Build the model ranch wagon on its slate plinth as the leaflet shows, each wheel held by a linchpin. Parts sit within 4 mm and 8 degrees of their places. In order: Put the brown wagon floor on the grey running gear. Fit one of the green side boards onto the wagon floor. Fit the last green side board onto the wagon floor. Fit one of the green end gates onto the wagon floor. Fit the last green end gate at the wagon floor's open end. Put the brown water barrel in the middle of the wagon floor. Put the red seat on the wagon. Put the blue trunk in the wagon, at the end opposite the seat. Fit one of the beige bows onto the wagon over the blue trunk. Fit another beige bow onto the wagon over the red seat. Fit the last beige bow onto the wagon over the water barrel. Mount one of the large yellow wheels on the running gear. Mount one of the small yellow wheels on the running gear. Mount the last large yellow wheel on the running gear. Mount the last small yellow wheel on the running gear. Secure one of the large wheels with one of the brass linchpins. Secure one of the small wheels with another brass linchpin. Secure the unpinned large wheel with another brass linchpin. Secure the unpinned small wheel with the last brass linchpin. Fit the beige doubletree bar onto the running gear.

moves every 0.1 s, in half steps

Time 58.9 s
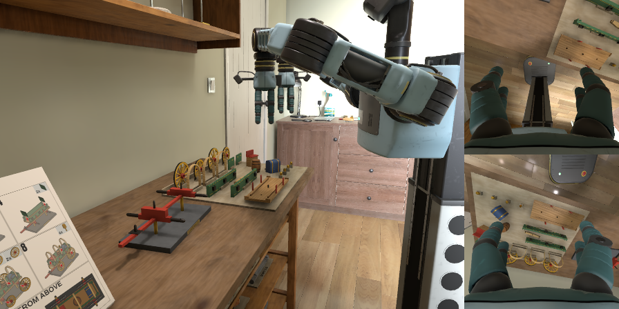C513 R551528572500600500491500400112t519434631i519566631m481566631r481434631e609497616 L525528504500600500509500600112t519566631i519434631m481434631r481566631e541484430

R503498498 L502498496
R503492498 L502494496
R501478497e499480498 L502480496e499482503
R501460497e497462499 L502462499e499466503
R501446497e497446499 L502444499e499448503
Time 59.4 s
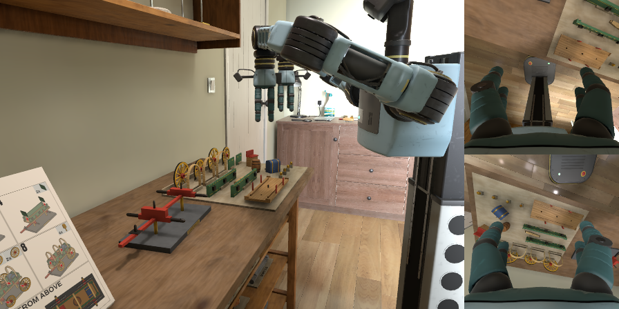C513 R551525573500600500491500400112t519434631i519566631m481566631r481434631e608495616 L525526504500600500509500600112t519566631i519434631m481434631r481566631e541482430

R503440498e500440500 L503438498e499442503
R503442498e500440500 L502442496e500442500
R503456498e500452500 L502458496e498454501
hold
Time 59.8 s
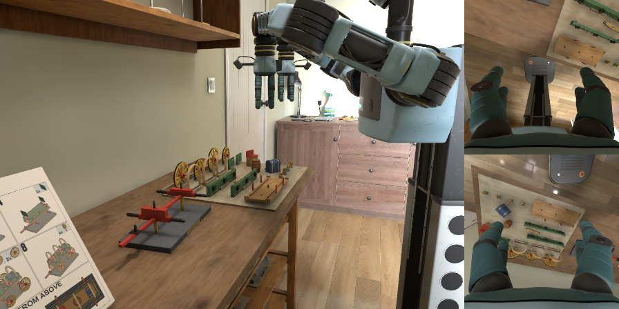C513 R551517573500600500491500400112t519434631i519566631m481566631r481434631e609486616 L525517504500600500509500600112t519566631i519434631m481434631r481566631e541473430

hold
L502496499
hold
hold
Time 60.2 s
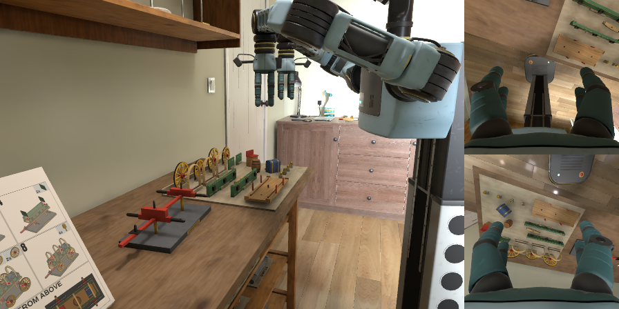C513 R551516573500600500491500400112t519434631i519566631m481566631r481434631e609485616 L525516504500600500509500600112t519566631i519434631m481434631r481566631e541472430

hold
hold
Rt500496498i500504498m500504498r500496498
Rt500486493i500514493m500514493r500486493
Rt500478487i500523487m500523487r500477487
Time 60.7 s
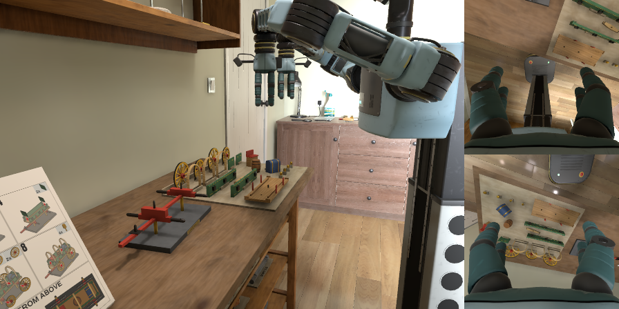C513 R551515573500600500491500400112t519426627i519573628m481573628r481427628e609485616 L525516504500600500509500600112t519566631i519434631m481434631r481566631e541472430

Rt500477484i500524484m500524484r500476484
Rt500484488i500518487m500518487r500482487
hold
hold
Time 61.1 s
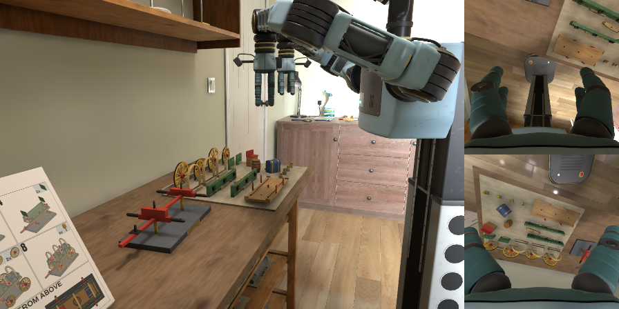C513 R551515573500600500491500400112t519406613i519593614m481593614r481407614e609485616 L525516504500600500509500600112t519566631i519434631m481434631r481566631e541472430

hold
R500506496500496500500t500505504i500495504m500495504r500505504 L502500489501496502500
R497516492500490500500t500513509i500486509m500486509r500514509 L504500481503490501500
R490536485500478500500i500487508m500487508r500513508 L507500462506478501500
R486556478501466502500t500511506i500490505m500490505r500510505 L511502446508466502500
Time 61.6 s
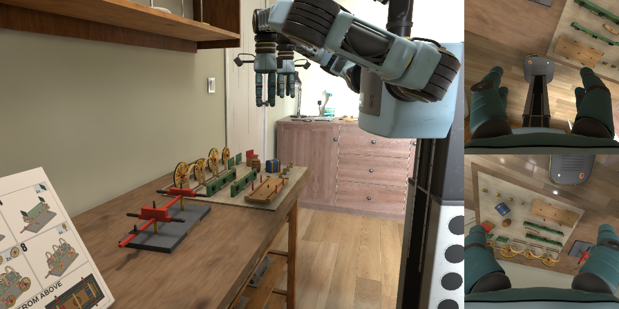C513 R550517572500600500494500400112t519414619i519587619m481587619r481413619e608485616 L525516503500600500506500600112t519566631i519434631m481434631r481566631e541472427

R479582471501450502500t500510506i500490506m500490506r500510506 L513504423511452502500
R473604465501438502500t500510506i500489507m500489507r500511507 L517506404513440501500
R467624459500426500500t500505502i500496502m500496502r500504502e458512498 L520506386516430499500
R465638456500418500500t500514506i500482507m500482507r500518507e444516493 L520506376518422498500
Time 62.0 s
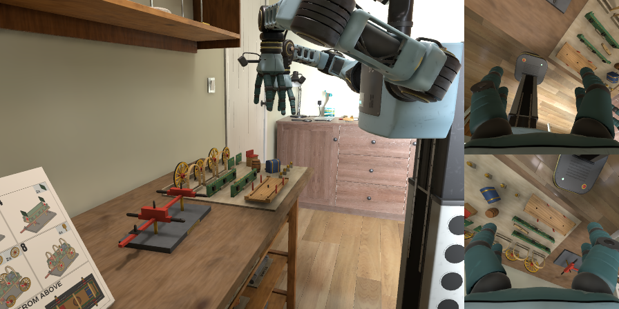C513 R546532567500600500525500403112t519427627i519574626m481574626r481426626e604485616 L527517490497600507476492597112t519566631i519434631m481434631r481566631e544473411

R463648453498412501500t500503502i500494503m500494503r500506503e430518487 L522508370519418497500
R462652451499410503500t500512505i500479507m500479507r500521507 L522508367520416494500
R463652453499410503500t500500501i500501501m500501501r500499501 L524508366521416492500
R464650454499414503500t500496499i500506498m500506498r500494498e416528475 L524508366521416489500
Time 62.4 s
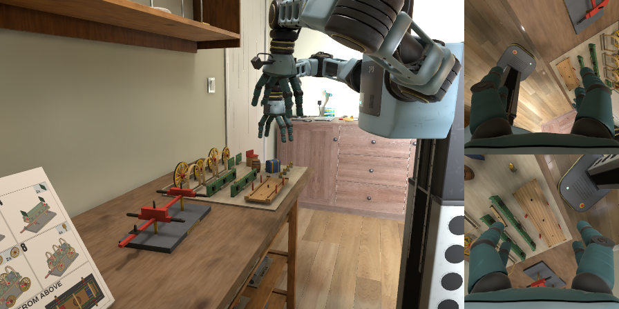C513 R539556560501600500566500425107t519436631i519560632m481560632r481440632e593487613 L530518470493598517437483575112t519566631i519434631m481434631r481566631e555477388

R467642459499424503500 L524508366523418488500
R473632465498436504500 L524508366524418485500
R481618474498452504500t500498499 L524508366525418484500
R489604483499468503500 L525508368524418482500
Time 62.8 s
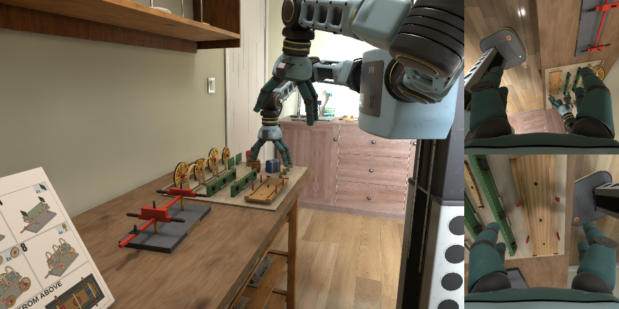C513 R534577555501600500589500454112t519429629i519570629m481570629r481430629e581493608 L533519449490596526410480538112t519566631i519434631m481434631r481566631e574488370

R495582492499482503500e469538484 L524508371525420479500
R500558496i500501500m500501500r500499500e483534492 L522508375524424478500
R500534500e493526497 L521508385524430478500
L519508396520438480500
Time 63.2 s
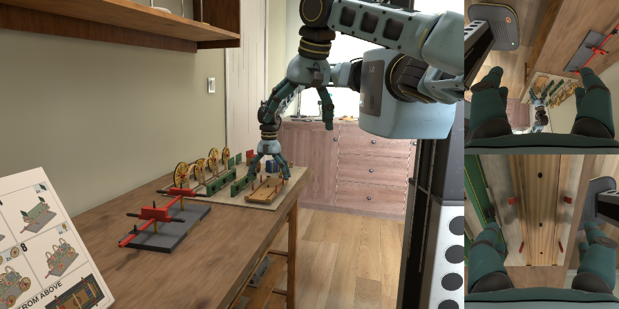C513 R534588553500600500592500462112t519429629i519571628m481571628r481429628e577498607 L536520430487593535401488496112t519566631i519434631m481434631r481566631e596498363

R501506502 L516506414517448482500
L513504430515460486500e556532502
R500500500500500500500 L510504449510470489500e535524504
L506502465507480493500
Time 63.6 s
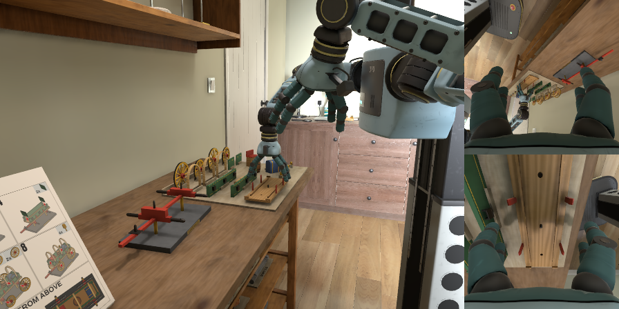C513 R534589553500600500592500462112t519429629i519571628m481571628r481429628e577498607 L538521419486591540404497473112t519566631i519434631m481434631r481566631e607504363

hold
L504500491501494497500
hold
hold
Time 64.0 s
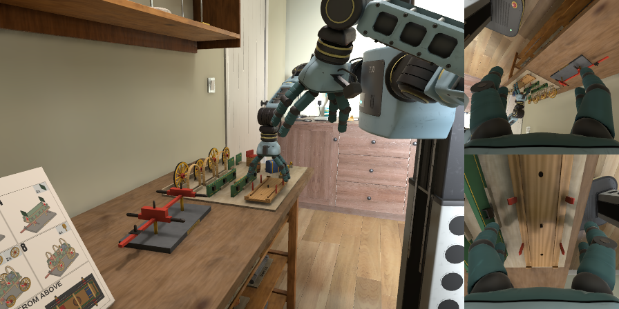C513 R533589553500600500592500462112t519429629i519571628m481571628r481429628e576499606 L539522415485590541406500466112t519566631i519434631m481434631r481566631e609505363

hold
hold
hold
R504498502 L504498502
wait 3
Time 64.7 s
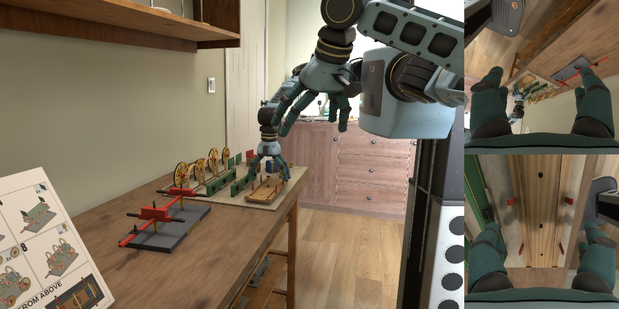C513 R534588554500600500592500462112t519429629i519571628m481571628r481429628e577498607 L539522415485590541406500466112t519566631i519434631m481434631r481566631e609505363

L503498501
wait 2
R503514501t500506503i500494503m500494503r500506503
R504530500
R504544500t500506502i500494502m500494502r500506502
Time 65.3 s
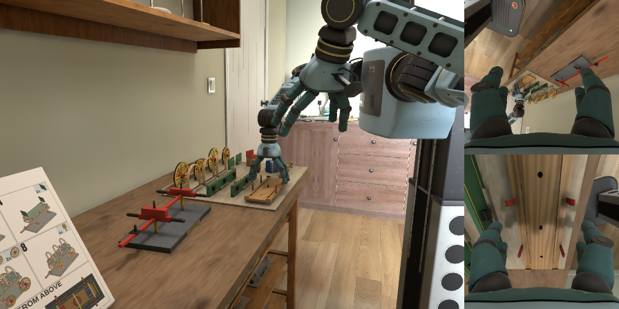C513 R534591553500600500592500462112t519434631i519567631m481567631r481433631e576499606 L539521415485590541406500466112t519566631i519434631m481434631r481566631e609505363

R503550501t500505501i500495501m500495501r500505501
R502546499t500505500i500495500m500495500r500505500
R503540501t500504500i500495500m500495500r500505500
R503528501500500500500t500504500i500495500m500495500r500505500
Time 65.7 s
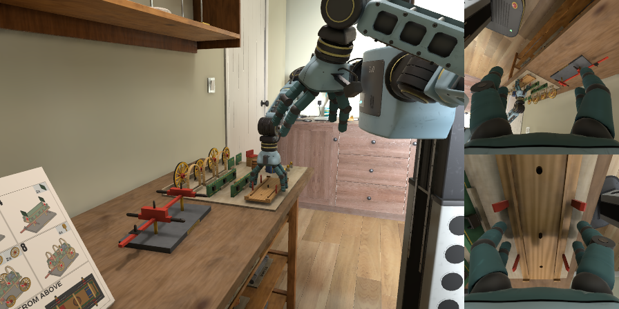C513 R534598553500600500592500462105t519440631i519561631m481561631r481439631e574502605 L539521415485590541406500466112t519566631i519434631m481434631r481566631e609505363

R503518501t500504500i500495500m500495500r500505500
R503510501t500504500i500495500m500495500r500505500
Rt500504500i500496500m500496500r500504500
Rt500504500i500496500m500496500r500504500
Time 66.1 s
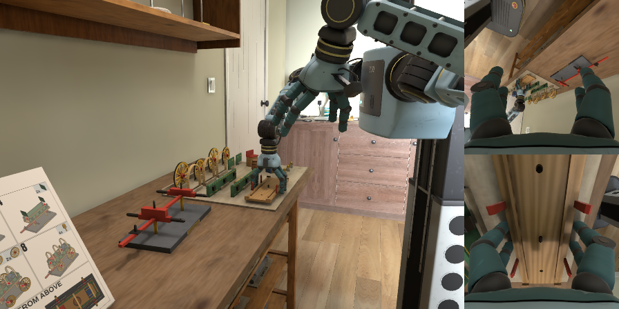C513 R534600553500600500592500462094t519445631i519555631m481555631r481445631e574503604 L539521415485590541406500466112t519566631i519434631m481434631r481566631e609505363

Rt500504500i500496500m500496500r500504500
Rt500504500i500496500m500496500r500504500
Rt500499500i500499500m500499500r500501500
Rt500511501i500482501m500482501r500518501
Rt500524500i500463498m500463498r500537498
Rt500534497i500450492m500450492r500550492
Rt500532498
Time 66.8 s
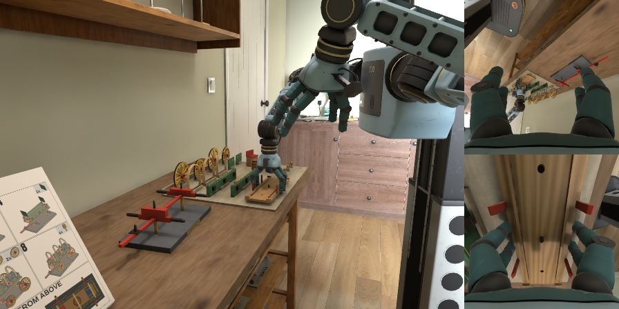C513 R534600553500600500592500462086t519449631i519552631m481552631r481449631e574503604 L539521415485590541406500466112t519566631i519434631m481434631r481566631e609505363

R501496502
R503480501
R499460498
R490440488
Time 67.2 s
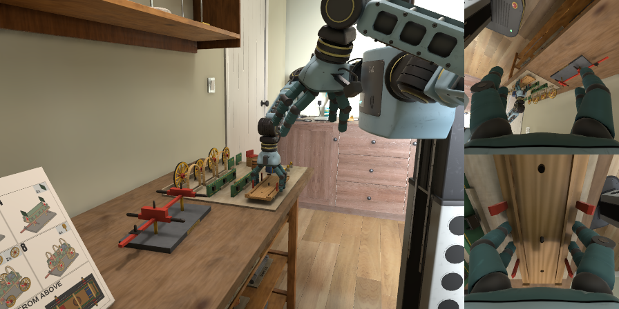C513 R534597553500600500592500462086t519449631i519552631m481551631r481449631e574503605 L539521415485590541406500466112t519566631i519434631m481434631r481566631e609505363

R476424473e486468492
R450416444e458464467
R423410416500502500500e428464439
R404410393e414468417 Le496506500
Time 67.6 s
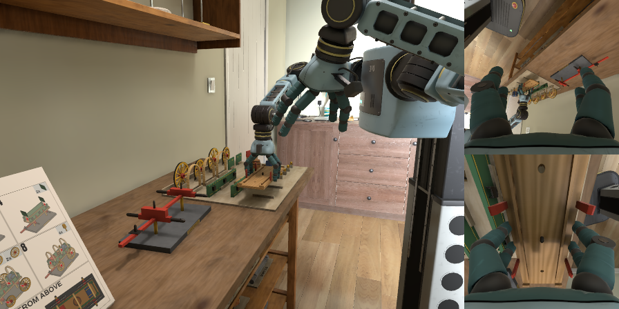C513 R526584545500600500592500461086t519449631i519552631m481551631r481449631e570498601 L539521416485590541406500466112t519566631i519434631m481434631r481566631e609505363

R395412384e413470404
R404424390498502501500 Le497506499
R418434405
R441450429
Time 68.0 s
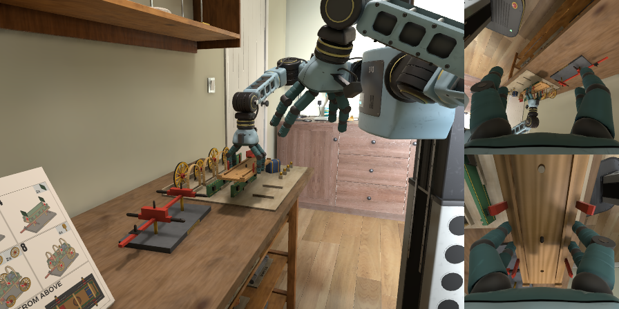C513 R511573528501600500592500460086t519449631i519552631m481551631r481449631e557493586 L539521415485590541406500466112t519566631i519434631m481434631r481566631e609506363

R460466452
R478480473
hold
hold
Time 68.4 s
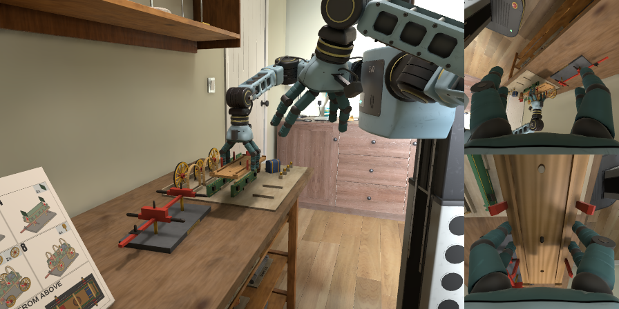C513 R507570523500600500592500460086t519449631i519552631m481551631r481449631e553492580 L539521415485590541406500466112t519566631i519434631m481434631r481566631e609506363

hold
hold
hold
B506503502
B516508506
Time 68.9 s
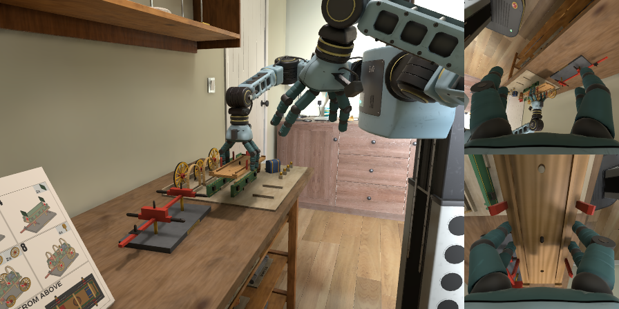C513 R506569523500600500592500460086t519449631i519552631m481551631r481449631e552492580 L539521415485590541406500466112t519566631i519434631m481434631r481566631e608506363

B528515510
B538520514
B546524517
B551526519
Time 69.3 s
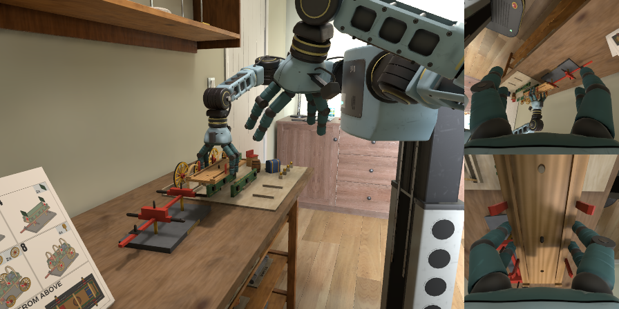C513 R486570510500600499593500464086t519449631i519552631m481551631r481449631e534493570 L523521403483590540408500461112t519566631i519434631m481434631r481566631e598505356

B554528519
B553528519
B550526518
B544523516
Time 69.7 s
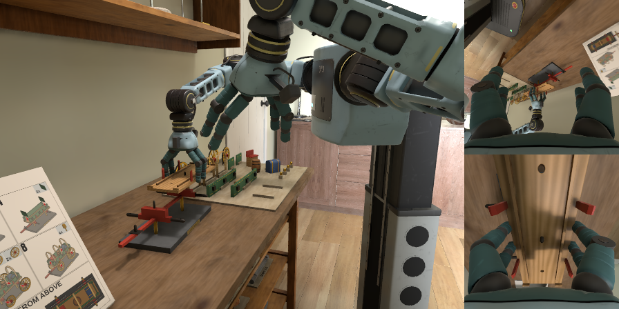C513 R462570492500600500595500470086t519449631i519552631m481551631r481449631e506492555 L505522388481590539410500456112t519566631i519434631m481434631r481566631e582506345

B536518513
B525513509
B513507505
hold
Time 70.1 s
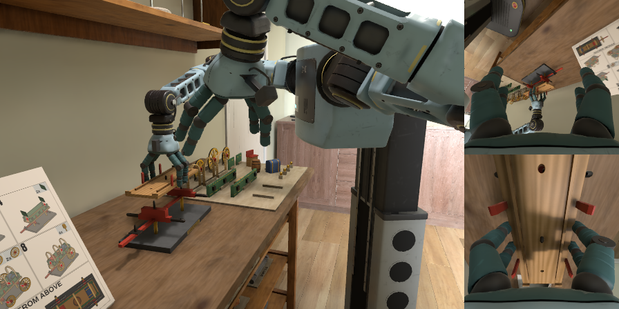C513 R452570484500600500596500472086t519449631i519552631m481551631r481449631e492492547 L498522381481590539411500454112t519566631i519434631m481434631r481566631e575506338

hold
hold
hold
L494502499
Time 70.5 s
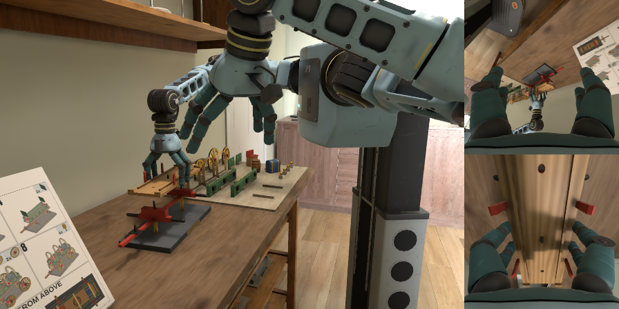C513 R453570485500600500596500472086t519449631i519552631m481551631r481449631e493492547 L499521382480590539411500454112t519566631i519434631m481434631r481566631e575506338

hold
hold
hold
hold
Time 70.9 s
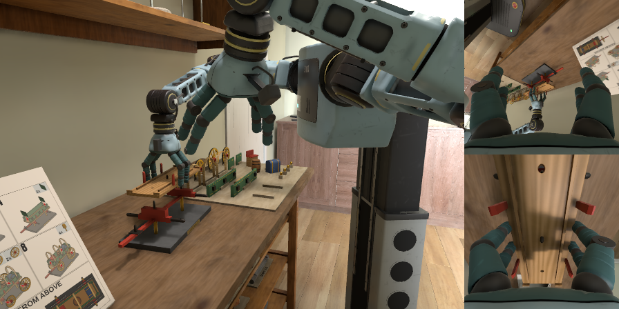C513 R453570484500600500596500472086t519449631i519552631m481551631r481449631e492492547 L499521382480590539411500454112t519566631i519434631m481434631r481566631e575506338

hold
hold
R502498503
R505500504
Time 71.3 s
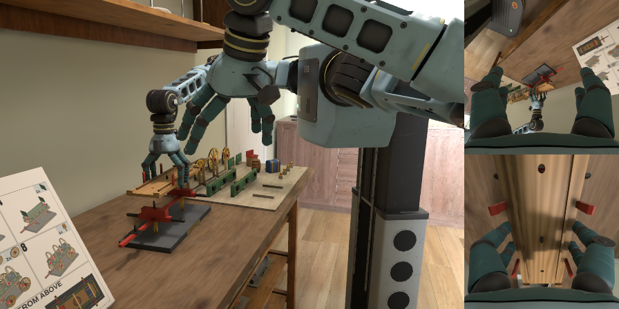C513 R453570484500600500596500472086t519449631i519552631m481551631r481449631e492493547 L498522381480590539411500454112t519566631i519434631m481434631r481566631e575506338

R505510504
R505522504
R504528502
R502526503
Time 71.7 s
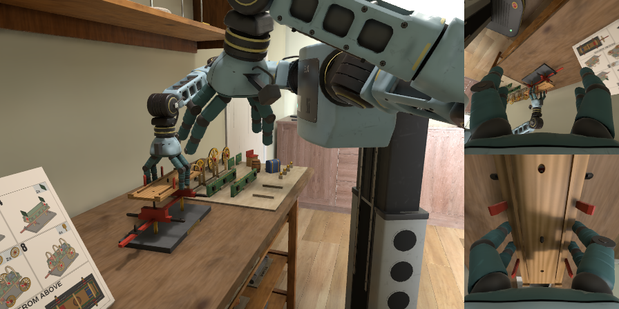C513 R453573485500600500596500472086t519449631i519552631m481551631r481449631e492494547 L499521381480590539411500454112t519566631i519434631m481434631r481566631e575506338

R501518502
hold
hold
hold
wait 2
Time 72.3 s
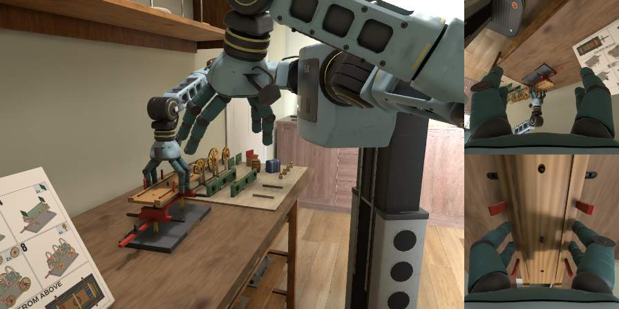C513 R453575485500600500596500472086t519449631i519552631m481551631r481449631e492495546 L498521381480590539411500454112t519566631i519434631m481434631r481566631e575506338

hold
R504504502
R504510502
R504516502
R504518502
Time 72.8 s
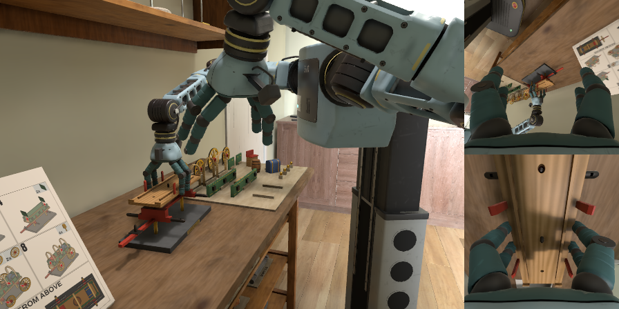C513 R453576485500600500596500472086t519449631i519552631m481551631r481449631e492495546 L499521381480590539411500454112t519566631i519434631m481434631r481566631e575506338

R504524502
R501530502
R501530502
R501524502
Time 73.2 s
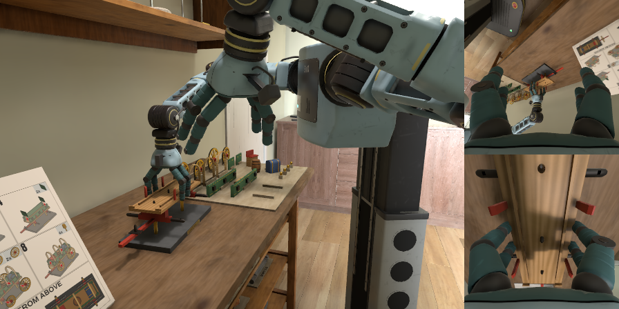C513 R453581485500600500596500472086t519449631i519552631m481551631r481449631e492498546 L498521381480590539411500454112t519566631i519434631m481434631r481566631e575506338

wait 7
Rt500516501i500474500m500474500r500525500
Rt500499500i500501500m500501500r500499500
R501496502t500498500i500502500m500502500r500498500
Rt500496500i500504500m500504500r500496500
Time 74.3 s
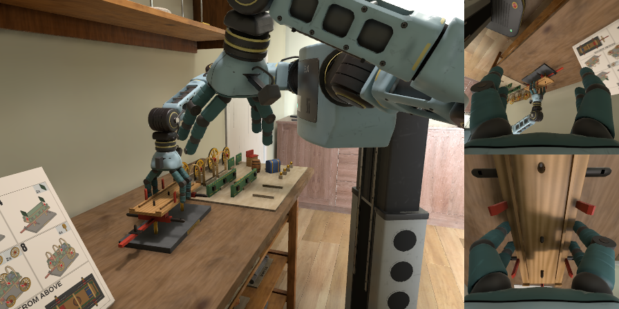C513 R453582485500600500596500472090t519447631i519554631m481554631r481447631e492499545 L499521381480590539411500454112t519566631i519434631m481434631r481566631e575506338

R503494501t500490500i500510500m500510500r500490500
R504492502t500487500i500513500m500513500r500487500
R504490502t500491500i500508500m500509500r500491500
R502486503m500503500
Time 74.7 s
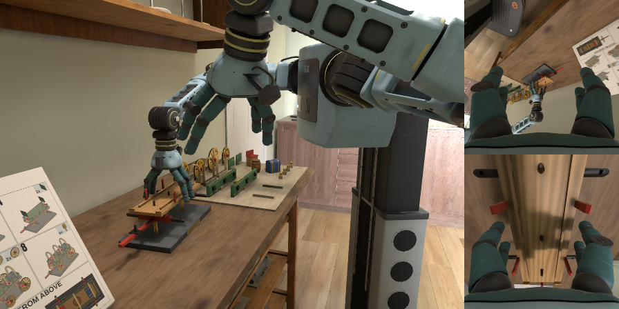C513 R453581485500600500596500472112t519435631i519565631m481565631r481436631e492498546 L499521381480590539411500454112t519566631i519434631m481434631r481566631e575506338

R501472502
R501458502
R503456501
R503464501
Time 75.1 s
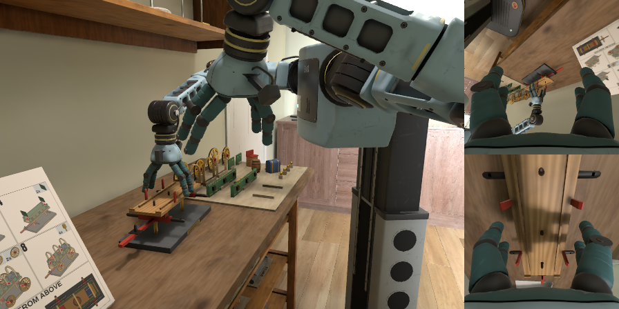C513 R453576485500600499596500472112t519435631i519565631m481565631r481435631e492496546 L498521381480590539411500454112t519566631i519434631m481434631r481566631e575506338

R504478502
hold
hold
R501498502
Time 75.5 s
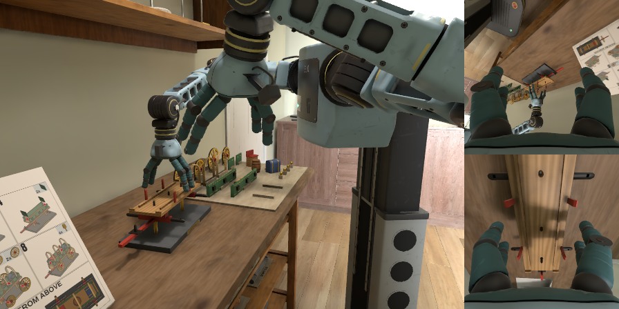C513 R454574485500600500596500472112t519435631i519565631m481565631r481435631e492495547 L499521381480590539411500454112t519566631i519434631m481434631r481566631e575506338

hold
hold
R503482505t500511500i500489500m500489500r500511500
R509464511500502500500
R525454529t500510499i500489499m500490499r500511499
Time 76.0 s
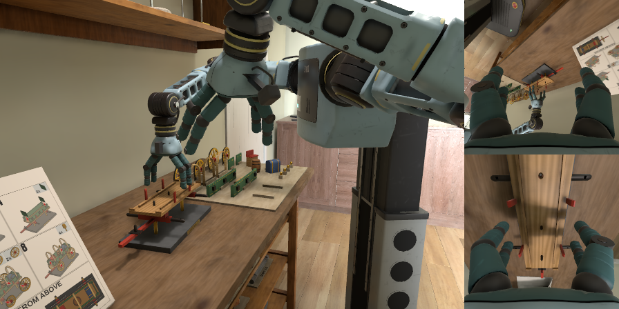C513 R454571485500600500596500471095t519444632i519556632m481556632r481444632e493494548 L498521381480590539411500454112t519566631i519434631m481434631r481566631e575506338

R547456551500504500500t500510499i500490499m500491499r500510499
R573472584500504500500t500511500i500489500m500490500r500510500
R594490611502506499500t500512500i500488500m500489500r500512500e571484611
R606512629501506497500t500512500i500488500m500488500r500512500e590498623
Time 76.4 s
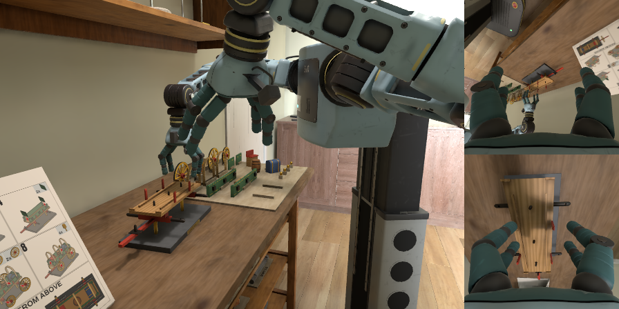C513 R464566498499600500595501469070t519457631i519544631m481545631r481456631e499490560 L499521381480590539411500454112t519566631i519434631m481434631r481566631e575506338

R612528639501508497500t500512500i500489500m500489500r500511500e609508623
R613540641501508497500t500512500i500488500m500489500r500511500
R615544643501508497500t500511500i500488500m500488500r500512500
R612548642501508497500t500505500i500490500m500489500r500511500
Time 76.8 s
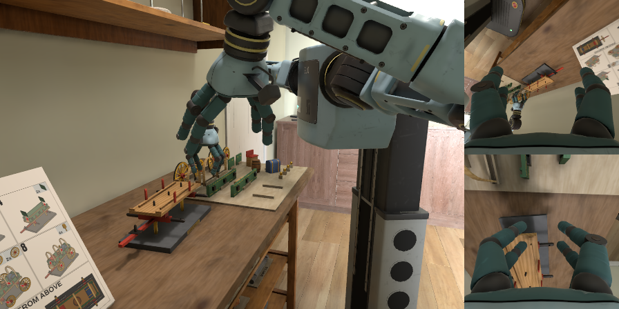C513 R481572520499600500594500465043t519471631i519531631m481532631r481469631e518493579 L498521382480590539411500454112t519566631i519434631m481434631r481566631e574506338

R608550644501508497500t500504500i500495500m500495500r500505500
R602550649502508499500t500501500
R592548652502506499500t500506499i500493498m500494498r500506498e697550538
R568538651502506499500t500501500i500499500m500498500r500501500
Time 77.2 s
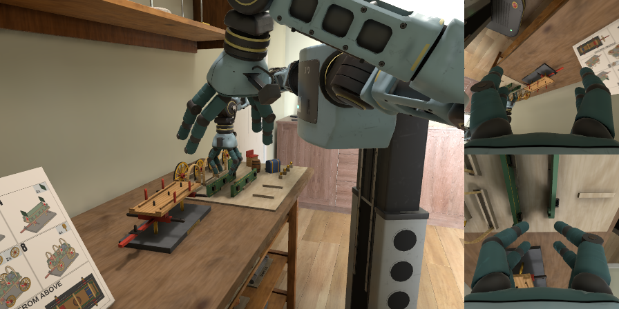C513 R495579543500600499592500461034t519475631i519525631m481526631r481474631e547502591 L499521382480590539411500454112t519566631i519434631m481434631r481566631e574506338

R541528647t500504499i500494499m500493499r500507499
R504514640504502500500t500499500i500501500m500500501r500499500
R473504626504498500500t500499500i500501500m500501500r500499500
R460508601
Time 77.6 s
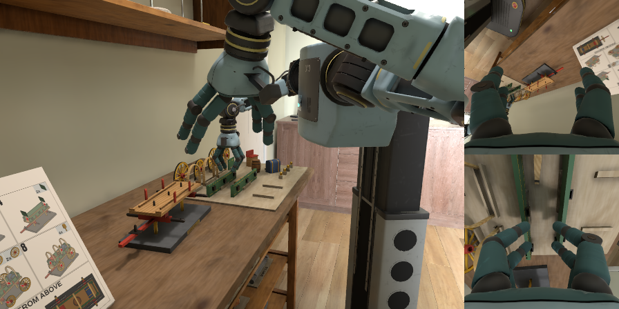C513 R496582564500600499592500461033t519475631i519525631m481525631r481475631e563504592 L499521382480590539411500454112t519566631i519434631m481434631r481566631e574505338

R460518575503498501500
R472526546
R486528523
R496522509
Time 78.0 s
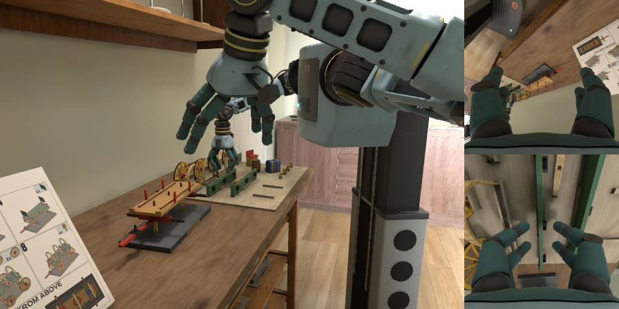C513 R491586571500600500592500461034t519475631i519525631m481526631r481474631e560504592 L498521382480590539411500454112t519566631i519434631m481434631r481566631e574505338

hold
hold
hold
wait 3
R501514502t500504500i500496500m500495500r500504500
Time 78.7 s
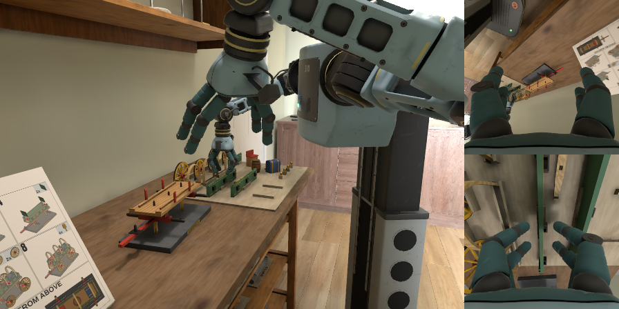C513 R491587571500600500592501461034t519475631i519525631m481526631r481474631e559504592 L499521382480590539411500454112t519566631i519434631m481434631r481566631e574505338

R501526502500498500500
R502536499t500504500i500496500r500504500
R502536499t500504500i500496500m500495500r500504500
R502530499t500504500i500496500m500495500r500504500
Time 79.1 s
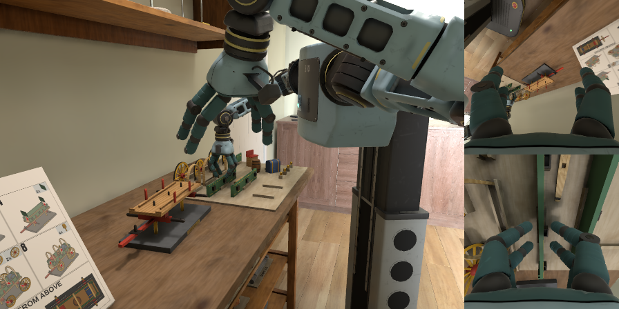C513 R491591571500600500593500462025t519479631i519521631m481521631r481479631e557503592 L499521382480590539411500454112t519566631i519434631m481434631r481566631e574505338

R502520499t500504500i500496500r500504500
Rt500504500i500496500m500495500r500504500
R503504501t500504500i500496500m500495500r500504500
Rt500504500i500496500r500504500
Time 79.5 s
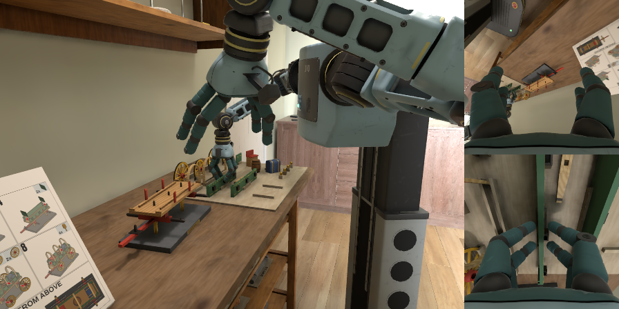C513 R491594571500600500593500462016t519484631i519516631m481515631r481483631e555503592 L498521382480590539411500454112t519566631i519434631m481434631r481566631e574505338

Rt500504500i500496500m500495500r500504500
Rt500504500i500496500m500495500r500504500
Rt500504500i500496500r500504500
Rt500504500i500496500m500495500r500504500
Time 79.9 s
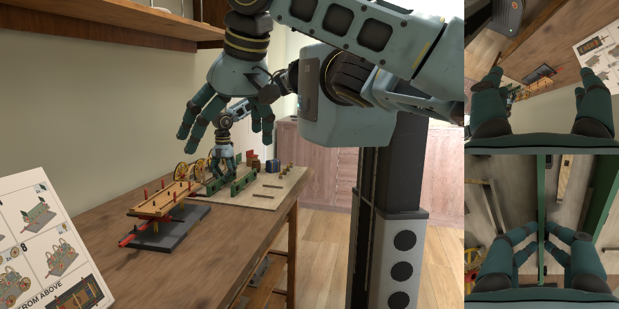C513 R491594571500600500593500462007t519489631i519512631m481511631r481487631e555503592 L498521382480590539411500454112t519566631i519434631m481434631r481566631e574505338

Rt500499500i500502500m500501500r500504500
Rt500504498i500494498m500493497r500506498
Rt500515493i500479489m500478488r500521489
R502498499t500524487i500466478m500465477r500533478
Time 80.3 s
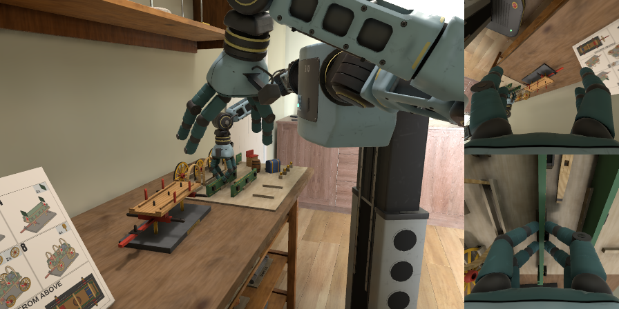C513 R491594571500600500593500462003t519491630i519510630m481509631r481490631e555503592 L498521382480590539411500454112t519566631i519434631m481434631r481566631e574505338

R502488499t500525484i500464474m500463472r500536473
R502474499
R502460499t500524485r500535474
R502448499
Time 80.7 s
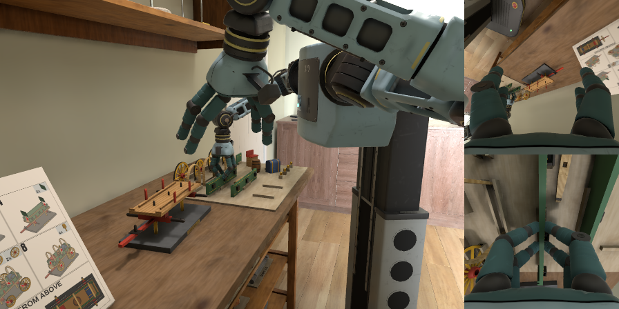C513 R491591571500600500593500462001t519492630i519509630m481508630r481491630e557503592 L498521382480590539411500454112t519566631i519434631m481434631r481566631e574505338

R504436491500494500500
R503430479500484500500
R503426456500464500500
R503426434500446500500
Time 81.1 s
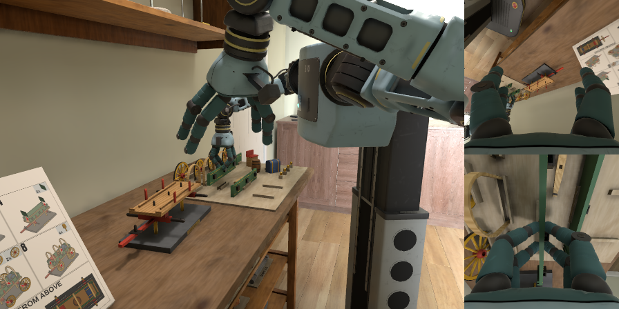C513 R491581569499600500595501469001t519492630i519509630m481508630r481491630e560503592 L499521382480590539411500454112t519566631i519434631m481434631r481566631e574505338

R503428415500430500500
R502430402502418499500
R497436398502412499500
R491440399501408497500
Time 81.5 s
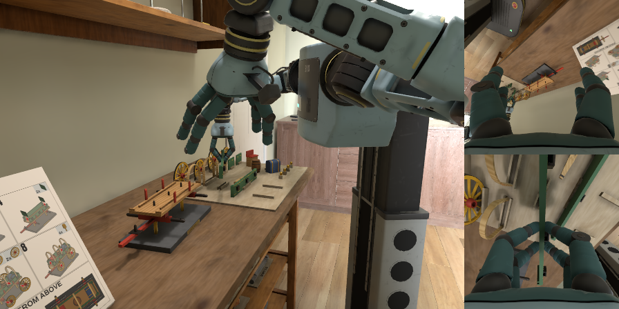C513 R491570555499600501600501509001t519492630i519509630m481508630r481491630e556502592 L499521382480590538411500454112t519566631i519434631m481434631r481566631e574505338

R482448405499406498500
R475456409499406498500
R469462413499406498500
R463466419499408498500
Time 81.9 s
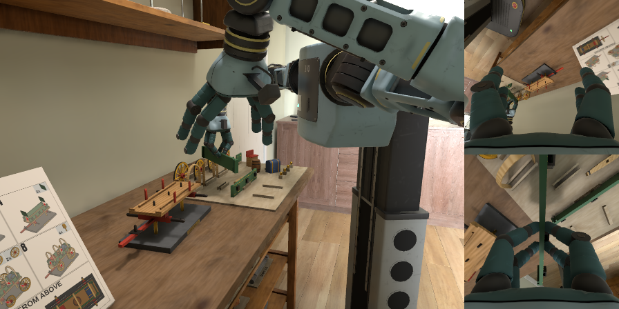C513 R487563540500600501583500556001t519492630i519509630m481508630r481491630e543499591 L498521382480590538411500454112t519566631i519434631m481434631r481566631e574505338

R458470423497408499500e408474471
R454474425498408501500e411470469
R450476425498408501500
R448478426500406500500
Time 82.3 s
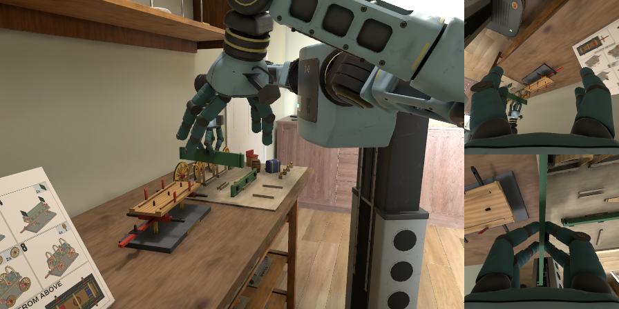C513 R480559528500600501546499589001t519492630i519509630m481508630r481491630e529495586 L499521382480590538411500454112t519566631i519434631m481434631r481566631e574506338

R446480426500406500500
R444482427498406501500
R441484426497408499500
R439484427498408501500
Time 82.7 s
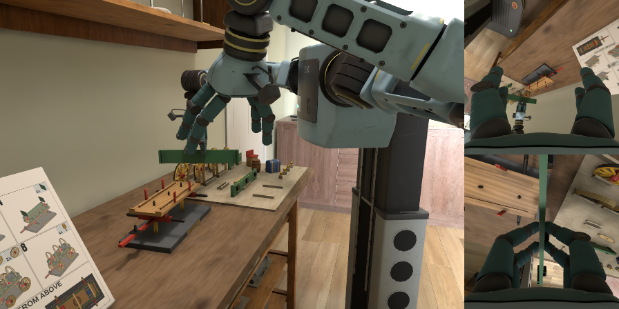C513 R471556516500600501497499600001t519492630i519509630m481508630r481491630e515492578 L498521382480590538411500454112t519566631i519434631m481434631r481566631e574506338

R437486427498408501500
R437488427498406501500e432488430
R434490426498406501500
R434490426498406501500
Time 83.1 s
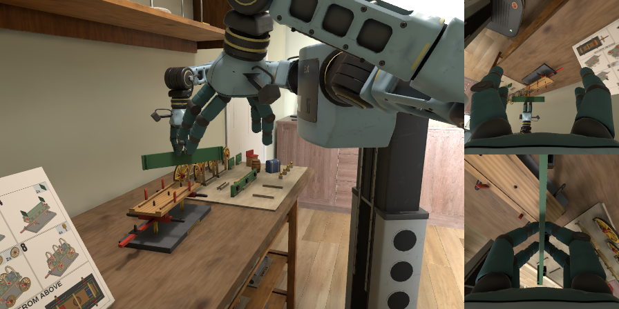C513 R461554505501600500449500586001t519492630i519509630m481508630r481491630e504490567 L498521382480590538411500454112t519566631i519434631m481434631r481566631e574506338

R433494429498408501500
R434496430498410501500
R439502437498418501500
R447510446498428501500
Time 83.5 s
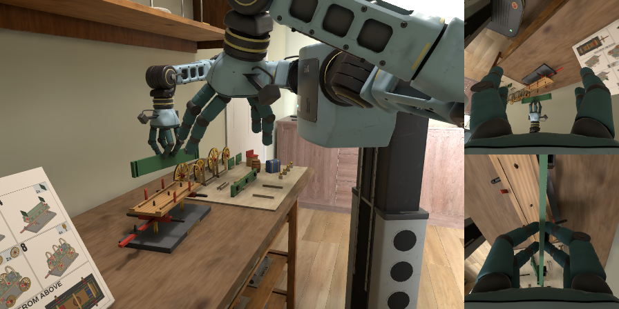C513 R451553493501600500415501552001t519492630i519509630m481508630r481491630e496491554 L498521382480590538411500454112t519566631i519434631m481434631r481566631e575505338

R458524460498446501500
R470536472499460503500
R483542485
R494540494499488503500
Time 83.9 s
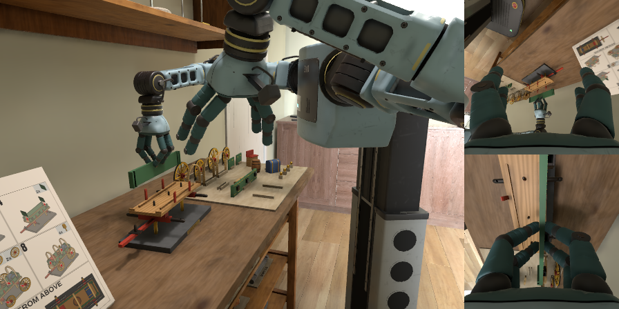C513 R445558487501600500404501529001t519492630i519509630m481508630r481491630e492494547 L498521381480590539411500454112t519566631i519434631m481434631r481566631e575506338

R498528501
hold
hold
Rt500523486i500464473
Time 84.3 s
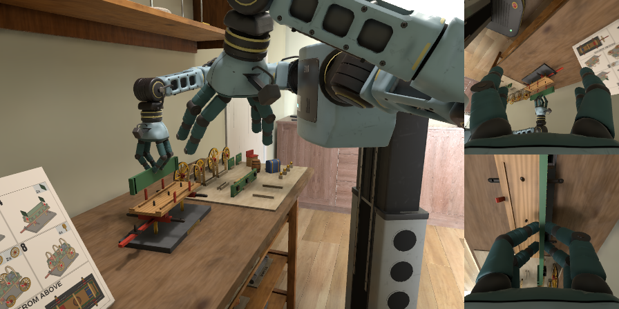C513 R444562487500600500404500527001t519492630i519509630m481508630r481491630e492496546 L499521382480590539411500454112t519566631i519434631m481434631r481566631e575506338

hold
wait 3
R503504501501500502500
R502510499504498502500
R502518499506498501500
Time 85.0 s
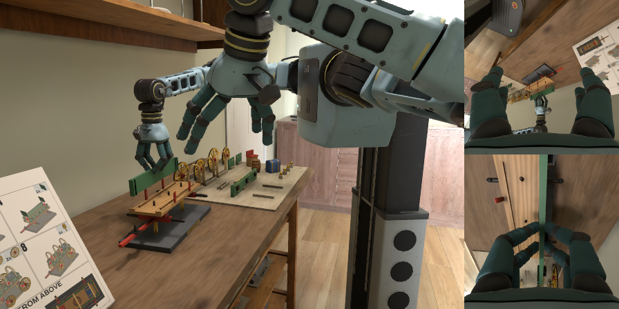C513 R444563487500600501404499526001t519492630i519509630m481508630r481491630e492496546 L499521382480590539411500454112t519566631i519434631m481434631r481566631e575506338

R502522499507498500500
R503526501
R501528502504500500500
R501526502
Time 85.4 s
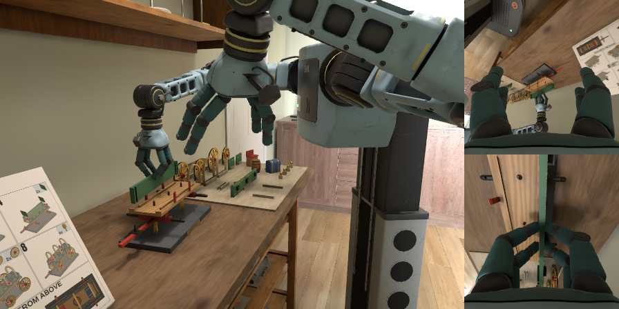C513 R444567487500600504403499526001t519492630i519509630m481508630r481491630e491497544 L498521381480590539411500454112t519566631i519434631m481434631r481566631e575506338

R501524502
R503520501
R503516501
hold
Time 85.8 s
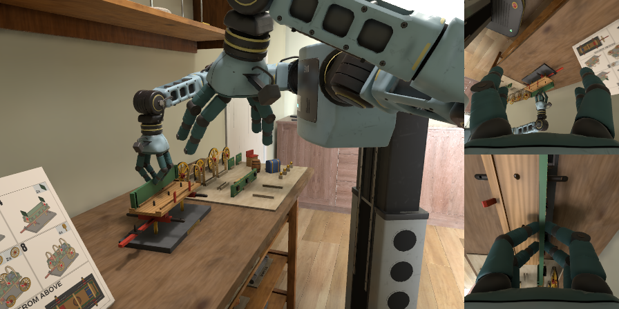C513 R444570487500600505403499526001t519492630i519509630m481508630r481491630e491499543 L498521381480590539411500454112t519566631i519434631m481434631r481566631e575506338

R501504502498500501500
R501504502497500502500
R502506503494500502500
R503506505494500502500
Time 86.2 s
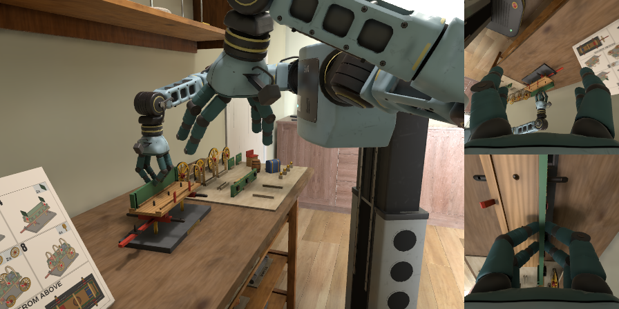C513 R444571487499600503403499526001t519492630i519509630m481508630r481491630e491500544 L499521381480590539411500454112t519566631i519434631m481434631r481566631e575506338

R503506505494500502500
hold
R502502503
R502502503498500501500
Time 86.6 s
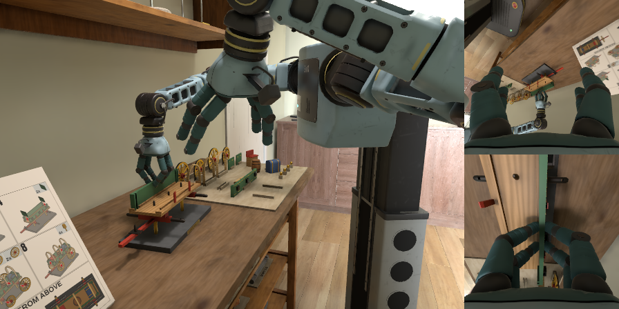C513 R444572487499600501403499526001t519492630i519509630m481508630r481491630e492500545 L499521381480590539411500454112t519566631i519434631m481434631r481566631e575506338

hold
hold
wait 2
Rt500512495i500479489m500479489r500519490
R503498501t499500500i500501500m500501500r500501500
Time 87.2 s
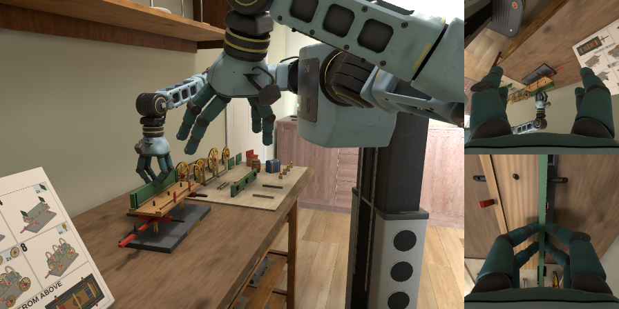C513 R444572487498600500403498526001t519492630i519509630m481508630r481491630e492500546 L499521381480590539411500454112t519566631i519434631m481434631r481566631e575505338

R504496502t500498500i500502500m500502500r500498500
Rt500496500i500504500m500504500r500496500
R501496502t500489500i500510500m500511500r500489500
R501492502t500484500i500516500m500517499r500484500
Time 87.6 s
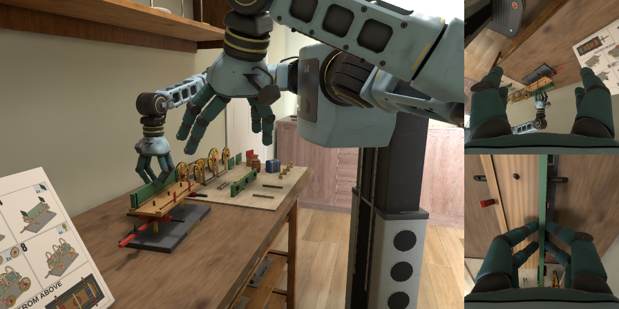C513 R444572487498600500403498526008t518488630i519513630m481512631r481488630e492500546 L498521381480590539411500454112t519566631i519434631m481434631r481566631e575505338

R501478502t500488501i500512501m500513500r500488501
R505464504m500507500r500493500
R510450512i500502500r500498500
R522446527500502500500e512470530
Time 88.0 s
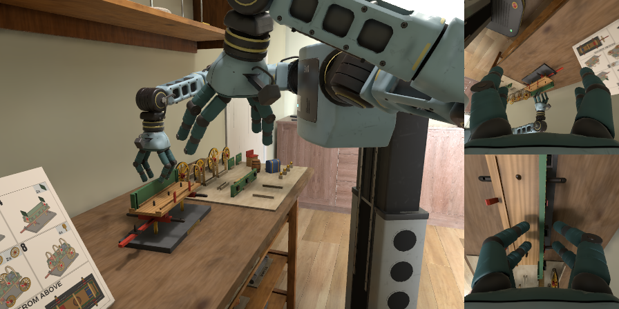C513 R445567487498600500403498526035t518475631i519526631m481526631r481475631e492498547 L498521381480590539411500454112t519566631i519434631m481434631r481566631e575506338

R544456555e531468563
R570472584500504500500
R595494615499506498500
R612508635
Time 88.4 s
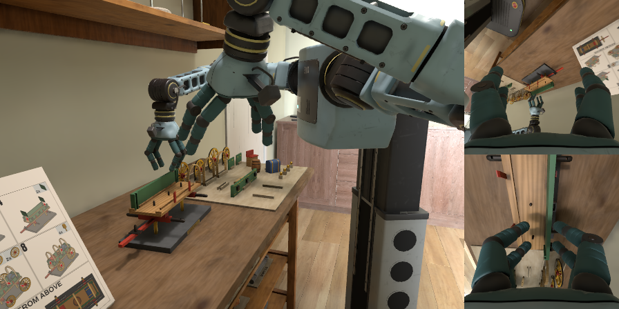C513 R453562498498600500404498528035t518474631i519526631m481526631r481475631e498494559 L498521381480590539411500454112t519566631i519434631m481434631r481566631e574506338

R623518645501506497500
R628524649501506497500
R628528649501508497500
R628532649501508497500
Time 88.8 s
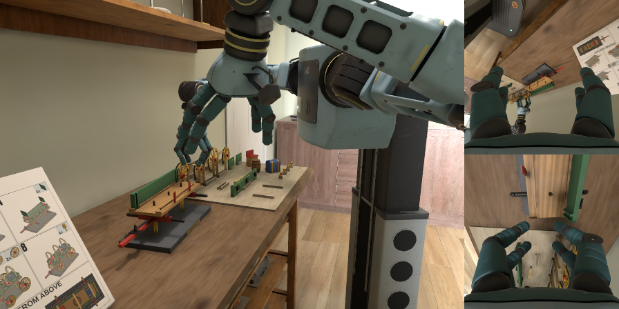C513 R471565521498600500405498531035t518474631i519526631m481526631r481475631e518497580 L499521382480590539411500454112t519566631i519434631m481434631r481566631e574506338

R629534648501508497500
R629534648501508497500
R629536648
R627538647502506496500
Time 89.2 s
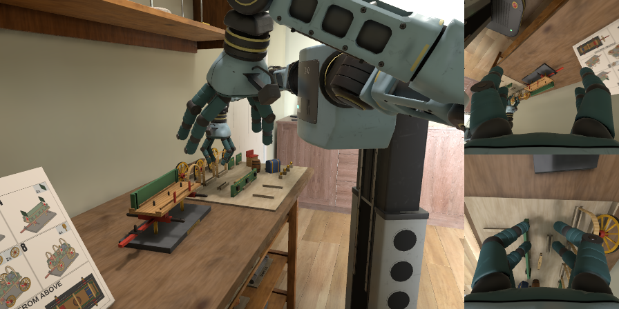C513 R490570544498600499406498535035t518474631i519526631m481526631r481475631e550502592 L499521382480590539411500454112t519566631i519434631m481434631r481566631e574506338

R623542642502506496500
R614548631502506496500e671504467
R595558608e628500466
R572566580502504499500e582500472
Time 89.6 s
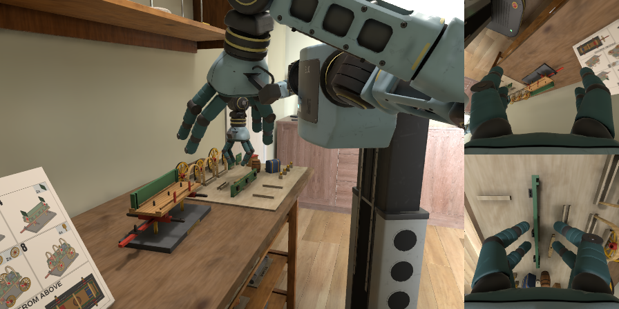C513 R507577564499600499407499537035t518474631i519526631m481526631r481475631e578503589 L499521382480590539411500454112t519566631i519434631m481434631r481566631e574506338

R546562549
R525550524
R511532510
hold
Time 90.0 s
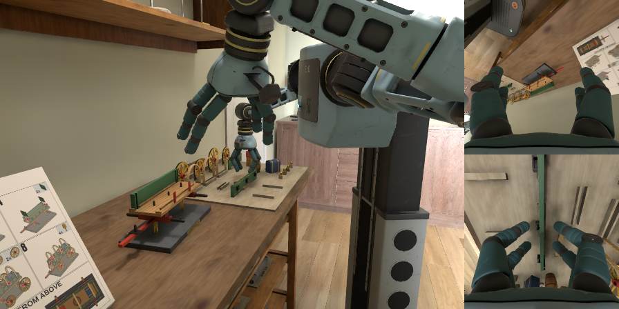C513 R513586570499600500408499538035t518474631i519526631m481526631r481474631e582503587 L499521382480590539411500454112t519566631i519434631m481434631r481566631e574506338

hold
hold
hold
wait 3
R500514500t500505500i500495500m500495500r500505500
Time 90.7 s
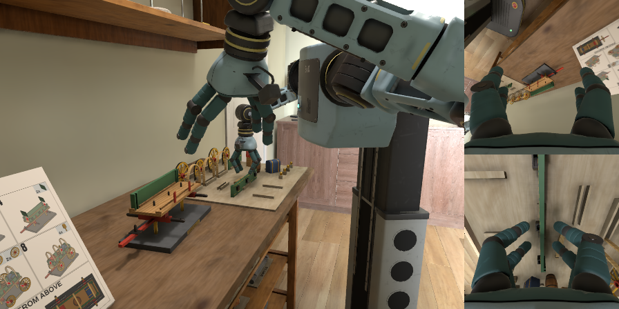C513 R513587570499600500408499538035t518475631i519526631m481526631r481475631e582503587 L499521382480590539411500454112t519566631i519434631m481434631r481566631e574506338

R500528500
R500538500t500505500
R500538500t500505500i500496500m500495500r500504500
R500530500t500505500i500496500m500496500r500504500
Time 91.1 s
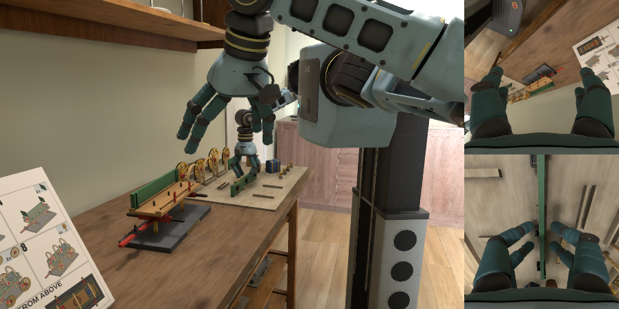C513 R513592570500600500408500538023t518481631i519520631m481520631r481480631e579503588 L499521382480590539411500454112t519566631i519434631m481434631r481566631e574506338

R500520500t500505500i500496500m500496500r500504500
Rt500505500i500496500m500496500r500504500
R503506501t500505500i500496500m500496500r500504500
Rt500505500i500496500m500496500r500504500
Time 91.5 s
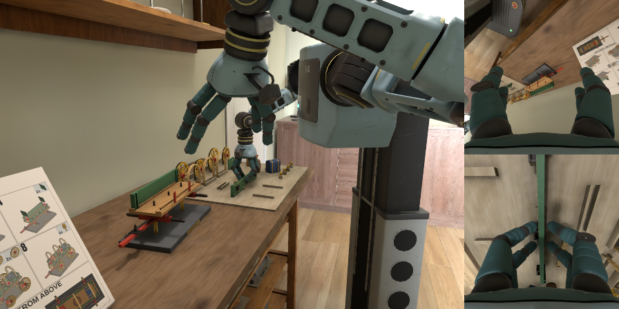C513 R513594570499600500408499538012t518487631i519516631m481515631r481485631e578503589 L499521382480590539411500454112t519566631i519434631m481434631r481566631e574506338

Rt500505500i500496500m500496500r500504500
Rt500505500i500496500m500496500r500504500
Rt500505500i500496500m500496500r500504500
Rt500500499i500496500m500495500r500504500
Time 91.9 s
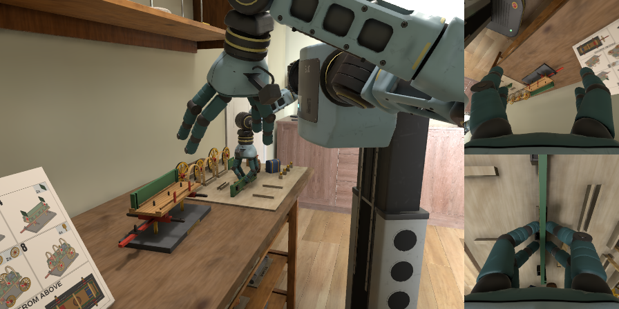C513 R513594570499600500408499538005t518491632i519512631m481512631r481489631e578503589 L499521382480590539411500454112t519566631i519434631m481434631r481566631e574506338

Rt500499499i500501500m500501500r500504500
Rr500504500
Rt500512495i500485493m500485493r500514493
R500498500t500522489i500470483m500470483r500527483
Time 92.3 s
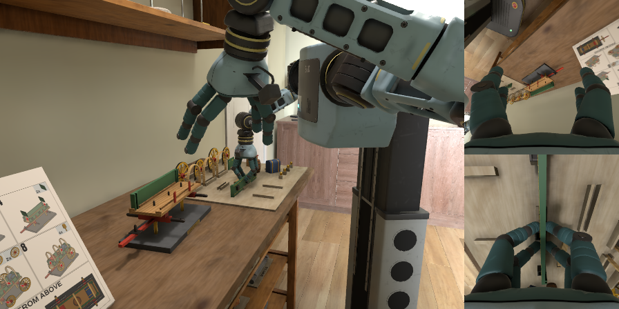C513 R513594570499600500408499538003t518492630i519511631m481511631r481492631e578503589 L499521382480590539411500454112t519566631i519434631m481434631r481566631e574506338

R500486500t500528483i500461472m500460471r500536472
R500474500t500526484m500462472e517504494
R502460499e522506490
R501448497i500463473
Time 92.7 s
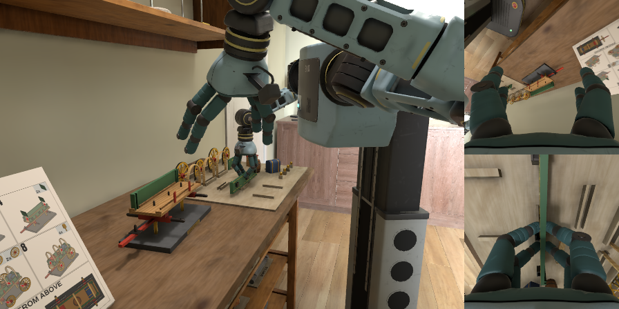C513 R513590570499600500408499538001t518493630i519511630m481510631r481493630e580503588 L499521382480590539411500454112t519566631i519434631m481434631r481566631e574505338

R494436487r500534474
R485424472
R464418440500498500500
R445416407500496500500e427504523
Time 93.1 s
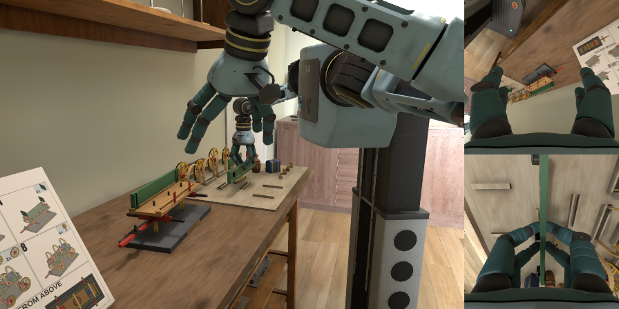C513 R510579565499600500408499538001t518493630i519511630m481510631r481493630e581503588 L499521382480590539411500454112t519566631i519434631m481434631r481566631e574506338

R426418376500494500500e377504531
R417424358500494500500
R413430349500494500500
R413434344500494500500
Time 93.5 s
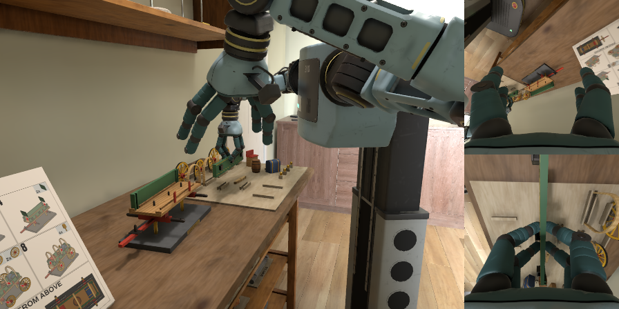C513 R497567544499600501406499535001t518493630i519511630m481510631r481493630e559502592 L499521382480590538411500454112t519566631i519434631m481434631r481566631e574505338

R411440341500494500500
R410444337498494501500
R411450334498494501500e305450418
R413456333498494501500
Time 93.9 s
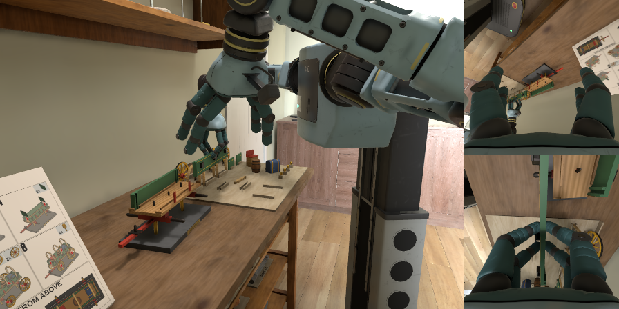C513 R483559519500600501405499532001t518493630i519511630m481510631r481493630e526496585 L498521382480590538411500454112t519566631i519434631m481434631r481566631e574506338

R413462333498494501500
R412468336
R418480346497496502500
R429494363497496502500
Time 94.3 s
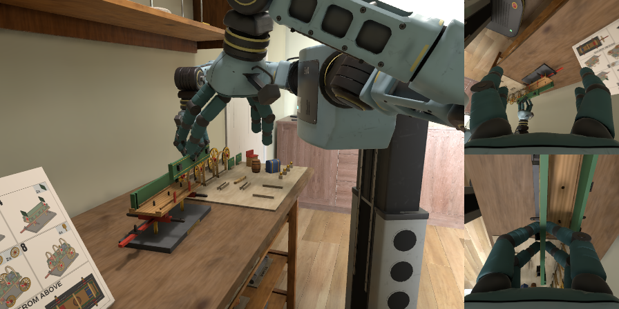C513 R469554494500600502404500530001t518493630i519511630m481510631r481493630e503491565 L498521381480590538411500454112t519566631i519434631m481434631r481566631e574506338

R448516396
R464536428
R480546461
R489544483
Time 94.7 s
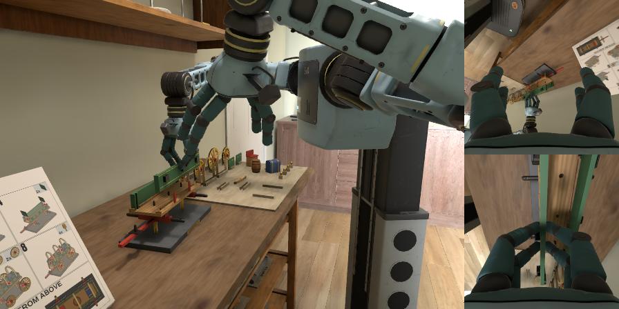C513 R464559483500600501404500529001t518493630i519511630m481510631r481493630e495492552 L499521381480590539411500454112t519566631i519434631m481434631r481566631e574506338

hold
R500516500
R501506502
hold
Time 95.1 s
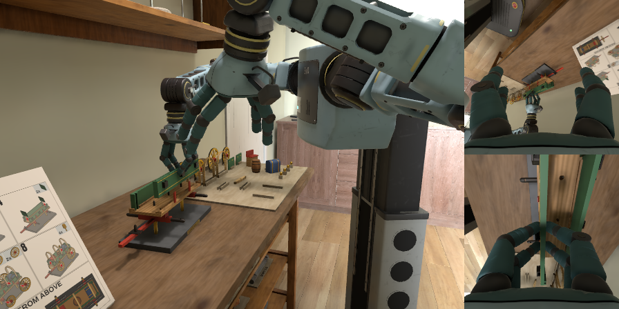C513 R463562482499600500404499529001t518493630i519511630m481510631r481493630e494494551 L499521381480590539411500454112t519566631i519434631m481434631r481566631e574506338

hold
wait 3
R504504502502496503500
R504510502503494505500
R504518502506496506500
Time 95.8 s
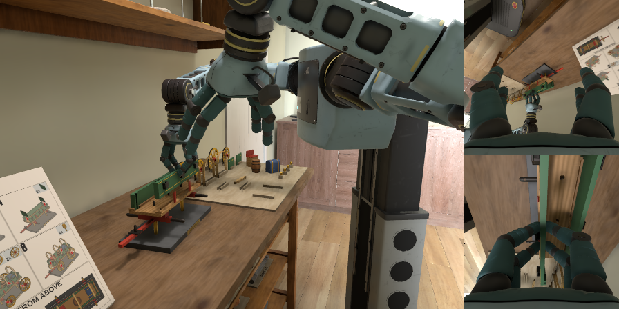C513 R463563482498600501404497527001t518493630i519511630m481510631r481493630e494494551 L499521381480590539411500454112t519566631i519434631m481434631r481566631e574506338

R503522501507498503500
R503526501
R500526500
R501526502502500499500
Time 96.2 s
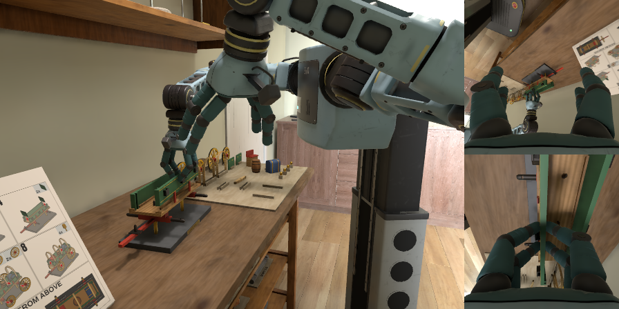C513 R463567482497600504404496526001t518493630i519511630m481510631r481493630e493495549 L498521381480590539411500454112t519566631i519434631m481434631r481566631e574506338

R501524502e495502489
R503520501e496500490
R503514501e496502493 Le504492500
R502510499
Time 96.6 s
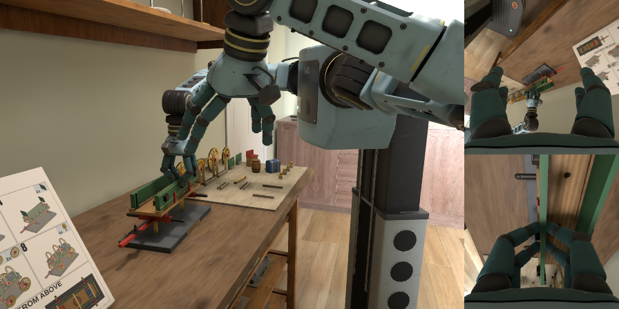C513 R463570482498600505404497526001t518493630i519511630m481510631r481493630e493496548 L499521381480590539411500454112t519566631i519434631m481434631r481566631e574506338

R503506501498500501500
R502506503497500502500
R502506503495500503500i500462472r500533475
R503506505494500502500
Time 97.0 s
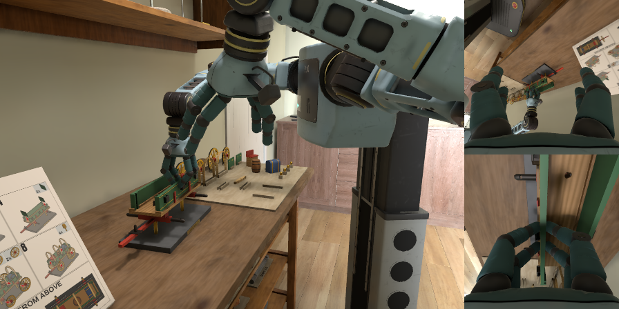C513 R463571482497600503404496527001t518493630i519511630m481510631r481493630e493497549 L499521382480590539411500454112t519566631i519434631m481434631r481566631e575505338

R503508505494500502500
hold
hold
hold
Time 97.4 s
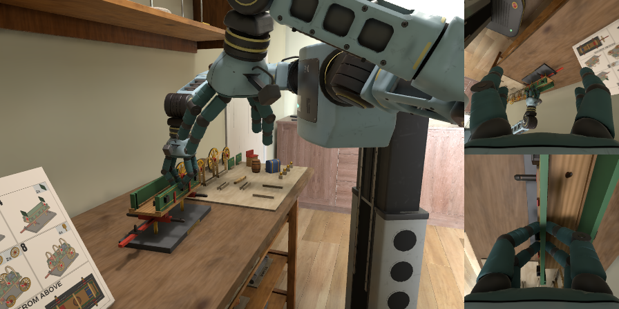C513 R463572482496600501404496527001t518493630i519511630m481510631r481493630e493497550 L499521381480590539411500454112t519566631i519434631m481434631r481566631e575505338

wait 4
Rt500514493i500478489m500479489r500519490
R501498502t500501500i500501500m500499500r500499500
Rt500498500i500502500m500502500r500498500
R501496502t500496500i500504500m500504500r500496500
R502496503t500488500i500510500m500510500r500490500
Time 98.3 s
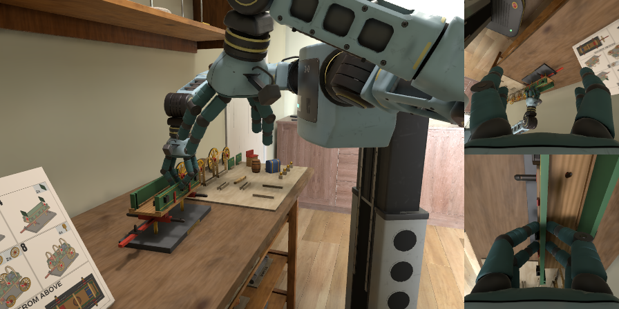C513 R463572482496600501404496527008t518490630i519514631m481514631r481489631e493497550 L499521381480590539411500454112t519566631i519434631m481434631r481566631e575505338

R502492503t500483500i500515500m500515500r500484500
R502480503t500487500i500509500m500510500r500488500
R502466503t500494500m500505500r500493500
R505456511498506501500
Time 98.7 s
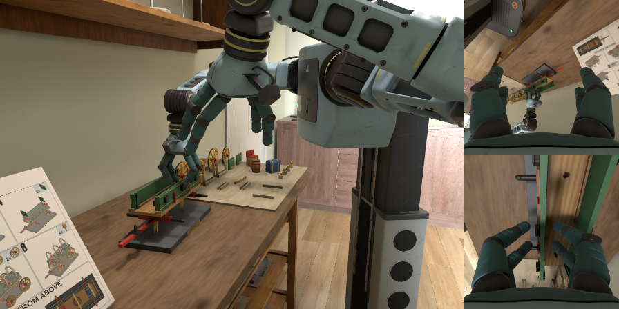C513 R463569482496600501404496527033t518475631i519525631m481525631r481476631e494496551 L499521381480590539411500454112t519566631i519434631m481434631r481566631e575505338

R508452523498514501500
R512458549498528501500
R519468575499542498500
R525480603497558499500
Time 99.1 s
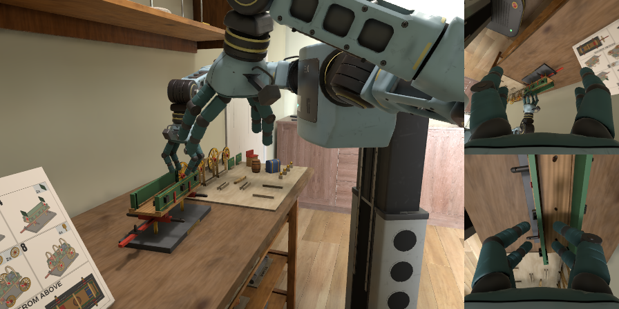C513 R465563490496600500409496541033t518476631i519525631m481525631r481476631e497494557 L499521381480590539411500454112t519566631i519434631m481434631r481566631e575505338

R529490624497570499500
R534496639497580499500
R535500648497586499500
R537502652498588497500e608506592
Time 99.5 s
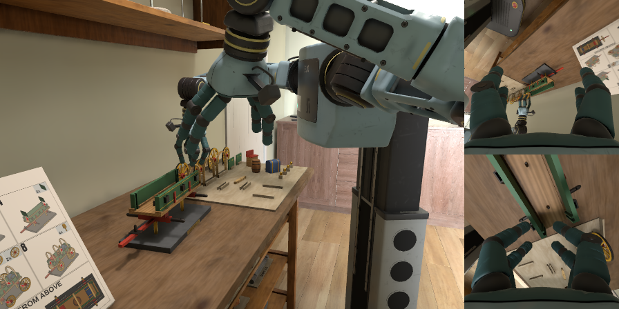C513 R469562511496600500434498575033t518476631i519525631m481525631r481476631e510494573 L499521382480590539411500454112t519566631i519434631m481434631r481566631e575505338

R537504652498588497500
R537504652498588497500
R537506652499588498500
R537506652499590498500
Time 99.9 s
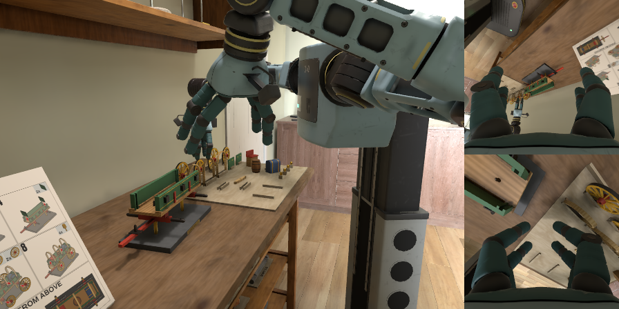C513 R474562534497600499475500597033t518476631i519525631m481525631r481476631e528496586 L499521382480590539411500454112t519566631i519434631m481434631r481566631e575505338

R538506653499590498500
R538506653499590498500
R538506653499590498500
R537506652501590497500
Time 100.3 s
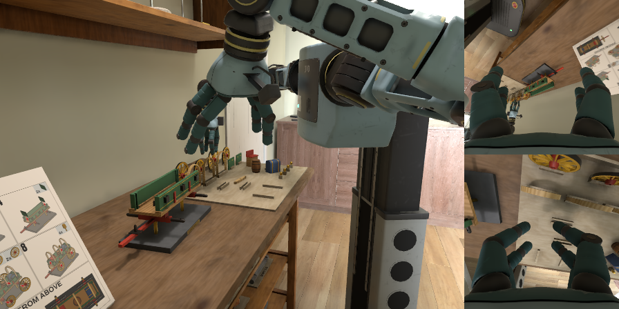C513 R480563558497600499523502597033t518476631i519525631m481525631r481476631e547500592 L499521382480590539411500454112t519566631i519434631m481434631r481566631e575505338

R537506652501588497500
R537506652501588497500e577518498
R537506654500588500500
R538508653500590500500
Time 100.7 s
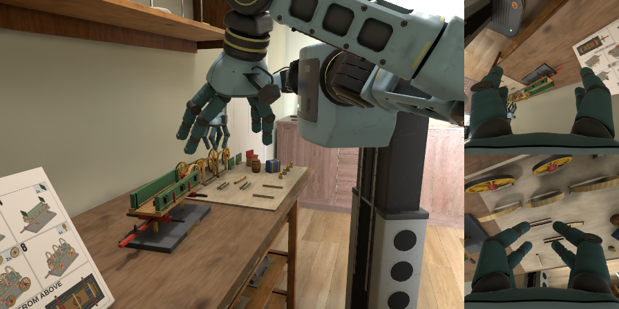C513 R485564581498600499565502576033t518476631i519525631m481525631r481476631e560503592 L498521382480590539411500454112t519566631i519434631m481434631r481566631e574505338

R538510653501590497500
R537510652501590497500
R537512652501590497500e511506498
R536518650502590499500e506504498
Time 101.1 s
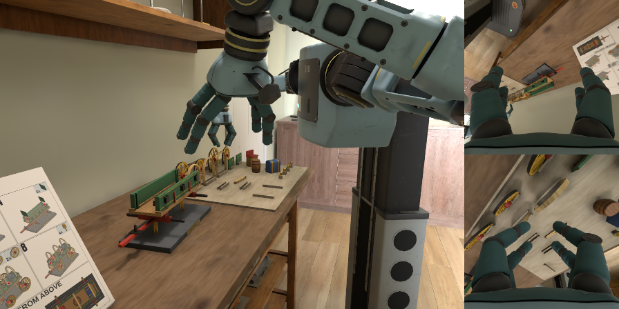C513 R490566604499600499593502537033t518476631i519525631m481525631r481476631e565504591 L499521382480590539411500454112t519566631i519434631m481434631r481566631e574505338

R538524649502588499500e491504501
R537532645502586499500
R535538637502584499500
R531544623503576498500
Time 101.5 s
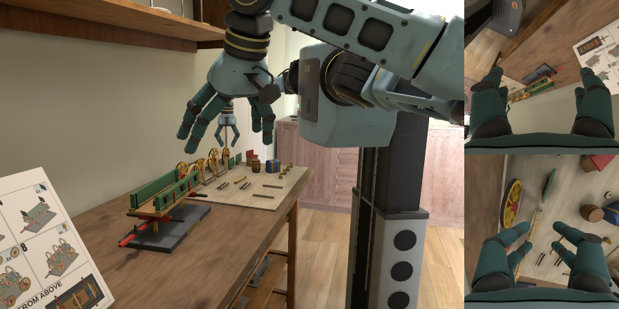C513 R495571626499600498600501492033t518476631i519525631m481525631r481476631e563504592 L499521382480590539411500454112t519566631i519434631m481434631r481566631e575505338

R527550606503566498500
R520554584504552500500
R516556563504538500500
R511550540504524500500
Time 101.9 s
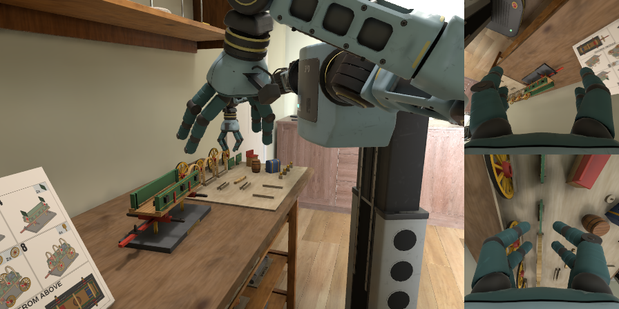C513 R498580639500600499594500465033t518476631i519525631m481525631r481476631e555503592 L499521382480590539411500454112t519566631i519434631m481434631r481566631e575505338

R507540522
R504524510
R502512503
hold
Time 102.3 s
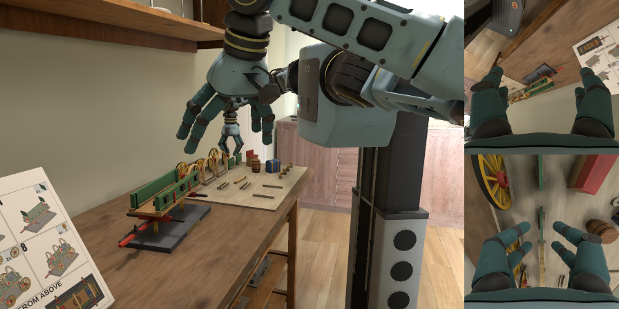C513 R498584641500600500592500461033t518476631i519525631m481525631r481476631e551503592 L498521382480590538411500454112t519566631i519434631m481434631r481566631e574505338

hold
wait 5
R502498496
hold
hold
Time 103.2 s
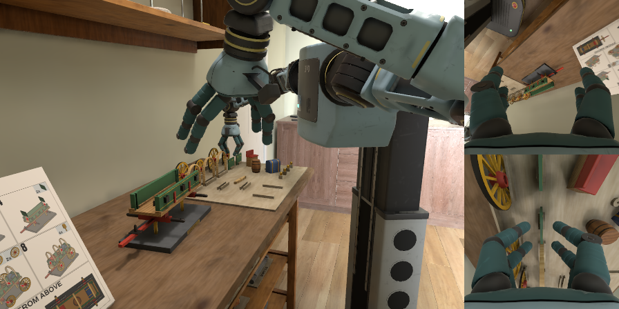C513 R498584641500600500592500461033t518476631i519525631m481525631r481476631e551503592 L499521382480590538411500454112t519566631i519434631m481434631r481566631e574505338

hold
R502512499t500504500i500495500m500495500r500504500
R502526499
R502534499t500504500m500495500r500504500
R502534499t500504500i500495500m500495500r500504500
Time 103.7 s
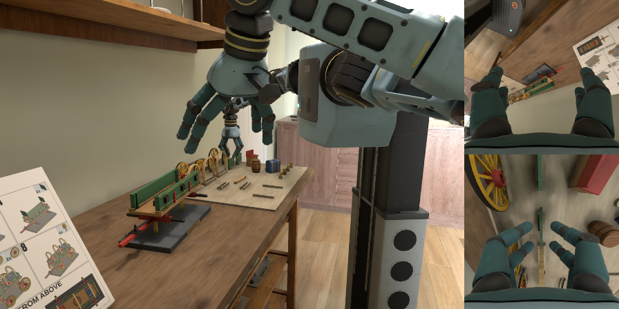C513 R498587641500600500592500461026t518479631i519521631m481521631r481479631e549503592 L499521382480590538411500454112t519566631i519434631m481434631r481566631e574505338

R502528499t500504500i500495500m500495500r500504500
R502520499t500504500i500495500m500495500r500504500
Rt500504500i500495500m500495500r500504500
R502504499t500504500i500495500m500495500r500504500
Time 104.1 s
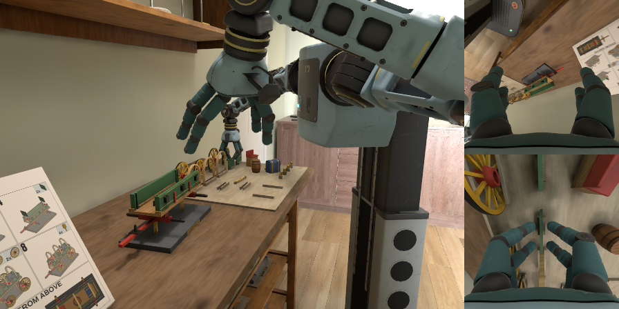C513 R498591641500600500592500461015t518484631i519515631m481515631r481484631e547503591 L498521382480590538411500454112t519566631i519434631m481434631r481566631e574505338

Rt500504500i500495500m500495500r500504500
Rt500504500i500495500m500495500r500504500
Rt500504500i500495500m500495500r500504500
Rt500504500i500495500m500495500r500504500
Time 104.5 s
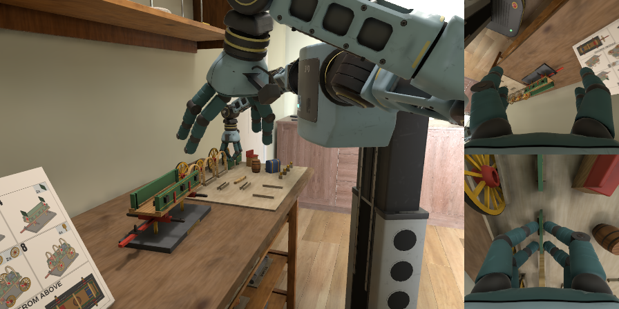C513 R498592641500600500592500461005t518489631i519510631m481509631r481488631e547503591 L499521382480590538411500454112t519566631i519434631m481434631r481566631e574505338

Rt500504500i500495500m500495500r500504500
Rt501500500i500499499m500498499r500501500
Rt500510496i500484492m500484492r500515493
Rt500519489i500471480m500470480r500529482
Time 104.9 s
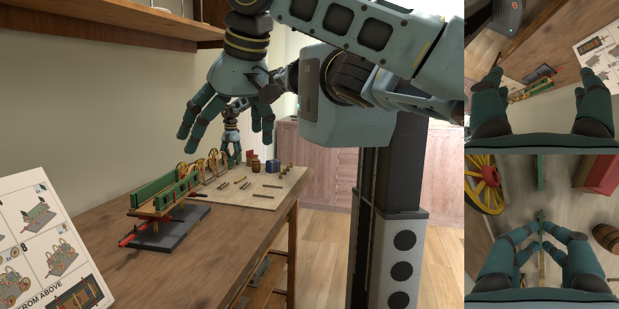C513 R498592641500600500592500461001t519490631i519508631m481507631r481490631e547503591 L499521382480590538411500454112t519566631i519434631m481434631r481566631e574505338

R502498499t500526483i500463471m500463470r500537472
R502486499i500464472m500464471r500536473
R502474499t500524485
R502458499t500523485m500465472
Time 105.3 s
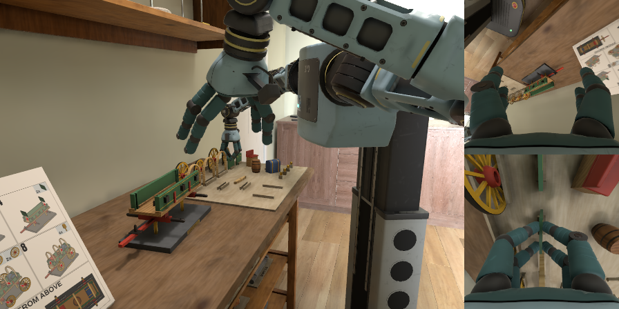C513 R498590641500600500592500462000t519492630i519506630m481506630r481491630e548503591 L498521382480590538411500454112t519566631i519434631m481434631r481566631e574505338

R502446499
R495432496500496500500
R483420492500490500500
R462404477500480500500
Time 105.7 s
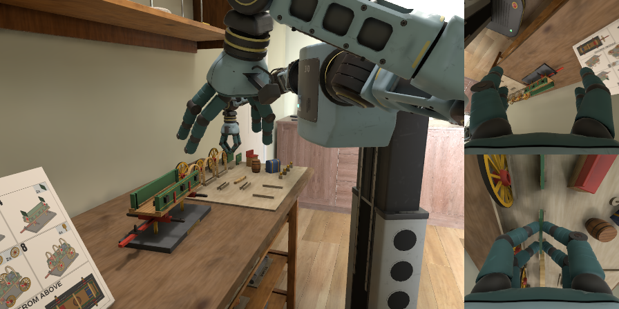C513 R497581640500600500593500463000t519492630i519506630m481506630r481491630e552502592 L499521382480590538411500454112t519566631i519434631m481434631r481566631e574505338

R441392459501470502500
R426392428501460502500
R423400397501454502500
R429420365500452500500
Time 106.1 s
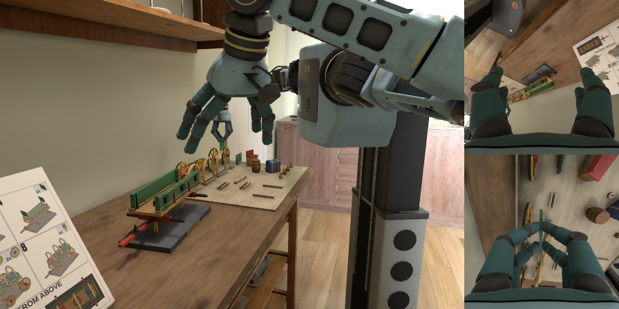C513 R487565632499600501598501481000t519492630i519506630m481506630r481491630e553501592 L498521382480590538411500454112t519566631i519434631m481434631r481566631e574505338

R435438342500452500500
R444456327500452500500
R451468318499452498500
R456476315497454499500
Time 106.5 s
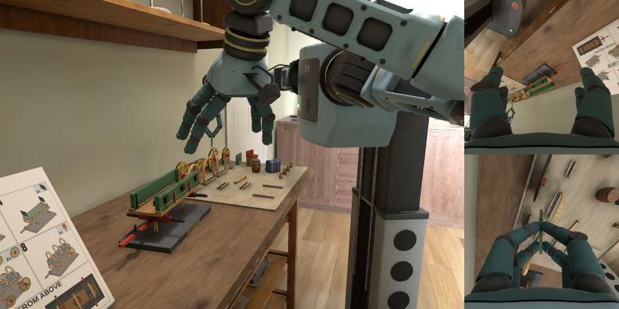C513 R477557607499600502600501506000t519492630i519506630m481506630r481491630e554500592 L498521382480590538411500454112t519566631i519434631m481434631r481566631e574505338

R458482311497454499500
R461484312497456499500
R462486311497456499500
R462488311497456499500
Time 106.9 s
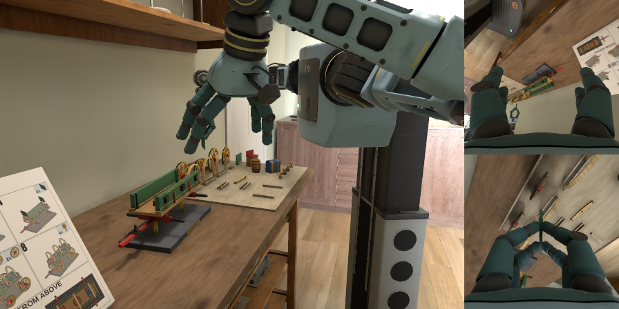C513 R471554582499600502596501527000t519492630i519506630m481506630r481491630e547499591 L498521382480590538411500454112t519566631i519434631m481434631r481566631e574505338

R462488311496456500500e408478478 Le502500499
R462488311496456500500
R462488311497456499500
R464488312497456499500
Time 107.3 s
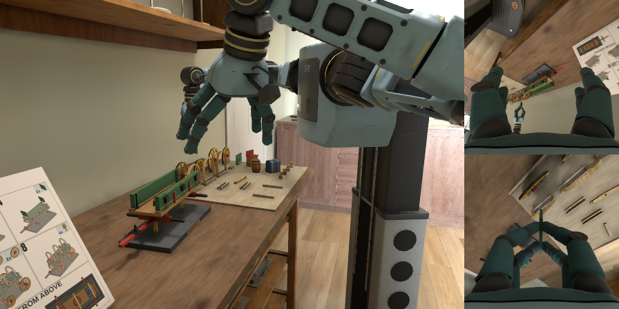C513 R464552550498600501586501551000t519492630i519506630m481506630r481491630e532496587 L498521382480590538411500454112t519566631i519434631m481434631r481566631e575505338

R464490309497456499500
R464490309497456499500e375474416
R464490309497456499500e377474400
R464490309497456499500
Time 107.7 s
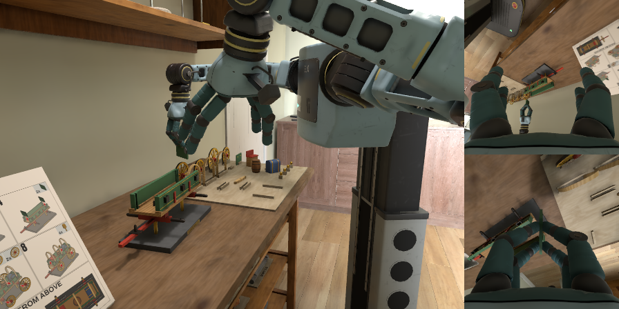C513 R458550521499600500572501569000t519492629i519506630m481506630r481491630e512492576 L498521382480590538411500454112t519566631i519434631m481434631r481566631e575505338

R464490309497456499500
R465490311497456499500
R465490311498456501500
R466494313497456502500
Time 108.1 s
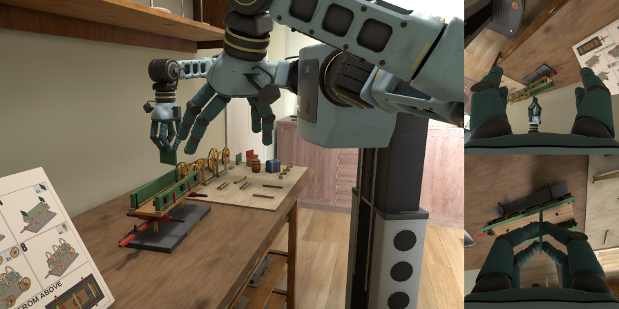C513 R453549496499600500557500582000t519492629i519506630m481506630r481491630e496490555 L498521382480590538411500454112t519566631i519434631m481434631r481566631e575505338

R467496317497458502500
R469502332497462502500
R475510352497466502500
R482524386497474502500t499523486r501536473
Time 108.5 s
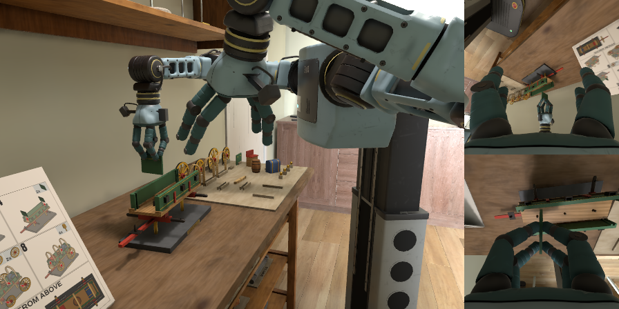C513 R447548466499600499536501593000t519492629i519506630m481506630r481491630e489491531 L498522381480590538411500454112t519566631i519434631m481434631r481566631e575505338

R489536419498480501500
R494542454
R498540478
R500528493
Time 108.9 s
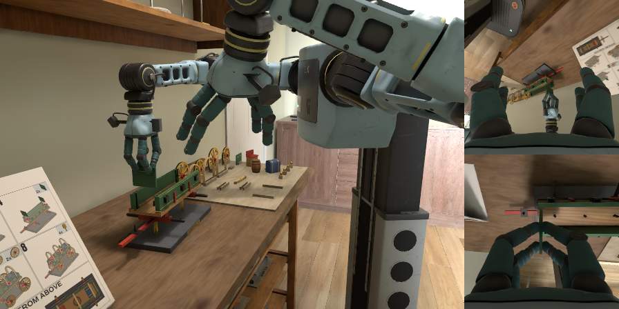C513 R445554455499600499528501596000t518492630i519506630m481506630r481491630e488495520 L499521381480590539411500454112t519566631i519434631m481434631r481566631e575505338

hold
R503506501
R504502502498500501500
hold
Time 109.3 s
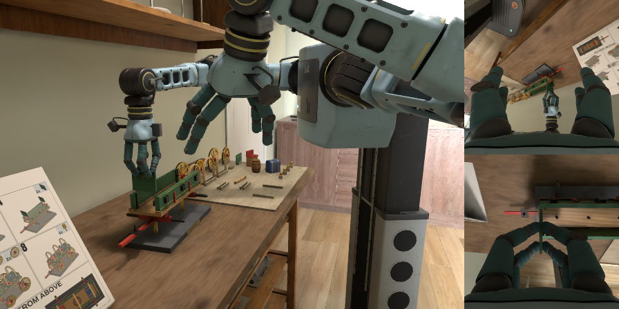C513 R445556455499600499527502596000t518492630i519506630m481506630r481491630e488495519 L499521381480590539411500454112t519566631i519434631m481434631r481566631e575505338

hold
hold
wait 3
R503498505
hold
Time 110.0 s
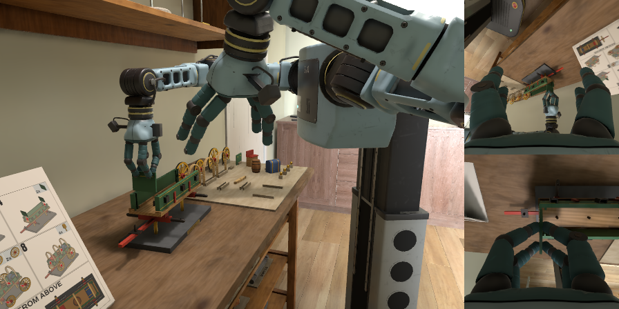C513 R445556455499600498527502596000t518492630i519506630m481506630r481491630e488496520 L499521381480590539411500454112t519566631i519434631m481434631r481566631e575505338

hold
hold
hold
R503506505501500497500
R503512508
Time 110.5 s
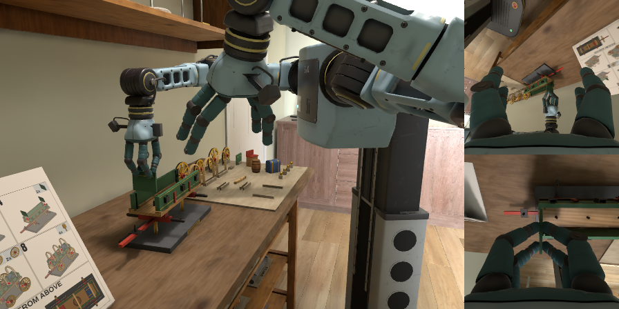C513 R445556455499600498527502596000t518492630i519506630m481506630r481491630e488496520 L499521381480590539411500454112t519566631i519434631m481434631r481566631e575505338

R503514508
R503508505501500497500
hold
hold
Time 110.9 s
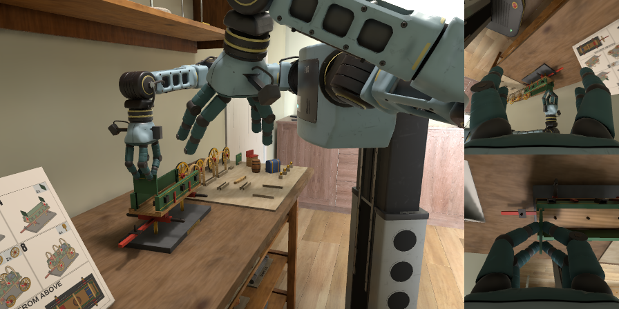C513 R445558456501600499527501596000t518492630i519506630m481506630r481491630e488497520 L498521382480590539411500454112t519566631i519434631m481434631r481566631e575505338

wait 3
R501500502
R500502500
R500504500
R501506502t500522487r500536472
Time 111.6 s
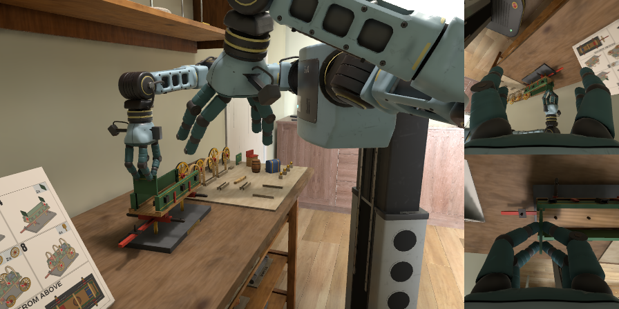C513 R445558456501600499527501596000t518492630i519506630m481506630r481491630e488497519 L499521381480590539411500454112t519566631i519434631m481434631r481566631e575505338

R501508502
R502510503
hold
hold
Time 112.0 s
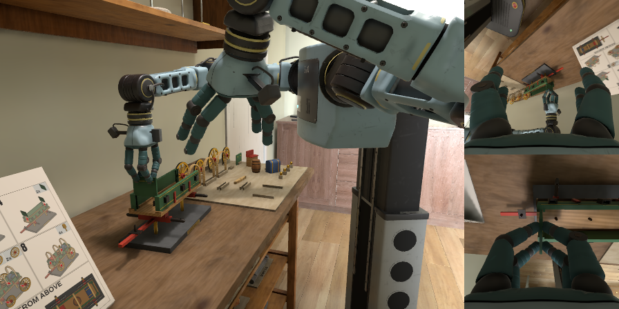C513 R445560456501600499527501596000t518492630i519506630m481506630r481491630e488498519 L499521381480590539411500454112t519566631i519434631m481434631r481566631e575505338

hold
hold
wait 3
R503510501498500501500
R503522501
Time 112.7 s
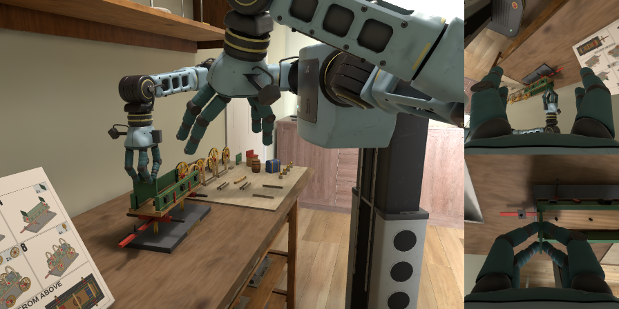C513 R445561456501600499527501596000t518492630i519506630m481506630r481491630e488498519 L499521381480590539411500454112t519566631i519434631m481434631r481566631e575505338

R504532502497500499500
R504534502
R504534502
R503534501
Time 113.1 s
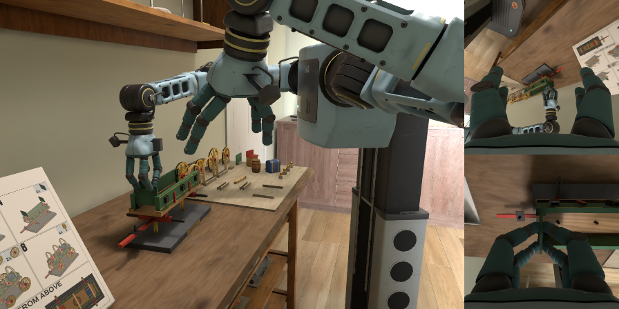C513 R445566456501600498527502596000t518492630i519506630m481506630r481491630e488500519 L498521381480590539411500454112t519566631i519434631m481434631r481566631e575505338

R503528501
R501520502
R502512503
hold
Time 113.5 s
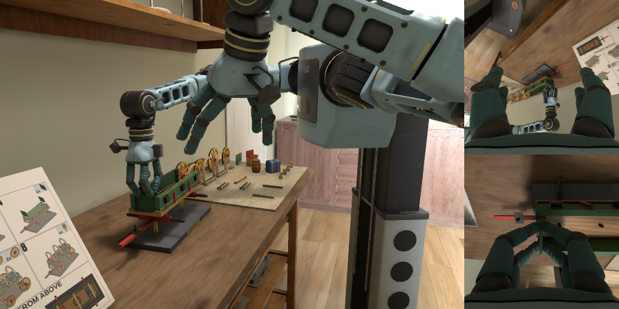C513 R445569456501600498527502596000t518492630i519506630m481506630r481491630e488502519 L499521381480590539411500454112t519566631i519434631m481434631r481566631e575505338

hold
hold
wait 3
R501500502t500512494i500480488m500480488r500521488
Rt500500499i500499500m500501500r500500501
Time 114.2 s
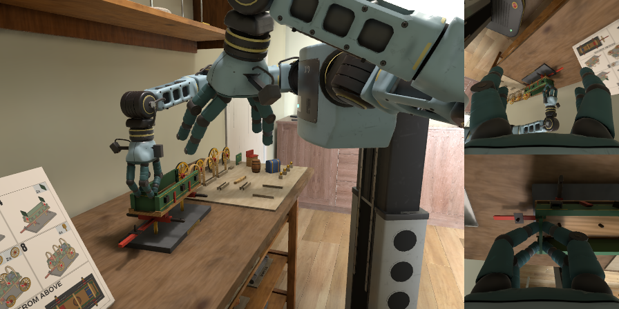C513 R445569456501600498527502596000t518491630i519506630m481506631r481491630e488502519 L499521381480590539411500454112t519566631i519434631m481434631r481566631e575505338

R501498502t500498500i500502500m500502500r500498500
R501496502t500496500i500504500m500504500r500496500
Rt500490501i500512500m500513500r500489500
R502492503t500484501i500518500m500519500r500484500
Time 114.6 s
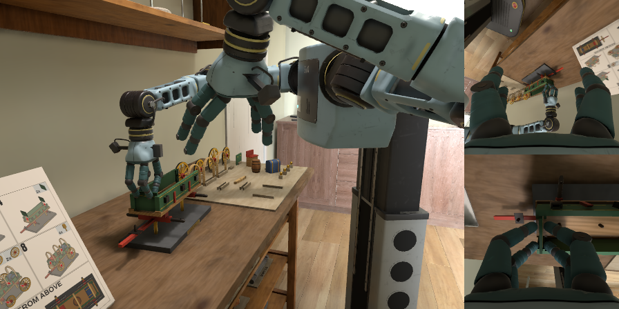C513 R445569456501600498527502596014t518484630i519514631m481514631r481484631e488502519 L498521381480590539411500454112t519566631i519434631m481434631r481566631e574505338

R504480502t500489501i500514500m500514500r500489500
R505466504i500507500m500507500
R509456514r500499500
R515452531
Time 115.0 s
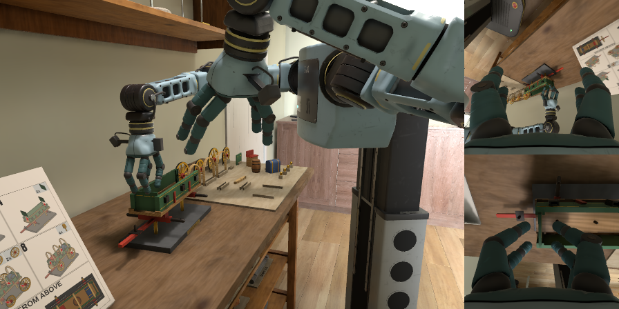C513 R445564456501600498527502596032t518476631i519524631m481524631r481476631e488500520 L499521381480590539411500454112t519566631i519434631m481434631r481566631e575505338

R526460559e503470572
R536470583e508470594
R542482596500500500500
R542490592
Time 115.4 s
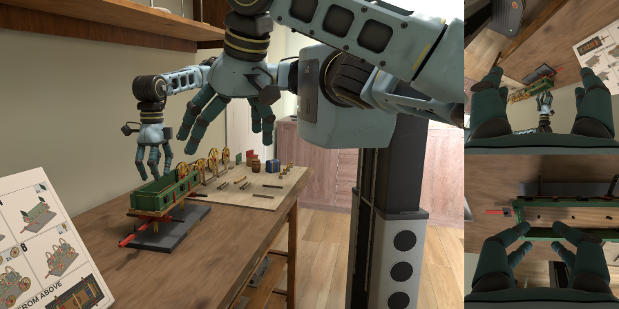C513 R450560468500600497527503596032t518476631i519524631m481524631r481476631e489496533 L499521382480590539411500454112t519566631i519434631m481434631r481566631e575506338

R534496573
R525498550
R517500530
hold
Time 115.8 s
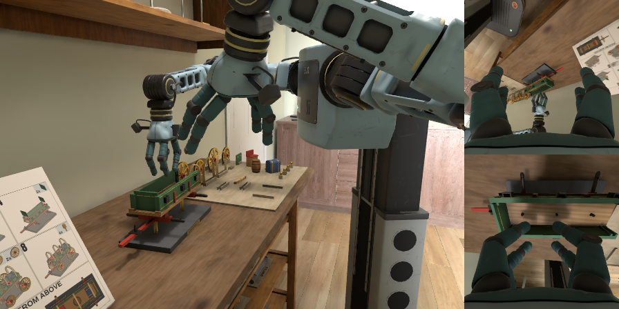C513 R454560476501600497527502596032t518476631i519524631m481524631r481476631e491495543 L499521381480590539411500454112t519566631i519434631m481434631r481566631e574506338

hold
hold
hold
hold
B498496500
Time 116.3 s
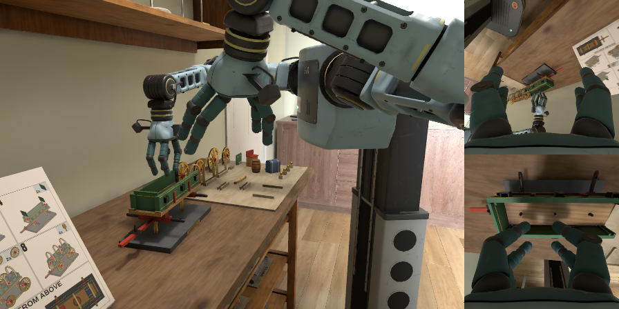C513 R454560476501600498527502596032t518476631i519524631m481524631r481476631e491495544 L499521381480590539411500454112t519566631i519434631m481434631r481566631e574506338

B493486500
B487471500
B481459499
B478452499
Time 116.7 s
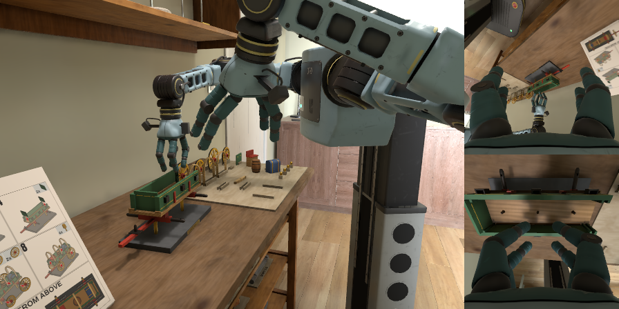C513 R459560489501600498528502596032t518476631i519524631m481524631r481476631e496495555 L504522395480590539411500454112t519566631i519434631m481434631r481566631e579506349

B478452499
B482459499
B487472499
B494488500
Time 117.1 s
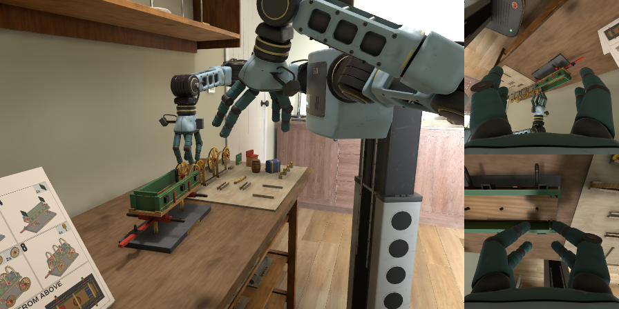C513 R466560507501600497528503596032t518476631i519524631m481524631r481476631e503495572 L511521412480590538411500455112t519566631i519434631m481434631r481566631e585506366

hold
R499500491
hold
hold
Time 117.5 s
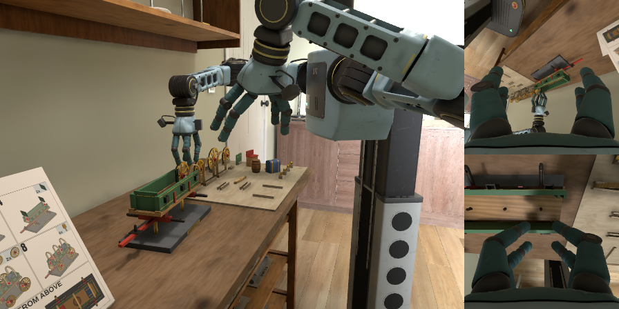C513 R466560504501600498528502596032t518476631i519524631m481524631r481476631e503495572 L510522409481590539411501455112t519566631i519434631m481434631r481566631e586506367

hold
hold
hold
hold
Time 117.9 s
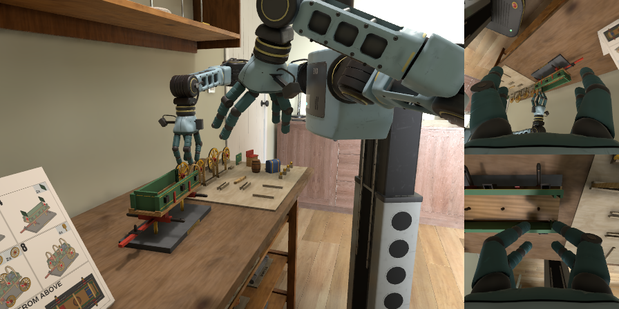C513 R466560505501600498528502596032t518476631i519524631m481524631r481476631e503495573 L510521410480590539411500455112t519566631i519434631m481434631r481566631e586506367

R505500511500504500500
R511500529500508500500
R520502558500516500500
R529504586500526500500
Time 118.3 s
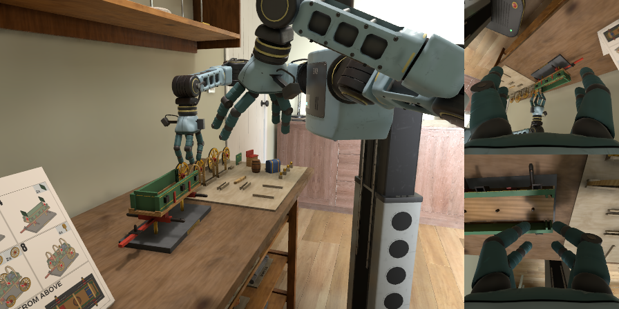C513 R467560510501600498533502595032t518476631i519524631m481524631r481476631e505495576 L510521410480590539411500455112t519566631i519434631m481434631r481566631e586506367

R538508620500536500500
R547510648502546499500
R555510669502552499500
R560512680502556499500
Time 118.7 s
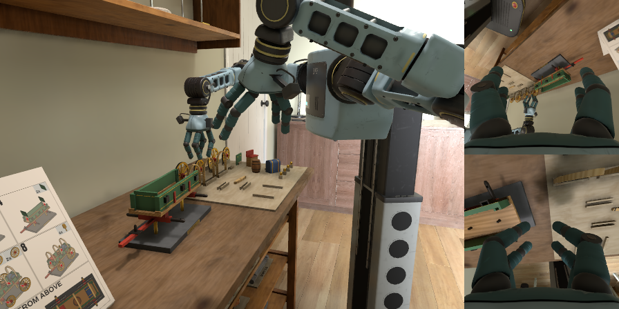C513 R474562532500600498554502584032t518476631i519524631m481524631r481476631e514495594 L510521410480590539411500455112t519566631i519434631m481434631r481566631e586506367

R561512686501558497500
R561514689502558496500
R560516687502558496500
R558516688503558498500
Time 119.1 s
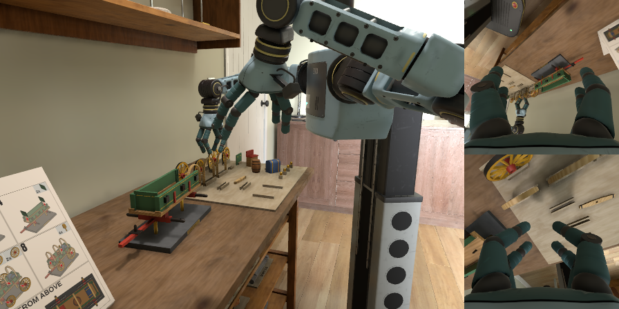C513 R482564561500600498577502564032t518476631i519524631m481524631r481476631e535498612 L510521411480590539411500455112t519566631i519434631m481434631r481566631e586506367

R558518688503558498500
R556518689503558498500
R556518689503558498500
R555518690503558498500
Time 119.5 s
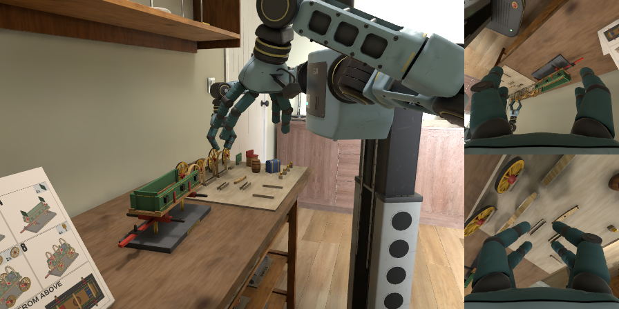C513 R490567590500600498593501537032t518476631i519524631m481524631r481476631e558501620 L510521411480590539411500455112t519566631i519434631m481434631r481566631e586506367

R553520691504558500500e602516504
R553520691503558501500e584516498
R550522691503558501500e564516497
R550522691502558499500e541508498
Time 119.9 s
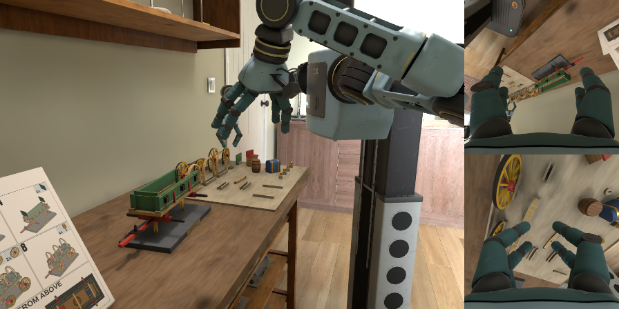C513 R497570619500600499600501507032t518476631i519524631m481524631r481476631e572503621 L510521411480590539411500455112t519566631i519434631m481434631r481566631e586506367

R550526691502558499500e522506498
R548526687504558500500e506504498
R545528675504554500500
R542532658504548500500
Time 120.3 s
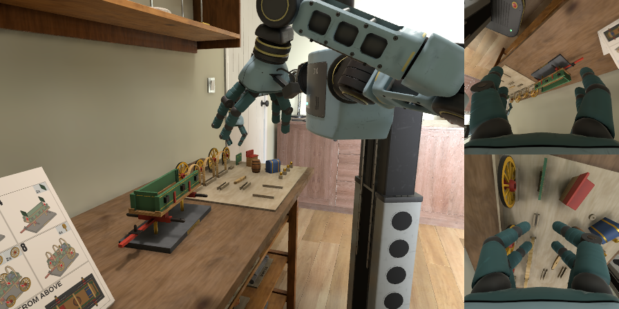C513 R504574648500600499597500477032t518476631i519524631m481524631r481476631e574504620 L510521411480590539411500455112t519566631i519434631m481434631r481566631e586506367

R534540628504538500500
R523548596504530500500
R514548560
R509542532
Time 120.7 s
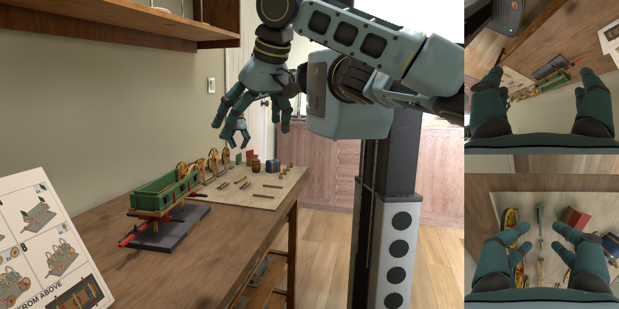C513 R508582662500600499593499462032t518476631i519524631m481524631r481476631e568503621 L510521411480590539411500455112t519566631i519434631m481434631r481566631e586506367

R504528514504504502500
hold
hold
hold
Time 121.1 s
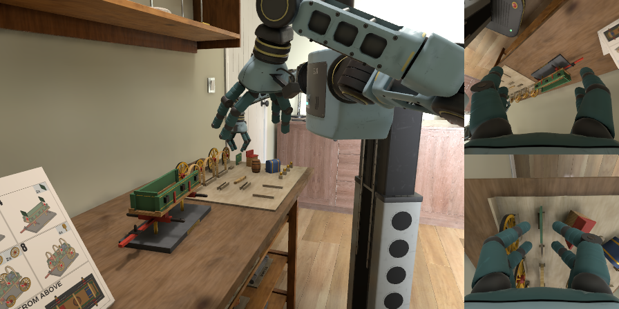C513 R508584663499600500592501461032t518476631i519524631m481524631r481476631e566503621 L510521411480590539411500455112t519566631i519434631m481434631r481566631e586506367

hold
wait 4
R500498496
hold
hold
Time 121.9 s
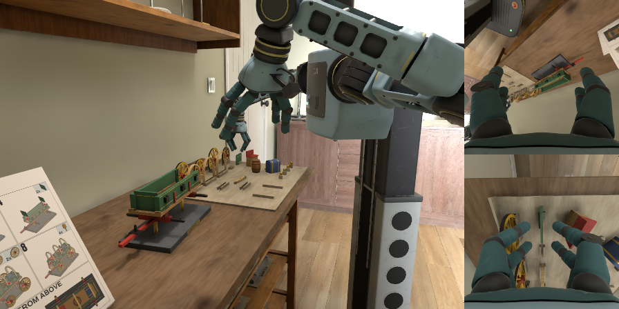C513 R508584663499600501592501461032t518476631i519524631m481524631r481476631e566503621 L510521411480590539411500455112t519566631i519434631m481434631r481566631e586506367

hold
hold
R501512497t500505500i500496500m500495500r500504500
R501526497499498498500
R501534497t500505500i500496500m500495500r500504500
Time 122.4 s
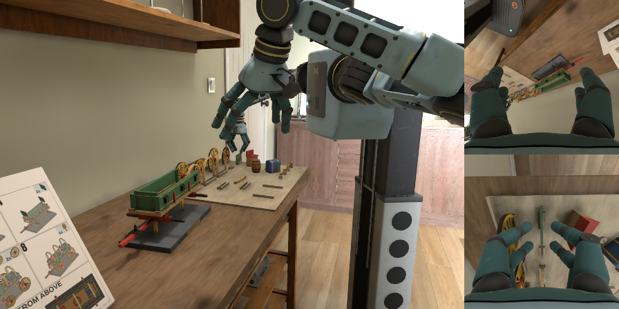C513 R507587663500600500592500462025t518480631i519521631m481521631r481479631e565503621 L510521411480590539411500455112t519566631i519434631m481434631r481566631e586506367

R502534499t500505500i500496500m500495500r500504500
R502528499t500505500i500496500m500495500r500504500
R503520501t500505500i500496500m500495500r500504500
Rt500505500i500496500m500495500r500504500
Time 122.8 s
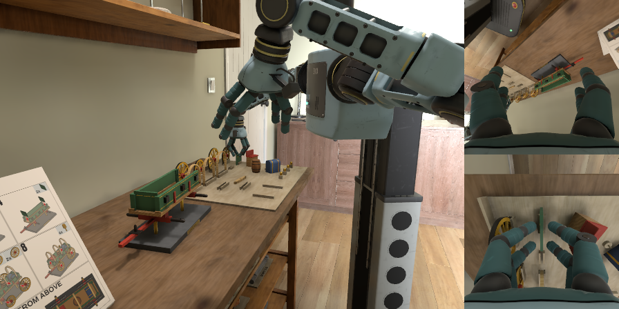C513 R507591663500600500593500462015t518485631i519517631m481515631r481483631e562504620 L510521411480590539411500455112t519566631i519434631m481434631r481566631e586506367

R502504499t500505500i500496500m500495500r500504500
Rt500505500i500496500m500495500r500504500
Rt500505500i500496500m500495500r500504500
Rt500505500i500496500m500495500r500504500
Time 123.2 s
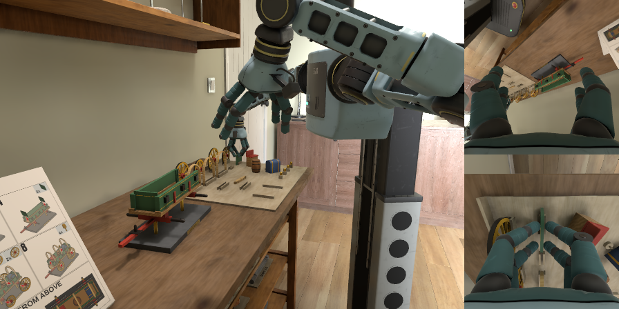C513 R507592663500600500593500462005t518491631i519512631m481510631r481487631e562504620 L510521411480590539411500455112t519566631i519434631m481434631r481566631e586506367

Rt500505500i500496500m500495500r500504500
Rt501500500i500496501m500499500r500499501
Rt500502499i500501500m500498499r500499500
Rt500512494i500486493m500483491r500514493
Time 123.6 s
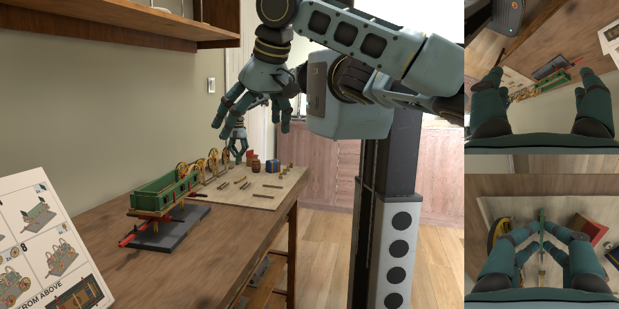C513 R507592663500600500593500462003t519491632i519510632m481509632r481488631e562504620 L510521411480590539411500455112t519566631i519434631m481434631r481566631e586506367

Rt500522488i500472483m500470481r500529483
R502496499t500528482i500464473m500462471r500536474
R502486499r500534475
R502472499t500526483r500533476
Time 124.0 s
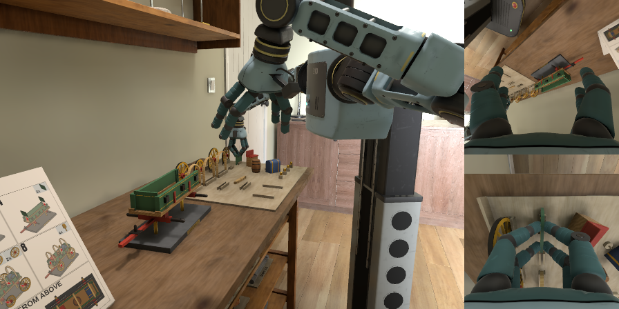C513 R507591663500600500593500462000t519494630i519508630m481507631r481493629e562504620 L510521411481590539411500455112t519566631i519434631m481434631r481566631e586506367

R502458499
R502446496
R499436484500496500500
R497432466500490500500
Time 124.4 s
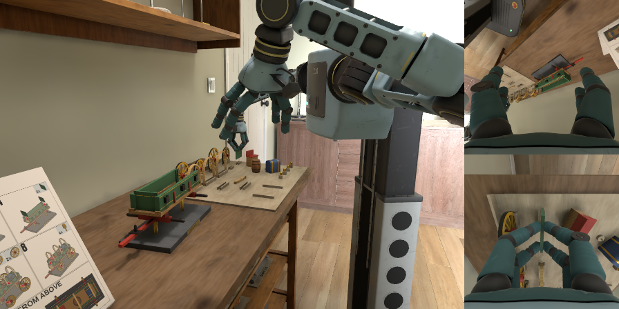C513 R507584662500600500593500463000t519494630i519509630m481507631r481493629e566503621 L510521411480590539411500455112t519566631i519434631m481434631r481566631e586506367

R492432432500480500500e556504498
R487436397500468500500e557508497
R481438363500458500500e550510497
R476442340500450500500e540506496
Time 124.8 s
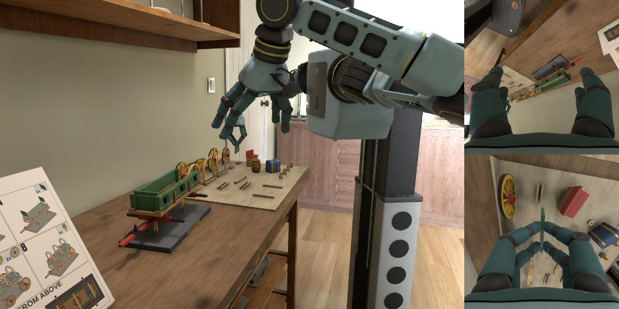C513 R505574649500600501597500476000t519494630i519509630m481507631r481493629e575504620 L510521411481590538411500455112t519566631i519434631m481434631r481566631e586506367

R472446326499444498500e518502498
R470448318499442498500e500498500
R466452316499442498500e476494503
R463454315497442499500e457492504
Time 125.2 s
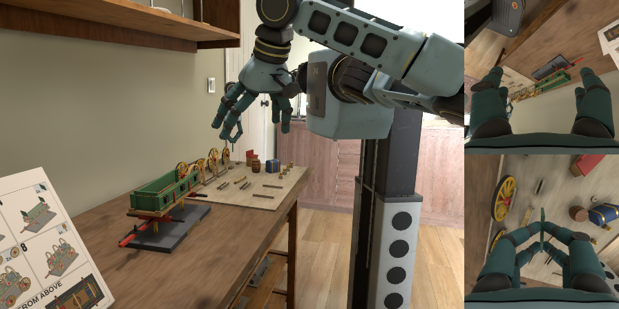C513 R500566622500600502600500505000t519494630i519509630m481507631r481493629e576504620 L510521411481590538411500455112t519566631i519434631m481434631r481566631e586506367

R458460315497440499500
R454462316496440498500
R448464317497440499500
R443466318497440499500
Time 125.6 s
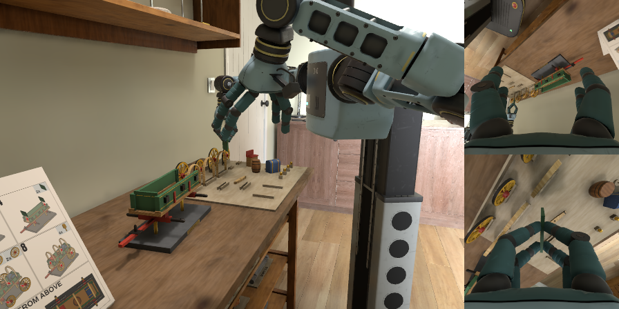C513 R492559591500600502592499539000t519494630i519509630m481507631r481493629e564501621 L510521411480590538411500455112t519566631i519434631m481434631r481566631e586506367

R442468319497440499500
R439468318497440499500
R439470318497440499500e344462438
R436470318497440499500
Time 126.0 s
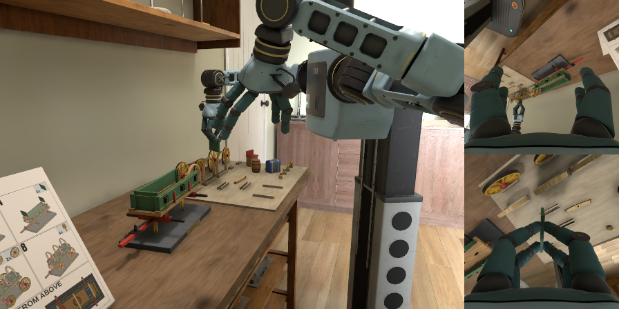C513 R483555567500600502577499563000t519494630i519509630m481507631r481493629e542497615 L510521411480590538411500455112t519566631i519434631m481434631r481566631e586506367

R435472319497440499500
R436472321497440499500
R438476324497442499500
R439480330498444501500e390478368
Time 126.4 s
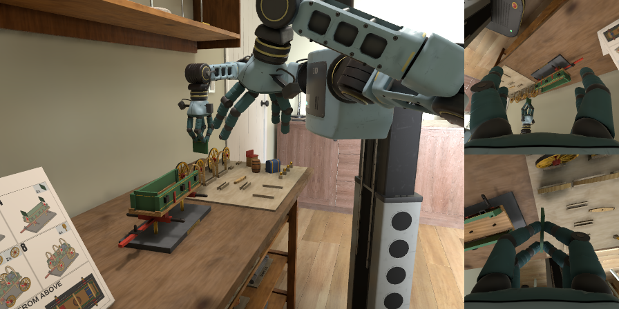C513 R472550536501600502551498586000t519494630i519509630m481507631r481493629e520492599 L510521410480590538411500455112t519566631i519434631m481434631r481566631e586506367

R446488347498450501500
R454498368498456501500
R464516399498466501500
R477532430498476501500
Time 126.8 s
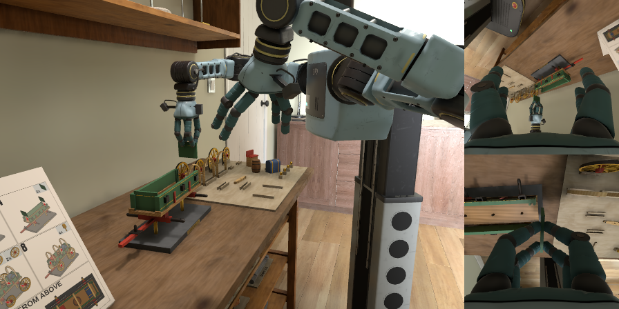C513 R464550517500600502530498595000t519494630i519509630m481507631r481493629e507490581 L510522410480590539411500455112t519566631i519434631m481434631r481566631e586506367

R487542461498486501500
R495540482i500464473
R498528494
hold
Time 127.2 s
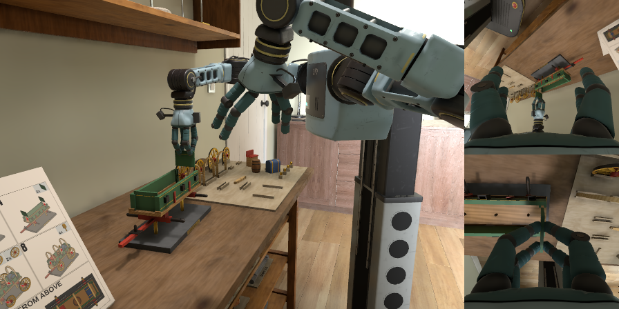C513 R463556513500600502526498597000t519494630i519509630m481507631r481493629e505493576 L510521410480590539411500455112t519566631i519434631m481434631r481566631e586506367

hold
R503502501
hold
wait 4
R503498505
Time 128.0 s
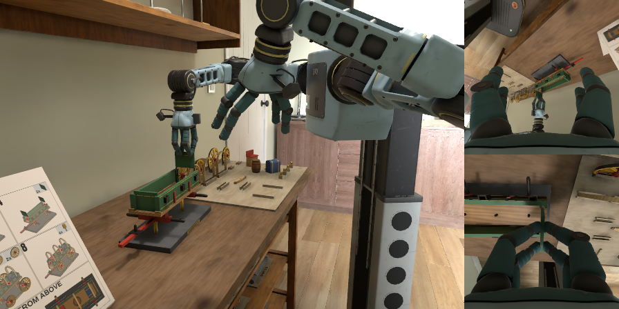C513 R463556513500600501526499597000t519494630i519509630m481507631r481493629e505493576 L510521410480590539411500455112t519566631i519434631m481434631r481566631e586506367

hold
R502500506
hold
R502500503
hold
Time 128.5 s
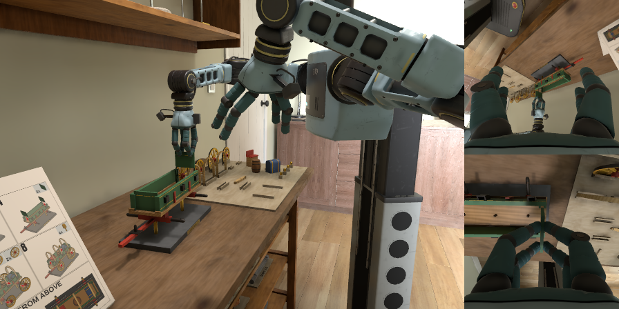C513 R463556513500600501526499597000t519494630i519509630m481507631r481493629e505493576 L510521410480590539411500455112t519566631i519434631m481434631r481566631e586506367

hold
R502506503497498499500
R503514505
R503518505
R502516503 L502498503
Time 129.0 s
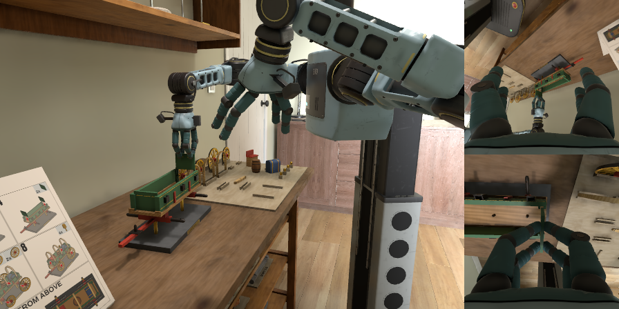C513 R463558514500600500525500597000t519494630i519509630m481507631r481493629e505494577 L510521410480590539411500455112t519566631i519434631m481434631r481566631e586506367

R501514502
R501512502
hold
Rt499525484i501464472m501463471r501532477
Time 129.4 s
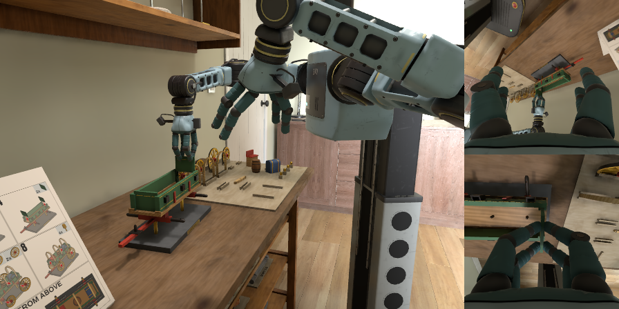C513 R463560513500600500525500597000t519494630i519509630m481507631r481493629e505495577 L510521410480590539411500455112t519566631i519434631m481434631r481566631e586506367

hold
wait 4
R503510501497500499500
R503520501
R504530502
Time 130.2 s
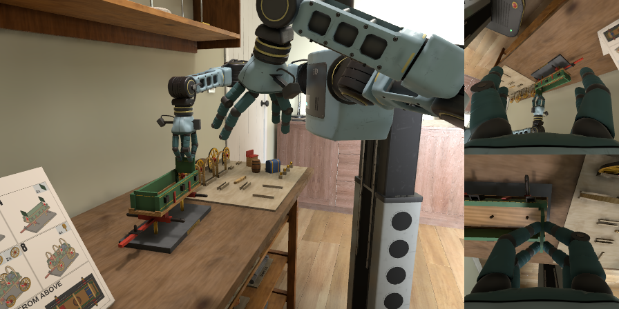C513 R463561513501600500525500597000t518494630i519508630m481507631r481492629e505496577 L510521410480590539411500455112t519566631i519434631m481434631r481566631e586506367

R502534503
R502536503
R501534502
R503528501
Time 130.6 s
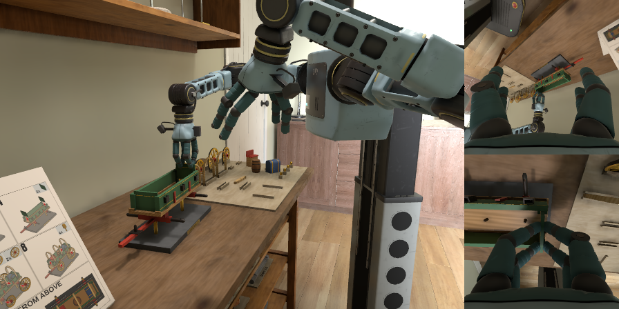C513 R463567513501600499525501597000t518494630i519508630m481507631r481492629e505498577 L510521410480590539411500455112t519566631i519434631m481434631r481566631e586506367

R501520502
hold
hold
hold
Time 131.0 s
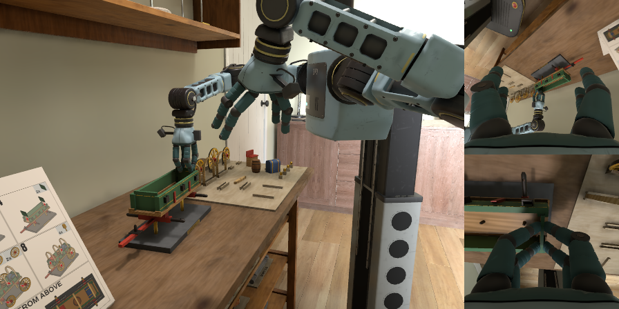C513 R463569513501600499525501597000t518494630i519508630m481507631r481492629e505499577 L510521410480590539411500455112t519566631i519434631m481434631r481566631e586506367

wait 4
Rt500513493i500479488m500479488r500518490
Rt500501500i500501500m500499500r500499500
R503498501t500498500i500502500m500502500r500498500
R503496501t500496500i500504500m500504500r500496500
R501496502t500488499i500510500m500511499r500490500
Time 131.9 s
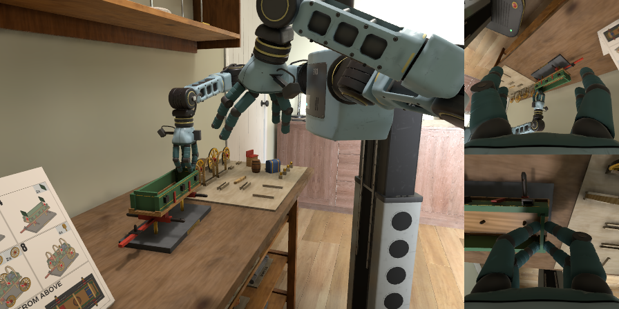C513 R463569513501600499525501597004t518491631i519511630m481510631r481490630e505499577 L510521410480590539411500455112t519566631i519434631m481434631r481566631e586506367

R501492502t500476499i500525500m500525499r500475500
R502480503t500472500i500527500m500528500r500472501
R505466504i500519500m500521500r500480500
R509452514r500490500
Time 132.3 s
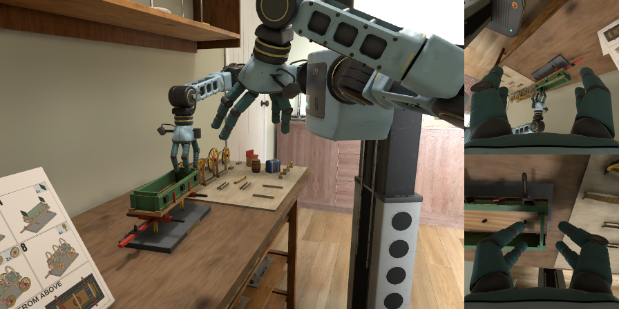C513 R463568513501600499525501597050t518467631i519533631m481532631r481467631e505498577 L510521410480590539411500455112t519566631i519434631m481434631r481566631e586506367

R517446527
R534456557
R551472588500498500500
R569490620
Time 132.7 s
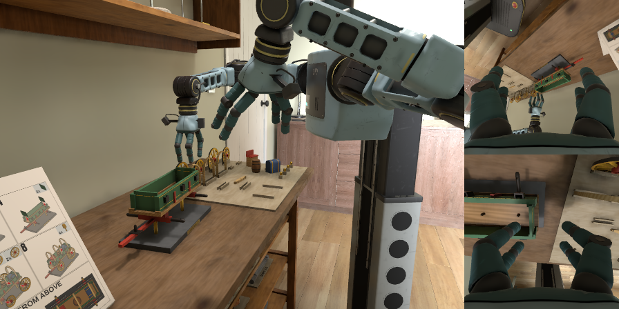C513 R467560520500600499525501597061t518461631i519538631m481539631r481462631e509495585 L510521410481590539411500455112t519566631i519434631m481434631r481566631e586506367

R583502642500496500500e592498622
R592510652502496499500e614502627
R595516657501494497500
R597520656
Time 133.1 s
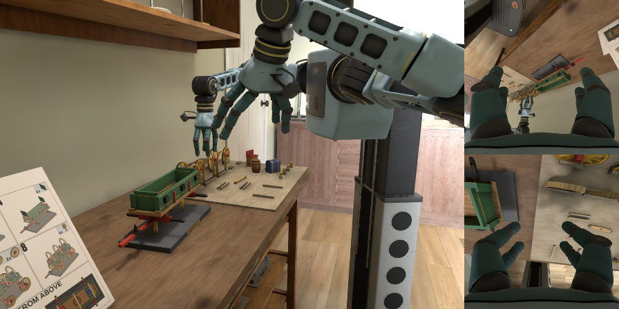C513 R479561542499600499523501597061t518461631i519538631m481539631r481462631e525496604 L510521411481590539411500455112t519566631i519434631m481434631r481566631e586506367

R595524657501496497500
R595524657502496499500
R596524659502494499500
R598524658
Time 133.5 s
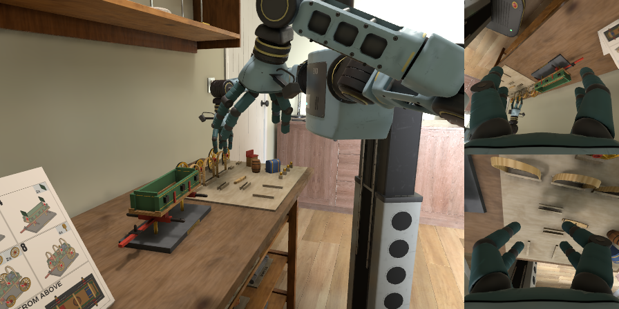C513 R493564567499600498520502598061t518461631i519538631m481539631r481462631e550500618 L510521411481590539411500455112t519566631i519434631m481434631r481566631e586506367

R598526658503494498500
R598526658e674524498
R597528656503496498500e663522484
R597528656502496499500e650518471
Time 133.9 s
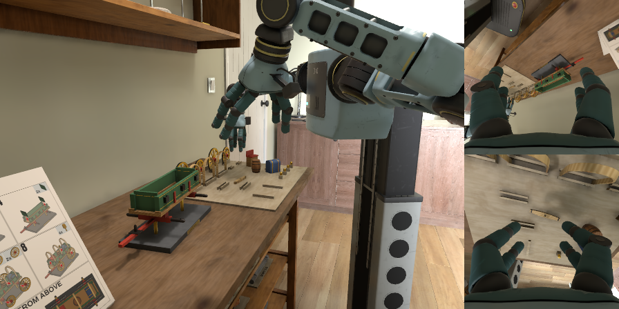C513 R507568591500600499518501598061t518461631i519538631m481539631r481462631e578503620 L510521411481590539411500455112t519566631i519434631m481434631r481566631e586506367

R596532655502496499500e631514464
R593534650502496499500e607506463
R584540636503496498500e579500468
R567550609e550502478
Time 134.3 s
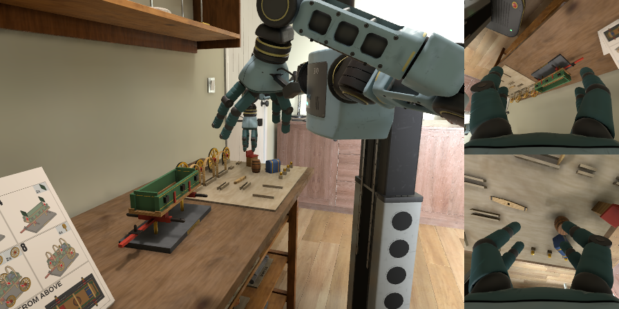C513 R519572612500600499516501599061t518461631i519538631m481539631r481462631e596505615 L510521411480590539411500455112t519566631i519434631m481434631r481566631e586506367

R550558579
R531556549502498499500
R516544525
R506528510
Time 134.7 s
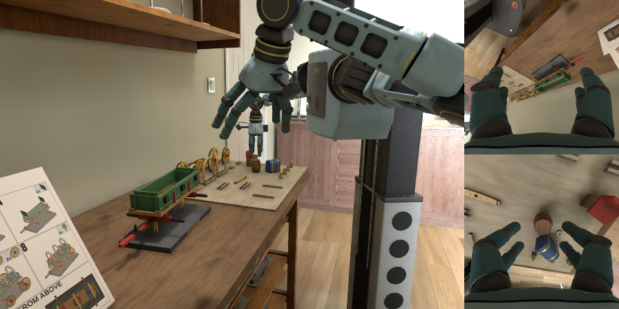C513 R527581624500600499515501599061t518461631i519538631m481539631r481462631e599505614 L510521411480590539411500455112t519566631i519434631m481434631r481566631e586506367

R504514502
hold
hold
hold
hold
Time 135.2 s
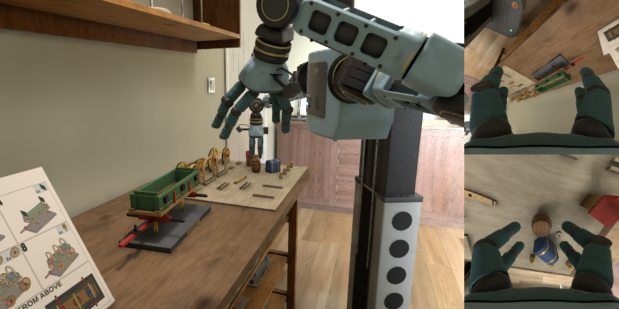C513 R527583625500600500514500599061t518461631i519538631m481539631r481462631e599505614 L510521411480590539411500455112t519566631i519434631m481434631r481566631e586506367

hold
hold
hold
R499500498
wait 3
R500514500501500502500t500506500i500495500m500495500r500505500
R500530500
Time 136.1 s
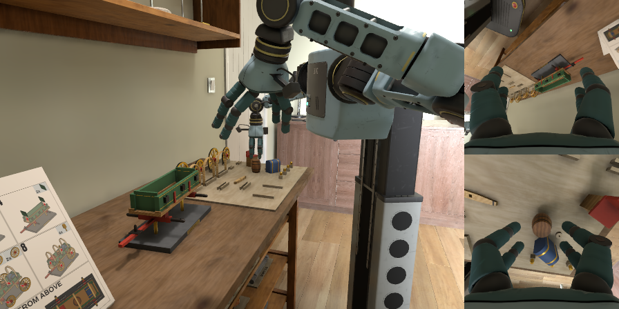C513 R527584625500600500515500599060t518462631i519538631m481538631r481462631e598505614 L510521411480590539411500455112t519566631i519434631m481434631r481566631e586506367

R500544500i500495500m500495500r500505500
R500550500501500502500t500505500i500495500m500495500r500505500e489508505
R500546500t500505500i500495500m500495500r500505500
R502540499i500495500m500495500r500505500
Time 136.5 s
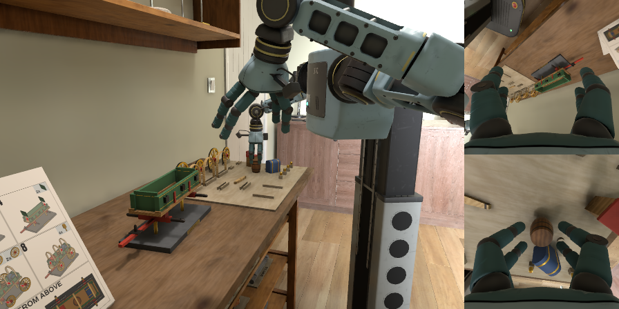C513 R527591625500600500515500599047t518469631i519532631m481532631r481468631e596506615 L510521411480590539411500455112t519566631i519434631m481434631r481566631e586506367

R502530499t500504500i500495500m500495500r500505500
R502520499t500504500i500495500m500495500r500505500
Rt500504500i500495500m500495500r500505500
Rt500504500i500495500m500495500r500505500
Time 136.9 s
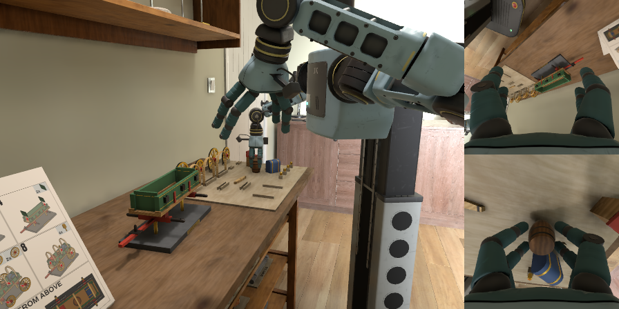C513 R527595625499600501515500599037t518474631i519526631m481527631r481474631e595506615 L510521411480590539411500455112t519566631i519434631m481434631r481566631e586506367

Rt500504500i500495500m500495500r500505500
Rt500504500i500496500m500495500r500504500
Rt500504500i500496500m500495500r500504500
Rt500504500i500496500m500495500r500504500
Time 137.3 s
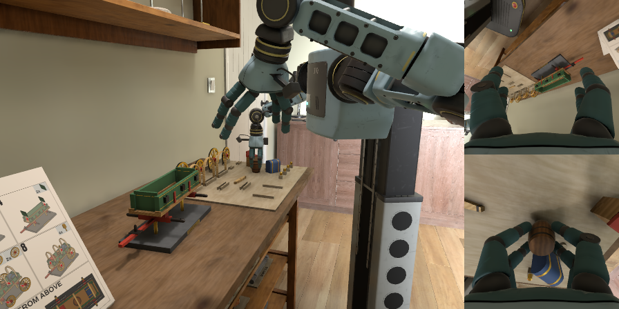C513 R527595625499600501515500599027t518478631i519522631m481522631r481478631e595506615 L510521411480590539411500455112t519566631i519434631m481434631r481566631e586506367

Rt500499500i500499500m500499500r500501500
Rt500509497i500484495m500484495r500516495
Rt500520492i500470486m500469485r500530486
Rt500527487i500461476m500460476r500540476
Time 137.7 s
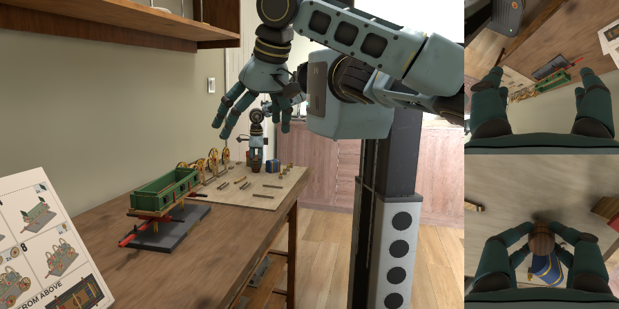C513 R527595625499600500515500599021t519481630i519518630m481518630r481481631e595506615 L510521411480590539411500455112t519566631i519434631m481434631r481566631e586506367

R500496500i500462477m500463477r500538477
R500480500
R499460498t499522490
R493442485
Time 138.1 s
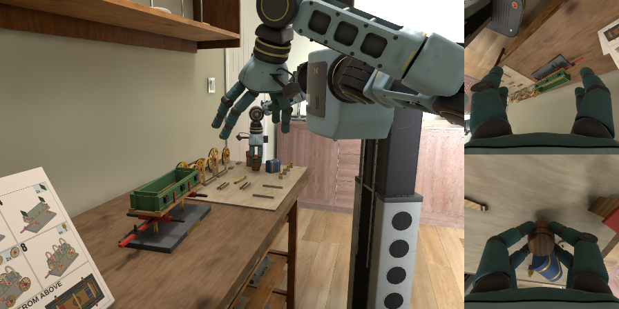C513 R527592625499600500515500599018t520483629i519518630m481517630r481482630e596506615 L510521411480590539411500455112t519566631i519434631m481434631r481566631e586506367

R484432467e511498495
R464430433500502500500e490500504
R446432400e468502513
R428438373500504500500e440498524
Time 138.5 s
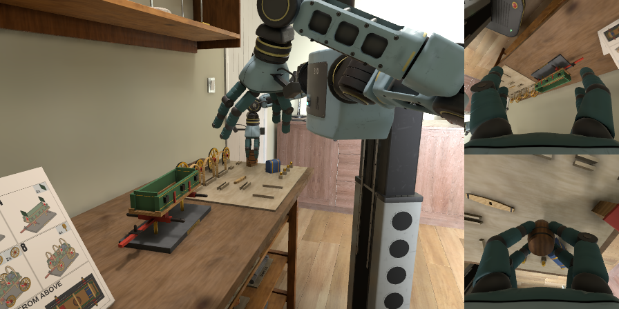C513 R521581614499600501515499599018t520484629i519518630m481517630r481482630e596505615 L511521411480590539411500455112t519566631i519434631m481434631r481566631e586506367

R420442356e412498530
R415446348500504500500e387496531
R416450345498504501500
R415452343498504501500
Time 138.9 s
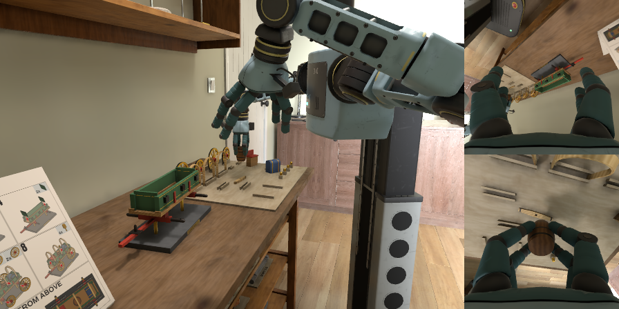C513 R508573591499600501518499598018t520484629i519518630m481517630r481482630e580505620 L510521411480590539411500455112t519566631i519434631m481434631r481566631e586506367

R415454343498504501500
R415454341497506499500
R414454339
R414454339498506501500
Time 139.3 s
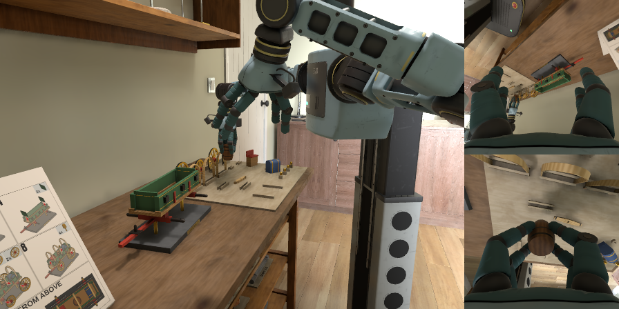C513 R494566567500600501520499598018t520484629i519518630m481517630r481482630e553500619 L510521411480590538411500455112t519566631i519434631m481434631r481566631e586506367

R414454339t498520491i501464478m501464478r501537477e327458425
R414454339498504501500i501464478m501464478r501537477e337458407
R414454339498504501500i501464477m501464477r501538476e350458391
R414456339498506501500i501464477m501464477r501538476
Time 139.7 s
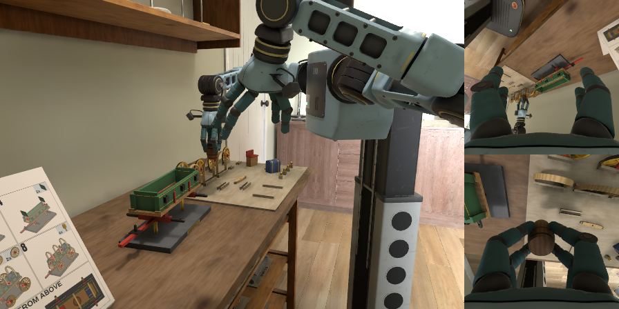C513 R481559542500600502522499597018t520484629i519517630m481517630r481482630e527494606 L510521411480590538411500455112t519566631i519434631m481434631r481566631e586506367

R415460336i501464477m501464477r501537476
R415464336498506501500i501464478m501465478r501538477
R415470336i501464478m501465478r501538477
R418480334497504502500i501464478m501464478r501537477
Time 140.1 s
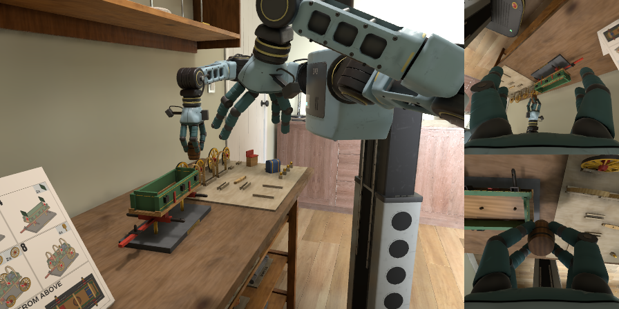C513 R467554517501600502525498597018t520484629i519517630m481517630r481482630e509490584 L510521410480590538411500455112t519566631i519434631m481434631r481566631e586506367

R421496335497504502500i502464477m502464478r502538476
R429518339498506504500i502464477m502464478r502538476
R437540353i502464478m502464478r502538476
R455560384498504504500i502464478m502464478r502538476
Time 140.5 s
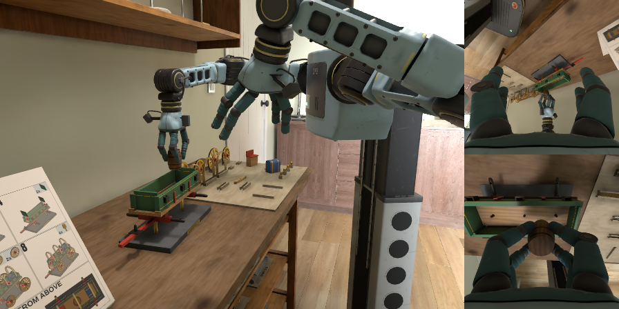C513 R456557492501600502528498596018t520484629i519517630m481517630r481482630e501493557 L510521410480590539411500455112t519566631i519434631m481434631r481566631e586506367

R470570419i502464478m502464478r502538476
R484566456i502464478m502464478r502538476
R490552480i502464477m502464478r502538476
R495532496i502464477m502464478r502538476
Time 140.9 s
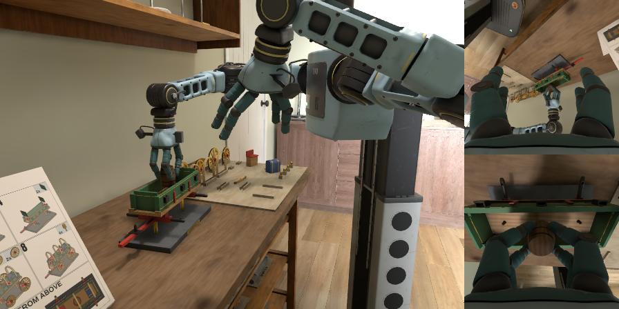C513 R454566484500600501528499596018t520484629i519517630m481517630r481482630e501500544 L510521410480590539411500455112t519566631i519434631m481434631r481566631e586506367

Ri502464477m502464478r502538476
Ri502464477m502464478r502538476
Ri502464477m502464477r502538475
Ri502464477m502464477r502538475
Ri502464477m502464477r502538475
Ri502464477m502464477r502538475
Rt497520491i502464477m502464477r502538475
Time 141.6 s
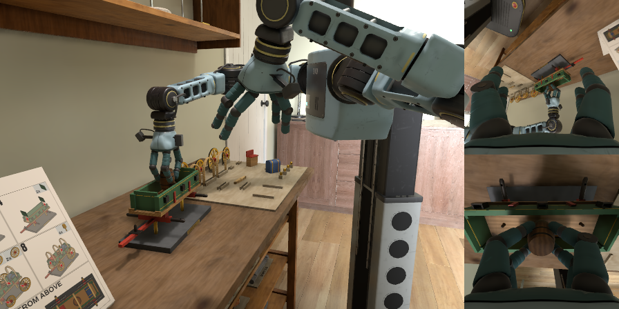C513 R453568484499600501528499596018t520484629i519517630m481517630r481482630e501501544 L510521410480590539411500455112t519566631i519434631m481434631r481566631e586506367

Ri502464477m503464477r502538475
Ri503464477m503464477r503538475
Rt498520491i503464477m503464477r503538475
Ri503464477m503464477r503538475
Ri503464477m503464477r503538475
Ri503464477m503464477r503538475
R504498502i503464477m503464477r503538475
R505498504i503464477m503464477r503538475
Ri503464477m503464477r503538475
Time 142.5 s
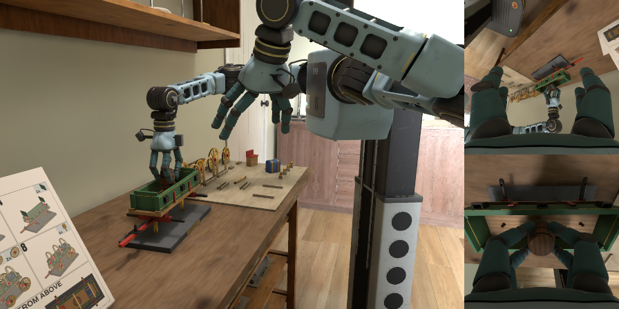C513 R453568484499600501528499596018t519483629i519517630m481517630r481482630e501501544 L510521410480590539411500455112t519566631i519434631m481434631r481566631e586506367

Ri503464477m503464477r503538475
Ri503464477m503464477r503538475
Ri503464477m503464477r503538475
Ri503464477m503464477r503538475
Ri503464477m503464477r503538475
R502502503i503464477m503464477r503538475
R502508503499500498500i503464477m503464477r503538475
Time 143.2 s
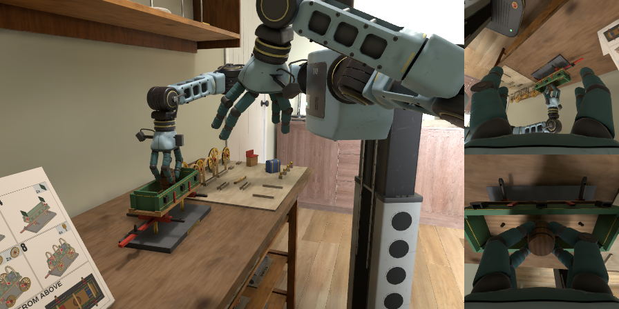C513 R453568484499600501528499596018t519483629i519517630m481517630r481482630e501501544 L510521410480590539411500455112t519566631i519434631m481434631r481566631e586506367

R503514505498500497500i503464477m503464477r503538475
R504516502t498520492i503464477m503464477r503538475
R504518502i503464477m503464477r503538475
R504518502i503464477m503464477r503538475
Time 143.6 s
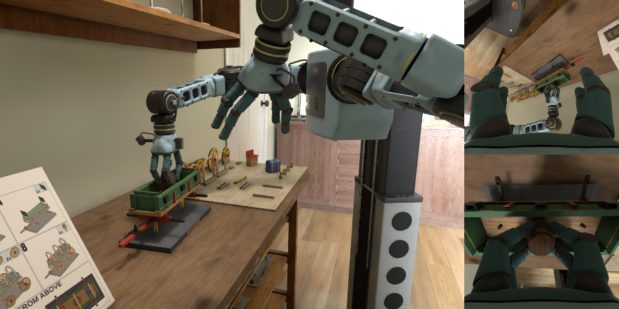C513 R454571485501600500528500596018t519483629i519517630m481517630r481482630e501502544 L510521410480590539411500455112t519566631i519434631m481434631r481566631e586506367

R502516503i503464477m503464477r503538475
R502512503i503464477m503464477r503538475
R502508503i503464477m503464477r503538475
Ri503464477m503464477r503538475
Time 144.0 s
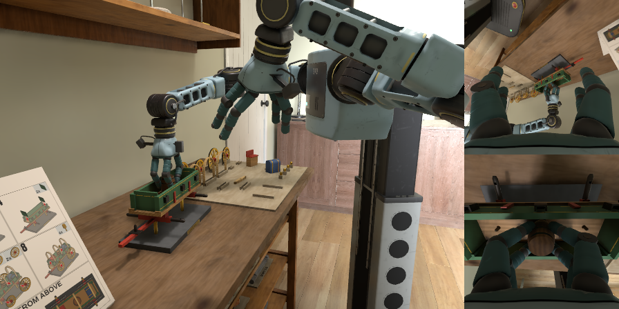C513 R454573485501600500528500596018t519483629i519517630m481517630r481482630e501503544 L510521410480590539411500455112t519566631i519434631m481434631r481566631e586506367

R503502501i503464477m504464477r503538475
Ri504464477m504464477r503538475
Ri504464477m504464477r503538475
Ri504464477m504464477r503538475
Ri504464477m504464477r504538475
Ri504464477m504464477r504538474
Ri504464477m504464477r504538474
Ri504464477m504464478r504538475
Ri504464477m504464478r504538475
Ri504464477m504464478r504538475
Ri504464477m504464478r504538475
Rt499510496i502480491m502480491r502522490
R502498503t500499500i500499500m500499500r500499500
R502496503t500498500i500502500m500502500r500498500
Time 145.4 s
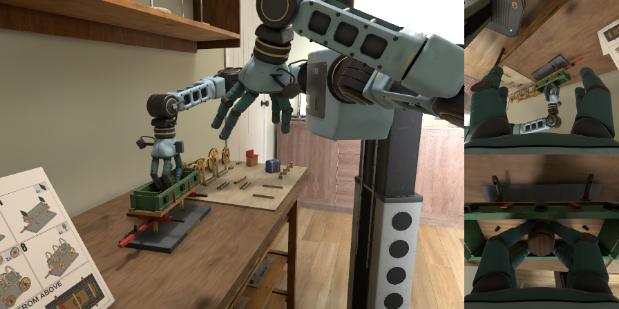C513 R454573485501600500528500596021t520482630i519519630m481518630r481480631e501503543 L510521410480590539411500455112t519566631i519434631m481434631r481566631e586506367

Rt500496500i500504500m500504500r500496500
R502496503t499493501i500508500m500508500r500494500
R502494503t499491501i500509500m500509500r500492500
R504492502t499493501i500506500r500494500
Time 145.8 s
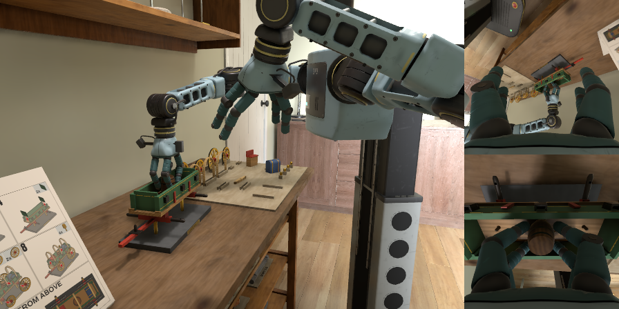C513 R454572485501600500528500596037t519474630i519526630m481526631r481473631e501503544 L510521410480590539411500455112t519566631i519434631m481434631r481566631e586506367

R503488501t499497500m500503500r500497500
R503478501
R501462502
R502454503t500500501i500500501
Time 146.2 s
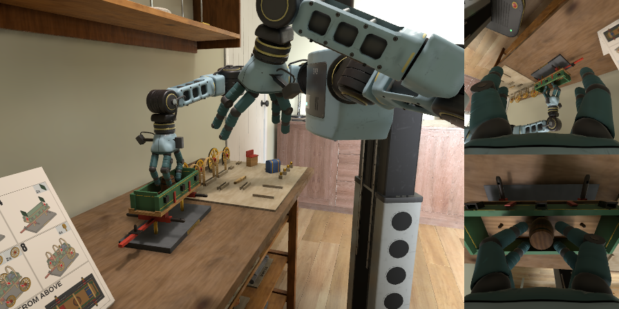C513 R454569485501600500528500596040t518472630i519528630m481528631r481472631e501502544 L510521410480590539411500455112t519566631i519434631m481434631r481566631e586506367

R502458503
R504470502
hold
hold
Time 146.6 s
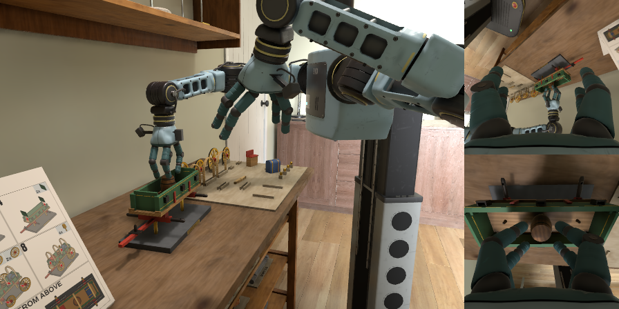C513 R454564485501600500528500596040t518472631i519528631m481528631r481472631e501499545 L510521410480590539411500455112t519566631i519434631m481434631r481566631e586506367

hold
hold
R504482507500502500500t500504500i500496500m500496501r500504501
R508466516500504500500t500506499i500491498m500492499r500508499
R517458541500512500500t500503499i500497499m500496500r500504500
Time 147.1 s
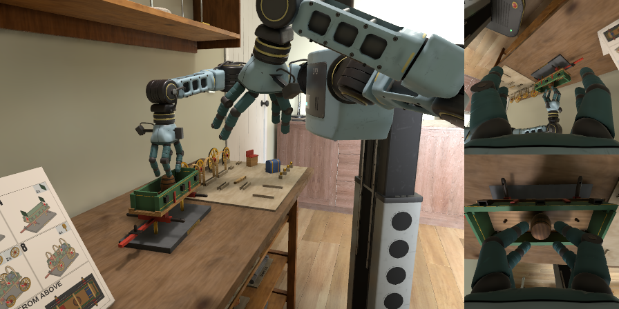C513 R454563485501600500529500596036t518474631i519526631m481527631r481473631e500498546 L510521410480590539411500455112t519566631i519434631m481434631r481566631e586506367

R528464570500522500500t500508498i500489497m500490497r500510497e503468586
R543476608500534500500t500499501i500502501m500501501r500499501e509468622
R556490637500544500500t500499501m500502501r500498501e521470645
R566500660500552500500e538482663
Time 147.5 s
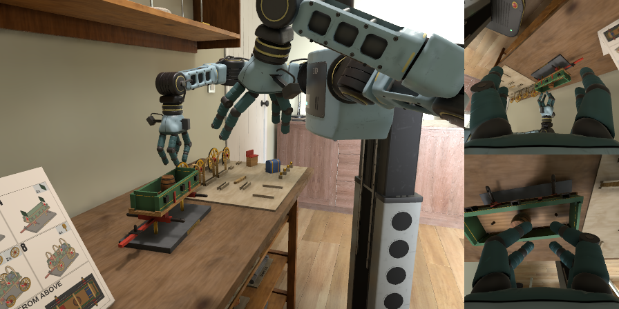C513 R459558498500600500543500590028t518477631i519522631m481522631r481478631e501493562 L510521410481590539411500455112t519566631i519434631m481434631r481566631e586506367

R572506670502556499500e557490668
R574508676501558497500t500499500i500501500e573496662
R575512677501558497500e589502654
R575514677501560497500e603506643
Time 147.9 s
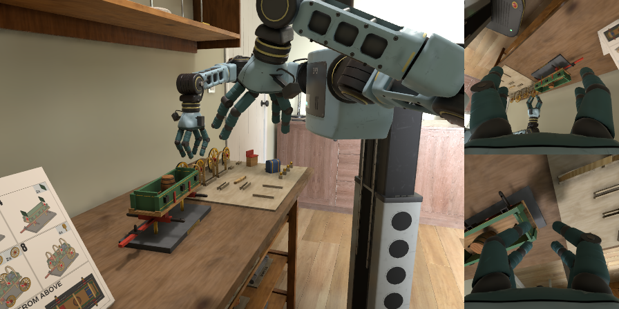C513 R469559525499600500568501574032t518476631i519524631m481524631r481476631e511492588 L510521410480590539411500455112t519566631i519434631m481434631r481566631e586506367

R575514677501560497500e617510632
R575514677501560497500
R578514678501558497500
R575516677502558499500
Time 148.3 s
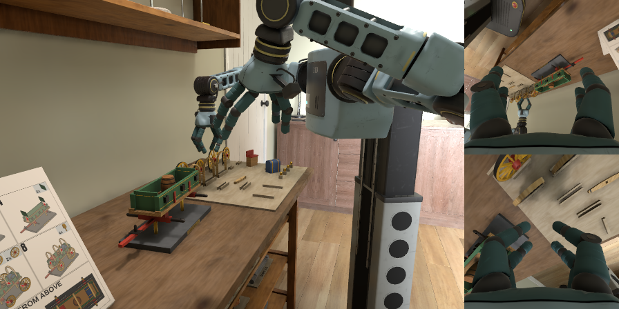C513 R480561552500600499587501549032t518476631i519524631m481524631r481476631e531494609 L510521411480590539411500455112t519566631i519434631m481434631r481566631e586505367

R577516676502560499500
R575516677502560499500
R575516677502560499500
R576516679502558496500e649538519
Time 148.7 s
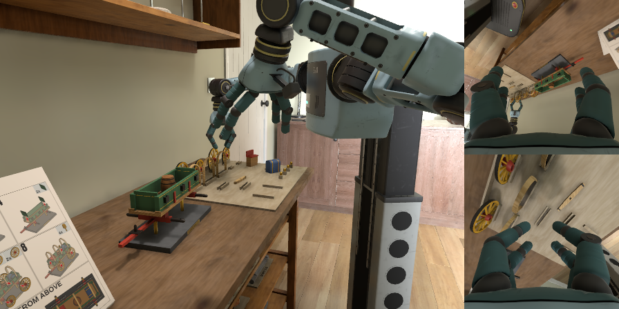C513 R490563579499600499598501519032t518476631i519524631m481524631r481476631e556499620 L510521411480590539411500455112t519566631i519434631m481434631r481566631e586505367

R576516679502558496500e639540506
R576516679502560496500
R577516676502560499500
R577516676502560499500
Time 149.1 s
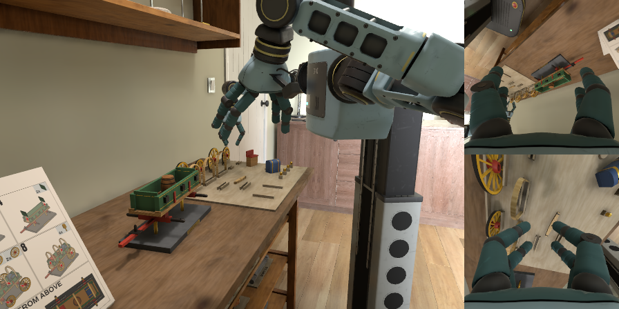C513 R501565607500600499599500488032t518476631i519524631m481524631r481476631e576505620 L510521411481590539411500455112t519566631i519434631m481434631r481566631e586506367

R578516678502558499500e573520484
R577516676502558499500e555514486
R574520673503558498500e536514489
R569522660503554498500e522506493
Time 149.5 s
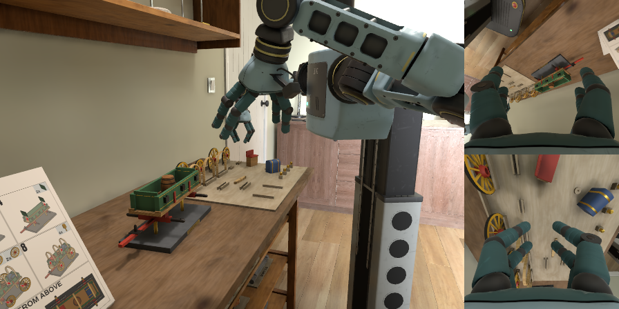C513 R512568634500600499591500458032t518476631i519524631m481524631r481476631e586508618 L510521411480590539411500455112t519566631i519434631m481434631r481566631e586506367

R562528643503548498500e508502497
R551536614503538501500e498502501
R538542585503528501500e492500503
R524544553503518501500e488504503
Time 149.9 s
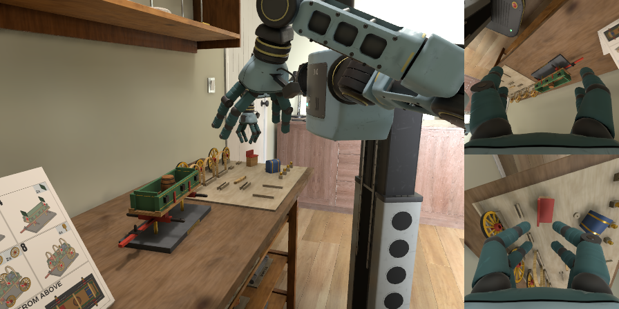C513 R520573653500600499579499439032t518476631i519524631m481524631r481476631e587508618 L510521411480590539411500455112t519566631i519434631m481434631r481566631e585506367

R514538529
R508526512
hold
hold
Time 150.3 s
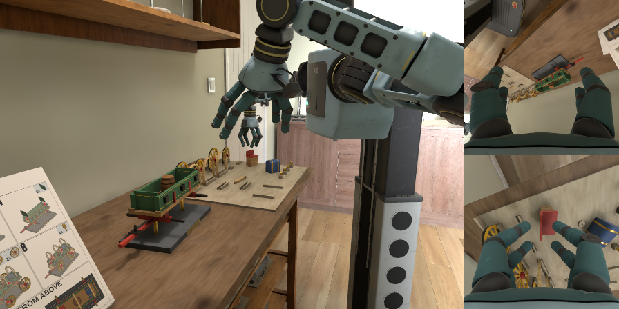C513 R521578657500600499577500436032t518476631i519524631m481524631r481476631e586508618 L510521411480590539411500455112t519566631i519434631m481434631r481566631e586506367

hold
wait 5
R501500497
R500500496
hold
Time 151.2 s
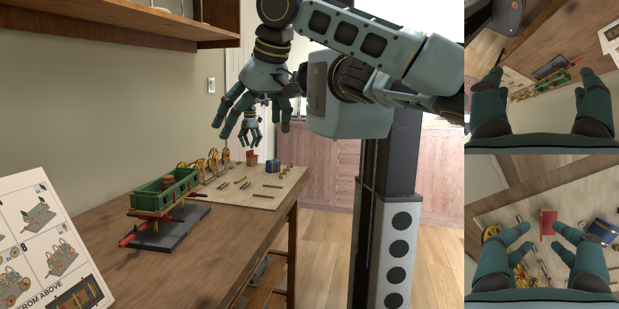C513 R521578657500600500576500436032t518476631i519524631m481524631r481476631e586508618 L510521411480590539411500455112t519566631i519434631m481434631r481566631e586506367

hold
hold
hold
R502514499t500506500i500495500m500495500r500505500
R500530500501500497500
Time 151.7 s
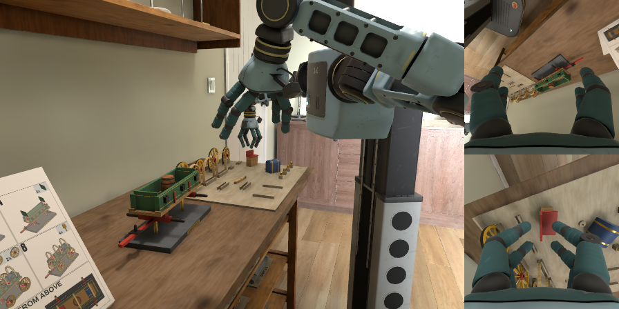C513 R521579657500600500576500436027t518479631i519522631m481522631r481478631e586508618 L510521411480590539411500455112t519566631i519434631m481434631r481566631e586506367

R502540499i500495500m500495500r500505500
R500540500t500506500i500495500m500495500r500505500
R502532499t500506500i500495500m500495500r500505500
R502522499t500506500i500495500m500495500r500505500
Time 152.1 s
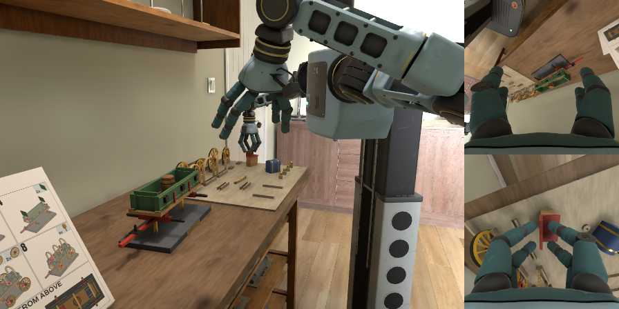C513 R521586657501600500576499436014t518486631i519516631m481516631r481484631e583508619 L510521411480590539411500455112t519566631i519434631m481434631r481566631e586506367

R502512499501500502500t500506500i500495500m500495500r500505500
R502506499t500506500i500495500m500495500r500505500
Rt500506500i500495500m500495500r500505500
Rt500506500i500495500m500495500r500505500
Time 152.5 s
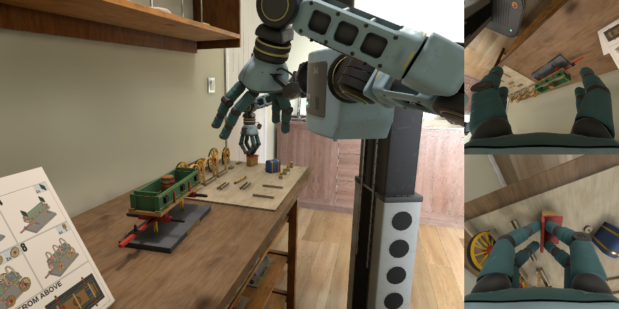C513 R521587657501600500576500436003t518492632i519511631m481511631r481489631e583508619 L510521411480590539411500455112t519566631i519434631m481434631r481566631e586506367

Rt500502500i500495500m500495500r500505500
Ri500500499m500495500r500505500
Rt500507497i500490496m500491496r500508496
Rt500518490i500476486m500477486r500523486
Rt500526483i500463475m500465474r500535474
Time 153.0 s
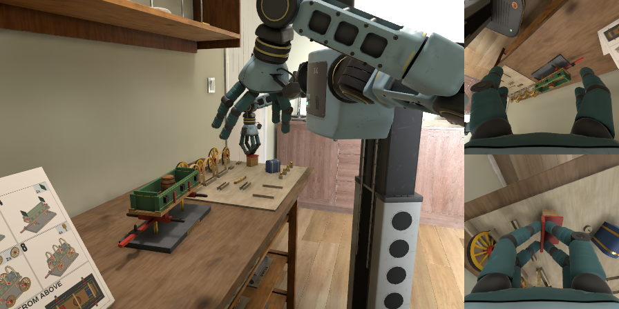C513 R521587657501600500576500436000t518494631i519510631m481508631r481492631e583508619 L510521411480590539411500455112t519566631i519434631m481434631r481566631e586506367

Rt500527481i500461471m500463471r500537471
R502494499t500526482r500536472
R502478499t500525483
R501460497
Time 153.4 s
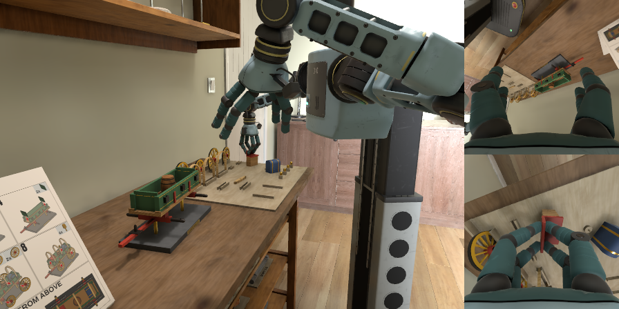C513 R521586657501600500576500436000t518495630i519510631m481507631r481493630e583508619 L510521411480590539411500455112t519566631i519434631m481434631r481566631e586506367

R497442488500502500500e518502495
R492430472500506500500e518506495
R480424442500514500500
R466424410500524500500
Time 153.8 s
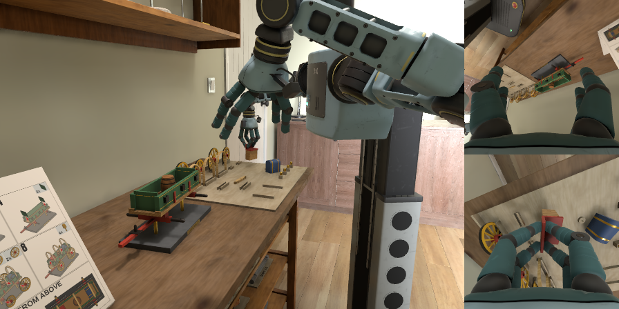C513 R520577653500600501575500434000t518495630i519510631m481507631r481493630e586508618 L510521411480590539411500455112t519566631i519434631m481434631r481566631e586506367

R453424378497532499500
R444428356497538499500e492496503
R436432344497542499500e474496507
R430438341497544499500e455494512
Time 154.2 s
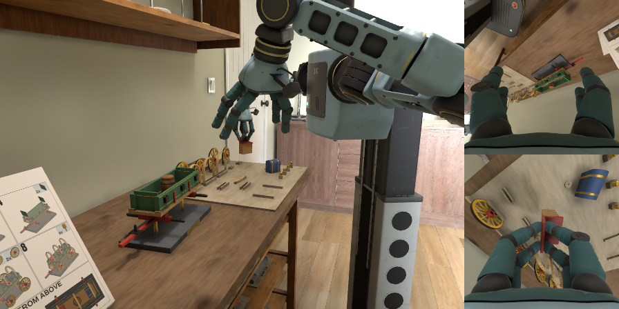C513 R512565633500600500561500421000t518495630i519510631m481507631r481493630e587508618 L510521411480590538411500455112t519566631i519434631m481434631r481566631e586506367

R424450351497544499500
R421464368497542499500
R423480395497538499500
R430492419498532501500
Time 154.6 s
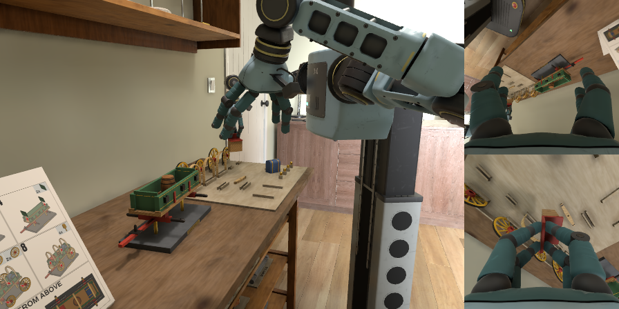C513 R500559612501600500542500409000t518495630i519510631m481507631r481493630e576505620 L510521411480590539411500455112t519566631i519434631m481434631r481566631e586506367

R444500446498524501500
R460502464498516501500
hold
R491500489
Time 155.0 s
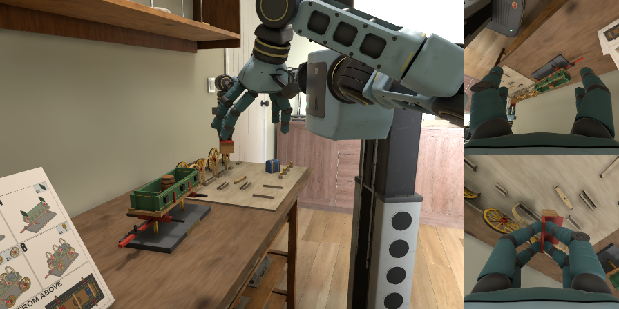C513 R492559605501600500532500405000t518495630i519510631m481507631r481493630e567502621 L510521411480590539411500455112t519566631i519434631m481434631r481566631e586506367

R498500497500502500500
hold
hold
R502498499
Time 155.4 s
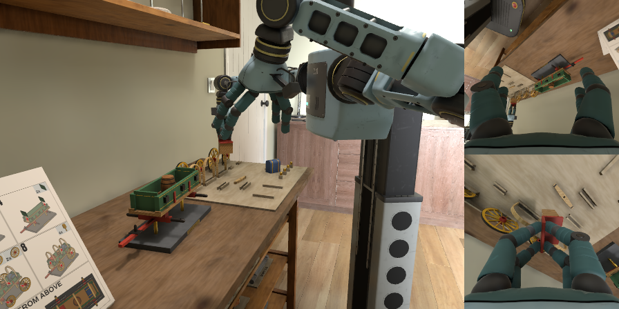C513 R492559605501600500531500405000t518495630i519510631m481507631r481493630e566502621 L510521411480590539411500455112t519566631i519434631m481434631r481566631e586506367

B500501500
B500508500
B499521500
B498536501
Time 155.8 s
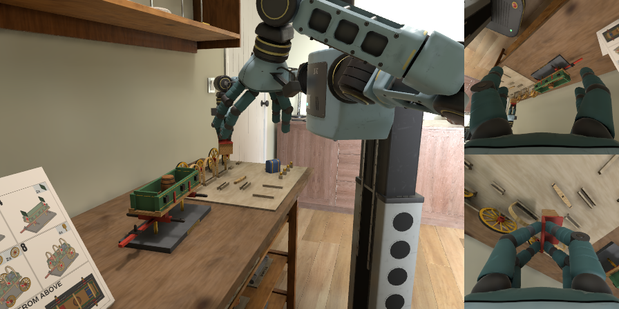C513 R492560603501600499531499405000t518495630i519510631m481507631r481493630e566502617 L510521409481590538411500455112t519566631i519434631m481434631r481566631e586506363

Rt500525484m500463470 B498547501
B497555502
B497558501
B497556501
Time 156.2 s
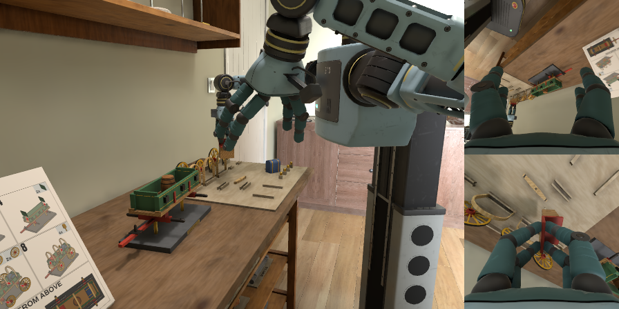C513 R493559578501600500532500405000t518495630i519510631m481507631r481493630e568502595 L513522384480590539411500454112t519566631i519434631m481434631r481566631e589506341

B498548501
B498537501
B499524501
hold
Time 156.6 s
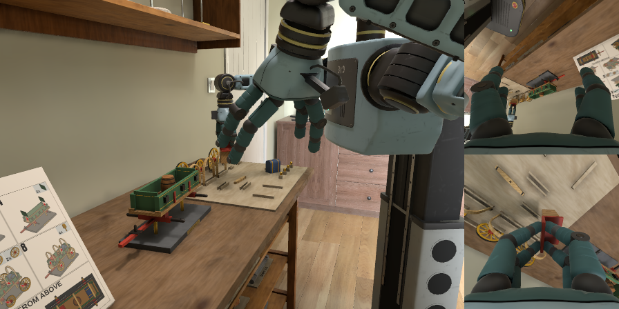C513 R495558561501600500532500405000t518495630i519510631m481507631r481493630e569502578 L514522367480590539411500454112t519566631i519434631m481434631r481566631e590506324

hold
hold
hold
hold
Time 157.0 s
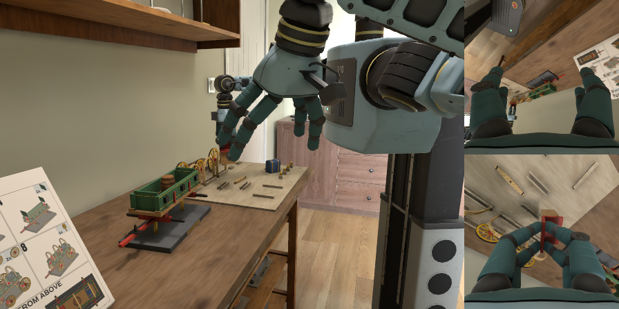C513 R494559563501600499532499405000t518495630i519510631m481507631r481493630e569502578 L514521369480590538411500454112t519566631i519434631m481434631r481566631e590506324

hold
hold
hold
hold
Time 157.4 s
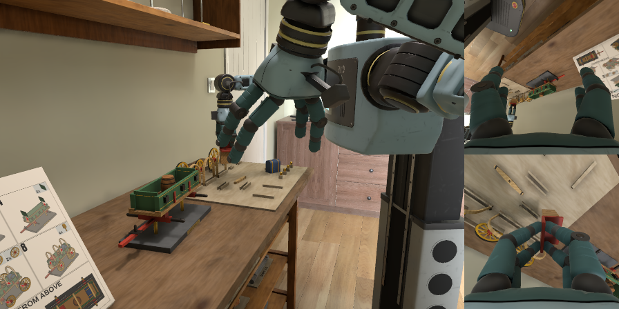C513 R494559561501600500532500405000t518495630i519510631m481507631r481493630e569502578 L514521367480590539411500454112t519566631i519434631m481434631r481566631e590506324

R496496493500502500500t500524485i500461470
R487490480500504500500
R470480457500508500500
R454472435500512500500
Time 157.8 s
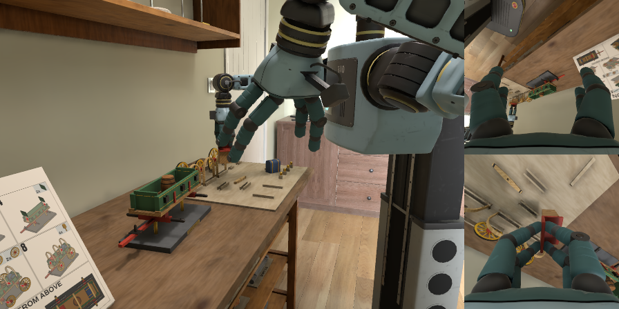C513 R492558559501600500530500405000t518495631i519509631m481507631r481493630e566501578 L514521368480590538411500454112t519566631i519434631m481434631r481566631e590506324

R435462409500516500500
R421456387498520501500
R412450369499524503500
R410450358499526503500
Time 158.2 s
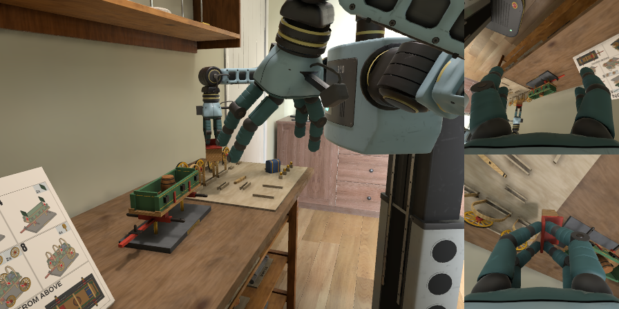C513 R481552544501600500520500402000t518495631i519509631m481507631r481493630e551497575 L514521368480590538411500454112t519566631i519434631m481434631r481566631e590506324

R413454352499526503500e371458435
R417460347498526501500e374456421
R421466342498528501500
R426472339498528501500
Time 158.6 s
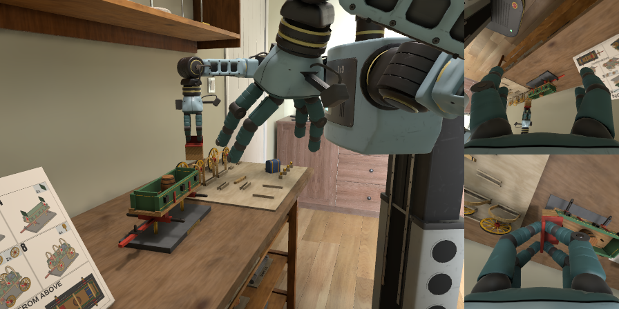C513 R467545520501600500506500400000t518495631i519509631m481507631r481493630e530490563 L514521368480590538411500454112t519566631i519434631m481434631r481566631e590506324

R431480335499528503500
R434488333499528503500
R438498331499528503500
R441510333497526502500
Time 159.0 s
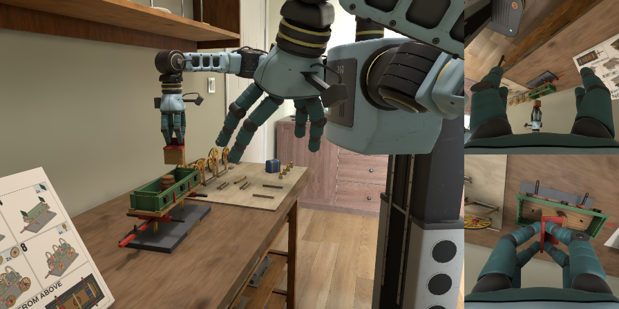C513 R456543495501600500491500400000t518495631i519509631m481507631r481493630e514487545 L514521368480590538411500454112t519566631i519434631m481434631r481566631e590506324

R450530347497524502500
R458548368498522504500
R470566405499516503500
R483574440499510503500
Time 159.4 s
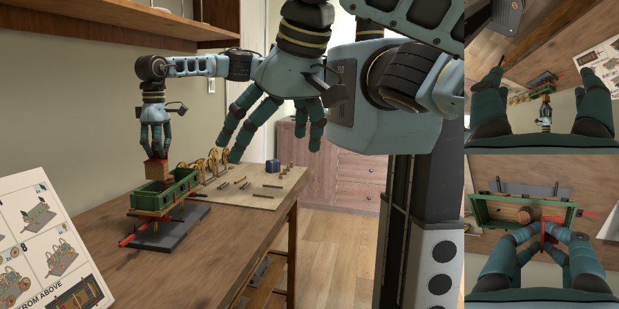C513 R449549472501600500479500402000t518495631i519509631m481507631r481493630e506490525 L514521367480590538411500454112t519566631i519434631m481434631r481566631e590506324

R491566470
R496550490
R499530498
R501514502
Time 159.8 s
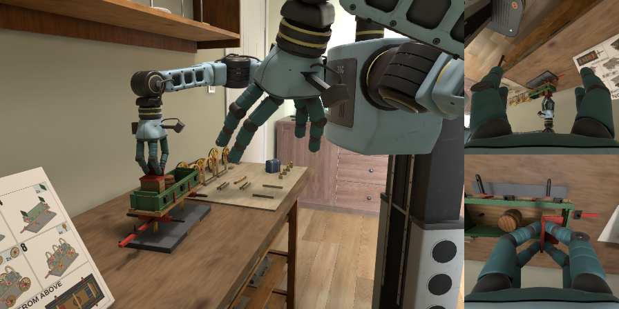C513 R448558468500600500477500403000t518495631i519509631m481507631r481493630e504495520 L514521368480590538411500454112t519566631i519434631m481434631r481566631e590506324

hold
hold
hold
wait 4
R503498505
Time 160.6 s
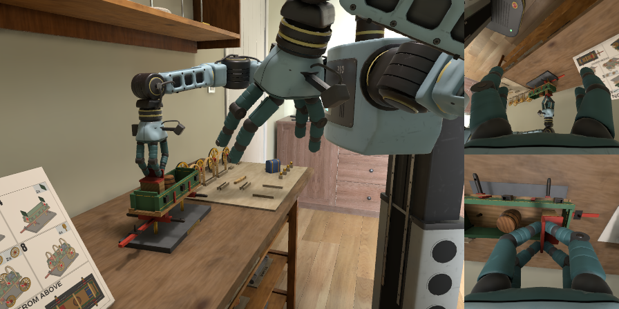C513 R448559468500600500477500403000t518495631i519509631m481507631r481493630e504495520 L514521367480590539411500454112t519566631i519434631m481434631r481566631e590506324

hold
hold
hold
hold
R504506502497500499500
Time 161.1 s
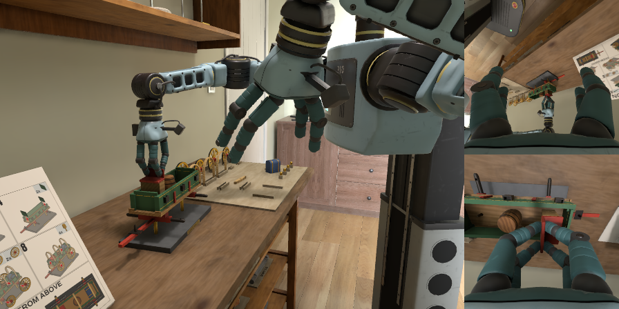C513 R448559469500600500477499403000t518495631i519509631m481507631r481493630e504495521 L514521367480590539411500454112t519566631i519434631m481434631r481566631e590506324

R505512504494500499500
R505518504
R505518504
R502520503
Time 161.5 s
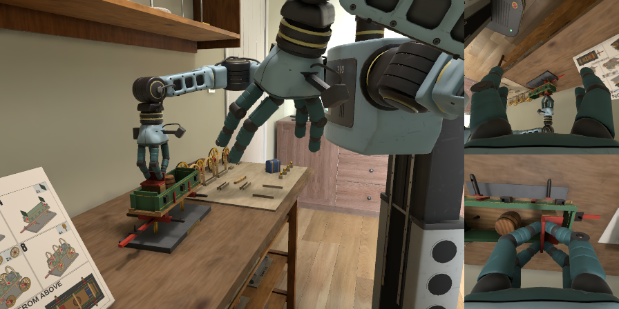C513 R448561469500600497477497403000t518495631i519509631m481507631r481493630e504496522 L514521367480590539411500454112t519566631i519434631m481434631r481566631e590506324

R502520503498500501500t500523486m500463469
R502518503
R502514503
hold
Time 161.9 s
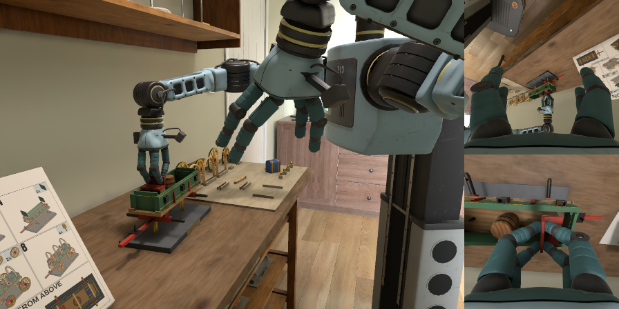C513 R448564469500600497477497403000t518495631i519509631m481507630r481493630e504498522 L514521367480590539411500454112t519566631i519434631m481434631r481566631e590506324

hold
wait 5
Rt500513494i500478488m500479487r500521488
Rt500500499i500500501m500499500r500499500
R504496502t500498500i500502500m500502500r500498500
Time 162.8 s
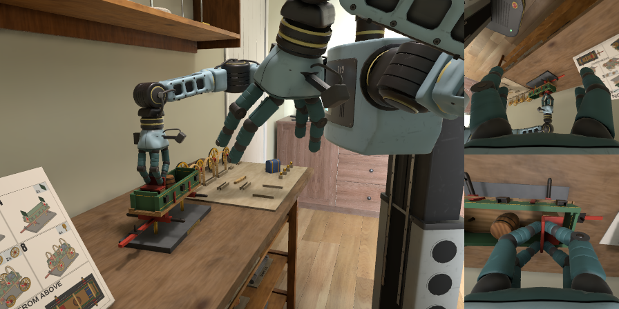C513 R448565469500600497477497403000t518494631i519510631m481508631r481492631e504498522 L514521367480590539411500454112t519566631i519434631m481434631r481566631e590506324

Rt500496500i500504500m500504500r500496500
R503494501t500489500i500510499m500510500r500490500
R501492502t500475499i500524498m500524499r500477499
R501490502t500468500i500532500m500532500r500468500
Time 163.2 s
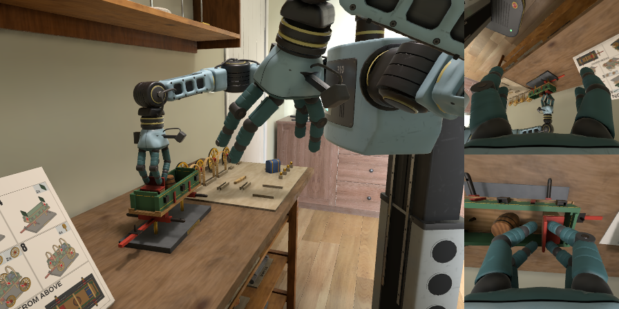C513 R448564469500600497477497403022t518482631i519520631m481518631r481482631e504498522 L514521367480590539411500454112t519566631i519434631m481434631r481566631e590506324

R501484502t500475500i500524500m500525500r500475500
R504474502i500513500
R505464504
R511456514500502500500
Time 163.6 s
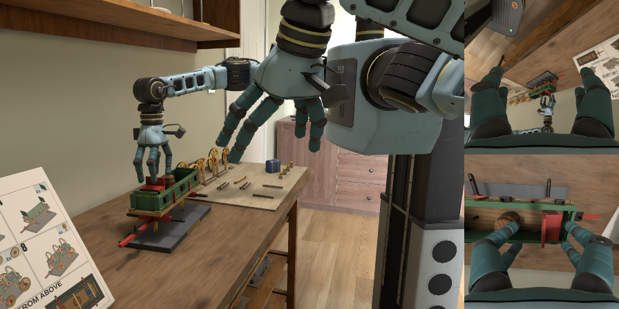C513 R448561469500600497477497403069t518457631i519543631m481542631r481458631e505496523 L514521367480590539411500454112t519566631i519434631m481434631r481566631e590506324

R520454532500504500500
R540464567500508500500e522470571
R560476602502514499500
R579492632502518499500
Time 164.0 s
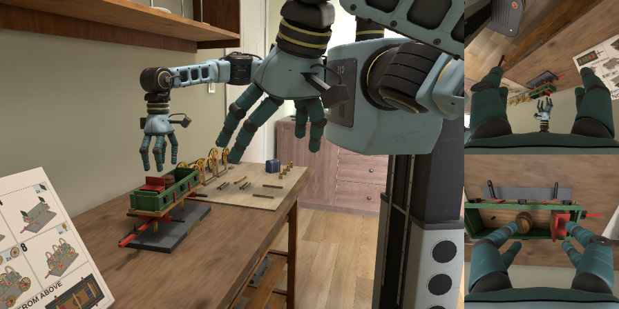C513 R453555477499600497473497404070t518457631i519543631m481543631r481457631e508492532 L514521367480590539411500454112t519566631i519434631m481434631r481566631e590506324

R594504651501522497500
R603514662501524497500
R605518665501524497500
R606522667501524497500
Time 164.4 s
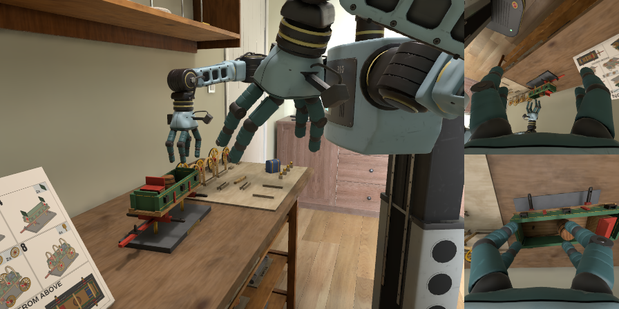C513 R467556501499600497462497407070t518457631i519543631m481543631r481457631e522492556 L514521368480590539411500454112t519566631i519434631m481434631r481566631e590506324

R606522667501524497500
R606524667501524497500
R606524667502526496500
R606524667502526496500
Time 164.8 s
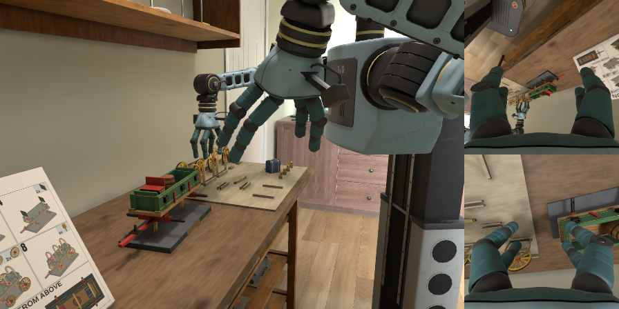C513 R482559526499600497451497413070t518457631i519543631m481543631r481457631e545497573 L514521368480590539411500454112t519566631i519434631m481434631r481566631e590506324

R606524667503526498500
R606524667503524498500
R606524667503524498500e658544506
R606524667503524498500e645542493
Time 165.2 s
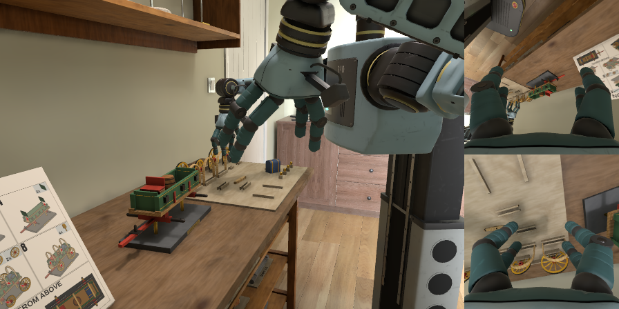C513 R498563552499600498439498420070t518457631i519543631m481543631r481457631e571503578 L514521368480590539411500454112t519566631i519434631m481434631r481566631e590506324

R606524667503524498500
R608526666502524496500
R608526666501526497500
R606524667502526499500e583514473
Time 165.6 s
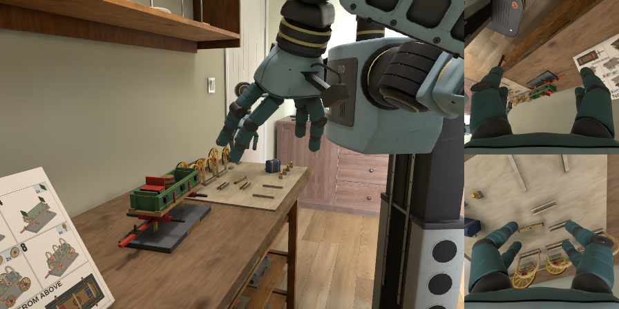C513 R513567578499600498430498429070t518457631i519543631m481543631r481457631e590507575 L514521368480590539411500454112t519566631i519434631m481434631r481566631e590506324

R607526669503526498500e563514476
R607526669503524498500e543512482
R606528667503524498500e526508488
R602530660503524498500e508506495
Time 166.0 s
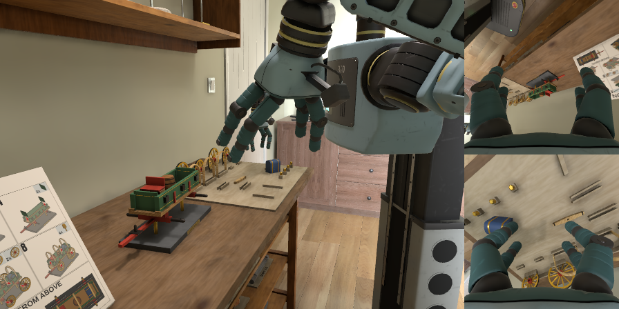C513 R529571604499600498421498439070t518457631i519543631m481543631r481457631e598509572 L515521368480590539411500454112t519566631i519434631m481434631r481566631e590506324

R596534650504522500500
R581544624504518500500
R563550595504514500500
R540550560
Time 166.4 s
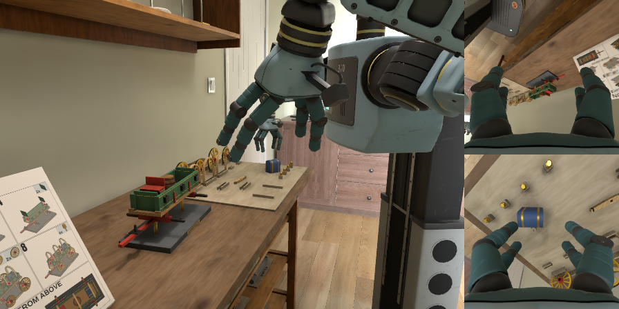C513 R541577625499600498415498447070t518457631i519543631m481543631r481457631e596510573 L515521368480590538411500454112t519566631i519434631m481434631r481566631e590505324

R521542534
R511528514503502498500
hold
hold
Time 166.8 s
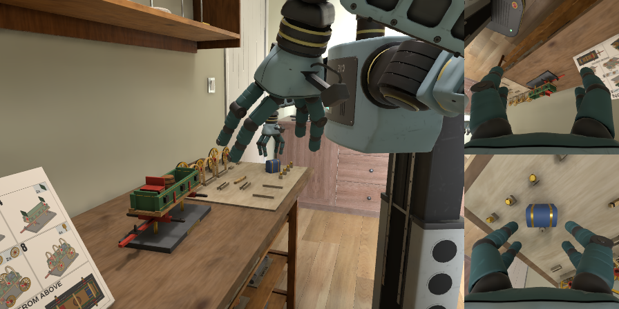C513 R544582629500600500414500449070t518457631i519543631m481543631r481457631e594510574 L514521368480590538411500454112t519566631i519434631m481434631r481566631e590505324

hold
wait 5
R498500497
hold
hold
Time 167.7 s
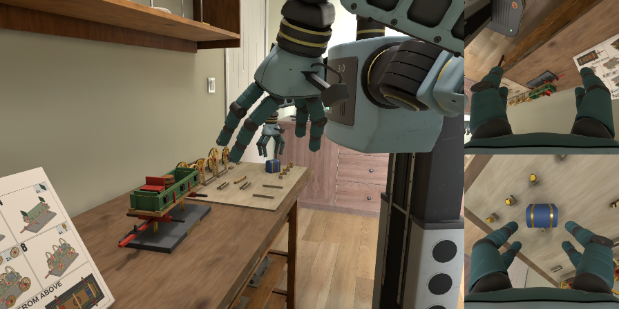C513 R544583629500600500414500449070t518457631i519543631m481543631r481457631e594510574 L515521368480590538411500454112t519566631i519434631m481434631r481566631e590505324

hold
hold
R500512500
R500526500498500501500
R500536500e489514502
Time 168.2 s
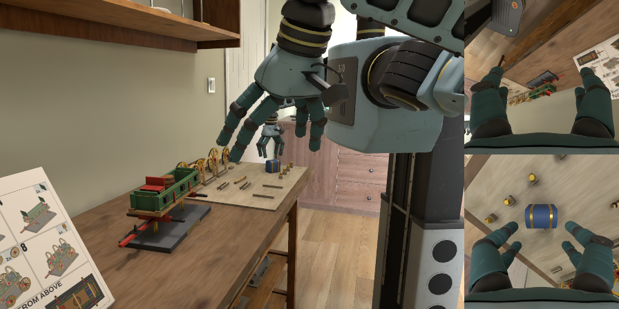C513 R544584629500600500414500449070t518457631i519543631m481543631r481457631e593510574 L515521368480590538411500454112t519566631i519434631m481434631r481566631e590505324

R500536500
R499528498
R499520498
hold
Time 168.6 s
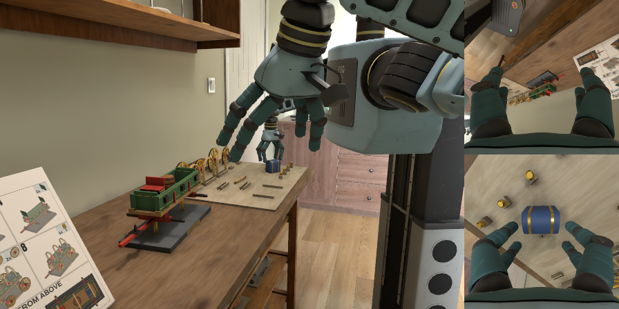C513 R543590629500600499414499449070t518457631i519543631m481543631r481457631e592512574 L514521368480590538411500454112t519566631i519434631m481434631r481566631e590506324

hold
hold
R502500499
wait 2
Rt500510500i500495500m500495500r500505500
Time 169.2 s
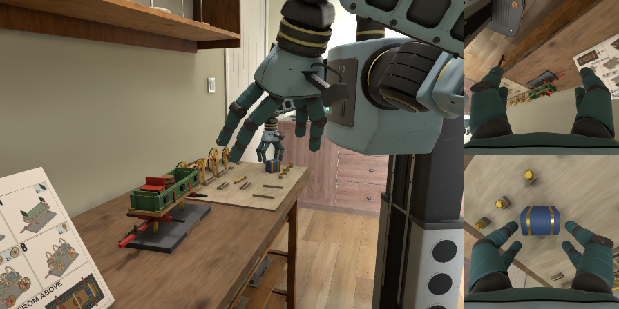C513 R543590629500600499414499449070t518457631i519543631m481543631r481457631e592512574 L514521368480590538411500454112t519566631i519434631m481434631r481566631e590506324

hold
Rt500505500i500495500r500505500
Rt500503500i500495500m500495500r500505500
Ri500495500m500495500r500505500
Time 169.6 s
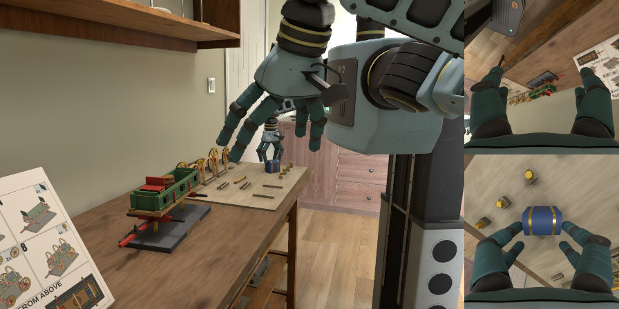C513 R543590629500600499414499449056t518465631i519537631m481537631r481463631e592512574 L514521368480590538411500454112t519566631i519434631m481434631r481566631e590506324

Rt500501500i500499500m500499500r500501500
Rt500506499i500492499m500492499r500508499
Rt500512497i500483497m500484497r500516497
Rt500515497i500478496m500479496r500521496
Rt500510498i500484497m500489498r500511498
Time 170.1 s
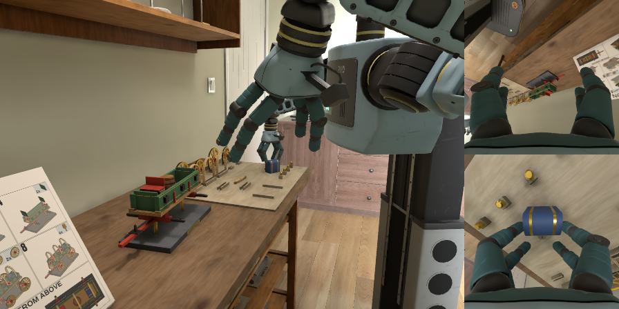C513 R543590629500600499414499449051t518468631i519535631m481527630r481473630e592512574 L514521368480590538411500454112t519566631i519434631m481434631r481566631e590506324

Rt500506499i500488498m500501500r500499500
Rt500504500i500492499m500509502r500491502
Rt500502500i500494500m500511502r500489502
Rt500502500i500496500m500509502r500491502
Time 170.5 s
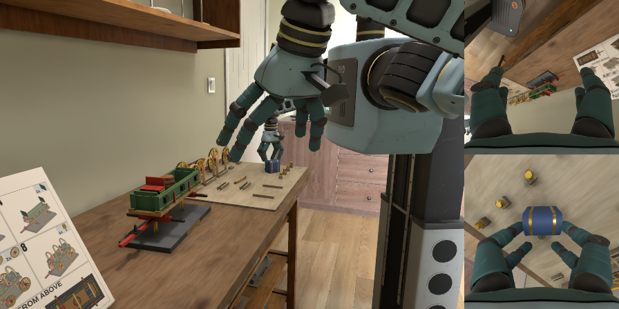C513 R543590629500600499414499449052t518467631i519535631m481526630r481474630e592512574 L514521368480590538411500454112t519566631i519434631m481434631r481566631e590506324

Rt500501500i500497500m500507501r500493501
R502488499i500498500m500506501r500494501
R502470499i500499500
R496450493500496500500t500501500m500504500r500497500
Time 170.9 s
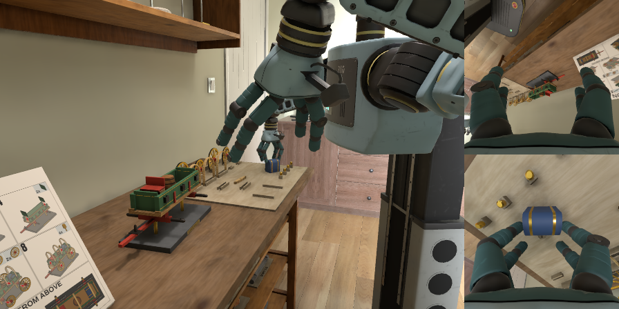C513 R544589629500600499414499449053t518467631i519536631m481533631r481467631e592512574 L514521368480590538411500454112t519566631i519434631m481434631r481566631e590506324

R487438480500490500500t500502500i500496500m500500499r500500499
R472434456500480500500t500504499i500493499m500496499r500504499
R451438427500468500500t500506499i500490499m500492499r500507499e523492492
R430442398500456500500e517498494
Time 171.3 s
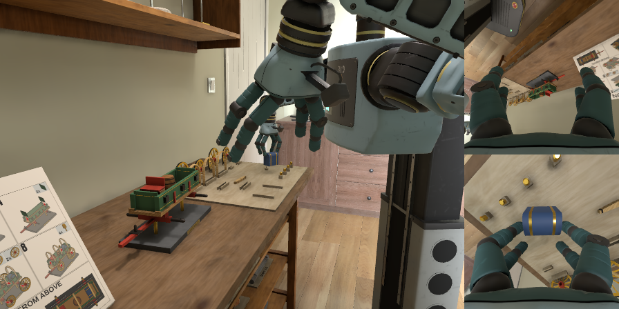C513 R540580623500600500419499442052t518467631i519536631m481531630r481469630e596510573 L515521368480590538411500454112t519566631i519434631m481434631r481566631e590506324

R412446373500446500500t500507500r500505500
R402450356500438500500t500505500i500493499m500499500r500501500
R397452345497434499500t500504500i500494500m500502501r500498501
R394454340497432499500t500503500i500495500m500504501r500496501e456492516
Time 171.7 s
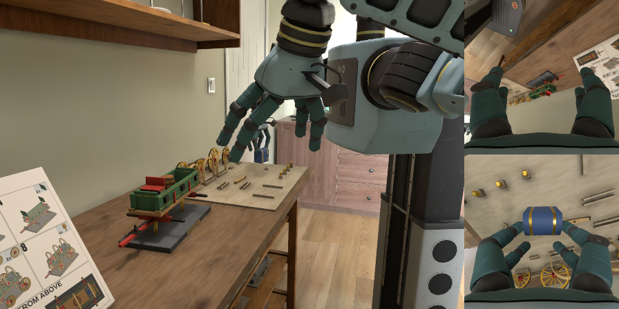C513 R526572603500600500440500420052t518468631i519536631m481527630r481473630e596508574 L515521368480590538411500454112t519566631i519434631m481434631r481566631e590506324

R395454339497430499500i500496500
R394454340498430501500t500502499m500504500r500497500
R394454340497430502500t500502500i500497500r500497500
R394454340497430502500
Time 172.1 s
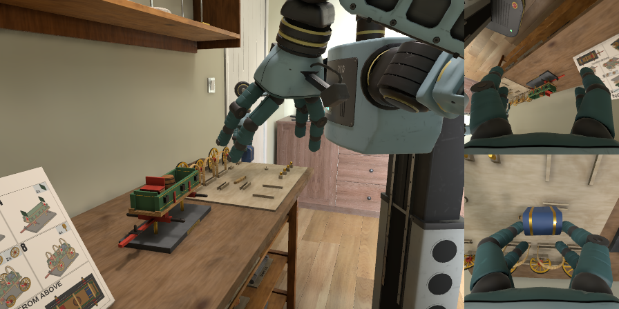C513 R509565579500600500473500404053t518467631i519536631m481532631r481469631e585506577 L514521368480590538411500454112t519566631i519434631m481434631r481566631e590506324

R395452339496430500500m500502500
R395452339497430499500
R397450338497430499500r500499500
R397450338498430501500
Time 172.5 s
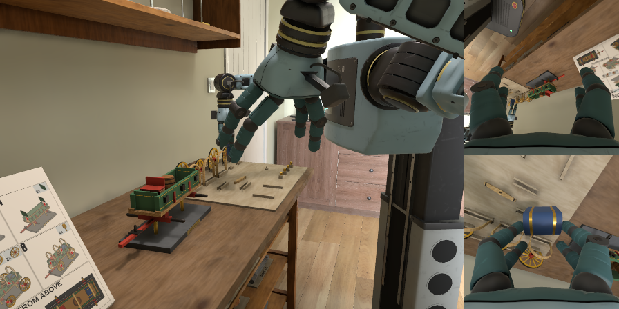C513 R493557554501600500510500400053t518467632i519537632m481533631r481468631e565501578 L514521368480590538411500454112t519566631i519434631m481434631r481566631e590506324

R397450338497430502500e344454459
R397450338497430502500i500496499m500499500r500501500e346448444
R400448339498430501500i500495499
R401448340498428501500t500503499
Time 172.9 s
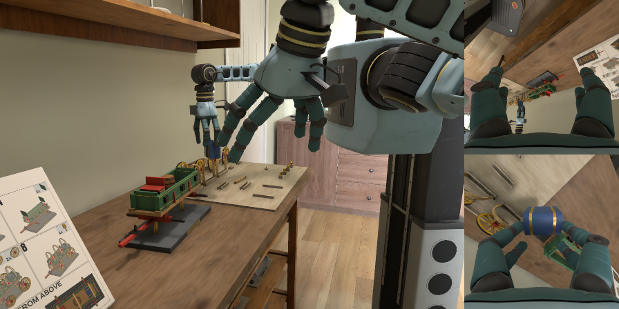C513 R477550530501600499545499411053t518467632i519536631m481533631r481468631e541494571 L514521368480590538411500454112t519566631i519434631m481434631r481566631e590506324

R402452342498426501500
R410464355497424502500i500496500
R423484376497426502500t500502500i500497500r500499500
R443514411498428501500
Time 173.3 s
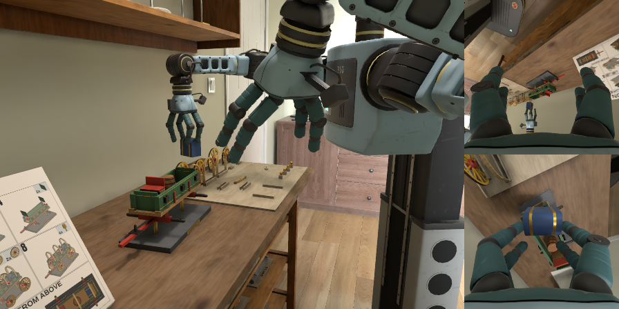C513 R462544507502600499576498435053t518467631i519536631m481533631r481468631e522489555 L514521367480590538411500454112t519566631i519434631m481434631r481566631e590506324

R463546445499432503500
R481572474499440503500i500496500
R491586494499454503500r500501500
R498584501498470501500t500503500i500495500
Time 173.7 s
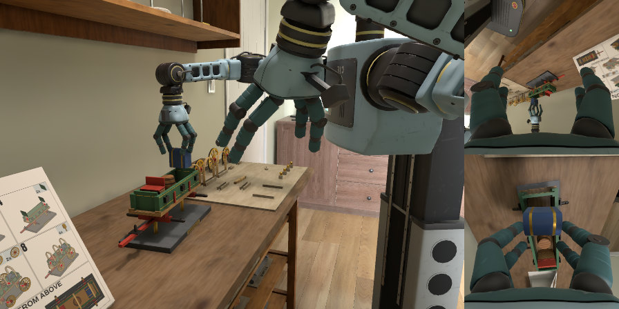C513 R458553500502600500593498464053t518467631i519536631m481533631r481467631e516492549 L514521367480590538411500454112t519566631i519434631m481434631r481566631e590506324

R500568504
R502546503500492500500
Ri500496499
R503510501t500502499r500499500
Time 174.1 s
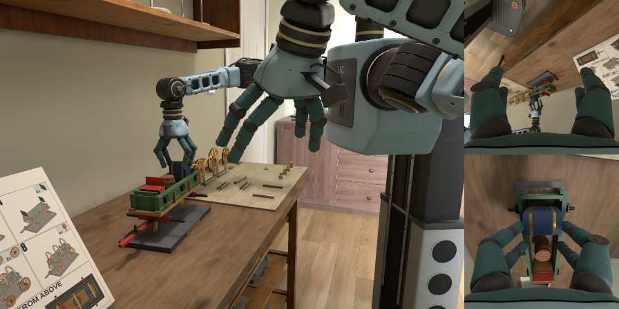C513 R458562500502600500596498471053t518467632i519536631m481533631r481468631e515496548 L514521368480590538411500454112t519566631i519434631m481434631r481566631e590506324

Ri500497499
Ri500497500m500501500
Rt500502500
Rt500503500i500495500m500499500r500501500
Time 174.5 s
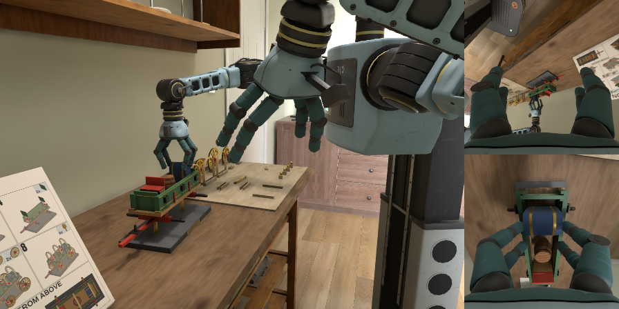C513 R458563500502600500596498471053t518467631i519537631m481533631r481467631e515496548 L514521368480590539411500454112t519566631i519434631m481434631r481566631e590506324

Rt500504500i500493500m500497500r500502500
Rr500503500
Ri500494500m500498500r500502500
Rt500503500i500495500m500501500r500500499
Rt500502500i500496499r500499500
Rm500502500r500498500
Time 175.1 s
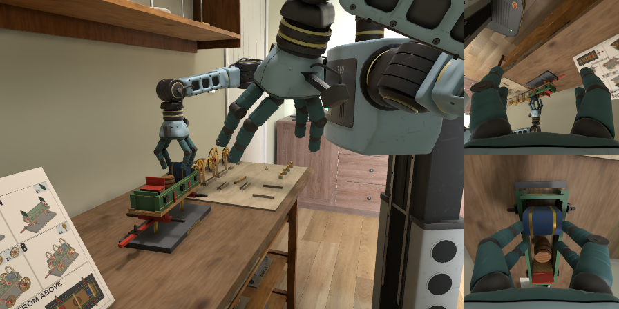C513 R458563500502600500596498471053t518467631i519536631m481531631r481469631e515496548 L514521368480590539411500454112t519566631i519434631m481434631r481566631e590506324

Ri500497500
Ri500497500r500498500
R502498503m500501500
hold
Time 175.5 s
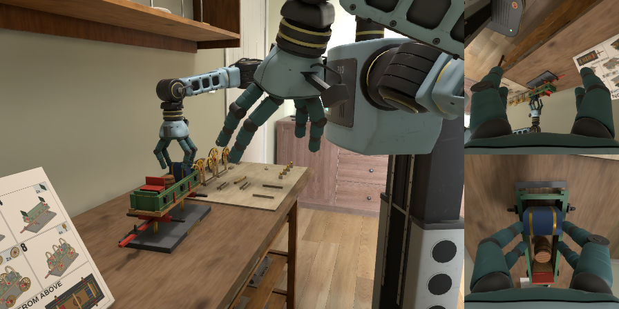C513 R458563500502600500596498471053t518467631i519537631m481532631r481467631e515496548 L514521368480590539411500454112t519566631i519434631m481434631r481566631e590506324

hold
hold
R504504502501500502500i500495499m500499500r500501500
R504510502
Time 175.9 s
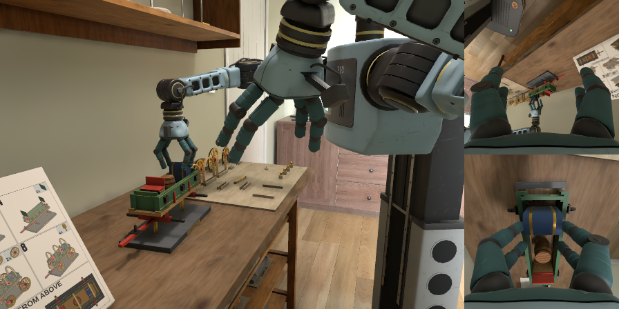C513 R458563501502600500596498471053t518467631i519536631m481532631r481467631e516496549 L514521368480590539411500454112t519566631i519434631m481434631r481566631e590506324

R504514502503500501500t500503499
R504516502
R501518502i500496500
R501520502501500502500t500502500i500497500m500501500
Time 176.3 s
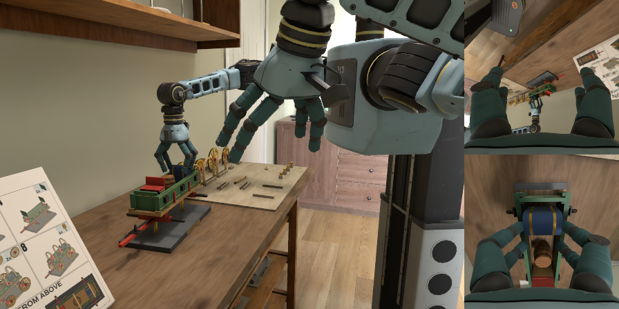C513 R458566501502600501596499471053t518467631i519536631m481532631r481468631e515497548 L514521368480590539411500454112t519566631i519434631m481434631r481566631e590506324

R501518502
R503514501
Ri500496500
Rt500503500i500495500m500499500
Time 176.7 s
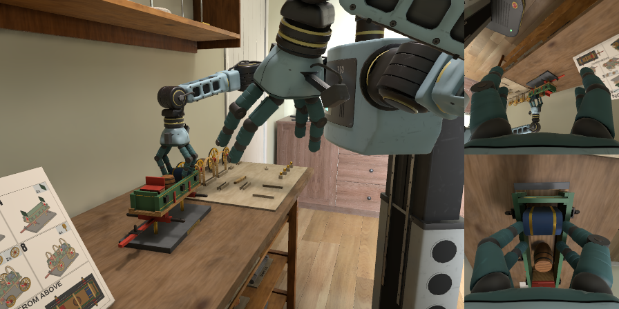C513 R458568501501600501596500471053t518467631i519536631m481533631r481468631e515498548 L514521368480590539411500454112t519566631i519434631m481434631r481566631e590506324

Rr500501500
hold
Rt500502500i500497500m500501500r500499500
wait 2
Rt500501500i500499500
Rt500501500i500499500m500499500r500501500
Rt500498500i500502500m500502500r500498500
Rt500495500i500504500m500504500r500496500
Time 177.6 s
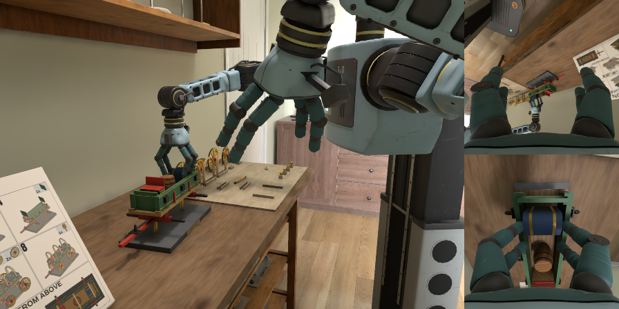C513 R458568501501600501596500471054t518467631i519537631m481533631r481467631e515498548 L514521368480590539411500454112t519566631i519434631m481434631r481566631e590506324

Rt500488500i500511500m500511500r500488500
Rt500476499i500519500m500522500r500476500
Rt500482499i500514500m500525499r500479500
Rt500491499m500523498r500488500
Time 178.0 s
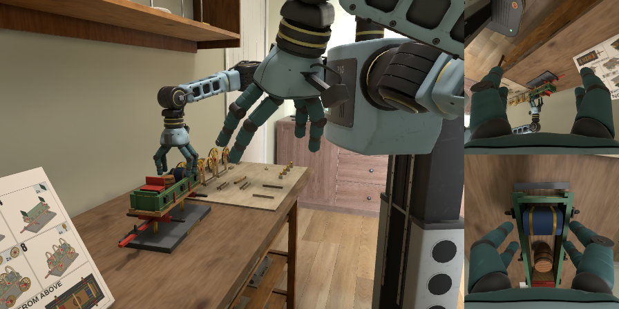C513 R458568501501600501596499471089t518446631i519552632m481549631r481449631e515498548 L514521368480590539411500454112t519566631i519434631m481434631r481566631e590506324

Rm500508499r500497500
Rm500499500
Rm500495501r500501500
hold
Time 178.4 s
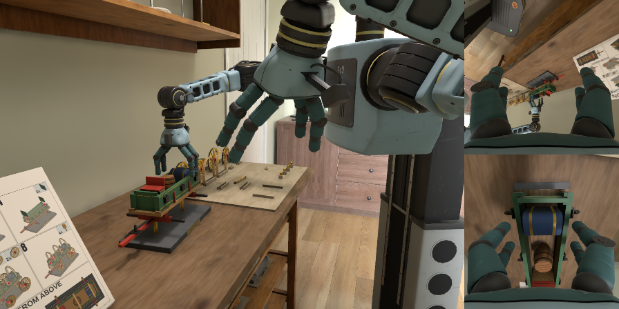C513 R458568501501600501596499471092t518446631i519554632m481556631r481445631e515498548 L514521368480590539411500454112t519566631i519434631m481434631r481566631e590506324

hold
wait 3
R501492502
R501480502
R501468502
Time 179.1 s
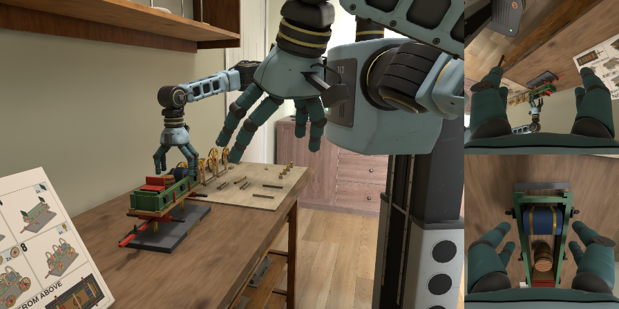C513 R458567501501600501596499471092t518446631i519554632m481555631r481446631e515498548 L514521368480590539411500454112t519566631i519434631m481434631r481566631e590506324

R503462501
R504466502e499482498
hold
hold
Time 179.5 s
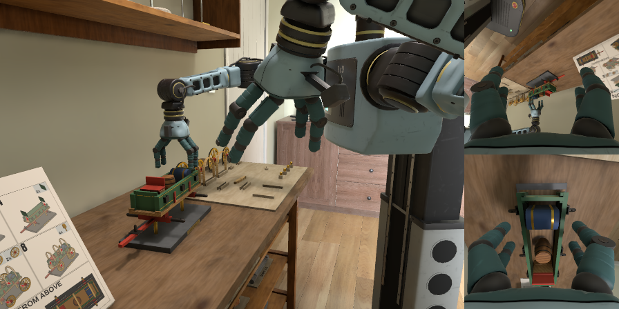C513 R458562501501600501596500471092t518446631i519554632m481554631r481446631e516495549 L514521368480590539411500454112t519566631i519434631m481434631r481566631e590506324

hold
hold
hold
R503480505t500513501i500489500m500488500r500512500
R506462513
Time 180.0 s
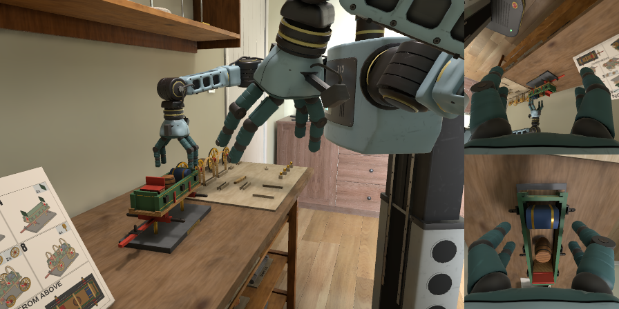C513 R458561501501600501596499471088t518448631i519553632m481553631r481448631e516495549 L514521368480590539411500454112t519566631i519434631m481434631r481566631e590506324

R513452539t500512500i500489500m500488500r500511500
R522456571500502500500t500511500i500490500m500488500r500511500
R531468616t500511500i500489500m500488500r500511500
R542484651500504500500t500512500i500489500m500488500r500512500
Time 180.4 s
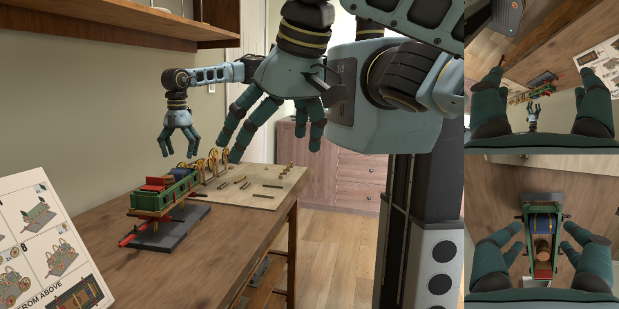C513 R460555510501600501596500470059t518464632i519539632m481538631r481462631e521493555 L514521367480590539411500454112t519566631i519434631m481434631r481566631e590506324

R548494673500504500500t500505500i500489500m500489500r500511500
R553504684499504498500t500505500i500495500m500495500r500505500
R555508688499506498500i500494500m500496500r500505500
R556512689t500504499i500495499m500496499r500504499
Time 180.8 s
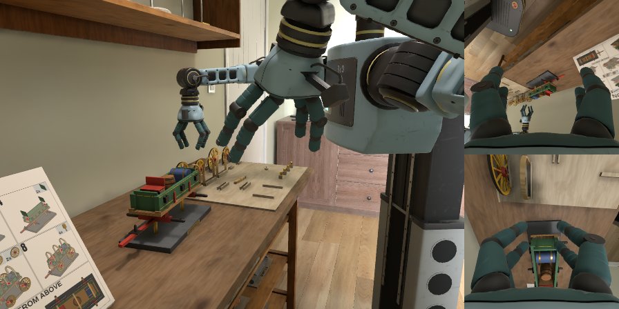C513 R466554533500600500595500469043t518471632i519531632m481529631r481471631e537495568 L514521368480590539411500454112t519566631i519434631m481434631r481566631e590506324

R556512689500506500500t500508498i500489497m500489497r500511497
R555514688t500501500i500498500m500499500r500501500
R554514689503506501500i500501500
R555514690
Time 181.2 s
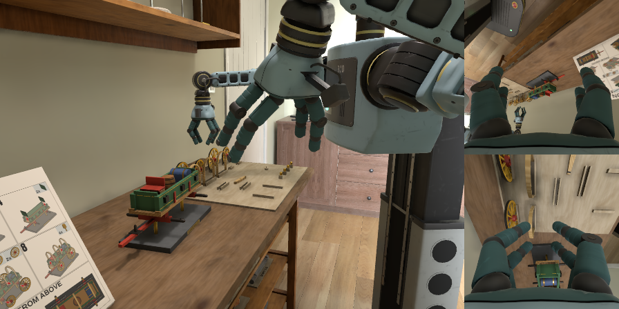C513 R475556566500600499594500466033t518475631i519525631m481524631r481476631e551498575 L514521368480590539411500454112t519566631i519434631m481434631r481566631e590506324

R555516690502506499500t500498500
R554520689
R551524681500504500500
R549530666501504502500
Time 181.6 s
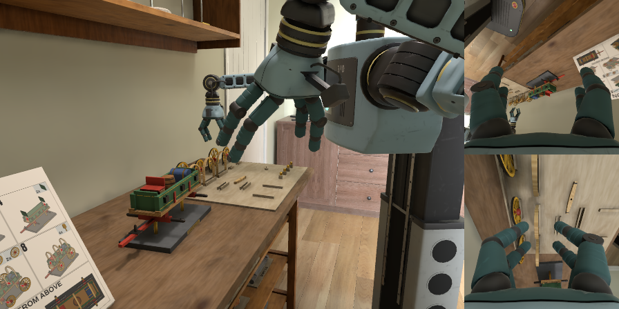C513 R482559595501600499593499463037t518473631i519527631m481526631r481474631e556500576 L514521368480590538411500454112t519566631i519434631m481434631r481566631e590506324

R540542633
R530552599
R517552560504502500500
R509544532
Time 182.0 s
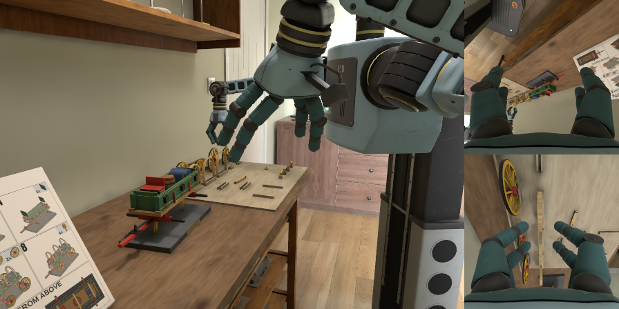C513 R487567613500600498592499462037t518473631i519527631m481526631r481474631e553501575 L514521368480590538411500454112t519566631i519434631m481434631r481566631e590506324

R505530511
hold
hold
hold
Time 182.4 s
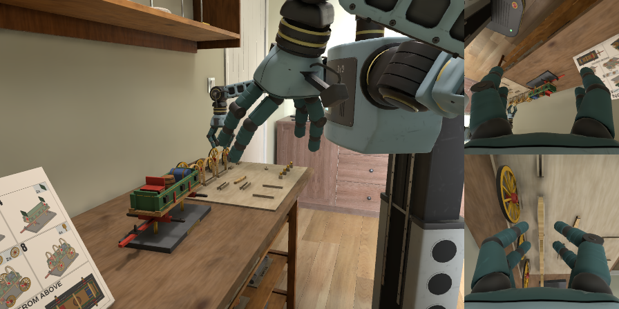C513 R488570615500600500592499462037t518473631i519527631m481526631r481474631e552502575 L514521368480590538411500454112t519566631i519434631m481434631r481566631e590506324

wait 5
R501498497
hold
hold
R502510499t500505500i500495500m500495500r500505500
R503524501
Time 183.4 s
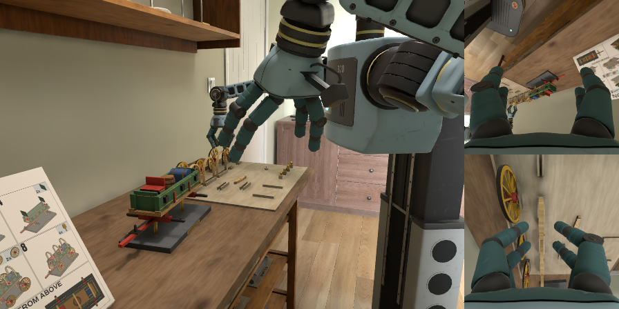C513 R487571615500600500592500462036t518474631i519526631m481526631r481474631e552502575 L514521368480590538411500454112t519566631i519434631m481434631r481566631e590506324

R504534502501500502500t500505500m500495500r500505500
R504534502t500505500i500495500m500495500r500505500
R503528501t500505500i500496500m500495500r500505500
R503520501t500505500i500496500m500495500r500505500
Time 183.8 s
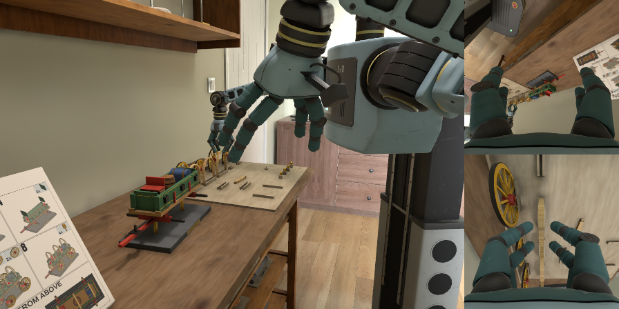C513 R488576615500600500592500462023t518481631i519520631m481520631r481480631e551503575 L514521368480590538411500454112t519566631i519434631m481434631r481566631e590506324

Rt500505500i500496500m500495500r500505500
Rt500505500i500496500m500495500r500505500
Rt500505500i500496500m500495500r500505500
Rt500505500i500496500m500495500r500505500
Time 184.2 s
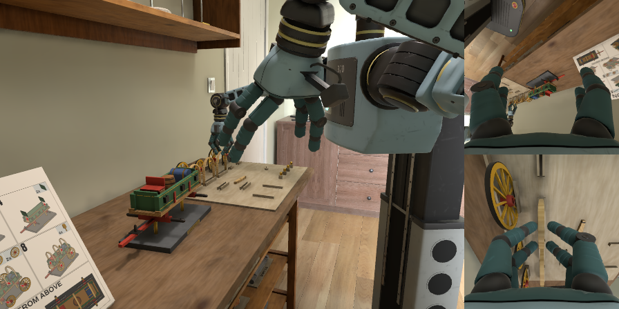C513 R488578615500600500592500461013t518487631i519516631m481514631r481486631e550504575 L514521368480590538411500454112t519566631i519434631m481434631r481566631e590506324

Rt500505500i500496500m500495500r500505500
Rt500505500i500496500m500497500r500505500
Rt500499500i500496501m500500499r500501500
Rt500506497i500492497m500490496r500509496
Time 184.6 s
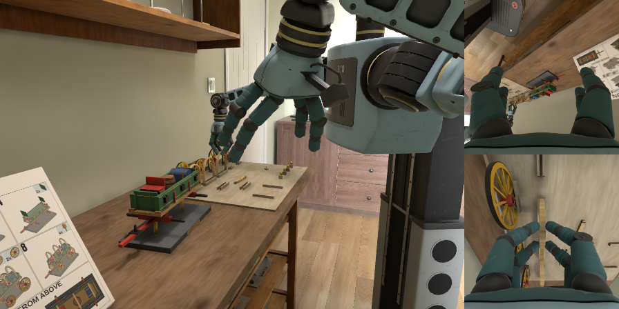C513 R488578615500600500592500462007t518490632i519513632m481513632r481489632e550504575 L514521368480590538411500454112t519566631i519434631m481434631r481566631e590506324

Rt500516492i500477488m500474487r500524487
Rt500525485i500466476m500463475r500536475
R503496498t500526483i500463473m500461472r500538471
R503484498t500526484i500464474m500462472
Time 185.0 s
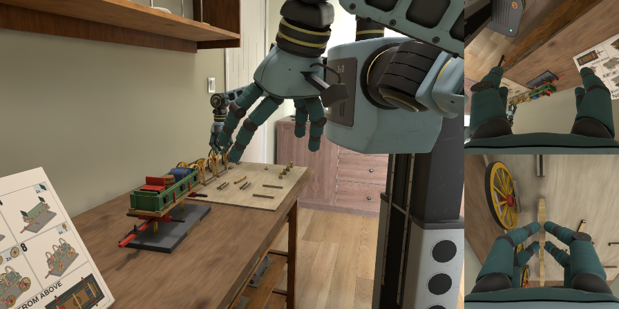C513 R488578615500600500592500462003t518492630i519511631m481510631r481491631e550504575 L514521368480590538411500454112t519566631i519434631m481434631r481566631e590506324

R503470498r500537472
R502454499t500525485
R503444498
R508434490500504500500
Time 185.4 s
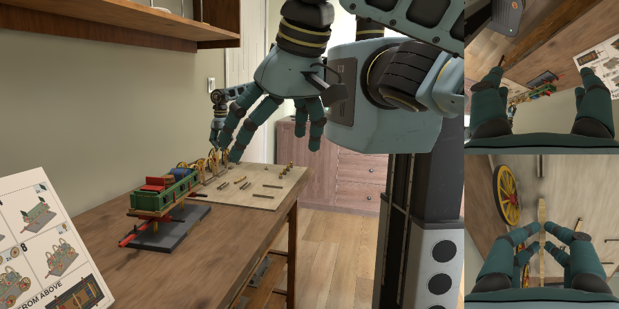C513 R488572615500600500592500462003t518492630i519511631m481510631r481491631e552502575 L514521368480590538411500454112t519566631i519434631m481434631r481566631e590506324

R518426479499510498500
R530424455499520498500
R540424425501534497500
R533428391501548497500
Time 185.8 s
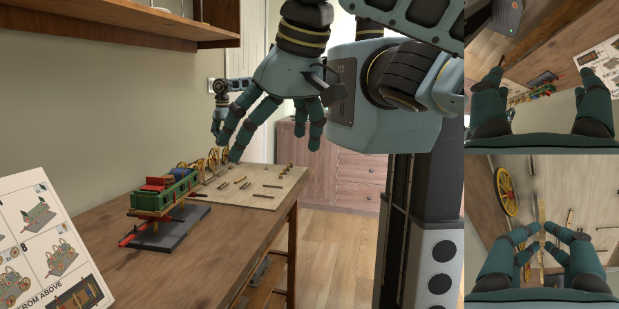C513 R491561610500600500589500454003t518492630i519511631m481510631r481491631e561500577 L514521368480590538411500454112t519566631i519434631m481434631r481566631e590506324

R517432363501558497500
R492440346499564498500
R471446336499566498500
R455452332497566499500
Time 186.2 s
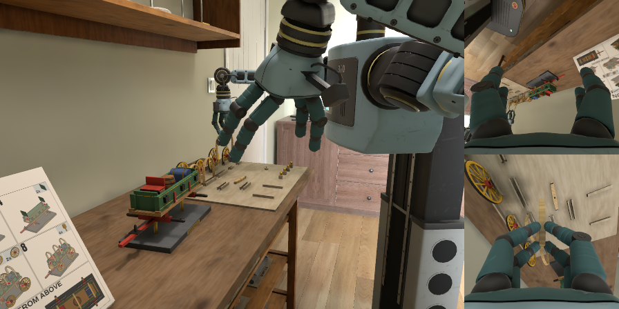C513 R492552591501600501573500431003t518492630i519511631m481510631r481491631e567500578 L515521368480590538411500454112t519566631i519434631m481434631r481566631e590506324

R448454332497564499500
R440458332497564499500
R439458333496564500500e412484480
R436460332496564500500e402480472
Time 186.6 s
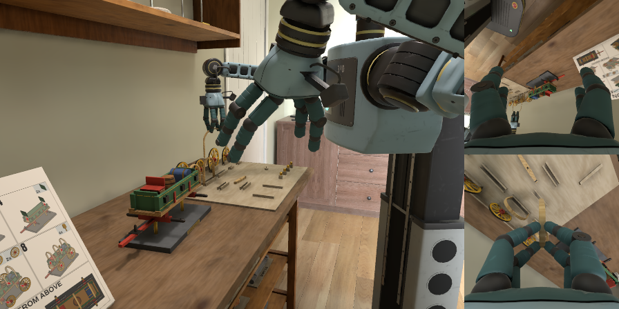C513 R483544562501600501541500409003t518492630i519511631m481510631r481491631e557498577 L514521368480590538411500454112t519566631i519434631m481434631r481566631e590506324

R436460332497564502500t500524485i500464473e394474463
R433462332498564501500
R434462333498564501500
R437466341498560501500
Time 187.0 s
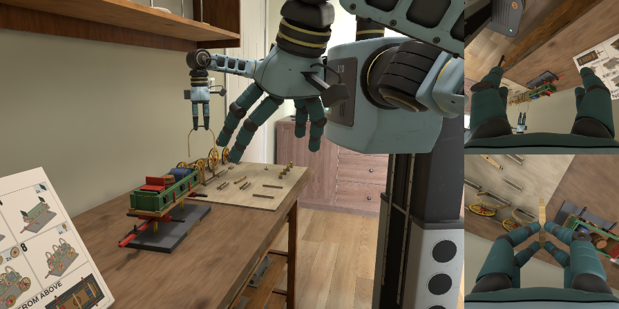C513 R472538537500600500508500400003t518492630i519511631m481510631r481491631e540495570 L514521368480590538411500454112t519566631i519434631m481434631r481566631e590506324

R442472352497556502500
R451482370497548502500
R459496391496542500500
R470516419497530499500
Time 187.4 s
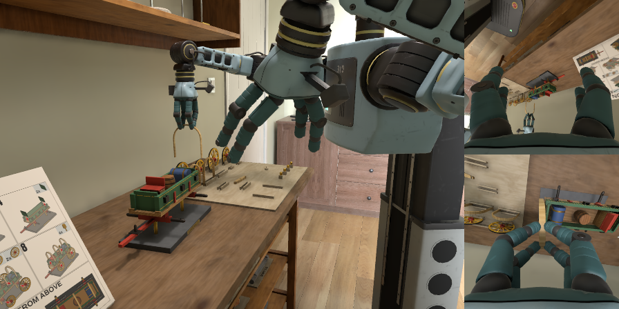C513 R464535516500600499481499402003t518492630i519511631m481510631r481491631e526492560 L514521368480590538411500454112t519566631i519434631m481434631r481566631e590506324

R479534445498522501500
R490540469
R496538486
R502526496
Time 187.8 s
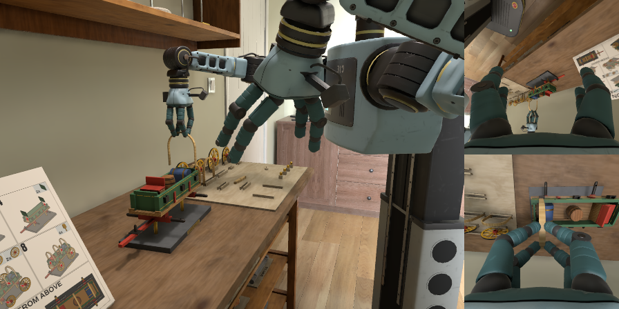C513 R461540509500600499471499404003t518492630i519511631m481510631r481491631e522493556 L514521367480590538411500454112t519566631i519434631m481434631r481566631e590506324

R503514501
hold
hold
hold
hold
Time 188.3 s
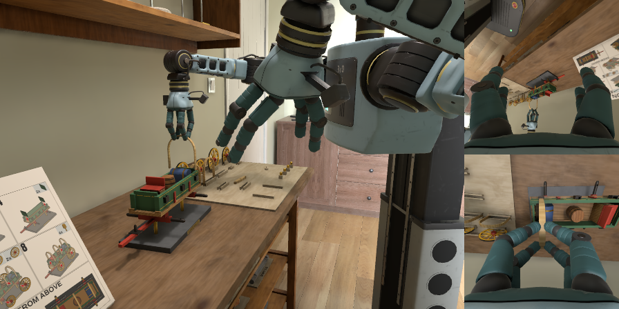C513 R461542509500600499471499404003t518492630i519511631m481510631r481491631e522494556 L514521368480590539411500454112t519566631i519434631m481434631r481566631e590506324

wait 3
R504500502
Rt500524486i500463472
hold
hold
R503506501e499494498
R503512501498498501500
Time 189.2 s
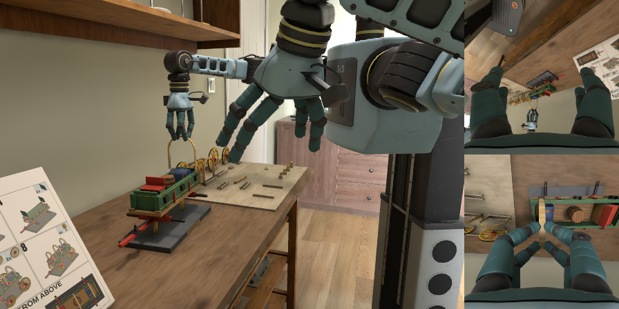C513 R461543509499600499471499404003t518492630i519511631m481510631r481491631e522494556 L514521368480590538411500454112t519566631i519434631m481434631r481566631e590506324

R502516499
R503518501
R503526501
R503530501
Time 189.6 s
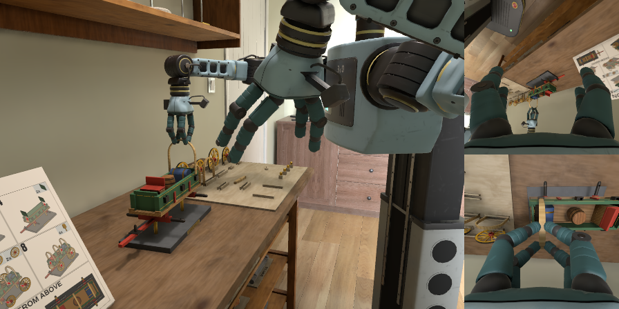C513 R461546509499600498472498404003t518492630i519511631m481510631r481491631e522494557 L514521368480590539411500454112t519566631i519434631m481434631r481566631e590506324

R503530501
R501522502
hold
hold
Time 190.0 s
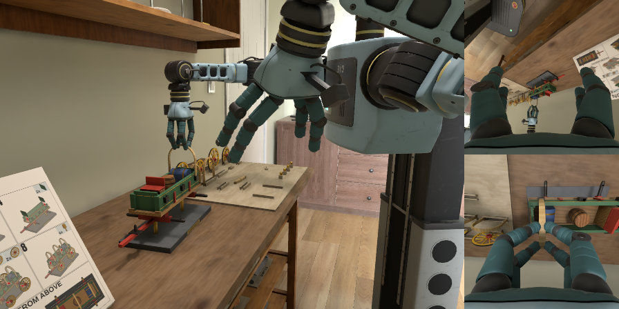C513 R461549509499600498472498404003t518492630i519511631m481510631r481491631e522496557 L514521368480590538411500454112t519566631i519434631m481434631r481566631e590506324

R503502501
hold
hold
hold
hold
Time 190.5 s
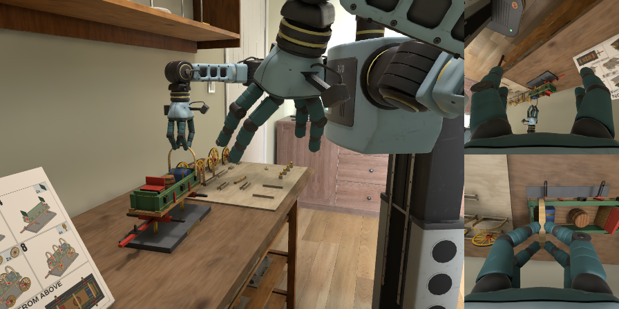C513 R461550509499600498472498404003t518491630i519511631m481511631r481491631e522496557 L514521368480590539411500454112t519566631i519434631m481434631r481566631e590506324

R503498501t500512494i500479488m500478488r500521488
Rt500500501i500501500m500500501r500499500
R503496501t500498500i500502500m500502500r500498500
Rt500496500i500504500m500504500r500496500
R501494502t500490500i500510500m500510499r500489500
R501492502t500483500i500516500m500516499r500483500
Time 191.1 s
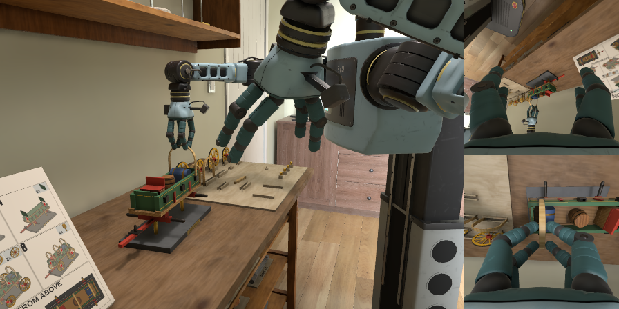C513 R461549509499600498472498404013t518486631i519516631m481515631r481486631e522496557 L514521368480590539411500454112t519566631i519434631m481434631r481566631e590506324

R501480502t500487500i500511500m500512500r500487500
R504466502
R503452508500494500500t500498500
R502446515500488500500
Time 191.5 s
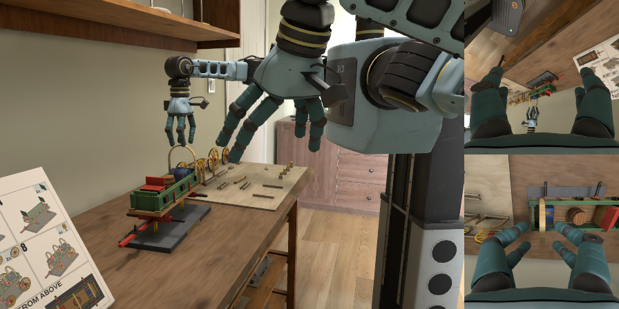C513 R461545509499600498473498404037t518473631i519527631m481527631r481473631e522494557 L514521368480590539411500454112t519566631i519434631m481434631r481566631e590506324

R504458533500474500500
R506478551500458500500
R506502572501438502500
R507522590503424501500
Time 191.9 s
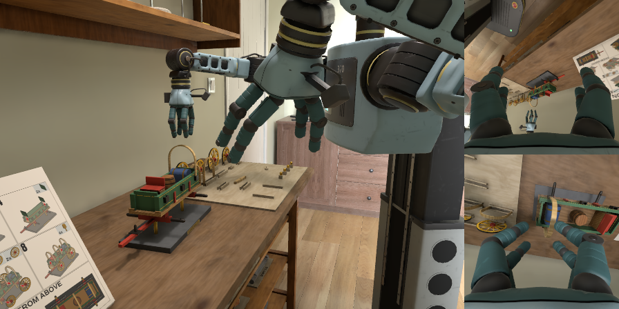C513 R461540514499600498487498401037t518473631i519527631m481527631r481473631e525493559 L514521367480590539411500454112t519566631i519434631m481434631r481566631e590506324

R507536600503414501500
R510544605503410501500
R508548606503408501500
R509552608503406501500
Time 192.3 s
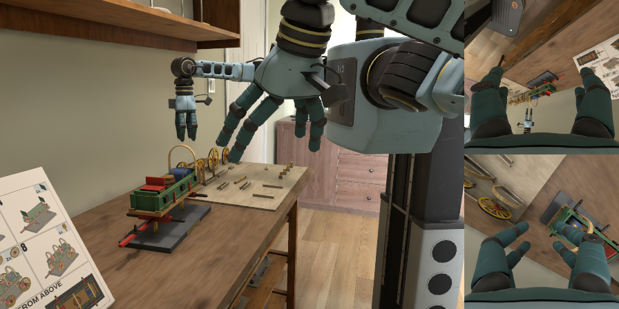C513 R462547531500600498537499407037t518473631i519527631m481527631r481473631e531496565 L514521368480590539411500454112t519566631i519434631m481434631r481566631e590506324

R508556606503406501500
R509558603503408501500
R509560596503414501500
R508560587503424501500
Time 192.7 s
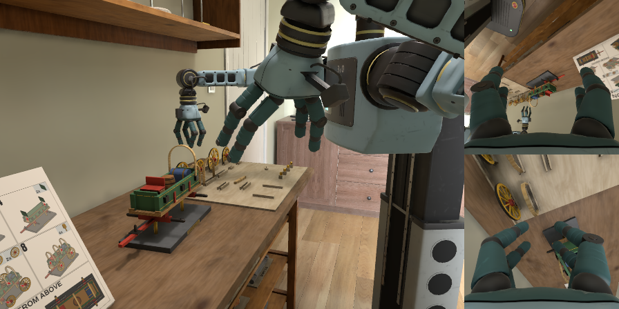C513 R463556547500600499577499436037t518473631i519527631m481527631r481473631e537499568 L514521368480590539411500454112t519566631i519434631m481434631r481566631e590506324

R508566568501440502500
R505570549500456500500
R504564528500474500500e500508500
R504550514
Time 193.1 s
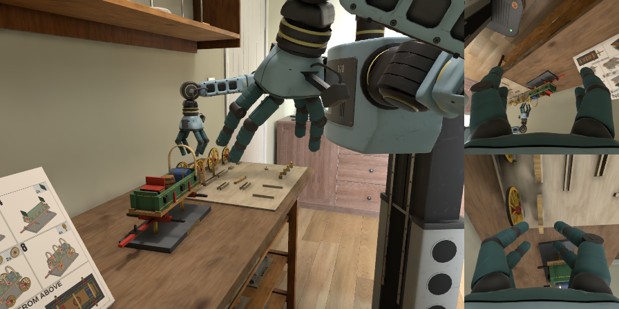C513 R463566556501600499591499460037t518473631i519527631m481527631r481473631e538502569 L514521368480590538411500454112t519566631i519434631m481434631r481566631e590506324

R503532505
hold
R502504499501500502500
R502500499
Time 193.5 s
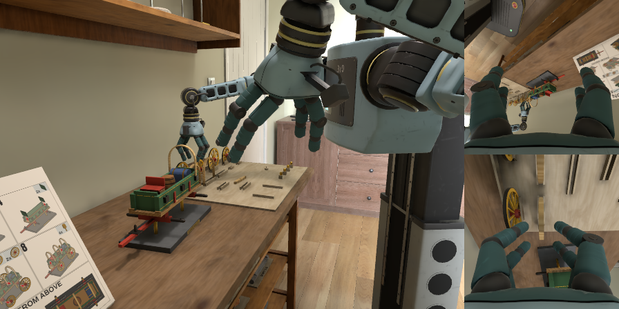C513 R464570557501600499592499462037t518473631i519527631m481527631r481473631e538502569 L514521368480590538411500454112t519566631i519434631m481434631r481566631e590506324

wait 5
R502498499
hold
hold
R503512501t500504500i500495500m500495500r500505500
R503526501502498499500
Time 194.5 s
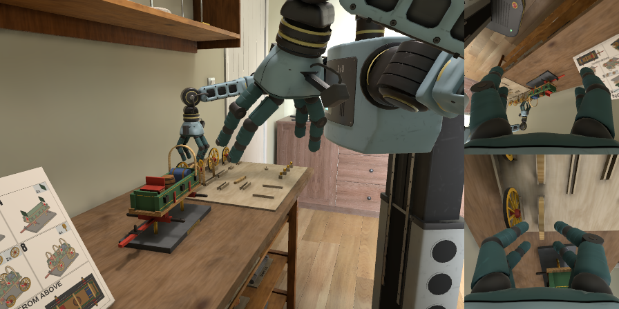C513 R463570557500600500592500461037t518473631i519527631m481527631r481473631e538502569 L514521368480590538411500454112t519566631i519434631m481434631r481566631e590506324

R504536502t500504500m500495500r500505500
R503536501t500504500i500495500m500495500r500505500
R503528501t500504500i500495500m500495500r500505500
R503520501t500504500m500495500r500505500
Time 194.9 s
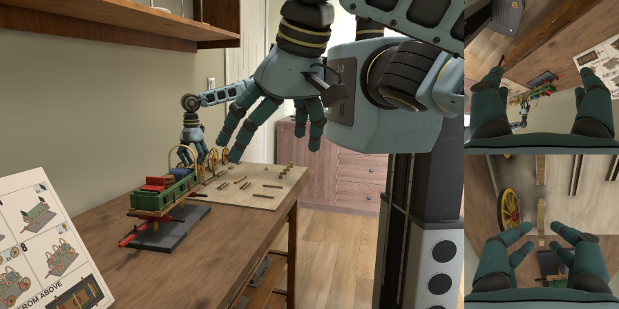C513 R464576557501600500593499462024t518479631i519520631m481520631r481480631e537504569 L514521368480590538411500454112t519566631i519434631m481434631r481566631e590506324

R503512501t500504500i500495500m500495500r500505500
Rt500504500i500495500m500495500r500505500
Rt500504500m500495500r500505500
Rt500504500i500495500m500495500r500505500
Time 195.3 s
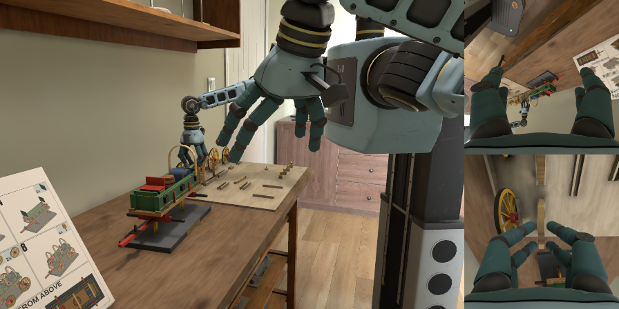C513 R464578557501600501593499462014t518484631i519515631m481514631r481485631e537504568 L514521368480590538411500454112t519566631i519434631m481434631r481566631e590506324

Rt500504500i500495500m500495500r500505500
Rt500504500m500495500r500505500
Rt500504500i500495500m500499500r500501500
Rt500504499i500493498m500492497r500508497
Rt500513493i500478488m500476487r500523487
Rt500522486i500466476m500464475r500536475
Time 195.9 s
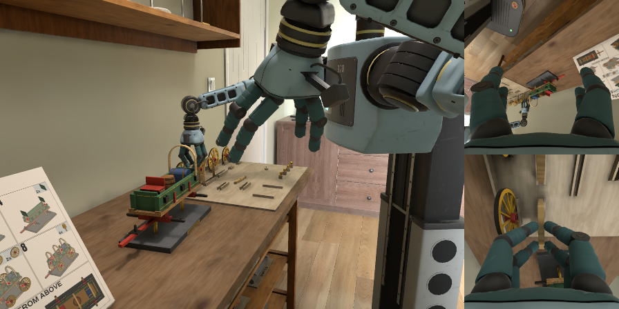C513 R464578557501600501593500462005t518489631i519510631m481510631r481489631e537504568 L514521368480590538411500454112t519566631i519434631m481434631r481566631e590506324

R502496499t500525484i500463471m500462471r500539471
R502486499t500524486i500464473r500538472
R502472499m500463472
R503456501
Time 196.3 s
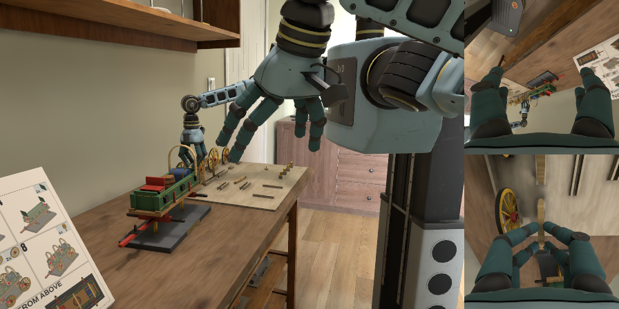C513 R464576557501600500593499462003t518490629i519509630m481509631r481490631e537504569 L514521368480590538411500454112t519566631i519434631m481434631r481566631e590506324

R502444499
R494432490500506500500
R481426474498512501500
R458424446498522501500
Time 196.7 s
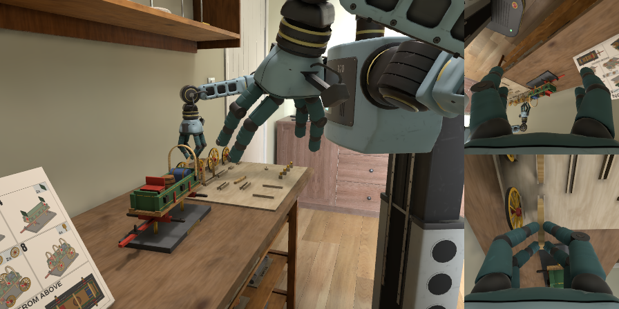C513 R463567556500600500592500460003t518490629i519509630m481509631r481490631e537502569 L514521368480590538411500454112t519566631i519434631m481434631r481566631e590506324

R437426419500534500500
R417430392500546500500
R402432373500554500500
R398434359498560501500
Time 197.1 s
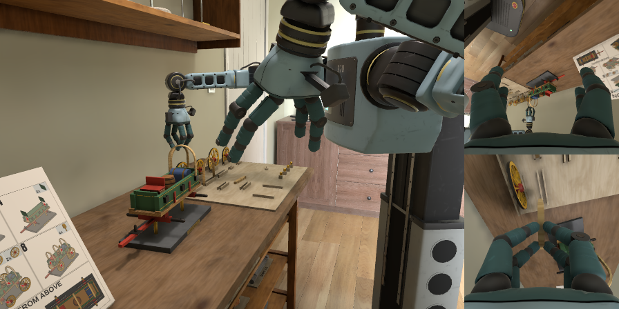C513 R451556541501600500581499442003t518490629i519509630m481509631r481490631e525499560 L514521368480590538411500454112t519566631i519434631m481434631r481566631e590506324

R400436350497562499500
R412438343499564498500
R425436334499568498500
R450436328499570498500
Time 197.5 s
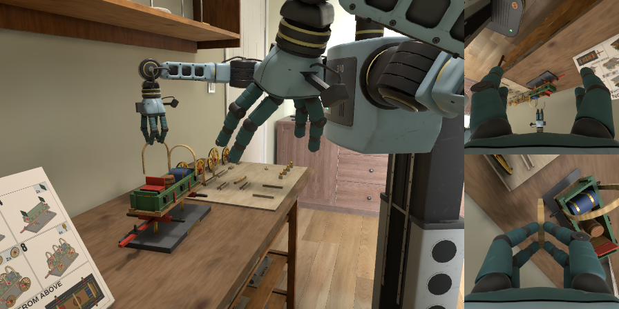C513 R436546518502600499557498418003t518490629i519509630m481509631r481490631e509495538 L514521368480590538411500454112t519566631i519434631m481434631r481566631e590506324

R474438322499572498500
R502440321501574497500
R524442321501574497500
R540448328501574497500
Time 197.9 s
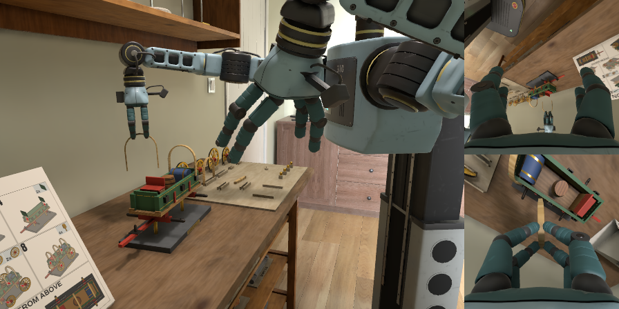C513 R434537490503600498521498402003t518490629i519509630m481509631r481490631e504491516 L514521367480590538411500454112t519566631i519434631m481434631r481566631e591506324

R550456340502572499500
R558478364503568501500
R559502391502560503500e502490489
R553534426502546503500
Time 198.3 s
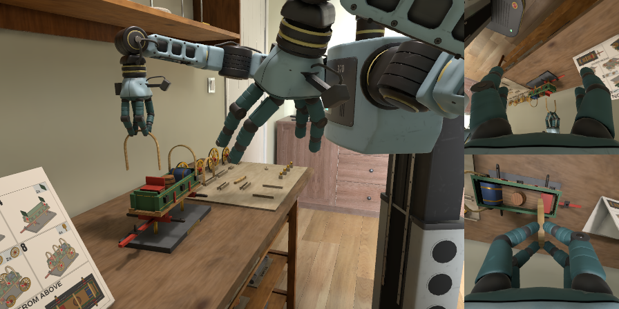C513 R441532466502600499484499401003t518490629i519509630m481509631r481490631e504488508 L514521367480590539411500454112t519566631i519434631m481434631r481566631e590506324

R540554455500532504500t500523487i500464472
R525558479
R514550491
R506532498
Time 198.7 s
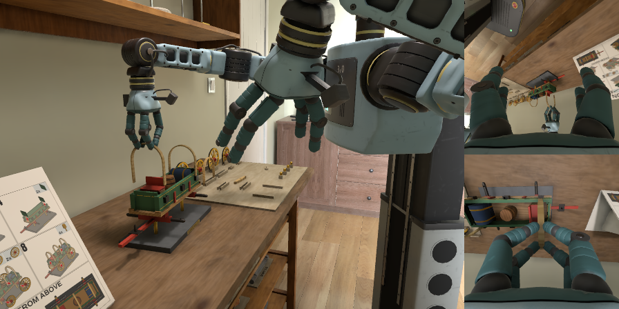C513 R446539460500600500471500404003t518490629i519509630m481509631r481490631e504490511 L514521367480590539411500454112t519566631i519434631m481434631r481566631e590506324

R504516502
hold
hold
hold
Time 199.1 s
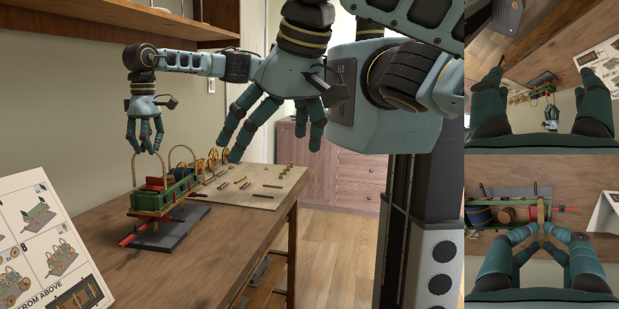C513 R446542460500600499470499404003t518490629i519509630m481509631r481490631e504491512 L514521367480590539411500454112t519566631i519434631m481434631r481566631e590506324

hold
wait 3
R505498504
hold
hold
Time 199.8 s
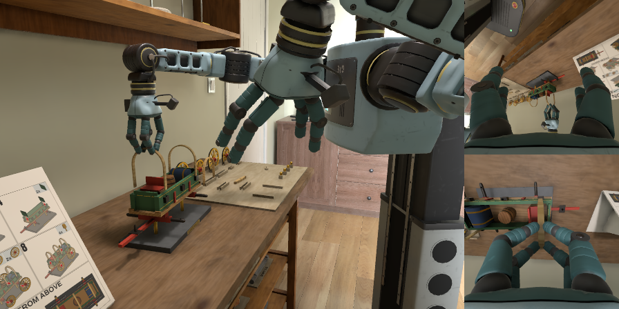C513 R446542460500600499470499404003t518490629i519509630m481509631r481490631e504491512 L514521367480590539411500454112t519566631i519434631m481434631r481566631e590506324

R502500503
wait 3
R504504502498502501500
R504510502
R504510502
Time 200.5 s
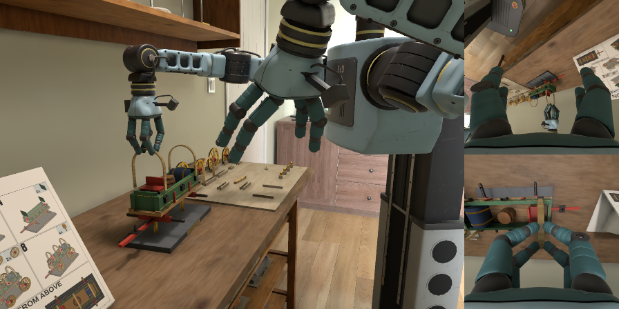C513 R446543460500600499470499405003t518490629i519509630m481509631r481490631e504492513 L514521367480590539411500454112t519566631i519434631m481434631r481566631e590506324

hold
Rt500522488
R502500503
hold
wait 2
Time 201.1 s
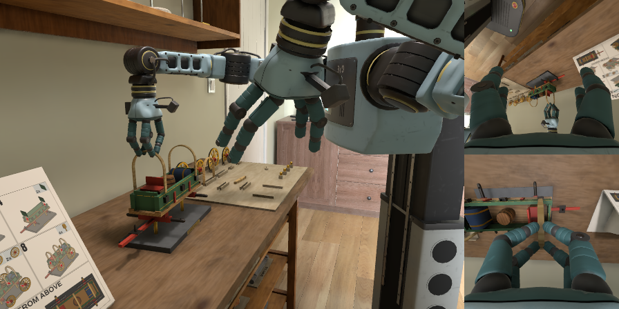C513 R446544461500600499470499405003t518490629i519509630m481509631r481490631e504492513 L514521367480590539411500454112t519566631i519434631m481434631r481566631e590506324

hold
R501502502499500503500
R501506502
R502512503
R502522503
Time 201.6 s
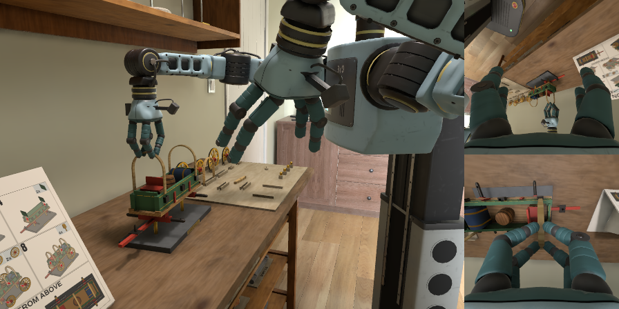C513 R446545460499600499470498405003t518490629i519509630m481509631r481490631e504492513 L514521367480590539411500454112t519566631i519434631m481434631r481566631e590506324

R502530503
R504528502
R504522502
R504514502
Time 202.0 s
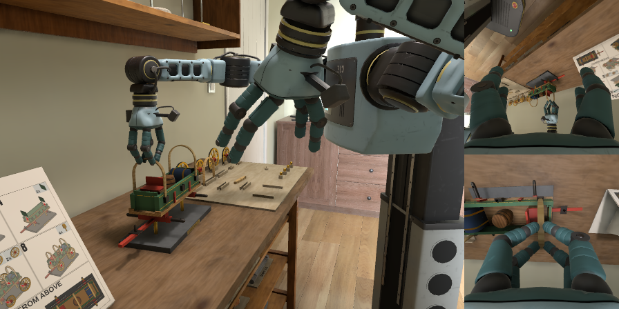C513 R446549461499600499470498405003t518490629i519509630m481509631r481490631e504494514 L514521367480590539411500454112t519566631i519434631m481434631r481566631e590506324

hold
hold
hold
hold
R501500502
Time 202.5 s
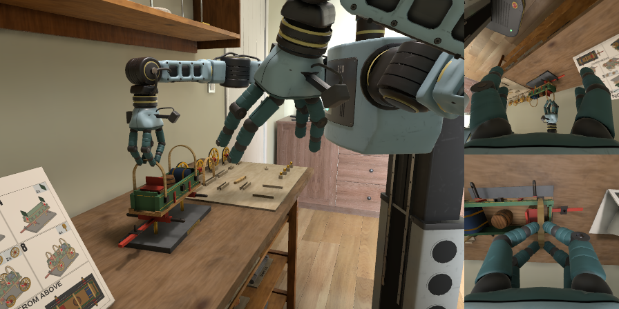C513 R446550461499600498470498405003t518490629i519509630m481509631r481490631e504495514 L514521367480590539411500454112t519566631i519434631m481434631r481566631e590506324

hold
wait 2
Rt500512495i500479489m500479489r500521489
R502498503t500500499i500500499m500500499r500501500
R502496503t500498500i500502500m500502500r500498500
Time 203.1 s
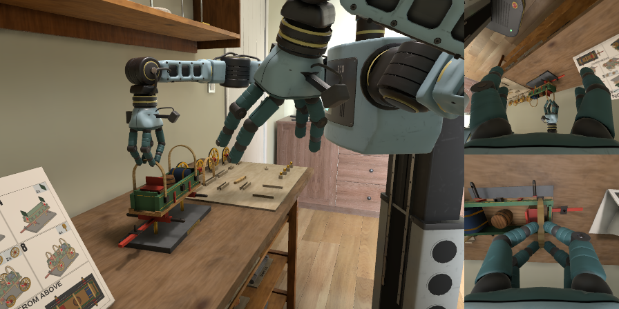C513 R446550461499600498470498405006t518488630i519511631m481511631r481489631e504495514 L514521367480590539411500454112t519566631i519434631m481434631r481566631e590506324

Rt500496500i500504500m500504500r500496500
R503494501t500489501i500511500m500512500r500488500
R503492501t500483501i500517500m500517500r500483500
R504480502t500489501i500513500m500513500r500487500
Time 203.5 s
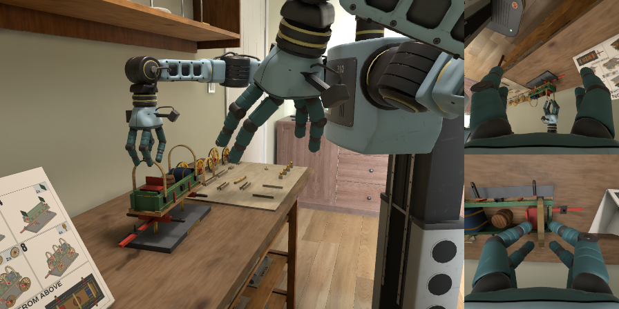C513 R446549460499600498470498405025t518478631i519519631m481520631r481480631e504494514 L514521367480590539411500454112t519566631i519434631m481434631r481566631e590506324

R503466505m500506500r500493500
R507452515500496500500
R510446531500490500500
R521450563500480500500
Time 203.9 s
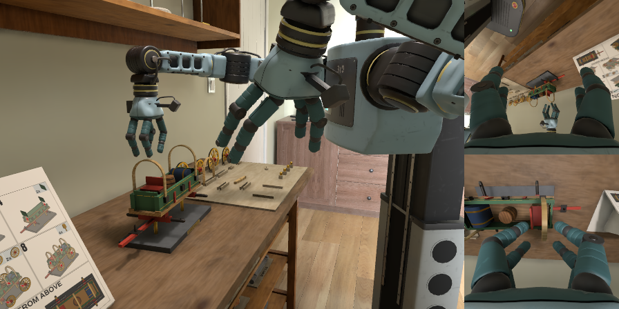C513 R447542463498600498472498404038t518473631i519527631m481527631r481473631e504492515 L514521367480590539411500454112t519566631i519434631m481434631r481566631e590506324

R531462597500468500500
R542478632500458500500
R549488659502448499500
R554498674502442499500
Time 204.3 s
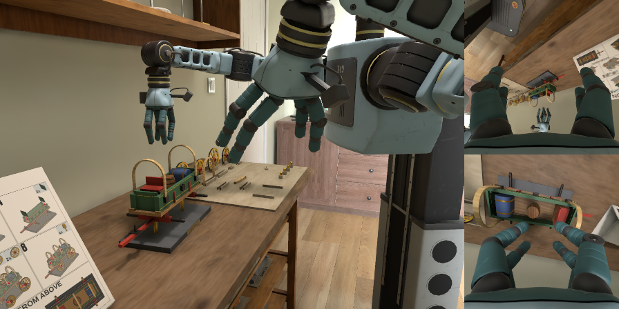C513 R452538482498600498494498400038t518473631i519527631m481527631r481473631e508490533 L514521368480590539411500454112t519566631i519434631m481434631r481566631e590506324

R557504682502440499500
R558510684502438499500
R556516685502438499500
R553524684503436498500
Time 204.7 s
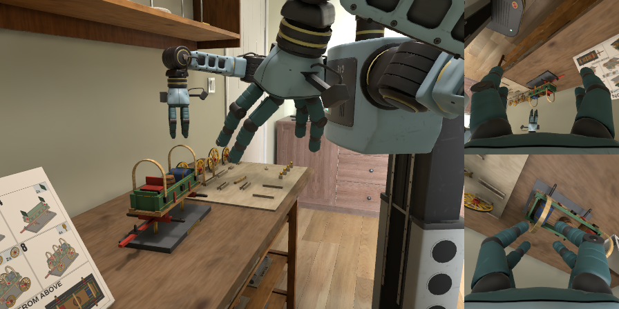C513 R460540511498600498527499404038t518473631i519527631m481527631r481473631e521492555 L514521368480590539411500454112t519566631i519434631m481434631r481566631e590506324

R549530685503436498500
R546538684503436498500
R545544682503438498500
R542552682503438498500
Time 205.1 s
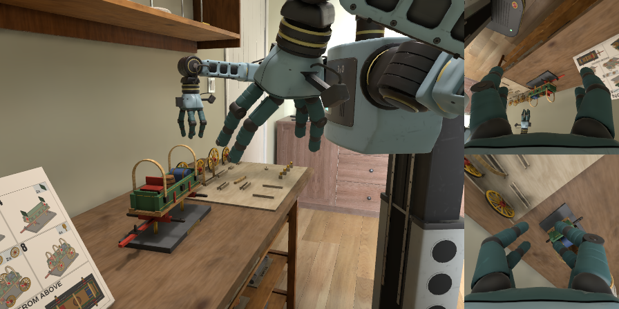C513 R467546539499600498557499418038t518473631i519527631m481527631r481473631e536496568 L514521368480590539411500454112t519566631i519434631m481434631r481566631e590506324

R541554680502438499500
R538560679502438499500
R538560675503440501500
R534562666503444501500
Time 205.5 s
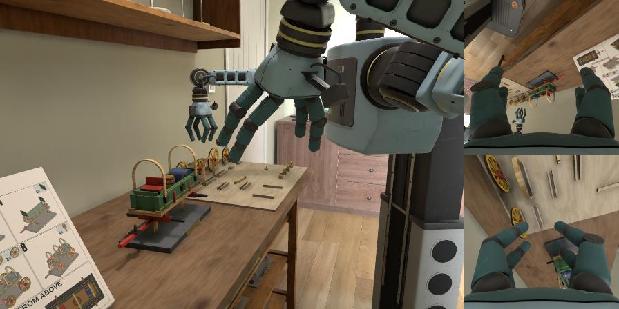C513 R472555566500600498581499441038t518473631i519527631m481527631r481473631e547499574 L514521368480590539411500454112t519566631i519434631m481434631r481566631e590506324

R531564646503450501500
R525568617504460500500
R519568585504472500500
R512560552503482501500
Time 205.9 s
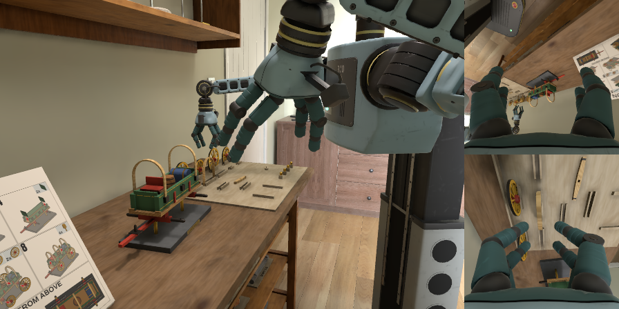C513 R475564583501600499591499458038t518473631i519527631m481527631r481473631e551501575 L514521368480590538411500454112t519566631i519434631m481434631r481566631e590506324

R507548526
R505530511
hold
R503506501
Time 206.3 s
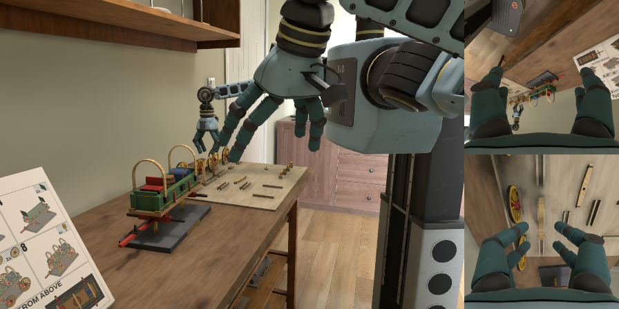C513 R476570586500600499592499462038t518473631i519527631m481527631r481473631e550503575 L514521368480590538411500454112t519566631i519434631m481434631r481566631e590506324

hold
R502500499
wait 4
R501498497
hold
hold
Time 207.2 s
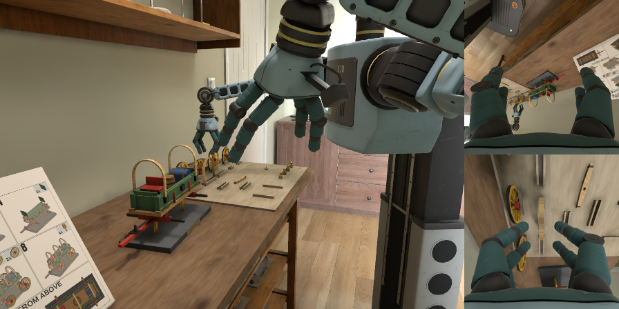C513 R476570586500600500592499462038t518473631i519527631m481527631r481473631e550503575 L514521368480590538411500454112t519566631i519434631m481434631r481566631e590506324

R501498497
hold
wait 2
R502514499t500505500i500496500m500495500r500505500
R502528499503500501500e493498500
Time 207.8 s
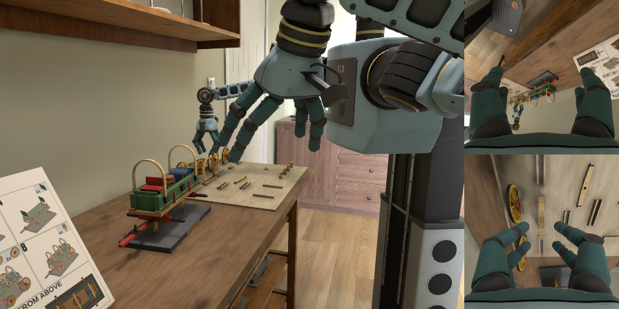C513 R475571586500600500592499462034t518475631i519526631m481525631r481475631e550503575 L514521368480590538411500454112t519566631i519434631m481434631r481566631e590506324

R503536498t500505500i500496500m500495500r500506500
R502536499t500505500i500496500m500495500r500506500
R502528499t500505500i500496500m500495500r500505500
R502520499t500505500i500496500m500495500r500506500
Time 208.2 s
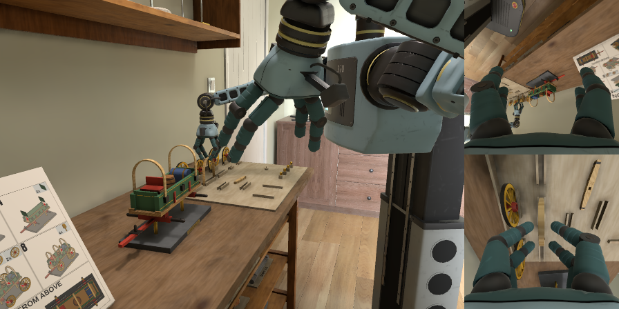C513 R475577586500600501592500462023t518482631i519521631m481519631r481481631e549503574 L514521368480590538411500454112t519566631i519434631m481434631r481566631e590506324

Rt500505500i500496500m500495500r500506500
Rt500505500i500496501m500495500r500506500
Rt500505500i500496501m500495500r500506500
R503500501t500505500i500496500m500495500r500506500
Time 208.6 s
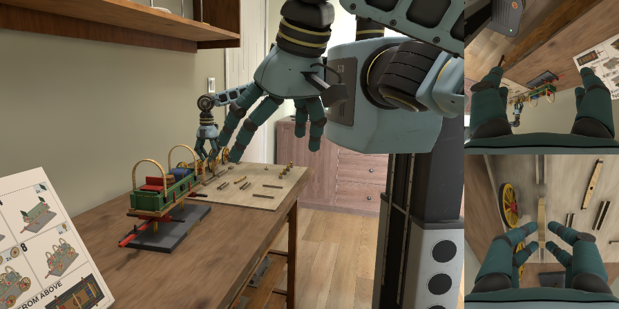C513 R475578586500600501592500462013t518488631i519517631m481513631r481488631e549503574 L514521368480590538411500454112t519566631i519434631m481434631r481566631e590506324

Rt500505500i500495500m500495500r500506500
Rt500505500i500494500m500499500r500501500
Rt501500500
Rt500505498i500493497m500490496r500509496
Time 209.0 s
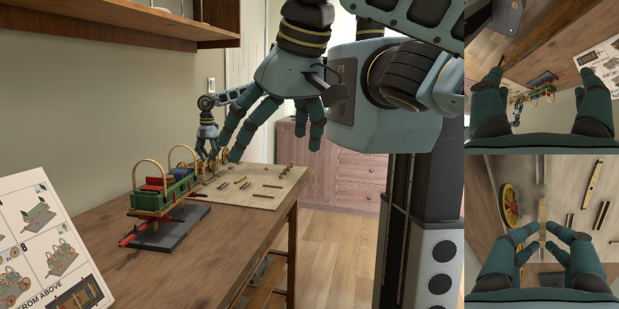C513 R475578586500600501592500462007t519490632i519513632m481513632r481489632e549503574 L514521368480590538411500454112t519566631i519434631m481434631r481566631e590506324

Rt500515492i500478488m500475487r500525486
Rt500525485i500466477m500464476r500537475
R502496499t500526483i500463473m500461471r500539470
R502484499m500461472r500538471
R502470499t500525485
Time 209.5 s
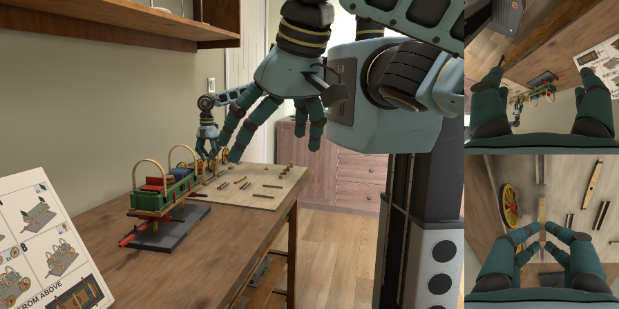C513 R475577586500600501592500462003t518492630i519511631m481511631r481492631e549503574 L514521368480590538411500454112t519566631i519434631m481434631r481566631e590506324

R502456499t500524485
R501444497
R494434487500504500500
R486428471498510501500
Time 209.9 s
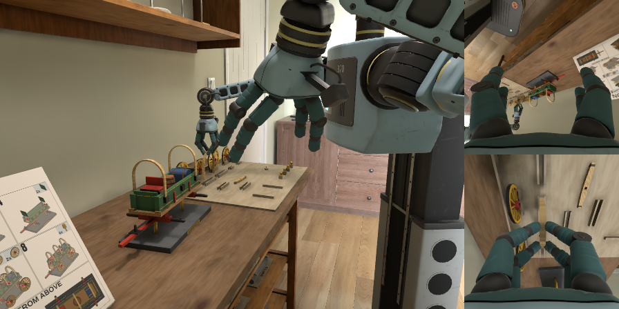C513 R475570585500600501592500461003t518492630i519511631m481511631r481492631e550502575 L514521368480590538411500454112t519566631i519434631m481434631r481566631e590506324

R468428442498522501500
R449430412498532501500
R431434385498542501500
R417436366498550501500
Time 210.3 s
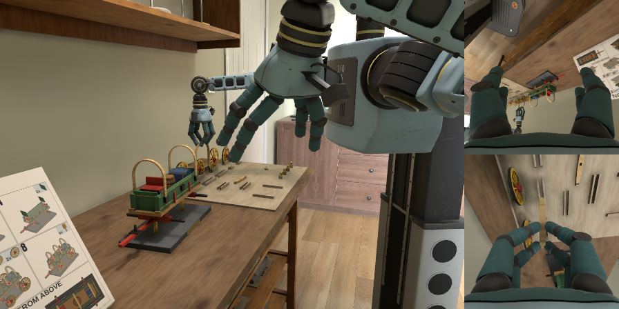C513 R468559574499600500586501448003t518492630i519511631m481511631r481492631e545500573 L514521368480590538411500454112t519566631i519434631m481434631r481566631e590506324

R409440357498554501500e406480449
R403444351498558504500e398476437
R399446353498558504500
R398448351498560504500
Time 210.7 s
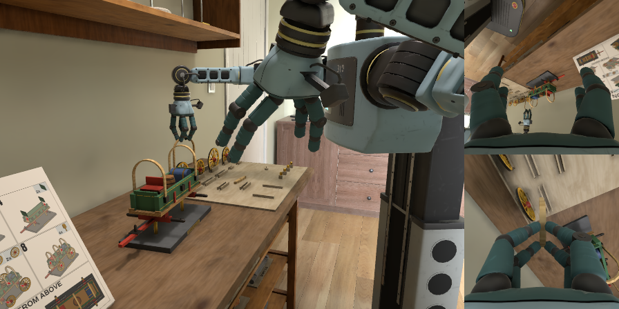C513 R454550552499600500567501425003t518492630i519511631m481511631r481492631e530497564 L514521368480590538411500454112t519566631i519434631m481434631r481566631e590506324

R398446351497560502500
R403448348497562502500
R415448343497566502500
R433450339498568504500
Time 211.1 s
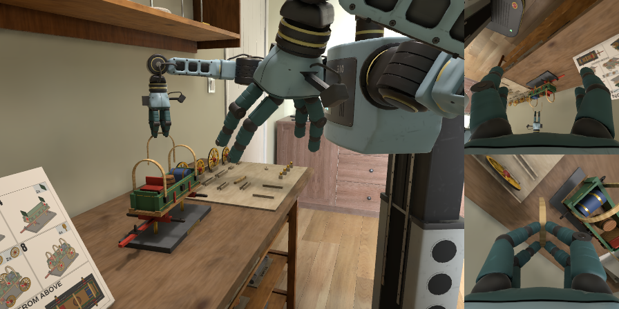C513 R438542528498600499539500408003t518492630i519511631m481511631r481492631e514493546 L514521368480590538411500454112t519566631i519434631m481434631r481566631e590506324

R468454338497570502500
R507460344498568501500
R550468355497566499500
R581476370498560497500
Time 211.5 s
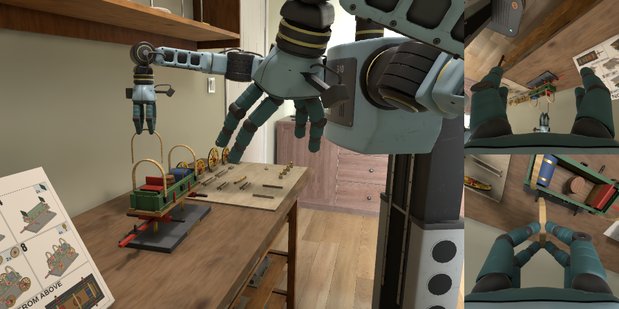C513 R435536503497600499503499400003t518492630i519511631m481511631r481492631e508490533 L514521367480590539411500454112t519566631i519434631m481434631r481566631e590506324

R595488392497554495500
R595502414497544495500
R578522436497532495500
R557538459498522497500
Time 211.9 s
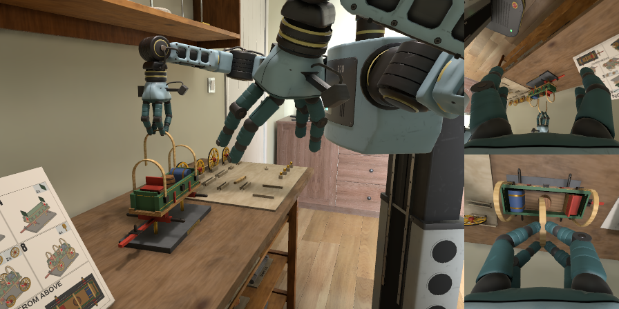C513 R449535488498600499477499403003t518492630i519511631m481511631r481492631e509490536 L514521367480590539411500454112t519566631i519434631m481434631r481566631e590506324

R535544477
R519540493e503510508
R509526499
R506514501t500524486i500463472m500461471
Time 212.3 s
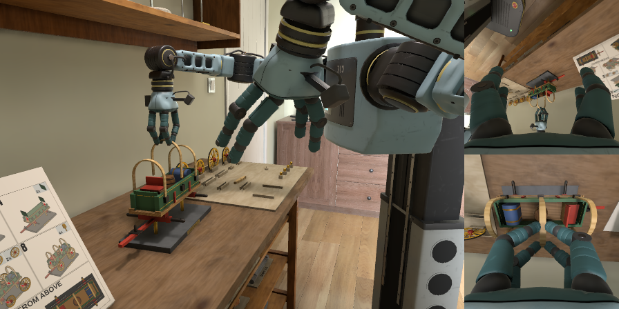C513 R453541484499600499472499404003t518492630i519511631m481511631r481492631e510492537 L514521367480590539411500454112t519566631i519434631m481434631r481566631e590506324

hold
hold
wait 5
R503500505
hold
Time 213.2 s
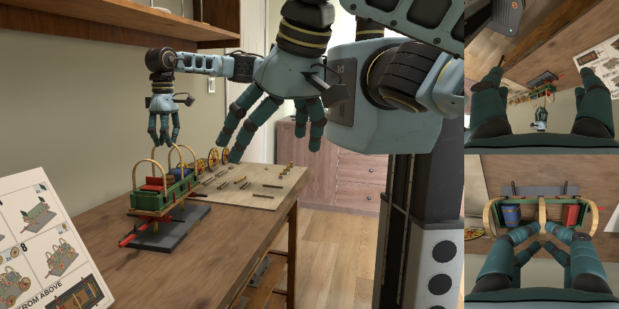C513 R453542485500600498472498404003t518492630i519511631m481511631r481492631e510492538 L514521367480590539411500454112t519566631i519434631m481434631r481566631e590506324

hold
hold
hold
R502504503498502501500
R500510504
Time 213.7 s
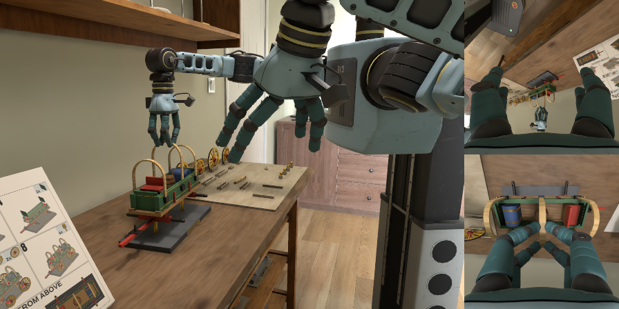C513 R453542485499600498472498404003t518492630i519511631m481511631r481492631e510492538 L514521367480590539411500454112t519566631i519434631m481434631r481566631e590506324

R502510506
hold
hold
hold
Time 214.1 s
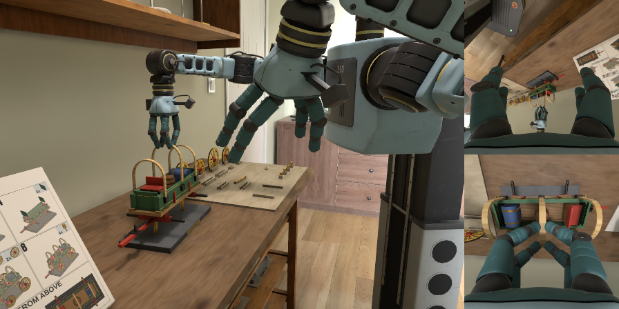C513 R453544485499600498471498404003t518492630i519511631m481511631r481492631e510492539 L514521367480590539411500454112t519566631i519434631m481434631r481566631e590506324

hold
hold
hold
R502500499
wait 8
R501500502501498502500
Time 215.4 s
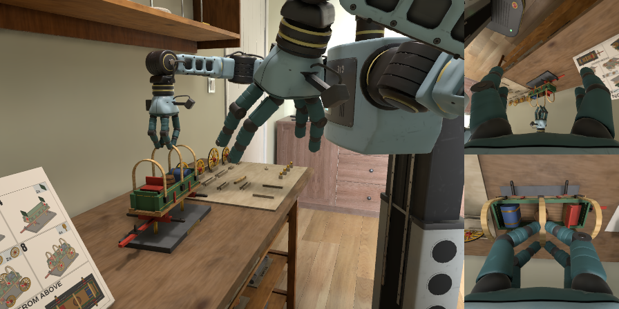C513 R453544485499600498471498404003t518492630i519511631m481511631r481492631e510492538 L514521367480590539411500454112t519566631i519434631m481434631r481566631e590506324

hold
R503506501
R503512501
R503522501
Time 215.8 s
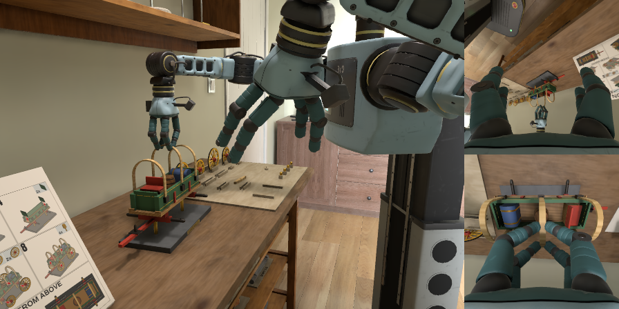C513 R453545485498600498472498404003t518492630i519511631m481511631r481492631e510493538 L514521367480590539411500454112t519566631i519434631m481434631r481566631e590506324

R501530502
R502528503
R502522503
hold
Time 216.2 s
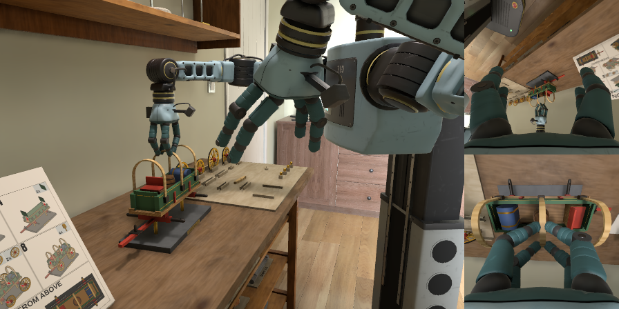C513 R453549485499600498472498404003t518492630i519511631m481511631r481492631e510494539 L514521367480590539411500454112t519566631i519434631m481434631r481566631e590506324

R504506502498500501500
hold
hold
R501500502
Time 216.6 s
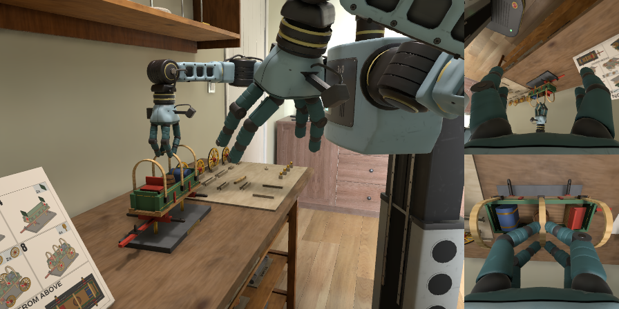C513 R453550485498600498472497404003t518492630i519511630m481511631r481492631e510495539 L514521367480590539411500454112t519566631i519434631m481434631r481566631e590506324

hold
hold
Rt500523486i501463471m501461471r501537472
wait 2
Rt500512494i500479488m500478488r500521488
R503498501t500501500i500501500m500501500r500501500
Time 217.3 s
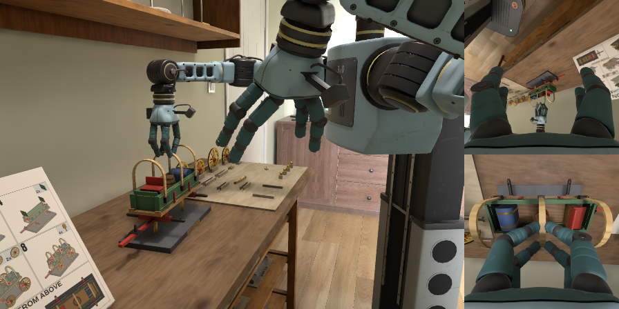C513 R453550485498600498472497404004t518491630i519512630m481511631r481491631e510495539 L514521367480590539411500454112t519566631i519434631m481434631r481566631e590506324

R503496501t500498500i500502500m500502500r500498500
Rt500496500i500504500m500504500r500496500
R502494503t500489500i500509500m500509500r500488500
R502492503t500475500i500523500m500523499r500474499
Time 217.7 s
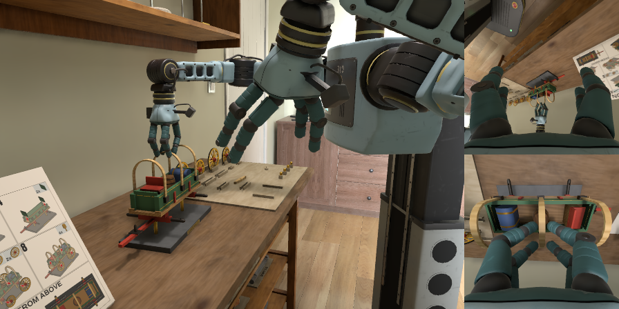C513 R453549485498600498472497404018t518484630i519518631m481518631r481484631e510495539 L514521367480590539411500454112t519566631i519434631m481434631r481566631e590506324

R502480503t500467500i500532500m500531499r500467499
R502466503t500463500i500537500m500536499r500462499
R501452513t500467500i500537497m500536498r500464499
R500448531t500476499m500527498r500472498
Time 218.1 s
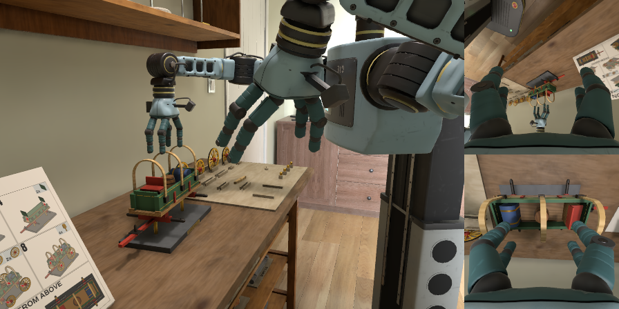C513 R453544486498600498472497404102t518440631i519559631m481558631r481442632e510493539 L514521367480590539411500454112t519566631i519434631m481434631r481566631e590506324

R499456565501502502500t500485498i500516498
R498472601501504502500i500507499
R497488637502508503500m500503499
R496502661502508503500
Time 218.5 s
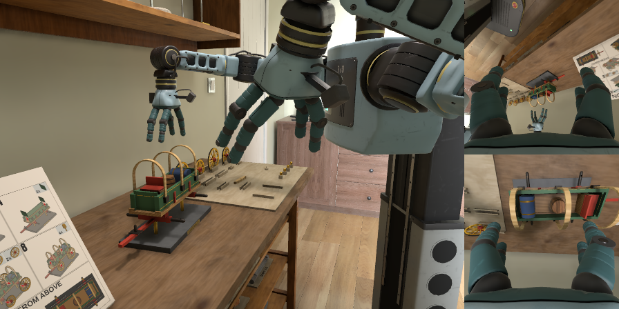C513 R452540498497600498470497404112t518430630i519570629m481569629r481431630e514492546 L514521367480590539411500454112t519566631i519434631m481434631r481566631e590506324

R498516672504508502500
R501530677504508502500
R505546675504508502500
R510558672505508504500
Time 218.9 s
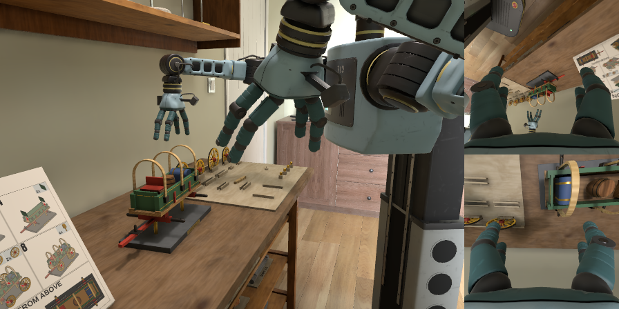C513 R451545528495600499466498406112t518430630i519570629m481570629r481431630e523494558 L514521368480590539411500454112t519566631i519434631m481434631r481566631e590506324

R514572667505506504500
R517582660505506504500e553524542
R519592649505506504500e543524534
R520594632e535522525
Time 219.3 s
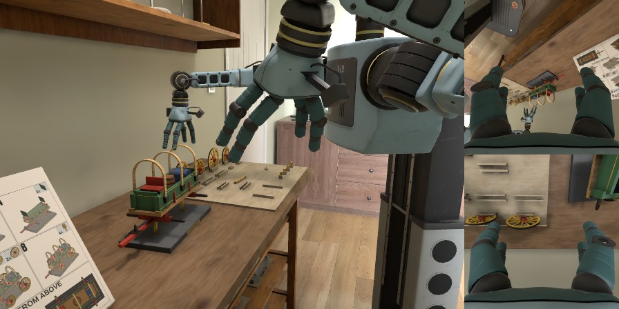C513 R453558553494600501463499407112t518430630i519570629m481570629r481431630e531498565 L514521368480590539411500454112t519566631i519434631m481434631r481566631e590506324

R518592602504504502500
R514586574
R508570542
R506552520
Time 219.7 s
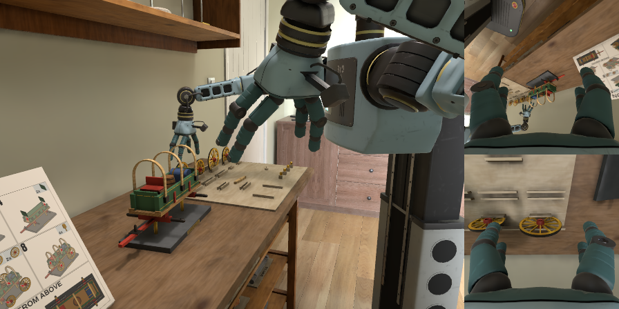C513 R455571564493600502462500408112t518430630i519570629m481570629r481431629e534502567 L514521368480590538411500454112t519566631i519434631m481434631r481566631e590506324

R504530507
R503512501501500502500
hold
R502500499
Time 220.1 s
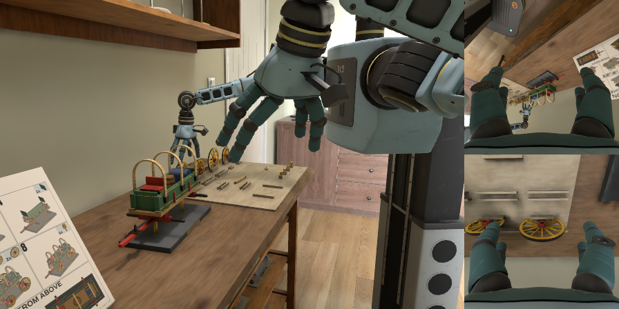C513 R455573565493600503462500408112t518430630i519570629m481570629r481431629e534503567 L514521368480590538411500454112t519566631i519434631m481434631r481566631e590506324

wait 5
R502498499
hold
R501498497
hold
R502498499
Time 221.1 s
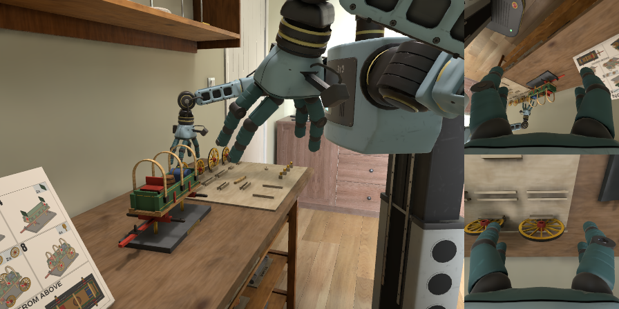C513 R455573564493600503462500408112t518430630i519570629m481570629r481431629e534503567 L514521368480590538411500454112t519566631i519434631m481434631r481566631e590506324

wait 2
R502520499
R503542498
R503564498
R502572499
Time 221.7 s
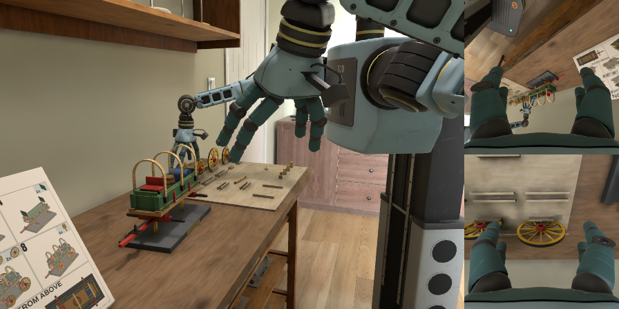C513 R455577564493600503462500408112t518430630i519570629m481570629r481431629e533505566 L514521368480590538411500454112t519566631i519434631m481434631r481566631e590506324

R503570501
R502562499501500502500
R503546501
R503528501
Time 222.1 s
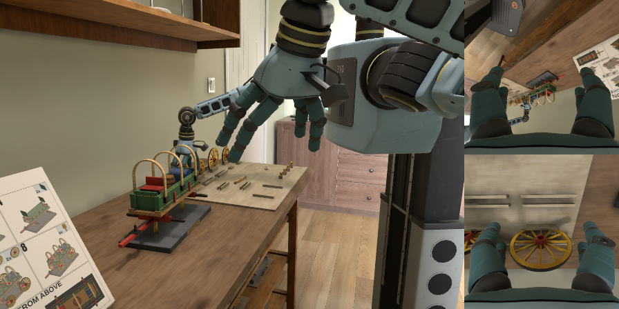C513 R455589564493600503462500408112t518430630i519570629m481570629r481431629e531508564 L514521368480590538411500454112t519566631i519434631m481434631r481566631e590506324

R503514501
hold
hold
hold
Rt500508502i500494502m500495502r500505502
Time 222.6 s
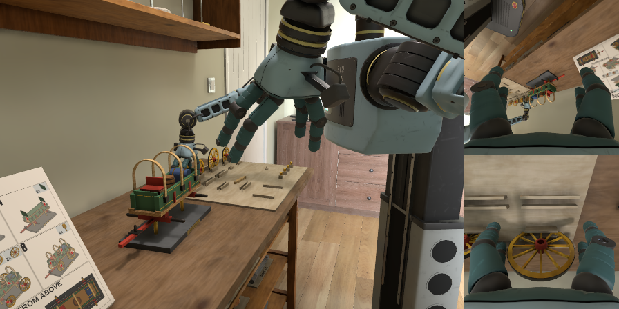C513 R455591564492600503462500408112t518430630i519570629m481570629r481431629e531509564 L514521368480590538411500454112t519566631i519434631m481434631r481566631e590506324

Rm500489502
Rt500506501m500490502
Rt500505500i500494501r500506501
Ri500494500m500499500r500501500
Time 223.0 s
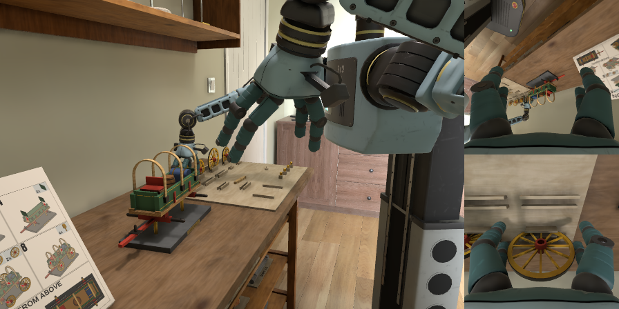C513 R455591564492600503462500408109t518439631i519564631m481561631r481435631e531509564 L514521368480590538411500454112t519566631i519434631m481434631r481566631e590506324

Rt501500500i500498500m500498500r500501500
Rt500503501i500495502m500492502r500507502
Rt500507502i500489503m500484503r500515504
Rt500513502i500481504m500478503r500522505
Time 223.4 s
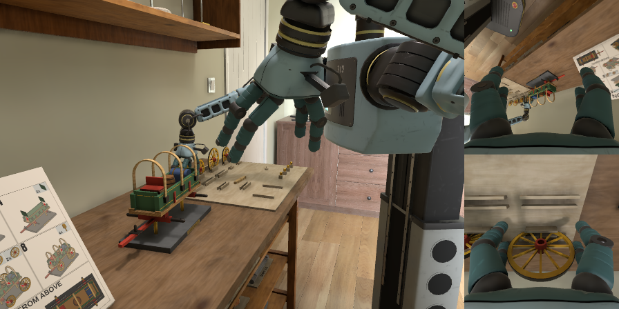C513 R455591564492600503462500408099t519443632i519557633m481560631r481436631e531509564 L514521368480590538411500454112t519566631i519434631m481434631r481566631e590506324

Rt500511502i500483503m500477503r500522505
Rt500506501i500490502m500480503r500520505
Rt500490498i500513496m500501500r500504500
Rr500505499
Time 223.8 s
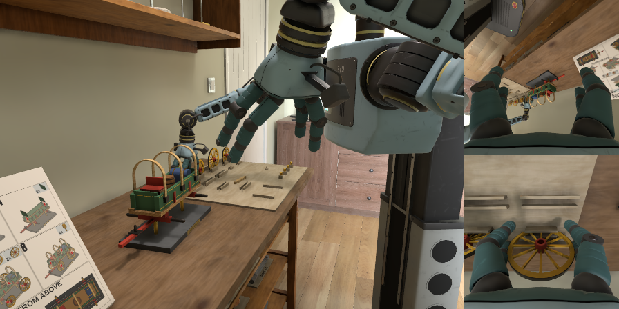C513 R455591564492600503462500408078t519451634i519545635m481559631r481437631e531509564 L514521368480590538411500454112t519566631i519434631m481434631r481566631e590506324

Rr500506499
Rm500498501r500506500
Rm500496501r500506500
Rm500495501r500506501
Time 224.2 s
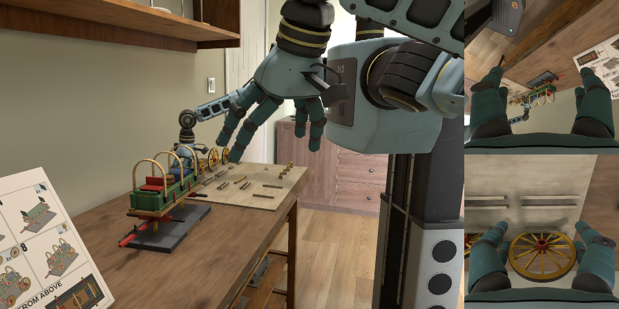C513 R455591564492600503462500408101t519441631i519559631m481563630r481440630e531509564 L514521368480590538411500454112t519566631i519434631m481434631r481566631e590506324

R502496499m500494501
R502482499m500493502r500506502
R502466499
R503448501m500492502
R504436500r500507503
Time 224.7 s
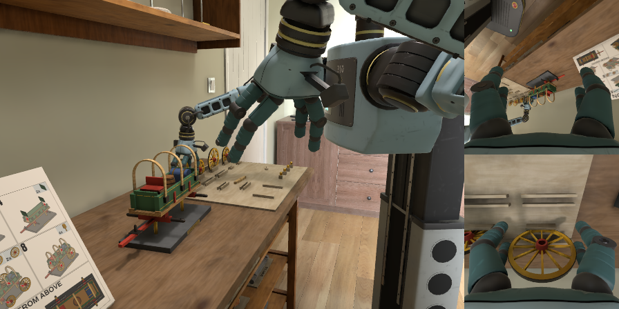C513 R455587564492600503462500408101t519441631i519559631m481562630r481439630e532508565 L514521368480590538411500454112t519566631i519434631m481434631r481566631e590506324

R514432491498500501500m500492502
R527436478494498502500m500491502r500508503
R554454454488498503500
R581474430483494506500m500491502r500509502
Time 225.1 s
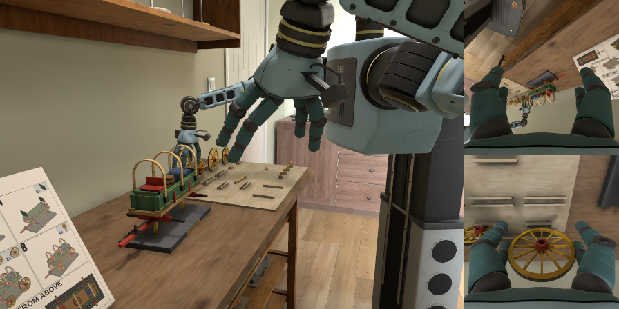C513 R458577561491600501462498407102t519441631i519559631m481561630r481439631e537504569 L514521368480590538411500454112t519566631i519434631m481434631r481566631e590506324

R608494405477494508500m500491502
R627506386472492508500m500490502r500510502
R635516369470492509500
R633522356468492509500
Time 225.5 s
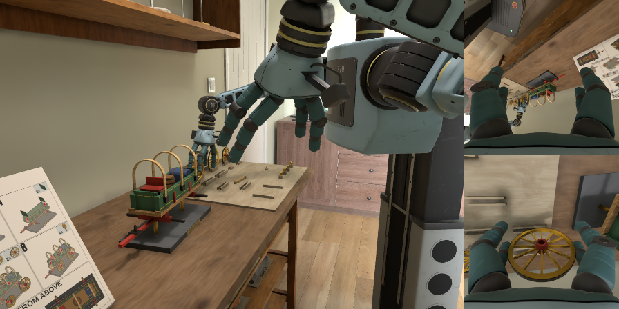C513 R475577546486598489466485407102t519441631i519559631m481561630r481439631e553503575 L514521368480590539411500454112t519566631i519434631m481434631r481566631e590506324

R619526344466492510500m500489503r500511503
R601528334464492511500
R568532331463492512500
R539536333464494511500m500488503r500512503
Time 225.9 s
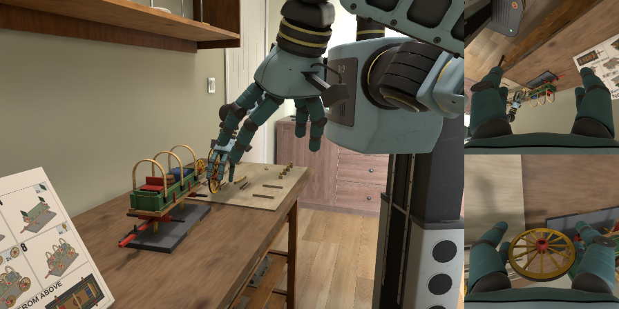C513 R491581521481594472471467410102t519441631i519559631m481561631r481439631e561503577 L514521368480590538411500454112t519566631i519434631m481434631r481566631e590506324

R508536353468496509500e435524484
R488534380474498507500e428524480
R480526413480498506500m500487503r500513503e438518480
R482520442486498504500
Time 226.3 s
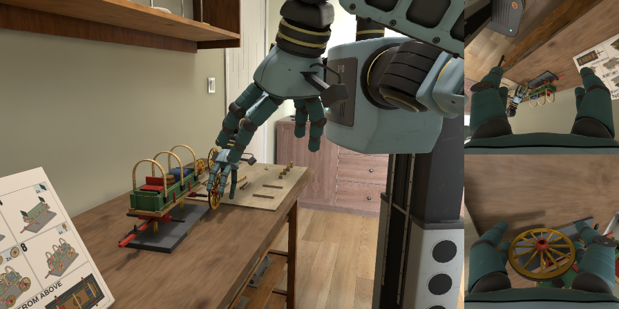C513 R491587501478588458474454415102t519441631i519559631m481561631r481439631e551507575 L514521368480590538411500454112t519566631i519434631m481434631r481566631e590506324

R489512467
R496506483m500486503r500514503
hold
hold
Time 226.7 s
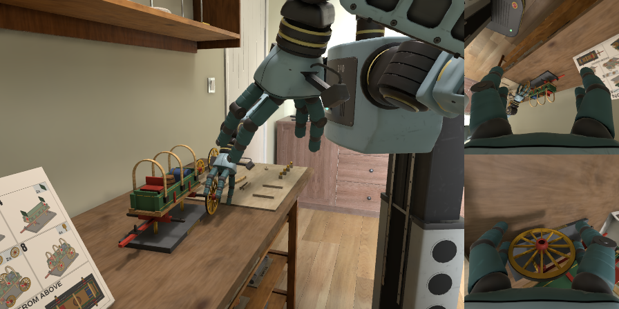C513 R489588496477586455475450417102t519441631i519559631m481561631r481439631e547508573 L514521368480590538411500454112t519566631i519434631m481434631r481566631e590506324

Rm500485503r500515503
Rr500515502
hold
Rm500484503r500516502
hold
Rr500516503
Rm500483503
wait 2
Rm500482503r500517504
hold
R501500502
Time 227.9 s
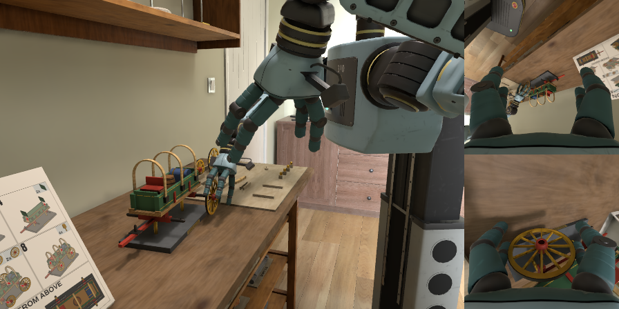C513 R489588496477586455475450417102t519441631i519559631m481560631r481439631e547508573 L514521368480590538411500454112t519566631i519434631m481434631r481566631e590506324

Rm500482503
Rr500518503
Rr500519503
hold
Rm500481503
Rr500519503
R499498503r500520503
R496496505499500498500
R492496505m500480503
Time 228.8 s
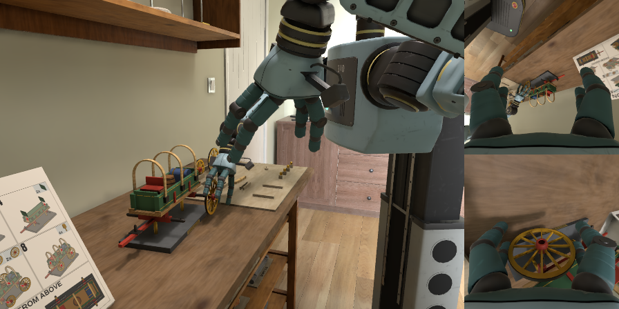C513 R489588497477586455475450417102t519441631i519559631m481560631r481440631e547508573 L514521368480590538411500454112t519566631i519434631m481434631r481566631e590506324

R487496506
R481498507r500520503
R471498511r500521503
R463498512m500479503
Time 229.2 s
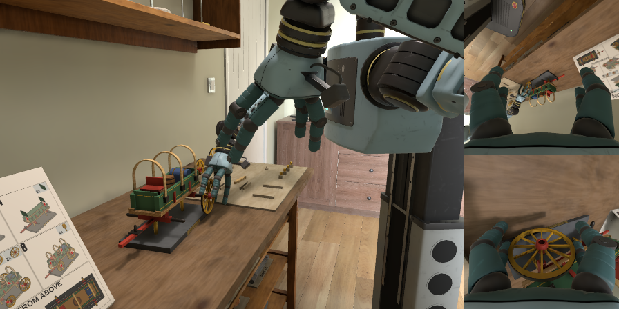C513 R485588498478586455475450417102t519441631i519559631m481560631r481440631e546508573 L514521368480590538411500454112t519566631i519434631m481434631r481566631e590506324

R455498515
R459498514
R469498510r500522503
R481500507
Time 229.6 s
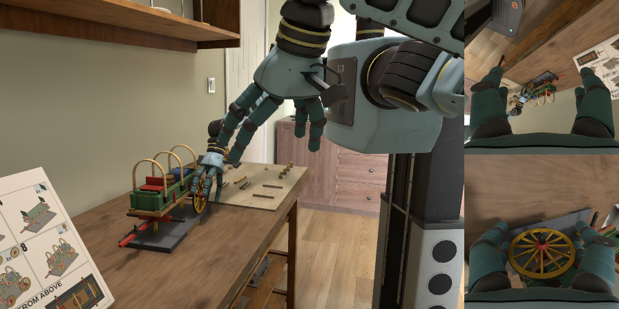C513 R479588500478586455475450417102t519441631i519559631m481560631r481440631e543509571 L514521368480590538411500454112t519566631i519434631m481434631r481566631e590506324

Rm500478503
hold
hold
Rr500523503
Rm500477503
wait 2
Rt500488496i500512497m500491504r500510504
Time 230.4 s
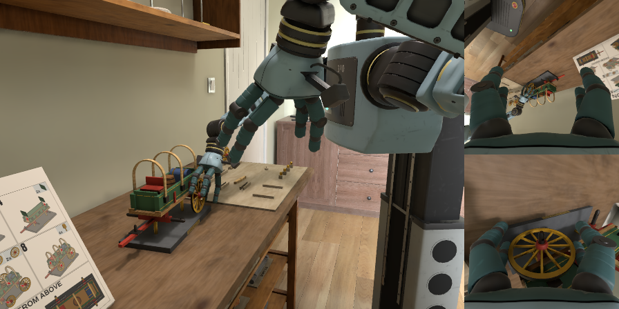C513 R478588500478586455475450417102t519441631i519559631m481560631r481440631e543509571 L514521368480590538411500454112t519566631i519434631m481434631r481566631e590506324

Rt500479491i500521491m500504500r500496500
Rm500507498r500493498
Rm500510496r500490496
Rm500512494r500488494
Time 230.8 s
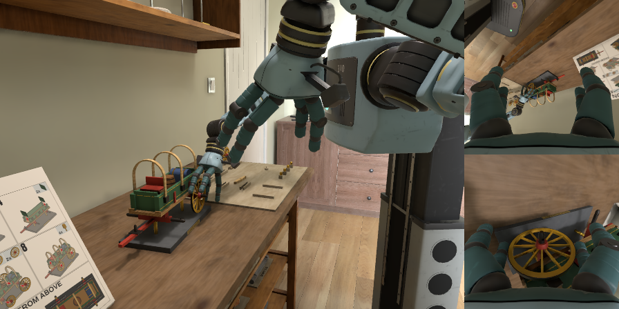C513 R478588500478586455475450417112t519421623i519578623m481566630r481434630e543509571 L514521368480590538411500454112t519566631i519434631m481434631r481566631e590506324

Rm500512493r500487493
Rm500510495
Rr500494497
Rm500503498r500497498
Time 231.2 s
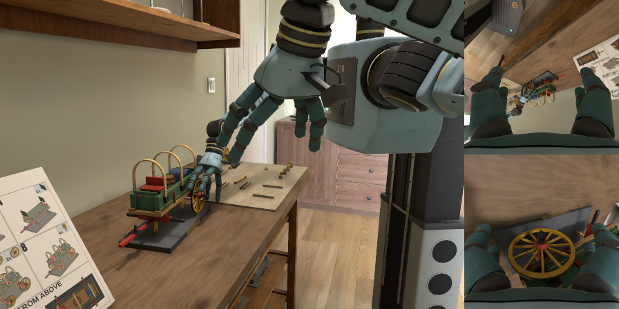C513 R478588500478586455475450417112t519420623i519579622m481579623r481422623e543509571 L514521368480590538411500454112t519566631i519434631m481434631r481566631e590506324

Rm500501499r500498499
hold
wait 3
R511496498
R526494496
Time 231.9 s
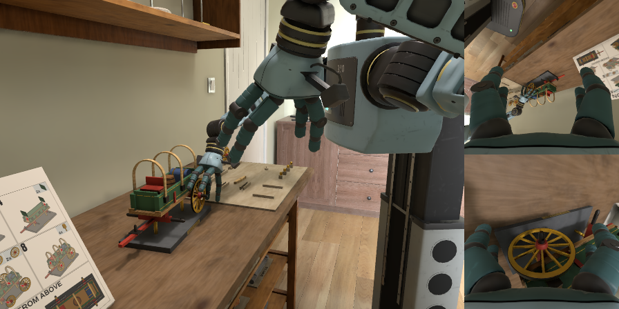C513 R478588500478586455475450417112t519420623i519580622m481580622r481420622e543509571 L514521368480590538411500454112t519566631i519434631m481434631r481566631e590506324

R539492494
R547492492
R541492493
hold
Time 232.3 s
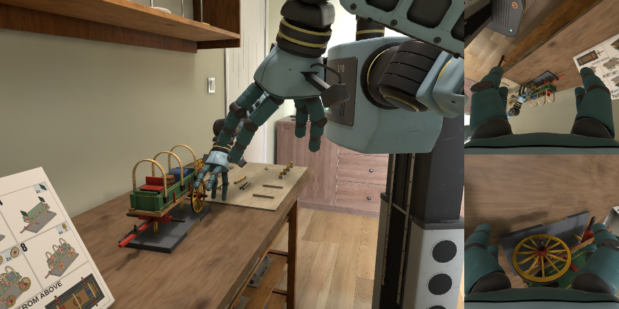C513 R484587499477586455475450417112t519420623i519580622m481580622r481420622e546508573 L514521368480590539411500454112t519566631i519434631m481434631r481566631e590506324

hold
hold
hold
hold
hold
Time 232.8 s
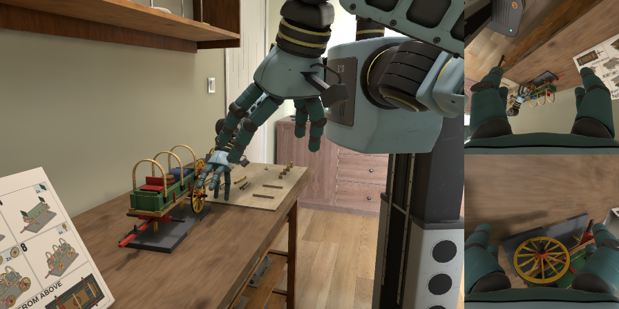C513 R485586499478586455475450417112t519420623i519580622m481580622r481420622e547508573 L514521368480590538411500454112t519566631i519434631m481434631r481566631e590506324

R510496508t500512508i500490508m500488508r500512508
R521492518i500490508
R538484537t500513507i500488507m500488507r500513507
R556478559t500513503i500484504m500487504r500514504
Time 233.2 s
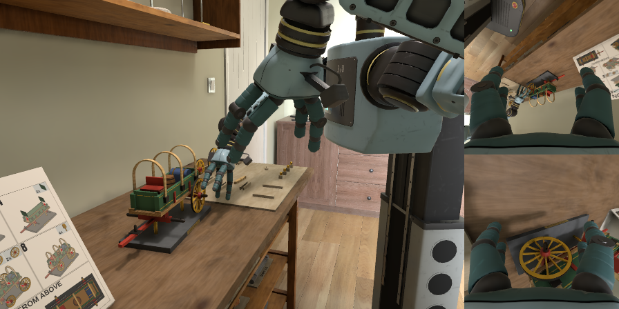C513 R489585502478586455475450417112t519433630i519569630m481568630r481432630e550507574 L514521368480590539411500454112t519566631i519434631m481434631r481566631e590506324

R576478587t500506501i500491502m500489502r500511502
R592478607500498500500t500505500m500493501r500507501
R601484625i500498501m500498501r500502501e658462511
R605488635t500507501i500490502m500492502r500508502e662464494
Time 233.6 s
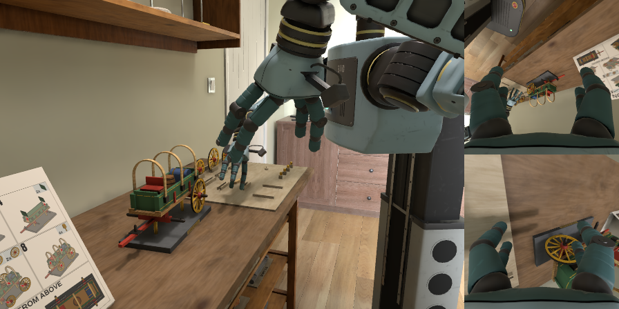C513 R502582519477586455476450417105t519440631i519561631m481560632r481440632e570501578 L514521368480590539411500454112t519566631i519434631m481434631r481566631e590506324

R606494637t500502501i500496501m500496501r500504501
R604496638t500507502i500489502m500488502r500512502
R601498633t500501500i500501500m500501500r500499500
R594498625t500505500i500494501m500495501r500505501e601482462
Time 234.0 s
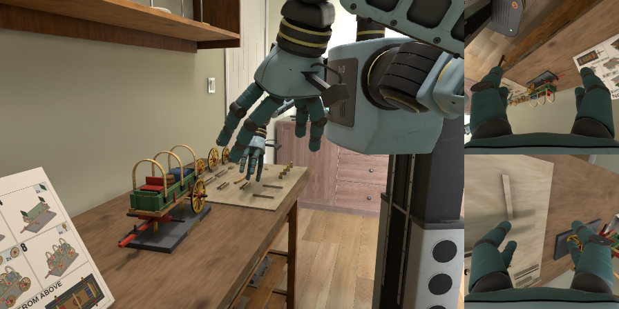C513 R518581540477586455476450417092t519446632i519554633m481553633r481447633e593496575 L514521368480590539411500454112t519566631i519434631m481434631r481566631e590506324

R581498609t500496499i500505498m500506498r500493498e582492465
R567500590e560498471
R550500568t500495499m500506498
R533500545
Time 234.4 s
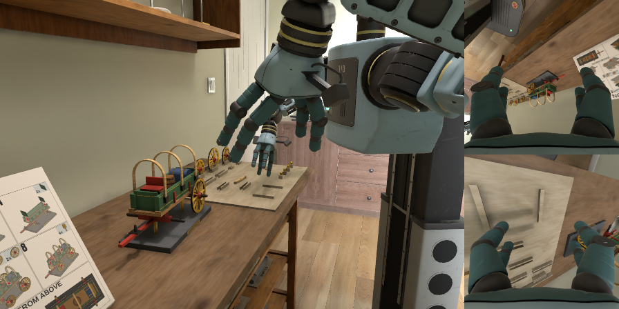C513 R528581554477586455476450417100t519442632i519558631m481558632r481442632e604495570 L515521368480590538411500454112t519566631i519434631m481434631r481566631e590506324

R519500526
R509500514
hold
R501500502500502500500
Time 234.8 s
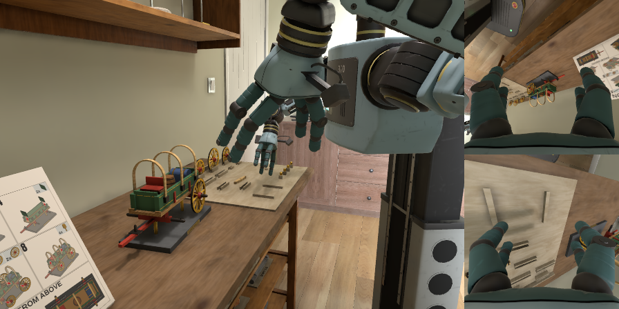C513 R529581556478586455476450417101t519441631i519558631m481558631r481442631e606495569 L515521368480590538411500454112t519566631i519434631m481434631r481566631e590506324

hold
hold
R500500500500500500500 B500499501
B499496508
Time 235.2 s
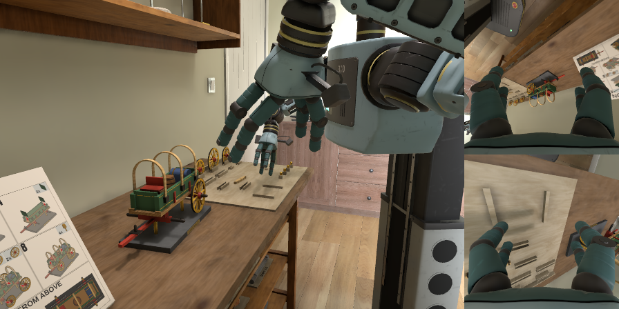C513 R529581556477586455475450417101t519441631i519558631m481558631r481442631e606495569 L515521368480590538411500454112t519566631i519434631m481434631r481566631e590506324

B497489521
B496480536
B495471549
B494465560
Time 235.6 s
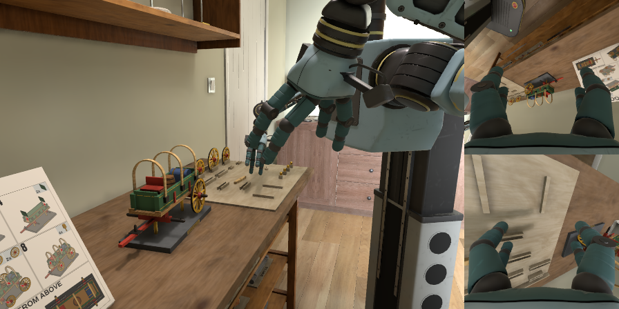C513 R518581557483586453485450415101t519441631i519558631m481558631r481442631e596495578 L526521368476590536417500444112t519566631i519434631m481434631r481566631e603506332

B493460568
R501500502 B493458573
B493457574
B494458573
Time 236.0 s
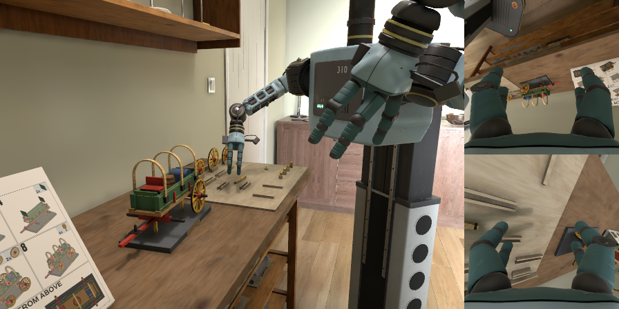C513 R499581558493586450504450414101t519441631i519558631m481558631r481442631e571495593 L547521375469590530431500428112t519566631i519434631m481434631r481566631e629506355

B494461568
B494466560
B495473549
B496480536
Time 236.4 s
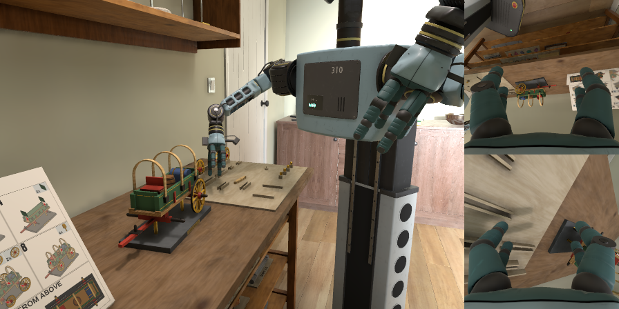C513 R484582555502586449518450415101t519441631i519558631m481558631r481442631e547495602 L561521383464590524444500417112t519566631i519434631m481434631r481566631e647506378

B498488521
hold
hold
hold
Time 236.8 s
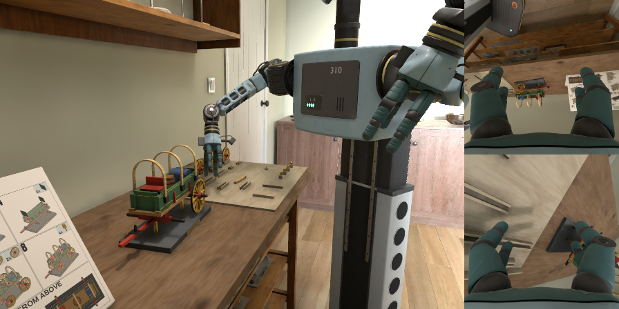C513 R482581554503586450520450416101t519441631i519558631m481558631r481442631e542495603 L563521383464590523446500416112t519566631i519434631m481434631r481566631e650506383

hold
hold
hold
hold
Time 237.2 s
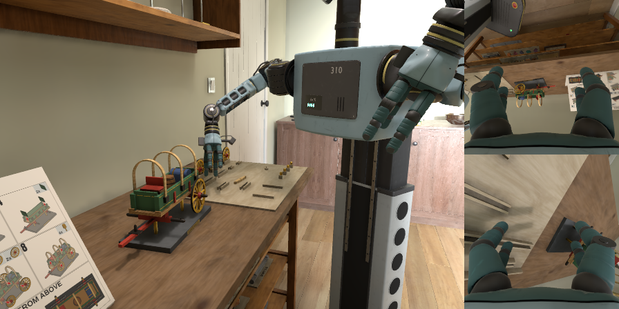C513 R482581554503586449520450416101t519441631i519558631m481558631r481442631e542495603 L563521383464590523446500416112t519566631i519434631m481434631r481566631e650506383

hold
R499492510502502499500
R496482524504504500500
R492462550509508499500
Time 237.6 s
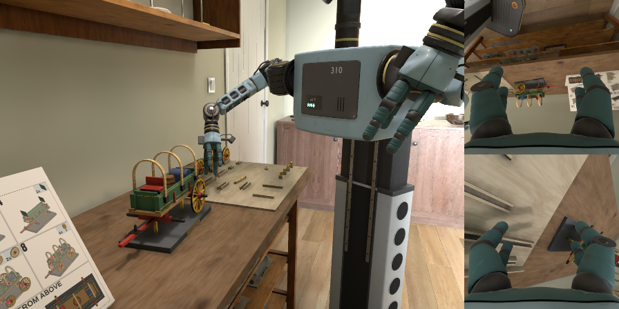C513 R482580556503587451519451415101t519441631i519558631m481558631r481442631e543494603 L563521383464590523446500416112t519566631i519434631m481434631r481566631e650506383

R487444577513510499500
R483426608517516496500e535476495
R482414632521520496500e533474493
R482412654526524496500e533474493
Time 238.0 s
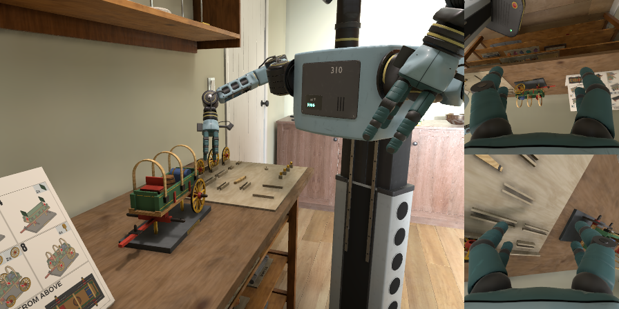C513 R479569573500591459511459410101t519441631i519558631m481558631r481442631e548490603 L563521383464590523446500416112t519566631i519434631m481434631r481566631e650506383

R488416667526526496500e523472492
R494430677527528497500e519474493
R503446683527528497500e508478495
R513464688527530497500e502484496
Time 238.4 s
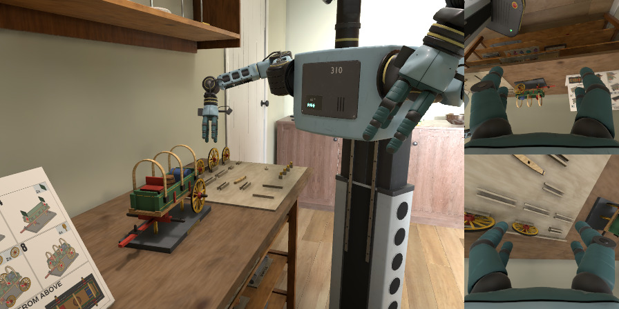C513 R477558600497596472497471404101t519441631i519558631m481558631r481442631e551487601 L563521383464590523446500416112t519566631i519434631m481434631r481566631e650506383

R524480691528530499500e499492498
R536500691528532499500e497498499
R547516686529532501500e497508502
R558532681527532502500e496520505
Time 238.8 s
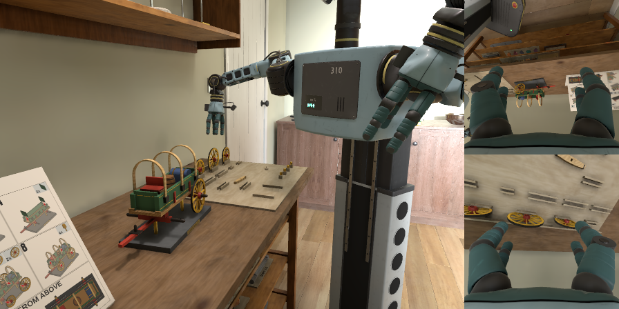C513 R482558629493599485480484403101t519441631i519558631m481558631r481442631e551486601 L563521383464590523446500416112t519566631i519434631m481434631r481566631e650506383

R566546674528530503500
R571558664527528504500
R570568647524526504500
R560576616521522503500
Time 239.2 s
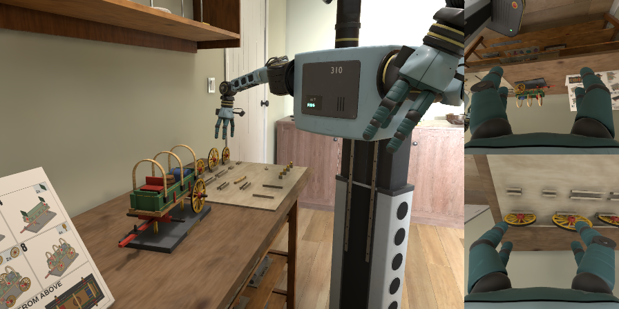C513 R492567655489599498466495406101t519441631i519558631m481558631r481442631e550491603 L563521383464590523446500416112t519566631i519434631m481434631r481566631e650506383

R545580585515516502500
R528570551
R513554525507504500500
R504534510
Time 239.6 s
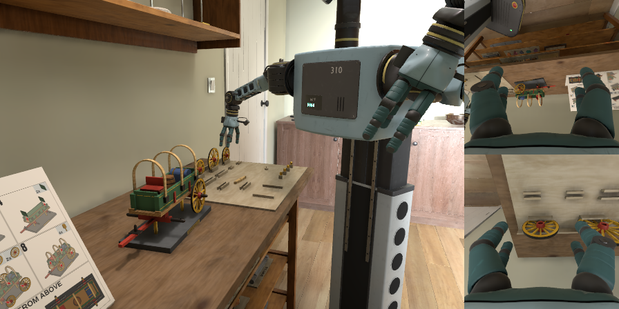C513 R496578663489599504461499408101t519441631i519558631m481558631r481442631e547498603 L563521383464590523446500416112t519566631i519434631m481434631r481566631e650506383

hold
hold
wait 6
R501498497
hold
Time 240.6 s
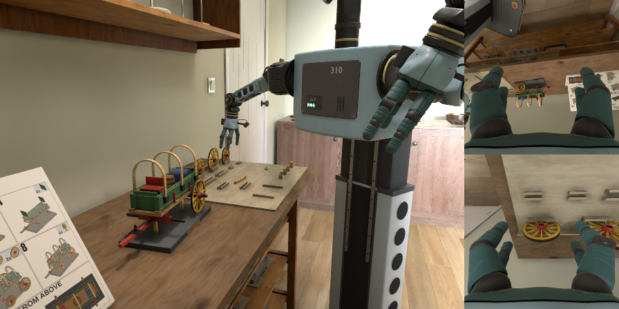C513 R496579663489599505461500408101t519441631i519558631m481558631r481442631e546499603 L563521383464590523446500416112t519566631i519434631m481434631r481566631e650506383

hold
hold
R501516497
R501534497
R501552497
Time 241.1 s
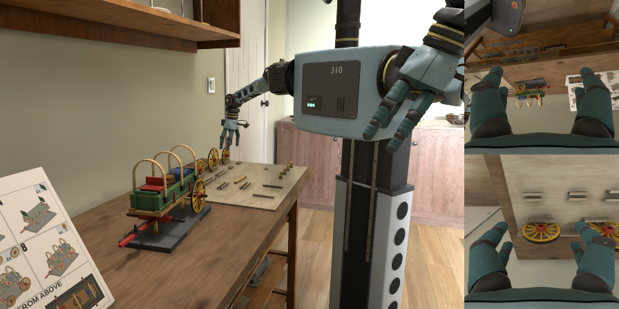C513 R496581663489599505461500408101t519441631i519558631m481558631r481442631e546500603 L563521383464590523446500416112t519566631i519434631m481434631r481566631e650506383

R499560498e487542499
R499560498
R499552498
R501538497
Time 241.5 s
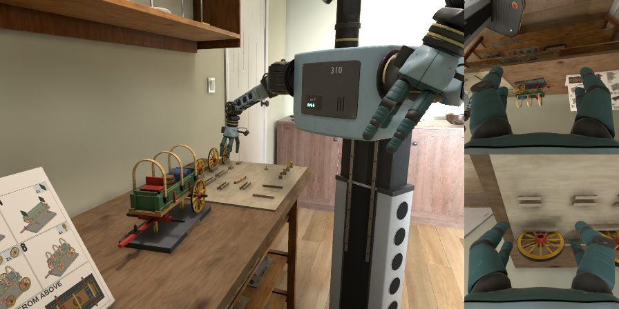C513 R496590663489599505461500408101t519441631i519558631m481558631r481442631e544506603 L563521383464590523446500416112t519566631i519434631m481434631r481566631e650506383

R502524499500500500500
hold
hold
hold
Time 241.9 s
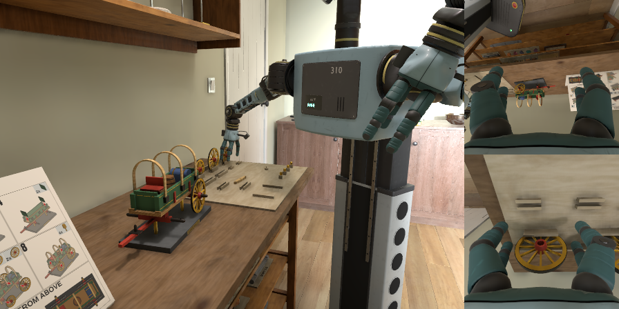C513 R496593663489599505461500408101t519441631i519558631m481558631r481442631e543509603 L563521383464590523446500416112t519566631i519434631m481434631r481566631e650506383

hold
Rt500506500i500494500m500495500r500505500
Rt500503500i500498500m500498500r500501500
Rt500506501i500491502m500491502r500509502
Rt500504500i500495500m500496500r500504500
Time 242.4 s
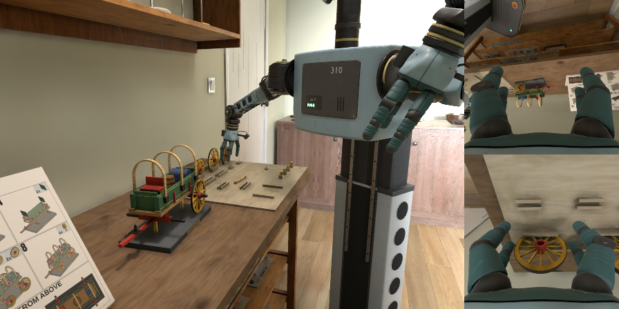C513 R496594663489599505461500408093t519446631i519555632m481555632r481445632e543509603 L563521383464590523446500416112t519566631i519434631m481434631r481566631e650506383

hold
Rt500503499m500499499
Rt500503499i500498499m500498499r500502499
Rm500497500r500503500
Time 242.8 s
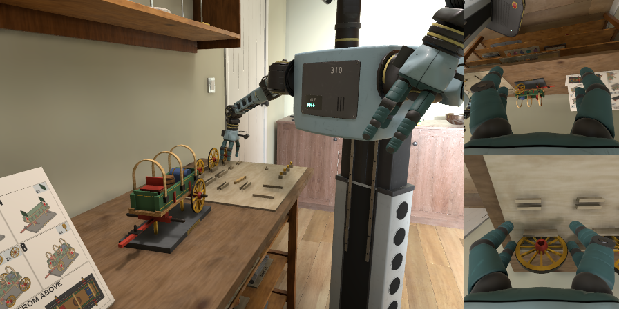C513 R496593663489599505461500408083t519451631i519550631m481551631r481449632e543509603 L563521383464590523446500416112t519566631i519434631m481434631r481566631e650506383

Rt500501500i500499500m500501500r500500499
Rt500505501i500492501m500492501r500507501
Rt500500501i500499500m500497500r500503500
Rt500499500
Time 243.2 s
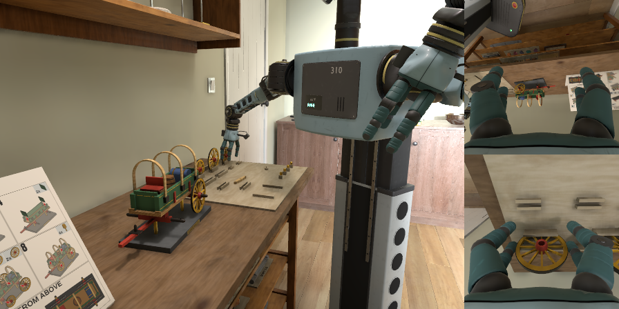C513 R496593663489599505461500408075t519454631i519545632m481550632r481450631e543509603 L563521383464590523446500416112t519566631i519434631m481434631r481566631e650506383

hold
Ri500502500r500503500
Rm500497500
Rm500496500r500504500
hold
R500496500r500504500
R500482500m500495500r500505500
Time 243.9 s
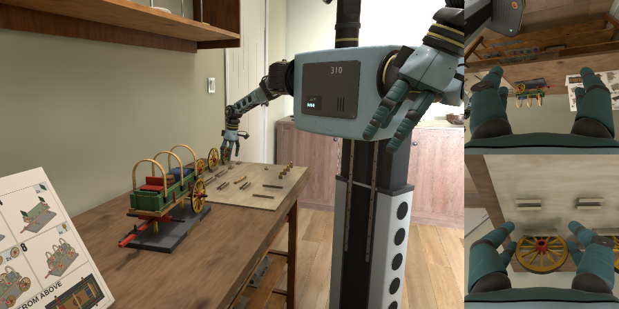C513 R496593663489599505461500408080t519452631i519548631m481550631r481450631e543509603 L563521383464590523446500416112t519566631i519434631m481434631r481566631e650506383

R502466499
R501448497
R501436497500498500500m500495500r500505500
R490430492500494500500r500506500
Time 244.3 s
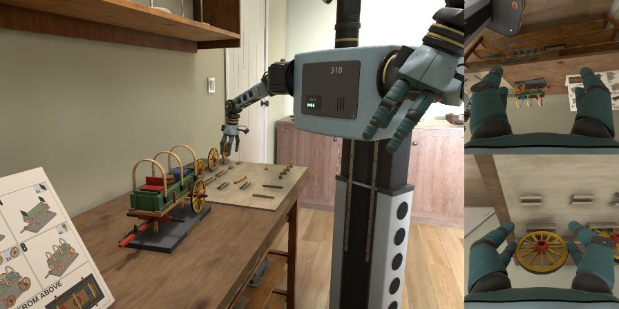C513 R496586663489599505462500408080t519452631i519548631m481550631r481450631e545504603 L563521383464590523446500416112t519566631i519434631m481434631r481566631e650506383

R478428483500486500500m500494501
R455432470499472498500r500506501
R434436452499456498500r500506501
R413442430498440497500m500493501e480472498
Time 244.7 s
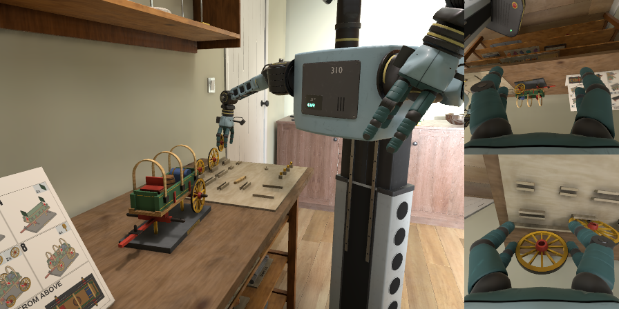C513 R489575658489599503477500403081t519452631i519548631m481550631r481451631e545497603 L563521383464590523446500416112t519566631i519434631m481434631r481566631e650506383

R400450410498428497500r500507501e474480500
R397460390498420497500e474486500
R399472375496416498500m500493500
R408486362497414499500m500492500r500508501
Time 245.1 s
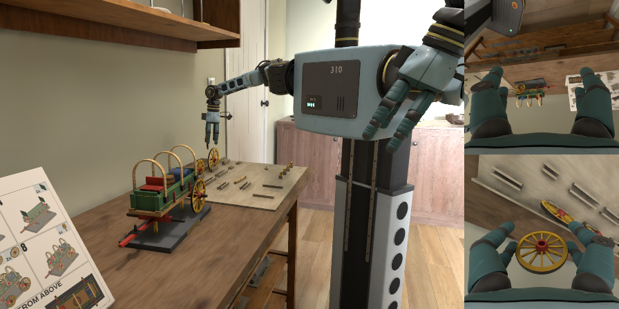C513 R473569641491600497519499402081t519452631i519548631m481549631r481451631e541494603 L563521383464590523446500416112t519566631i519434631m481434631r481566631e650505383

R414496353496412500500
R421506346497412502500e473504498
R424512340495412503500m500492501
R426516336493412504500r500509501
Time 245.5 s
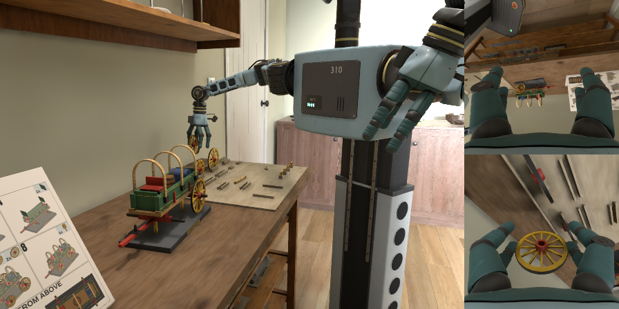C513 R462570620493599493557498418081t519452631i519548631m481549631r481451631e536494603 L563521383464590523446500416112t519566631i519434631m481434631r481566631e650505383

R427516333493412504500
R429520332493412507500
R429520332493414507500m500491501r500509500e427520485
R429520332492414510500e419526480
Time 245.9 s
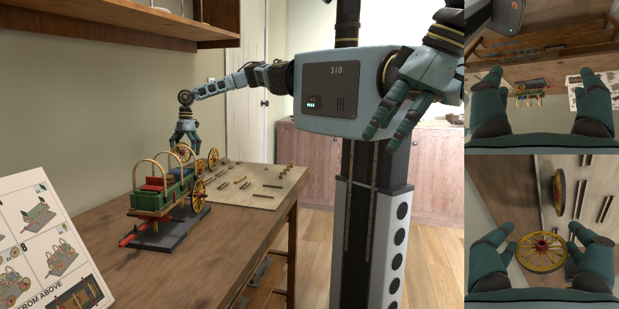C513 R449573591496599486591498458081t519452631i519548631m481549631r481451631e526496601 L563521383464590523446500416112t519566631i519434631m481434631r481566631e650506383

R429520332492416510500
R430520331491418513500m500490501
R430522331491418513500r500509501
R430522331490420514500r500510501
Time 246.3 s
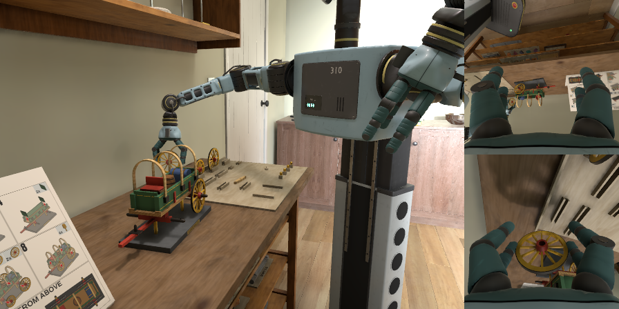C513 R438577565498598480600503502081t519452631i519548631m481549631r481451631e512500596 L563521383464590523446500416112t519566631i519434631m481434631r481566631e650506383

R432522330491420515500
R435522330489422516500m500489500
R437522329489424516500
R441522329489426516500
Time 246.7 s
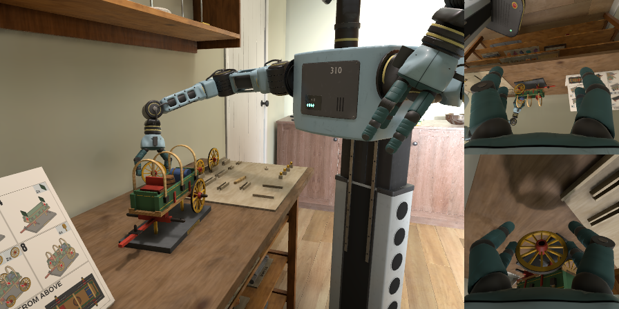C513 R428581538500597475590511543081t519452631i519548631m481549631r481451631e496503585 L563521383464590523446500416112t519566631i519434631m481434631r481566631e650506383

R447524327490428518500r500511500e412524395
R455526325488430519500
R461524323488434519500
R468524323490438521500
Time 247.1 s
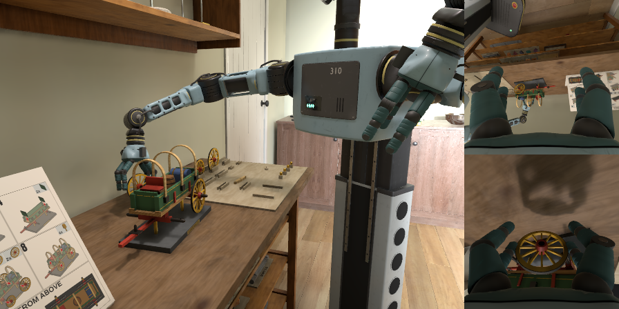C513 R421585510503595470566521572081t519452631i519548631m481549631r481451631e483508568 L563521383464590523446500416112t519566631i519434631m481434631r481566631e650506383

R478526327490442518500m500489501
R485526339490446518500r500512501
R489524356491452515500m500488501
R495520380492462514500
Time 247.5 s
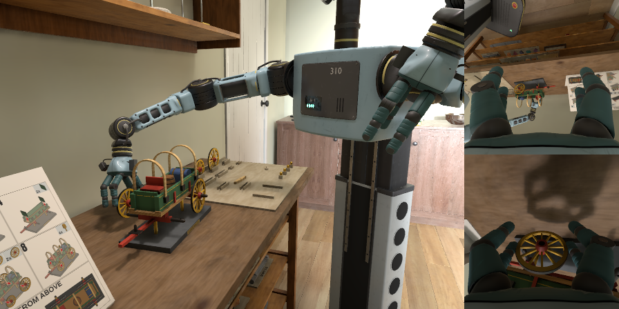C513 R418589485504594466540530587081t519452631i519548631m481549631r481451631e476513548 L563521383464590523446500416112t519566631i519434631m481434631r481566631e650506383

R497516405493470512500m500488500
R499512432494480509500r500512500
R499508453495486508500m500487500
R499504472r500513500
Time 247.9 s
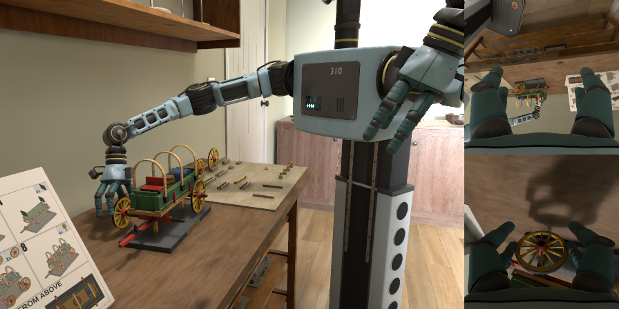C513 R418591474504593464528534590081t519452631i519548631m481549631r481451631e475516537 L563521383464590523446500416112t519566631i519434631m481434631r481566631e650506383

hold
hold
R503500501500500500500
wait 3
Rr500514501
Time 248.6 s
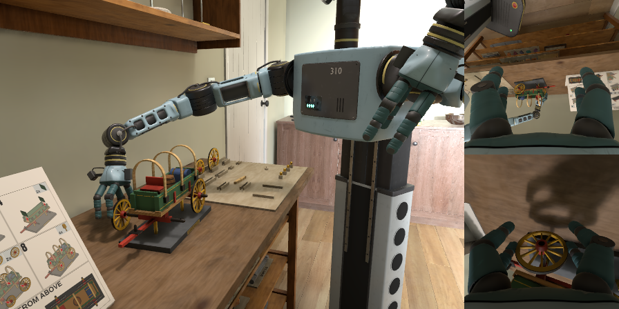C513 R418591473504593464527534590081t519452631i519548631m481549631r481451631e475516535 L563521383464590524446500416112t519566631i519434631m481434631r481566631e650506383

Rm500487501
R500498504m500486501
hold
Rr500514500
R502498503m500486500
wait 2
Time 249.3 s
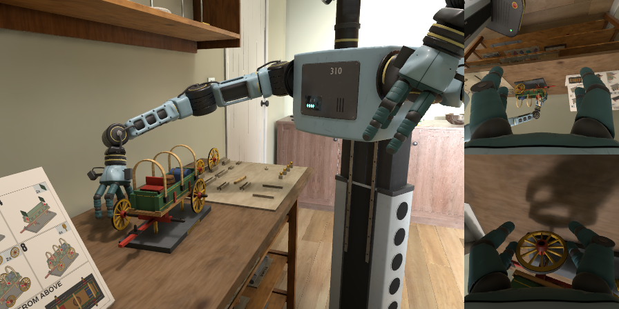C513 R418591473504593464527534590081t519452631i519548631m481549631r481451631e475516535 L563521383464590524446500416112t519566631i519434631m481434631r481566631e650506383

Rm500485500
Rr500515500
R506498501
R510498501
R514498500
R518498498
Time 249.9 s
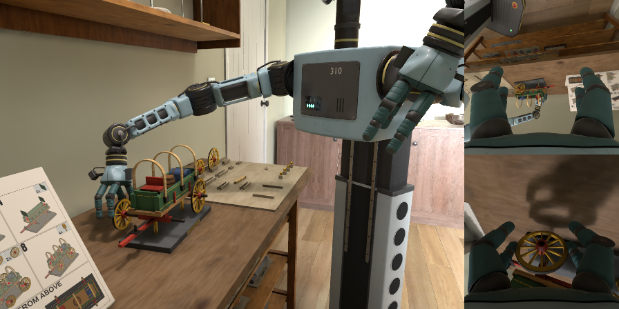C513 R419591473504593464527534590081t519452631i519548631m481549631r481451631e475516537 L563521383464590524446500416112t519566631i519434631m481434631r481566631e650506383

R528498496
R537498491
R545498488m500484500
R547498489
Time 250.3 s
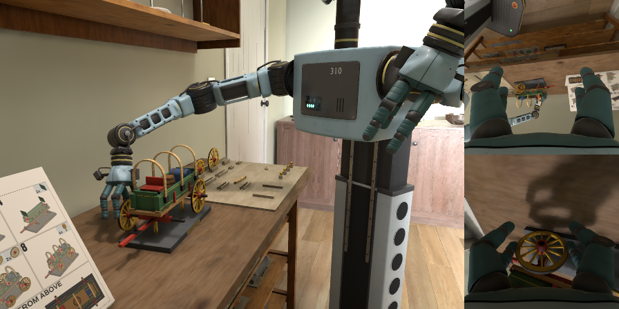C513 R423591472504593464527534590081t519452631i519548631m481549631r481451631e475515541 L563521383464590524446500416112t519566631i519434631m481434631r481566631e650506383

R540498491r500516500
R529498493
R517498496
hold
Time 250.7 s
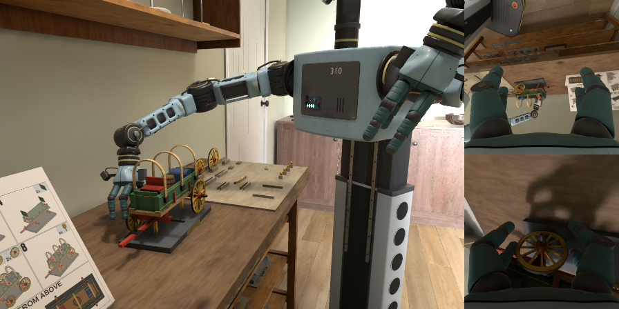C513 R428591470504593464527534590081t519452631i519548631m481549631r481451631e476514544 L563521383464590524446500416112t519566631i519434631m481434631r481566631e650506383

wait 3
Rm500483500
hold
Rr500517500
hold
hold
Rt500488500i500512500m500496503r500504503
Rt500481499i500521498m500509503r500491503
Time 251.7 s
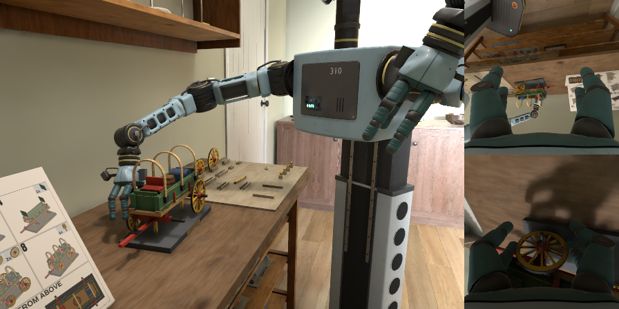C513 R429591470504593464527534590092t519445631i519553632m481550632r481451632e476514544 L563521383464590523446500416112t519566631i519434631m481434631r481566631e650506383

Rt500482498m500512502r500488502
Rm500514499r500485499
Rm500513497r500487497
Rm500509496r500491496
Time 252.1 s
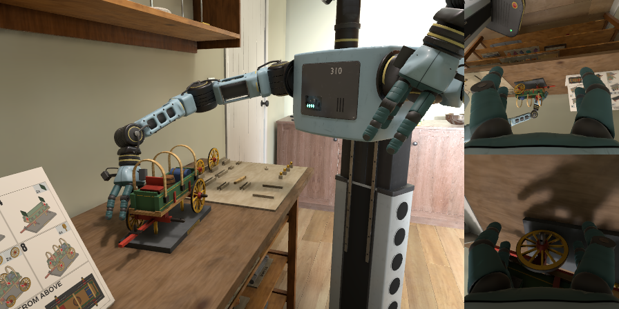C513 R429591470504593464527534590112t519432629i519568630m481563632r481437633e476514544 L563521383464590524446500416112t519566631i519434631m481434631r481566631e650506383

Rm500506497r500494497
hold
hold
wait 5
R494498506
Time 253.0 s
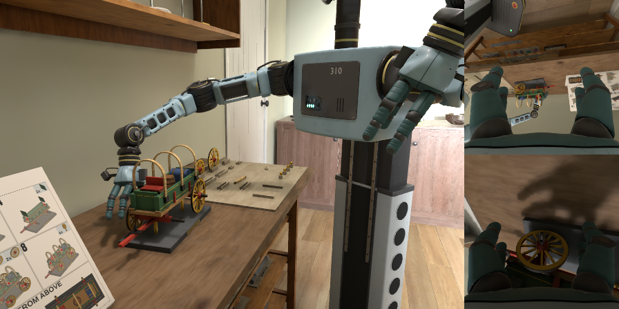C513 R429591470504593464527534590112t519431629i519569629m481569630r481431630e476514544 L563521383464590524446500416112t519566631i519434631m481434631r481566631e650506383

R479496511
R466492514
R460492519
R465492515
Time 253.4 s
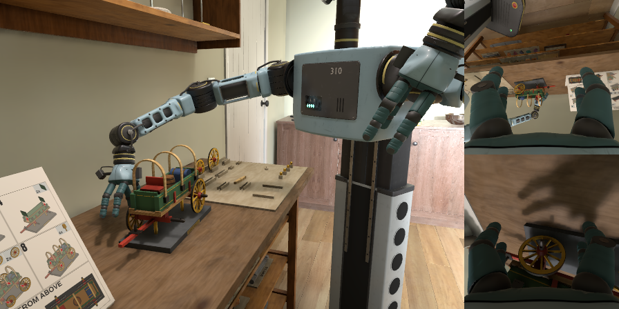C513 R424590472504593464527534590112t519431629i519569629m481569630r481431630e475515542 L563521383464590523446500416112t519566631i519434631m481434631r481566631e650506383

hold
R490496506
hold
hold
hold
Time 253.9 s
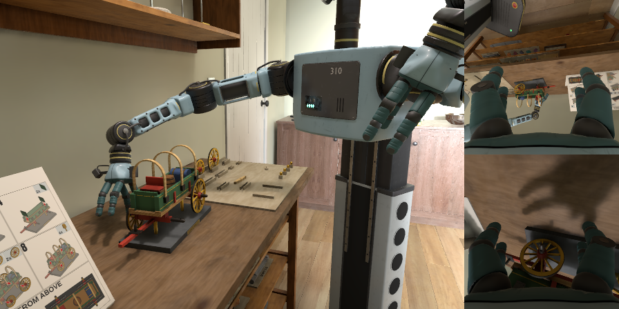C513 R422589473504593464527534590112t519431629i519569629m481569630r481431630e475515540 L563521383464590523446500416112t519566631i519434631m481434631r481566631e650506383

R501496513501500502500t500499500m500501500
R502494529
R502490563503498501500
R504488592504498500500
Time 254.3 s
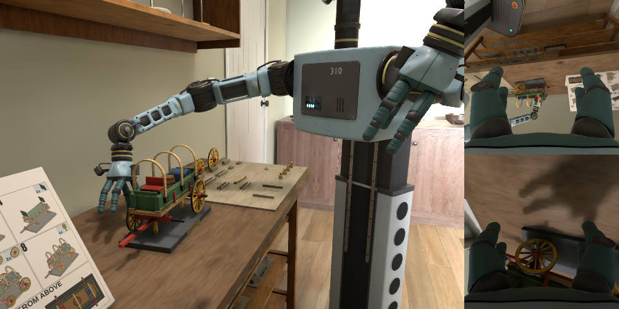C513 R421589478503593465527533590112t519430629i519569629m481570629r481431630e475514543 L563521383464590524446500416112t519566631i519434631m481434631r481566631e650506383

R506482629507498500500
R513478655509498499500
R524476672511498498500e535466615
R534474677510500496500
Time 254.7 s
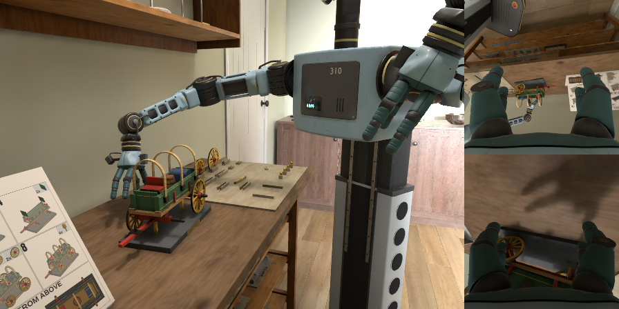C513 R423586501503595469526529592112t519430629i519569629m481570629r481431630e479510560 L563521383464590524446500416112t519566631i519434631m481434631r481566631e650506383

R544472678510500496500
R553472677511502495500
R559470675511502495500
R565470672511504495500
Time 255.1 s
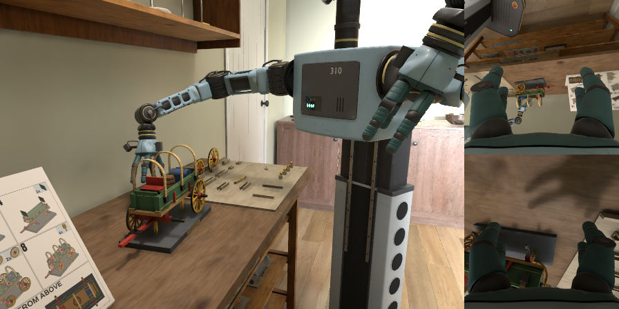C513 R431581529504596474527524593112t519430629i519569629m481570629r481431630e489505578 L563521383464590524446500416112t519566631i519434631m481434631r481566631e650506383

R569470672511504495500
R571470671511504495500
R572470670511504495500
R572470670511506495500
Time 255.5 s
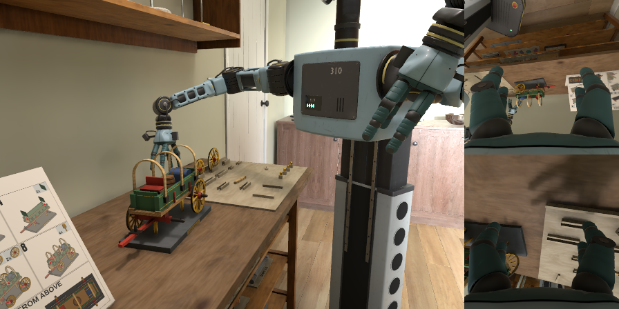C513 R441577555505598479530518594112t519430629i519569629m481570629r481431630e504501592 L563521383464590524446500416112t519566631i519434631m481434631r481566631e650506383

R574470669511506495500
R575470670512506497500e596480543
R575472670512504497500e591486535
R575472670512504497500
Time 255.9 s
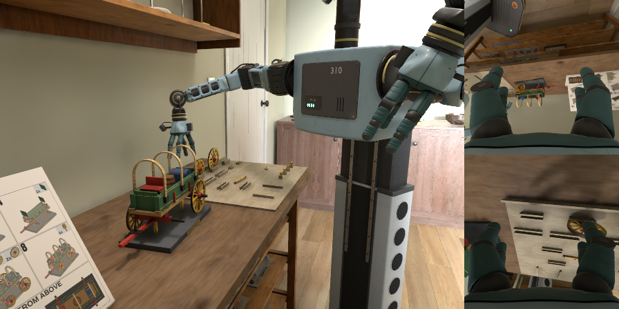C513 R452572582506599485533512594112t519430629i519569629m481570629r481431630e520498600 L563521383464590524446500416112t519566631i519434631m481434631r481566631e650506383

R575474670511504495500
R577474669511506495500
R575474670512506497500
R573476667512506497500e551488506
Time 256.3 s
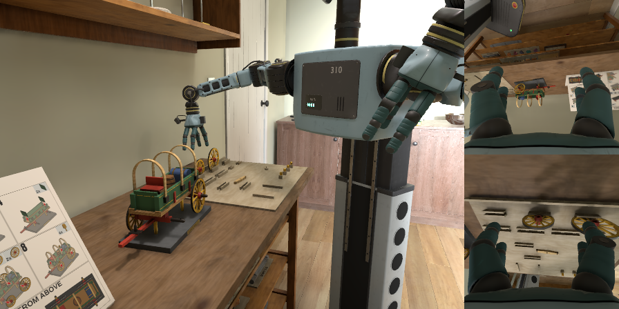C513 R463569608507599490536507593112t519430629i519569629m481570630r481431630e531495602 L563521383464590523446500416112t519566631i519434631m481434631r481566631e650506383

R569482657512504497500e535494504
R563492640511504498500e521502503
R552510612508504497500e510504501
R537526581508502497500e498512501
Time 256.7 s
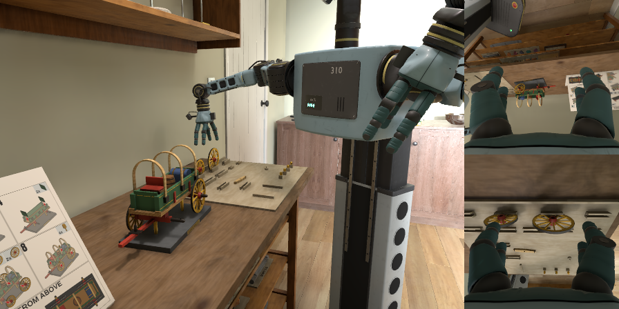C513 R472568629508600494538502592112t519430629i519569629m481570630r481431630e536495603 L563521383464590523446500416112t519566631i519434631m481434631r481566631e650506383

R522534550e491514501
R511534524e493512500
R504524510503500501500e497506499
hold
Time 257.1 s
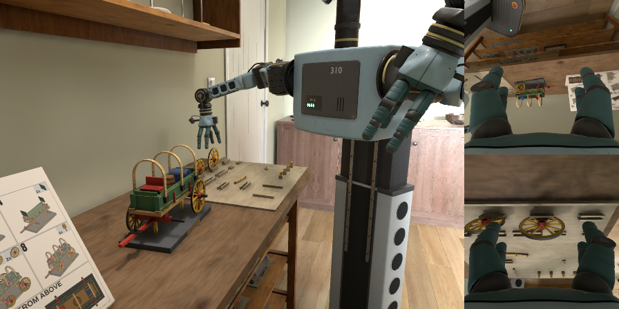C513 R474573634509600496538500592112t519430629i519569629m481570630r481431630e535497603 L563521383464590523446500416112t519566631i519434631m481434631r481566631e650506383

hold
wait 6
R501500497
hold
hold
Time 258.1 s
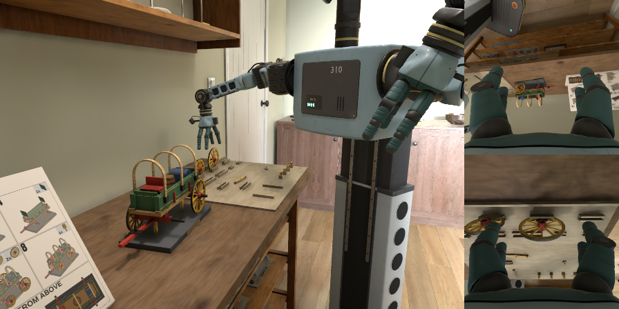C513 R474574634508600497538500592112t519430629i519569629m481570630r481431630e535497603 L563521383464590523446500416112t519566631i519434631m481434631r481566631e650505383

R501498497
hold
R502498499
hold
R502502499
R500520500
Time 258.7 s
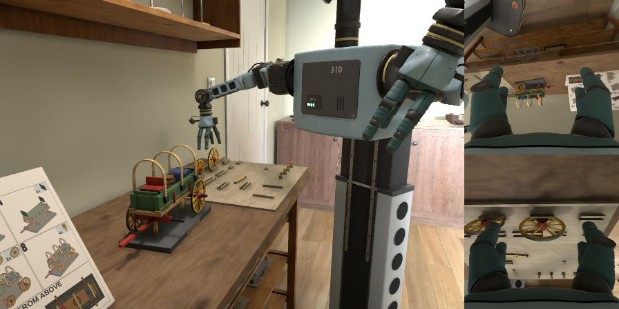C513 R474574634508600497538500592112t519430629i519569629m481570630r481431630e535497603 L563521383464590523446500416112t519566631i519434631m481434631r481566631e650505383

R498540501501500502500
R498560501
R500572500
R500570500
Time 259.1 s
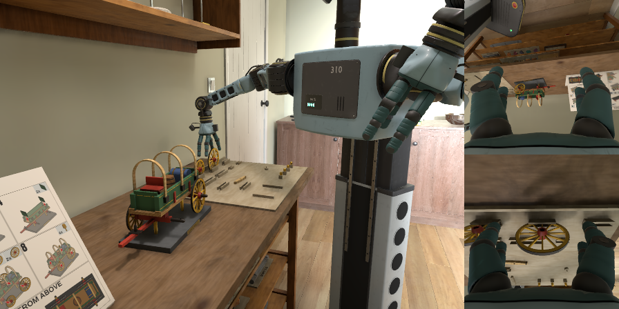C513 R473583634508600497538500592112t519430629i519569629m481570630r481431630e532499603 L563521383464590523446500416112t519566631i519434631m481434631r481566631e650505383

R500562500
R500544500
R502528499
hold
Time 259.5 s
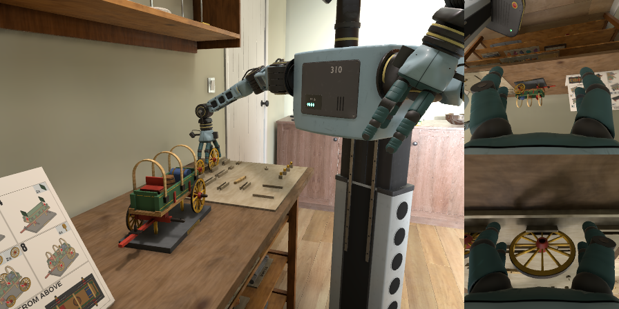C513 R473590634508600497538500592112t519430629i519569629m481570630r481431630e529501602 L563521383464590523446500416112t519566631i519434631m481434631r481566631e650505383

hold
hold
hold
Rt500506502i500494502m500492502r500506502
Ri500490502
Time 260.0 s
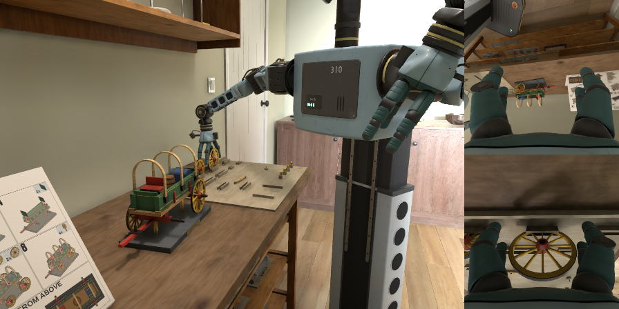C513 R473591634508600497538500592112t519433630i519567630m481567630r481433630e529501602 L563521383464590523446500416112t519566631i519434631m481434631r481566631e650505383

Rr500505501
Rt500506500m500494500r500506500
Rt500505500m500500499r500500499
Rt500501501i500498501m500497502r500504502
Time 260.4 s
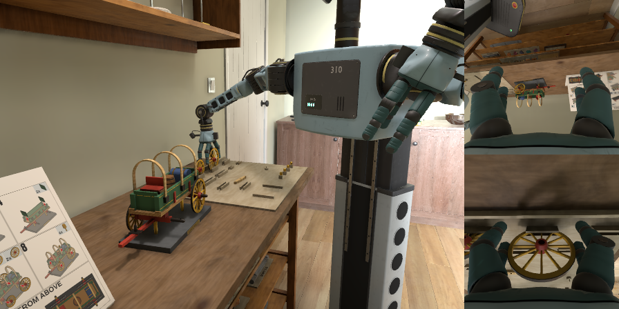C513 R473591634508600497538500592103t519440631i519559632m481563630r481436630e529501602 L563521383464590523446500416112t519566631i519434631m481434631r481566631e650505383

Rt500504502i500491502m500490504r500510504
Rt500508503i500483503m500482505r500518505
Rt500512503i500480503m500477504r500522505
Rt500509502i500484502r500522504
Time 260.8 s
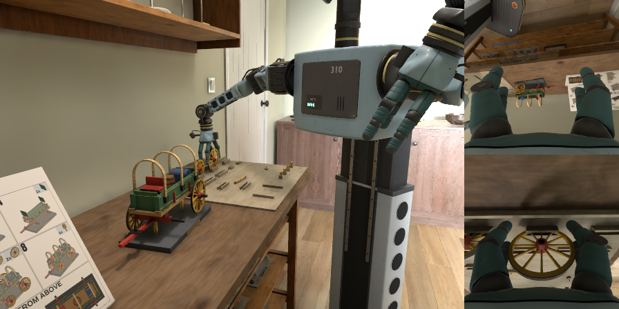C513 R474590634508600497538500592083t519447634i519546634m481561632r481439632e529501602 L563521383464590523446500416112t519566631i519434631m481434631r481566631e650505383

Rr500522504
Rt500503500i500495500m500478503
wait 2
Rt500499500i500501500m500480504r500520504
Rt500497500i500504500m500483504r500518504
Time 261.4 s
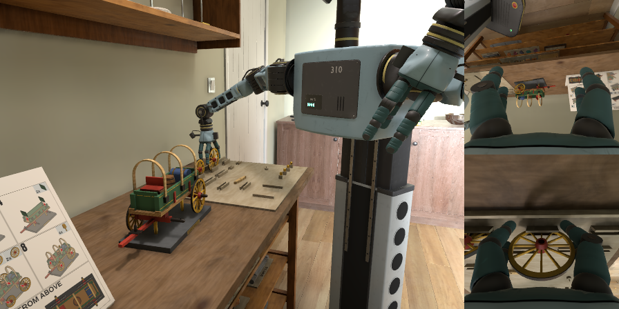C513 R474590634508600497538500592068t519452635i519536635m481561632r481439632e529501602 L563521383464590523446500416112t519566631i519434631m481434631r481566631e650505383

Rt500488496i500523496m500499499r500503499
Rm500498499
Rt500492497m500497499r500504499
Rm500495500
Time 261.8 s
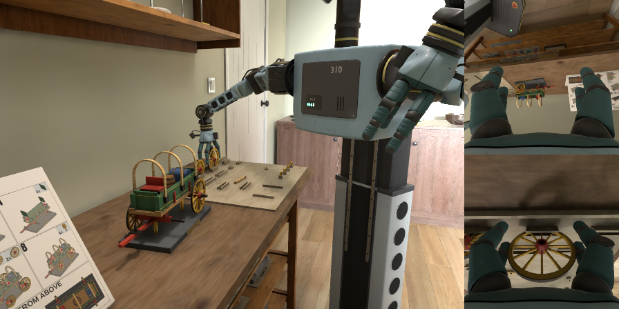C513 R473591634508600497538500592100t519441631i519557632m481562630r481438630e529501602 L563521383464590523446500416112t519566631i519434631m481434631r481566631e650505383

Rr500505500
R500496500m500495501
R501484502m500494501r500506501
R501466502
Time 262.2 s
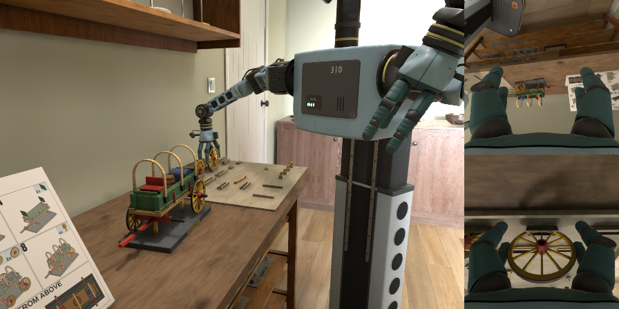C513 R473590634508600497538500592102t519441631i519559631m481561630r481439629e529501602 L563521383464590523446500416112t519566631i519434631m481434631r481566631e650505383

R502448499m500494502r500507502e525488506
R501434497m500493502
R491426486
R477424472r500508503
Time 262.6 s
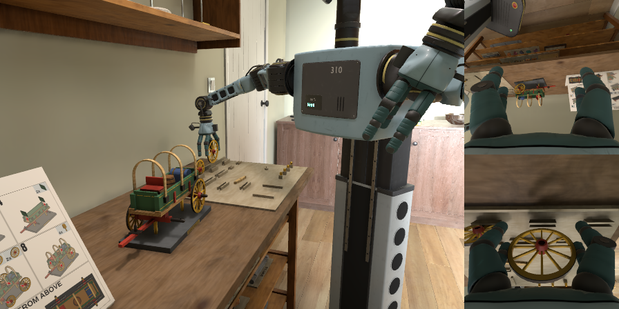C513 R473580633507600497538500592102t519441631i519559631m481561630r481439630e533499603 L563521383464590523446500416112t519566631i519434631m481434631r481566631e650506383

R451432438502500499500m500492503
R425442405503500498500
R408458374506498498500m500491503r500509503e457494492
R403472351508498497500m500490503
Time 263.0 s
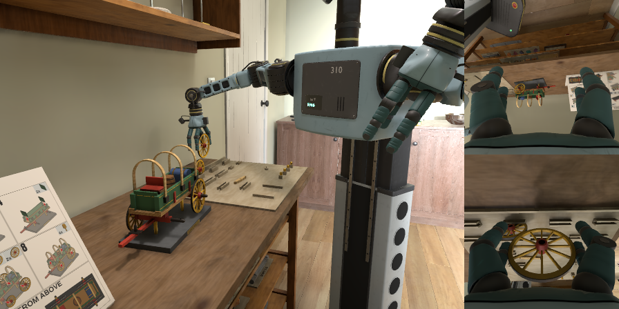C513 R464572622508600499538498592102t519441631i519559631m481561630r481439630e530496602 L563521383464590523446500416112t519566631i519434631m481434631r481566631e650506383

R406488337508496497500
R414498327m500490503r500510503
R421508323506496498500m500489503
R428514320505496497500r500511502
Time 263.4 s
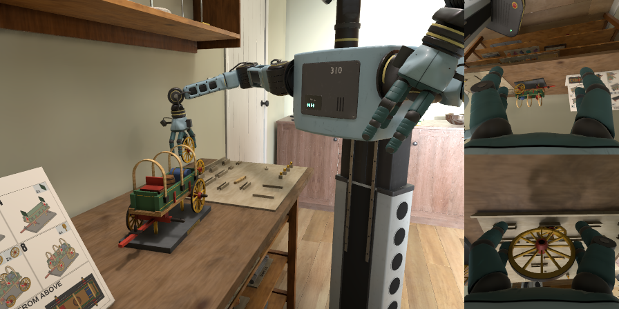C513 R448571593510599504536493593102t519441631i519559631m481561631r481439631e518497599 L563521383464590523446500416112t519566631i519434631m481434631r481566631e650506383

R433520320505496497500
R436524318505496497500m500488502r500512502
R439528318506496498500
R441532317506496498500r500512503
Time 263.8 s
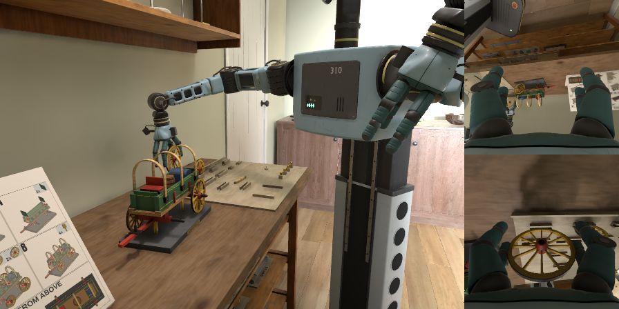C513 R439574568512599507534489593102t519441631i519559631m481561631r481439631e502501590 L563521383464590523446500416112t519566631i519434631m481434631r481566631e650506383

R445534317504494500500m500487502e394532401
R452536317504494500500r500513503
R464540321506494498500
R478542327506494498500m500487503r500514503
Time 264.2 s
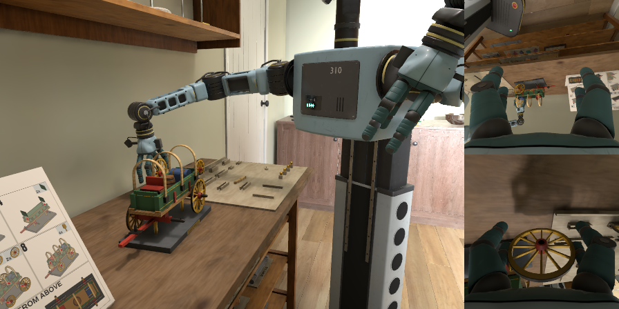C513 R430581536513598511531485594102t519441631i519559631m481560630r481439631e486506574 L563521383464590523446500416112t519566631i519434631m481434631r481566631e650506383

R491540347r500515503
R499536372503496501500
R505528407502496499500m500486503
R507520436r500515503
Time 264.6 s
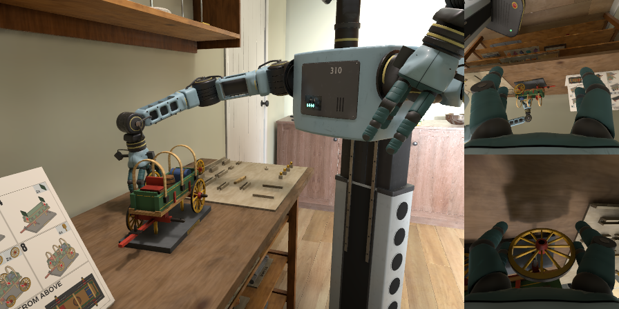C513 R430587517514598514529482594102t519441631i519559631m481561631r481439631e479511558 L563521383464590523446500416112t519566631i519434631m481434631r481566631e650506383

R505512463500498500500r500516503
Rm500485503
hold
Rr500516503
Rm500484503r500517503
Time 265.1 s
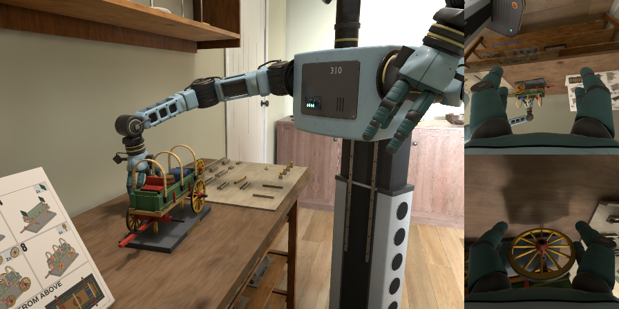C513 R430588513514598514528483594102t519441631i519559631m481561631r481440631e478512554 L563521383464590523446500416112t519566631i519434631m481434631r481566631e650506383

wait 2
Rm500483504r500517503
Rr500518503
R500498504
Rm500482503
Rr500518503
hold
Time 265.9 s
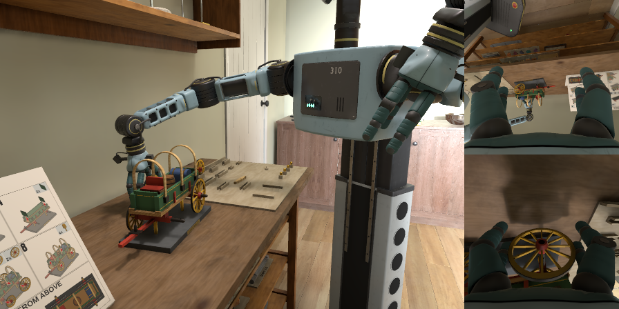C513 R430588514514598514528483594102t519441631i519559631m481561631r481440631e478512555 L563521383464590523446500416112t519566631i519434631m481434631r481566631e650506383

Rm500481503r500519503
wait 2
R506500501m500480503
R510500501501498502500r500520503
R516500499
R519498497m500480503
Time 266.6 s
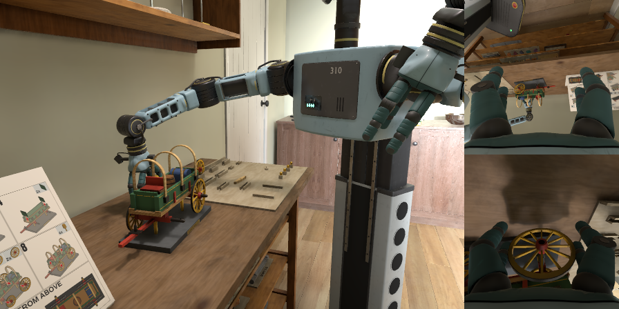C513 R431588513513598515528482595102t519441631i519559631m481560631r481440631e478512555 L563521383464590524446500416112t519566631i519434631m481434631r481566631e650506383

R529498493
R537498491m500479503r500521504
R545500488
R546500487
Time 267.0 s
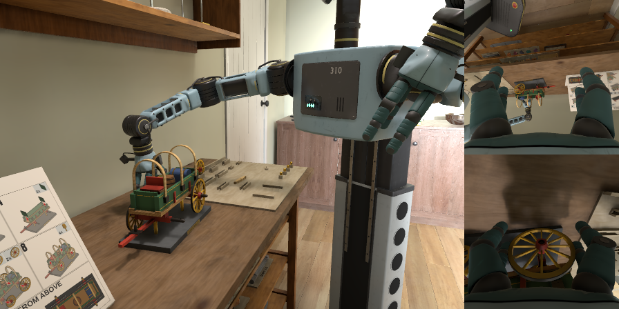C513 R437588512513598515527482595102t519441631i519559631m481560631r481439631e479511558 L563521383464590524446500416112t519566631i519434631m481434631r481566631e650506383

R540500489m500479503
R529498493
R517498496r500522503
Rm500478503r500523503
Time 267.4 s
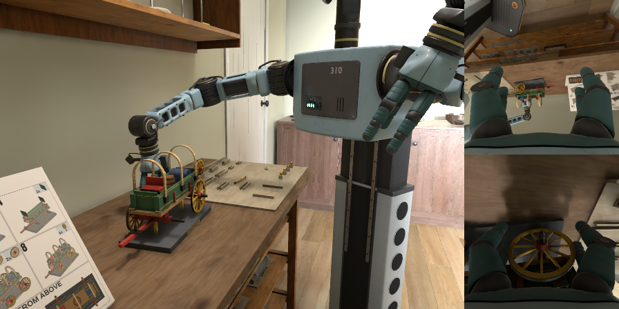C513 R441588511513598515527482595102t519441631i519559631m481560631r481439631e479511560 L563521383464590524446500416112t519566631i519434631m481434631r481566631e650506383

hold
hold
Rr500523503
hold
Rm500477503r500524503
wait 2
Rt500488497i500512497m500490504r500510504
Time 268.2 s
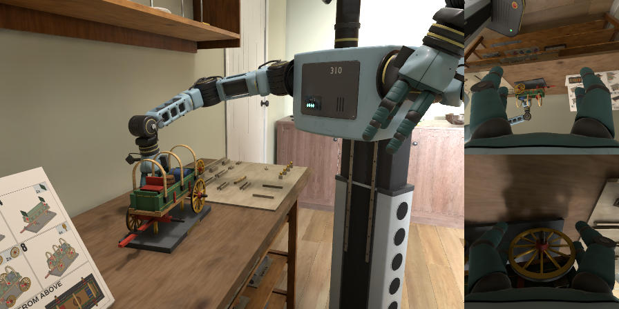C513 R441588510513598515527482595102t519441631i519559631m481560631r481440631e479511560 L563521383464590523446500416112t519566631i519434631m481434631r481566631e650506383

Rt500479491i500521491m500504499r500497500
Rm500507497r500493498
Rm500510496r500491496
Rm500512495r500489495
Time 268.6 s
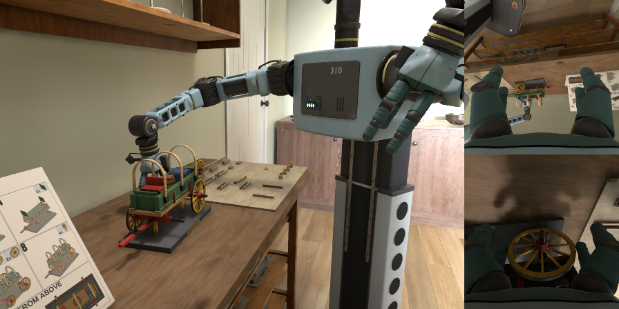C513 R441588510513598515527482595112t519421623i519578623m481568628r481433629e479511560 L563521383464590523446500416112t519566631i519434631m481434631r481566631e650506383

Rm500512494r500487493
Rm500510495r500489495
Rr500493496
hold
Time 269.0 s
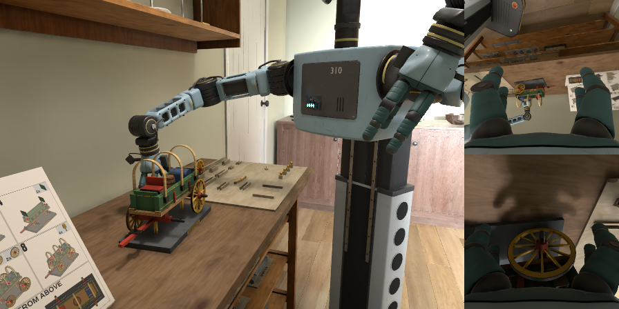C513 R441588510513598515527482595112t519420622i519580622m481579623r481421623e479511560 L563521383464590523446500416112t519566631i519434631m481434631r481566631e650506383

hold
Rm500501499r500499499
hold
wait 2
R493498504
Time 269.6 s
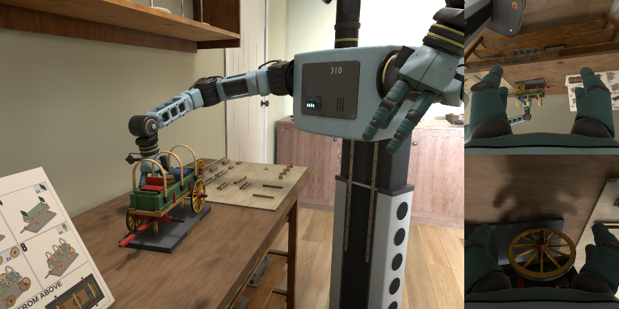C513 R441588510513598515527482595112t519420622i519580622m481580622r481420622e479511560 L563521383464590523446500416112t519566631i519434631m481434631r481566631e650506383

R479494508
R464492511
R458490512
R464492511
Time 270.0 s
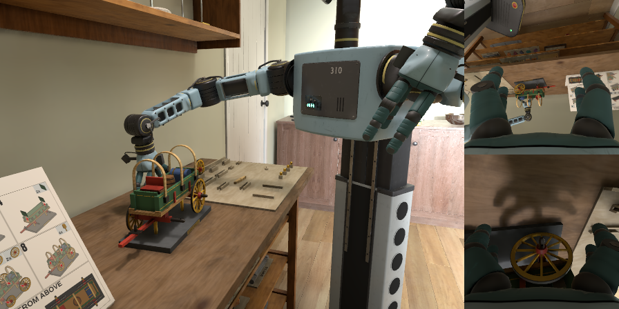C513 R437587512513598515527482595112t519420622i519580622m481580622r481420622e479511558 L563521383464590523446500416112t519566631i519434631m481434631r481566631e650506383

hold
hold
hold
hold
hold
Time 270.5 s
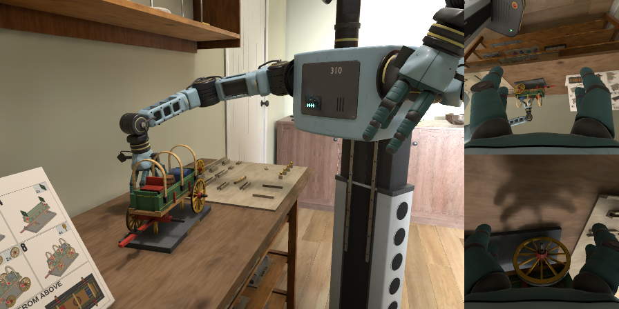C513 R434586512513598515527482595112t519420622i519580622m481580622r481420622e478511557 L563521383464590523446500416112t519566631i519434631m481434631r481566631e650506383

R499490510498502501500t500511507i500490507m500488507r500511507
R497478521m500488508
R496458543496504500500t500511507i500489507m500488507r500511507
R498442568493506500500t500511504i500488505m500489505r500511505
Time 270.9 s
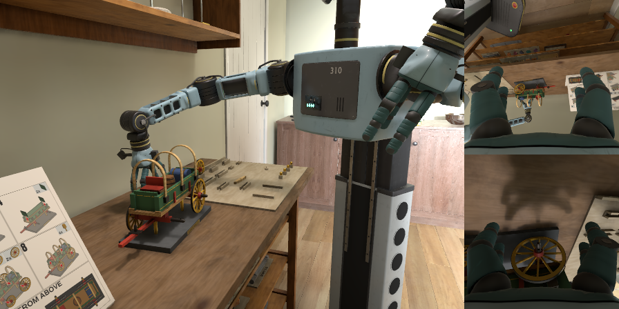C513 R433584515513598514528483594112t519430629i519571628m481570629r481429628e479510560 L563521383464590524446500416112t519566631i519434631m481434631r481566631e650506383

R509434603491506501500t500511502i500488503m500489502r500511503
R523438633491506501500t500504501i500496502m500497502r500503502
R539452655491506501500t500506502i500490503m500490503r500510503
R550466668490506499500t500502501i500497501m500497501r500503501
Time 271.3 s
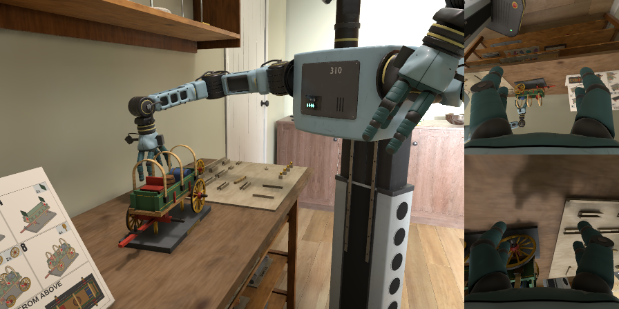C513 R435574533512599508532488594106t519439632i519562632m481562632r481437632e487505575 L563521383464590524446500416112t519566631i519434631m481434631r481566631e650506383

R557476672490506499500t500508501i500489502m500488502r500512502
R563484673492506498500t500512501i500483502m500482502r500518502
R566488674493506500500t500513501i500480502m500480502r500520502
R568492675493506500500t500497499i500504499m500504499r500496499e613472570
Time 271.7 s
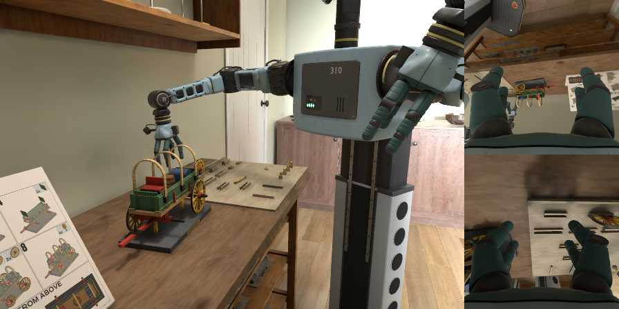C513 R444571559512599502535493594078t519451633i519546634m481545635r481454634e504500592 L563521383464590524446500416112t519566631i519434631m481434631r481566631e650506383

R568494675493504500500t500490498i500513497m500514497r500487497e606480556
R568496670490504499500
R562502657493504500500
R556510640493504500500
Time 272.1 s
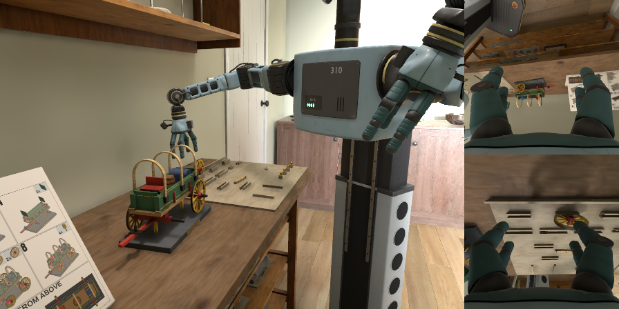C513 R454571586512599497537498593099t519442631i519557632m481557632r481443632e520497600 L563521383464590524446500416112t519566631i519434631m481434631r481566631e650506383

R544524610m500501499
R533538578497502499500
R519542545
R510538522
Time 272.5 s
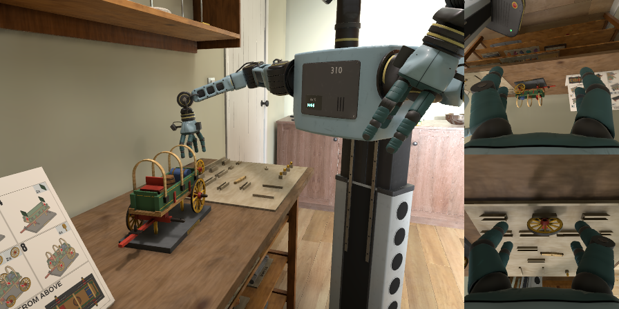C513 R459576600512599494538500592100t519442631i519558632m481558631r481442632e525496601 L563521383464590523446500416112t519566631i519434631m481434631r481566631e650506383

R504526507
hold
hold
hold
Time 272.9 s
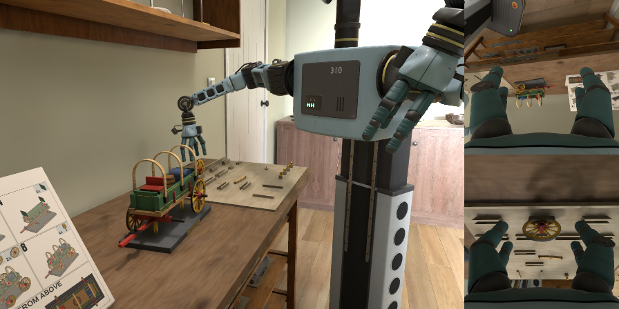C513 R460579601512599495538500592100t519442631i519558632m481558631r481442632e524497601 L563521383464590523446500416112t519566631i519434631m481434631r481566631e650506383

hold
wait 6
R500516500
R501534502501500502500
R501552502
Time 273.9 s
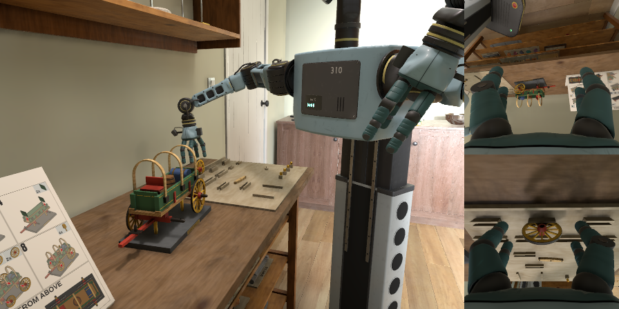C513 R460582601512599495538500592100t519442631i519558632m481558631r481442632e523497601 L563521383464590523446500416112t519566631i519434631m481434631r481566631e650506383

R503562501
R503560501501500502500e481514496
R503552501e483516496
R502536499
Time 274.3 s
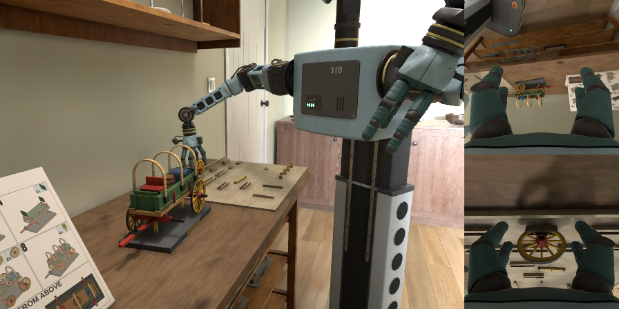C513 R460591601512599495538500592100t519442631i519558632m481558631r481442632e520499600 L563521383464590523446500416112t519566631i519434631m481434631r481566631e650506383

R502524499
hold
hold
hold
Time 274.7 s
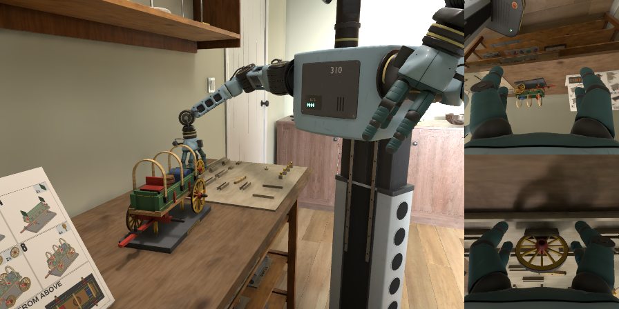C513 R460594601511599495538500592100t519442631i519558632m481558631r481442632e519500599 L563521383464590523446500416112t519566631i519434631m481434631r481566631e650506383

hold
Rt500506500i500495500m500494500r500505500
Rt500502500i500499500m500498500r500501500
Rt500506501i500492502m500491502r500509502
Rt500504500i500497500m500495500r500503500
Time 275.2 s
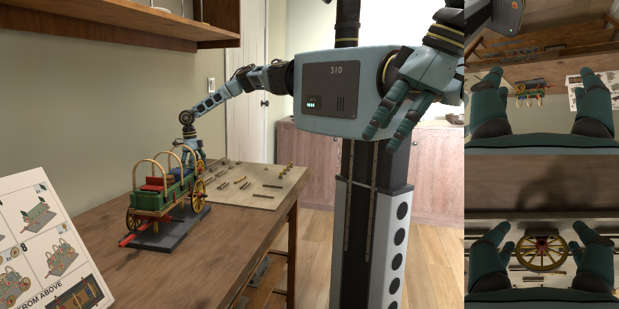C513 R460594601511599495538500592091t519446632i519554632m481553632r481446632e519500599 L563521383464590523446500416112t519566631i519434631m481434631r481566631e650506383

Rr500503499
Rt500503499
Rt500503499i500498499m500498499r500502499
Rr500504500
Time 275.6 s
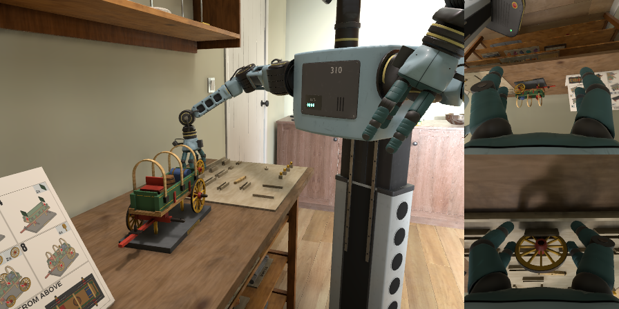C513 R460594601511599495538500592084t519451631i519552632m481550631r481448631e519500599 L563521383464590523446500416112t519566631i519434631m481434631r481566631e650506383

Rt500501500i500497499
Rt500503500i500499500m500497500
Rt500500501i500498500m500498500r500503500
hold
Rt500499500m500498501r500504500
Rm500497501
Rr500504500
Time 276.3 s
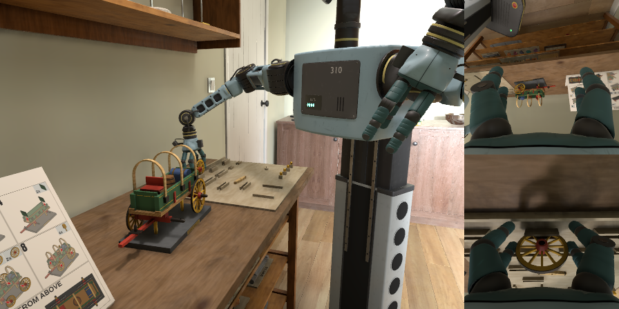C513 R460594601511599495538500592080t519452631i519549631m481550631r481451631e519500599 L563521383464590523446500416112t519566631i519434631m481434631r481566631e650506383

Rm500496501r500504500
Rm500495500
R501496502r500504500
R501482502m500494500
R501466502r500505500
R502448499r500505501
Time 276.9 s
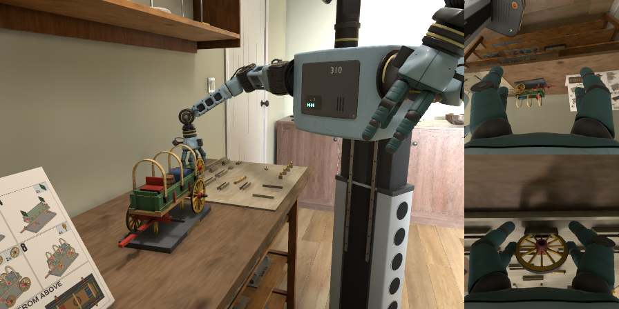C513 R460592602511599495538500592080t519452631i519549631m481549631r481450630e520499600 L563521383464590523446500416112t519566631i519434631m481434631r481566631e650506383

R502436496r500506501
R504428488498494501500m500494501
R509426473497484502500
R515426445495468503500r500507501
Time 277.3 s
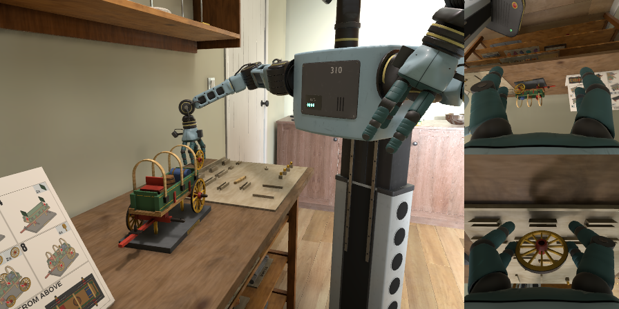C513 R460581600511599495536501593080t519452631i519549631m481549631r481450631e524497601 L563521383464590523446500416112t519566631i519434631m481434631r481566631e650506383

R520426419492452505500e541492509
R526426388490436506500m500493500e540494508
R531426366488422510500r500507501e537494505
R535426350486414511500e529498505
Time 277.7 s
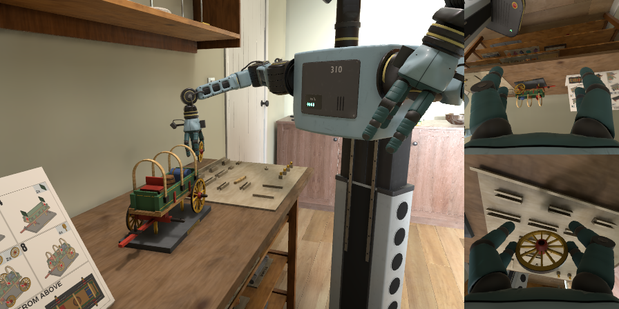C513 R463570585509599494507506600080t519452631i519549631m481549631r481451631e531495602 L563521383464590523446500416112t519566631i519434631m481434631r481566631e650505383

R538426343487410513500e515504502
R540426339487408513500m500492501r500508501
R540430339487408513500r500508500
R541432337488406515500r500509500
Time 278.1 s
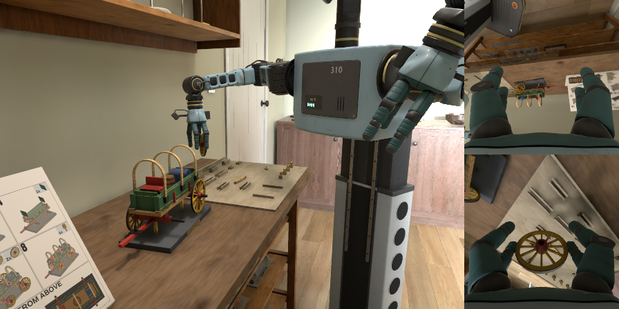C513 R469559561505600491459510591080t519452631i519549631m481549631r481451631e532495603 L563521383464590523446500416112t519566631i519434631m481434631r481566631e650505383

R542432336488406515500
R543434333491406515500e427514485
R544438335491408515500m500491500e408514475
R542446336492408517500e388516462
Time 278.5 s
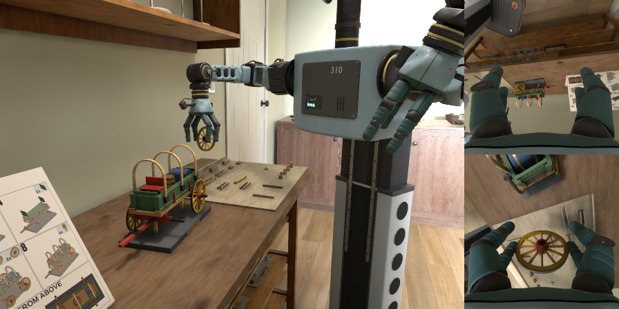C513 R475548535501599489420508560080t519452631i519549631m481550631r481451631e523497601 L563521383464590523446500416112t519566631i519434631m481434631r481566631e650506383

R541454337490408518500m500490500r500509500
R537468339491406520500
R535486343492406521500
R532510349493408523500m500490501
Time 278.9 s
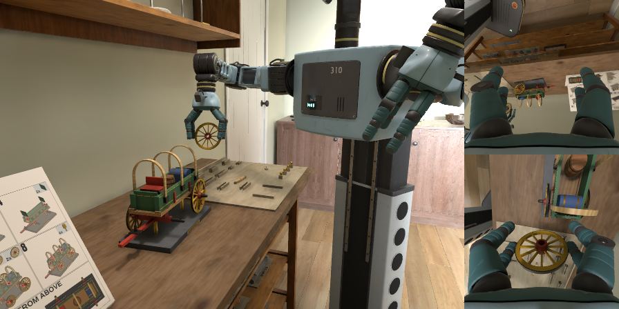C513 R480543511498599485401500514080t519452631i519549631m481549631r481451631e503498591 L563521383464590523446500416112t519566631i519434631m481434631r481566631e650506383

R528534357494408525500r500510501
R526560365496410527500
R520580371496410531500
R516600376497410533500m500489501e429538391
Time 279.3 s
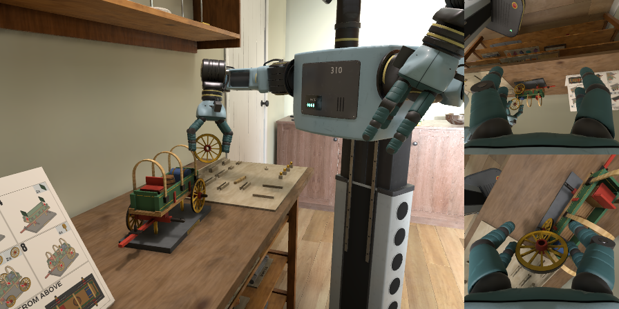C513 R484550489492598482407486467080t519452631i519549631m481549631r481451631e487502576 L563521383464590523446500416112t519566631i519434631m481434631r481566631e650506383

R509614380498410534500r500511501
R498626385501414535500
R487632394501418535500
R478630405502426532500
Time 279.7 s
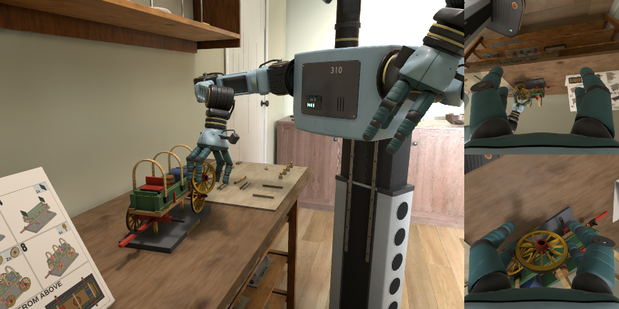C513 R484566473485596477430474433080t519452631i519549631m481549631r481451631e479509559 L563521383464590523446500416112t519566631i519434631m481434631r481566631e650506383

R472620418502436529500
R473604434503448524500r500512501
R475584450503458519500m500488500
R480562465502470515500
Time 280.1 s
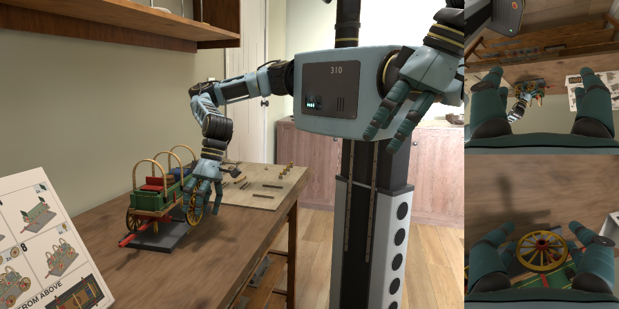C513 R479584460480594473461467414080t519452631i519549631m481549631r481451631e477516547 L563521383464590523446500416112t519566631i519434631m481434631r481566631e650506383

R485544476500480512500
R491526486500488507500
Rr500513500
R499504498
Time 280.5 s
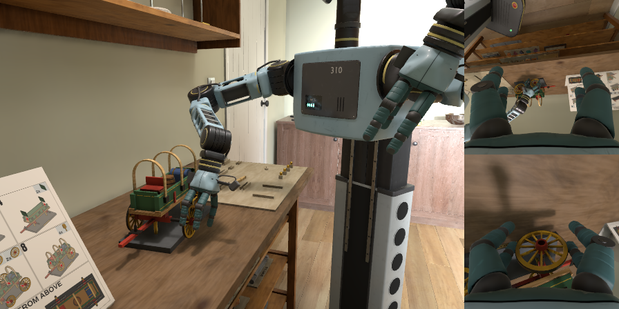C513 R477591456477593472473466410080t519452631i519549631m481549631r481451631e477518544 L563521383464590524446500416112t519566631i519434631m481434631r481566631e650506383

hold
Rr500513500
Rm500487501
hold
Rr500513500
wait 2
Rm500486500r500513500
hold
R500500504m500485500
hold
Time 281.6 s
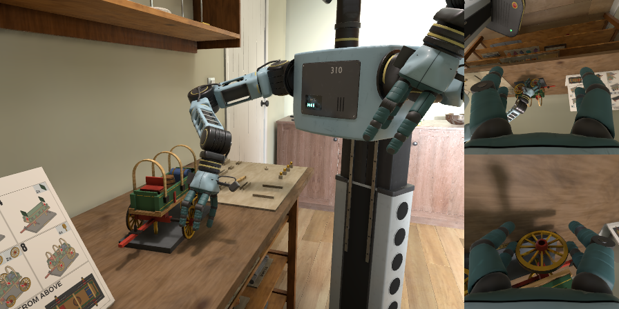C513 R477591456477593471473466410080t519452631i519549631m481549631r481451631e477518544 L563521383464590524446500416112t519566631i519434631m481434631r481566631e650506383

hold
hold
Rr500514500
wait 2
R498498504m500485500
R495498503r500515501
R490498506
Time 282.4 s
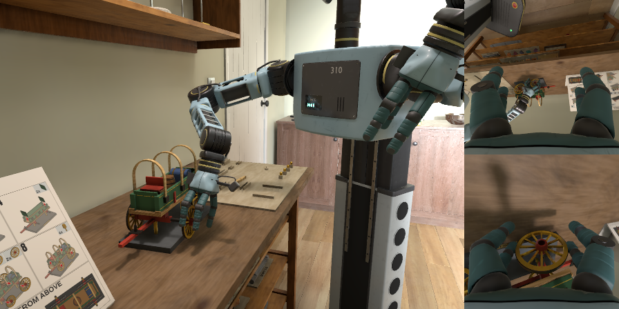C513 R477591456477593471473466410080t519452631i519549631m481549631r481451631e477518544 L563521383464590524446500416112t519566631i519434631m481434631r481566631e650506383

R485498507
R476498511
R465498513
R458500515r500516500
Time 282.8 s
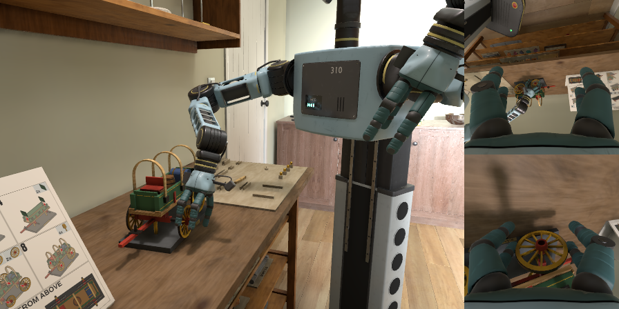C513 R473591457477593471473466410080t519452631i519549631m481548631r481451631e477517546 L563521383464590524446500416112t519566631i519434631m481434631r481566631e650506383

R454500517
R464500514
R473498510m500485501
R485498507r500516500
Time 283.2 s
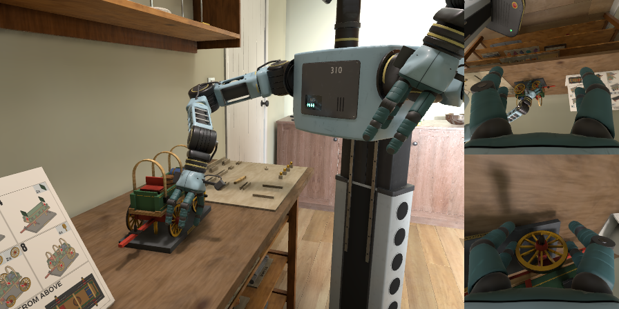C513 R467591459477593471473466410080t519452631i519549631m481549631r481451631e477516548 L563521383464590524446500416112t519566631i519434631m481434631r481566631e650506383

Rm500484501
Rr500516500
Rm500484500
hold
hold
Rm500483500r500517500
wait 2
Rt500488500i500512500m500496503r500504503
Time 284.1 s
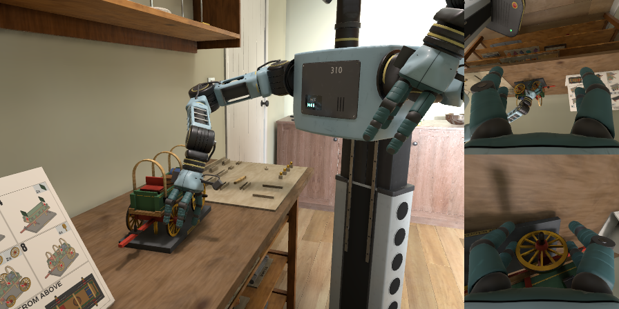C513 R466591459477593471473466410081t519452631i519549631m481549631r481451631e477516548 L563521383464590524446500416112t519566631i519434631m481434631r481566631e650506383

Rt500481499i500520498m500509503r500491503
Rm500512502r500488502
Rt500489498m500515499r500485500
Ri500505499m500513496r500487496
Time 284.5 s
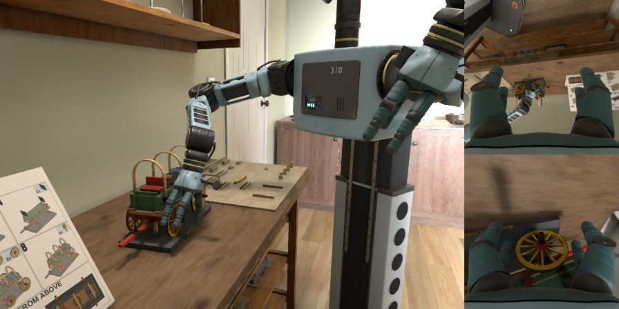C513 R466591459477593471473466410112t519433630i519567630m481560634r481440634e477516548 L563521383464590524446500416112t519566631i519434631m481434631r481566631e650506383

Rm500509496r500491496
hold
hold
hold
hold
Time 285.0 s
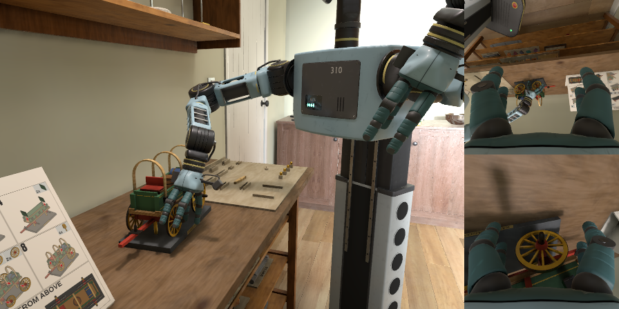C513 R466591459477593471473466410112t519431629i519569629m481569630r481431630e477516548 L563521383464590524446500416112t519566631i519434631m481434631r481566631e650506383

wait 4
R509498499
R526494496
R538492492
R545492493
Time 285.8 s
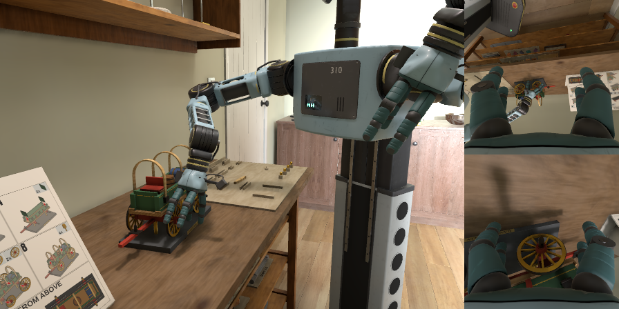C513 R470590458477593471473466410112t519431629i519569629m481569630r481431630e477517547 L563521383464590524446500416112t519566631i519434631m481434631r481566631e650506383

R539492494
hold
hold
hold
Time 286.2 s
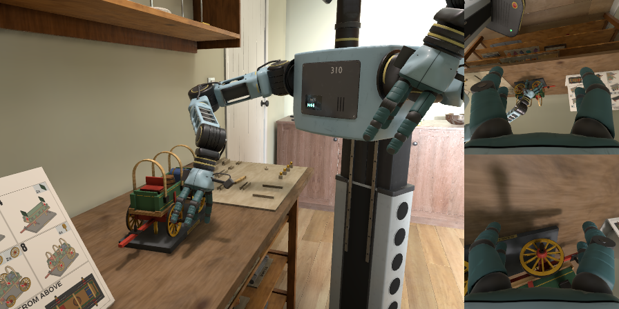C513 R473589457477593471473466410112t519431629i519569629m481569630r481431630e477517546 L563521383464590524446500416112t519566631i519434631m481434631r481566631e650506383

R503500501
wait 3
R504490507499502498500t500505502i500494502m500494502r500506502
R508480512498508497500t500511502i500488502m500488502r500512502
R515458519497518492500m500489501r500511501
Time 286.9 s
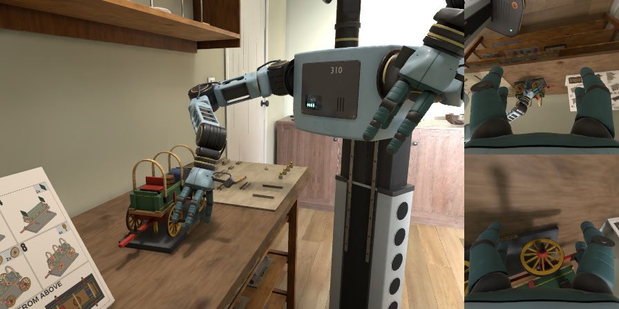C513 R474588458478593471472466410112t519436631i519565631m481564631r481436631e477517547 L563521383464590524446500416112t519566631i519434631m481434631r481566631e650506383

R520438528495528489500t500513500i500487500m500488500r500512500
R525410543493542485500t500511500i500489500m500489500r500511500
R528386556492552484500t500511500i500489500m500489500r500511500
R526366574492564479500t500511500i500489500m500489500r500511500
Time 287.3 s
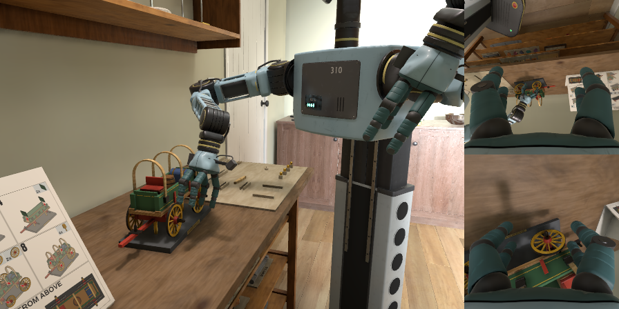C513 R477576463478594472453465419084t519451631i519551631m481550631r481450631e477513553 L563521383464590524446500416112t519566631i519434631m481434631r481566631e650506383

R521354586489574476500t500511500i500489500m500489500r500511500
R514356600488580474500t500511500i500489500m500489500r500511500
R504366611488584474500t500511500i500489500m500489500r500511500
R490388625490586473500t500511500i500489500m500489500r500512500
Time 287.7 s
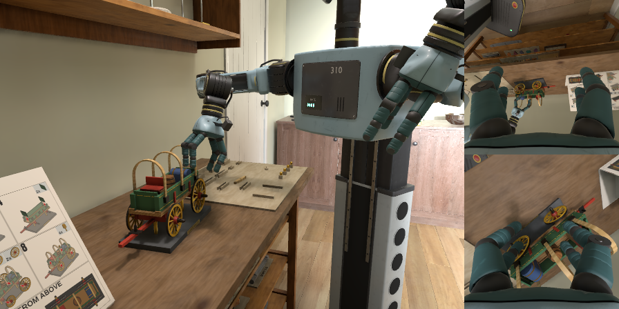C513 R480555477480595475421469447058t519464631i519538631m481538631r481462631e482504567 L563521383464590524446500416112t519566631i519434631m481434631r481566631e650506383

R476412634491586475500t500505500i500490500m500490500r500510500
R464438644491586475500t500505500i500495500m500495500r500505500
R455460649491588475500t500502499i500498499m500498499
R448484649491588475500t500507498i500493498m500493498r500507498
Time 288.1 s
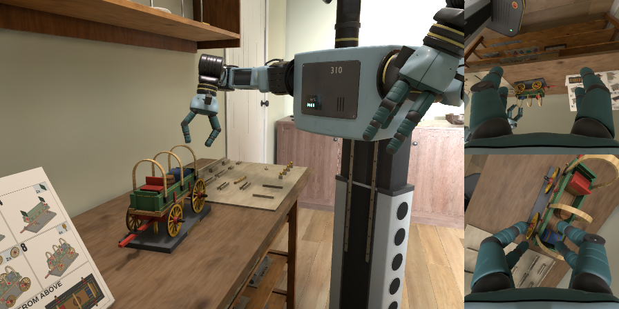C513 R475543498482596478403480490043t519471631i519530631m481530631r481470631e496499585 L563521383464590524446500416112t519566631i519434631m481434631r481566631e650506383

R446506646492588477500t500501500i500499500m500499500r500501500e606490577
R442536636493586478500t500503500i500494499m500494499r500506499e593496557
R444558624493584478500t500498501i500501501m500501501r500499501e572500539
R448574604495576482500r500499500
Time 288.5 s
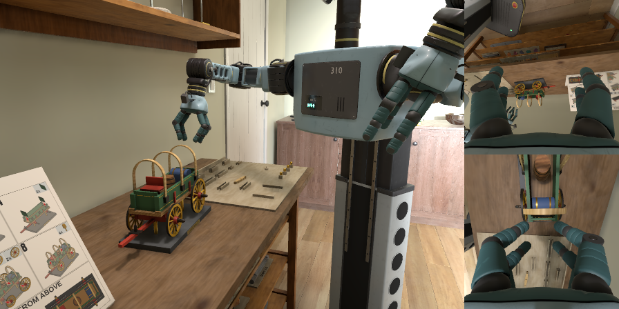C513 R466546519485597481407493535036t519474631i519526631m481526631r481474631e511498596 L563521383464590524446500416112t519566631i519434631m481434631r481566631e650506383

R453578589496568483500
R461574570499556487500i500501500
R469562555499544491500
R478546540500532493500
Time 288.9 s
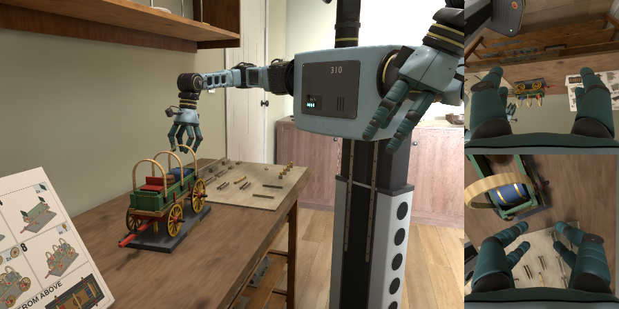C513 R459558531488598484423501564039t519473631i519528631m481527631r481472631e515498598 L563521383464590523446500416112t519566631i519434631m481434631r481566631e650506383

R486530526501522497500
R494518516
hold
R499502503500502500500
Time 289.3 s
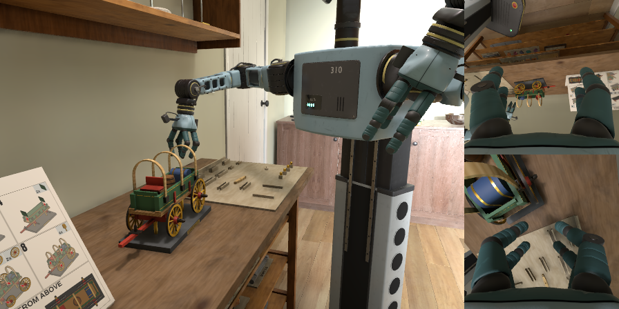C513 R457562535488598485429502571039t519473631i519528631m481527631r481472631e515498598 L563521383464590523446500416112t519566631i519434631m481434631r481566631e650506383

R501500502
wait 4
R502498499
hold
hold
R503500501
R503500501
hold
hold
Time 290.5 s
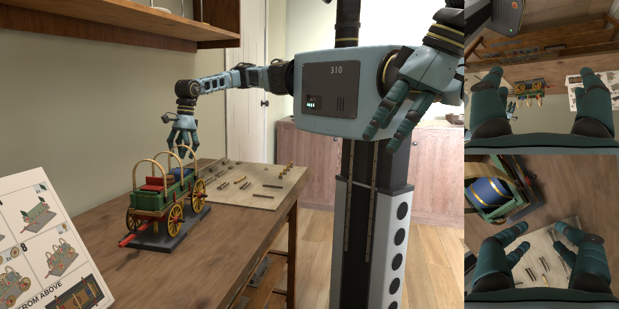C513 R457562534489598485429502571039t519473631i519528631m481527631r481472631e515498598 L563521383464590523446500416112t519566631i519434631m481434631r481566631e650506383

B500502497
B500506489
B499512477
B499518464
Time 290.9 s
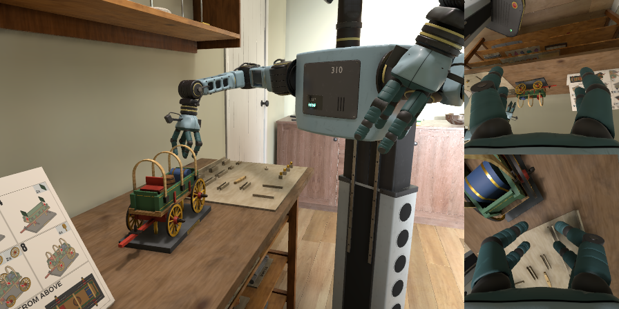C513 R460563538488598485433503574039t519473631i519528631m481527631r481472631e520498598 L559521382465590525442500418112t519566631i519434631m481434631r481566631e648506379

B499524453
B499530443
B498534435
B498537428
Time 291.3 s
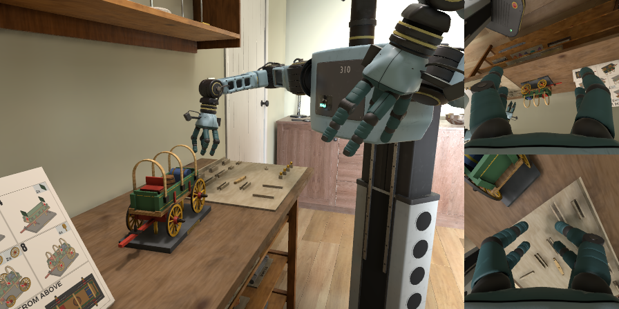C513 R477562548486598488446503584039t519473631i519528631m481527631r481472631e544498598 L548521378470590531429500430112t519566631i519434631m481434631r481566631e636506361

B499539423
B500541421
B500541421
B499540423
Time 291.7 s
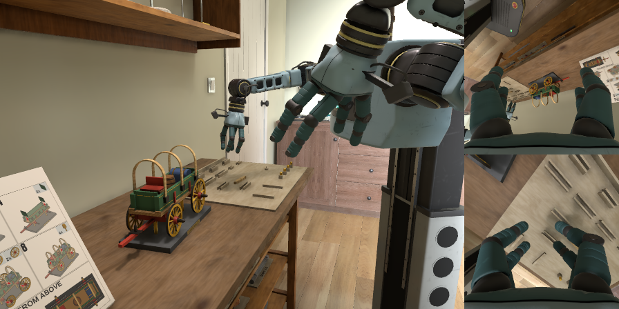C513 R498562557483598491465503593039t519473631i519528631m481527631r481472631e577498591 L533521375476590536416500445112t519566631i519434631m481434631r481566631e613505339

B499537427
B499534433
B499530441
B499526450
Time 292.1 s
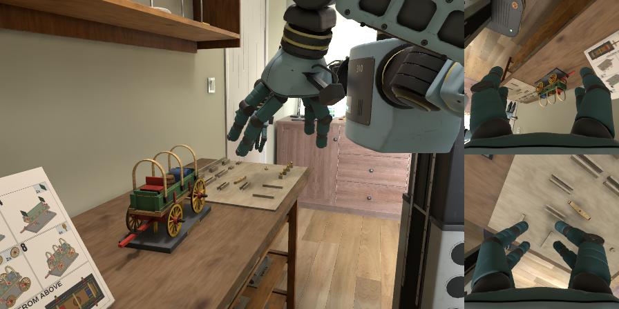C513 R523562561482598495486502599039t519473631i519528631m481527631r481472631e605498578 L517521376485590541406500465112t519566631i519434631m481434631r481566631e589505325

B499520461
B499514473
B499508485
hold
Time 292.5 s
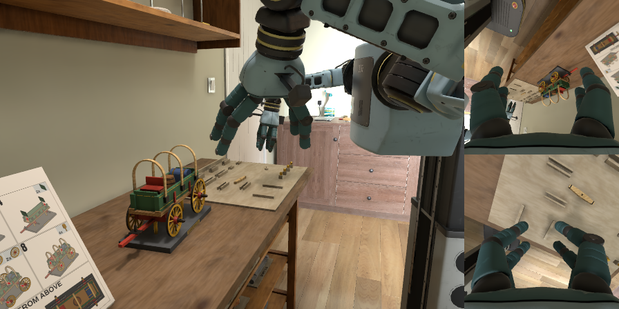C513 R530562561482598496493502600039t519473631i519528631m481527631r481472631e616498571 L512521377488590542404500472112t519566631i519434631m481434631r481566631e578505320

hold
hold
hold
hold
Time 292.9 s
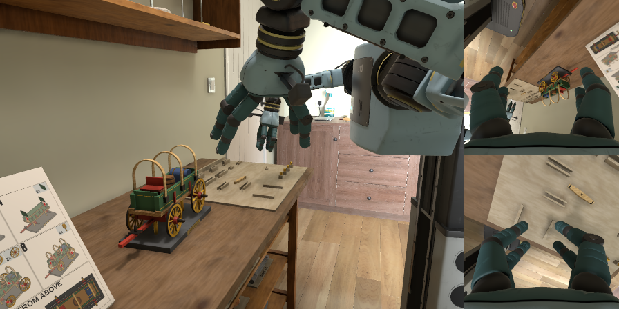C513 R530562562482598496493503600039t519473631i519528631m481527631r481472631e616498571 L512521378488590541404500472112t519566631i519434631m481434631r481566631e578506320

hold
R505500504500504500500
R509502514499512498500
R517506530496524498500
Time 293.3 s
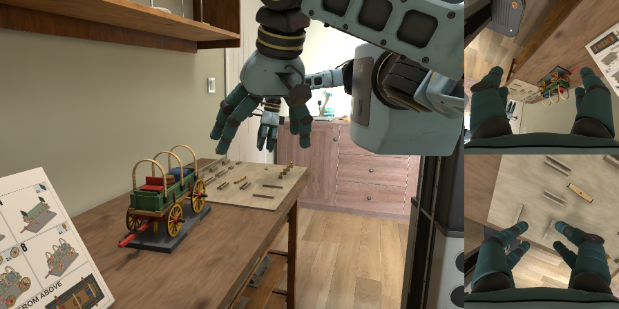C513 R531562562482598496496503600039t519473631i519528631m481527631r481472631e616498571 L512521377488590542404500472112t519566631i519434631m481434631r481566631e578506320

R525510543495536496500
R534516561491552494500
R542520577490564492500
R548522590489576490500
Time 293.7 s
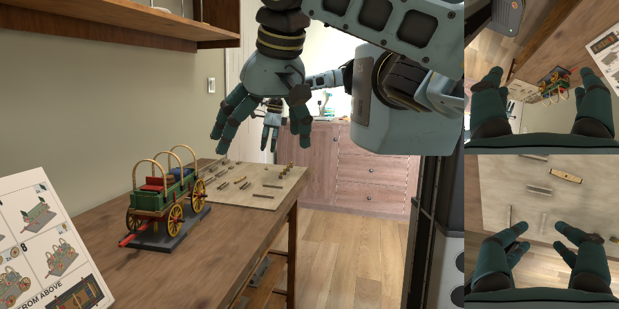C513 R536565572484599496523507597039t519473631i519528631m481527631r481472631e619497570 L512521377488590542404500472112t519566631i519434631m481434631r481566631e578506320

R552524597489582490500
R555524602491586489500e517500494
R557526604494586490500
R555524605494588490500
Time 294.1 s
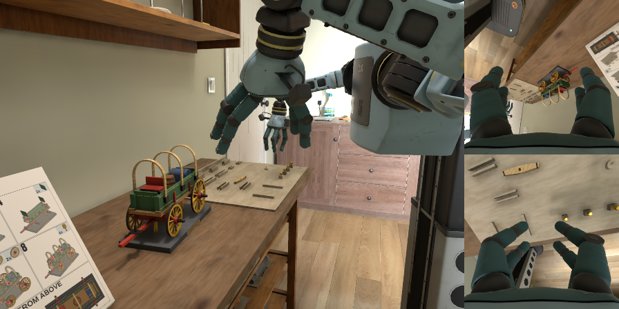C513 R544569588488599497564510576039t519472631i519528631m481527631r481472631e621496569 L512521377488590542404500472112t519566631i519434631m481434631r481566631e578505320

R555526605494588490500
R555526605495588489500
R555526602496588490500
R554526603498588489500
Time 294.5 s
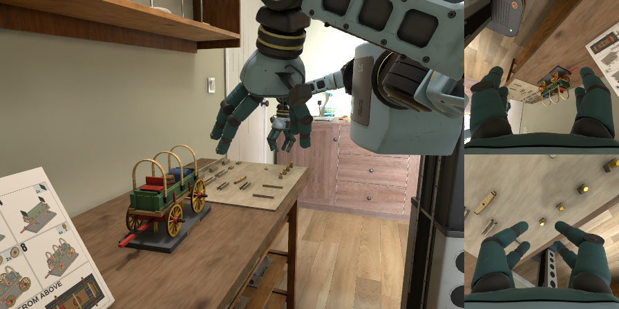C513 R552573604493600498592508538039t519472631i519528631m481527631r481472631e620496570 L512521377488590542404500472112t519566631i519434631m481434631r481566631e578505320

R557526604499588491500
R554528603499586491500
R553530599499584491500
R547532589502578492500
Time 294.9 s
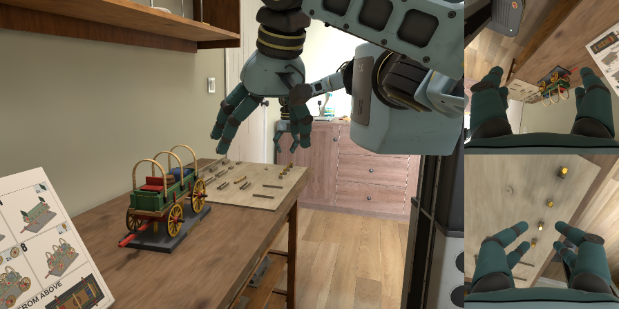C513 R560578621497600498600503492039t519472631i519528631m481527631r481472631e615497571 L512521377488590542404500472112t519566631i519434631m481434631r481566631e578505320

R540536579503568493500
R531546561503552493500
R522554543502536496500
R513552525
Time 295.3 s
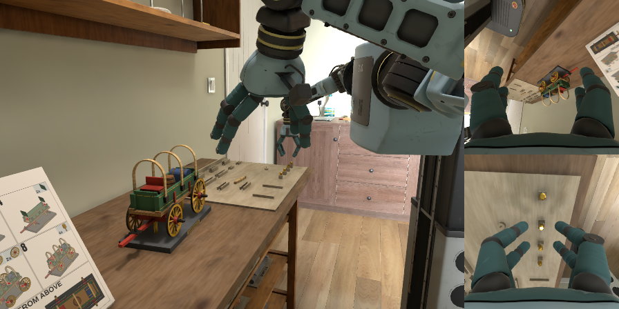C513 R565585630500600499593500464039t519472631i519528631m481528631r481472631e607500573 L512521378488590542404500472112t519566631i519434631m481434631r481566631e578505320

R508542512503510498500
R505526504
hold
R502504499
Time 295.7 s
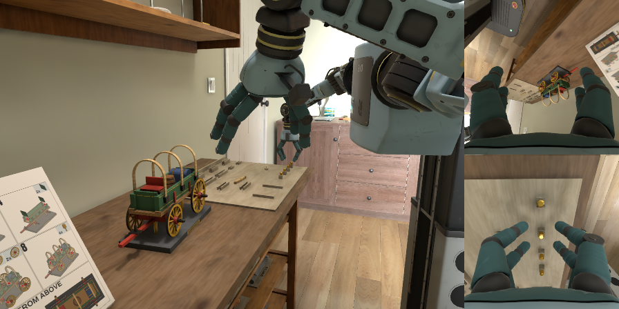C513 R566590631501600500592500462039t519472631i519528631m481528631r481472631e604502574 L512521378488590541404500472112t519566631i519434631m481434631r481566631e578505320

hold
hold
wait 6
R502514499499500503500t500505500i500495500m500494500r500505500
R503528501
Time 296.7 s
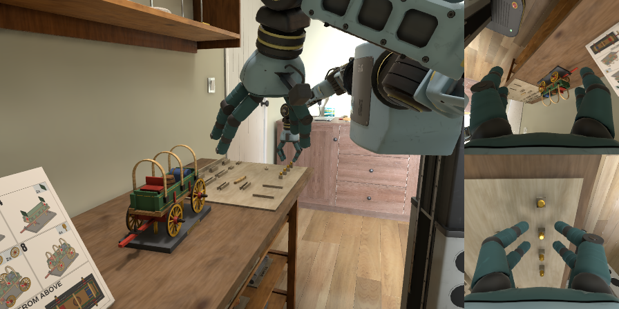C513 R566591631500600500592500462035t519475631i519526631m481525631r481474631e604502574 L512521378488590541404500472112t519566631i519434631m481434631r481566631e578505320

R504538500t500505500i500495500
R504536500t500505500i500495500m500494500r500505500
R503528501t500505500i500495500m500494500r500505500
R502520499t500505500i500495500m500494500
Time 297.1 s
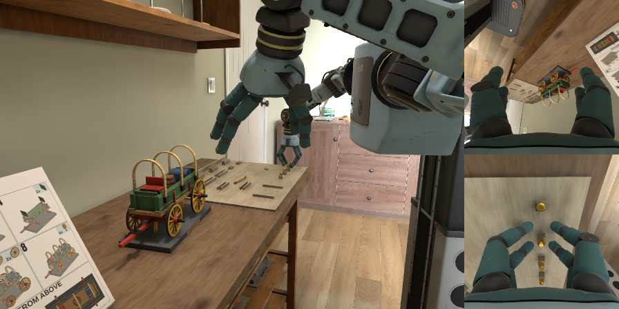C513 R566596631499600500592500462023t519481631i519520631m481518631r481480631e601504574 L512521378488590541404500472112t519566631i519434631m481434631r481566631e578505320

Rt500505500i500495500m500494500r500504500
Rt500505500i500495500m500494500r500504500
Rt500505500i500495500m500494500r500504500
Rt500505500i500495500m500494500r500504500
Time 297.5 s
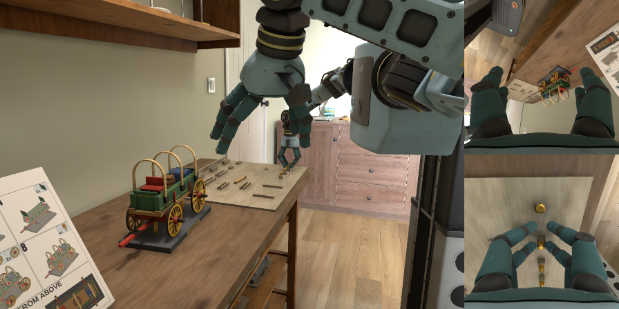C513 R566597632499600500592501462011t519487631i519515631m481512631r481484631e600505574 L512521378488590541404500472112t519566631i519434631m481434631r481566631e578505320

Rt500505500i500495500m500494500r500504500
Rt500505500i500495500m500499500r500504500
Rt500505500i500495500r500499500
Rt500505500i500495500m500500499r500499500
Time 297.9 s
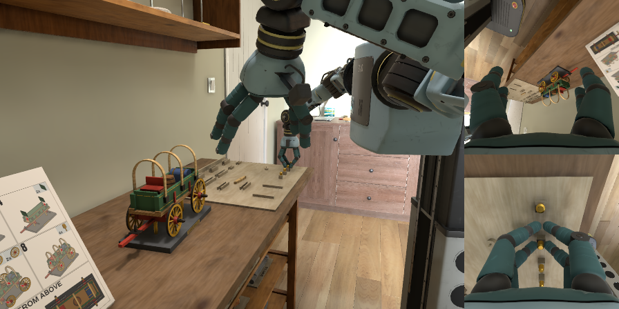C513 R566597631499600500592501462000t519493631i519509631m481511632r481485631e600505574 L512521378488590541404500472112t519566631i519434631m481434631r481566631e578505320

Ri500495500
Rt500501499i500498499m500495498r500504499
Rt500504497i500493496m500490496r500509497
Rt500503498i500496498m500493498r500506498
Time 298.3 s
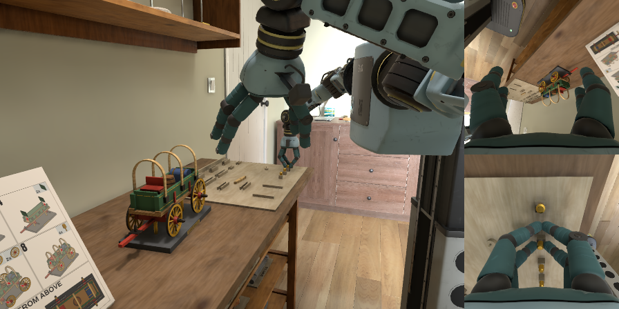C513 R566597631499600500592501462000t519494631i519507631m481510631r481486631e600505574 L512521378488590541404500472112t519566631i519434631m481434631r481566631e578505320

hold
R502492499m500494498
R502484499
R502474499
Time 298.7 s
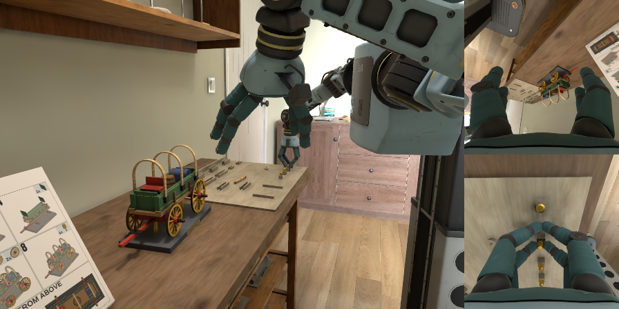C513 R566596631499600500592500462000t519494631i519507631m481510631r481485631e600504574 L512521378488590541404500472112t519566631i519434631m481434631r481566631e578505320

R502466499
R502460499
R500458496
R494450487500504500500
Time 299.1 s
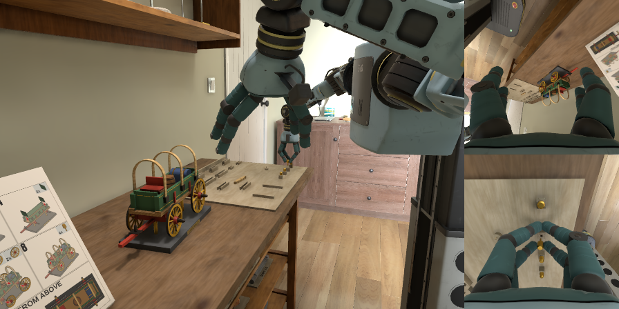C513 R566591631499600500592501462000t519494631i519507631m481510631r481485631e603502574 L512521378488590541404500472112t519566631i519434631m481434631r481566631e578505320

R487446473500508500500e539484494
R469446444500518500500e550484492
R451452412500526500500e553484490
R432460382500536500500e545486488
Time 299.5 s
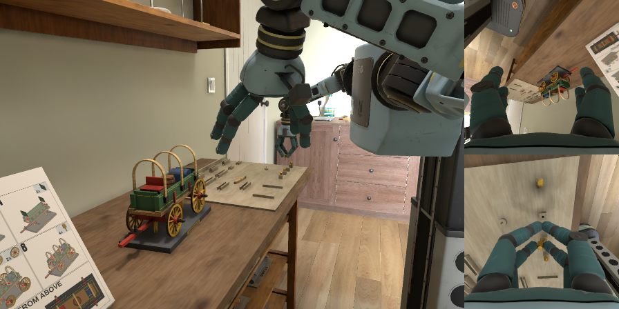C513 R561583623500600501588501453000t519494631i519507631m481510631r481485631e610500573 L512521378488590541404500472112t519566631i519434631m481434631r481566631e578506320

R420468359500544500500e532490491
R411474346498548501500i500496498
R407476339498550501500
R406478334498552501500t500502499i500497498
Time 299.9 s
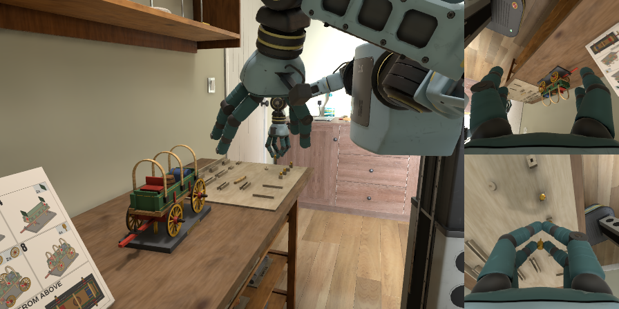C513 R547579600500600501574501433000t519494631i519507631m481510631r481485631e614498572 L512521377488590541404500472112t519566631i519434631m481434631r481566631e578506320

R405480333498552501500
R407482332498552501500
R405484333498552501500
R406484334498552501500
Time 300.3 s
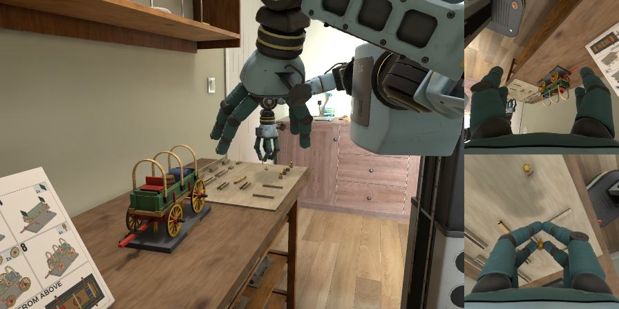C513 R534576577500600502555502417000t519495630i519508630m481510631r481485631e608499573 L512521377488590541404500472112t519566631i519434631m481434631r481566631e578506320

R406484334498552501500
R406484334498550501500
R406484334499550503500e372522496
R406484334499552503500e362520484
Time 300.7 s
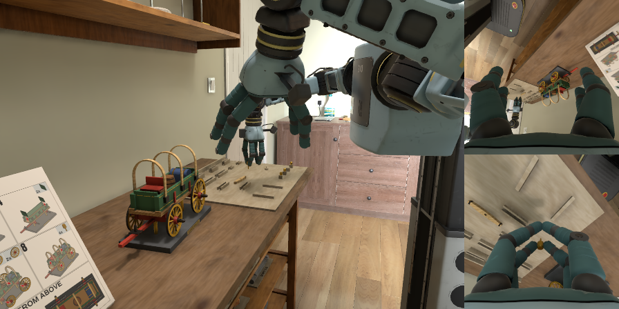C513 R517574548500600502528502404000t519495630i519508630m481510631r481485631e591504574 L512521377488590541404500472112t519566631i519434631m481434631r481566631e578506320

R406482337499552503500
R404484338499552503500
R401484340499550503500
R399486344499550503500
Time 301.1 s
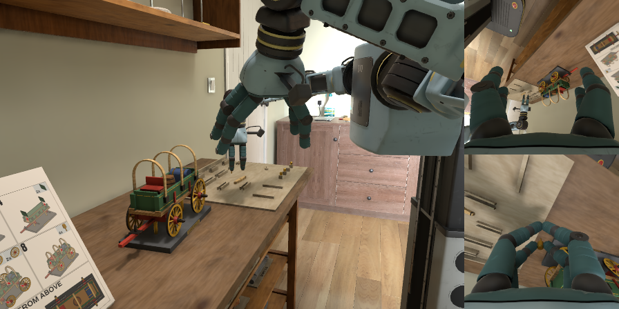C513 R502571523500600503500503400000t519495630i519508630m481510631r481485631e567507568 L512521377488590541404500472112t519566631i519434631m481434631r481566631e578506320

R397490352498548501500
R403496370498544501500
R413506389499536503500
R433522417499528503500
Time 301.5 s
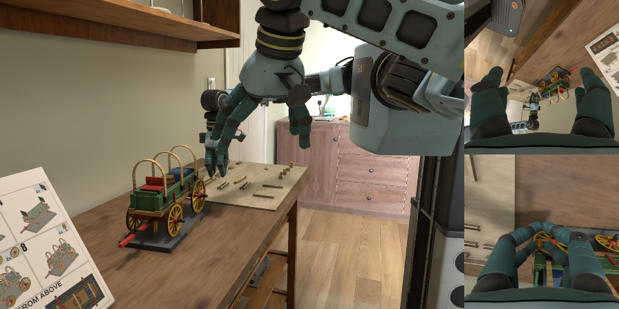C513 R489571505500600503480503402000t519495630i519508630m481510631r481485631e547510553 L512521377488590541404500472112t519566631i519434631m481434631r481566631e578506320

R452536443499520503500
R473542469
R487540487
R496528498
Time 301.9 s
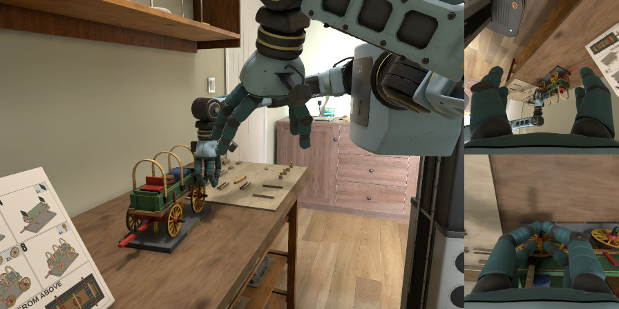C513 R482577497500600503471503404000t519495630i519508630m481510631r481485631e541513545 L512521377488590542404500472112t519566631i519434631m481434631r481566631e578506320

hold
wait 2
Rt500501499
hold
hold
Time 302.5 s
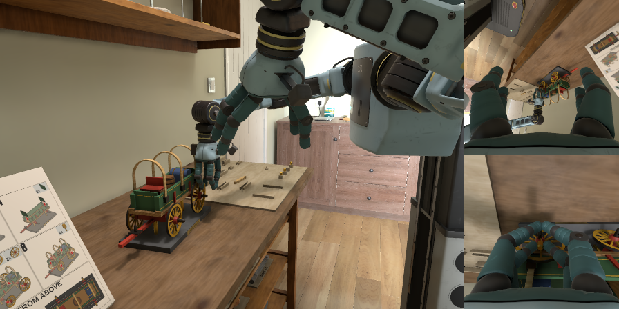C513 R482578497500600503471502404000t519494630i519507630m481510631r481485631e541513545 L512521377488590542404500472112t519566631i519434631m481434631r481566631e578506320

hold
hold
R502498503
Rt500502500
Rt500503500
hold
hold
Rt500502499i500496499
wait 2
R501504502
R501506502
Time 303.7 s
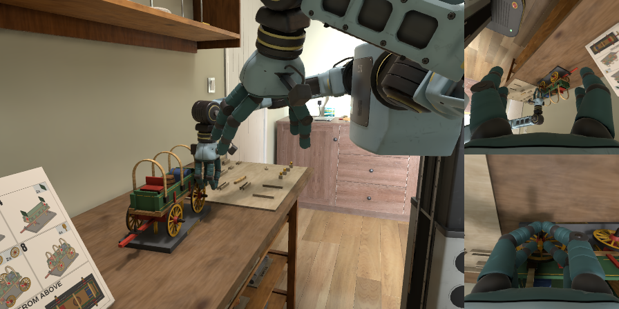C513 R482579498500600503471502404000t519495631i519508631m481510631r481485631e541513545 L512521377488590542404500472112t519566631i519434631m481434631r481566631e578506320

R502506499
Ri500497498
hold
R501500502
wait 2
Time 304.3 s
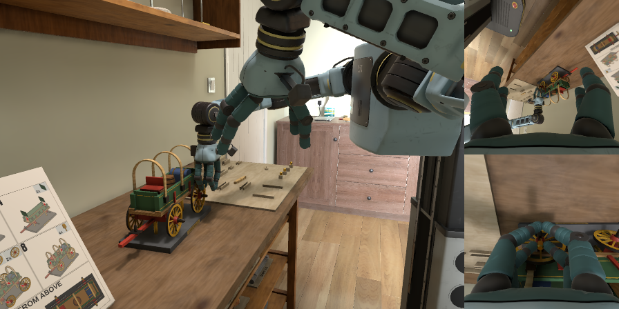C513 R482579498500600503471502404000t519495631i519508630m481510631r481485631e540514545 L512521377488590542404500472112t519566631i519434631m481434631r481566631e578506320

hold
R504500502
R505500504
R505502504
hold
R504504502
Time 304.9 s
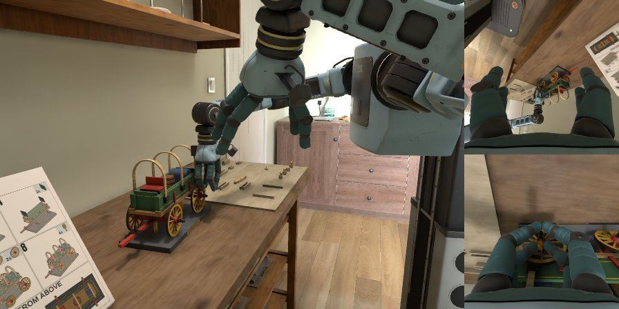C513 R482580498500600503471502404000t519495631i519508630m481510631r481485631e541514545 L512521377488590542404500472112t519566631i519434631m481434631r481566631e578506320

R503506501
Ri500496499
R503504501
hold
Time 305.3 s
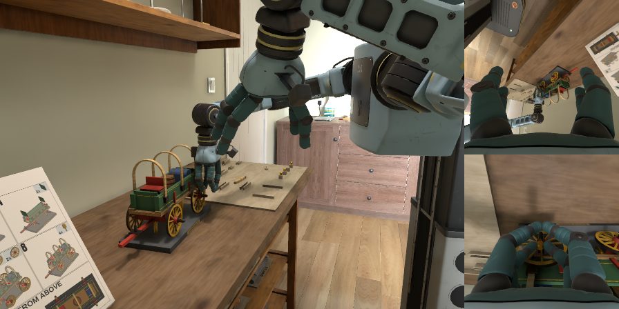C513 R482580498500600503471503404000t519495631i519508630m481510631r481485631e541514545 L512521377488590542404500472112t519566631i519434631m481434631r481566631e578506320

hold
R501500502
hold
hold
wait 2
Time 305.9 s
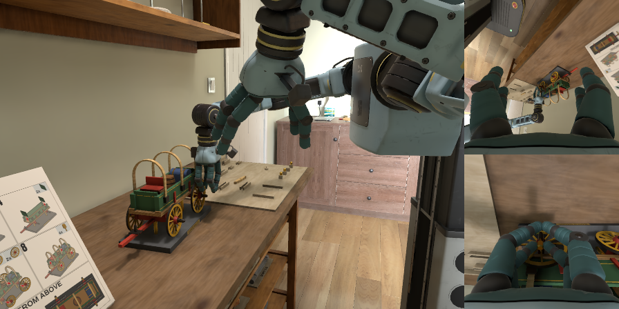C513 R482581498500600503471502404000t519494630i519507630m481510631r481485631e541514545 L512521377488590542404500472112t519566631i519434631m481434631r481566631e578506320

Rt500501499
Ri500497499
R503500501
R503502501t500502499
R503504501
R503506501i500496498
hold
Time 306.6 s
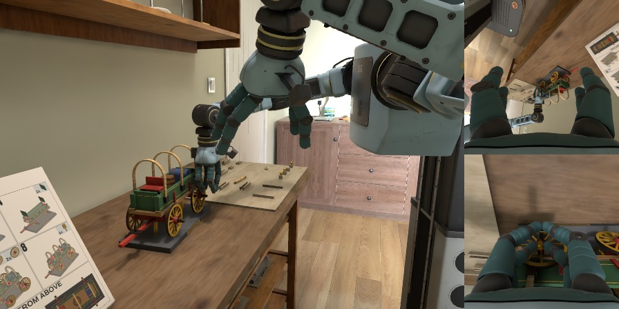C513 R482581498500600503471502404000t519494630i519507630m481510631r481485631e541515545 L512521377488590542404500472112t519566631i519434631m481434631r481566631e578506320

Ri500496499
hold
hold
hold
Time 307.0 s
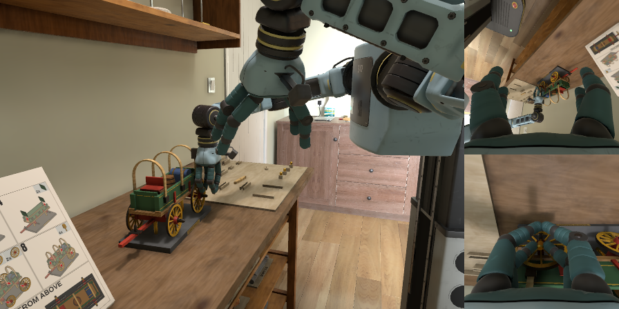C513 R482582498500600503471502404000t519494630i519507631m481510631r481485631e541515545 L512521377488590542404500472112t519566631i519434631m481434631r481566631e578506320

Ri500497499
Rt500498500i500501499m500498499r500503499
Rt500491501i500508500m500505500r500498500
Rt500488501i500511501m500509500r500496500
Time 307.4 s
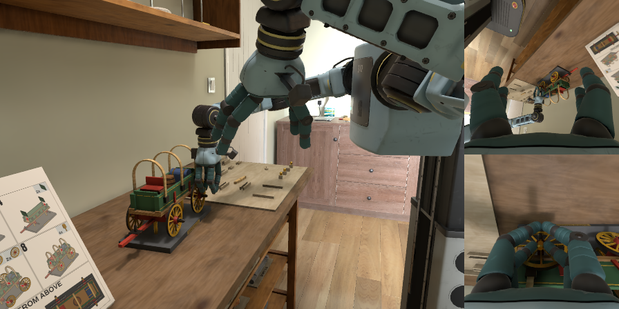C513 R482582498500600503471502404001t519491631i519509630m481511631r481485631e541515545 L512521377488590542404500472112t519566631i519434631m481434631r481566631e578506320

Ri500510501m500509500r500496500
Rt500494500
Rm500503500
hold
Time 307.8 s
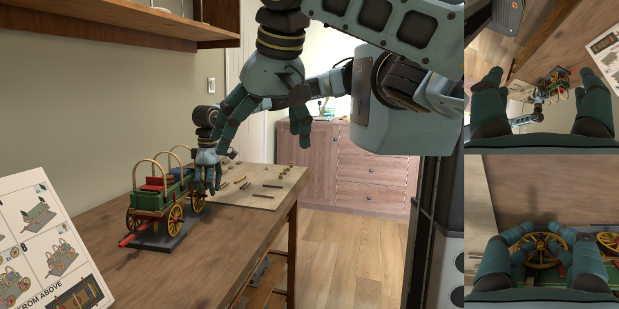C513 R482582498500600503471502404022t519481631i519519631m481519631r481481631e541515545 L512521377488590542404500472112t519566631i519434631m481434631r481566631e578506320

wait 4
R504494502
R503484505
R503476505
R503474505
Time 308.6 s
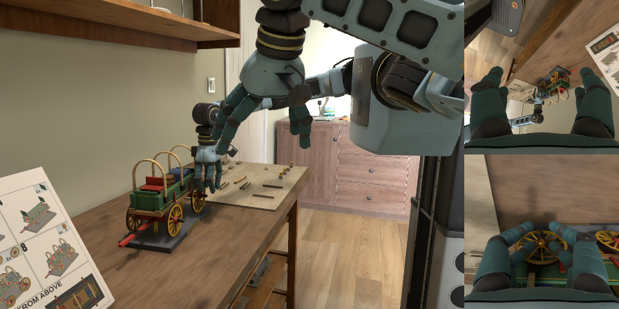C513 R482580498500600503471502404022t519481631i519519631m481519631r481481631e541514545 L512521377488590542404500472112t519566631i519434631m481434631r481566631e578506320

R502480503
R502486503
hold
hold
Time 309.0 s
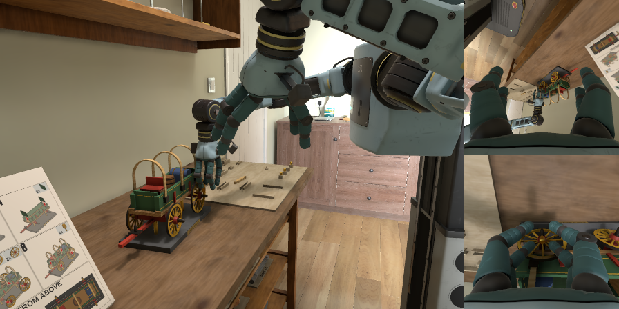C513 R482577498500600503471502404022t519481631i519519631m481519631r481481631e541513546 L512521377488590542404500472112t519566631i519434631m481434631r481566631e578506320

hold
R503500501t500501500i500498500m500498500r500501500
R503500501498500501500t500505500i500494500m500494500r500505500
hold
R503500501496500500500t500505500i500494500m500494500r500505500
Rt500505500i500494500m500494500r500505500
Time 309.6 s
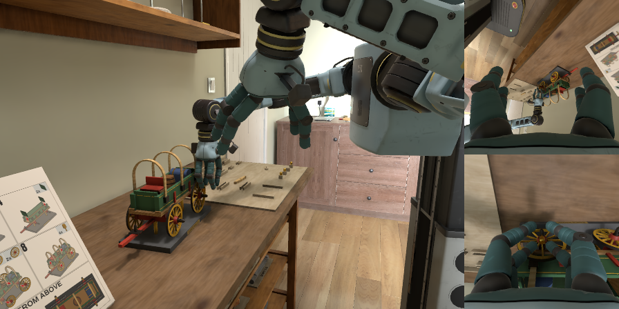C513 R482578498499600502471502404011t519486631i519513631m481514631r481485631e541513546 L512521377488590542404500472112t519566631i519434631m481434631r481566631e578506320

R502500503t500505500i500494500m500494500r500505500
R502500503497500499500t500505500i500494500m500494500r500505500
Rt500505500i500494500m500494500r500505500
Rt500505500m500495500r500505500
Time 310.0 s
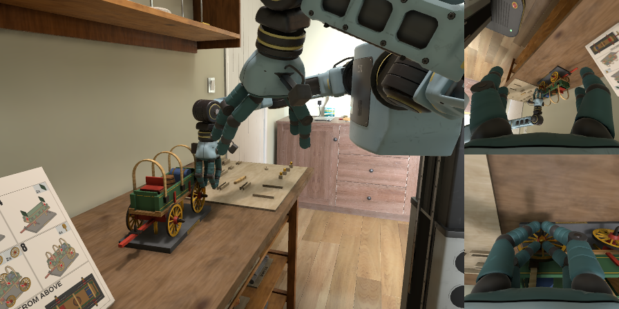C513 R482578498500600500471500404000t519492631i519507632m481507631r481491631e542513546 L512521377488590542404500472112t519566631i519434631m481434631r481566631e578506320

Rt500504500r500505500
Rt500508496i500488494m500489494r500511495
Rt500505498i500493497m500493497r500506498
hold
Ri500493497r500506498
hold
Rt500504498i500494497r500505497
Rm500494497
hold
Rt500503498
R502502499i500494497
R502504499m500495498r500505498
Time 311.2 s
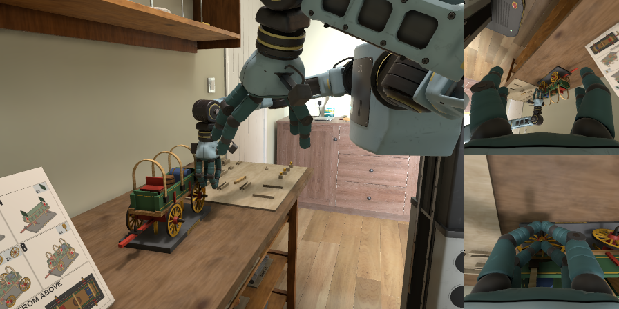C513 R482578498500600500471500404000t519494631i519506631m481505631r481493631e542514546 L512521377488590542404500472112t519566631i519434631m481434631r481566631e578506320

R502510499
R504514502t500503499
R505518504
R506520506r500504498
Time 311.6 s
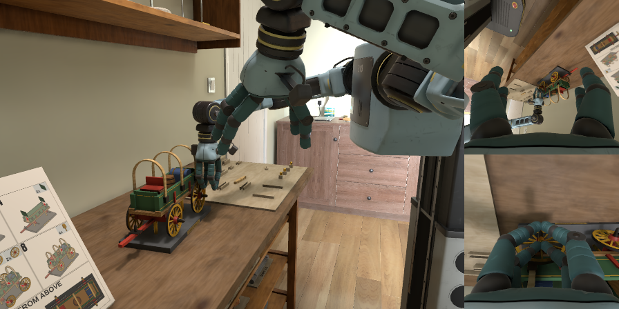C513 R482579498499600500472500404000t519493631i519506631m481505631r481493631e542514546 L512521377488590542404500472112t519566631i519434631m481434631r481566631e578506320

R504522507t500503499
R504524507m500496498
R503526505t500502499
R503524505
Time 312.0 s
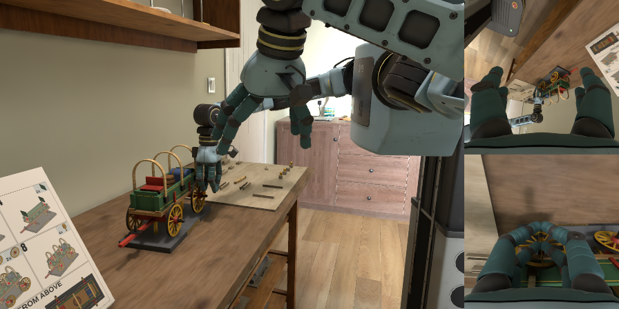C513 R482581498499600500472499404000t519493631i519506631m481505630r481492631e542515546 L512521377488590542404500472112t519566631i519434631m481434631r481566631e578506320

R503522505
Rr500504498
hold
Ri500495498
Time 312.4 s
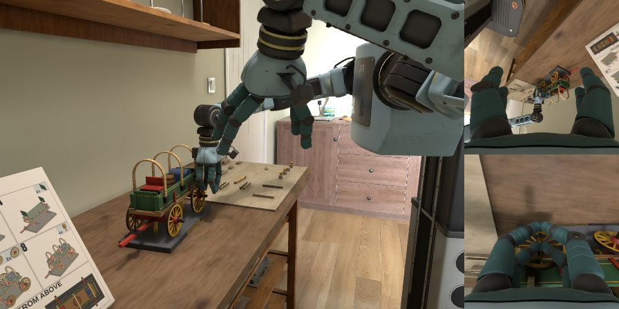C513 R482581498498600500472499404000t519493631i519505631m481505629r481492630e542515546 L512521377488590542404500472112t519566631i519434631m481434631r481566631e578505320

Rm500497500
Rr500504499
Ri500496498
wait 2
R504508507t500500499i500498498m500499500r500502499
R504498507t500494500i500506500m500507502r500495500
R503496505t500487500i500514500m500515502r500488501e496490498
Rt500486501i500516501m500517502r500486501
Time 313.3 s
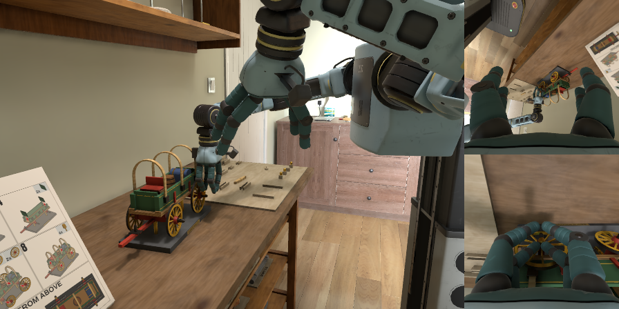C513 R482581498499600500472500404007t519487631i519510631m481508630r481488631e542515546 L512521377488590542404500472112t519566631i519434631m481434631r481566631e578506320

R503498501t500491500i500512500m500516501
R503502501i500506500m500507500r500495500
R503510501i500501500m500502500r500499500
R501518502t500501500m500499500r500501500
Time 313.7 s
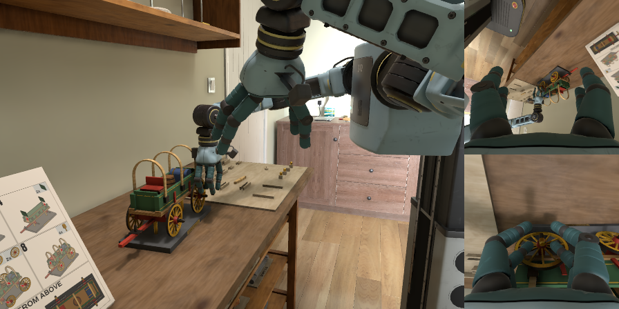C513 R482582498500600500471500404027t519478631i519521631m481522631r481478631e542514546 L512521377488590542404500472112t519566631i519434631m481434631r481566631e578506320

R501518502
R501514502i500499500m500498500
R504508502r500501500
hold
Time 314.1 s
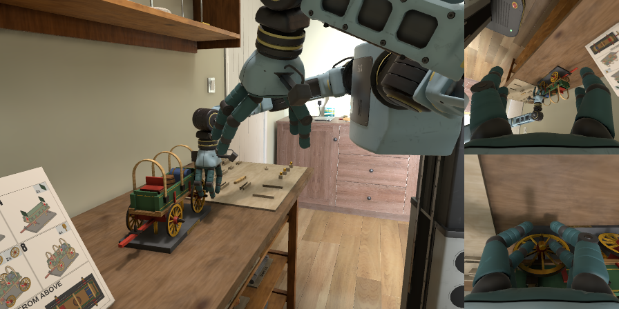C513 R482584498500600500471500404025t519479631i519521631m481521631r481479631e541515545 L512521377488590542404500472112t519566631i519434631m481434631r481566631e578505320

Rt500501500i500499500m500499500r500501500
hold
hold
Rt500505500i500495500m500495500r500505500
R503502501i500495500
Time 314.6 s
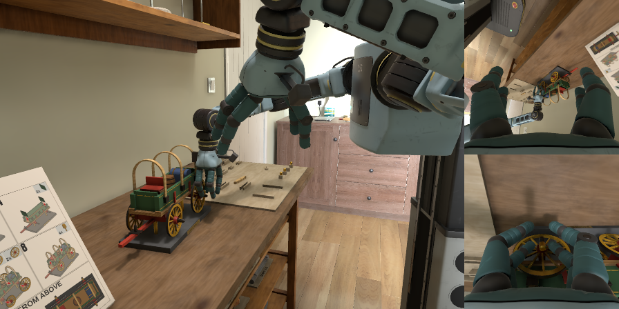C513 R482584498500600500471500404019t519482631i519518631m481518631r481482631e542515546 L512521377488590542404500472112t519566631i519434631m481434631r481566631e578505320

Rt500505500i500495500r500505500
Rt500505500i500495500m500495500r500505500
Rt500505500i500495500m500495500r500505500
Rt500505500i500495500r500505500
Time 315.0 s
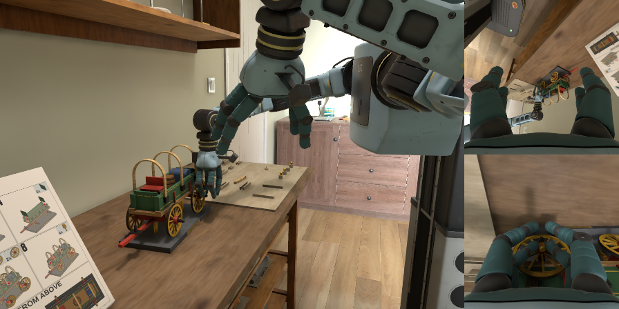C513 R483585498500600500471500404007t519489631i519512631m481514631r481487631e542516546 L512521377488590542404500472112t519566631i519434631m481434631r481566631e578505320

R502498503t500505500i500495500m500501500r500505500
R503498505t500505500i500495500m500501500r500501500
R504500507t500505500i500495500
R504500507t500501500i500498499m500496499r500504499
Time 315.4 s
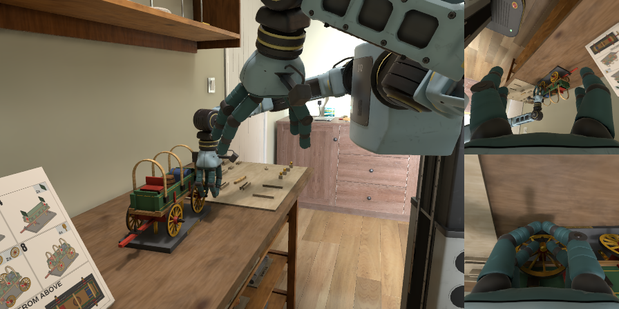C513 R483585499500600500472500404000t519494631i519508632m481515632r481489632e542515546 L512521377488590542404500472112t519566631i519434631m481434631r481566631e578505320

Rt500503497i500493496m500490496r500510496
R503498505t500502498i500494497m500490497r500508497
R502496503t500505497i500490495m500487495r500511495
R502494503t500501500i500497499m500493498r500505498
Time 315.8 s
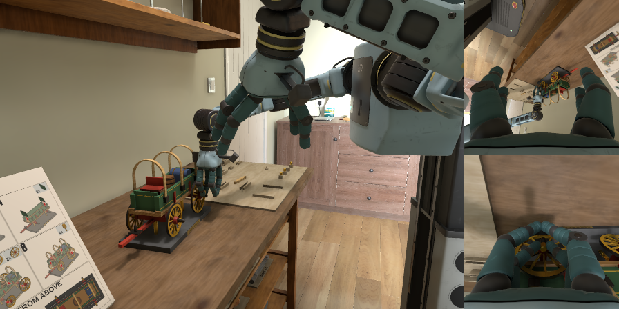C513 R483585499500600500472500404000t519494630i519506630m481514631r481491631e542515546 L512521377488590542404500472112t519566631i519434631m481434631r481566631e578505320

Ri500498499
hold
R501496502t500502499
hold
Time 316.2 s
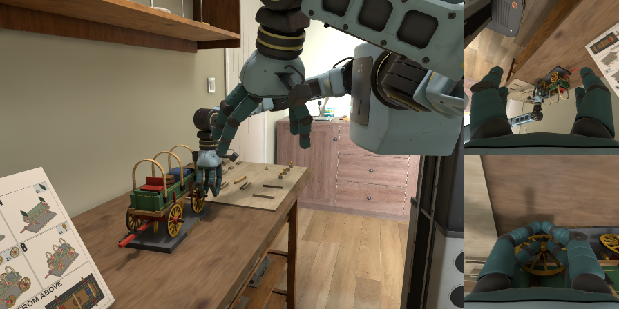C513 R483584499500600500472500404000t519493630i519507630m481515632r481491631e542515546 L512521377488590542404500472112t519566631i519434631m481434631r481566631e578505320

hold
R501496502t500499500i500499499m500495498r500502499
R501494502t500491501i500508501m500502499r500494500
Rt500482501i500518501m500510499r500485500
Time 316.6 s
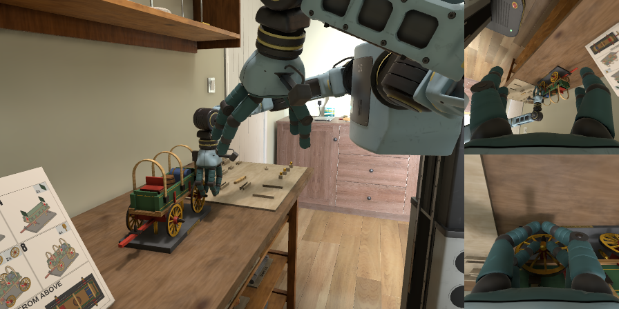C513 R483584499500600500472500404005t519489631i519510631m481516631r481488631e542515546 L512521377488590542404500472112t519566631i519434631m481434631r481566631e578505320

R504494502t500481501i500520501m500513500r500483500
R504496502t500487500m500511500r500486500
R503492501
R503480501
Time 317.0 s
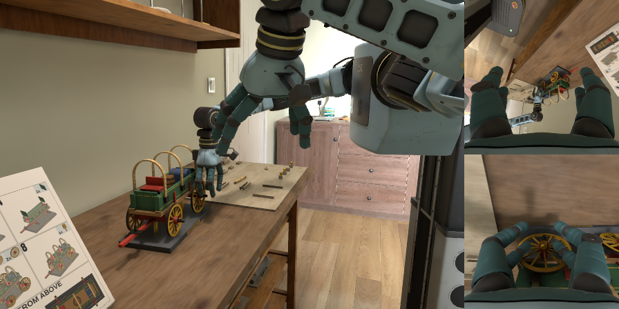C513 R483583499500600500471500404038t519473631i519527631m481527631r481473631e542515546 L512521377488590542404500472112t519566631i519434631m481434631r481566631e578505320

R504466502
R514454510500504500500
R528448525500510500500
R552454552500518500500
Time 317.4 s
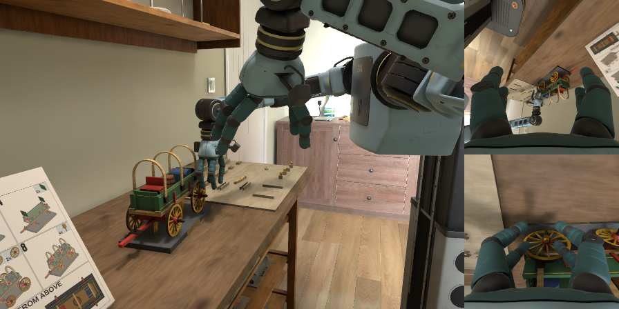C513 R485576501499600500469500405039t519472631i519528631m481528631r481472631e543512549 L512521377488590542404500472112t519566631i519434631m481434631r481566631e578505320

R578464578500528500500
R599478608502536499500
R611486631501544497500
R612494647501548497500
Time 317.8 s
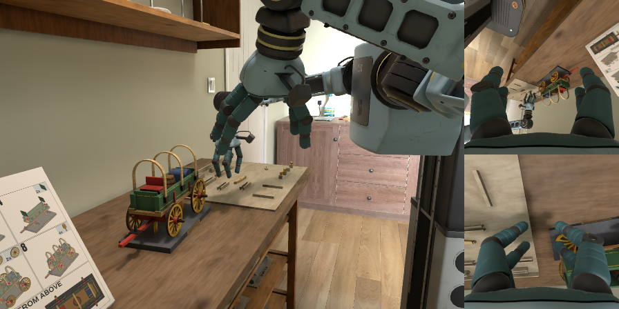C513 R499572517499600500451500413039t519472631i519528631m481528631r481472631e557510562 L512521377488590542404500472112t519566631i519434631m481434631r481566631e578506320

R610498655502552496500
R605502661503554498500
R602504665503556498500
R599506667503556498500
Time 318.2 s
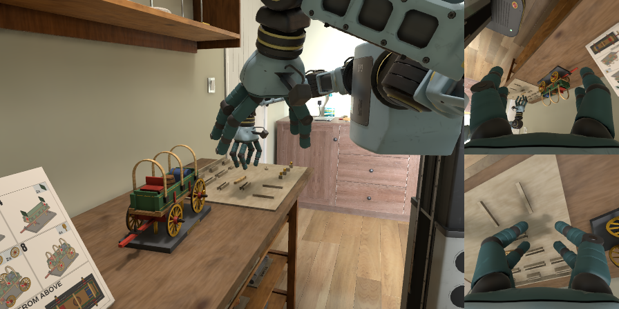C513 R514573542500600501429501430039t519472631i519528631m481528631r481472631e580506572 L512521377488590542404500472112t519566631i519434631m481434631r481566631e578505320

R599508667503556498500
R598508665504558500500
R598508665504558500500
R596510666504560500500e596474491
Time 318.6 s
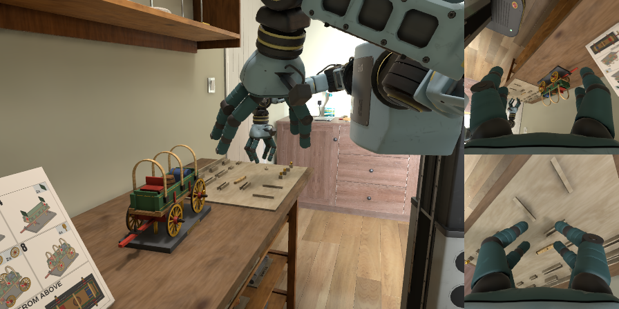C513 R529574568501600502411502455039t519472631i519528631m481528631r481472631e600501574 L512521377488590542404500472112t519566631i519434631m481434631r481566631e578505320

R596510666504558500500e579482490
R595512665504558500500
R597514664506558501500
R597516664506560501500
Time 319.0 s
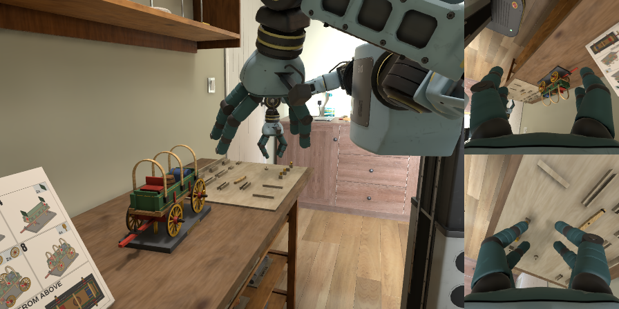C513 R543576594502600503401502485039t519472631i519528631m481528631r481472631e612498572 L512521377488590542404500472112t519566631i519434631m481434631r481566631e578506320

R599518662506560501500
R596520662506558501500
R594522658506556501500
R587524648506552501500
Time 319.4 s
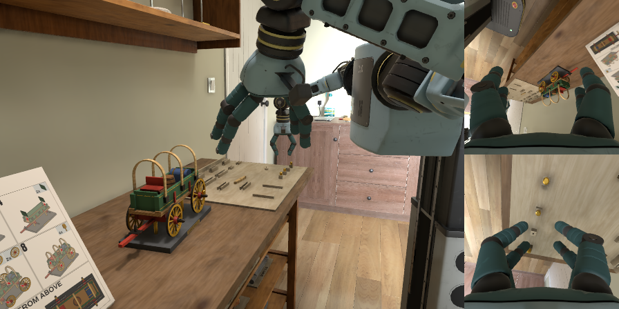C513 R558580619502600504401501517039t519472631i519528631m481528631r481472631e613497572 L512521377488590542404500472112t519566631i519434631m481434631r481566631e578506320

R578528630506548501500
R563538602506538501500
R546546575506528501500
R527548547
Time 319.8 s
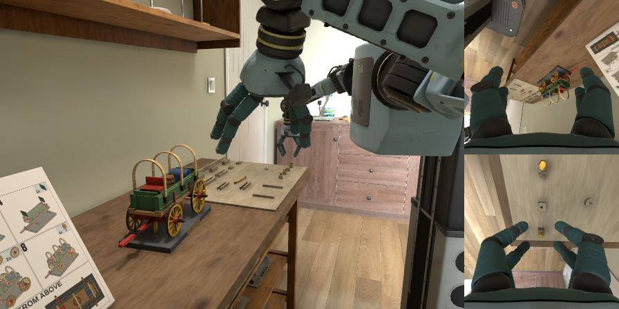C513 R567586636502600505407500537039t519472631i519528631m481528631r481472631e606501574 L512521378488590542404500472112t519566631i519434631m481434631r481566631e578506320

R513542525504508500500
R504528510
hold
hold
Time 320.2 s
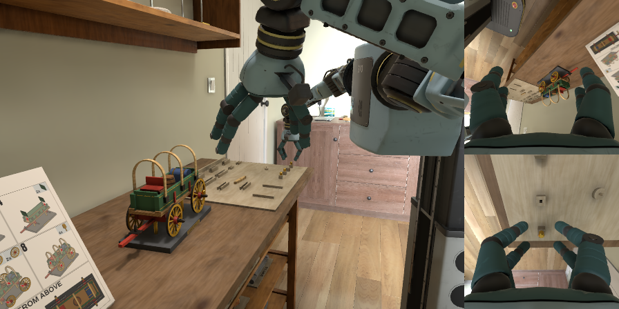C513 R568590638503600506408500539039t519472631i519528631m481528631r481472631e602503574 L512521378488590541404500472112t519566631i519434631m481434631r481566631e578506320

hold
hold
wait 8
R501498494
hold
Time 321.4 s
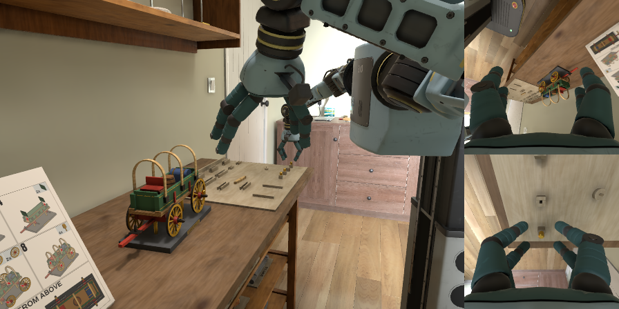C513 R568590638503600507408500538039t519472631i519528631m481528631r481472631e602503574 L512521378488590541404500472112t519566631i519434631m481434631r481566631e578506320

hold
hold
hold
R501514497t500505500i500494500m500495500r500505500
R502528499
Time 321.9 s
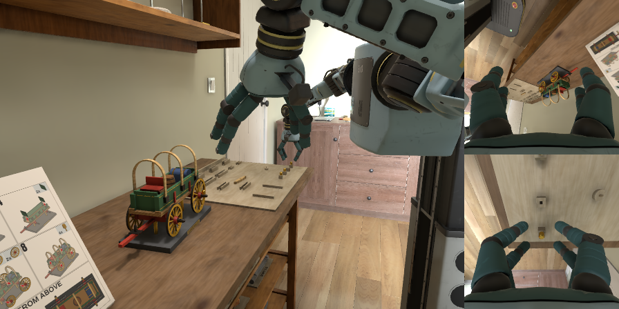C513 R568591637503600507408500538038t519473631i519527631m481527631r481473631e602503574 L512521378488590541404500472112t519566631i519434631m481434631r481566631e578506320

R502536499t500505500m500495500r500505500
R502536499t500505500i500494500m500495500r500505500
R502528499t500505500i500494500m500495500r500505500
R502520499t500505500i500494500m500495500r500505500
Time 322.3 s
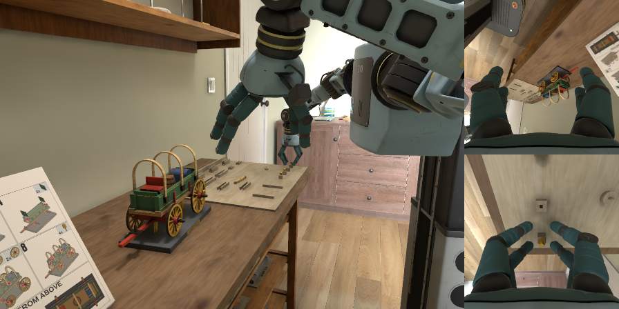C513 R568596637503600506408500538023t519480631i519520631m481521631r481479631e599506574 L512521378488590541404500472112t519566631i519434631m481434631r481566631e578506320

Rt500505500i500494500m500495500r500505500
Rt500505500i500494500m500495500r500505500
Rt500505500i500494500m500495500r500505500
Rt500505500i500494500m500495500r500505500
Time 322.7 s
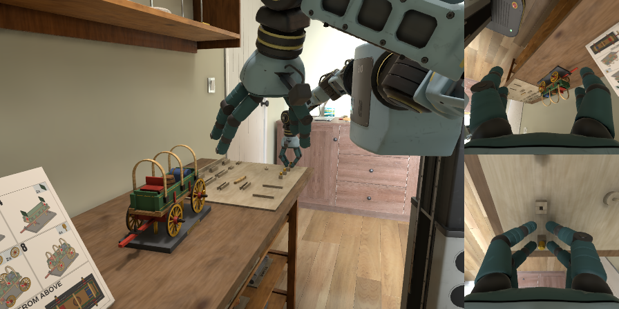C513 R568598637503600507408500538011t519486631i519513631m481516631r481485631e598506574 L512521378488590541404500472112t519566631i519434631m481434631r481566631e578506320

Rt500505500i500494500m500495500r500505500
Rt500505500i500494500m500495500r500505500
Rt500505500i500495500m500499500r500501500
Rt500505500
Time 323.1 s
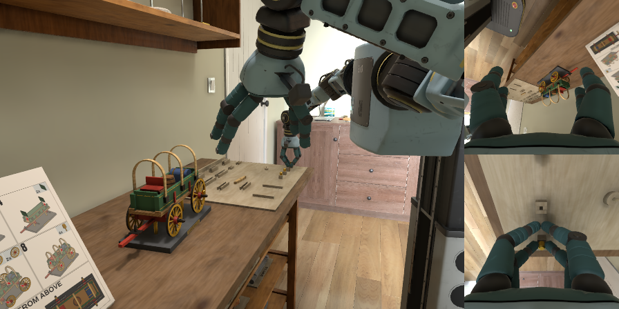C513 R568598637503600507408500538000t519491631i519507631m481513632r481487632e598506574 L512521378488590541404500472112t519566631i519434631m481434631r481566631e578506320

Rt500503498i500495497m500494497r500506497
Rt500505496i500490494m500488495r500512495
Rt500501498i500495497m500493498r500507498
Rm500494498r500506498
hold
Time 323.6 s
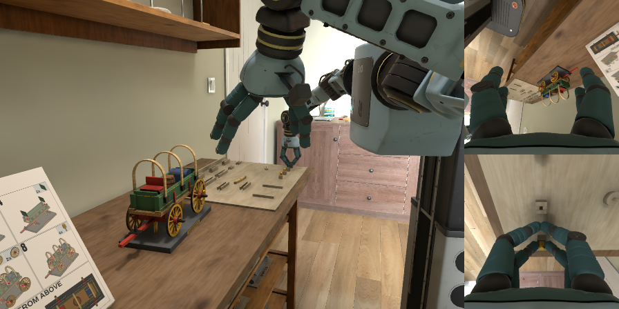C513 R568598637503600507408500538000t519492630i519505630m481512631r481488631e598506574 L512521378488590541404500472112t519566631i519434631m481434631r481566631e578506320

R502492499
R502482499
R502472499
R502466499i500497499
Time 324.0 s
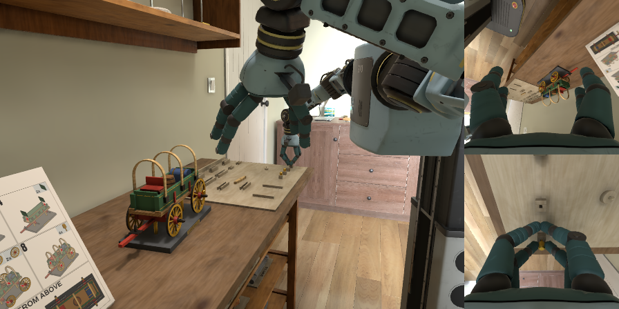C513 R568595637503600507408500538000t519492630i519505630m481512631r481488631e599506574 L512521378488590541404500472112t519566631i519434631m481434631r481566631e578506320

R502462496498500501500
R501458497
R494452487498496501500
R487448473500490500500
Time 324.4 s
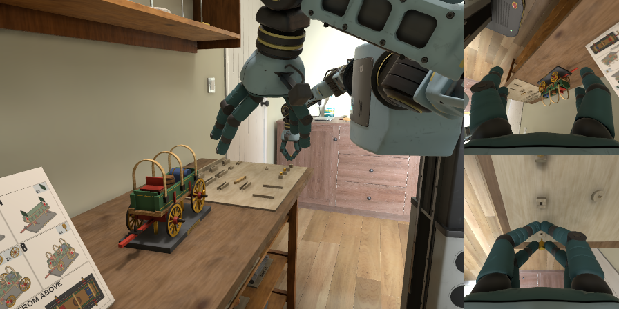C513 R567589637502600506407500538000t519492630i519505631m481512631r481488631e602503574 L512521378488590541404500472112t519566631i519434631m481434631r481566631e578506320

R468450442500480500500
R451454412499470498500
R434460381497458499500
R420466359497450499500
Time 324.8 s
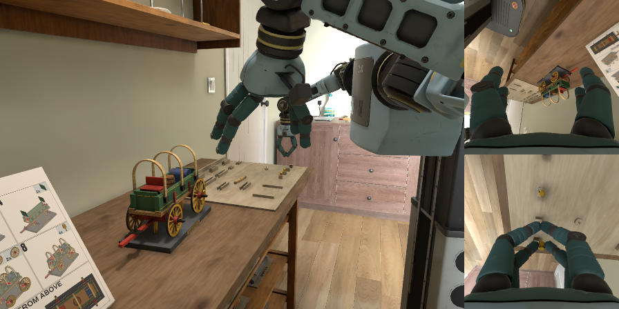C513 R560582623502600506402500522000t519492630i519505631m481512631r481488631e610498573 L512521378488590541404500472112t519566631i519434631m481434631r481566631e578506320

R411472346494446499500
R409476338494444499500
R408480336494442499500e495508503
R408480336494440499500
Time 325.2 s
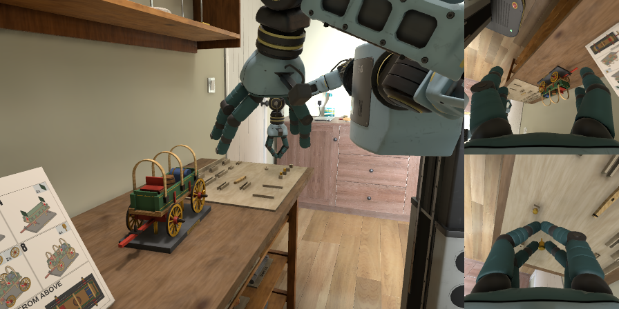C513 R546579599501600505400502492000t519492630i519505631m481512631r481488631e613496572 L512521377488590541404500472112t519566631i519434631m481434631r481566631e578506320

R406480334494440499500
R406482334494440499500
R406482334496442500500
R406484334496442500500
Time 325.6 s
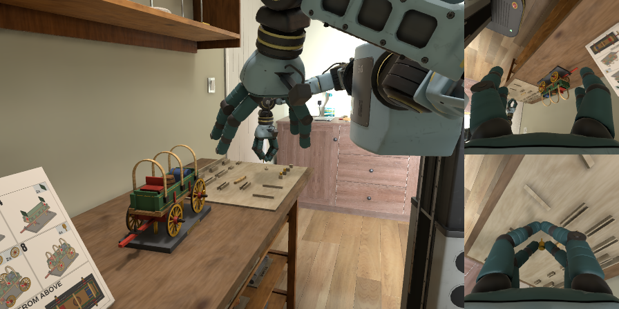C513 R533576577501600504406502465000t519492630i519505631m481512631r481488631e606499574 L512521377488590541404500472112t519566631i519434631m481434631r481566631e578506320

R408484333496442500500
R411484334496442500500
R411484334496442500500i500496498
R413484333497444502500
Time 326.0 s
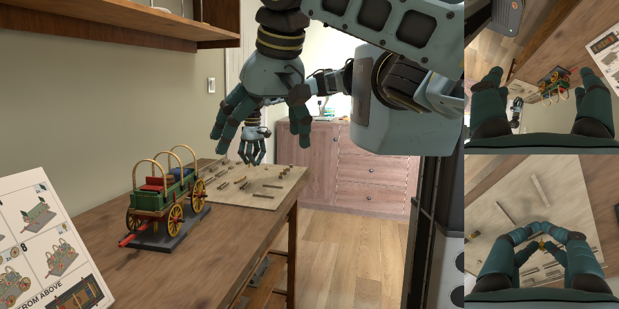C513 R517574548500600502424501435000t519492630i519505631m481512631r481488631e590505574 L512521377488590541404500472112t519566631i519434631m481434631r481566631e578506320

R414486332497446502500e364536468
R416488331497450502500i500497499e361530456
R419488331498452504500e358526441
R420488330498456504500e361524427
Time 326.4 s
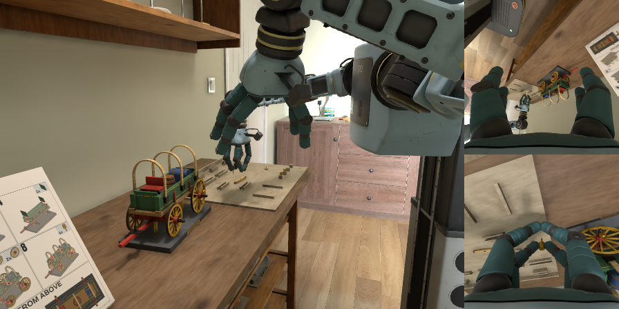C513 R503572522499600501444500417000t519492630i519505631m481512631r481488631e568511568 L512521377488590541404500472112t519566631i519434631m481434631r481566631e578506320

R424490328500460504500e363520412
R426492327500466504500i500497498
R426496327500470504500
R424498328502476506500
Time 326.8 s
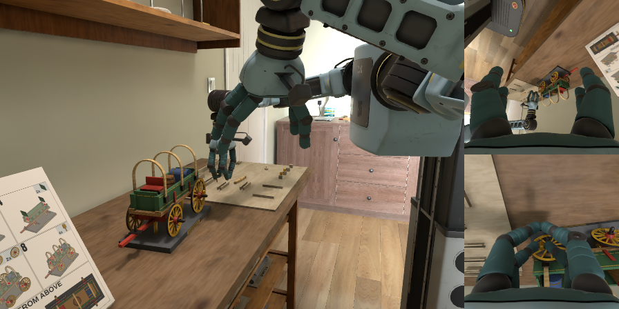C513 R491571495498600501461500408000t519492630i519505630m481512631r481488631e547514553 L512521377488590541404500472112t519566631i519434631m481434631r481566631e578506320

R420504330502480506500
R418508337503484508500i500496499
R418514348501488509500
R422522367501492509500
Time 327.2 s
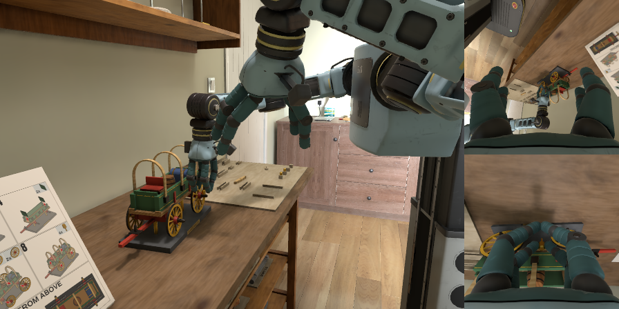C513 R478572469495600502469501405000t519492630i519505631m481512631r481488631e532515529 L512521377488590541404500472112t519566631i519434631m481434631r481566631e578506320

R437534398500494507500
R455544429
R474546459
R488540484
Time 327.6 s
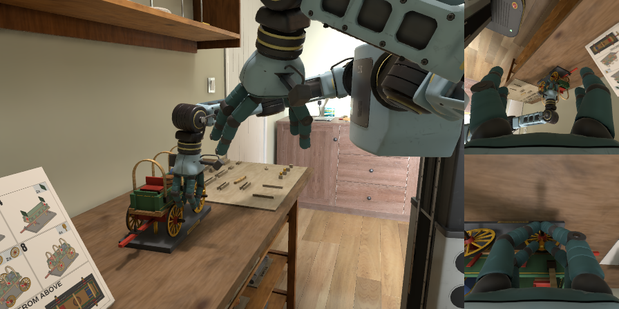C513 R471579457493600502472500404000t519492630i519505631m481512631r481488631e529516511 L512521377488590542404500472112t519566631i519434631m481434631r481566631e578506320

R496528498
R499516503i500497498
hold
hold
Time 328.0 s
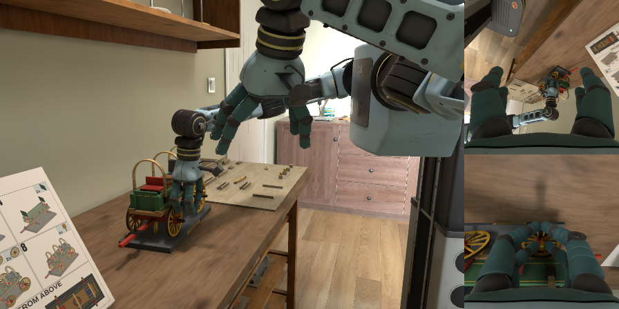C513 R470581457493600502471500404000t519492630i519505630m481512631r481488631e529518510 L512521377488590542404500472112t519566631i519434631m481434631r481566631e578506320

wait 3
Ri500496499
hold
R503498505
hold
hold
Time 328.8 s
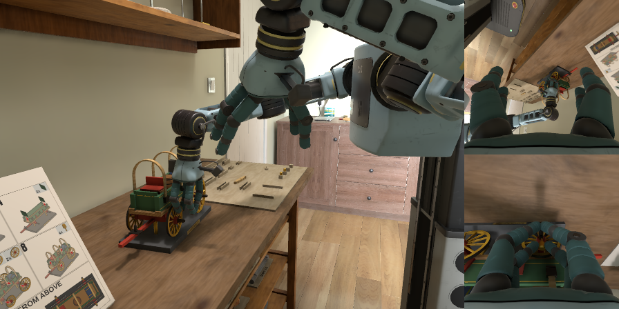C513 R470581457492600502471500404000t519492630i519505631m481512631r481488631e529518510 L512521377488590542404500472112t519566631i519434631m481434631r481566631e578506320

hold
Ri500497498
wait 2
R504504502501500502500
R502506503504500502500
R502506503
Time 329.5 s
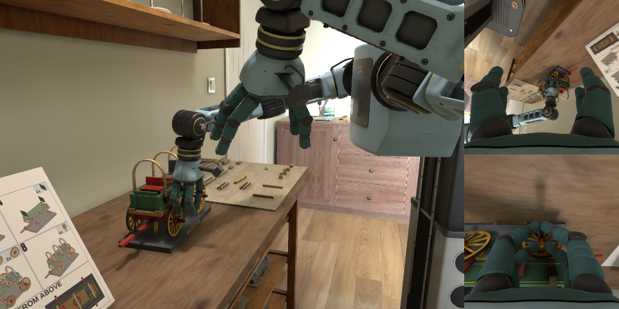C513 R471582458492600503471500404000t519492630i519505630m481512631r481488631e529518510 L512521377488590542404500472112t519566631i519434631m481434631r481566631e578506320

hold
hold
Ri500496499
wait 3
R503500501498500501500
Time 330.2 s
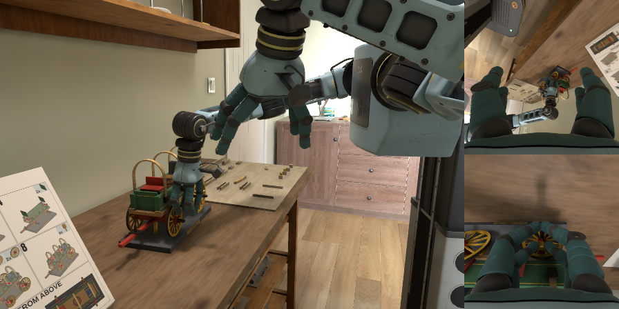C513 R470582458492600504471501404000t519492630i519505631m481512631r481488631e529518510 L512521377488590542404500472112t519566631i519434631m481434631r481566631e578506320

hold
R503502501497500499500i500497498
R503502501
R503504501
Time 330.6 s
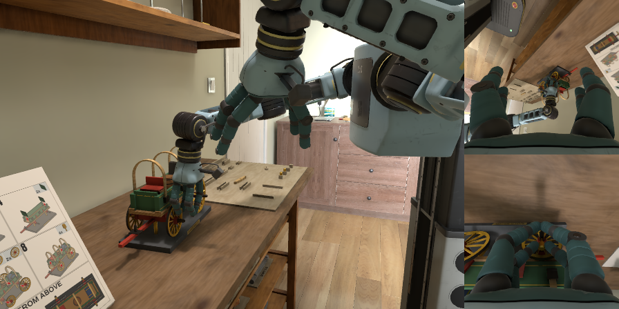C513 R470583458492600503471500404000t519492630i519505630m481512631r481488631e529518510 L512521377488590542404500472112t519566631i519434631m481434631r481566631e578506320

R503506501
R504506502
hold
hold
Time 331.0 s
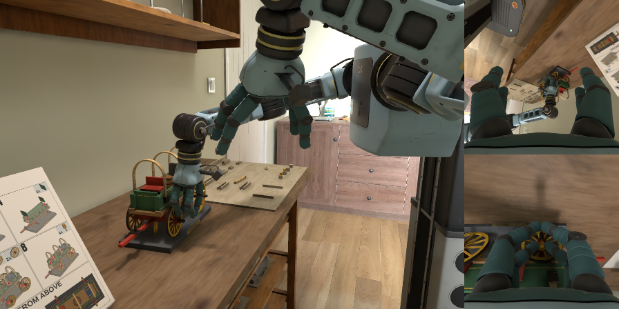C513 R471584458492600503471500404000t519492630i519505630m481512631r481488631e529519510 L512521377488590542404500472112t519566631i519434631m481434631r481566631e578506320

hold
Ri500496499
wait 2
R503500501
R501502502
R501504502
R501504502i500497499
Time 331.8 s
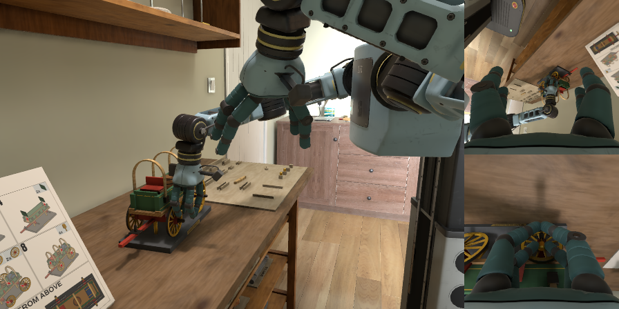C513 R470584458492600503471500404000t519492630i519505631m481512631r481488631e529519510 L512521377488590542404500472112t519566631i519434631m481434631r481566631e578506320

R503504501i500497498
hold
hold
hold
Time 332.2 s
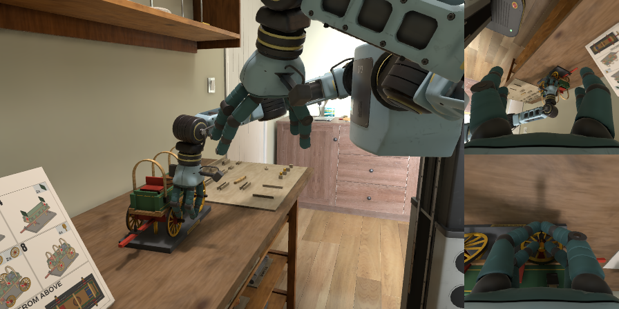C513 R471585457492600503471500404000t519492630i519505630m481512631r481488631e529519510 L512521377488590542404500472112t519566631i519434631m481434631r481566631e578506320

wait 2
Rt500501499i500498499m500496498r500504498
Rt500496500i500504500m500500499r500500499
Rt500491501i500511501m500505500r500495500
Rt500490501i500513501m500507500r500493500
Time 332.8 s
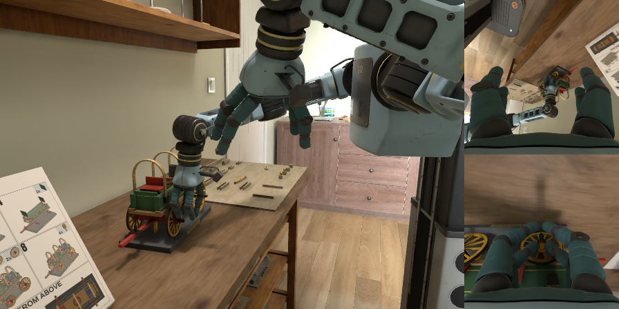C513 R471585457492600503471500404008t519487631i519511631m481514631r481486631e529519510 L512521377488590542404500472112t519566631i519434631m481434631r481566631e578506320

Rm500507501r500493501
Rt500496500m500504500r500496500
hold
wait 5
R502492503
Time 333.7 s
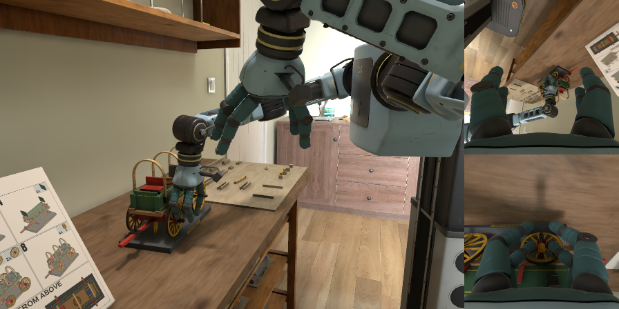C513 R471585457492600503471500404022t519481631i519519631m481519631r481481631e529519510 L512521377488590542404500472112t519566631i519434631m481434631r481566631e578506320

R502478503
R501472502
R501472502
R503480501
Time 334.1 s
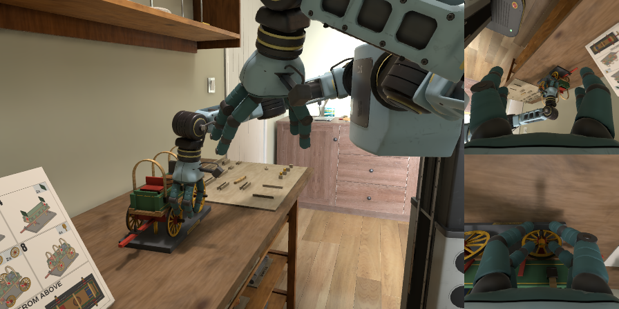C513 R470582457492600502471500404022t519481631i519519631m481519631r481481631e529518510 L512521377488590542404500472112t519566631i519434631m481434631r481566631e578506320

hold
hold
hold
hold
Rt500505500i500495500m500496500r500505500
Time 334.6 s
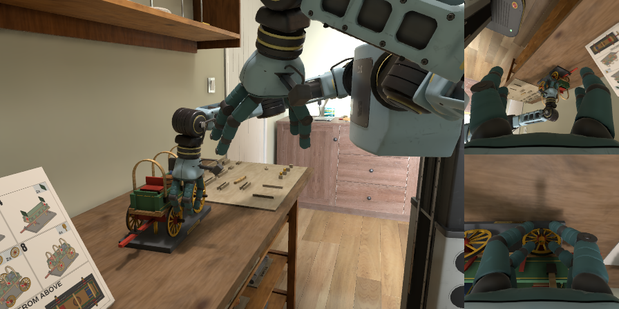C513 R470580457492600503471500404022t519481631i519519631m481519631r481481631e529517510 L512521377488590542404500472112t519566631i519434631m481434631r481566631e578506320

R501500502499500498500
Ri500495500m500496500
Rt500505500i500495500m500496500r500505500
R504500502t500505500i500495500m500496500r500505500
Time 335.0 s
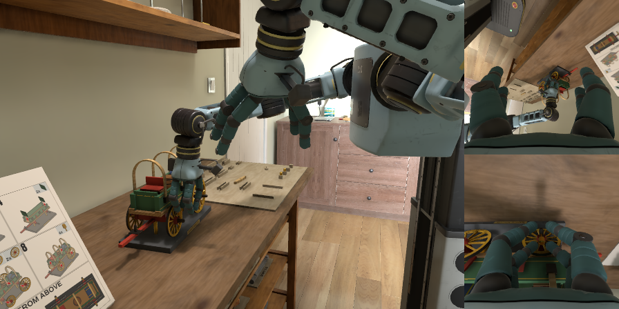C513 R470581457493600502471500404009t519487631i519513631m481514631r481487631e529517510 L512521377488590542404500472112t519566631i519434631m481434631r481566631e578506320

Rt500505500i500495500m500496500
Rt500505500i500495500m500496500r500505500
Rt500505500i500495500m500496500r500505500
Rt500505500i500495500m500496500r500505500
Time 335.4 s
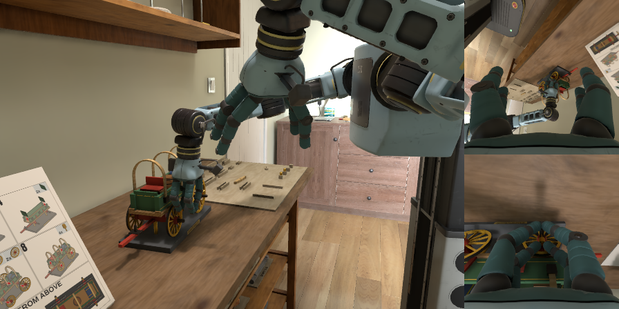C513 R470581458493600502471500404000t519493631i519508631m481510631r481492631e529517510 L512521377488590542404500472112t519566631i519434631m481434631r481566631e578506320

Ri500496500m500496500r500504500
Rm500495500r500503500
Ri500496498m500498499r500502499
Rt500505498i500492497m500495498r500506498
hold
Ri500492497
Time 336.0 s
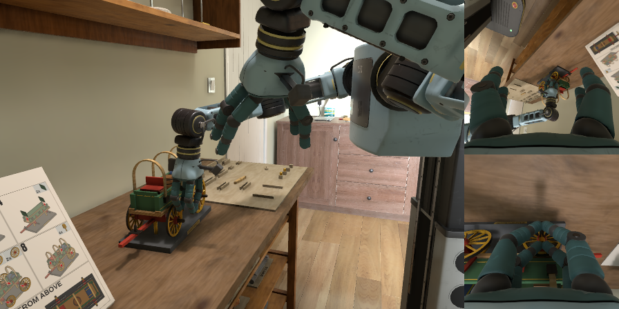C513 R470581458493600502471500404000t519494632i519507632m481507631r481494631e529517510 L512521377488590542404500472112t519566631i519434631m481434631r481566631e578506320

Rr500505498
Ri500493497
Rt500504498
hold
Ri500494497
hold
R501500502
R499502503t500503498
R500508504
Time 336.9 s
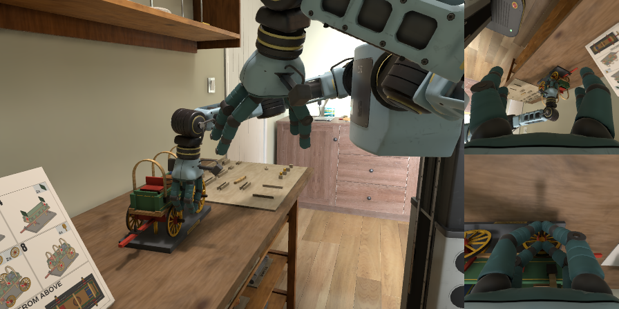C513 R470581458493600502471500404000t519494631i519507632m481508631r481495631e529517510 L512521377488590542404500472112t519566631i519434631m481434631r481566631e578506320

R503512505m500496498r500504498
R505516504i500495497
R506520506
R505522504
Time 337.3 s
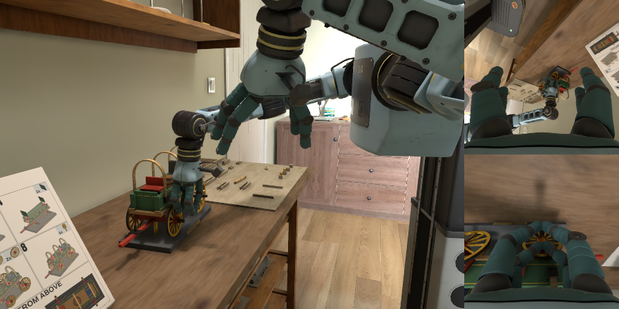C513 R471582458492600502471500404000t519494631i519507631m481508631r481495631e529518510 L512521377488590542404500472112t519566631i519434631m481434631r481566631e578506320

R505524504
R505528504t500503499
R502528503t500502499i500495498m500496499
R502526503m500497499r500502499
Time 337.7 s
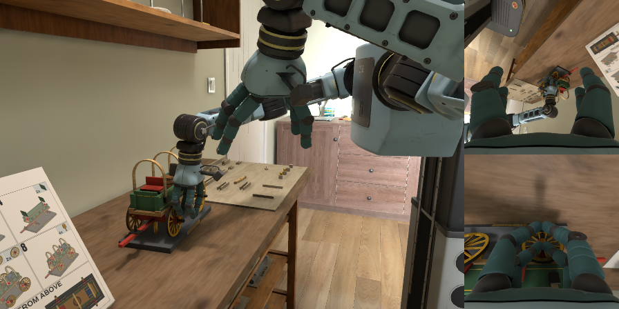C513 R471584458492600502471500404000t519494631i519507631m481507630r481496630e529519510 L512521377488590542404500472112t519566631i519434631m481434631r481566631e578506320

hold
Rm500498499
Ri500496498
hold
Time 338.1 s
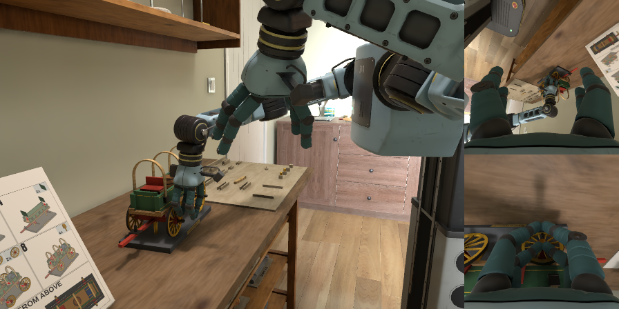C513 R471585458491600502471500404000t519494631i519507631m481507629r481495629e529519510 L512521377488590542404500472112t519566631i519434631m481434631r481566631e578506320

Rr500502500
Rm500498500r500501500
hold
hold
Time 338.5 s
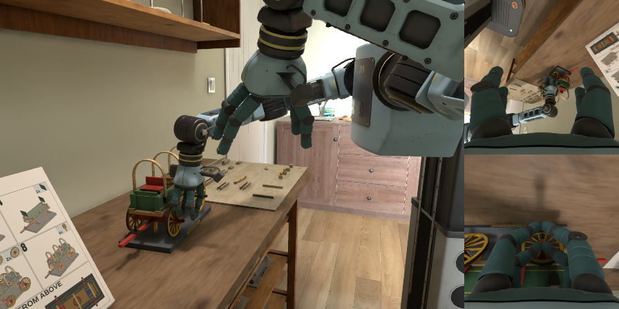C513 R471585458491600502471500404000t519494631i519507631m481508629r481495629e529519510 L512521377488590542404500472112t519566631i519434631m481434631r481566631e578506320

R499504503t500501499i500497498m500500501r500499500
R500496500t500494500i500504499m500506501r500493501
R499492498t500486500i500513500m500513502r500485502
Rt500484501i500516501m500515502r500483502
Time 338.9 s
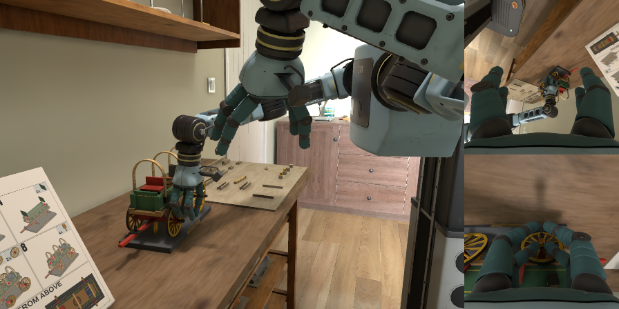C513 R470585458492600502471500404012t519485631i519513630m481515630r481487630e529519510 L511522377488590542404500472112t519566631i519434631m481434631r481566631e578506320

R503496501t500489500i500512501
R506502501t500496500m500505500r500494500
R504510502i500501500m500501500r500499500
R502516503t500501500m500499500
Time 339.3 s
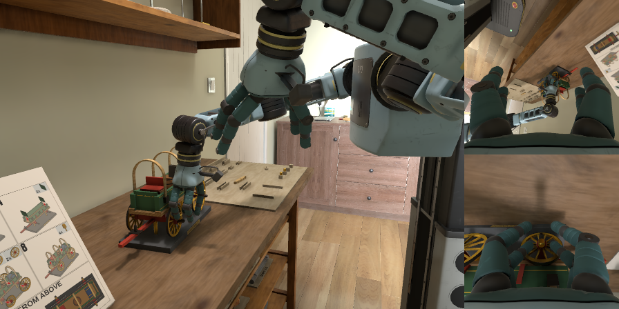C513 R471585457493600502471500404027t519478631i519522631m481522631r481478631e529519509 L512521377488590542404500472112t519566631i519434631m481434631r481566631e578506320

R501516502i500499500r500501500
R501514502t500501500m500499500
Rt500501500i500499500m500499500r500501500
hold
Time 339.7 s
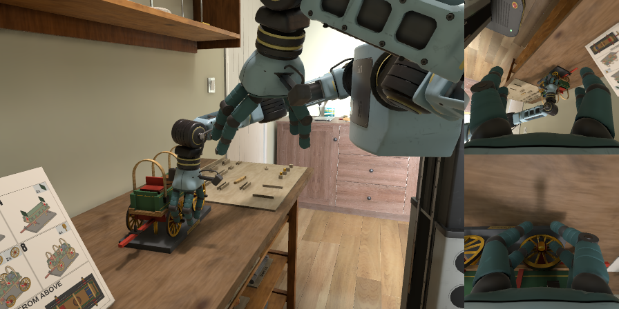C513 R470587458493600502471500404025t519479631i519521631m481521631r481479631e529520509 L512521377488590542404500472112t519566631i519434631m481434631r481566631e578506320

Rt500501500i500499500m500499500r500501500
Rm500499500r500501500
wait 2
Rt500504500i500495500m500495500r500504500
hold
Rt500504500i500495500m500495500r500504500
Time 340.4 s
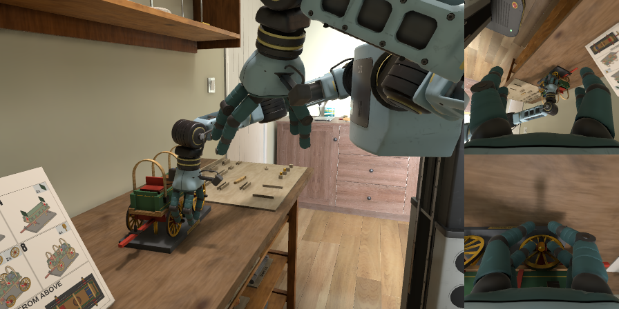C513 R470588458493600502471500404017t519483631i519516631m481516631r481483631e530520509 L512521377488590542404500472112t519566631i519434631m481434631r481566631e578506320

Rt500504500i500495500m500495500r500504500
Rt500504500i500495500m500495500r500504500
Rt500504500i500495500m500495500r500504500
Rt500504500i500495500m500495500r500504500
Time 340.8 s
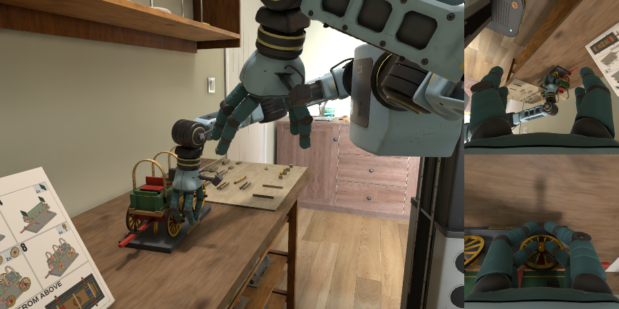C513 R470588457493600502471500404007t519488631i519511631m481512631r481487631e530520509 L512521377488590542404500472112t519566631i519434631m481434631r481566631e578506320

Rt500504500i500495500m500501500r500499500
Rt500504500i500495500r500499500
Rt500505500i500495500m500501499
Rt500505500
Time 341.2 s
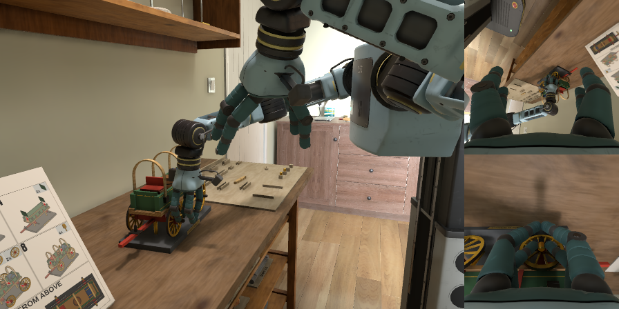C513 R470588458493600502471500404000t519493631i519506632m481513631r481486631e529520509 L512521377488590542404500472112t519566631i519434631m481434631r481566631e578506320

Rt500501499i500497498m500495498r500504499
Rt500503498i500494497m500492498r500507498
Ri500493497
hold
Rt500503499
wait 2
R502496503
hold
R504494502t500503499i500495498
hold
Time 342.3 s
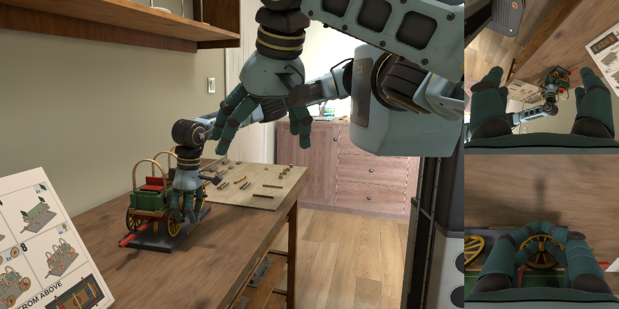C513 R470587458493600502471500404000t519493631i519505631m481512631r481488631e529520509 L512521377488590542404500472112t519566631i519434631m481434631r481566631e578506320

hold
hold
Rt500502499
Ri500496498
hold
R501498502
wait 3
R501496502t500500499i500499498m500495498r500503498
Rt500491500i500509500m500504499r500496500
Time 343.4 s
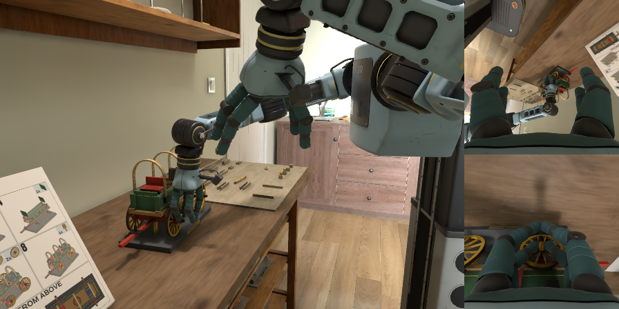C513 R470587457493600502471500404000t519492631i519506631m481512631r481487631e529520509 L512521377488590542404500472112t519566631i519434631m481434631r481566631e578506320

R501494502t500482501i500520501m500513500r500488501
R504494502t500480501i500522501m500516500r500485501
R504494502t500487500r500488500
R504492502
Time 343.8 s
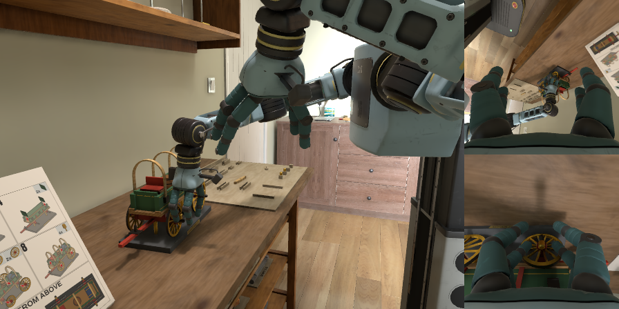C513 R470586458493600502471500404038t519472631i519526632m481526631r481474631e529520509 L512521377488590542404500472112t519566631i519434631m481434631r481566631e578506320

R503480501
R505466504i500501500
R511452514500496500500
R521448534499492498500
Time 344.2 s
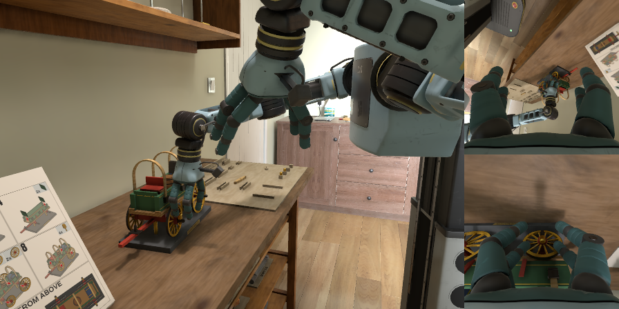C513 R471581458493600502472500404041t519472631i519528631m481528631r481472631e529518511 L512521377488590542404500472112t519566631i519434631m481434631r481566631e578506320

R541456564499482498500
R561466596499474498500
R582480628501466497500
R594490649501462497500
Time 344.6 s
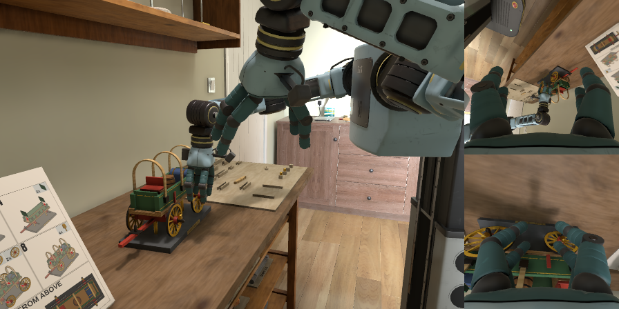C513 R479576473492600501486500401041t519472631i519528631m481528631r481472631e532516528 L512521377488590542404500472112t519566631i519434631m481434631r481566631e578506320

R600498661501458497500
R601502666501456497500e605486651
R600504669502454496500e619478638
R600506669502454496500e632472625
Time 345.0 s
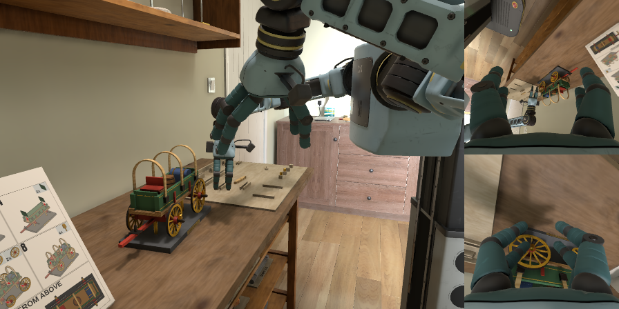C513 R494576498493600499509500400041t519472631i519528631m481528631r481472631e547515553 L512521377488590542404500472112t519566631i519434631m481434631r481566631e578506320

R601508670501454494500
R601508670500456496500
R600508671501456497500
R598508670501456497500
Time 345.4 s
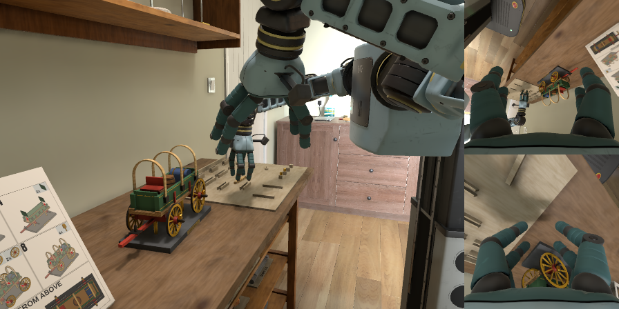C513 R509578525494600498532500405041t519472631i519528631m481528631r481472631e570510569 L512521377488590542404500472112t519566631i519434631m481434631r481566631e578506320

R598506670502454499500
R598506670501454497500
R598506670502454499500
R597506668502456499500
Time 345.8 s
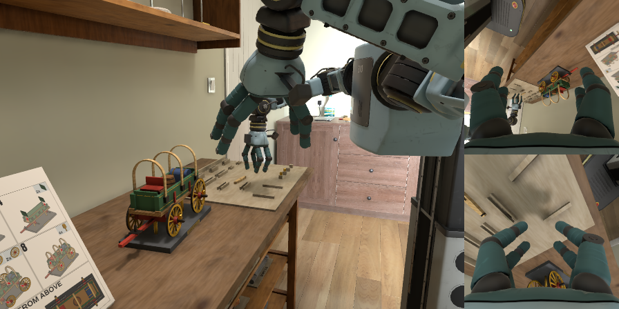C513 R523579551495600496554499416041t519472631i519528631m481528631r481472631e594504574 L512521377488590542404500472112t519566631i519434631m481434631r481566631e578506320

R597506668500456500500
R597506668500456500500
R596506669500456500500e577478487
R596508669503454501500
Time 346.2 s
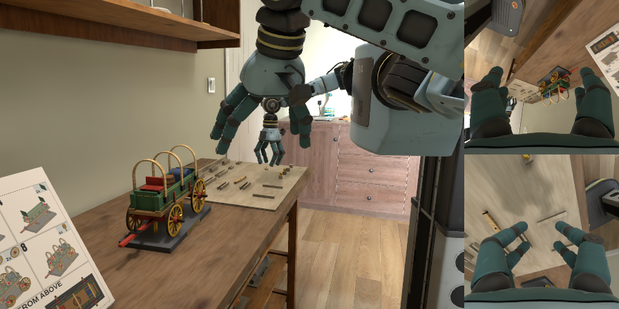C513 R538580577496600494572499431041t519472631i519528631m481528631r481472631e610498573 L512521377488590542404500472112t519566631i519434631m481434631r481566631e578506320

R596508669501454502500
R595510665501456502500
R590514656501458502500
R582520640503462501500
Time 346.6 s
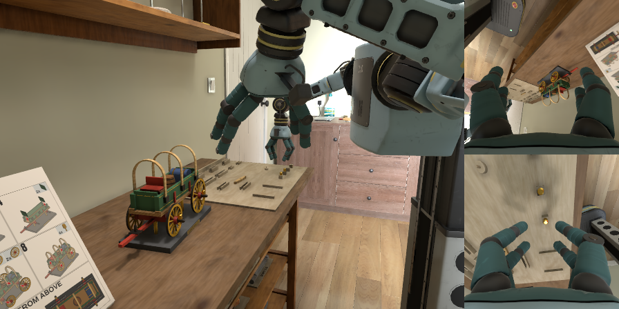C513 R552582603496600493586500450041t519472631i519528631m481528631r481472631e615497571 L512521377488590542404500472112t519566631i519434631m481434631r481566631e578506320

R565530613503468501500
R549540585502476499500
R531542552
R516540525502492499500
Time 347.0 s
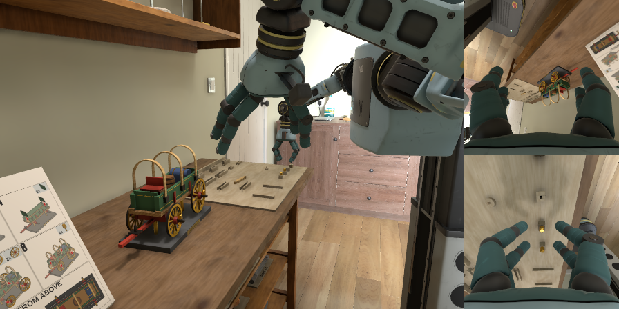C513 R559588616497600492592500461041t519472631i519528631m481528631r481472631e611499573 L512521378488590542404500472112t519566631i519434631m481434631r481566631e578506320

R505526508
hold
hold
hold
hold
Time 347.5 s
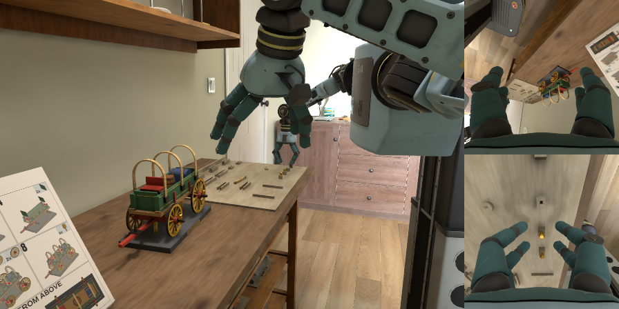C513 R560590617498600493592500462041t519472631i519528631m481528631r481472631e609500573 L512521377488590541404500472112t519566631i519434631m481434631r481566631e578506320

hold
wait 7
R500500496
hold
hold
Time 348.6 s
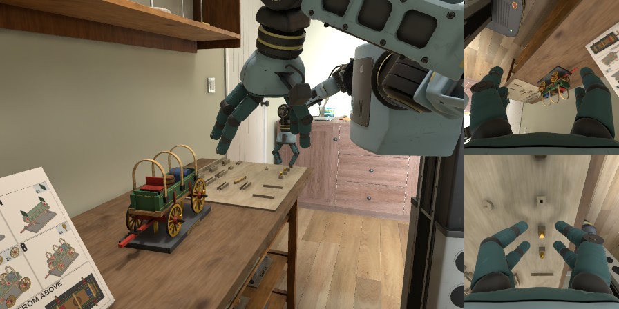C513 R559590616498600493592500462041t519472631i519528631m481528631r481472631e609500573 L512521378488590541404500472112t519566631i519434631m481434631r481566631e578506320

hold
hold
R503512498501500502500t500505500i500494500m500495500r500505500
R503526498
R503536498t500505500i500494500m500495500r500505500
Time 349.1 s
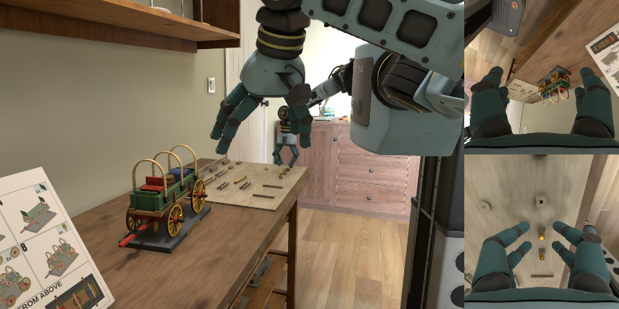C513 R559593616497600493592500462032t519476631i519524631m481524631r481476631e609500573 L512521377488590541404500472112t519566631i519434631m481434631r481566631e578506320

R502536499t500505500i500494500m500495500r500505500
R502528499t500505500i500494500m500495500r500505500
R502520499t500505500i500494500m500495500r500505500
R502512499t500505500i500494500m500495500r500505500
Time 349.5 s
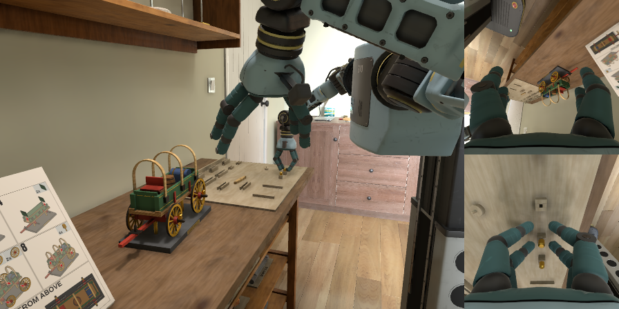C513 R559597616497600493592500462020t519481631i519517631m481519631r481481631e606501573 L512521378488590541404500472112t519566631i519434631m481434631r481566631e578506320

Rt500505500i500494500m500495500r500505500
Rt500505500i500494500m500495500r500505500
Rt500505500i500494500m500495500r500505500
Rt500505500i500494500m500495500r500505500
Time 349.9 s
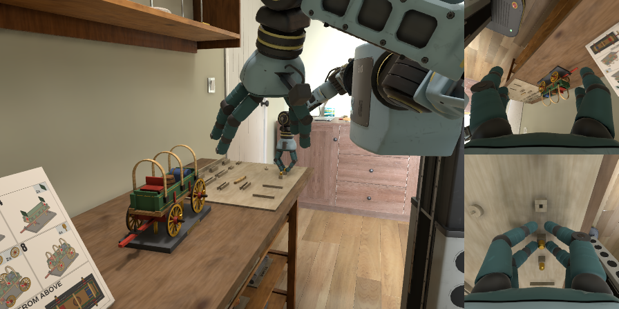C513 R559598616497600494592500462007t519487631i519511632m481514631r481487631e606502574 L512521378488590541404500472112t519566631i519434631m481434631r481566631e578506320

R502498499t500505500i500494500m500495500r500505500
Rt500505500i500494500m500499500r500501500
Rt500505500r500499500
Rt500503500i500498499m500497499r500502499
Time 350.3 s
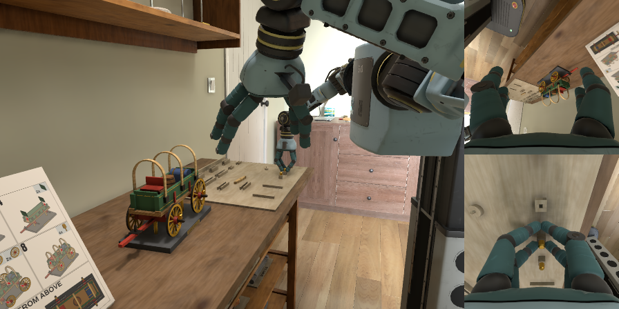C513 R560598616497600494592500462000t519493632i519506632m481513632r481487632e606502574 L512521377488590541404500472112t519566631i519434631m481434631r481566631e578506320

Rt500503498i500494497m500492497r500508497
Rt500502498
Rr500507498
Ri500495498m500494498r500506498
Rt500499500i500500499m500497499r500503499
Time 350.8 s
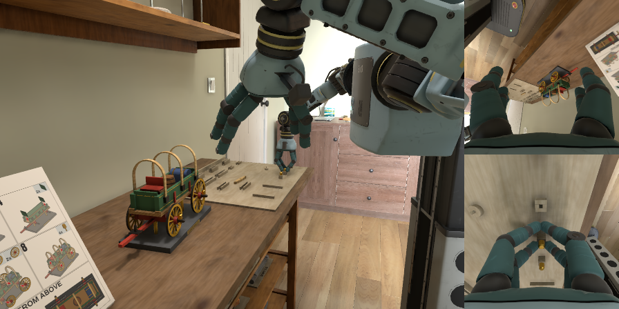C513 R560598616497600494592500462000t519492631i519505631m481512631r481488631e606502574 L512521378488590541404500472112t519566631i519434631m481434631r481566631e578506320

Rt500493500i500508499m500503499r500497499
Rt500490501i500513500m500507500r500493500
Rt500491501i500512501m500507500r500493500
Rt500494500
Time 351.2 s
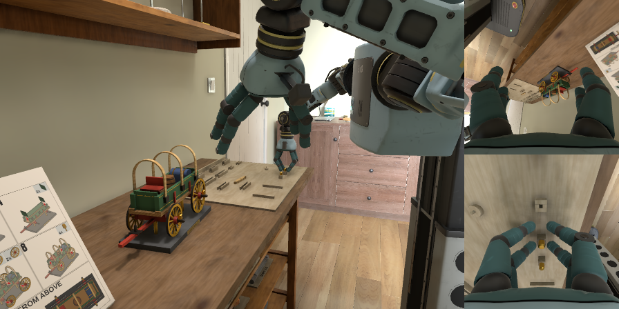C513 R560598616497600494592500462017t519483631i519516631m481518631r481482631e606502574 L512521378488590541404500472112t519566631i519434631m481434631r481566631e578506320

Ri500504500m500502500r500498500
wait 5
R503498501
hold
hold
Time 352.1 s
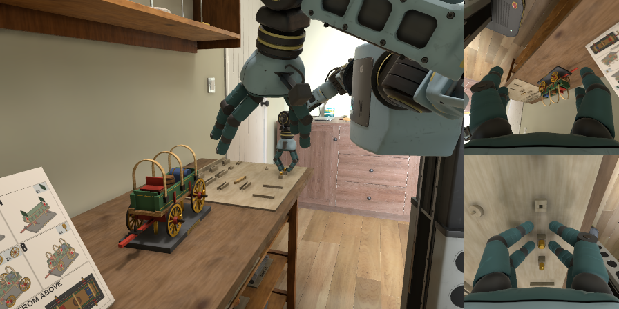C513 R560598617497600494592500462022t519481631i519519631m481519631r481481631e606502574 L512521378488590541404500472112t519566631i519434631m481434631r481566631e578506320

R503500501
hold
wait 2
Rt500504500i500495500m500494500r500505500
hold
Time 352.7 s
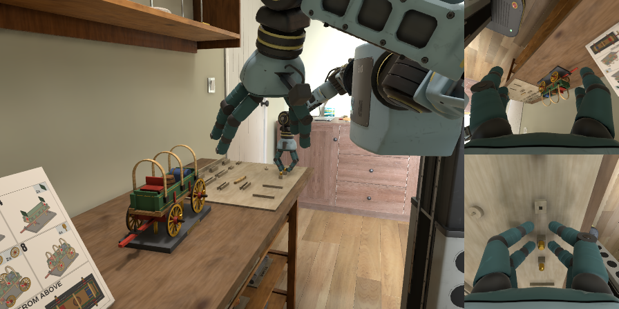C513 R560598617497600494592500462018t519483631i519517631m481517631r481483631e606502574 L512521378488590541404500472112t519566631i519434631m481434631r481566631e578506320

Rt500504500i500495500r500505500
Rt500504500i500495500m500494500r500505500
Rt500504500i500495500m500494500r500505500
Rt500504500i500495500m500497500r500503500
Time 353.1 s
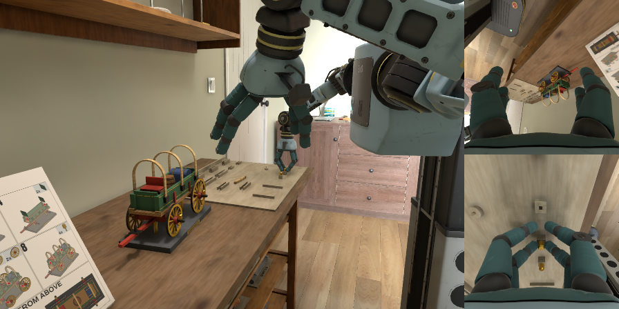C513 R560598617497600494592500462008t519487631i519511631m481512632r481487632e606502574 L512521377488590541404500472112t519566631i519434631m481434631r481566631e578506320

Rt500504500i500495500m500500499r500500499
Rt500504500i500495500r500500499
Rt500504500i500495500
Rt500505500
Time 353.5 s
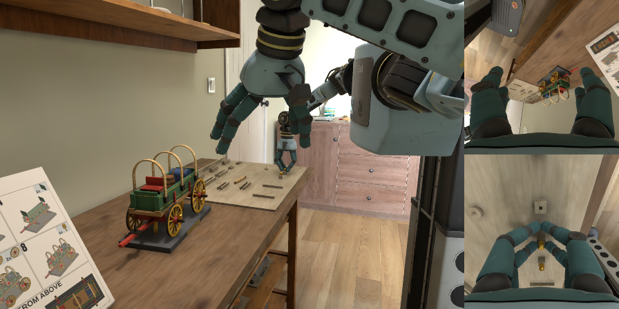C513 R560598617497600494592500462000t519492631i519506631m481513631r481486631e606502574 L512521378488590541404500472112t519566631i519434631m481434631r481566631e578506320

Rt500501500i500499500m500498500r500502500
Rt500503498i500494497m500493498r500507498
Rt500502498i500495497m500494498r500506498
Rt500503498i500493496m500492497r500508497
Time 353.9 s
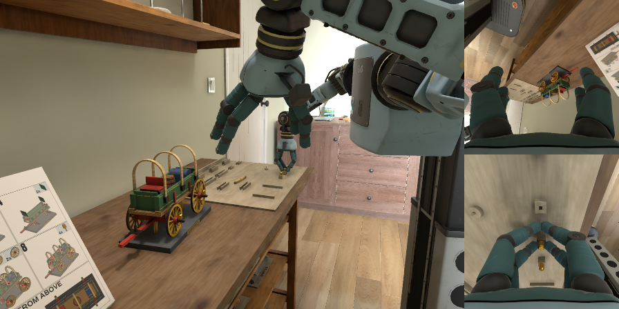C513 R560598617497600494592500462000t519493630i519505631m481512631r481487631e606502574 L512521378488590541404500472112t519566631i519434631m481434631r481566631e578506320

Rt500502499i500496498m500495498r500505498
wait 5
R500490500t500501499i500497498
R502482499
R502472499
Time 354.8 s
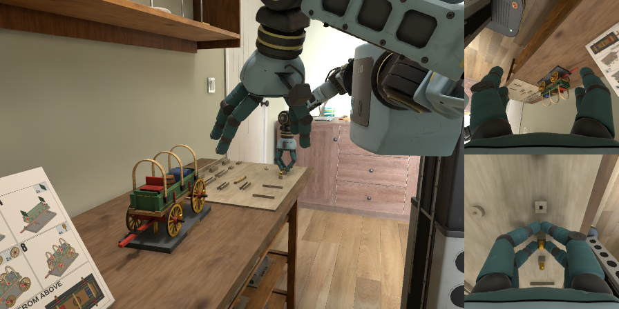C513 R560597617497600494592500462000t519492630i519505630m481512631r481487631e606501574 L512521378488590541404500472112t519566631i519434631m481434631r481566631e578506320

R502466499i500497499
R502462499
R501458497
R497454495500496500500t500502500i500496499
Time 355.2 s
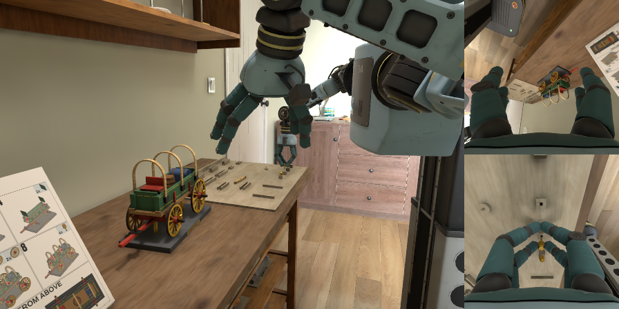C513 R560592617497600494592500462000t519492630i519505630m481512631r481487631e609500573 L512521378488590541404500472112t519566631i519434631m481434631r481566631e578506320

R491452489502492499500
R475458480502482499500
R459466465502472499500
R436478448500458500500
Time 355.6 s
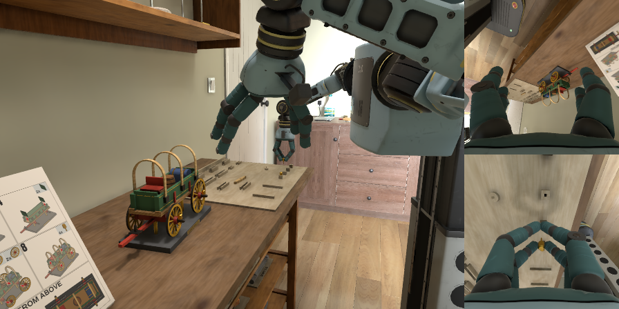C513 R557585614498600494595500469000t519492631i519505631m481512631r481487631e611498573 L512521378488590541404500472112t519566631i519434631m481434631r481566631e578506320

R420486434500448500500
R408494426500438500500
R402498420500434500500
R406500423500438500500
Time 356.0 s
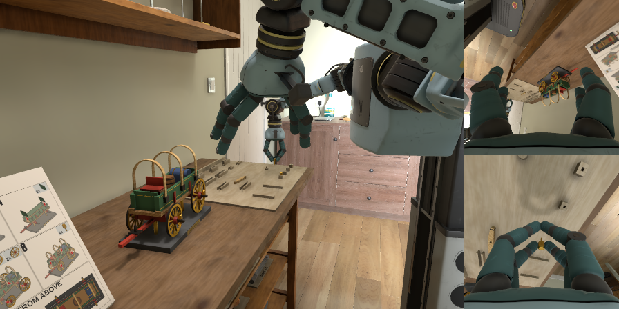C513 R543584604500600494600500499000t519492631i519505631m481512631r481487631e606500574 L512521377488590541404500472112t519566631i519434631m481434631r481566631e578506320

R414500429500444500500
R430500442500454500500
R444500453500462500500
R461500465500472500500
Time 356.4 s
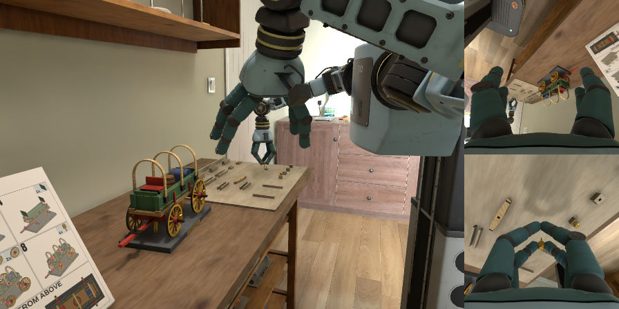C513 R531584594502600495597499526000t519492631i519505631m481512631r481487631e598503574 L512521377488590541404500472112t519566631i519434631m481434631r481566631e578506320

R475500476500480500500
R487500487
hold
hold
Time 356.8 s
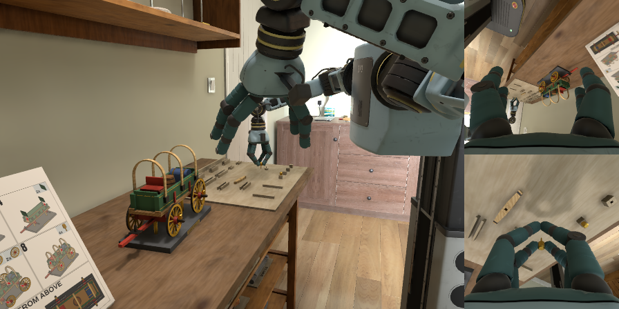C513 R528584591503600495594499534000t519492631i519505631m481512631r481487631e596504574 L512521377488590541404500472112t519566631i519434631m481434631r481566631e578506320

hold
hold
B503502502
B510509507
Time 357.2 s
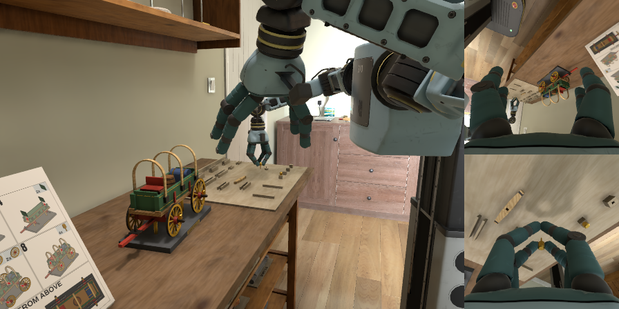C513 R527584591502600495594500535000t519492631i519505631m481512631r481487631e595504574 L512521377487590541404500471112t519566631i519434631m481434631r481566631e578506320

B520520515
B529530522
R491496489 B537537528
B542541531
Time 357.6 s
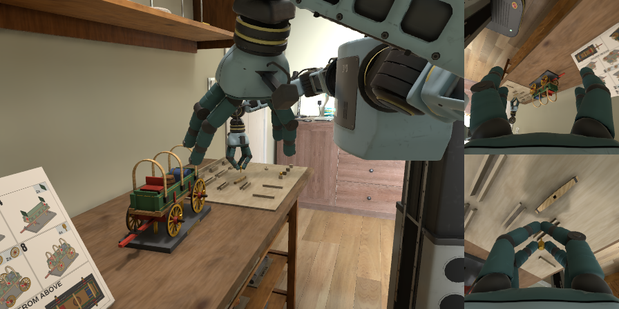C513 R502584573503600495591500541000t519492631i519505631m481512631r481487631e575504564 L502521359485590541406500465112t519566631i519434631m481434631r481566631e573506310

B543543532
B541542531
B537538528
B531531523
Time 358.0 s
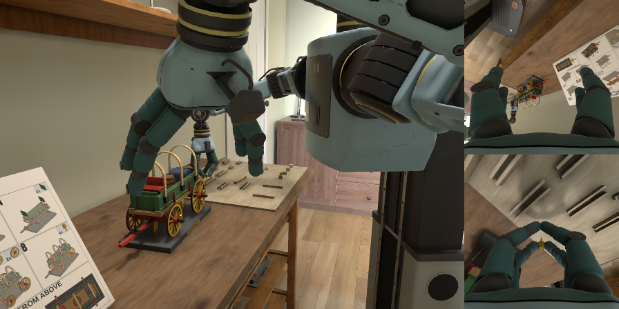C513 R471584549504600495587499549000t519492631i519505631m481512631r481487631e545504546 L490522336482590539410500457112t519566631i519434631m481434631r481566631e565506292

B522522517
B511511509
hold
hold
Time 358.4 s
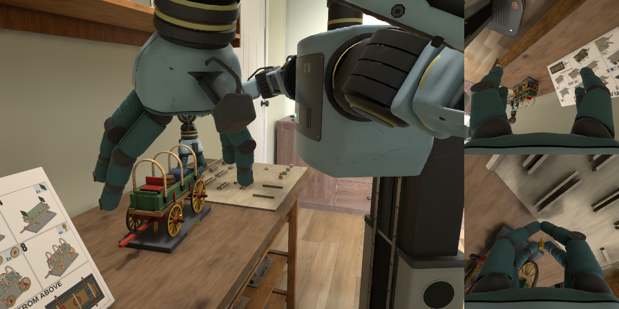C513 R464584542504600496586499551000t519492631i519505631m481512631r481487631e535504539 L488522329481590539411500455112t519566631i519434631m481434631r481566631e564506286

hold
hold
hold
hold
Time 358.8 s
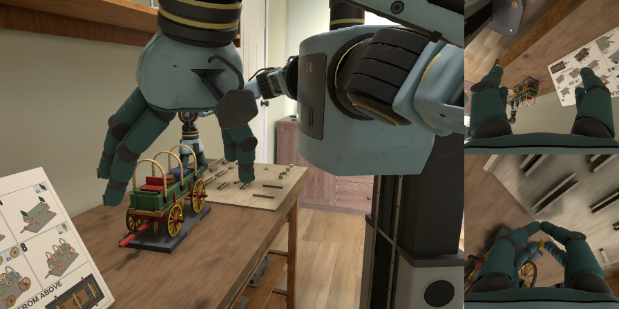C513 R464584543504600495586499551000t519492631i519505631m481512631r481487631e535504539 L488521330481590539411500455112t519566631i519434631m481434631r481566631e563506286

hold
hold
hold
hold
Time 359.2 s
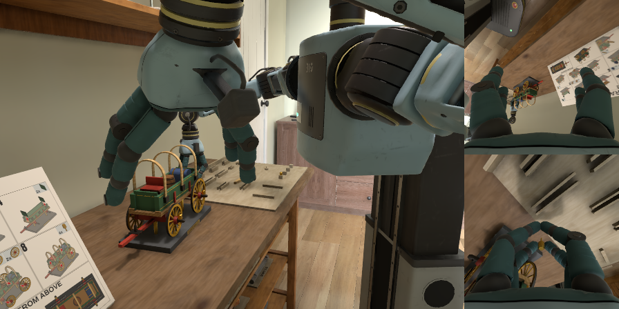C513 R465584543503600495586499551000t519492631i519505631m481512631r481487631e535504539 L488521330480590539411500455112t519566631i519434631m481434631r481566631e564506286

hold
R494496494500496500500
R487490491500492500500
R468482483500484500500
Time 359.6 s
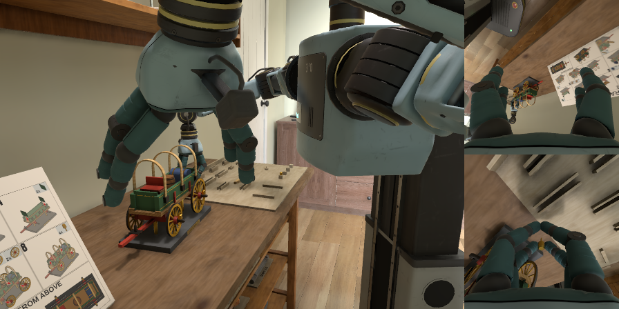C513 R464584543504600495585499552000t519492631i519505631m481512631r481487631e534504539 L488521330481590539411500455112t519566631i519434631m481434631r481566631e563506286

R450474473500474500500
R427464459500462500500
R407456448499450498500
R394450430497440499500
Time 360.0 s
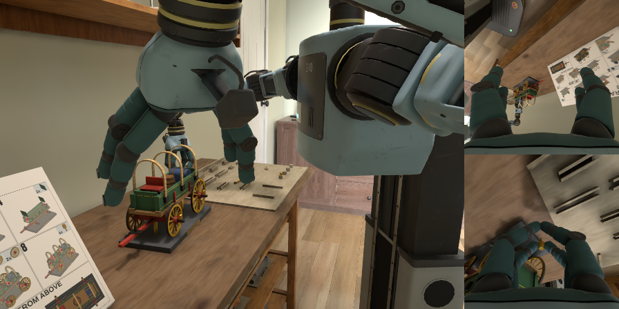C513 R452579536505600496572499569000t519492631i519505631m481512631r481487631e526506536 L488521330480590539411500455112t519566631i519434631m481434631r481566631e563506286

R391450418497434499500
R403460407497436499500
R423470405497440499500
R454484409500448500500
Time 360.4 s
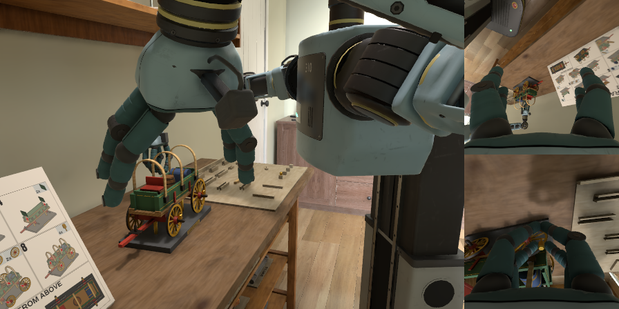C513 R437573522508600496545500589000t519492631i519505631m481512631r481487631e510508529 L488521330481590539411500455112t519566631i519434631m481434631r481566631e564506286

R481496417498458501500
R501514438498470501500
R511530458498480501500
R511538476
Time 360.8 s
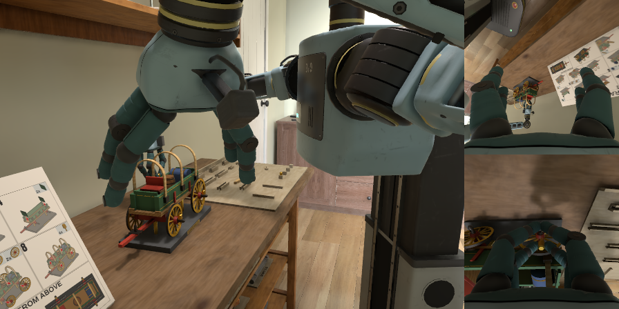C513 R436575513508600497530500596000t519492631i519505631m481512631r481487631e507510527 L488521330480590539411500455112t519566631i519434631m481434631r481566631e564506286

R507536488
R504524495
hold
R503504501500500500500
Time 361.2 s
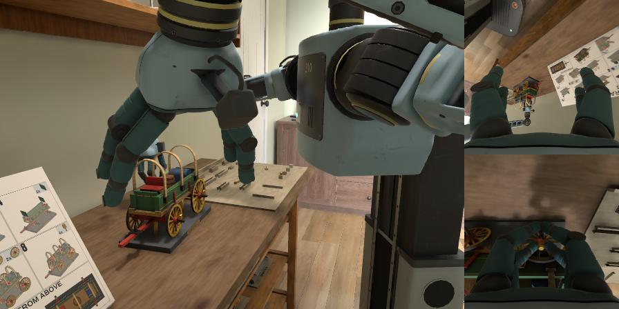C513 R437579512508600497528501596000t519492631i519505631m481512631r481487631e507511526 L488521330481590539411500455112t519566631i519434631m481434631r481566631e564506286

hold
R503500501
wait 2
R503502501
R501506502
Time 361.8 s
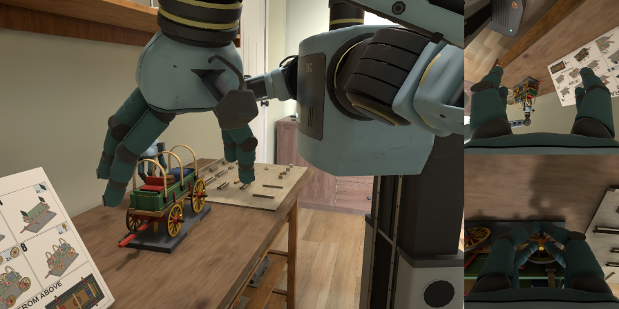C513 R437579512508600497528500596000t519492631i519505631m481512631r481487631e507511526 L488521330481590539411500455112t519566631i519434631m481434631r481566631e564506286

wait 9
R503498501
hold
hold
R506498501
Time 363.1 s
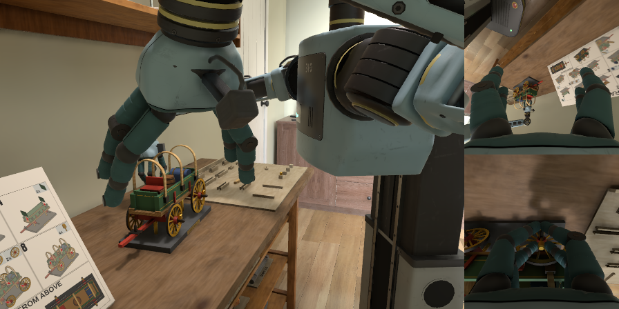C513 R437580512508600497528500596000t519492631i519505631m481512631r481487631e507511526 L488521330481590539411500455112t519566631i519434631m481434631r481566631e564506286

R506500501
hold
R504502500
R503504501
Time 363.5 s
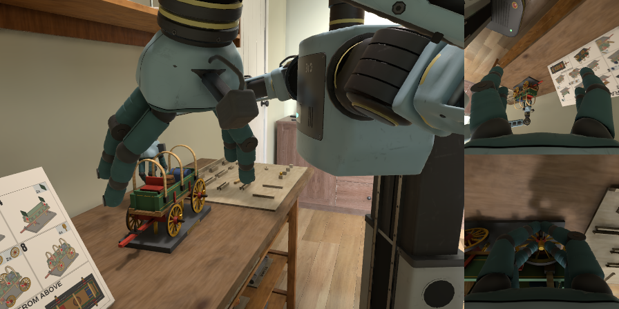C513 R437580512508600497528500596000t519492631i519505631m481512631r481487631e507511526 L488521330480590539411500455112t519566631i519434631m481434631r481566631e564506286

R502506499
R502506499
R502504499
hold
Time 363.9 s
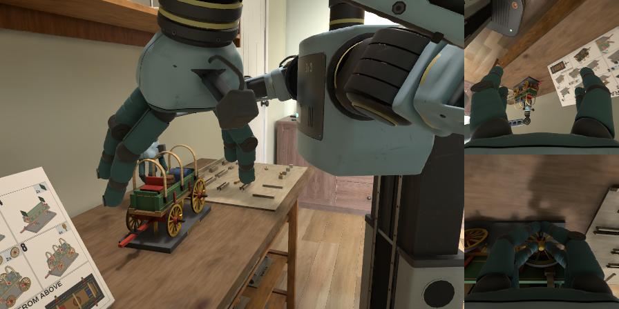C513 R437581512508600497528500596000t519492631i519505631m481512631r481487631e507512526 L488521330480590539411500455112t519566631i519434631m481434631r481566631e564506286

hold
hold
hold
hold
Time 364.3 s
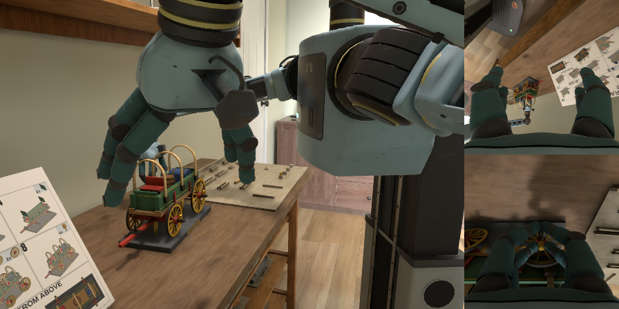C513 R437581512508600497528500596000t519492631i519505631m481512631r481487631e507512526 L488521330480590539411500455112t519566631i519434631m481434631r481566631e564506286

R503498501
R503496501
R503496501497500499500
R500496500496500500500
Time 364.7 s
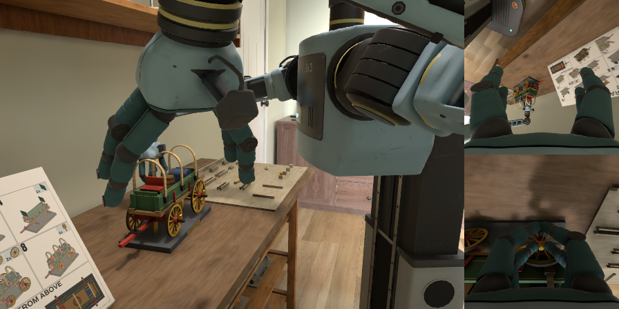C513 R437581512508600497528501596000t519492631i519505631m481512631r481487631e507512526 L488521330481590539411500455112t519566631i519434631m481434631r481566631e564506286

R500496500494500499500
R498498501494500499500
hold
hold
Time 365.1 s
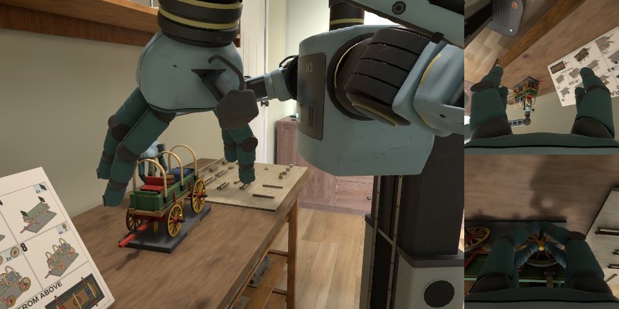C513 R437581512509599494528503596000t519492631i519505631m481512631r481487631e507512526 L488521330480590539411500455112t519566631i519434631m481434631r481566631e564506286

R502498499498500501500
hold
R503498501
hold
hold
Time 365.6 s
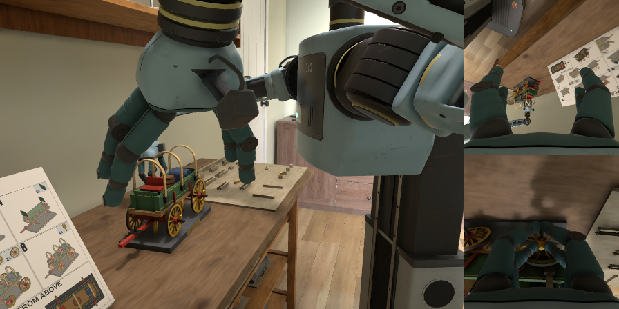C513 R437581512509599493528504596000t519492631i519505631m481512631r481487631e507512526 L488521330480590539411500455112t519566631i519434631m481434631r481566631e564506286

R502500499503500501500
R503500498
R503502498
R504502500503500501500
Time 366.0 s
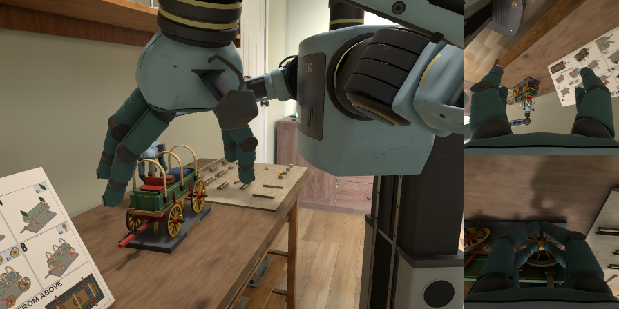C513 R437581512508599495528503596000t519492631i519505631m481512631r481487631e507512526 L488521330481590539411500455112t519566631i519434631m481434631r481566631e564506286

R503504501
hold
hold
hold
R503500501
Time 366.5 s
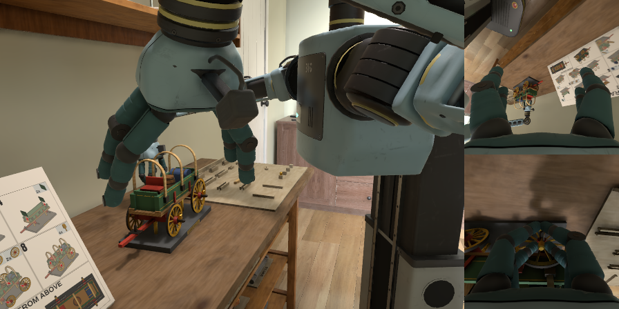C513 R437581512508600495528502596000t519492631i519505631m481512631r481487631e507512526 L488521330481590539411500455112t519566631i519434631m481434631r481566631e564506286

hold
hold
hold
R502502499
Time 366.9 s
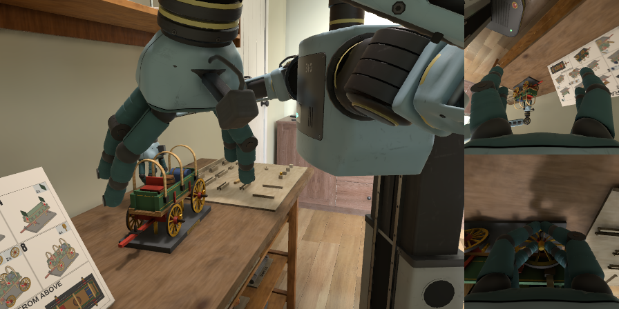C513 R437581512508600495528502596000t519492631i519505631m481512631r481487631e507512526 L488521330481590539411500455112t519566631i519434631m481434631r481566631e564506286

R500504500499500498500
R500506500
R503506501
hold
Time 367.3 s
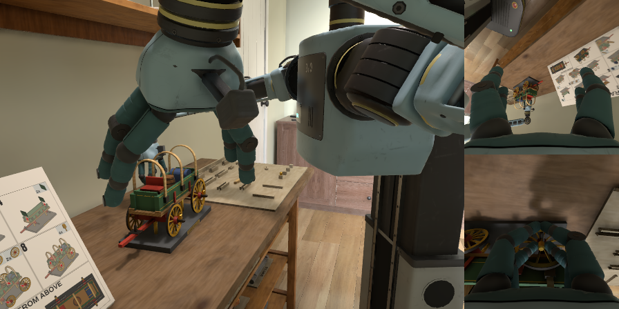C513 R437582512509599495528502596000t519492631i519505631m481512631r481487631e506512526 L488521330480590539411500455112t519566631i519434631m481434631r481566631e564506286

R503504501
hold
hold
hold
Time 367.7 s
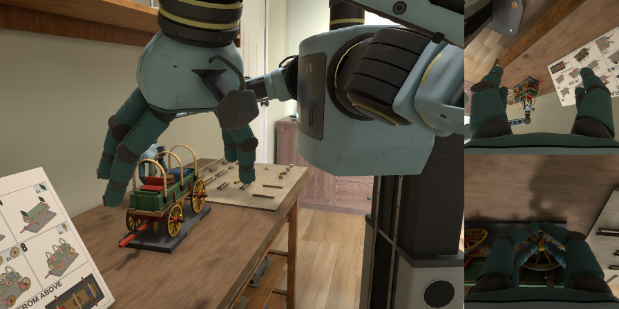C513 R437582512509599495528502596000t519492631i519505631m481512631r481487631e506512526 L488521330480590539411500455112t519566631i519434631m481434631r481566631e564506286

hold
Rt500501500i500498499m500496499r500504499
Rt500496500i500504500m500501500r500500499
Rt500491500i500511500m500506500r500495500
Rt500490500i500513500m500507500r500494500
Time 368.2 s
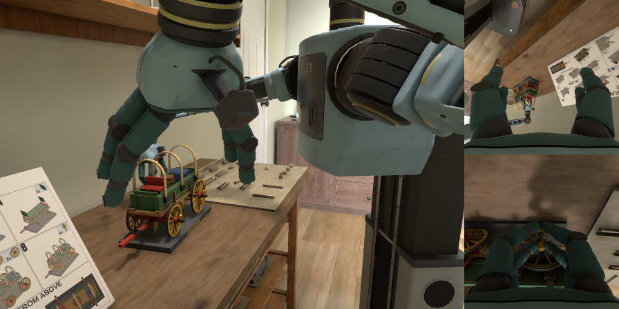C513 R437583512509599495528502596004t519488631i519508631m481513631r481486631e506512526 L488521330481590539411500455112t519566631i519434631m481434631r481566631e564506286

Rm500506500r500494500
Rr500497500
hold
hold
hold
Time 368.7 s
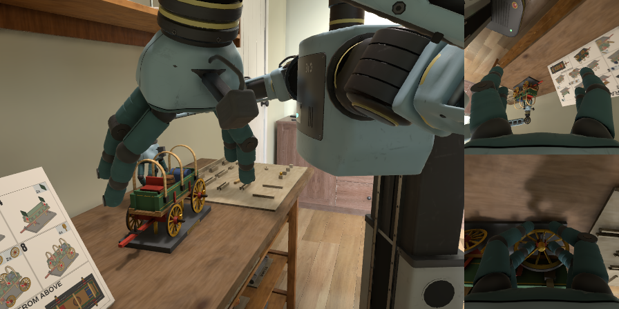C513 R437583512509599495528502596021t519481631i519519631m481519631r481481631e506513526 L488521330481590539411500455112t519566631i519434631m481434631r481566631e564506286

hold
R502498499
hold
R500490500
R500476500
R499468503
R501470502
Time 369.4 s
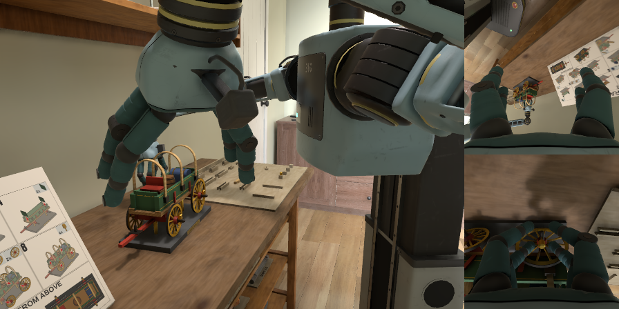C513 R437580512509599495528502596021t519481631i519519631m481519631r481481631e506512526 L488521330481590539411500455112t519566631i519434631m481434631r481566631e564506286

R501478502
hold
hold
hold
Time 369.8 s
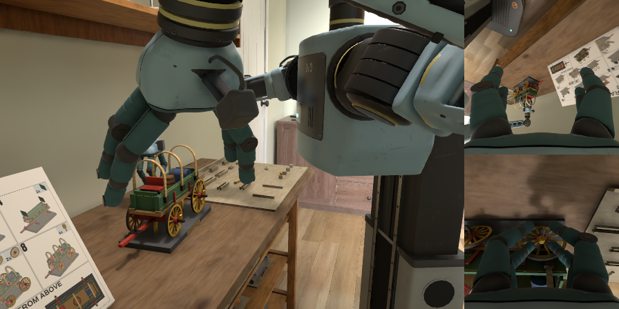C513 R437578512509599495528502596021t519481631i519519631m481519631r481481631e507511526 L488521330481590539411500455112t519566631i519434631m481434631r481566631e564506286

hold
R502500499501500502500t500505500i500496500m500495500r500504500
hold
R502500499504500502500i500496500m500495500r500504500
R503500501505500504500t500505500i500496500m500495500r500504500
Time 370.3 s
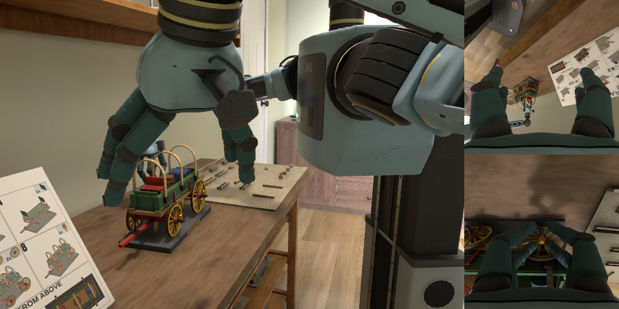C513 R437578512508600496528502596014t519486631i519515631m481515631r481484631e507511526 L488521330481590539411500455112t519566631i519434631m481434631r481566631e564506286

Rt500505500i500496500m500495500r500504500
R503498501504500502500t500505500i500496500m500495500r500504500
Rt500505500i500496500m500495500r500504500
R502498499t500505500i500496500m500495500r500504500
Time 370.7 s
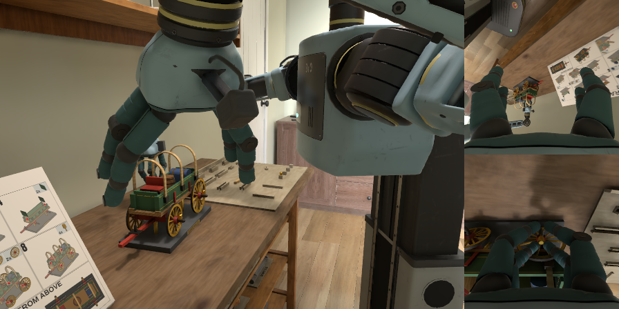C513 R437578512507600498528500596004t519491631i519511631m481510631r481489631e507511527 L488521330480590539411500455112t519566631i519434631m481434631r481566631e564506286

Rt500505500i500496500m500495500r500504500
R502500499t500503500i500496500m500496500r500504500
Ri500495500r500504500
Ri500499500r500501500
Rt500505498i500494498m500493497r500505498
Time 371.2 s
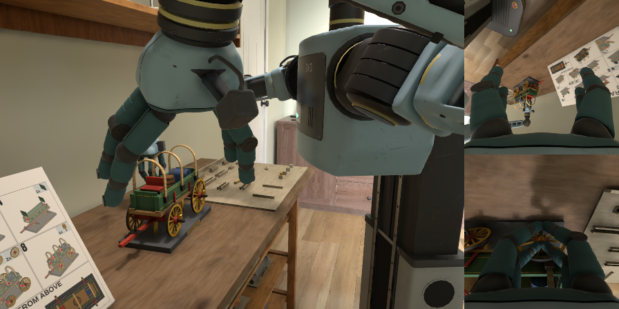C513 R437578512507600498528500596000t519495631i519508632m481505631r481492631e507511527 L488521330481590539411500455112t519566631i519434631m481434631r481566631e564506286

Ri500494497
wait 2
R503502501r500505498
R506506501
R506510501t500503499i500495498
R506514501m500495498
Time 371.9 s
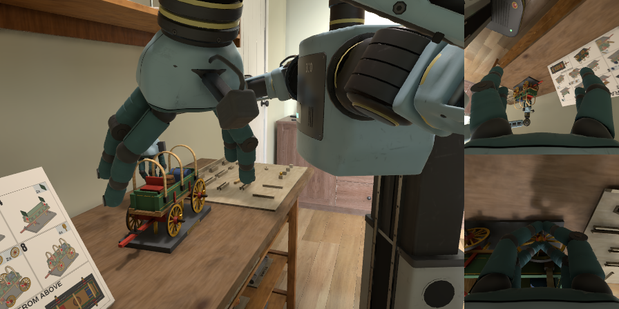C513 R437579512507600498528500596000t519495631i519508631m481505631r481492631e507511527 L488521330480590539411500455112t519566631i519434631m481434631r481566631e564506286

R503518501
R503520501t500503498i500496498r500504498
R503522501
R503524501m500496498
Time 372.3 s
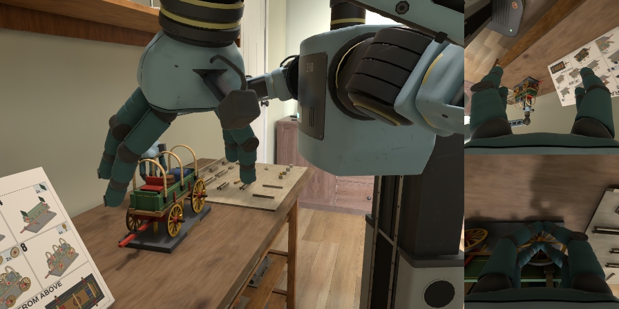C513 R437580513507600498529500596000t519496631i519508631m481504631r481492631e507512526 L488521330480590539411500455112t519566631i519434631m481434631r481566631e564506286

R502526499e496500498
R502528499
Ri500496498
hold
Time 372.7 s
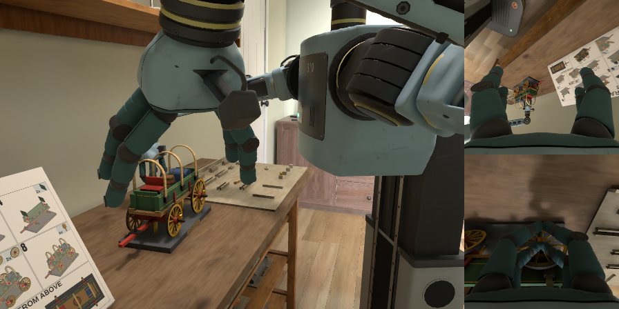C513 R437582513507600498528500596000t519496631i519508631m481505630r481492630e507511526 L488521330480590539411500455112t519566631i519434631m481434631r481566631e563506286

R502520499r500503499
Rt500502499m500496499
hold
Rr500503499
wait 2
R502508499t500500499i500498498m500498500r500501499
R501500497t500493500i500504499m500505501r500495500
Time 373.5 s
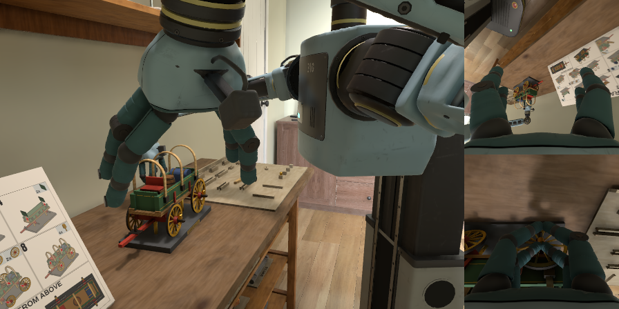C513 R437582512508600498528500596000t519495631i519508631m481505629r481492630e506511526 L488521330480590539411500455112t519566631i519434631m481434631r481566631e563506286

R499496498t500486500i500511500m500513502r500488501
Rt500485501i500513501m500515502r500487502
R502498499i500510501m500515502r500490501
R503502501t500496500m500508501r500495500
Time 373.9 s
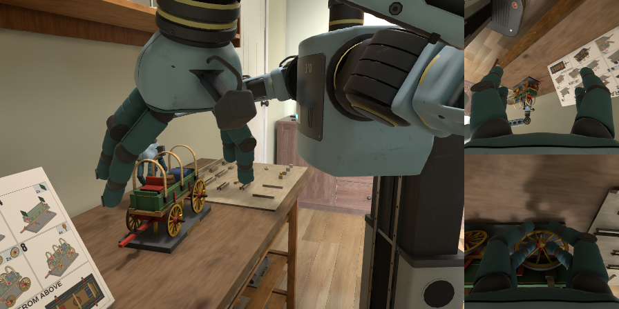C513 R437582512507600498528500596023t519480631i519519631m481518631r481481631e507511526 L488521330481590539411500455112t519566631i519434631m481434631r481566631e563506286

R504510500i500501500m500502500r500499500
R503516501
R502518499
R500514500m500499500
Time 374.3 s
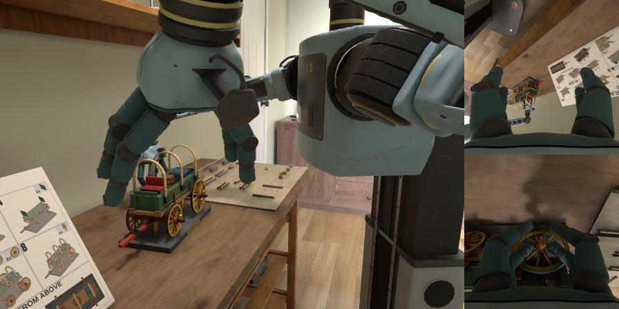C513 R437584512507600498528500596025t519480631i519521631m481521631r481480631e507512526 L488521330480590539411500455112t519566631i519434631m481434631r481566631e564506286

R503510501t500501500i500499500m500499500r500501500
R503504501m500499500
hold
hold
R503500501t500504500i500495500m500495500r500505500
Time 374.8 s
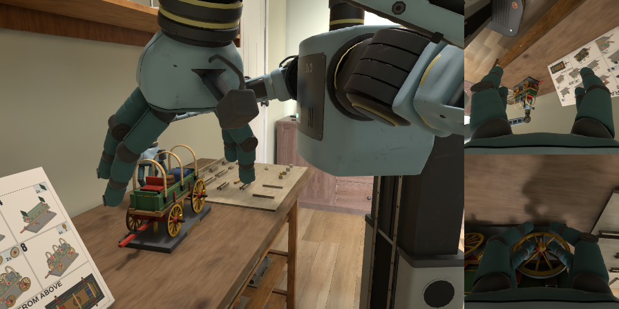C513 R437585512507600498528500596023t519480631i519520631m481520631r481480631e506512526 L488521330480590539411500455112t519566631i519434631m481434631r481566631e564506286

R503502501
Rt500505500i500495500r500505500
Rt500505500i500495500m500495500r500505500
Rt500505500i500495500m500495500r500505500
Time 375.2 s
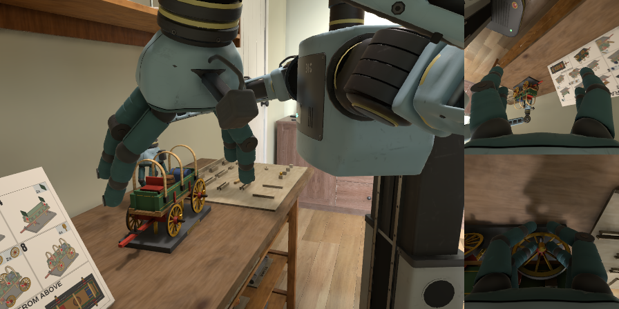C513 R437585512507600498528500596012t519486631i519515631m481515631r481486631e507512526 L488521330481590539411500455112t519566631i519434631m481434631r481566631e564506286

Rt500505500i500495500r500505500
R502498499t500505500i500495500m500495500r500499500
R501500497t500505500i500495500m500501500r500499500
R500500496t500505500i500495500
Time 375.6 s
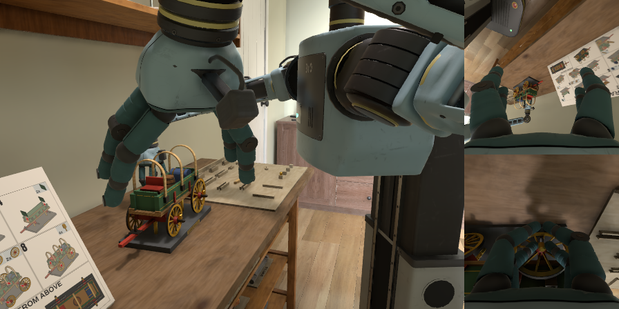C513 R437585512507600498528500596001t519492631i519509631m481513632r481486632e506512526 L488521330480590539411500455112t519566631i519434631m481434631r481566631e564506286

R501500494t500504500i500495500m500500499
R501498494t500502499i500496498m500492498r500507498
R502496496
R501494497m500492498r500506498
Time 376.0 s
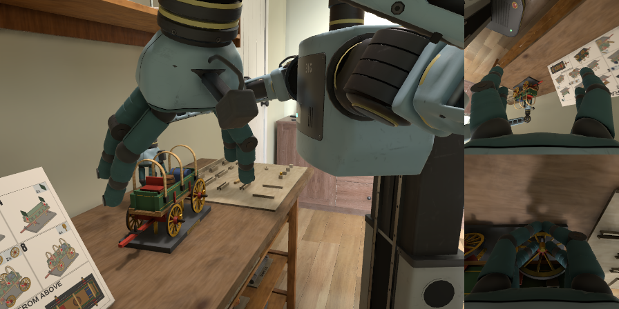C513 R437585512507600498528500596000t519494631i519507631m481513632r481489631e506512526 L488521330481590539411500455112t519566631i519434631m481434631r481566631e564506286

R502494499
R502494499
hold
hold
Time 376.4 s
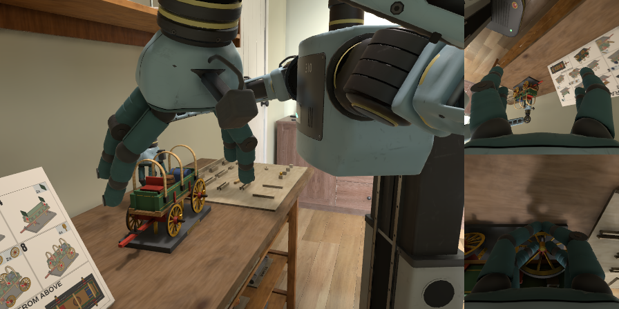C513 R437585512507600498528500596000t519494631i519507631m481513632r481489631e506512526 L488521330481590539411500455112t519566631i519434631m481434631r481566631e564506286

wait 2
R502496499t500499499i500499499m500494497r500502498
Rt500491501i500508501m500503499r500495500
R502494499t500482501i500517501m500511499r500487500
R502494499t500481501i500520501m500514500r500485501
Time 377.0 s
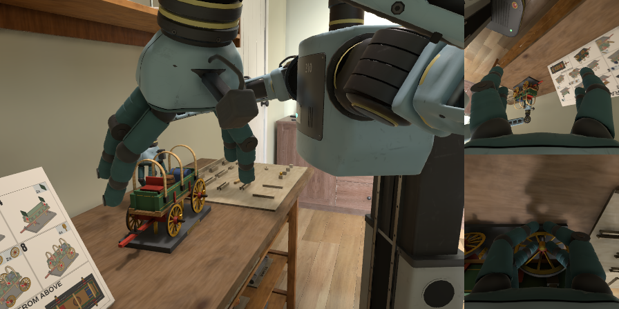C513 R437584511507600498528500596011t519485631i519513631m481516631r481485631e506512526 L488521330480590539411500455112t519566631i519434631m481434631r481566631e564506286

R502494499i500515500m500512500
R503492501r500493500
R503480501
R502466503
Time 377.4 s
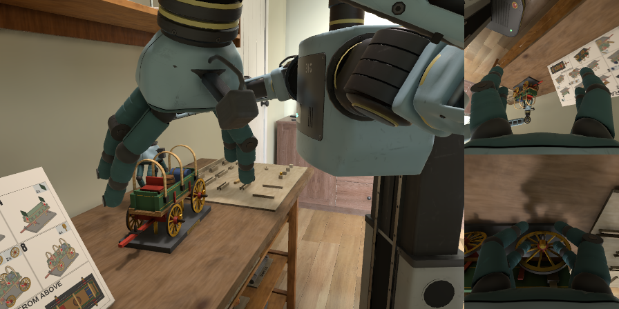C513 R437583511507600498528500596038t519473632i519527631m481527631r481473631e507512526 L488521330481590539411500455112t519566631i519434631m481434631r481566631e564506286

R499454513500504500500
R495450529500510500500
R493458559501520502500
R496472588503532501500
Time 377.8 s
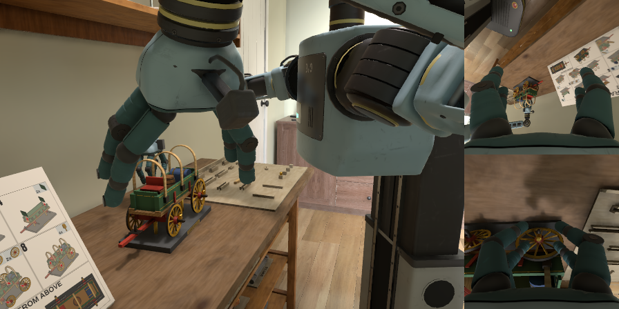C513 R436576515507600498533500595039t519472632i519528631m481528631r481472631e507509527 L488521330480590539411500455112t519566631i519434631m481434631r481566631e564506286

R517486612504542502500
R548498624504550502500
R587504625504556502500
R620506618506558501500
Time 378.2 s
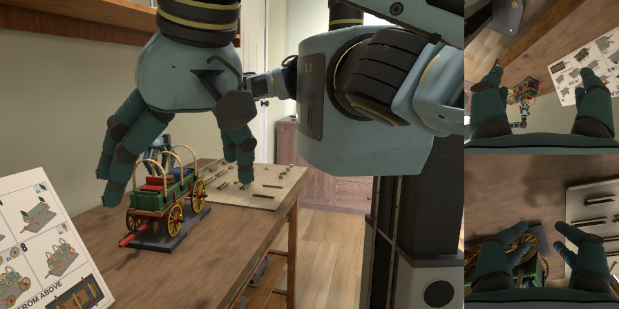C513 R440575533505600498555499584039t519472632i519528631m481528631r481472631e514508531 L488521330481590539411500455112t519566631i519434631m481434631r481566631e564506286

R644506610504558500500
R655506603504558500500
R662506598503556501500
R664506595503556501500
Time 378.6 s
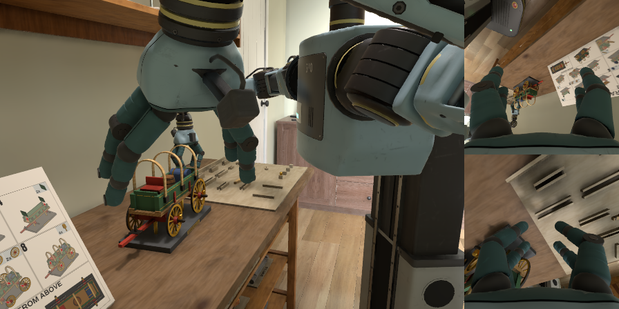C513 R463576550504600499578498563039t519472632i519528631m481528631r481472631e534503539 L488521330481590539411500455112t519566631i519434631m481434631r481566631e564506286

R665506592503556501500
R667506591503556501500e618456499
R667508591503556501500e610460490
R666508589501556502500e599466484
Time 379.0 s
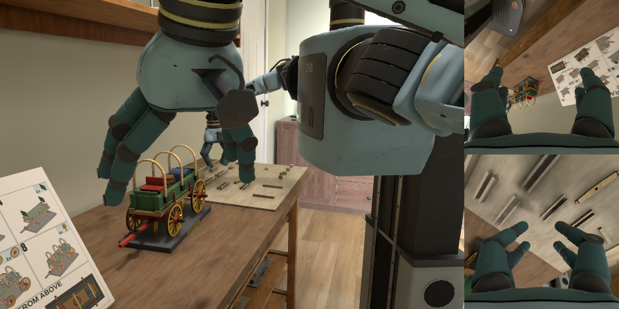C513 R488578565503600499593498537039t519472632i519528631m481528631r481472631e554496540 L488521330481590539411500455112t519566631i519434631m481434631r481566631e563506286

R666508589501556502500e587468480
R666508589501556502500e579476478
R667508591503554501500e567482479
R667508591503554501500e556492481
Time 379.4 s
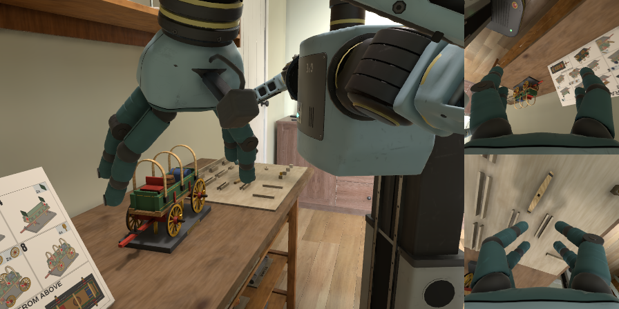C513 R510579578501600499599499511039t519472632i519528631m481528631r481472631e567491537 L488521330480590539411500455112t519566631i519434631m481434631r481566631e563506286

R666510589502554499500e542500485
R660512588503554501500e531510490
R649516581503550501500e520520494
R631520571503544501500
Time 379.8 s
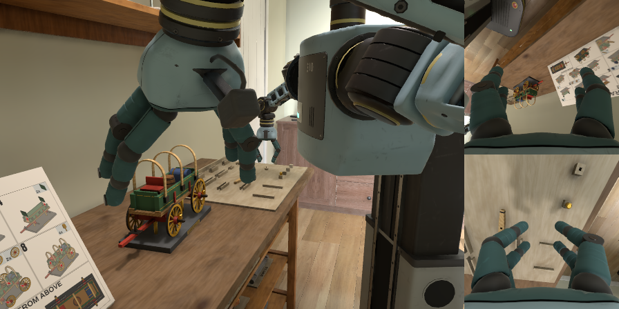C513 R538581593500600499598500478039t519472632i519528631m481528631r481472631e573492535 L488521330480590539411500455112t519566631i519434631m481434631r481566631e563506286

R604530555502534499500
R576540542502524499500
R547542525502514499500
R523538514502508499500
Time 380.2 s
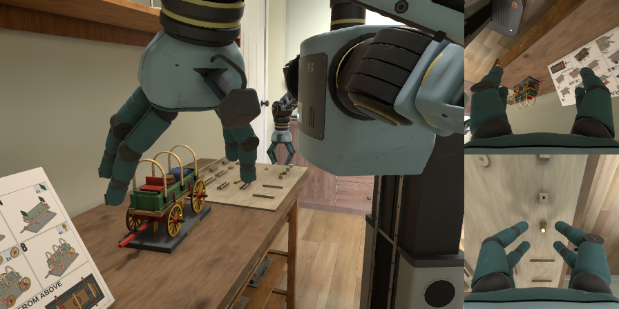C513 R553587601500600499593500463039t519472632i519528631m481528631r481472631e572498535 L488521330480590539411500455112t519566631i519434631m481434631r481566631e563506286

R508526505
hold
hold
hold
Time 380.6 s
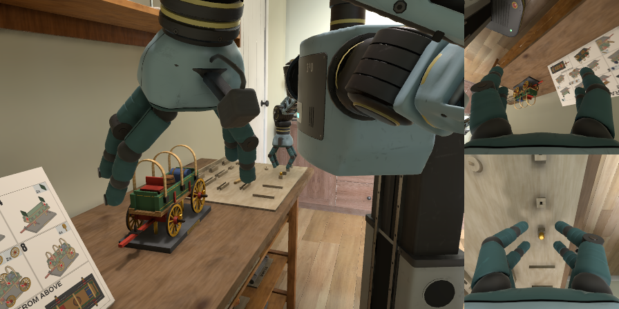C513 R553590602500600500592500461039t519472632i519528631m481528631r481472631e570500536 L488521330480590539411500455112t519566631i519434631m481434631r481566631e563506286

hold
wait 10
R502512499t500506500i500495500m500495500r500505500
R503526501
R503534501t500506500i500495500m500495500r500505500
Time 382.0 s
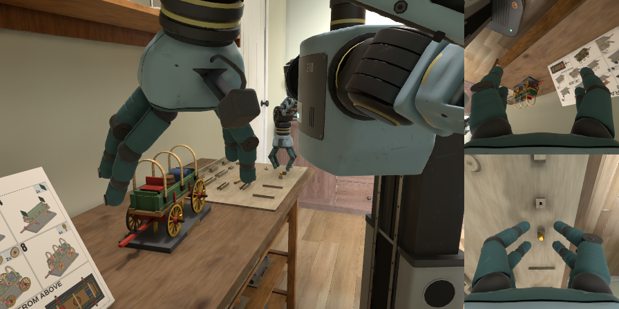C513 R554592602500600500592500462032t519476632i519525631m481525631r481475631e570501536 L488521330480590539411500455112t519566631i519434631m481434631r481566631e563506286

R501534502t500506500i500495500m500495500r500505500
R500528500t500506500i500495500m500495500r500505500
R500520500t500506500i500495500m500495500r500505500
Rt500506500i500495500m500495500r500505500
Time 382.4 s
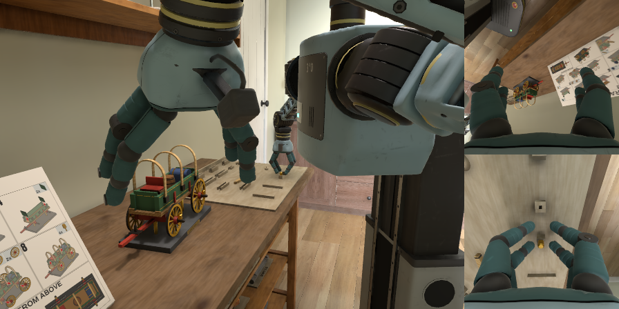C513 R554597602500600500592500462020t519483632i519519631m481520631r481481631e567504537 L488521330480590539411500455112t519566631i519434631m481434631r481566631e563506286

Rt500506500i500495500m500495500r500505500
Rt500506500i500495500m500495500r500505500
Rt500506500i500495500m500495500r500505500
Rt500506500i500495500m500495500r500505500
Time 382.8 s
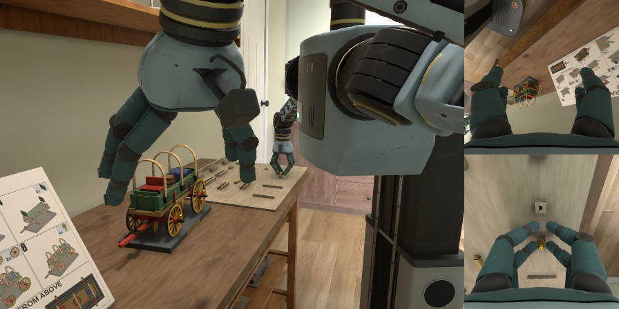C513 R554597602500600500592500462007t519491632i519514631m481514631r481486631e567505537 L488521330480590539411500455112t519566631i519434631m481434631r481566631e563506286

Rt500505500i500495500m500495500r500505500
Ri500495500m500499500r500501500
Ri500495500
Rt500501499i500495500r500500499
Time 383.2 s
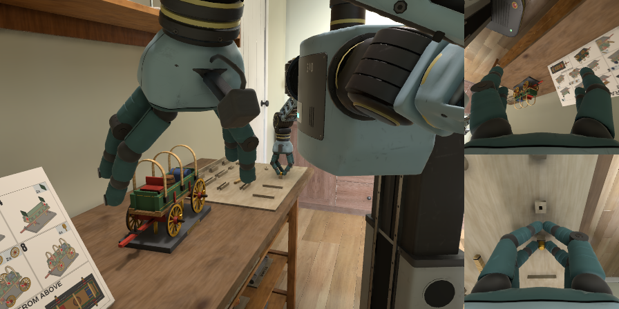C513 R554597602500600500592500462000t519495632i519509632m481513632r481487632e567505537 L488521330480590539411500455112t519566631i519434631m481434631r481566631e563506286

Rt500504498i500496498m500494498r500506498
Rt500505497i500495497m500493497r500508497
Rt500505498
hold
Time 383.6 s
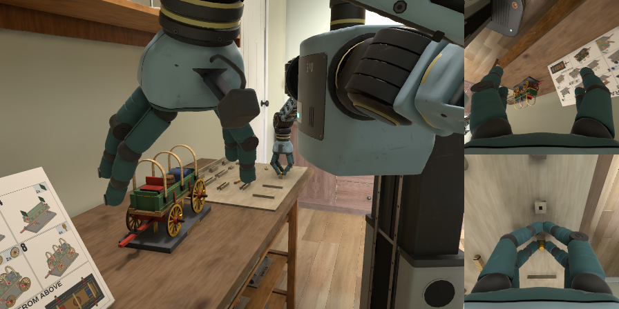C513 R554597602500600500592500462000t519496631i519509631m481512631r481488631e567505537 L488521330480590539411500455112t519566631i519434631m481434631r481566631e563506286

Rm500494498
R501496497
R501488497
R501480497t500503499i500496498
R502472499
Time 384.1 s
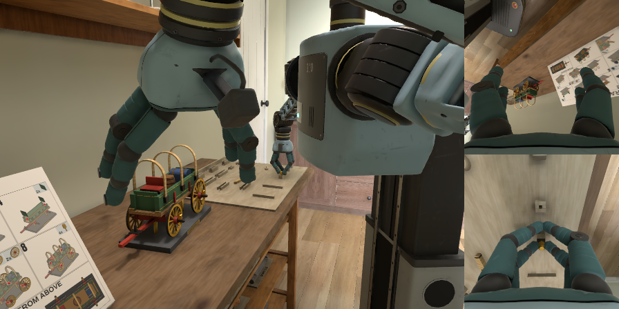C513 R554596602500600500592500462000t519496631i519509631m481512631r481488631e568504537 L488521330480590539411500455112t519566631i519434631m481434631r481566631e563506286

R500464500
R500460500
R494454494500498500500
R484448486500496500500i500496498
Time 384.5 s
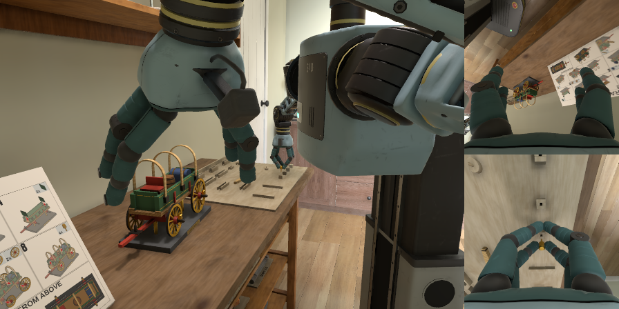C513 R553590602500600500592500462000t519496631i519509631m481512631r481488631e570500536 L488521330480590539411500455112t519566631i519434631m481434631r481566631e563506286

R461444473500488500500
R428444454500478500500t500502498e526454486
R395448432500470500500
R368454416500462500500t500502499
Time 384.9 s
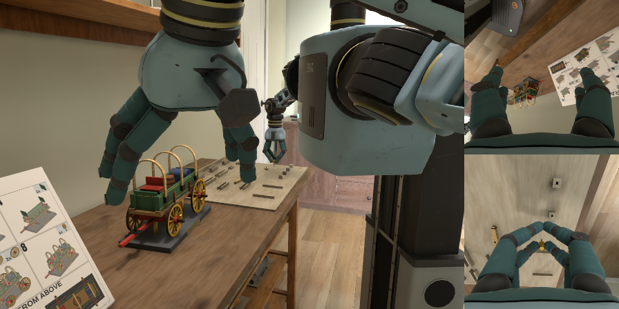C513 R542581595501600500596500472000t519496630i519509630m481512631r481488631e573493534 L488521330480590538411500455112t519566631i519434631m481434631r481566631e563506286

R352460405500458500500t500502499
R343464398500454500500
R339466396498454501500e470488509
R338468394498454501500e462504515
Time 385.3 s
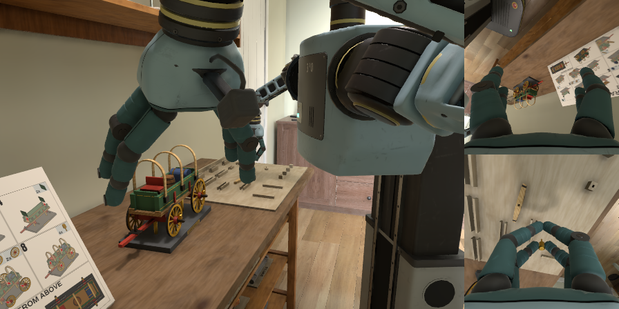C513 R518576580501600501600499496000t519496630i519509630m481512631r481488631e571487534 L488521330480590538411500455112t519566631i519434631m481434631r481566631e563506286

R340470393498454501500i500497499
R340470393499452503500
R340470393499452503500
R341470392498454501500
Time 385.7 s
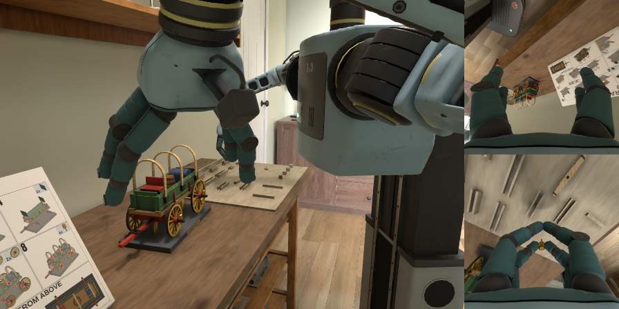C513 R493571563501600501598499522000t519496630i519509631m481512631r481488631e562490538 L488521330480590538411500455112t519566631i519434631m481434631r481566631e563506286

R343472391498454501500
R345474390498454501500
R346474389498454501500
R347476386501454502500
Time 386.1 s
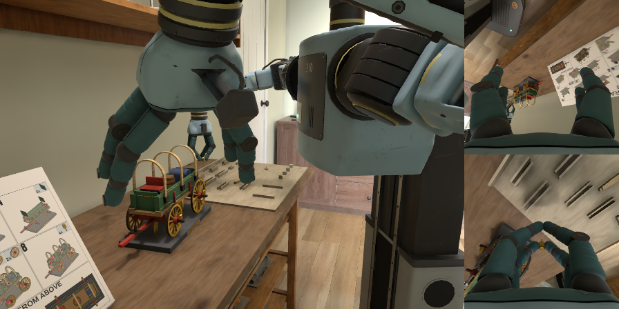C513 R472568548501600500591499542000t519496630i519509631m481512631r481488631e546497540 L488521330480590538411500455112t519566631i519434631m481434631r481566631e563506286

R351478381501454502500
R354480375501452502500e362548469
R361484368498452501500e360542454
R369490361500452500500
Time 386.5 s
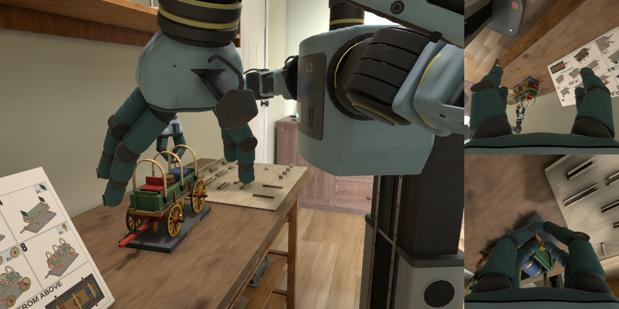C513 R446565527501600500575499566000t519496630i519509631m481512631r481488631e524506536 L488521330480590538411500455112t519566631i519434631m481434631r481566631e563506286

R379498351501450502500
R392508341501450502500
R410518332499450503500
R430526326498450501500
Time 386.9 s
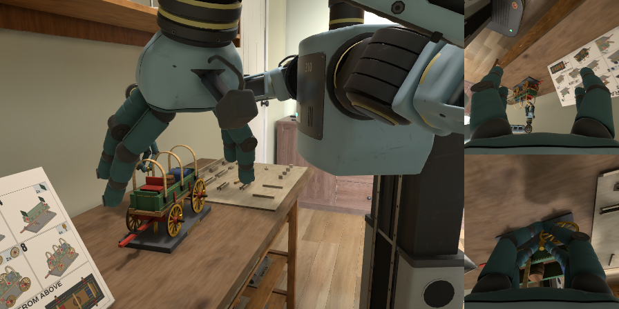C513 R429566502501600501555499584000t519496630i519509631m481512631r481488631e504510524 L488521330480590539411500455112t519566631i519434631m481434631r481566631e564506286

R453534329498452501500
R472540340500456500500
R487546364500464500500
R496554396498474501500
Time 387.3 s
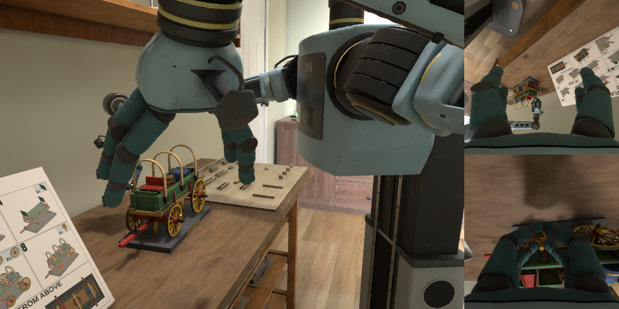C513 R424572478501600501534498594000t519496630i519509631m481512631r481488631e493514512 L488521330481590539411500455112t519566631i519434631m481434631r481566631e564506286

R501556431498482501500t500502499
R502552463
R502538485
R504524495
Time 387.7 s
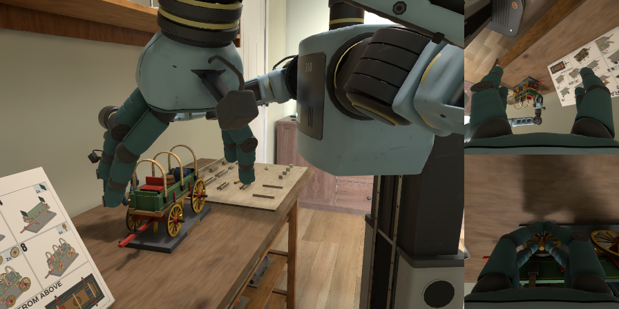C513 R424580471501600501529499596000t519496630i519509631m481512631r481488631e491518507 L488521330480590539411500455112t519566631i519434631m481434631r481566631e564506286

hold
hold
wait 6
R502498503
hold
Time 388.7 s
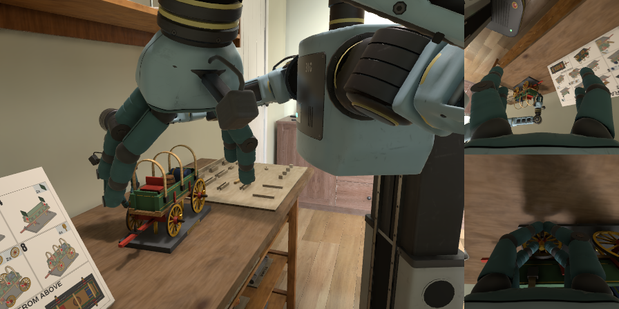C513 R424581471501600501529499596000t519496630i519509631m481512631r481488631e491518507 L488521330481590539411500455112t519566631i519434631m481434631r481566631e564506286

hold
hold
R504502502
R504504502
R504506502
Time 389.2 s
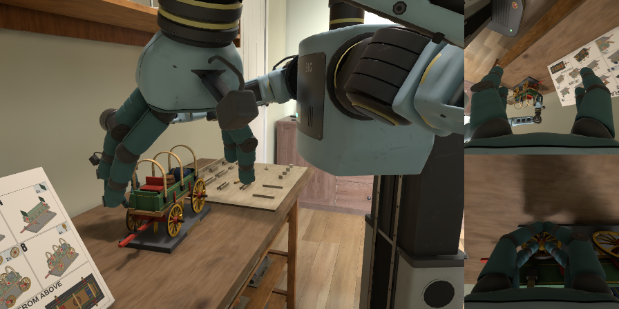C513 R424581471501600501529499596000t519496630i519509631m481512631r481488631e491518507 L488521330481590539411500455112t519566631i519434631m481434631r481566631e564506286

hold
hold
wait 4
R501498502499500498500
hold
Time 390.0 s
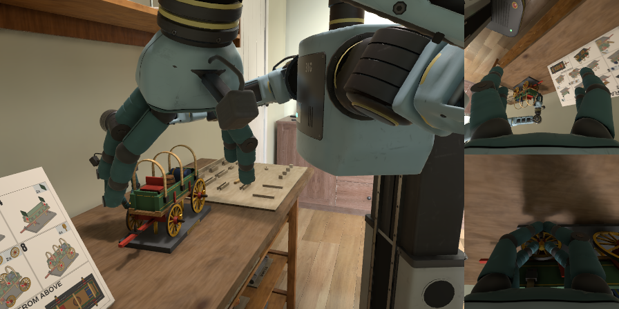C513 R424582471501600500529499596000t519496630i519509631m481512631r481488631e491519507 L488521330481590539411500455112t519566631i519434631m481434631r481566631e564506286

R500500500
R502502499499500498500
R503504501
R503506501
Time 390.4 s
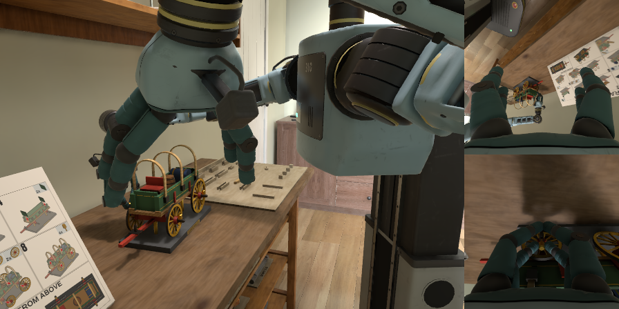C513 R424582471502600500529499596000t519496630i519509631m481512631r481488631e491519507 L488521330481590539411500455112t519566631i519434631m481434631r481566631e564506286

R503506501
hold
hold
hold
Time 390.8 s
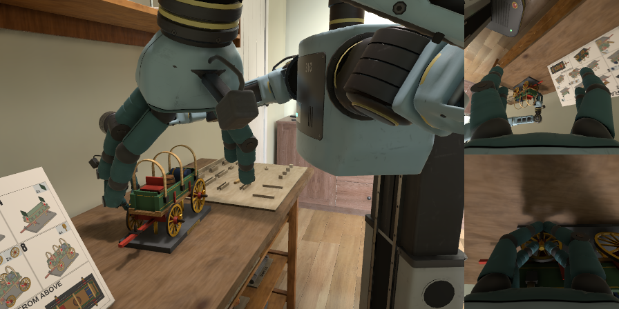C513 R424583471502600500529499596000t519496630i519509631m481512631r481488631e491519506 L488521330480590539411500455112t519566631i519434631m481434631r481566631e564506286

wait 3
R501502502
R501506502
hold
R501506502
Rr500506498
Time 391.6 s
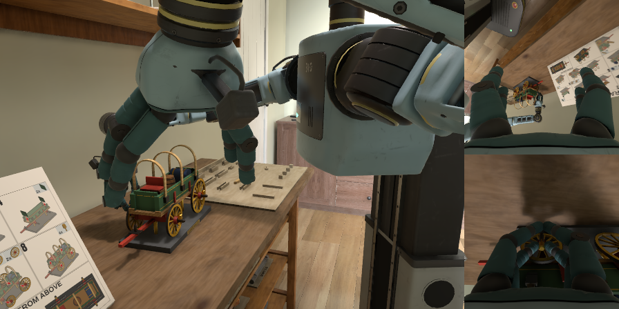C513 R424584471502600500529499596000t519496630i519509631m481512631r481488631e491519506 L488521330480590539411500455112t519566631i519434631m481434631r481566631e564506286

hold
hold
R503502501
hold
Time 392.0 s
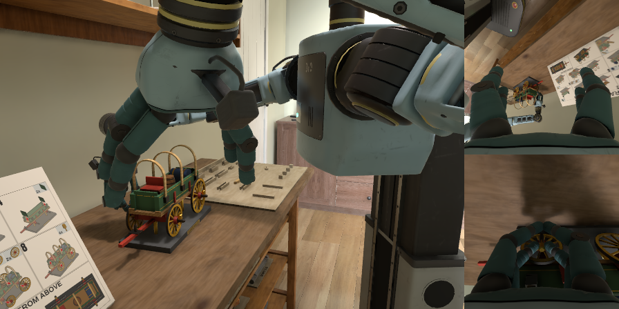C513 R424584471503600500529499596000t519496630i519509631m481512631r481489631e491519506 L488521330480590539411500455112t519566631i519434631m481434631r481566631e564506286

hold
hold
hold
Rt500501499
Rt500497500i500501499m500497499r500503499
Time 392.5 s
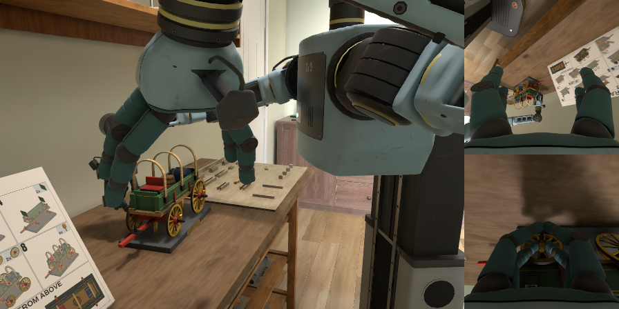C513 R424584471503600500529499596000t519496630i519509631m481512631r481489631e491519506 L488521330480590539411500455112t519566631i519434631m481434631r481566631e564506286

Rt500489501i500507501m500503500r500497500
Rt500485501i500511501m500507500r500493500
Ri500510501m500507500r500492500
Rr500494500
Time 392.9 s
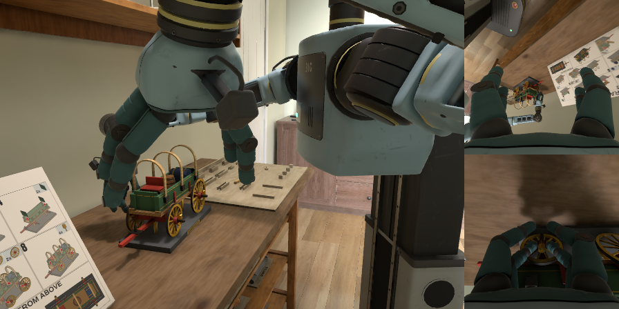C513 R424585471503600500529499596019t519482631i519517631m481517631r481484631e491520506 L488521330481590539411500455112t519566631i519434631m481434631r481566631e564506286

Rr500497500
Ri500501500
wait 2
Rt500501500i500499500
hold
R503496501
R504484502
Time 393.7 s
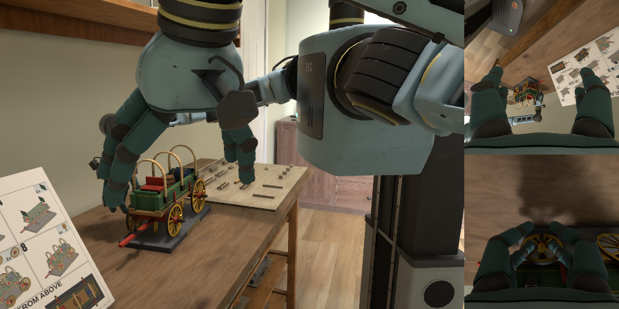C513 R424584471502600500528499596022t519481631i519519631m481519631r481481631e491520506 L488521330481590539411500455112t519566631i519434631m481434631r481566631e564506286

R504474502
R504472502
R504478502
R503486501
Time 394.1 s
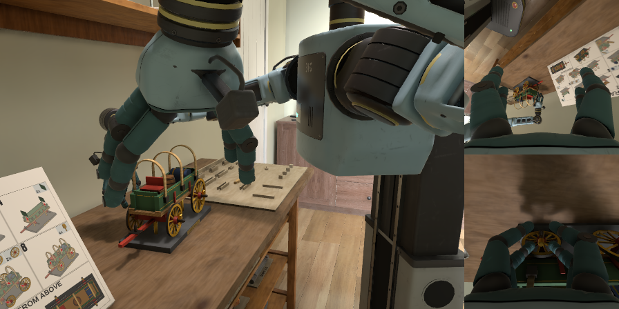C513 R425581471502600500528499596022t519481631i519519631m481519631r481481631e491518507 L488521330480590539411500455112t519566631i519434631m481434631r481566631e564506286

R503492501
hold
hold
hold
R503500501501500502500t500506500i500495500m500494500r500505500
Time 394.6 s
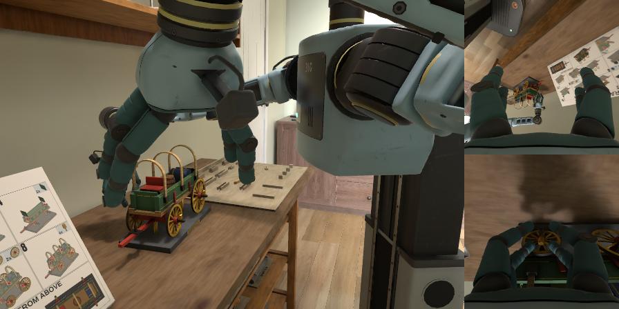C513 R425580471502600500529499596022t519481631i519519631m481519631r481481631e491518507 L488521330481590539411500455112t519566631i519434631m481434631r481566631e564506286

hold
R503500501499500503500t500506500i500494500r500505500
R501500502499500503500t500506500i500494500m500494500r500505500
R501500502499500503500t500506500i500495500m500494500r500505500
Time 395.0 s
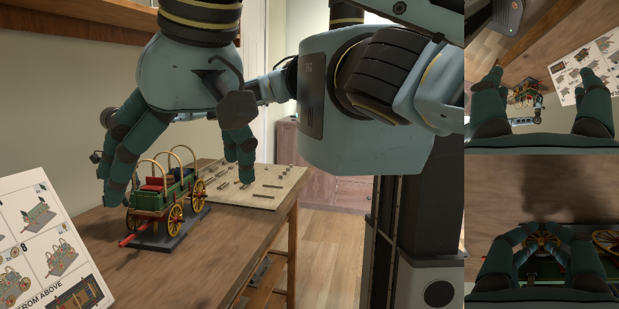C513 R425580471501600500529500596007t519489631i519512631m481512631r481487631e491518508 L488521330481590539411500455112t519566631i519434631m481434631r481566631e564506286

Rt500506500i500494500m500494500r500505500
Rt500506500i500494500m500494500r500505500
Ri500494500m500495500r500505500
Rr500505500
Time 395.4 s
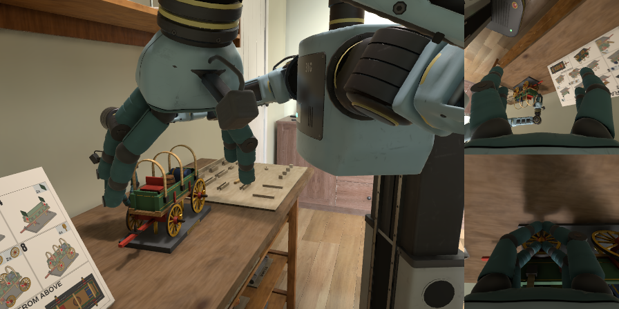C513 R424580471501600500529500596000t519494632i519508632m481506632r481492631e491518508 L488521330481590539411500455112t519566631i519434631m481434631r481566631e564506286

Rt500504498i500495498m500496498r500503499
Ri500494497m500495498r500504498
hold
Rt500504498i500493497m500494498r500505498
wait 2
R506500501
R507504500
R507510500i500494497m500495497
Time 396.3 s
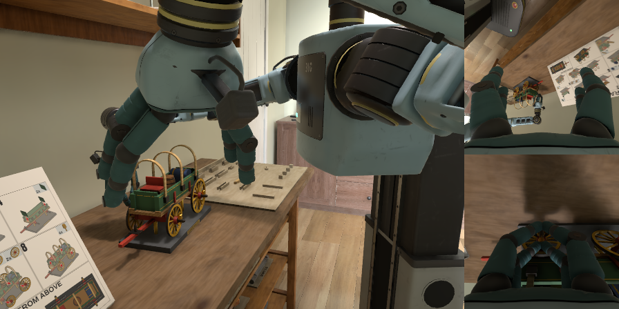C513 R425581471501600500529500596000t519495631i519507632m481505631r481492631e492518508 L488521330481590539411500455112t519566631i519434631m481434631r481566631e564506286

R504514502t500503498
R502518503
R500520504m500495498
R500522504t500504499
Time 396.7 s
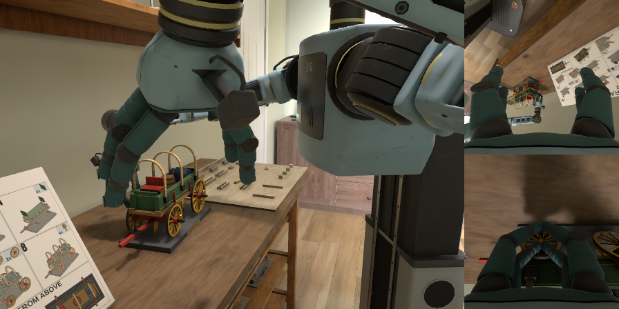C513 R425582471501600500529500596000t519494631i519507631m481505631r481493631e492519508 L488521330480590539411500455112t519566631i519434631m481434631r481566631e564506286

R500524504i500495498m500495498
R502528503
R502532503501500502500t500504498r500504498
R502532503
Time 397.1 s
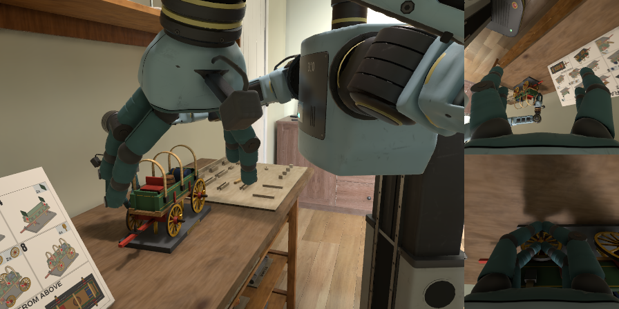C513 R425583471501600500529500596000t519495631i519507631m481505630r481493630e491519507 L489521329480590539411500455112t519566631i519434631m481434631r481566631e564505286

Rt500503498i500495498m500496499
hold
hold
Ri500496498m500497500r500504500
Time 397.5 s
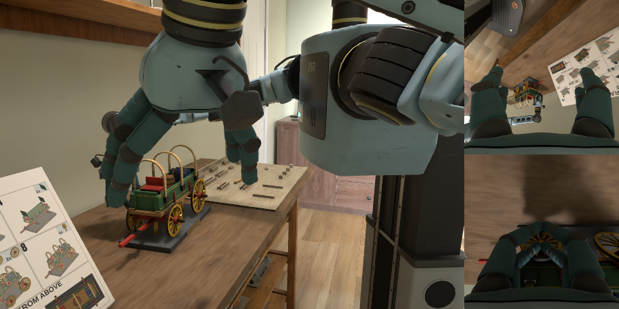C513 R425583471501600499529500596000t519495631i519507631m481505629r481492629e491519507 L489521330480590539411500455112t519566631i519434631m481434631r481566631e563506286

hold
Rt500503499
Rr500503500
Ri500496498
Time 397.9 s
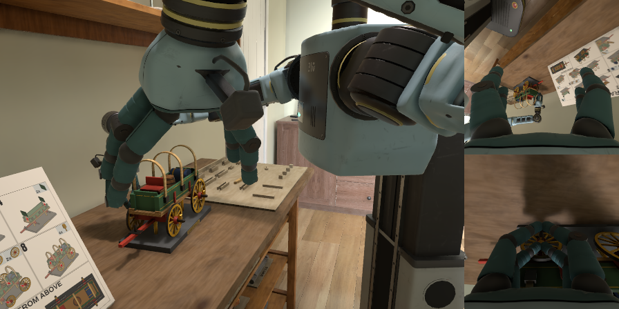C513 R425583471501600499529500596000t519495631i519507631m481505629r481492629e491519507 L489521330480590539411500455112t519566631i519434631m481434631r481566631e563506286

Rt500502499
hold
Rm500498500
R503530505
R503532505
R503536505
R503540505r500502500
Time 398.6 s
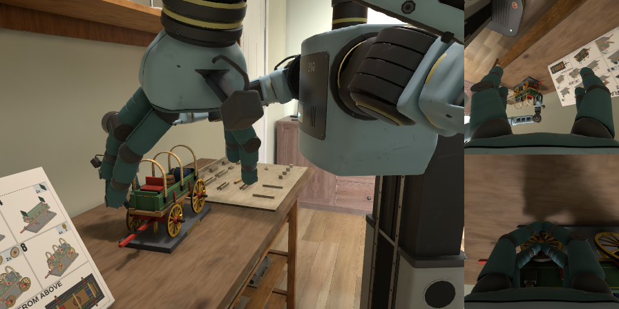C513 R425583471501600499529500596000t519494631i519507631m481505629r481492629e491519507 L489521330480590539411500455112t519566631i519434631m481434631r481566631e563506286

hold
Rr500503500
Rm500495499
Ri500497498m500495499r500506499
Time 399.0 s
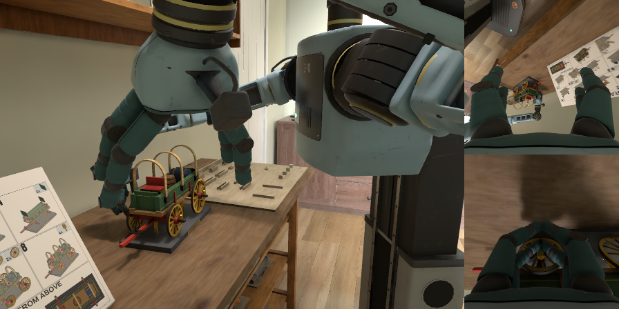C513 R424588472501600500529500596000t519494631i519507631m481506630r481490630e492521507 L487521330481590539411500455112t519566631i519434631m481434631r481566631e563506286

Rr500506499
Rm500495498
Rm500494498r500507498
hold
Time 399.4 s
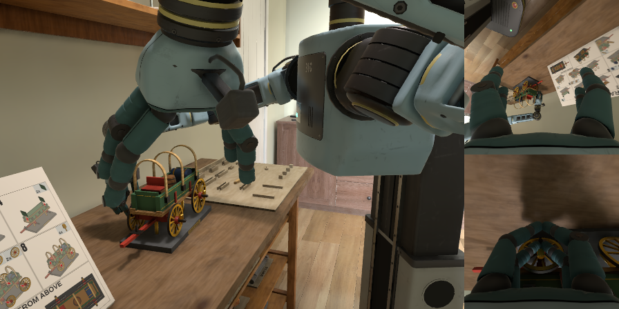C513 R425588472500600500528500596000t519495631i519508630m481506631r481491631e492521507 L488521330480590539411500455112t519566631i519434631m481434631r481566631e564506286

Rt500502499
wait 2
Rt500496500i500501500m500499499r500502499
R502500503t500487501i500510501m500508500r500494500
Rt500482501i500516501m500514500r500489500
Rm500515500r500488500
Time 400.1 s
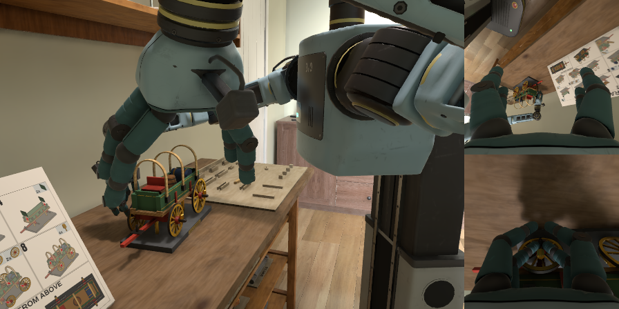C513 R425588472500600500528500596015t519484631i519515631m481512631r481486631e492521507 L488521330481590539411500455112t519566631i519434631m481434631r481566631e564506286

Rt500493500m500510500
R503498501i500503500r500496500
R504494500r500499500
R508490497t500501500i500499500
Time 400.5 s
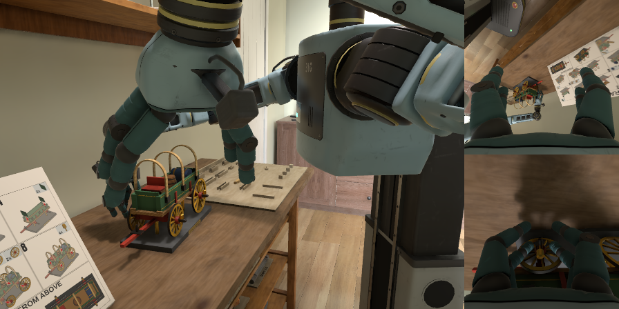C513 R425588472500600500529500596030t519477631i519523632m481521631r481478631e492521507 L488521330481590539411500455112t519566631i519434631m481434631r481566631e564506286

R508488497
R510486496
R507488496
R507488496t500501500
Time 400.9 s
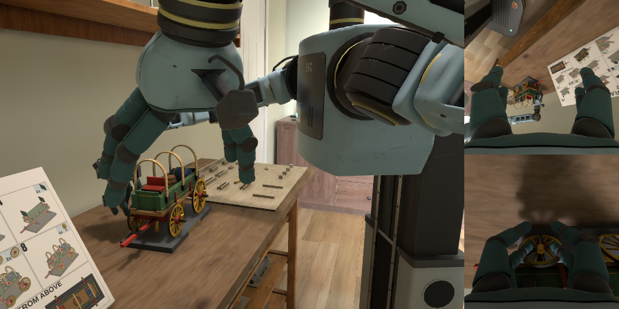C513 R426586471500600500529500596028t519478631i519522632m481521631r481479631e492520508 L488521330481590539411500455112t519566631i519434631m481434631r481566631e564506286

Ri500499500
hold
hold
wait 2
Rt500506500i500494500m500495500r500505500
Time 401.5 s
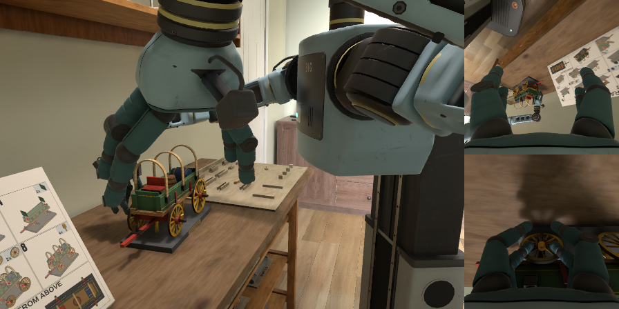C513 R426585471500600500529500596027t519479631i519521631m481521631r481479631e492520509 L488521330481590539411500455112t519566631i519434631m481434631r481566631e564506286

hold
Rt500506500i500494500m500495500r500505500
Rt500506500i500494500m500495500r500505500
Rt500506500i500494500m500495500r500505500
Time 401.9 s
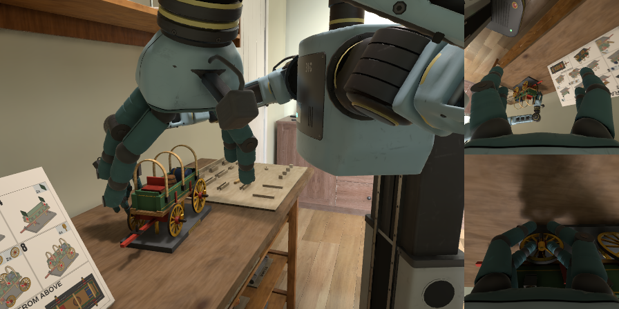C513 R426585471500600500529500596013t519486631i519515631m481516631r481484631e492520509 L488521330481590539411500455112t519566631i519434631m481434631r481566631e564506286

Rt500506500i500494500m500495500r500505500
Rt500506500i500494500m500495500r500505500
Rt500506500i500494500m500497500r500503500
Rt500503499i500496499m500499499r500501499
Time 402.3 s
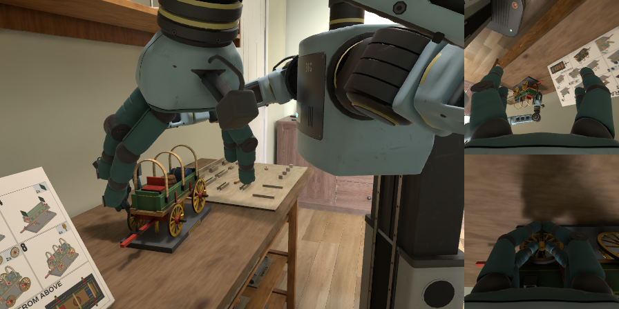C513 R426585471500600500529500596000t519493632i519508632m481513632r481487632e492520509 L488521330480590539411500455112t519566631i519434631m481434631r481566631e564506286

Rt500506496i500490495m500488495r500512495
Rt500515491i500477486m500475487r500525487
Rt500517490i500474483m500471484r500529484
R504498502t500510495i500483491m500481491r500519491
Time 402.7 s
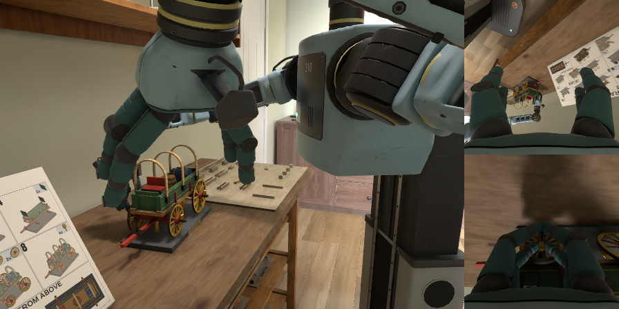C513 R426585471500600500529500596000t519495630i519505630m481511631r481489631e492520509 L488521330481590539411500455112t519566631i519434631m481434631r481566631e564506286

Rt500503498i500494496m500491496r500510496
Rt500499500i500500499m500496498r500504498
Rt500499500
R501498502m500495498r500505498
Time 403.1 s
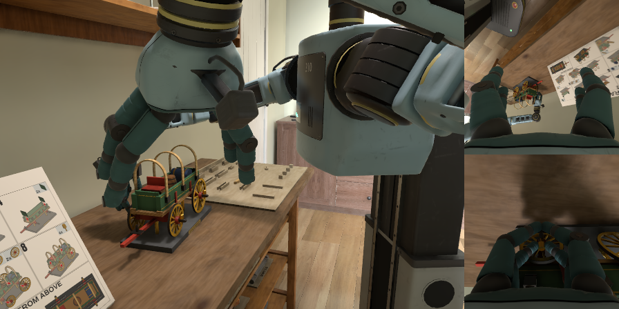C513 R426585471500600500529500596000t519494630i519507630m481512631r481488631e493520509 L488521330481590539411500455112t519566631i519434631m481434631r481566631e564506286

R499498503
R497498502t500505497i500492496m500488495r500512495
R497498502t500515491i500477486m500474485r500527485
R497498502t500517490i500474483m500470482r500531482
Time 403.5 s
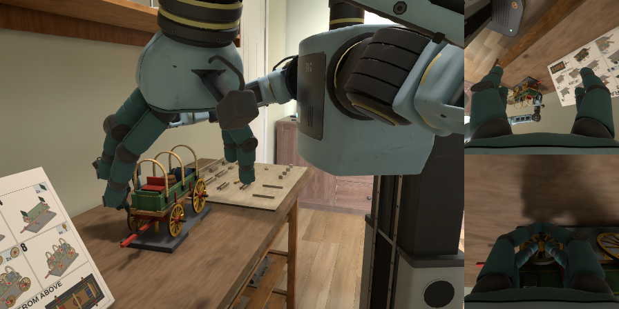C513 R426585471500600500529500596000t519495629i519506629m481511630r481489631e492520508 L488521330480590539411500455112t519566631i519434631m481434631r481566631e564506286

R497498502t500510495i500483490m500479489r500522489
R497496502t500503499i500493496m500488495r500513495
Rt500497501i500501500m500496498r500504498
R501498502i500501500m500496499r500505498
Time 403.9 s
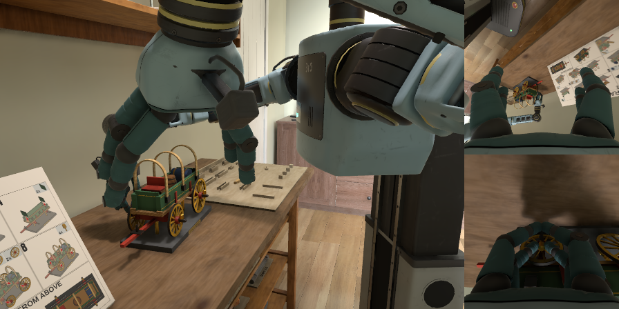C513 R425585471500600500529500596000t519493629i519507629m481512631r481488631e492520508 L488521330480590539411500455112t519566631i519434631m481434631r481566631e564506286

Ri500501500
R506498501t500504498i500494497m500489495r500512495
Rt500515492i500479487m500474485r500527485
Rt500523485i500468475m500462473r500538473
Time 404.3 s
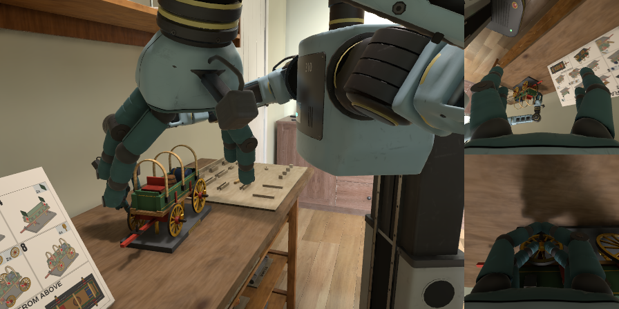C513 R425585471500600500529500596000t519495628i519505628m481511630r481489631e492520508 L488521330481590539411500455112t519566631i519434631m481434631r481566631e564506286

R503498501t500517490i500475483m500468480r500532480
Rt500510495i500484490m500477488r500524487
Rt500503498i500493496m500486493r500515493
Rt500496501i500503501m500496498r500505498
Rt500496502i500504502m500496499r500504499
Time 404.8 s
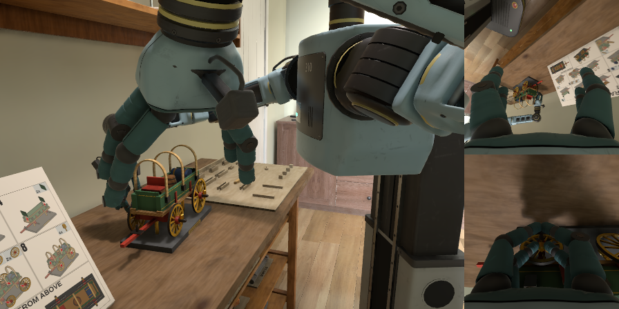C513 R425585471500600500529500596000t519492629i519507628m481511631r481488631e492520508 L488521330480590539411500455112t519566631i519434631m481434631r481566631e564506286

Ri500503501
Rt500504499i500495498m500489496r500512496
Rt500515492i500479487m500474485r500527485
Rt500524485i500467475m500463473r500538473
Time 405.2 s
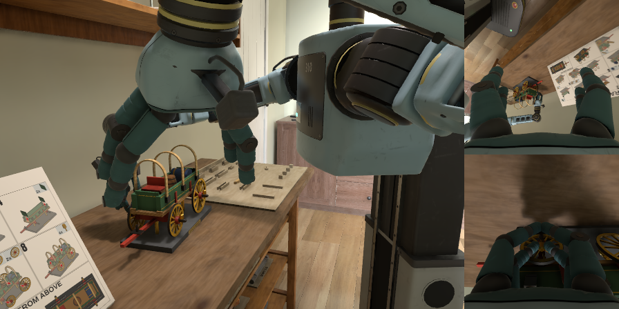C513 R425585471500600500529500596000t519494628i519505627m481510631r481489631e492520508 L488521330481590539411500455112t519566631i519434631m481434631r481566631e564506286

Rt500519488i500473480m500466476r500535476
Rt500512493i500481488m500474485r500527484
Rt500505497i500490495m500482491r500518491
Rt500499501i500499500m500492497r500509497
Rt500496502i500505502m500497499r500504498
hold
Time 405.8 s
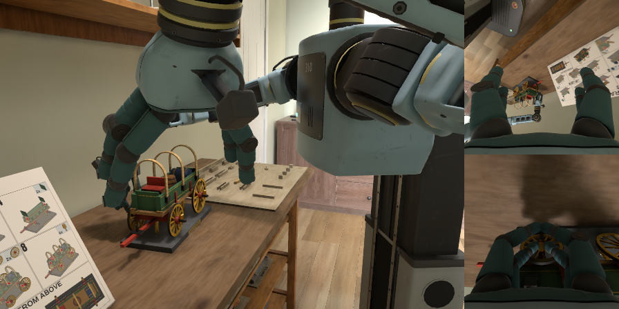C513 R425585471500600500529500596000t519492629i519506628m481511631r481488631e492520508 L488521330480590539411500455112t519566631i519434631m481434631r481566631e564506286

Rr500505498
Rt500508496i500488494m500483492r500518492
Rt500519489i500473483m500469481r500531481
Rt500524485i500467475m500462472r500538472
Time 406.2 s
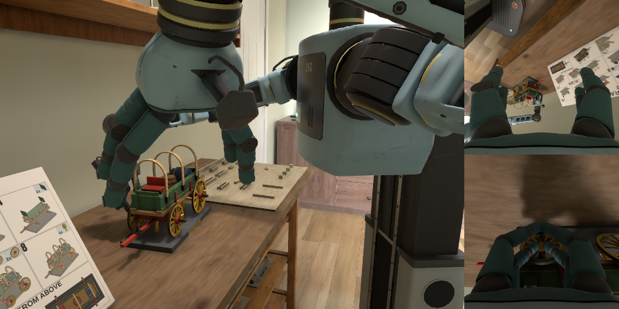C513 R425585471500600500529500596000t519494628i519505627m481510631r481489631e492520508 L488521330481590539411500455112t519566631i519434631m481434631r481566631e564506286

Rt500516491i500477484m500469480r500531480
Rt500510495i500485491m500477487r500523487
Rt500503499i500494497m500486494r500514494
Rt500497501i500504501m500496498r500505498
Rt500496502i500505502m500497499r500504499
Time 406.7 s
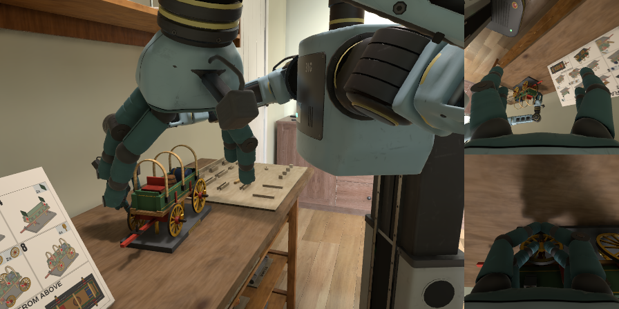C513 R425585471500600500529500596000t519492629i519506628m481511631r481488631e492520508 L488521330480590539411500455112t519566631i519434631m481434631r481566631e564506286

Rt500497501
Rt500503499i500497499m500491496r500510496
Rt500514493i500480489m500476487r500525486
Rt500523486i500468477m500464475r500537474
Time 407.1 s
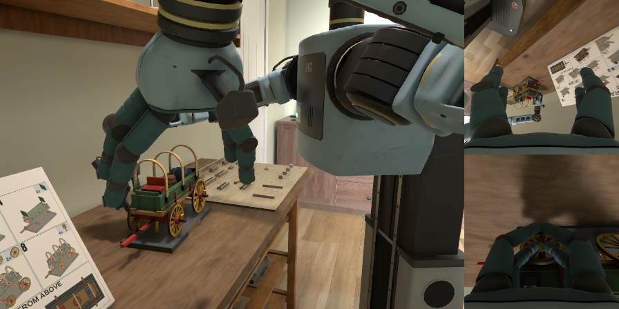C513 R425585471500600500529500596000t519494628i519505627m481510630r481490631e492520508 L488521330481590539411500455112t519566631i519434631m481434631r481566631e564506286

Rt500519488i500472480m500465476r500535476
Rt500513493i500481488m500473484r500527484
Rt500506497i500490494m500488493r500512493
Rt500500501i500499499m500498498r500502498
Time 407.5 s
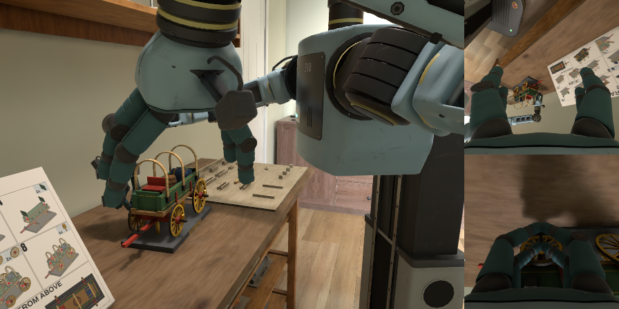C513 R425584471500600500529500596000t519494628i519505627m481505628r481494629e492520508 L488521330481590539411500455112t519566631i519434631m481434631r481566631e564506286

Rt500493504i500509504m500508503r500498503
Rt500493503r500497503
Rt500496502m500507502r500498502
Rt500500501i500503501r500501501
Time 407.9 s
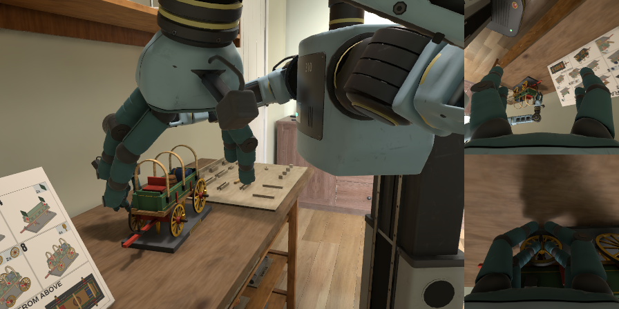C513 R425585471500600500529500596009t519488631i519513631m481513631r481492631e492520508 L488521330480590539411500455112t519566631i519434631m481434631r481566631e564506286

Rt500502500i500500501m500502500r500498500
Rt500503499i500499500m500501500r500499500
Rt500500499i500503500r500494500
Rt500489500i500509500m500506500r500487500
Rr500486500
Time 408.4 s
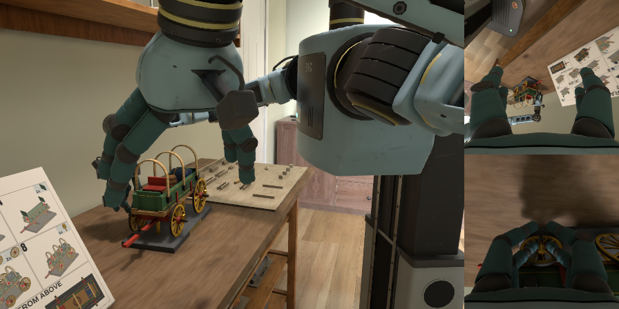C513 R426585471500600500529500596016t519484631i519517631m481516631r481484631e492520508 L488521330481590539411500455112t519566631i519434631m481434631r481566631e564506286

Rt500492500i500506500r500492500
Ri500502500r500498500
hold
hold
Rt500501500i500499500r500501500
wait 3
R504500500498500497500
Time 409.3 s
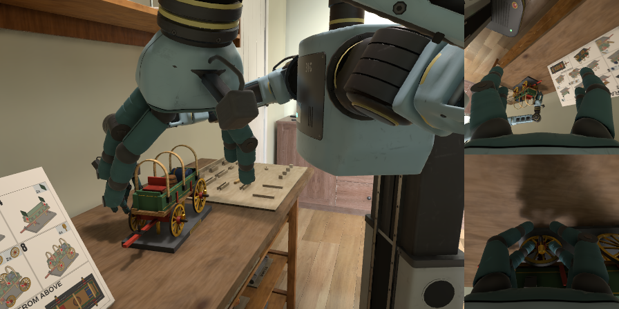C513 R425585471500600500529500596023t519481631i519520631m481520631r481480631e492520508 L488521330481590539411500455112t519566631i519434631m481434631r481566631e564506286

R507502500497498492500
R509504499495498489500
R511506498496498486500
R511506498497498488500
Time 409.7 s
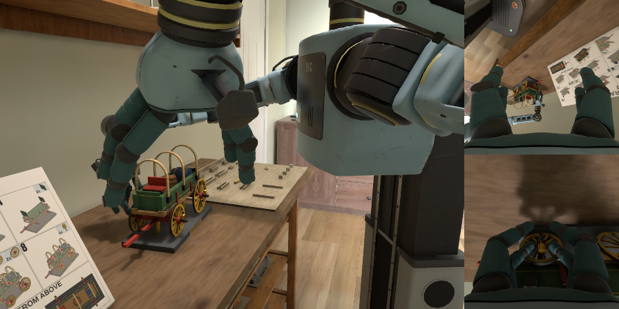C513 R427585471506600498528500596023t519481631i519520631m481520631r481480631e491520507 L488521330480590539411500455112t519566631i519434631m481434631r481566631e564506286

R509504499498498489500
R507502500497498492500
hold
hold
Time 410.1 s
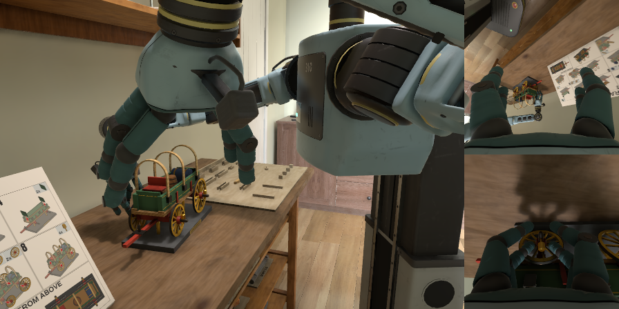C513 R428586471510599497527500596023t519481631i519520631m481520631r481480631e490520505 L488521330480590539411500455112t519566631i519434631m481434631r481566631e564506286

R503500501500500500500
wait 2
Rt500504500i500495500m500495500r500505500
hold
Rt500505500i500495500r500505500
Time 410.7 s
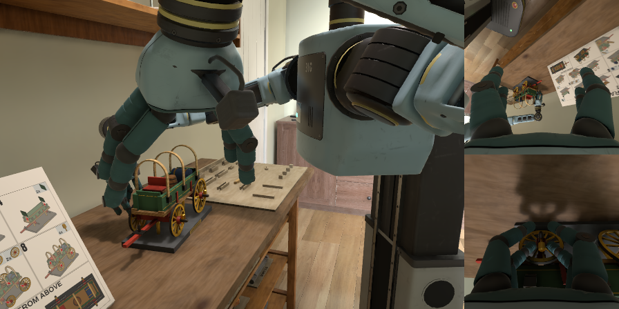C513 R428586470510599497527500596016t519484631i519516631m481516631r481484631e490520505 L488521330481590539411500455112t519566631i519434631m481434631r481566631e564506286

Rt500505500i500495500m500495500r500505500
Rt500505500i500495500m500495500r500505500
Rt500505500i500495500r500505500
Rt500505500i500495500m500498500r500501500
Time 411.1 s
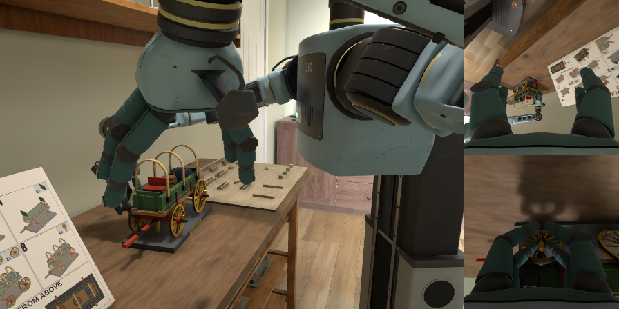C513 R428586470510599497527500596005t519490631i519511631m481513631r481487632e490520505 L488521330481590539411500455112t519566631i519434631m481434631r481566631e564506286

Rt500505500i500495500m500501500
Rt500505500i500495500r500500499
Rt500501500i500499499m500497499r500503499
Rt500502498i500495497m500492497r500508497
Rt500506497i500489495m500486495r500514495
Rt500509495i500485492m500483492r500518492
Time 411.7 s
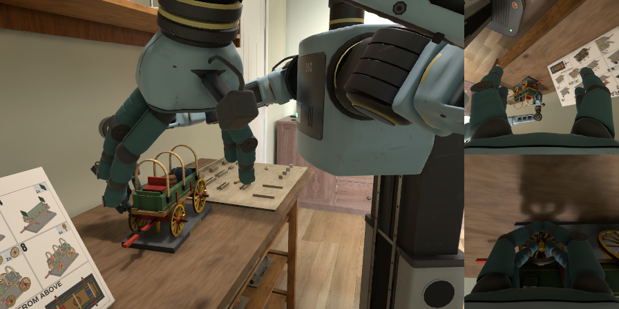C513 R428586470510599497527500596000t519494630i519506630m481512631r481488631e490520505 L488521330481590539411500455112t519566631i519434631m481434631r481566631e564506286

Rt500502499i500495498m500492497r500508497
Rt500500499i500498499m500495498r500505498
hold
Ri500498499
R499498503t500501500
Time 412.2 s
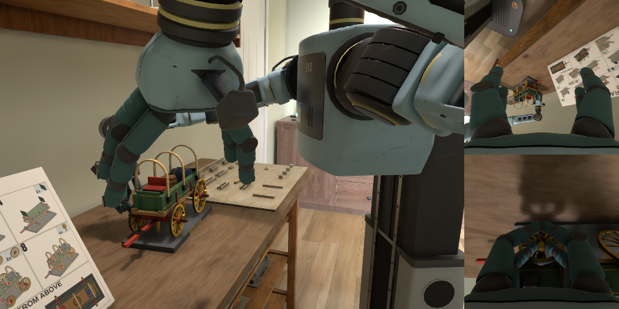C513 R428586470510599497527500596000t519493630i519506630m481512631r481488631e490520505 L488521330481590539411500455112t519566631i519434631m481434631r481566631e564506286

hold
R497498502t500502500
R497498502
R496498500
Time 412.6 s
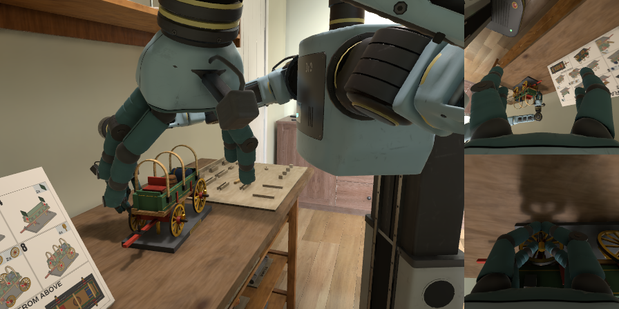C513 R427586471510599497527500596000t519493630i519506630m481512631r481488631e490520505 L488521330480590539411500455112t519566631i519434631m481434631r481566631e564506286

hold
hold
hold
hold
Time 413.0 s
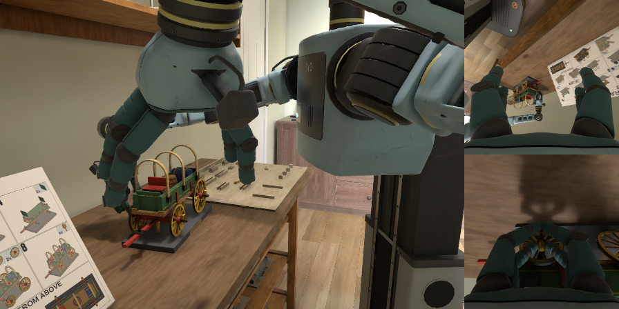C513 R427586471510599497527500596000t519493630i519506630m481512631r481488631e490520504 L488521330480590539411500455112t519566631i519434631m481434631r481566631e564506286

Rt500500499i500499499m500496498r500505498
R501500502t500495500i500504500m500500499r500500499
Rt500490501i500510501m500505500r500495500
Rt500489501i500512501m500507500r500493500
hold
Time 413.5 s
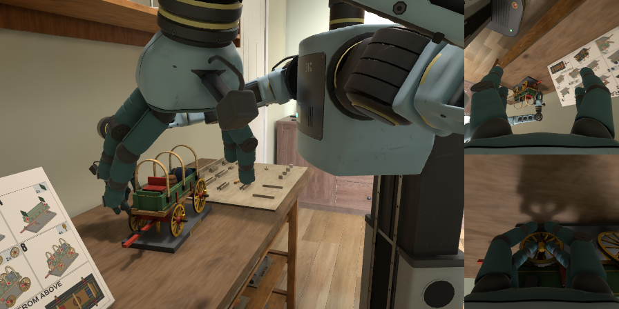C513 R426586471510599497527500596013t519485631i519514631m481516631r481484631e490520504 L488521330481590539411500455112t519566631i519434631m481434631r481566631e564506286

hold
hold
hold
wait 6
R503484501
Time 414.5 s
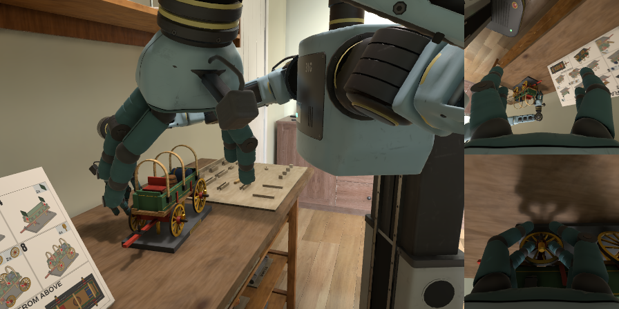C513 R426586471510599497527500596022t519481631i519519631m481519631r481481631e490520504 L488521330481590539411500455112t519566631i519434631m481434631r481566631e564506286

R502472503
R502468503
R502474503
R501482502
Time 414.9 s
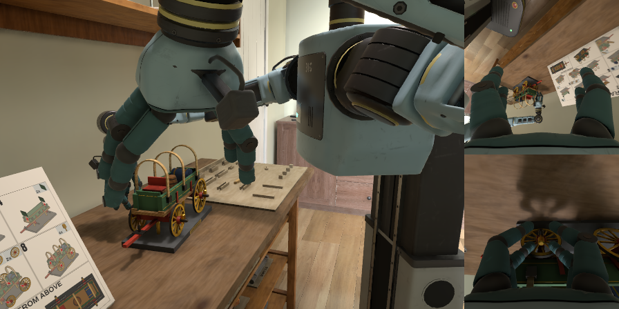C513 R426582471510599497527500596022t519481631i519519631m481519631r481481631e490519505 L488521330480590539411500455112t519566631i519434631m481434631r481566631e564506286

hold
hold
hold
hold
R503498501500500504500t500505500i500495500m500496500r500505500
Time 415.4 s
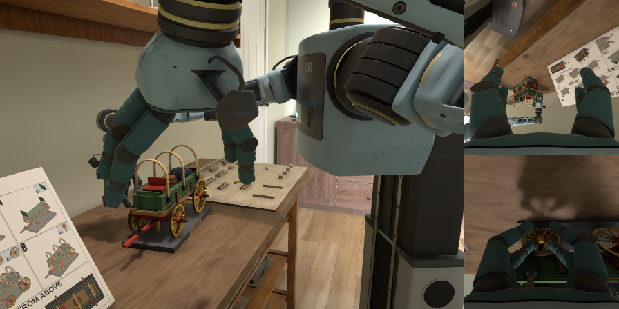C513 R426581471510599497527500596022t519481631i519519631m481519631r481481631e490518505 L488521330481590539411500455112t519566631i519434631m481434631r481566631e564506286

R504498500503500508500
R506498501503500512500t500505500i500495500m500496500r500505500
R506498501504500514500t500505500i500495500m500496500r500505500
R503498501504500514500t500505500i500495500m500496500r500505500
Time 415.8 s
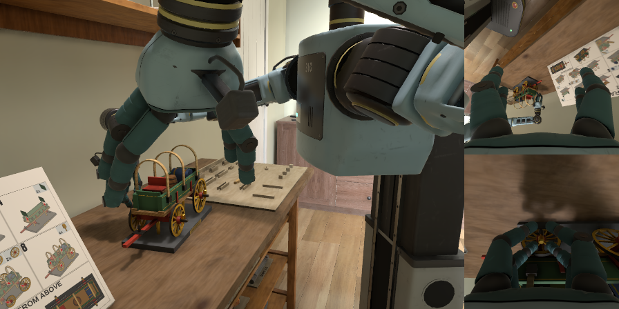C513 R427581471504600499527500596009t519488631i519513631m481515631r481487631e491518507 L488521330481590539411500455112t519566631i519434631m481434631r481566631e564506286

R503498501t500505500i500495500m500496500r500505500
R503500501502500506500t500505500i500495500m500496500r500505500
Rt500505500i500495500m500496500r500505500
Rt500505500i500495500m500496500r500505500
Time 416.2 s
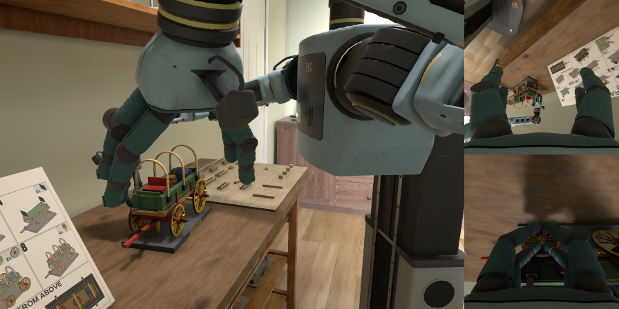C513 R427581471501600500527500596000t519493631i519508631m481510631r481492631e492518509 L488521330481590539411500455112t519566631i519434631m481434631r481566631e564506286

Rt500503500i500496500m500496500r500504500
Rm500495500
Rt500502499i500498499m500497500r500501500
Rt500505498i500493497m500495498r500506498
Rm500496498
hold
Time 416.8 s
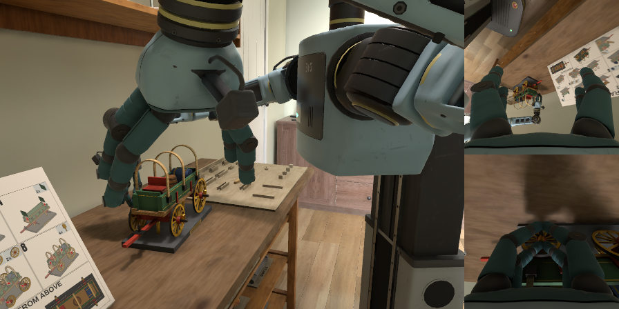C513 R427581471501600500527500596000t519495632i519507632m481507631r481495631e492518509 L488521330480590539411500455112t519566631i519434631m481434631r481566631e564506286

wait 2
Rt500504498i500494497
Rt500503498
Rm500496498
Rr500505497
hold
R502502499
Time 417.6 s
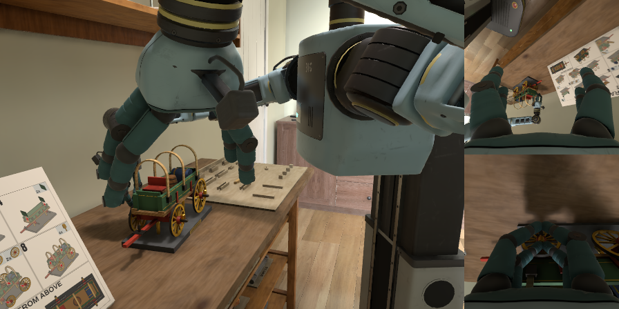C513 R427581471501600500527500596000t519494631i519507631m481508631r481495631e492518509 L488521330481590539411500455112t519566631i519434631m481434631r481566631e564506286

R501506497
R502510499
R500514500r500504498
R502518503i500495498
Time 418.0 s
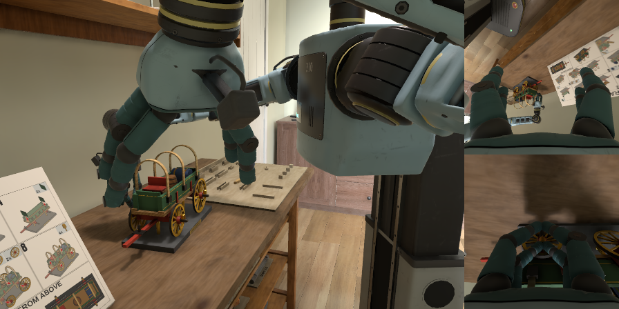C513 R426582470501600500527500596000t519494631i519507631m481508631r481496630e492519509 L488521330480590539411500455112t519566631i519434631m481434631r481566631e564506286

R500522504
R500524504m500496498
R500526504
R502528503t500503498r500503499
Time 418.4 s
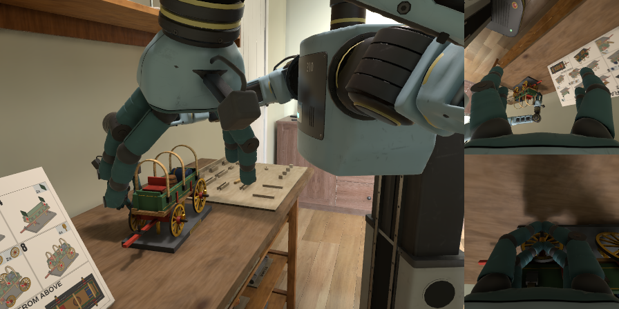C513 R426584470501600500527500596000t519494631i519507631m481508631r481496630e492519508 L488521330480590539411500455112t519566631i519434631m481434631r481566631e564506286

R502524503501500502500i500496497
hold
Rt500503499i500496498m500496499
Rt500502499
Rr500502500
Ri500496498
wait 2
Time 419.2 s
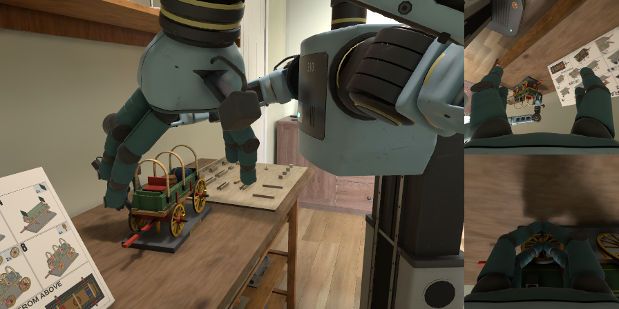C513 R426584470501600500527500596000t519494630i519507630m481509630r481496629e492520508 L488521330480590539411500455112t519566631i519434631m481434631r481566631e563506286

R502508506t500502499m500497499r500501500
R502500506t500497500i500502499m500501500r500496501
R502496506t500488501i500510501m500509501r500488502
R500496504t500484501i500515501m500513501r500484502
R501498502r500484502
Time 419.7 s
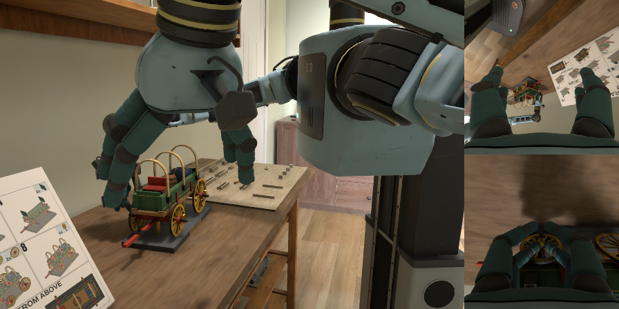C513 R426584471501600500527500596014t519484631i519514631m481515631r481488630e492520508 L488521330481590539411500455112t519566631i519434631m481434631r481566631e563506286

R503502501t500494500i500507500m500506500
R503510501m500502500r500497501
R503516501t500501500
R503518501r500501500
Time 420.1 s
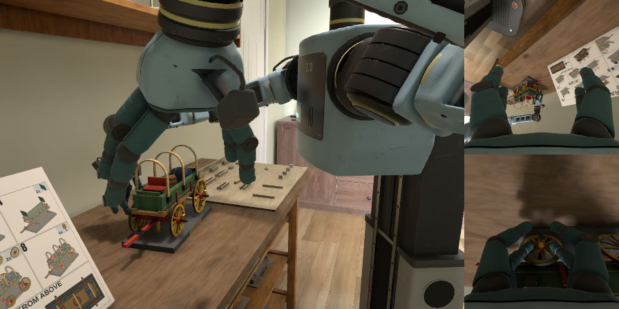C513 R426585471500600500527500596026t519479631i519521631m481521631r481479631e492520508 L488521330480590539411500455112t519566631i519434631m481434631r481566631e564506286

R503514501i500499500
hold
Rt500501500m500499500
Ri500499500r500501500
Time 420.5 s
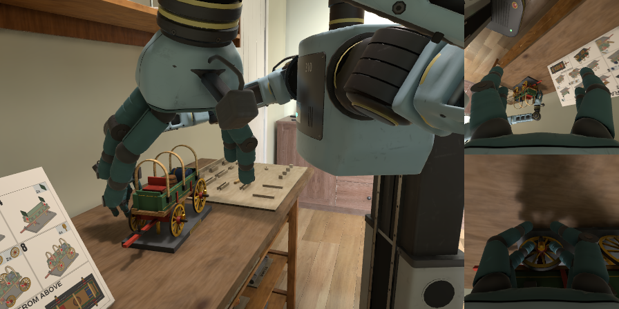C513 R426587471500600500527500596024t519480631i519520631m481520631r481480631e492521508 L488521330481590539411500455112t519566631i519434631m481434631r481566631e564506286

R501500502
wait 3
Rt500506500i500495500m500496500r500505500
hold
Rt500506500i500495500m500496500r500505500
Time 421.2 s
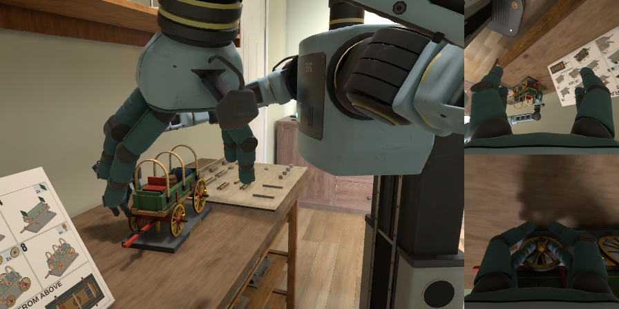C513 R426587471500600500527500596016t519484631i519517631m481517631r481484631e492521508 L488521330481590539411500455112t519566631i519434631m481434631r481566631e564506286

Rt500506500i500495500m500496500r500505500
Rt500506500i500495500m500496500r500505500
Rt500506499i500495500m500496500r500505500
Rt500506500i500495500m500496500r500499500
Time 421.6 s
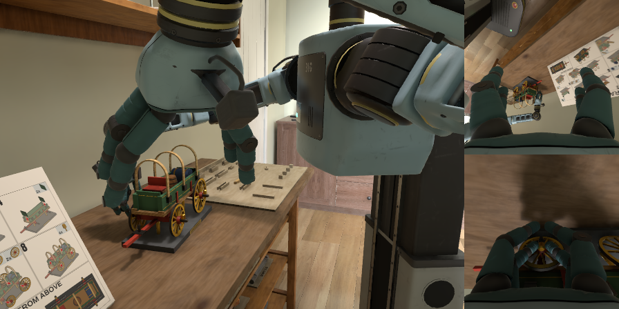C513 R426587471500600500527500596004t519491631i519511631m481513631r481487631e492521508 L488521330481590539411500455112t519566631i519434631m481434631r481566631e564506286

R501500502t500505500i500495500m500495500r500499500
Ri500495500m500501500
Rt500501500i500497500m500499500r500502500
Rt500504498i500495498m500494498r500507498
hold
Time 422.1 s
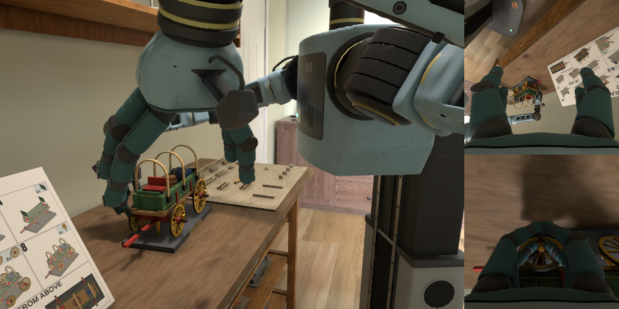C513 R426587471500600500527500596000t519495631i519508632m481512631r481487632e492521508 L488521330480590539411500455112t519566631i519434631m481434631r481566631e564506286

R503500501t500505498i500495498m500493498r500507498
R503498501i500495498
hold
R503496501
R503494501
Rt500503498
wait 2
Ri500496497
hold
Rt500503499i500496498
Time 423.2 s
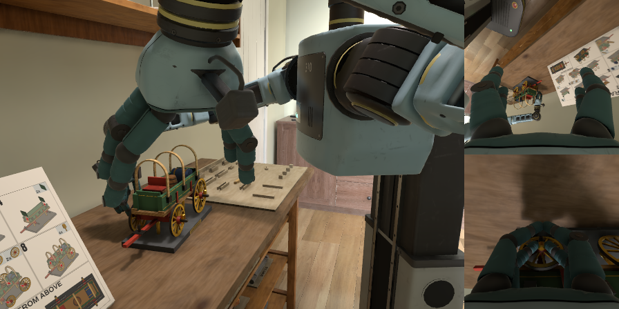C513 R426587471500600500527500596000t519495631i519508631m481512632r481488632e492521508 L488521330481590539411500455112t519566631i519434631m481434631r481566631e564506286

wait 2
R503496501t500500499i500497499m500495498r500505498
Rt500493500i500504500m500501499r500500499
R503494501t500485500i500511500m500507499r500494499
R503494501t500484500i500513500m500508499r500492499
R501494502t500489500m500508499
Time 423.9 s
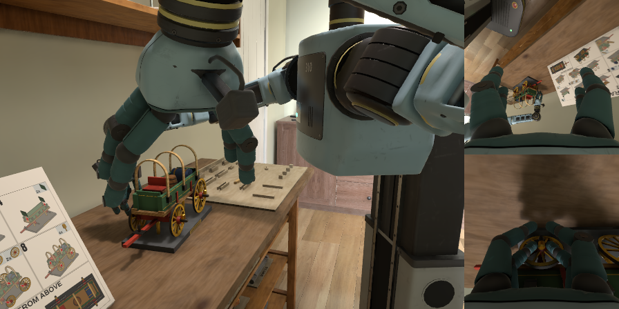C513 R426586471500600500527500596017t519483631i519516631m481516631r481484631e492520508 L488521330480590539411500455112t519566631i519434631m481434631r481566631e564506286

R501492502m500504500
R501480502t500499500i500502500
R502466503
R504448517500504500500t500501500i500499500
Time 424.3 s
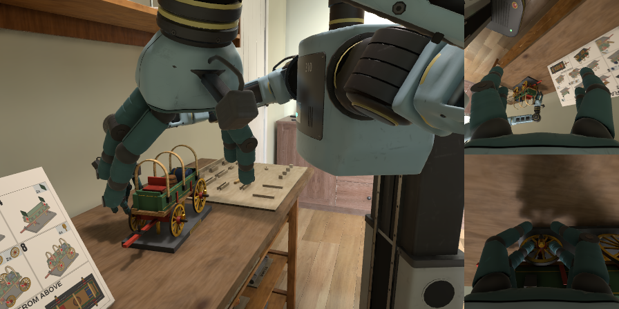C513 R426584471500600500527500596027t519478631i519521631m481520631r481479631e492519508 L488521330481590539411500455112t519566631i519434631m481434631r481566631e564506286

R505440537500510500500
R507440574500522500500
R510444612500534500500
R518452647499546498500
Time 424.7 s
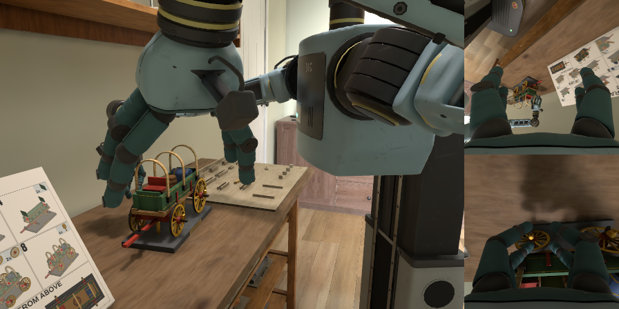C513 R426575480500600500536500593025t519479631i519520631m481520631r481479631e495516514 L488521330481590539411500455112t519566631i519434631m481434631r481566631e564506286

R529460669499552498500
R546470680499558498500
R561480682502562499500
R580490674502566499500
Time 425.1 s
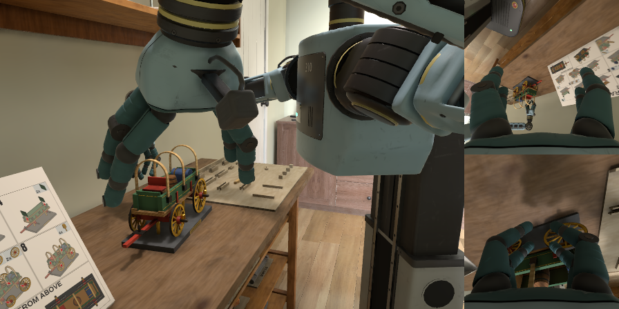C513 R432570506501600499561500579025t519479631i519520631m481520631r481479631e506512525 L488521330481590539411500455112t519566631i519434631m481434631r481566631e564506286

R597500668502566499500
R613510658502568499500
R623518649502568499500
R631522642502568499500
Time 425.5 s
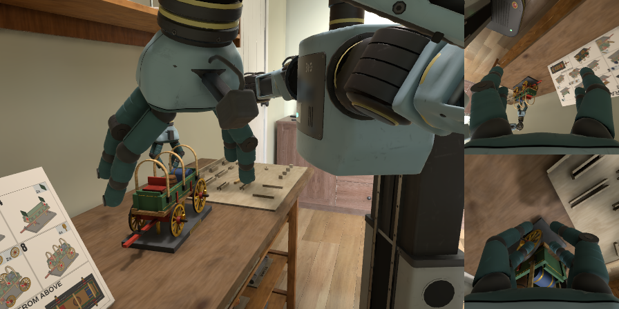C513 R447571532501600500585500552025t519479631i519520631m481520631r481479631e523508535 L488521330481590539411500455112t519566631i519434631m481434631r481566631e564506286

R636526636500568500500
R640528634500566500500
R640530631500566500500
R642530630502568499500e587458506
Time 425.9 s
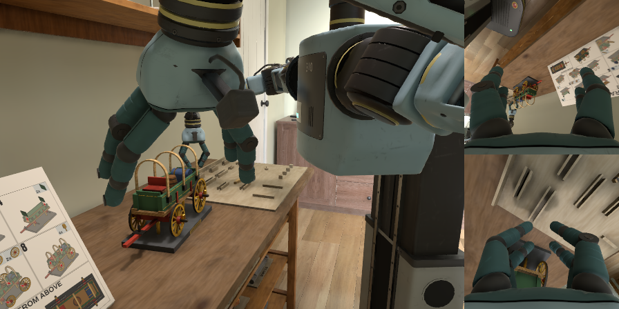C513 R468576553500600499598500518025t519479631i519520631m481520631r481479631e540500540 L488521330481590539411500455112t519566631i519434631m481434631r481566631e564506286

R642530630502568499500
R643532627502568499500
R642536626502566499500
R631536616503560501500
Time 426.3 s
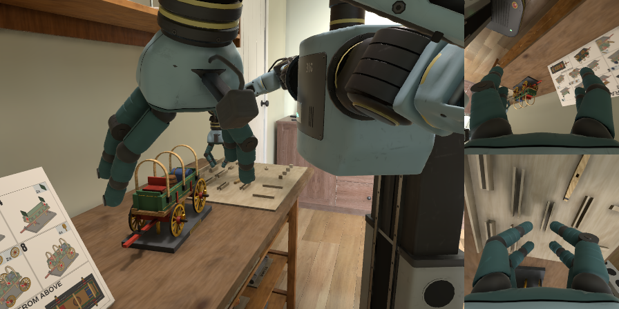C513 R490581574500600499598500482025t519479631i519520631m481520631r481479631e550495540 L488521330481590539411500455112t519566631i519434631m481434631r481566631e563506286

R616538604503554501500
R591544584503544501500
R569550563502532499500
R542550537502520499500
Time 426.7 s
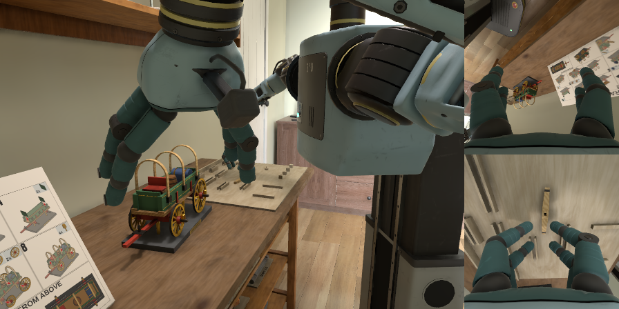C513 R505588588500600499590500457025t519479631i519520631m481520631r481479631e551496540 L488521330480590539411500455112t519566631i519434631m481434631r481566631e563506286

R522542519
R509528506
hold
hold
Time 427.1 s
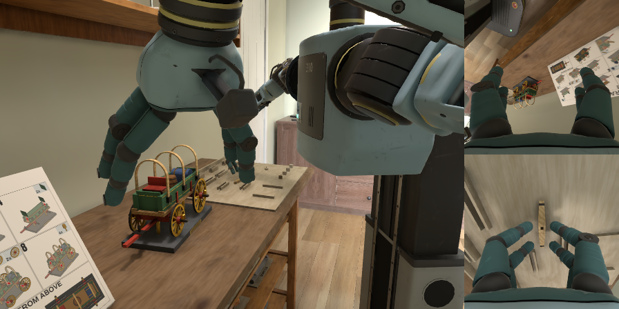C513 R508594591500600500588500453025t519479631i519520631m481520631r481479631e548498540 L488521330480590539411500455112t519566631i519434631m481434631r481566631e563506286

hold
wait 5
R501498497
hold
hold
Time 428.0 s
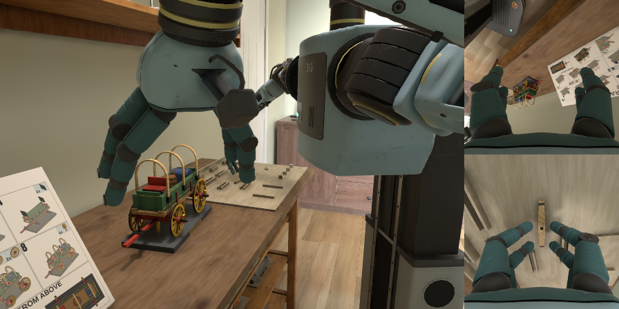C513 R508594590500600500588500453025t519479631i519520631m481520631r481479631e548498540 L488521330480590539411500455112t519566631i519434631m481434631r481566631e563506286

hold
R502514499
R502526499
R502536499
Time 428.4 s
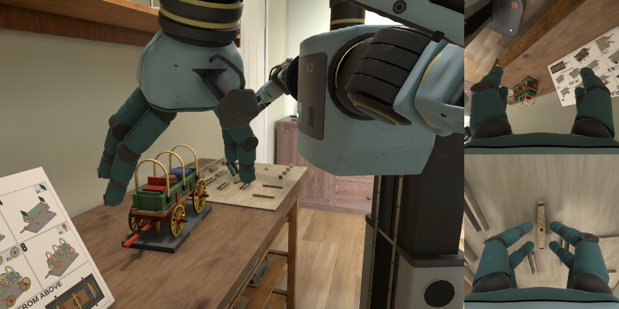C513 R508596590500600500588500453025t519479631i519520631m481520631r481479631e548499540 L488521330480590539411500455112t519566631i519434631m481434631r481566631e563506286

R502536499
R502528499
R502520499
R502510499
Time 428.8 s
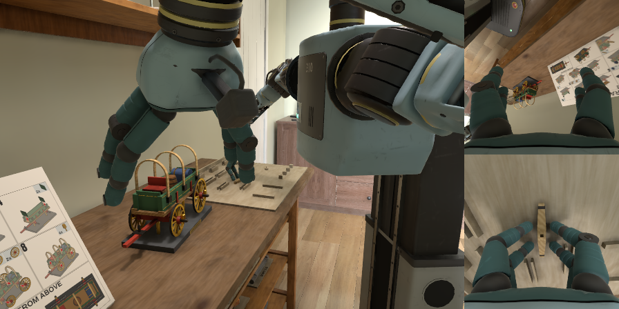C513 R508601591500600500588500453025t519479631i519520631m481520631r481479631e545501540 L488521330480590539411500455112t519566631i519434631m481434631r481566631e563506286

hold
hold
hold
Rt500504500i500496500m500496500r500504500
hold
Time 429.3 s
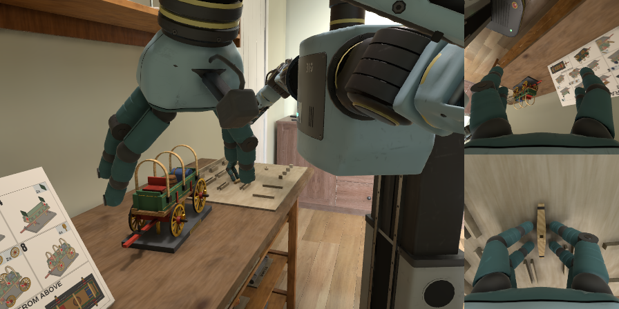C513 R508601590500600500588500453021t519481631i519519631m481519631r481481631e545502540 L488521330480590539411500455112t519566631i519434631m481434631r481566631e563506286

Rt500504500i500496500m500496500r500504500
Rt500504500i500496500m500496500r500504500
Rt500504500i500496500m500496500r500504500
Rt500504500i500496500m500496500r500504500
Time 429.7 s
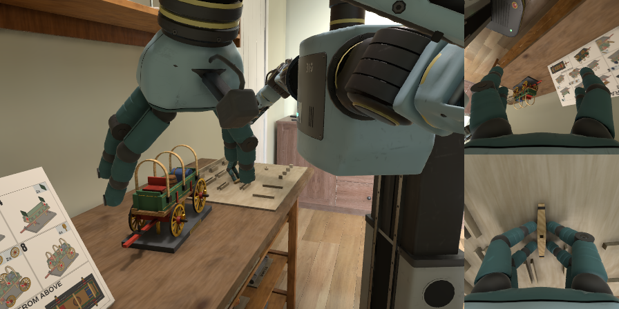C513 R508601590500600500588500453012t519486631i519514631m481514631r481485631e545502540 L488521330480590539411500455112t519566631i519434631m481434631r481566631e563506286

Rt500504500i500496500m500496500r500504500
Rt500499500i500501500m500496500r500504500
Rt500504498i500493497m500493497r500507497
Rt500515493i500477489m500478489r500522489
Rt500524487i500465478m500466478r500534478
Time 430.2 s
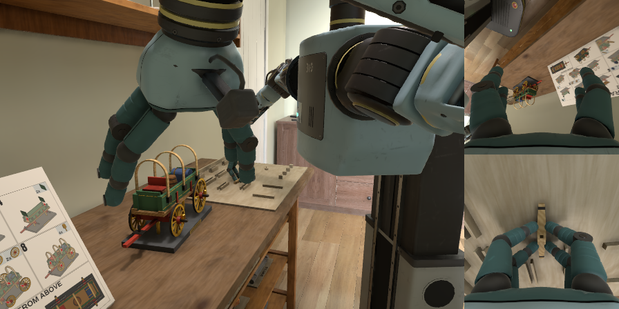C513 R508601590500600500588500453008t519488630i519512630m481512631r481488631e545502540 L488521330480590539411500455112t519566631i519434631m481434631r481566631e563506286

Rt500526485i500463474m500463474r500537474
hold
Rt500524486
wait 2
R502490499
R502480499
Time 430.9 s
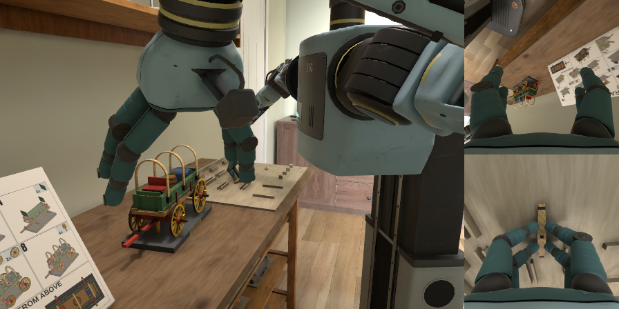C513 R508601590500600500588500453006t519489630i519512630m481511630r481489630e545502540 L488521330480590539411500455112t519566631i519434631m481434631r481566631e563506286

R502468499
R502458496
R499450484500496500500
R495444465500492500500
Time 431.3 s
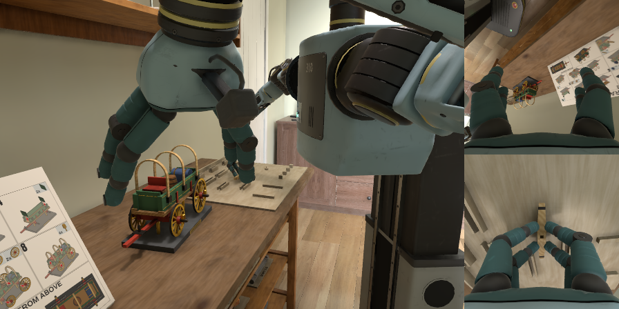C513 R508596590500600500588500453006t519489630i519512630m481511630r481489630e548499540 L488521330481590539411500455112t519566631i519434631m481434631r481566631e563506286

R489444431500482500500e561456492
R481446396500472500500e564448488
R476450361500464500500e561446485
R471456336500458500500e553450483
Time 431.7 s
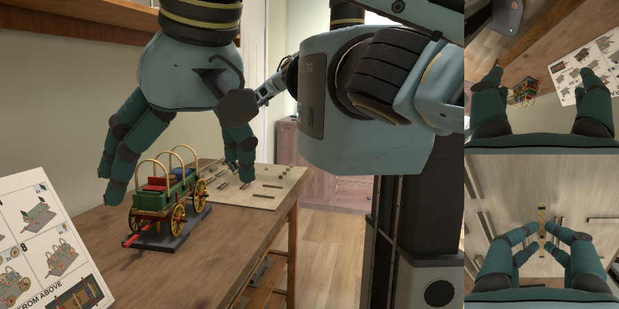C513 R505588577500600501593500464006t519489630i519512630m481511630r481489630e557491539 L488521330481590538411500455112t519566631i519434631m481434631r481566631e563506286

R468460323497454499500
R468462316497452499500
R467464315496452498500
R468466312496452498500
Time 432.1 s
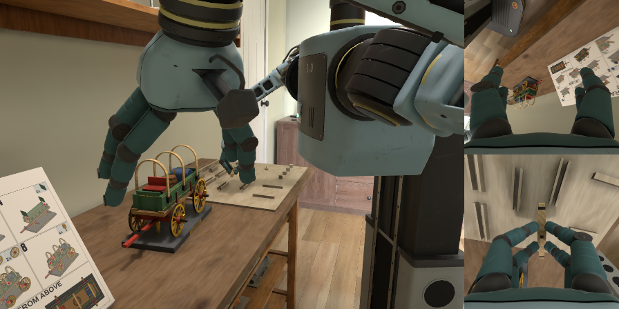C513 R501582553501600501599500485006t519489630i519512630m481511630r481489630e563484536 L488521330481590539411500455112t519566631i519434631m481434631r481566631e563506286

R466468313496452498500e489504505
R466468313497452499500e476520511
R465468314497450499500
R465468314497452499500
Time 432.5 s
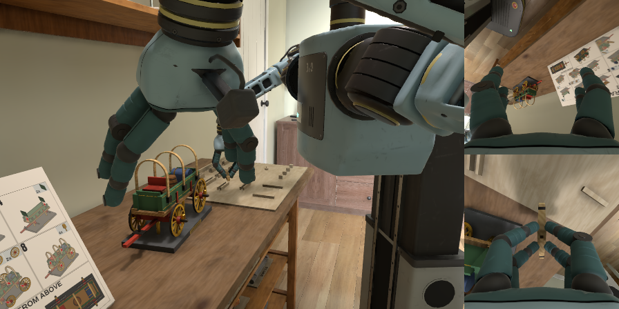C513 R495576521501600501599498514006t519489630i519512630m481511630r481489630e560486537 L488521330480590539411500455112t519566631i519434631m481434631r481566631e563506286

R463468315497452499500
R463468315497452499500
R461468316497452499500
R461466316497452499500
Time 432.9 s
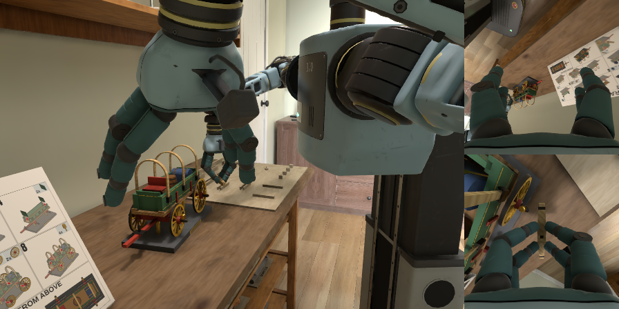C513 R489572492502600501592498539006t519489630i519512630m481511630r481489630e544497540 L488521330480590539411500455112t519566631i519434631m481434631r481566631e563506286

R458466318497452499500
R454466320497450499500t500523487m500464473e319612428
R448468322498448501500e318592400
R439470326498446501500
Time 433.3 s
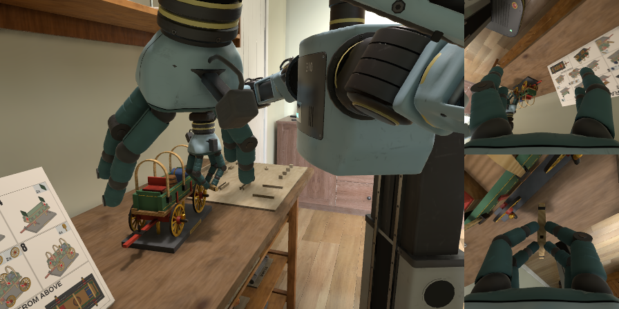C513 R482567464503600501579497562006t519489630i519512630m481511630r481489630e516515531 L488521330480590538411500455112t519566631i519434631m481434631r481566631e563506286

R420476337498444501500
R401486359498442501500
R380504396497442502500
R367522436497442502500
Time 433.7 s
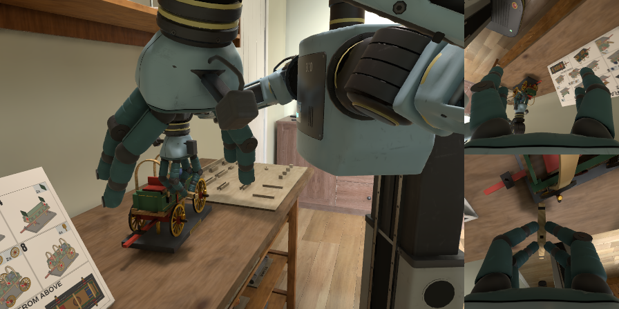C513 R468564441503600502557497582006t519489630i519512630m481511630r481489630e494521511 L488521330480590539411500455112t519566631i519434631m481434631r481566631e564506286

R367540478497446502500
R378554509498450504500
R405566525498462504500
R433572529498472504500
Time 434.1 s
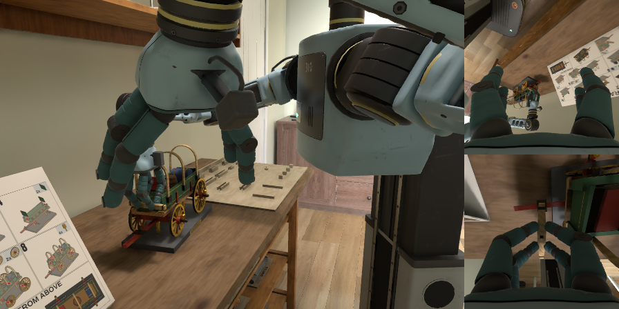C513 R448571438503600501532498595006t519489630i519512630m481511630r481489630e489521502 L488521330480590539411500455112t519566631i519434631m481434631r481566631e564506286

R462564522498484504500
R481552515
R494534509
hold
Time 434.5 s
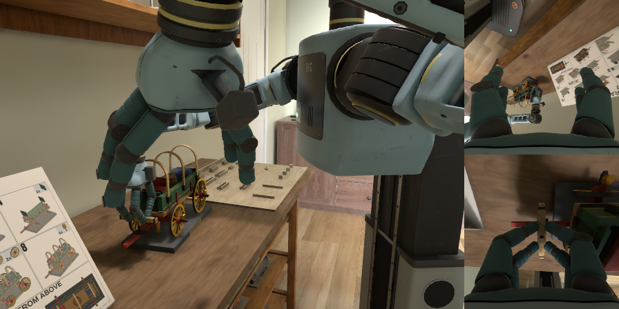C513 R443579440502600501526499597006t519489630i519512630m481511630r481489630e489523501 L488521330480590539411500455112t519566631i519434631m481434631r481566631e564506286

hold
hold
hold
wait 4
R502500506
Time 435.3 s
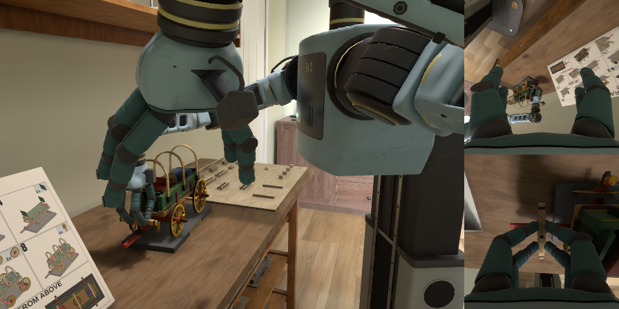C513 R443581441501600501526499597006t519489630i519512630m481511630r481489630e490524501 L488521330481590539411500455112t519566631i519434631m481434631r481566631e564506286

hold
hold
hold
hold
R502504503t499523488r501536474
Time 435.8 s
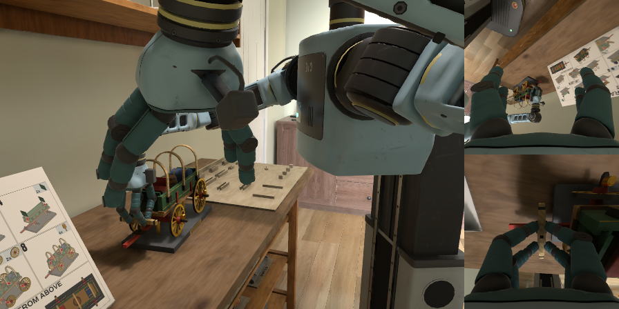C513 R443581441501600501526499597006t519489630i519512630m481511630r481489630e490524501 L488521330481590539411500455112t519566631i519434631m481434631r481566631e564506286

R502510503498498501500
R502516503
R502518503
R502522503
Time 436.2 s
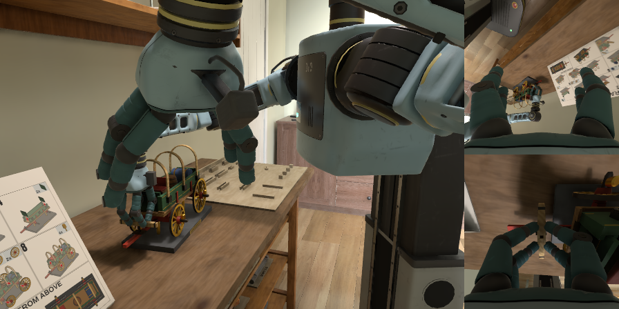C513 R443583441501600500525500597006t518489630i519511630m481511630r481489630e490525502 L488521330481590539411500455112t519566631i519434631m481434631r481566631e564506286

R501524502
R501522502
R501518502
hold
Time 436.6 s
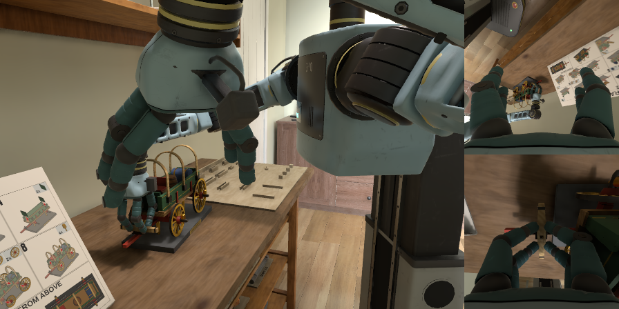C513 R443586441501600500525500597006t518489630i519511630m481511630r481489630e491526501 L488521330480590539411500455112t519566631i519434631m481434631r481566631e564506286

R502506503
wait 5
Rt500512495i500480490m500479489r500521489
R501498502t500501500i500501500m500501500r500501500
Rt500498500i500502500m500502500r500498500
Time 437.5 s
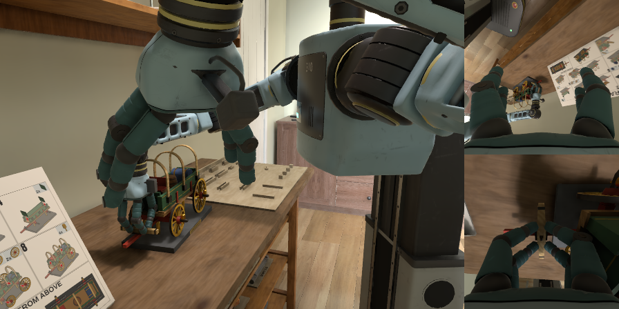C513 R443587441501600500525500597008t518488630i519512630m481512630r481488630e491526501 L488521330480590539411500455112t519566631i519434631m481434631r481566631e564506286

R501496502t500496500i500504500m500504500r500496500
Rt500494500i500505500m500506500r500494500
R502492503t500493500i500506500m500507500r500493500
R504480502t500496500m500505500r500496500
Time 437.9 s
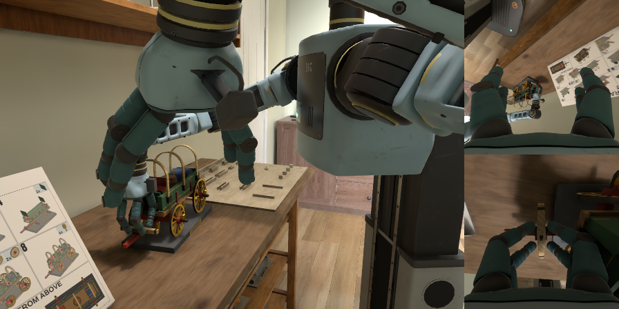C513 R443587442501600500525500597019t518482630i519517630m481518631r481482631e491526501 L488521330481590539411500455112t519566631i519434631m481434631r481566631e564506286

R504464500
R507444488
R514428477t500500501m500501501
R534410460
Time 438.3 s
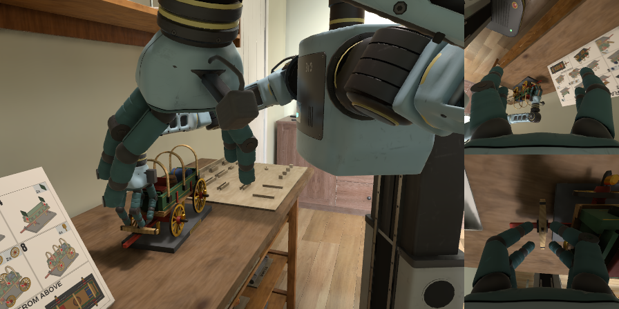C513 R444579440500600500525500597024t518480631i519520631m481520631r481480631e490523502 L488521330481590539411500455112t519566631i519434631m481434631r481566631e564506286

R557398445
R576392437
R586396438i500500501e478462481
R583408447e478458481
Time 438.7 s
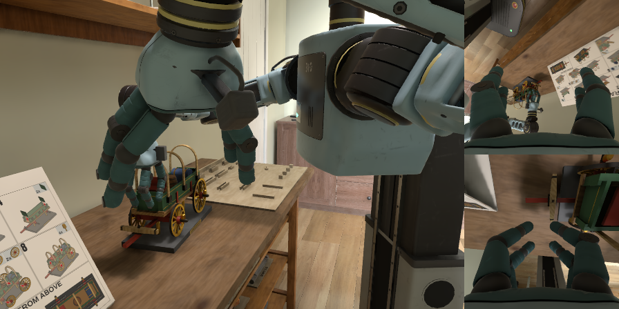C513 R453564431500600500525500597024t518480631i519520631m481521631r481480631e487519499 L488521330481590539411500455112t519566631i519434631m481434631r481566631e564506286

R573424458e480448487
R554444470e484452489
R539462480e488460493
hold
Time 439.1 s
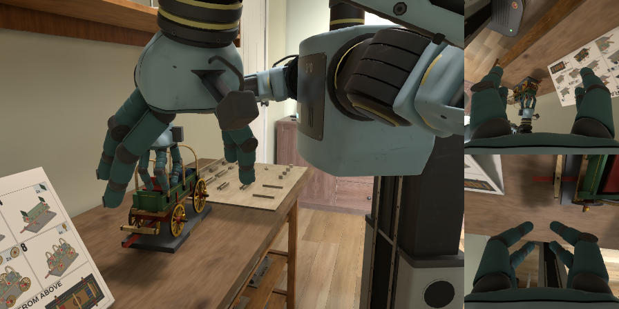C513 R463553425500600500525500597024t518480631i519520631m481521631r481480631e484512498 L488521330481590539411500455112t519566631i519434631m481434631r481566631e564506286

hold
R507496500
hold
hold
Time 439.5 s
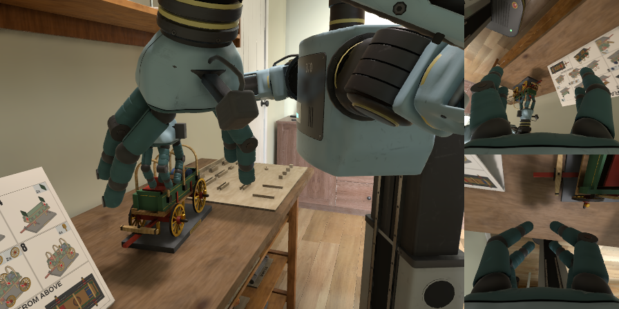C513 R464552425501600500525500597024t518480631i519520631m481521631r481480631e484510497 L488521330481590539411500455112t519566631i519434631m481434631r481566631e564506286

hold
hold
hold
hold
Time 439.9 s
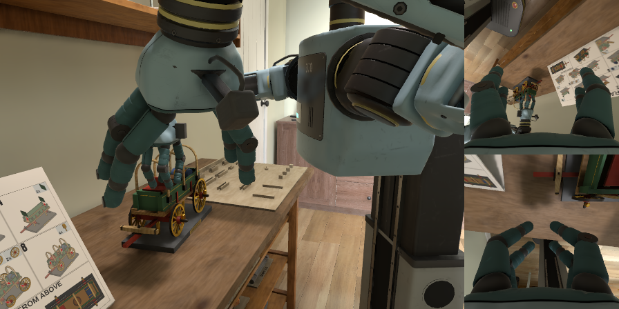C513 R464552424501600500525500597024t518480631i519520631m481521631r481480631e484510497 L488521330481590539411500455112t519566631i519434631m481434631r481566631e564506286

hold
hold
hold
hold
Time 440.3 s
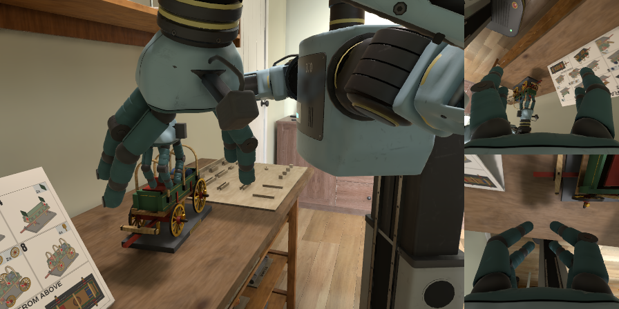C513 R464552424501600500525500597024t518480631i519520631m481521631r481480631e484510497 L488521330480590539411500455112t519566631i519434631m481434631r481566631e564506286

done
